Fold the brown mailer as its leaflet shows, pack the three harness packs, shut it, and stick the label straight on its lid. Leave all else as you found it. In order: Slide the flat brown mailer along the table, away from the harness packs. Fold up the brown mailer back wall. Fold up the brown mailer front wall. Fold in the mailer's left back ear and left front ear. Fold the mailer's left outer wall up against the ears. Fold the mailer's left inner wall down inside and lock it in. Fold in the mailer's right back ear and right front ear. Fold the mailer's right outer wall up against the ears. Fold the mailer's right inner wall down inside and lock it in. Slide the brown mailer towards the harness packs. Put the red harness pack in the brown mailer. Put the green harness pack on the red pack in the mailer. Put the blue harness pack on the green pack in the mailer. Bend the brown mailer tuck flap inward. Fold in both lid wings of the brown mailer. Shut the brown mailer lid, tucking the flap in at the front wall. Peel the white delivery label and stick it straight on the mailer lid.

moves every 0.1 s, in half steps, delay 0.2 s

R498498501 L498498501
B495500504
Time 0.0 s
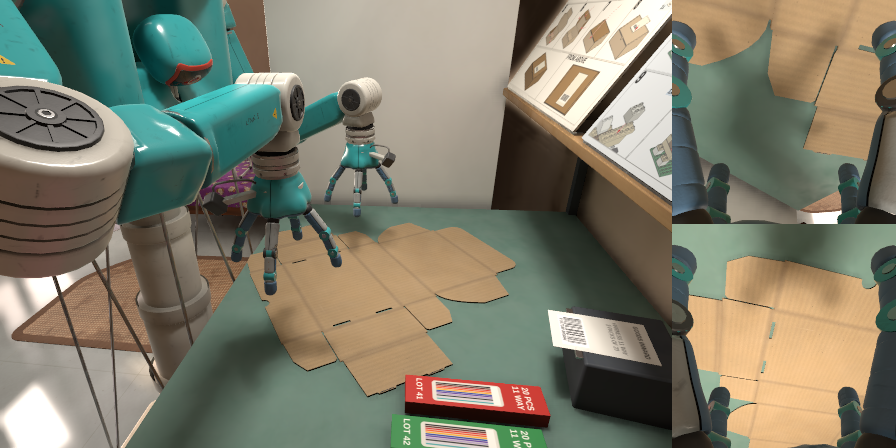C526 R481570379500600499516501599126t500427623i572500623m500572623r428500623e455515312 L513584462499600500484500401126t500573623i573500623m500427623r427500623e455553499

B484500514
B469499529
R491494502 B456499542
B448500548
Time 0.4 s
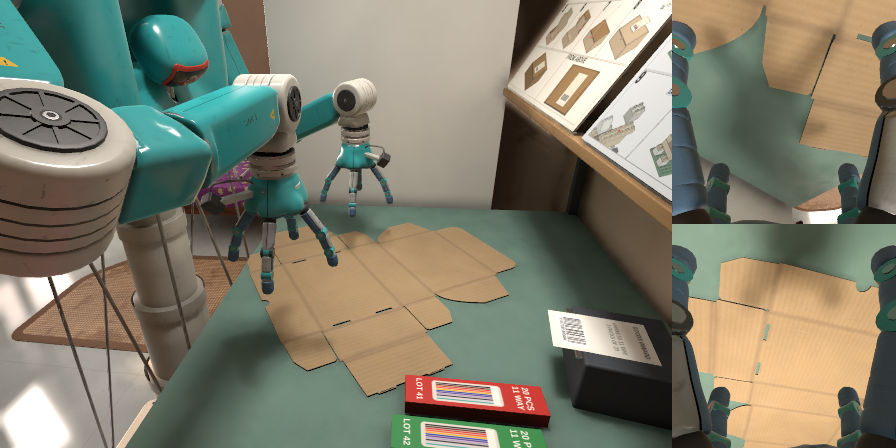C526 R477571382499600500512501599126t500427623i572500623m500572623r428500623e453516314 L505584467499600500488500401126t500573623i573500623m500427623r427500623e445553501

L498496501 B445501555
B447501559
B454501558
B466502550
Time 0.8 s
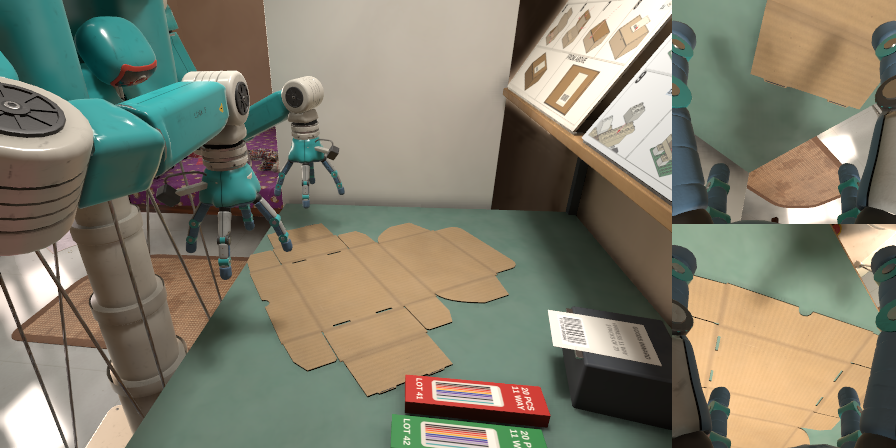C526 R461570390500600499502501600126t500427623i572500623m500572623r428500623e445516319 L481584477500600500497500400126t500573623i573500623m500427623r427500623e423553505

B480503538
hold
L504500499
L502498496
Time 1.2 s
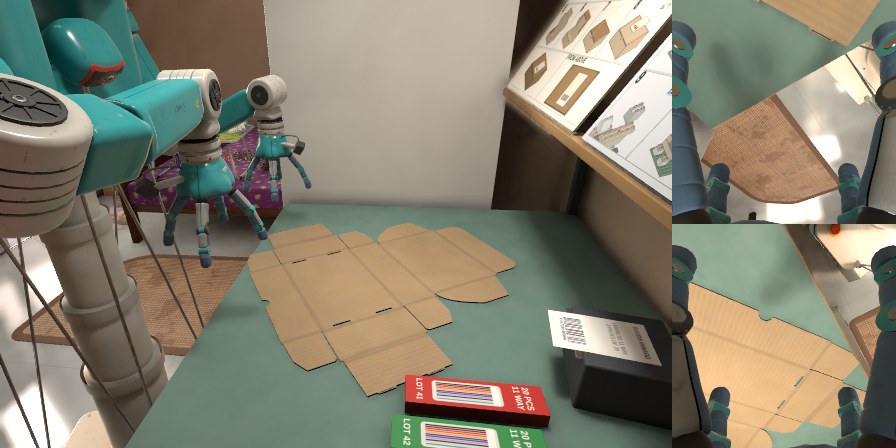C526 R453570398500600499493501600126t500427623i572500623m500572623r428500623e443516326 L464584486500600500507500400126t500573623i573500623m500427623r427500623e399553508

L498496497
R494496499
hold
hold
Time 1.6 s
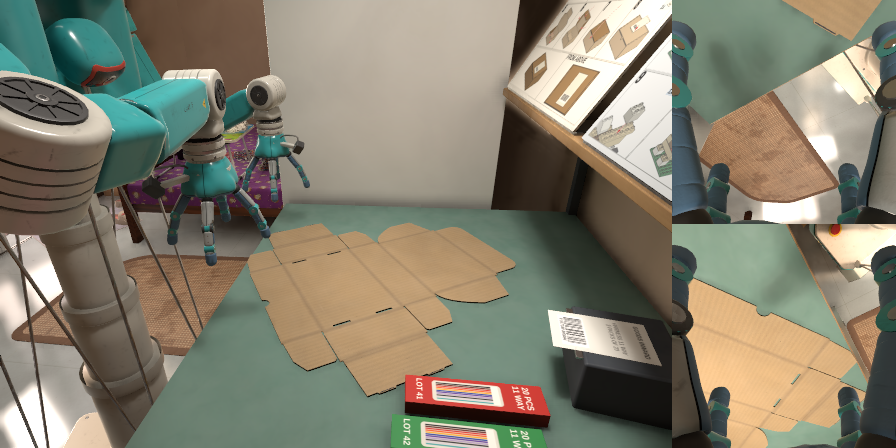C526 R453570398500600499492501600126t500427623i572500623m500572623r428500623e444516327 L463584487499600500508500400126t500573623i573500623m500427623r427500623e398553508

hold
hold
B500500500
L500498500500502500500
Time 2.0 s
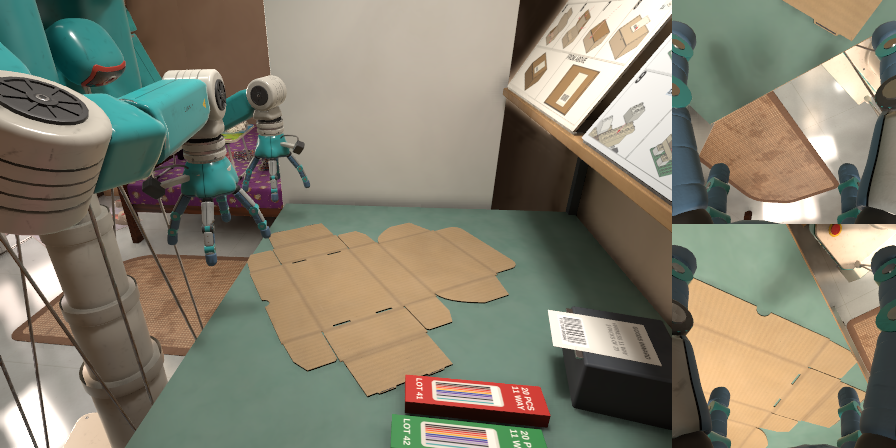C526 R453571398500600499492501600126t500427623i572500623m500572623r428500623e444516327 L463584487499600500508500400126t500573623i573500623m500427623r427500623e398553508

L502498499500506497500
L504498499502510496500e499500498
L507500499503516495500
L510500497503524495500e500500497
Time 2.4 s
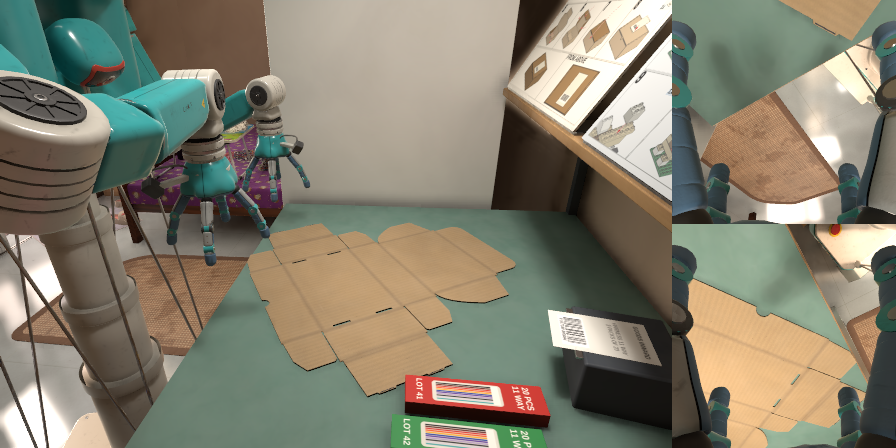C526 R453570398500600499492501600126t500427623i572500623m500572623r428500623e444515327 L464584487501600500504500400126t500573623i573500623m500427623r427500623e398553508

L512500496504530492500e498502494
L515498496507534489500e496502495
L516498495508540488500e498500497
L521498494510544487500e499500498
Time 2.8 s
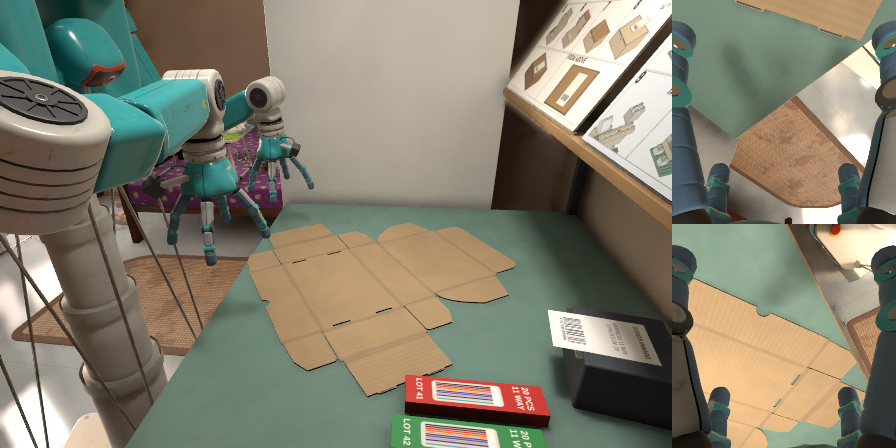C526 R453571398500600499492501600126t500427623i572500623m500572623r428500623e444516327 L467584486506600503487503401126t500573623i573500623m500427623r427500623e398553508

L522500493513550487500e498502497
L523498494516554485500e498502497
L525494493519558485500e498500497
L527492492522562485500e498500497
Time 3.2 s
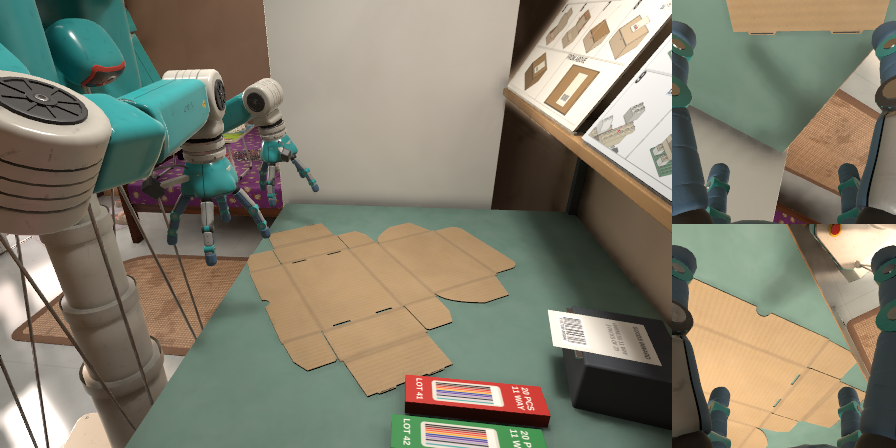C526 R453571398500600499492501600126t500427623i572500623m500572623r428500623e444516327 L472584485519598508450517415126t500573623i573500623m500427623r427500623e398554507

L527492489524566486500e498500497
L528490488529568485500e496502495
L530488486533570484500e496502495
L529486485537572486500e496502495
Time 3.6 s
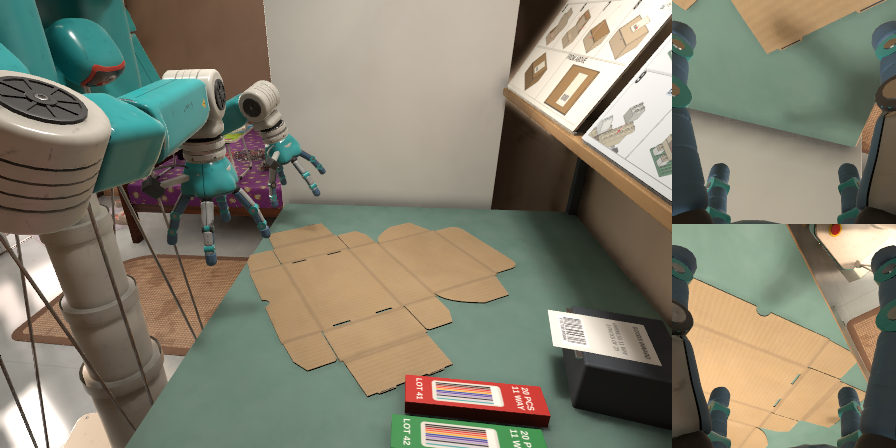C526 R453570398500600499492501600126t500427623i572500623m500572623r428500623e444515327 L478583483532594512422533447126t500573623i573500623m500427623r427500623e398553506

L528484483540572486500e498500497
L528482483543570486500e498500497
L526480482547570486500e498500497
L525478477550570486500e496502495
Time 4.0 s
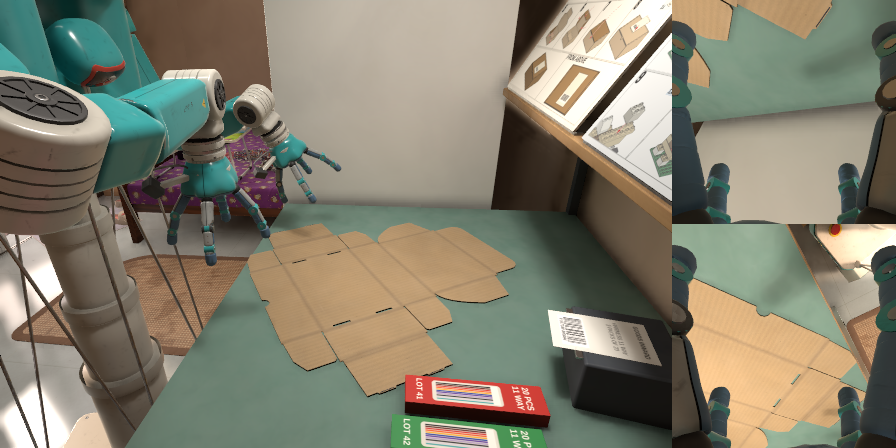C526 R453570398500600499492501600126t500427623i572500623m500572623r428500623e444516327 L485580480550586515413550504126t500573623i573500623m500427623r427500623e397554505

L524476476551566487500e498502494
L521474475554564488500e498500494
L519474475554560488500e498500497
L517474474554556488500e498500497
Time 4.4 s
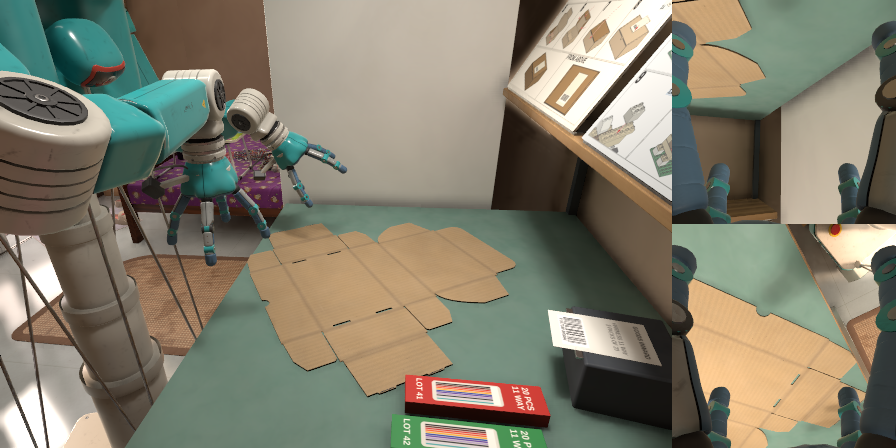C526 R453571398500600499492501600126t500427623i572500623m500572623r428500623e444516327 L491576475566574516436544563126t500573623i573500623m500427623r427500623e397554504

L514474473554552488500e498502497
L513474474551550487500e498502497
L510476474550546489500e496500498
L509476475547540488500e498500497
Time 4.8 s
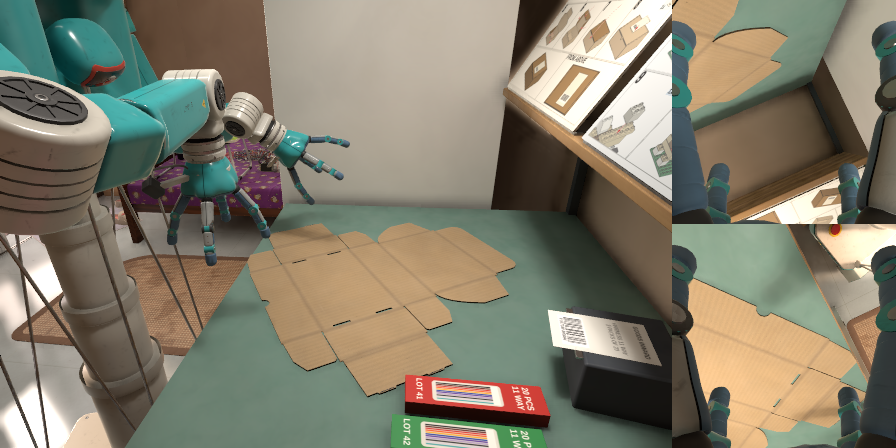C526 R453571398500600499492501600126t500427623i572500623m500572623r428500623e444516327 L495570469578561513472515595126t500573623i573500623m500427623r427500623e397554503

L506478475544534488500e498500497
L504480476543530489500e498502497
L504482479538528490500e499500498
L502484483531524491500e499500498
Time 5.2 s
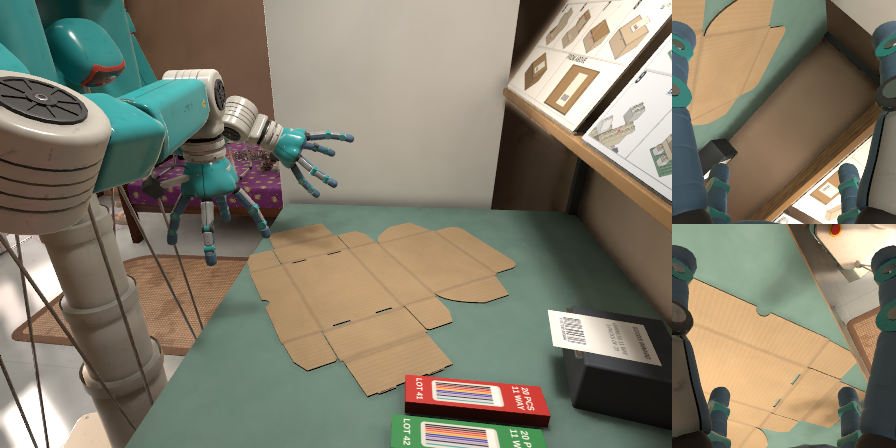C526 R453571398500600499492501600126t500427623i572500623m500572623r428500623e444515327 L498566464586551509501482598126t500573623i573500623m500427623r427500623e396554503

L500486487525518493500e497500500
L500488490521512494500e499500498
L500492490515510496500e502500499
L499494493509506498500
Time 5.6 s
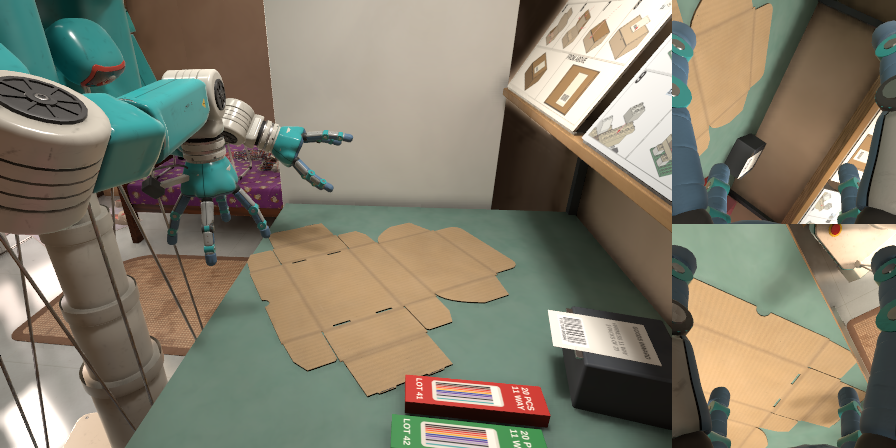C526 R453570398500600499492501600126t500427623i572500623m500572623r428500623e444515327 L498563460590544505515460590126t500573623i573500623m500427623r427500623e396554503

hold
hold
hold
hold
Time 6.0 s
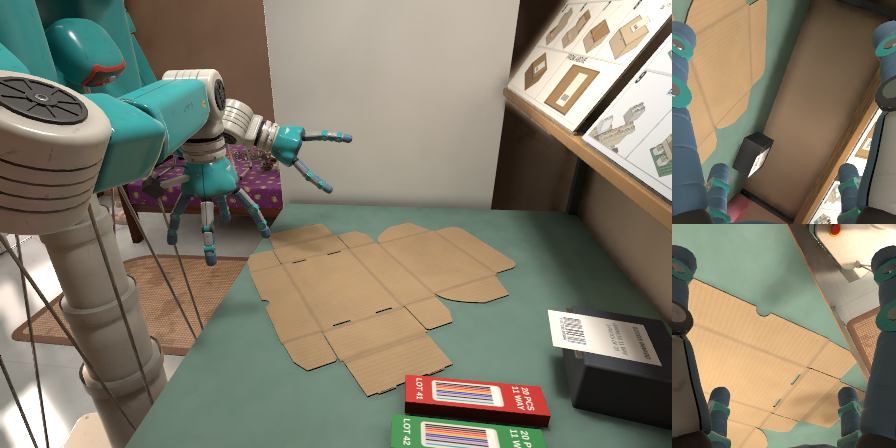C526 R453571398500600499492501600126t500427623i572500623m500572623r428500623e444516327 L498562459590543504517454587126t500573623i573500623m500427623r427500623e396554502

hold
L498496501
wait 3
Lt500504498i504500498m500496498r496500498
Lt500515492i515500492m500485492r485500492
Lt500525484i525500484m500475484r475500484
Lt500526480i527500479m500473479r473500479
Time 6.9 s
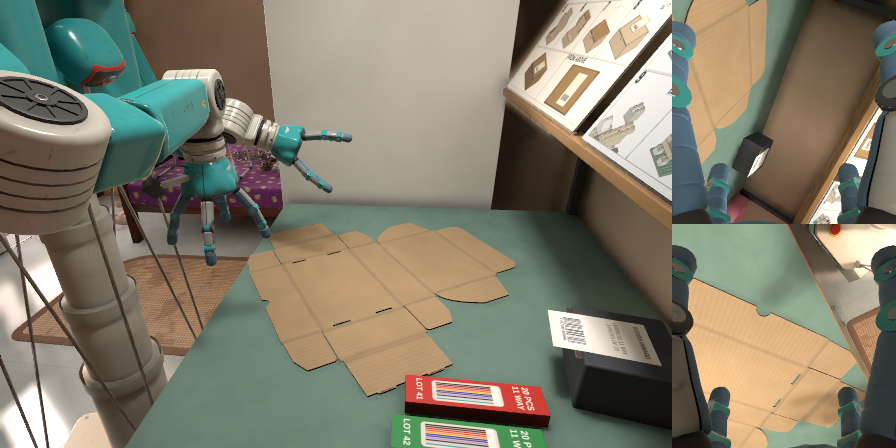C526 R453571398500600499492501600126t500427623i572500623m500572623r428500623e444515327 L498562459590543504517455587126t500575622i574500622m500426622r426500622e396554503

Lt500518483i520500482m500480482r480500482
hold
hold
hold
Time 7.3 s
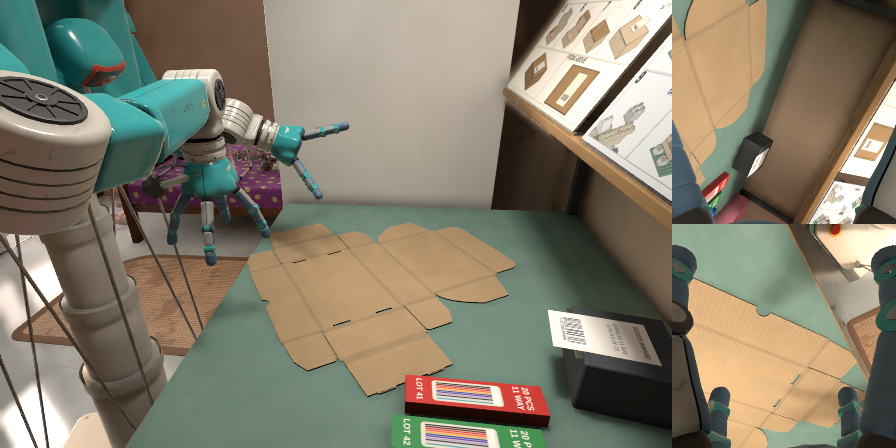C526 R453571398500600499492501600126t500427623i572500623m500572623r428500623e444515327 L498562459590543504517455587126t500601603i601500604m500399604r399500604e396554503

hold
R505498503502500499500
R527500512505498491500
R559502522512498480500e498510507
R592502532518496471500e495518509
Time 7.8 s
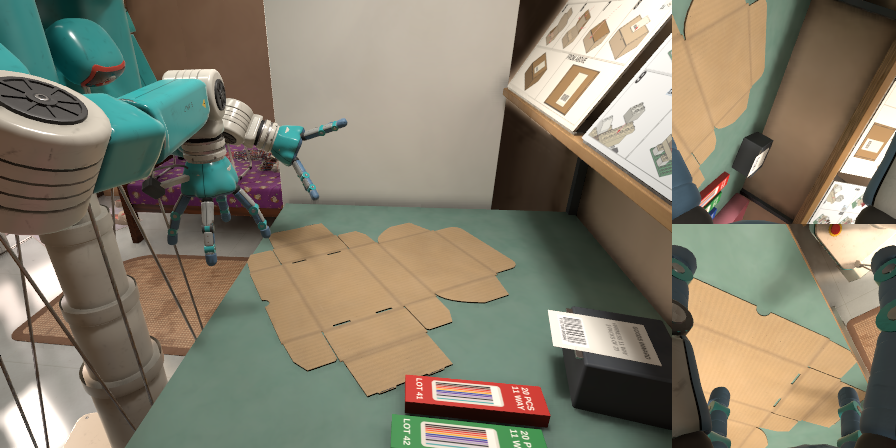C526 R454571398500600500492500600126t500427623i572500623m500572623r428500623e444516327 L498562459590543504517455587126t500604600i604500600m500396600r396500600e396554503

R624496534519494459500e494520512
R650488529517490448500e494522515
R669480517513488439500e491526517
R675472499505486432500e489528519
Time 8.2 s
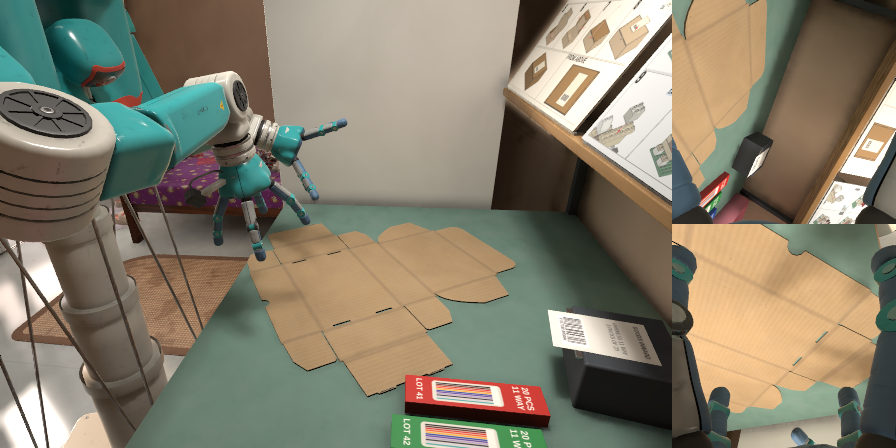C526 R473571405521597511488491599126t500427623i572500623m500572623r428500623e443518329 L498562459590543504517455587126t500604600i604500600m500396600r396500600e396554503

R670464480493484429500e489528519
R657462463481484431500e488528520
R634464450473486437500e486526518
R607470446469488445500e487526516
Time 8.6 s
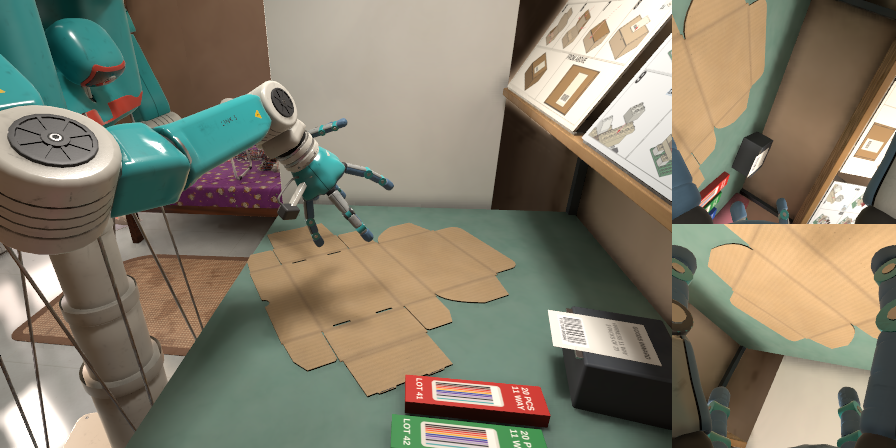C526 R511566405561577519473497596126t500427623i572500623m500572623r428500623e442524333 L498562459590543504517455587126t500604600i604500600m500396600r396500600e396554503

R582478445467490455500e488524514
R560486453467492465500e490518513
R540490466474494477500e492514512
R521494478484496487500e493510508
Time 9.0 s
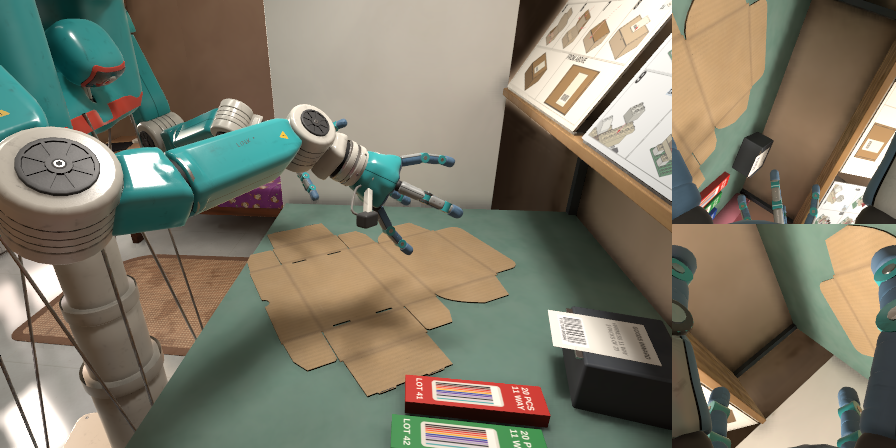C526 R538559393586549511469534589126t500427623i572500623m500572623r428500623e439529337 L498562459590543504517455587126t500604600i604500600m500396600r396500600e396554503

R507496489492498493500
hold
hold
R498498501
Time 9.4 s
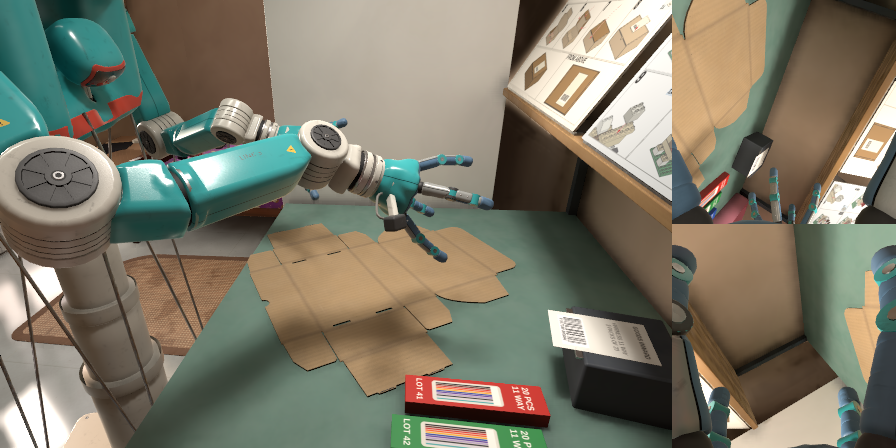C526 R542558389590542509470546584126t500427623i572500623m500572623r428500623e438530338 L498562459590543504517455587126t500604600i604500600m500396600r396500600e396554503

hold
Rt500499499i501500499m500501499r499500499
Rt500491496i509500496m500509496r491500496
Rt500480488i521500488m500521488r479500488
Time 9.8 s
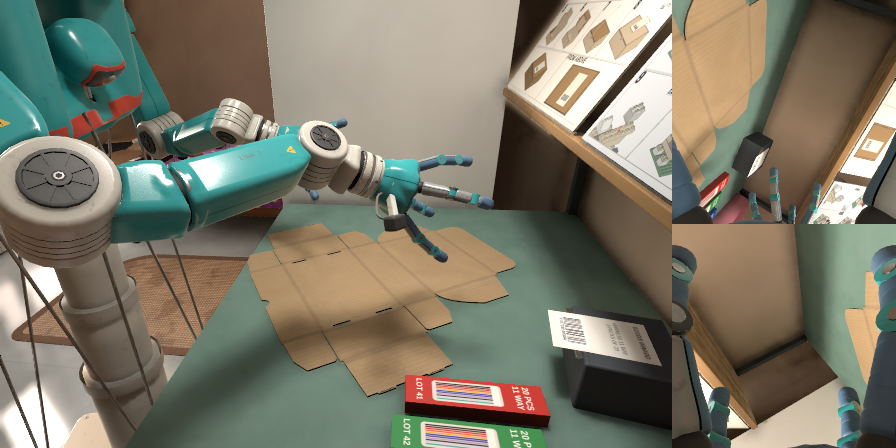C526 R542558389590542509470546584126t500427623i572500623m500572623r428500623e438530338 L498562459590543504517455587126t500604600i604500600m500396600r396500600e396554503

Rt500473480i528500480m500528480r472500480
Rt500477480i524500479m500524479r476500479
hold
hold
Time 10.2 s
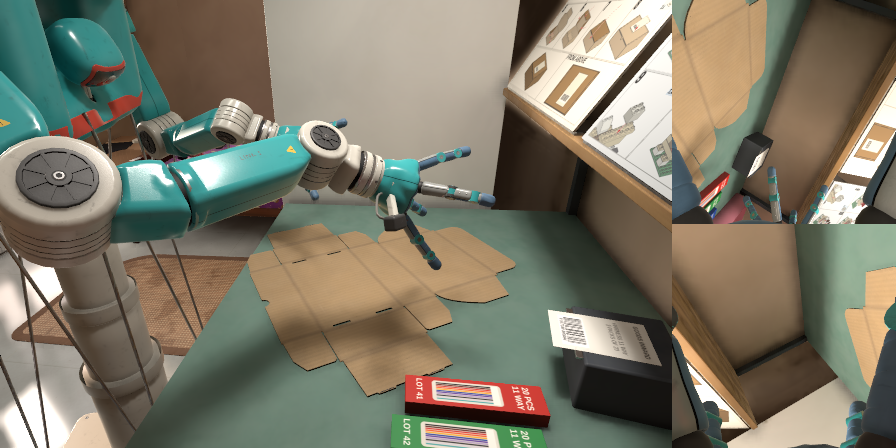C526 R542558389590542509470546584126t500409612i591500613m500591613r409500613e438530338 L498562459590543504517455587126t500604600i604500600m500396600r396500600e396554503

hold
hold
R499500498 L499500498
R499512498t500498498e502514499 L499512498e505514506
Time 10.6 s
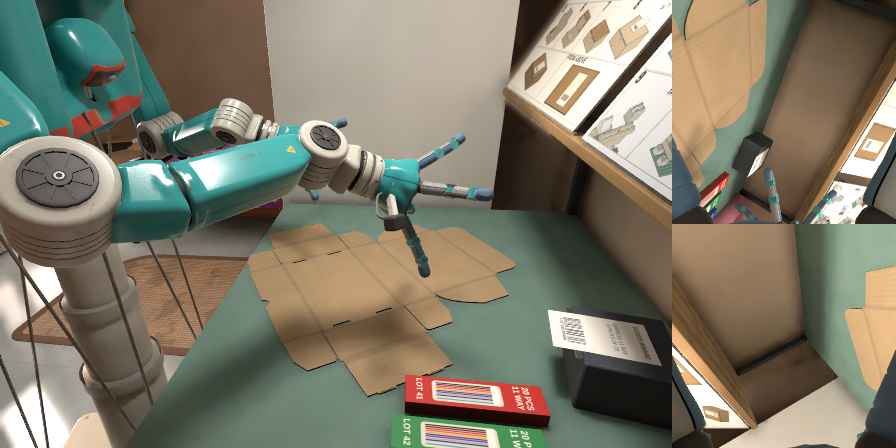C526 R542558389590542509470546584126t500397601i602500603m500602603r398500603e438530338 L498562459590543504517455587126t500604600i604500600m500396600r396500600e396554503

R497530500e503530498 L497528500e507532512
R498542501e503540498 L498542501e508542514
R500540500e503540498 L500542500e510542513
R499532498e505536496 L497534500e509538511
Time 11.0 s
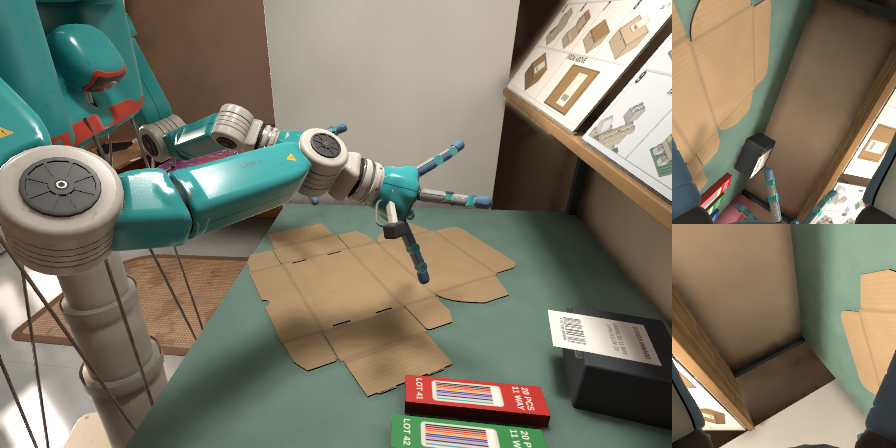C526 R542562389590542509470546584126t500396600i602500603m500602603r398500603e439533338 L498566459590543504517455587126t500604600i604500600m500396600r396500600e397557504

R497516500e503520498 L497516500e507522509
Re502504499 Le505506506
hold
hold
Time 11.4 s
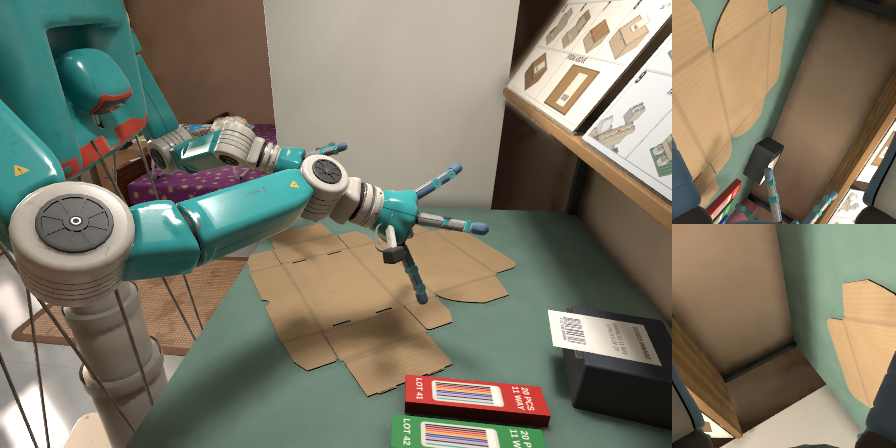C526 R542569389590542509470546584126t500396600i602500603m500602603r398500603e439540337 L498573459590542504517455587126t500604600i604500600m500396600r396500600e399565506

hold
R515520509t500500501i502500498m500502498r498500498 L502504503t500498502i498500502m500502502r502500502
R530540515t500503503i498500502m500498502r502500502 L507510505t500499502i496500505m500504505r504500505
R535550518t500502503i500500499m500501500r500500499 L509512505t500500501i498500502m500502502r502500502
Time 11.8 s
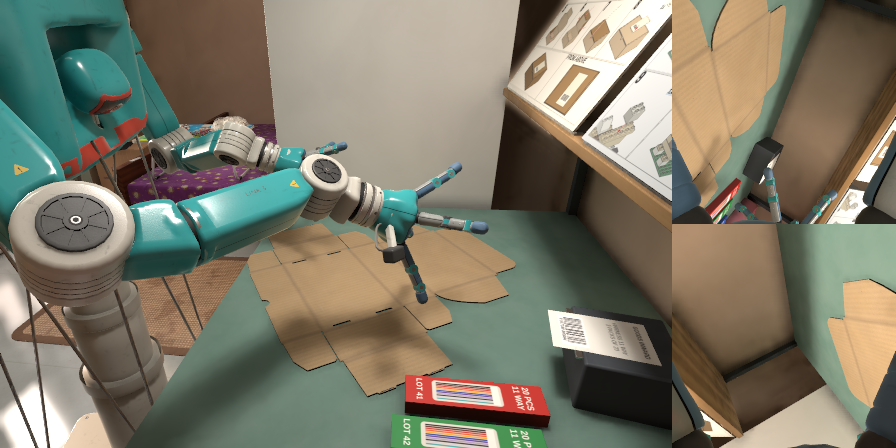C526 R542569389590542509470546584126t500396600i602500603m500602603r398500603e439540337 L498573459590542504517455587126t500604600i604500600m500396600r396500600e399564506

R531546516t500504504i495500505m500495505r505500505 L508510507t500495503i494500505m500506505r506500505
R519526511t500499500i502500498m500501499r498500498 L507510505t500490507i497500503m500503503r503500503
L507510505i492500506m500508506r508500506
L507510505t500501498i495500504m500505504r505500504
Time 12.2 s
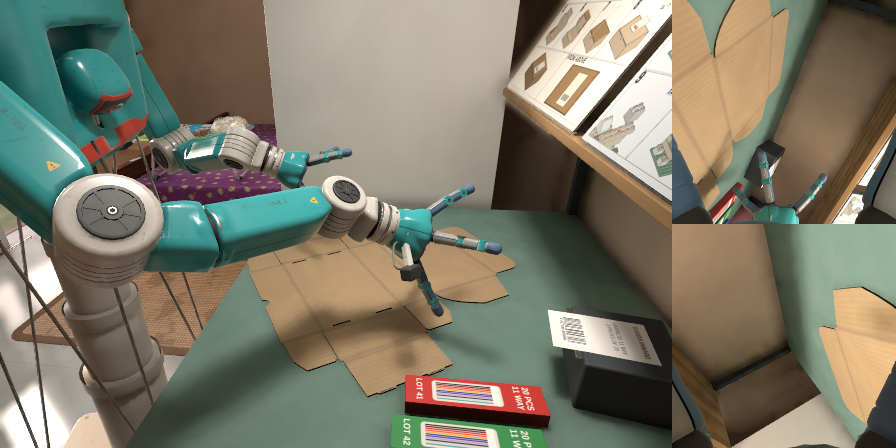C526 R549579392590542509470546584126t500399604i598500606m500600605r402500606e442542347 L500576460590543504517455587126t500600605i599500605m500401605r401500605e400564507

L507510505t500502496i492500505m500508505r508500505
L508510507t500496502i491500506m500509506r509500506
L508510507t500493505i489500507m500511507r511500507
L507510505t500489508i490500506m500510506r510500506
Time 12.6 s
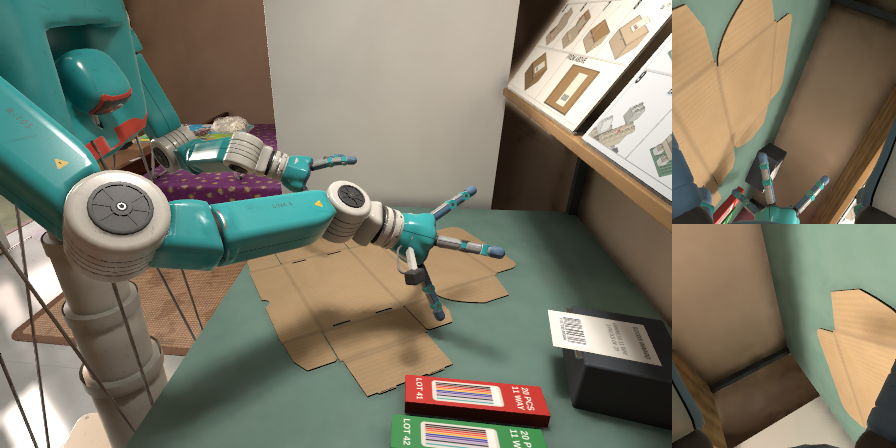C526 R550580393590542509470546584126t500398602i602500603m500602603r398500603e443542349 L502579462590543505517455587126t500592610i591500612m500409612r409500612e400564507

L507510505t500491506i494500504m500506504r506500504
L507510505i496500503m500504503r504500503
L507510505t500492505i493500505m500507505r507500505
L507510505t500497501i496500502m500504502r504500502
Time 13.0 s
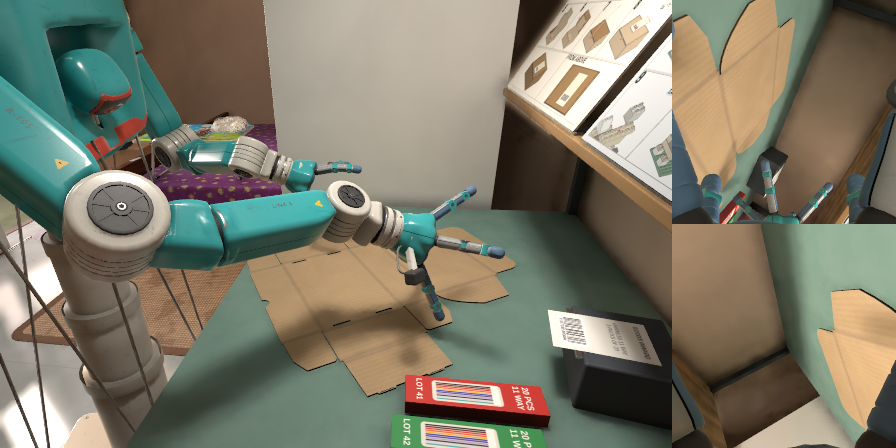C526 R550580393590542509470546584126t500398602i602500603m500602602r398500603e443542349 L504581463590543504517455588126t500583617i581500618m500419618r419500618e401564508

L507510505499502498500t500488504i482500506m500518506r518500506
L504506505t500497501i494500502m500506502r506500502
R498498501
Lt500502500
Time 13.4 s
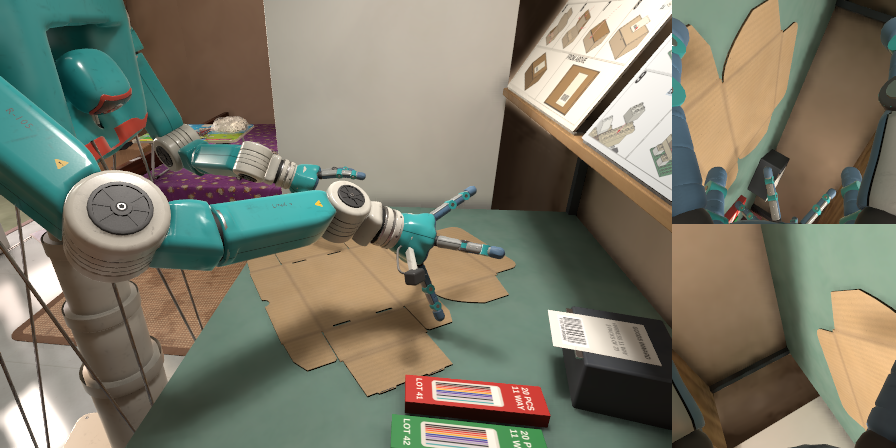C526 R550580393590542509470546584126t500398602i602500603m500602602r398500603e443542348 L506585464591542504517455588126t500573622i570500623m500430623r430500623e402563509

Lt500499501
Li498500501m500502501r502500501
Lt500498501i501500500m500499500r499500500
R499496498
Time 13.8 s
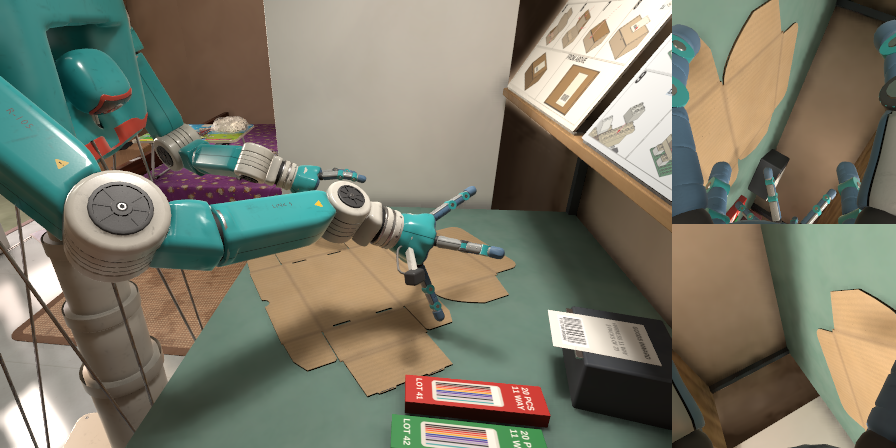C526 R550581393590542509470546584126t500398602i602500603m500602602r398500603e443542349 L506585464591542503518455588126t500573622i570500623m500430623r430500623e402563509

R499494498
hold
hold
hold
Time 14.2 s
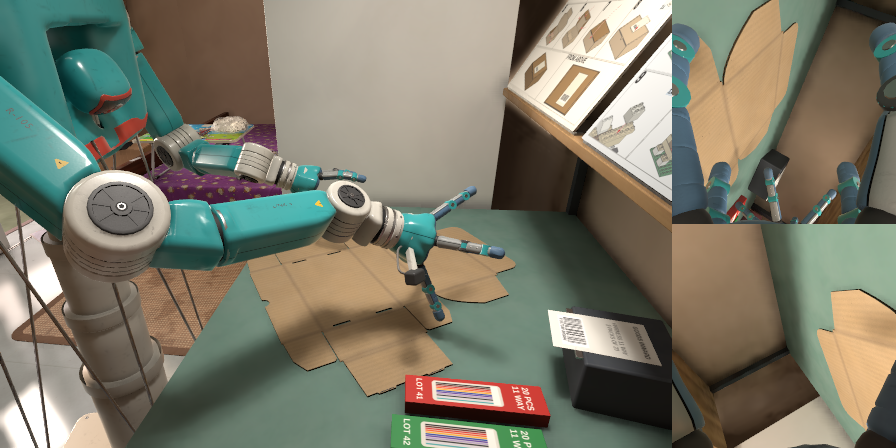C526 R550580393590542509470546584126t500398602i602500603m500602602r398500603e443542348 L506584464591542503518455588126t500571623i571500623m500429623r429500623e402563509

R502522503 L503524500500498500500
R505546506502498499500 L506550501
R502548506 L506552501500498500500
R500536503 L501538502
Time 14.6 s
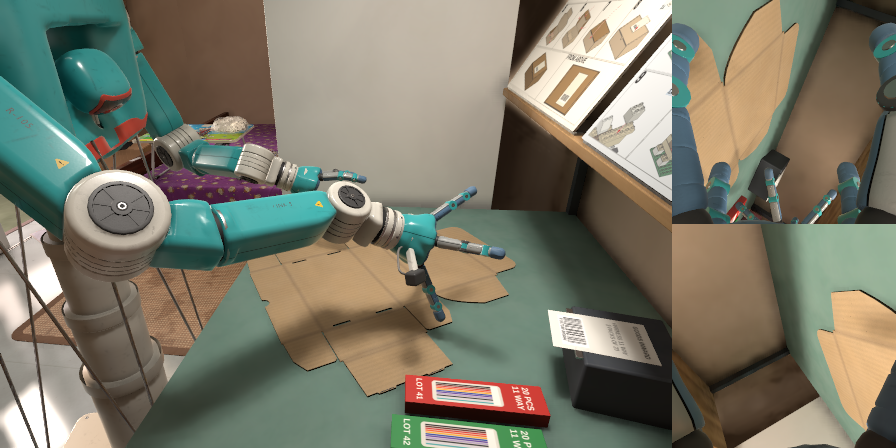C526 R550584393590542509470546584126t500398602i602500603m500602602r398500603e443543352 L506588464591542504517455588126t500571623i571500623m500429623r429500623e402563507

R497520500 L497520500
Li506500498
L505512496498500501500i510500497
Ri502500498 Li512500496
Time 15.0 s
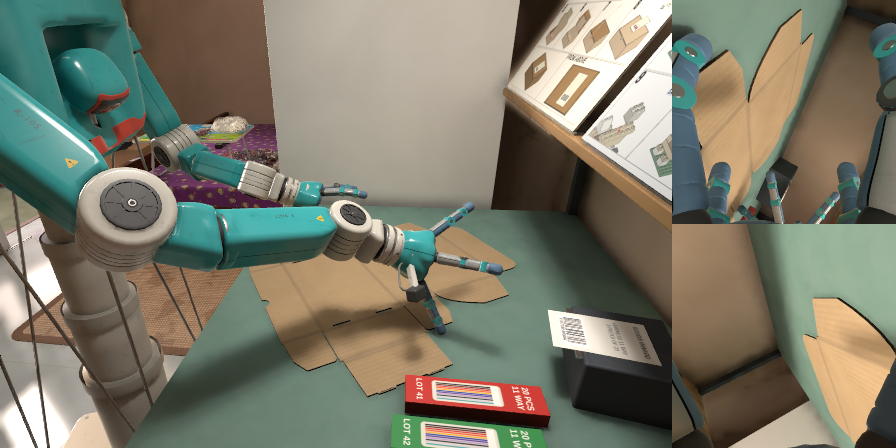C526 R550588394590542509469547583126t500398602i601500604m500602602r398500603e443543355 L506594465591542505516454587126t500571623i563500626m500429623r429500623e402563506

Li514500495
R498514497i503500497 L502508499i516500494
R488506492 L491502495i518500494
R477500487i504500496 L481496492i519500493
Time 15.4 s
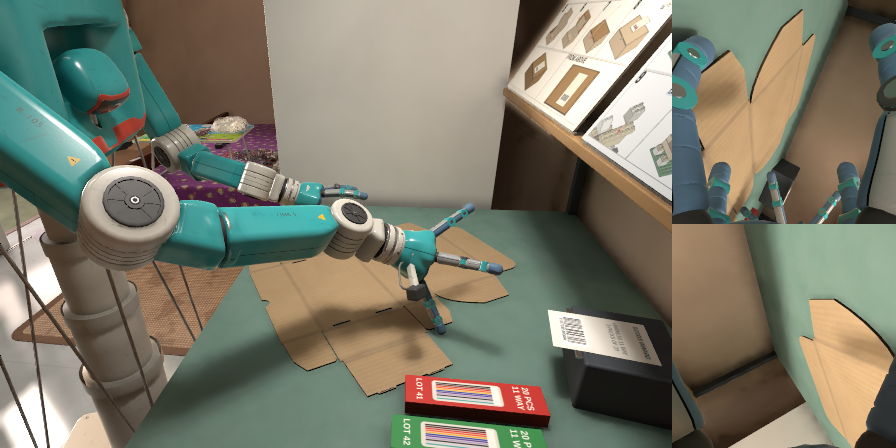C526 R550589394590543509469548582126t500398602i600500604m500602602r398500603e444543355 L506594464591542506516453587126t500571623i562500626m500429623r429500623e402563506

R467498488 L479496496i520500492
R463498491i508500491 L484500505i519500492
R457498494i508500491 L489502512i518500492
R448500495i507500492 L491504515i517500492
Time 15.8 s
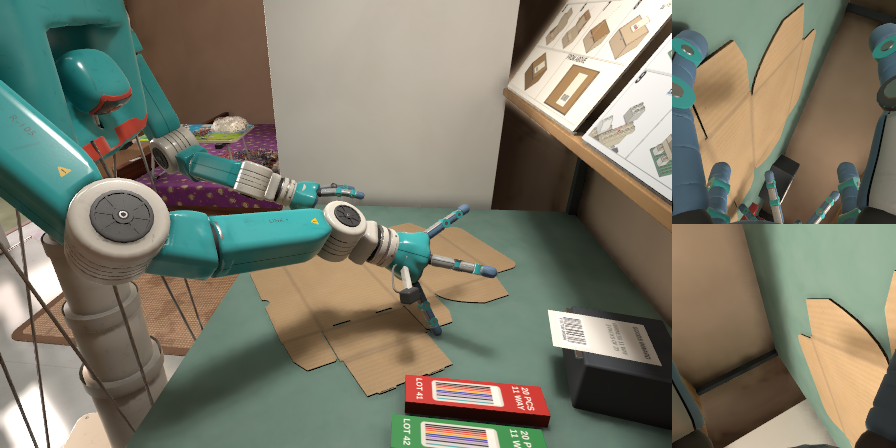C526 R546588392590542510469546583126t500398602i599500606m500602602r398500603e439546349 L504593463591542505516454587126t500571623i568500624m500429623r429500623e399564506

R435502495 L488504517
R426502497i505500494 L488506520i517500491
R421502496 L486506521i517500491
R416502497 L486506518
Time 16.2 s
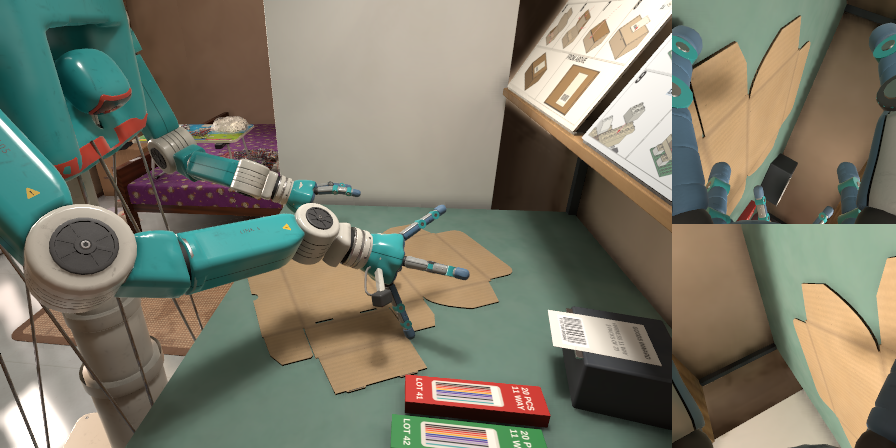C526 R536588392590542510469546583126t500398602i602500603m500602602r398500603e433549343 L502593465591542505516454588126t500571623i570500624m500429623r429500623e398565508

R415502499 L485506517
R414502501 L484506515i517500492
R413502503 L484506515
R414502504 L484506512i517500492
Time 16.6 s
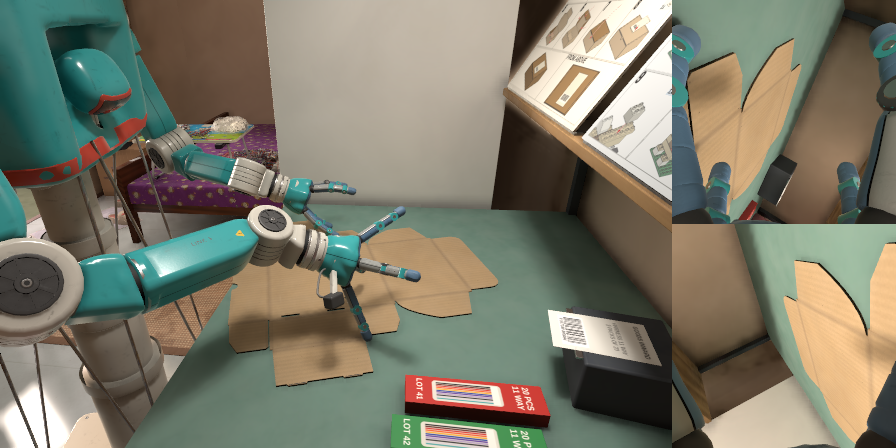C526 R520588391590542510469546583126t500398602i602500602m500602602r398500603e421554336 L500593468591541505516454588126t500571623i570500623m500429623r429500623e395565511

R417502505 L485506510
R418502503 L485506510
R423502505 L485506507i517500491
R429502507501502502500 L485506507
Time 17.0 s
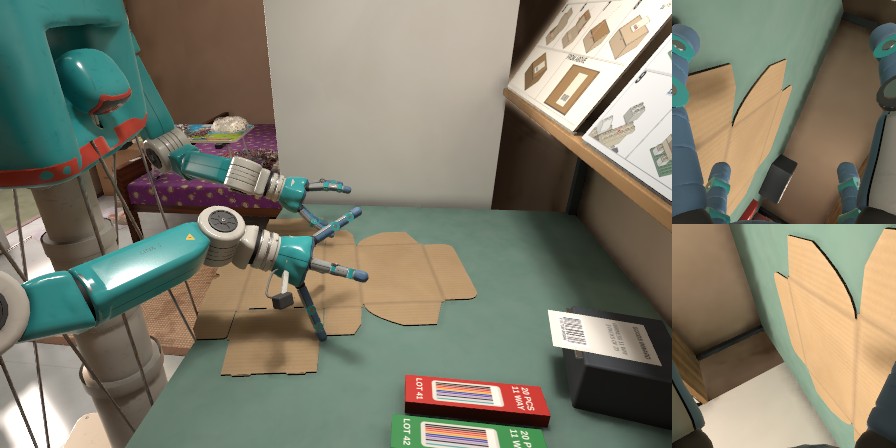C526 R500588392590542510469546583126t500398602i602500602m500602602r398500603e405558331 L497592470591541505516454587126t500571623i571500623m500429623r429500623e392566513

R437502507i504500495 L487506506i517500491
R442502508 L488506504
R451502506 L487506503
R461502505 L488506502
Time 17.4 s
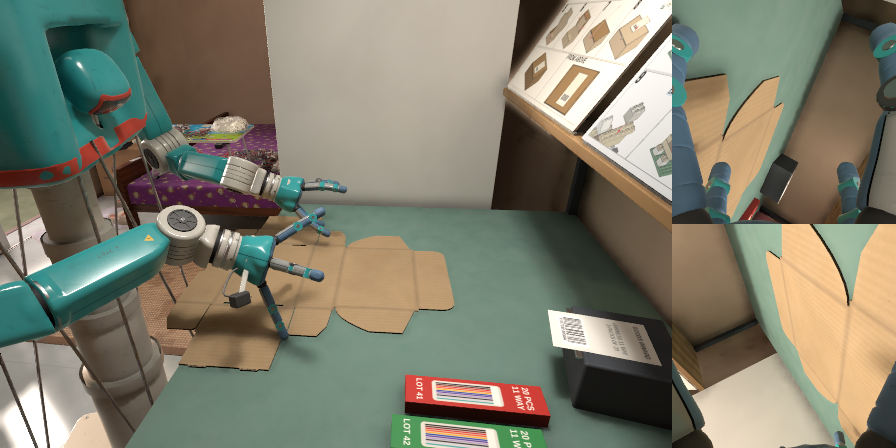C526 R486588394590542510470546583126t500398602i603500601m500602602r398500603e396560330 L495592470591541505516454587126t500571623i571500623m500429623r429500623e391566514

R477502503
hold
hold
R498476488i503500496 L501480502i517500492
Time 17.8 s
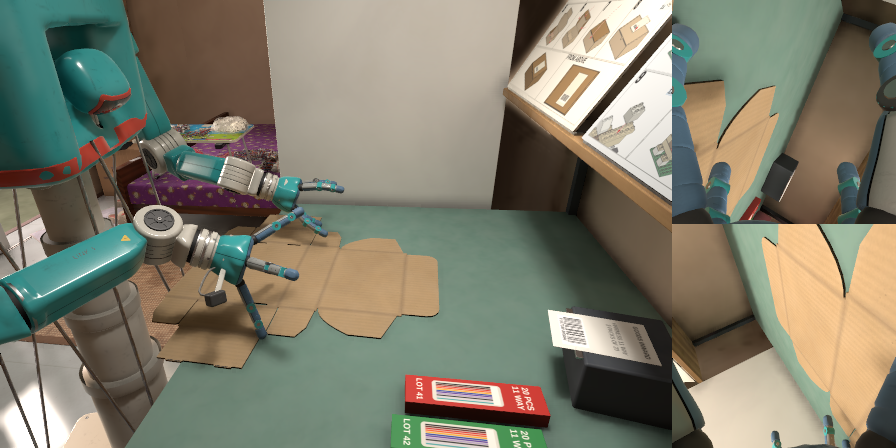C526 R480588395590542510470546583126t500398602i603500602m500602602r398500603e392560330 L494592470591541505516454587126t500571623i571500623m500429623r429500623e390567514

R501448476 L507454502
R506432469i500500499e517476464 L511434501i509500496
R507438474i499500501e520478467 L513436500500502500500i491500505
R503460485e511486481 L507460499i485500507
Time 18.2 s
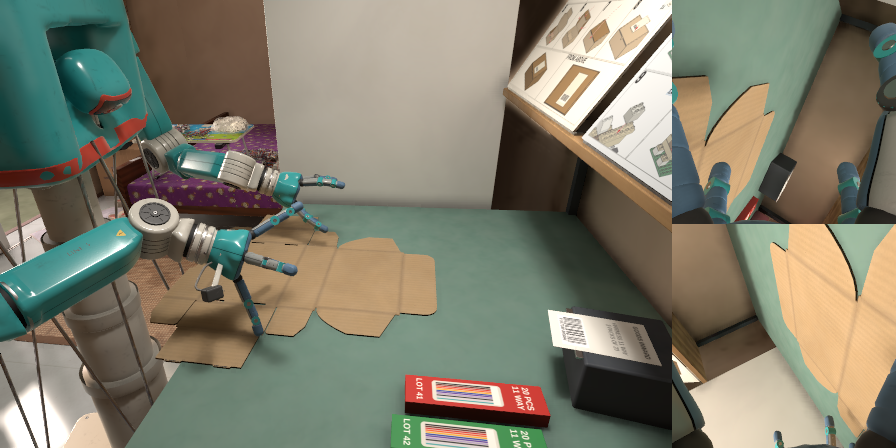C526 R481583392590542510470545584126t500398602i604500601m500602602r398500603e393559327 L495588471591542505516454587126t500571623i585500617m500429623r429500623e391566514

Li486500506
R499496498i501500499
hold
Ri502500498 B499500499
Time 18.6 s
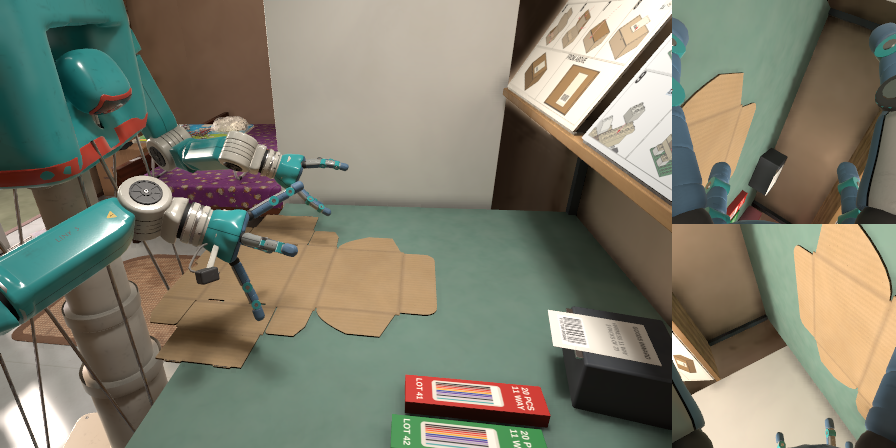C526 R481575389590542510470545584126t500398603i601500604m500602602r398500603e395555322 L497580471591542504517454587126t500571623i574500622m500429623r429500623e394565515

B490500490
B476501475
L492492499499500498500 B463501462
B459500458
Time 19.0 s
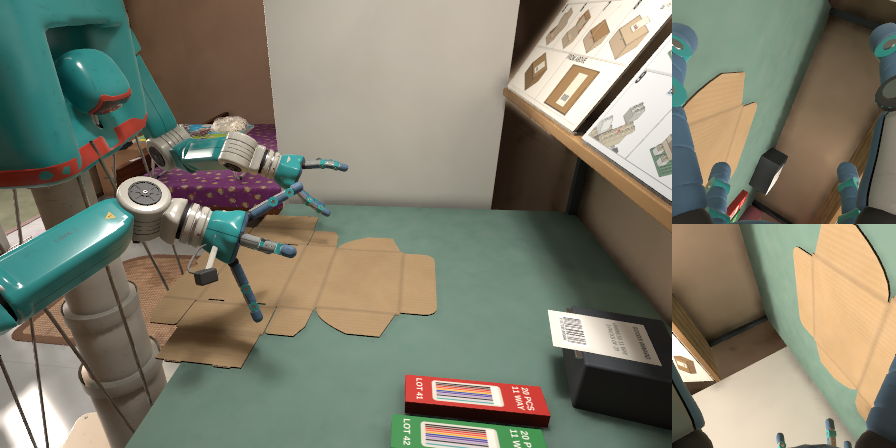C526 R480575388590543509470545584126t500398602i602500603m500602602r398500603e392555322 L496580470590543504518454587126t500571623i572500623m500429623r429500623e393565515

R497496500 B464498458
L506500498 B477498467
hold
R504500502
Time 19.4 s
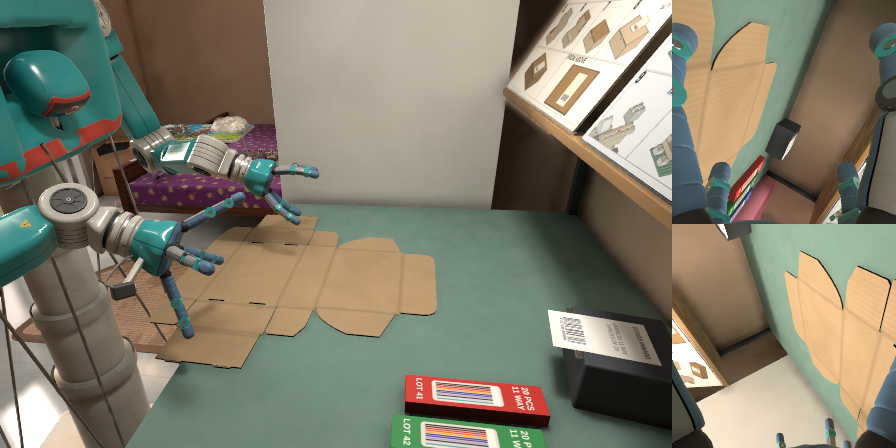C526 R458574377591542500479545587126t500398602i602500602m500602602r398500603e366555320 L482579457591542495526455585126t500571623i572500623m500429623r429500623e385565513

L502502503
hold
hold
hold
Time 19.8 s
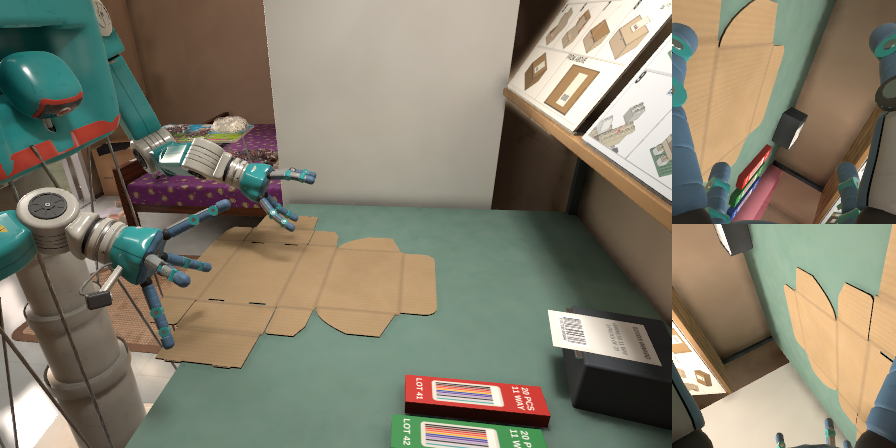C526 R455575374590543497481545587126t500398602i602500602m500602602r398500603e360555320 L481580453590542492529455584126t500571623i572500623m500429623r429500623e385565511

hold
hold
hold
R509498493503506513500r499500499 L481502489504504512500t500499500i496500501m500503500r503500500 B500500500
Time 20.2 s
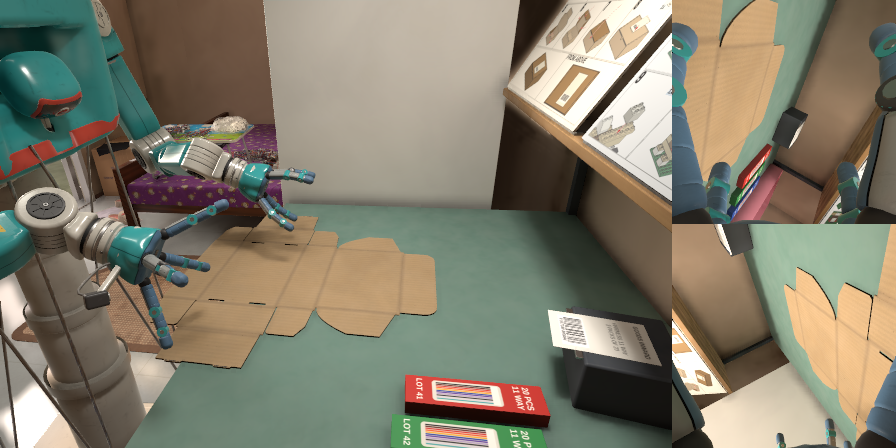C526 R454575374591542497482545587126t500398602i602500602m500602602r398500603e360555320 L481580453590542492529455584126t500571623i572500623m500429623r429500623e385565512

R523502487507512528500 L466506476508508527500t500493500i494500501m500505500r505500500
R529502485508514532500 L461508470509510531500t500495500
R526502485508514532500t500499499i501500499m500501499r499500499 L459508471511512530500t500493500i492500500m500507500r507500500
R526500485508514532500m500501498 L458508472512512531500t500494500i498500500m500502500r502500500
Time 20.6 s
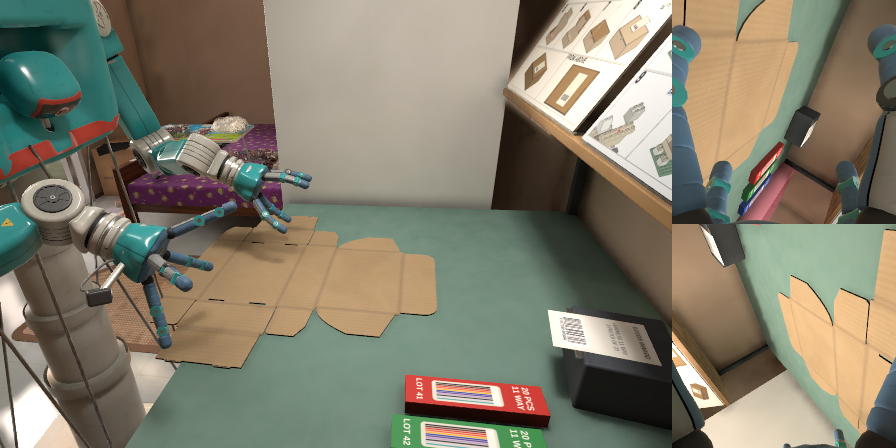C526 R456575372586551494481541589126t500398602i602500602m500602602r397500602e364555320 L477581451586550491535455582124t500569624i569500623m500432624r432500624e386565511

R526502485508514532500t500499499 L459508471510510533500t500495501i491500502m500510502r510500502
R526502485508514532500i501500499 L462510471509510531500t500501499i498500499m500502499r502500499
R526502485508514532500t500499499m500502497r499500499 L460508473511512530500t500495499i490500499m500509499r509500499
R526502485508514532500i501500499 L459510474512512531500t500492499i492500499m500508499r508500499
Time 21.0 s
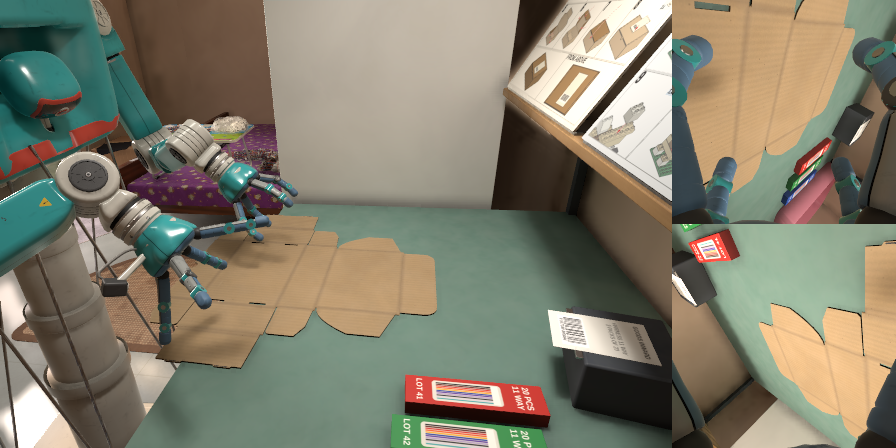C526 R463577368568573489483530594126t500397601i603500602m500601604r397500601e379554324 L467584444569572489554460575108t500561624i561500624m500439624r439500624e389564505

R526502485506514533500 L462510471510510533500t500490500i490500500m500510500r510500500
R528502483506514533500 L462510471510510533500t500492500i490500500m500511500r511500500
R528502483508516532500t500499499i501500499m500504495r499500499 L462512471510510533500t500493500m500508500r508500500
R525502483508516532500 L465516472510510533500t500494500
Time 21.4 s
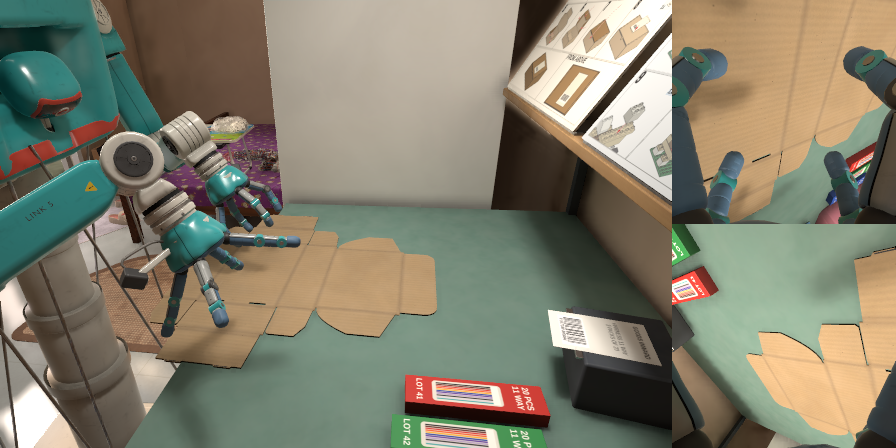C526 R467578365549586487486522596126t500396601i604500601m500600604r396500601e388551327 L459587438552585490566467567093t500554623i552500623m500448623r448500623e392563500

R523502484508514529500 L469514474509510531500t500493500i495500500m500505500r505500500
R515500490504508518500 L479508483505506519500t500493500i495500500m500505500r505500500e532484495
L492500493502502506500t500497500i488500499m500511499r511500499e552478527
R498498501500500500500 L498500501t500488498i477500495m500523495r523500495e564472542
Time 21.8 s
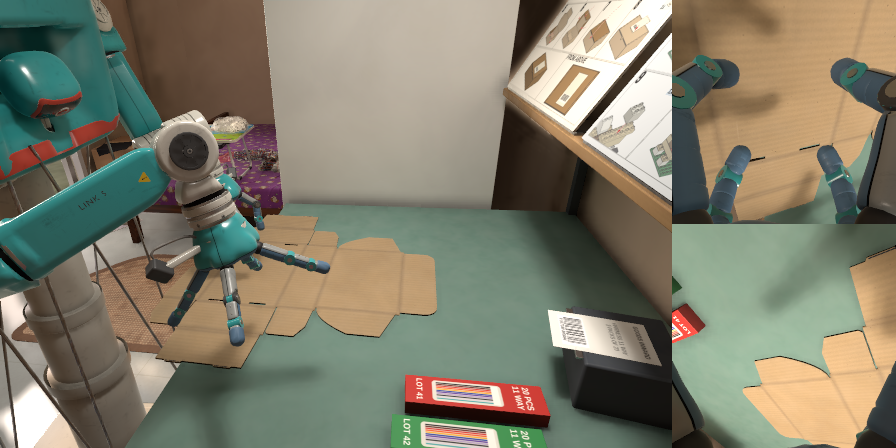C526 R473579362526596488493514599126t500396601i604500601m500601604r396500601e399547331 L451590432529595494578480560077t500546623i545500623m500456623r456500623e396561492

L498498501t500496499i496500499m500505499r505500499e566464542
L497498500t500500501i507500501m500494501r494500501e565458537
Lt500504501m500488502r488500502e563452532
L497500500500502503500t500500501i504500501m500495501r495500501e560450524
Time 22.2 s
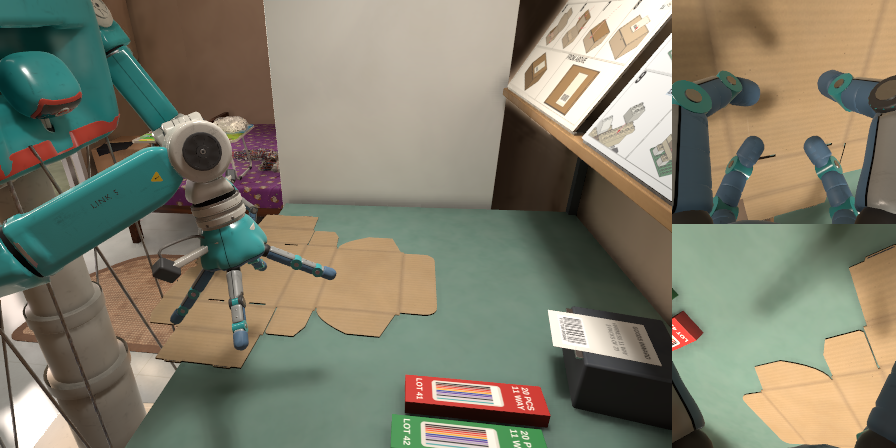C526 R473580361524597489493513599126t500396600i604500601m500601604r396500601e401547332 L450591431527596495578481559053t500536622i530500621m500470621r470500621e412552501

R509498493502504512500 L492510493504504515500t500498500e540464499
R522502485505510526500i501500498m500504495r499500498 L486524486508506527500
R528502483508514532500 L496540482507504535500m500501500r501500500
R524502486508514529500 L511548488507502535500
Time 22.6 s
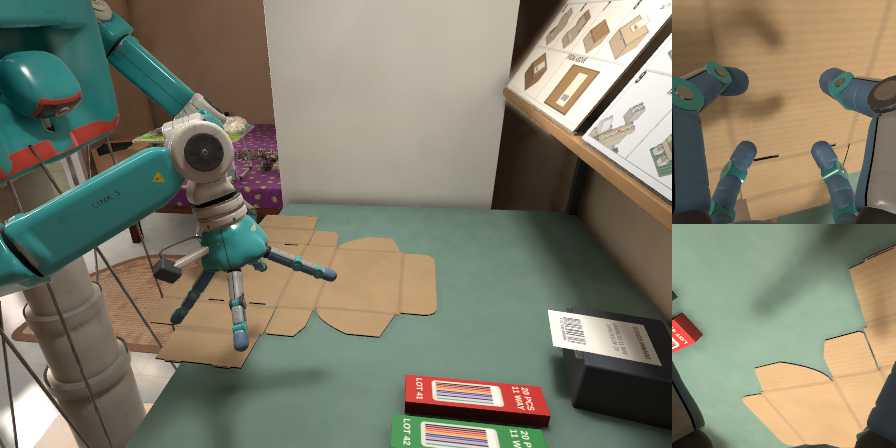C526 R474580361520597489494513599126t500396600i604500601m500601604r396500601e402546333 L449592431523597495580484558062t500538623i538500623m500462623r462500623e420545504

R515500493505510519500 L511532494505502522500
R505498496 L503512498
hold
L497496500500500500500
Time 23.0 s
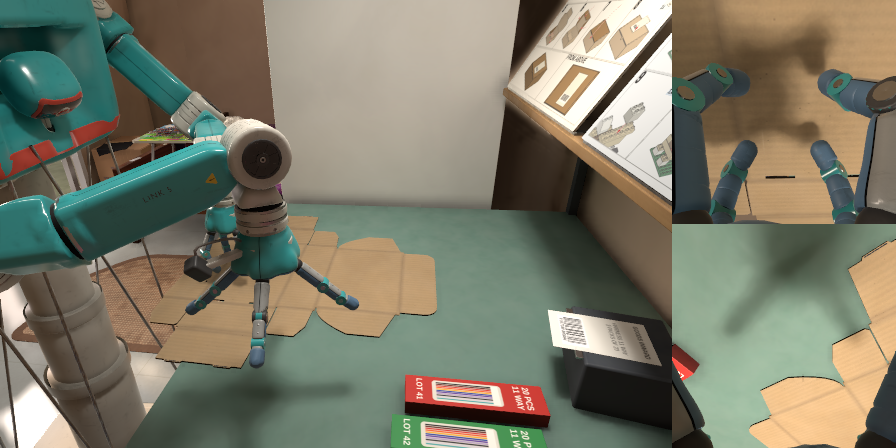C526 R479581358499600493502507600126t500396600i602500603m500602602r398500602e412539338 L450601429501600500583499556061t500537623i537500623m500463623r463500623e421543495

hold
L498498501
L498510501
L498524504499500498500
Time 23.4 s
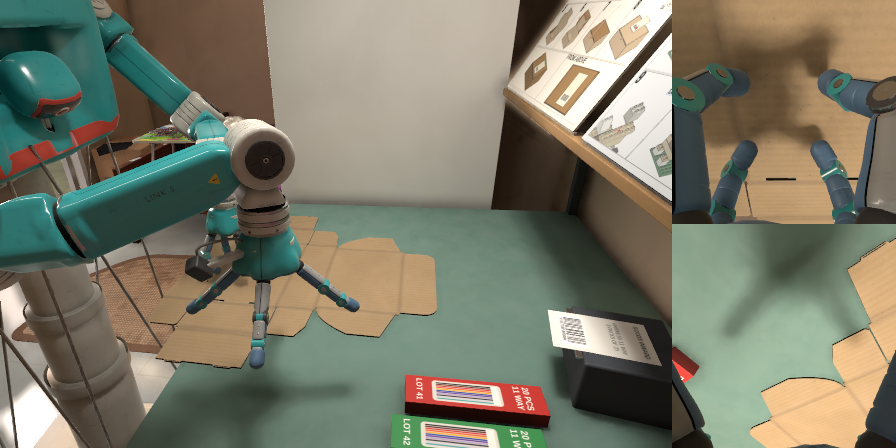C526 R479581358499600493502507600126t500396600i602500603m500602602r398500603e412539338 L450601428500600500583500556061t500537623i537500623m500463623r463500623e421543495

L497520502497500487500
L494508502495500471500
L491504502493500465500
L492504503491500463500
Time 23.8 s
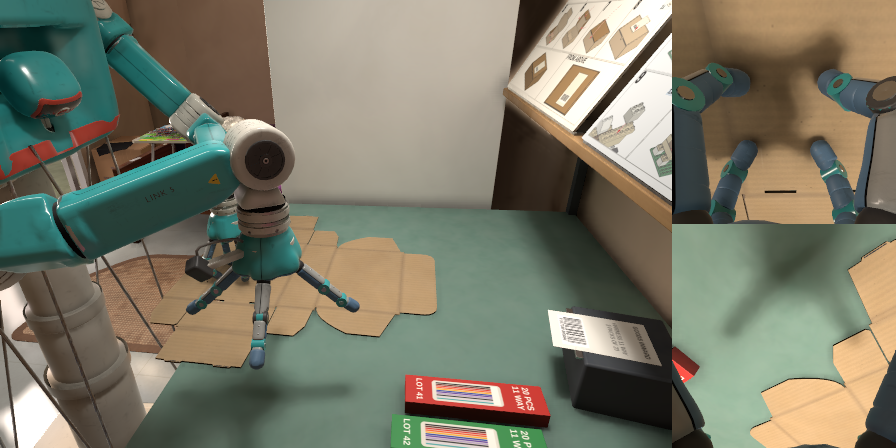C526 R479581358499600493502507600126t500396600i602500603m500602602r398500603e412539338 L450605429504600499583497556061t500537623i538500623m500463623r463500623e420545496

L492504503493500462500
L494506502493500462500
L494506502491498463500i499500501
L494504502490500465500
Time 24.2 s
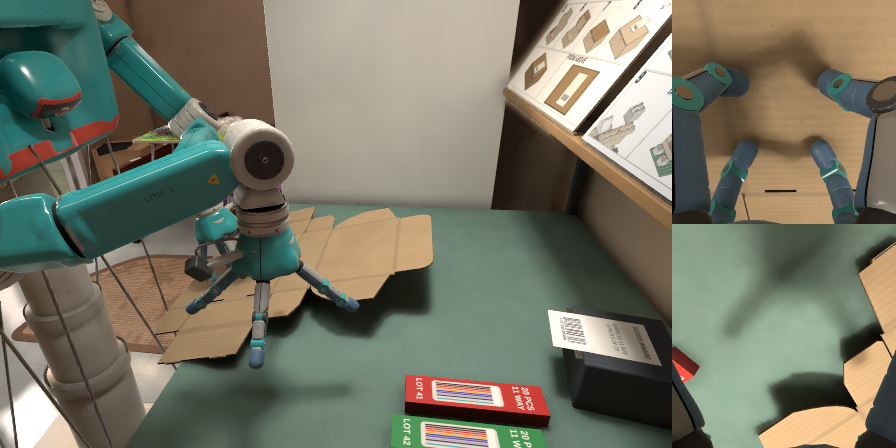C526 R479581358499600493502507600126t500396600i602500603m500602602r398500603e412539338 L449605429530595495580478556061t500537623i537500623m500463623r463500623e416549502

L496504501494500477500
L500502500495500491500
hold
hold
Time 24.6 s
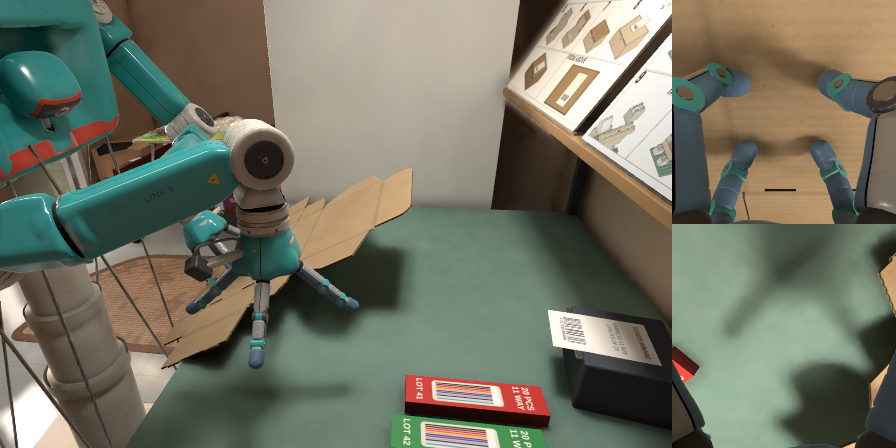C526 R479581358499600493502507600126t500396600i602500603m500602602r398500603e412539338 L448605429552585491573462557061t500537623i537500623m500463623r463500623e412552506

R505508503
R513520507
R520530515
R525536521
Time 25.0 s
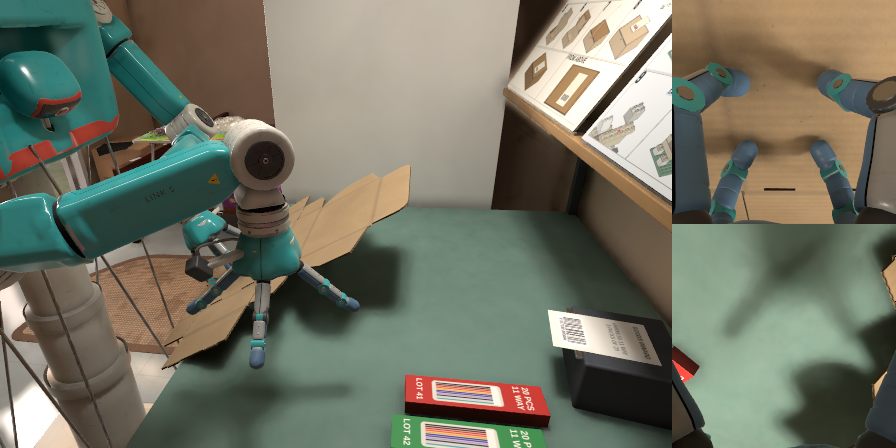C526 R479582358499600493502507600126t500396600i602500603m500602602r398500603e412539338 L448605429552585490573462558061t500537623i537500623m500463623r463500623e412552506

R525536529
R523530535
R518514539
R513502538
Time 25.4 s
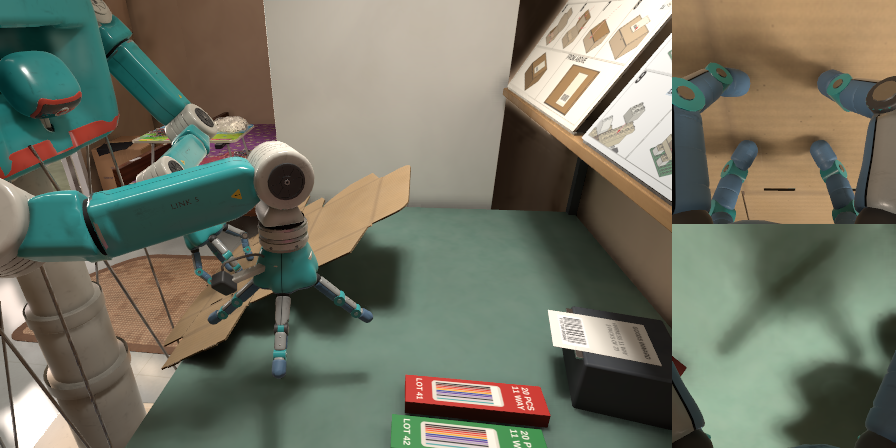C526 R485590363499600493502507600126t500396600i602500603m500602602r398500603e417538347 L448605429552585490573463558061t500537623i537500623m500463623r463500623e412552506

R510496538 Li498500501
R509496537500498500500 L503502500500500500500
R510488528503490500500 L503504500501500504500t500499500i499500501
R508482517504482499500m500504495 L504504499500500510500
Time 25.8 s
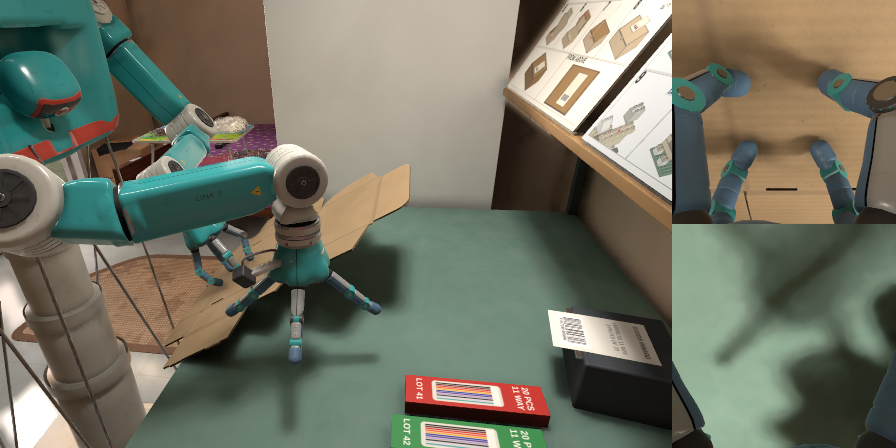C526 R487591371499600493502507600126t500396600i602500603m500602602r398500603e420536353 L448605429552585490573462558061t500538623i536500623m500463623r463500623e412552506

R510480510506478501500m500505494 L507504499502500512500
R512480508506476501500m500506493 L507506499503500513500t500498500i501500500
R512482508503478500500 L508508501502502522500i502500500
R511488504500484500500m500505493 L510510500504502530500t500498500
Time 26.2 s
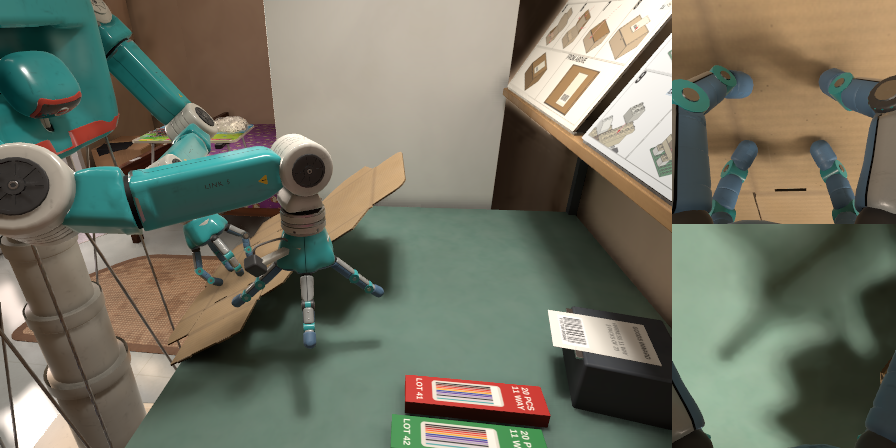C526 R489588375499600496488504599126t500396600i602500603m500603602r398500603e422533354 L448605429547588492574466558062t500538623i535500624m500463623r463500623e414551505

R504492505498490501500 L512514498507502538500i501500499
R495498504494496502500m500506492 L512518498508502542500t500497501
R491504505492498503500 L512522498508502542500t500499501i499500499m500501500
R489508506492500503500m500508489 L510524500507502541500t500496500i493500499m500507499r506500500
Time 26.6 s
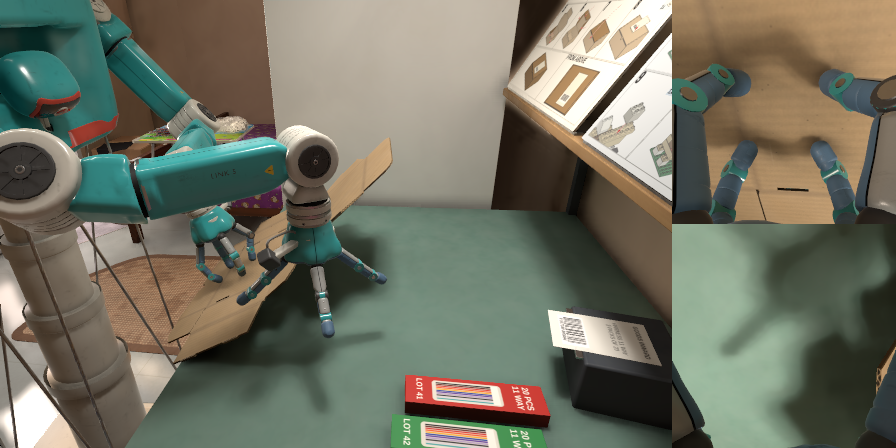C526 R491587376500600494478505597126t500396600i602500603m500602602r398500603e423532354 L449604429532595495579476557062t500538622i537500624m500463623r463500622e416549502

R489506509495500504500m500509487 L507526499506502536500t500492499i487500497m500513497r512500498
R489502512497498502500 L504524502504502530500t500487498i480500494m500519494r519500496
R492498512m500510486 L502524503502502522500t500479494i472500488m500527489r530500490
R493494511m500511485 L499522498t500477493i473500486m500526487r528500487
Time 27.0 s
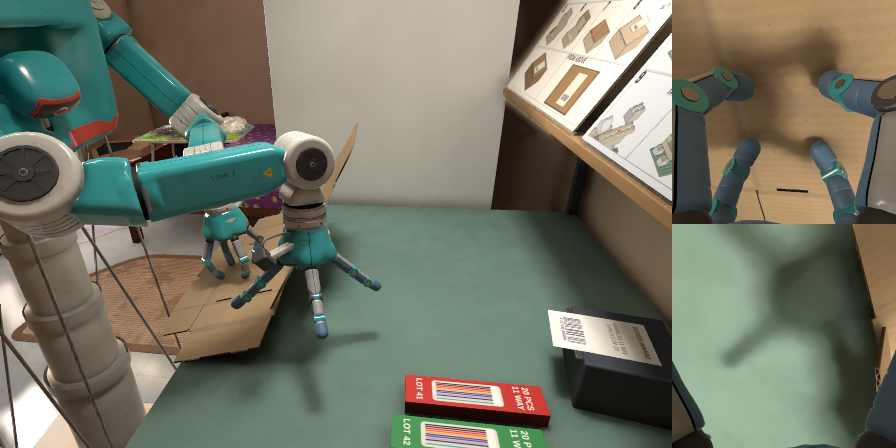C526 R488589375498599488478512597126t500396600i602500603m500602603r398500603e422533355 L451604429507600500582494557051t500535621i528500621m500471621r468500621e421544496

R493494508501500502500 L498520494t500481495i479500490m500520490r522500490
R491496502m500508487 L505510496t500495502i491500498m500509498r509500498
R491498502 L509504498500502503500t500505508i501500505m500500504r499500505
L510506500t500505507i498500502m500503502r500500503
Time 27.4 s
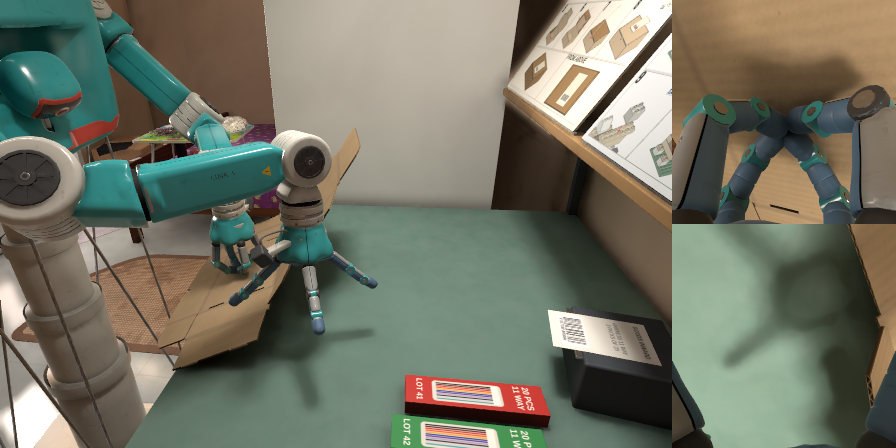C526 R487589377498599487478512597126t500396600i602500603m500604600r398500603e422534355 L451606429501600500582499557003t500509611i505500612m500493612r494500612e420544494

R496500501 L513508497t500497502i488500494m500513493r509500496
R496500501498500501500 L516510498t500496501i484500490m500517490r511500494
R494500502 L519510498t500494499i483500488m500519488r513500492
R494500502 L519512498t500494499i482500488r514500492
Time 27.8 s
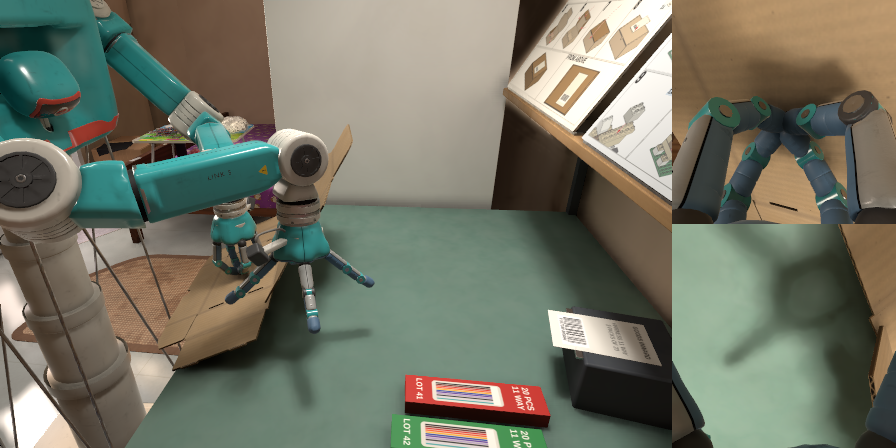C526 R486588377498599487478512597126t500396600i602500603m500605599r398500603e421534355 L451606428500600500583500556002t500507613i506500616m500492617r495500614e421543493

R495500504 L520512499m500519487
R497500502 L520514499r515500491
R497500502500500500500 L523514500t500493498i481500487m500520487r515500490
R494500502 L523516500499500496500
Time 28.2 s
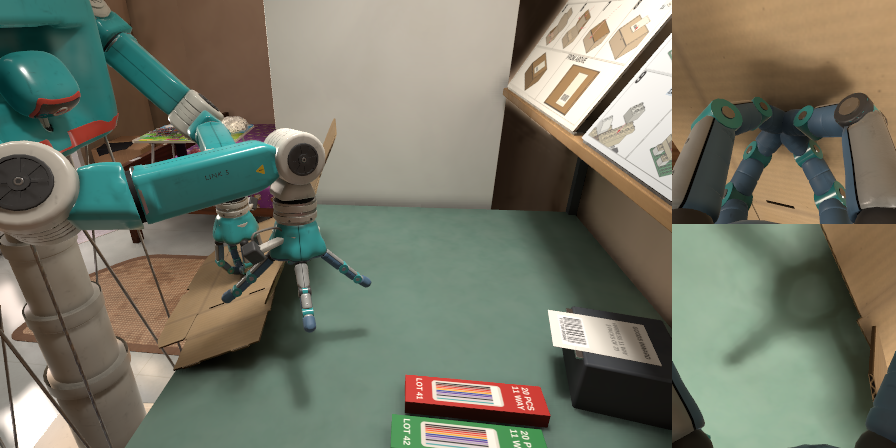C526 R485588377498599487479513597126t500396600i602500603m500605599r398500602e421535355 L452605428500600500583500556000t500506614i505500616m500493617r496500615e422542492

R487500506500500500500 L518518501498498484500
R477500510498502501500 L514518504494498469500t500493497i480500486m500520486r516500489
R468502515498504501500 L509518505493498462500t500492497
R465504520498504501500 L507518505493498462500r517500488
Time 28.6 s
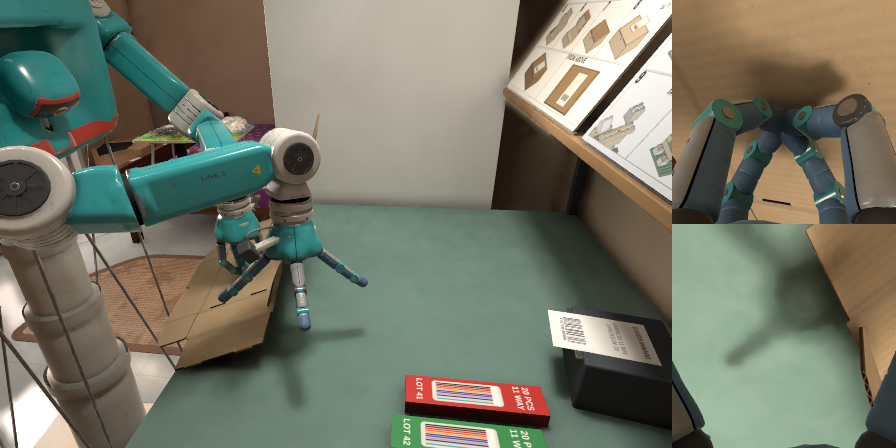C526 R483588378498599486481514597126t500396600i602500602m500605599r398500602e419537353 L454605427507600498583495556000t500506615i505500617m500493617r495500616e421544495

R467508523497500502500 L507518505493498462500
R475508523494498502500 L507516505494498464500t500491495i480500486m500520486
R477512523492494503500 L505516506494498464500
R483512524492490503500m500509487 L505514506494500464500t500490494i480500486r518500488
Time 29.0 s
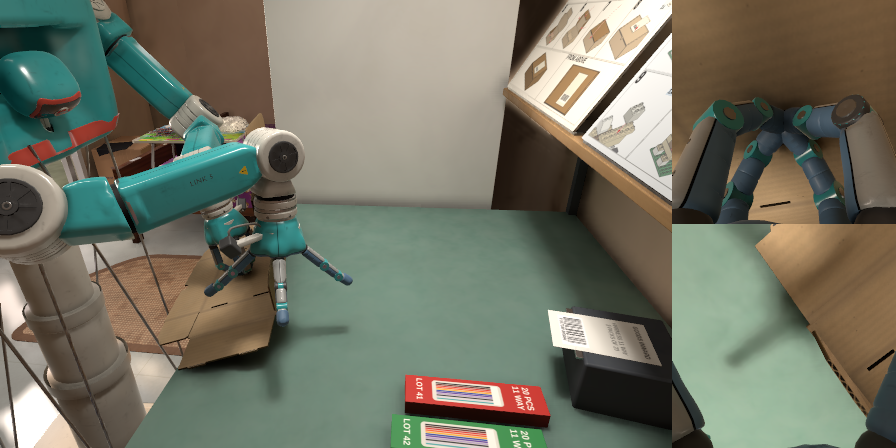C526 R477589381497599485484515598126t500396600i602500602m500605599r398500602e416540353 L454605427531595493580478557000t500506616i505500617m500493617r495500616e418547500

R490508516 L505512506497500477500m500521486
Rm500509486 L507512505r518500487
Lt500489493i479500484m500521485
hold
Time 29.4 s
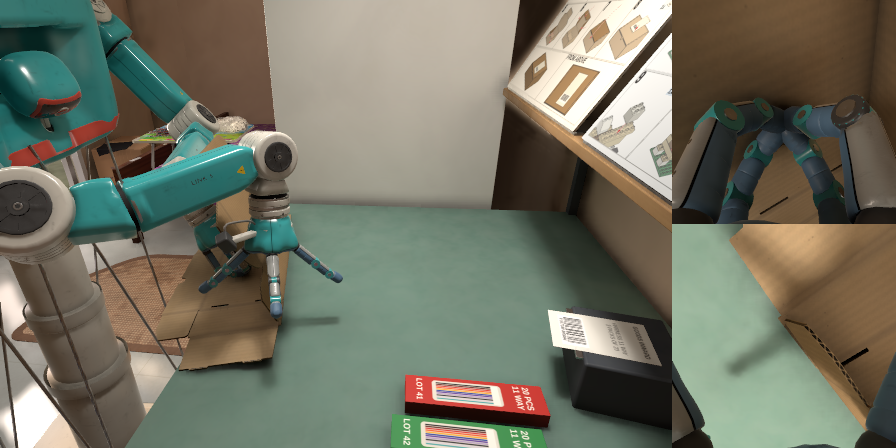C526 R474590385497598480481519596126t500396600i602500602m500604600r398500602e416541356 L454605427552585489573463558000t500507617i505500617m500494617r495500617e415550504

hold
hold
Lt500495498i487500492m500513492r511500493
R497504505498496501500m500509486 L507514505499498493500t500501501i495500498m500505498r502500499
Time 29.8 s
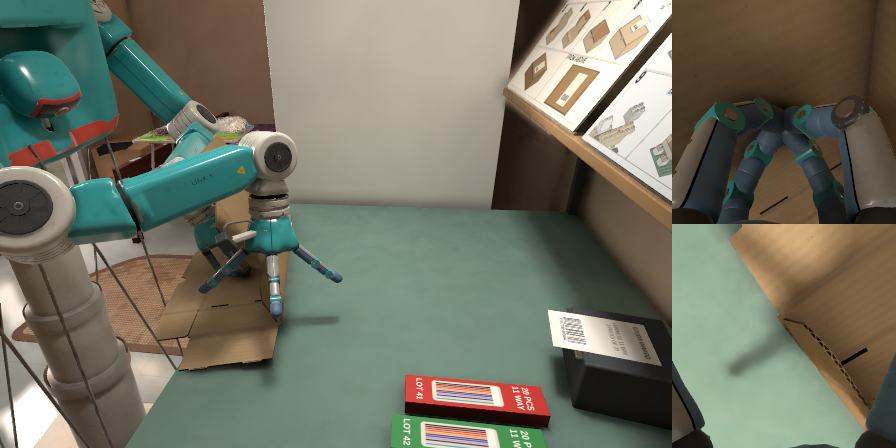C526 R474590385497598480481519596126t500396600i602500602m500605599r398500602e416541356 L454605427552585489573463558000t500507617i505500617m500494617r495500617e415550504

R492510516495494504500 L505514506497498477500t500508504i504500503m500495503r493500504
R490514523492492503500m500509486 L502514506494498467500t500508504i506500503m500494504r492500504
R490516526491490505500i503500496m500509485 L501514504494498464500m500494504
R491520530491488505500 L498516504494498464500t500495497i496500497m500503498r507500495
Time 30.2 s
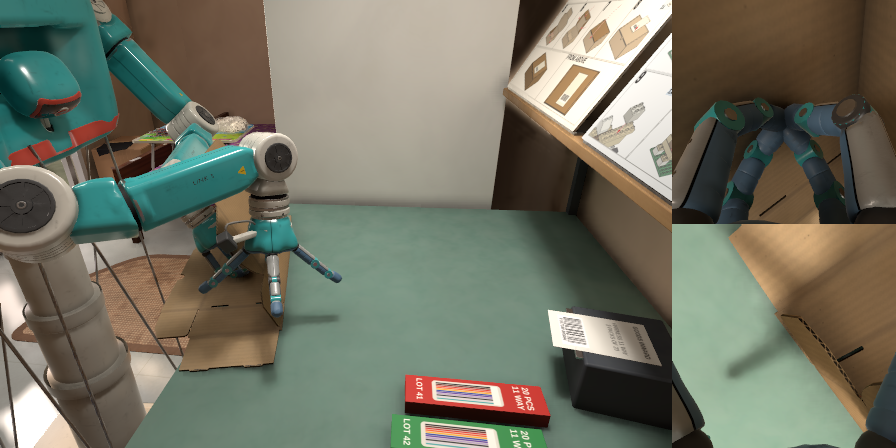C526 R474591386496598479479520596126t500396600i602500602m500605599r398500602e416541357 L454605427558581488570459558003t500510619i505500618m500493617r493500619e413551505

R490522533491488505500i504500495 L498518504493498462500t500485491i484500488m500514489r521500486
R492518522490492503500 L500518503494498469500t500481488i479500483m500519484r526500481
Ri505500494 L502520503498500484500t500488493i483500487m500516487r518500487
R495504504497502500500i505500494 L505518503500500500500t500496498i492500495m500507495r509500494
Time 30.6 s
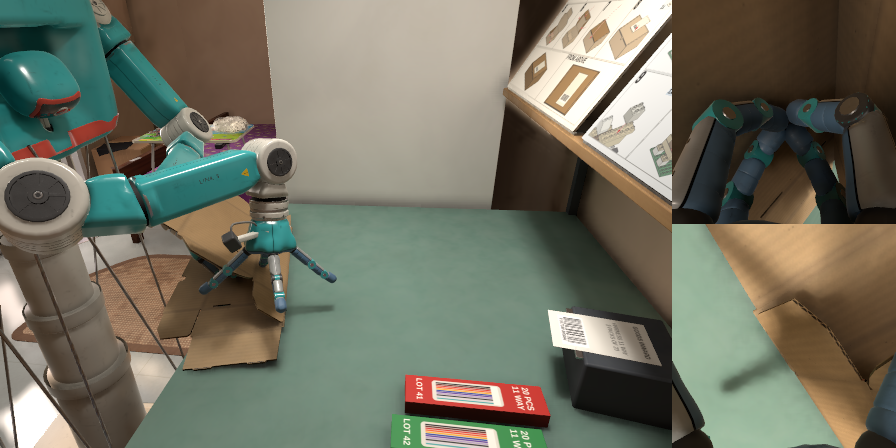C526 R472595391495596474470524592126t500396600i603500602m500605599r398500602e417541362 L454604428579559484555443561000t500508618i504500617m500494617r494500617e408555506

R502488486503510498500 L507518502504498515500t500503502i501500501m500498501r501500500
R511476466508518494500i505500494 L508516504507498525500t500508504i509500505m500490505r492500504
R521470445511522491500 L508514504509498531500t500507503m500490504
R532474441512514493500i503500497 L508514504509500534500t500502500i505500502m500494502r499500500
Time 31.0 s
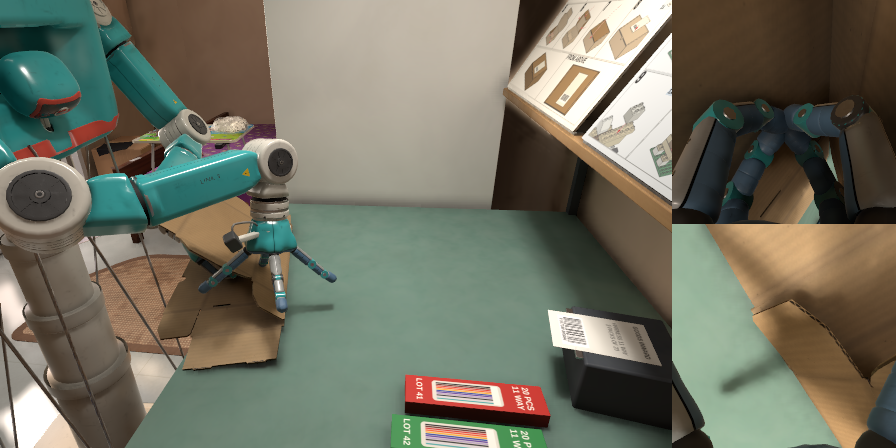C526 R472594390495597476472521594126t500396600i604500601m500605599r398500602e417541361 L454605428578560484556444561001t500509619i504500617m500494617r493500618e408555506

R553482451509500498500i502500498 L507512502509500537500t500490494i493500494m500506494r514500491
R562490466506492501500m500507489 L507512502509498537500t500481488i483500485m500516486r525500481
R555500479504490499500m500504495 L505508503509500537500i483500484m500516485r523500482
R537502466m500503496 L502506503508500529500t500493496i490500492m500510493r513500492
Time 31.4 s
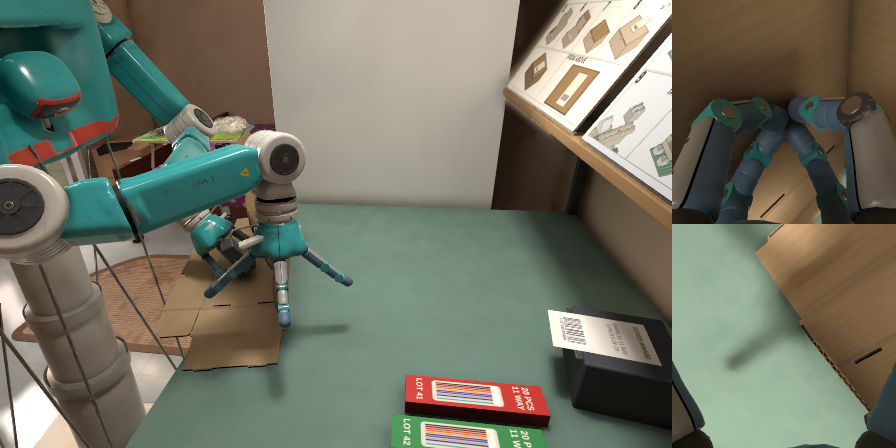C526 R482589379497599486481513597126t500396600i602500603m500605599r397500602e420536354 L455606428558581488570459559003t500509618i505500617m500493616r493500618e414551504

R515494432502498499500i501500498m500502497 Lt500499500i498500499m500502500r504500499
R497482406m500502497 Lt500506503i506500505m500493505r495500504
R482470400m500501498 L500506503501500502500t500508504i509500506m500490506r492500505
R466468422502504499500t500502502i501500500m500499501r499500499e462520433 L499498506499500508500i509500505r493500503
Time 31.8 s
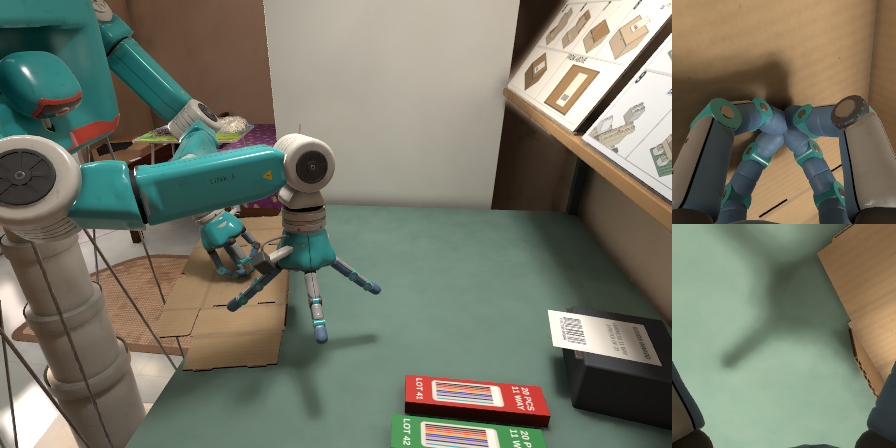C526 R488589371498599488477511597126t500396600i604500600m500604600r397500602e422533352 L455606428544590491576469557002t500508618i505500616m500493615r495500617e416549502

R448474460505512496500t500505506i494500506m500493507r506500506 L502482509498502520500t500496498i499500499m500500501r506500496
R436480487507518492500t500503504i497500503m500498502r503500503 L503472513491504527500t500485491i486500490m500513491r520500486
R432480498508520491500t500501501i497500503r504500504 L504474518483504526500t500481487i477500481m500523482r525500480
R429482500508520491500t500508505i495500503m500496502r504500503 L500486523477506526500t500488492i484500488m500517487r517500488
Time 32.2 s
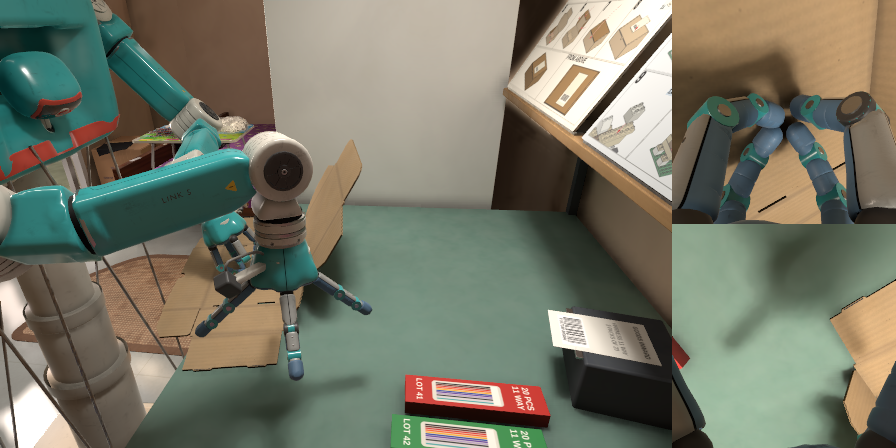C526 R482583355499599490481510598126t500398602i601500604m500600604r398500603e414537337 L455605428537592490578475557012t500514621i510500619m500488619r489500620e417548503

R427484504508518491500t500505503i495500503m500496502r505500503e437524456 L500492523475506523500t500506505i512500508m500488507r492500507
R423486512507518489500t500510507i495500504r510500507e438508444 L503494523475506523500i513500508m500487507
R417488520506518488500t500508506i495500504r505500504e442498439 L502496522473506524500i511500507m500489506r494500506
R411492532506516488500t500509507i495500504m500514487r505500504e444492442 L503498523473506524500t500500502i504500503m500495503r499500503
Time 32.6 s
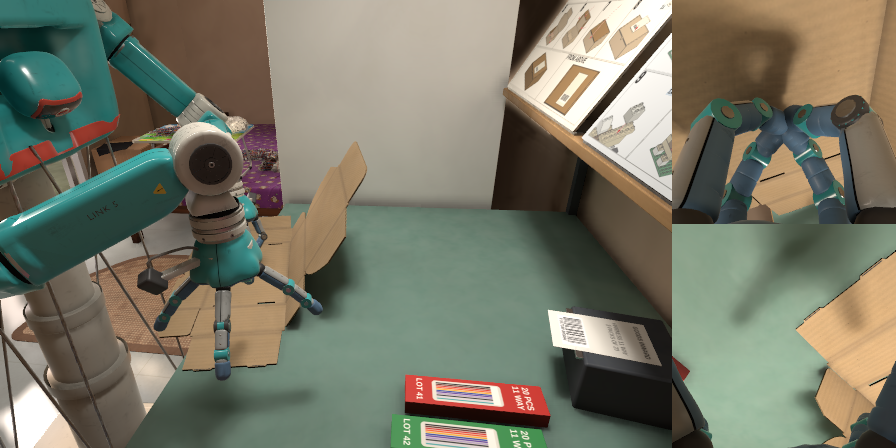C526 R465579355506600496498504600126t500405608i593500610m500592612r406500609e397545325 L456601433516595472583502556008t500510620i508500619m500489619r493500619e417546515

R408494542503514488500t500505504i496500502r504500502e455486449 L503498523473506521500t500497501m500499501r503500501
R427496540501512489500t500505504i491500506r509500506e471488467 L502496519478504517500t500496500i497500500m500502500r505500500
R463498521t500505504 L500498510489502509500t500495500i496500500m500503500r506500500
R492498506t500505504 Lt500495500i496500500m500503500r506500499
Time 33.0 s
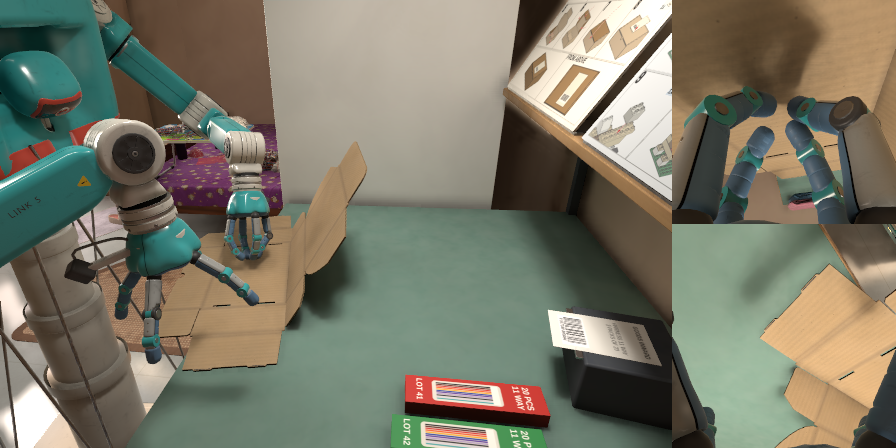C526 R448578361515599497509502600126t500414615i589500613m500600605r411500613e388543316 L456601437501589455583524550017t500512623i516500623m500481623r490500624e416547521

Rt500504502i494500503m500499501r505500503 L499498498t500495500i495500500m500503500
Rt500502501i498500501m500503497r502500501 Lt500494500i495500500m500504500
R498498501m500495504 L498498501t500495499i495500500m500504500
Rm500492506 Li494500500m500504500
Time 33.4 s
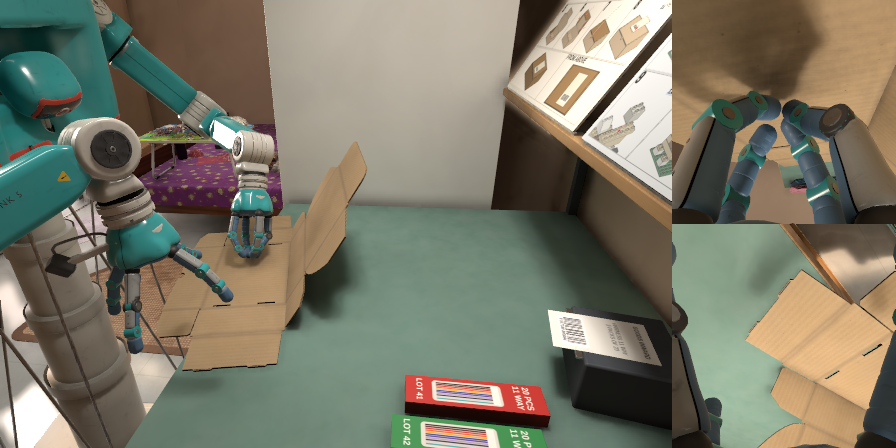C526 R444578364517598497512501599126t500419619i581500618m500601604r419500618e387543314 L456601438497587451583530548010t500508624i512500624m500484623r494500624e415547522

Rm500488509 L500498500i494500499m500505500
R495498504m500487509 L498498501498500501500m500505500r503500499
R482498519499504496500m500488508 L499498506492502506500m500505500
R470498534500506490500t500504501i493500503m500496502r507500503 L500498510487502510500m500506499r503500498
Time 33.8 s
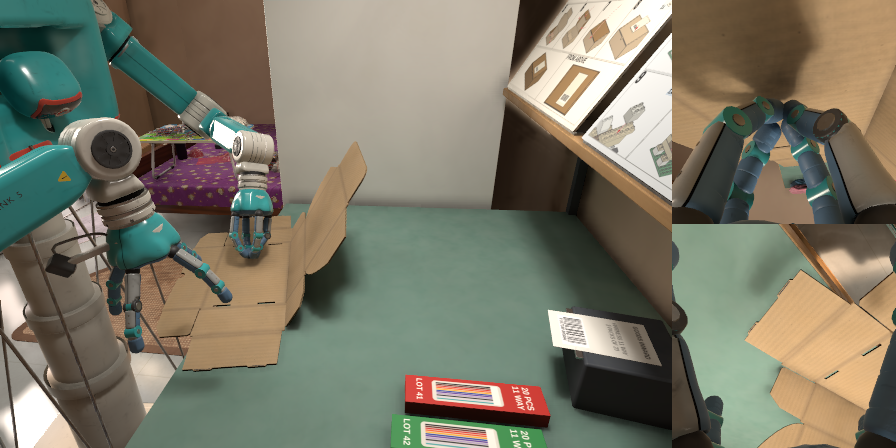C526 R444578364517599497512501599126t500420619i580500619m500593610r420500619e387543314 L456601438497587451583530548005t500507625i508500625m500488623r493500625e415547522

R465500540500506490500t500514505i479500507m500486506r521500507 L499498511486502511500t500497498m500507499
R465502546498506488500t500502501i498500501m500496503r502500501 L499496508487502510500t500494496i492500496m500505497r507500496
R464504567499506486500t500498500i503500499m500498502 Lt500493496i491500495m500506496r509500495
R466506589498506481500t500497500i506500499m500501501r494500499 L500498503
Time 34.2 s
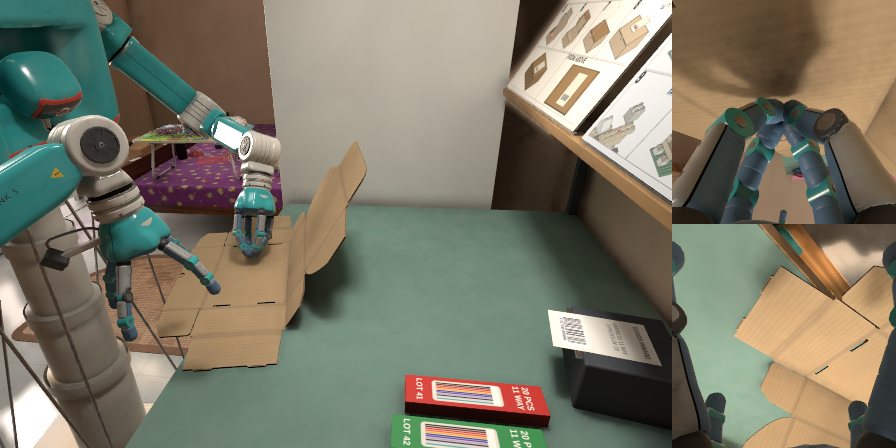C526 R439579370522597496515501599126t500425621i574500621m500582617r427500622e385546317 L456601439491583445581538544002t500507625i508500625m500492624r493500625e414547524

R470508598497506480500m500497502 Lr508500496
R475508601498504478500t500504502i498500502m500495503r502500502
R478510601498504478500i496500501m500495503r503500501
R480512600497504477500t500504501i495500501m500495503r505500501
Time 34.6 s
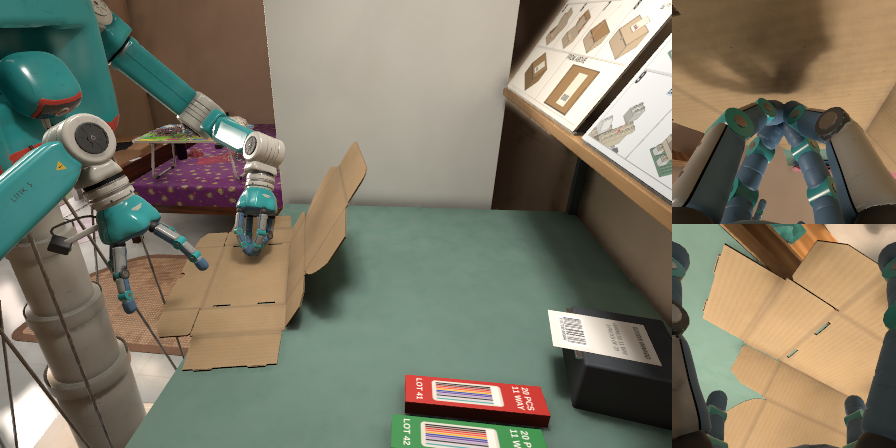C526 R432580387534594493520500598126t500425622i575500622m500579619r425500622e386554329 L456601440489581442580541543001t500507624i507500624m500492623r493500624e414547524

R483514600497504474500m500495502 Li493500496r507500496
R485518601498504471500t500502500i498500500m500494501r503500500 Lt500494496
R489522598495502468500t500501500i499500500
R491520586496500470500t500501501i494500501m500494501r505500501
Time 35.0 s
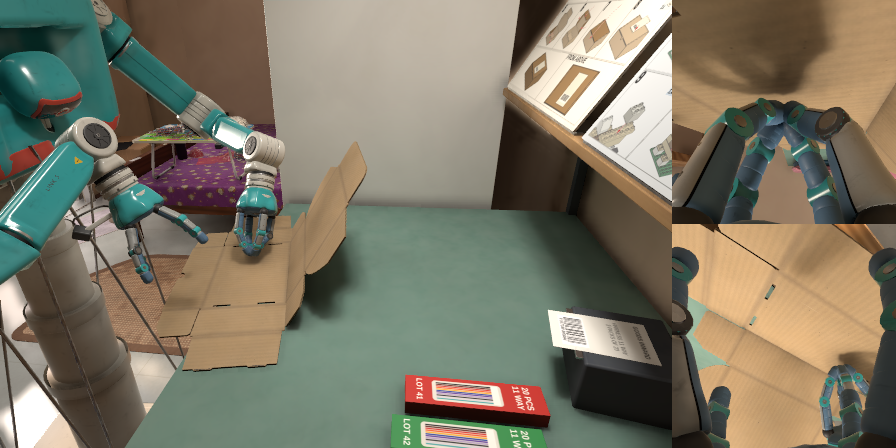C526 R428584412552585490523498597126t500429623i570500623m500573623r430500623e389561352 L456601440489581442580541543001t500507624i507500624m500492623r493500624e414547524

R496508549498500481500t500499500i499500500m500499500r499500500
R498500514t500501500i501500500m500501500r499500500 Lt500495497
Lm500505497r506500496
hold
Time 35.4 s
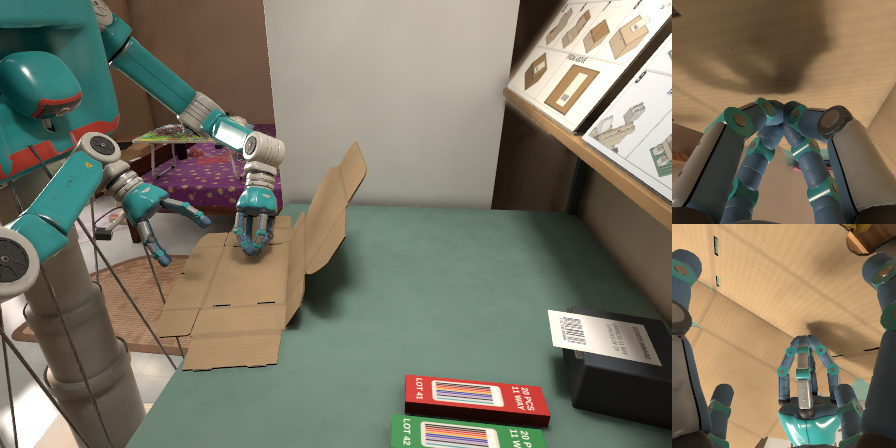C526 R427587426566574487523497597124t500430624i567500623m500568624r432500623e389561363 L456601440489581442580541543001t500507624i507500624m500492623r493500624e414547524

hold
Li494500496r506500497
R499500498
hold
Li494500497
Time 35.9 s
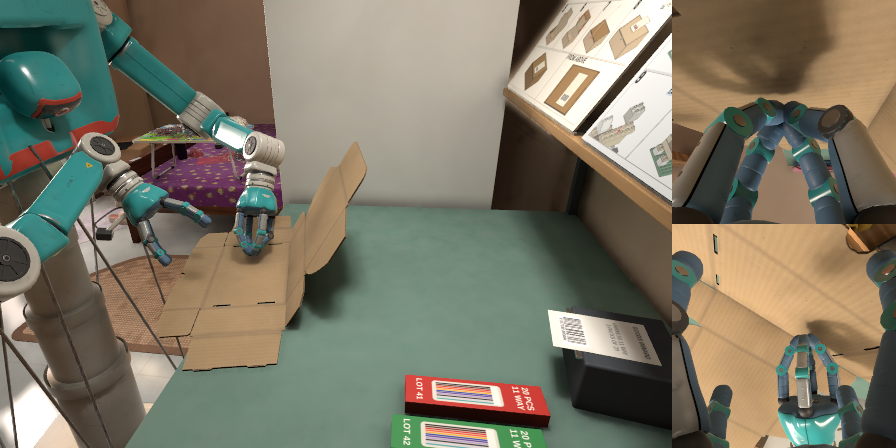C526 R427587426566574487523496597125t500431624i570500623m500570623r431500623e389562362 L456601440489581442580541543001t500507624i507500624m500492623r493500624e414547524

Lr506500497
hold
R500498500
R526496485500496497500 L492496519507498492500t500496497
R565492463499488493500 L480492546515494480500r505500497
R591490454498484488500 L473490560520492474500
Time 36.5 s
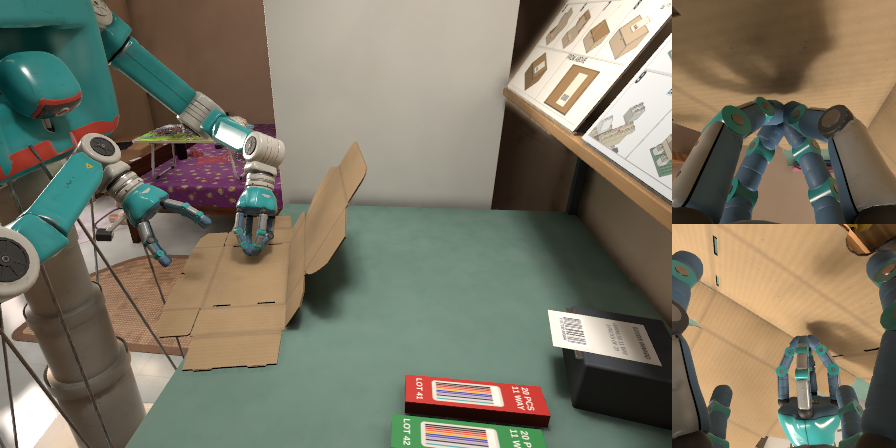C526 R427587426566574487523496597125t500431624i570500623m500570623r431500623e389562362 L456601440489581442580541543001t500507624i507500624m500492623r493500624e414547524

R599492457498486488500 L473488562520490474500
R602500471499490493500 L473490562520490474500
R606508485 L473492565522490473500
R604512496499498498500 L474490564522490473500
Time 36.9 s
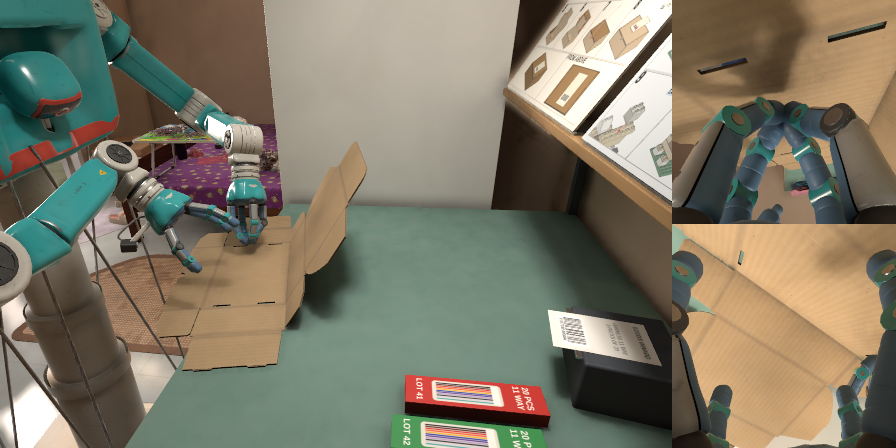C526 R448586417572569494513496599125t500431624i570500623m500570623r431500623e398555349 L451599453509589455583518553001t500507623i507500624m500492623r493500623e406546539

R603516505e545472518 L473490562523490474500
R572522504 L471492564523490474500
R530528502 L471492564522490473500
R503522500 L466494563522492473500
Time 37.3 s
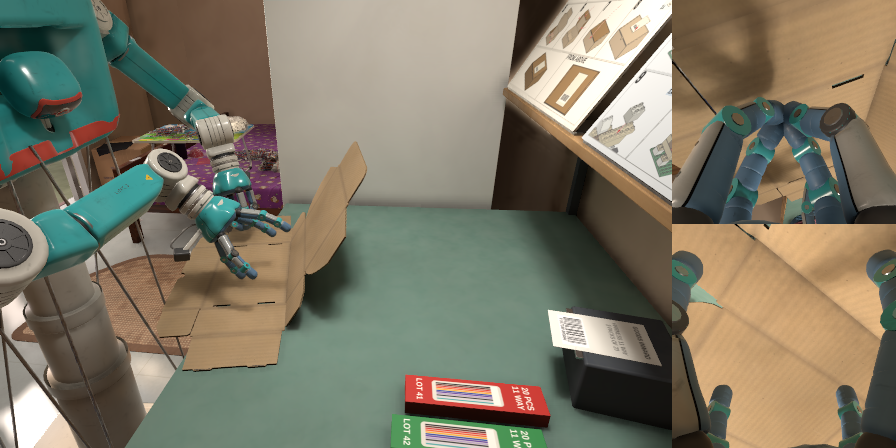C526 R470590416573568494511497599125t500431624i570500623m500570623r431500623e406550352 L446598468530591472580492560001t500507623i507500624m500492623r493500623e398546549

L462496561520492474500e440504530
L450510547517492479500
Ri505500499 L436526528510494487500
Ri507500498 L449542513505498493500i495500497
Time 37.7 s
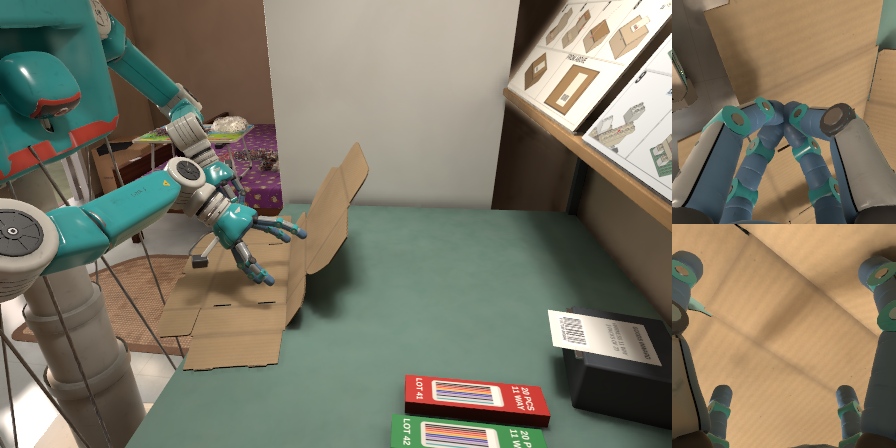C526 R472593417573569495511496599125t500431624i565500624m500570623r431500623e406550353 L438597481548587488572468561001t500507623i507500624m500492623r493500623e385546555

L480554503
Ri509500497 L504542499r504500497
L517516499
Ri510500497 L521502501t500496498
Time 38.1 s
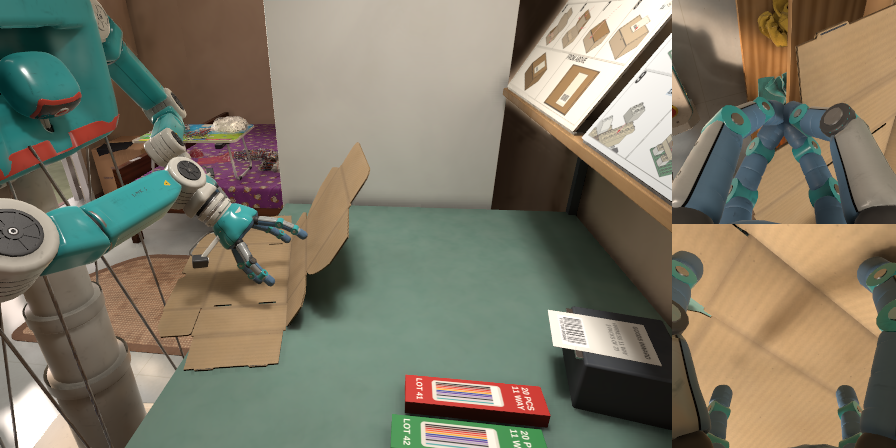C526 R472593417573569495511496599125t500431624i565500625m500570623r431500623e406550353 L430606484552585492570463561001t500507623i507500623m500492623r493500623e378549555

R498506497i511500497 L522498505
Ri511500496 L529498510t500497498
Ri512500496 L536498513t500502499i502500500m500499500r497500501
Ri513500495 L538498513t500501500i499500500m500504500r499500501
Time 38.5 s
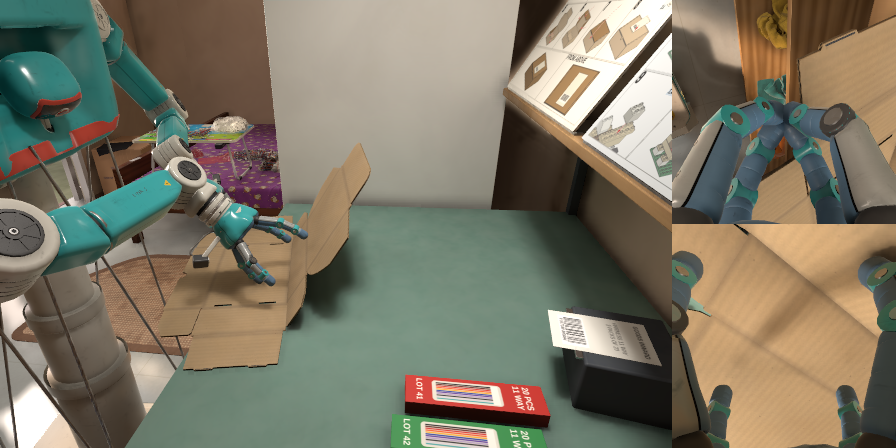C526 R472593417573568495511496599125t500431624i565500625m500570623r431500623e406550353 L434608485552585492570463561001t500507623i507500623m500492623r493500623e381548555

Ri514500495 L537498511t500501500r499500501
Ri515500494 L539496510m500505500r501500500
Ri516500494 L537496509t500499500i496500499r502500500
Ri517500494 L531498506t500498500i496500499m500504499r503500500
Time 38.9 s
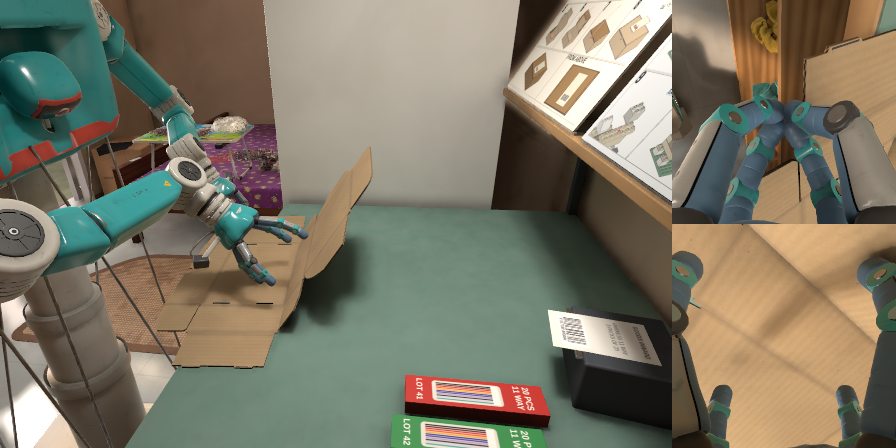C526 R472593417573568495511496599125t500431624i565500625m500570623r431500623e406550353 L443608488552585492570463561003t500509623i509500624m500493624r491500624e385546556

Ri517500493 L527498505t500500499i496500498m500506497r502500498
Ri518500493 L517498502t500490493i482500488m500520487r516500489
Ri518500492 Lt500482487i471500477m500531476r527500478
R482486499i519500492 L498478491498500504500t500478484i467500470m500535468r532500472
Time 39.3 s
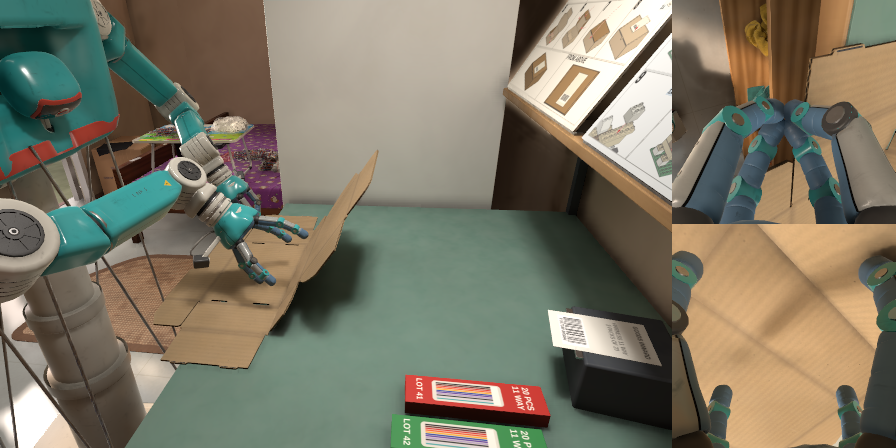C526 R472593417573568495511496599125t500431624i565500624m500570623r431500623e406550353 L449608489552585492570463561002t500509623i508500624m500493625r492500624e388545555

R460458501 L491452479494502512500t500484488i472500477m500530475r526500479
R437456507501504502500i510500495 L499450463491506520500t500491494i481500487m500522485r517500488
R419474513501506504500i492500503 L511466450487508528500t500497498i491500494m500512493r508500495
R408492519499508506500i487500506 L521482443485510532500t500501501i496500498m500506497r502500499
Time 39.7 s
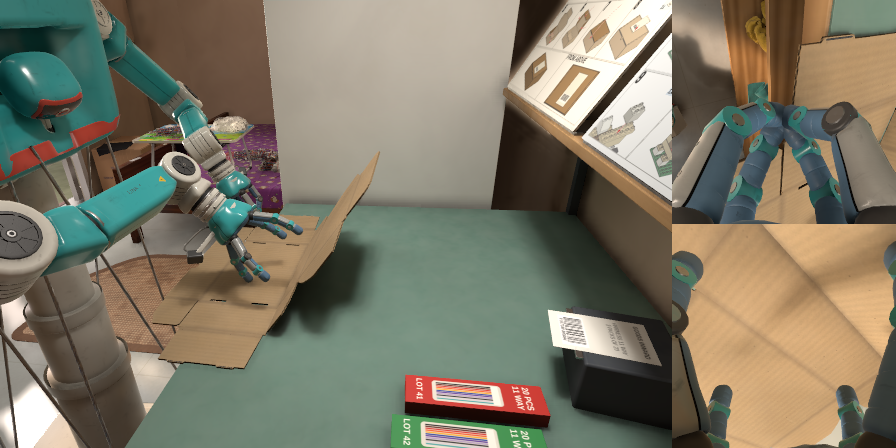C526 R467587417573568494511496599125t500431624i582500618m500570623r431500623e405551351 L449602486547588489572469562000t500505620i506500623m500495624r494500622e393542555

R408500519501508504500i488500505 L524486440485510532500t500501500i496500497
R408502519501508504500 L522488441484508531500m500506496r503500498
R408502519499508506500e466522525 L521488440484508531500i495500497
R407502520499508506500e466520527 L522490437482510532500
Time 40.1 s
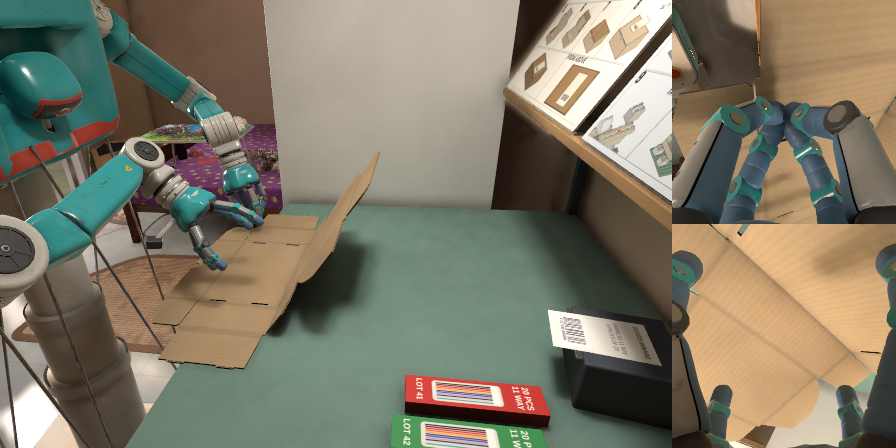C526 R448586421570571491517496599125t500431623i571500622m500570623r431500623e397557355 L453598473525594476581493559001t500508622i508500623m500494624r492500623e406540548

R408502519501508504500e461522528 L521492433482510532500
R436502512501506504500 L514496428480508529500
R474500505 L508500423476506524500i496500497
L499512414471504518500
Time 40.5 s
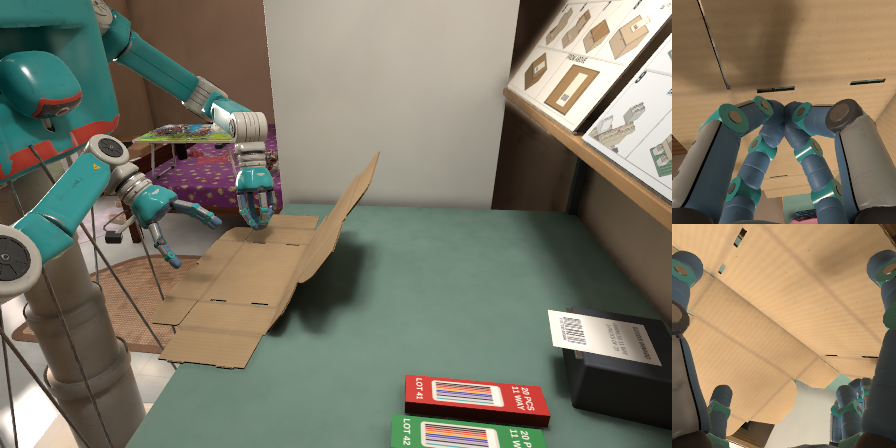C526 R428587425566574488522496597125t500431624i570500623m500570623r431500623e390561361 L457597458501593463583520552001t500508621i508500623m500494624r492500622e416540536

R500498500 L489522409469502512500
L488518436477500506500m500506497
L492506473r503500498
hold
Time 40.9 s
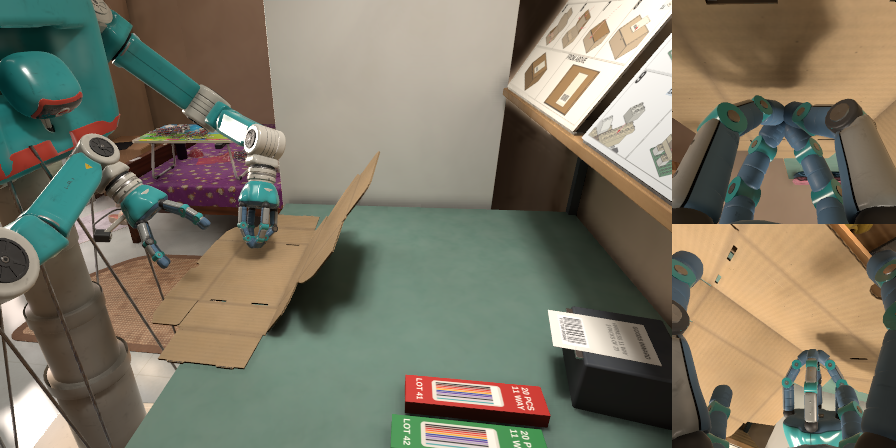C526 R427588425566574487523497597125t500431624i570500623m500570623r431500623e389561361 L457600442489584446581539544001t500508621i508500622m500494624r492500622e417545526

Lt500498500
hold
Li496500498
R500500500
R504524499501500494500 L501506502t500499499
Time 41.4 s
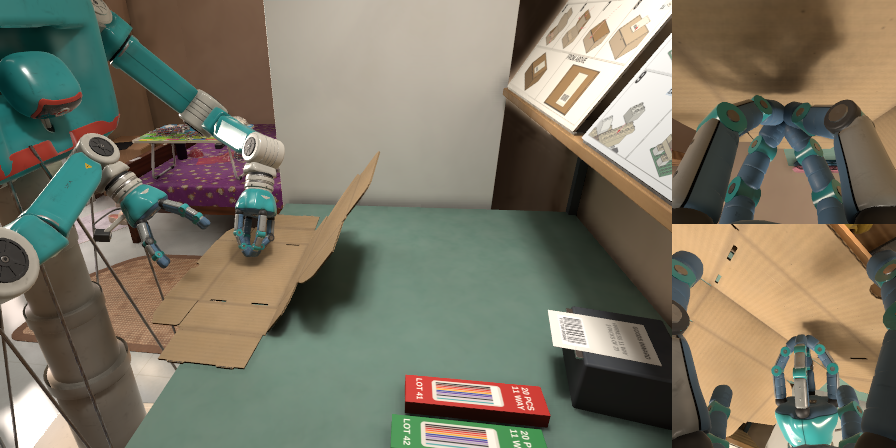C526 R427587425566574487523497597125t500431624i570500623m500570623r431500623e389561361 L456601438489581442580542543000t500508622i508500622m500494624r492500622e416546524

R513558500500500487500 L504518502500498500500
R529566495500502484500 L503526500
R544552488504506486500 L500528500
R539510485510510500500 L497520500t500498499i494500497m500508495r505500497
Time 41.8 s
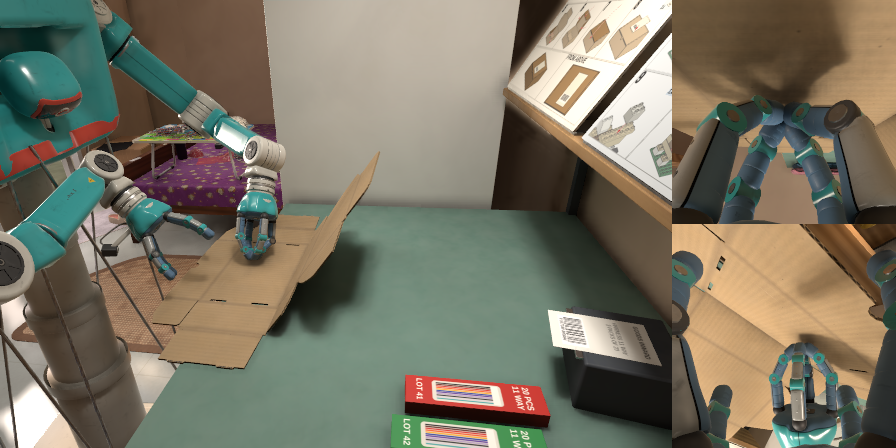C526 R430597425571569487523495597125t500431624i570500623m500570623r431500623e388562360 L457604439489581442580542544000t500508621i508500622m500494624r492500622e415547522

R525466483517512515500 L498518501500500500500t500490494i482500489m500521486r518500488
R522446483517512525500 Lt500482489i472500479m500531474r529500478
R528450483515510532500i498500501e523488494 Lt500480486i470500475m500534470r531500474
R539458485513508536500i496500502 Lt500481487i470500476r530500476
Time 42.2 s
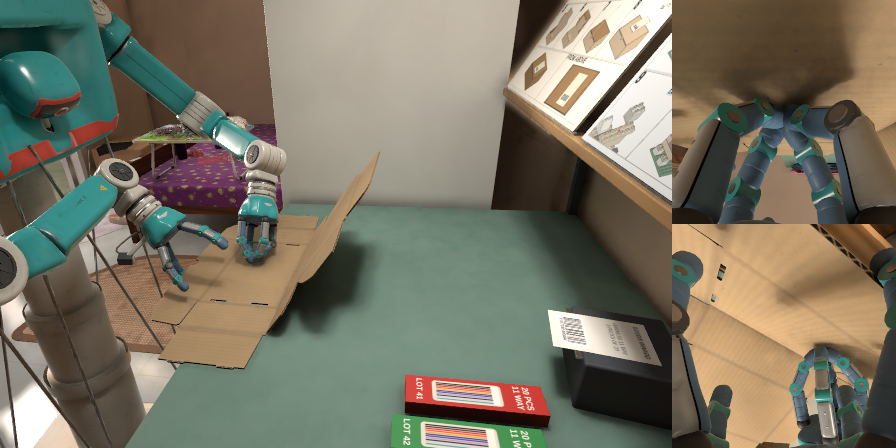C526 R436596422566574488531488594125t500431624i572500622m500570623r431500623e389561358 L457605438490580441580542543000t500506620i506500621m500495623r493500621e415547522

R549466484510506535500i493500503 Lm500533471
R556476484507500535500i492500503 L494516502
R560484483505494535500i490500504 Li469500475
R556496481500486533500i489500504 Lr530500474
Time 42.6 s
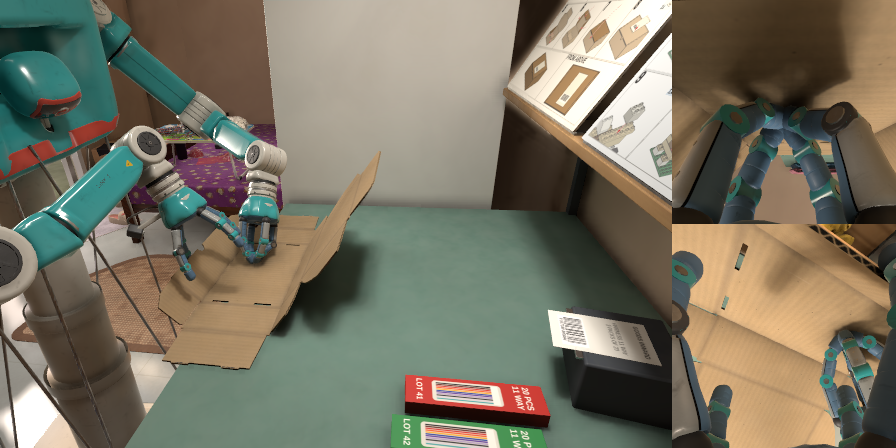C526 R445588418542590492539490592125t500431624i575500621m500570623r431500623e396557357 L457605438490580441580542543000t500505620i505500621m500495623r494500621e415547522

R549508481498478530500i488500504 Lm500534471r531500475
R530514484497472525500i487500504 Lt500481486m500534470
R512516486497470522500i487500504
R500518490496472518500i487500504
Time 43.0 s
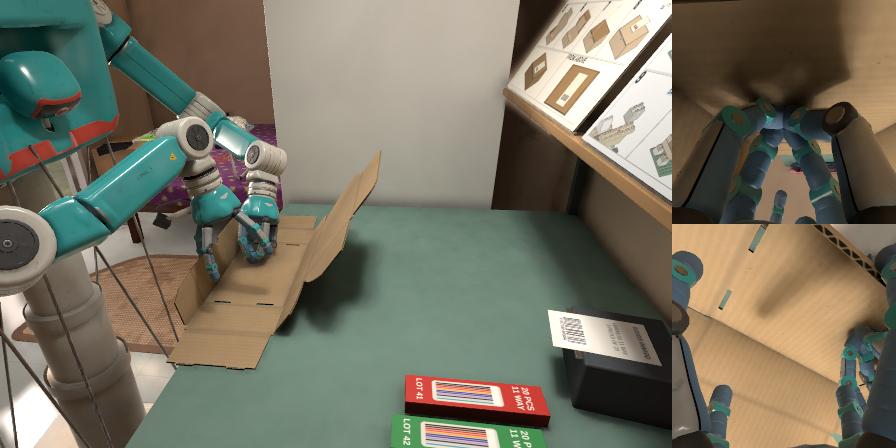C526 R454589415524597496529497596125t500431624i573500622m500570623r431500623e403553358 L457605438490580441580542543000t500505620i505500621m500495623r494500622e415547522

R495520494498478514500 Li469500474r531500473
R493522495499482511500i489500503
R493522495499484511500
R488530497500478513500i494500502
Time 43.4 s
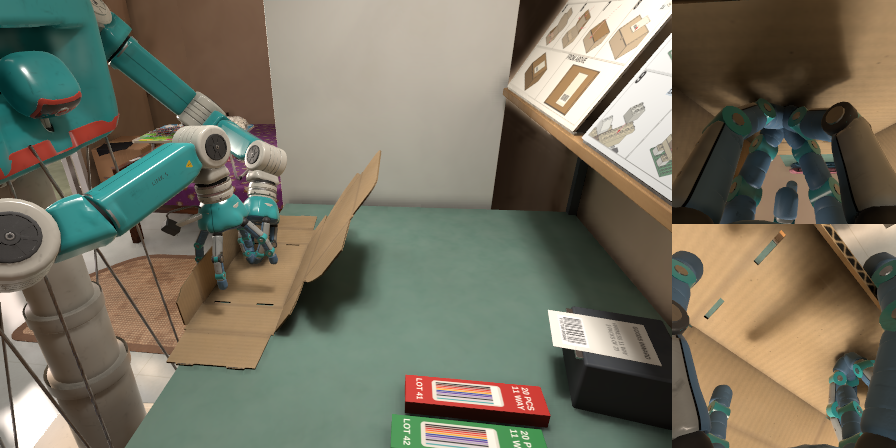C526 R453594414510599499510500600125t500431624i566500624m500570623r431500623e406551356 L457605438490580441580541543000t500505620i505500621m500495623r494500622e415547522

R480542501500470516500i496500501
R476544501500468513500i497500501
R475538504499470506500i499500501
R483538501500480500500i500500501
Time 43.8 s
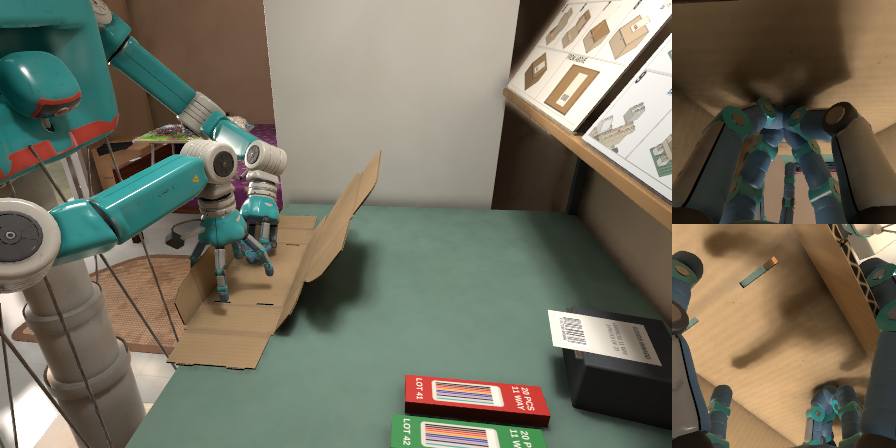C526 R449601414501600500491500600125t500431624i564500625m500570623r431500623e406551356 L457605438490580441580542543000t500505620i505500621m500495623r494500622e415547522

R493540498i500500501
R499530496i499500500
R499524496498498501500i499500500
Rt500501500
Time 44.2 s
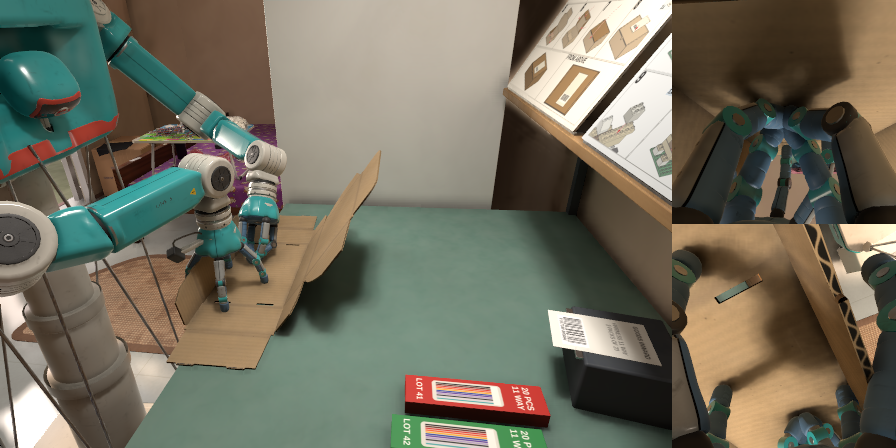C526 R447605415501600500483500599125t500430623i567500624m500569623r431500623e405551356 L457605438490580441580541543000t500505620i505500621m500495624r494500622e415547522

Ri499500500
R498522494i499500500
R498512494
R498498494t500502501
R501494494i499500501
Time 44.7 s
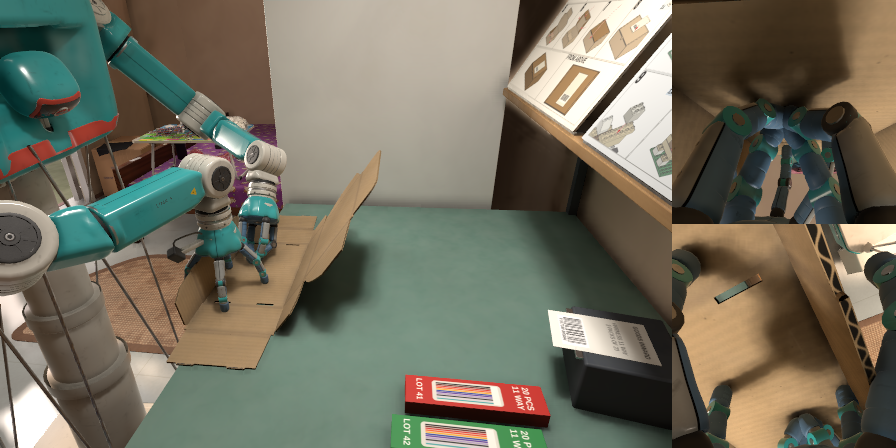C526 R447605415501600500483500599126t500430623i568500623m500569623r431500623e405551356 L457605438490580441580541543000t500505620i505500621m500495624r494500622e415547522

R508496497
R509508498t500499500
R506524498
R502524496
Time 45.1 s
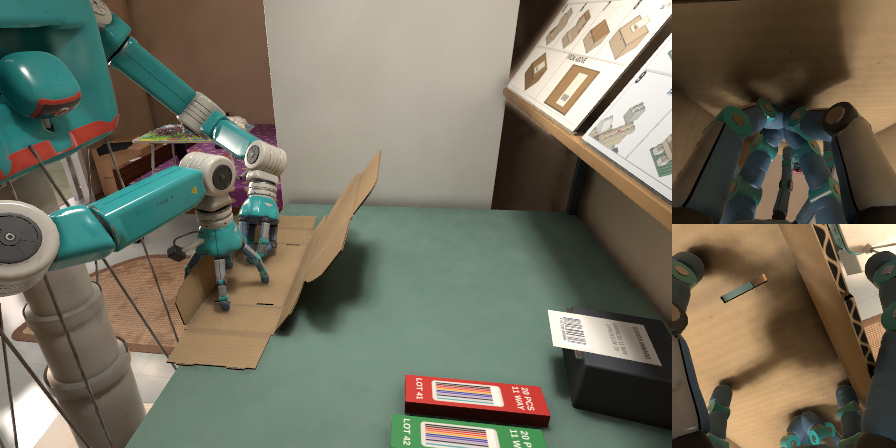C526 R448604415500600500483500598124t500432623i569500623m500569623r431500623e405551356 L457605438490580441580541543000t500505620i505500621m500495624r494500622e415547522

R502524496
hold
Rt500501500
hold
Rm500499500 Le481518489
L495516504e468532479
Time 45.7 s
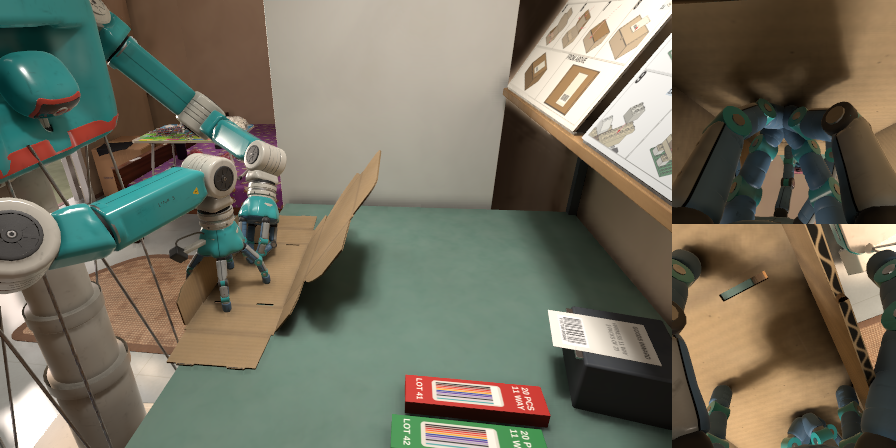C526 R448605415500600500482500598126t500430623i570500623m500569623r431500623e406551357 L457605438490580441580541543000t500505620i505500621m500495624r494500622e415547522

Le462538471
Rt500502501r501500500 Le461536467
Le461532464
Ri497500501 L497516505e462530461
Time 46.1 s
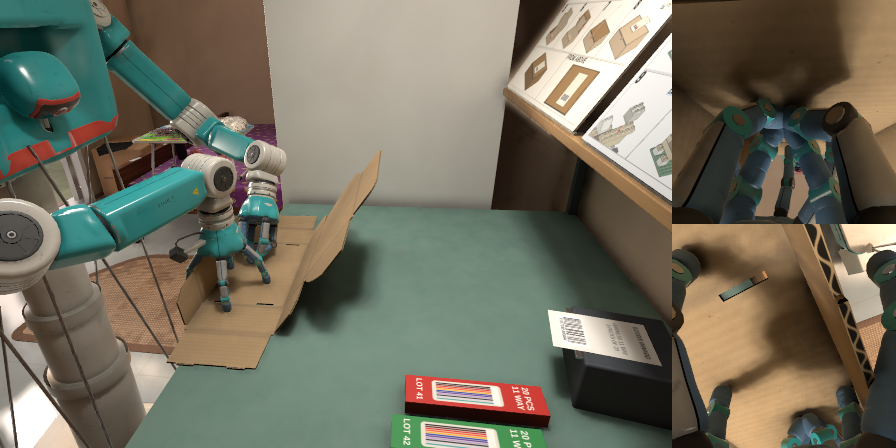C526 R448605415501600500482500598126t500430622i570500623m500569623r431500623e406551357 L457605438490580441580541543000t500505620i505500622m500495624r494500622e409554516

Rt500502502 Le468524466
hold
Rt500503502
Rt500503501m500499501
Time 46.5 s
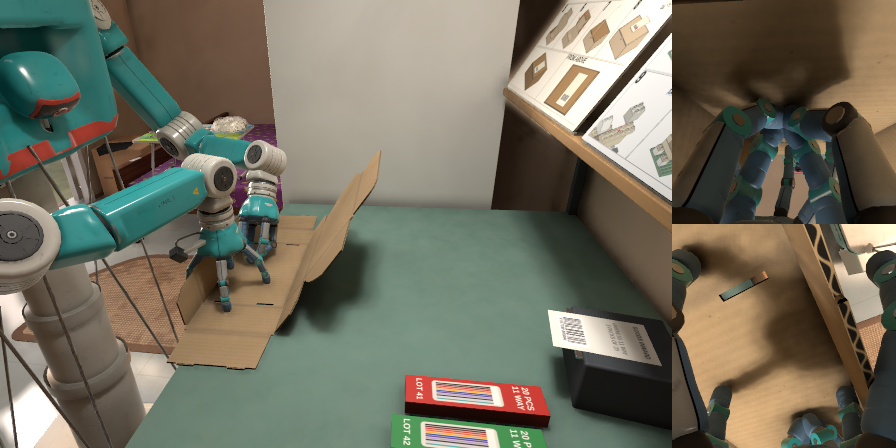C526 R448605415501600500482501598126t500430623i569500623m500569623r431500623e406551357 L457605438490580441580542542000t500505620i505500622m500495624r494500622e403558510

hold
hold
L503490520515490503500t500482488i471500477m500532473r529500477
Rt500503501 L507464535528482506500t500491494i483500488m500520485r518500487
Ri498500501 L516442536529478505500t500509501i506500499m500494497r494500499
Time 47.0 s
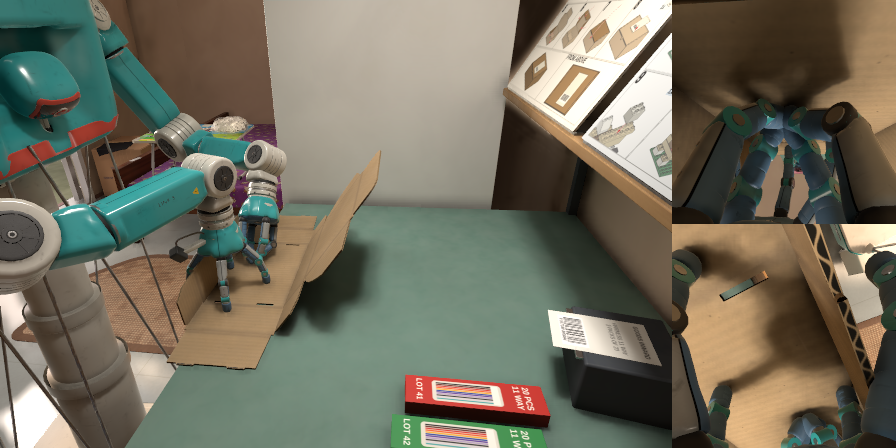C526 R448605415501600500482500598126t500430623i569500623m500569623r431500623e406551357 L457605440490583445579540547000t500505621i505500622m500495624r494500622e403558511

L519438536529478505500t500508502i507500501m500493499r494500501
Rt500504501m500498501 L519440536528476506500t500514502i514500501m500486500r486500501
L518442539528476506500t500506502i507500502m500493501r493500502
L517452540526474507500t500511501i513500501m500487501r487500501e522484498
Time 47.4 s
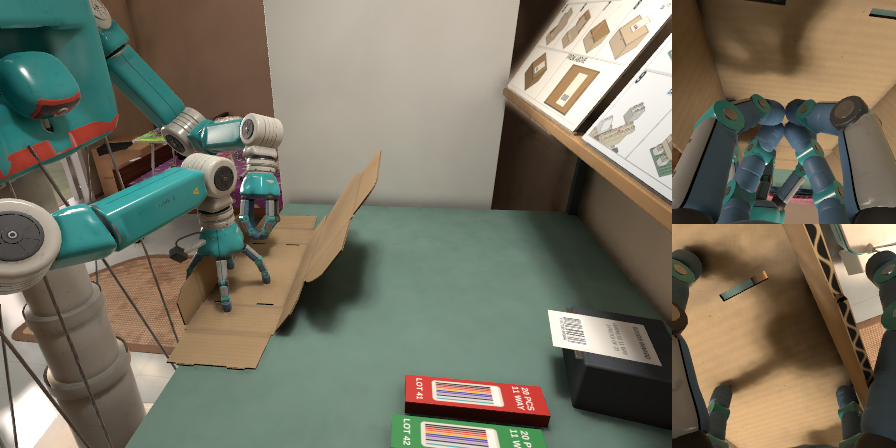C526 R448605415500600500482500598126t500430623i569500623m500570623r431500623e406551357 L460592448495592462568531567012t500514623i512500622m500488622r488500622e408554514

L516464543522470508500t500503500i505500500m500495500r495500500
Rr501500501 L515476544519468508500t500510500i512500500m500488500r489500500
L516484546517468509500t500502500i503500500m500497500r497500500e516484518
L514490547516466510500t500510500i510500500m500490500r490500500e522476531
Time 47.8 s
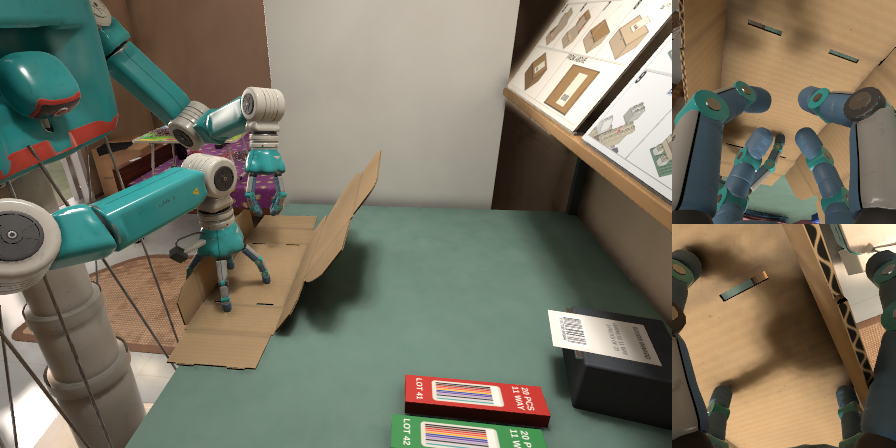C526 R448605415500600500482500598126t500430623i569500623m500570623r431500623e406551357 L463584458496597477550522584031t500523623i522500623m500478623r478500623e412551515

L514492547513466510500t500503500i503500500m500496500r496500500e524470540
L520496551513466510500t500511500i511500500m500489500r489500500e525464541
Rt500505501r501500500 L531500552513470513500t500502500i504500500m500497500r496500500e529460533
L554512552505480519500t500510500i511500500m500490500r490500500e536460510
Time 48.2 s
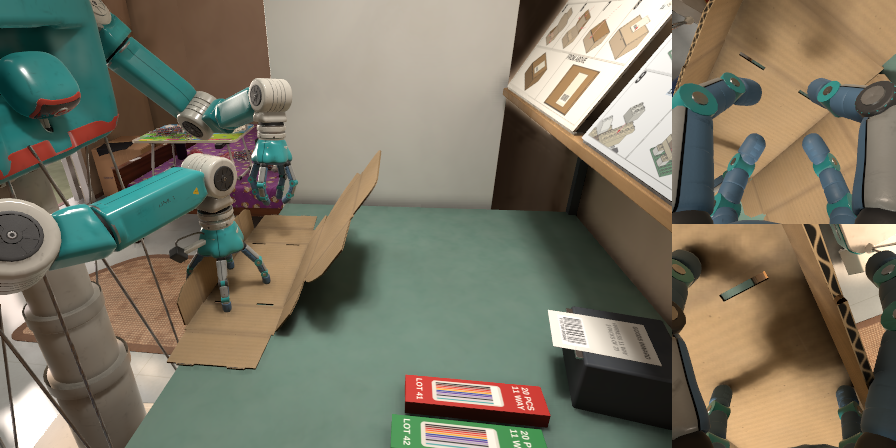C526 R448605415501600500482500598126t500430623i569500623m500570623r431500623e406551357 L465582467494599486528516595045t500530623i529500623m500471623r471500623e416547521

Rm500497501 L573524547499490524500t500502500i503500500m500497500r497500500
Rt500505502 L564540529497498522500t500510500i510500500m500490500r490500500
L539554507499502521500t500515500i516500500m500484500r484500500
R501522494 L525562496501504520500t500523500i523500500m500477500r477500500
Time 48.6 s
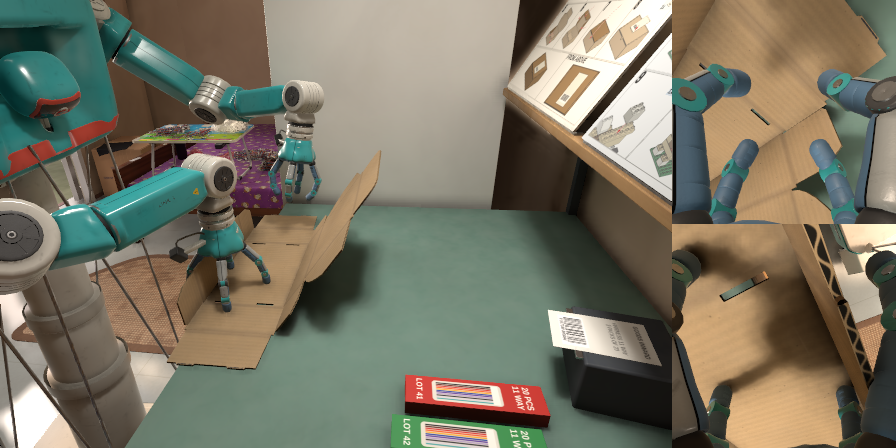C526 R448605415500600500482500598126t500430622i569500623m500570623r431500623e406551357 L477586478481597487513516598060t500537624i537500623m500464623r464500623e424538523

L514546476501502514500t500526500i527500500m500473500r473500500
L500524452502500509500t500525498i528500497m500472497r472500497
L485512458503502508500t500521494i523500494m500477494r477500494
Rt500506502 L474510483506502511500t500511495
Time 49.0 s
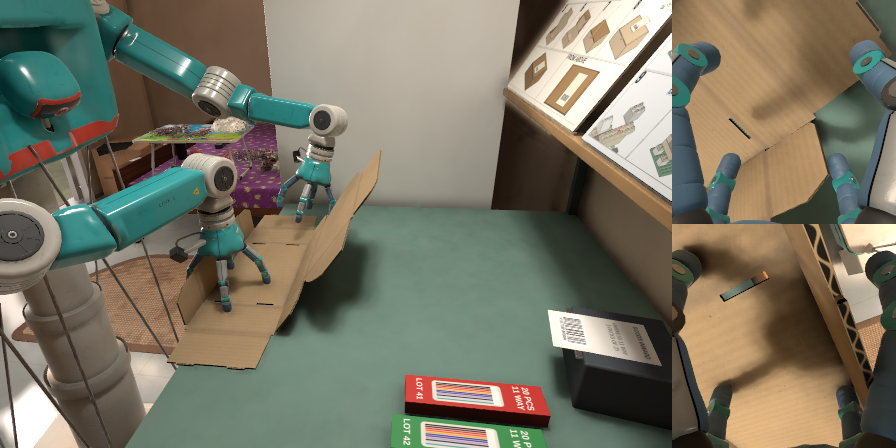C526 R448605415500600500482500598126t500430623i569500623m500570623r431500623e406551357 L480596475469594487513517598113t500564624i563500624m500438624r437500624e431532509

L458508502512500508500t500507496
Rm500496501 L441502503517500502500
L431500503520500499500t500502499
L428502503522500498500
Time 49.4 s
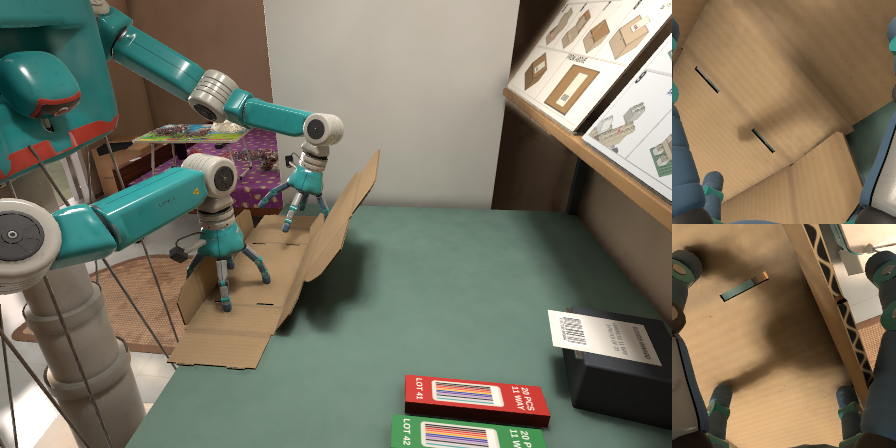C526 R448605415500600500482500598126t500431623i569500623m500570623r431500623e406551357 L473598471464593494513512598126t500580619i580500619m500420619r419500618e430533505

L447508501514500492500e474524541
L472514500504500482500e479516545
Rm500495501 L487516500497500477500
L492518499496500475500r502500501
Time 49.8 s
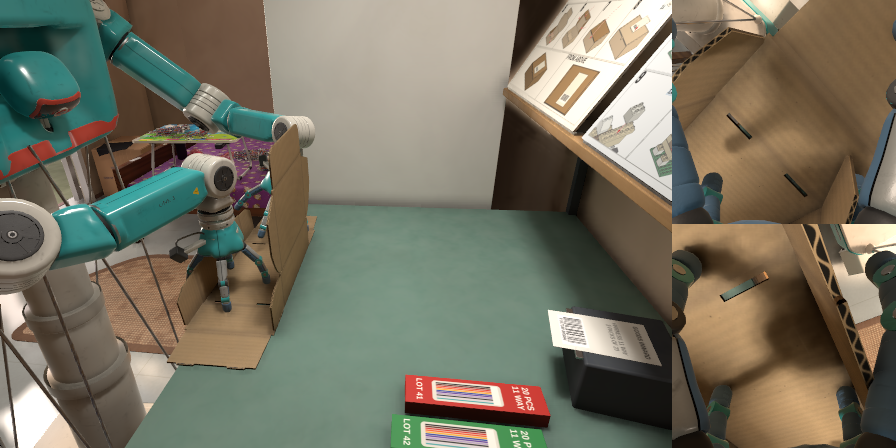C526 R448605415501600499482501598126t500431623i569500623m500570623r431500623e406551357 L460599472472596504513499599126t500582618i581500618m500419618r418500617e422542517

L493518501496500475500
Ri499500500m500495502 L492518499496502475500t500497502i497500502m500501501r501500501
Rt500506502 L497512500497502480500t500497501i496500502m500502501r503500502
L506504498498500488500t500493503i488500505m500510504r511500505
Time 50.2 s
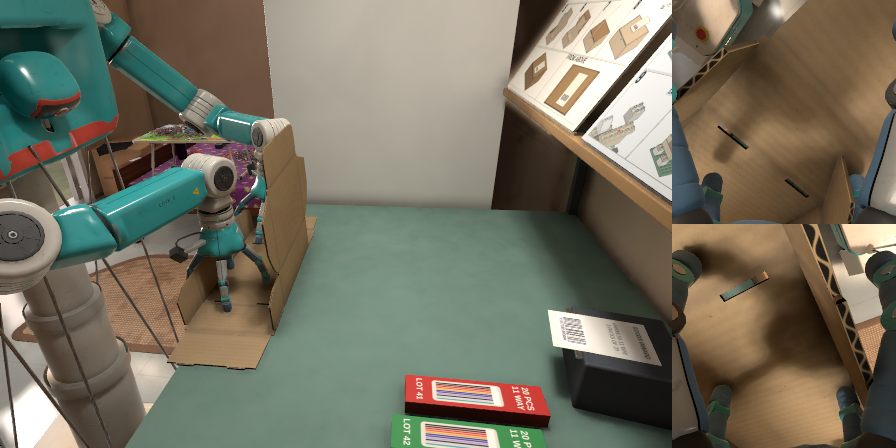C526 R448605415501600499482501598126t500431623i569500623m500570622r431500623e406551357 L459603472488599502513500599126t500581618i581500618m500419618r417500617e417546522

Rt500507503 L513500497499500493500t500495502i491500504m500508504r511500505
L515498496499500493500t500496502i492500503m500507503
Ri498500501m500494503 L516498498499500493500t500495503i492500503m500507503r508500504
L516500498499500493500t500493503i491500504m500508503r508500504
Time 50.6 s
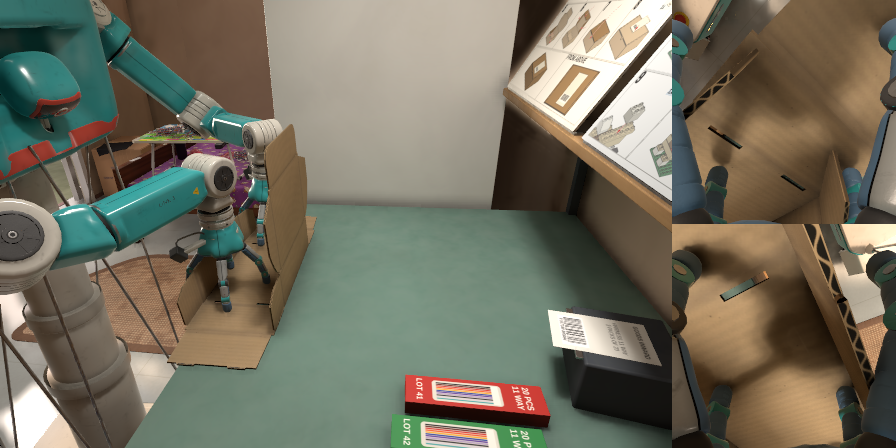C526 R448605415501600499482501598126t500431623i569500623m500570623r431500623e406551357 L461603471497600501513500599126t500575621i573500622m500427622r425500621e414547525

L519500498499500493500t500494503
Rm500494502 L519500498499500493500i494500503m500504502r505500502
L519498498499500493500t500496501i492500501m500506502r507500502
Rt500507501 L519498498499500493500t500495501i493500501r506500502
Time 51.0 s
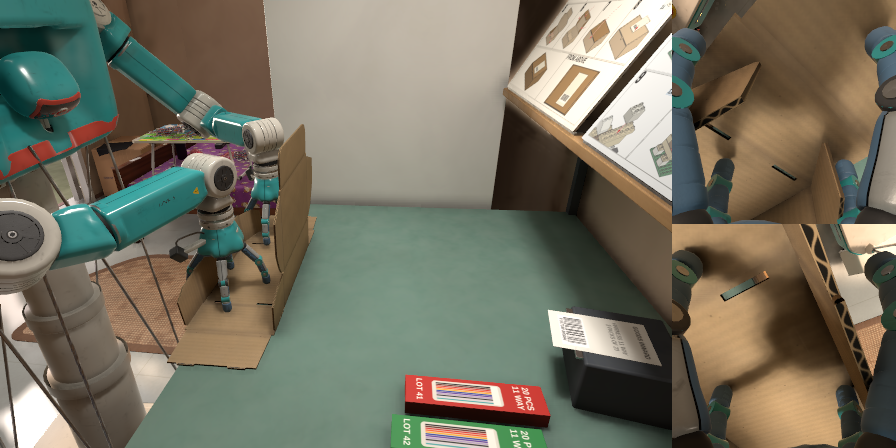C526 R448605415501600500482501598125t500431624i568500623m500569624r431500623e406551357 L464603471503600500513500599120t500568624i566500625m500434625r433500625e414547525

L519498498499502493500
Ri500500501 L516498498499502493500t500497500i496500500m500503500r504500501
L512498496499500493500t500498500m500503500
L505498493499500493500t500497500i495500500m500504500r504500500
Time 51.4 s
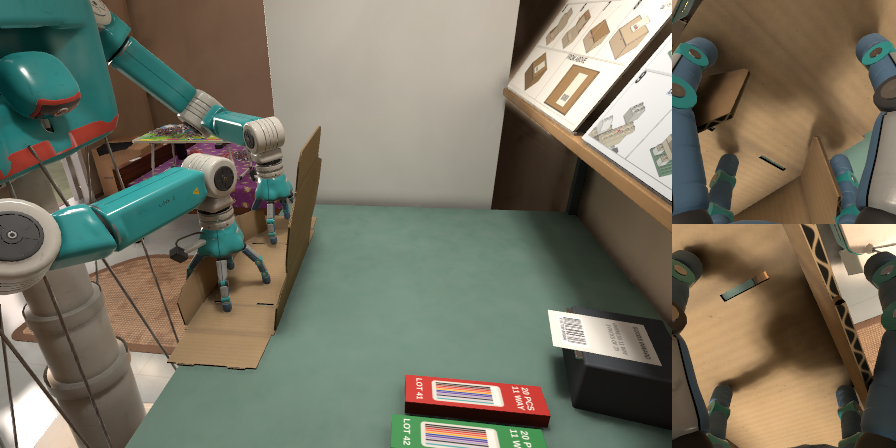C526 R448605415500600500482500598126t500431623i568500623m500570623r431500623e406551357 L467603471508600499513500599111t500564625i561500626m500439626r438500626e415547525

Ri499500500 L500498490499500493500t500495500i494500500m500506500r507500500
L500498490499500493500t500494500i492500500m500508500r508500500
Ri498500500m500493501 L501498492t500493500i491500500m500509500r509500500
Lt500492499i489500499m500510499r510500499
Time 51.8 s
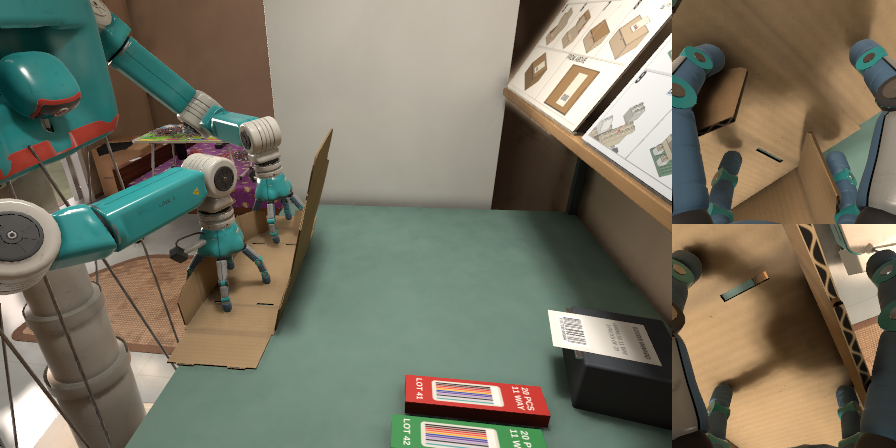C526 R448605415500600500482500598126t500431623i569500623m500570623r431500623e406551356 L468602470513599498513500599101t500559625i555500626m500444626r444500626e414547525

Lt500491499i488500499m500511499r511500499
L502500499500500500500t500490499i486500498m500512498r512500498
Lt500488498i483500497m500514497r515500497
Lt500484496i479500494m500518494r519500494
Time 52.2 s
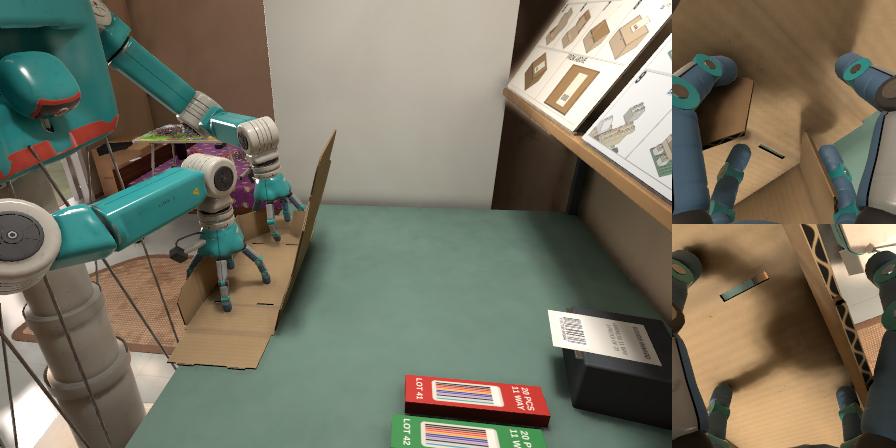C526 R448605415501600500482501598126t500431623i569500623m500570622r431500623e406551357 L468602469515599498513500599079t500549625i546500625m500456625r455500625e414547525

Rt500508503m500493503 Lt500504499i509500499m500490499r491500499
Li517500500r484500499
Rm500492503 Li522500501r480500500
Li515500499m500493500r486500499
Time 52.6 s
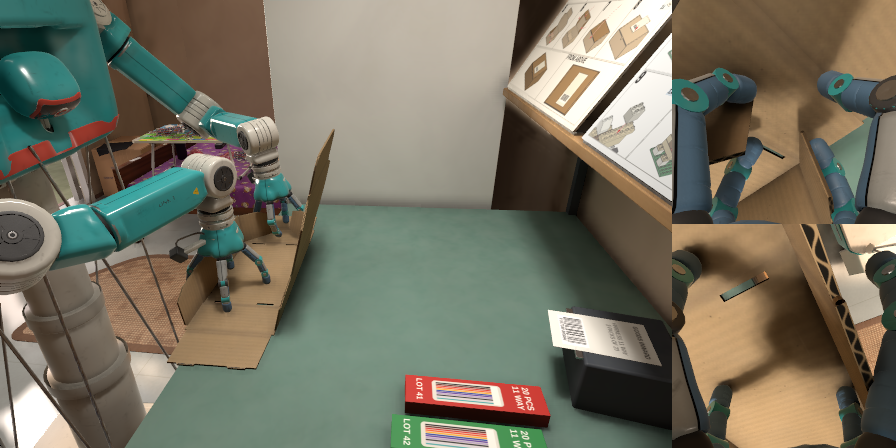C526 R448605415501600499482501598126t500431623i569500623m500570623r431500623e406551357 L468602469515599498513500599070t500543623i541500623m500460623r458500623e414547525

hold
L502498493r496500500
L501498479500500497500i501500500r500500501
L500498464t500503500i501500500m500497500r499500500
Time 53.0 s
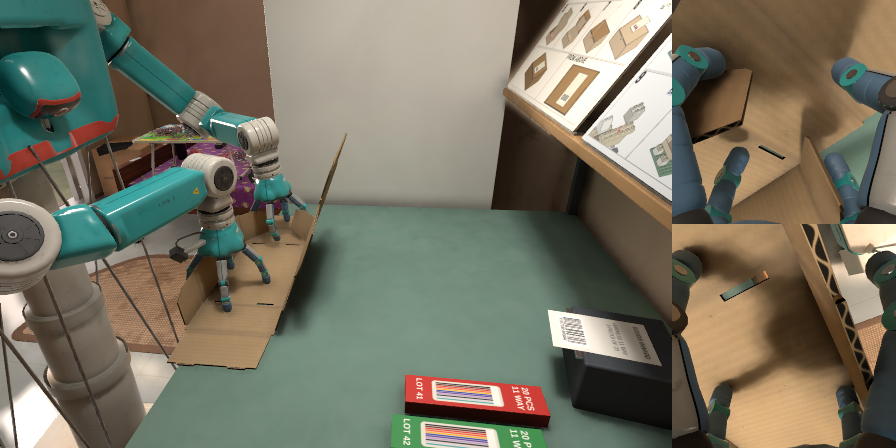C526 R448605415501600499482501598126t500431623i569500623m500570623r431500623e406551357 L468602469515599498513500599081t500547623i555500622m500453623r445500622e414547525

L498496456i500500501
L497496448500500500500t500507500i503500501m500493500r497500500
L497498444t500505500i502500501
Ri499500501 L497500444501500504500t500508500i506500500m500492500r494500500
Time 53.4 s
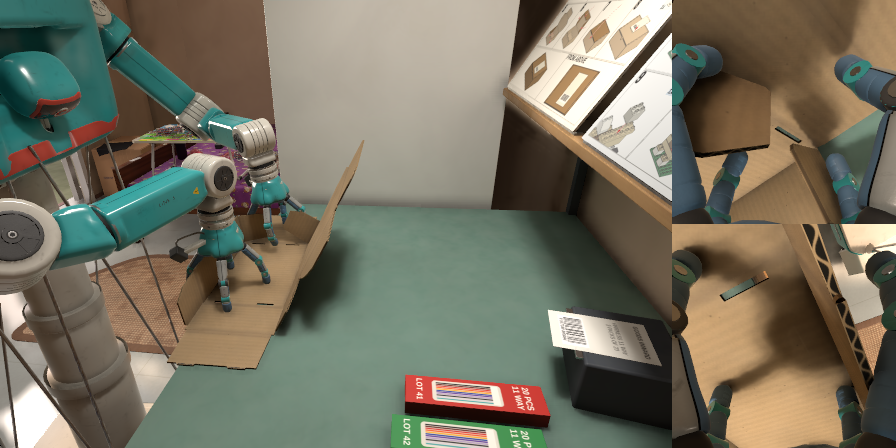C526 R448605415501600500482501598126t500431623i569500623m500569623r431500623e406551357 L467601462516599498513500599086t500550623i556500623m500451623r444500622e415548521

L497502448500500510500t500508500i508500500m500491500r491500500
Rm500492503 L499504463502500512500t500506500i507500499m500494500r492500500
L499504480503500513500t500509500i512500499m500491500r488500500
Rt500509502 L500504490502500512500t500506500i510500498r490500499
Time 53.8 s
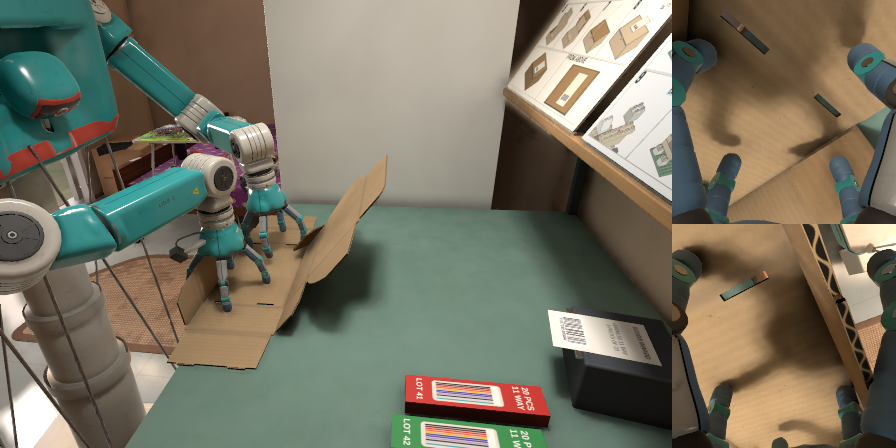C526 R448605415501600500482501598126t500431623i570500623m500569623r431500623e406551357 L466602451512599498513500599104t500559623i562500623m500441624r438500623e417547512

Rr500500501
Rr500500501 L502490499t500499500i502500499m500500499r498500499
Ri498500500r500500499 L501462504m500501500r501500500
Rm500491502r500500499 L502434509500500497500t500496500i495500500m500504500r505500500
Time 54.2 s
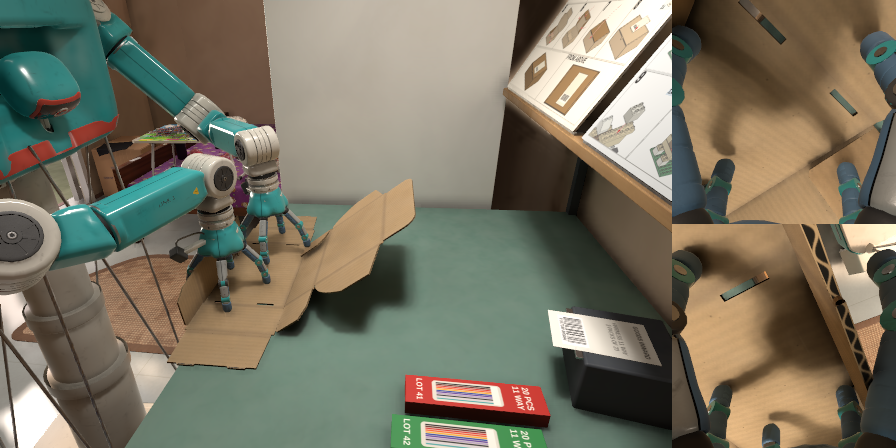C526 R448605415501600500482500598125t500431623i570500623m500570623r431500624e406551356 L466602449506600499513500599118t500566623i570500622m500434623r429500623e419546507

Ri498500500 L503414513i494500501r506500501
L495418527499500496500t500498500i494500500m500502500r506500500
Ri498500501 L482450555500500490500t500501501i497500501m500503501r503500501
L467482577499500486500t500495501i489500502m500511501r511500502
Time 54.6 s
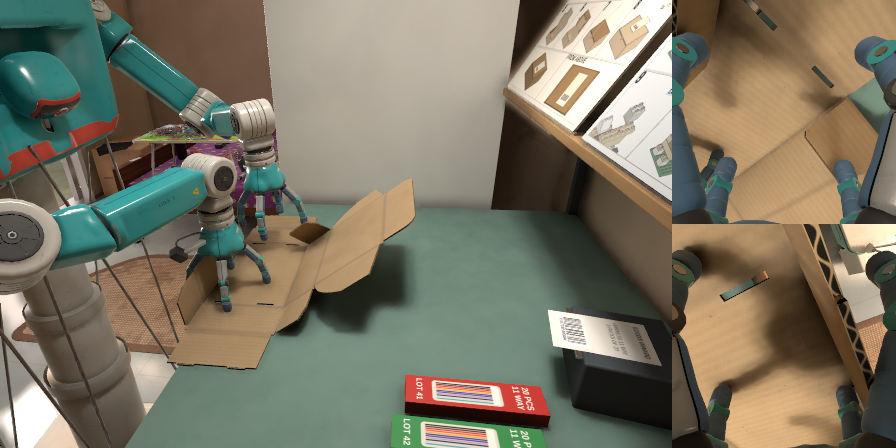C526 R448605415501600500482500598126t500431623i569500623m500569623r431500623e406551357 L466587451508600499513500599111t500562623i564500623m500438623r434500623e421544511

L457496585498500484500t500488501i480500502m500520501r519500502
Rr500500501 L451504580498500484500t500488501m500518501r519500502
L442516572498500484500t500498501i496500501m500503501r505500501
Rr501500501 L433526561498500484500t500510499i514500499m500485500r488500499
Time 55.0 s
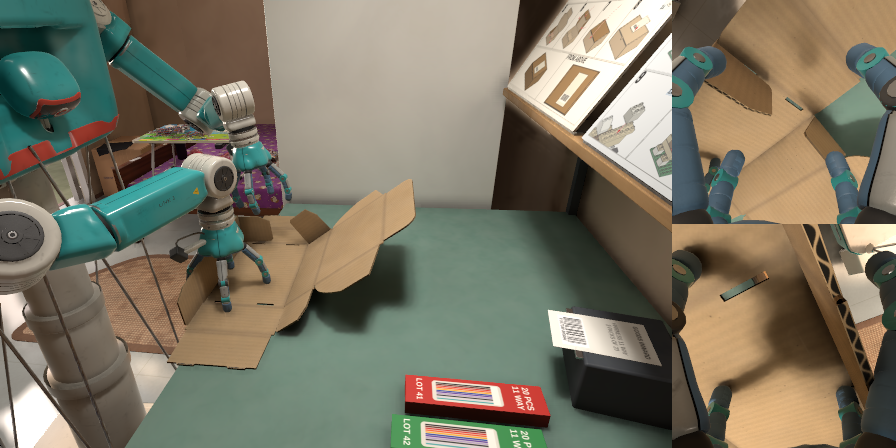C526 R448605415501600500482500598126t500431623i569500623m500570623r431500623e406551357 L458583468519598498513500599090t500555624i551500625m500451624r448500625e415546527

L430534550498500484500t500518499i527500498m500473498r474500497e411516565
Ri499500501m500490503r501500500 L428540542499500486500t500509499i513500498m500486498r488500498e407514556
L426544538497500487500t500510499i512500498m500487498r488500498
L426544536497500487500t500505499i504500499m500495499r496500499
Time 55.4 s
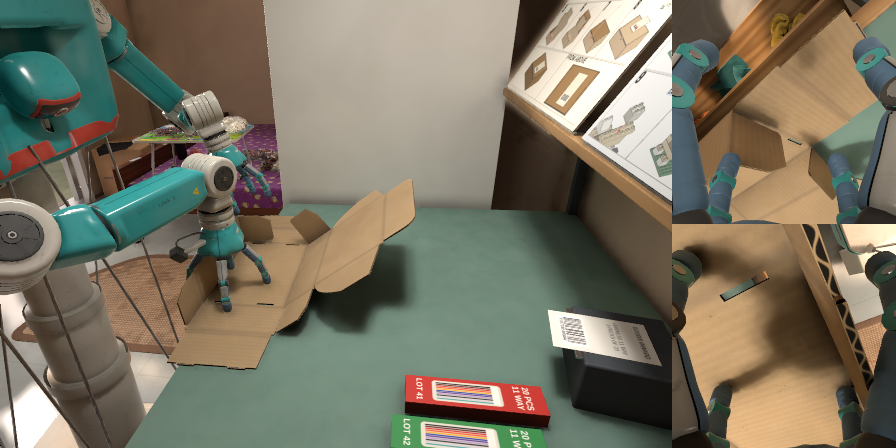C526 R448605415501600500482501598126t500431623i569500623m500570623r431500623e406551357 L444589480531595496513500599115t500565624i564500625m500437625r436500625e397549545

L425544534497500487500t500511496i513500496m500488496r487500496
L438536528498500488500t500516492i517500491m500483491r483500491
L467520516t500514492
Rt500510503 Lt500510494m500490494
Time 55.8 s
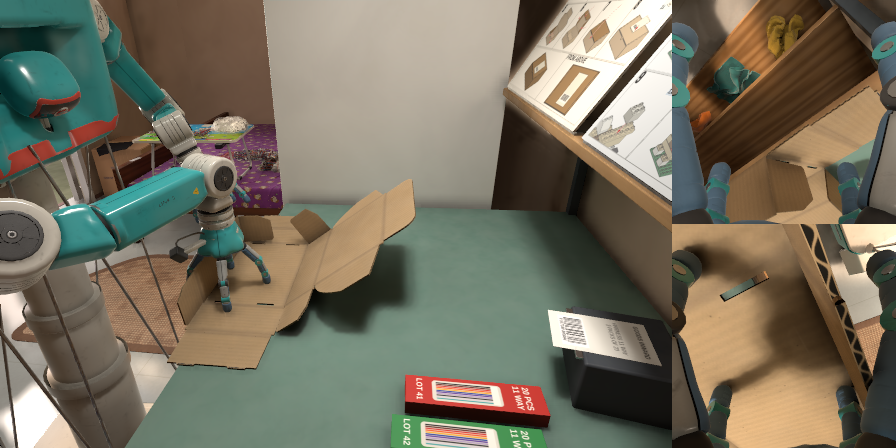C526 R448605415501600500482500598126t500431623i570500623m500569623r431500623e406551357 L426600489542591494514500599126t500578620i577500621m500424621r423500621e373548557

Rr501500500 Lt500504497
Lt500500499
Ri498500500 Lt500499500
Rt500510502
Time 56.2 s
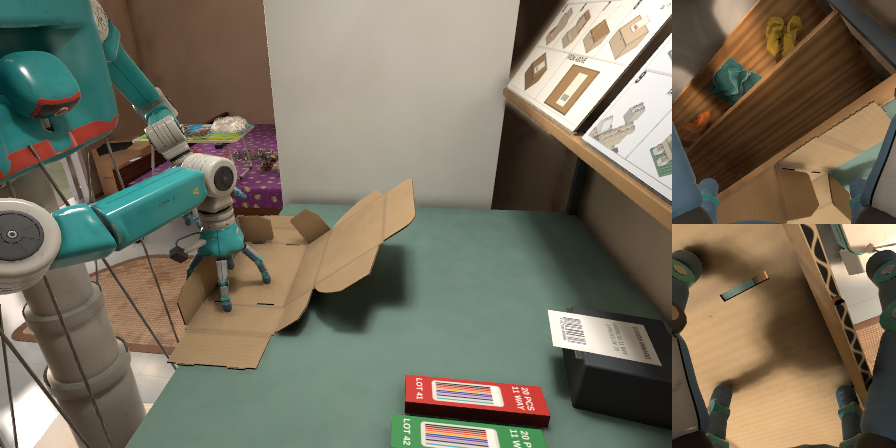C526 R448605415501600500482501598126t500431623i569500623m500570623r431500623e406551357 L425601489542590494514500599126t500587614i586500615m500414615r414500615e372548558

Ri498500500 L506500501
Rm500489503 L507500499
hold
hold
Ri499500501
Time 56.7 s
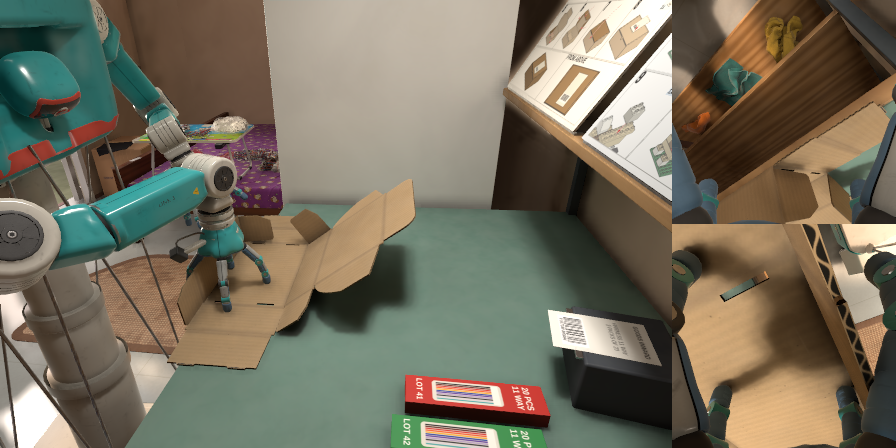C526 R448605415501600500482500598126t500431623i568500623m500570623r431500623e406551357 L425601489542591494514500599126t500586615i586500615m500414615r414500615e372548557

Rt500510503 Le480512491
Ri499500501 Le452528474
Ri499500501 Le435536463
Le431536455
Le433534448
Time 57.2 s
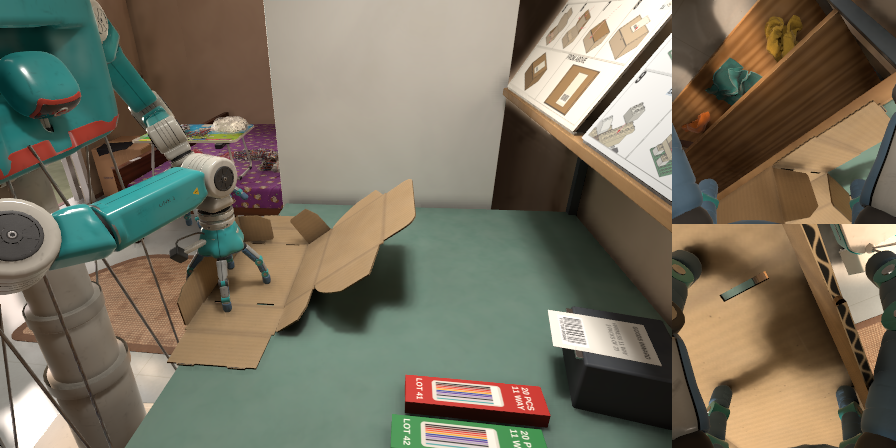C526 R448605415501600500482500598126t500431623i569500623m500569623r431500623e406551357 L425601489542591494514500599126t500586615i586500615m500414615r414500615e367551555

Rm500489504 L504498499e434532443
Le436528436
L503500500e448520444
Le474510470
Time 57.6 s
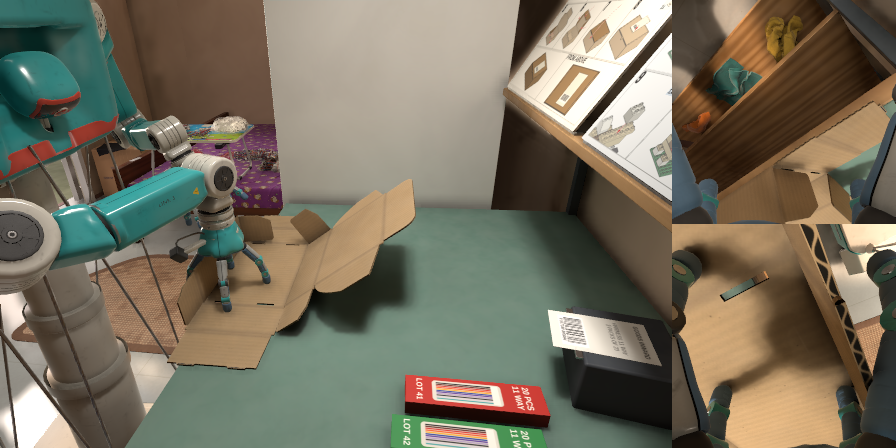C526 R448605415501600500482500598126t500431623i570500623m500569623r431500623e406551357 L425601489542591494514500599126t500586615i586500615m500414615r414500615e353558544

Ri498500500m500488503
hold
Ri498500500r500500501
Rt500511503r500500501
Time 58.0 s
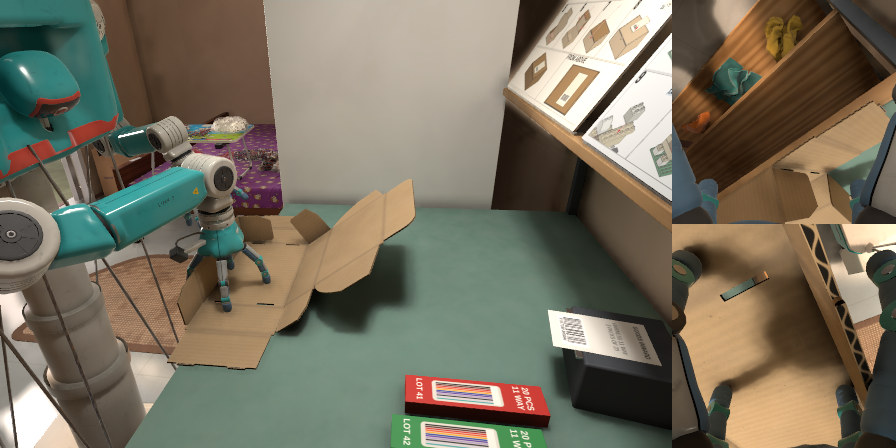C526 R448605415501600500482500598125t500431623i569500623m500569624r431500623e406551357 L425601489542591494514500599126t500586615i586500615m500414615r414500615e347561536

Rm500489502r501500500 L502524499498498491500
Rr500500499 L498564497497498480500
L501590492497500477500
Rm500488503 L514594489498502478500
L524578489499500486500
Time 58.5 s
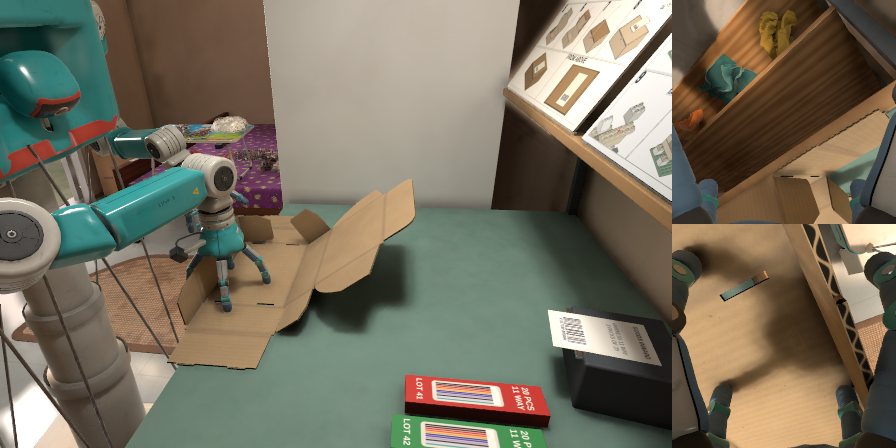C526 R448605415501600500482500598125t500431623i568500623m500569623r431500623e406551357 L425610489550586493513500599126t500586615i586500615m500414615r414500615e340560535

Ri500500501 L525556490
L538532490
L559512491
L554478498
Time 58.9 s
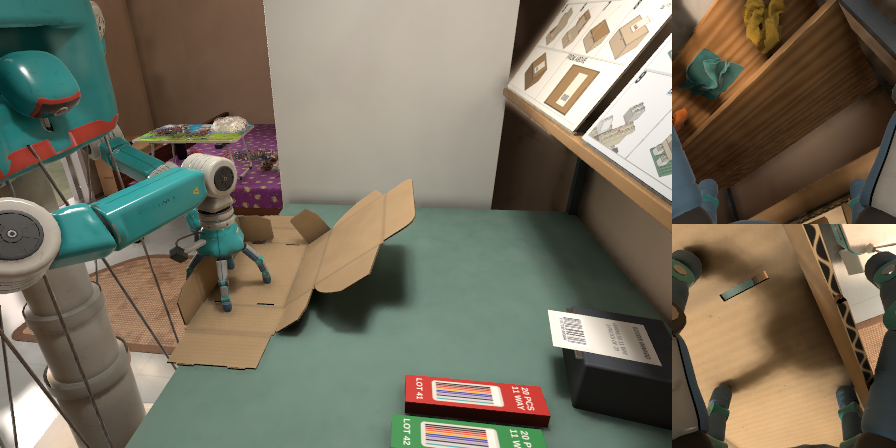C526 R448605415501600500482500598125t500431623i569500623m500569623r430500623e406551357 L429624487557582493513500599126t500586615i586500615m500414615r414500615e342562531

Ri498500501 L529440508
Rr500500501 L508428507
Ri497500501 L500438497r498500499
L500448487
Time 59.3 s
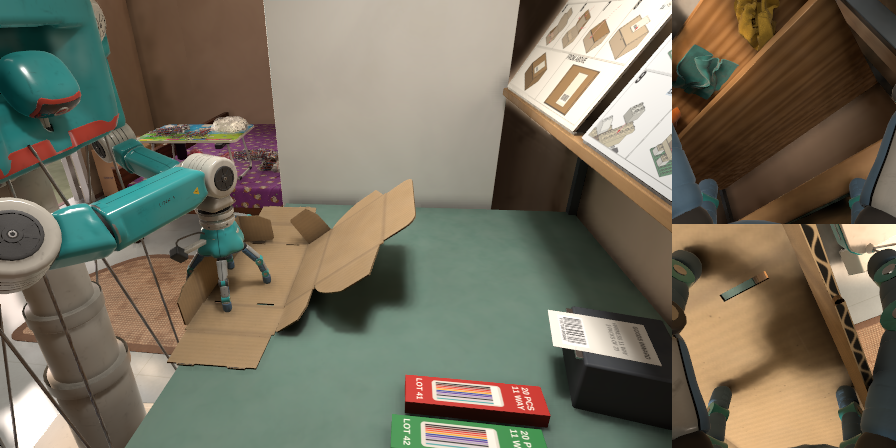C526 R448605415501600500482501598125t500431623i570500623m500569623r430500623e406551357 L438618487557582493513500599126t500586615i586500615m500414615r416500616e350563533

Rr501500500 L500452484t500499501i499500501m500502501r498500499
L504456486502510503500t500497502i496500503m500505503r503500502
L511462494505524509500t500493503i490500505m500511505r509500504e540494527
L516466500507534512500t500487506i480500508m500520508r519500508e555490538
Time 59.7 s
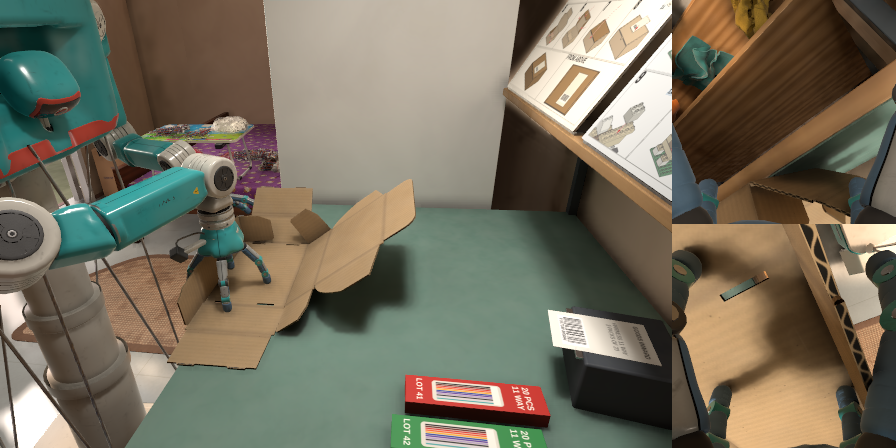C526 R448605415501600500482501598125t500431623i569500623m500569623r430500623e406551357 L438609485557582493513500599126t500586615i586500615m500414615r415500616e350563533

Rr501500500 L517466502508536514500t500482507i472500509m500527509r526500508
L517466502511536514500t500480508i471500508m500528508r527500507
Ri498500500 L517466502511536514500t500507498i512500496m500488496r485500495
L520472499507534512500r473500491
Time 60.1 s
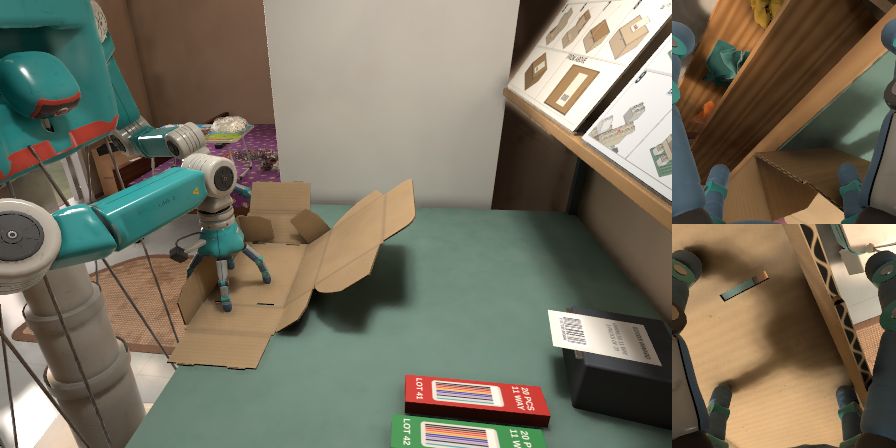C526 R448605415501600500482501598125t500431623i569500623m500569623r431500623e406551357 L440601484548586485534497594126t500573621i568500623m500432623r433500623e361561540

Rm500487504 L527482502505534509500r468500487
L531488501503534508500r480500489
L532490502502532509500r487500491
L532490502502532509500t500501499r492500494
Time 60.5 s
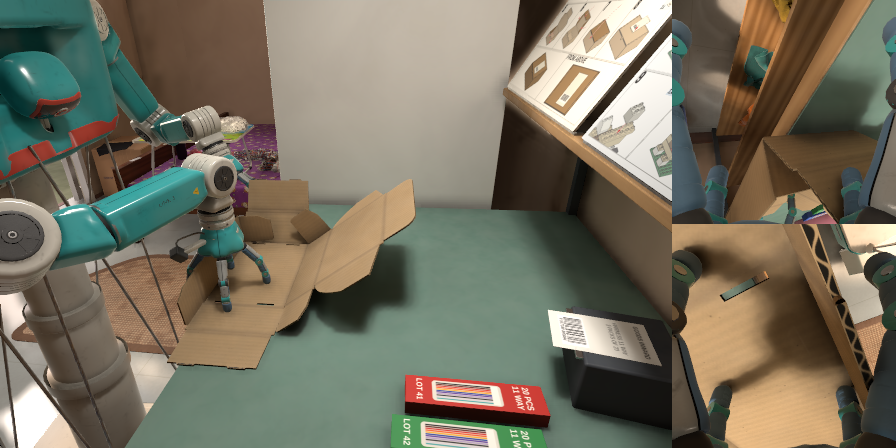C526 R448605415501600500482500598125t500431623i568500623m500569623r431500623e406551357 L445595485535591478560496580126t500579619i578500620m500422620r418500618e378554548

Ri500500501 L532490502502534506500r497500497
L531490501502534506500r500500499
L531490501502532506500t500499501r502500502
L543488494497526510500r503500503e551484487
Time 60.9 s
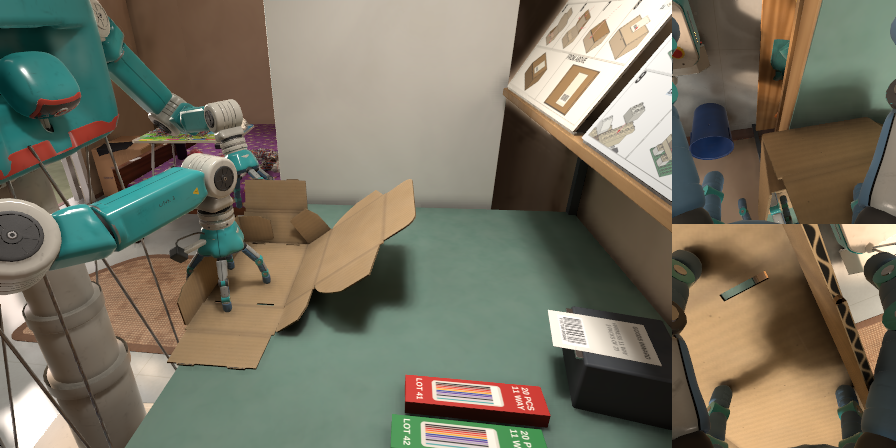C526 R448605415501600500482500598125t500431623i568500623m500569623r431500623e406551357 L450593485525593473576498565126t500581618i580500619m500421619r410500613e386550550

L560488483493514513500r504500503e559490468
L571486474490506516500r504500503
Rt500510503i498500500 L573486473488504514500r504500502
Rm500488503 L558480467490504503500r503500501
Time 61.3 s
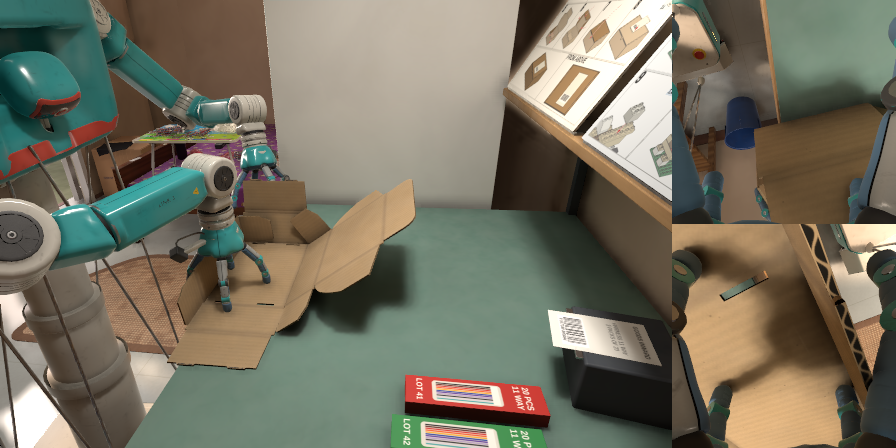C526 R448605415501600500482500598125t500431623i570500623m500569623r431500623e406551356 L459591483514593467586505550126t500580619i580500619m500421619r415500616e398546548

L536472459492502483500
L520468454492500471500
L514466450491500466500
L527476450485498468500
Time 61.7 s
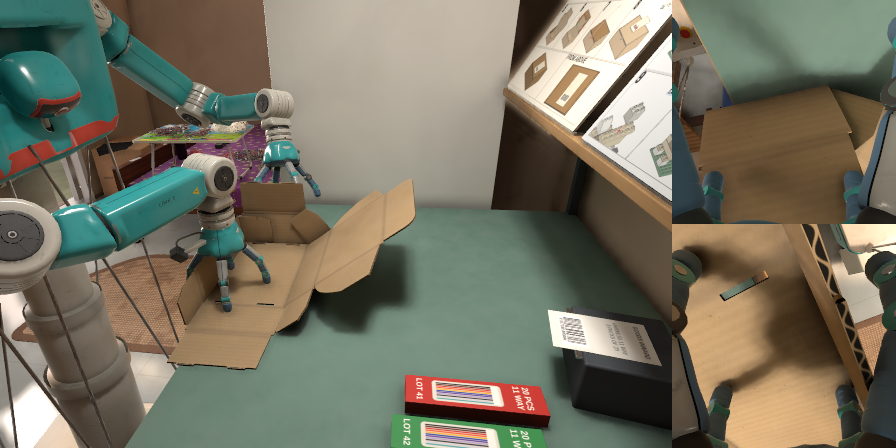C526 R448605415501600500482500598125t500430623i569500623m500569623r431500623e406551357 L471586476512591460588509547126t500580619i580500619m500421619r421500619e408544541

L546494448479498471500t500501499m500499499r497500498
L558512457480500488500t500503498i502500498m500497498r497500498
L560522473489504512500t500501499i501500499m500499500r499500500
Ri499500501 L561524487495506527500t500504497i505500497m500497498r496500498
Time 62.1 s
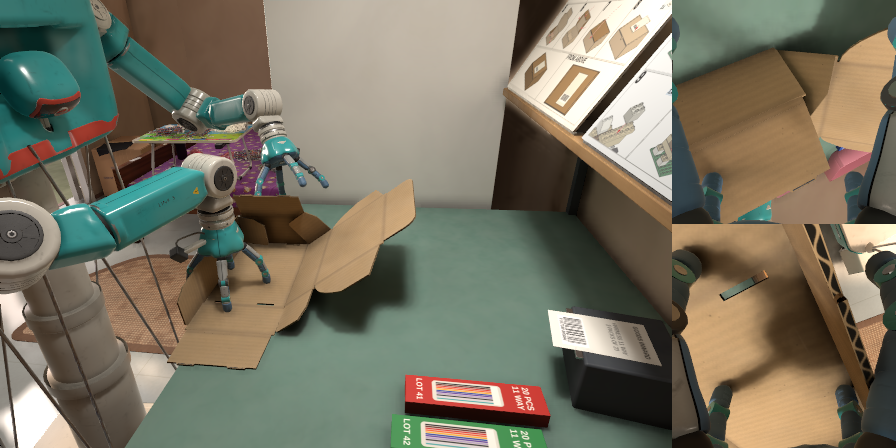C526 R448605415501600500482500598125t500430623i569500623m500569623r431500623e406551357 L479582464533579449588493547126t500580619i580500619m500418617r419500618e407547536

Rm500488502 L558526490499508531500t500501499i502500499m500502501r499500499
Ri499500501 L557524491499508531500t500505496i506500496m500499498r495500496
L552520492500506528500i504500497m500501500r496500497
Rm500489503 L544516491499506521500
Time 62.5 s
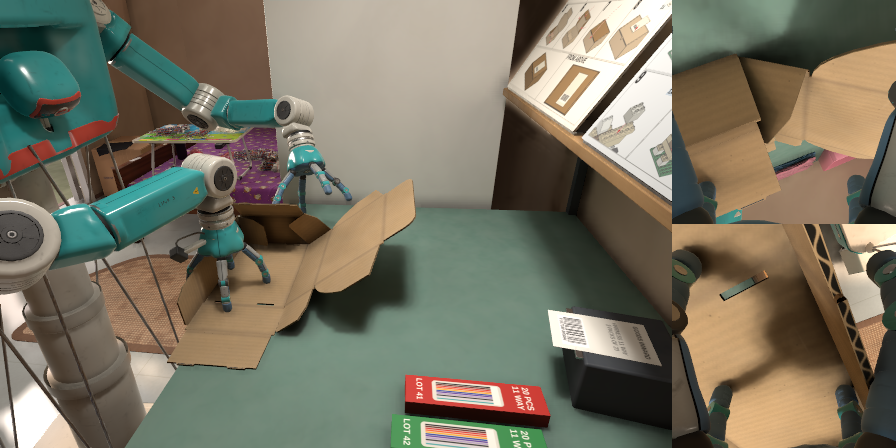C526 R448605415501600500482500598125t500430623i570500623m500569623r431500623e406551357 L490586462517581444590510543126t500583617i583500617m500411613r417500617e418542527

L527512479495514507500m500503502
L509506473491518495500m500504503
Ri497500501 L489498483494512482500
L473488495496502472500m500505503
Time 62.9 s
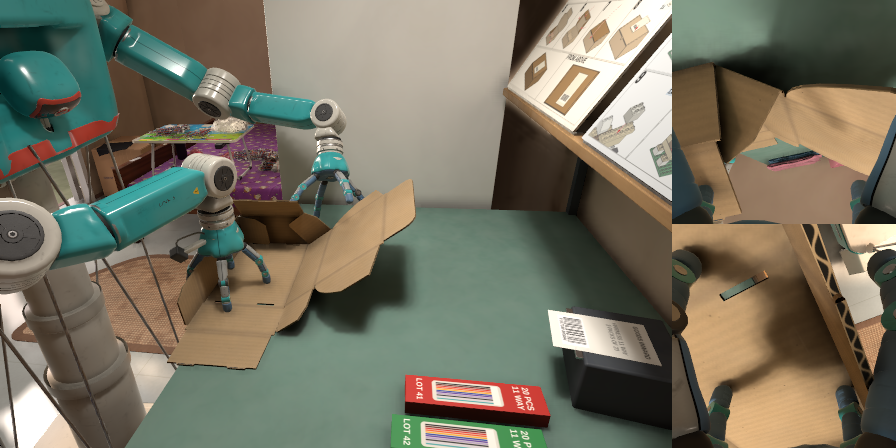C526 R448605415501600500482501598125t500430623i570500623m500569623r431500623e406551357 L497589458499580440592525532126t500587614i587500614m500410612r413500614e431532511

L461486503495498468500t500499501i497500502r503500502
L458484502495498468500t500496503i492500505m500506504r508500505
L457484504497500467500t500495503i492500505m500505503
L457486504497500467500t500494503i492500504m500505503r508500504
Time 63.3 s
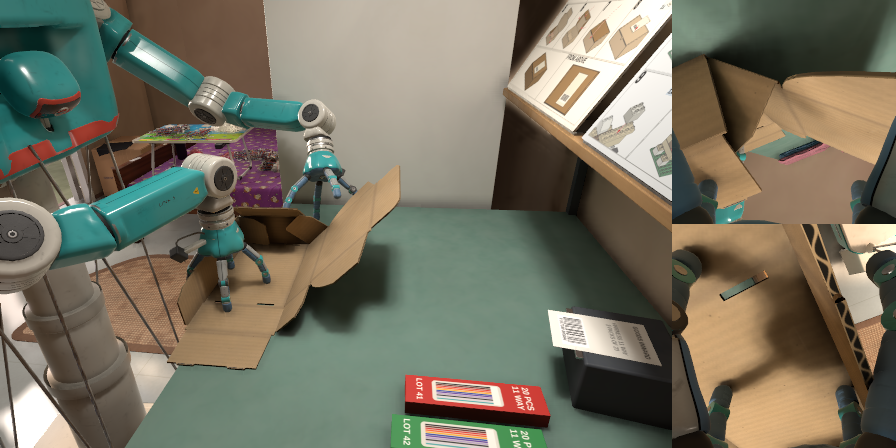C526 R448605415501600500482500598125t500430623i569500623m500569623r431500623e406551357 L492586457512577437596508528126t500588613i586500615m500415615r414500615e420542524

Rm500489504 L444488503496500470500t500495503
L430488505498502471500t500498502i499500500m500499500r501500500e422538546
L423488505499502473500t500500501i502500499m500496498r498500499e418534545
L424490504499502476500i504500498r496500498e421528539
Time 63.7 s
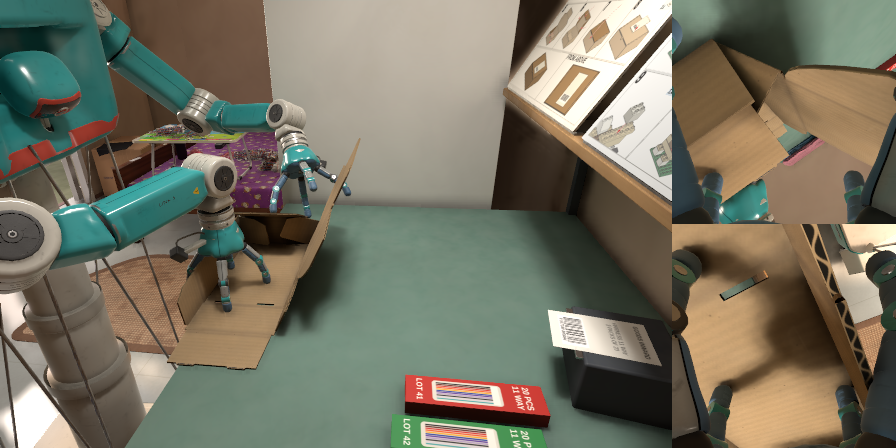C526 R448605415501600500483500598125t500430623i569500623m500569623r431500623e406551357 L483582458529570435595487528126t500583616i577500619m500421618r423500619e406549535

Rt500510503 L449504497498500478500t500501500i504500498m500495497r496500498e434526519
L477520490495496481500i504500498m500495497e450524499
Rr500500501 L491520489496496488500m500495497r497500499
Rm500490502 Lm500495498
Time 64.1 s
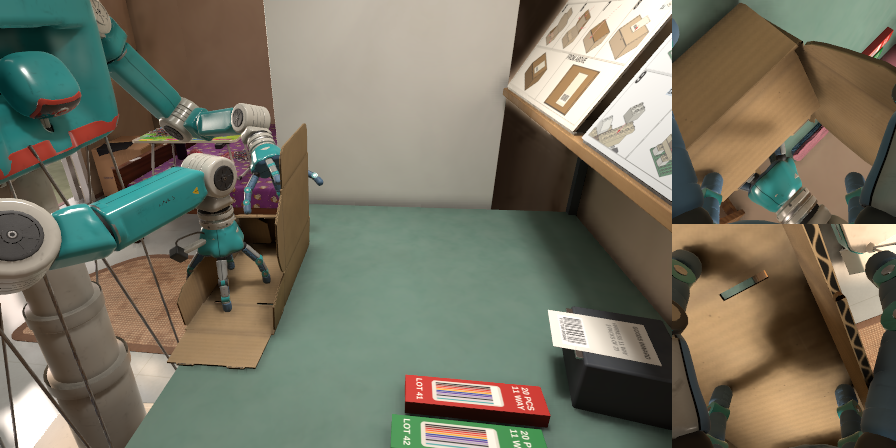C526 R448605415501600500483501598125t500430623i569500623m500568624r431500623e406551356 L471581460539564434592474529126t500585616i580500618m500420618r420500618e395553539

L496506495t500498501
Rt500509502
Rr500500499 Li501500499
Lm500498498r500500499
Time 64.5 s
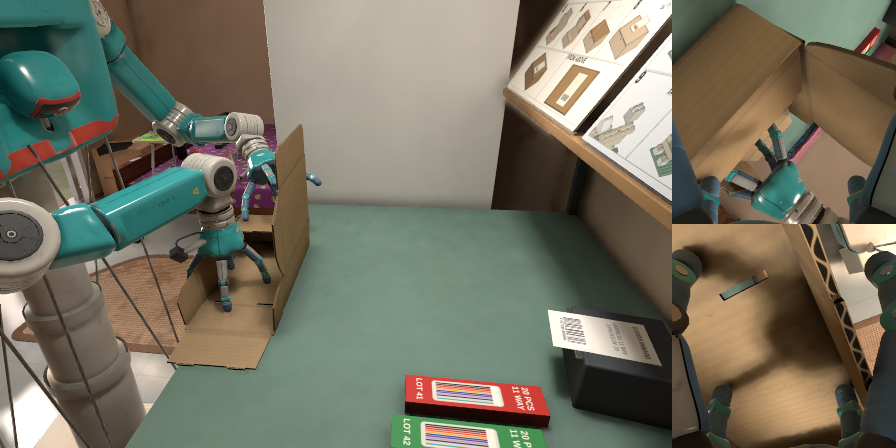C526 R448605415501600500483500598125t500430623i569500623m500569623r431500624e406551357 L471583459544561434590470532126t500588613i583500617m500416616r417500617e391555539

Lt500496502i499500500m500499499r501500500
Ri499500500 L500508500500494503500t500492505i492500504m500506503r508500504
L505512503497484510500
Rm500491502 L508512507497480512500
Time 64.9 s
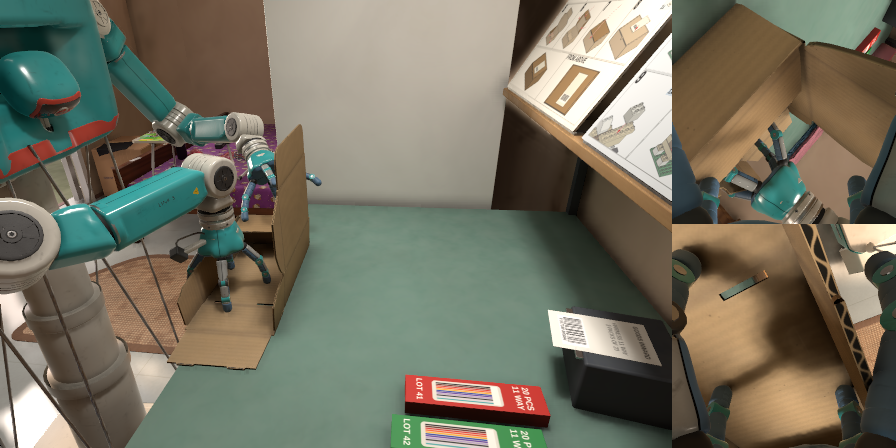C526 R448605415501600500483500598125t500430623i569500623m500569623r431500623e406551357 L471583459544561434590470532126t500588613i583500616m500416615r417500617e391556538

Rm500491503 L507512509497478512500t500495503i496500503m500507504r505500503
L509510511497478512500t500493504i493500504m500510505r507500503
L509508511499480511500t500491505i489500505m500514507r511500505
Ri500500501 L505508506499484511500t500490504i488500504m500515506r512500504
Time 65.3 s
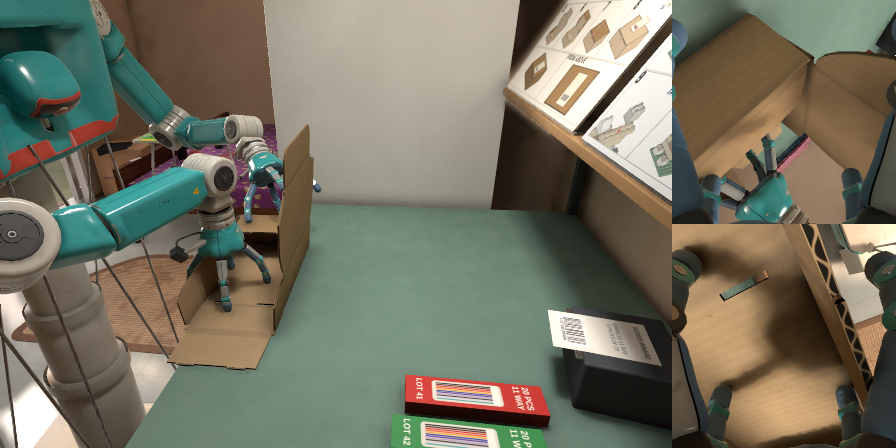C526 R448605415501600500483500598125t500430623i569500623m500569623r431500623e406551357 L472585460547563438587480546126t500580619i575500621m500419618r425500621e389558535

L498508501498488514500t500491504i488500504m500515506r512500504
L496508501500492516500t500490504i487500504m500517506r513500504
L496508498498494514500t500490503i487500503m500517505r513500502
L496508498498494514500t500489502i486500501m500518504r513500501
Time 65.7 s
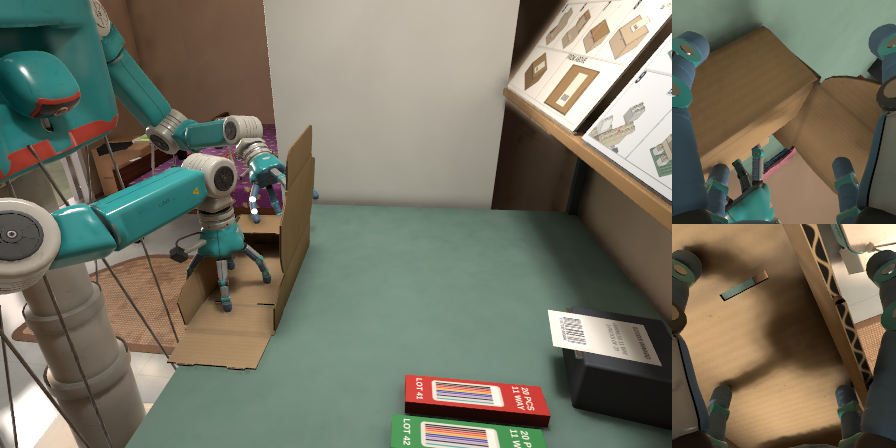C526 R448605415501600500483500598125t500431623i570500623m500569623r431500623e406551357 L472587461547566442583488554126t500569623i564500625m500429623r436500625e388559533

Ri498500500m500491502 L494508499500494513500t500491501i488500500m500516503r511500500e500506487
L496508498500494513500t500491500i489500499m500517501r511500499
Ri498500500 L494508499500494516500t500491499i489500498m500517499r511500498
L496508498500494516500t500490498i489500497m500519498r512500497
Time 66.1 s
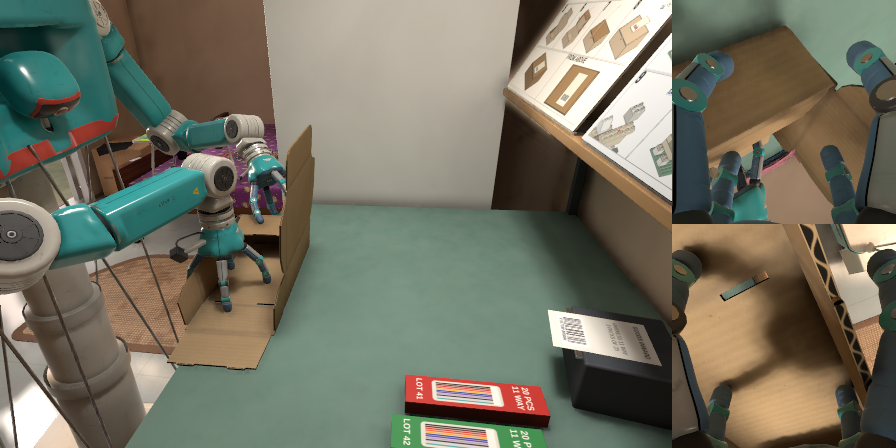C526 R448605415501600500483500598125t500431623i569500623m500569623r431500623e406551357 L470589461542571443581499558098t500556627i547500627m500444627r453500627e389560531

L496508498500494516500t500488497i484500494m500523494r516500494
L496506498504500518500t500504497i514500497m500494495r486500497
L498506497508506519500t500503498i513500499m500493496r486500499
Rm500491503 L498506494509508521500i514500500m500488497
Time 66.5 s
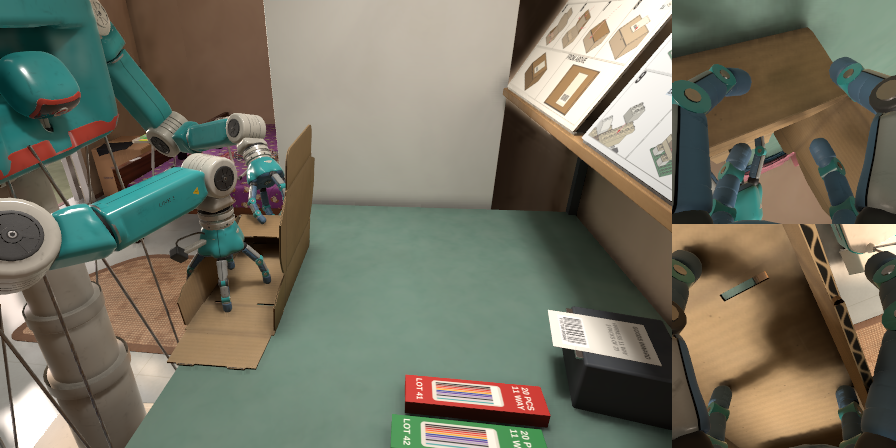C526 R448605415501600500483500598125t500431623i569500623m500569623r431500623e406551357 L469590460536574443579508561073t500544625i534500624m500458626r466500624e390560530

L498506491509508521500t500496500i501500500m500499500r499500500
L498504491509510521500t500495500i491500499m500509500r509500499
L498502491509510521500t500488499i479500497m500522499r521500497
L498502491509508521500t500480496i469500491m500532493r531500491
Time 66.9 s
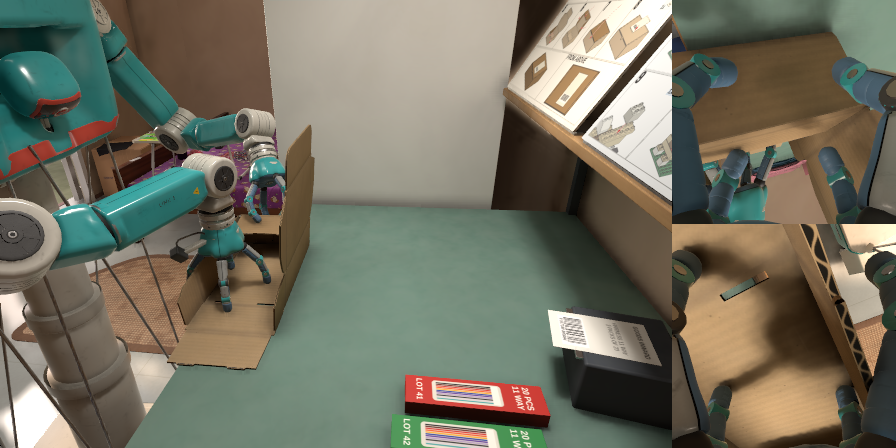C526 R448605415501600500483500598125t500431623i569500623m500569623r431500623e406551357 L468591459522581446579518558082t500547623i546500623m500452622r453500623e397557528

Ri500500501 L499504493509508521500t500476493i468500488m500536488r533500488
L499504493509508521500t500482495i478500492m500528491r522500492
L500504487508508519500t500510503i513500504m500488504r481500506
Rt500509503 L498510488504506515500t500519506i518500504m500476507r471500508
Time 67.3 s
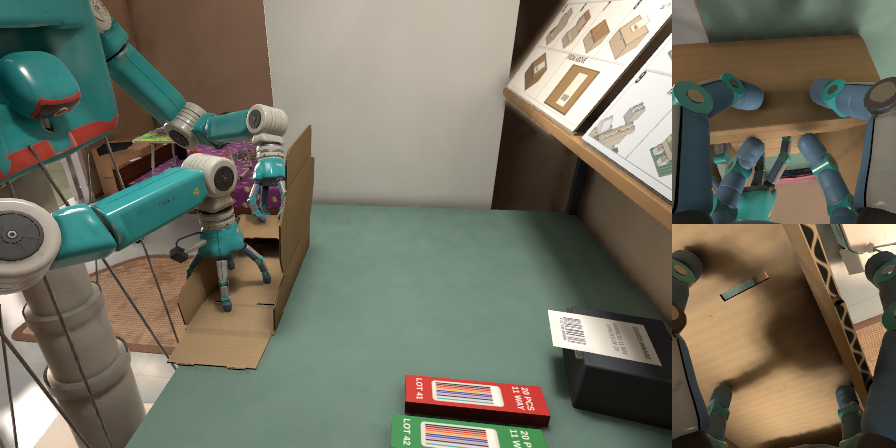C526 R448605415501600500483500598125t500431623i569500623m500569623r431500623e406551357 L466591458503587451579528554032t500523618i525500620m500478618r483500616e407552524

Ri499500500 L497516492501502507500t500521505i521500504m500470507r466500507
L499520498503500500500t500508501i513500501m500477503r484500502
L500524500504500499500t500501500i501500500m500486500r499500500
Ri499500500 L502530499507500499500i496500500m500494500r505500500
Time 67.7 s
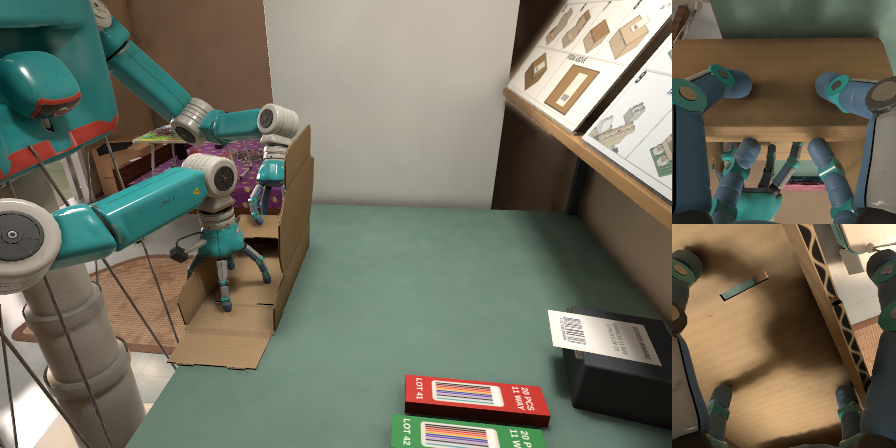C526 R448605415501600500482500598125t500431623i570500624m500569623r431500623e406551357 L466593456494588453579533552063t500538623i539500624m500462624r461500624e410551522

L502534499512498498500t500497500i497500500m500498499r500500499
Ri499500500 L502524499513498497500t500495500i495500500m500509500r499500500
L503510500512500498500t500495500i494500499m500510499
L504504502510500500500t500495500m500511500e504500489
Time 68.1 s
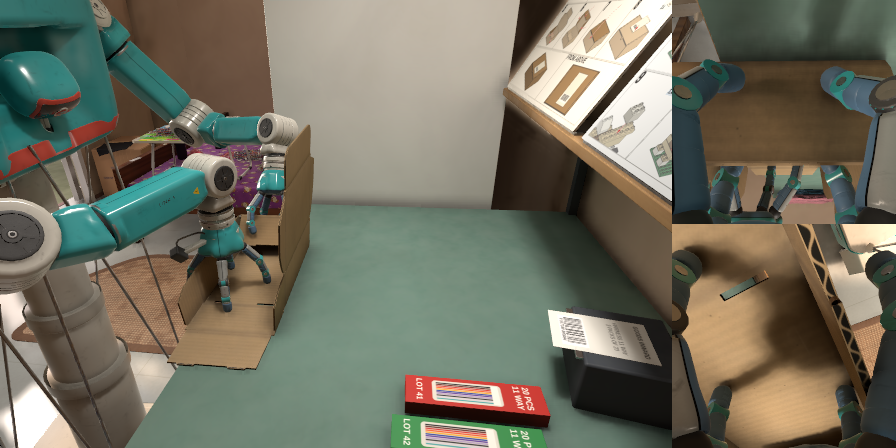C526 R448605415501600500482500598125t500431623i569500623m500569623r431500623e406551357 L466599456495591459579529554076t500539623i541500624m500449624r455500623e410552520

L504502502510498500500t500495500i492500500m500498500
L504500505512498498500t500494500i490500500m500497500
Rt500508502 L504498505512500498500t500492500i493500500
L504498505512500498500i494500500r501500500
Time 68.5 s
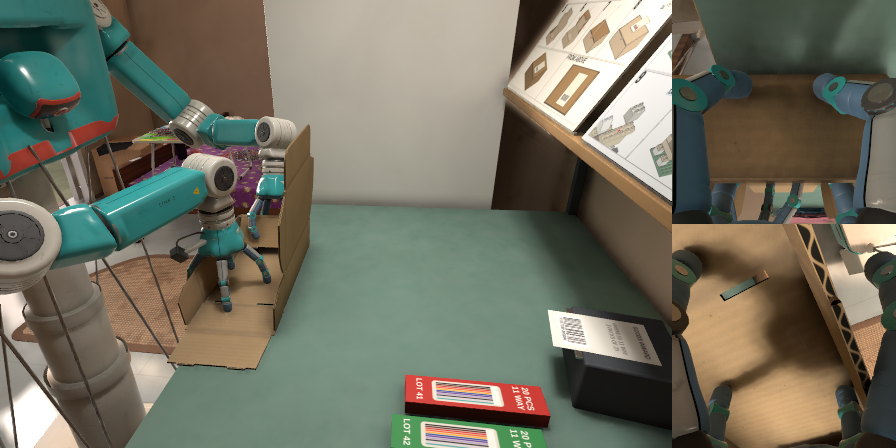C526 R448605415501600500483500598125t500431623i568500623m500569623r431500623e406551357 L466600457495593465579525556066t500533623i535500623m500454624r454500623e411552519

L504500505512500498500t500494500i492500500r500500499
Ri501500500 L504500505512500498500t500494500i495500500r500500499
L502500506509500498500t500495500i492500500r501500500
L502500506506500498500t500494500r501500501
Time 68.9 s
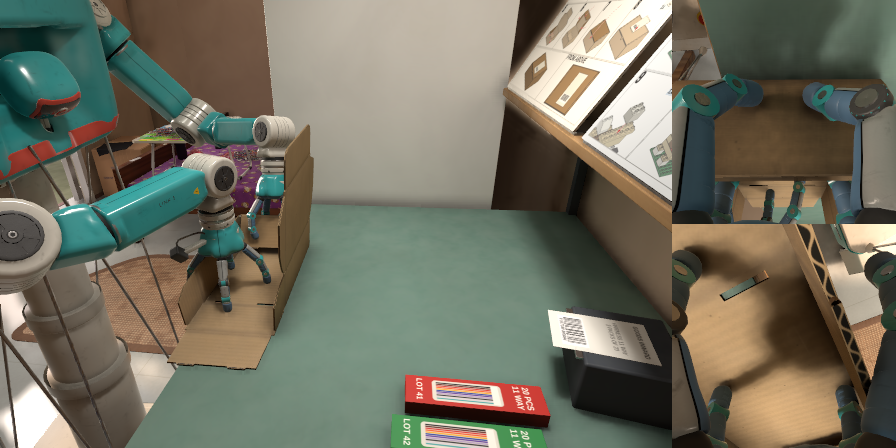C526 R448605415501600500482500598125t500431623i568500623m500569623r431500623e406551357 L466600458497596473579519558061t500525623i526500623m500451623r453500623e412550518

Rm500492503 L503502508506500501500t500495500i492500500
L505502506506500501500t500495500r501500500
Ri499500500 L504500505507500499500t500494500i494500500r500500499
L502500503t500498499i496500498m500504500r504500500
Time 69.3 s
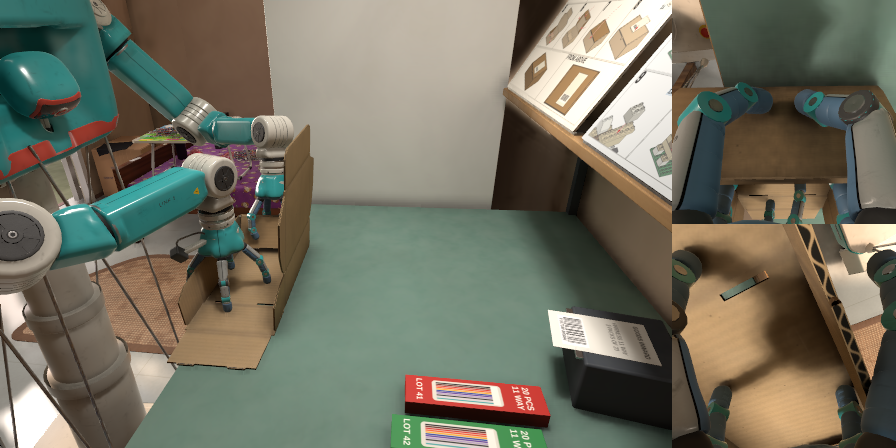C526 R448605415501600500482500598125t500431623i570500623m500569623r431500623e406551357 L466600459497598479580515558054t500517623i517500624m500450623r452500623e413550518

Rm500492502 Lt500492495i487500493m500516499r516500499
L502504499509498498500t500485490i478500484m500530494r530500494
L502508496520498497500t500481486i473500478m500538488r538500488
L501510492525500496500t500488491i480500484m500526492r526500491
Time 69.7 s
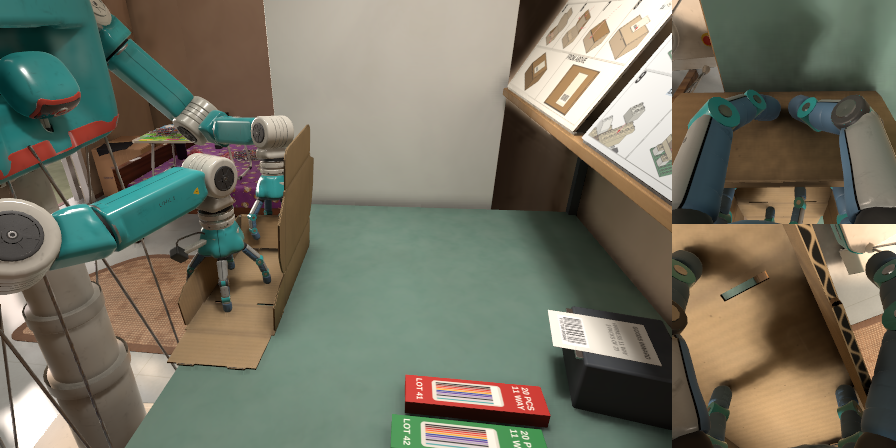C526 R448605415501600500482500598125t500431623i569500623m500569623r431500623e406551357 L466600460498598482580512559041t500510621i509500620m500456623r457500623e414549517

L500514490523500497500t500488491i477500482m500526491r527500490
L501520492516500500500m500526492
L499528493508500501500r526500492
L499534493m500524493
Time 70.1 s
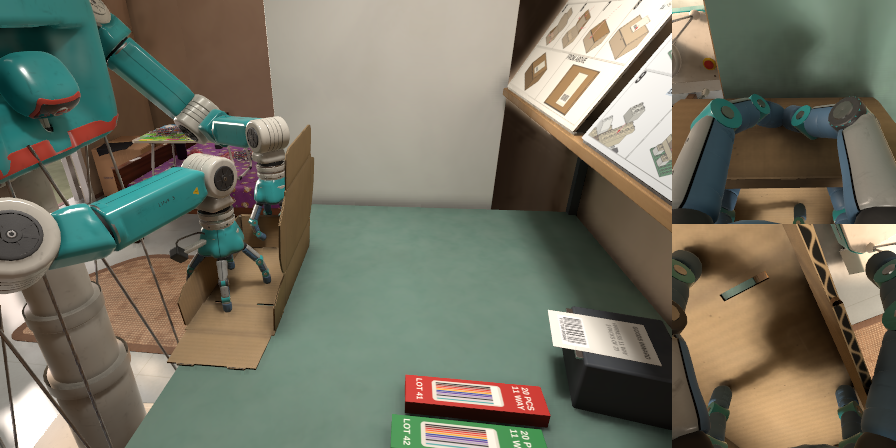C526 R448605415501600500483500598125t500431623i569500623m500569623r431500623e406551357 L466600459501600496580502560029t500507618i508500619m500464621r465500621e417548513

Rt500508502 L499534493
Ri499500501 L498524491t500490494i479500485m500510497r512500497
Lt500484492i474500482m500512495r514500494
hold
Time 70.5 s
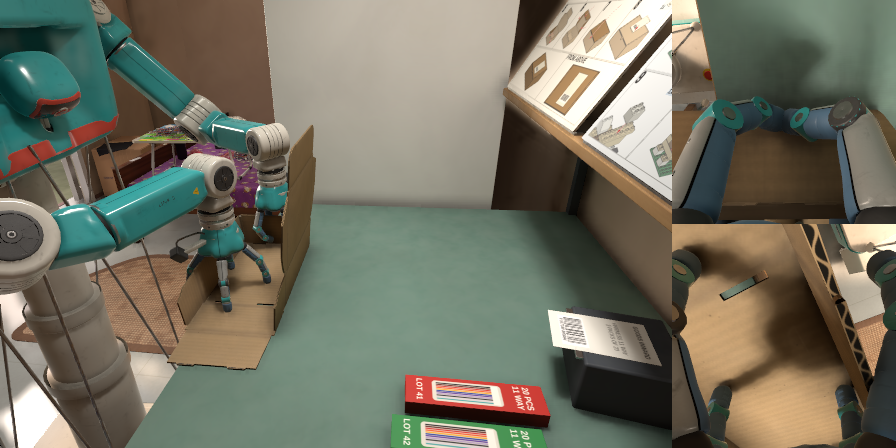C526 R448605415501600500483500598125t500430623i570500623m500569623r431500623e406551356 L467604460501600500580499560012t500505616i506500618m500479618r480500618e417548512

hold
Rm500493502 L497510492t500487493i478500485m500510496r511500496
Ri498500501 L497502492t500494497i490500495m500504499r505500499
L497496492t500500499i500500499m500500499r500500499
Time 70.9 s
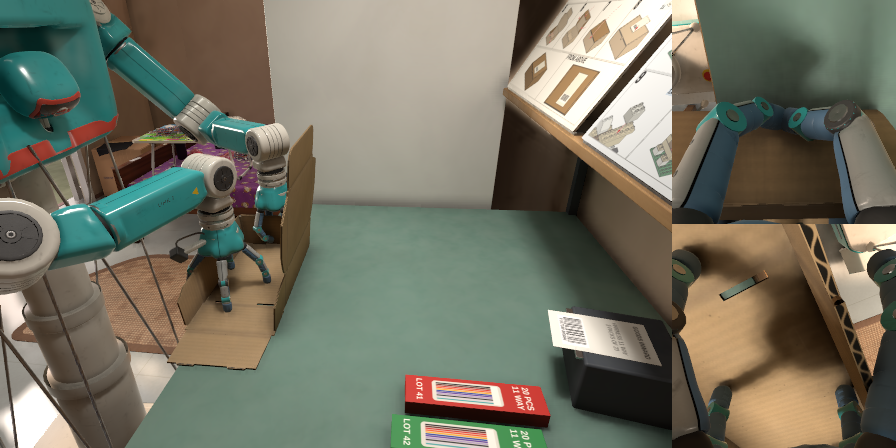C526 R448605415501600500483500598125t500430623i570500623m500569623r431500623e406551356 L467603460501600501580499560011t500505619i506500620m500480618r480500618e417548512

L497490492498502501500t500499498i499500498m500501499r501500499
L498484491t500499498i500500498m500500499r500500499
L499480493t500500498i500500498m500498500r498500500
Ri498500500 L501482494t500506499i507500499m500492501r493500501
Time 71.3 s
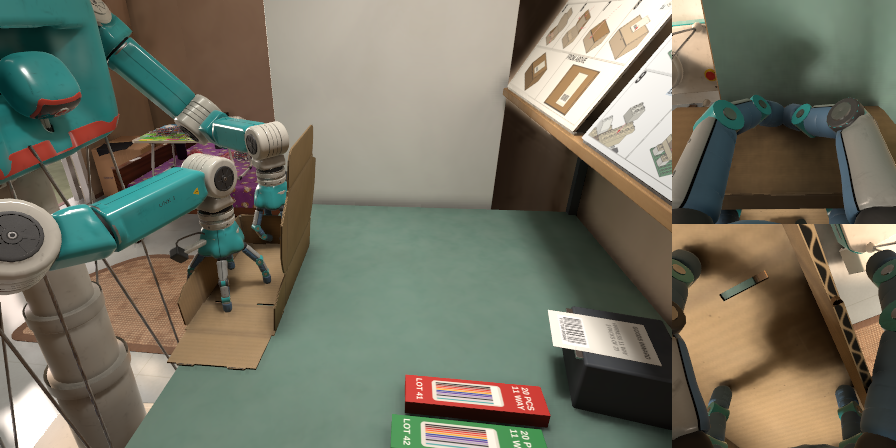C526 R448605415501600500483500598125t500430623i569500623m500569623r431500623e406551356 L466602459501600501580499560015t500508620i509500620m500479618r479500618e417548512

Rt500509503 Lt500524502i525500502m500478504r479500504
Ri498500500m500493502 Lt500528502i530500502m500481504r482500504
Lt500521502i521500502m500488503r488500503
Lt500507501i508500501m500498501r497500501
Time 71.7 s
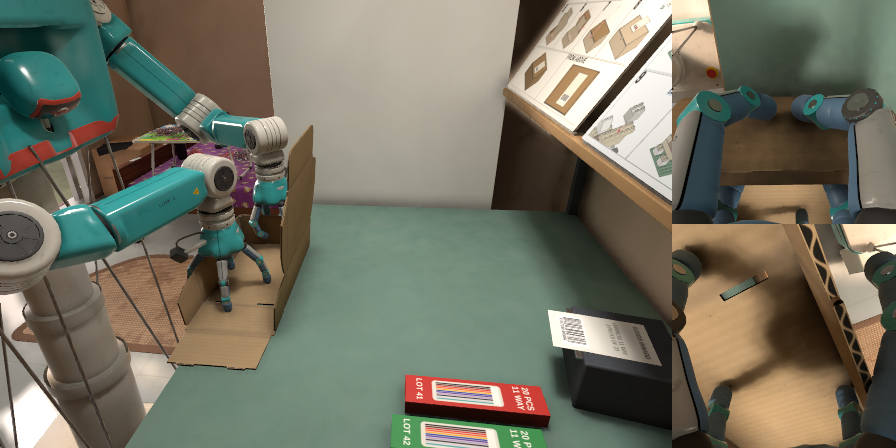C526 R448605415501600500483500598125t500430623i568500623m500569623r431500623e406551357 L466600459501600500580499560042t500522621i521500621m500467621r468500621e418547512

Lm500503501r502500501
Ri500500501 Lt500499501m500505500r505500500
Lm500505501
Lm500503500r503500500
Ri499500500 Lm500502500
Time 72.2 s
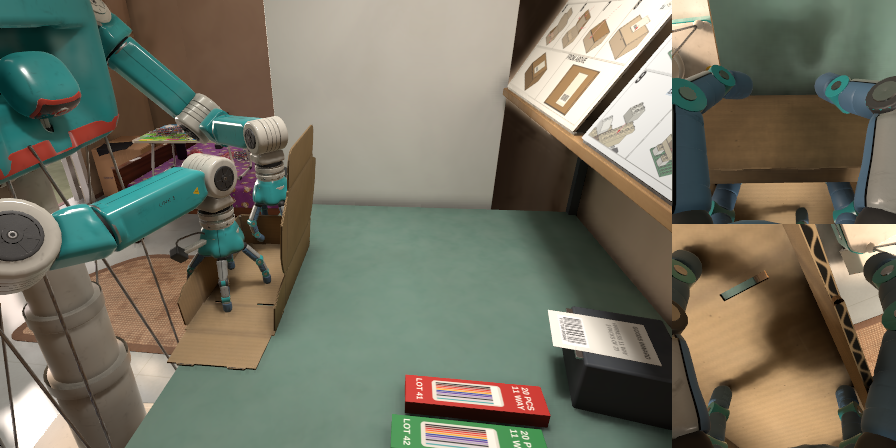C526 R448605415501600500483500598125t500431623i569500623m500569623r431500623e406551357 L466600459501600500580499560059t500535623i535500623m500463623r463500623e418547512

L502500499
hold
hold
Rt500508502 L500458500t500502500i502500500m500498500r498500500
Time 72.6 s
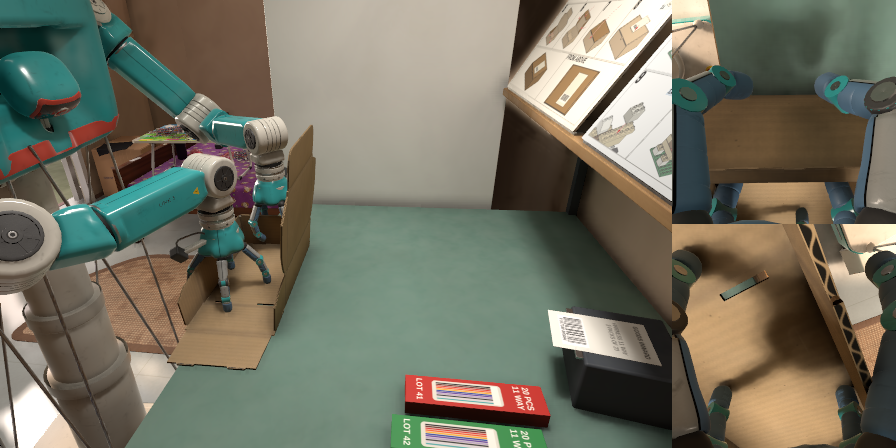C526 R448605415501600500483500598125t500430623i569500623m500569623r431500623e406551357 L466600458501600500580500560056t500535623i535500623m500465623r465500623e418547512

L499420496t500503500i503500500m500497500r497500500
L498422471
Rm500494502 L496450450
L499484460
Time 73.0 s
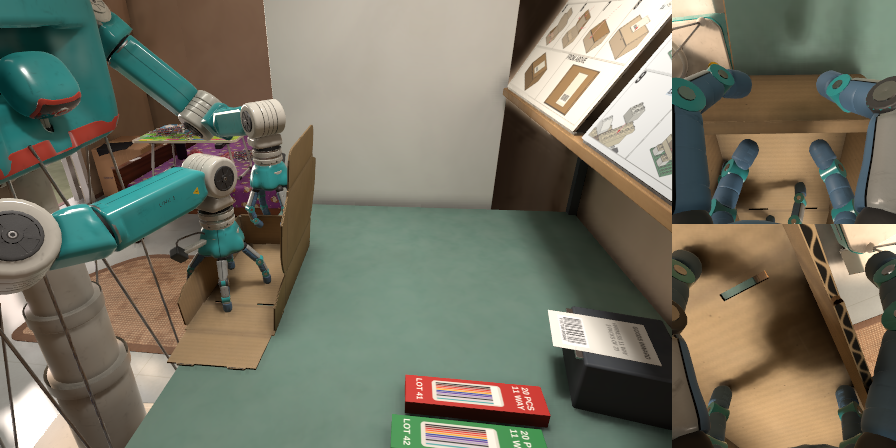C526 R448605415501600500483500598125t500430623i569500623m500569623r431500623e406551357 L466589457501600500580499560060t500537623i537500623m500463623r463500623e419545513

L500512484
L502522499500498500500
L501522502
L501522502i500500501
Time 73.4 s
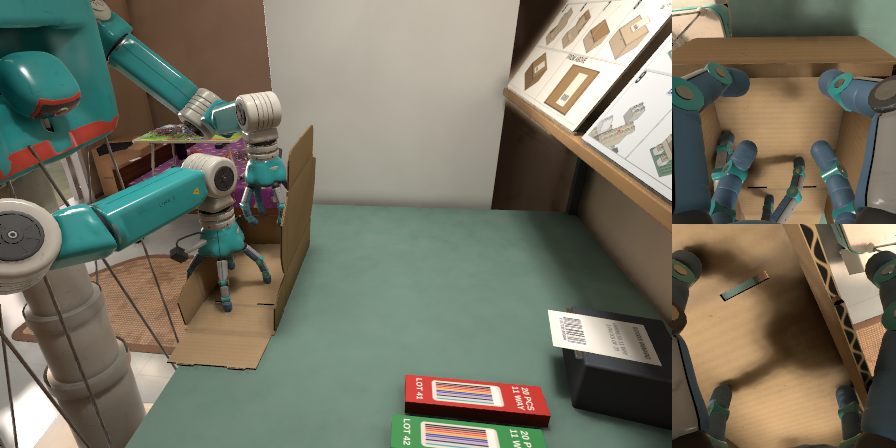C526 R448605415501600500483500598125t500431623i569500623m500569623r431500623e406551357 L465587451501600500580499560062t500538623i537500622m500462623r462500623e422544507

L501528502
L501528502t500500501i500500502
R499516496 L501524502t500505501i505500503m500495500r495500500
R498478488 L500512500t500507501i507500503m500494500r494500500
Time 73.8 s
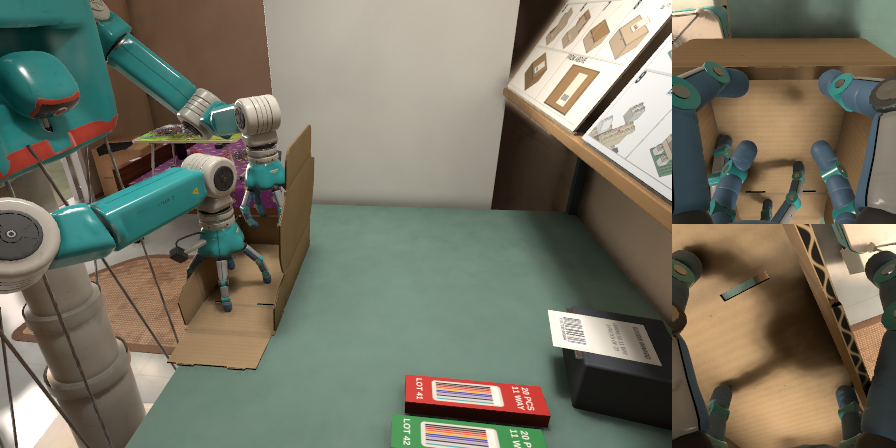C526 R448605415501600500483501598125t500431623i569500623m500569623r431500623e406551357 L465588450501600501580498560062t500538622i538500621m500462623r462500623e422544507

R499432483 L499496496t500508501m500496500r495500500
R501398482503500500500t500499500i501500500m500500501 L495482494t500514500i515500502m500492500r492500500e496504498
R499394476503504500500t500492499i503500500m500506499r498500501e530464461 L493472491t500505500i511500501m500496500r497500500
R497414451508512501500t500491498m500507498e527452428 L491476479494500499500t500508500i511500499m500489500r490500500
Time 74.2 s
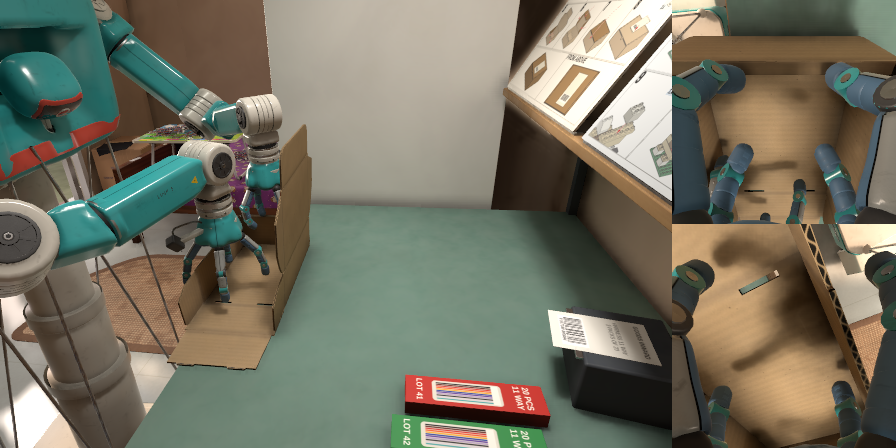C526 R449596412500600500482500598113t500438625i569500623m500564625r431500623e407550354 L466587450500600501580499561073t500544623i542500624m500458623r457500623e422543506

R500438426517520502500t500493498i503500500m500506498r497500500e508452397 L494490467t500503500i503500499m500494500r494500500
R502464412524524504500t500495498i503500499m500506498r497500499e475474395 L495512465496500501500t500510500i509500499m500487500r487500500
R500484410525526506500t500496499i503500499r497500499 L495530471t500504500i502500500m500496500r495500500
R499494409527528505500t500495498i504500498m500505498r495500498 L494548477t500510500i509500500m500489500r489500500
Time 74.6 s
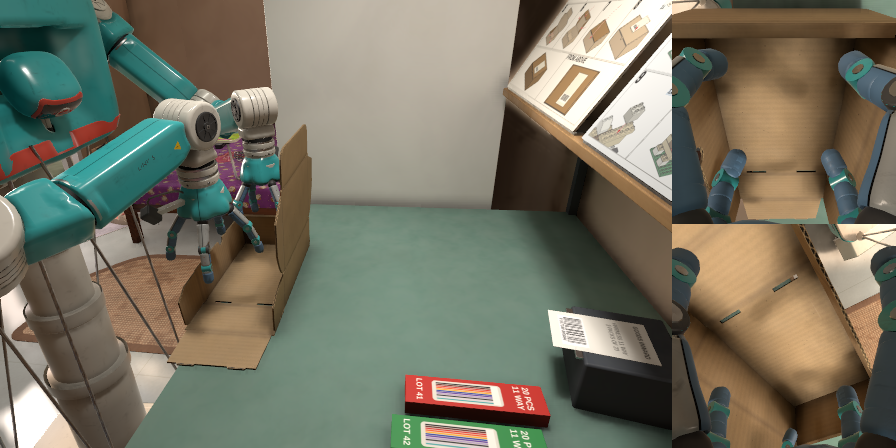C526 R449579401500600509493491599126t500429623i573500623m500571623r428500623e411541339 L464584444500600498580501560090t500552623i553500623m500449623r449500623e422543504

R501494415524526504500 L495560478t500504500i502500500m500498500r498500500
R501496446514516502500 L497574487t500509500i509500500m500490500r490500500
R499498483r499500499 L498578494500502500500t500513499i515500498m500485498r485500498
L491552502500506500500t500519494i523500493m500477493r477500493
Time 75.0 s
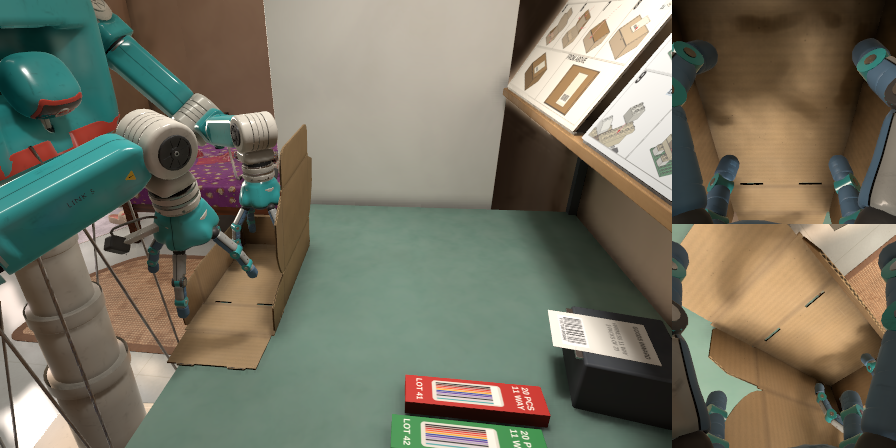C526 R449578382501596527513473595126t500423621i576500621m500576621r423500621e397541319 L463598439500600498580501560110t500562623i561500624m500439624r439500623e419546498

R500498500500500500500 L486518501499510498500t500524487i525500487m500475487r475500487
L487512500499508498500t500517489i518500489m500482489r482500489
L494520502t500511493
L498526501m500494496
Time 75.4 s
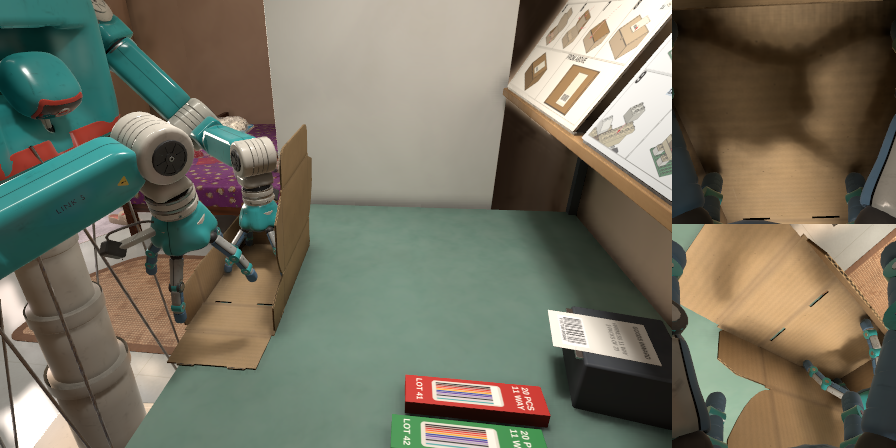C526 R449578382501596528513472595126t500423621i577500621m500576621r423500621e397541319 L462606439500600497583501556126t500588613i587500614m500414614r413500614e417548498

L500526500t500508494i500500501m500499500r501500501
L498524501t500502499i489500507m500510506r511500507
Lt500490505i480500511m500519510r519500510
Lt500493503i486500508m500513507r512500507
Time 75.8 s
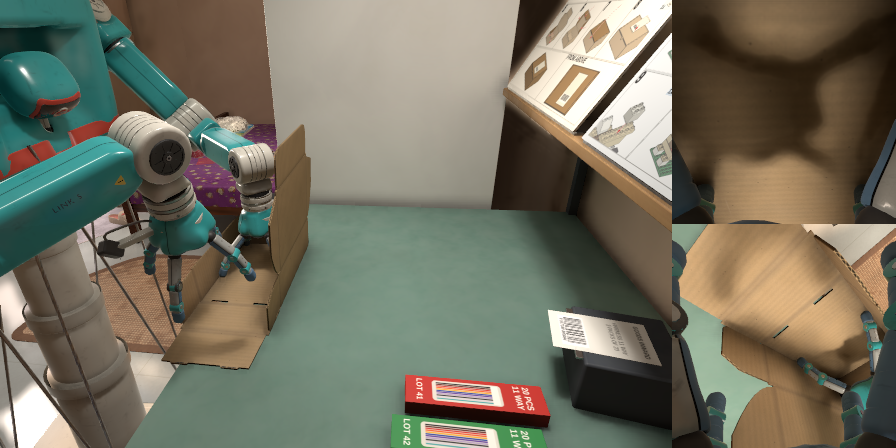C526 R449578382501596528513472595126t500423621i577500621m500576621r423500621e397541319 L461608439501600499582500557126t500590612i591500611m500411612r411500613e417547496

Lt500496502i490500506m500508505r507500504
Lt500499501i493500504m500505503r504500502
Lt500500501i495500503m500503502r502500501
Lt500501500i496500503m500502502r501500501
R504500502 Lt500501499i497500502m500501501r500500501
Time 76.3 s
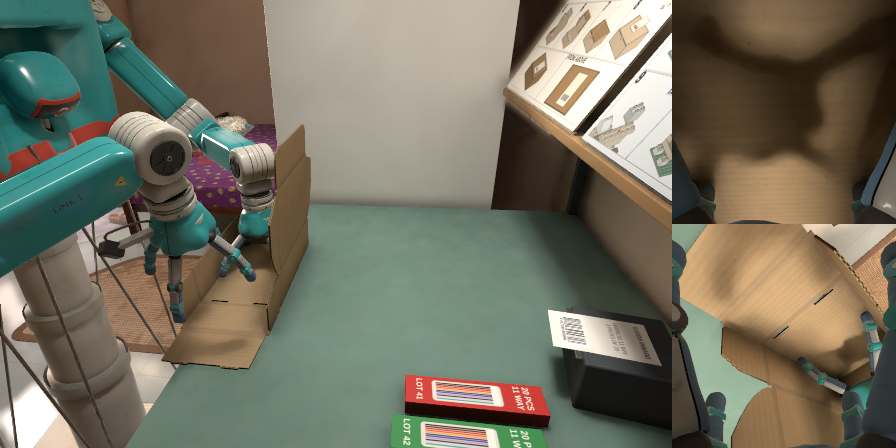C526 R449578382501596528513472595126t500423621i577500621m500576621r423500621e397541319 L461608439500600499583501556126t500590612i591500611m500411612r412500613e417547497

Li498500501r500500501
Lt500502498m500501500r499500500
Li499500501m500500499
Lr500500499
R513508494505500506500t500497498i504500498m500504498r497500498 Lt500500501i496500503m500503502r503500501
R532528482515498516500 Lt500499501i493500504m500504503r505500502
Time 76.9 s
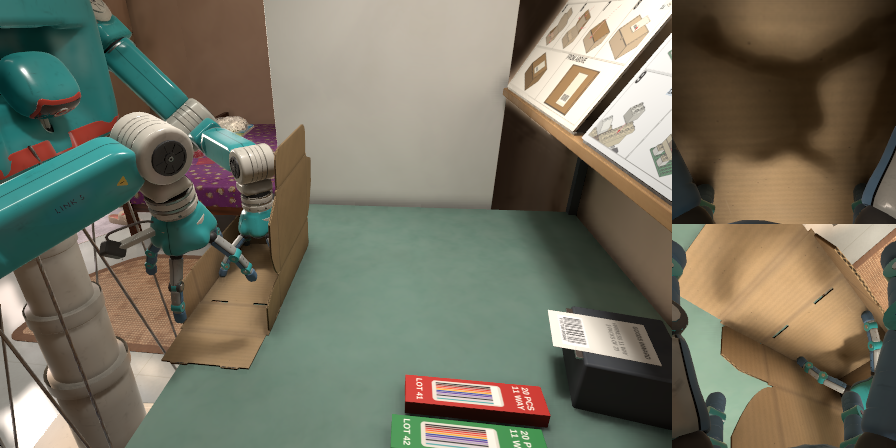C526 R449578382501596528513472595126t500423621i577500621m500576621r423500621e397541319 L461608439500600499583501556126t500590611i591500611m500411612r410500613e417547496

R540552483517496522500t500497498i504500498m500504498r496500498 Li494500504r504500503
R538576493513494520500i502500498m500502498 Lt500501500i496500503m500502502r502500502
R529570518507494515500t500499499i501500499 Li497500502m500502501r501500501
R519542544503496513500 Li498500502m500501501r500500501
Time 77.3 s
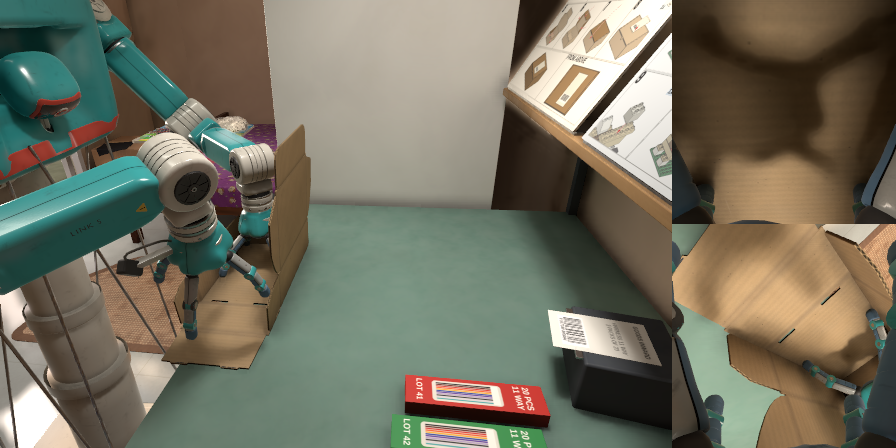C526 R454584380491593535515466593126t500420619i580500619m500580619r420500619e399541322 L462608439500600499583501556126t500590611i591500611m500410612r411500612e417547496

R490514551496498508500 Lt500502499
R441502542487500506500 Li498500501m500500501r500500499
R426502526483502498500 Li498500501m500499500r500500499
R456508515488506484500
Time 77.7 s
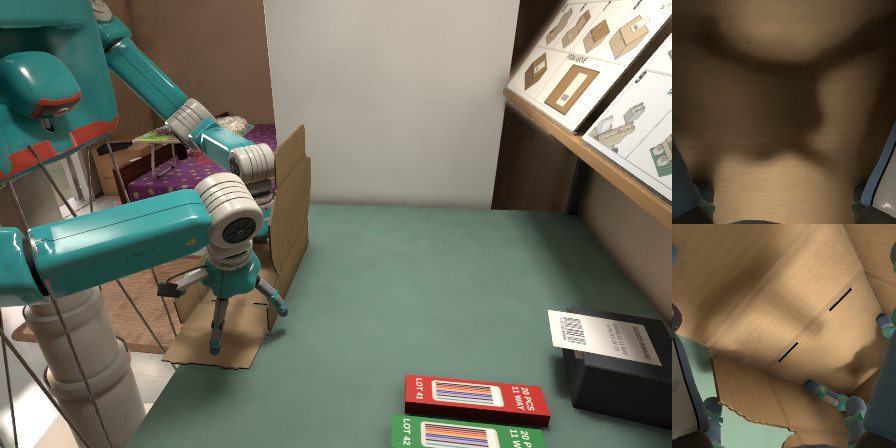C526 R456594387481591537515465593126t500419618i581500618m500581618r419500618e404543331 L462608439500600499583500556126t500590612i592500611m500410612r410500613e417548496

R485516510494508477500 Lt500503498i499500501r499500500
R493518508496508475500r502500501
R497512505497506480500t500504502i496500502m500497502
R504504502498504488500
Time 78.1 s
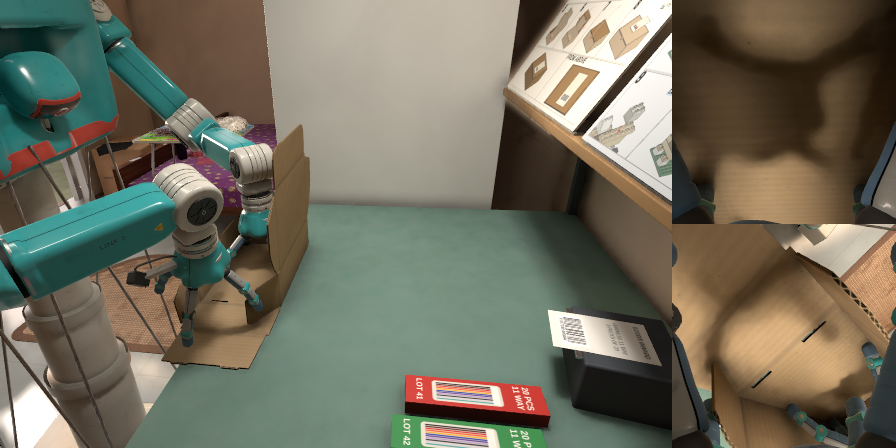C526 R446597391493595529516472595126t500419618i581500618m500581618r417500618e395548327 L462608439500600499583500556126t500590612i591500611m500410612r410500612e417547496

R510502500499502496500t500504503i495500503m500495503r502500501
R513500497500500497500i496500503
R512498498500500497500t500509503i490500503m500490503
R512500498499500496500t500501500i496500502m500497502r507500503
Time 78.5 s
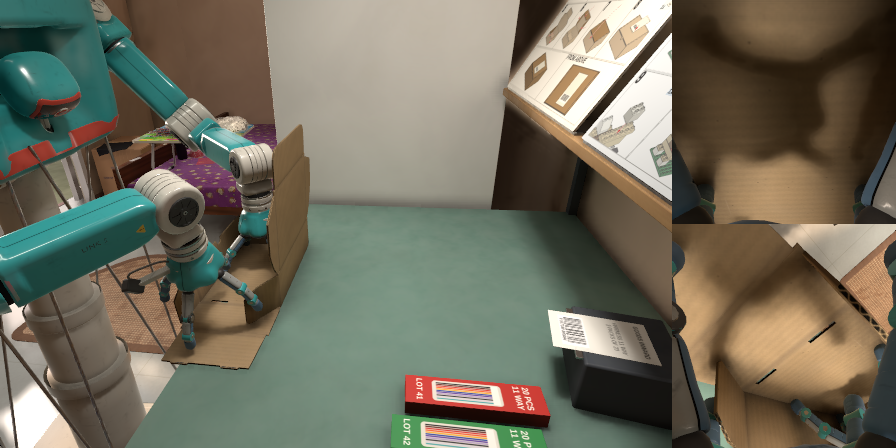C526 R447598391501596528517473595126t500423620i577500620m500578620r418500618e394549327 L462608439500600499583501556126t500590611i592500611m500410612r410500612e417547496

R512500498t500506502i487500504m500488504r517500507
R510500497499500498500t500514504i474500505m500475506r530500509
R510500497499502498500m500475505r527500507
R512500498499502496500t500519503i469500501m500469502r533500503
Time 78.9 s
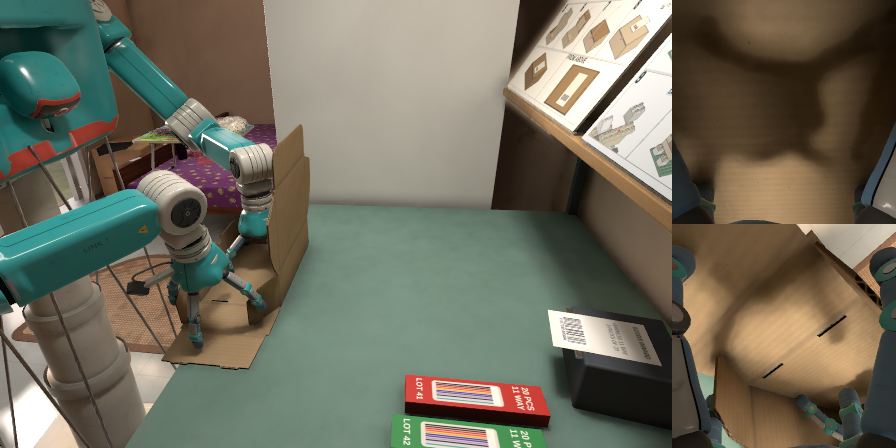C526 R449598391504596527516472595126t500429623i568500624m500568624r428500622e394548327 L462608439500600499583501556126t500590611i592500611m500410612r410500612e417547496

R513500497t500507501i485500501m500486501r517500502 L498522504
R513500497500500497500t500508500i482500499m500486499r518500499
R513500497499500496500t500499500i497500500m500501500r503500500
R512500498t500479495i523500495m500525495r478500495
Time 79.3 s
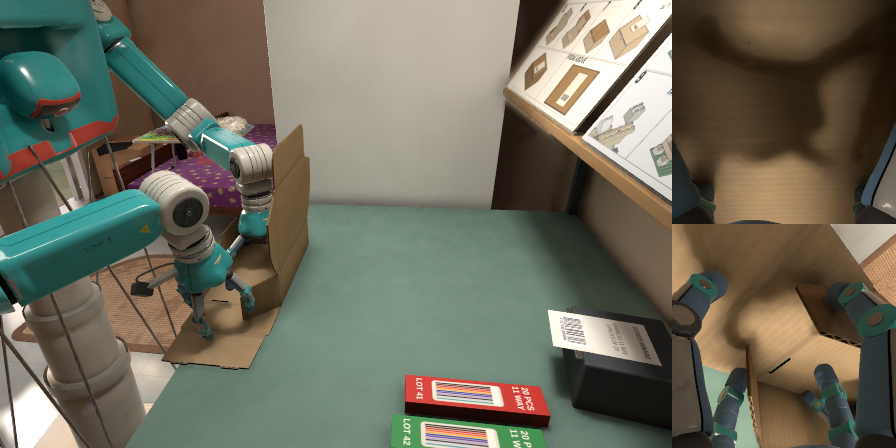C526 R451598390506596527516473595080t500447627i543500628m500540628r455500628e395548327 L462608439500600499583501556126t500590611i592500611m500410612r410500612e417547496

R508498501499502498500t500492497i484500496m500509496r477500496
R507498505t500511497i487500497
R503498508500500497500t500508500i509500500m500471495r499500501
R503500508t500512500i505500501m500462490r519500502
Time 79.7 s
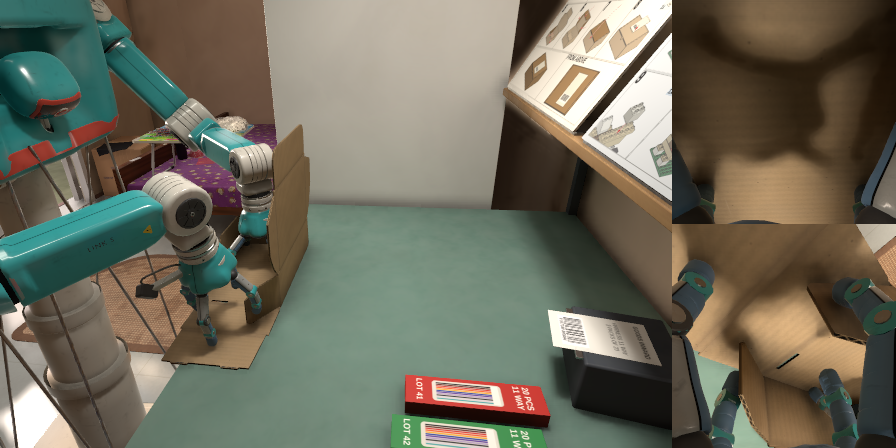C526 R453598390509596526516473595099t500437624i542500626m500550625r441500625e396548328 L462608439500600499583501556126t500590611i592500611m500410612r410500612e417547496

R502500506t500517499i488500498m500456482r536500500
Rt500521498i474500495m500468483r537500497
Rt500519497i471500490m500477489r533500491
Rt500502499i504500497m500516514r498500497
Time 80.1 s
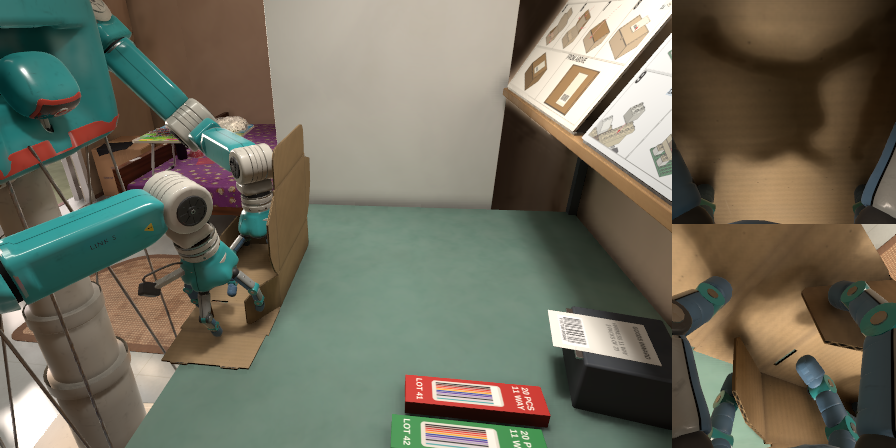C526 R454598391510596526516472595048t500453624i543500627m500515617r453500626e396548328 L462608439500600499583501556126t500590611i592500611m500410612r410500612e417547496

Rt500491500i519500499m500542515r482500499 Lt500502499m500500499
Rt500489501i526500501m500543512r475500501
Ri520500500r481500500
Ri513500499r488500499 Lm500499500
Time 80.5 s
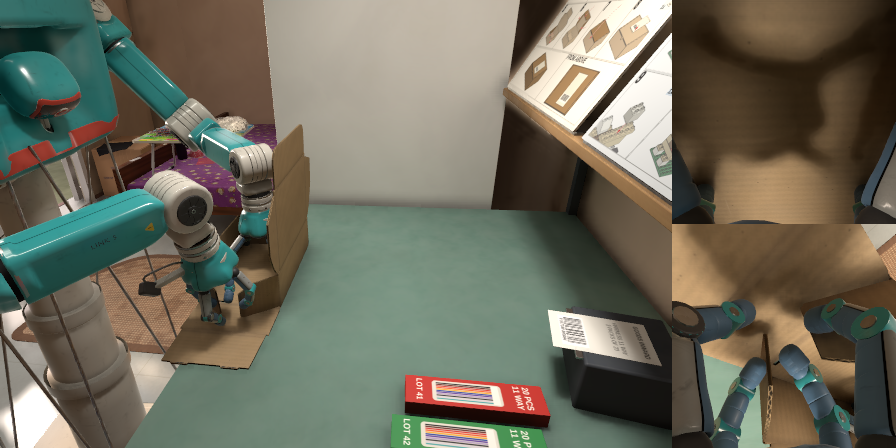C526 R454598391510596526516472595035t500465622i531500622m500513620r469500622e396548328 L462608439500600499583501556126t500590611i592500611m500410612r409500612e417547496

Rm500505500
Ri503500500r498500500
Ri499500501r501500500 Lt500503498
Ri496500501r504500501
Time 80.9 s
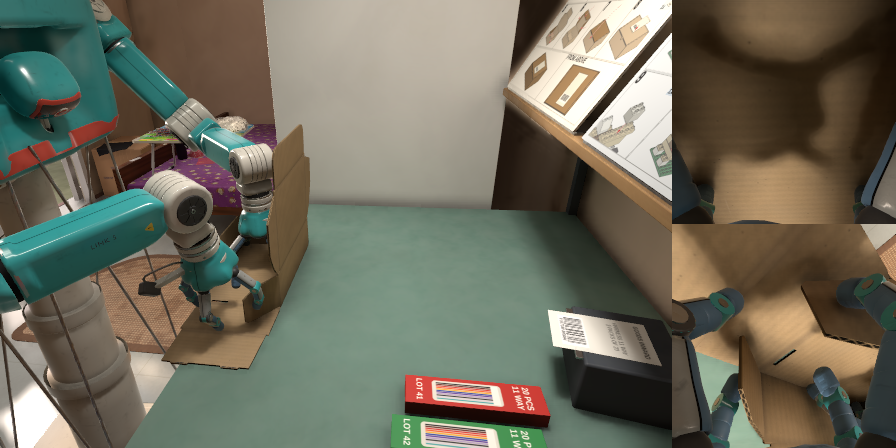C526 R454598391510596526516472595070t500458623i551500622m500541623r450500622e396548328 L461608439500600499583500556126t500590611i592500611m500410612r409500612e417547496

R501500502t500501500i501500501m500499500r499500501
R503500513t500506499i491500501m500492499r509500501
R507500528t500514497i479500498m500480496r521500498 Li499500501
R509504541487500503500t500517496i472500496m500476493r528500495
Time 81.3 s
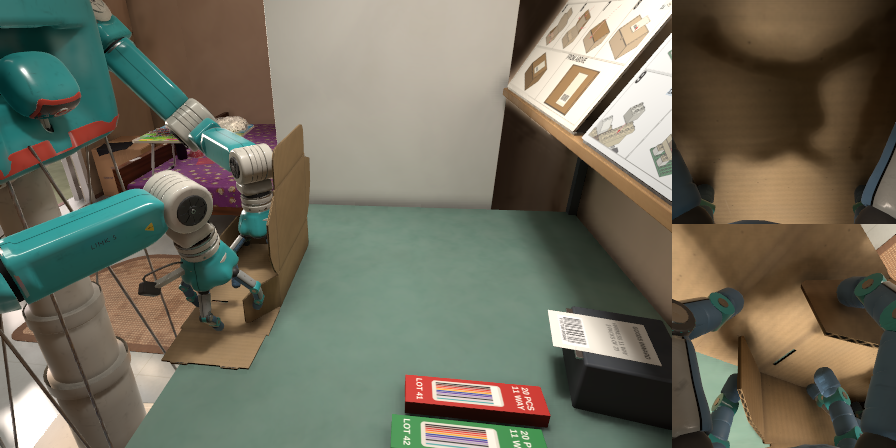C526 R454599392510596526516472595069t500458623i551500623m500541623r450500623e396548329 L461608439500600499583501556126t500590611i592500611m500410612r409500612e417547496

R511512550474502505500t500493501i498500500m500509501r501500500
R512508554477502503500t500485502i509500501m500519503r490500501
R511502555490500497500t500493502i507500502m500512503r492500503
R510500548498500497500t500494501i512500502m500510501r487500502
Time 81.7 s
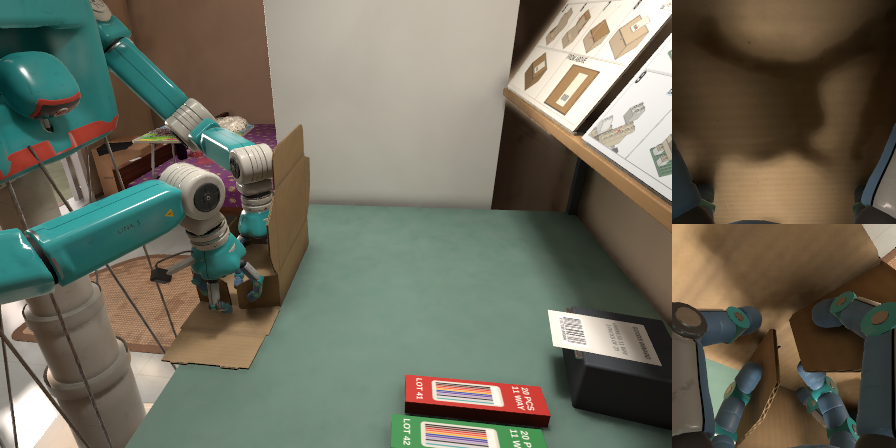C526 R455600399508598517517482597040t500471621i532500621m500524619r469500621e402548337 L461608439500600499583501556126t500590611i592500611m500410612r409500612e417547496

R509498541t500498500i509500501m500504500
R505498529500500503500t500488500i517500499m500512500r482500499
R504500515501500504500t500484500i523500497m500517500r476500497
R504500505t500486500i522500497r477500496
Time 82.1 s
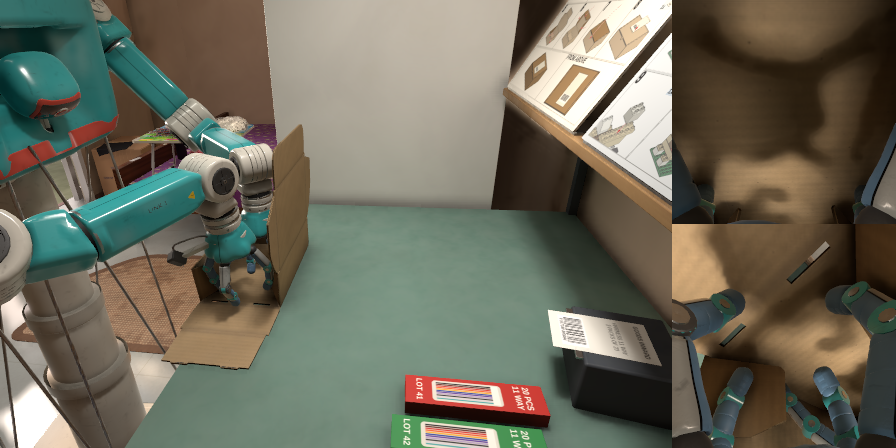C526 R457600409509599512517486598070t500458623i545500624m500542623r456500624e407548346 L462608439500600499583501556126t500590611i592500611m500410612r409500612e417547496

R503498500501500502500t500497500i512500498m500504500r487500497
R502474499t500499500i510500498m500502500r488500497 Lt500502499
R501446494t500502500i506500498m500498500r493500498 Li498500501
R500422490t500501500i497500500r503500500
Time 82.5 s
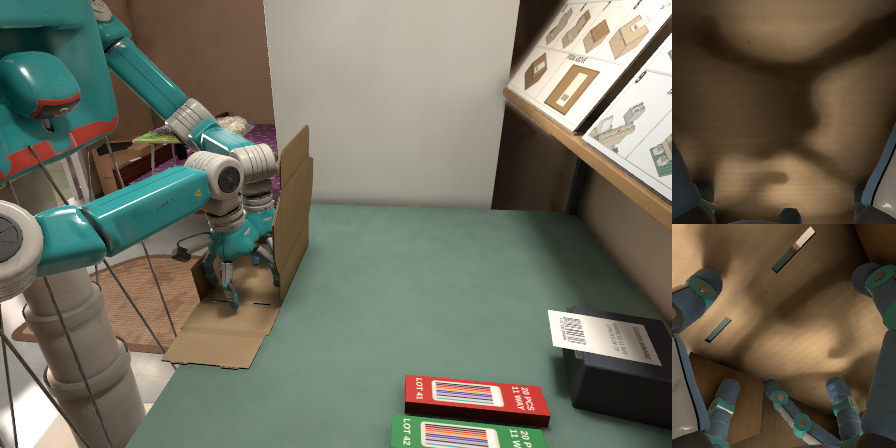C526 R457600411507599513517486598098t500444623i561500623m500556623r440500623e408547348 L462608439500600499583501556126t500590611i592500611m500410612r409500612e417547496

R497412487498498501500t500498500i495500500m500501500
R480432468492500496500t500498500i493500501r506500501
R458466441484502487500t500495500i499500501m500505500r500500501 Li499500501
R443490431482502481500t500495500i502500500m500505500r497500500e454512439
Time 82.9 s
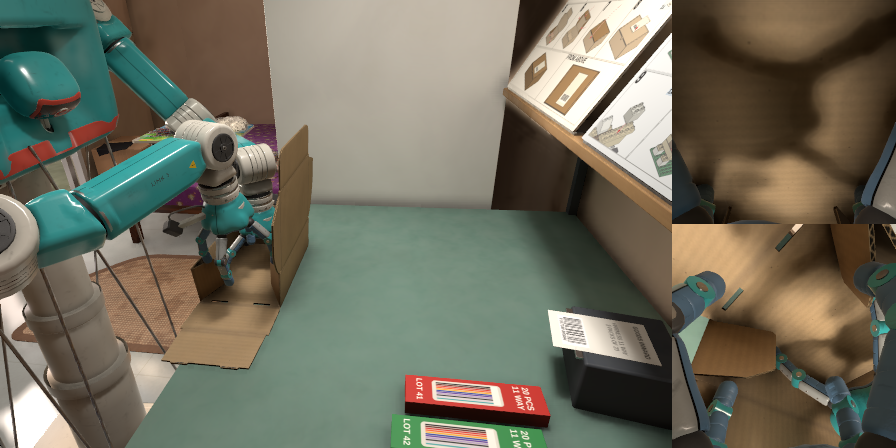C526 R457586409507599513516486598097t500445623i560500623m500555623r440500623e411544345 L462608439500600499583500556126t500590611i591500611m500410612r409500612e417547496

R437498433482502481500t500497500r497500500e447514440
R429508446485500481500t500492500i508500500m500508500r493500500
R424520458489500483500t500497500i502500500m500502500r498500500
R420530469492502483500t500492500i509500500m500509500r492500500
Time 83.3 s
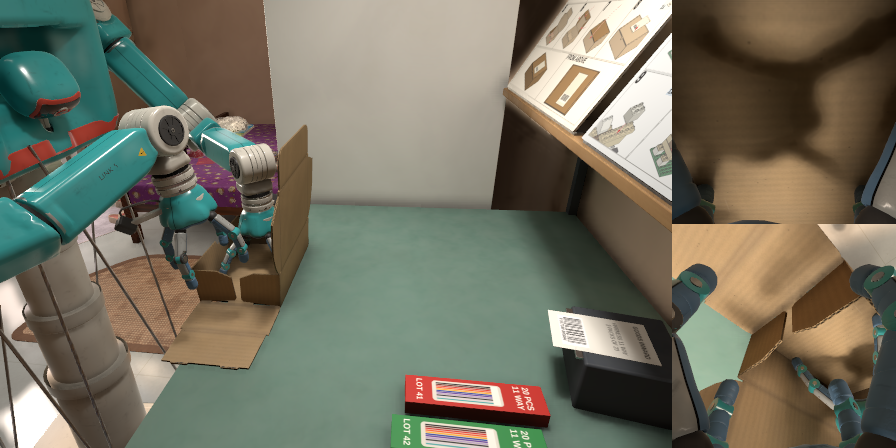C526 R444581394522598500517497599108t500439623i560500623m500560623r439500623e400546330 L462608439500600499583500556126t500590611i592500611m500410612r409500612e417547496

R419538478493502485500i503500500m500503500r497500500
R419542485496500485500t500494500i509500499m500509499r491500499
R420542489497500487500t500494498i501500500m500501500r499500500
R419542491497500487500t500493497i508500497m500508497r492500497
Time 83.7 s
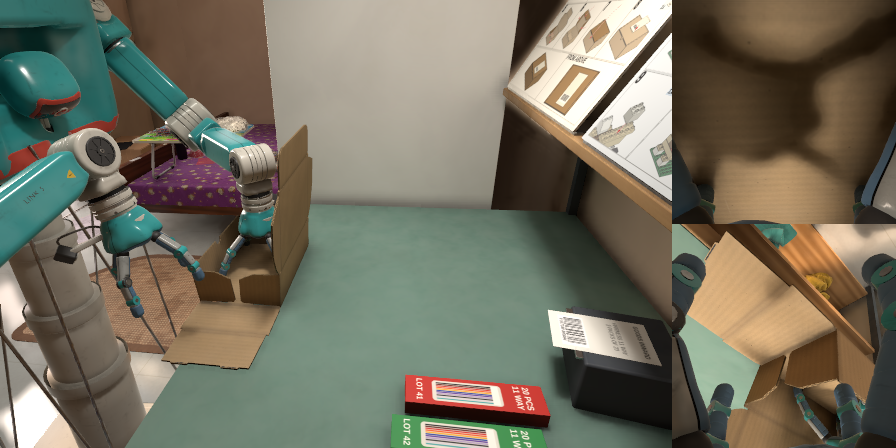C526 R426588387534594494517500599124t500431623i568500623m500568624r432500623e385550322 L462608439500600499583500556126t500590611i592500611m500410612r409500612e417547496

R421542491497500487500t500485492i514500492m500514492r486500492
R447528494i515500492m500515492r485500492
R482510499500500497500
Rm500505497
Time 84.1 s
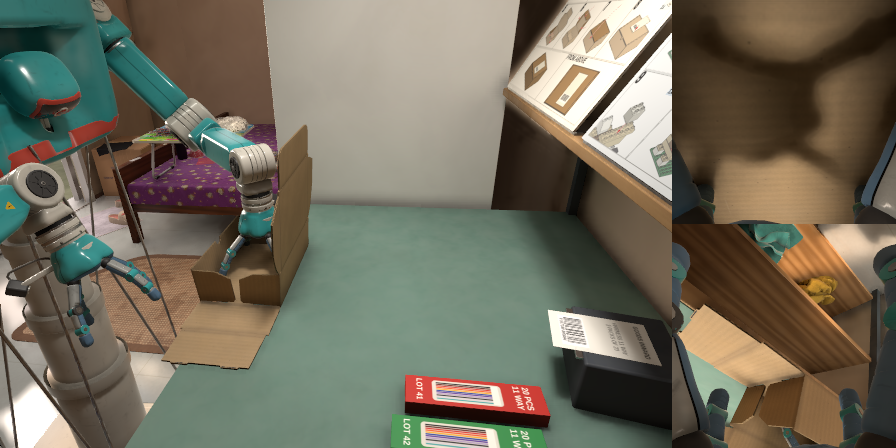C526 R411597385542590493517500599126t500422620i576500621m500576621r424500621e373552319 L462608439500600499583500556126t500590611i592500611m500410612r409500612e417547496

Rt500500499
hold
hold
R498546501498500491500
R498592504496500482500
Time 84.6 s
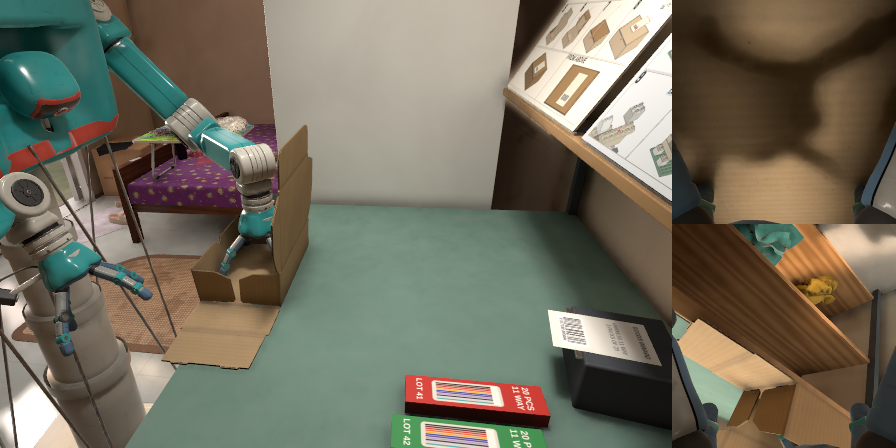C526 R408598385543590493517500599126t500414615i586500615m500586615r414500615e371553319 L462608439500600499583501556126t500590611i592500611m500410612r409500612e417547496

R508608504497500480500
R522600505498500481500
R527576502
R529550498
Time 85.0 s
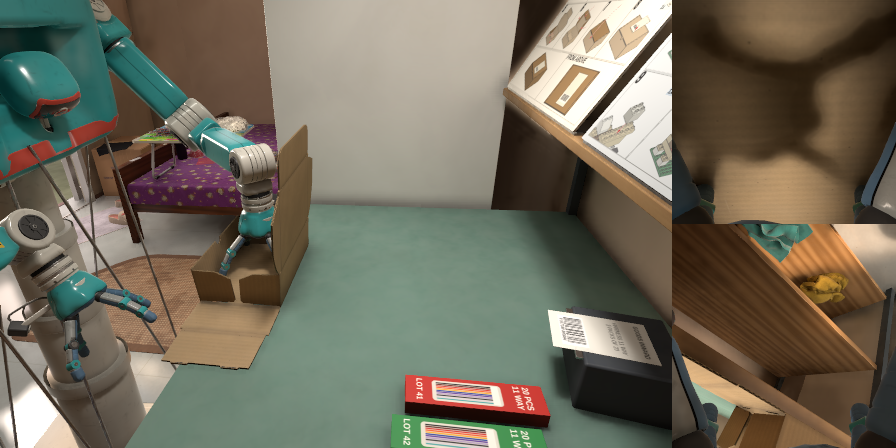C526 R409614386552585491517500599126t500414615i586500615m500586615r414500615e366555321 L462608439500600499583500556126t500590611i592500611m500410612r409500612e417547496

R548524493500500500500
R561500490e540492499
R543462486e534482481
R515432483
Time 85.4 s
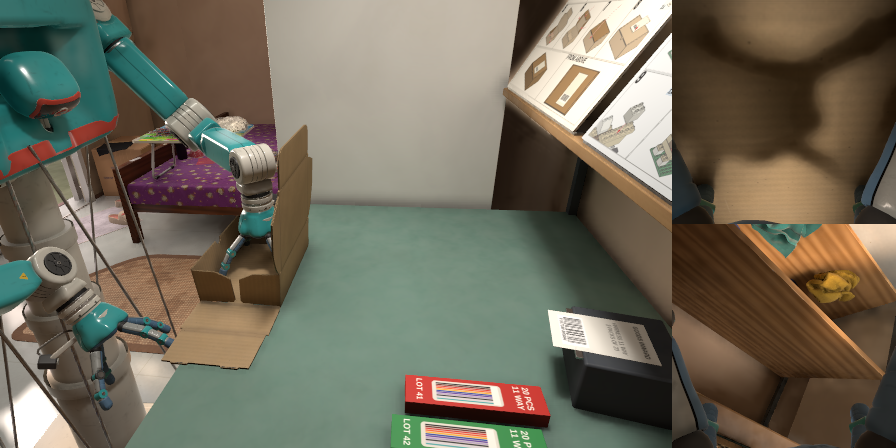C526 R418626385557582490517500599126t500414615i586500615m500586615r414500615e370557325 L462608439500600499583501556126t500590611i592500611m500410612r409500612e417547496

R501430494
R503442508
R505450516
R505452516500498500500t500504503i496500503m500496503r502500502
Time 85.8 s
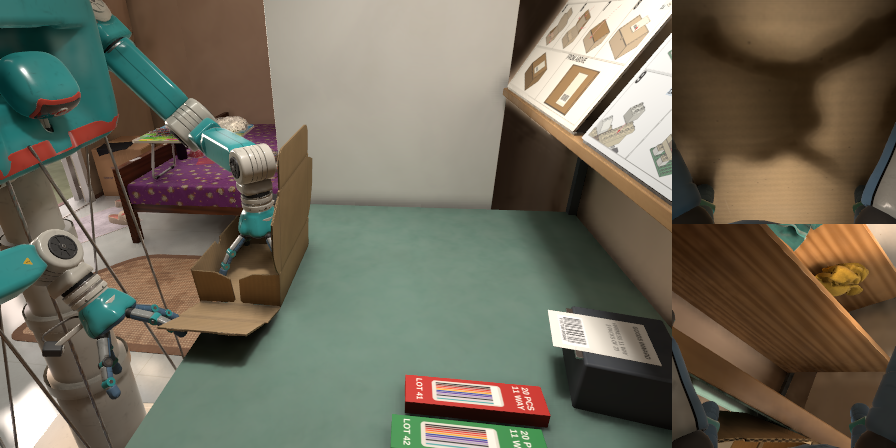C526 R421614383556582490517500599126t500414615i586500615m500586615r416500616e373554321 L462608439500600499583501556126t500590611i592500611m500410612r409500612e417547496

R507460509498488504500t500503502i494500504m500493504r505500503
R511466501496478508500t500509505i484500508m500483508r516500507
R512468498496474511500t500518508i471500510m500470510r529500509
R512468498497474512500t500520507i468500508m500468508r530500507
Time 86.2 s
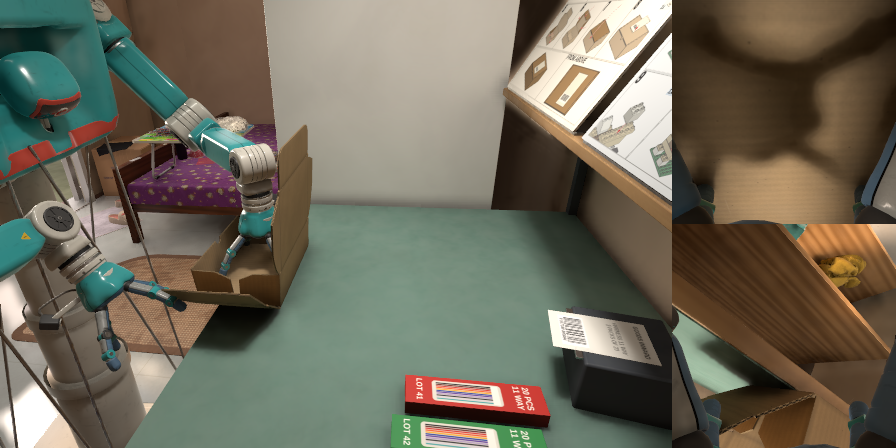C526 R422605386556583492513501599126t500417617i584500617m500584617r418500618e375553321 L462608439500600499583501556126t500590611i592500611m500410612r409500612e417547496

R510470497497474512500t500525507i465500506m500465506r533500505
R510470497497474512500t500515504i480500503m500480503r518500503
R512468498496474511500t500516503i479500500m500479499r519500499
R513468500496474511500t500511499i488500496m500489496r509500496
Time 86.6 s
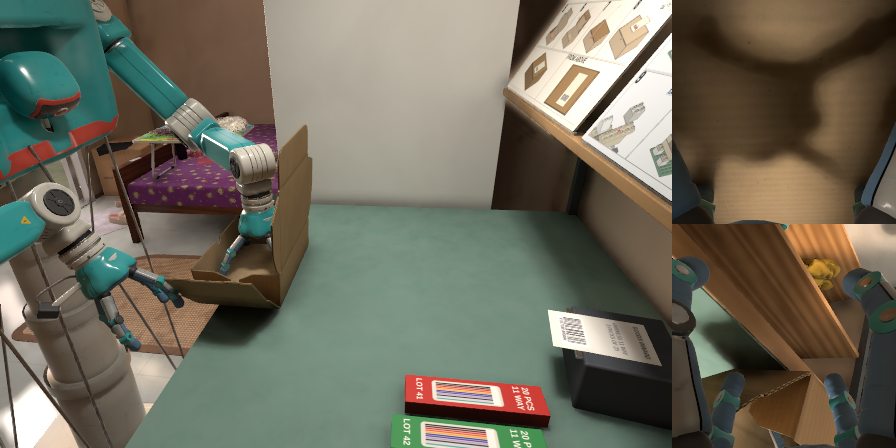C526 R424599386549587500494503600099t500438625i551500627m500550627r451500627e382546315 L462608439500600499583500556126t500590611i592500611m500410612r409500612e417547496

R519476498499470511500t500488496i525500495m500526495r468500493
R524484499502466509500t500493496i513500496m500514496r483500496
R526486497502466509500t500494497i518500497m500518497r481500497
R527486499502468509500t500501498i507500497m500507497
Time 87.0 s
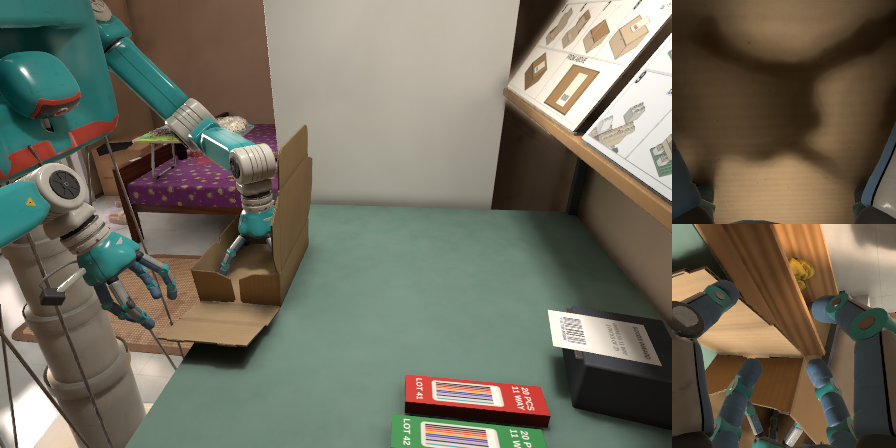C526 R427593385540591509470504595086t500446626i545500626m500545626r454500626e390536310 L462608439500600499583500556126t500590611i592500611m500410612r409500612e417547496

R528486500503468508500i506500499m500506499
R527486499505466509500t500503500i500500499m500499500r501500500
R527486499505466509500t500508500i492500500m500492500r508500500
R530486499503468508500t500506500i497500500m500496500r504500500
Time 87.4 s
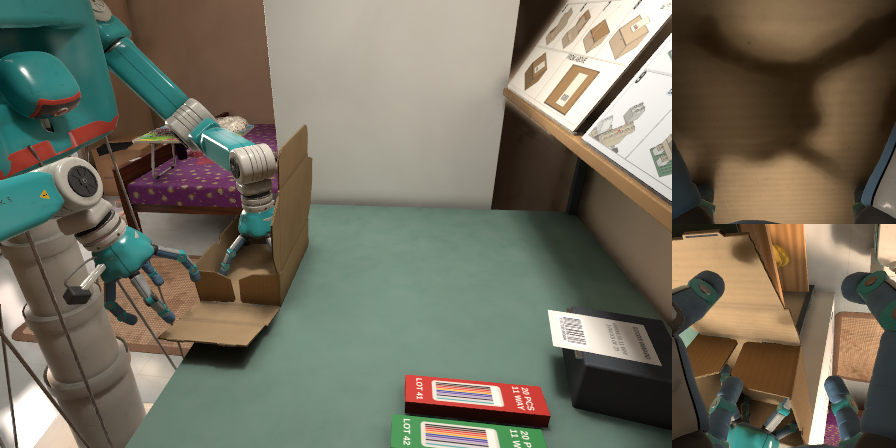C526 R431590386532593519450500587097t500445623i555500623m500555623r444500623e395529307 L462608439500600499583500556126t500590611i592500611m500410612r409500612e417547496

R539488505506478508500t500504500i495500500m500495500r505500500
R549490507510490510500t500502500i495500500m500495500r505500500
R554490511513494510500t500501500
R554490511513496510500t500505500i495500500m500495500r505500500
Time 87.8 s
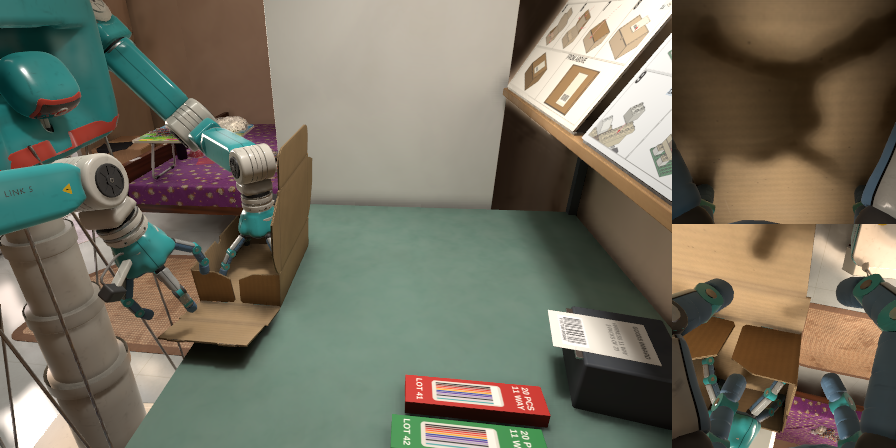C526 R438588386521594528432493573085t500451623i550500623m500550623r449500623e400520306 L462608439500600499583500556126t500590611i592500611m500410612r409500612e417547496

R554490511513496510500t500508500i495500500m500495500r505500500
R550490511513496510500t500510500i495500500m500495500r509500500
R535490518513504510500t500505500i495500500m500495500r505500500e522496518
R514492527510510510500t500505500i495500500m500495500r505500500
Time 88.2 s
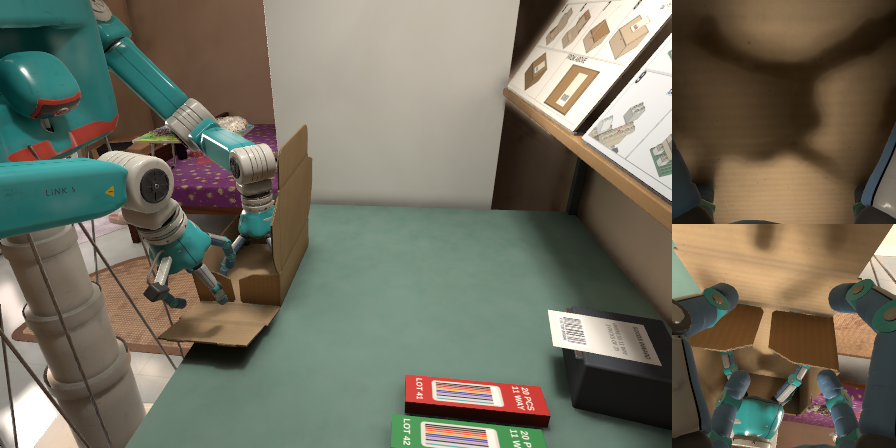C526 R449586388513592538431481570075t500456623i544500623m500544623r455500623e406517309 L462608439500600499583500556126t500590611i592500611m500410612r409500612e417547496

R503496520505508506500i495500500m500495500r504500500
Rt500504499i495500499m500495499r505500499
Rt500511498i485500497m500485497r516500497
Rt500503500i496500500m500496500r504500500
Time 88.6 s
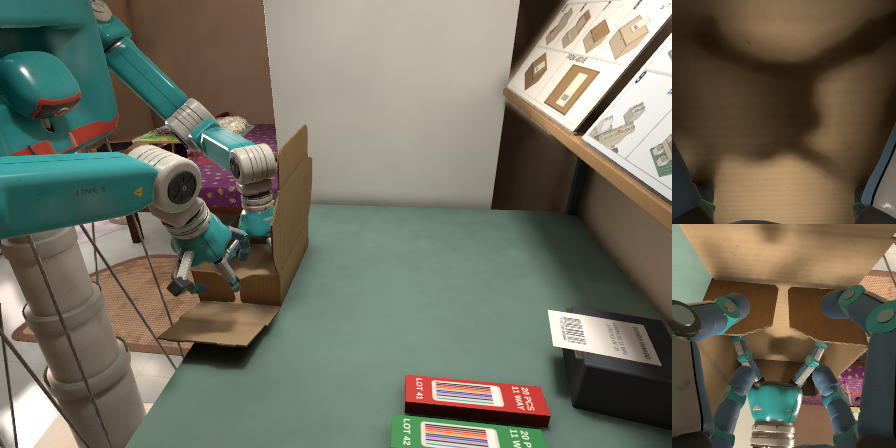C526 R453584393509589544435472571061t500463623i538500623m500538623r462500623e409517312 L462608439500600499583500556126t500590611i592500611m500410612r409500612e417547496

Rt500497501i502500501m500502501r498500501
Rt500494501
hold
R503496508504504502500t500504499i496500499m500496499r504500499
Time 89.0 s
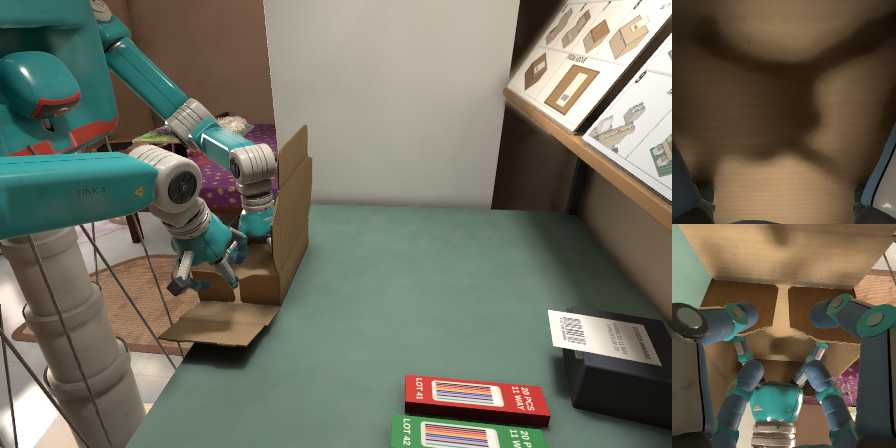C526 R453584393509589544435472571051t500468623i532500622m500532622r468500622e409517312 L462608439500600499583500556126t500590611i592500611m500410612r409500612e417547496

R503494520508510507500t500510498i487500497m500486497r514500497
R505496526509510508500t500509498i488500497m500488497r512500497
R508500517t500501500i498500500m500498500r502500500
R510504513t500492501i510500502m500510502r490500502
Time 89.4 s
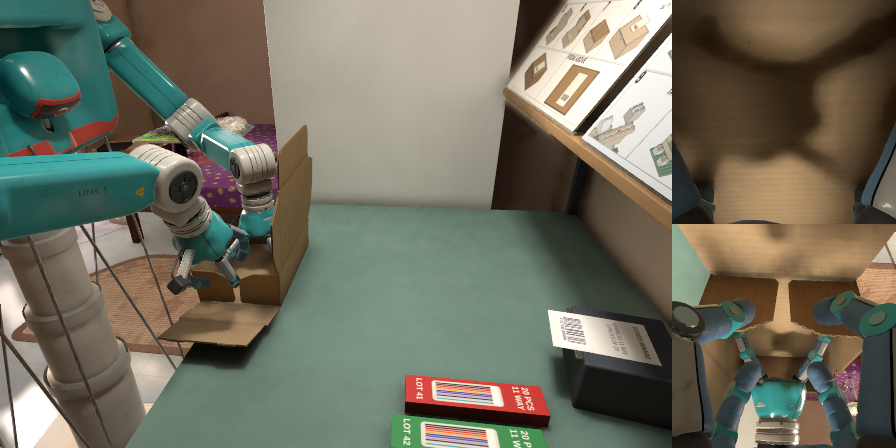C526 R453584396509588547439467572044t500471622i528500621m500528622r472500622e410519314 L462608439500600499583501556126t500590611i592500611m500410612r409500612e417547496

R508508517503500500500t500489501i513500502m500514502r486500502
R506514521t500491501i511500501
R506518523
R505524522
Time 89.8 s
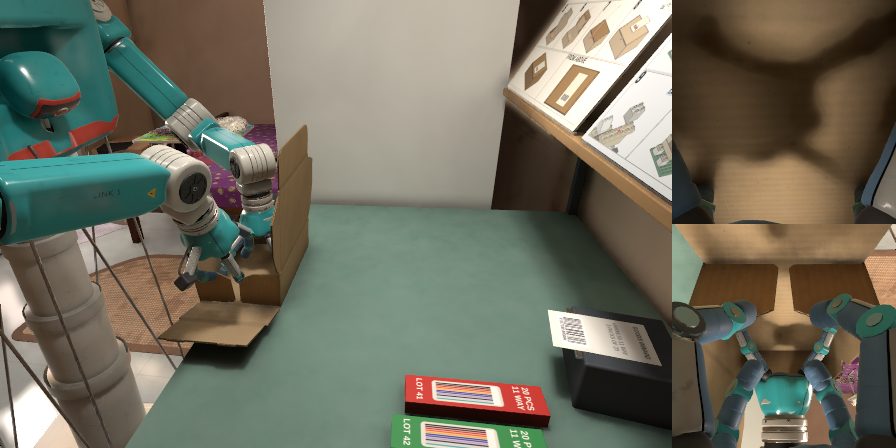C526 R455585399508587548441465573053t500466622i533500623m500532623r468500623e411520315 L462608439500600499583501556126t500590611i592500611m500410612r409500612e417547496

R504530518497500500500
R503534510494500499500
R502534506493500501500
R501534502490500503500
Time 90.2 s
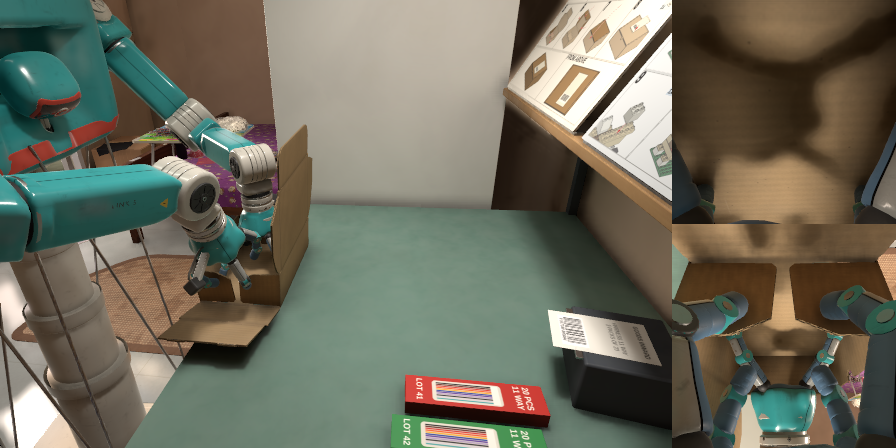C526 R455590403508587548441465573064t500461623i539500623m500538623r462500623e413524320 L462608439500600499583500556126t500590611i592500611m500410612r409500612e417547496

R503534500487500503500
R503524500488500502500t500501500i499500500m500499500r501500500
R502512499488500502500t500508498i489500498m500489498r511500498
R502502499491500502500t500503500i497500500m500497500r503500500
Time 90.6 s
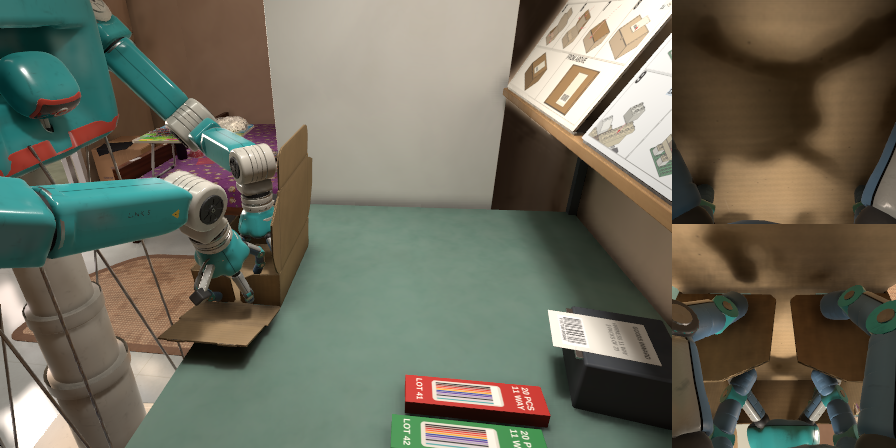C526 R456598404507591542441470575064t500461623i539500623m500538623r462500623e414527325 L462608439500600499583500556126t500590611i592500611m500410612r409500612e417547496

R502500499491500502500t500504501i496500501m500496501r504500501
R500500497490500503500t500508501i497500501m500497501r503500501
R500498497488500502500t500504501
R502498496488500502500t500511500i489500500m500489500r511500500
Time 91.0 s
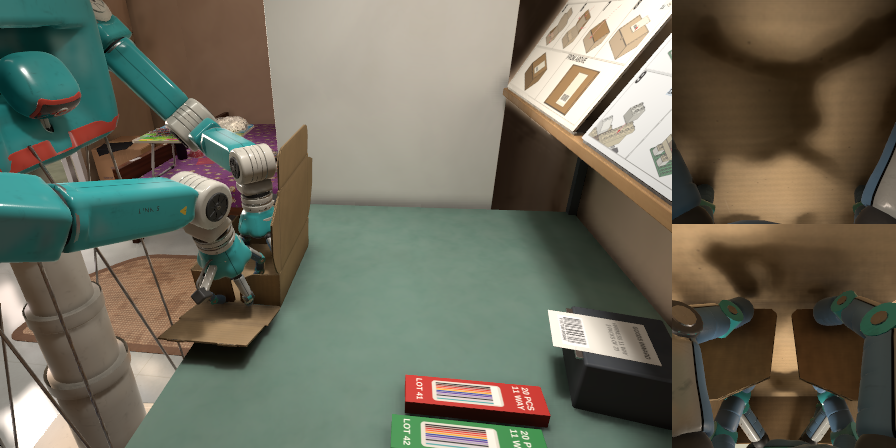C526 R456600403506594534441476577054t500466623i534500623m500533623r467500623e417526328 L462608439500600499583500556126t500590611i592500611m500410612r409500612e417547496

R500498497488500502500t500506498i491500498m500491498r509500498
R502498496490500503500t500504499i498500500m500498500r502500500
R501498494491500502500t500505500i496500500m500496500r504500500
R501500494494500502500t500508501i491500501m500491501r509500501
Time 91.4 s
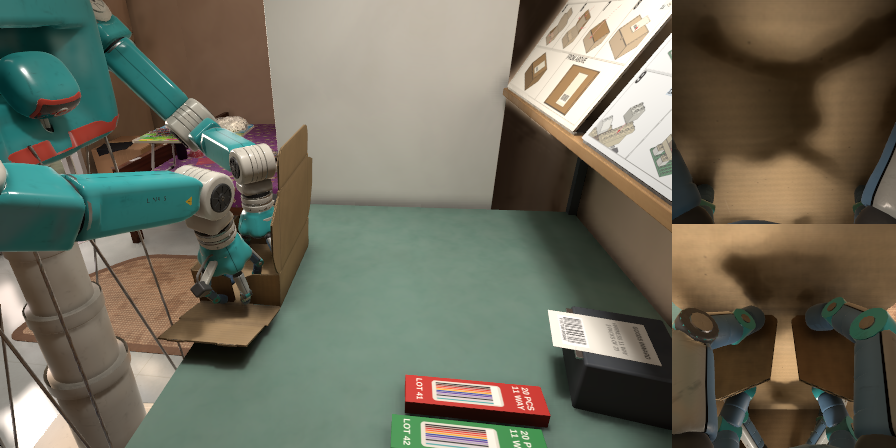C526 R455600402505596527441481579036t500476623i526500623m500525623r475500623e418525329 L462608439500600499583500556126t500590611i592500611m500410612r409500612e417547496

R500500497496500501500t500504499i493500498m500493498r507500498
R500500497496500501500t500511495i483500493m500483493r517500493
R500500497493500501500t500505500i496500500m500496500r504500500
R500500497t500501501i500500502m500500502r500500502
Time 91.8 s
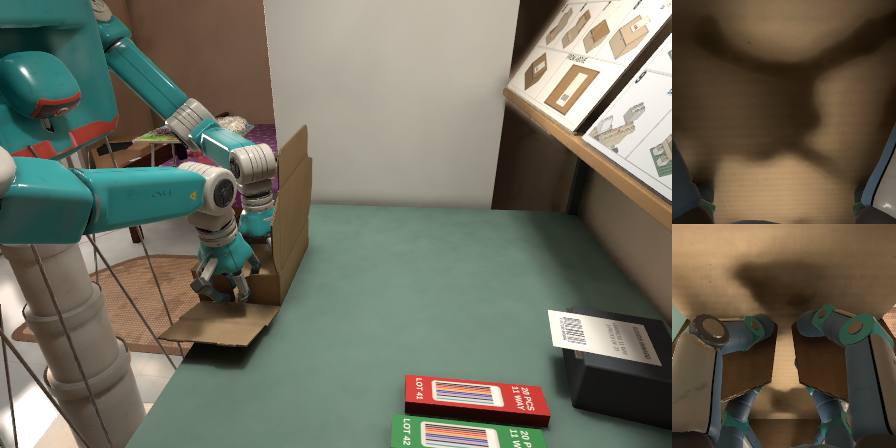C526 R455600401504598521442485580022t500482622i518500622m500517622r483500622e420524331 L462608439500600499583500556126t500590611i592500611m500410612r409500612e417547496

Rt500499503i502500504m500502504r498500504 L498522504
R501502502494500502500t500501501i498500501m500498501r501500501
R502506503484500502500t500503499i496500498m500496498r504500498
R503508508477500503500t500513493i482500490m500482490r518500490
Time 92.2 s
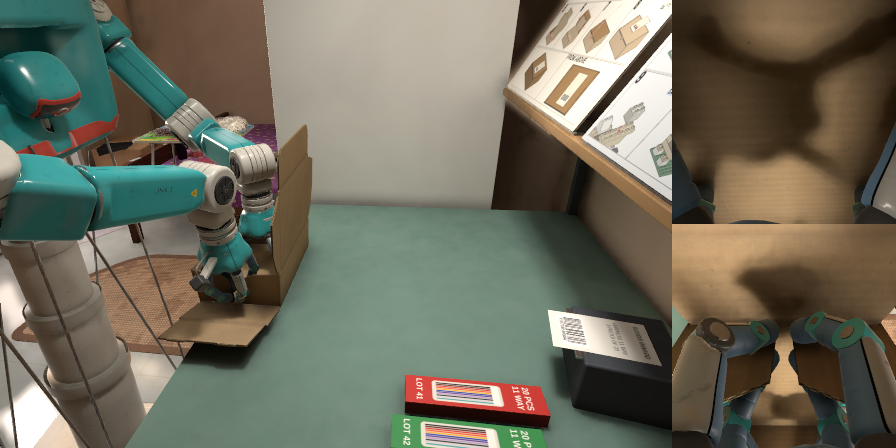C526 R455600401504598519442487580015t500486623i515500623m500514623r486500623e420524331 L462608439500600499583500556126t500590611i592500611m500410612r409500612e417547496

R503510508474500505500t500503498i495500498m500495498r505500498
R502510506481500505500t500507497i490500496m500490496r509500496
R501512502491500502500t500511494i484500490m500484490r516500490
R502518499i483500489m500483489
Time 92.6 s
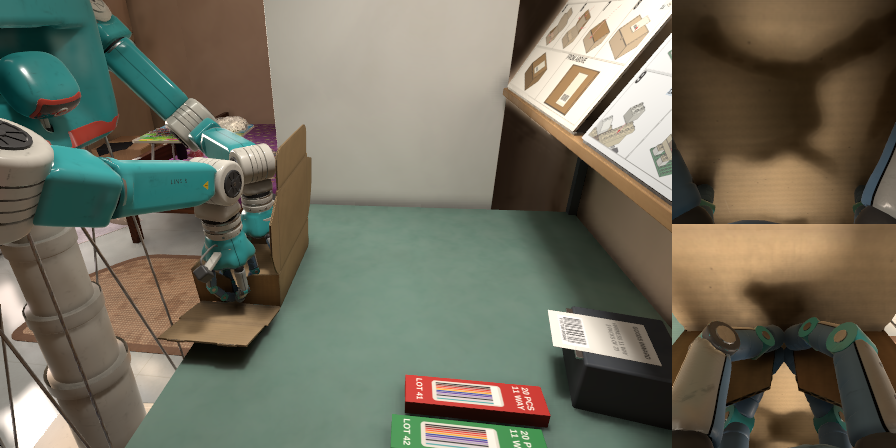C526 R455602402501600504442497581004t500491621i509500620m500508620r492500620e424524339 L462608439500600499583500556126t500590611i592500611m500410612r409500612e417547496

R502522499t500509495i486500491m500486491r514500492
R500520497t500507496i488500493m500488493r510500494
R499520496498500501500i489500493m500489493
Rt500506497i490500494m500490494r509500495
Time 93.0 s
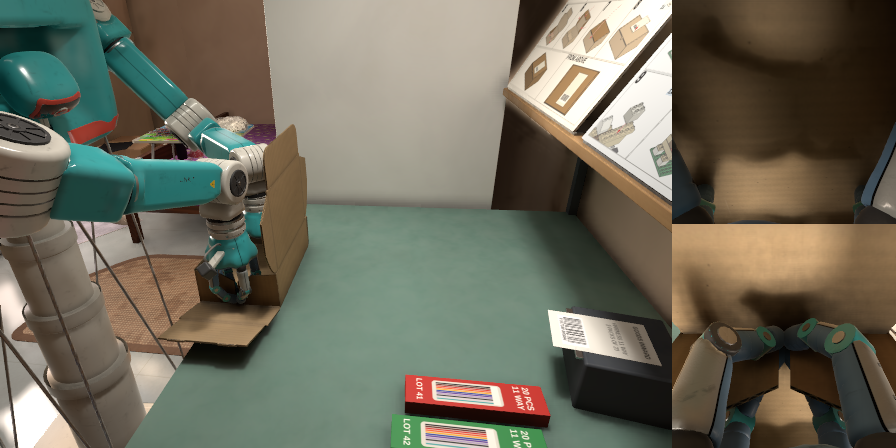C526 R456603402501600500442500581003t500492621i508500620m500508620r493500620e425524342 L462608439500600499582500557126t500590611i592500611m500410612r409500612e417547496

Ri491500495
Ri490500495
R501516494t500503499i495500498m500495498r505500498
R502508496500496503500t500500499i499500500m500499500r501500500
R505500496t500499500i501500500m500501500r499500500
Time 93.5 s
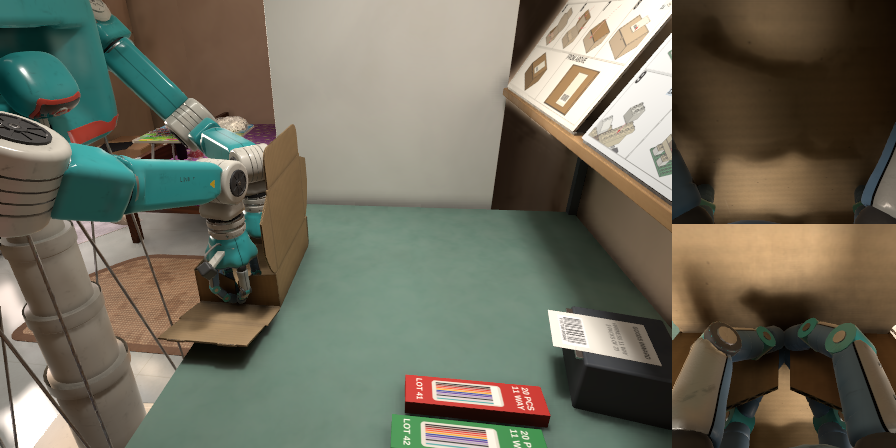C526 R456603402501600500442501581003t500492621i508500620m500508620r493500620e425524342 L462608439500600499582501557126t500590611i592500611m500410612r409500612e417547496

R505494496500498500500t500497500i503500500m500503500r497500500
R503486498t500499500i501500500m500501500r499500500
R503482500t500499500i501500500m500502500r499500500
R503484500t500488501i512500501m500512501r488500501
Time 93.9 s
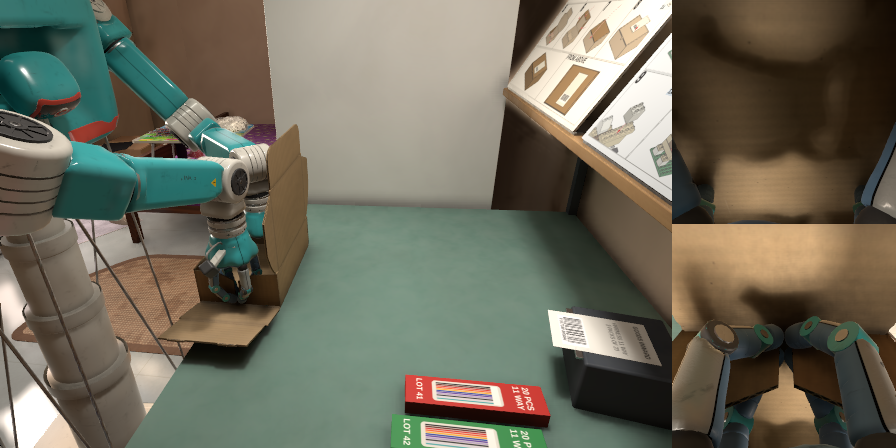C526 R456602402500600499440501580008t500489621i511500621m500510621r490500620e425523342 L462608439500600499583500556126t500590611i592500611m500410612r409500612e417547496

R503490500t500479501i525500501m500522502r474500502
Rt500477501i522500502m500521502r476500502
Rt500486501i514500501m500515501r485500501
Rr494500501
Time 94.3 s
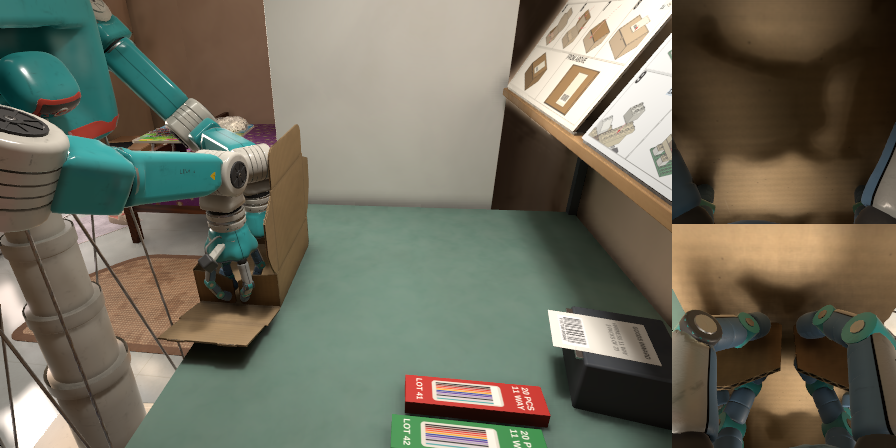C526 R456600402500600500440500580043t500471622i529500622m500527623r471500622e425522341 L462608439500600499583500556126t500590611i592500611m500410612r409500612e417547496

R500500500
R500476500
R499432498
R495410494500508497500t500495500i506500500m500506500r495500500
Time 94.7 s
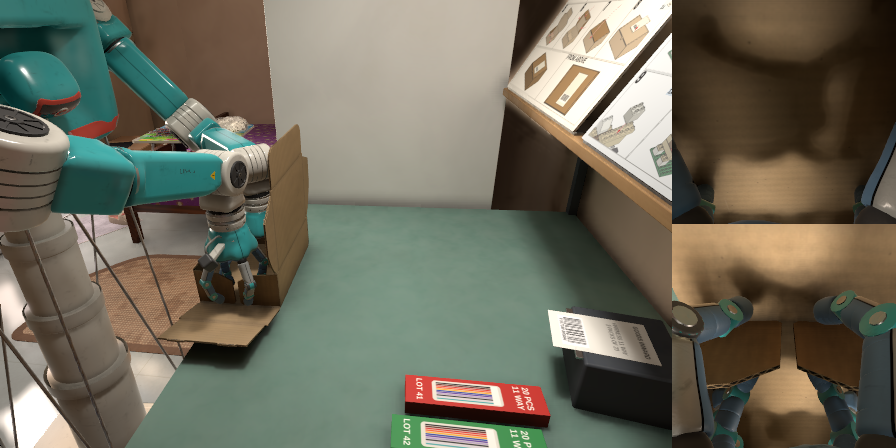C526 R456599402500600500440500580056t500465623i534500623m500534623r465500623e425522341 L462608439500600499583500556126t500590611i592500611m500410612r409500612e417547496

R483420485501522494500e502458460
R476442476501530489500t500493500i508500500m500509500r492500500
R473464473502532486500t500492500i509500500m500509500r491500500
R470480472502534486500
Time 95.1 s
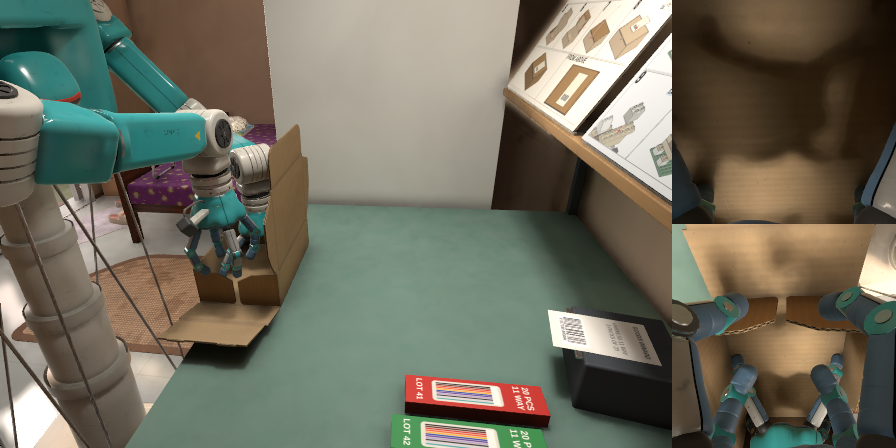C526 R453581399506600500451503587066t500460623i539500623m500539623r461500623e426513333 L462608439500600499583500556126t500590611i592500611m500410612r409500612e417547496

R470486472502534486500t500489500i511500500m500511500r489500500
R468490472502534483500t500494500i507500500m500506500r494500500
R460496473502534483500t500488500i513500500m500513500r487500500
R445510475504532482500t500495500i506500500m500506500r494500500
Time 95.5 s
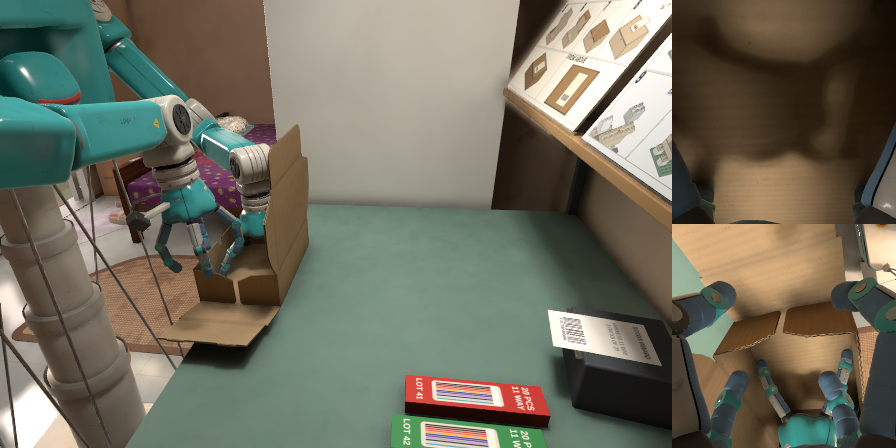C526 R447578394516599499472506596085t500450623i548500623m500549623r451500624e423513326 L462608439500600499583500556126t500590611i592500611m500410612r409500612e417547496

R427528476502530480500t500489500i512500500m500512500r488500500
R417540479504528479500t500496500i504500500m500504500r496500499
R412548483505524481500t500489500i511500500m500511500r489500499
R411554484505520481500t500496500i504500500m500504500r496500500
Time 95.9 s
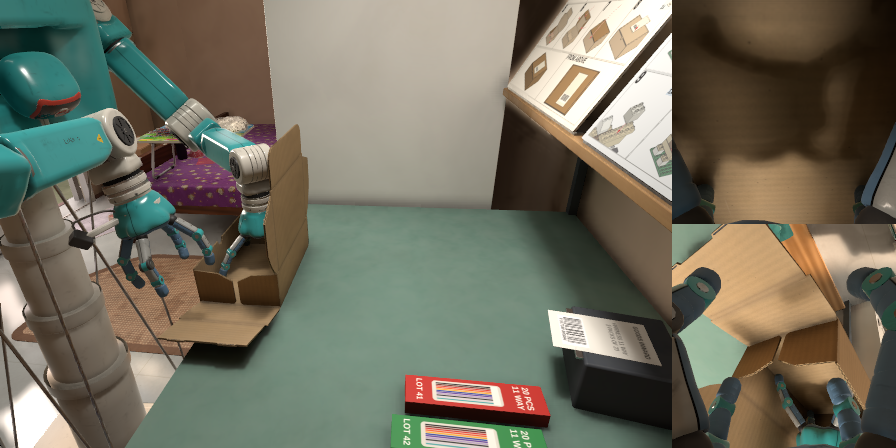C526 R434582388530595496496506600106t500440623i560500623m500559623r441500624e416519320 L462608439500600499583500556126t500590611i592500611m500410612r409500612e417547496

R412558486504518479500t500490500i511500500m500511500r489500500
R426568487503516478500t500497500i503500500m500503500r496500500
R450582489501512476500t500491497i510500497m500510497r490500497
R477596487499506476500t500490495i510500495m500510495r490500495e449550513
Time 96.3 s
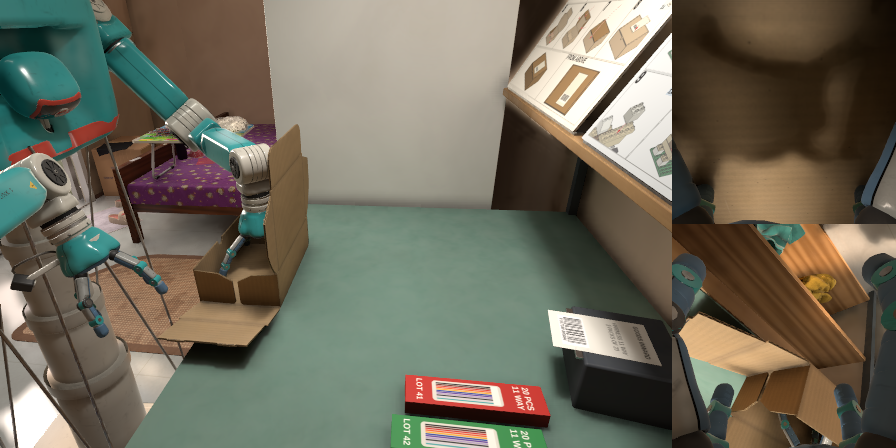C526 R413596384545589493513501599126t500430624i570500623m500570623r430500623e399537318 L462608439500600499583500556126t500590611i592500611m500410612r409500612e417547496

R500604490497502474500r491500496e463542521
R522580493497500480500
R538538493i502500499
R549508491m500501500
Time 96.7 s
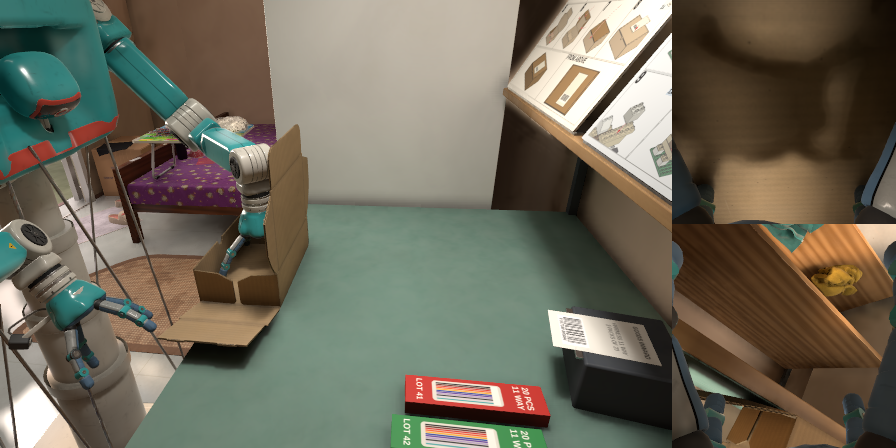C526 R412616382560579490516500599126t500420619i579500619m500579619r421500619e390547321 L462608439500600499583500556126t500590611i592500611m500410612r409500612e417547496

R554498491500500500500
R544484498
R527458512
R515442522500500503500e527484505
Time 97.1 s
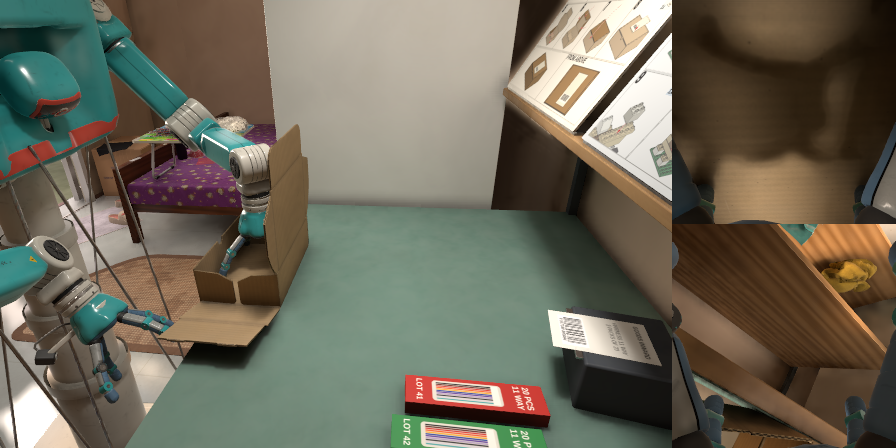C526 R422616381561579490516500599126t500420618i580500619m500580619r421500619e394544321 L462608439500600499583500556126t500590611i592500611m500410612r409500612e417547496

R511440527502500506500e530484509
R513448523500492510500r499500499
R512460508497478515500r498500499
R513468494495468517500
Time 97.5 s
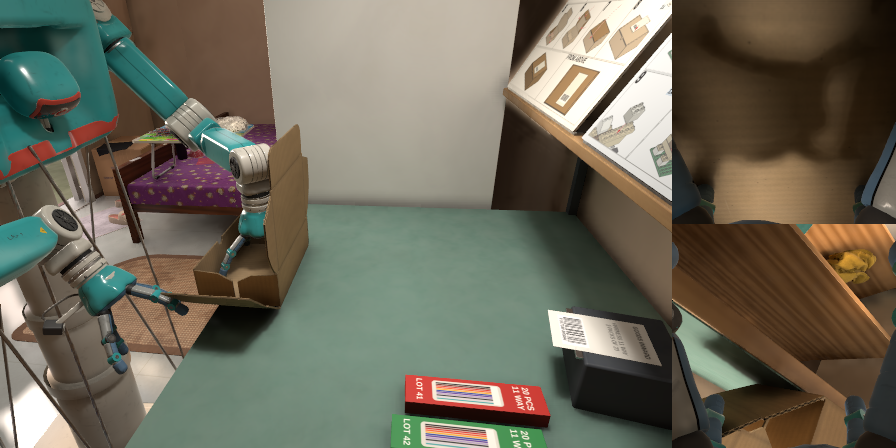C526 R424604386557581492514500599126t500420618i580500619m500580619r421500620e400540321 L462608439500600499583500556126t500590611i592500611m500410612r409500612e417547496

R512470493495466517500
R512472493495464517500r498500499
R512472493495464517500
R514476492497466515500
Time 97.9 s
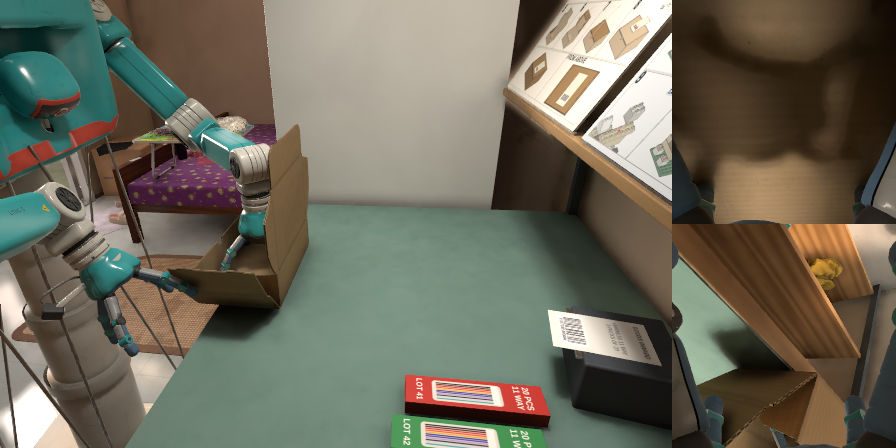C526 R426599385549587500492504600126t500420618i580500619m500580619r420500619e405531317 L462608439500600499583500556126t500590611i592500611m500410612r409500612e417547496

R521482491499466511500
R527488489499466508500
R528490488499468508500
R528488490501468507500e515444490
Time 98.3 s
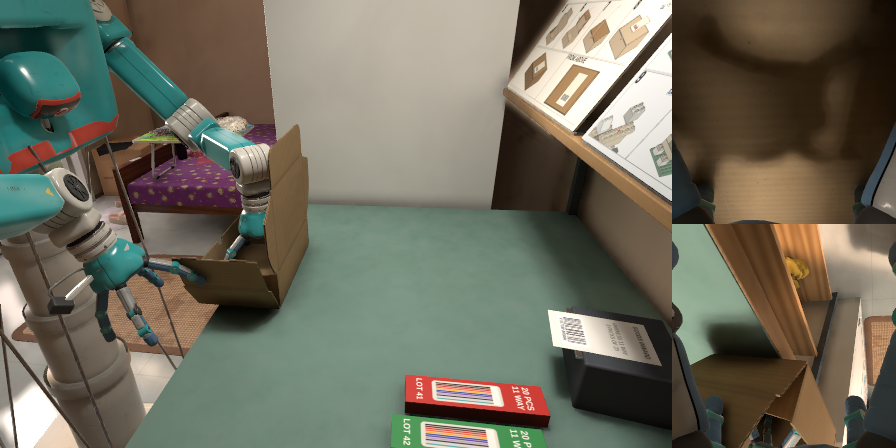C526 R429595383539591510467504594126t500420618i580500619m500580619r420500619e409518312 L462608439500600499583500556126t500590611i592500611m500410612r409500612e417547496

R527490489501466507500
R527490489501466507500
R527488489501468507500
R536488494503474508500
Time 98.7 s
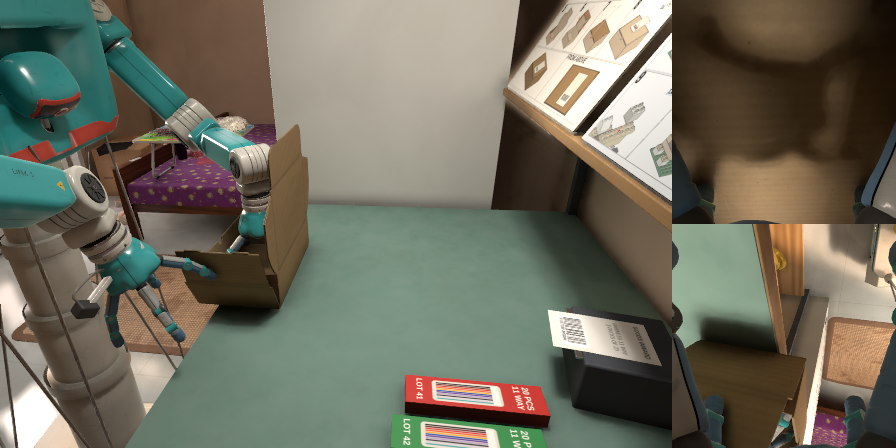C526 R434593381531593519444501583126t500420619i580500619m500580619r420500619e412507310 L462608439500600499583500556126t500590611i592500611m500410612r409500612e417547496

R554490501507484509500r497500498
R566490506513492510500
R569490507517494512500
R556488512517500512500
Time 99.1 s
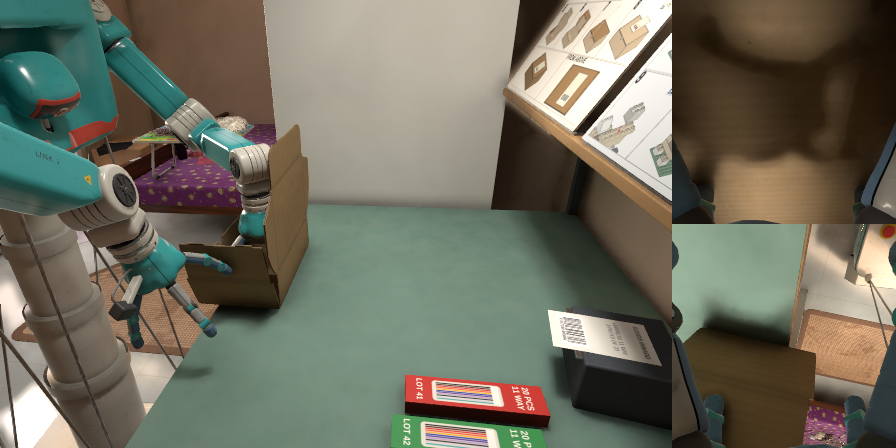C526 R443591380521594527432494573126t500420619i580500619m500580619r421500619e415496311 L462608439500600499583500556126t500590611i592500611m500410612r409500612e417547496

R532488528514508512500
R511492537514512514500r497500499
R507492541517512515500
R506496533513510510500
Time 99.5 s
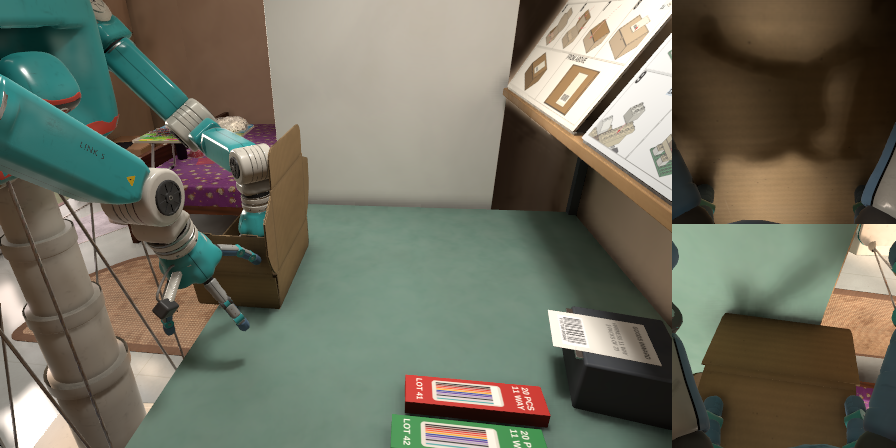C526 R452588385514591538435480573126t500420619i580500619m500580619r420500618e421490316 L462608439500600499583500556126t500590611i592500611m500410612r409500612e417547496

R503500523508504504500
R505504519506502501500r502500501
R506508523506500501500m500502499
R505514526
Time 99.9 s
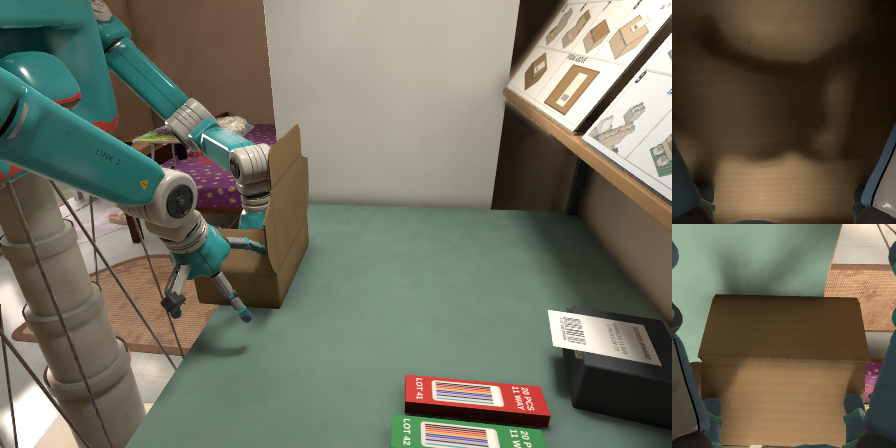C526 R453588391511588545440470574126t500420618i580500619m500579620r417500618e422492319 L462608439500600499583500556126t500590611i592500611m500410612r409500612e417547496

R504520528e515516526
R504526525
R505532519496502501500m500502498
R503528513m500502499
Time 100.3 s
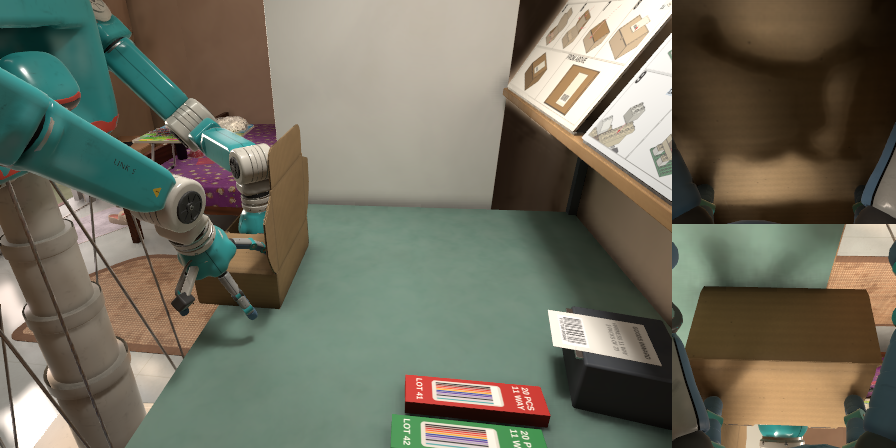C526 R454592397511587548439468573126t500420618i580500619m500580619r419500619e425496323 L462608439500600499583500556126t500590611i592500611m500410612r409500612e417547496

R501516504
R502506499497500500500
Rm500498501
hold
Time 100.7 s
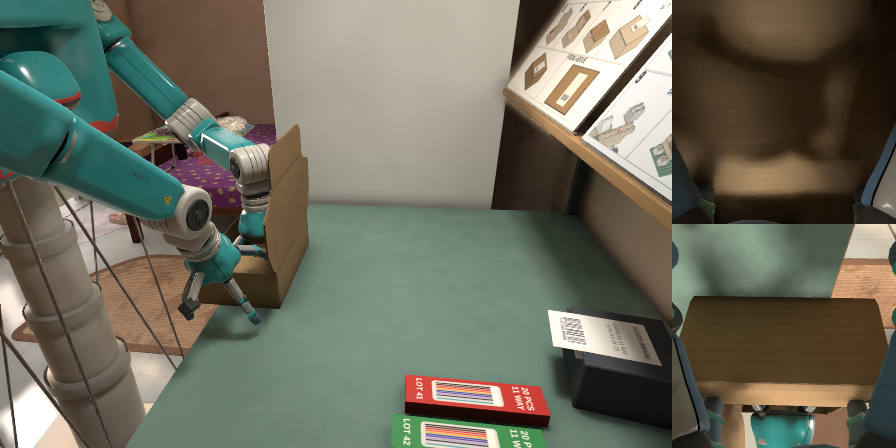C526 R454595398511588547440468574126t500420618i580500619m500583617r419500619e426499326 L462608439500600499583500556126t500590611i592500611m500410612r409500612e417547496

R501502502t500504503i496500503m500494504r505500503
R502500503
R502498503t500504503i495500503m500489506r506500504
R504496505498500501500t500504502i494500503m500492504r507500503
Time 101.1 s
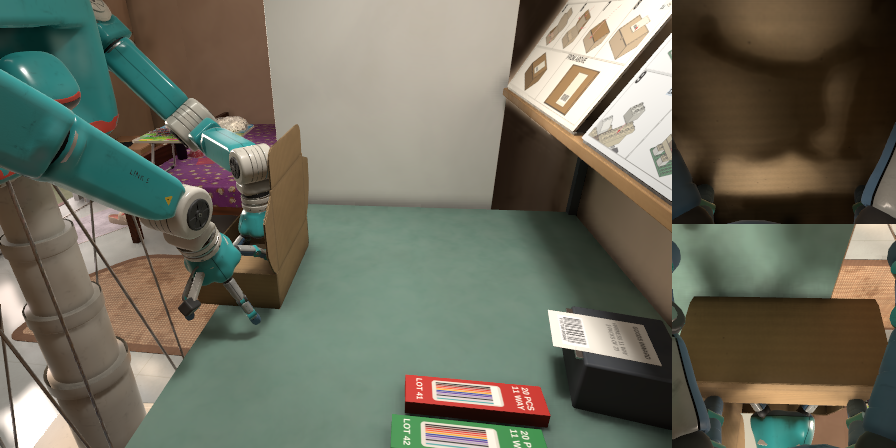C526 R454595399511588546440468574126t500422621i578500620m500581619r421500620e426499326 L462608439500600499583500556126t500590611i592500611m500410612r409500612e417547496

R504496505t500510502i493500502m500486504r508500502
R504498505m500492502r508500501
R504498505t500507500i489500500m500489502r510500501
R504498502498500501500t500503500i495500500r507500501
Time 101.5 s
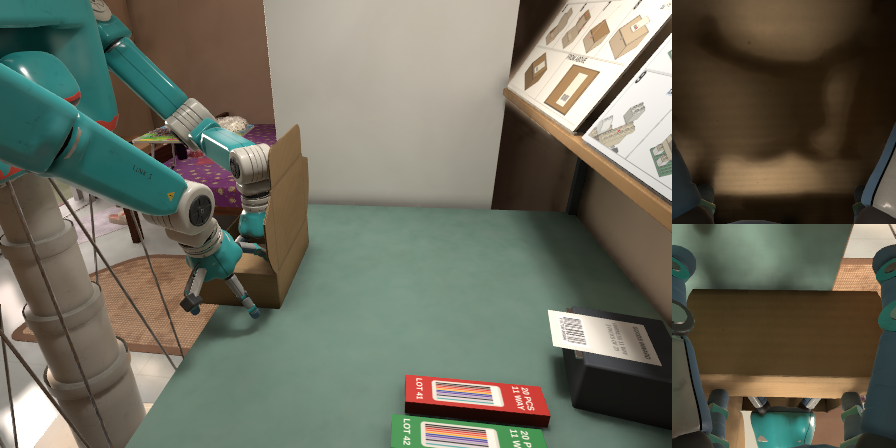C526 R455594400510588546440468573126t500430623i571500623m500574621r428500622e427498326 L462608439500600499583500556126t500590611i592500611m500410612r409500612e417547496

R502498503t500503500i489500500m500485502r512500501
R504498505t500508500i496500500m500492501r506500500
R504498505498500501500t500508500i489500500m500486501r513500500
R502498503t500508500i496500500m500488501r506500500
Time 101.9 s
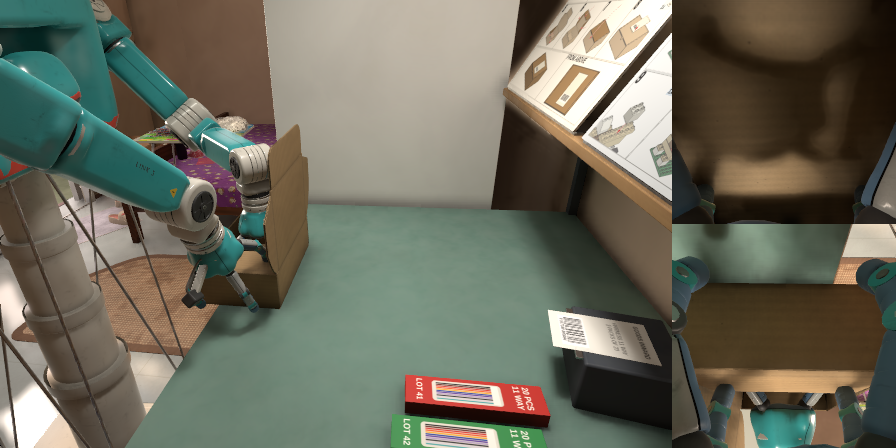C526 R455593401510588546440468573114t500437623i560500623m500565622r437500623e427498327 L462608439500600499583500556126t500590611i592500611m500410612r409500612e417547496

R504496505t500506500i489500500m500486501r512500501
R504496505t500505500i496500500m500488501r506500501
R504496505500500503500t500506500i489500500m500487501r512500501
R504496505t500506500i496500500m500489500r510500500
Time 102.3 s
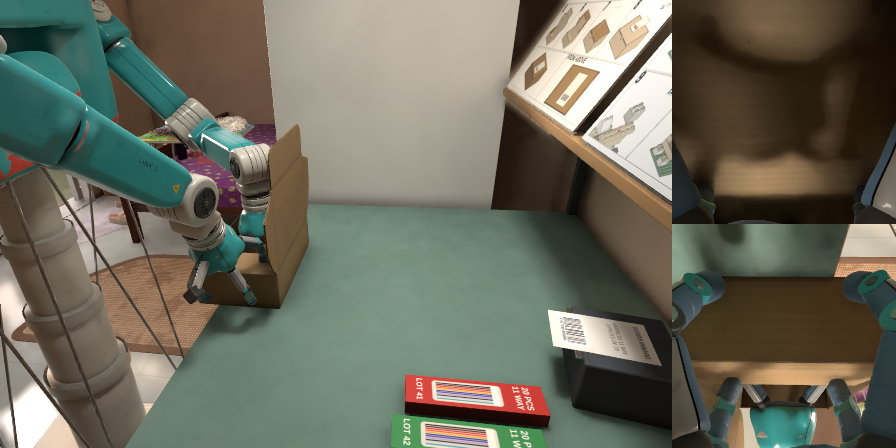C526 R455593402509588546440468574097t500446623i553500623m500556623r445500623e428498328 L462608439500600499583500556126t500590611i592500611m500410612r409500612e417547496

R504496505t500507500i489500500m500488500r511500500
R504498505t500507500i495500500m500490500r510500500
R502498506t500507500i489500500m500488500r511500500
R502496506t500506500i495500500m500494500r510500500
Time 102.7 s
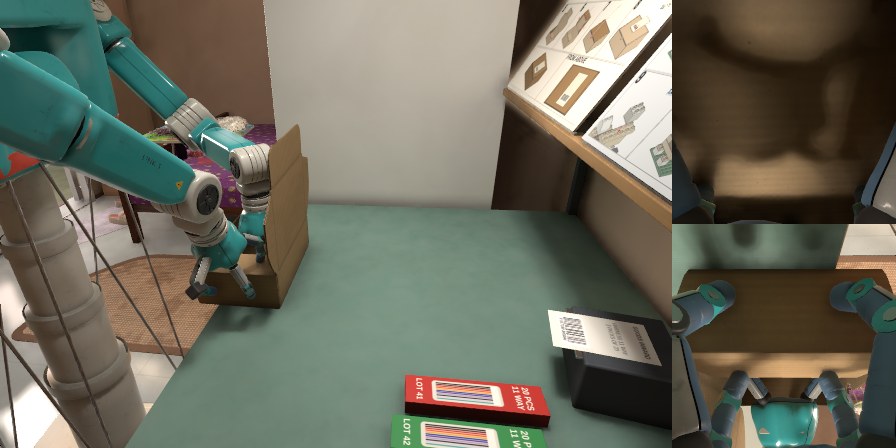C526 R456592403508588546441467574079t500453623i544500624m500546623r454500624e428498329 L462608439500600499583500556126t500590611i592500611m500410612r409500612e417547496

R504498505i498500500r503500500
R503506500t500503499i496500499m500495499r505500499
R500508497t500502500i501500500m500500499r500500499
Rt500501500i501500500
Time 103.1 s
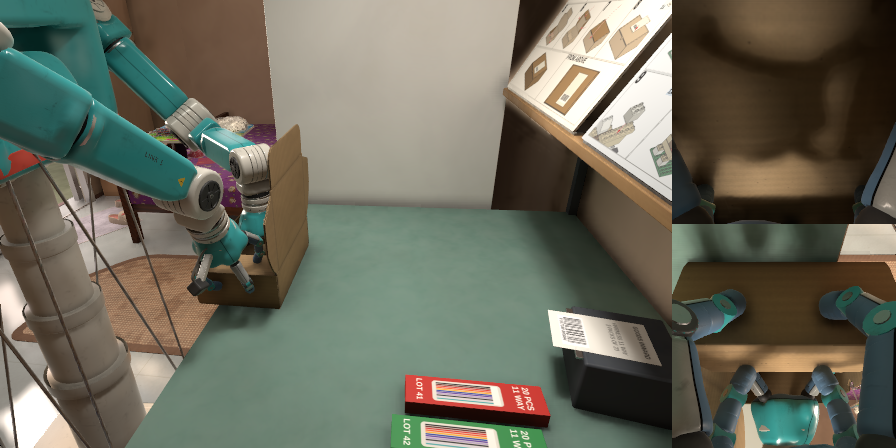C526 R456592404508588546441467574065t500460623i538500623m500539623r461500624e428498329 L462608439500600499583500556126t500590611i592500611m500410612r409500612e417547496

Rm500501500
hold
Rm500500501
R503506500498498501500
R503516500497498502500
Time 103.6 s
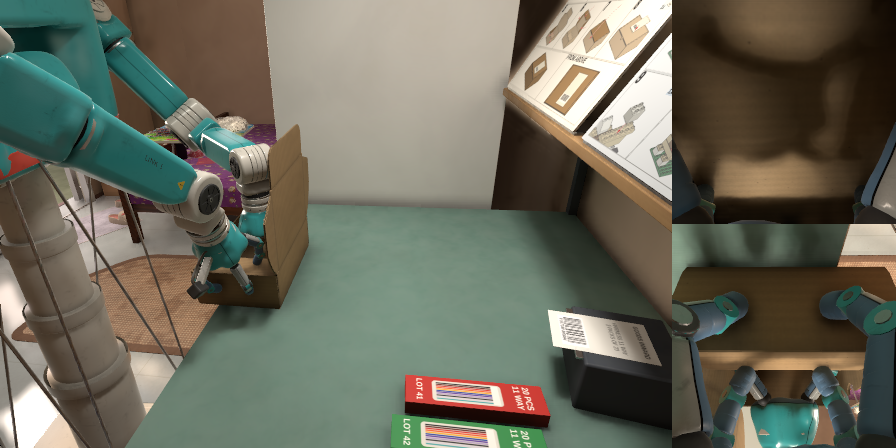C526 R456592403508588546441467574065t500461623i539500623m500539623r461500623e428498329 L462608439500600499583500556126t500590611i592500611m500410612r409500612e417547496

R501526502494500502500
R500534500488502502500
R500532500487500503500t500503499i496500499m500496499r503500500
R502518499488500502500t500507499i490500498m500490498r510500499
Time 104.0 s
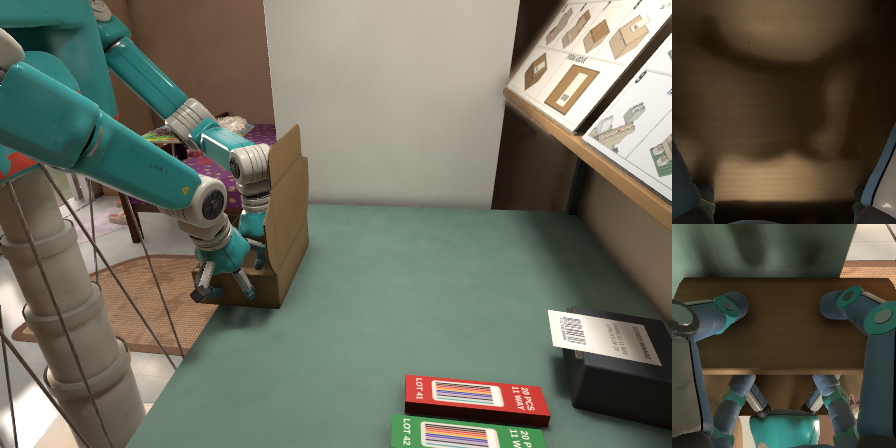C526 R456596404507590544440469574066t500461623i539500623m500540623r460500623e429500331 L462608439500600499583500556126t500590611i592500611m500410612r409500612e417547496

R500506497488500502500i490500498m500490498
R502502496488500502500t500507499i490500498m500488498r512500498
R502502496490500503500t500507499i491500498m500487498r513500498
R501500494490500503500t500508498i491500498m500486497r513500497
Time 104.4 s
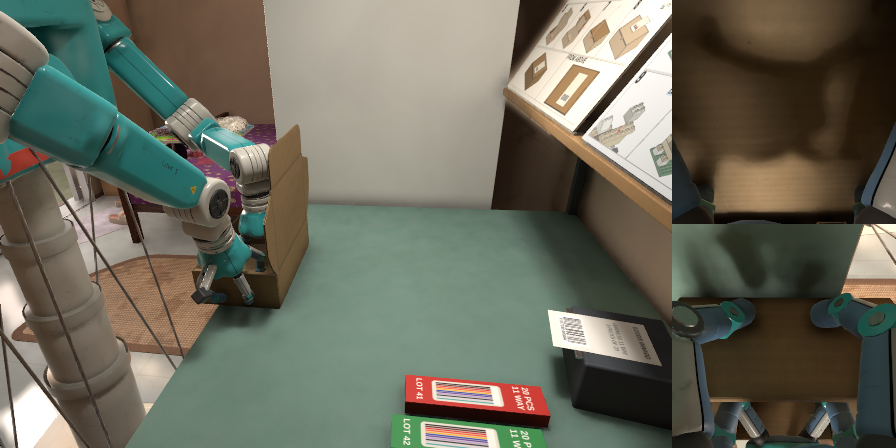C526 R456599403506593536441474576055t500467622i530500622m500536622r464500623e430501335 L462608439500600499583500556126t500590611i592500611m500410612r409500612e417547496

R502498493487500503500t500508498i491500498m500486497r514500497e509486518
R501498492487500503500t500508498i490500498m500486496r514500496
R501498492488500502500t500507499i491500498m500486496r514500496
R501500492491502502500t500507499i490500497m500486495r514500495
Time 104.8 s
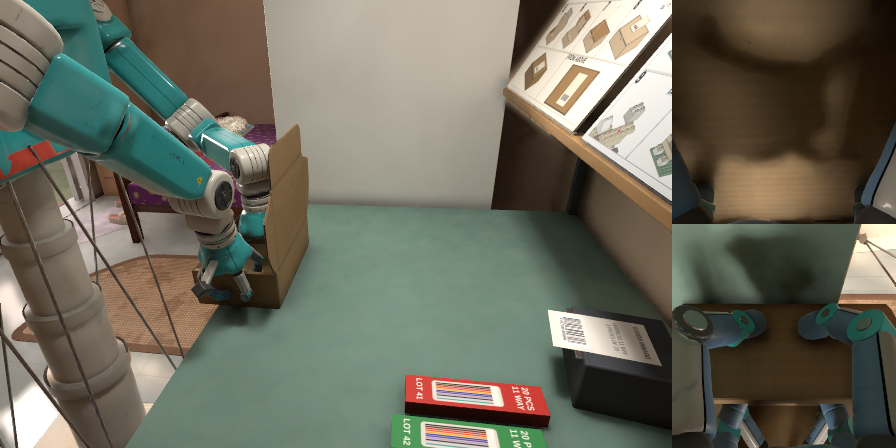C526 R456599403504596527441480578034t500478620i520500620m500525621r475500621e432498339 L462608439500600499583501556126t500590611i592500611m500410612r409500612e417547496

R501502489493502501500t500505498i490500495m500485494r515500494
R500502487493500501500t500505498i488500494m500483493r517500493
R500504484491500502500i487500494m500482493r518500493
R499504483491502502500t500505498i486500493m500480492r519500492
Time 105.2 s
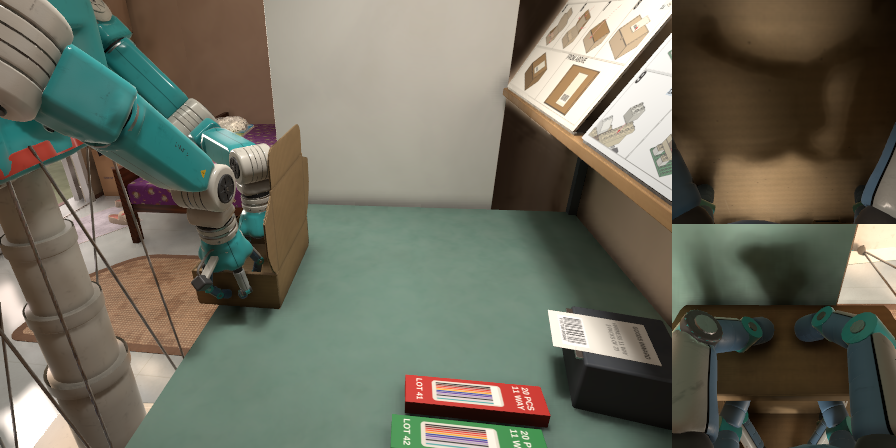C526 R456599403504597523441484579029t500482619i518500620m500525621r475500621e433497341 L462608439500600499583500556126t500590611i592500611m500410612r409500612e417547496

R499504483492502503500t500506497i485500493m500480491r520500491
R499506483494500502500t500507496i484500491m500478490r521500490
R500508484490500503500t500507496i483500491m500477489r522500489
R500512487480502503500t500508496i482500490r523500489
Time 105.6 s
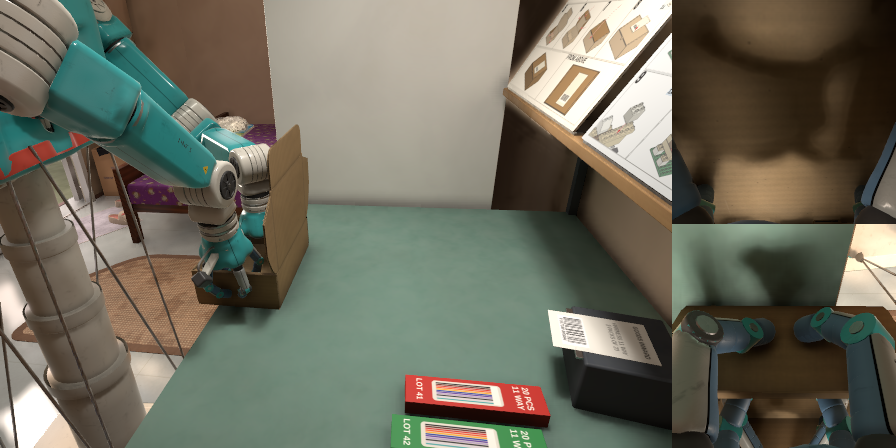C526 R456598402503598520441486580028t500483619i518500620m500525622r476500622e434497342 L462608439500600499583500556126t500590611i592500611m500410612r409500612e417547496

R501518492472502504500i481500489m500475488r524500488
R501522492471502505500t500510495i480500488m500474487r525500487
R499528493477502506500t500511494i478500487m500474487r526500487
R500536490484500505500t500512493i477500486m500473486r526500487
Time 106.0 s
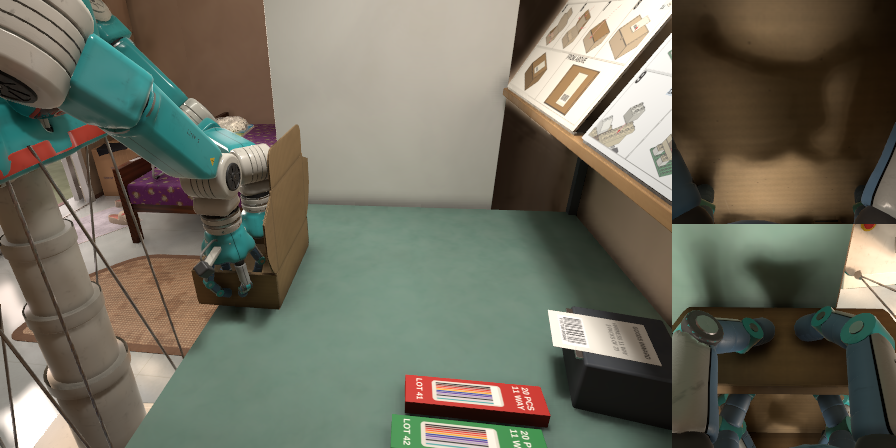C526 R456598403502600509441494581029t500482620i519500621m500524621r476500621e435496348 L462608439500600499583500556126t500590611i592500611m500410612r409500612e417547496

R498540488t500513492i476500485m500472485r527500486
R498540491
R500528497t500510496i480500488m500479489r520500489
R499526496498502501500
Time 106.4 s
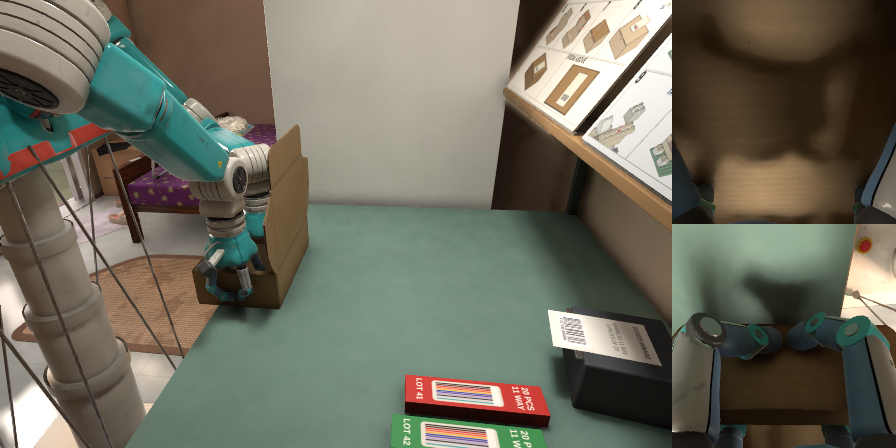C526 R456602402500600501441500581012t500489616i513500617m500514617r486500617e436498353 L462608439500600499583501556126t500590611i592500611m500410612r409500612e417547496

Rr520500490
Ri479500488r520500489
hold
R499522498
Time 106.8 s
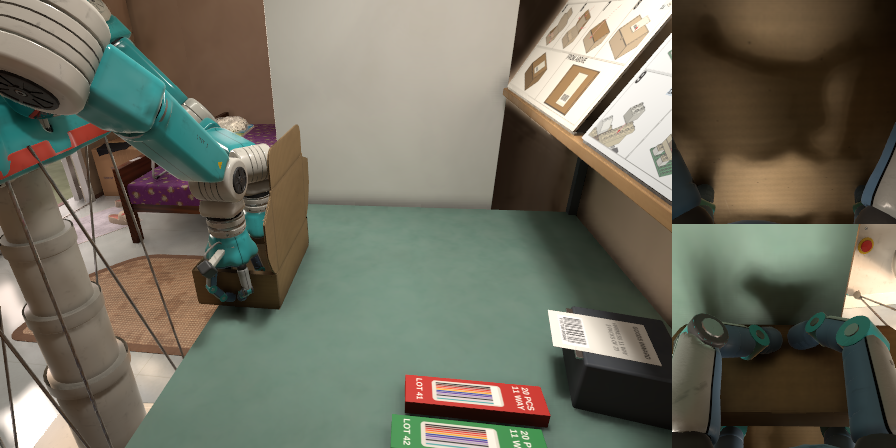C526 R456602402501600500442500581011t500489616i513500618m500514618r486500617e436499353 L462608439500600499583501556126t500590611i592500611m500410612r409500612e417547496

R502516499498498501500t500508497i481500489m500482489r518500490
R503508500t500506498i484500491m500484491r515500492e502502512
R502502499500498503500t500497502i495500498m500495498r504500499
R502494499t500485505i513500503m500512503r488500504
R501488502t500477506i522500505m500521504r479500505
R501486502t500478504i525500504m500523504r476500504
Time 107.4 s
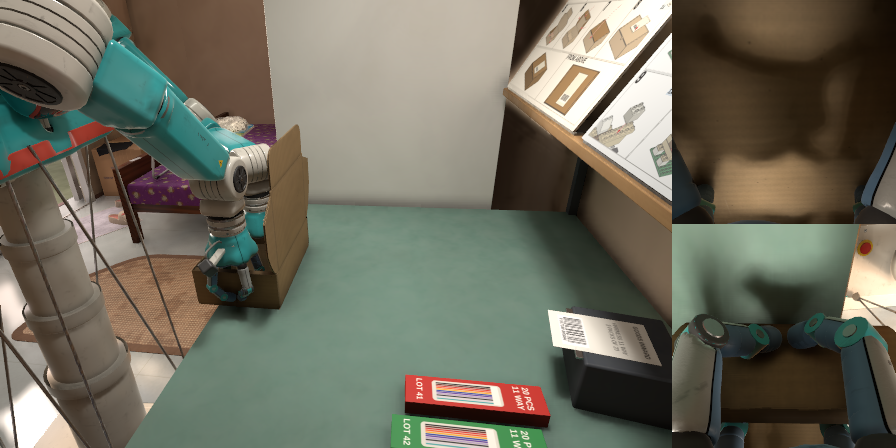C526 R456601402500600500440500580013t500487618i513500619m500514619r486500618e436497354 L462608439500600499583501556126t500590611i592500611m500410612r409500612e417547496

R501490502t500488502i515500502m500515502r485500502
Rt500497500i506500500m500506500r494500500
Rm500501500r499500500
Rt500501500i499500500m500499500r501500500
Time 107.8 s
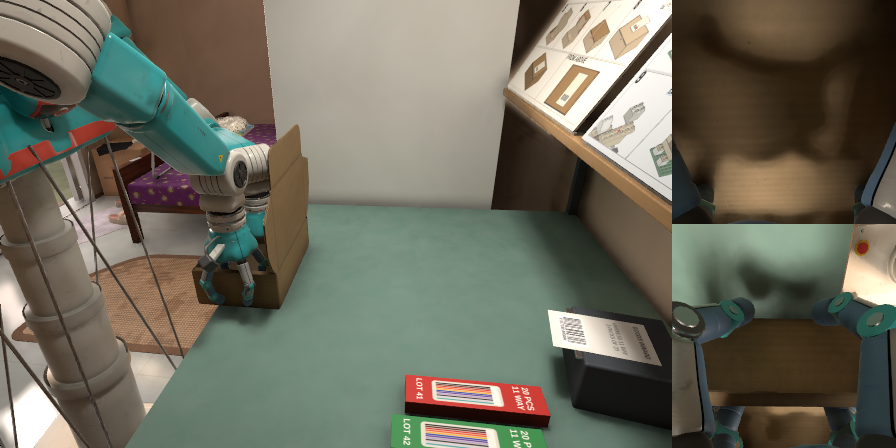C526 R456599402500600500440500580056t500465623i534500623m500534623r466500623e436496353 L462608439500600499583501556126t500590611i592500611m500410612r409500612e417547496

R500478500t500498500i501500500m500501500r499500500
R500438500500502500500
R502420516500504500500i502500500m500502500r498500500
R508434542t500499500
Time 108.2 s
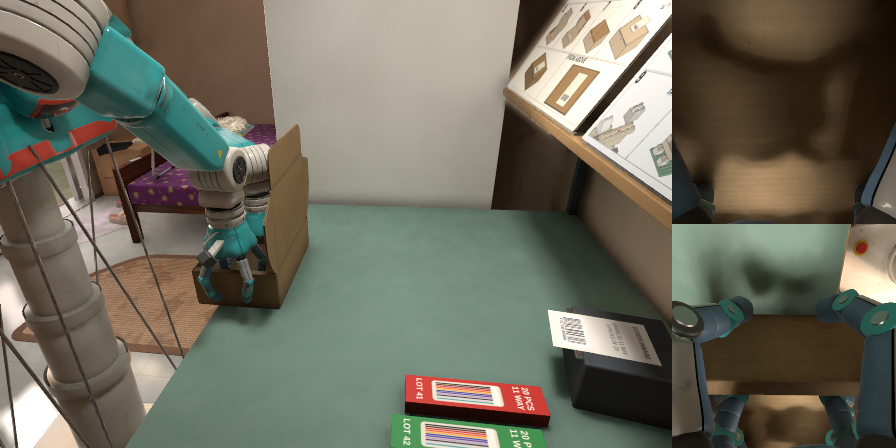C526 R456593402500600500441500581059t500464623i536500623m500536623r464500623e436492352 L462608439500600499583500556126t500590611i592500611m500410612r409500612e417547496

R509468547e506484536
R507500528
R502520506
R502524499
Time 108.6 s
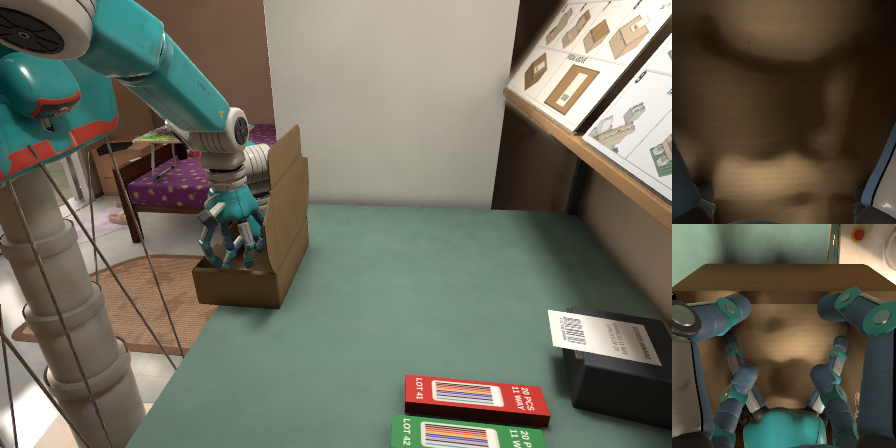C526 R457585409500600500442500581061t500463623i537500623m500537623r463500623e437487355 L462608439500600499583501556126t500590611i592500611m500410612r409500612e417547496

R502520499 L498500507t500498501i489500507m500510506r510500506
R502528499i501500501 L499458506497498500500t500491506i477500512m500521511r522500511
R500530497t500499501 L501418504t500482509i461500515m500538514r539500514
L503398500498498497500t500480509i459500510m500541510r541500510
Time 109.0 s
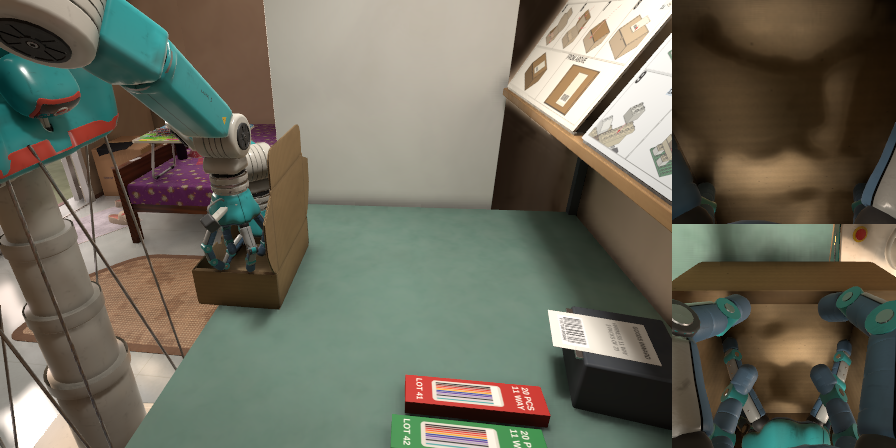C526 R457588410500600499442501582060t500463622i537500622m500537623r463500623e437489358 L461605439500600498582501557126t500587613i583500616m500418617r418500617e418547498

R499512498t500489501i510500502m500509500r491500500 L500402510498498494500t500499502i508500497m500491497r491500497
R498486504t500487501i512500502 L496410524497498487500e502500534
R498474507t500486501i514500502 L490424539498498478500t500504501i521500496m500479495r479500495e492510547
R497476505t500495500i506500500 L482440548498498471500
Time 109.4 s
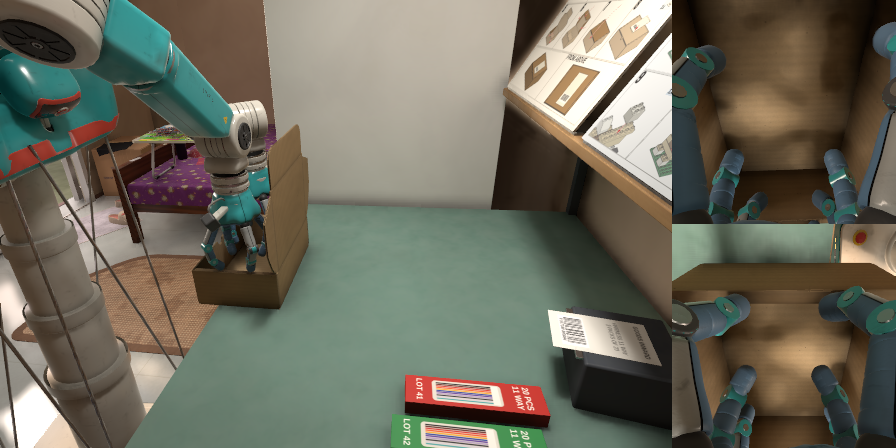C526 R458587410500600498442502581068t500459623i539500622m500541623r459500623e437489358 L461587441504600497581499558124t500575620i562500625m500437625r438500625e420545501

Rt500501500i499500500 L477454551497498467500t500493504i498500502m500504502r503500502
Rt500503500 L478462553495498465500t500494502i495500502
R500500513499500493500t500495500i506500500m500509500r491500500 L479470550494498467500t500492502i492500502m500504502r504500502
R500504533496500482500 L479478547495496468500t500495500m500504501r505500501
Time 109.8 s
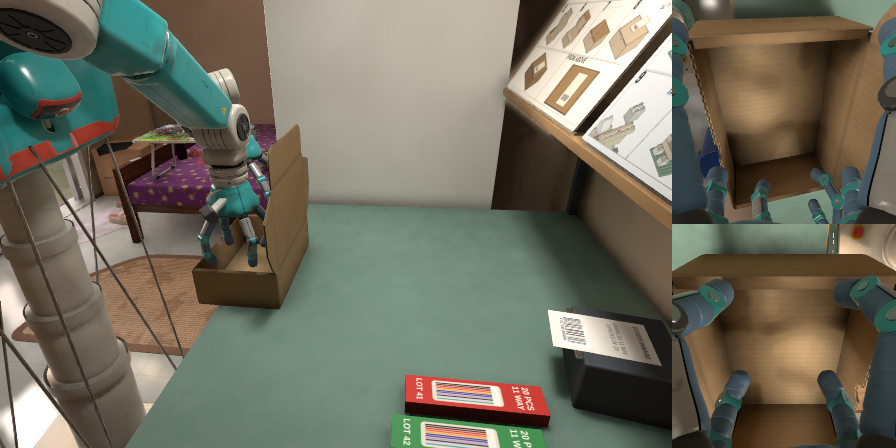C526 R457584410500600500442500581080t500452623i548500624m500546623r454500623e437486357 L458574452529595494578480560126t500573623i575500622m500426622r426500622e416548518

R501512543497500480500t500493500i507500499m500508500r492500500 L480484546494496469500t500492500i495500500m500506500r510500500
R501526537498500484500t500489500i511500499m500511500r489500500 L481488543492496471500t500495500i496500500r505500500
R504538530500500490500t500494500i506500500m500507500r493500500e499526544 L479492542493494472500t500492500i491500500m500511500r510500500
R503544526499500496500t500488500i513500500m500513500r487500500 L481494541493492472500t500497501i491500502m500509502r508500502
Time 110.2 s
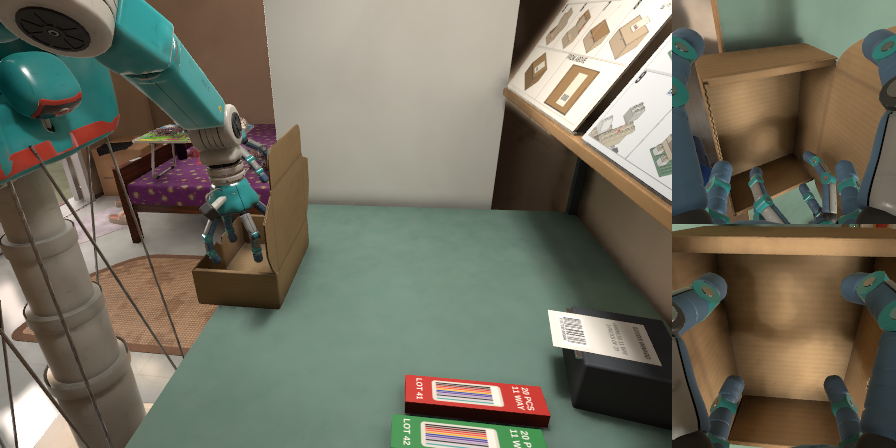C526 R458586417511599498442508581095t500445623i554500623m500554623r446500623e438486363 L455570461548587491571467563120t500566623i567500624m500432623r434500623e410550528

R501536520t500489500i512500500m500512500r488500500 L481496541493494472500t500502500i499500500m500502500r502500500
R499516508 L481496541493494472500t500495499i497500499m500503499r503500499
L481496541492494473500t500492499i492500499m500509499r508500499e432502549
R499498498 L481496541490494472500t500490499i491500499m500510499r510500499e428498547
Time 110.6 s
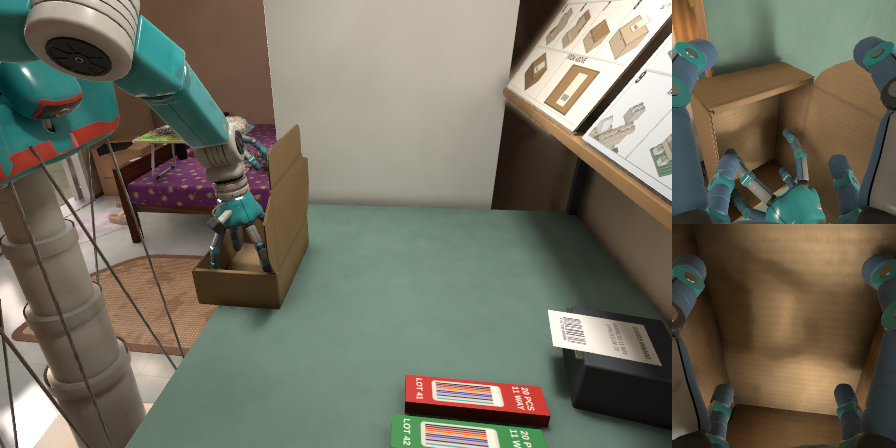C526 R459595422513599497442510581126t500430623i570500623m500570623r430500623e437494371 L451569471568573490558455568109t500562624i561500624m500440624r440500624e396551543

L481496541492492471500t500492500i489500500m500511500r511500500
L481498541492492471500t500493500i496500500m500505500r505500500
L485498530494496479500t500494500i495500500m500505500r505500500
L493496513497498490500t500504500i497500500m500504500r504500500
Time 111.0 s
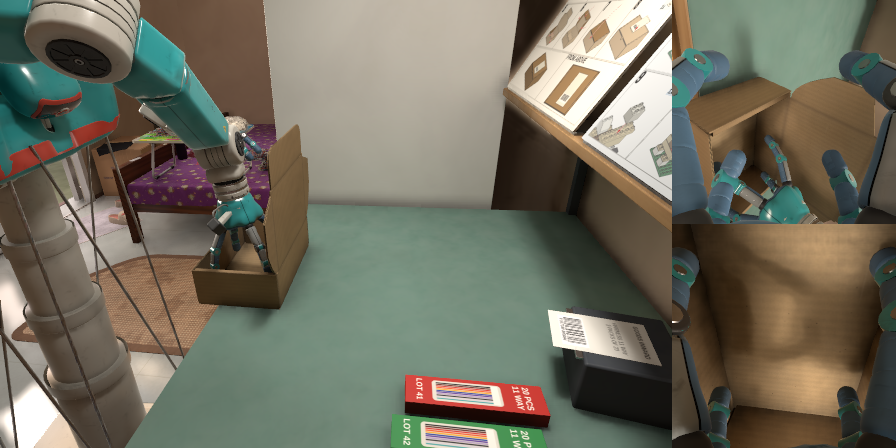C526 R459595422513599497442510581126t500429623i571500623m500571623r429500623e437494371 L448568479581558490546449573088t500551623i551500623m500450623r450500623e384550551

Lt500495500i483500498m500517498r518500498
Lt500498500i498500500m500501500r501500500
Lt500496500i501500500
L498498501
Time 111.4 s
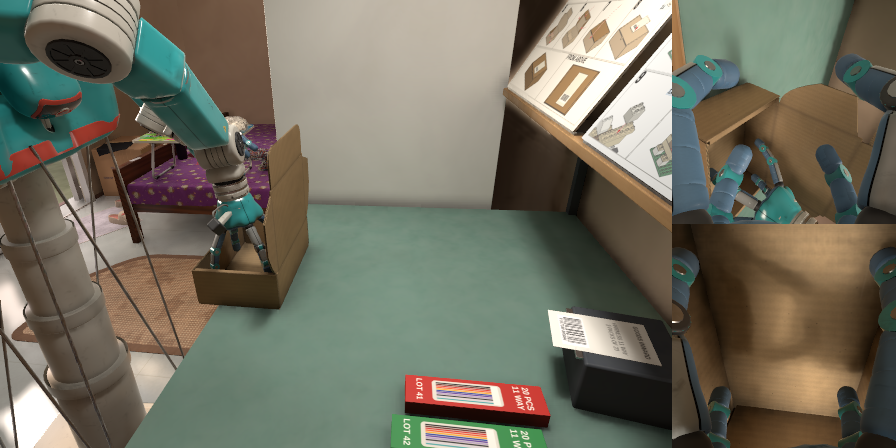C526 R459595422513599497442510581126t500429623i571500623m500571623r429500623e437494371 L447568482585552490541448575075t500548623i541500623m500460623r460500623e377549555

hold
R497496500
hold
hold
hold
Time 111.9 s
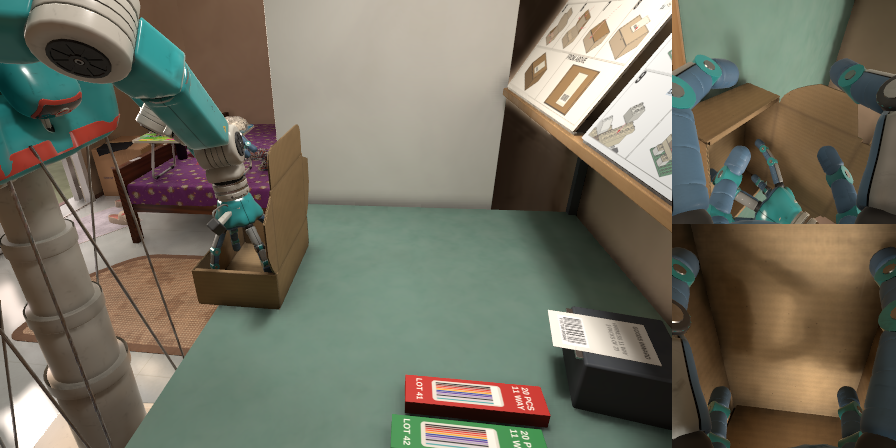C526 R459595422513599497442510581126t500429623i571500623m500571623r429500623e437493371 L447568482585552490541448575078t500546623i546500623m500454623r454500623e377549555

R499510496t500491496i508500496m500508496r492500496
R501520492t500496498i504500498m500504498r496500498
R503526490502502499500t500489494i511500494m500511494r489500494
R503522490t500487491i514500491m500514491r486500491
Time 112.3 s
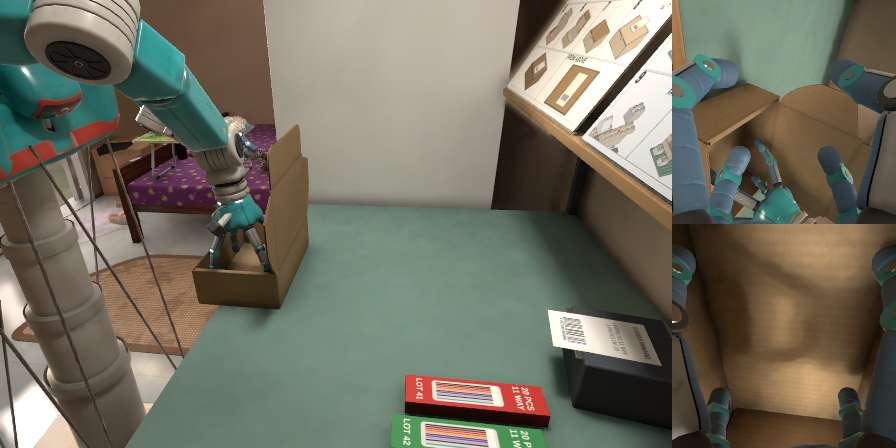C526 R459596421513599497442510581126t500425622i574500622m500574622r426500622e437494371 L447568482585552490541448575078t500546623i546500623m500454623r454500623e377549555

R506514488
R512502486500498500500
R522498473500496500500
R530496464500494500500
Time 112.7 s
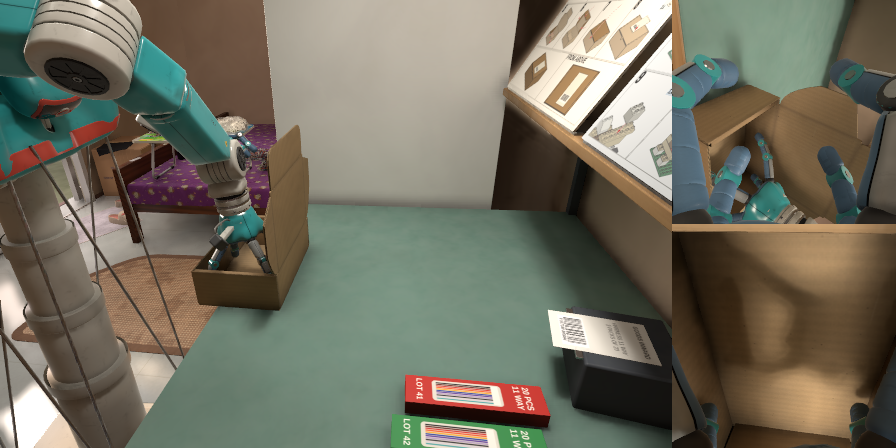C526 R460601418514599498443510581126t500412613i588500613m500588613r412500613e437498369 L447568482585552490541448575078t500546623i546500623m500454623r454500623e377549555

R532498460500492500500
R535498460500492500500
R535498460500492500500
R533496461500494500500
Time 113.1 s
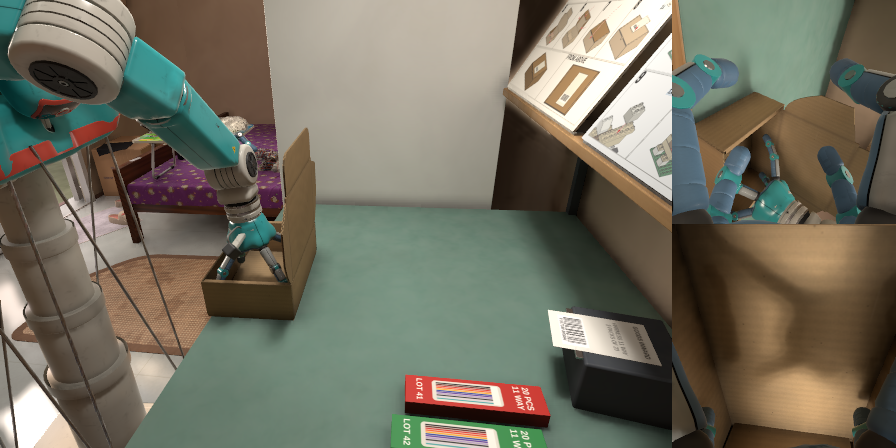C526 R467601410514599498438510578126t500411612i589500612m500589612r411500613e437498363 L447568482585552490541448575078t500546623i546500623m500454623r454500623e377549555

R525498470500496500500
R514498482500496500500t500504503i496500503m500496503r504500503
R503494495t500505503i493500504m500493504r507500504e501494502
R497492502t500514507i478500510m500478510r522500510
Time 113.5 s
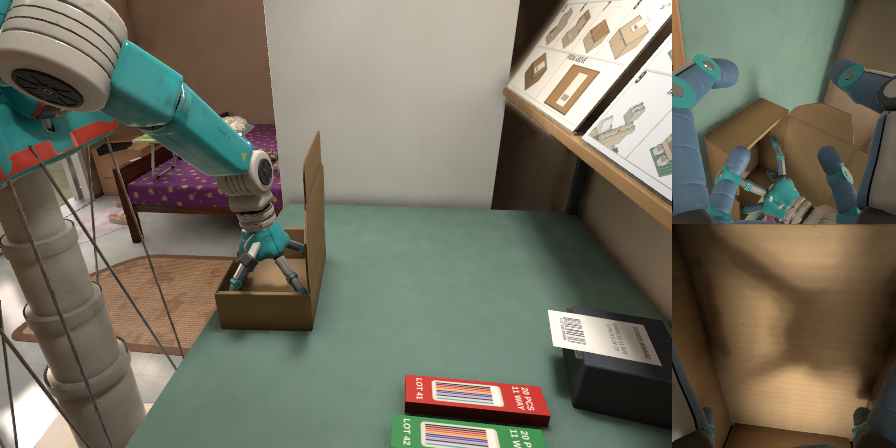C526 R473601404513599499435510576126t500411613i589500613m500589613r411500613e436499359 L447568482585552490541448575078t500546623i546500623m500454623r454500623e377549555

R493490508t500524510i463500512m500463512r537500512
R492490506t500503503i499500501m500499501r501500501
R493490508t500496500i506500500m500506500r494500500
R492492506t500494499r487500497
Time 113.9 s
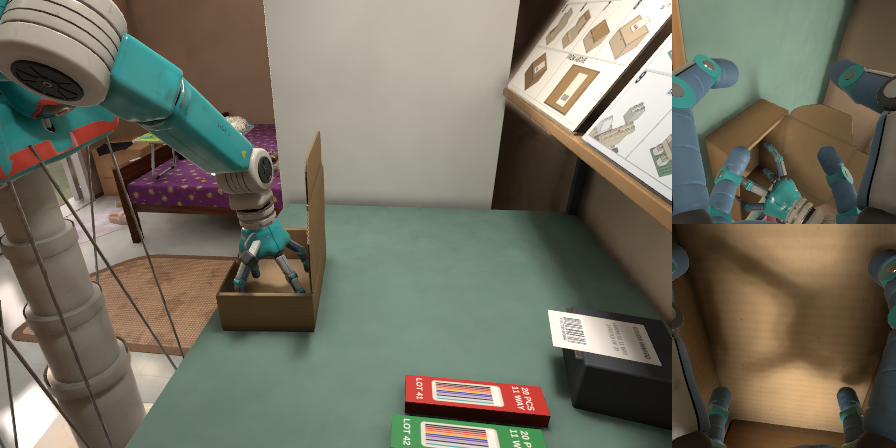C526 R472599404514599499435510575122t500429621i564500624m500564624r436500624e437498360 L447568482585552490541448575078t500546623i546500623m500454623r454500623e377549555

R494494505t500500501i504500499m500504499
Rt500502501
hold
hold
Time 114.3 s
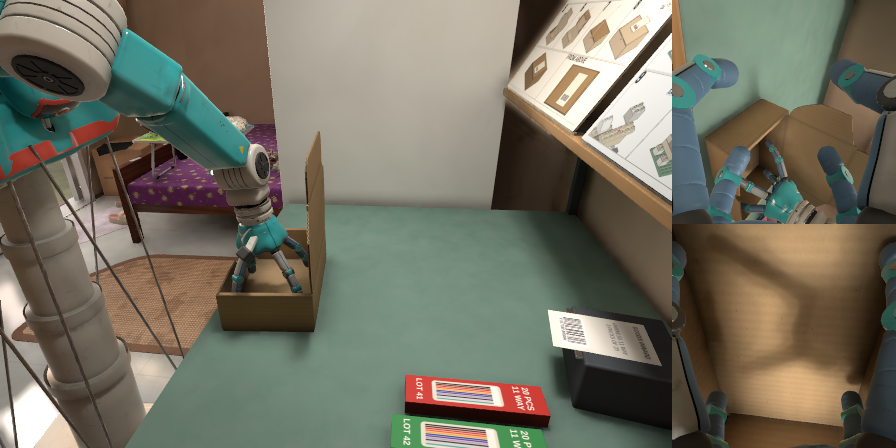C526 R471598406514599499435510575126t500424621i576500621m500576621r424500621e437496360 L447568482585552490541448575078t500546623i546500623m500454623r454500623e377549555

R496462498t500505502i496500502m500496502r504500502
R495428494502502499500t500506502r505500502
R488412482503510498500i496500502m500496502
R480416468503518498500i496500501m500496501r504500501e493424459
R476430457505528496500i495500500m500495500r504500500
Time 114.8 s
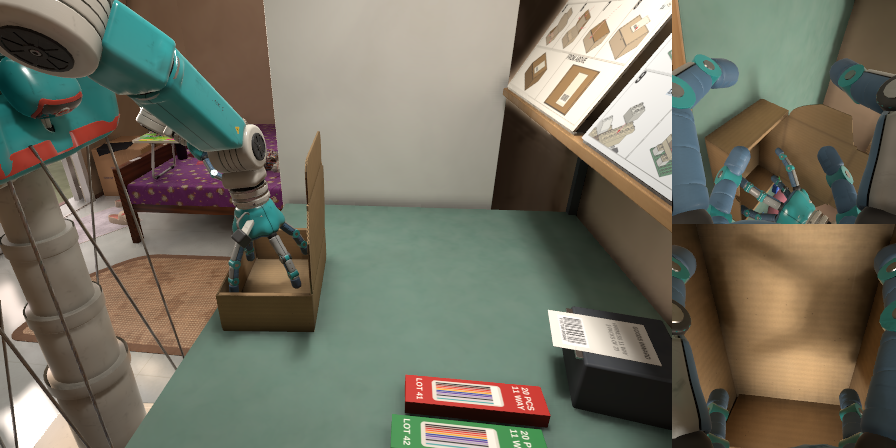C526 R470586404515599500438509578126t500429623i573500623m500573623r428500623e437487355 L447568482585552490541448575078t500546623i546500623m500454623r454500623e377549555

R471448451506534495500t500501500i497500500m500497500
R469462445506536495500t500505501i494500502m500494502r507500502
R472468446506538495500t500508502i490500503m500490503r511500503
R475474446506538495500t500505501i493500502m500493502r507500502
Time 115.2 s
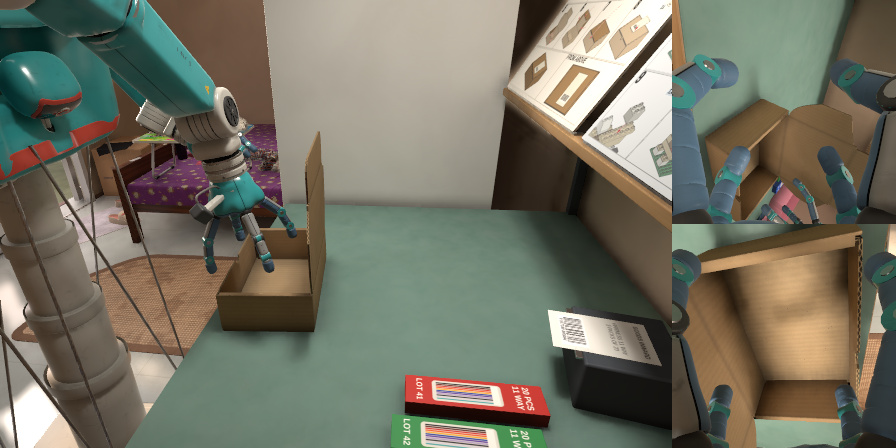C526 R465575393518598500458508590123t500431624i568500624m500568624r432500623e434474343 L447568482585552490541448575078t500546623i546500623m500454623r454500623e377549555

R475478446506538495500t500497500i502500500m500502500r497500500
R477478445508538494500t500492499i509500498m500509498r490500498
R480478442508536494500t500492499i510500498m500510498r489500498
R481482441509536495500t500495499i508500498m500507498e466486448
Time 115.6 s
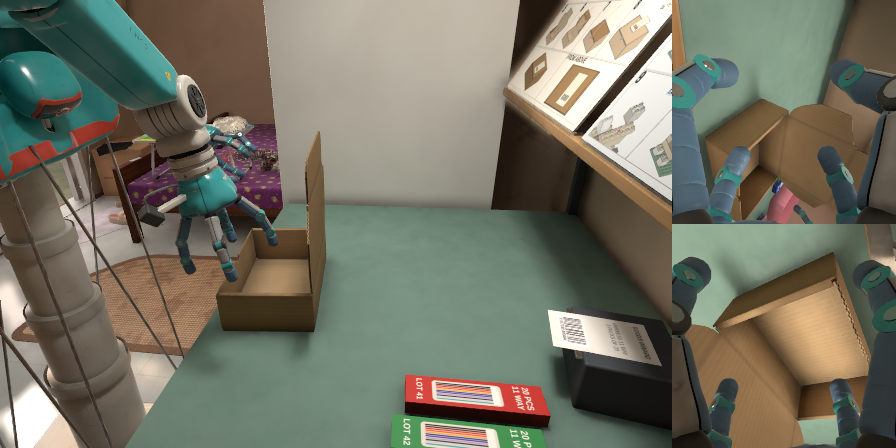C526 R460570383522598499482505598116t500434625i564500625m500564625r436500625e430470334 L447568482585552490541448575078t500546623i546500623m500454623r454500623e377549555

R483484440509538495500t500496498i506500498m500506498r495500498
R487484439511538494500
R490486436511536494500t500496498i504500498m500505498r496500498
R492488435511536494500i503500498m500503498
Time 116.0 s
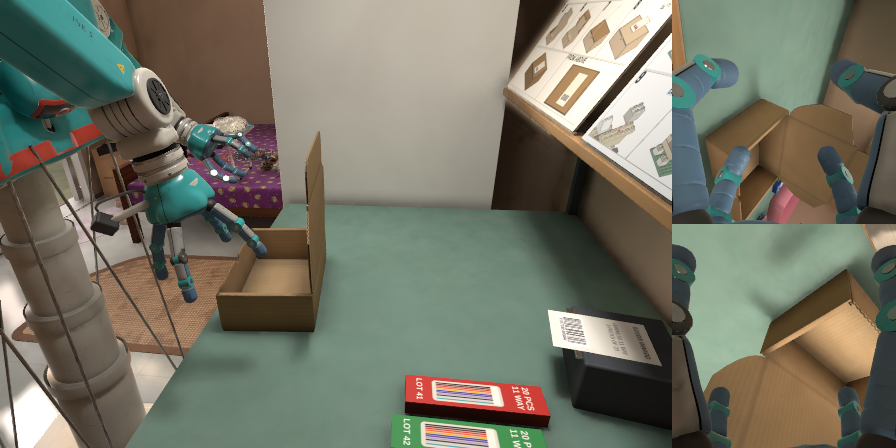C526 R457567370526597500510498599126t500426623i573500623m500573623r427500623e422467322 L447568482585552490541448575078t500546623i546500623m500454623r454500623e377549555

R492490435509536495500t500498499
R493490434508536494500t500497498i504500498m500503498r496500498
R493490434511536494500t500498499i502500499m500502499r498500499
R495490433511536494500t500496497i504500497m500505497r496500497
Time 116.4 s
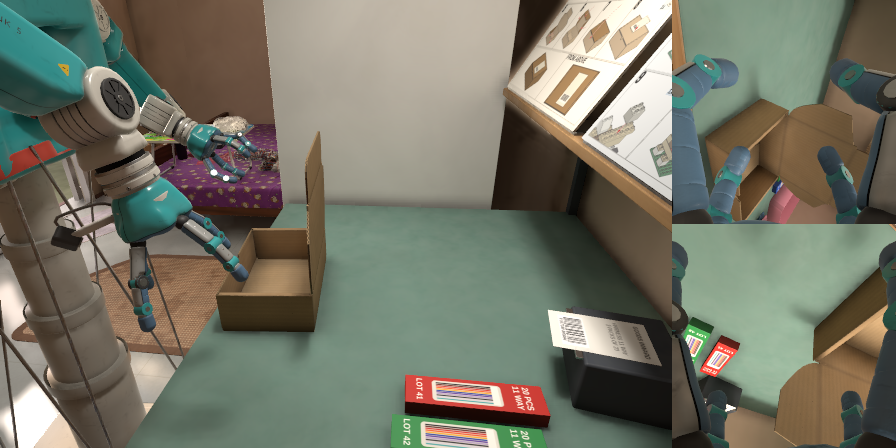C526 R455564354531595499539488591126t500423621i577500621m500577621r423500621e409467307 L447568482585552490541448575078t500546623i546500623m500454623r454500623e377549555

R496490437511534494500i503500498
R497494461506520495500m500503498r497500498e471496482
hold
R500496500
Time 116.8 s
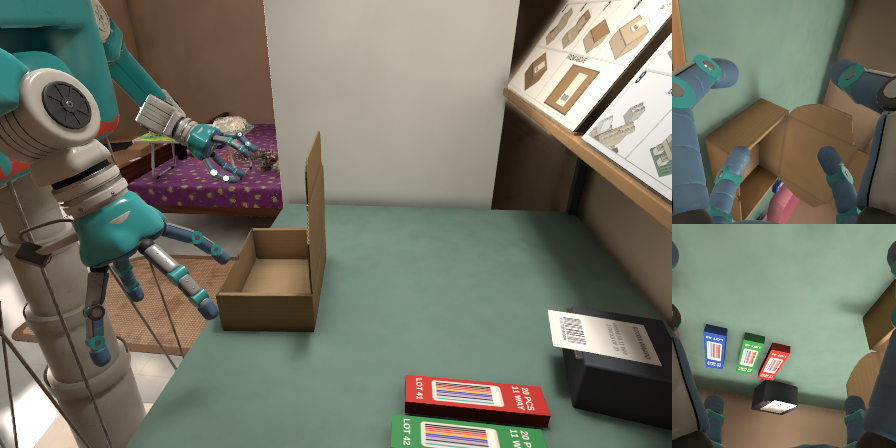C526 R454563342534594499558480579126t500419618i580500619m500581619r420500619e400468300 L447568482585552490541448575078t500546623i546500623m500454623r454500623e377549555

hold
hold
R498498501e493518491
Re488534484
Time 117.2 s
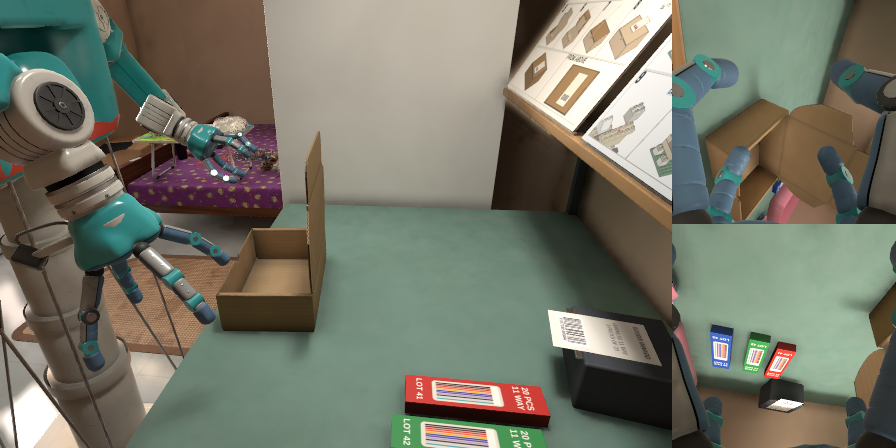C526 R454563342535594498558480579126t500419618i581500619m500581618r419500618e399467300 L447568482585552490541448575078t500546623i546500623m500454623r454500623e377549555

Re484538482
Re481538482
Re482542484
Re483538485
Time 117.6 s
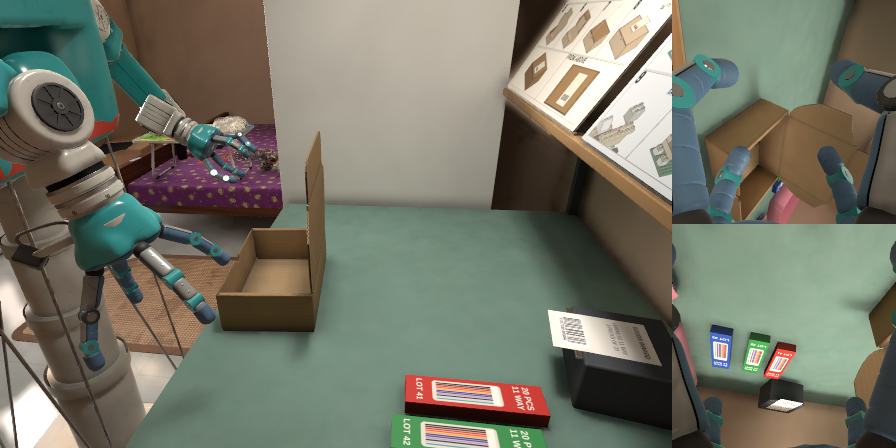C526 R454563342534594498558480579126t500419618i581500619m500581618r419500618e395475296 L447568482585552490541448575078t500546623i546500623m500454623r454500623e377549555

R500498500500502500500e484538487
Re486536488
Re488536492
Re485538491 Le501498502
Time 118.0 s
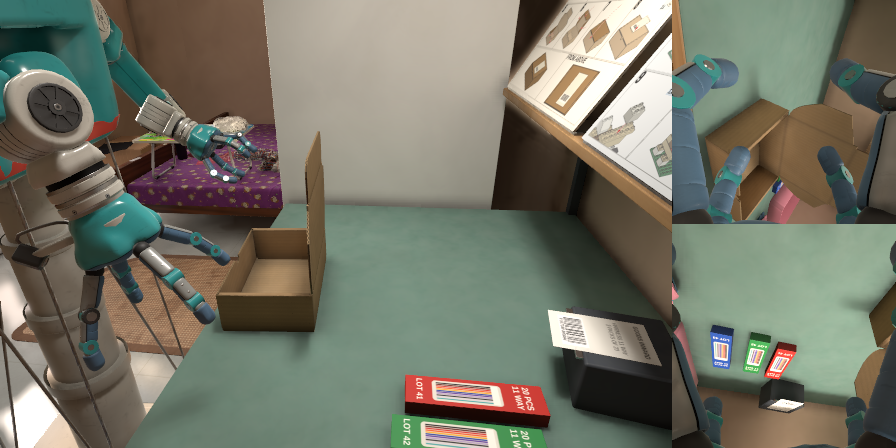C526 R454563342534594498559480579126t500419618i581500619m500581618r419500618e393481294 L447568482585552490541448575078t500546623i546500623m500454623r454500623e377549555

Re484542492
Re485542494
Re488544497
Re485546497
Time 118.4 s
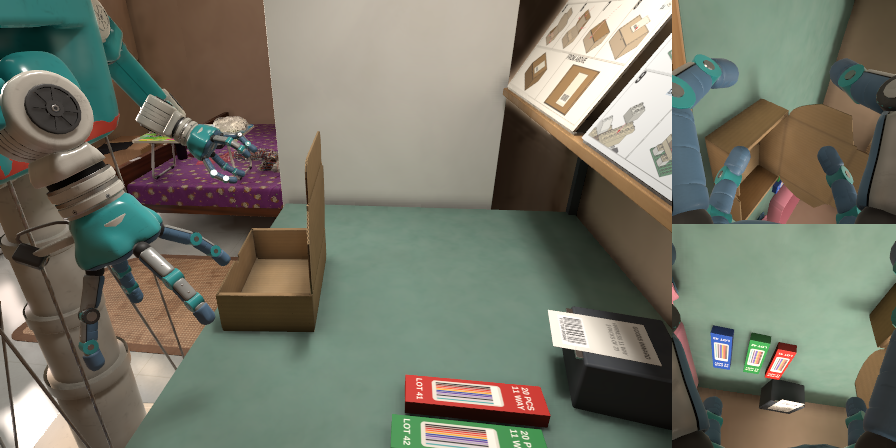C526 R454563342534594498559480579126t500419618i581500619m500581618r419500618e390489292 L447568482585552490541448575078t500546623i546500623m500454623r454500623e377549555

Re483550498
Re483554501
Re484554502
R499496498e487548506
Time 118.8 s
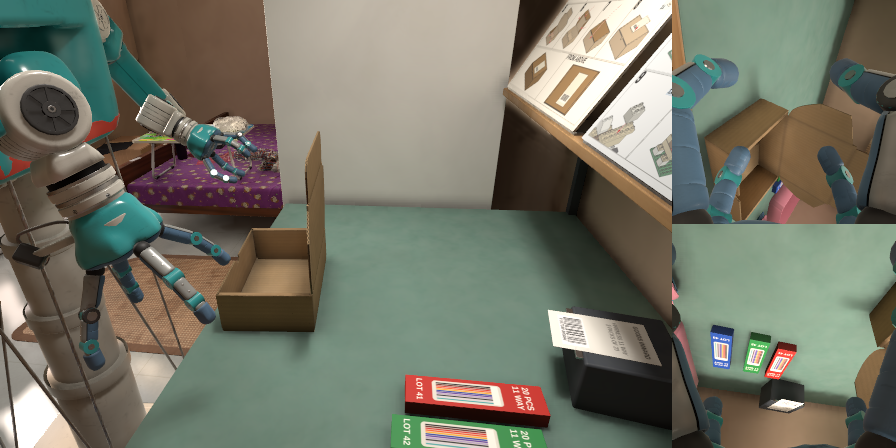C526 R454563342534594498558480579126t500419618i581500619m500581618r419500618e386502292 L447568482585552490541448575078t500546623i546500623m500454623r454500623e377549555

hold
hold
hold
B501500500
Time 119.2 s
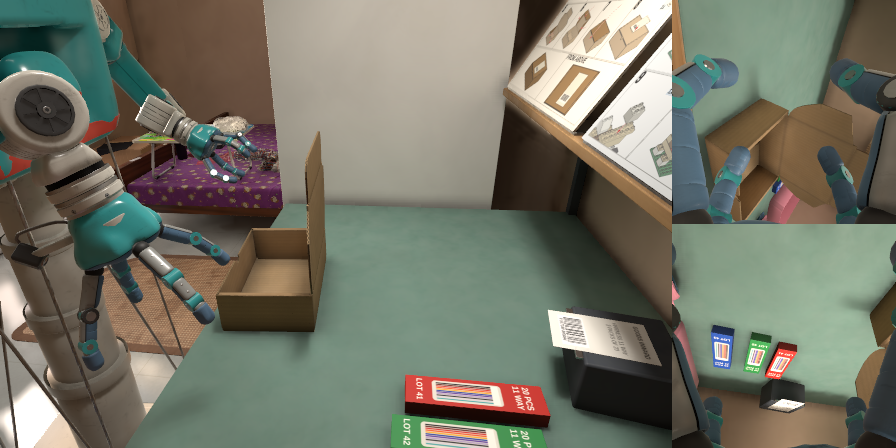C526 R454563342534594498559480579126t500419618i581500619m500581618r419500618e384508293 L447568482585552490541448575078t500546623i546500623m500454623r454500623e377549555

B508500500
B521500500
B535500500
B546500500
B554500501
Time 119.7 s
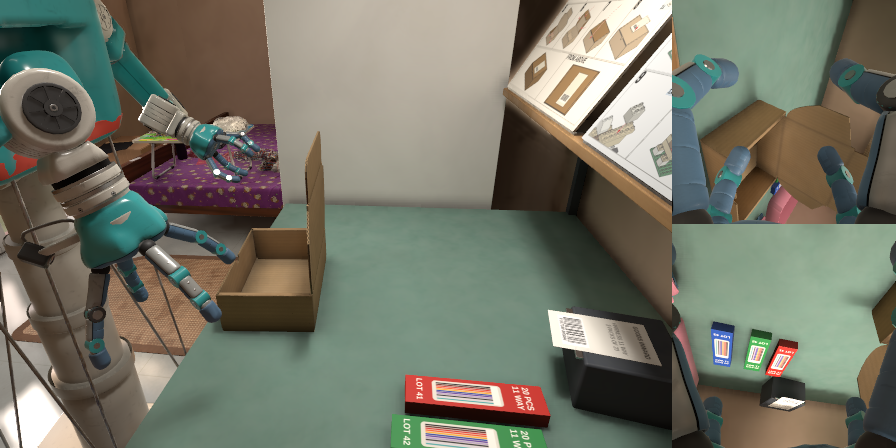C526 R457562341535594498558480579126t500419618i581500619m500581618r419500618e388508292 L450568482585552490541448575078t500546623i546500623m500454623r454500623e382549555

B558500501
B557500501
B552500501
B543500501
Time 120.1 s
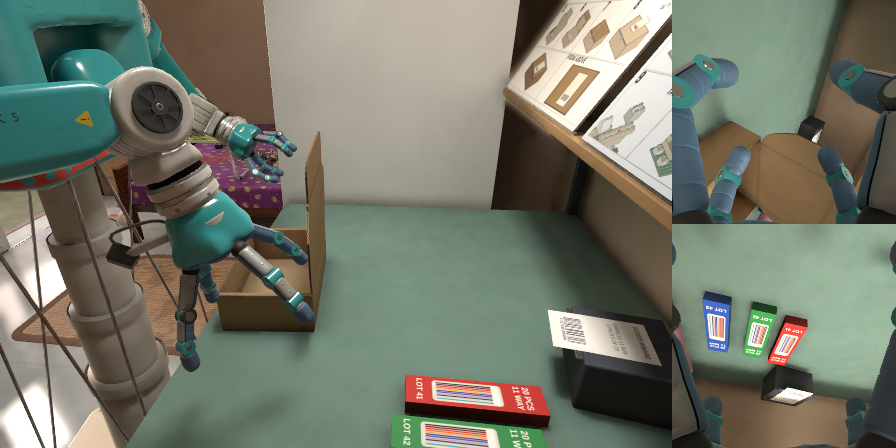C526 R481563340534594498559480579126t500419618i581500619m500581618r419500618e410508291 L473568481585552490541448575078t500546623i546500623m500454623r454500623e404549554

B530500501
B515500501
hold
hold
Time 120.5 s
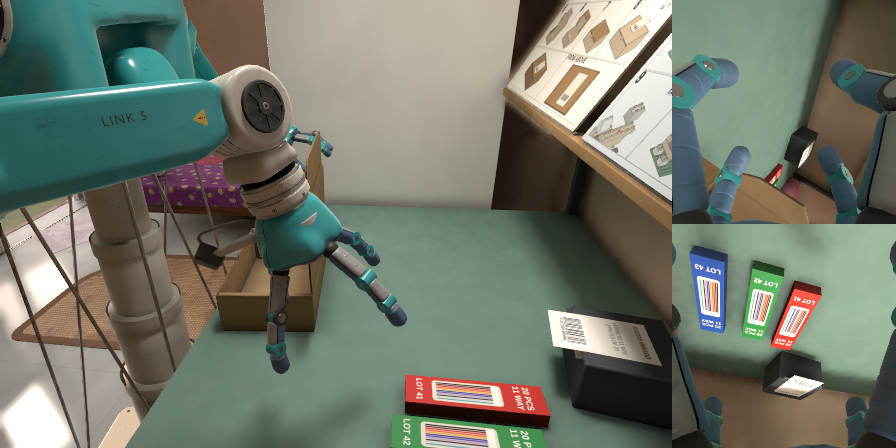C526 R500563339534594498559481579126t500419618i581500619m500581618r419500618e429508290 L492568480584553490541448575078t500546623i546500623m500454623r454500623e422549553

hold
R503500500
hold
hold
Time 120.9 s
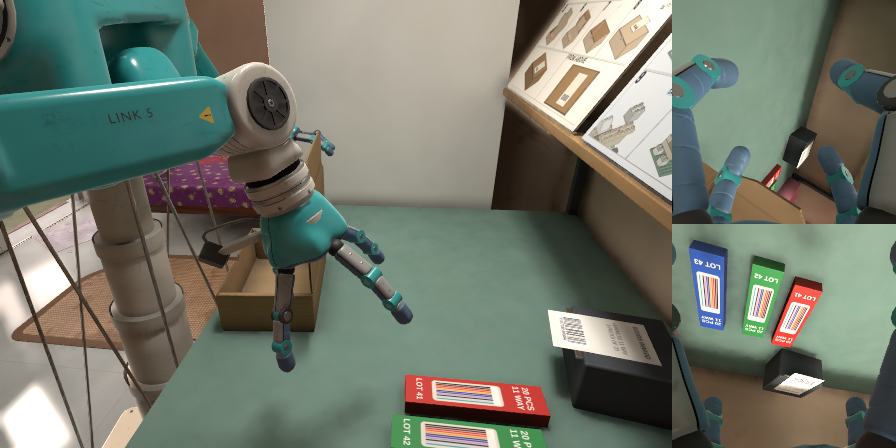C526 R500563339534594498558480579126t500419618i581500619m500581618r419500618e430508290 L492568480585552490541448575078t500546623i546500623m500454623r454500623e423549553

hold
hold
R514506499497484502500t500503502i497500502m500498502r503500502
R526514497491470505500t500504502i495500502m500495502r506500502
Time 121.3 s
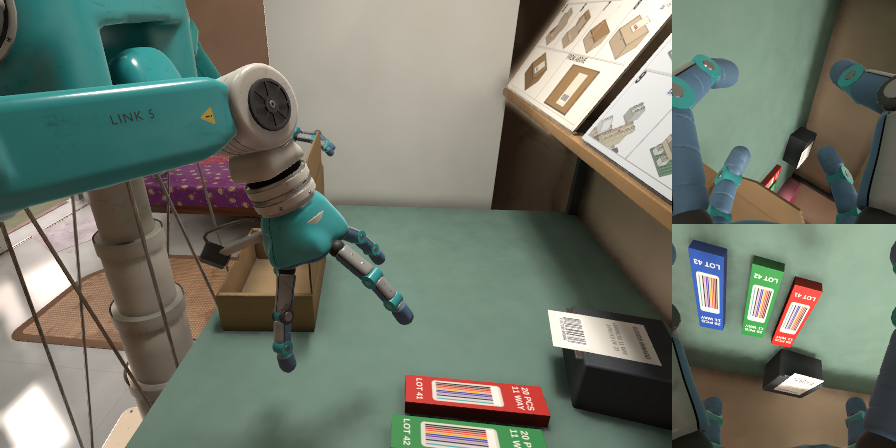C526 R500563339534594498558480579126t500419618i581500619m500581618r419500618e430508290 L493568480585552490541448575078t500546623i546500623m500454623r454500623e423549553

R533516500491464505500t500512505i482500507m500482507r518500507
R533516500492462506500t500506504i495500503m500494503r505500503
R532516498491462507500t500506503i498500502m500498502r502500502
R532516498489464506500t500502501i496500500m500496500r504500500
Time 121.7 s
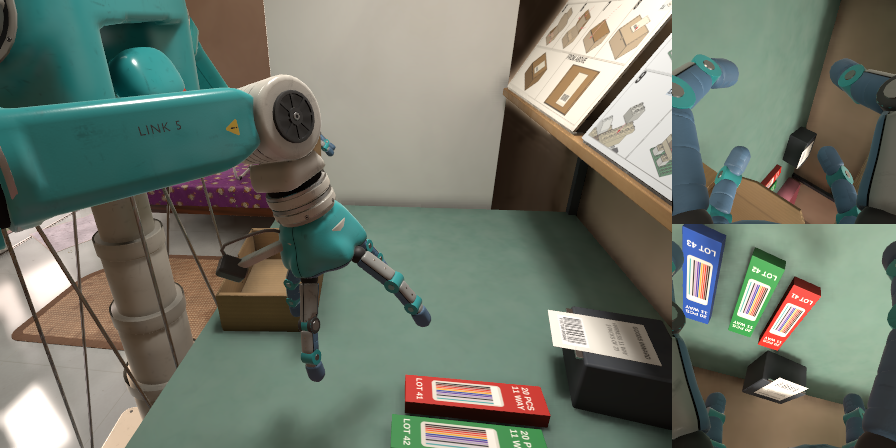C526 R506566339531595500541487590126t500426622i571500623m500572622r429500623e435509293 L493568480585552490541448575078t500546623i546500623m500454623r454500623e423549553

R532516498491464505500t500503500i496500501m500494501r505500501
R532516498491462505500t500505502i484500504m500482504r516500504
R532516498491462505500t500503500i497500500m500496500r504500500
R532516498489464506500t500507500i495500499m500498499r506500499
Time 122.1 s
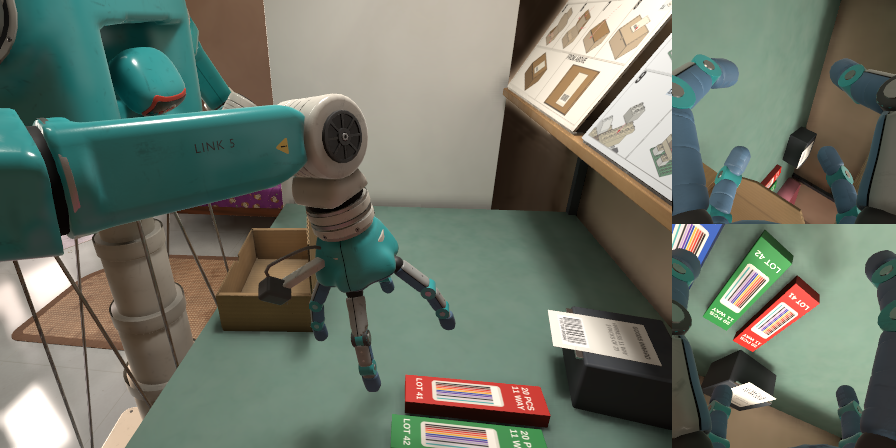C526 R512570339527596501518494598125t500430623i568500624m500568623r432500624e440510295 L492568480585552490541448575078t500546623i546500623m500454623r454500623e423549553

R530516499489464506500t500508499i497500498m500502498r498500498
R532516498491464505500t500509499i497500498m500495498r503500498
R532516498491464505500t500507499m500497499r502500499
R530516499489462506500i497500500m500493500r507500500
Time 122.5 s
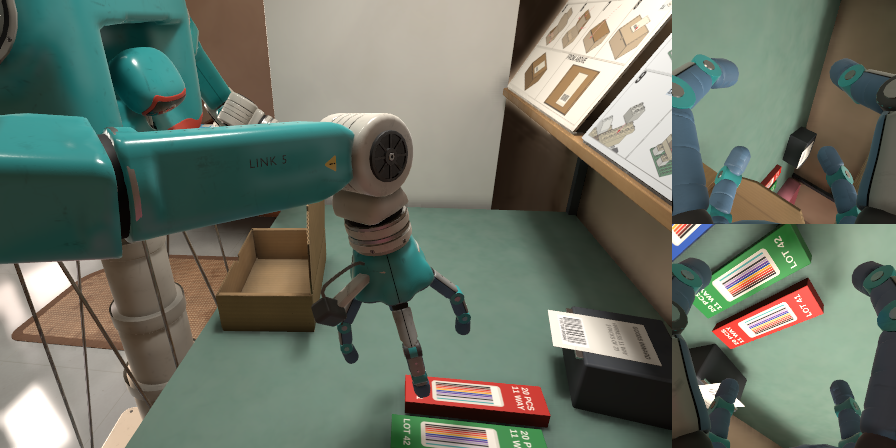C526 R519574338522598501490501600111t500438624i560500624m500562624r440500624e446512300 L492568480585552490541448575078t500546623i546500623m500454623r454500623e423549553

R530518499489462506500i496500500m500495500r505500500
R532516498491464505500t500504500i491500500m500494500r508500500
R532516498492464506500t500507500i496500500m500495500r504500500
R530516499492466506500t500504500i496500500m500495500r505500500
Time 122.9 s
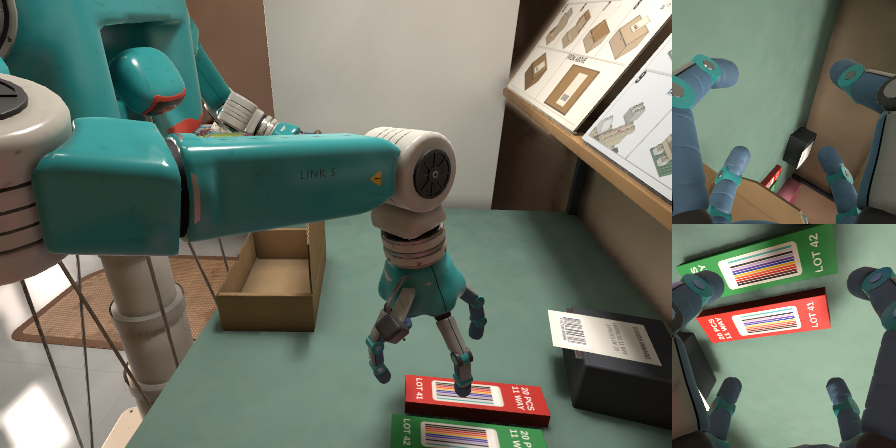C526 R526579338517599499460507591097t500445623i556500623m500555623r445500623e455513307 L493568480585552490541448575078t500546623i546500623m500454623r454500623e423549553

R518508501494478502500t500501500i496500500m500495500r504500500
Rt500500501
Rt500502500
R497498500500500500500t500501500i497500500m500496500r504500500
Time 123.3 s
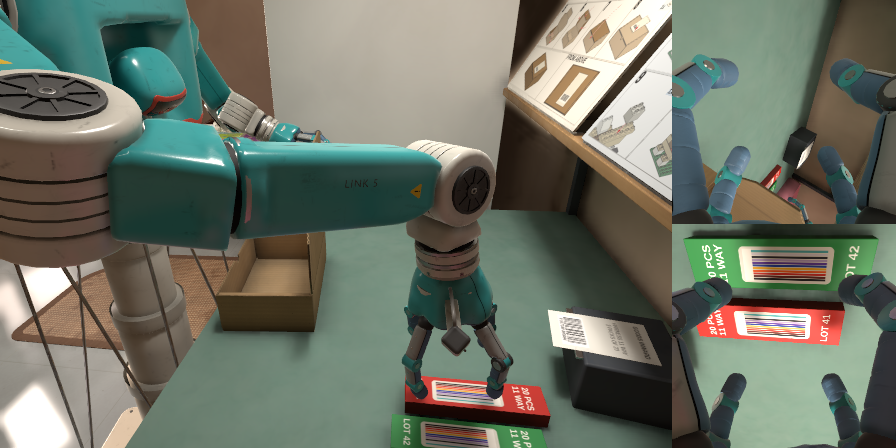C526 R532582338514599498443509581087t500450623i551500623m500550623r450500623e459514312 L493568480585552490541448575078t500546623i546500623m500454623r454500623e423549553

Rt500507499i487500499m500487499r513500499
Rt500501500i499500500m500501500r500500499
R500502503t500496500i507500500m500508500r492500500
R505526526t500493500i511500500m500512500r488500500
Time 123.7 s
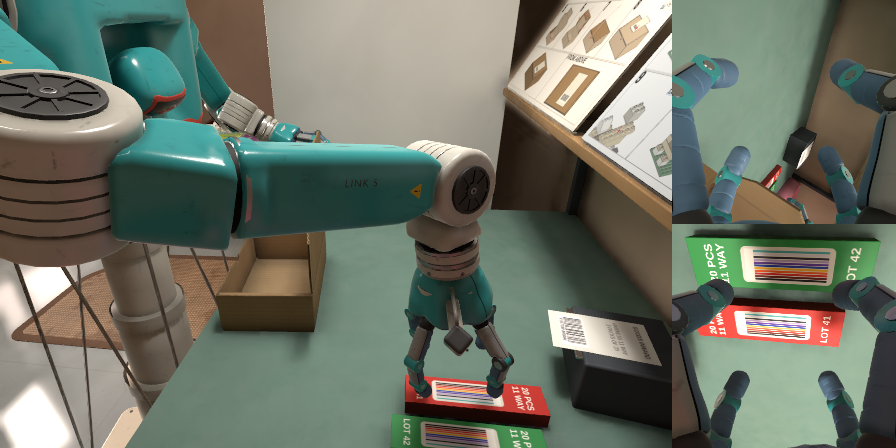C526 R532582338514599498442510581079t500452623i546500623m500544623r455500623e459514312 L493568480585552490541448575078t500546623i546500623m500454623r454500623e423549553

R513552551t500498500i504500500m500504500r496500500
R511566550t500496500i505500500m500505500r495500500
R506566531
R500566513
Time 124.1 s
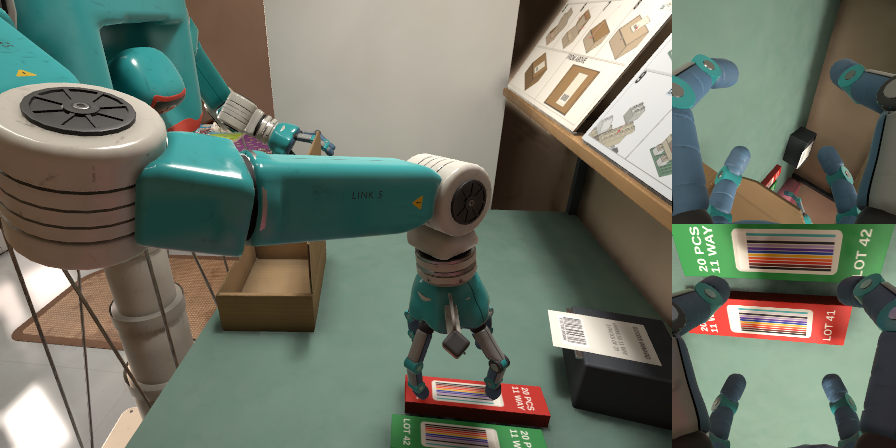C526 R533590345514599498442510581089t500449623i551500623m500551623r449500623e462519319 L493568480585552490541448575078t500546623i546500623m500454623r454500623e423549553

R500558503
R498534501
hold
R499500498t500507500i496500500m500496500r504500500
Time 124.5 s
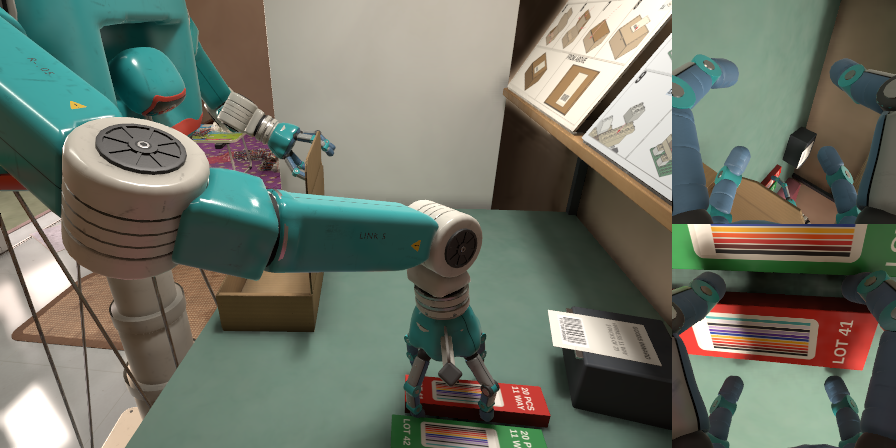C526 R534602347513599498442510581095t500445623i554500623m500554623r446500623e463524324 L492568480585552490541448575078t500546623i546500623m500454623r454500623e423549553

Rt500515500i488500500m500488500r512500500
R500500500i488500500m500488500r512500500
Rt500507500i488500500m500488500r512500500
Rt500491500i488500500m500488500r512500500
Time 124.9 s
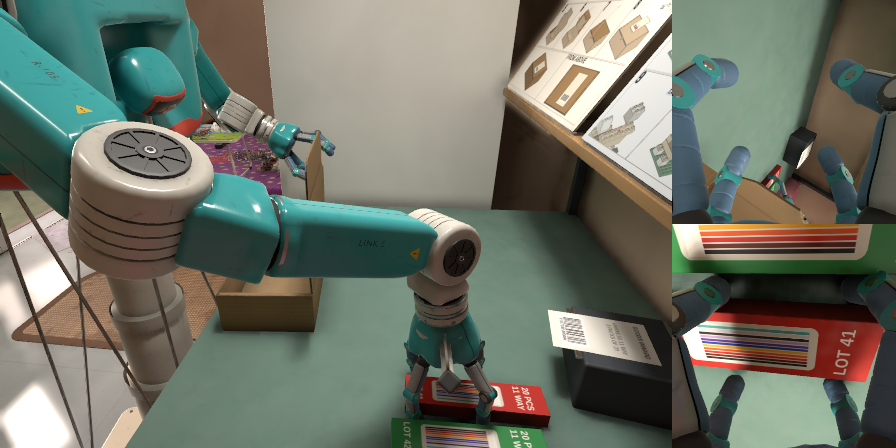C526 R534604347513599498442510581080t500455623i550500623m500548623r452500623e463525325 L492568480585552490541448575078t500546623i546500623m500454623r454500623e423549553

Ri488500500m500488500r512500500
Ri488500500m500495500r505500500
Rt500505499i497500499m500498499r502500499
Rt500511499i492500498m500493498r506500498
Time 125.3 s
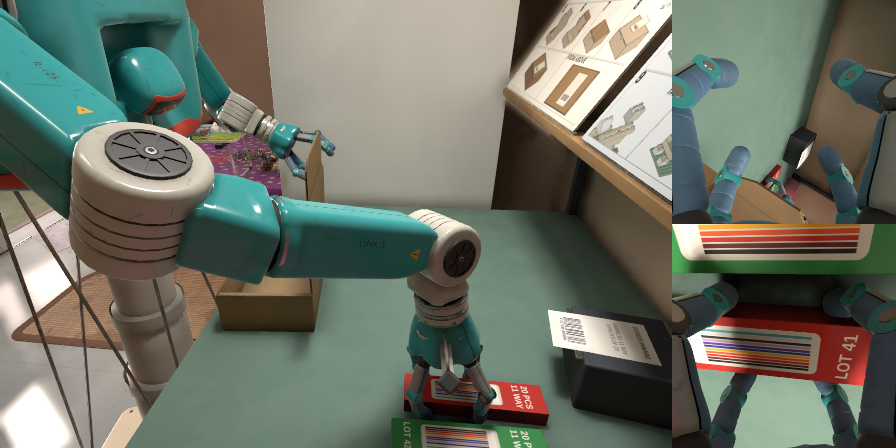C526 R534604347513599498442510581073t500451624i541500623m500538623r463500623e463525325 L492568480585552490541448575078t500546623i546500623m500454623r454500623e423549553

Rt500514499i487500497m500487497r512500497
R500498500t500510499
Ri486500497m500488497
hold
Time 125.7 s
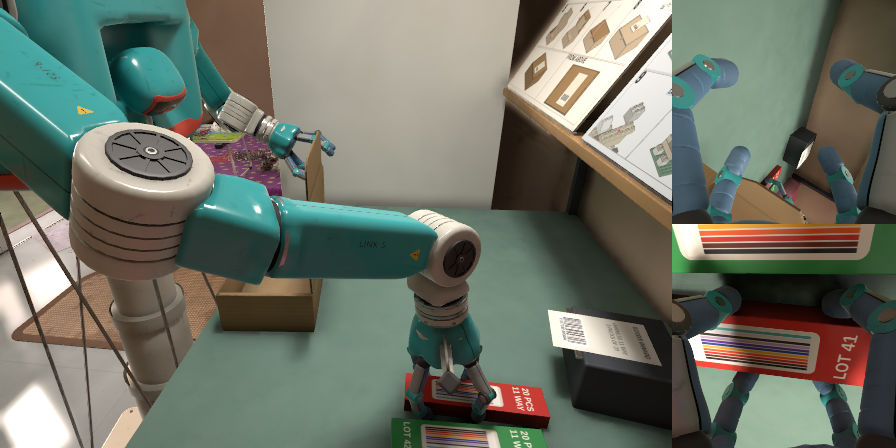C526 R534604347513599498442510581065t500457623i540500623m500536623r466500623e463525325 L492568480585552490541448575078t500546623i546500623m500454623r454500623e423549553

hold
Ri487500498
hold
hold
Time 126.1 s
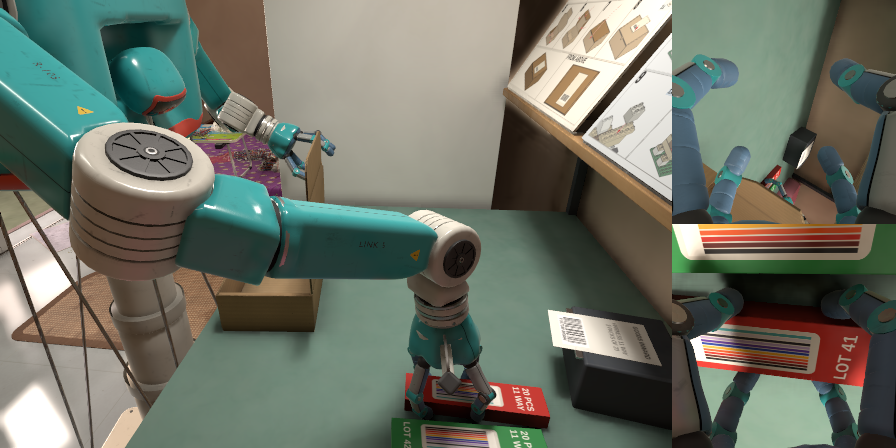C526 R534604347514599498442510581065t500458623i539500622m500536623r466500623e463525325 L492568480585552490541448575078t500546623i546500623m500454623r454500623e423549553

hold
R499452498
R494408499500502500500
R476394501500510500500
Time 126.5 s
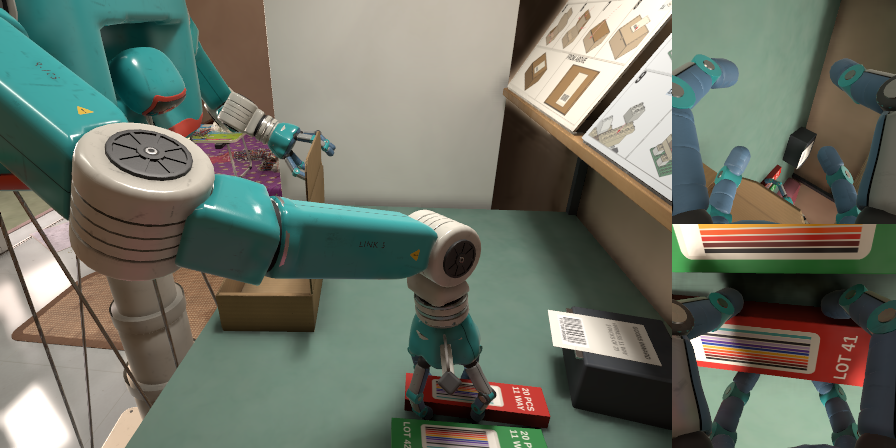C526 R534604347514599498442510581065t500458623i540500622m500536623r466500623e463525325 L492568480585552490541448575078t500546623i546500623m500454623r454500623e423549553

R448412505502518503500
R423434505504528505500e463470440
R405458506504534505500e455480444
R397474508504538505500e452490449
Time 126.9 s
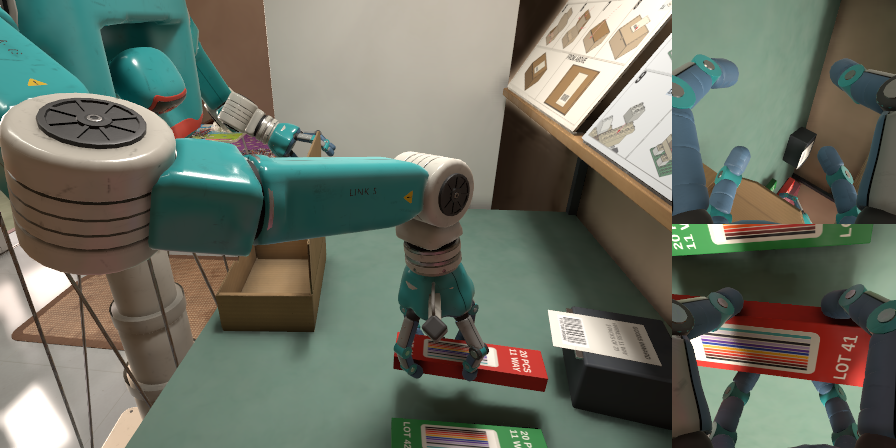C526 R529585348513599497448509585065t500458623i540500623m500536623r466500623e460517315 L493568480585552490541448575078t500546623i546500623m500454623r454500623e423549553

R397482508504538505500
R398488510504538505500
R399492511505538506500
R402494514505538506500i486501497r510501497
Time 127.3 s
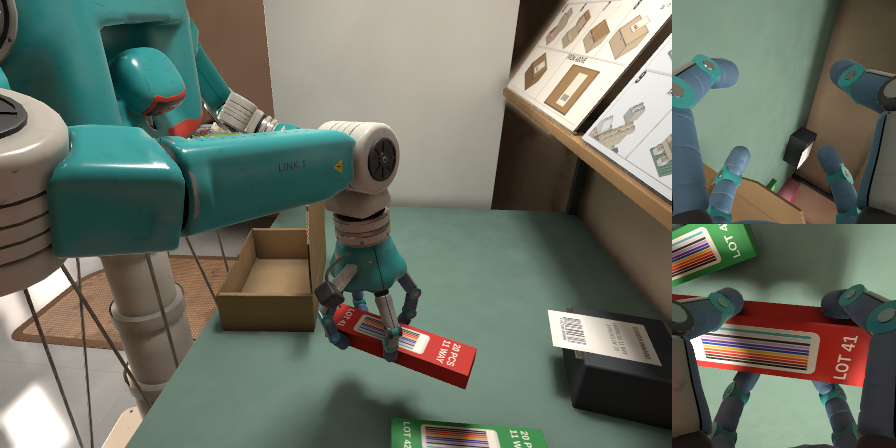C526 R505579350509600497476505597065t500458623i540500623m500536623r466500623e447514301 L492568480585552490541448575078t500546623i546500623m500454623r454500623e423549553

R405494519502538506500i486501497r510501497
R413496528501538504500i486501497m501488497r510501497
R422496536501538504500i487501497m501488497r510501497
R430496547501538504500i487501497m501488497r510501497
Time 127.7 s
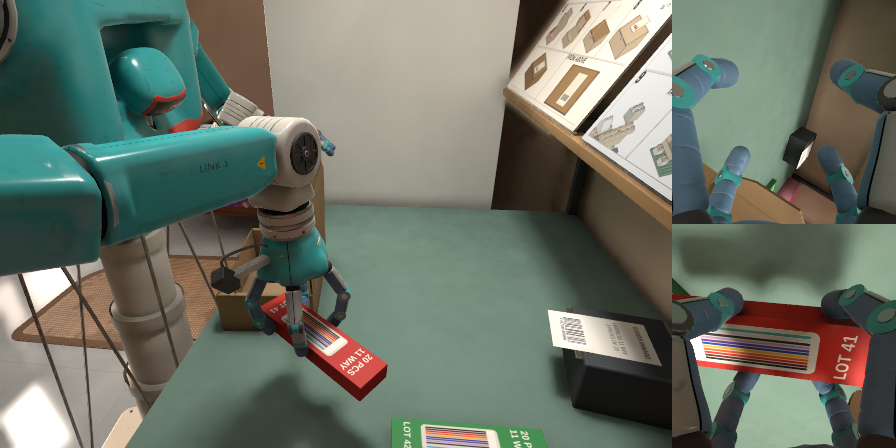C526 R486578353505600498500502600065t500458623i539500623m500536623r466500622e440515297 L492568480585552490541448575078t500546623i546500623m500454623r454500623e423549553

R440496560500538503500i487502498m501489497r510502498
R454498577498538501500i487502498m501489497r510502498
R468498592497538500500i487502498m501489497r510502498
R485498601496534501500i486502497m501489497r510502497e565552586
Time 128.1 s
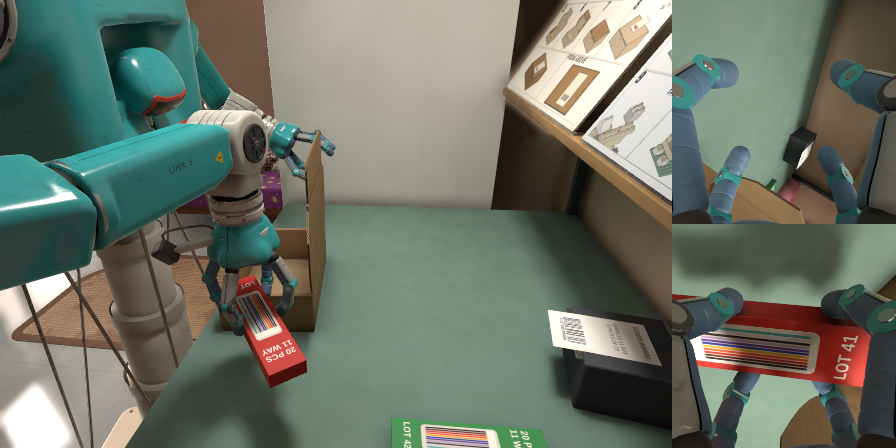C526 R470578365501600497532503595065t500458623i539500623m500536623r466500622e441524302 L492568480585552490541448575078t500546623i546500623m500454623r454500623e423549553

R499498605496530501500i486502497m501489497r510502497e585520594
R512498608494528499500i486502497m501489497r510502497e595492601
R516500607494526499500i487502498m501489498r510502498e593476608
R519500608494524499500i487502498m501489498r510502498e578476612
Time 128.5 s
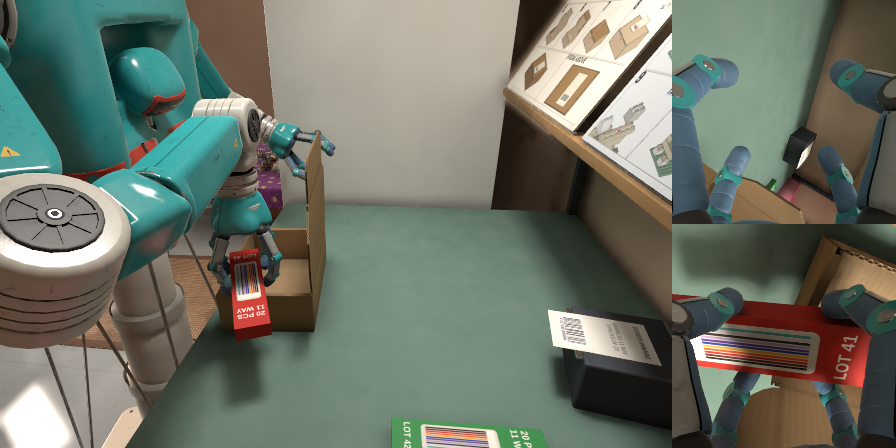C526 R467578384500600494552505586065t500458623i539500623m500536622r466500622e452531317 L492568480585552490541448575078t500546623i546500623m500454623r454500623e423549553

R520498606493524498500i487502498m501489498r510502498e565476614
R519498605493524498500i486502497m501488497r510502497e546486616
R517498599494522499500i486502497m501488497r510502497e530488609
R510498561497514500500i487502497m501488497r510502497e517490566
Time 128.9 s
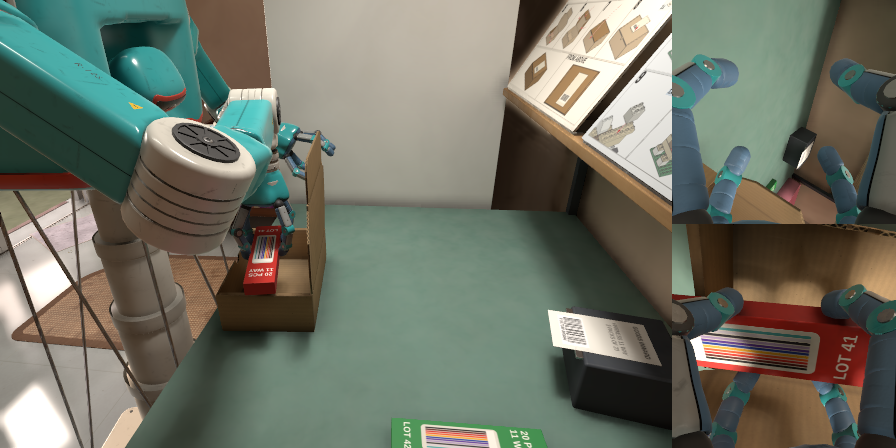C526 R472579410500599488568509572065t500458623i539500623m500536623r466500623e472526347 L492568480585552490541448575078t500546623i546500623m500454623r454500623e423549553

R503496520i487502497m501488497r510502497
Ri486502497m501488497r510502497
R499496498i487502497m501488497r510502497
R500504500i487502497m501488497r510502497
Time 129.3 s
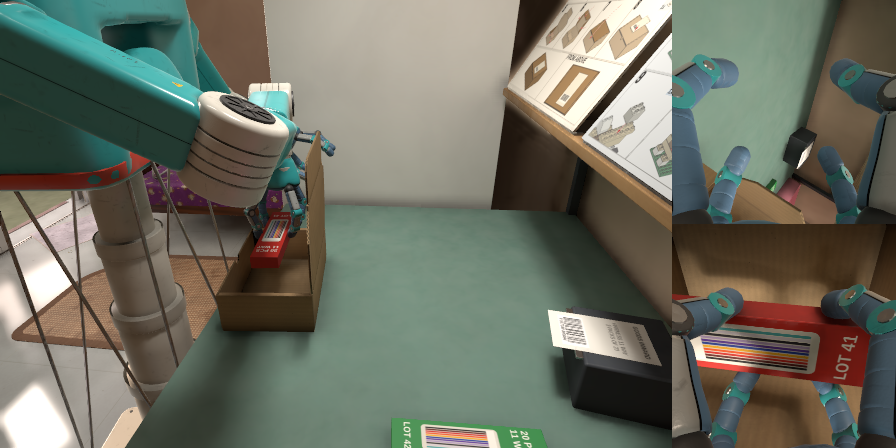C526 R474579420499599486574510566065t500458623i539500623m500536623r466500622e474524356 L492568480585552490541448575078t500546623i546500623m500454623r454500623e423549553

R504538502i486502497m501488497r509502498
R506572501i486502497m501488497r509502498
R503582500t500506499i486502497m501488497r509502498
R501572502i486502497m501488497r510502497
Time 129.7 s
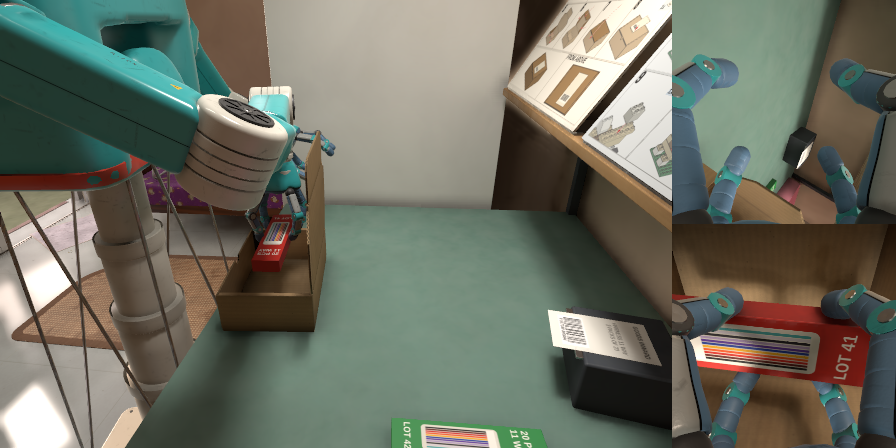C526 R475585420499599486574510566065t500458623i539500623m500536623r466500622e472528356 L492568480585552490541448575078t500546623i546500623m500454623r454500623e423549553

R500562500i486503497m501488497r510503497
R498554501t500505499i490502498m501491498r507502498
R498530501t500502500i496501500m500497500r502501500
Rt500499500i501500500m500501500r499500500
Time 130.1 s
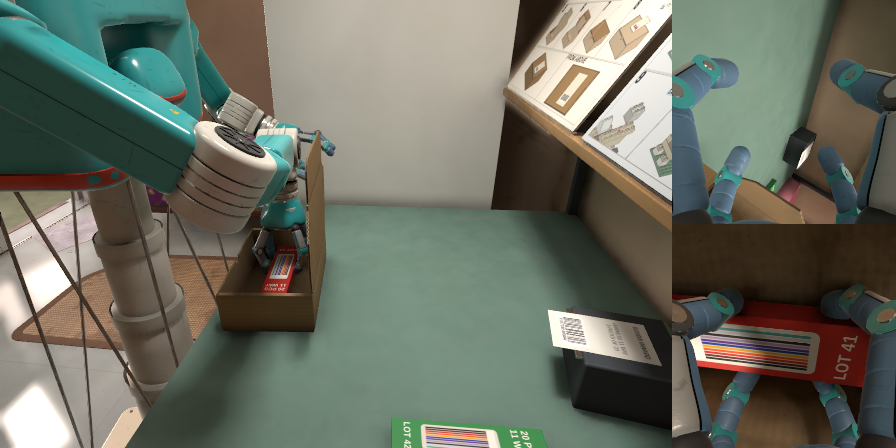C526 R475599421499599486574510566065t500458623i539500623m500536623r466500622e469533357 L492568480585552490541448575078t500546623i546500623m500454623r454500623e423549553

R500496500t500498500i502500500m500502500r498500500
Rt500497500i503500500m500503500r497500500
Rt500496500i504500500m500504500r496500500
Rt500491500i509500500m500513500r486500500
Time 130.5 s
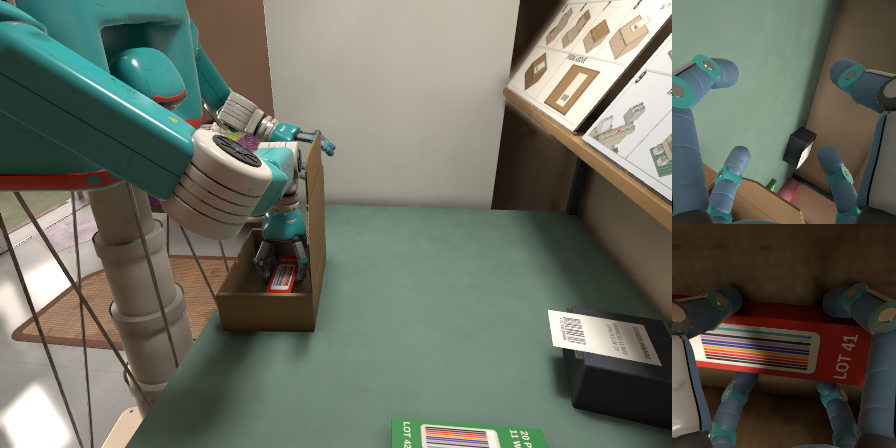C526 R475603421499599486574510566068t500456623i541500623m500538623r464500623e468534358 L492568480585552490541448575078t500546623i546500623m500454623r454500623e423549553

Rt500494500m500511500
Rt500498500r491500500
Ri502500500m500505500
Rm500504500
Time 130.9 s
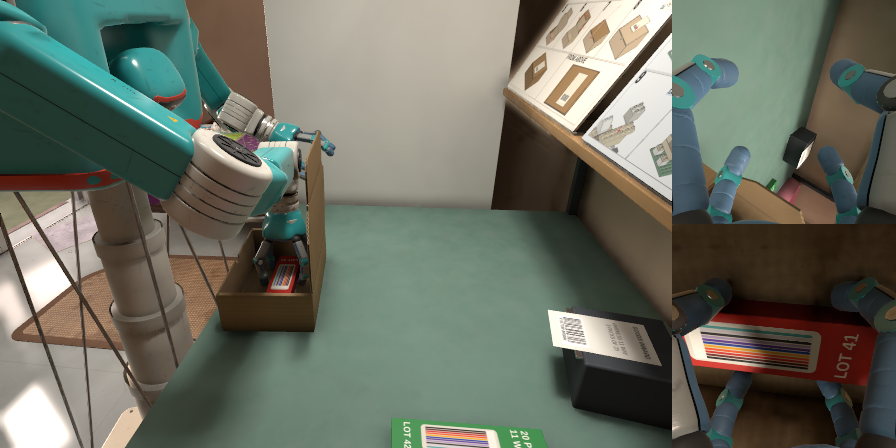C526 R475603421499599486574510566084t500449623i548500623m500546623r454500623e468534358 L492568480585552490541448575078t500546623i546500623m500454623r454500623e423549553

Rm500504500
hold
hold
R500454500
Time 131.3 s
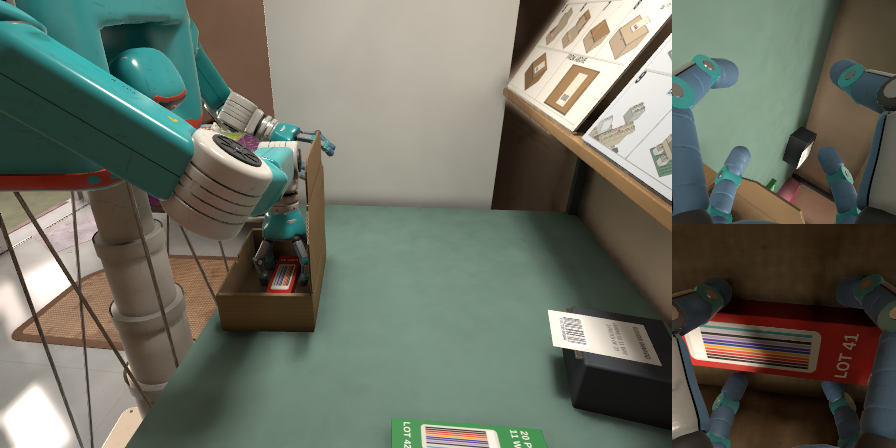C526 R475603421499599486574510566087t500450623i550500623m500550623r451500623e468534358 L492568480585552490541448575078t500546623i546500623m500454623r454500623e423549553

R498412494
R493406472500494500500m500499500
R488422446503488500500t500501500i499500500m500499500e514458438
R486442422504484502500m500497500
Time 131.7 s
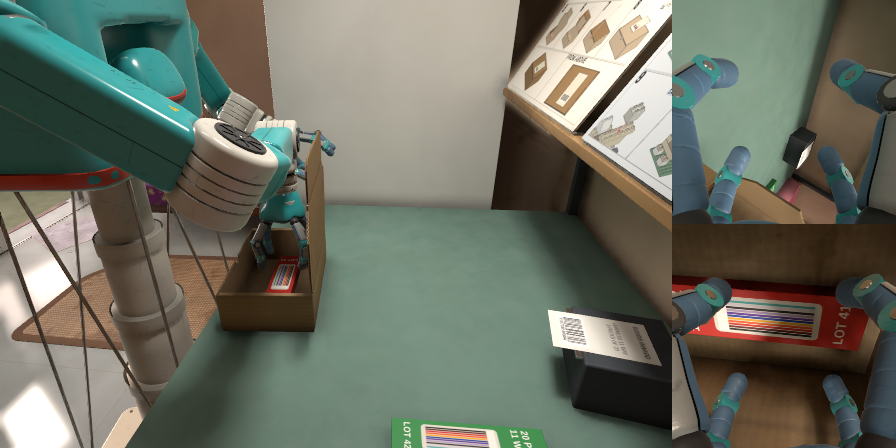C526 R475589418499599486573510567089t500450623i550500623m500552623r451500623e471529354 L492568480585552490541448575078t500546623i546500623m500454623r454500623e423549553

R482462407504482502500
R479478399504480502500
R481484398506480501500i498500500r501500500
R482490397506480501500t500501500i499500500
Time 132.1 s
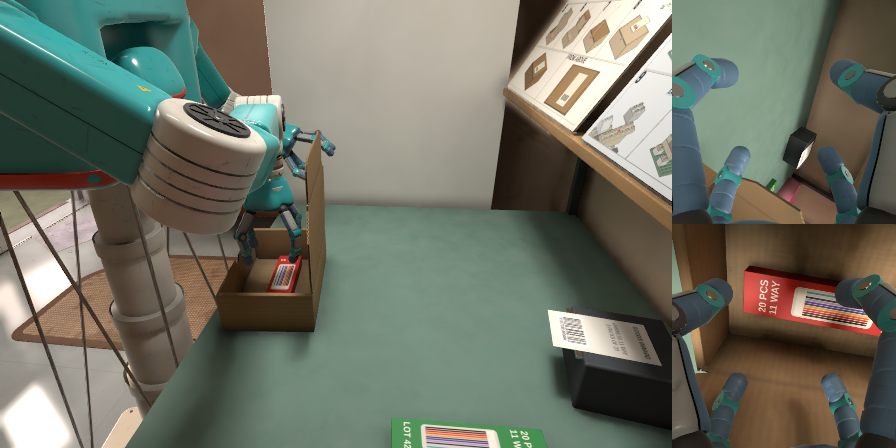C526 R471580399500599490563508577086t500450623i549500623m500550623r451500623e469522333 L492568480585552490541448575078t500546623i546500623m500454623r454500623e423549553

R482494394504478502500
R486494396504476502500
R492496397504476502500i498500500m500498500r502500500
R505496397504474502500i499500500m500499500r500500501
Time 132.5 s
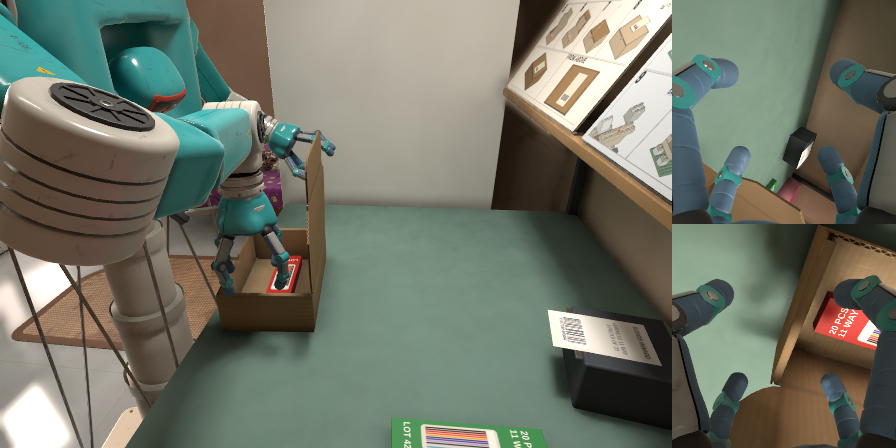C526 R468579380501600494552505585085t500451623i549500623m500549623r451500623e461516315 L492568480585552490541448575078t500546623i546500623m500454623r454500623e423549553

R515498396503470500500
R530498402503466500500
R542500411502462499500
R553500422502462499500
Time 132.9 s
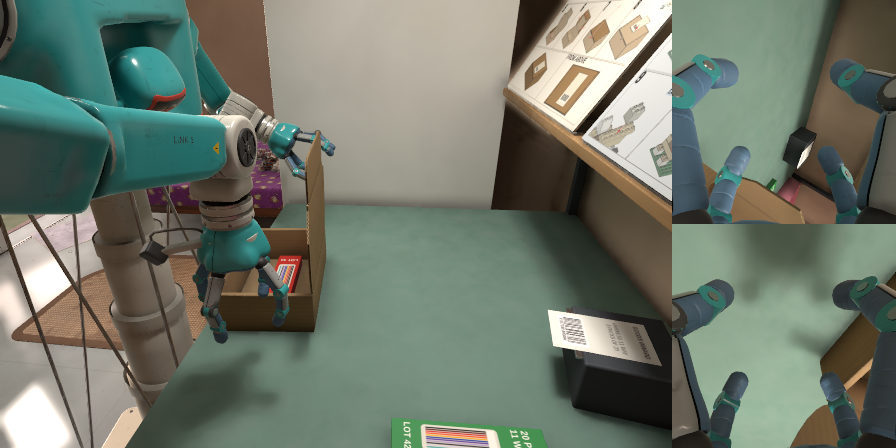C526 R470579357501600497533503594084t500451623i548500623m500549623r451500623e446503297 L492568480585552490541448575078t500546623i546500623m500454623r454500623e423549553

R561500432500462497500
R571500441500462497500
R576500448498462497500
R582502455498462497500
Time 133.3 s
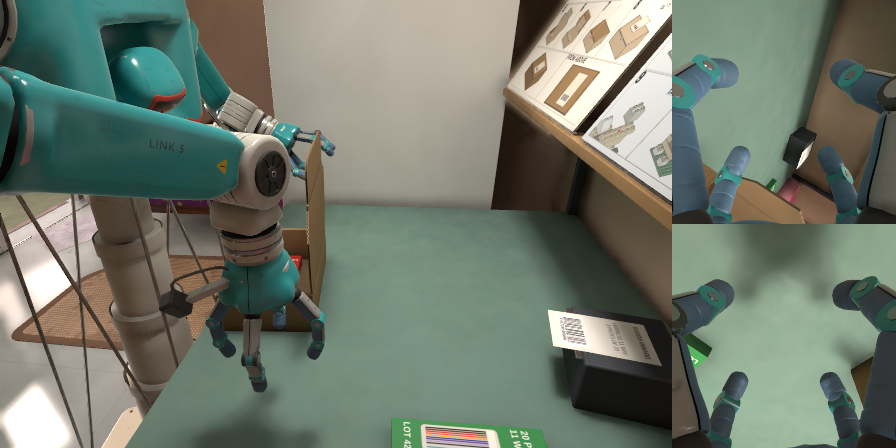C526 R484579339503600499502501600084t500451623i548500623m500549623r451500624e439495292 L492568480585552490541448575078t500546623i546500623m500454623r454500623e423549553

R587502462498462497500e536504520
R590502465498462497500e539506523
R589502468498462497500e542510528
R589502468498464497500e542516531
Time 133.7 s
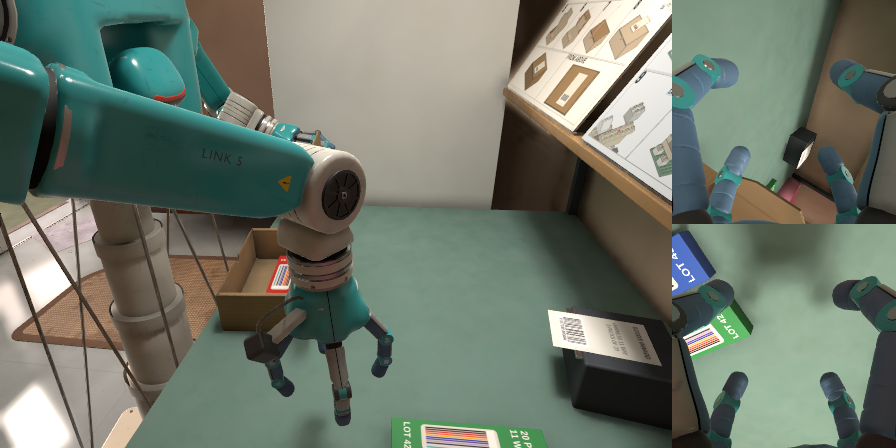C526 R500580331504600498478503597084t500451623i548500623m500549623r451500624e443495294 L492568480585552490541448575078t500546623i546500623m500454623r454500623e423549553

R589504468496464495500
R591502466498462494500
R584502467498464497500
R549500479498478497500
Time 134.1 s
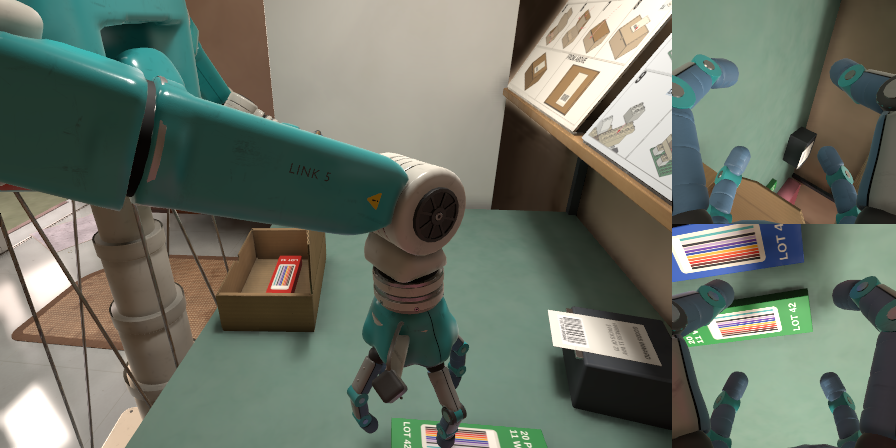C526 R523582323507600499449505586084t500451623i548500623m500549623r451500624e455500303 L492568480585552490541448575078t500546623i546500623m500454623r454500623e423549553

R517498492
hold
hold
R497498500500500500500
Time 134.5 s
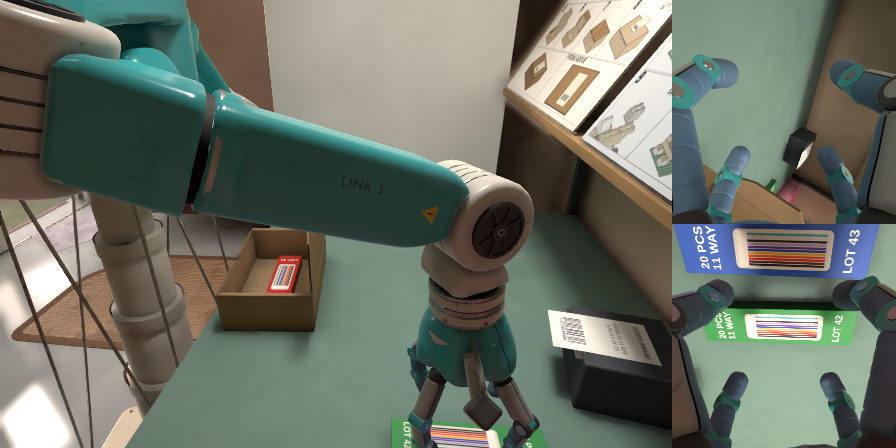C526 R529582321509600499441506580084t500451623i548500623m500549623r451500624e459502307 L492568480585552490541448575078t500546623i546500623m500454623r454500623e423549553

hold
R502514512
R506542533500498500500
R508564542
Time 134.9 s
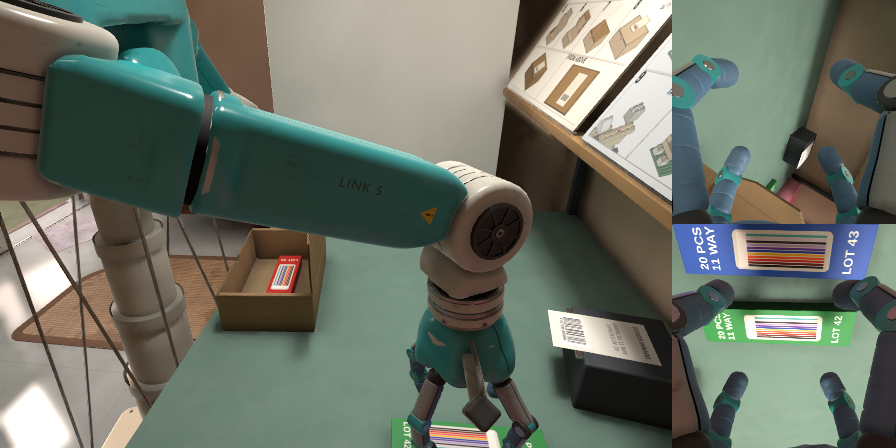C526 R529582321509600499441506580084t500451623i548500623m500549623r451500624e459502307 L492568480585552490541448575078t500546623i546500623m500454623r454500623e423549553

R507570538
R503566526
R500562513
R500544503
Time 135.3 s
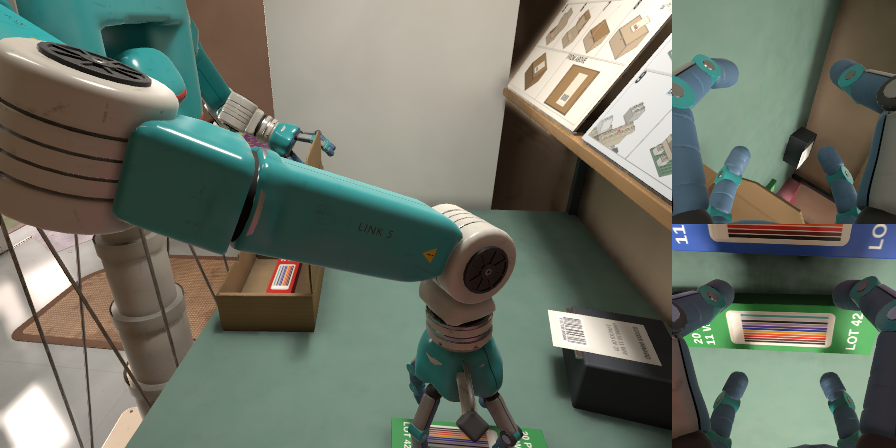C526 R531596329508600499440506580084t500451623i548500623m500549623r451500624e462510314 L493568480585552490541448575078t500546623i546500623m500454623r454500623e423549553

R500518500
R499502498
hold
Rt500508500i491500500m500491500r507500499
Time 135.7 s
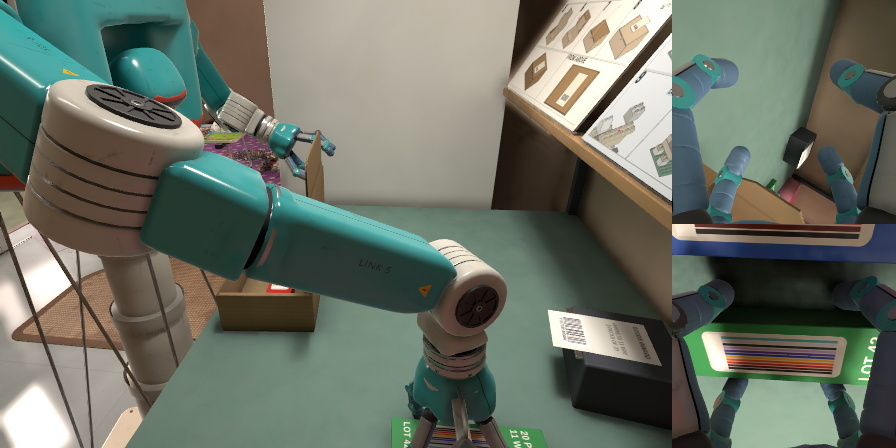C526 R531604329508600499440506580084t500451623i548500623m500549623r451500624e464516319 L492568480585552490541448575078t500546623i546500623m500454623r454500623e423549553

Rt500512500i488500500m500488500r511500499
Rt500512500i488500500m500488500r512500499
Rt500512500i489500500m500488500r512500500
Rt500501500i497500500m500497500r503500500
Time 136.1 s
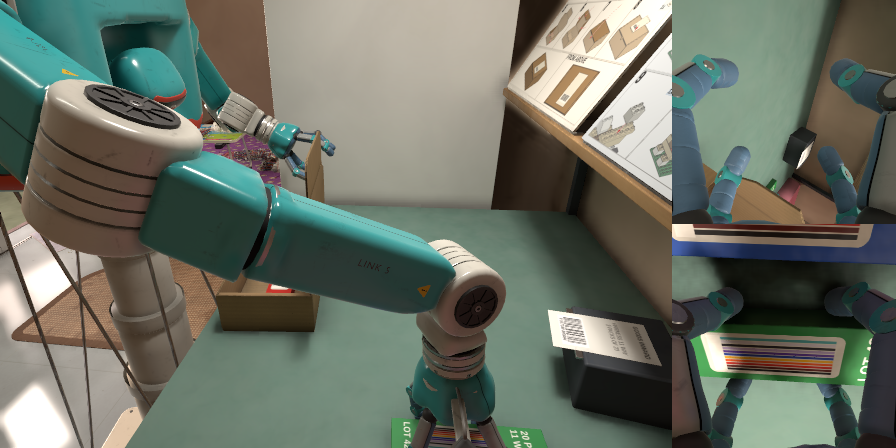C526 R531604329508600499440506580065t500461623i539500623m500540623r459500623e464516319 L492568480585552490541448575078t500546623i546500623m500454623r454500623e423549553

Rt500503499i492500499m500492499r507500499
Rt500507498i487500497m500487497r513500497
Rt500508498i486500497
hold
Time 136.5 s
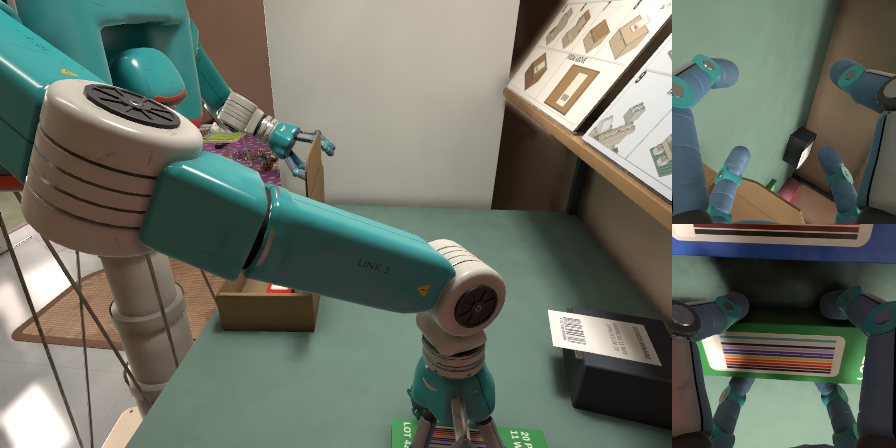C526 R531604329508600499440506580064t500462623i538500623m500539623r460500623e464516319 L492568480585552490541448575078t500546623i546500623m500454623r454500623e423549553

hold
hold
hold
R500452500e499464480
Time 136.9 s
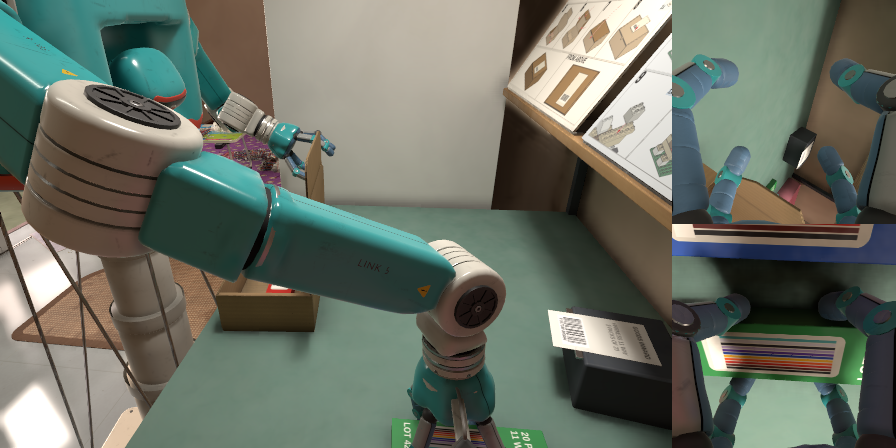C526 R531604329508600499440506580062t500463623i538500623m500538623r461500623e464516319 L492568480585552490541448575078t500546623i546500623m500454623r454500623e423549553

R497408502
R477394506500508500500
R450410517501518502500
R427434524502528503500
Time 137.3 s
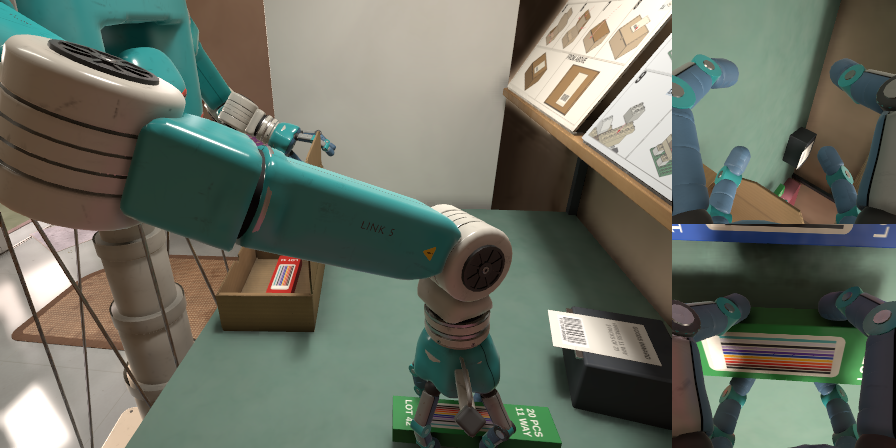C526 R530592330509600499441506580062t500463623i538500623m500538623r461500623e463510315 L493568480585552490541448575078t500546623i546500623m500454623r454500623e423549553

R412456531502536503500
R405474532502538503500
R404482533502538503500
R405488535504538505500e466482473
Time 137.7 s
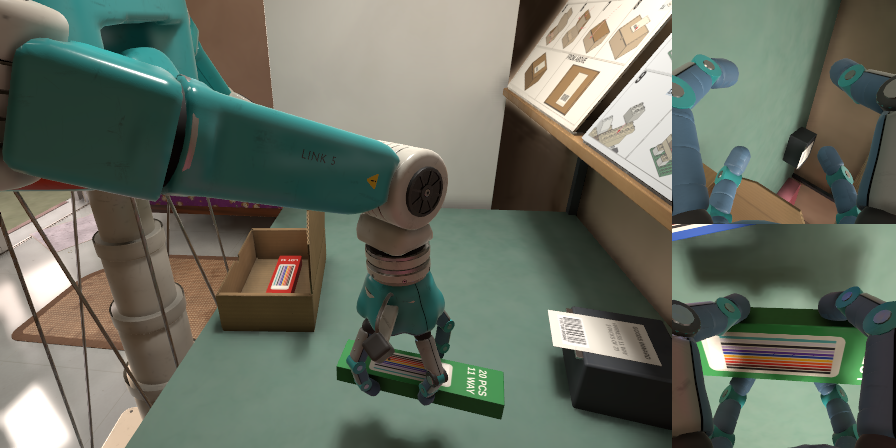C526 R512580336507600498463504593062t500463623i538500623m500538623r461500623e452498301 L492568480585552490541448575078t500546623i546500623m500454623r454500623e423549553

R405490535504538505500e470484478
R409494536502538503500
R411496540501538504500
R419494546501538504500
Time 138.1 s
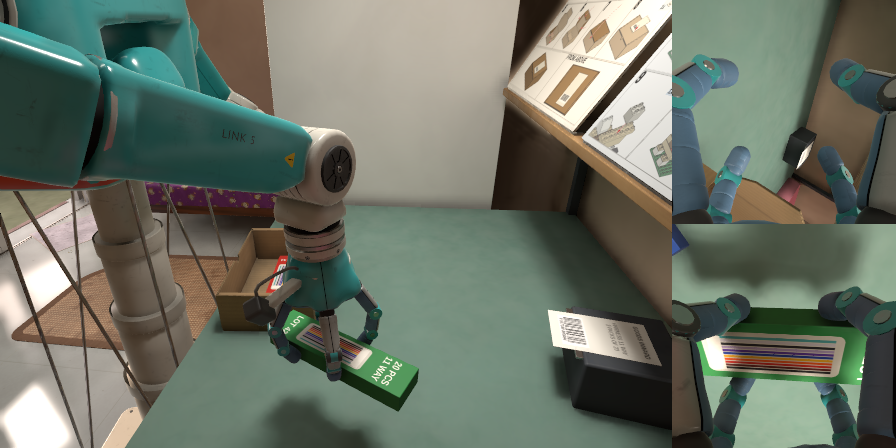C526 R491578344504600498490502600062t500463623i538500623m500538623r461500623e445495295 L492568480585552490541448575078t500546623i546500623m500454623r454500623e423549553

R425494554502540503500
R434496562501540502500
R443496570500538503500
R455498582500538503500
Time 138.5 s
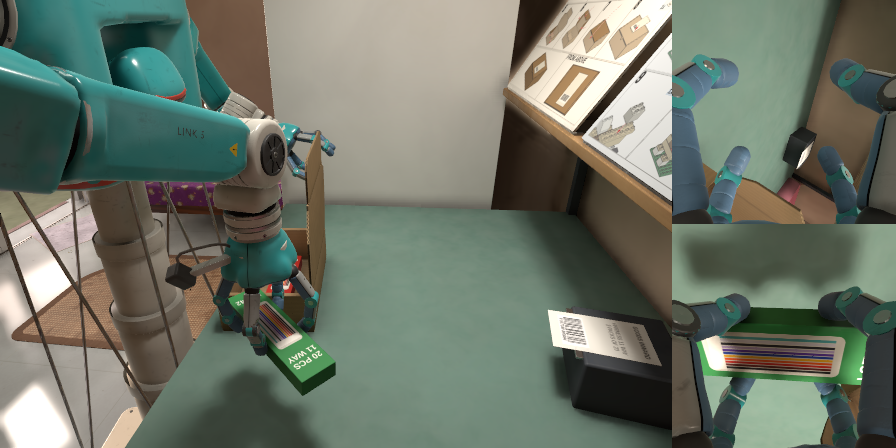C526 R475578355502600498519501598062t500463623i538500623m500538623r461500623e445498295 L492568480585552490541448575078t500546623i546500623m500454623r454500623e423549553

R465498591498538501500
R481498602497536500500
R496498605497532500500
R509498608497530500500
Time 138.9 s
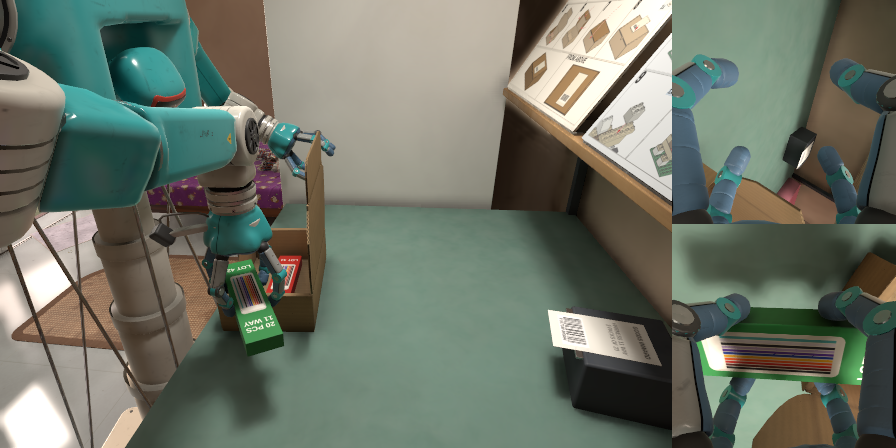C526 R468578371500600497542503591062t500463623i538500623m500538623r461500623e452506302 L492568480585552490541448575078t500546623i546500623m500454623r454500623e423549553

R516500607497528500500e562536604
R519500605496526498500
R519498605496524498500
R520498606497524500500
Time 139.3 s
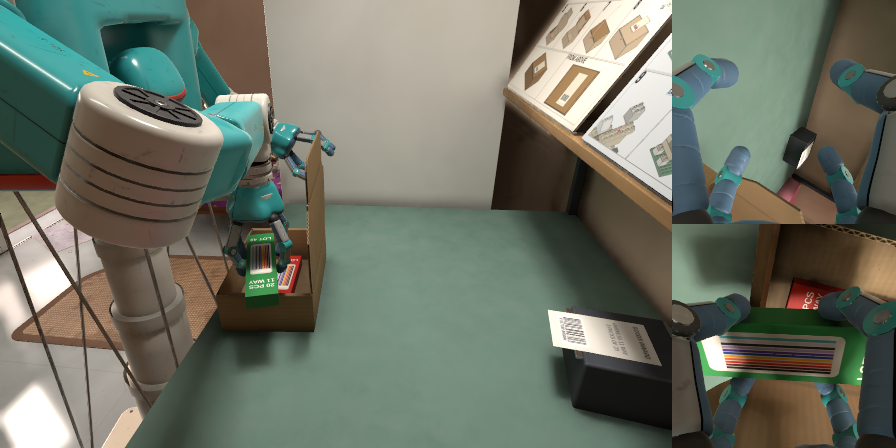C526 R470579395500600494561504579062t500463623i538500623m500538623r461500623e466517323 L492568480585552490541448575078t500546623i546500623m500454623r454500623e423549553

R520498599497524500500
R510498561497514500500
R502498522499504498500
hold
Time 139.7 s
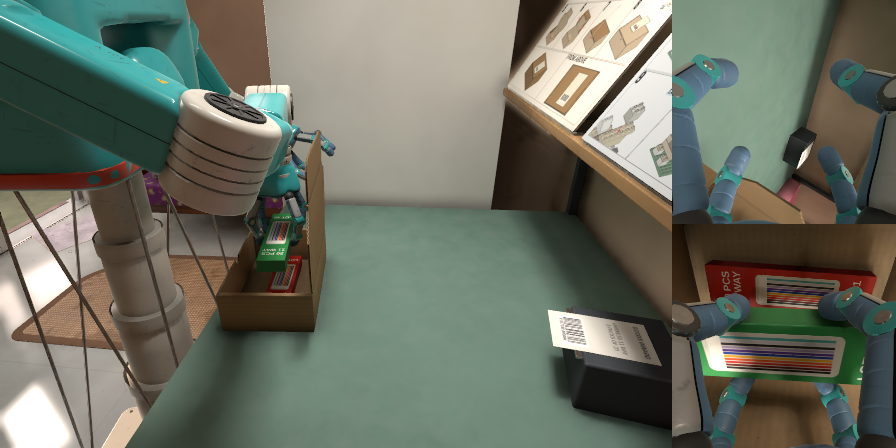C526 R475579417499600491574507567062t500463623i538500623m500538623r461500623e474522349 L493568480585552490541448575078t500546623i546500623m500454623r454500623e423549553

hold
R499528498
R499560498
R497566500m501488497
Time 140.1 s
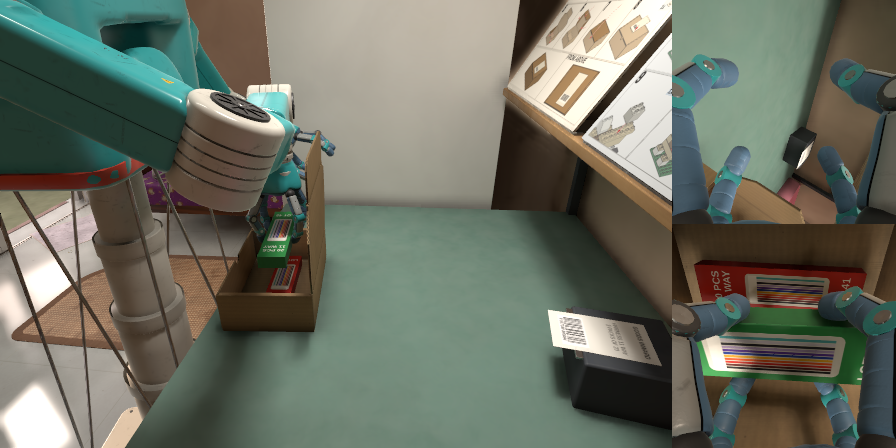C526 R475581417500600491574506567062t500463623i538500623m500538623r461500623e473524349 L492568480585552490541448575078t500546623i546500623m500454623r454500623e423549553

R498556501
R498548501
R499540498t500505499i490500498m501491498r509500498
R499522498t500502500i497500500m500497500r503500500
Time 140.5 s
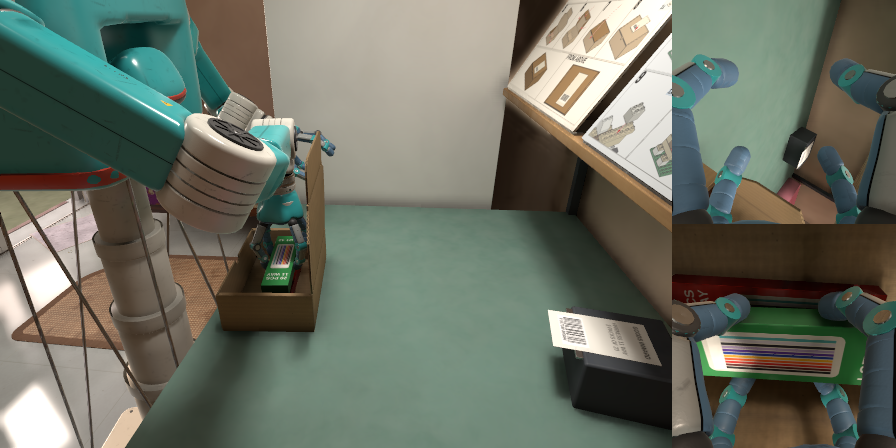C526 R475595417499600491574506567062t500463623i538500623m500538623r461500623e470530350 L492568480585552490541448575078t500546623i546500623m500454623r454500623e423549553

R500506500t500499500i501500500m500501500r499500500
Rt500498500i502500500m500502500r498500500
Rt500497500i503500500m500503500r497500500
Rt500496500i504500500m500504500r496500500
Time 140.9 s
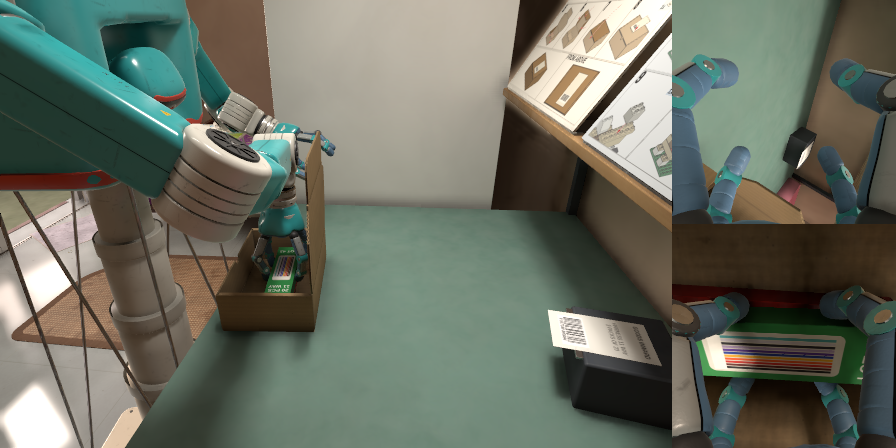C526 R475598417500600491574506567065t500461623i539500623m500540623r460500623e469531351 L492568480585552490541448575078t500546623i546500623m500454623r454500623e423549553

Rt500489500i511500500m500511500r489500500
Rm500509500r491500500
Rt500494500i506500500m500506500r495500500
hold
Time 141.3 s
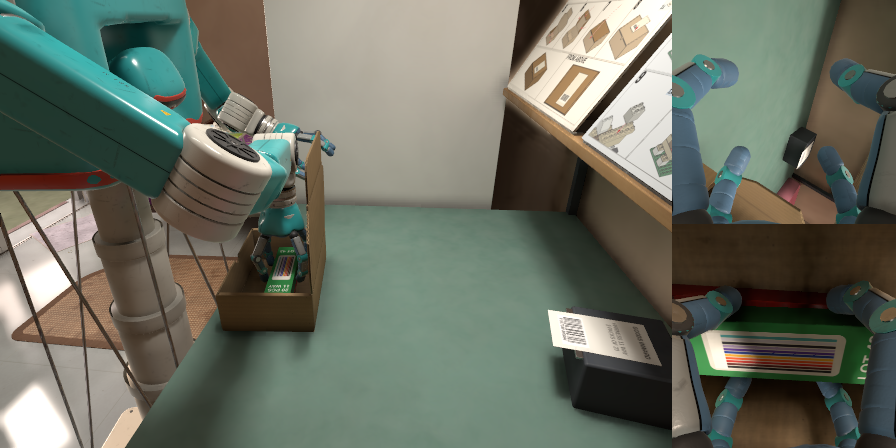C526 R475598417500600491574506567079t500454623i546500624m500546623r453500623e469531351 L492568480585552490541448575078t500546623i546500623m500454623r454500623e423549553

hold
hold
R498452497
R496412485500498500500
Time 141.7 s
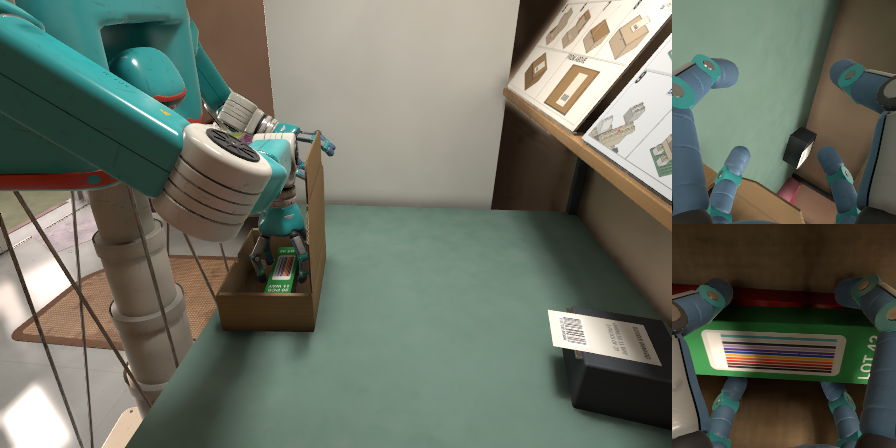C526 R475598417500600491574506567086t500450623i549500623m500550623r450500623e469531351 L492568480585552490541448575078t500546623i546500623m500454623r454500623e423549553

R490416455503490500500
R484444421503484500500m500499500
R481464402503480500500
R479478397504478502500e472458394
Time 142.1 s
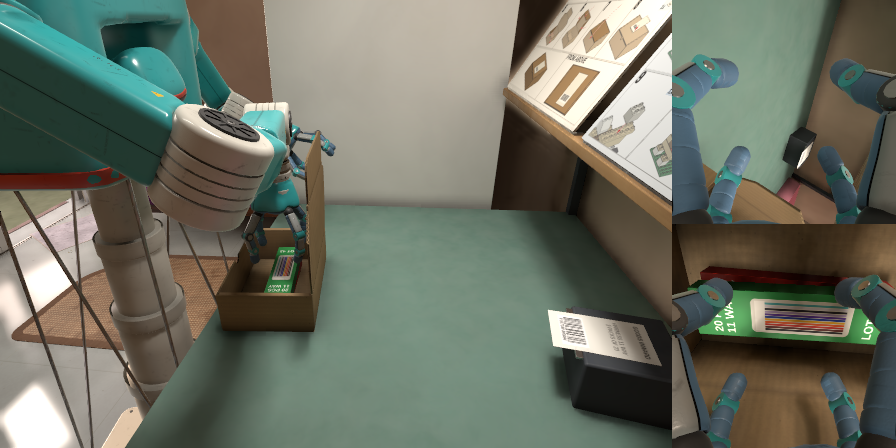C526 R474584410500600493571505570086t500450623i549500624m500550623r450500623e471525345 L493568480585552490541448575078t500546623i546500623m500454623r454500623e423549553

R478486395504478502500e460458394
R480490394503478500500t500501500i499500500r501500500
R484494393503476500500t500505500i494500500m500493500r507500500
R487496393501474502500t500501500i500500499m500500499r501500500
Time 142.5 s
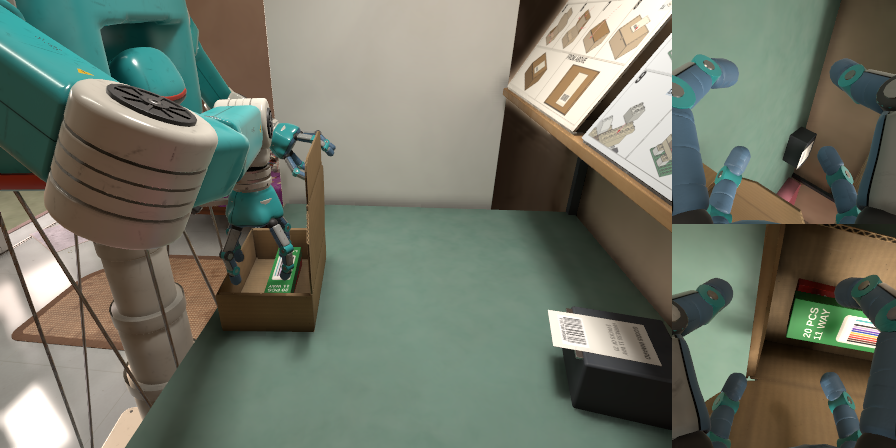C526 R469579388500600496559503581085t500450623i549500624m500549623r450500623e465517321 L493568480585552490541448575078t500546623i546500623m500454623r454500623e423549553

R497496393501472502500i501500500m500501500
R508496394502470499500t500499500i501500500m500502500r498500500
R520498397502466499500
R530500400499464498500
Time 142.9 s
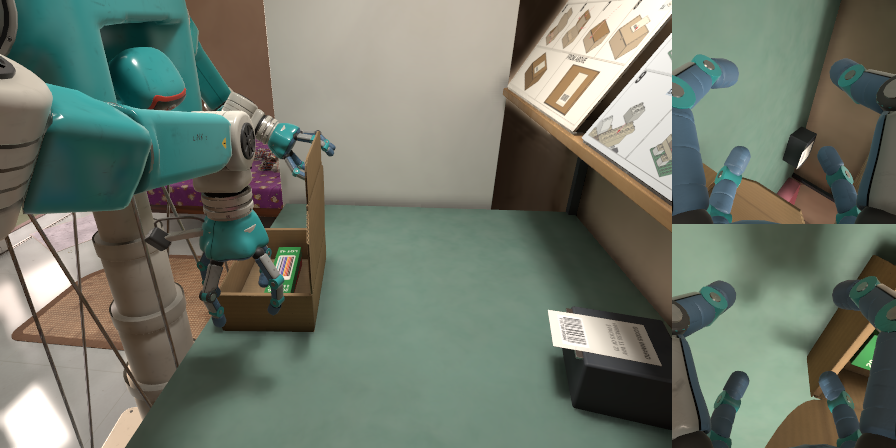C526 R468579364501600497541502591082t500452623i548500623m500548623r452500623e451506301 L492568480585552490541448575078t500546623i546500623m500454623r454500623e423549553

R544500407499462498500
R555500415499462498500
R566500425498462497500
R569502433498462494500
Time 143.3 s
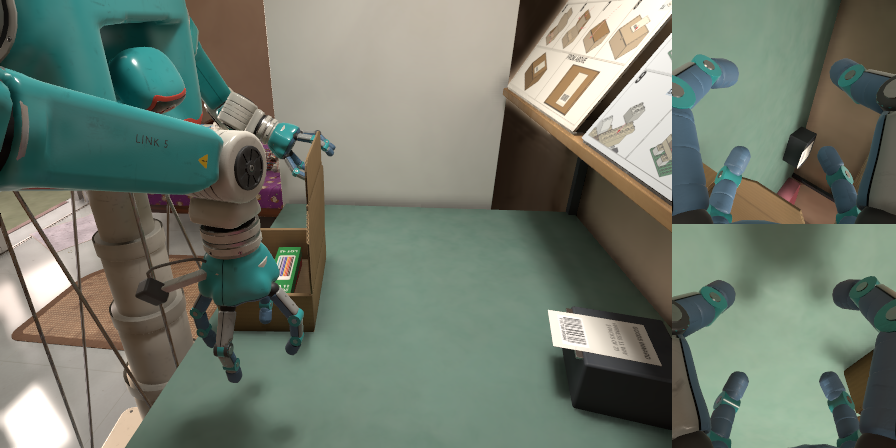C526 R476579343502600498516502599083t500452623i548500623m500548623r452500623e438495291 L492568480585552490541448575078t500546623i546500623m500454623r454500623e423549553

R575502440498460494500
R580502447496460495500
R584502451496462495500e534502517
R586502450495462494500e535506518
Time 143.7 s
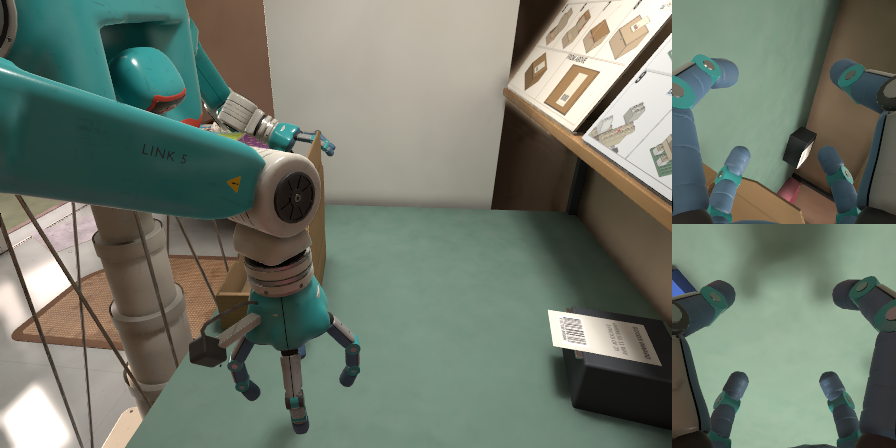C526 R494580328506600498483503599083t500452623i548500623m500548623r452500623e439492292 L492568480585552490541448575078t500546623i546500623m500454623r454500623e423549553

R587502452495462494500
R584504451496462495500
R586502450495462494500
R579502455495464494500
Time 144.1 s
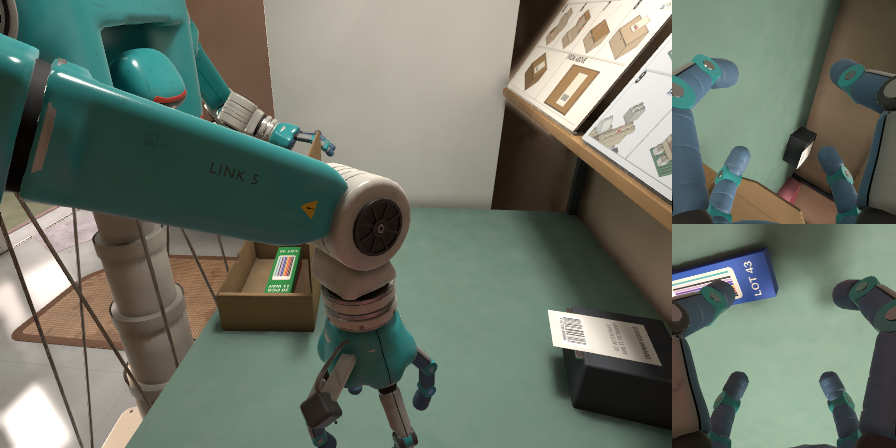C526 R510581318510599497460506592083t500452623i548500623m500548623r452500623e445494295 L492568480585552490541448575078t500546623i546500623m500454623r454500623e423549553

R549500471498476497500
R515498490
hold
hold
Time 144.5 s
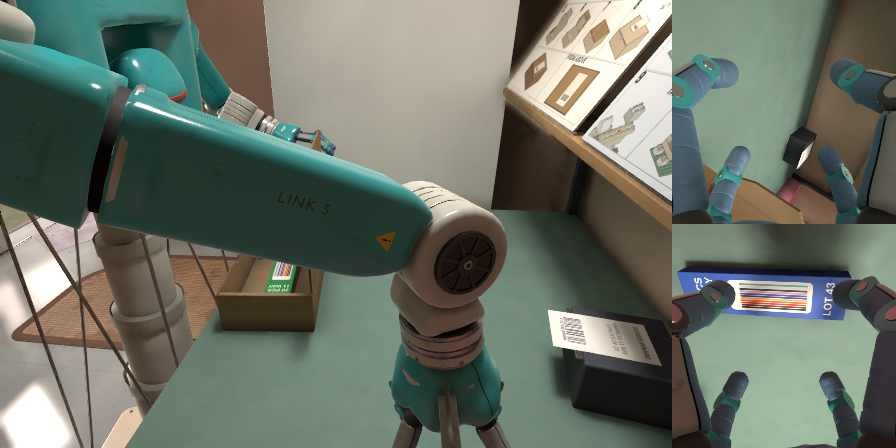C526 R524582311513599498442509581083t500452623i548500623m500548623r452500623e452499300 L493568480585552490541448575078t500546623i546500623m500454623r454500623e423549553

R502532499
R503566500
R501576502
R500568500
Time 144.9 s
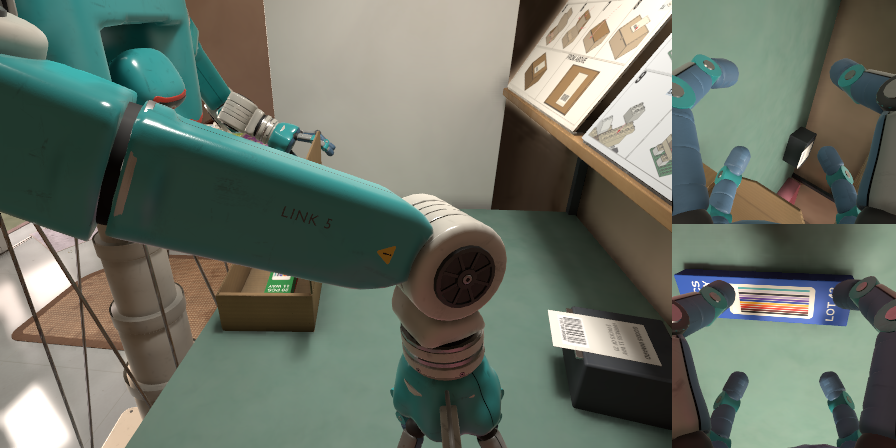C526 R524587311513599498442509581083t500452623i548500623m500548623r452500623e453500301 L492568480585552490541448575078t500546623i546500623m500454623r454500623e423549553

R500560500
R500550500
R498530501
Re505500506
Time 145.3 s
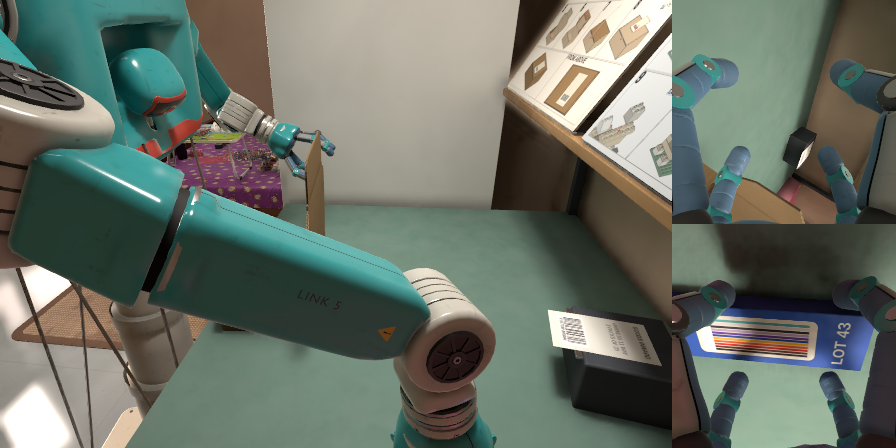C526 R524603311513599498442509581083t500452623i548500623m500548623r452500623e456513307 L492568480585552490541448575078t500546623i546500623m500454623r454500623e423549553

hold
Rt500504500i496500500m500496500r504500500
Rt500512500i488500500m500488500r512500500
R500502500500502497500t500512500r512500500
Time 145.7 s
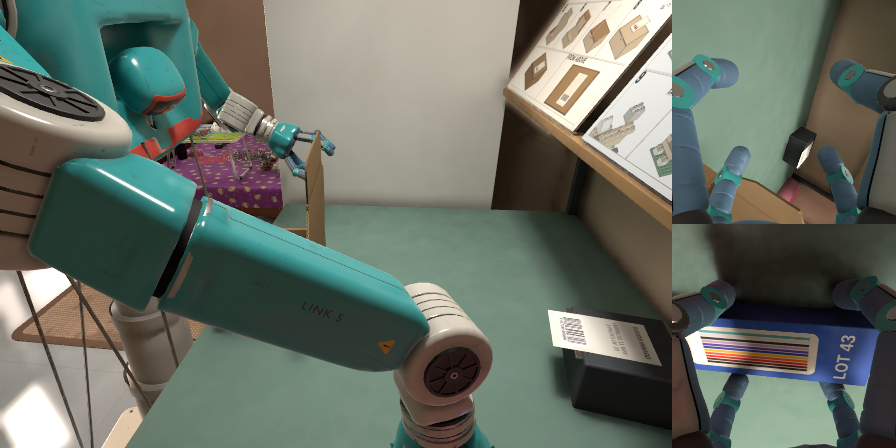C526 R524604311513599497442510581082t500453623i548500623m500548623r452500623e456512308 L492568480585552490541448575078t500546623i546500623m500454623r454500623e423549553

R500502500t500512500i488500500m500488500r512500500
Rt500501500i495500500m500496500r501500500
Rt500504498i496500499m500495499r506500498
Rt500508498i491500498m500490498r512500497
Rt500510497i488500497m500487497r515500496
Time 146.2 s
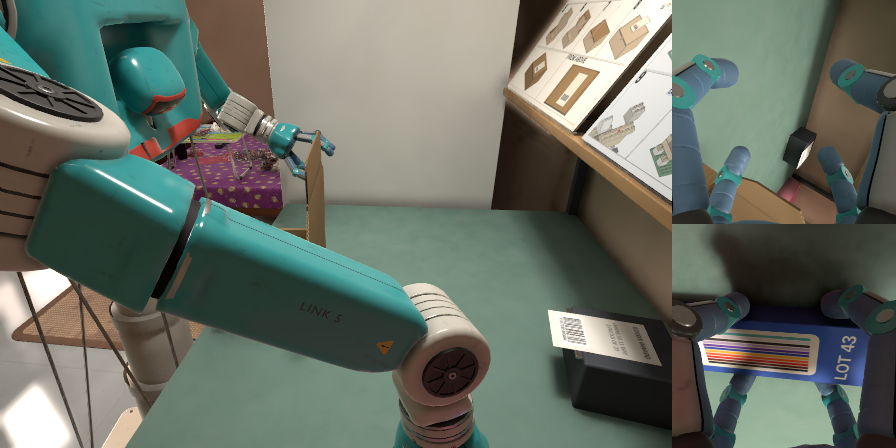C526 R524604311514599497443510581064t500461624i539500623m500539623r460500624e456512308 L492568480585552490541448575078t500546623i546500623m500454623r454500623e423549553

R497500500500500500500i488500498r514500497
Rt500509498
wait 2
R499454498
R496408501
R478392515502508499500
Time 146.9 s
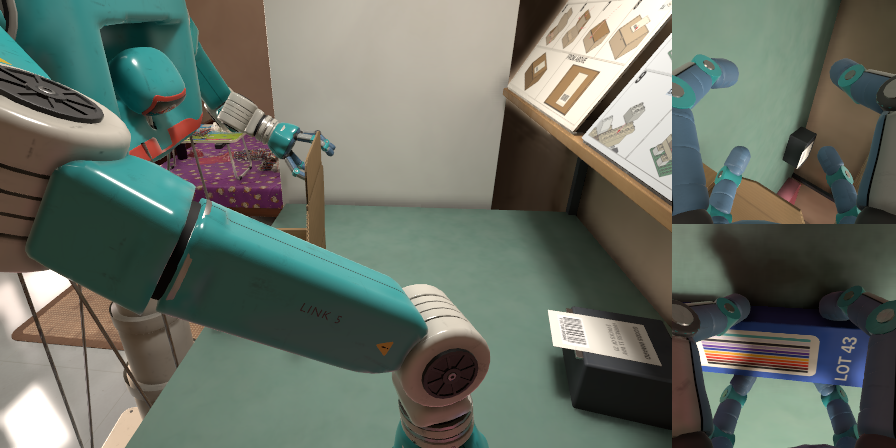C526 R524601311513599498443510581062t500463623i538500622m500538622r462500623e455510307 L493568480585552490541448575078t500546623i546500623m500454623r454500623e423549553

R454408532502520503500
R434436545504528505500
R421456555504534505500
R410474561504538505500
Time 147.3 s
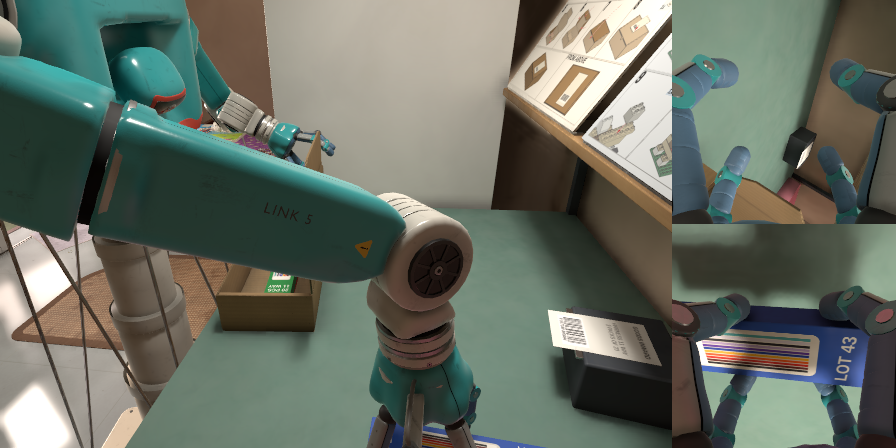C526 R518584315512599497451508587062t500463623i538500622m500538622r462500623e450499299 L492568480585552490541448575078t500546623i546500623m500454623r454500623e423549553

R409482562504538505500e474476483
R409488562505538506500i489499498m499489498r513499497
R413490561505540506500
R414496565504540505500i489499498m499489498r513499497
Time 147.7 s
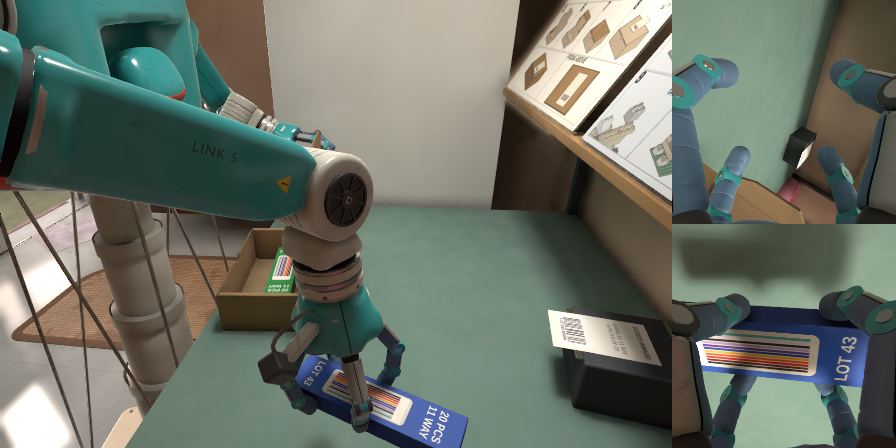C526 R499579328508600497476505597062t500463623i538500622m500538622r462500623e443492294 L492568480585552490541448575078t500546623i546500623m500454623r454500623e423549553

R419496569504538505500i489499498m499489498r513499497
R426494577502538506500i489499498m498489498r513499497
R432494582501540504500i489499498m498489498r513499497
R443496589500540503500i489499498m498489498r513499497
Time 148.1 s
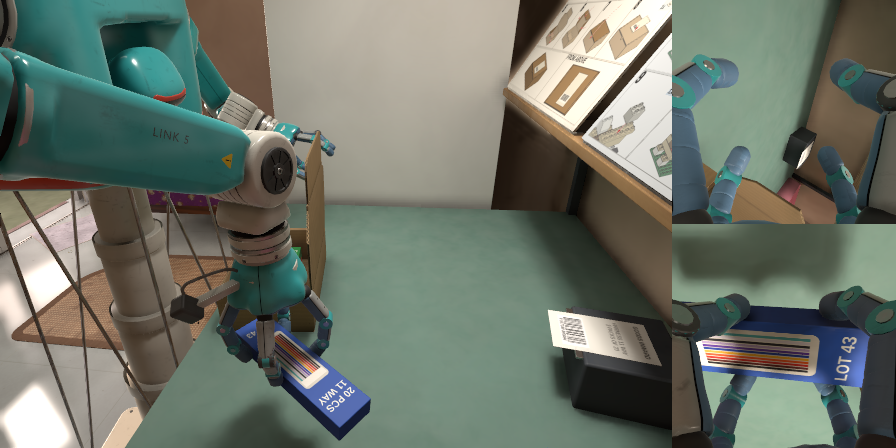C526 R481578343504600498505502600062t500463623i538500622m500538622r462500623e440492292 L492568480585552490541448575078t500546623i546500623m500454623r454500623e423549553

R452498597500538503500i489498498m498489498r513498497
R465498604498538501500i489498498m498489498r513498497e568554556
R479498609497536500500i489498498m498489498r513498497
R492498609496532501500i489498498m498489498r513498497
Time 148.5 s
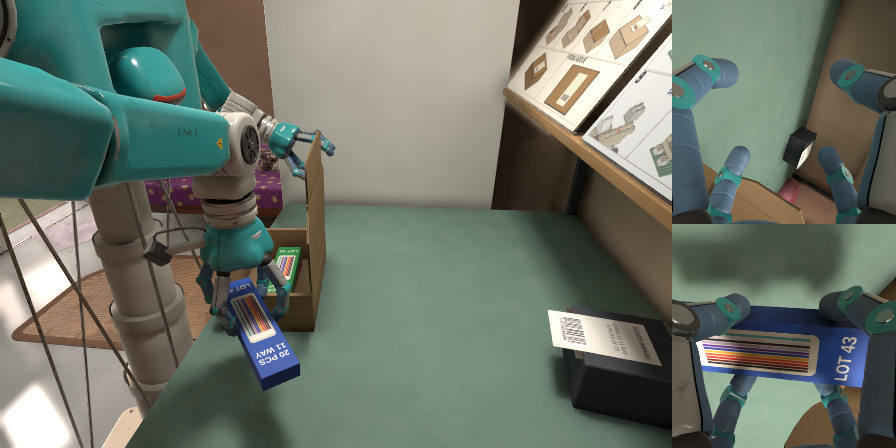C526 R469578365501600496536503593062t500463623i538500622m500538622r462500623e451504301 L492568480585552490541448575078t500546623i546500623m500454623r454500623e423549553

R503498610496530501500i489498498m498489498r513498497
R513498610494528499500i489498498m498489498r514498497
R517498609493526498500i490498498m498489498r514498497
R519498610495524497500i490498498m498489498r514498497
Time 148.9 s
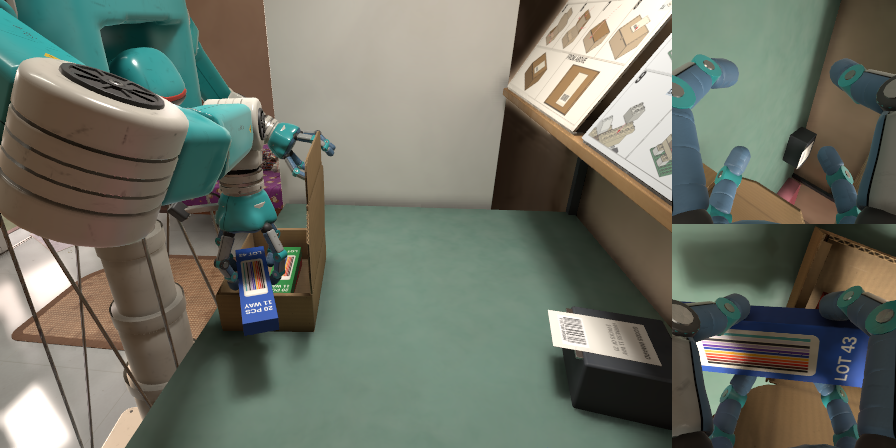C526 R468578386500600493554506584062t500463623i538500622m500538622r462500623e463513316 L492568480585552490541448575078t500546623i546500623m500454623r454500623e423549553

R520500609495524497500i490498498m498489498r514498497
R519500608494524499500i490498498m498489498r514498497
R517498602494522499500i490498498m498489498r514498497
R510498564496514498500i490498498m498489498r514498497
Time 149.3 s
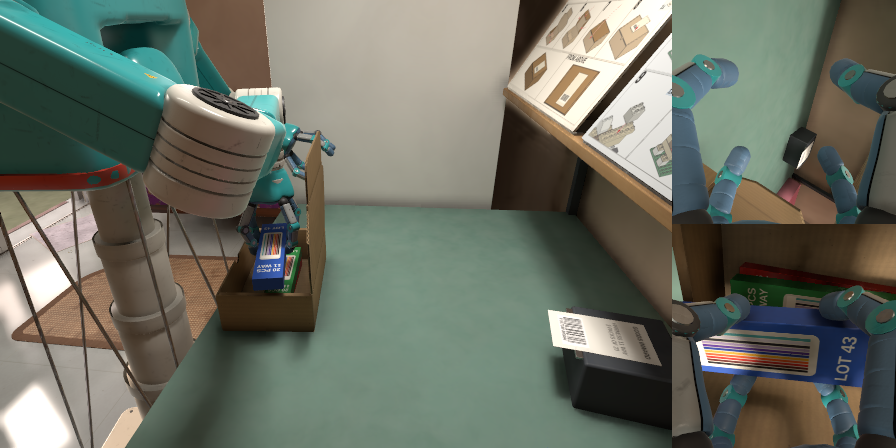C526 R473579410500599488569509572062t500463623i538500622m500538622r462500623e473520341 L492568480585552490541448575078t500546623i546500623m500454623r454500623e423549553

Ri490498498m498489498r514498497
Ri490498498m498489498r514498497
R499496498i490498498m498489498r514498497
R498502501i490498498m498489498r514498497
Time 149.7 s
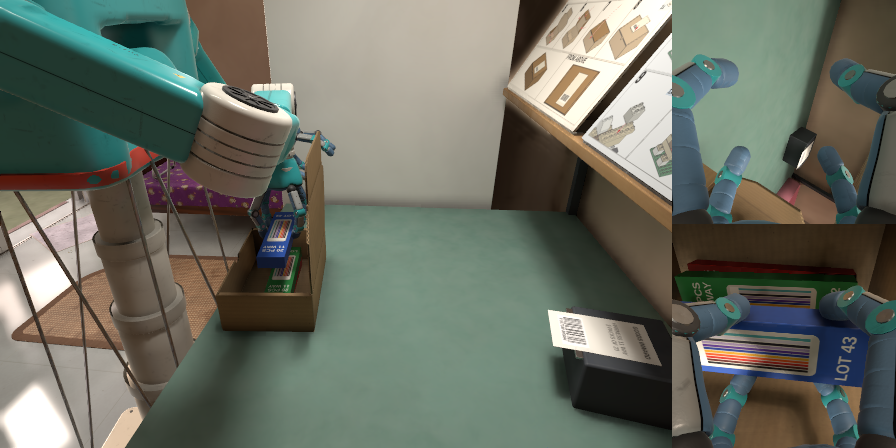C526 R475579420499599486575510566062t500463623i538500622m500538622r462500623e475522356 L492568480585552490541448575078t500546623i546500623m500454623r454500623e423549553

R500528500t500510498i490498498m498490498r514498497
R499556498i490498498m498490498r514498497
R500562500i490498498m498490498r514498497
R498550501t500507499i492498499m498492499r511498498
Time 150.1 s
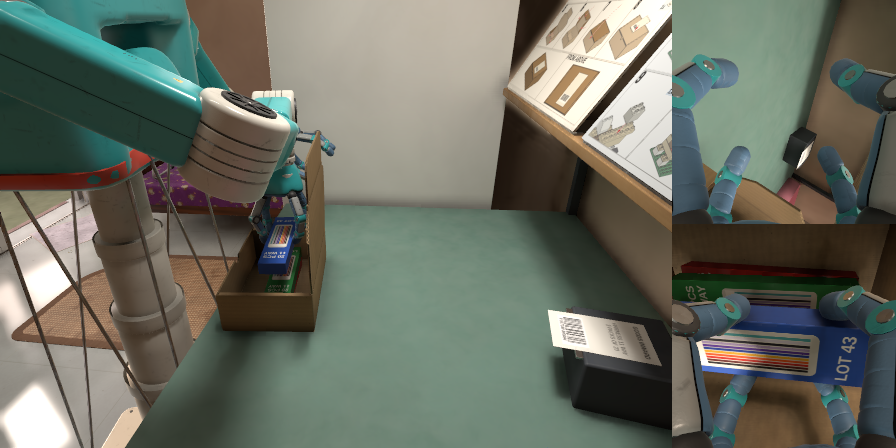C526 R475584421499599486575510566062t500463623i538500622m500538622r462500623e475523356 L492568480585552490541448575078t500546623i546500623m500454623r454500623e423549553

R498528501t500502500i497499500m499497500r504499500
Rt500499500i501500500m500501500r499500500
Rt500498500i502500500m500502500r498500500
Rt500497500i503500500m500503500r497500500
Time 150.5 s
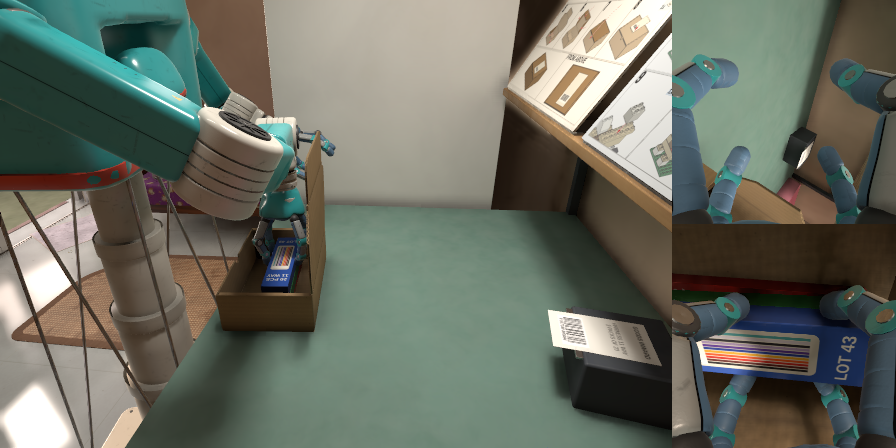C526 R475593421499599486574510566063t500462623i539500623m500538623r461500623e472528357 L492568480585552490541448575078t500546623i546500623m500454623r454500623e423549553

Rt500496500i504500500m500504500r496500500
Rt500489500i511500500m500511500r489500500
Ri509500500m500509500r491500500
Rt500494500i506500500r494500500
Rm500502500
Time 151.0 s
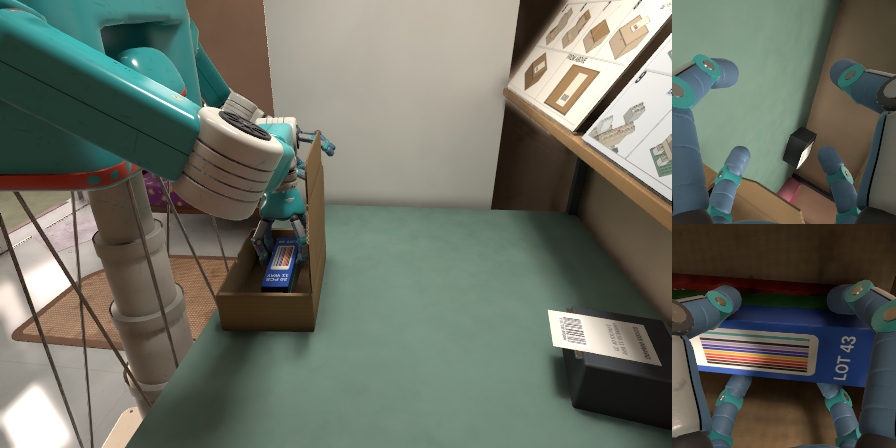C526 R475593421499599486574510566079t500454623i546500623m500546623r454500623e472528357 L492568480585552490541448575078t500546623i546500623m500454623r454500623e423549553

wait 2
R499468498
R499440498e516470495
R500428500e519464495
R498434501e514470499
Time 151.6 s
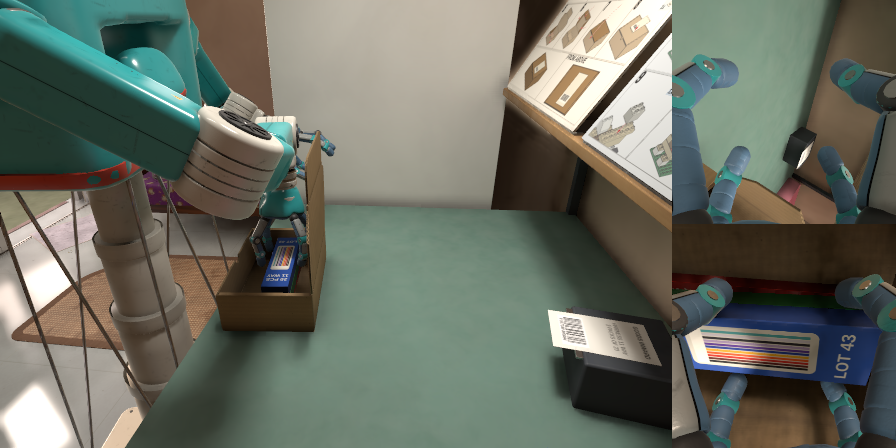C526 R475591421499599486574510566086t500450623i550500623m500550623r450500623e472527357 L492568480585552490541448575078t500546623i546500623m500454623r454500623e423549553

R497458500e509482498
R499484498
hold
hold
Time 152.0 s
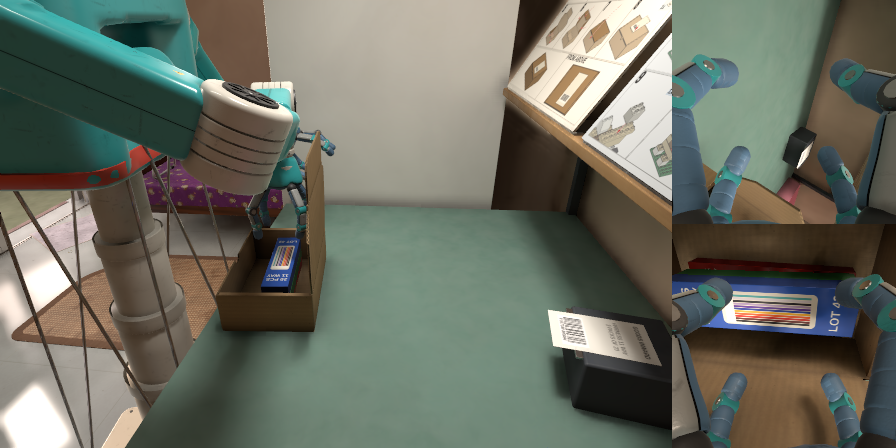C526 R475578421500599486574510566086t500450623i550500623m500550623r450500623e476521356 L492568480585552490541448575078t500546623i546500623m500454623r454500623e423549553

B497500500
B486500500
B472500500
B460500500
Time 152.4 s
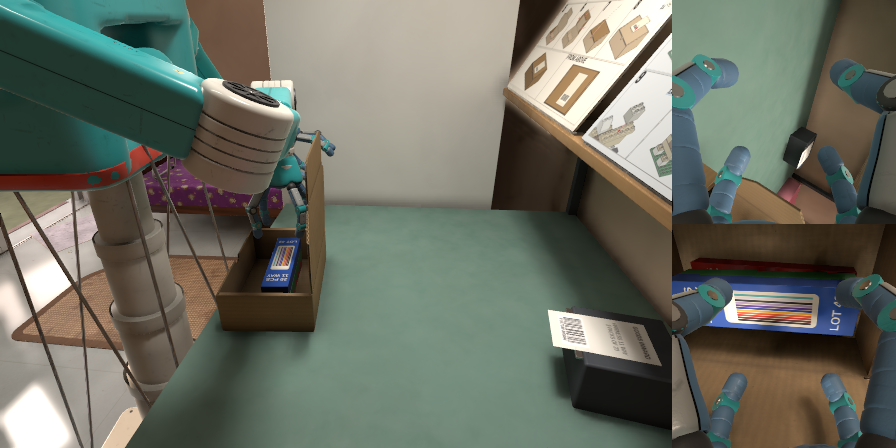C526 R475578420499599486574510566086t500450623i550500623m500550623r450500623e475521356 L492568480585552490541448575078t500546623i546500623m500454623r454500623e423549553

B450500500
B444500500
B441500500
B444500500
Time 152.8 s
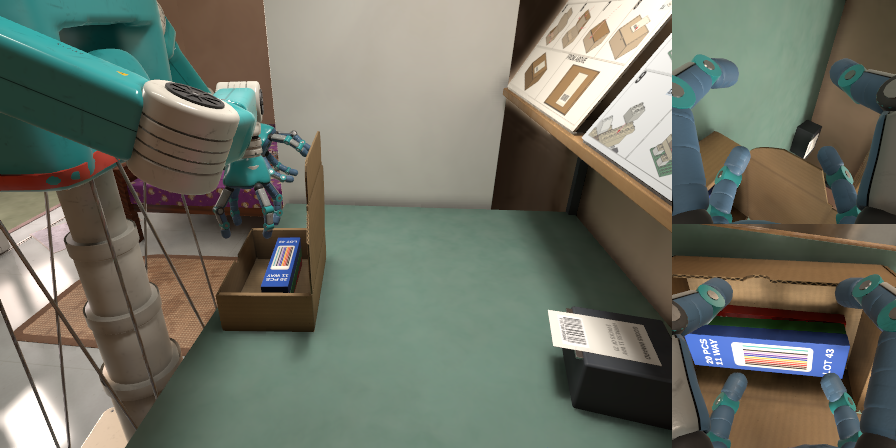C526 R458578421499599486574510566086t500450623i550500623m500550623r450500623e459521357 L476568481585552490541448575078t500546623i546500623m500454623r454500623e406549554

B451500500
B462500500
B475500500
hold
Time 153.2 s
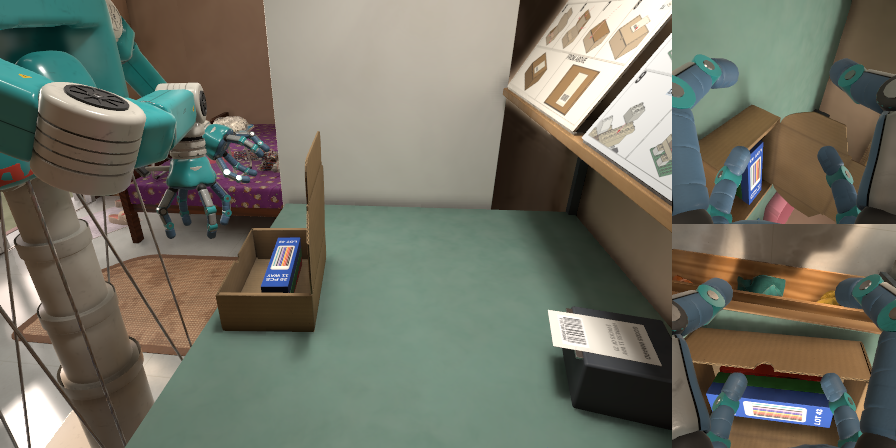C526 R434578423500599486575510566086t500450623i550500623m500550623r450500623e435521358 L452568482585552490541448575078t500546623i546500623m500454623r454500623e383549555

hold
hold
hold
hold
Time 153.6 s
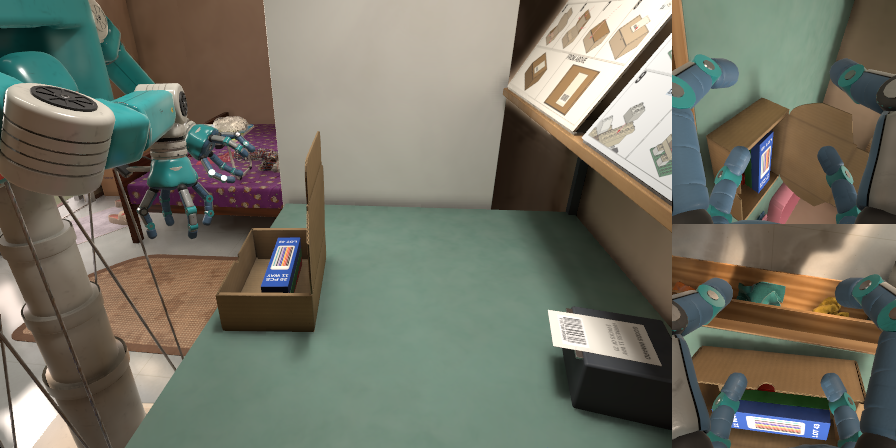C526 R428578423499599486574510566086t500450623i550500623m500550623r450500623e429521358 L446568482585552490541448575078t500546623i546500623m500454623r454500623e377549555

hold
hold
hold
hold
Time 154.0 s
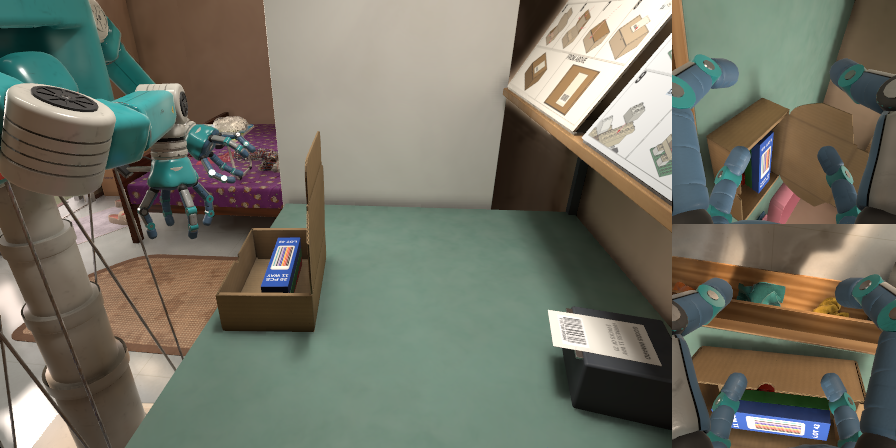C526 R428578423499599486574510566086t500450623i550500623m500550623r450500623e429521358 L446568482585552490541448575078t500546623i546500623m500454623r454500623e377549555

R534478491503500495500 L518488491498502514500t500499500i499500500m500501500r501500500
R568458482507500489500 L539478479496506531500t500494499i491500499m500509499r509500499
R584450477508498488500 L547472473496508537500t500497500i497500500m500503500r503500500
R581450477508498488500 L546472474496508537500t500494499i492500499m500508499r508500499
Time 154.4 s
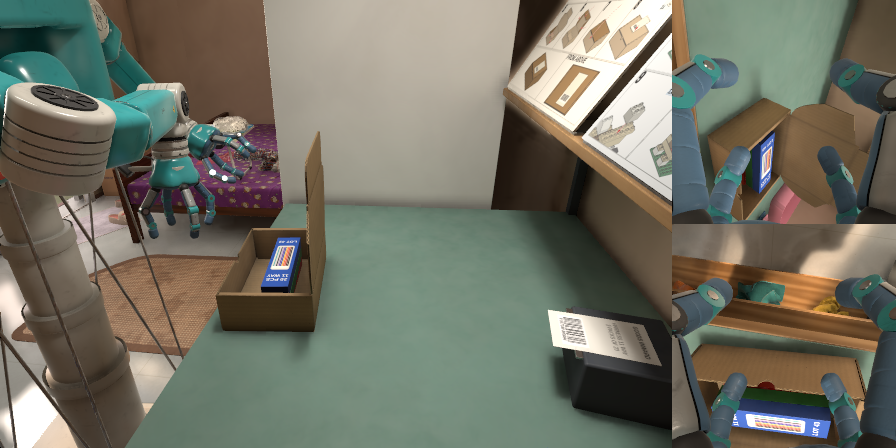C526 R433575422502599488575507566086t500450623i550500623m500550623r450500623e430517355 L449567481581558489545452575077t500546623i545500623m500455623r455500623e385548553

R578448479508500488500 L544472475496508537500t500486497i481500496m500519496r519500496
R576446480507500487500t500498500i502500500m500502500r498500500 L543472474496508537500t500495500i496500500m500504500r504500500
R573440480507498487500 L546472474496508537500t500497500i496500500m500504500r504500500
R565434482506498485500t500497500i504500500m500504500r496500500 L546472474496508537500t500494500i492500499m500508499r508500499
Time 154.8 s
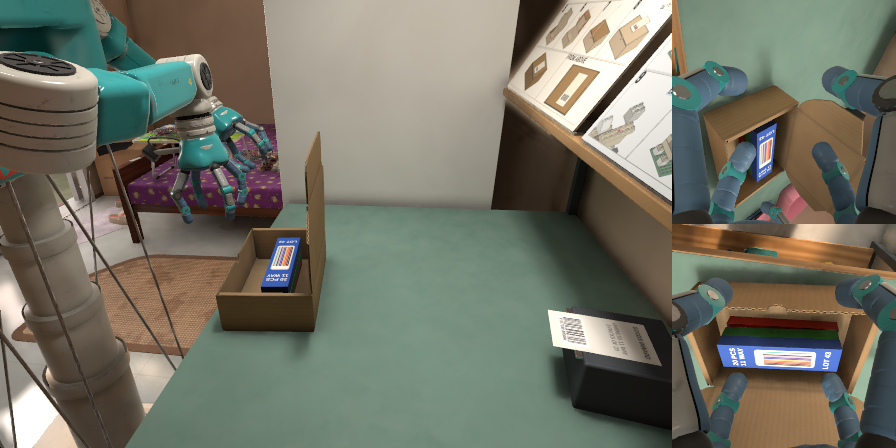C526 R451565417511599494574496567086t500450623i550500623m500550623r450500623e432509349 L459561475561577482560469573053t500534621i532500621m500468621r468500621e403542548

R550422486505500483500t500496500i504500500m500504500r496500500 L547474473496508537500t500500501i499500501m500501501r501500501
R538414490502500480500 L549474471496508537500t500494500i492500499m500508499r508500499
R529408495501500479500t500491500i509500500m500509500r491500500 L553474471496508537500t500500501i500500501m500499501r499500501
R529412498499500480500t500498500i503500500m500503500r497500500 L559476468495508535500t500493499i491500498m500509498r509500498
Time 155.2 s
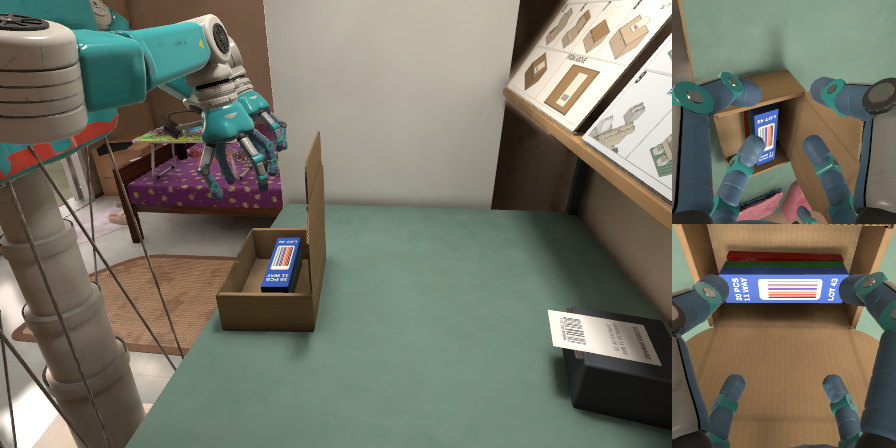C526 R464552414520598498573486567092t500447623i553500623m500553623r447500623e433503346 L468557470540589477569487571045t500531622i528500621m500472621r472500621e415537541

R546438497499500486500t500491500i509500500m500509500r491500500 L568480464493508536500t500498500i502500501m500499501r499500501
R566466496498500488500t500496500i502500500m500502500r498500500e505472509 L576482460493508533500t500496499i495500499m500505499r505500499
R573490496499500493500t500490500i510500500m500510500r490500500 L577488459493506526500t500489497i485500495m500514495r515500495
R572502497501500494500t500487498i516500497m500516497r485500497 L575496463493504521500t500500501i500500501m500500501r500500501
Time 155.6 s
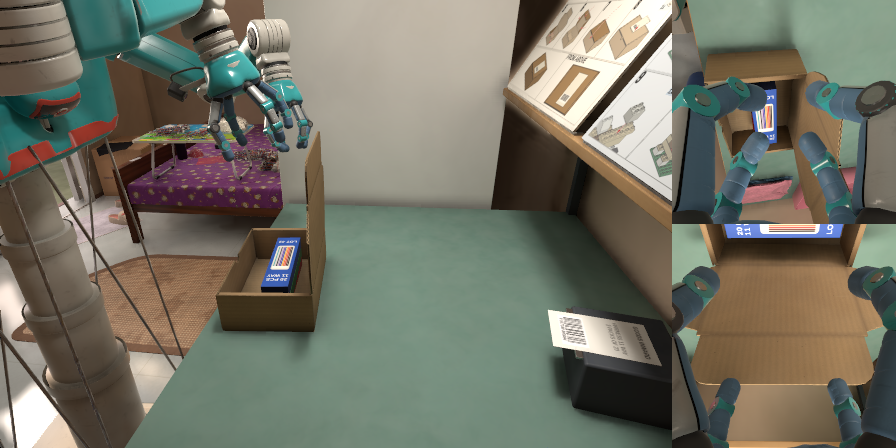C526 R472535413534594498570476567105t500441623i559500623m500559623r441500623e434493345 L480552463513595471574510566038t500527622i524500621m500476621r476500621e428528529

R554506498t500484495i519500495m500519495r482500495 L559498471496502514500t500492498i490500497m500510497r510500497
R524502499t500488495i513500495m500513495r487500495 L527498486t500503502i508500503m500492503r492500503
hold
L498498504i508500503m500492503r492500503
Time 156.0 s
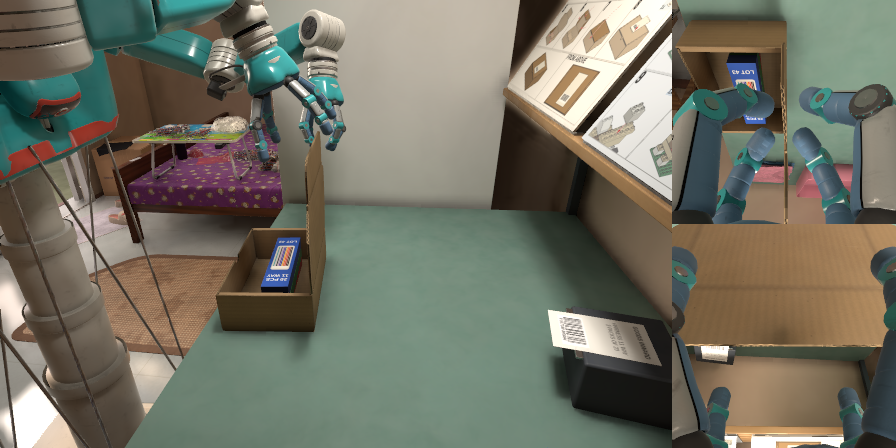C526 R488535412537593498569474567126t500423621i577500620m500577620r424500621e435492349 L496551454496594466574526562024t500521621i517500620m500483620r483500620e439515510

Lt500502501
L500498500500500500500
R500500500
R507528499
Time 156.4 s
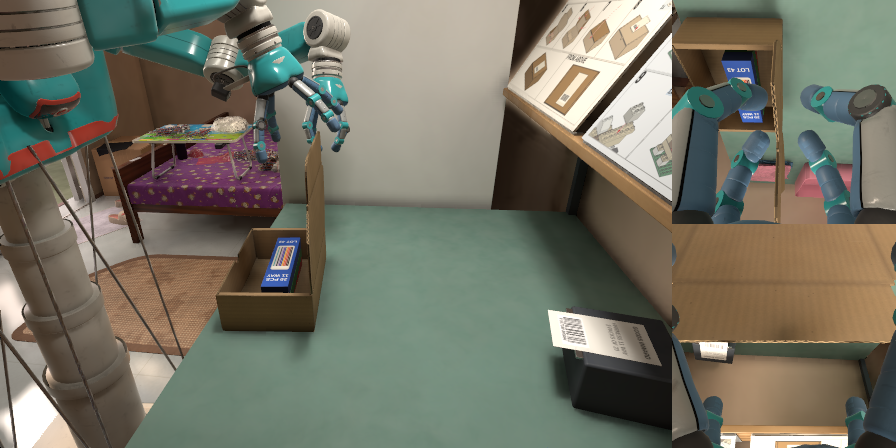C526 R488535412537593498569473567126t500419618i581500618m500581618r419500618e435492349 L496551454496594466574525563035t500524623i524500623m500476623r476500623e438515511

R516564498
R519582495
R519580495 L498498501
R515558496
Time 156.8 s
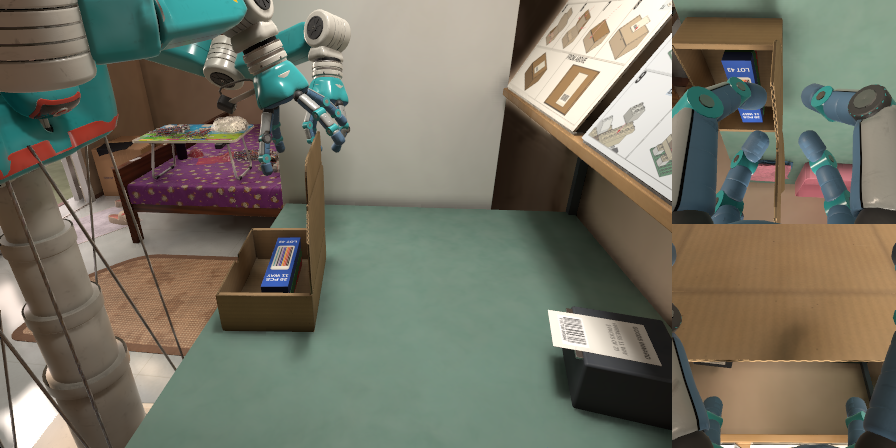C526 R490542412537593498569474567126t500419618i581500618m500581618r419500618e435496350 L496551454496594466574526563036t500524623i524500623m500475623r476500623e439515510

R510532500500500497500
R508520501499500496500
R504518499
R483512501501500494500
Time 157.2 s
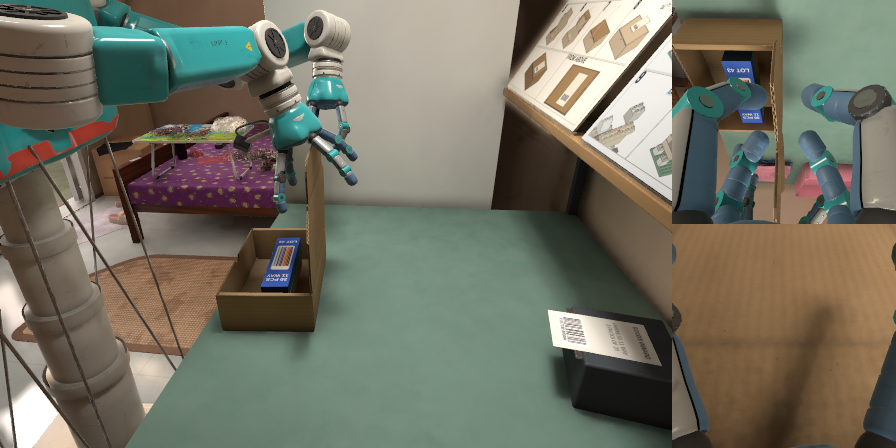C526 R494555411538593498569473567126t500419618i581500618m500581618r419500618e434503351 L496551454496594466574526563036t500524623i524500623m500475623r476500623e438515511

R458508502501500492500e495504474
R443510502498500491500e493506472
R444512501498502491500
R457516501500502490500
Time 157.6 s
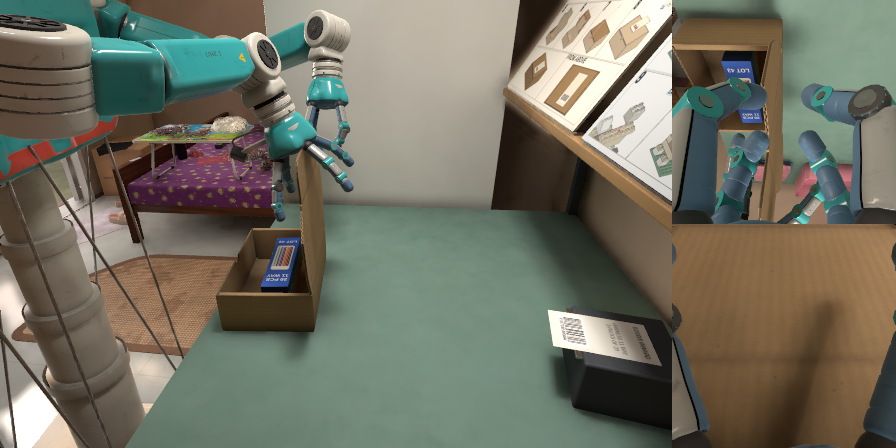C526 R489558411543590498567469567126t500419618i581500618m500581618r419500618e433504348 L496551454496594466574526563036t500524623i524500623m500475623r476500623e439516511

R472520500497500487500
R488522497498500481500
R503526498497500477500
R512528496497500477500
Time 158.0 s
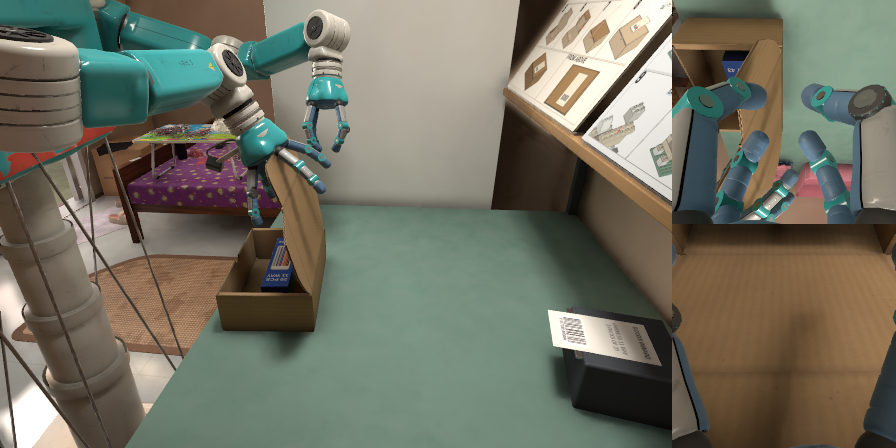C526 R482559412549587498565465567126t500419618i581500618m500581618r419500618e432506345 L496551454496594466574526563036t500524623i524500623m500475623r476500623e439516511

R515530496497500477500
R518524496497502477500
R515516496499502476500
R513514497498500471500r499500499
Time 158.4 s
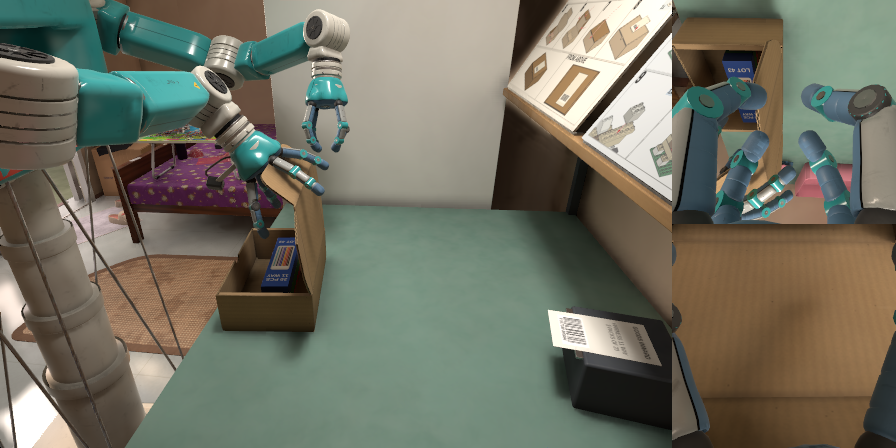C526 R484563412564577497558455568126t500419618i581500618m500581618r419500618e431510345 L496551454496594466574526563036t500524623i524500623m500475623r476500623e439516511

R515514496498500468500
R518514496498500468500
R513510497498502468500m500500501r499500500e493520508
R493492498499500483500
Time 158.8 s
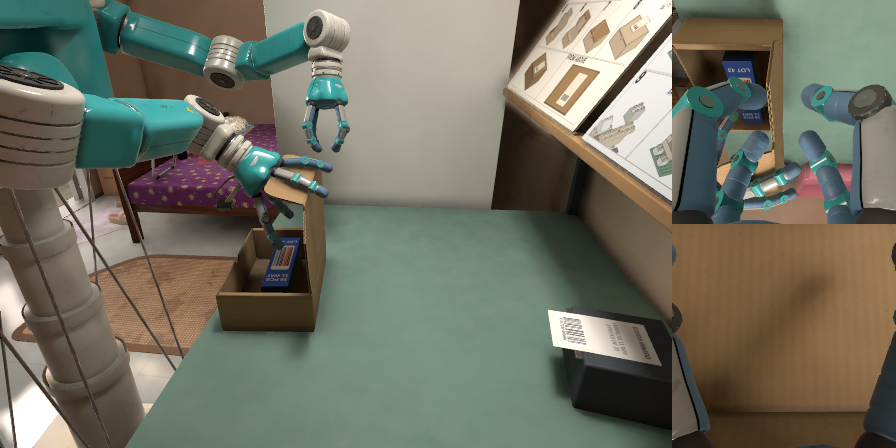C526 R488565412578563496548445568126t500419618i581500618m500581618r419500618e429515345 L496551454496594466574526563036t500524623i524500623m500475623r476500623e439516511

R472468500500500500500m500499501r500500501
R462454500502500509500
R458450502500500510500r501500501
R448438503501500514500
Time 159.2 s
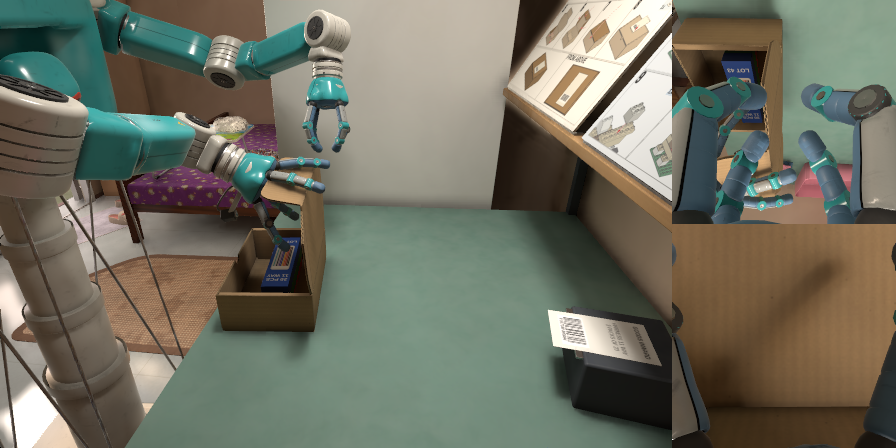C526 R487563411585553495542440569126t500419618i581500618m500582619r417500618e429516345 L496551454496594466574526563036t500524623i524500623m500475623r476500623e439516511

R437426501499498518500t500503502i497500502m500496502r506500503e509458485
R445430482495490519500t500503501m500493503r508500503e504448466
R463446463492480519500t500506503i491500504m500488505r513500505
R480462452488474517500t500504502i495500503m500494503r505500503
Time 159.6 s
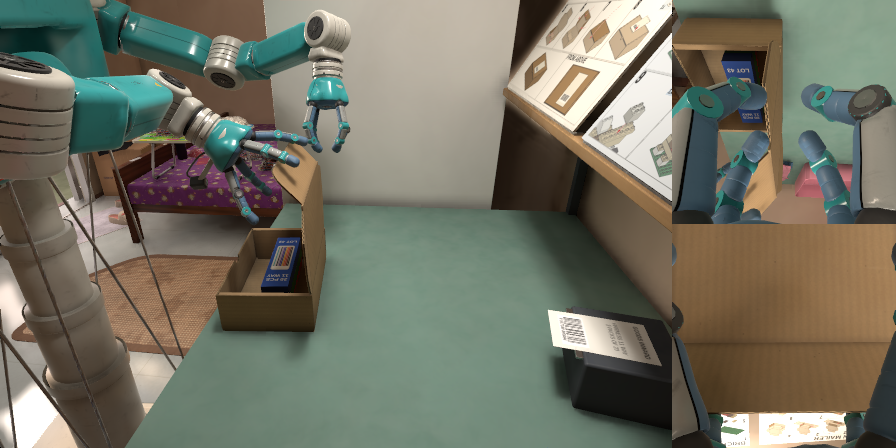C526 R476551412578562496547445569126t500419619i581500618m500580619r419500619e430509342 L496551454496594466574526563036t500524623i524500623m500475623r476500623e438515511

R491472451488474514500t500505503i493500503r505500501
R494478451489474512500t500509502i492500502m500496500r504500500
R496480450489474512500t500501501i496500502m500492502r509500502
R497482448489472512500t500499500i497500500m500498499r502500500
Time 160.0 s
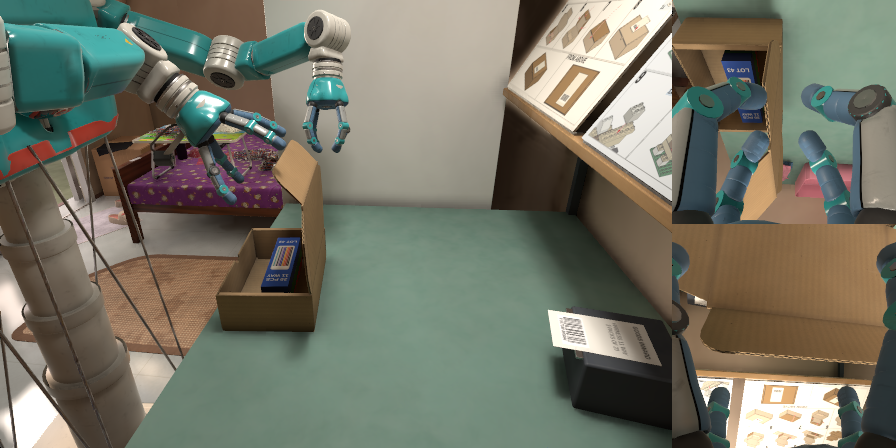C526 R470543403570572503541456580126t500425621i574500622m500572623r428500623e427499329 L496552454496594466574526563036t500524623i524500623m500475623r476500623e438515511

R500482449489472512500t500505500i492500500m500494499r505500500
R500482452489474512500t500513501i489500500m500492499
R500484452489474512500t500513501i489500500m500494500r506500500
R501484450487472510500t500510500i496500500m500495500r509500500
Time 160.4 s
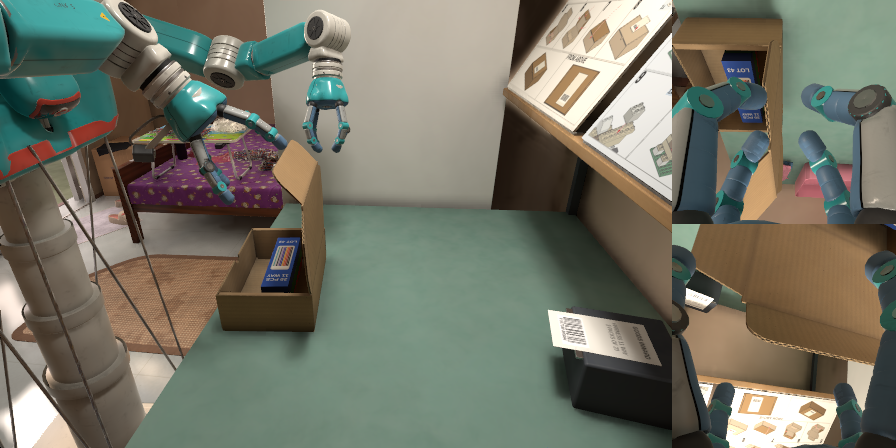C526 R470539391560579511525468591119t500431623i565500623m500564623r436500624e418489314 L496551454496594466574526563036t500524623i524500623m500475623r476500623e438515511

R501484450487472510500t500507500i494500500m500492500r507500500
R500486452490472510500t500506500m500490500r510500500
R502490455490472510500t500506500i493500500m500493500r506500500
R506492457490470510500t500506500i489500500m500495500r510500500
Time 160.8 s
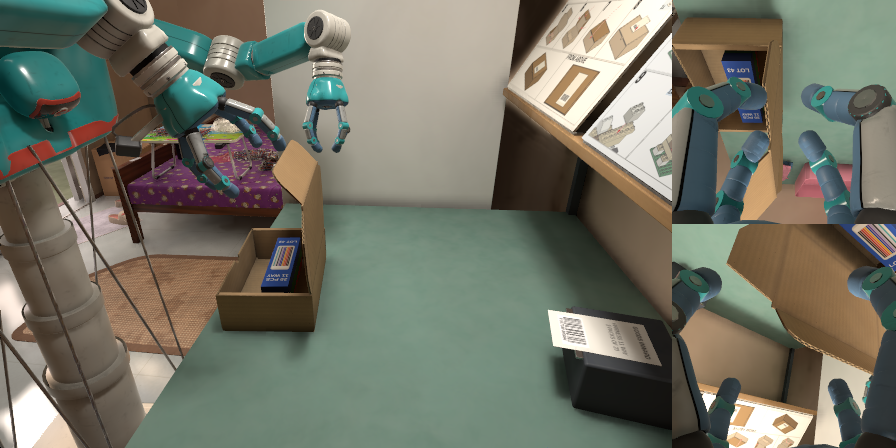C526 R470536380551585516508477597098t500445624i556500623m500556623r444500624e411482306 L496551454496594466574526563036t500524623i524500623m500475623r476500623e438515511

R509494460490470510500t500506500i489500500m500493500r507500500
R511496466490468510500t500506500i489500500m500489500r510500500
R515502470493468511500t500507500i494500500m500493500
R520508477496466511500t500507500i495500500m500490500
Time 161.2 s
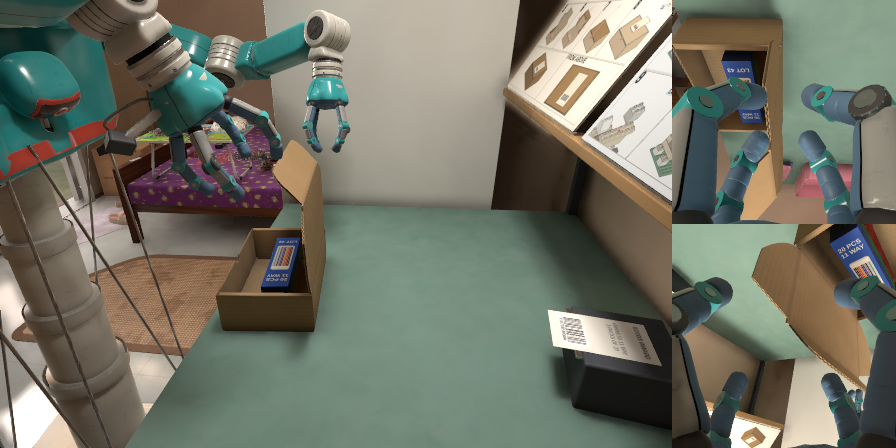C526 R471535372541589519490483598085t500451624i547500623m500549623r453500624e407479304 L496551454496594466574526563036t500524623i524500623m500475623r476500623e438515511

R525516483496464511500t500508500i495500500r507500500e514504512
R531524494497464510500t500511500i495500500m500495500e526516520
R537530504500464510500t500508500i492500500m500495500r508500500e535526528
R537534509503464510500t500506500i494500500m500495500
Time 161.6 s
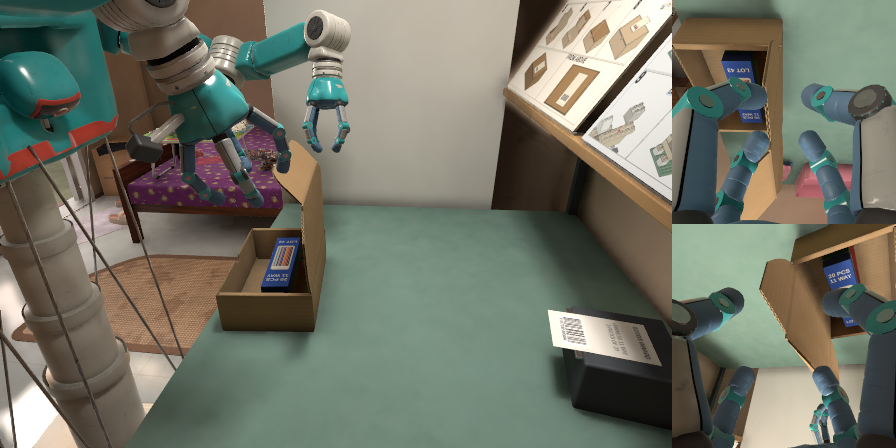C526 R476539366526593525464485592064t500461624i539500623m500538623r461500624e410481306 L496552454496594466574526563036t500524623i524500623m500475623r476500623e439516511

R539540510502462509500t500507500i492500500m500492500r508500500
R540538512502462509500m500495500
R539536510502466509500t500506500i494500500m500495500r506500500
R525520506502478506500i494500500m500495500r505500500
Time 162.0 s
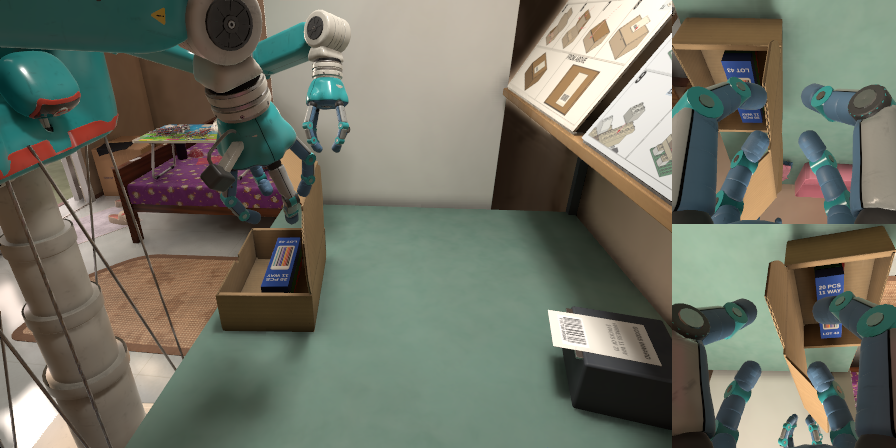C526 R485547369511594532442480579048t500470624i531500624m500531623r469500624e419489315 L496552454496594466574526563036t500524623i524500623m500475623r476500623e438515511

Rt500504499i496500499m500496499r504500499
R497496500t500507497i491500497m500491497r510500497
Rt500501500i499500500m500498500r501500500
hold
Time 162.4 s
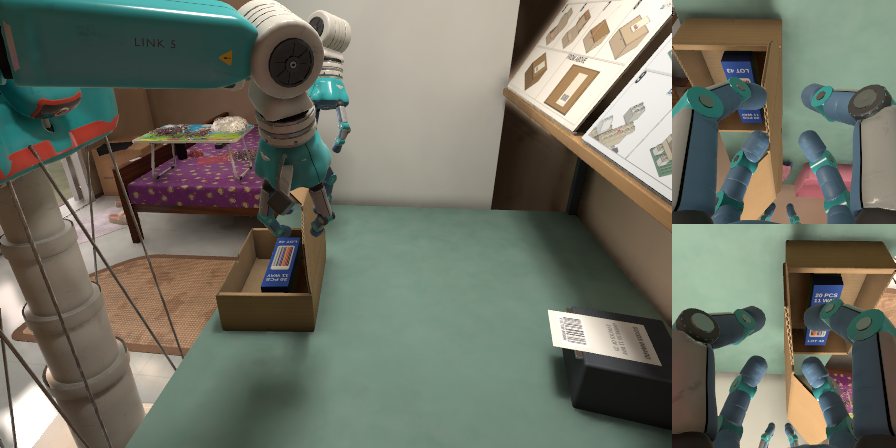C526 R489551370502594535433476570037t500476623i525500623m500526623r475500623e423492320 L496552454496594466574526563036t500524623i524500623m500475623r476500623e438515511

Rt500497501r497500501
R497514505499496498500t500499500i500500501m500500501r499500500 L489514493498496497500t500499500i499500500m500501500r501500500
R494546518498486494500i499500500m500499500 L472548481494488489500
R494562525499486496500t500502499i497500499m500497499r503500499 L466564476494482489500t500498499i497500499m500503499r503500499
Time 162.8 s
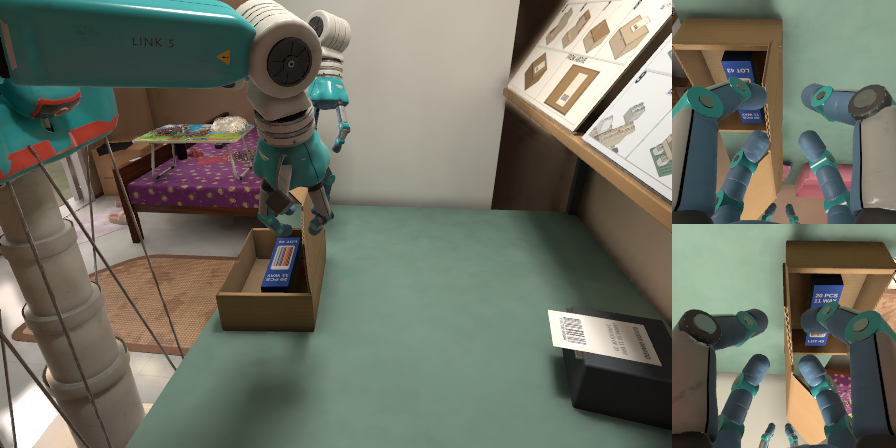C526 R489551370503594534433476570035t500476623i524500623m500525623r476500623e423492320 L496552454496594466574526563036t500524623i524500623m500475623r476500623e438515511

R496550521500500500500t500501500i499500500m500499500r501500500 L479550481495480497500t500499500i499500500m500501500r501500500
R500536513501512504500i497500499m500497499r502500499 L495534484498482504500t500498499i497500499m500502499r502500499
R500530510501518504500t500504499i492500498m500493498r506500498 L499530486498482507500t500495499i493500498m500507498r507500498
R497524510501522507500t500501499i497500499m500498499r502500499 L500522490499478508500t500500501i500500501m500500501r500500501
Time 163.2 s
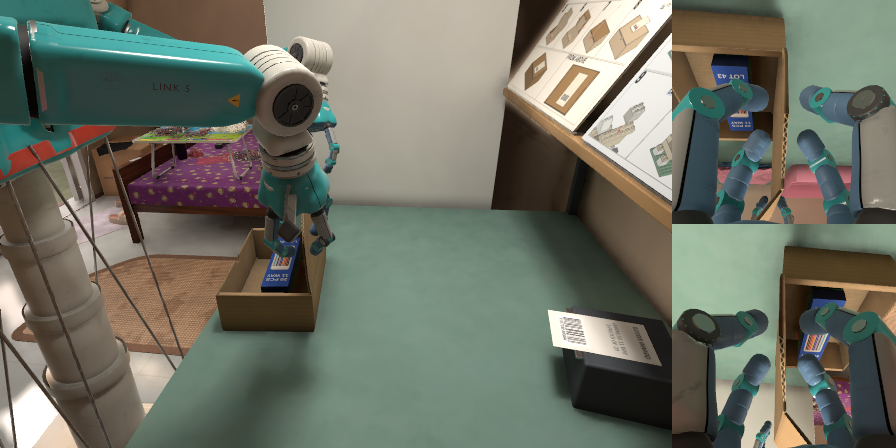C526 R488563374502594534430477567033t500477623i523500623m500523623r477500623e424499324 L492563450505593463566525571032t500523623i522500623m500477623r477500623e433527513

R497510505500530510500t500500501i502500501m500502501r499500501e502500503 L499510496497472510500t500501501i502500501m500499501
R496500501500532510500t500498501e502492499 L497500500497468510500r497500501
R496496498501530507500 L494498502496472508500
R496496501502526506500 L496496501495476507500r499500500
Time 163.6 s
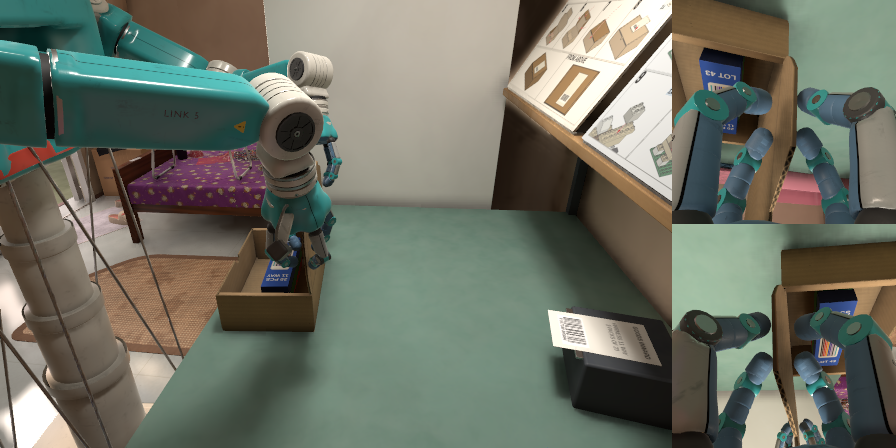C526 R488567376503594534445473579030t500478623i520500623m500521622r479500622e425500324 L492568448506593462550530581030t500522623i521500623m500479623r479500623e432529511

R496496501501524504500 L496496501495476507500
R493496501502524503500 L494496499497480505500
R489496499507528502500
R486498498510532500500 L496498501499496498500
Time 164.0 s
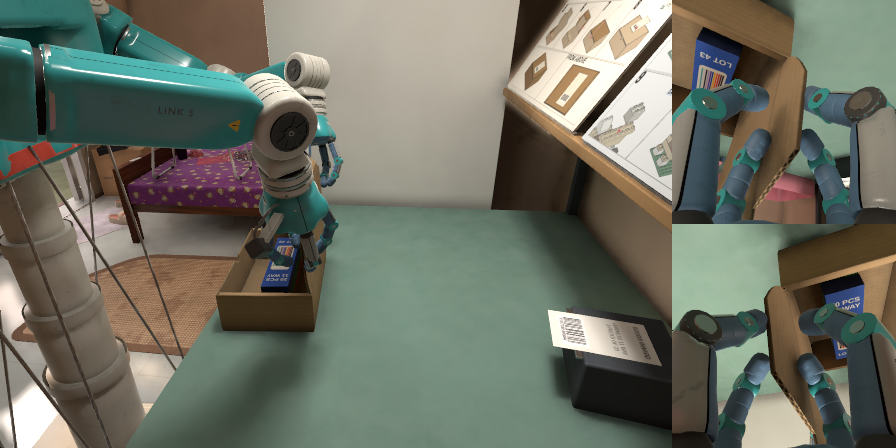C526 R488567376505594534461471587032t500477623i522500623m500523623r478500623e424499323 L492568448508592461534534587031t500522623i522500623m500478623r478500623e430531512

R484498500512534498500t500501500 L494498499497490500500
R484498502513534497500m500499500 L490496500494482499500m500499500
R486498501512534496500 L487498500490474497500e475532510
R486498501510532497500 L487498500489468496500t500500499
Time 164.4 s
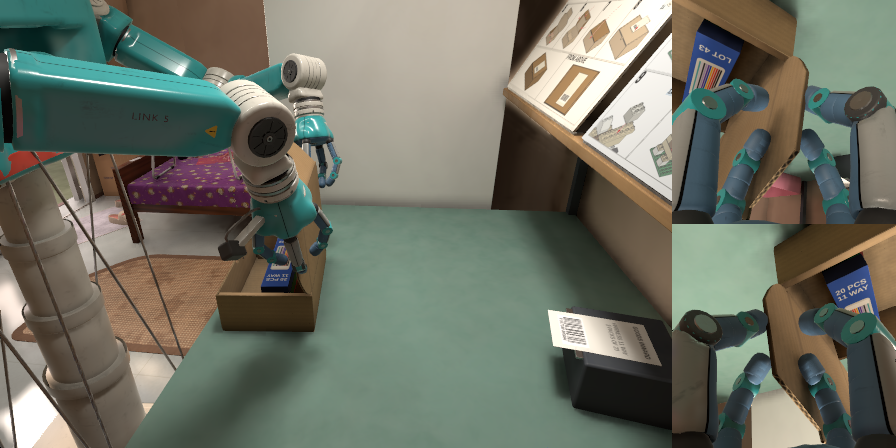C526 R486567376515591538485464592033t500477623i522500623m500523623r478500623e419499316 L491568448510591460525537590031t500522623i522500623m500478623r478500623e428534513

R485498504510532497500e484490480 L483498498488466497500
R487500506511534494500m500498499 L485498497488466497500
R487498506511534494500 L485498497489468496500
R485498507511534494500 L485498494491468495500
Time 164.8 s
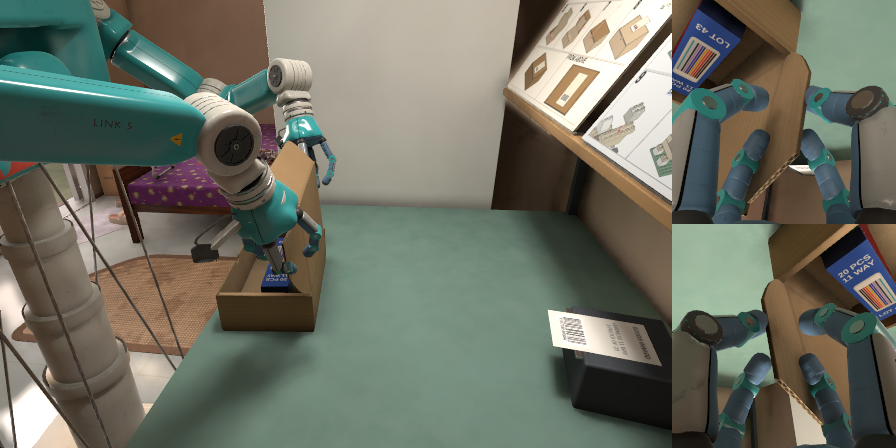C526 R484567376525588540503458591033t500478623i522500623m500524624r478500623e416498312 L489568448521588457508542590032t500523623i522500623m500477623r478500623e423540515

R485498507511534494500 L485498494489466496500m500501500
R486498508511534494500 L484498492489466496500t500500501
R487498510509534493500m500497499 L485498491491466495500t500499500i496500499m500504499r503500499
R487498510508534494500 L487500490491466492500t500495499i491500497m500509497r509500497
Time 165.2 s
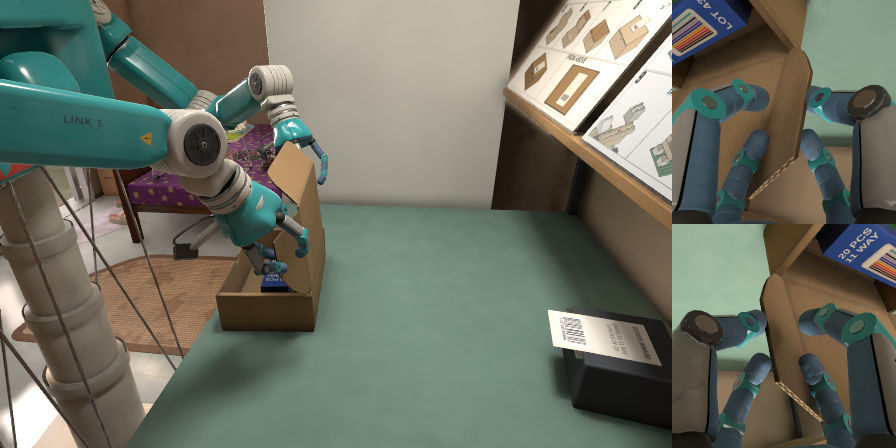C526 R481568378541583538525450583033t500477623i522500623m500524624r478500623e412499308 L486568447536583457485550585033t500523623i522500623m500477623r478500623e415548515

R489498512508536494500 L487500490491466492500t500493497i491500496m500510496r510500496
R490500510508536491500 L487500490492466493500t500495498i496500498m500507497r505500498
R492500512507534489500m500497498 L488498489492466493500t500497499i501500500m500503499r499500500
R492498512507534492500 L491496489494466492500t500499500i504500502m500501500r496500502
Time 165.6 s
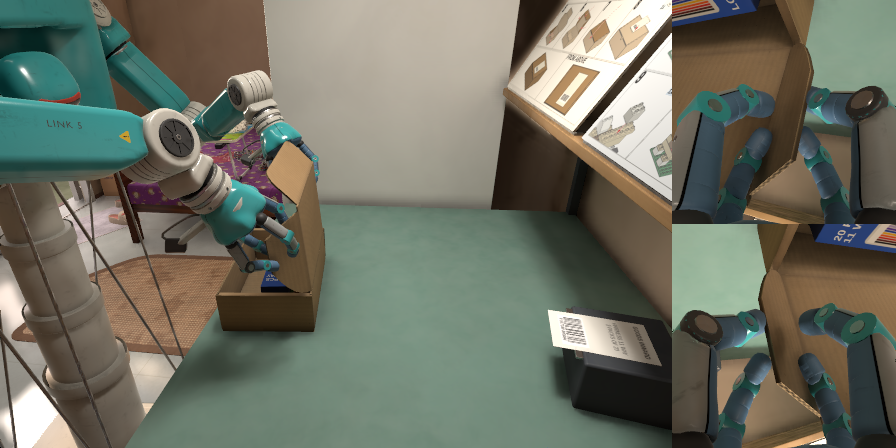C526 R479568379552579531540445573032t500477623i522500623m500523623r478500623e410504307 L484568445549579462470556577028t500522623i516500621m500481622r484500621e410552513

R493498513505536493500 L493498488494466492500i504500502m500499500r495500502
R494498515504536492500m500498499 L492498486495466494500t500499500i504500501m500499500
R496498514504534492500t500501499e510536528 L493498485497466492500t500500501i503500501m500498500r497500501
R496500514504534492500e512532531 L495498484497466492500
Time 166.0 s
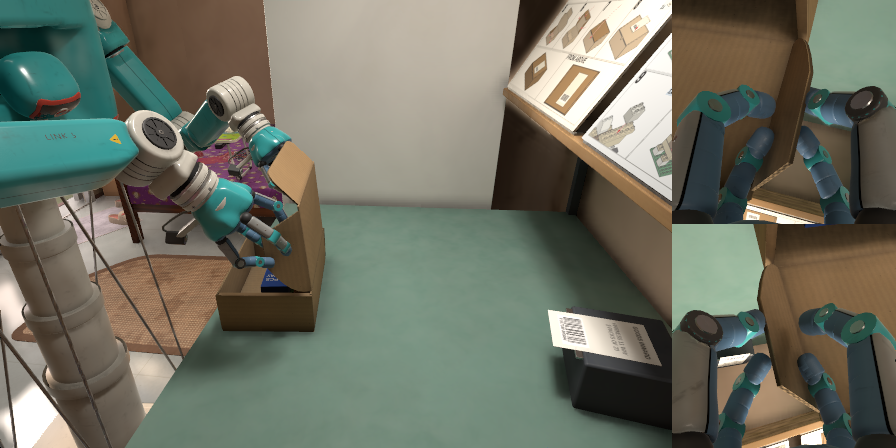C526 R478568382564575519553439559031t500477623i522500623m500522622r478500623e409513310 L483568443561574473455561565027t500521622i517500622m500481622r483500622e405557507

R497500515502534493500m500499500e513536536 L494500487497466492500i502500501r498500501
R497500515502534493500e514538540 L496500485498466494500t500501500i503500501m500498501r497500501
R500498516502534493500 L498500484498466494500m500498501
R501498514502534493500 L498498484498468494500
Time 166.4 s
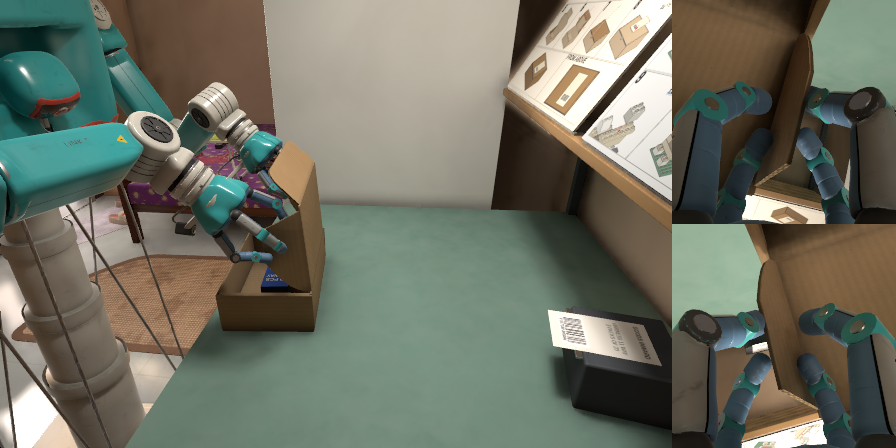C526 R477568385571570501564434541031t500478623i522500623m500522623r478500623e412523319 L481568440571570490442566548029t500522623i520500623m500479622r480500623e400559495

R502498516501534494500t500500501m500499500 L498500484498468494500e507488464
R503498513495524497500t500504500i494500499m500496500r504500500 L500500487505476496500t500495500i495500500m500504500r505500500e521482478
R502498509486504501500 L501500492516496500500
R500498503478486505500t500505500i495500500m500496500r505500500 L499498496522514503500t500495500i495500500m500505500r505500500
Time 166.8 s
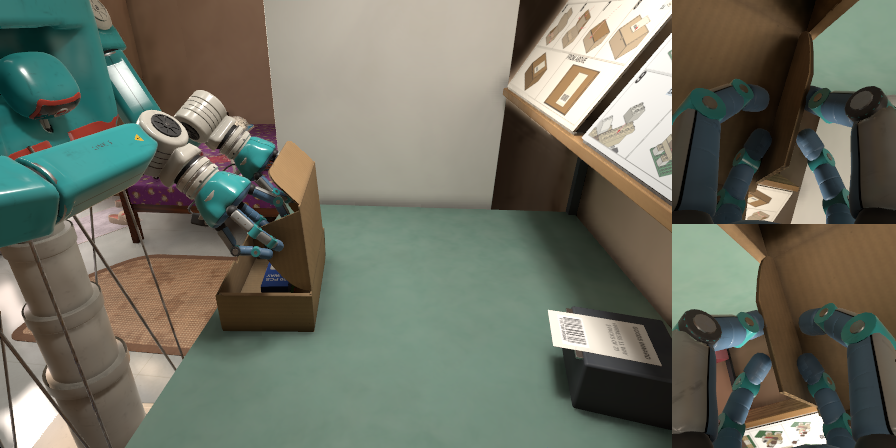C526 R477568387573567486568431525031t500477623i522500623m500522623r478500623e414528327 L481568438574567504436569534031t500522623i522500623m500478623r478500623e400558489

R498498501475478507500t500504500i496500500m500496500r505500500 L499498498525522503500t500495500i495500500m500505500r505500500
R498498501475476507500t500504500i496500500m500496500r505500500 L500498500527524505500t500495500i495500500m500505500r505500500
R500498500475476507500t500505500i495500500m500496500r505500500 L500498500527522505500t500501500i495500500m500505500r505500500
R500498500481482505500t500500499i495500500m500496500r505500500 L499498498520518502500t500502500i494500500m500505500r506500500
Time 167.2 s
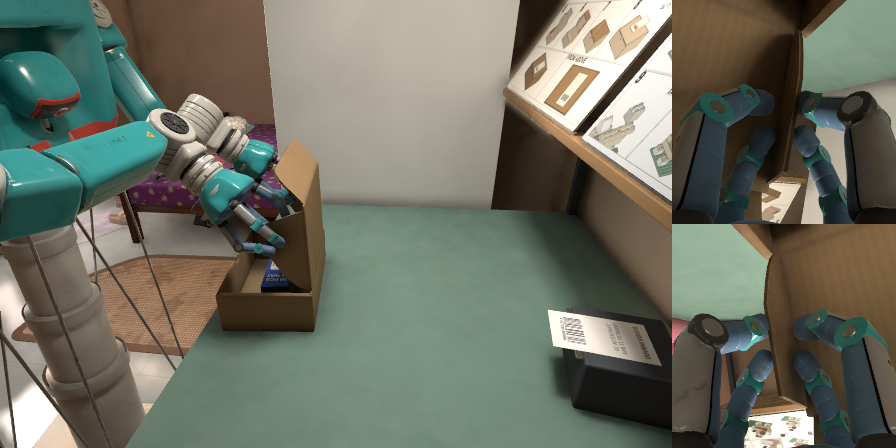C526 R478568388572566480568438538023t500482623i517500623m500518623r483500623e417526330 L481568437574566510438562547021t500517623i517500623m500483623r483500623e404555489

R498502501t500499500i495500500m500496500r505500500 L498502501i494500500m500505500r506500500
R498504501498498501500i495500500m500495500r505500500 L497504500i494500500m500505500r501500499
Ri495500500m500495500r500500499 Li494500500m500505500
Ri495500500m500495500r500500499 Li494500500m500506500
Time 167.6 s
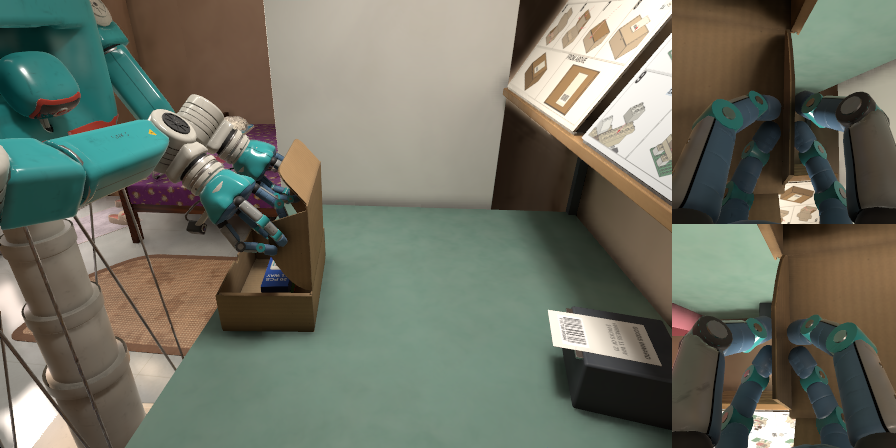C526 R478568388572566480564446555017t500483623i512500623m500513623r487500624e419523330 L482569437574566510443554563016t500517624i511500624m500488623r487500625e407554491

Ri495500500m500495500 Li494500499m500506499
Ri495500500m500495500 L500498500t500496498i494500496m500505497r506500497
Rm500494500 Lt500490495i485500490m500514491r515500492
Rt500507497i489500493m500490494r510500495 Lt500486493i481500486m500519487r520500489
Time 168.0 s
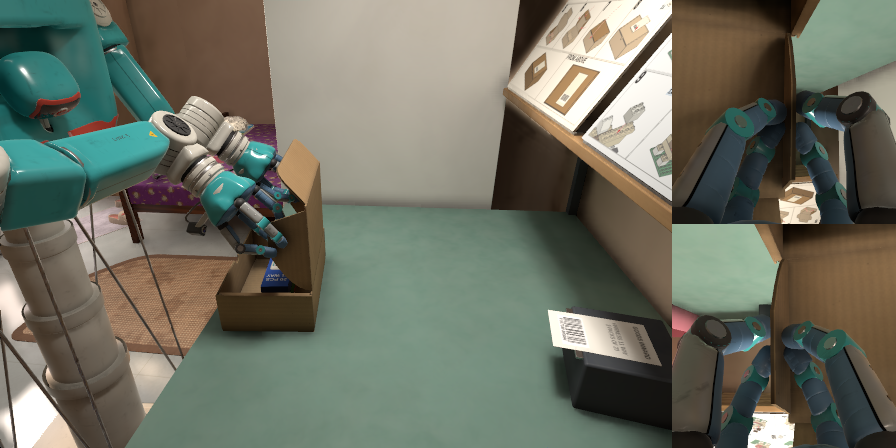C526 R478569388572567480565447555013t500482623i507500624m500509624r486500624e419524330 L481569437574566510443554563012t500518624i507500625m500492624r486500624e406554491

Rt500512494i483500488m500483488r517500491 Lt500487493i478500484m500521485r521500487
Rt500513493i481500486m500481486r519500489 Lt500488493i476500481m500523482r523500485
Rt500512493i478500484m500479484r520500487 Lt500487492i473500479m500526480r525500483
Rt500513493i476500481m500476482r522500485 Lt500485490i471500475m500528476r527500479
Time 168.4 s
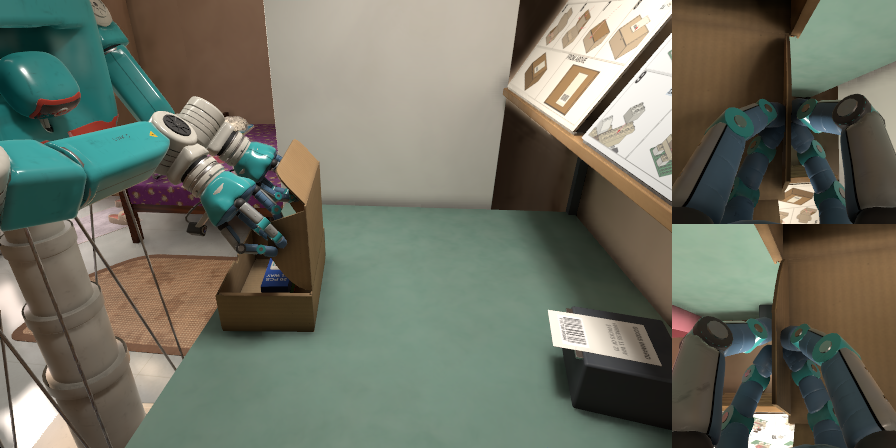C526 R478569388572567480565447555008t500486622i505500624m500507624r489500622e419524330 L482570437574567510443554562004t500512621i505500623m500494623r490500622e406554491

Lt500483489i468500472m500530474r529500477
Lt500488493i474500479m500525481r524500483
Lt500490495i476500482m500523484r521500486
R497496500499500498500i475500481 Lm500523483
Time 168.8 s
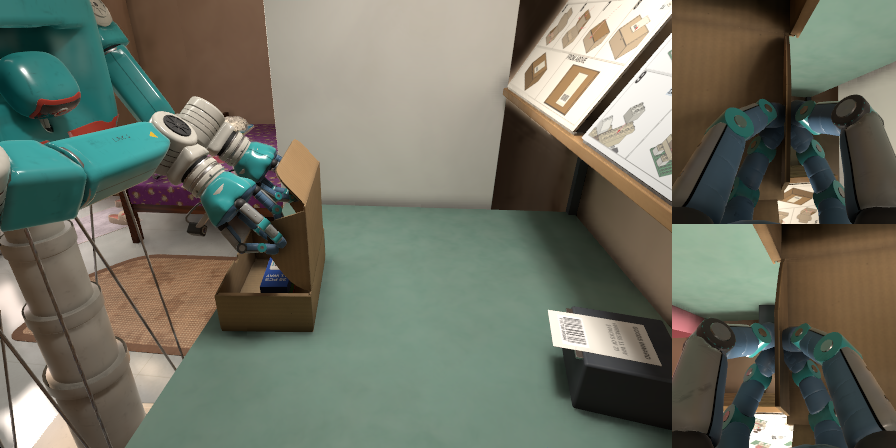C526 R478569388572567480564447555005t500488621i505500623m500506623r491500622e419524330 L482570437574566510443554562003t500510621i505500623m500494622r491500622e406554491

R493500501499500493500t500511494 L490502500501500494500i475500481
R485506504499502486500 L483508501499498486500
R481512505498502481500t500512493i474500479m500475481r523500484 L478512502498496481500t500488493i472500478m500526480r524499483
R481514505498502478500t500511494i475500481m500477483r521500486 L480514503498496478500t500486491i470500474m500528477r527499480
R480520503499502473500t500513492i472500477m500474479r524501483e487526506 L478522502499498473500t500484489i468500470m500531473r529499477
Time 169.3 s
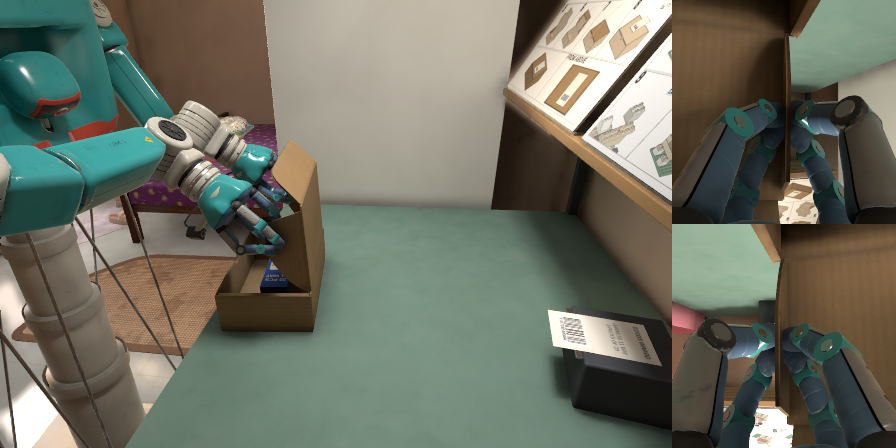C526 R477570388575563480562444555005t500488621i505500623m500506623r491500622e418525330 L480570437577563510446557562003t500511621i505500623m500494622r490500622e405556492

R474528503498500466500t500515491i470500474m500471476r526501480 L474528503498498466500r529499477
R474534500496498462500t500516489i468500470m500469473r529501477 L474534505499502463500i467500470r529499477
R476536499494494464500r529501477 L475536507501506463500r529499477
R480532498495492471500r529501477 L482532506502508470500
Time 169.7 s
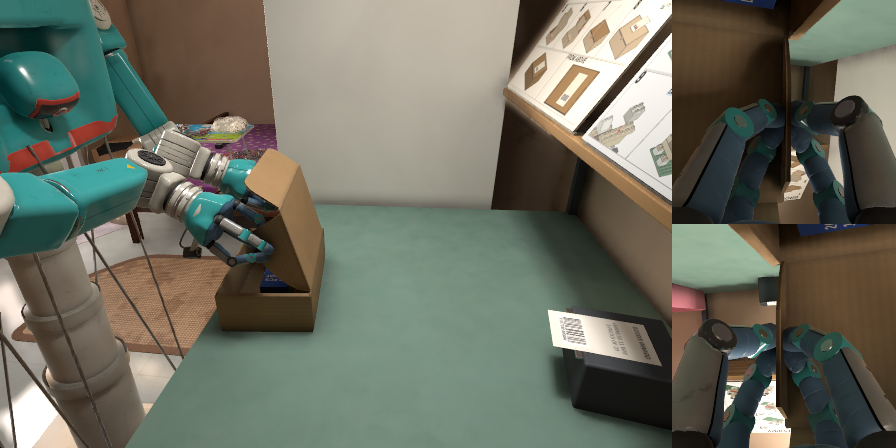C526 R472573389587545479549432555004t500489621i505500623m500506623r491500621e415531331 L476574437588546511458568560003t500510621i505500623m500494622r491500622e398560496

R488526497494492479500i467501469r528501478 L489526506503508478500e494504525
R492520496492492483500t500515490r529501477 L492522506504508482500t500485490i467499469r529499477e501500520
R493520495493492485500 L495520507505506483500
R496514498495494491500r528501478 L497516505504504489500
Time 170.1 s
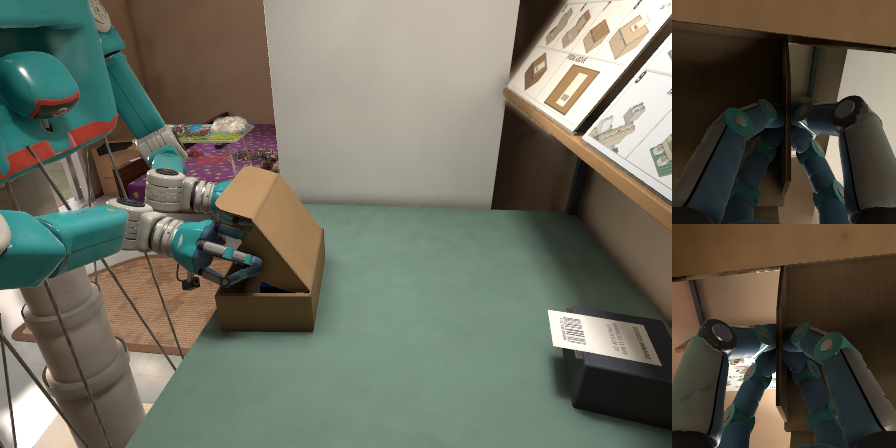C526 R468579388596523482529425559003t500489621i505500623m500506623r491500621e410538332 L471579438597524506478575563003t500510621i505500623m500494622r491500622e394562502

hold
R502502499498500501500 Li467499468r529499477
Ri467501468r528501478 Lr529499477
Ri467501468r528501478 Li466499467r529499477
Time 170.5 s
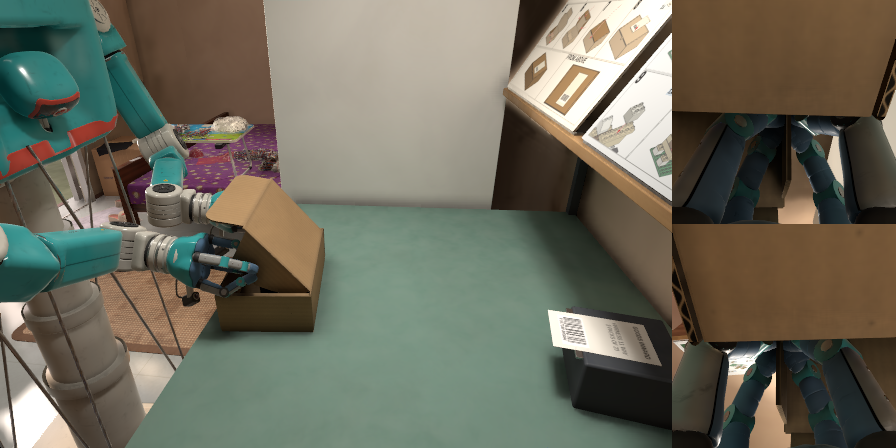C526 R467581388598515486520425563003t500489621i505500623m500506623r491500621e408539332 L470581439599515503487575565003t500510621i505500623m500494622r491500622e394562505

Ri466501467r528501478 Li466499467r529499477
R503502500i466501467r528501478e492510499 Li466499467r529499478
Rt500515491i466501467r528501478e473524495 Lt500486491i466499467r528499478
Ri466501467r528501479e461532493 Li466499467r528499478
Ri466501467r528502479e458532495 Li466499466r528499478
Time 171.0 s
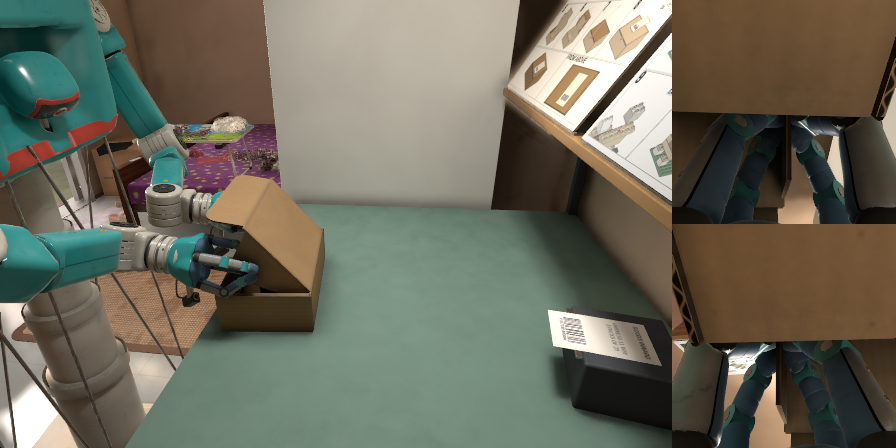C526 R467581388598515486520425563003t500489621i505500623m500506623r491500621e407540332 L470581439599515503487575565003t500510621i505500623m500494622r491500622e394562505

Ri466501466r528502478e465526497 Li466499466r528499478
Ri466501466r528502478 Li466499466r528498478
Ri466501466r528502478 Li466499466r528498478
Ri466501466r528502479 Li466499465r528498478
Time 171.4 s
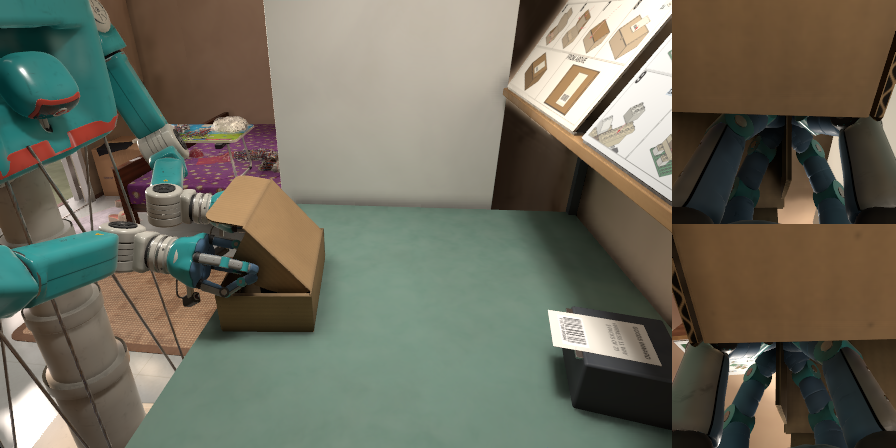C526 R467581388598515485521425563003t500489621i505500623m500506623r491500621e399546330 L470581439599515503487575565003t500510621i505500623m500494622r491500622e394562505

Ri466501465r527502479 Li466499465r528498478
Ri466501465r527502479 Li466499465r528498478
R499500498497498502500t500508495i478501483m500481487r517501490 Li465499464r528498478
R492498496494494502500t500501500i498500499m500498499r502500499 Li465499464r528498478
R489496496494492502500t500499500i501500500m500501500r499500500 Li465499464r528498478
Rt500498500i502500500m500502500r497500500 Li469500472r530499476
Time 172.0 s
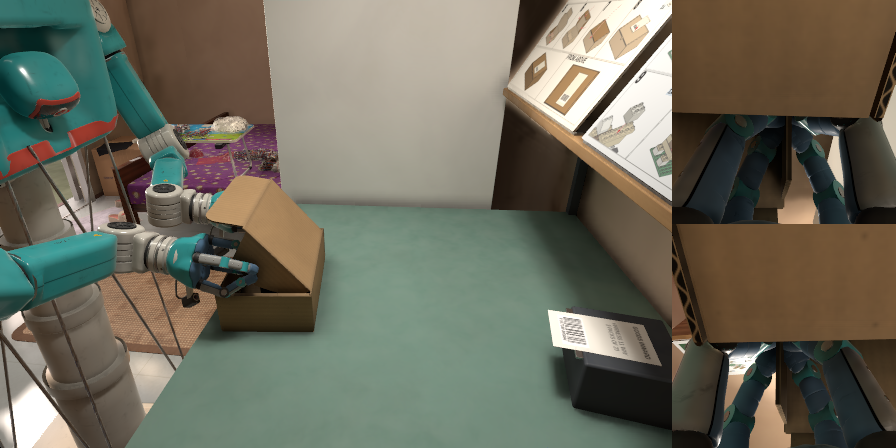C526 R467581388598515487520426564004t500489621i505500623m500506623r491500622e399546330 L470581439599515503487575565003t500510621i505500623m500494622r491500622e394562505

R497496500498498501500t500497499i503500499m500503499r497500499 Lr530498476
Rt500493500i509500499m500509499r493500500 Lr529498477
R480494501498498501500t500492500i512500499m500510499r493500500 Li468500471r529498477
R440486499494492502500t500487501i514500500m500513500r488500501 Li468500470r529498476
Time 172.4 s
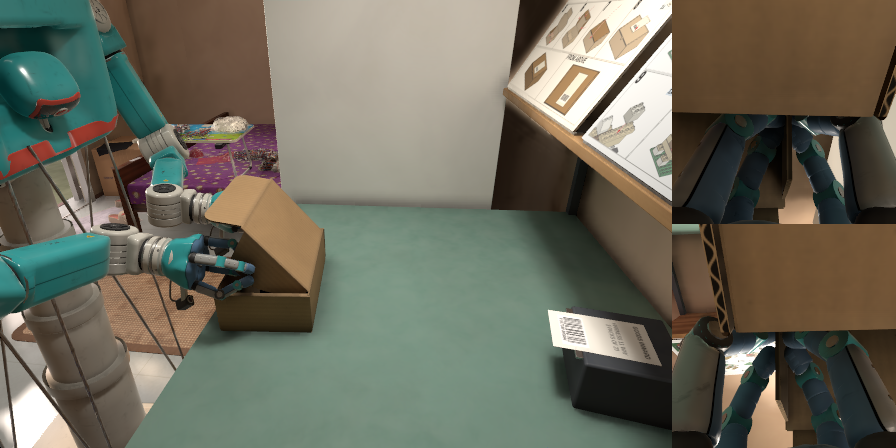C526 R465581387598515490518427566012t500485622i508500623m500510623r487500622e399545328 L470581439599515502487575565003t500510621i505500623m500494622r491500622e394562505

R417478492489486506500t500491501i511500501m500510501r491500501 Lr529498476
R427474482486482511500t500496501i508500501m500508501e482470445 Li469500472r530498476
R451472477481478515500t500499501i506500501m500506501r496500501 Lr530498476
R479472473481476518500i504500500 Li468500471r529498477
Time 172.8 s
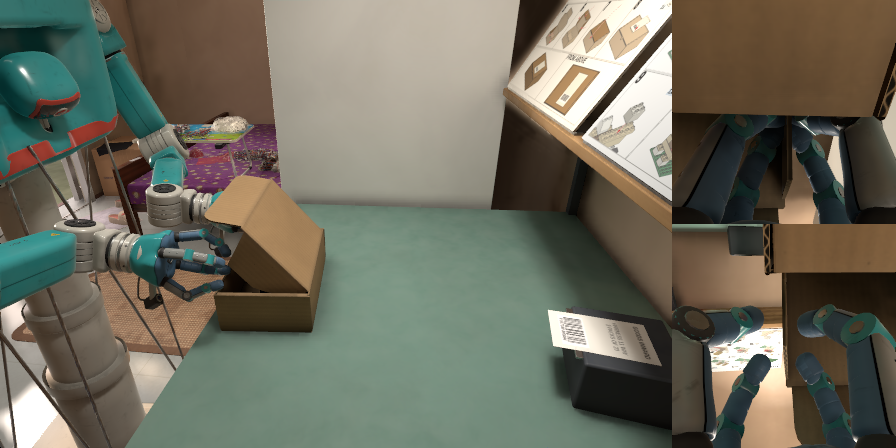C526 R453578387598519496516432571036t500473623i522500623m500522623r476500623e394544322 L470581439599515502487575565003t500510621i505500623m500494622r491500622e394562505

R495474471479476519500t500498500i504500500m500504500r496500500 Lt499486491r529498477
R502476470479476519500r497500500 Li469500472r530498476
R505476471481476521500t500497500i504500500m500504500r496500500 Lt499486491r530498476
R506474469479478522500 Lt499486491i468500470r529498476
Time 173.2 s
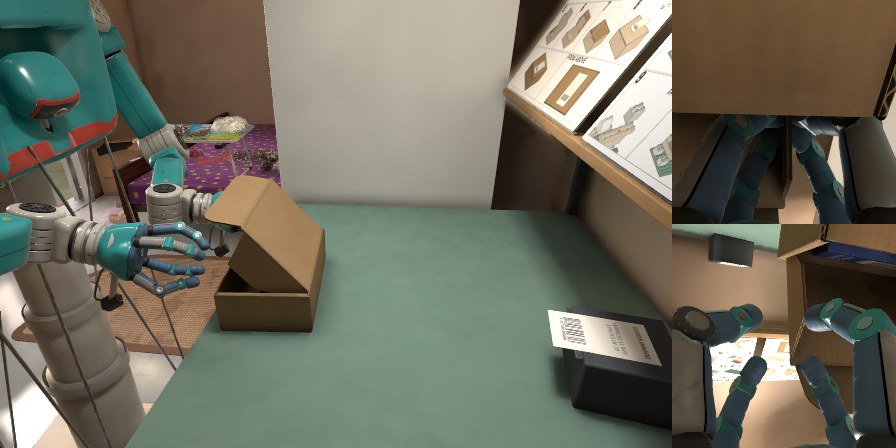C526 R448573381594532509511445583042t500472623i527500623m500527623r473500623e395532310 L470581439599515502487575565003t500510621i505500623m500494622r491500622e394562505

R506474472479478522500t500497500i504500500m500503500r497500500 Lt499486492r529498477
R508476478481476521500e510412474 Lt499486491i469500472r530498476
R509476483481476521500t500497500i503500500m500503500r497500500 Lt499486491r530498475
R510476487479476519500 Lt499486491r530498475
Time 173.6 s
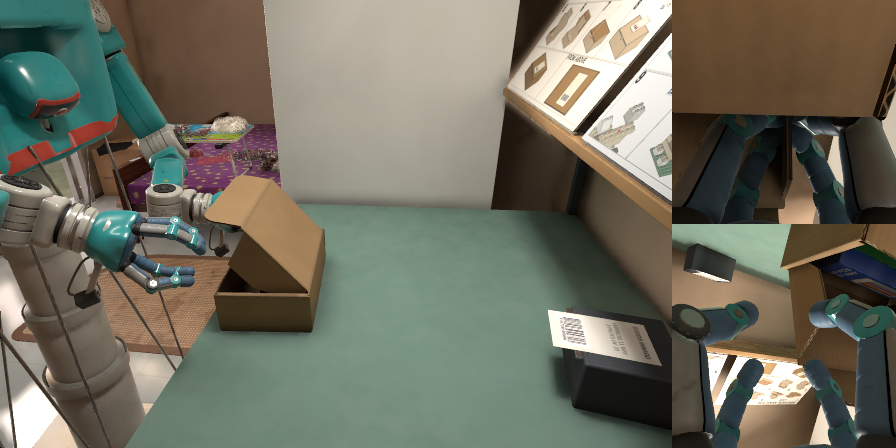C526 R449568375585549519503460592049t500469623i531500623m500531623r469500623e396514301 L470581439599515502487575565003t500511621i505500623m500494622r491500622e394562505

R509476493478476520500t500498500i503500500m500503500r497500500 Lt499486491r530498476
R512474498479478522500i502500500 Lt499486491r530498475
R514474502479478522500t500498500i503500500m500503500r497500500 Lt499486491r529498476
R515476506481478521500t500498500 Lt499486491r530498476
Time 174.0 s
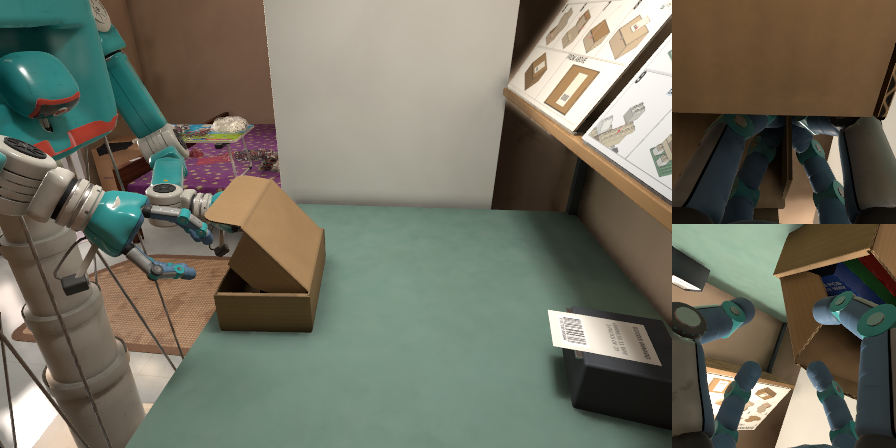C526 R451564373573564524491474596054t500466623i534500623m500534623r467500623e399496298 L470581439599515503487575565003t500511621i505500623m500494622r491500622e394562505

R515476509481476521500t500497500i502500500m500503500r497500500 Lt499486491r530498475
R516478513479476522500i502500500 Lt499486491r530498475
R516478518479478522500t500497500i502500500m500503500r497500500 Lt499486491r530498476
R516478520479478522500i502500500m500502500r498500500 Lt499486491r529497476
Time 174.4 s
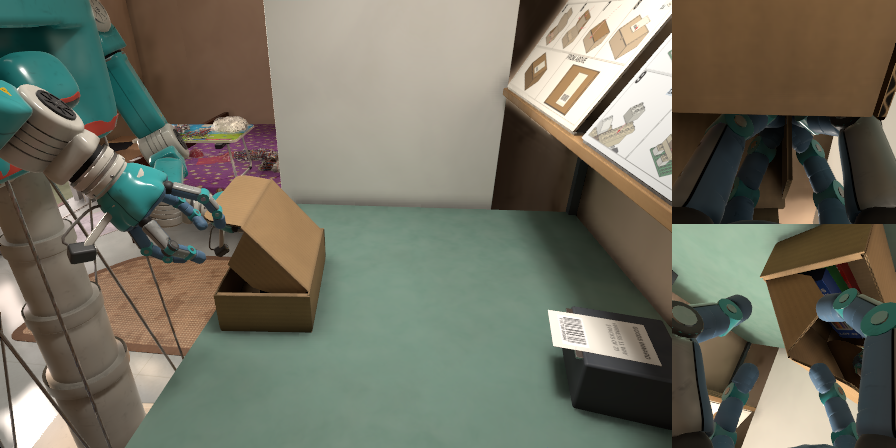C526 R454559374558578525477486596059t500464623i536500623m500536623r464500623e404482301 L470581439599515503487575565003t500511621i505500623m500494622r491500622e394562505

R516478523479476522500t500498500i503500500m500502500r498500500 Lt499486491r530497475
R518478526479476522500i502500500r498500500 Lt499486491r530497475
R518478529478478520500t500498500i502500500m500502500r498500500 Lt499486491r530497475
R518478532478478520500r498500500 Lt499486491r530497475
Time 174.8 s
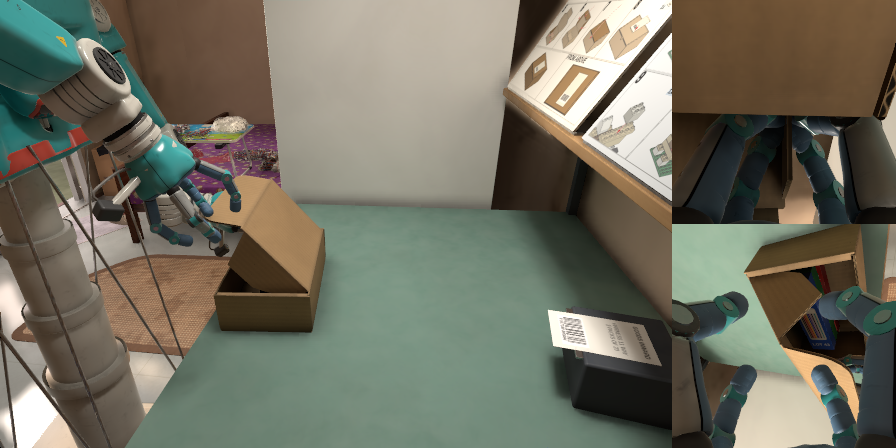C526 R458554380538590519460498592064t500461623i539500623m500539623r461500623e415465314 L470581439599515503487575565003t500511621i505500623m500494622r491500622e394562505

R517478535479476522500t500498500i502500500m500503500r498500500 Lt499486491r530497475
R518480539479476522500i502500500r498500500 Lt499487491r530497475
R519482546479478522500t500498500i503500500m500503500r497500500 Lt499487491r530497475
R518486558480478523500r498500500e539502581 Lt499487492r530497476
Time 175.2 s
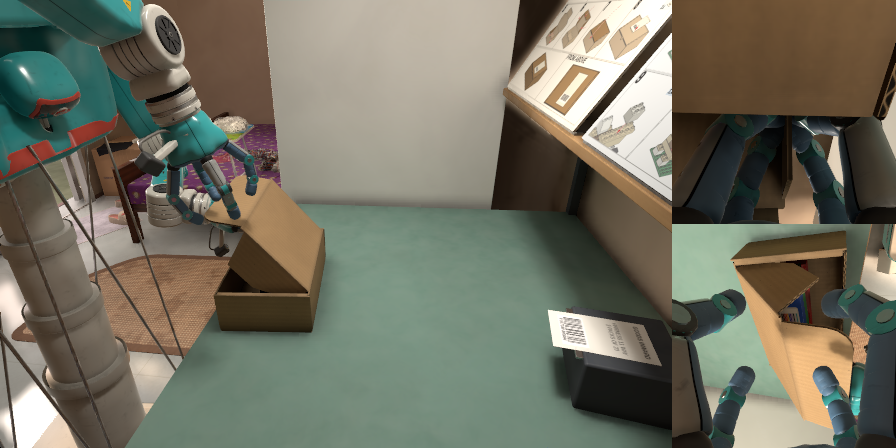C526 R462550387521597509444504583068t500459623i540500623m500541623r459500623e423458329 L470581439599515503487575565003t500511621i505500623m500494622r491500621e394562505

R513496574485482520500m500501500e540512589 Lt499487492r529497476
R506510592493490513500e538524590 Lt499487492r529497476
R502516580498496507500e527524573 Lt499487492r530497475
R499508541500498503500 Lt499487492r530497475
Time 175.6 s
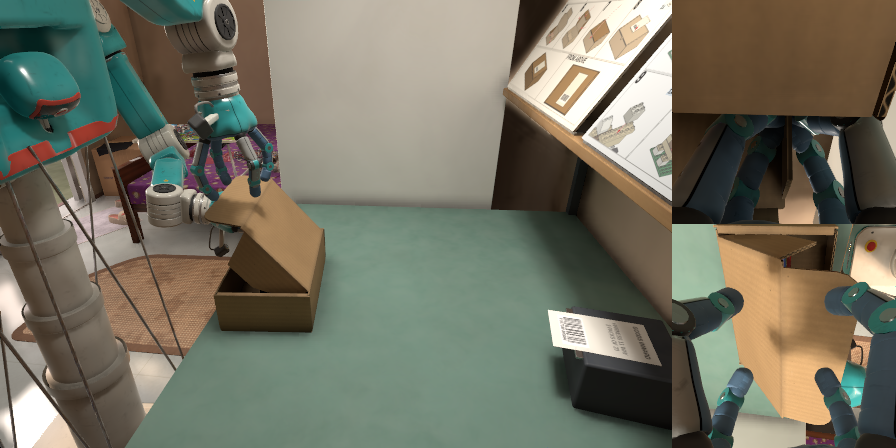C526 R465549400508600500434505575071t500458623i542500623m500542623r458500623e429459342 L470582439599515502487575565003t500511621i505500623m500494622r491500621e394563505

R497500510 Lt499487491r530497474
Lt499487491r530497474
Lt499487492r529497476
Lt499487492r529497476
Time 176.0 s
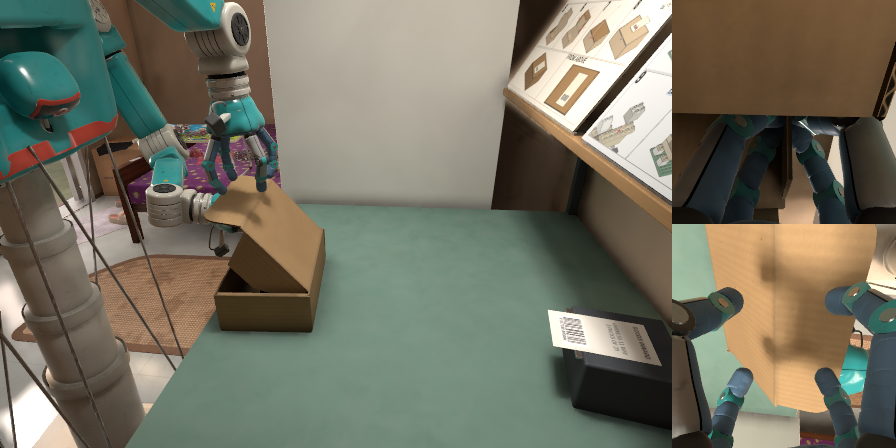C526 R464551408505600500433504574071t500458623i542500623m500542623r458500623e433462352 L470582439599515503487575565003t500511621i505500623m500494622r491500621e394562505

Lt499487492r530497475
R500504510 Lt499487492r530497475
R499516534 Lt499487492r529497476
R498526545 L500500503501502502500t499493496i480500486m500519487r518498488
R493530533 L496498508504506502500t500499500i498500499m500502499r502500499
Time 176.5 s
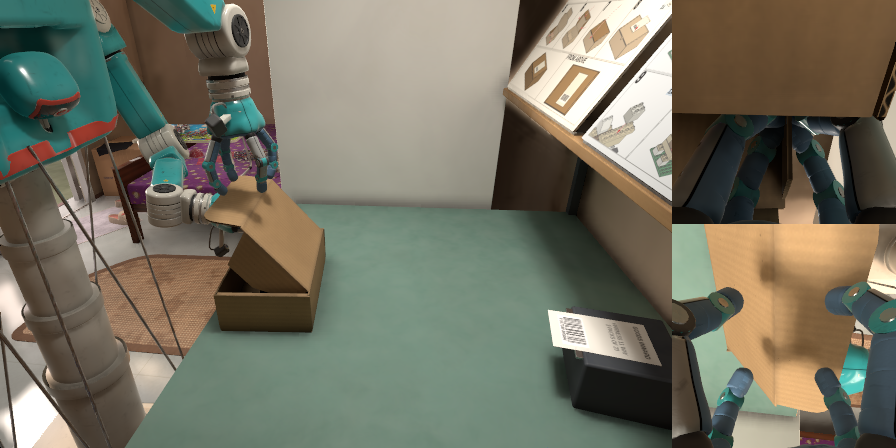C526 R464553411505600500433504574071t500458623i542500623m500542623r458500623e433464355 L470582439599515503487575565003t500511621i505500623m500494622r491500621e394562505

R492524516 L493496511507506502500t500501500i501500500m500499500r499500500
R497512505 Lt500502500i502500500m500498500r498500500
R498502501500502500500 Lt500503499i503500499m500497499r497500499
Lt500507500i509500499m500490499r493500500
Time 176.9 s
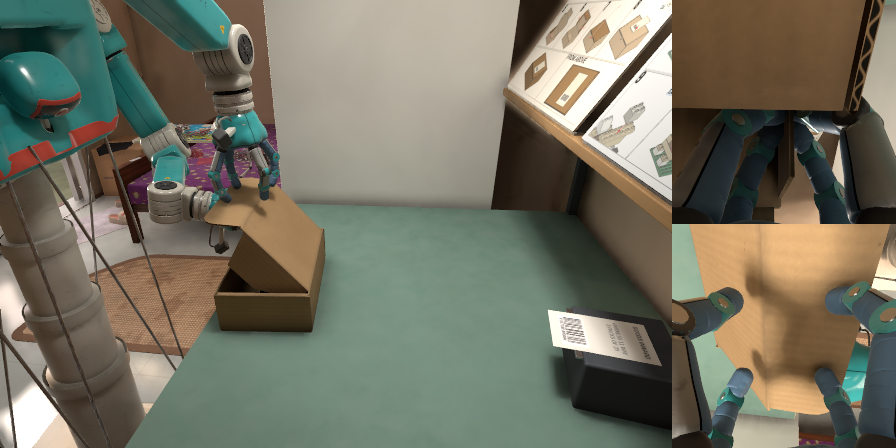C526 R464558416505600500433504574071t500458623i543500623m500542623r458500623e435468359 L470581440599516499489573568008t500513622i508500624m500492623r488500622e394562508

L477492503503504500500t500508500i512500499m500488499r492500500
L436484510507508502500t500512501i514500500m500486500r490500501
L415476519511514504500i511500501m500490501
Ri499500500 L427472527518520506500t500505501i508500501m500493501r493500501e479498567
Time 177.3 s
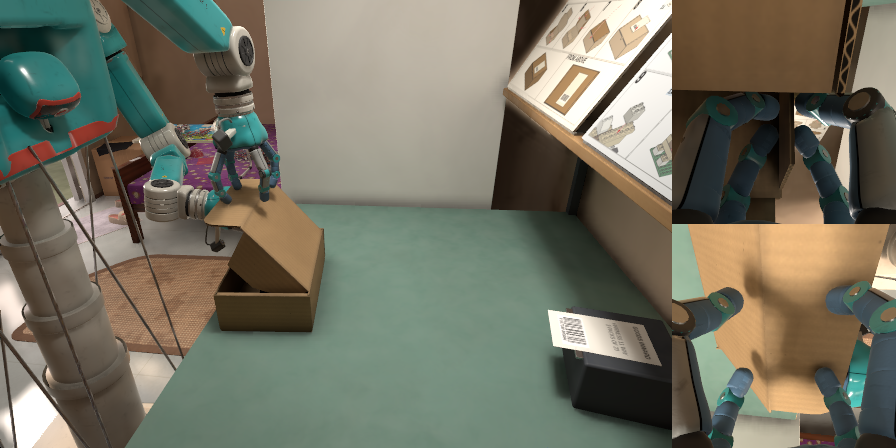C526 R464558416505600500434503575071t500458623i543500623m500542623r458500623e435468359 L466581440599516498490572569024t500521622i516500622m500483622r482500622e393563509

L455470533523522510500t500502501i507500501m500494501r494500501e503484572
L483472534526524513500
L500472533528524513500t500502500i505500500m500496500r495500500
L506472531528524513500m500497500
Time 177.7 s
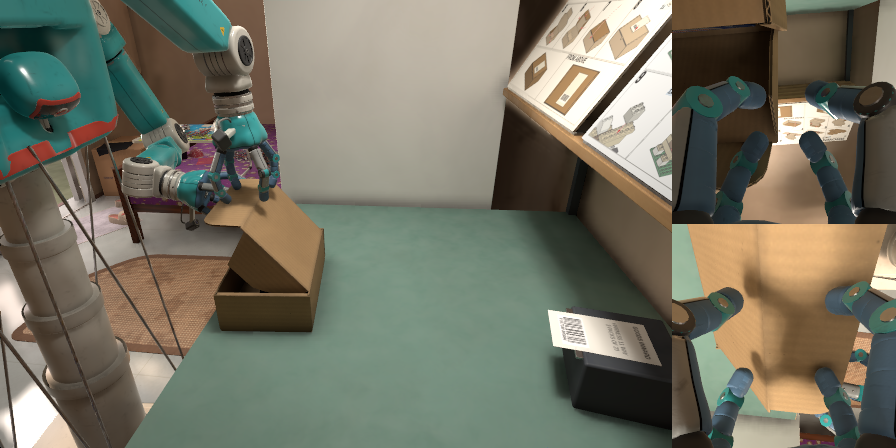C526 R464558416505600500434504575071t500458623i543500623m500542623r458500623e435468359 L453575446596524486496561579040t500528623i526500623m500474623r474500623e388562523

L509472531527522512500t500503500i504500500m500496500r496500500
L511474530527522512500
L514476527528524513500t500504500i504500500m500496500r496500500
L516478523527524514500
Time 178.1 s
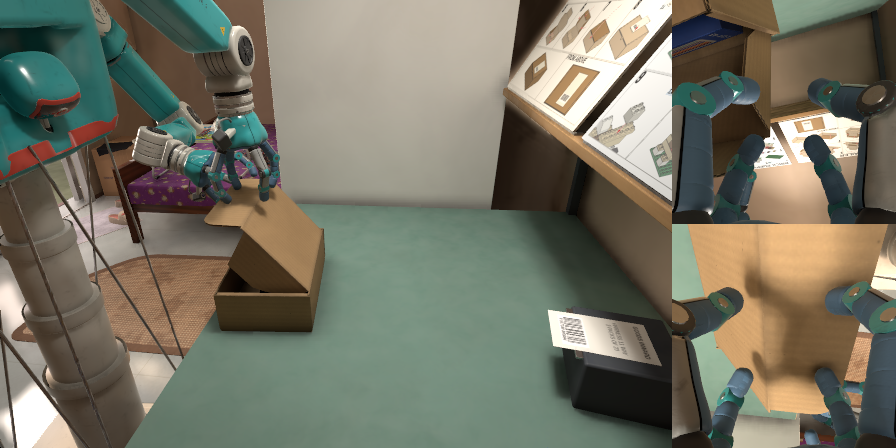C526 R464558416505600500434504575071t500458623i543500623m500542623r458500623e435468359 L455570453589539475508541591048t500530623i531500623m500469623r470500623e397552538

R496502501 L519480518527524514500t500504500i504500500m500496500r495500500
R488510502500500497500m500501500 L523484513528522513500t500503500
R483520501501500494500 L525486509528522513500t500504500i504500500m500495500r495500500e558436515
R480522501 L527488505527524514500r497500500
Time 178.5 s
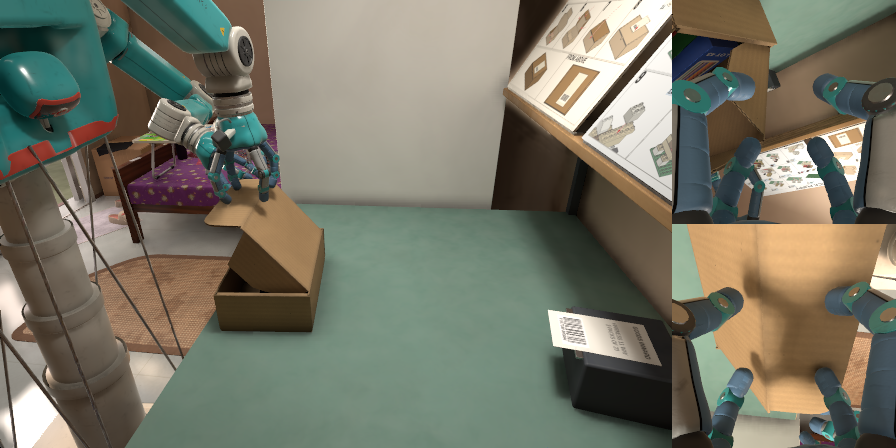C526 R463559416505600500434504575071t500458623i542500623m500542623r458500623e435468359 L458566457580552470519525595055t500534623i534500623m500466623r466500623e405543544

R482524499498500491500i501500500e500496513 L530490502527524514500t500505500i505500500m500495500r496500500
R483532501498500484500e499490521 L533492500528522513500r497500500
R483530501498500478500i502500500 L535494495530524515500t500505500i505500500m500495500r495500500
R487522500499500476500m500499500 L538496490528524516500
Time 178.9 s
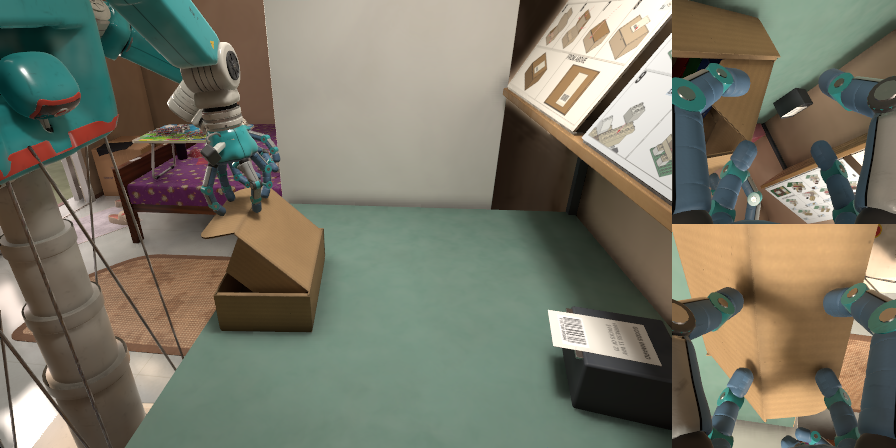C526 R460564416511599499434508575072t500458623i541500623m500543623r458500623e435468361 L465564458569565469534508594064t500539623i538500623m500461623r462500623e417529547

R492514499500500474500 L540498486527522514500t500505500i505500500m500495500r494500500
R493512501499500476500i502500501m500499500 L540500483528522513500t500503500r496500500
R494510499499500480500 L544502481528524513500t500505500i506500500m500495500r494500500
L550504476528524513500m500496500r496500500
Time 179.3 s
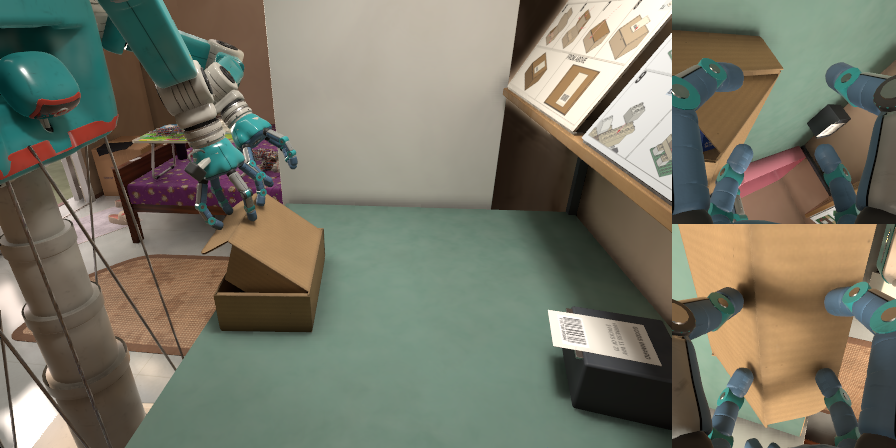C526 R458569416531595498437522575072t500458623i542500623m500543623r458500623e435466368 L474565455555580474551492585075t500544623i543500623m500456623r456500623e430515539

L554510468528522513500t500506500i506500500m500494500r494500500
L562516456530520512500t500504500
L566524445529518510500t500505500i506500500m500494500r495500500
L569532435522512505500r496500500
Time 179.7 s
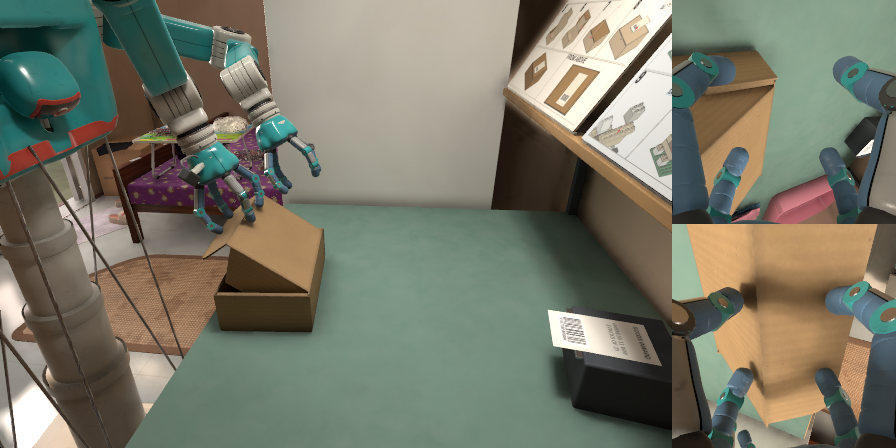C526 R457570416535594498438524575071t500458623i543500623m500543623r458500623e435466368 L486567449543589484566481573086t500550623i549500624m500451623r450500623e438508524

L566540432516504500500t500504500i504500500m500496500r496500500
L557542434510500497500m500497500
L547544437506496495500t500503500i503500500m500497500r497500500
L530552448505496496500
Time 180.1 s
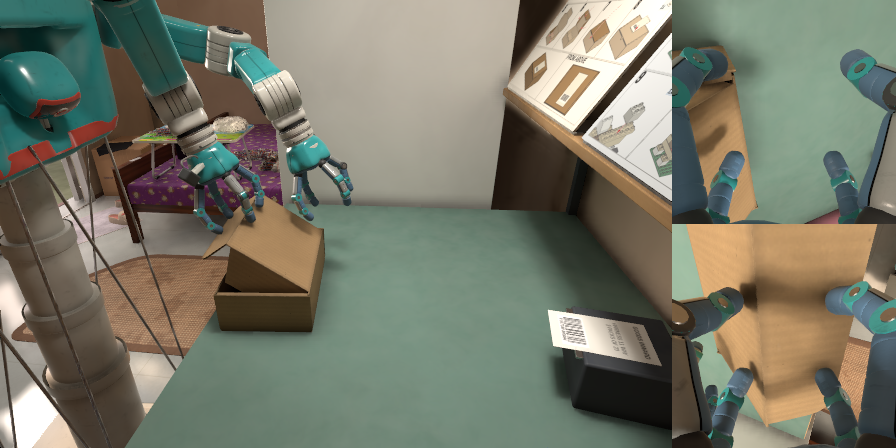C526 R457570416535594498438524575071t500458623i543500623m500543623r458500623e435466368 L499575436540592493570474566094t500554623i554500624m500447623r447500623e441509504

L515562458505496496500
L505548473
Ri501500500 L500520490
R500498500
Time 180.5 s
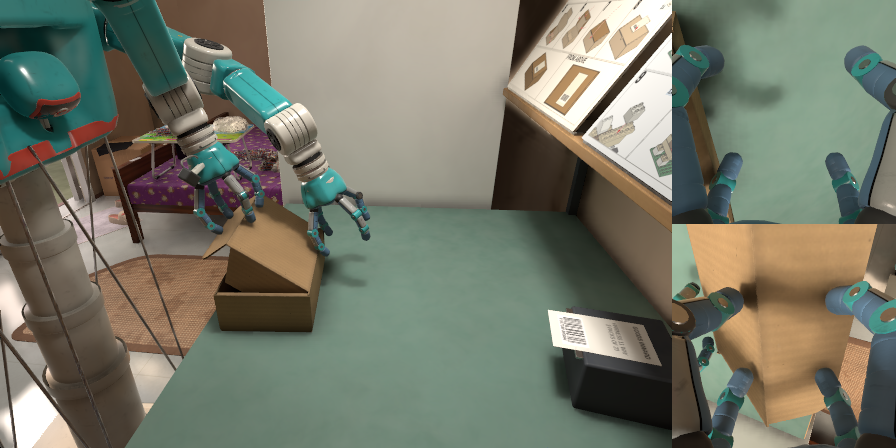C526 R457570416535594498438524575071t500458623i543500623m500543623r458500623e435466368 L504587425542591498568470567098t500556623i556500624m500445623r444500623e433515475

hold
Li501500499
hold
R503504500499500493500 L494504502499500498500
R507508499499502483500 L490506500m500498500
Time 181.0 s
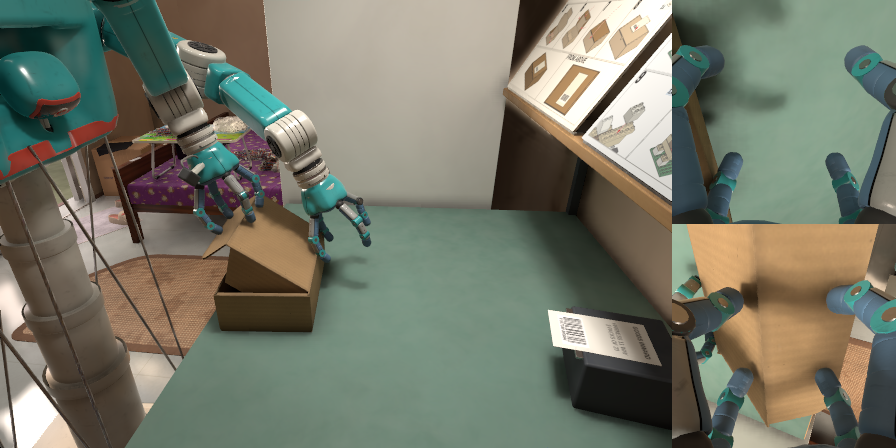C526 R457570416535594498438524575071t500458623i544500623m500543623r458500623e435466368 L504587425542591498568470567098t500556623i555500623m500445623r444500623e433515474

R514512499i499500500 L487508500499500498500
R522514498500500500500
R526516497500500510500 L490508500500500500500m500497499
R524518499502500512500i498500500 Li503500500m500496499
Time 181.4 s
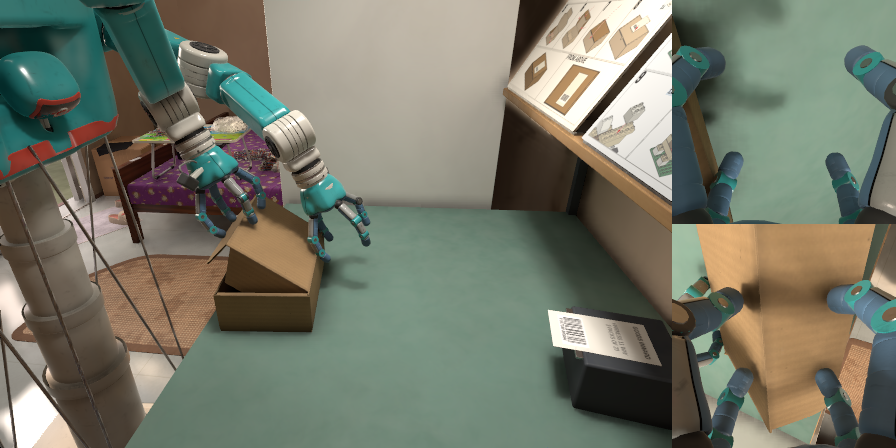C526 R459571416541591497440529575072t500458623i544500623m500543623r458500623e435468370 L504587425543590497568470566097t500556623i554500623m500446624r444500623e433515476

R512526498500500500500e503520513 L490508500
R494534499499502483500 Lm500495499
R484536502498500478500i497500500 Li503500500
R481534502499500486500t500498500i499500500m500500501r498500500 Li504500500m500494499
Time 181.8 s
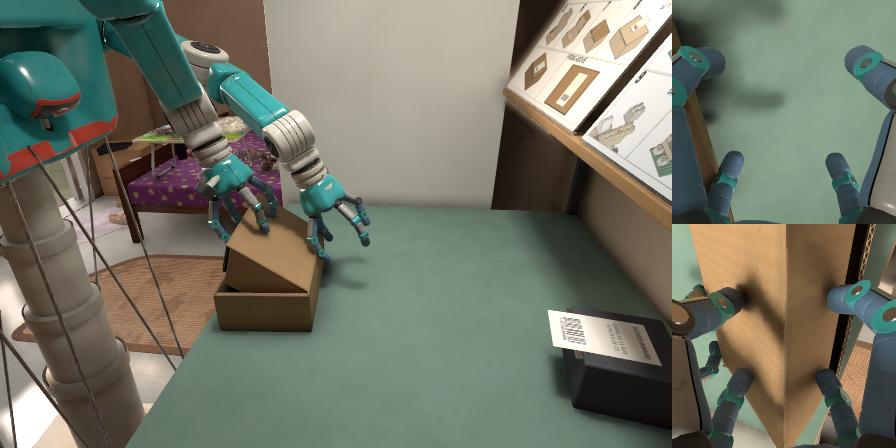C526 R463576416536593498439525575073t500458623i544500623m500544623r457500623e436471370 L504587425543590497569470566096t500556623i555500623m500446623r444500623e434515476

R483522501499500498500t500497500i500500501
R484510502500500513500t500497500m500501500r499500500 Lm500493499
R484504502502500522500t500496500i501500500m500501499r498500500
R481502502501500524500t500496500i502500500 Lm500492499
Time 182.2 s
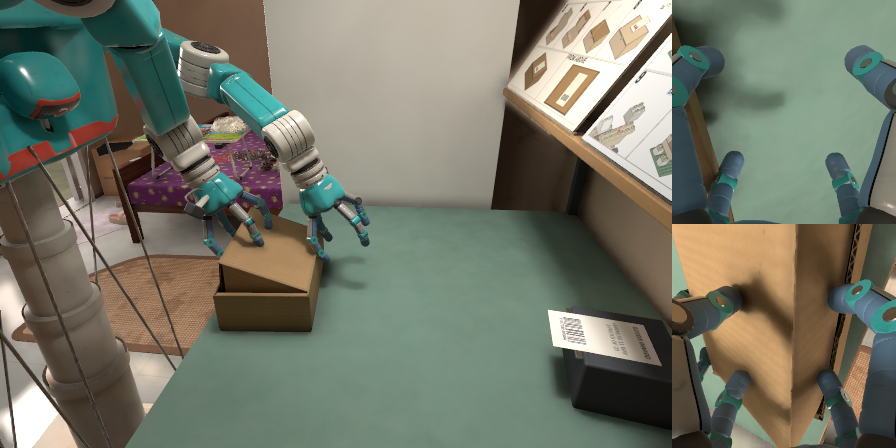C526 R460582416545589497442532575076t500456623i545500623m500545624r454500623e436477373 L504587425543590497569470566096t500556623i555500624m500446623r444500623e434515476

R484506502502498529500 Li503500499
R487512503502498534500m500501500
R491518502503500536500t500501500r502500501
R492520503503500533500
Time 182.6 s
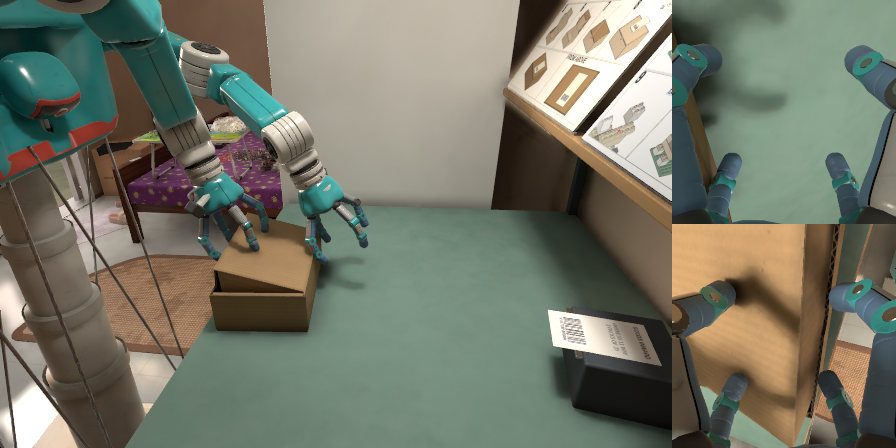C526 R456584416526597498437519575081t500452623i546500624m500546623r451500623e436477370 L503588425542591497569470566100t500556623i557500623m500443623r444500623e433516477

R495518504502498522500i501500499r503500501e502530493 Li501500500m500497499
R494514502t500501500
R494506502500500503500r504500500 Li499500500
Lm500498499
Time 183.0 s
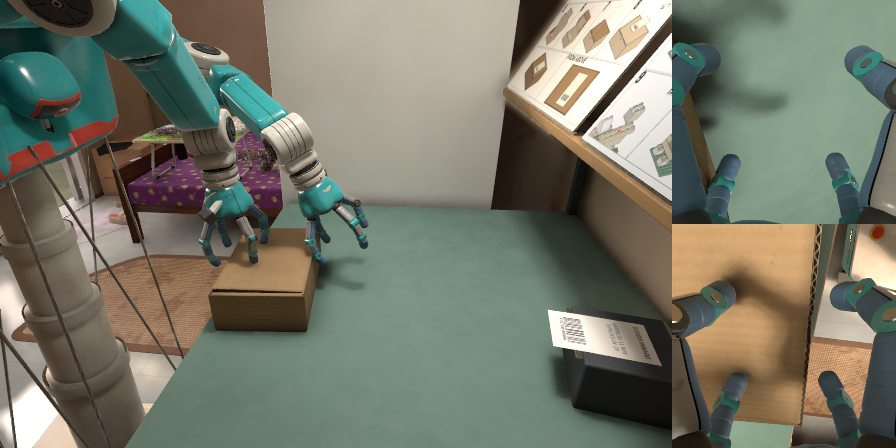C526 R455587416508600500435506575081t500452623i546500624m500547623r451500623e437482368 L503588425543590497569470566101t500556623i558500623m500442623r444500623e433516477

R496502501
Rr504500500 Lm500498499
R494500499t500502500i498500500m500499500 Lt500499500i499500500m500500499
R498476491498494497500t500503500i495500500m500495500r505500500 L504474502t500497500i494500500m500506500r505500500
R503440478495488491500t500508499i488500499m500488499r512500499 L511440501t500492500i487500501m500512501r512500500
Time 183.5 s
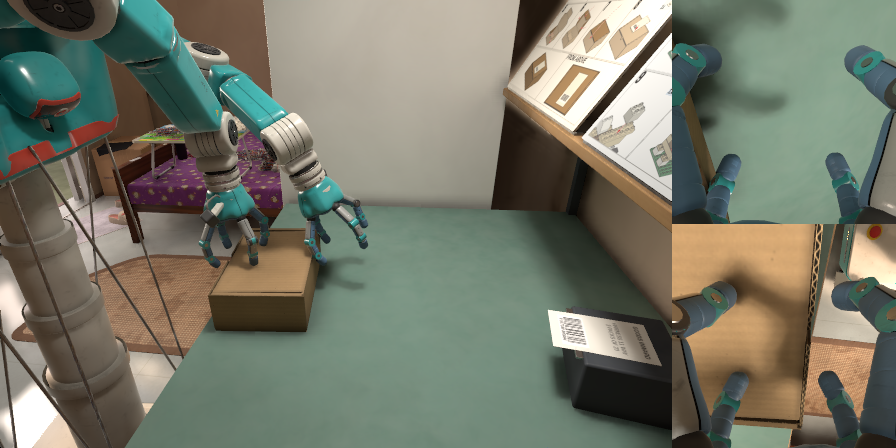C526 R455588416508600500435505576080t500453623i547500623m500547623r452500623e437482368 L503588425543590497569470566100t500556623i557500623m500443623r444500623e433516477

R509428463493480485500t500515497i478500496m500478496r521500496 L506426501503500500500t500485500i477500499m500523500r523500499
R513444452491474482500t500501500i499500500m500499500r501500500e489434480 L487438500505500503500t500477497i468500495m500532495r532500494
R513458446491472479500t500498501i505500501m500505501r496500501 L479454499507500505500t500502500i503500500m500498500r497500500
R515464445490472477500t500497502i507500502m500507502r494500502 L477464500505500503500t500507500i511500501m500490501r489500501
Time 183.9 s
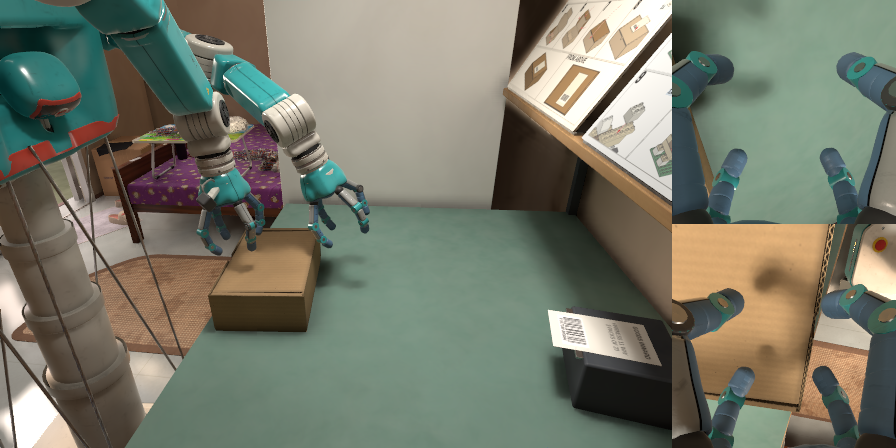C526 R457577410516599497427513567055t500464622i532500621m500532621r467500621e435470364 L504578425542591498569470566073t500545623i541500623m500459623r460500623e437510480

R516468446487472477500 L473472498505500503500t500503501i510500502m500491502r490500502
R519472449485472478500i499500500m500498500r501500500 L472474500505498503500t500498500m500499500
R520476454484472480500t500504499i495500499m500495499r505500499e493488472 L472474500505500503500t500495500
R521480455481474482500t500502500i499500500m500499500r501500500e496504462 L473476498505500503500t500497499i494500499m500506499r506500499
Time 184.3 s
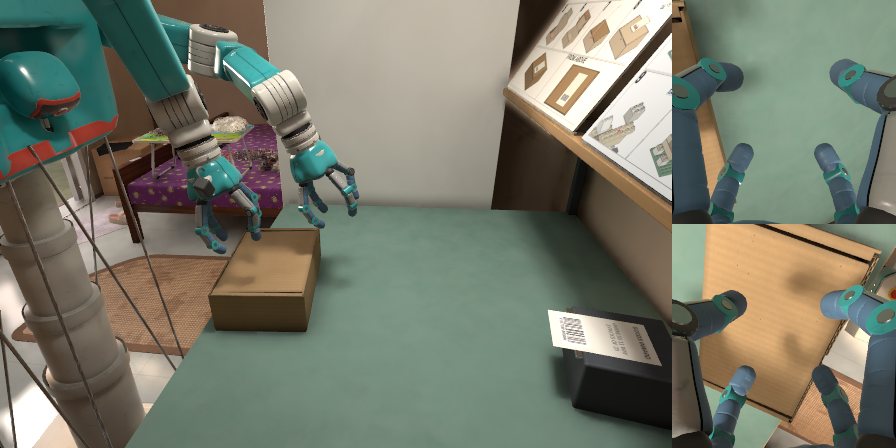C526 R461570399533594494419531549065t500461623i539500623m500539623r461500623e433461359 L499571424539592502570469565073t500544623i543500623m500458623r458500623e439507483

R522486460478474482500t500503500i497500500m500497500r503500500e499508473 L473476498507500505500t500499500i499500500m500501500r501500500e506480501
R525488465476476483500t500511498i486500497m500486497r514500497e500508484 L472476497507500505500t500497500i496500500m500504500r504500500
R526490469475476484500t500504500i496500500m500497500r504500500e502514483 L480482501t500487498i482500496m500517496r517500496
R526494472474478483500t500507498i491500498m500491498r509500498e504522486 L490492500t500496500i498500500m500502500r502500500
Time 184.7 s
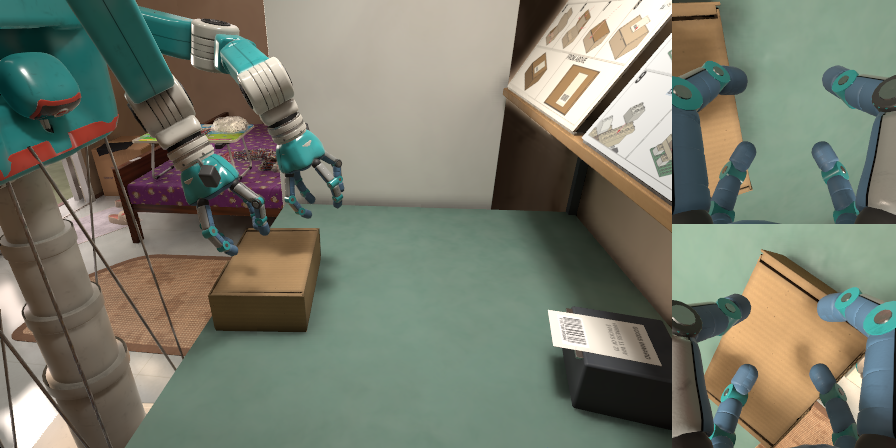C526 R467567389547588489416548526058t500464623i536500623m500535623r464500623e432461353 L493566424536593506571468564066t500541623i539500623m500461623r461500623e440503484

R527496473472480484500t500499501i502500502m500503502r498500502e505526491
R527498476470480485500t500500501m500501501r499500501e506526495 Lt500504501
R528500478470480485500t500501500i499500500m500499500r501500500e506530495 Lr496500501
R528500480470482485500t500500501i500500501m500500501r500500501e507532499
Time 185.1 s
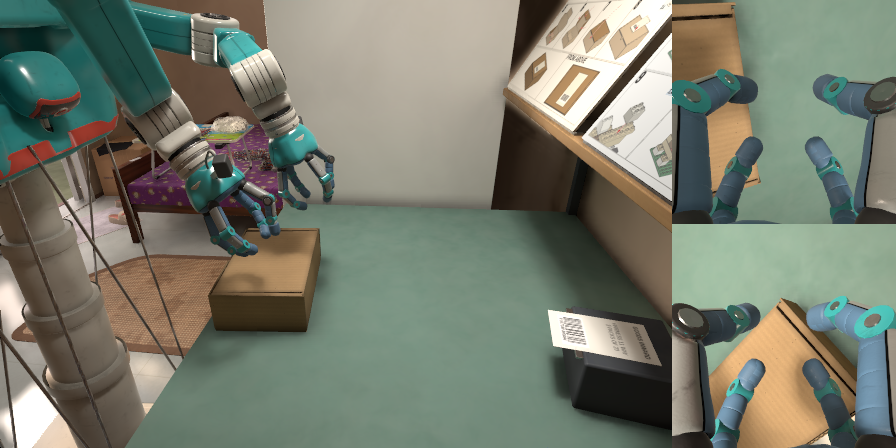C526 R473566383559578481420560502045t500470622i529500622m500529622r471500622e433466351 L491565424536593507571468563056t500535623i535500623m500466623r466500622e440502484

R528502480469482486500t500503499i495500499m500495499r505500499e507534502
R528502480469482486500t500500501i501500501m500500501r500500501e506536498
R528504480469482486500t500504499i495500499m500495499r505500499e505536496
R529502482470482485500t500500501i500500501m500500501r500500501e503542488
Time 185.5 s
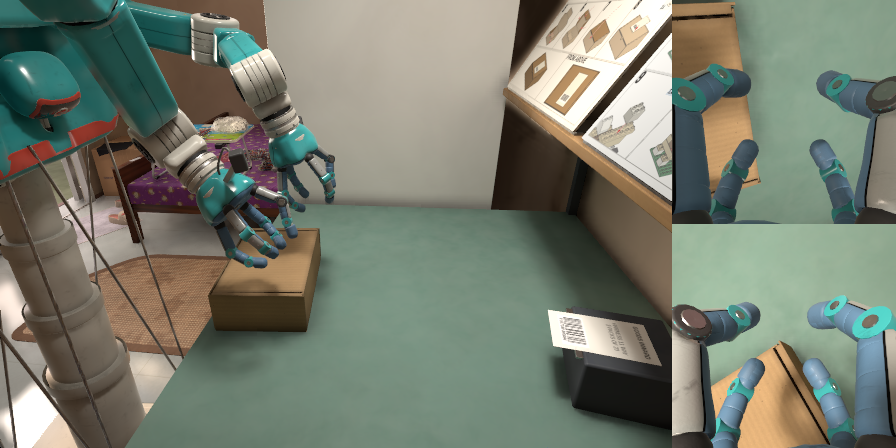C526 R479566379569568474427566479045t500471623i529500623m500529623r471500623e434471351 L491564424536593507571468563059t500536623i537500623m500464623r464500623e440502484

R528504480470482485500t500503499i496500499m500496499r504500499e503542490
R529502479470484485500t500509497i488500496m500488496r512500496e501538492 Le500498500
R518502488478488492500t500502499i498500499m500498499r502500499e501528494
R506498495t500499501i502500501m500503501r497500501e499512493
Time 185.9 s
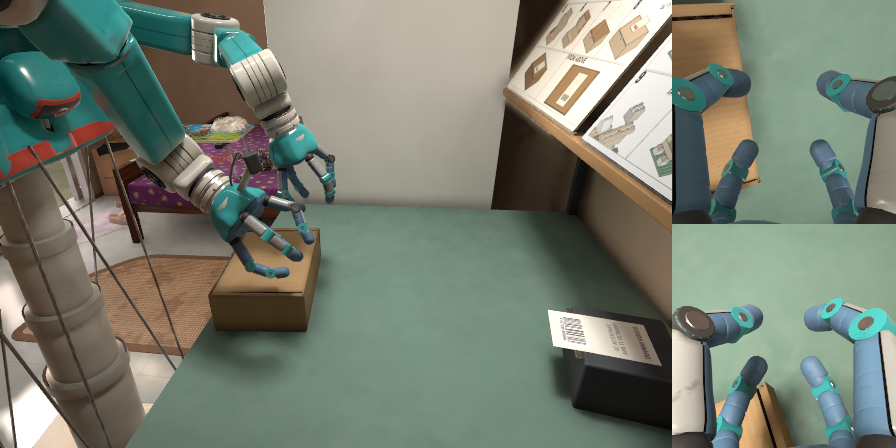C526 R487567374580552470440564452038t500474623i526500623m500525623r475500623e435482348 L491564424536593507571468563059t500536623i537500623m500464623r463500623e440502484

R499496498499498498500
hold
hold
hold
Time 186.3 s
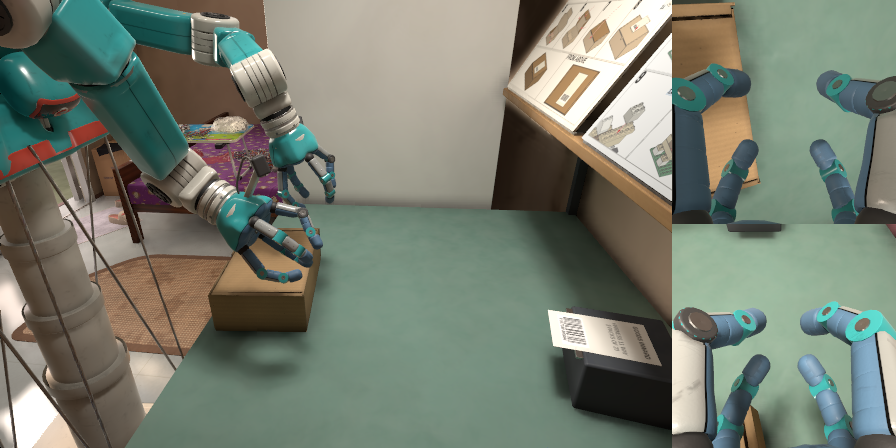C526 R489567373583547469444562445036t500475623i524500622m500524622r476500622e435483348 L491564424536593507571468563059t500536623i537500623m500464623r463500623e440502484

hold
hold
R497496500 L494494502
hold
hold
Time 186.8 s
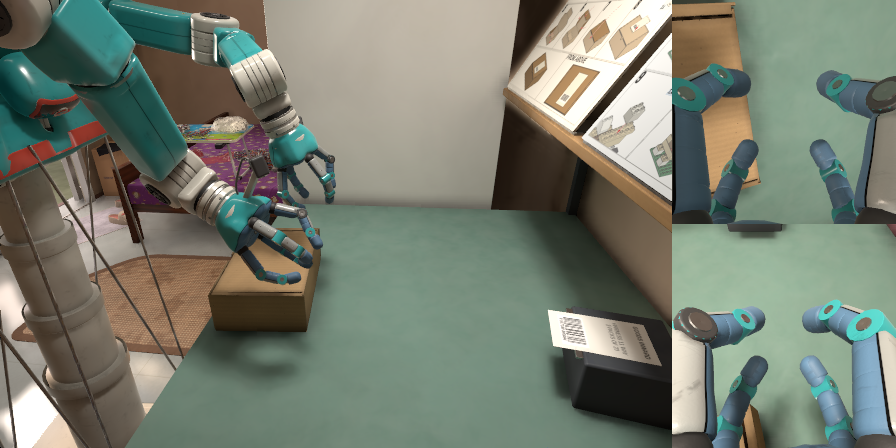C526 R489568373583547469444562445038t500474623i525500623m500526623r474500623e435483348 L491564424536593507571468563059t500536623i537500623m500464623r463500623e440502484

hold
B502500500
B512500500
B526500500
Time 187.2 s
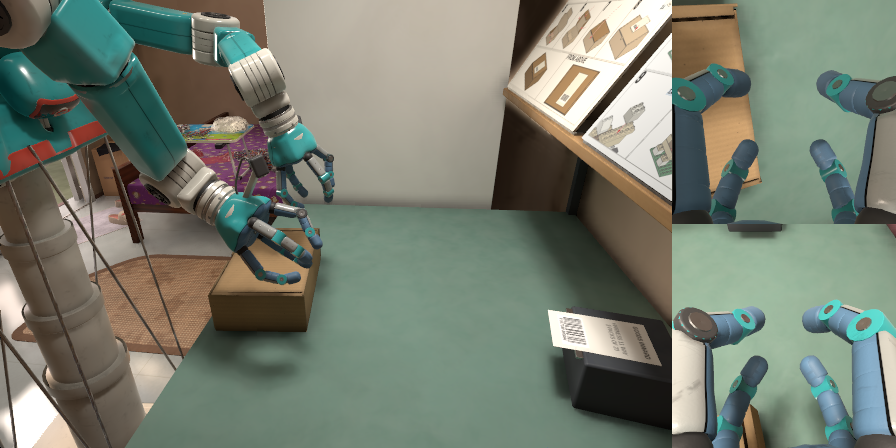C526 R489567372583547469444562445038t500474623i525500623m500526623r474500623e435483347 L491564424536593507571468563059t500536623i537500623m500464623r463500623e441502485

R506502501 L506502498501500502500 B538500500
B548500500
L500498500 B556500500
B560500500
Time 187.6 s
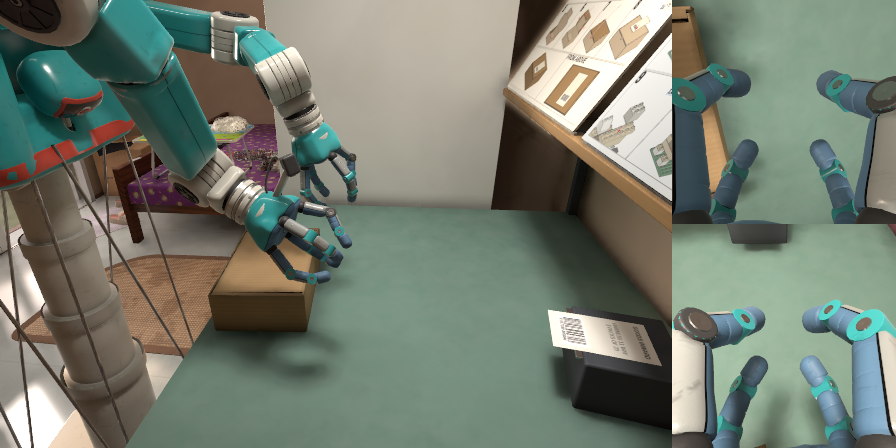C526 R504567372583547469444562445038t500474623i525500623m500526623r474500623e451483347 L507564423535593507571468563059t500536623i537500623m500464623r463500623e456502483

B559500500
B555500500
B547500500
B536500500
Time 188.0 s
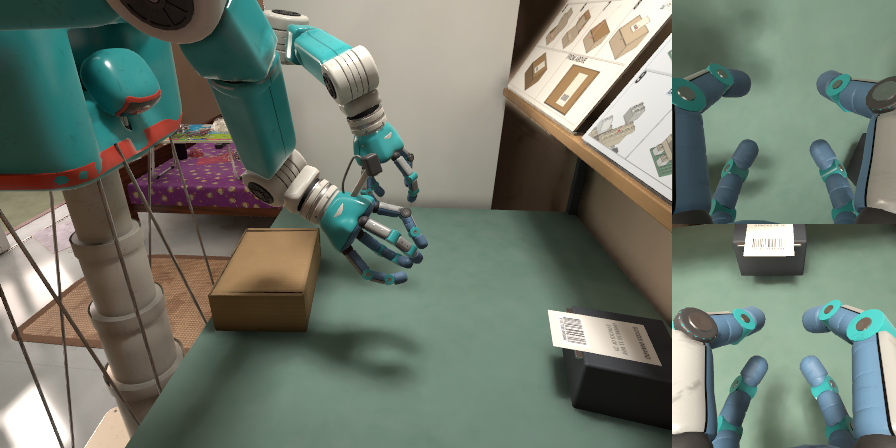C526 R530568370582548469444562445038t500474623i525500623m500526623r474500623e476483345 L532564422535593507571468563059t500536623i537500623m500464623r463500623e481502482

B523500500
hold
hold
hold
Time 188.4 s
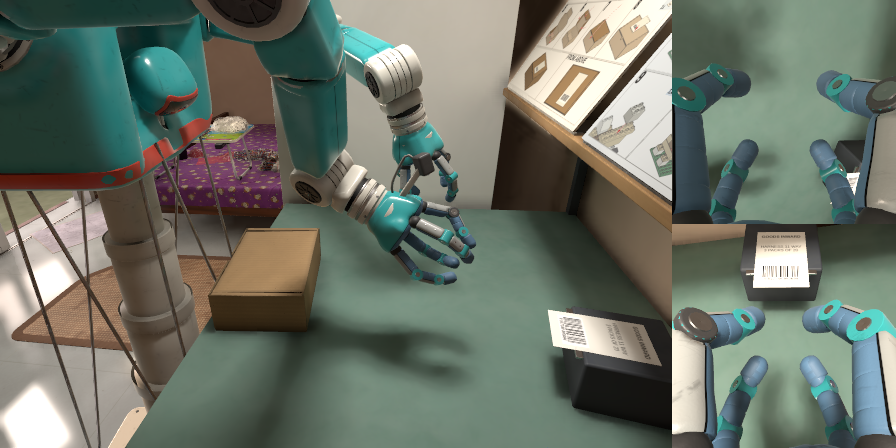C526 R540568370582548469444562445038t500474623i525500623m500526623r474500623e486483345 L543565421535593507571469563059t500536623i537500623m500464623r463500623e491502482

hold
hold
hold
hold
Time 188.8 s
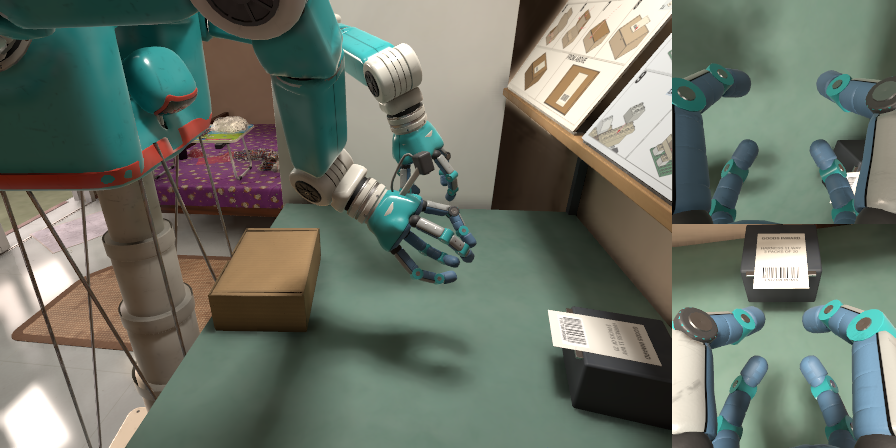C526 R540568370583547469444562445038t500474623i525500623m500526623r474500623e486483345 L542564421535593507571468563059t500536623i537500623m500464623r463500623e492502482

R523528494495500484500t500501500e501556504
R553562486489500470500t500506498i492500498m500492498r508500498e496612508
R562580479487500464500t500503500i497500500m500497500r503500500e486640514
R559574478488500466500t500503500i496500500m500496500r504500500e476636524
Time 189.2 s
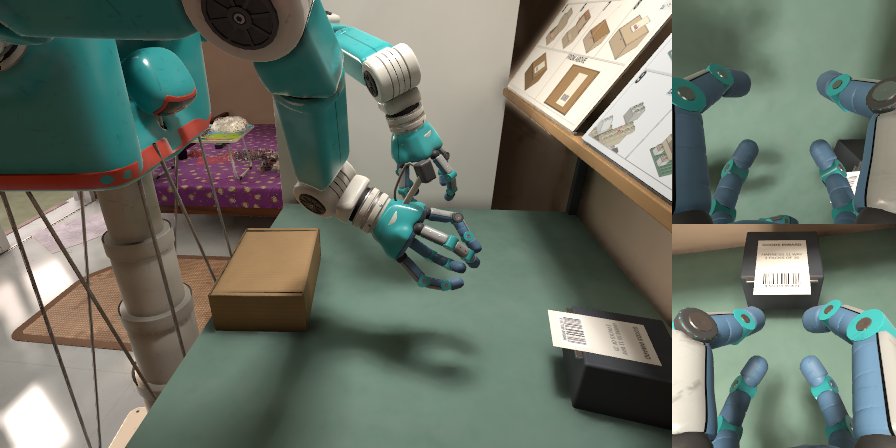C526 R545574369587537468451566443035t500476623i524500623m500525623r475500623e486495346 L542564421535593507571468563059t500536623i537500623m500464623r463500623e491502482

R533546487491500479500t500505498i493500497m500492497r508500497e479590519
R509514495t500515493i479500490m500479490r521500490
Rt500502499i496500499m500496499r504500499
Rt500506498i491500497m500492497r508500497
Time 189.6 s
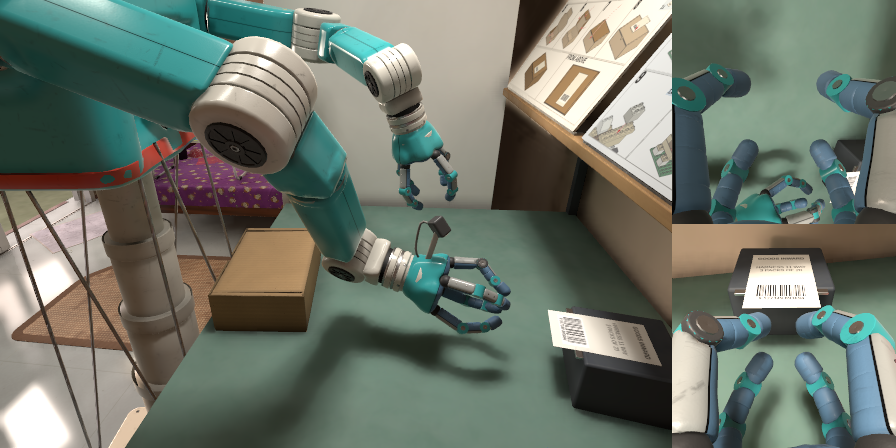C526 R553584365591521465461569439023t500481621i518500621m500518621r482500621e483513349 L542564421535593507571468563059t500536623i537500623m500464623r463500623e491502482

Rt500492505i512500506m500511506r489500506
hold
R500496500m500510504r490500504
R502496499
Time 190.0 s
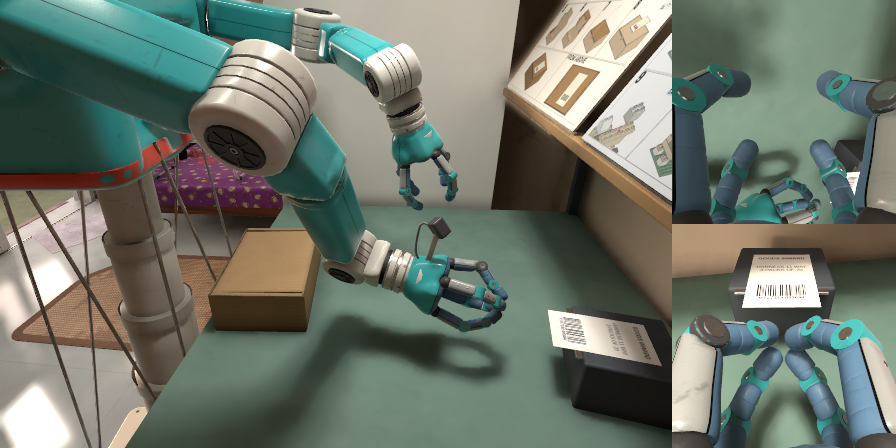C526 R553584365592521466461569439020t500482622i516500622m500516622r484500622e482513349 L542564421535593507571468563059t500536623i537500623m500464623r463500623e491502482

Rt500499500
hold
R498496501
hold
R513504494498500494500
R540518483496498485500
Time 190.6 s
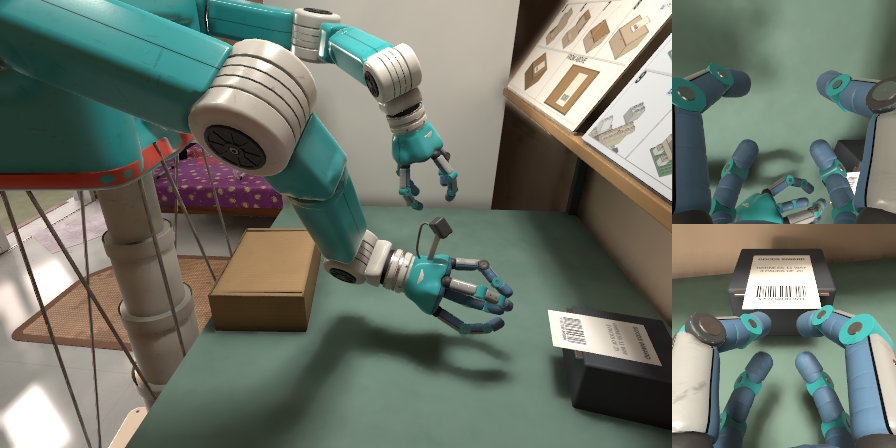C526 R554584365592521466461569439028t500479623i521500623m500521623r479500623e482513349 L542564421535593507571468563059t500536623i537500623m500464623r463500623e491502482

R552522479495498484500
R548512483496500488500
R539504485e484538518
R533500487e485528510
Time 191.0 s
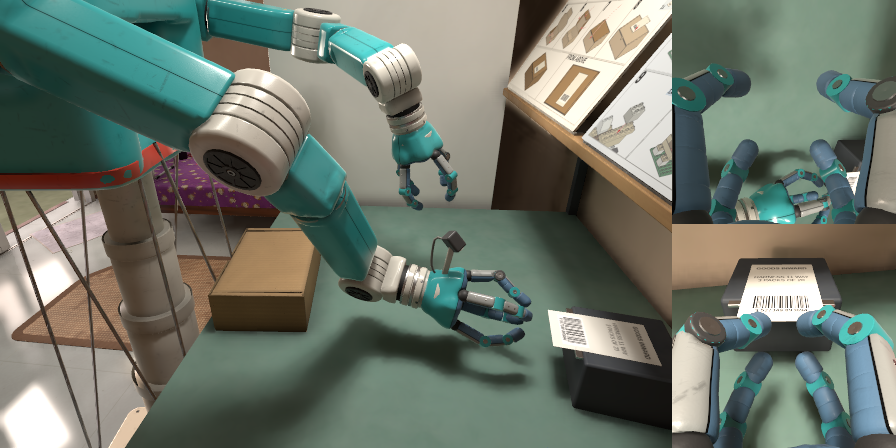C526 R561587362593513466467570437028t500479623i521500623m500521623r479500623e480521353 L542564421535593507571468563059t500536623i537500623m500464623r463500623e491502482

R523498490
R509498495
hold
hold
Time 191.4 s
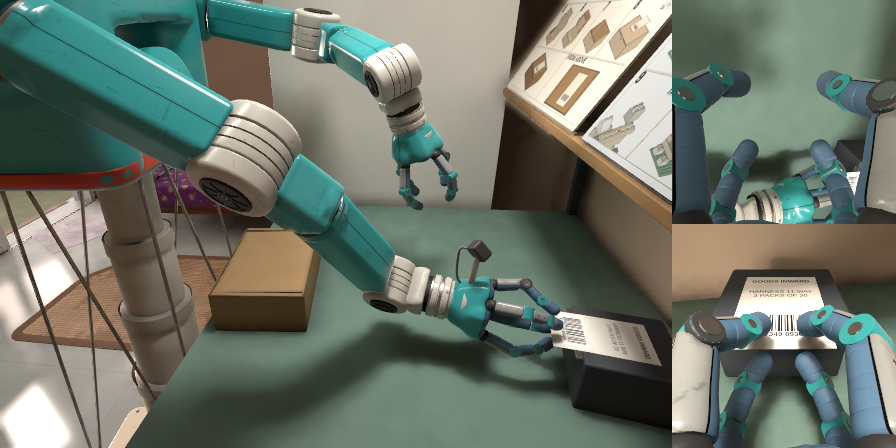C526 R569588359593510465469570436028t500479623i521500623m500521623r479500623e477527357 L542564421535593507571468563059t500536623i537500623m500464623r463500623e491502482

Rt500505500i495500500m500495500r505500500
R500496500
Rt500505500i495500500
Rt500505500i495500500m500495500r505500500
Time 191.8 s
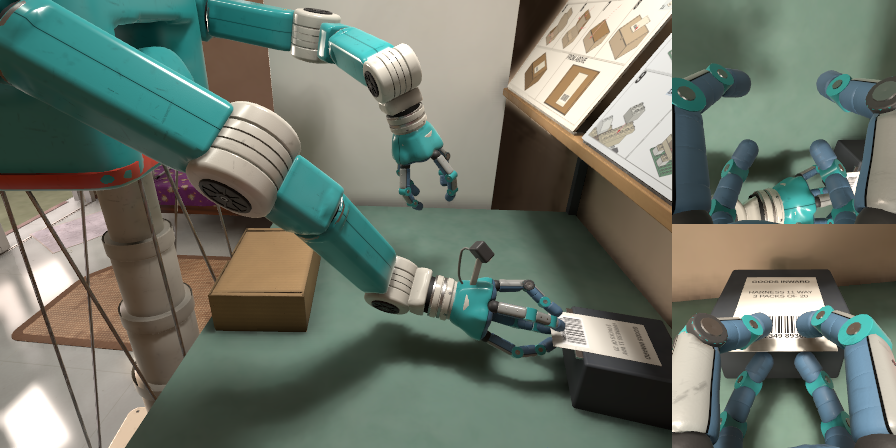C526 R569588359593510466469570436024t500482623i519500623m500519623r481500623e477528357 L542564421535593507571468563059t500536623i537500623m500464623r463500623e491502482

Rt500505500i495500500m500495500r505500500
Rt500505500i495500500m500495500r505500500
Rt500505500i494500500m500495500r505500500
Rt500505500i494500500m500495500r505500500
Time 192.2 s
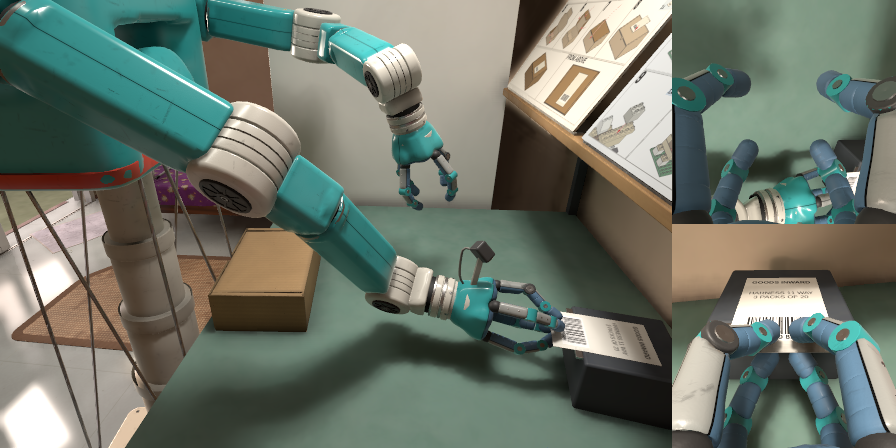C526 R569588359593510466469570436011t500489623i513500624m500513623r487500623e477528357 L542564421535593507571468563059t500536623i537500623m500464623r463500623e491502482

Rt500505500i494500500m500495500r505500500
Rt500505500i494500500m500494500r506500500
Rt500500499i494500499m500496499r506500499
Rt500507495i489500493m500490494r510500494
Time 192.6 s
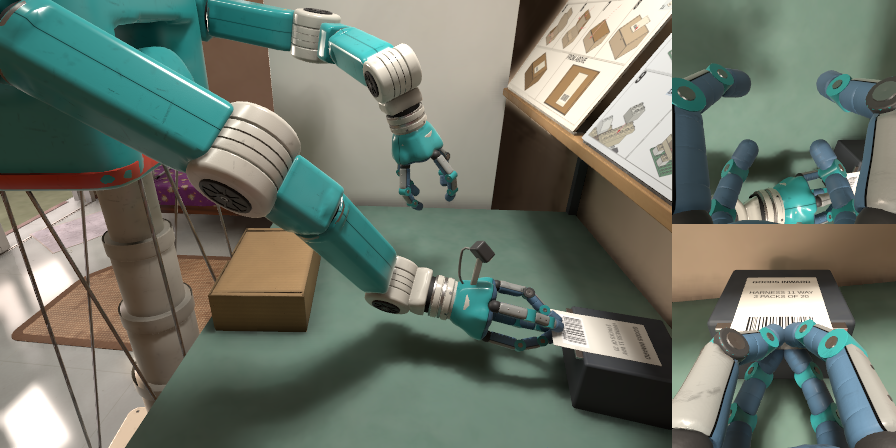C526 R569588360593510466469570436003t500492624i509500624m500509624r491500624e477528357 L542564421535593507571468563059t500536623i537500623m500464623r463500623e491502482

Rt500514490i481500486m500482487r518500487
Rt500519488i475500481m500476482r524500482
Rt500515491i479500486m500481487r519500487
Rt500512493i483500489m500485490r515500490
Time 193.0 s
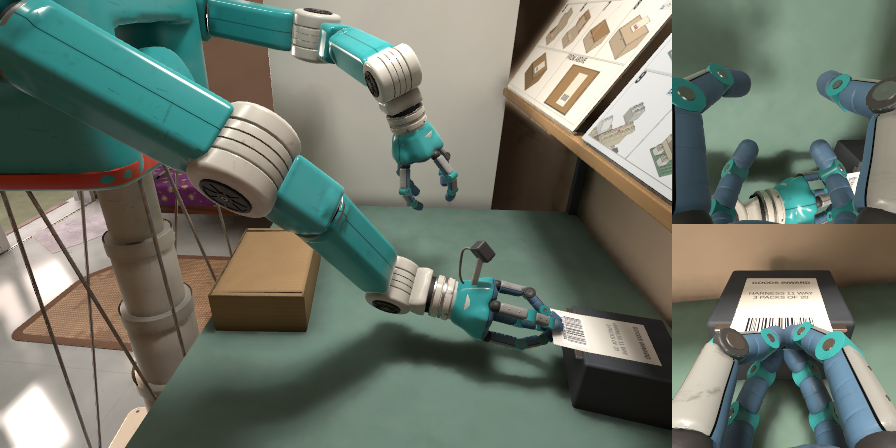C526 R569588359593510466469570436000t500494623i506500623m500506622r494500623e477528357 L542564421535593507571468563059t500536623i537500623m500464623r463500623e491502482

hold
hold
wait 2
R491490502t500513492i482499488m500483489r517499489
R485482504t500515491i480499486m500481487r519499487
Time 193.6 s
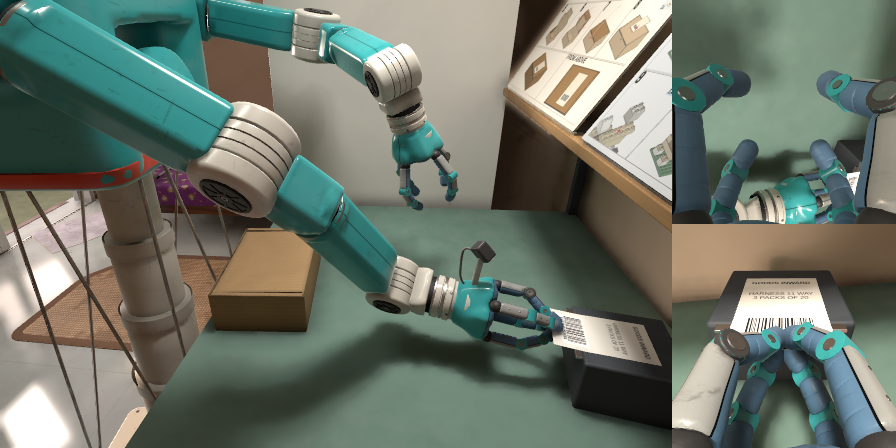C526 R569588359593510466469570436000t500494623i506500623m500507623r493500623e477528357 L542564421535593507571468563059t500536623i537500623m500464623r463500623e491502482

R482478506t500516490i478499485m500479486r521499485
R484476505t500514491i480499487m500481487r519499487
R481474505t500512493i484499490m500485490r516499490
R479470506i484499490r516499490
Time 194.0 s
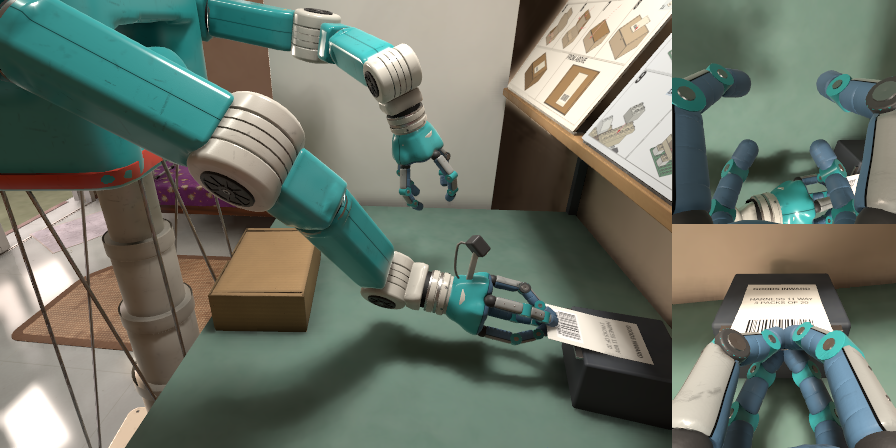C526 R567586360593511466469570436000t500494623i506500623m500506622r493500623e478524354 L542564421535593507571468563059t500536623i537500623m500464623r463500623e491502482

R478466507i484499490r516499490
R476464509i484499490r516499490
R475458510
R473450508
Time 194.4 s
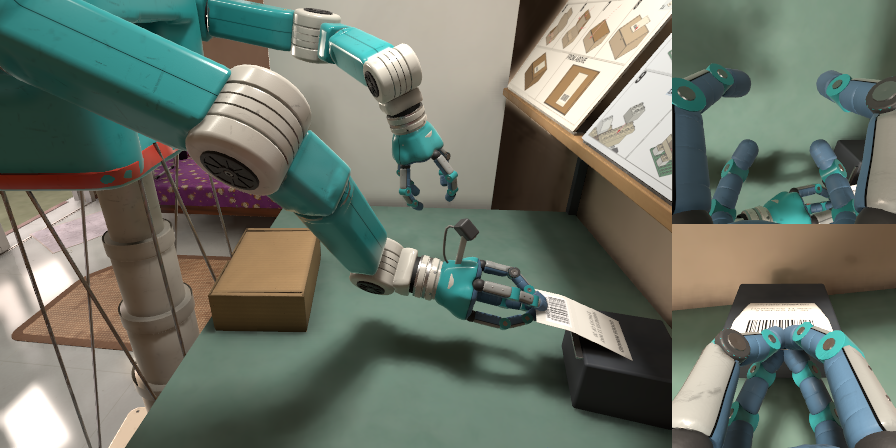C526 R563580362593511466469570436000t500494623i506500623m500507622r493500623e481518349 L542564421535593507571468563059t500536623i537500623m500464623r463500623e491502482

R472444510
R473448508
R484468505i484499490r516499489
R494488502i484499490r516499489
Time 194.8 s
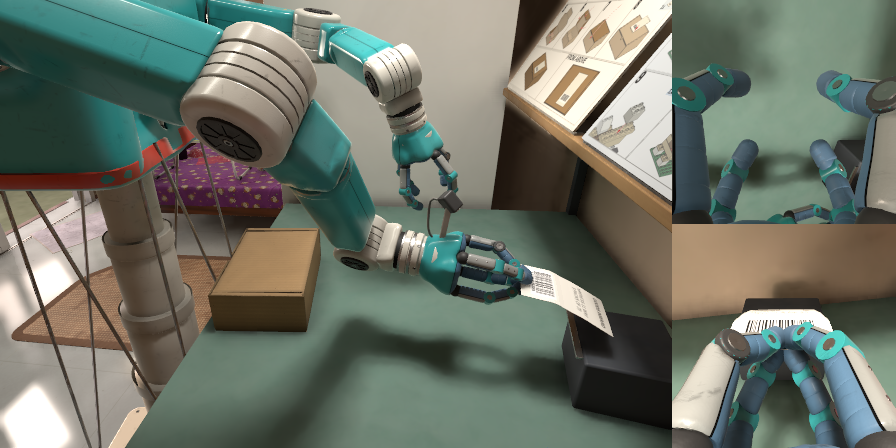C526 R558571364593511466469570436000t500494623i506500623m500507622r493500623e483508344 L542564421535593507571468563059t500536623i537500623m500464623r463500623e491502482

Ri484499490m501484490r516499489
Ri484499490m501485490r516499489
Ri484499490m501485490r516499489
Rt500513492i484498490m501485490r516498489 B493500500
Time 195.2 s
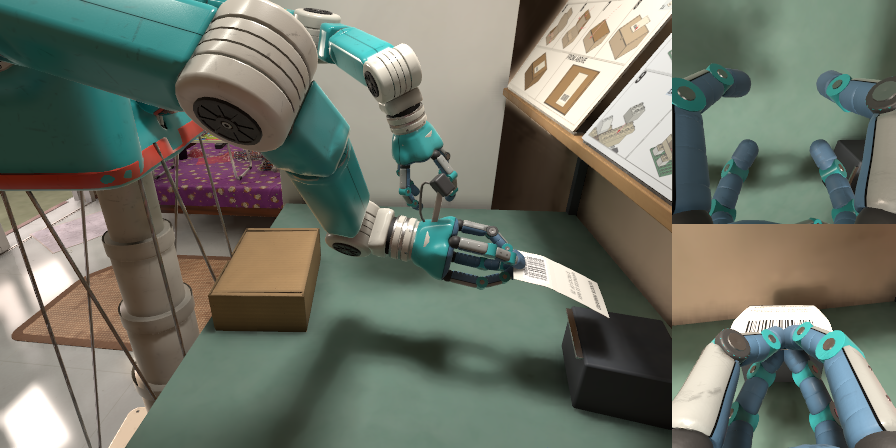C526 R556567364593511466468570436000t500494623i506500623m500507622r493500622e483505342 L542564421535593507571468563059t500536623i537500623m500464623r463500623e491502482

Ri484498490m501485490r516498489 B480500500
Ri484498490m501485490r516498489 B467500500
Ri484498490m501485490r516498489 B455500500
Ri484498491m501485491r516498490 B446500500
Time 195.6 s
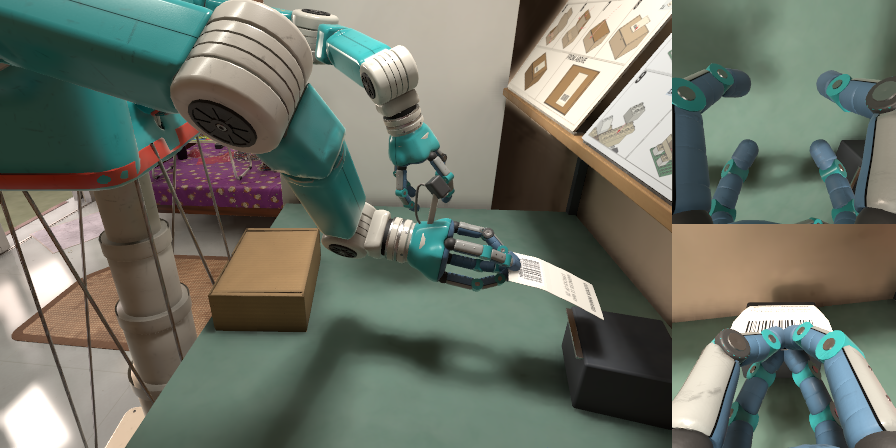C526 R553568365593511466468570436000t500494623i506500623m500507622r493500622e479505343 L539565422535593507571469563059t500536623i537500623m500464623r463500623e487502482

Ri484498491m501485491r516498490 B442500500
Ri484498491m501485491r516498490 B441500500
Ri482500488m501484491r516498490 B443500500
Rm501484490r516498490 B450500500
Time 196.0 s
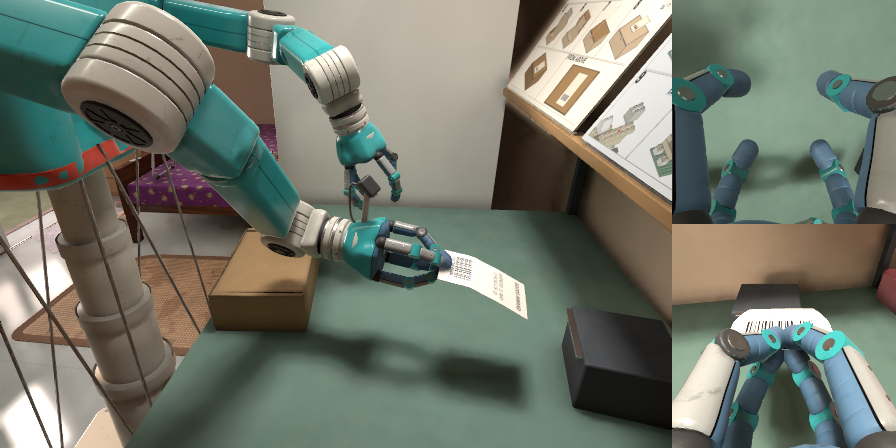C526 R527567366593510466469570436000t500494623i507500624m500507622r493500622e451505344 L513564423535593507571468563059t500536623i537500623m500464623r463500623e459502483

Rm501484490r516498490 B461500499
Rm501484490r516498490 B473500499
Rm501484490r516498490 B487500499
Rm501485490r516498490
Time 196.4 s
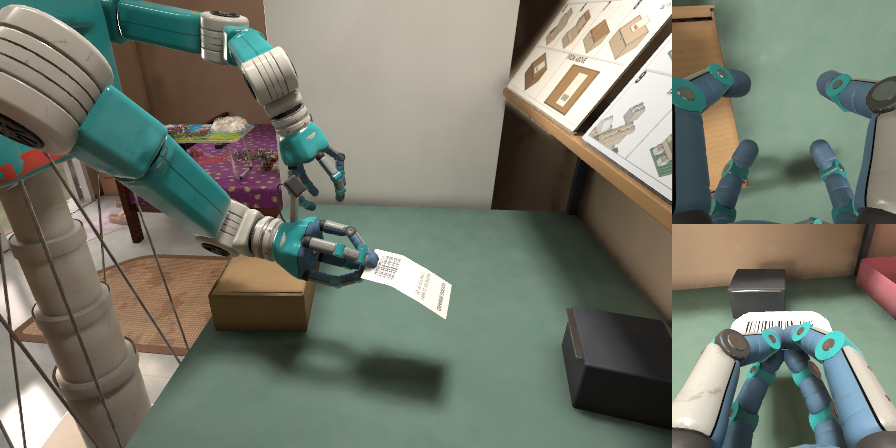C526 R507567367593510466469570436000t500494623i506500624m500507623r493500622e434506345 L493564424536593507571468563059t500536623i537500623m500464623r463500623e442502484

Rm501485490r516498490
Rm501485490r516498490
Rm501485491r516498490
Rm501485491r516498490
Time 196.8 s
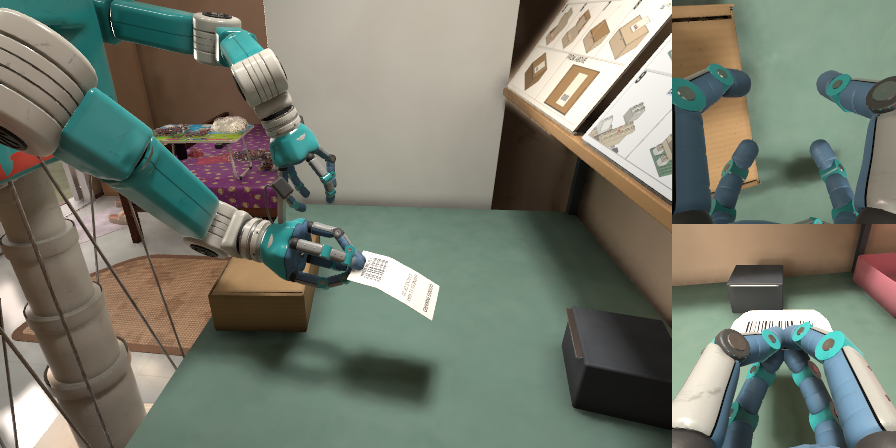C526 R506567367593511466468570436000t500494623i506500623m500507622r493500622e433506345 L492564424535593507571468563059t500536623i537500623m500464623r463500623e441502484

Rm501485491r516498490
Rm501485491r516497490
R497496500i481499487m501485490r516497490
Rm501485490r516497490
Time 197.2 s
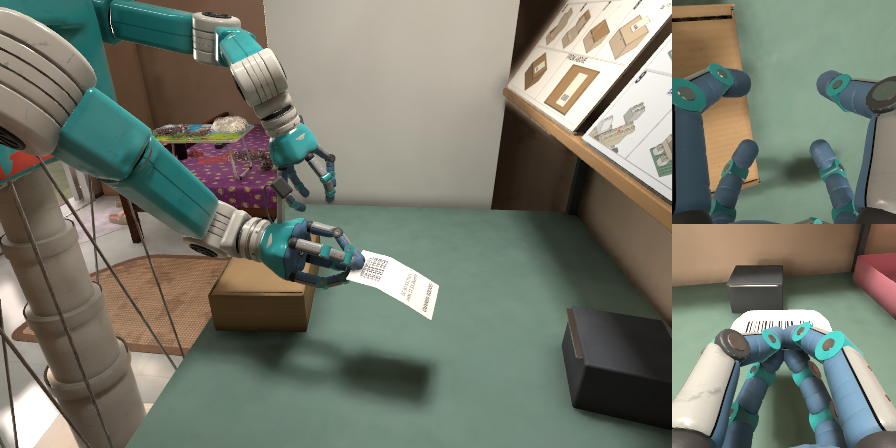C526 R506567367593511465468570436000t500494623i506500623m500507623r493500622e433506345 L492564424535593507571468563059t500536623i537500623m500464623r463500623e441502484

Ri481499487m501485491r516497490
R498498501i481499487m501485491r516497490e492516486
Ri481499487m501485491r516497490e482534471
Ri481499487m501485491r516497490e475542466
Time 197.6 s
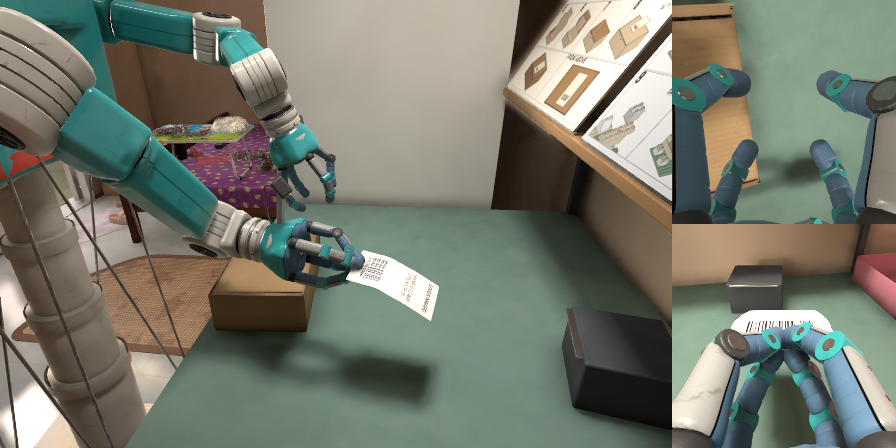C526 R506567367593510466469570436000t500494623i506500623m500507622r493500622e432507344 L492564424535593507571468563059t500536623i537500623m500464623r463500623e441502484

Ri481499487m501485491r516497490e474542467
R500496500i481499487m501485491r516497490e472546471
Ri481499487m501485491r516497490e470548475
Ri482500488m501485491r516497490e468546479
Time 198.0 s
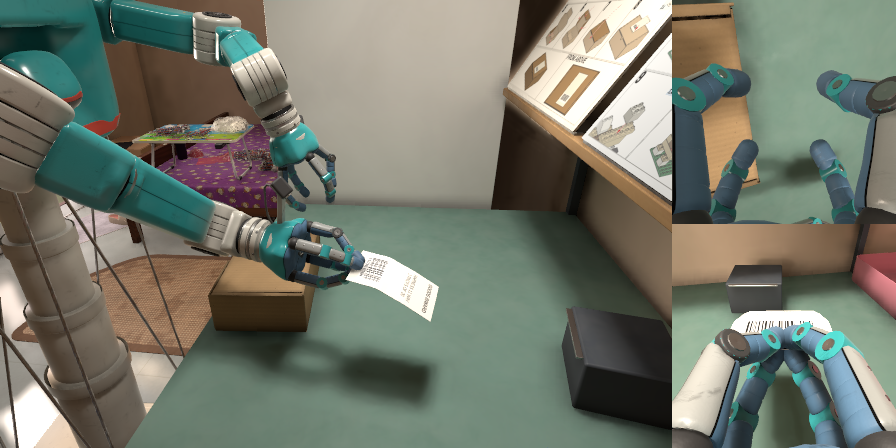C526 R505567367593511465468570436000t500494623i506500623m500507623r493500622e428513338 L492564424535593507571468563059t500536623i537500623m500464623r463500623e441502484

Rm502485491r516497490e466548483
Rm502485491r516497490e466548489
R498496501m502485491r515497490e465548492
Rm502485491r515497490e476532496
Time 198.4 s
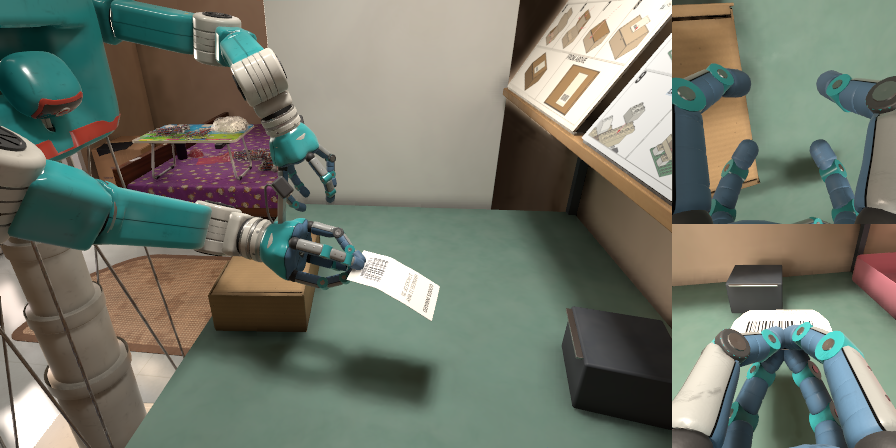C526 R506567367593511465468570436000t500494623i506500623m500507623r493500622e422524334 L492564424535593507571468563059t500536623i537500623m500464623r463500623e441502484

R497496500m502485491r515497490
Rm502485491r515497490
Rm502485491r515496490
Rm502485491r515496490
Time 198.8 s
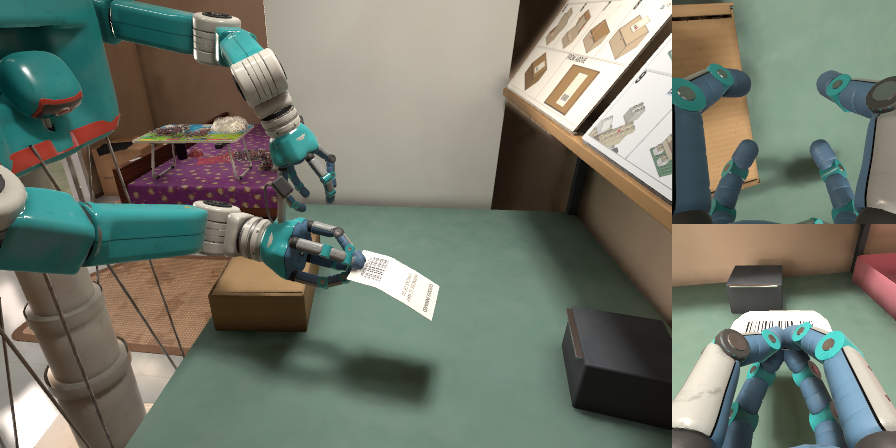C526 R506567367593511465468570436000t500494623i506500623m500507623r493500622e417530333 L492564424535593507571468563059t500536623i537500623m500464623r463500623e441502484

R494498505m502485491r515496490 L495498504
R464498529500494500500t501513492m502485491r515496490 L480498529497500500500
R429500556500488500500t501513492m502485491r515496490 L461500557
R414498568500486500500t501513492m502485491r515496490 L451500570496498501500
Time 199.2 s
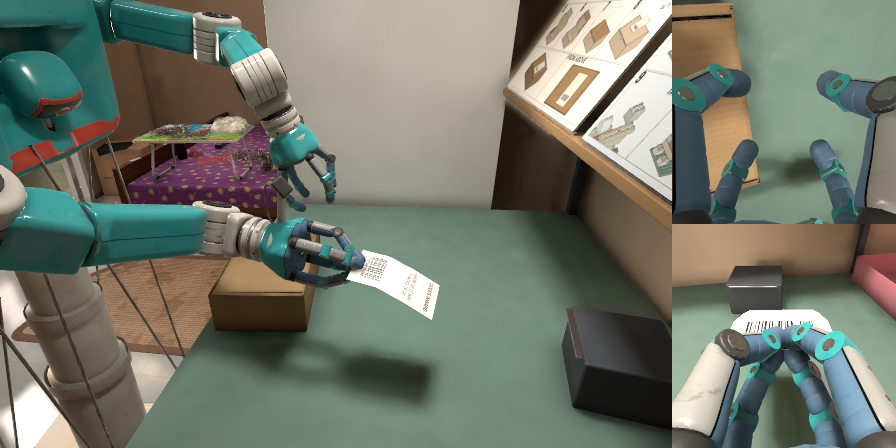C526 R504567368593511466469570436000t500494623i506500623m500507623r493500622e416531332 L491564424535593507571468563059t500536623i537500623m500464623r463500623e442502488

R413498571501486502500t501513492m502485491r515496490 L449500568496498501500
R417500569501486502500t501513492m502485491r515496491 L453500566496498501500
R417498569500486500500t501513492m502485491r515496491 L454500562496500501500
R415500570500486500500t501513492m502485491r515496491 L470498539
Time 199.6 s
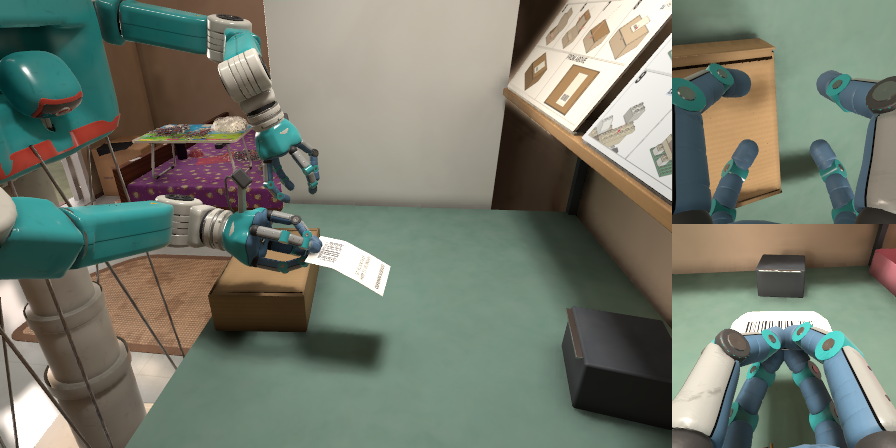C526 R487568382596512476475570434000t500494623i506500623m500507623r493500622e413535332 L481565439535593504570471565059t500536623i537500623m500464623r463500623e443503508

R415502570501486502500m502485491r515496490
R417506566500486503500m502485491r515496490
R421512565500486503500m502485491r515496490
R438536557500488500500t501513492m502485491r515496491
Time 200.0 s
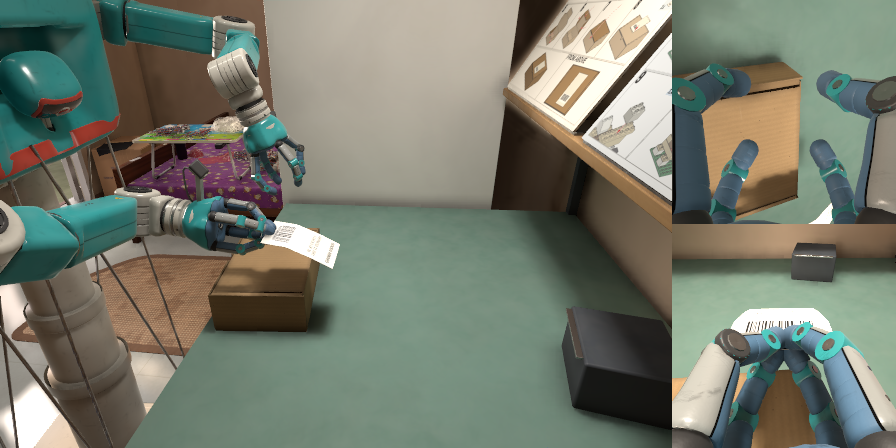C526 R471568396598513485480570432000t500494623i506500623m500507623r493500622e411540335 L476565446535594503571472565059t500536623i537500623m500464623r463500623e443503514

R458554541500492500500t501513492m502486491r515496491
R479540519500496500500m502486491r515496490
R494512505m502486491r515496490
Rm502486491r515496490
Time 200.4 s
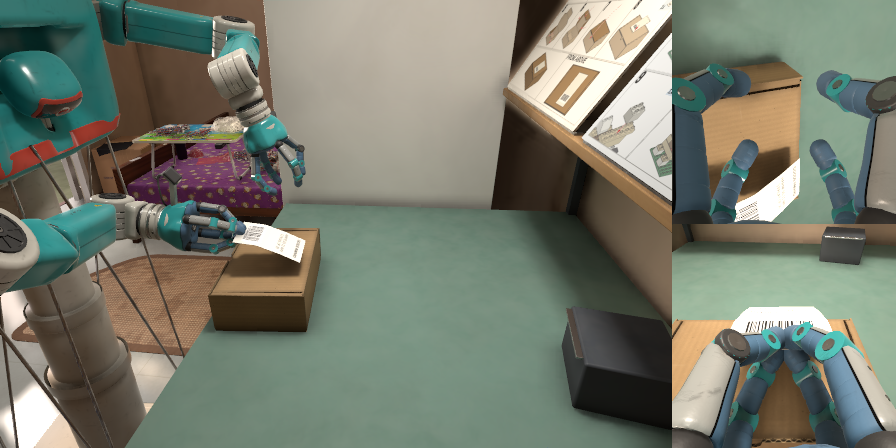C526 R457577408599514494486570430000t500494623i506500623m500507622r493500622e406548343 L476565445535594503571472565059t500536623i537500623m500464623r463500623e443503514

Rm502486491r515496491
R499498498t501514491m502486491r515495491 L499498493
R498506501t501514491m502486491r515495491 L509508457498500501500
R497514502500502503500t501514491m502486491r515495490e500504510 L519516418497500500500
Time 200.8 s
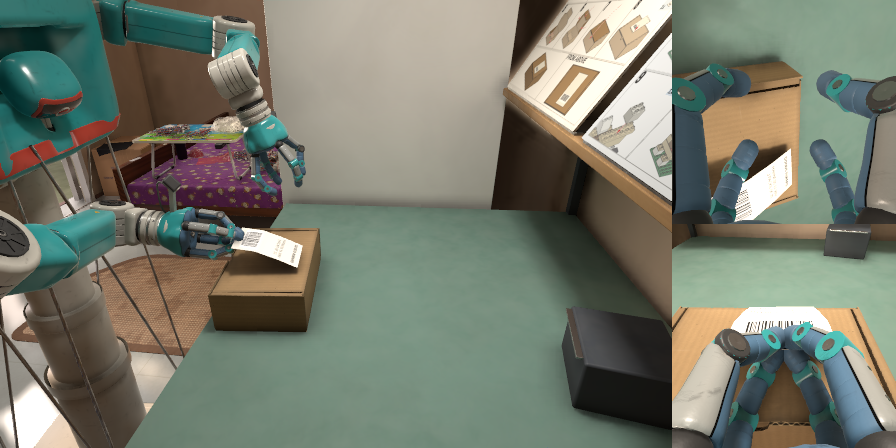C526 R457578409599514494486570430000t500494623i506500623m500507622r493500622e406548343 L476565445535594503571472565059t500536623i537500623m500464623r463500623e443503514

R496518501501504504500m502486492r515495491e498506514 L522520399497500500500
R497518500501506504500m502486492r515495491 L522522396496502501500
R497514502501504514500t501513492m502486492r515495491 L520526400494502499500
R497508502503500526500t501514491m502486491r515495491 L518532404
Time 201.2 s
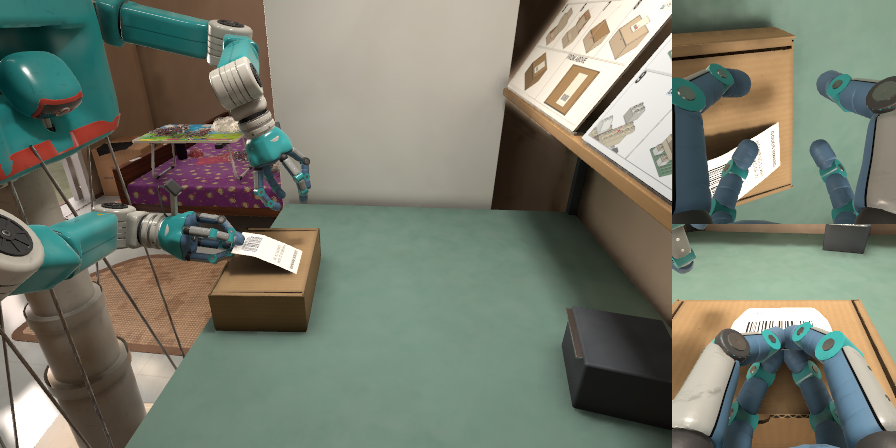C526 R456581409598516492483570430000t500494623i506500623m500507623r493500622e405549345 L481569428534594501571474565059t500536623i537500623m500464623r463500623e442507493

R497504500502498529500t501514491m502486491r515495491 L513550423496500498500
R497502500503500526500t501514491m502486491r515495491 L506566447
R498498501502500516500t501514491m502486492r515495491 L501554476
Rt501514491m502486492r515495491 L499530493
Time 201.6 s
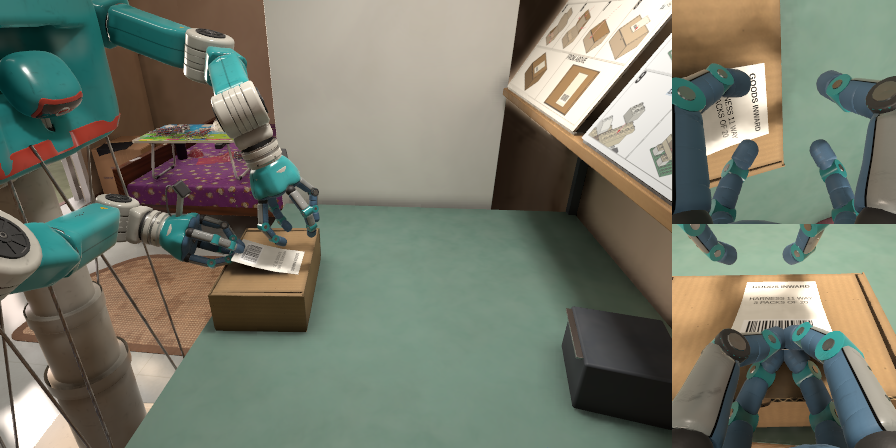C526 R456584409595530492472567432000t500494623i506500623m500507622r493500623e405548344 L484577411534594498571475566059t500536623i537500623m500464623r463500623e436510476

Rt501514491m502486492r515495491 L500518500
Rt501514491m502486492r515495491 L498516501
Rt501514491m502485491r516495490 L500516503
Rt501516489i479500485m502482488r518495487 Lm500498501
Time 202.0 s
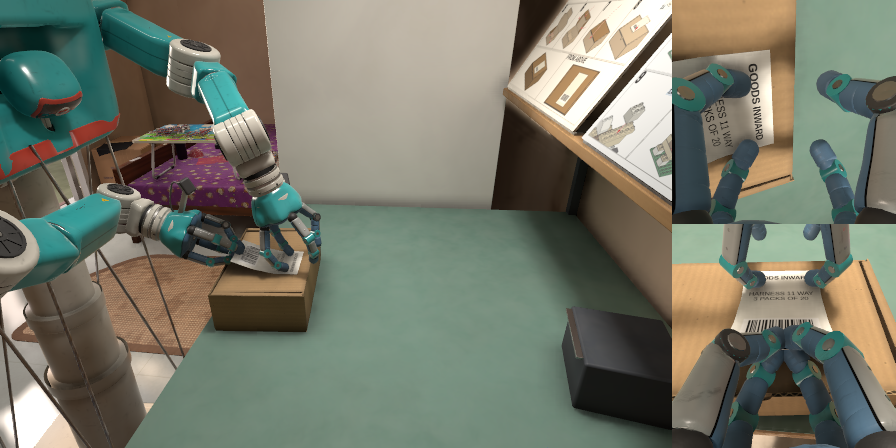C526 R456584409592537492468566432000t500494623i506500623m500507623r493500623e406548343 L484585407535594498571475566058t500536623i536500622m500464622r463500623e431514469

Rt501517488i477500483m502480486r521495485 Lm500498502
Rt501518488i476500482m502479485r522495484 L500514503500500500500m500497502
Rt501517488m503479486r521495485 Li502500502
Rt501517488m503479486r521495485
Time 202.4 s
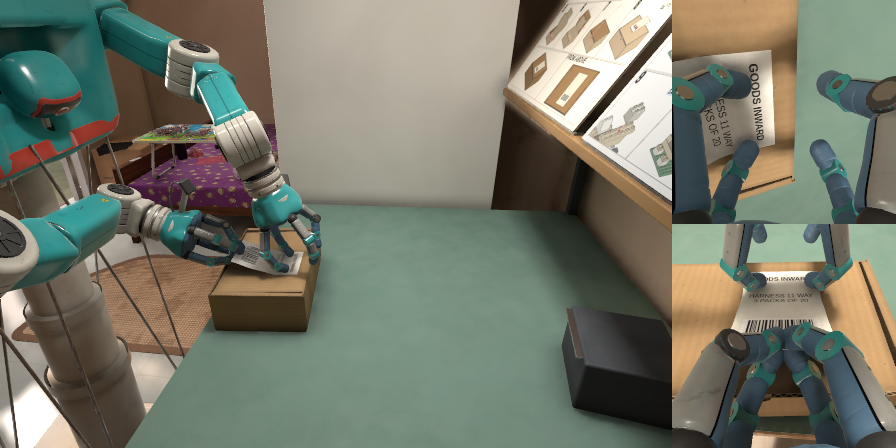C526 R456584409593537492468566432000t500494623i506500623m500506622r493500622e406548343 L484585407534594498572476565058t500536623i536500622m500465622r463500623e431515468

Rt501517488m503480486r521495485 Lm500496502
Rt501517488m503480486r521495485
Rt501515490i479500485m502483489r518495488 Li503500503m500495503
Rt501512493i483500489m502488493r513495492
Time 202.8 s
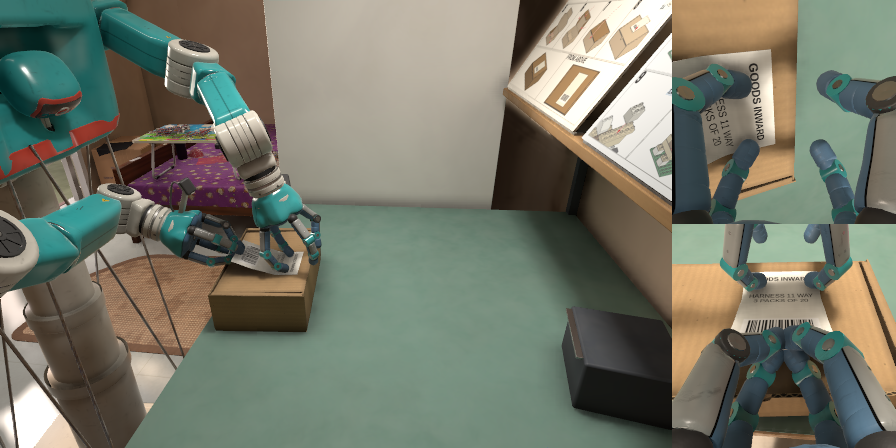C526 R456584409593537492468566432000t500494623i506500623m500506622r493500622e406548343 L484585407534594498572476565058t500536623i536500622m500465622r463500623e431515468

Rt501508495i489500493m502492496r509497495 L500514503m500494503
Rt500503499i496500498m501497499r503499499
Rt500499500i501500500m500500499r499500500 Lm500493502
Rt500498500i501500500m500501500r498500500 Li504500502
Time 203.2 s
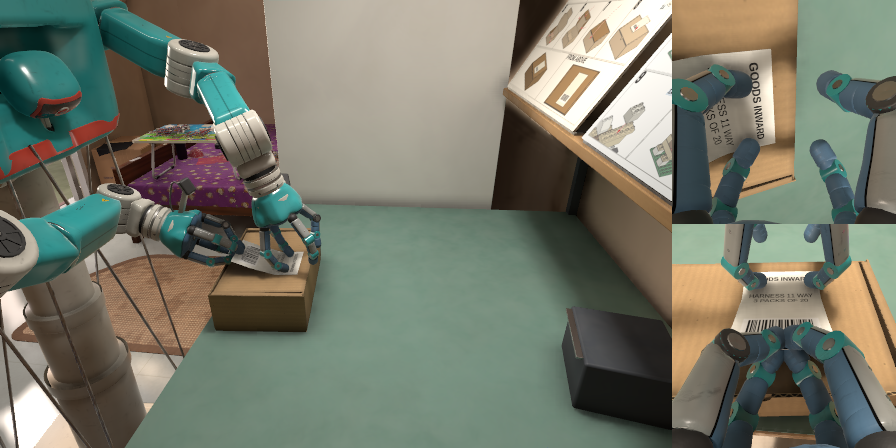C526 R456584409593537492468566432000t500494623i507500624m500507623r493500623e406548343 L484585407534594498572476565058t500536623i536500623m500465623r463500623e431514468

Rt500497499i502500499m500503499r497500499
Rt500496499i503500499m500504499r496500499 Lm500492501
Rt500493500i508500500m500508500r490500500 Li505500501
Ri507500500m500509500r489500500 Lm500491501
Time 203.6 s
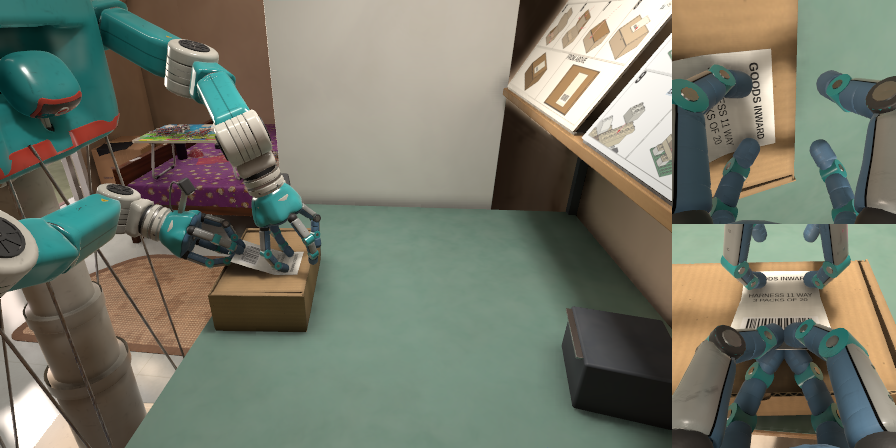C526 R456584409593537492468566432007t500490623i509500623m500510623r491500622e406548343 L484585407534594498572476565058t500536623i536500623m500465623r463500623e431514468

Rm500505501r489500501
R498498504t500498500r490500501 Lm500490502
Rr491500502 Li506500501
Rr492500502 Li506500502
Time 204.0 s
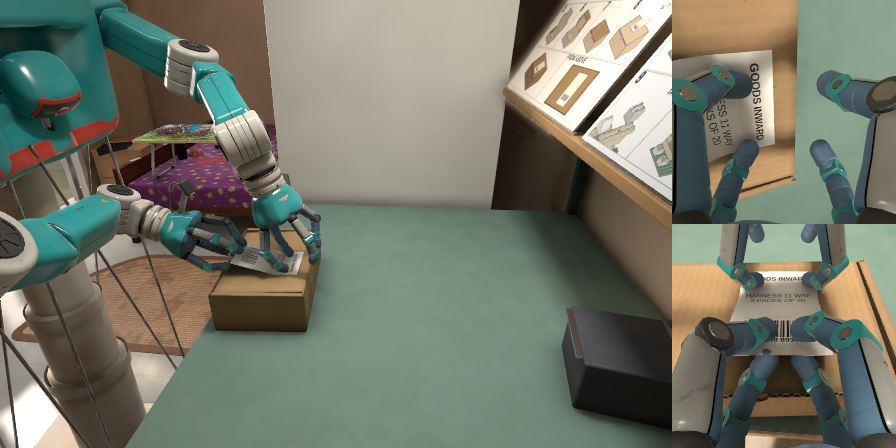C526 R456584408593537491467566432020t500484623i516500623m500517623r484500621e406548343 L484585407534594498572476565058t500536623i535500623m500465623r463500623e431514468

Li507500502m500490502
Rr493500503
hold
Lm500489502
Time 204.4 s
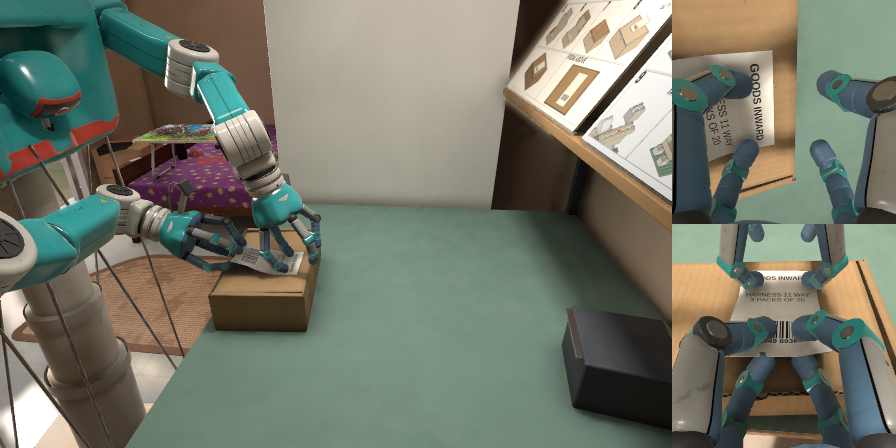C526 R456584408593537491467566432020t500484623i516500623m500517623r482500622e406548343 L484585407534594498572476565058t500536623i535500623m500465623r463500623e431514468

Rr495500502 Li508500502
Rr496500502
Lm500488502
Rr501500501 Li509500501
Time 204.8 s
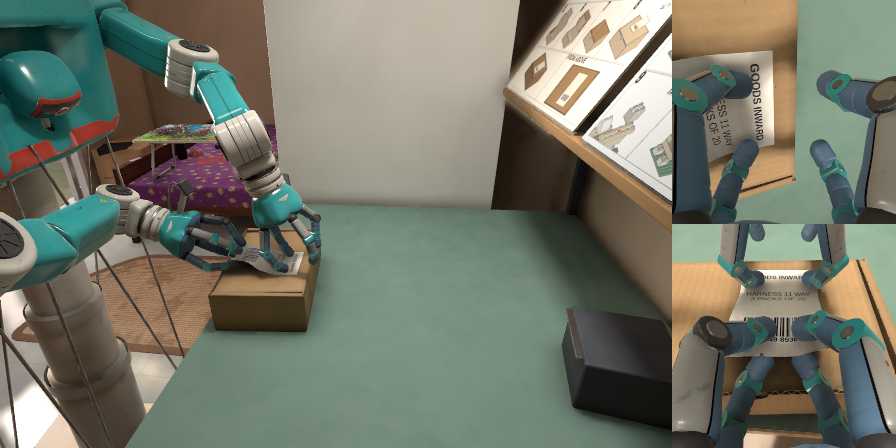C526 R455584409593537492468566432020t500484623i516500623m500517623r479500624e406548343 L484585407534594498572476565058t500536623i535500623m500464623r463500623e431514468

Rr505500499
R497498500r506500499
R493496501t500499500i501500500r503500499 Li510500502m500487503
R487496500
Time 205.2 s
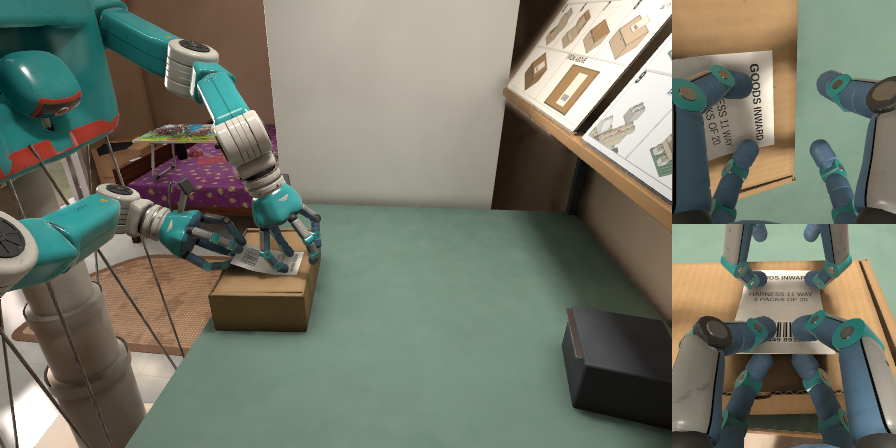C526 R455584409593537492468566432020t500484623i516500623m500517623r481500624e406548343 L484585407534594497572476565059t500536623i535500623m500464623r463500623e431514468

R487496500
R487496500t500498500i502500500m500501500r499500499
R486494501t500499500i501500500r500500499 Li511500502m500486502
R483494501t500498500i502500500m500502500r498500500
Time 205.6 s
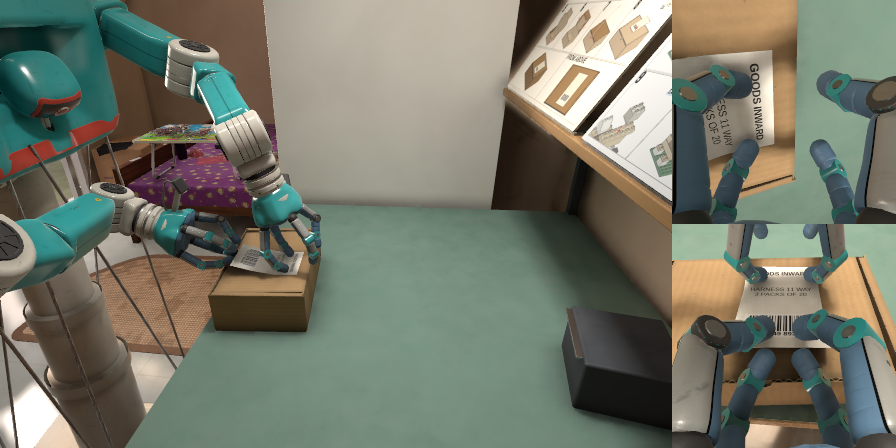C526 R453583409593537492468566432021t500483623i517500623m500517623r482500624e405548343 L484585407534594497572476565058t500536623i535500623m500465623r463500623e431514468

R482492499t500499500r499500500
R476484486502502506500t500497500i504500500m500504500r496500500 Li512500502m500485502
R467470462506504513500t500499500i501500500m500501500r499500500
R476464437510504515500t500496500i505500500m500505500r495500500
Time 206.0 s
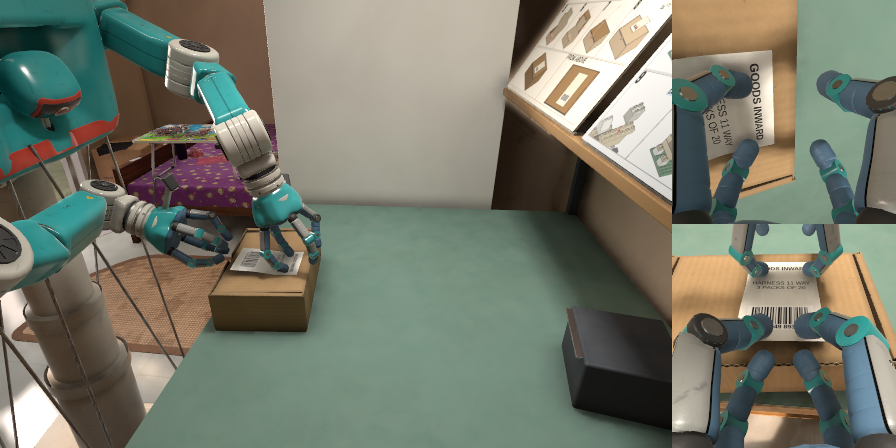C526 R449582409592537492467566432025t500481623i519500623m500519623r481500623e404549343 L484585407534594497572476565058t500536623i535500623m500465623r463500623e431514469

R497466416512506516500t500499500i501500500m500501500r499500500
R514472405514508514500t500495500i506500500m500506500r494500500 L500504503499498496500i513500501m500484502
R519474401514508514500t500498500i502500500m500502500r498500500 L498486504499498493500
R520474403514506514500t500494500i506500500m500506500r494500500 L474478505
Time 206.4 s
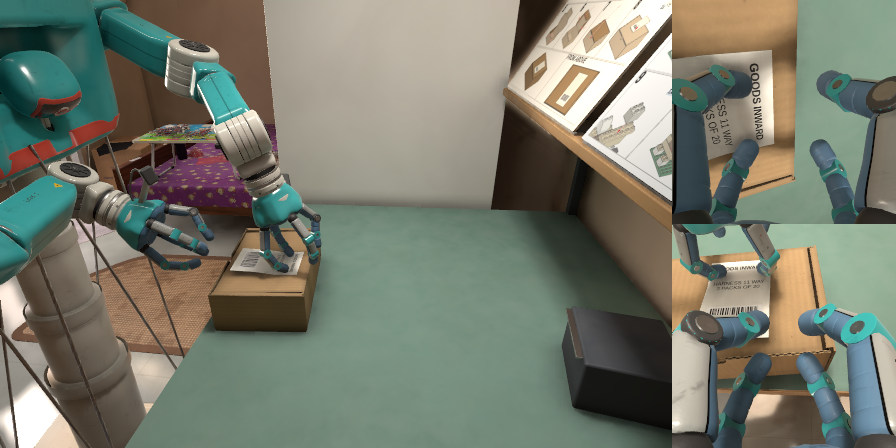C526 R446575392586550492456567440032t500477623i522500623m500522623r478500623e400542324 L484585407535594497572476565061t500536623i538500624m500462624r463500623e432514469

R518472404514506514500t500498500i502500500m500502500r498500500 L434476507i500500499m500494500e525490544
R519472401514508514500t500494500i506500500m500506500r494500500 L411486510502500506500i492500499m500509499
R520474403514508514500t500496500 L409500511502500516500i490500499m500512498
R515480429510506510500 L434518507501500517500m500511498
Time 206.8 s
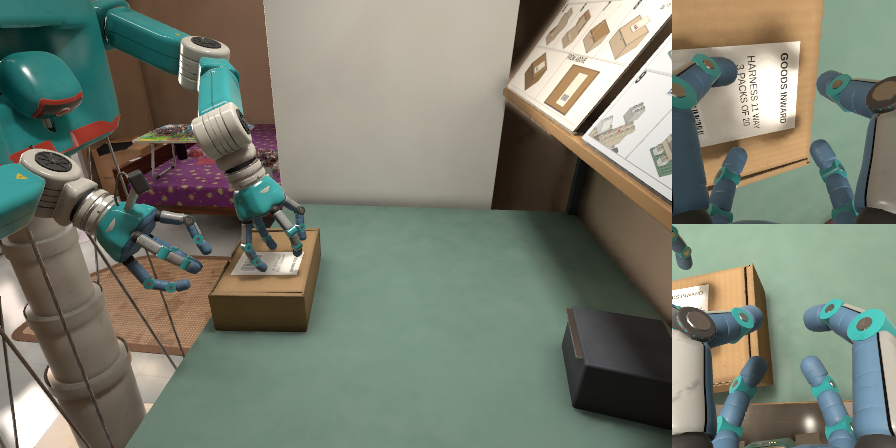C526 R449570373581559493447567449040t500473623i526500623m500526623r474500623e396530309 L475581408536593497571474565073t500536623i546500624m500450625r463500623e435513475

R505490468504502505500 L467530503500500510500m500506499
L488528502
R498498501500500500500
L516504500500500497500
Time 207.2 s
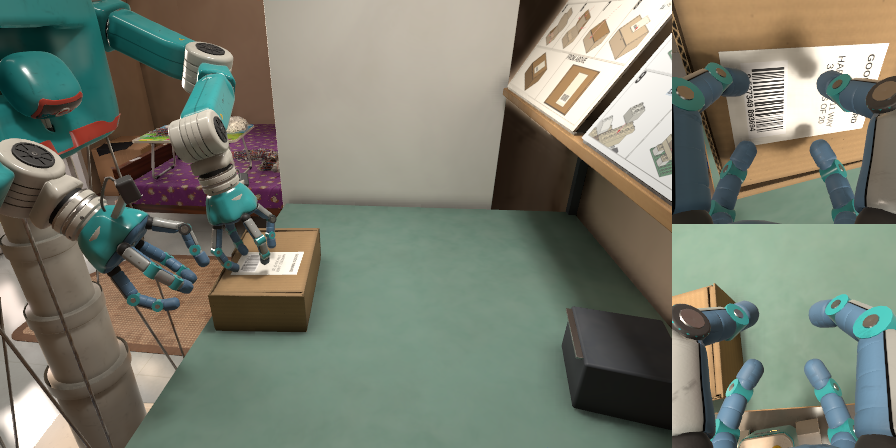C526 R452568361576564494441567454048t500469623i530500623m500530623r470500623e389516297 L464586409527596498573481565061t500536623i537500623m500462623r463500623e435516479

L536502500500500490500
L553500499500500484500
L557500498499500483500i500500501
L556500497499500483500m500500501
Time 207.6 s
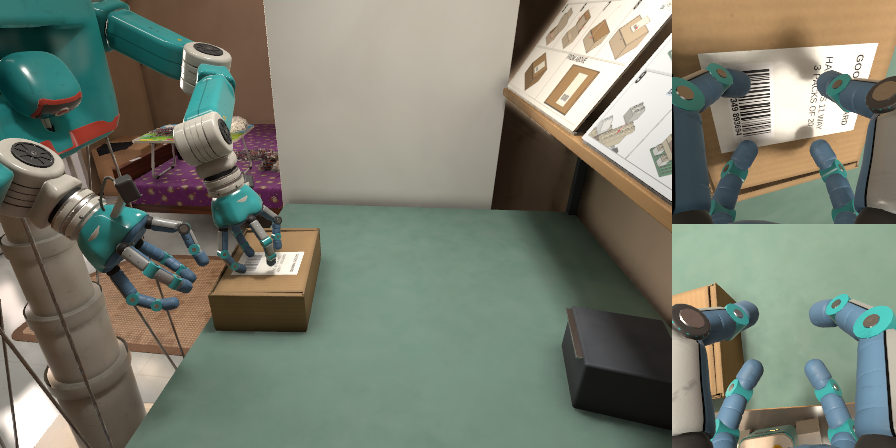C526 R452567361577564494441567455048t500469623i531500623m500531623r469500623e389516297 L468586408531595497573478565060t500536623i537500623m500463623r463500623e435516478

L557500498499500483500
L559500497499498483500
L559500497499500483500
L543492499499500486500i502500501m500498501
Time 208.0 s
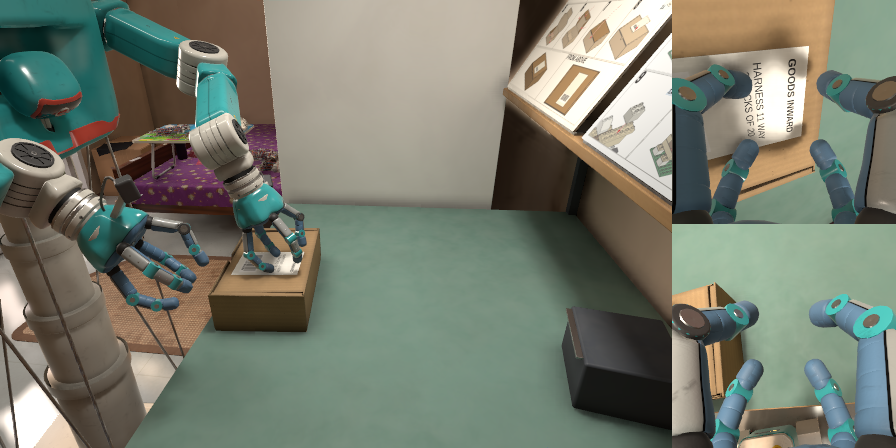C526 R452567361577564494441567455048t500469623i531500623m500531623r469500623e389516297 L479585408541591497570471566058t500536623i535500623m500465623r463500623e434515475

L522480503
L508476501
hold
hold
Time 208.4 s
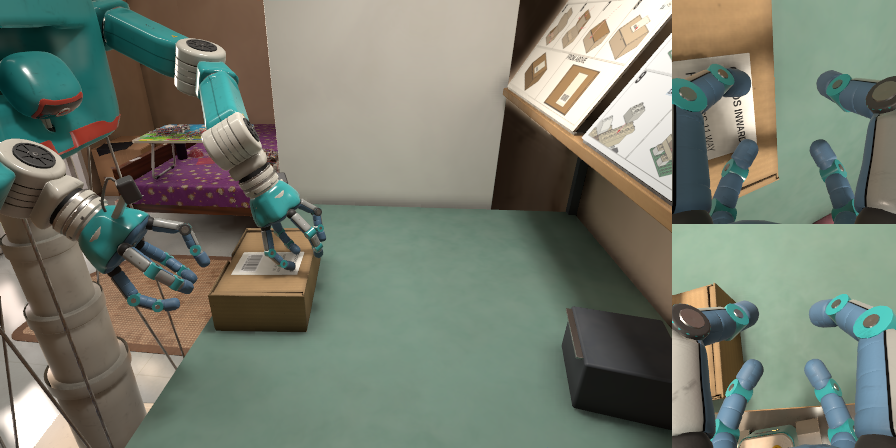C526 R452568361576564494441567455048t500469623i531500623m500531623r469500623e389516297 L487582407547588497567467566060t500536623i537500624m500463624r463500623e433514473

Li500500499
hold
hold
hold
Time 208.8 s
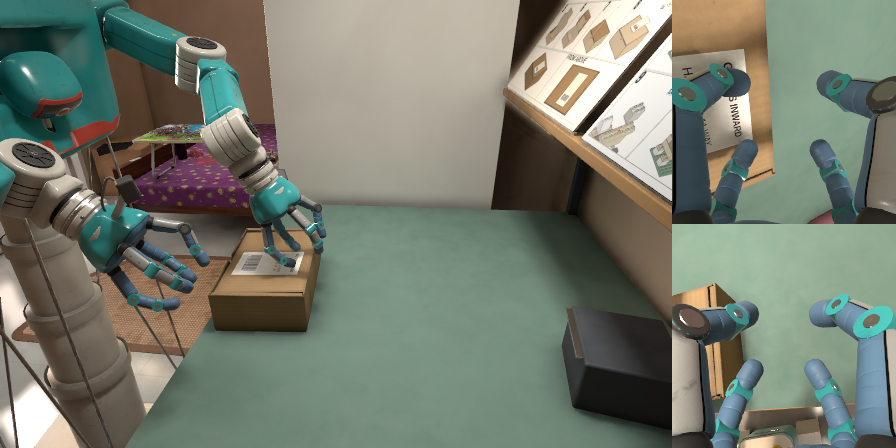C526 R452568361577564494441567455048t500469623i531500623m500531623r469500623e389516297 L487581407548588496567466566060t500536623i537500623m500463624r463500623e434513473

hold
R498500501
hold
hold
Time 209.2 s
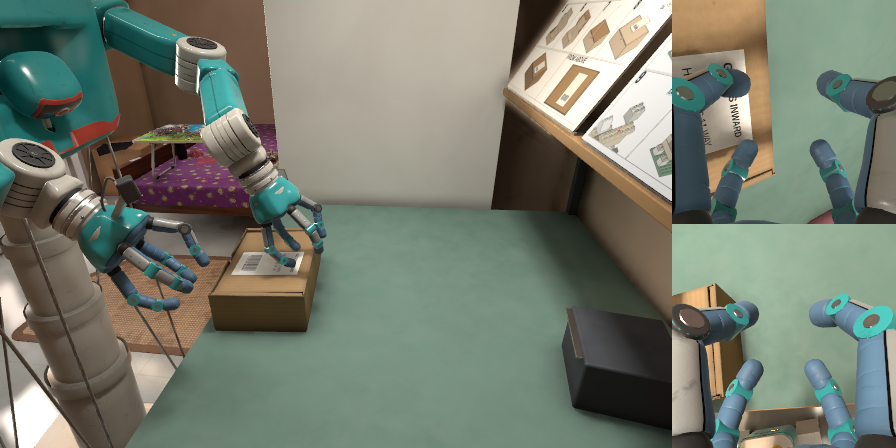C526 R452568361577564494441567455048t500469623i531500623m500531623r469500623e389516297 L487581407548588496567466566060t500536623i537500623m500463624r463500623e434513473

L497492502t500501500r499500500
L484466515501500504500t500502500i502500500m500498499r498500500
L469440532500500510500t500504500i504500500m500496499r496500500e533466555
L459438551501500514500t500505500i505500500m500495499r495500500
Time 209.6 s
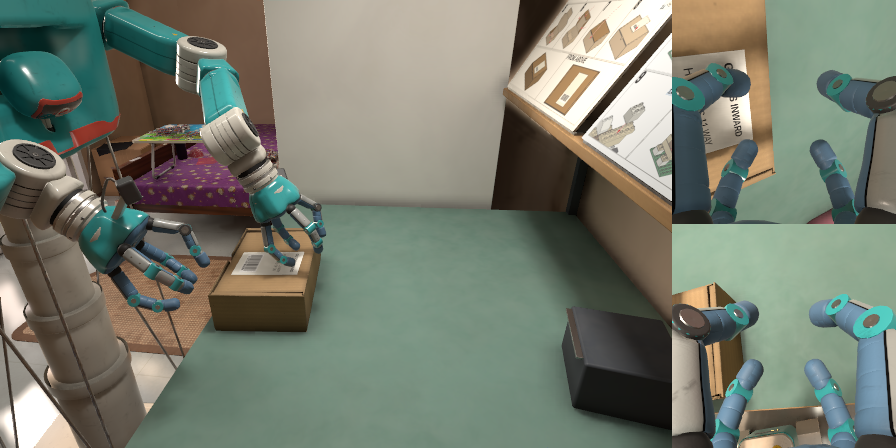C526 R452568361577564494441567455048t500469623i531500623m500531623r469500623e389516298 L486580408547588497567466566060t500537623i537500623m500463624r463500623e434513473

L453448566502500516500m500496500
L449458574502500519500t500507500i507500500m500493500r493500500
L450464575502500519500t500504500i504500500m500496500r496500500
L450466575503500520500t500508500i509500500m500492500r491500500
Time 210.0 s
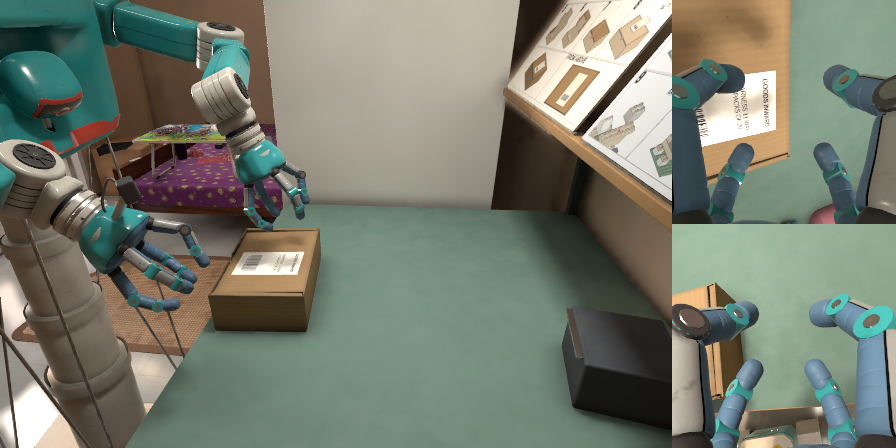C526 R452568361577564494441567455048t500469623i531500623m500531623r469500623e389516298 L477568419538592497570473566070t500542623i541500623m500458623r459500623e441507488

L453466570502500519500
L469478545502500512500
hold
hold
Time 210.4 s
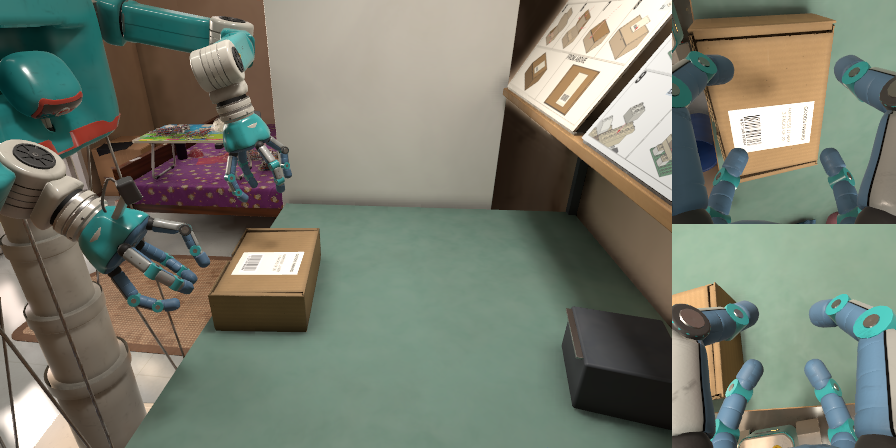C526 R452568362577564494441567454048t500469623i531500623m500531623r469500623e389516298 L467562435525597498574482565086t500550623i550500623m500451623r450500623e443503507

Lm500499500
hold
hold
hold
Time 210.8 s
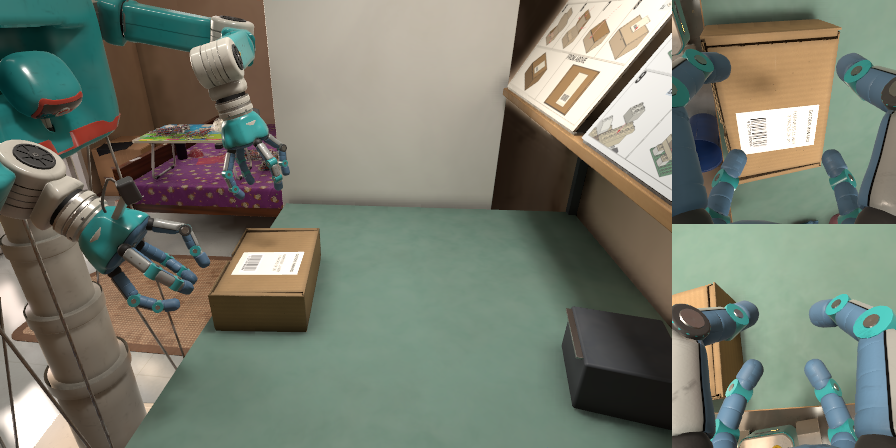C526 R452568361577564494441567455048t500469623i531500623m500531623r469500623e389516298 L467562435525597498574482565087t500551623i551500623m500450623r449500623e443503507

hold
hold
hold
hold
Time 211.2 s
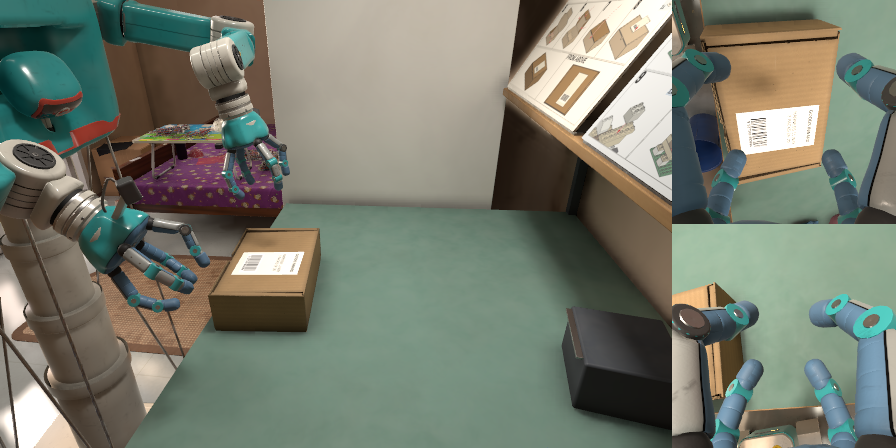C526 R452568361577564494441567455048t500469623i531500623m500531623r469500623e389516298 L467562435525597499574482565088t500551623i551500623m500450623r449500623e443503507

hold
hold
hold
hold
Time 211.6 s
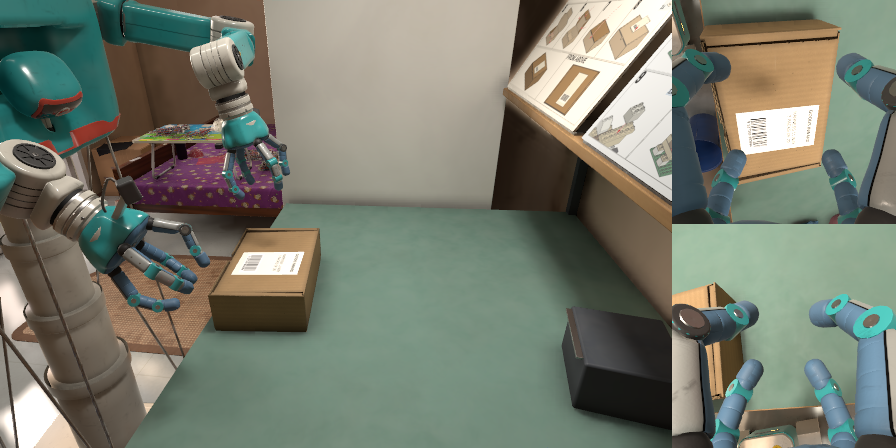C526 R452568361577564494441567455048t500469623i531500623m500531623r469500623e389516298 L467562435525597499574482565088t500551623i551500623m500450623r449500623e443503507

hold
hold
hold
hold
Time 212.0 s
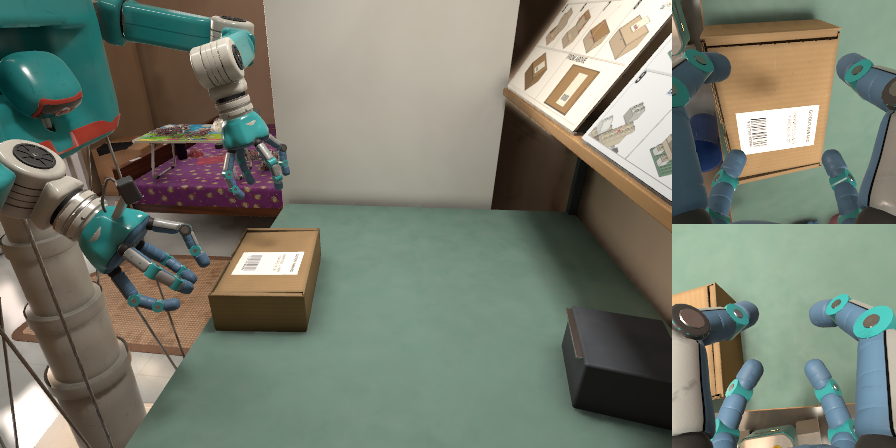C526 R452568361577564494441567455048t500469623i531500623m500531623r469500623e389516298 L467562435525597499574482565088t500551623i551500623m500450623r449500623e443503507

done
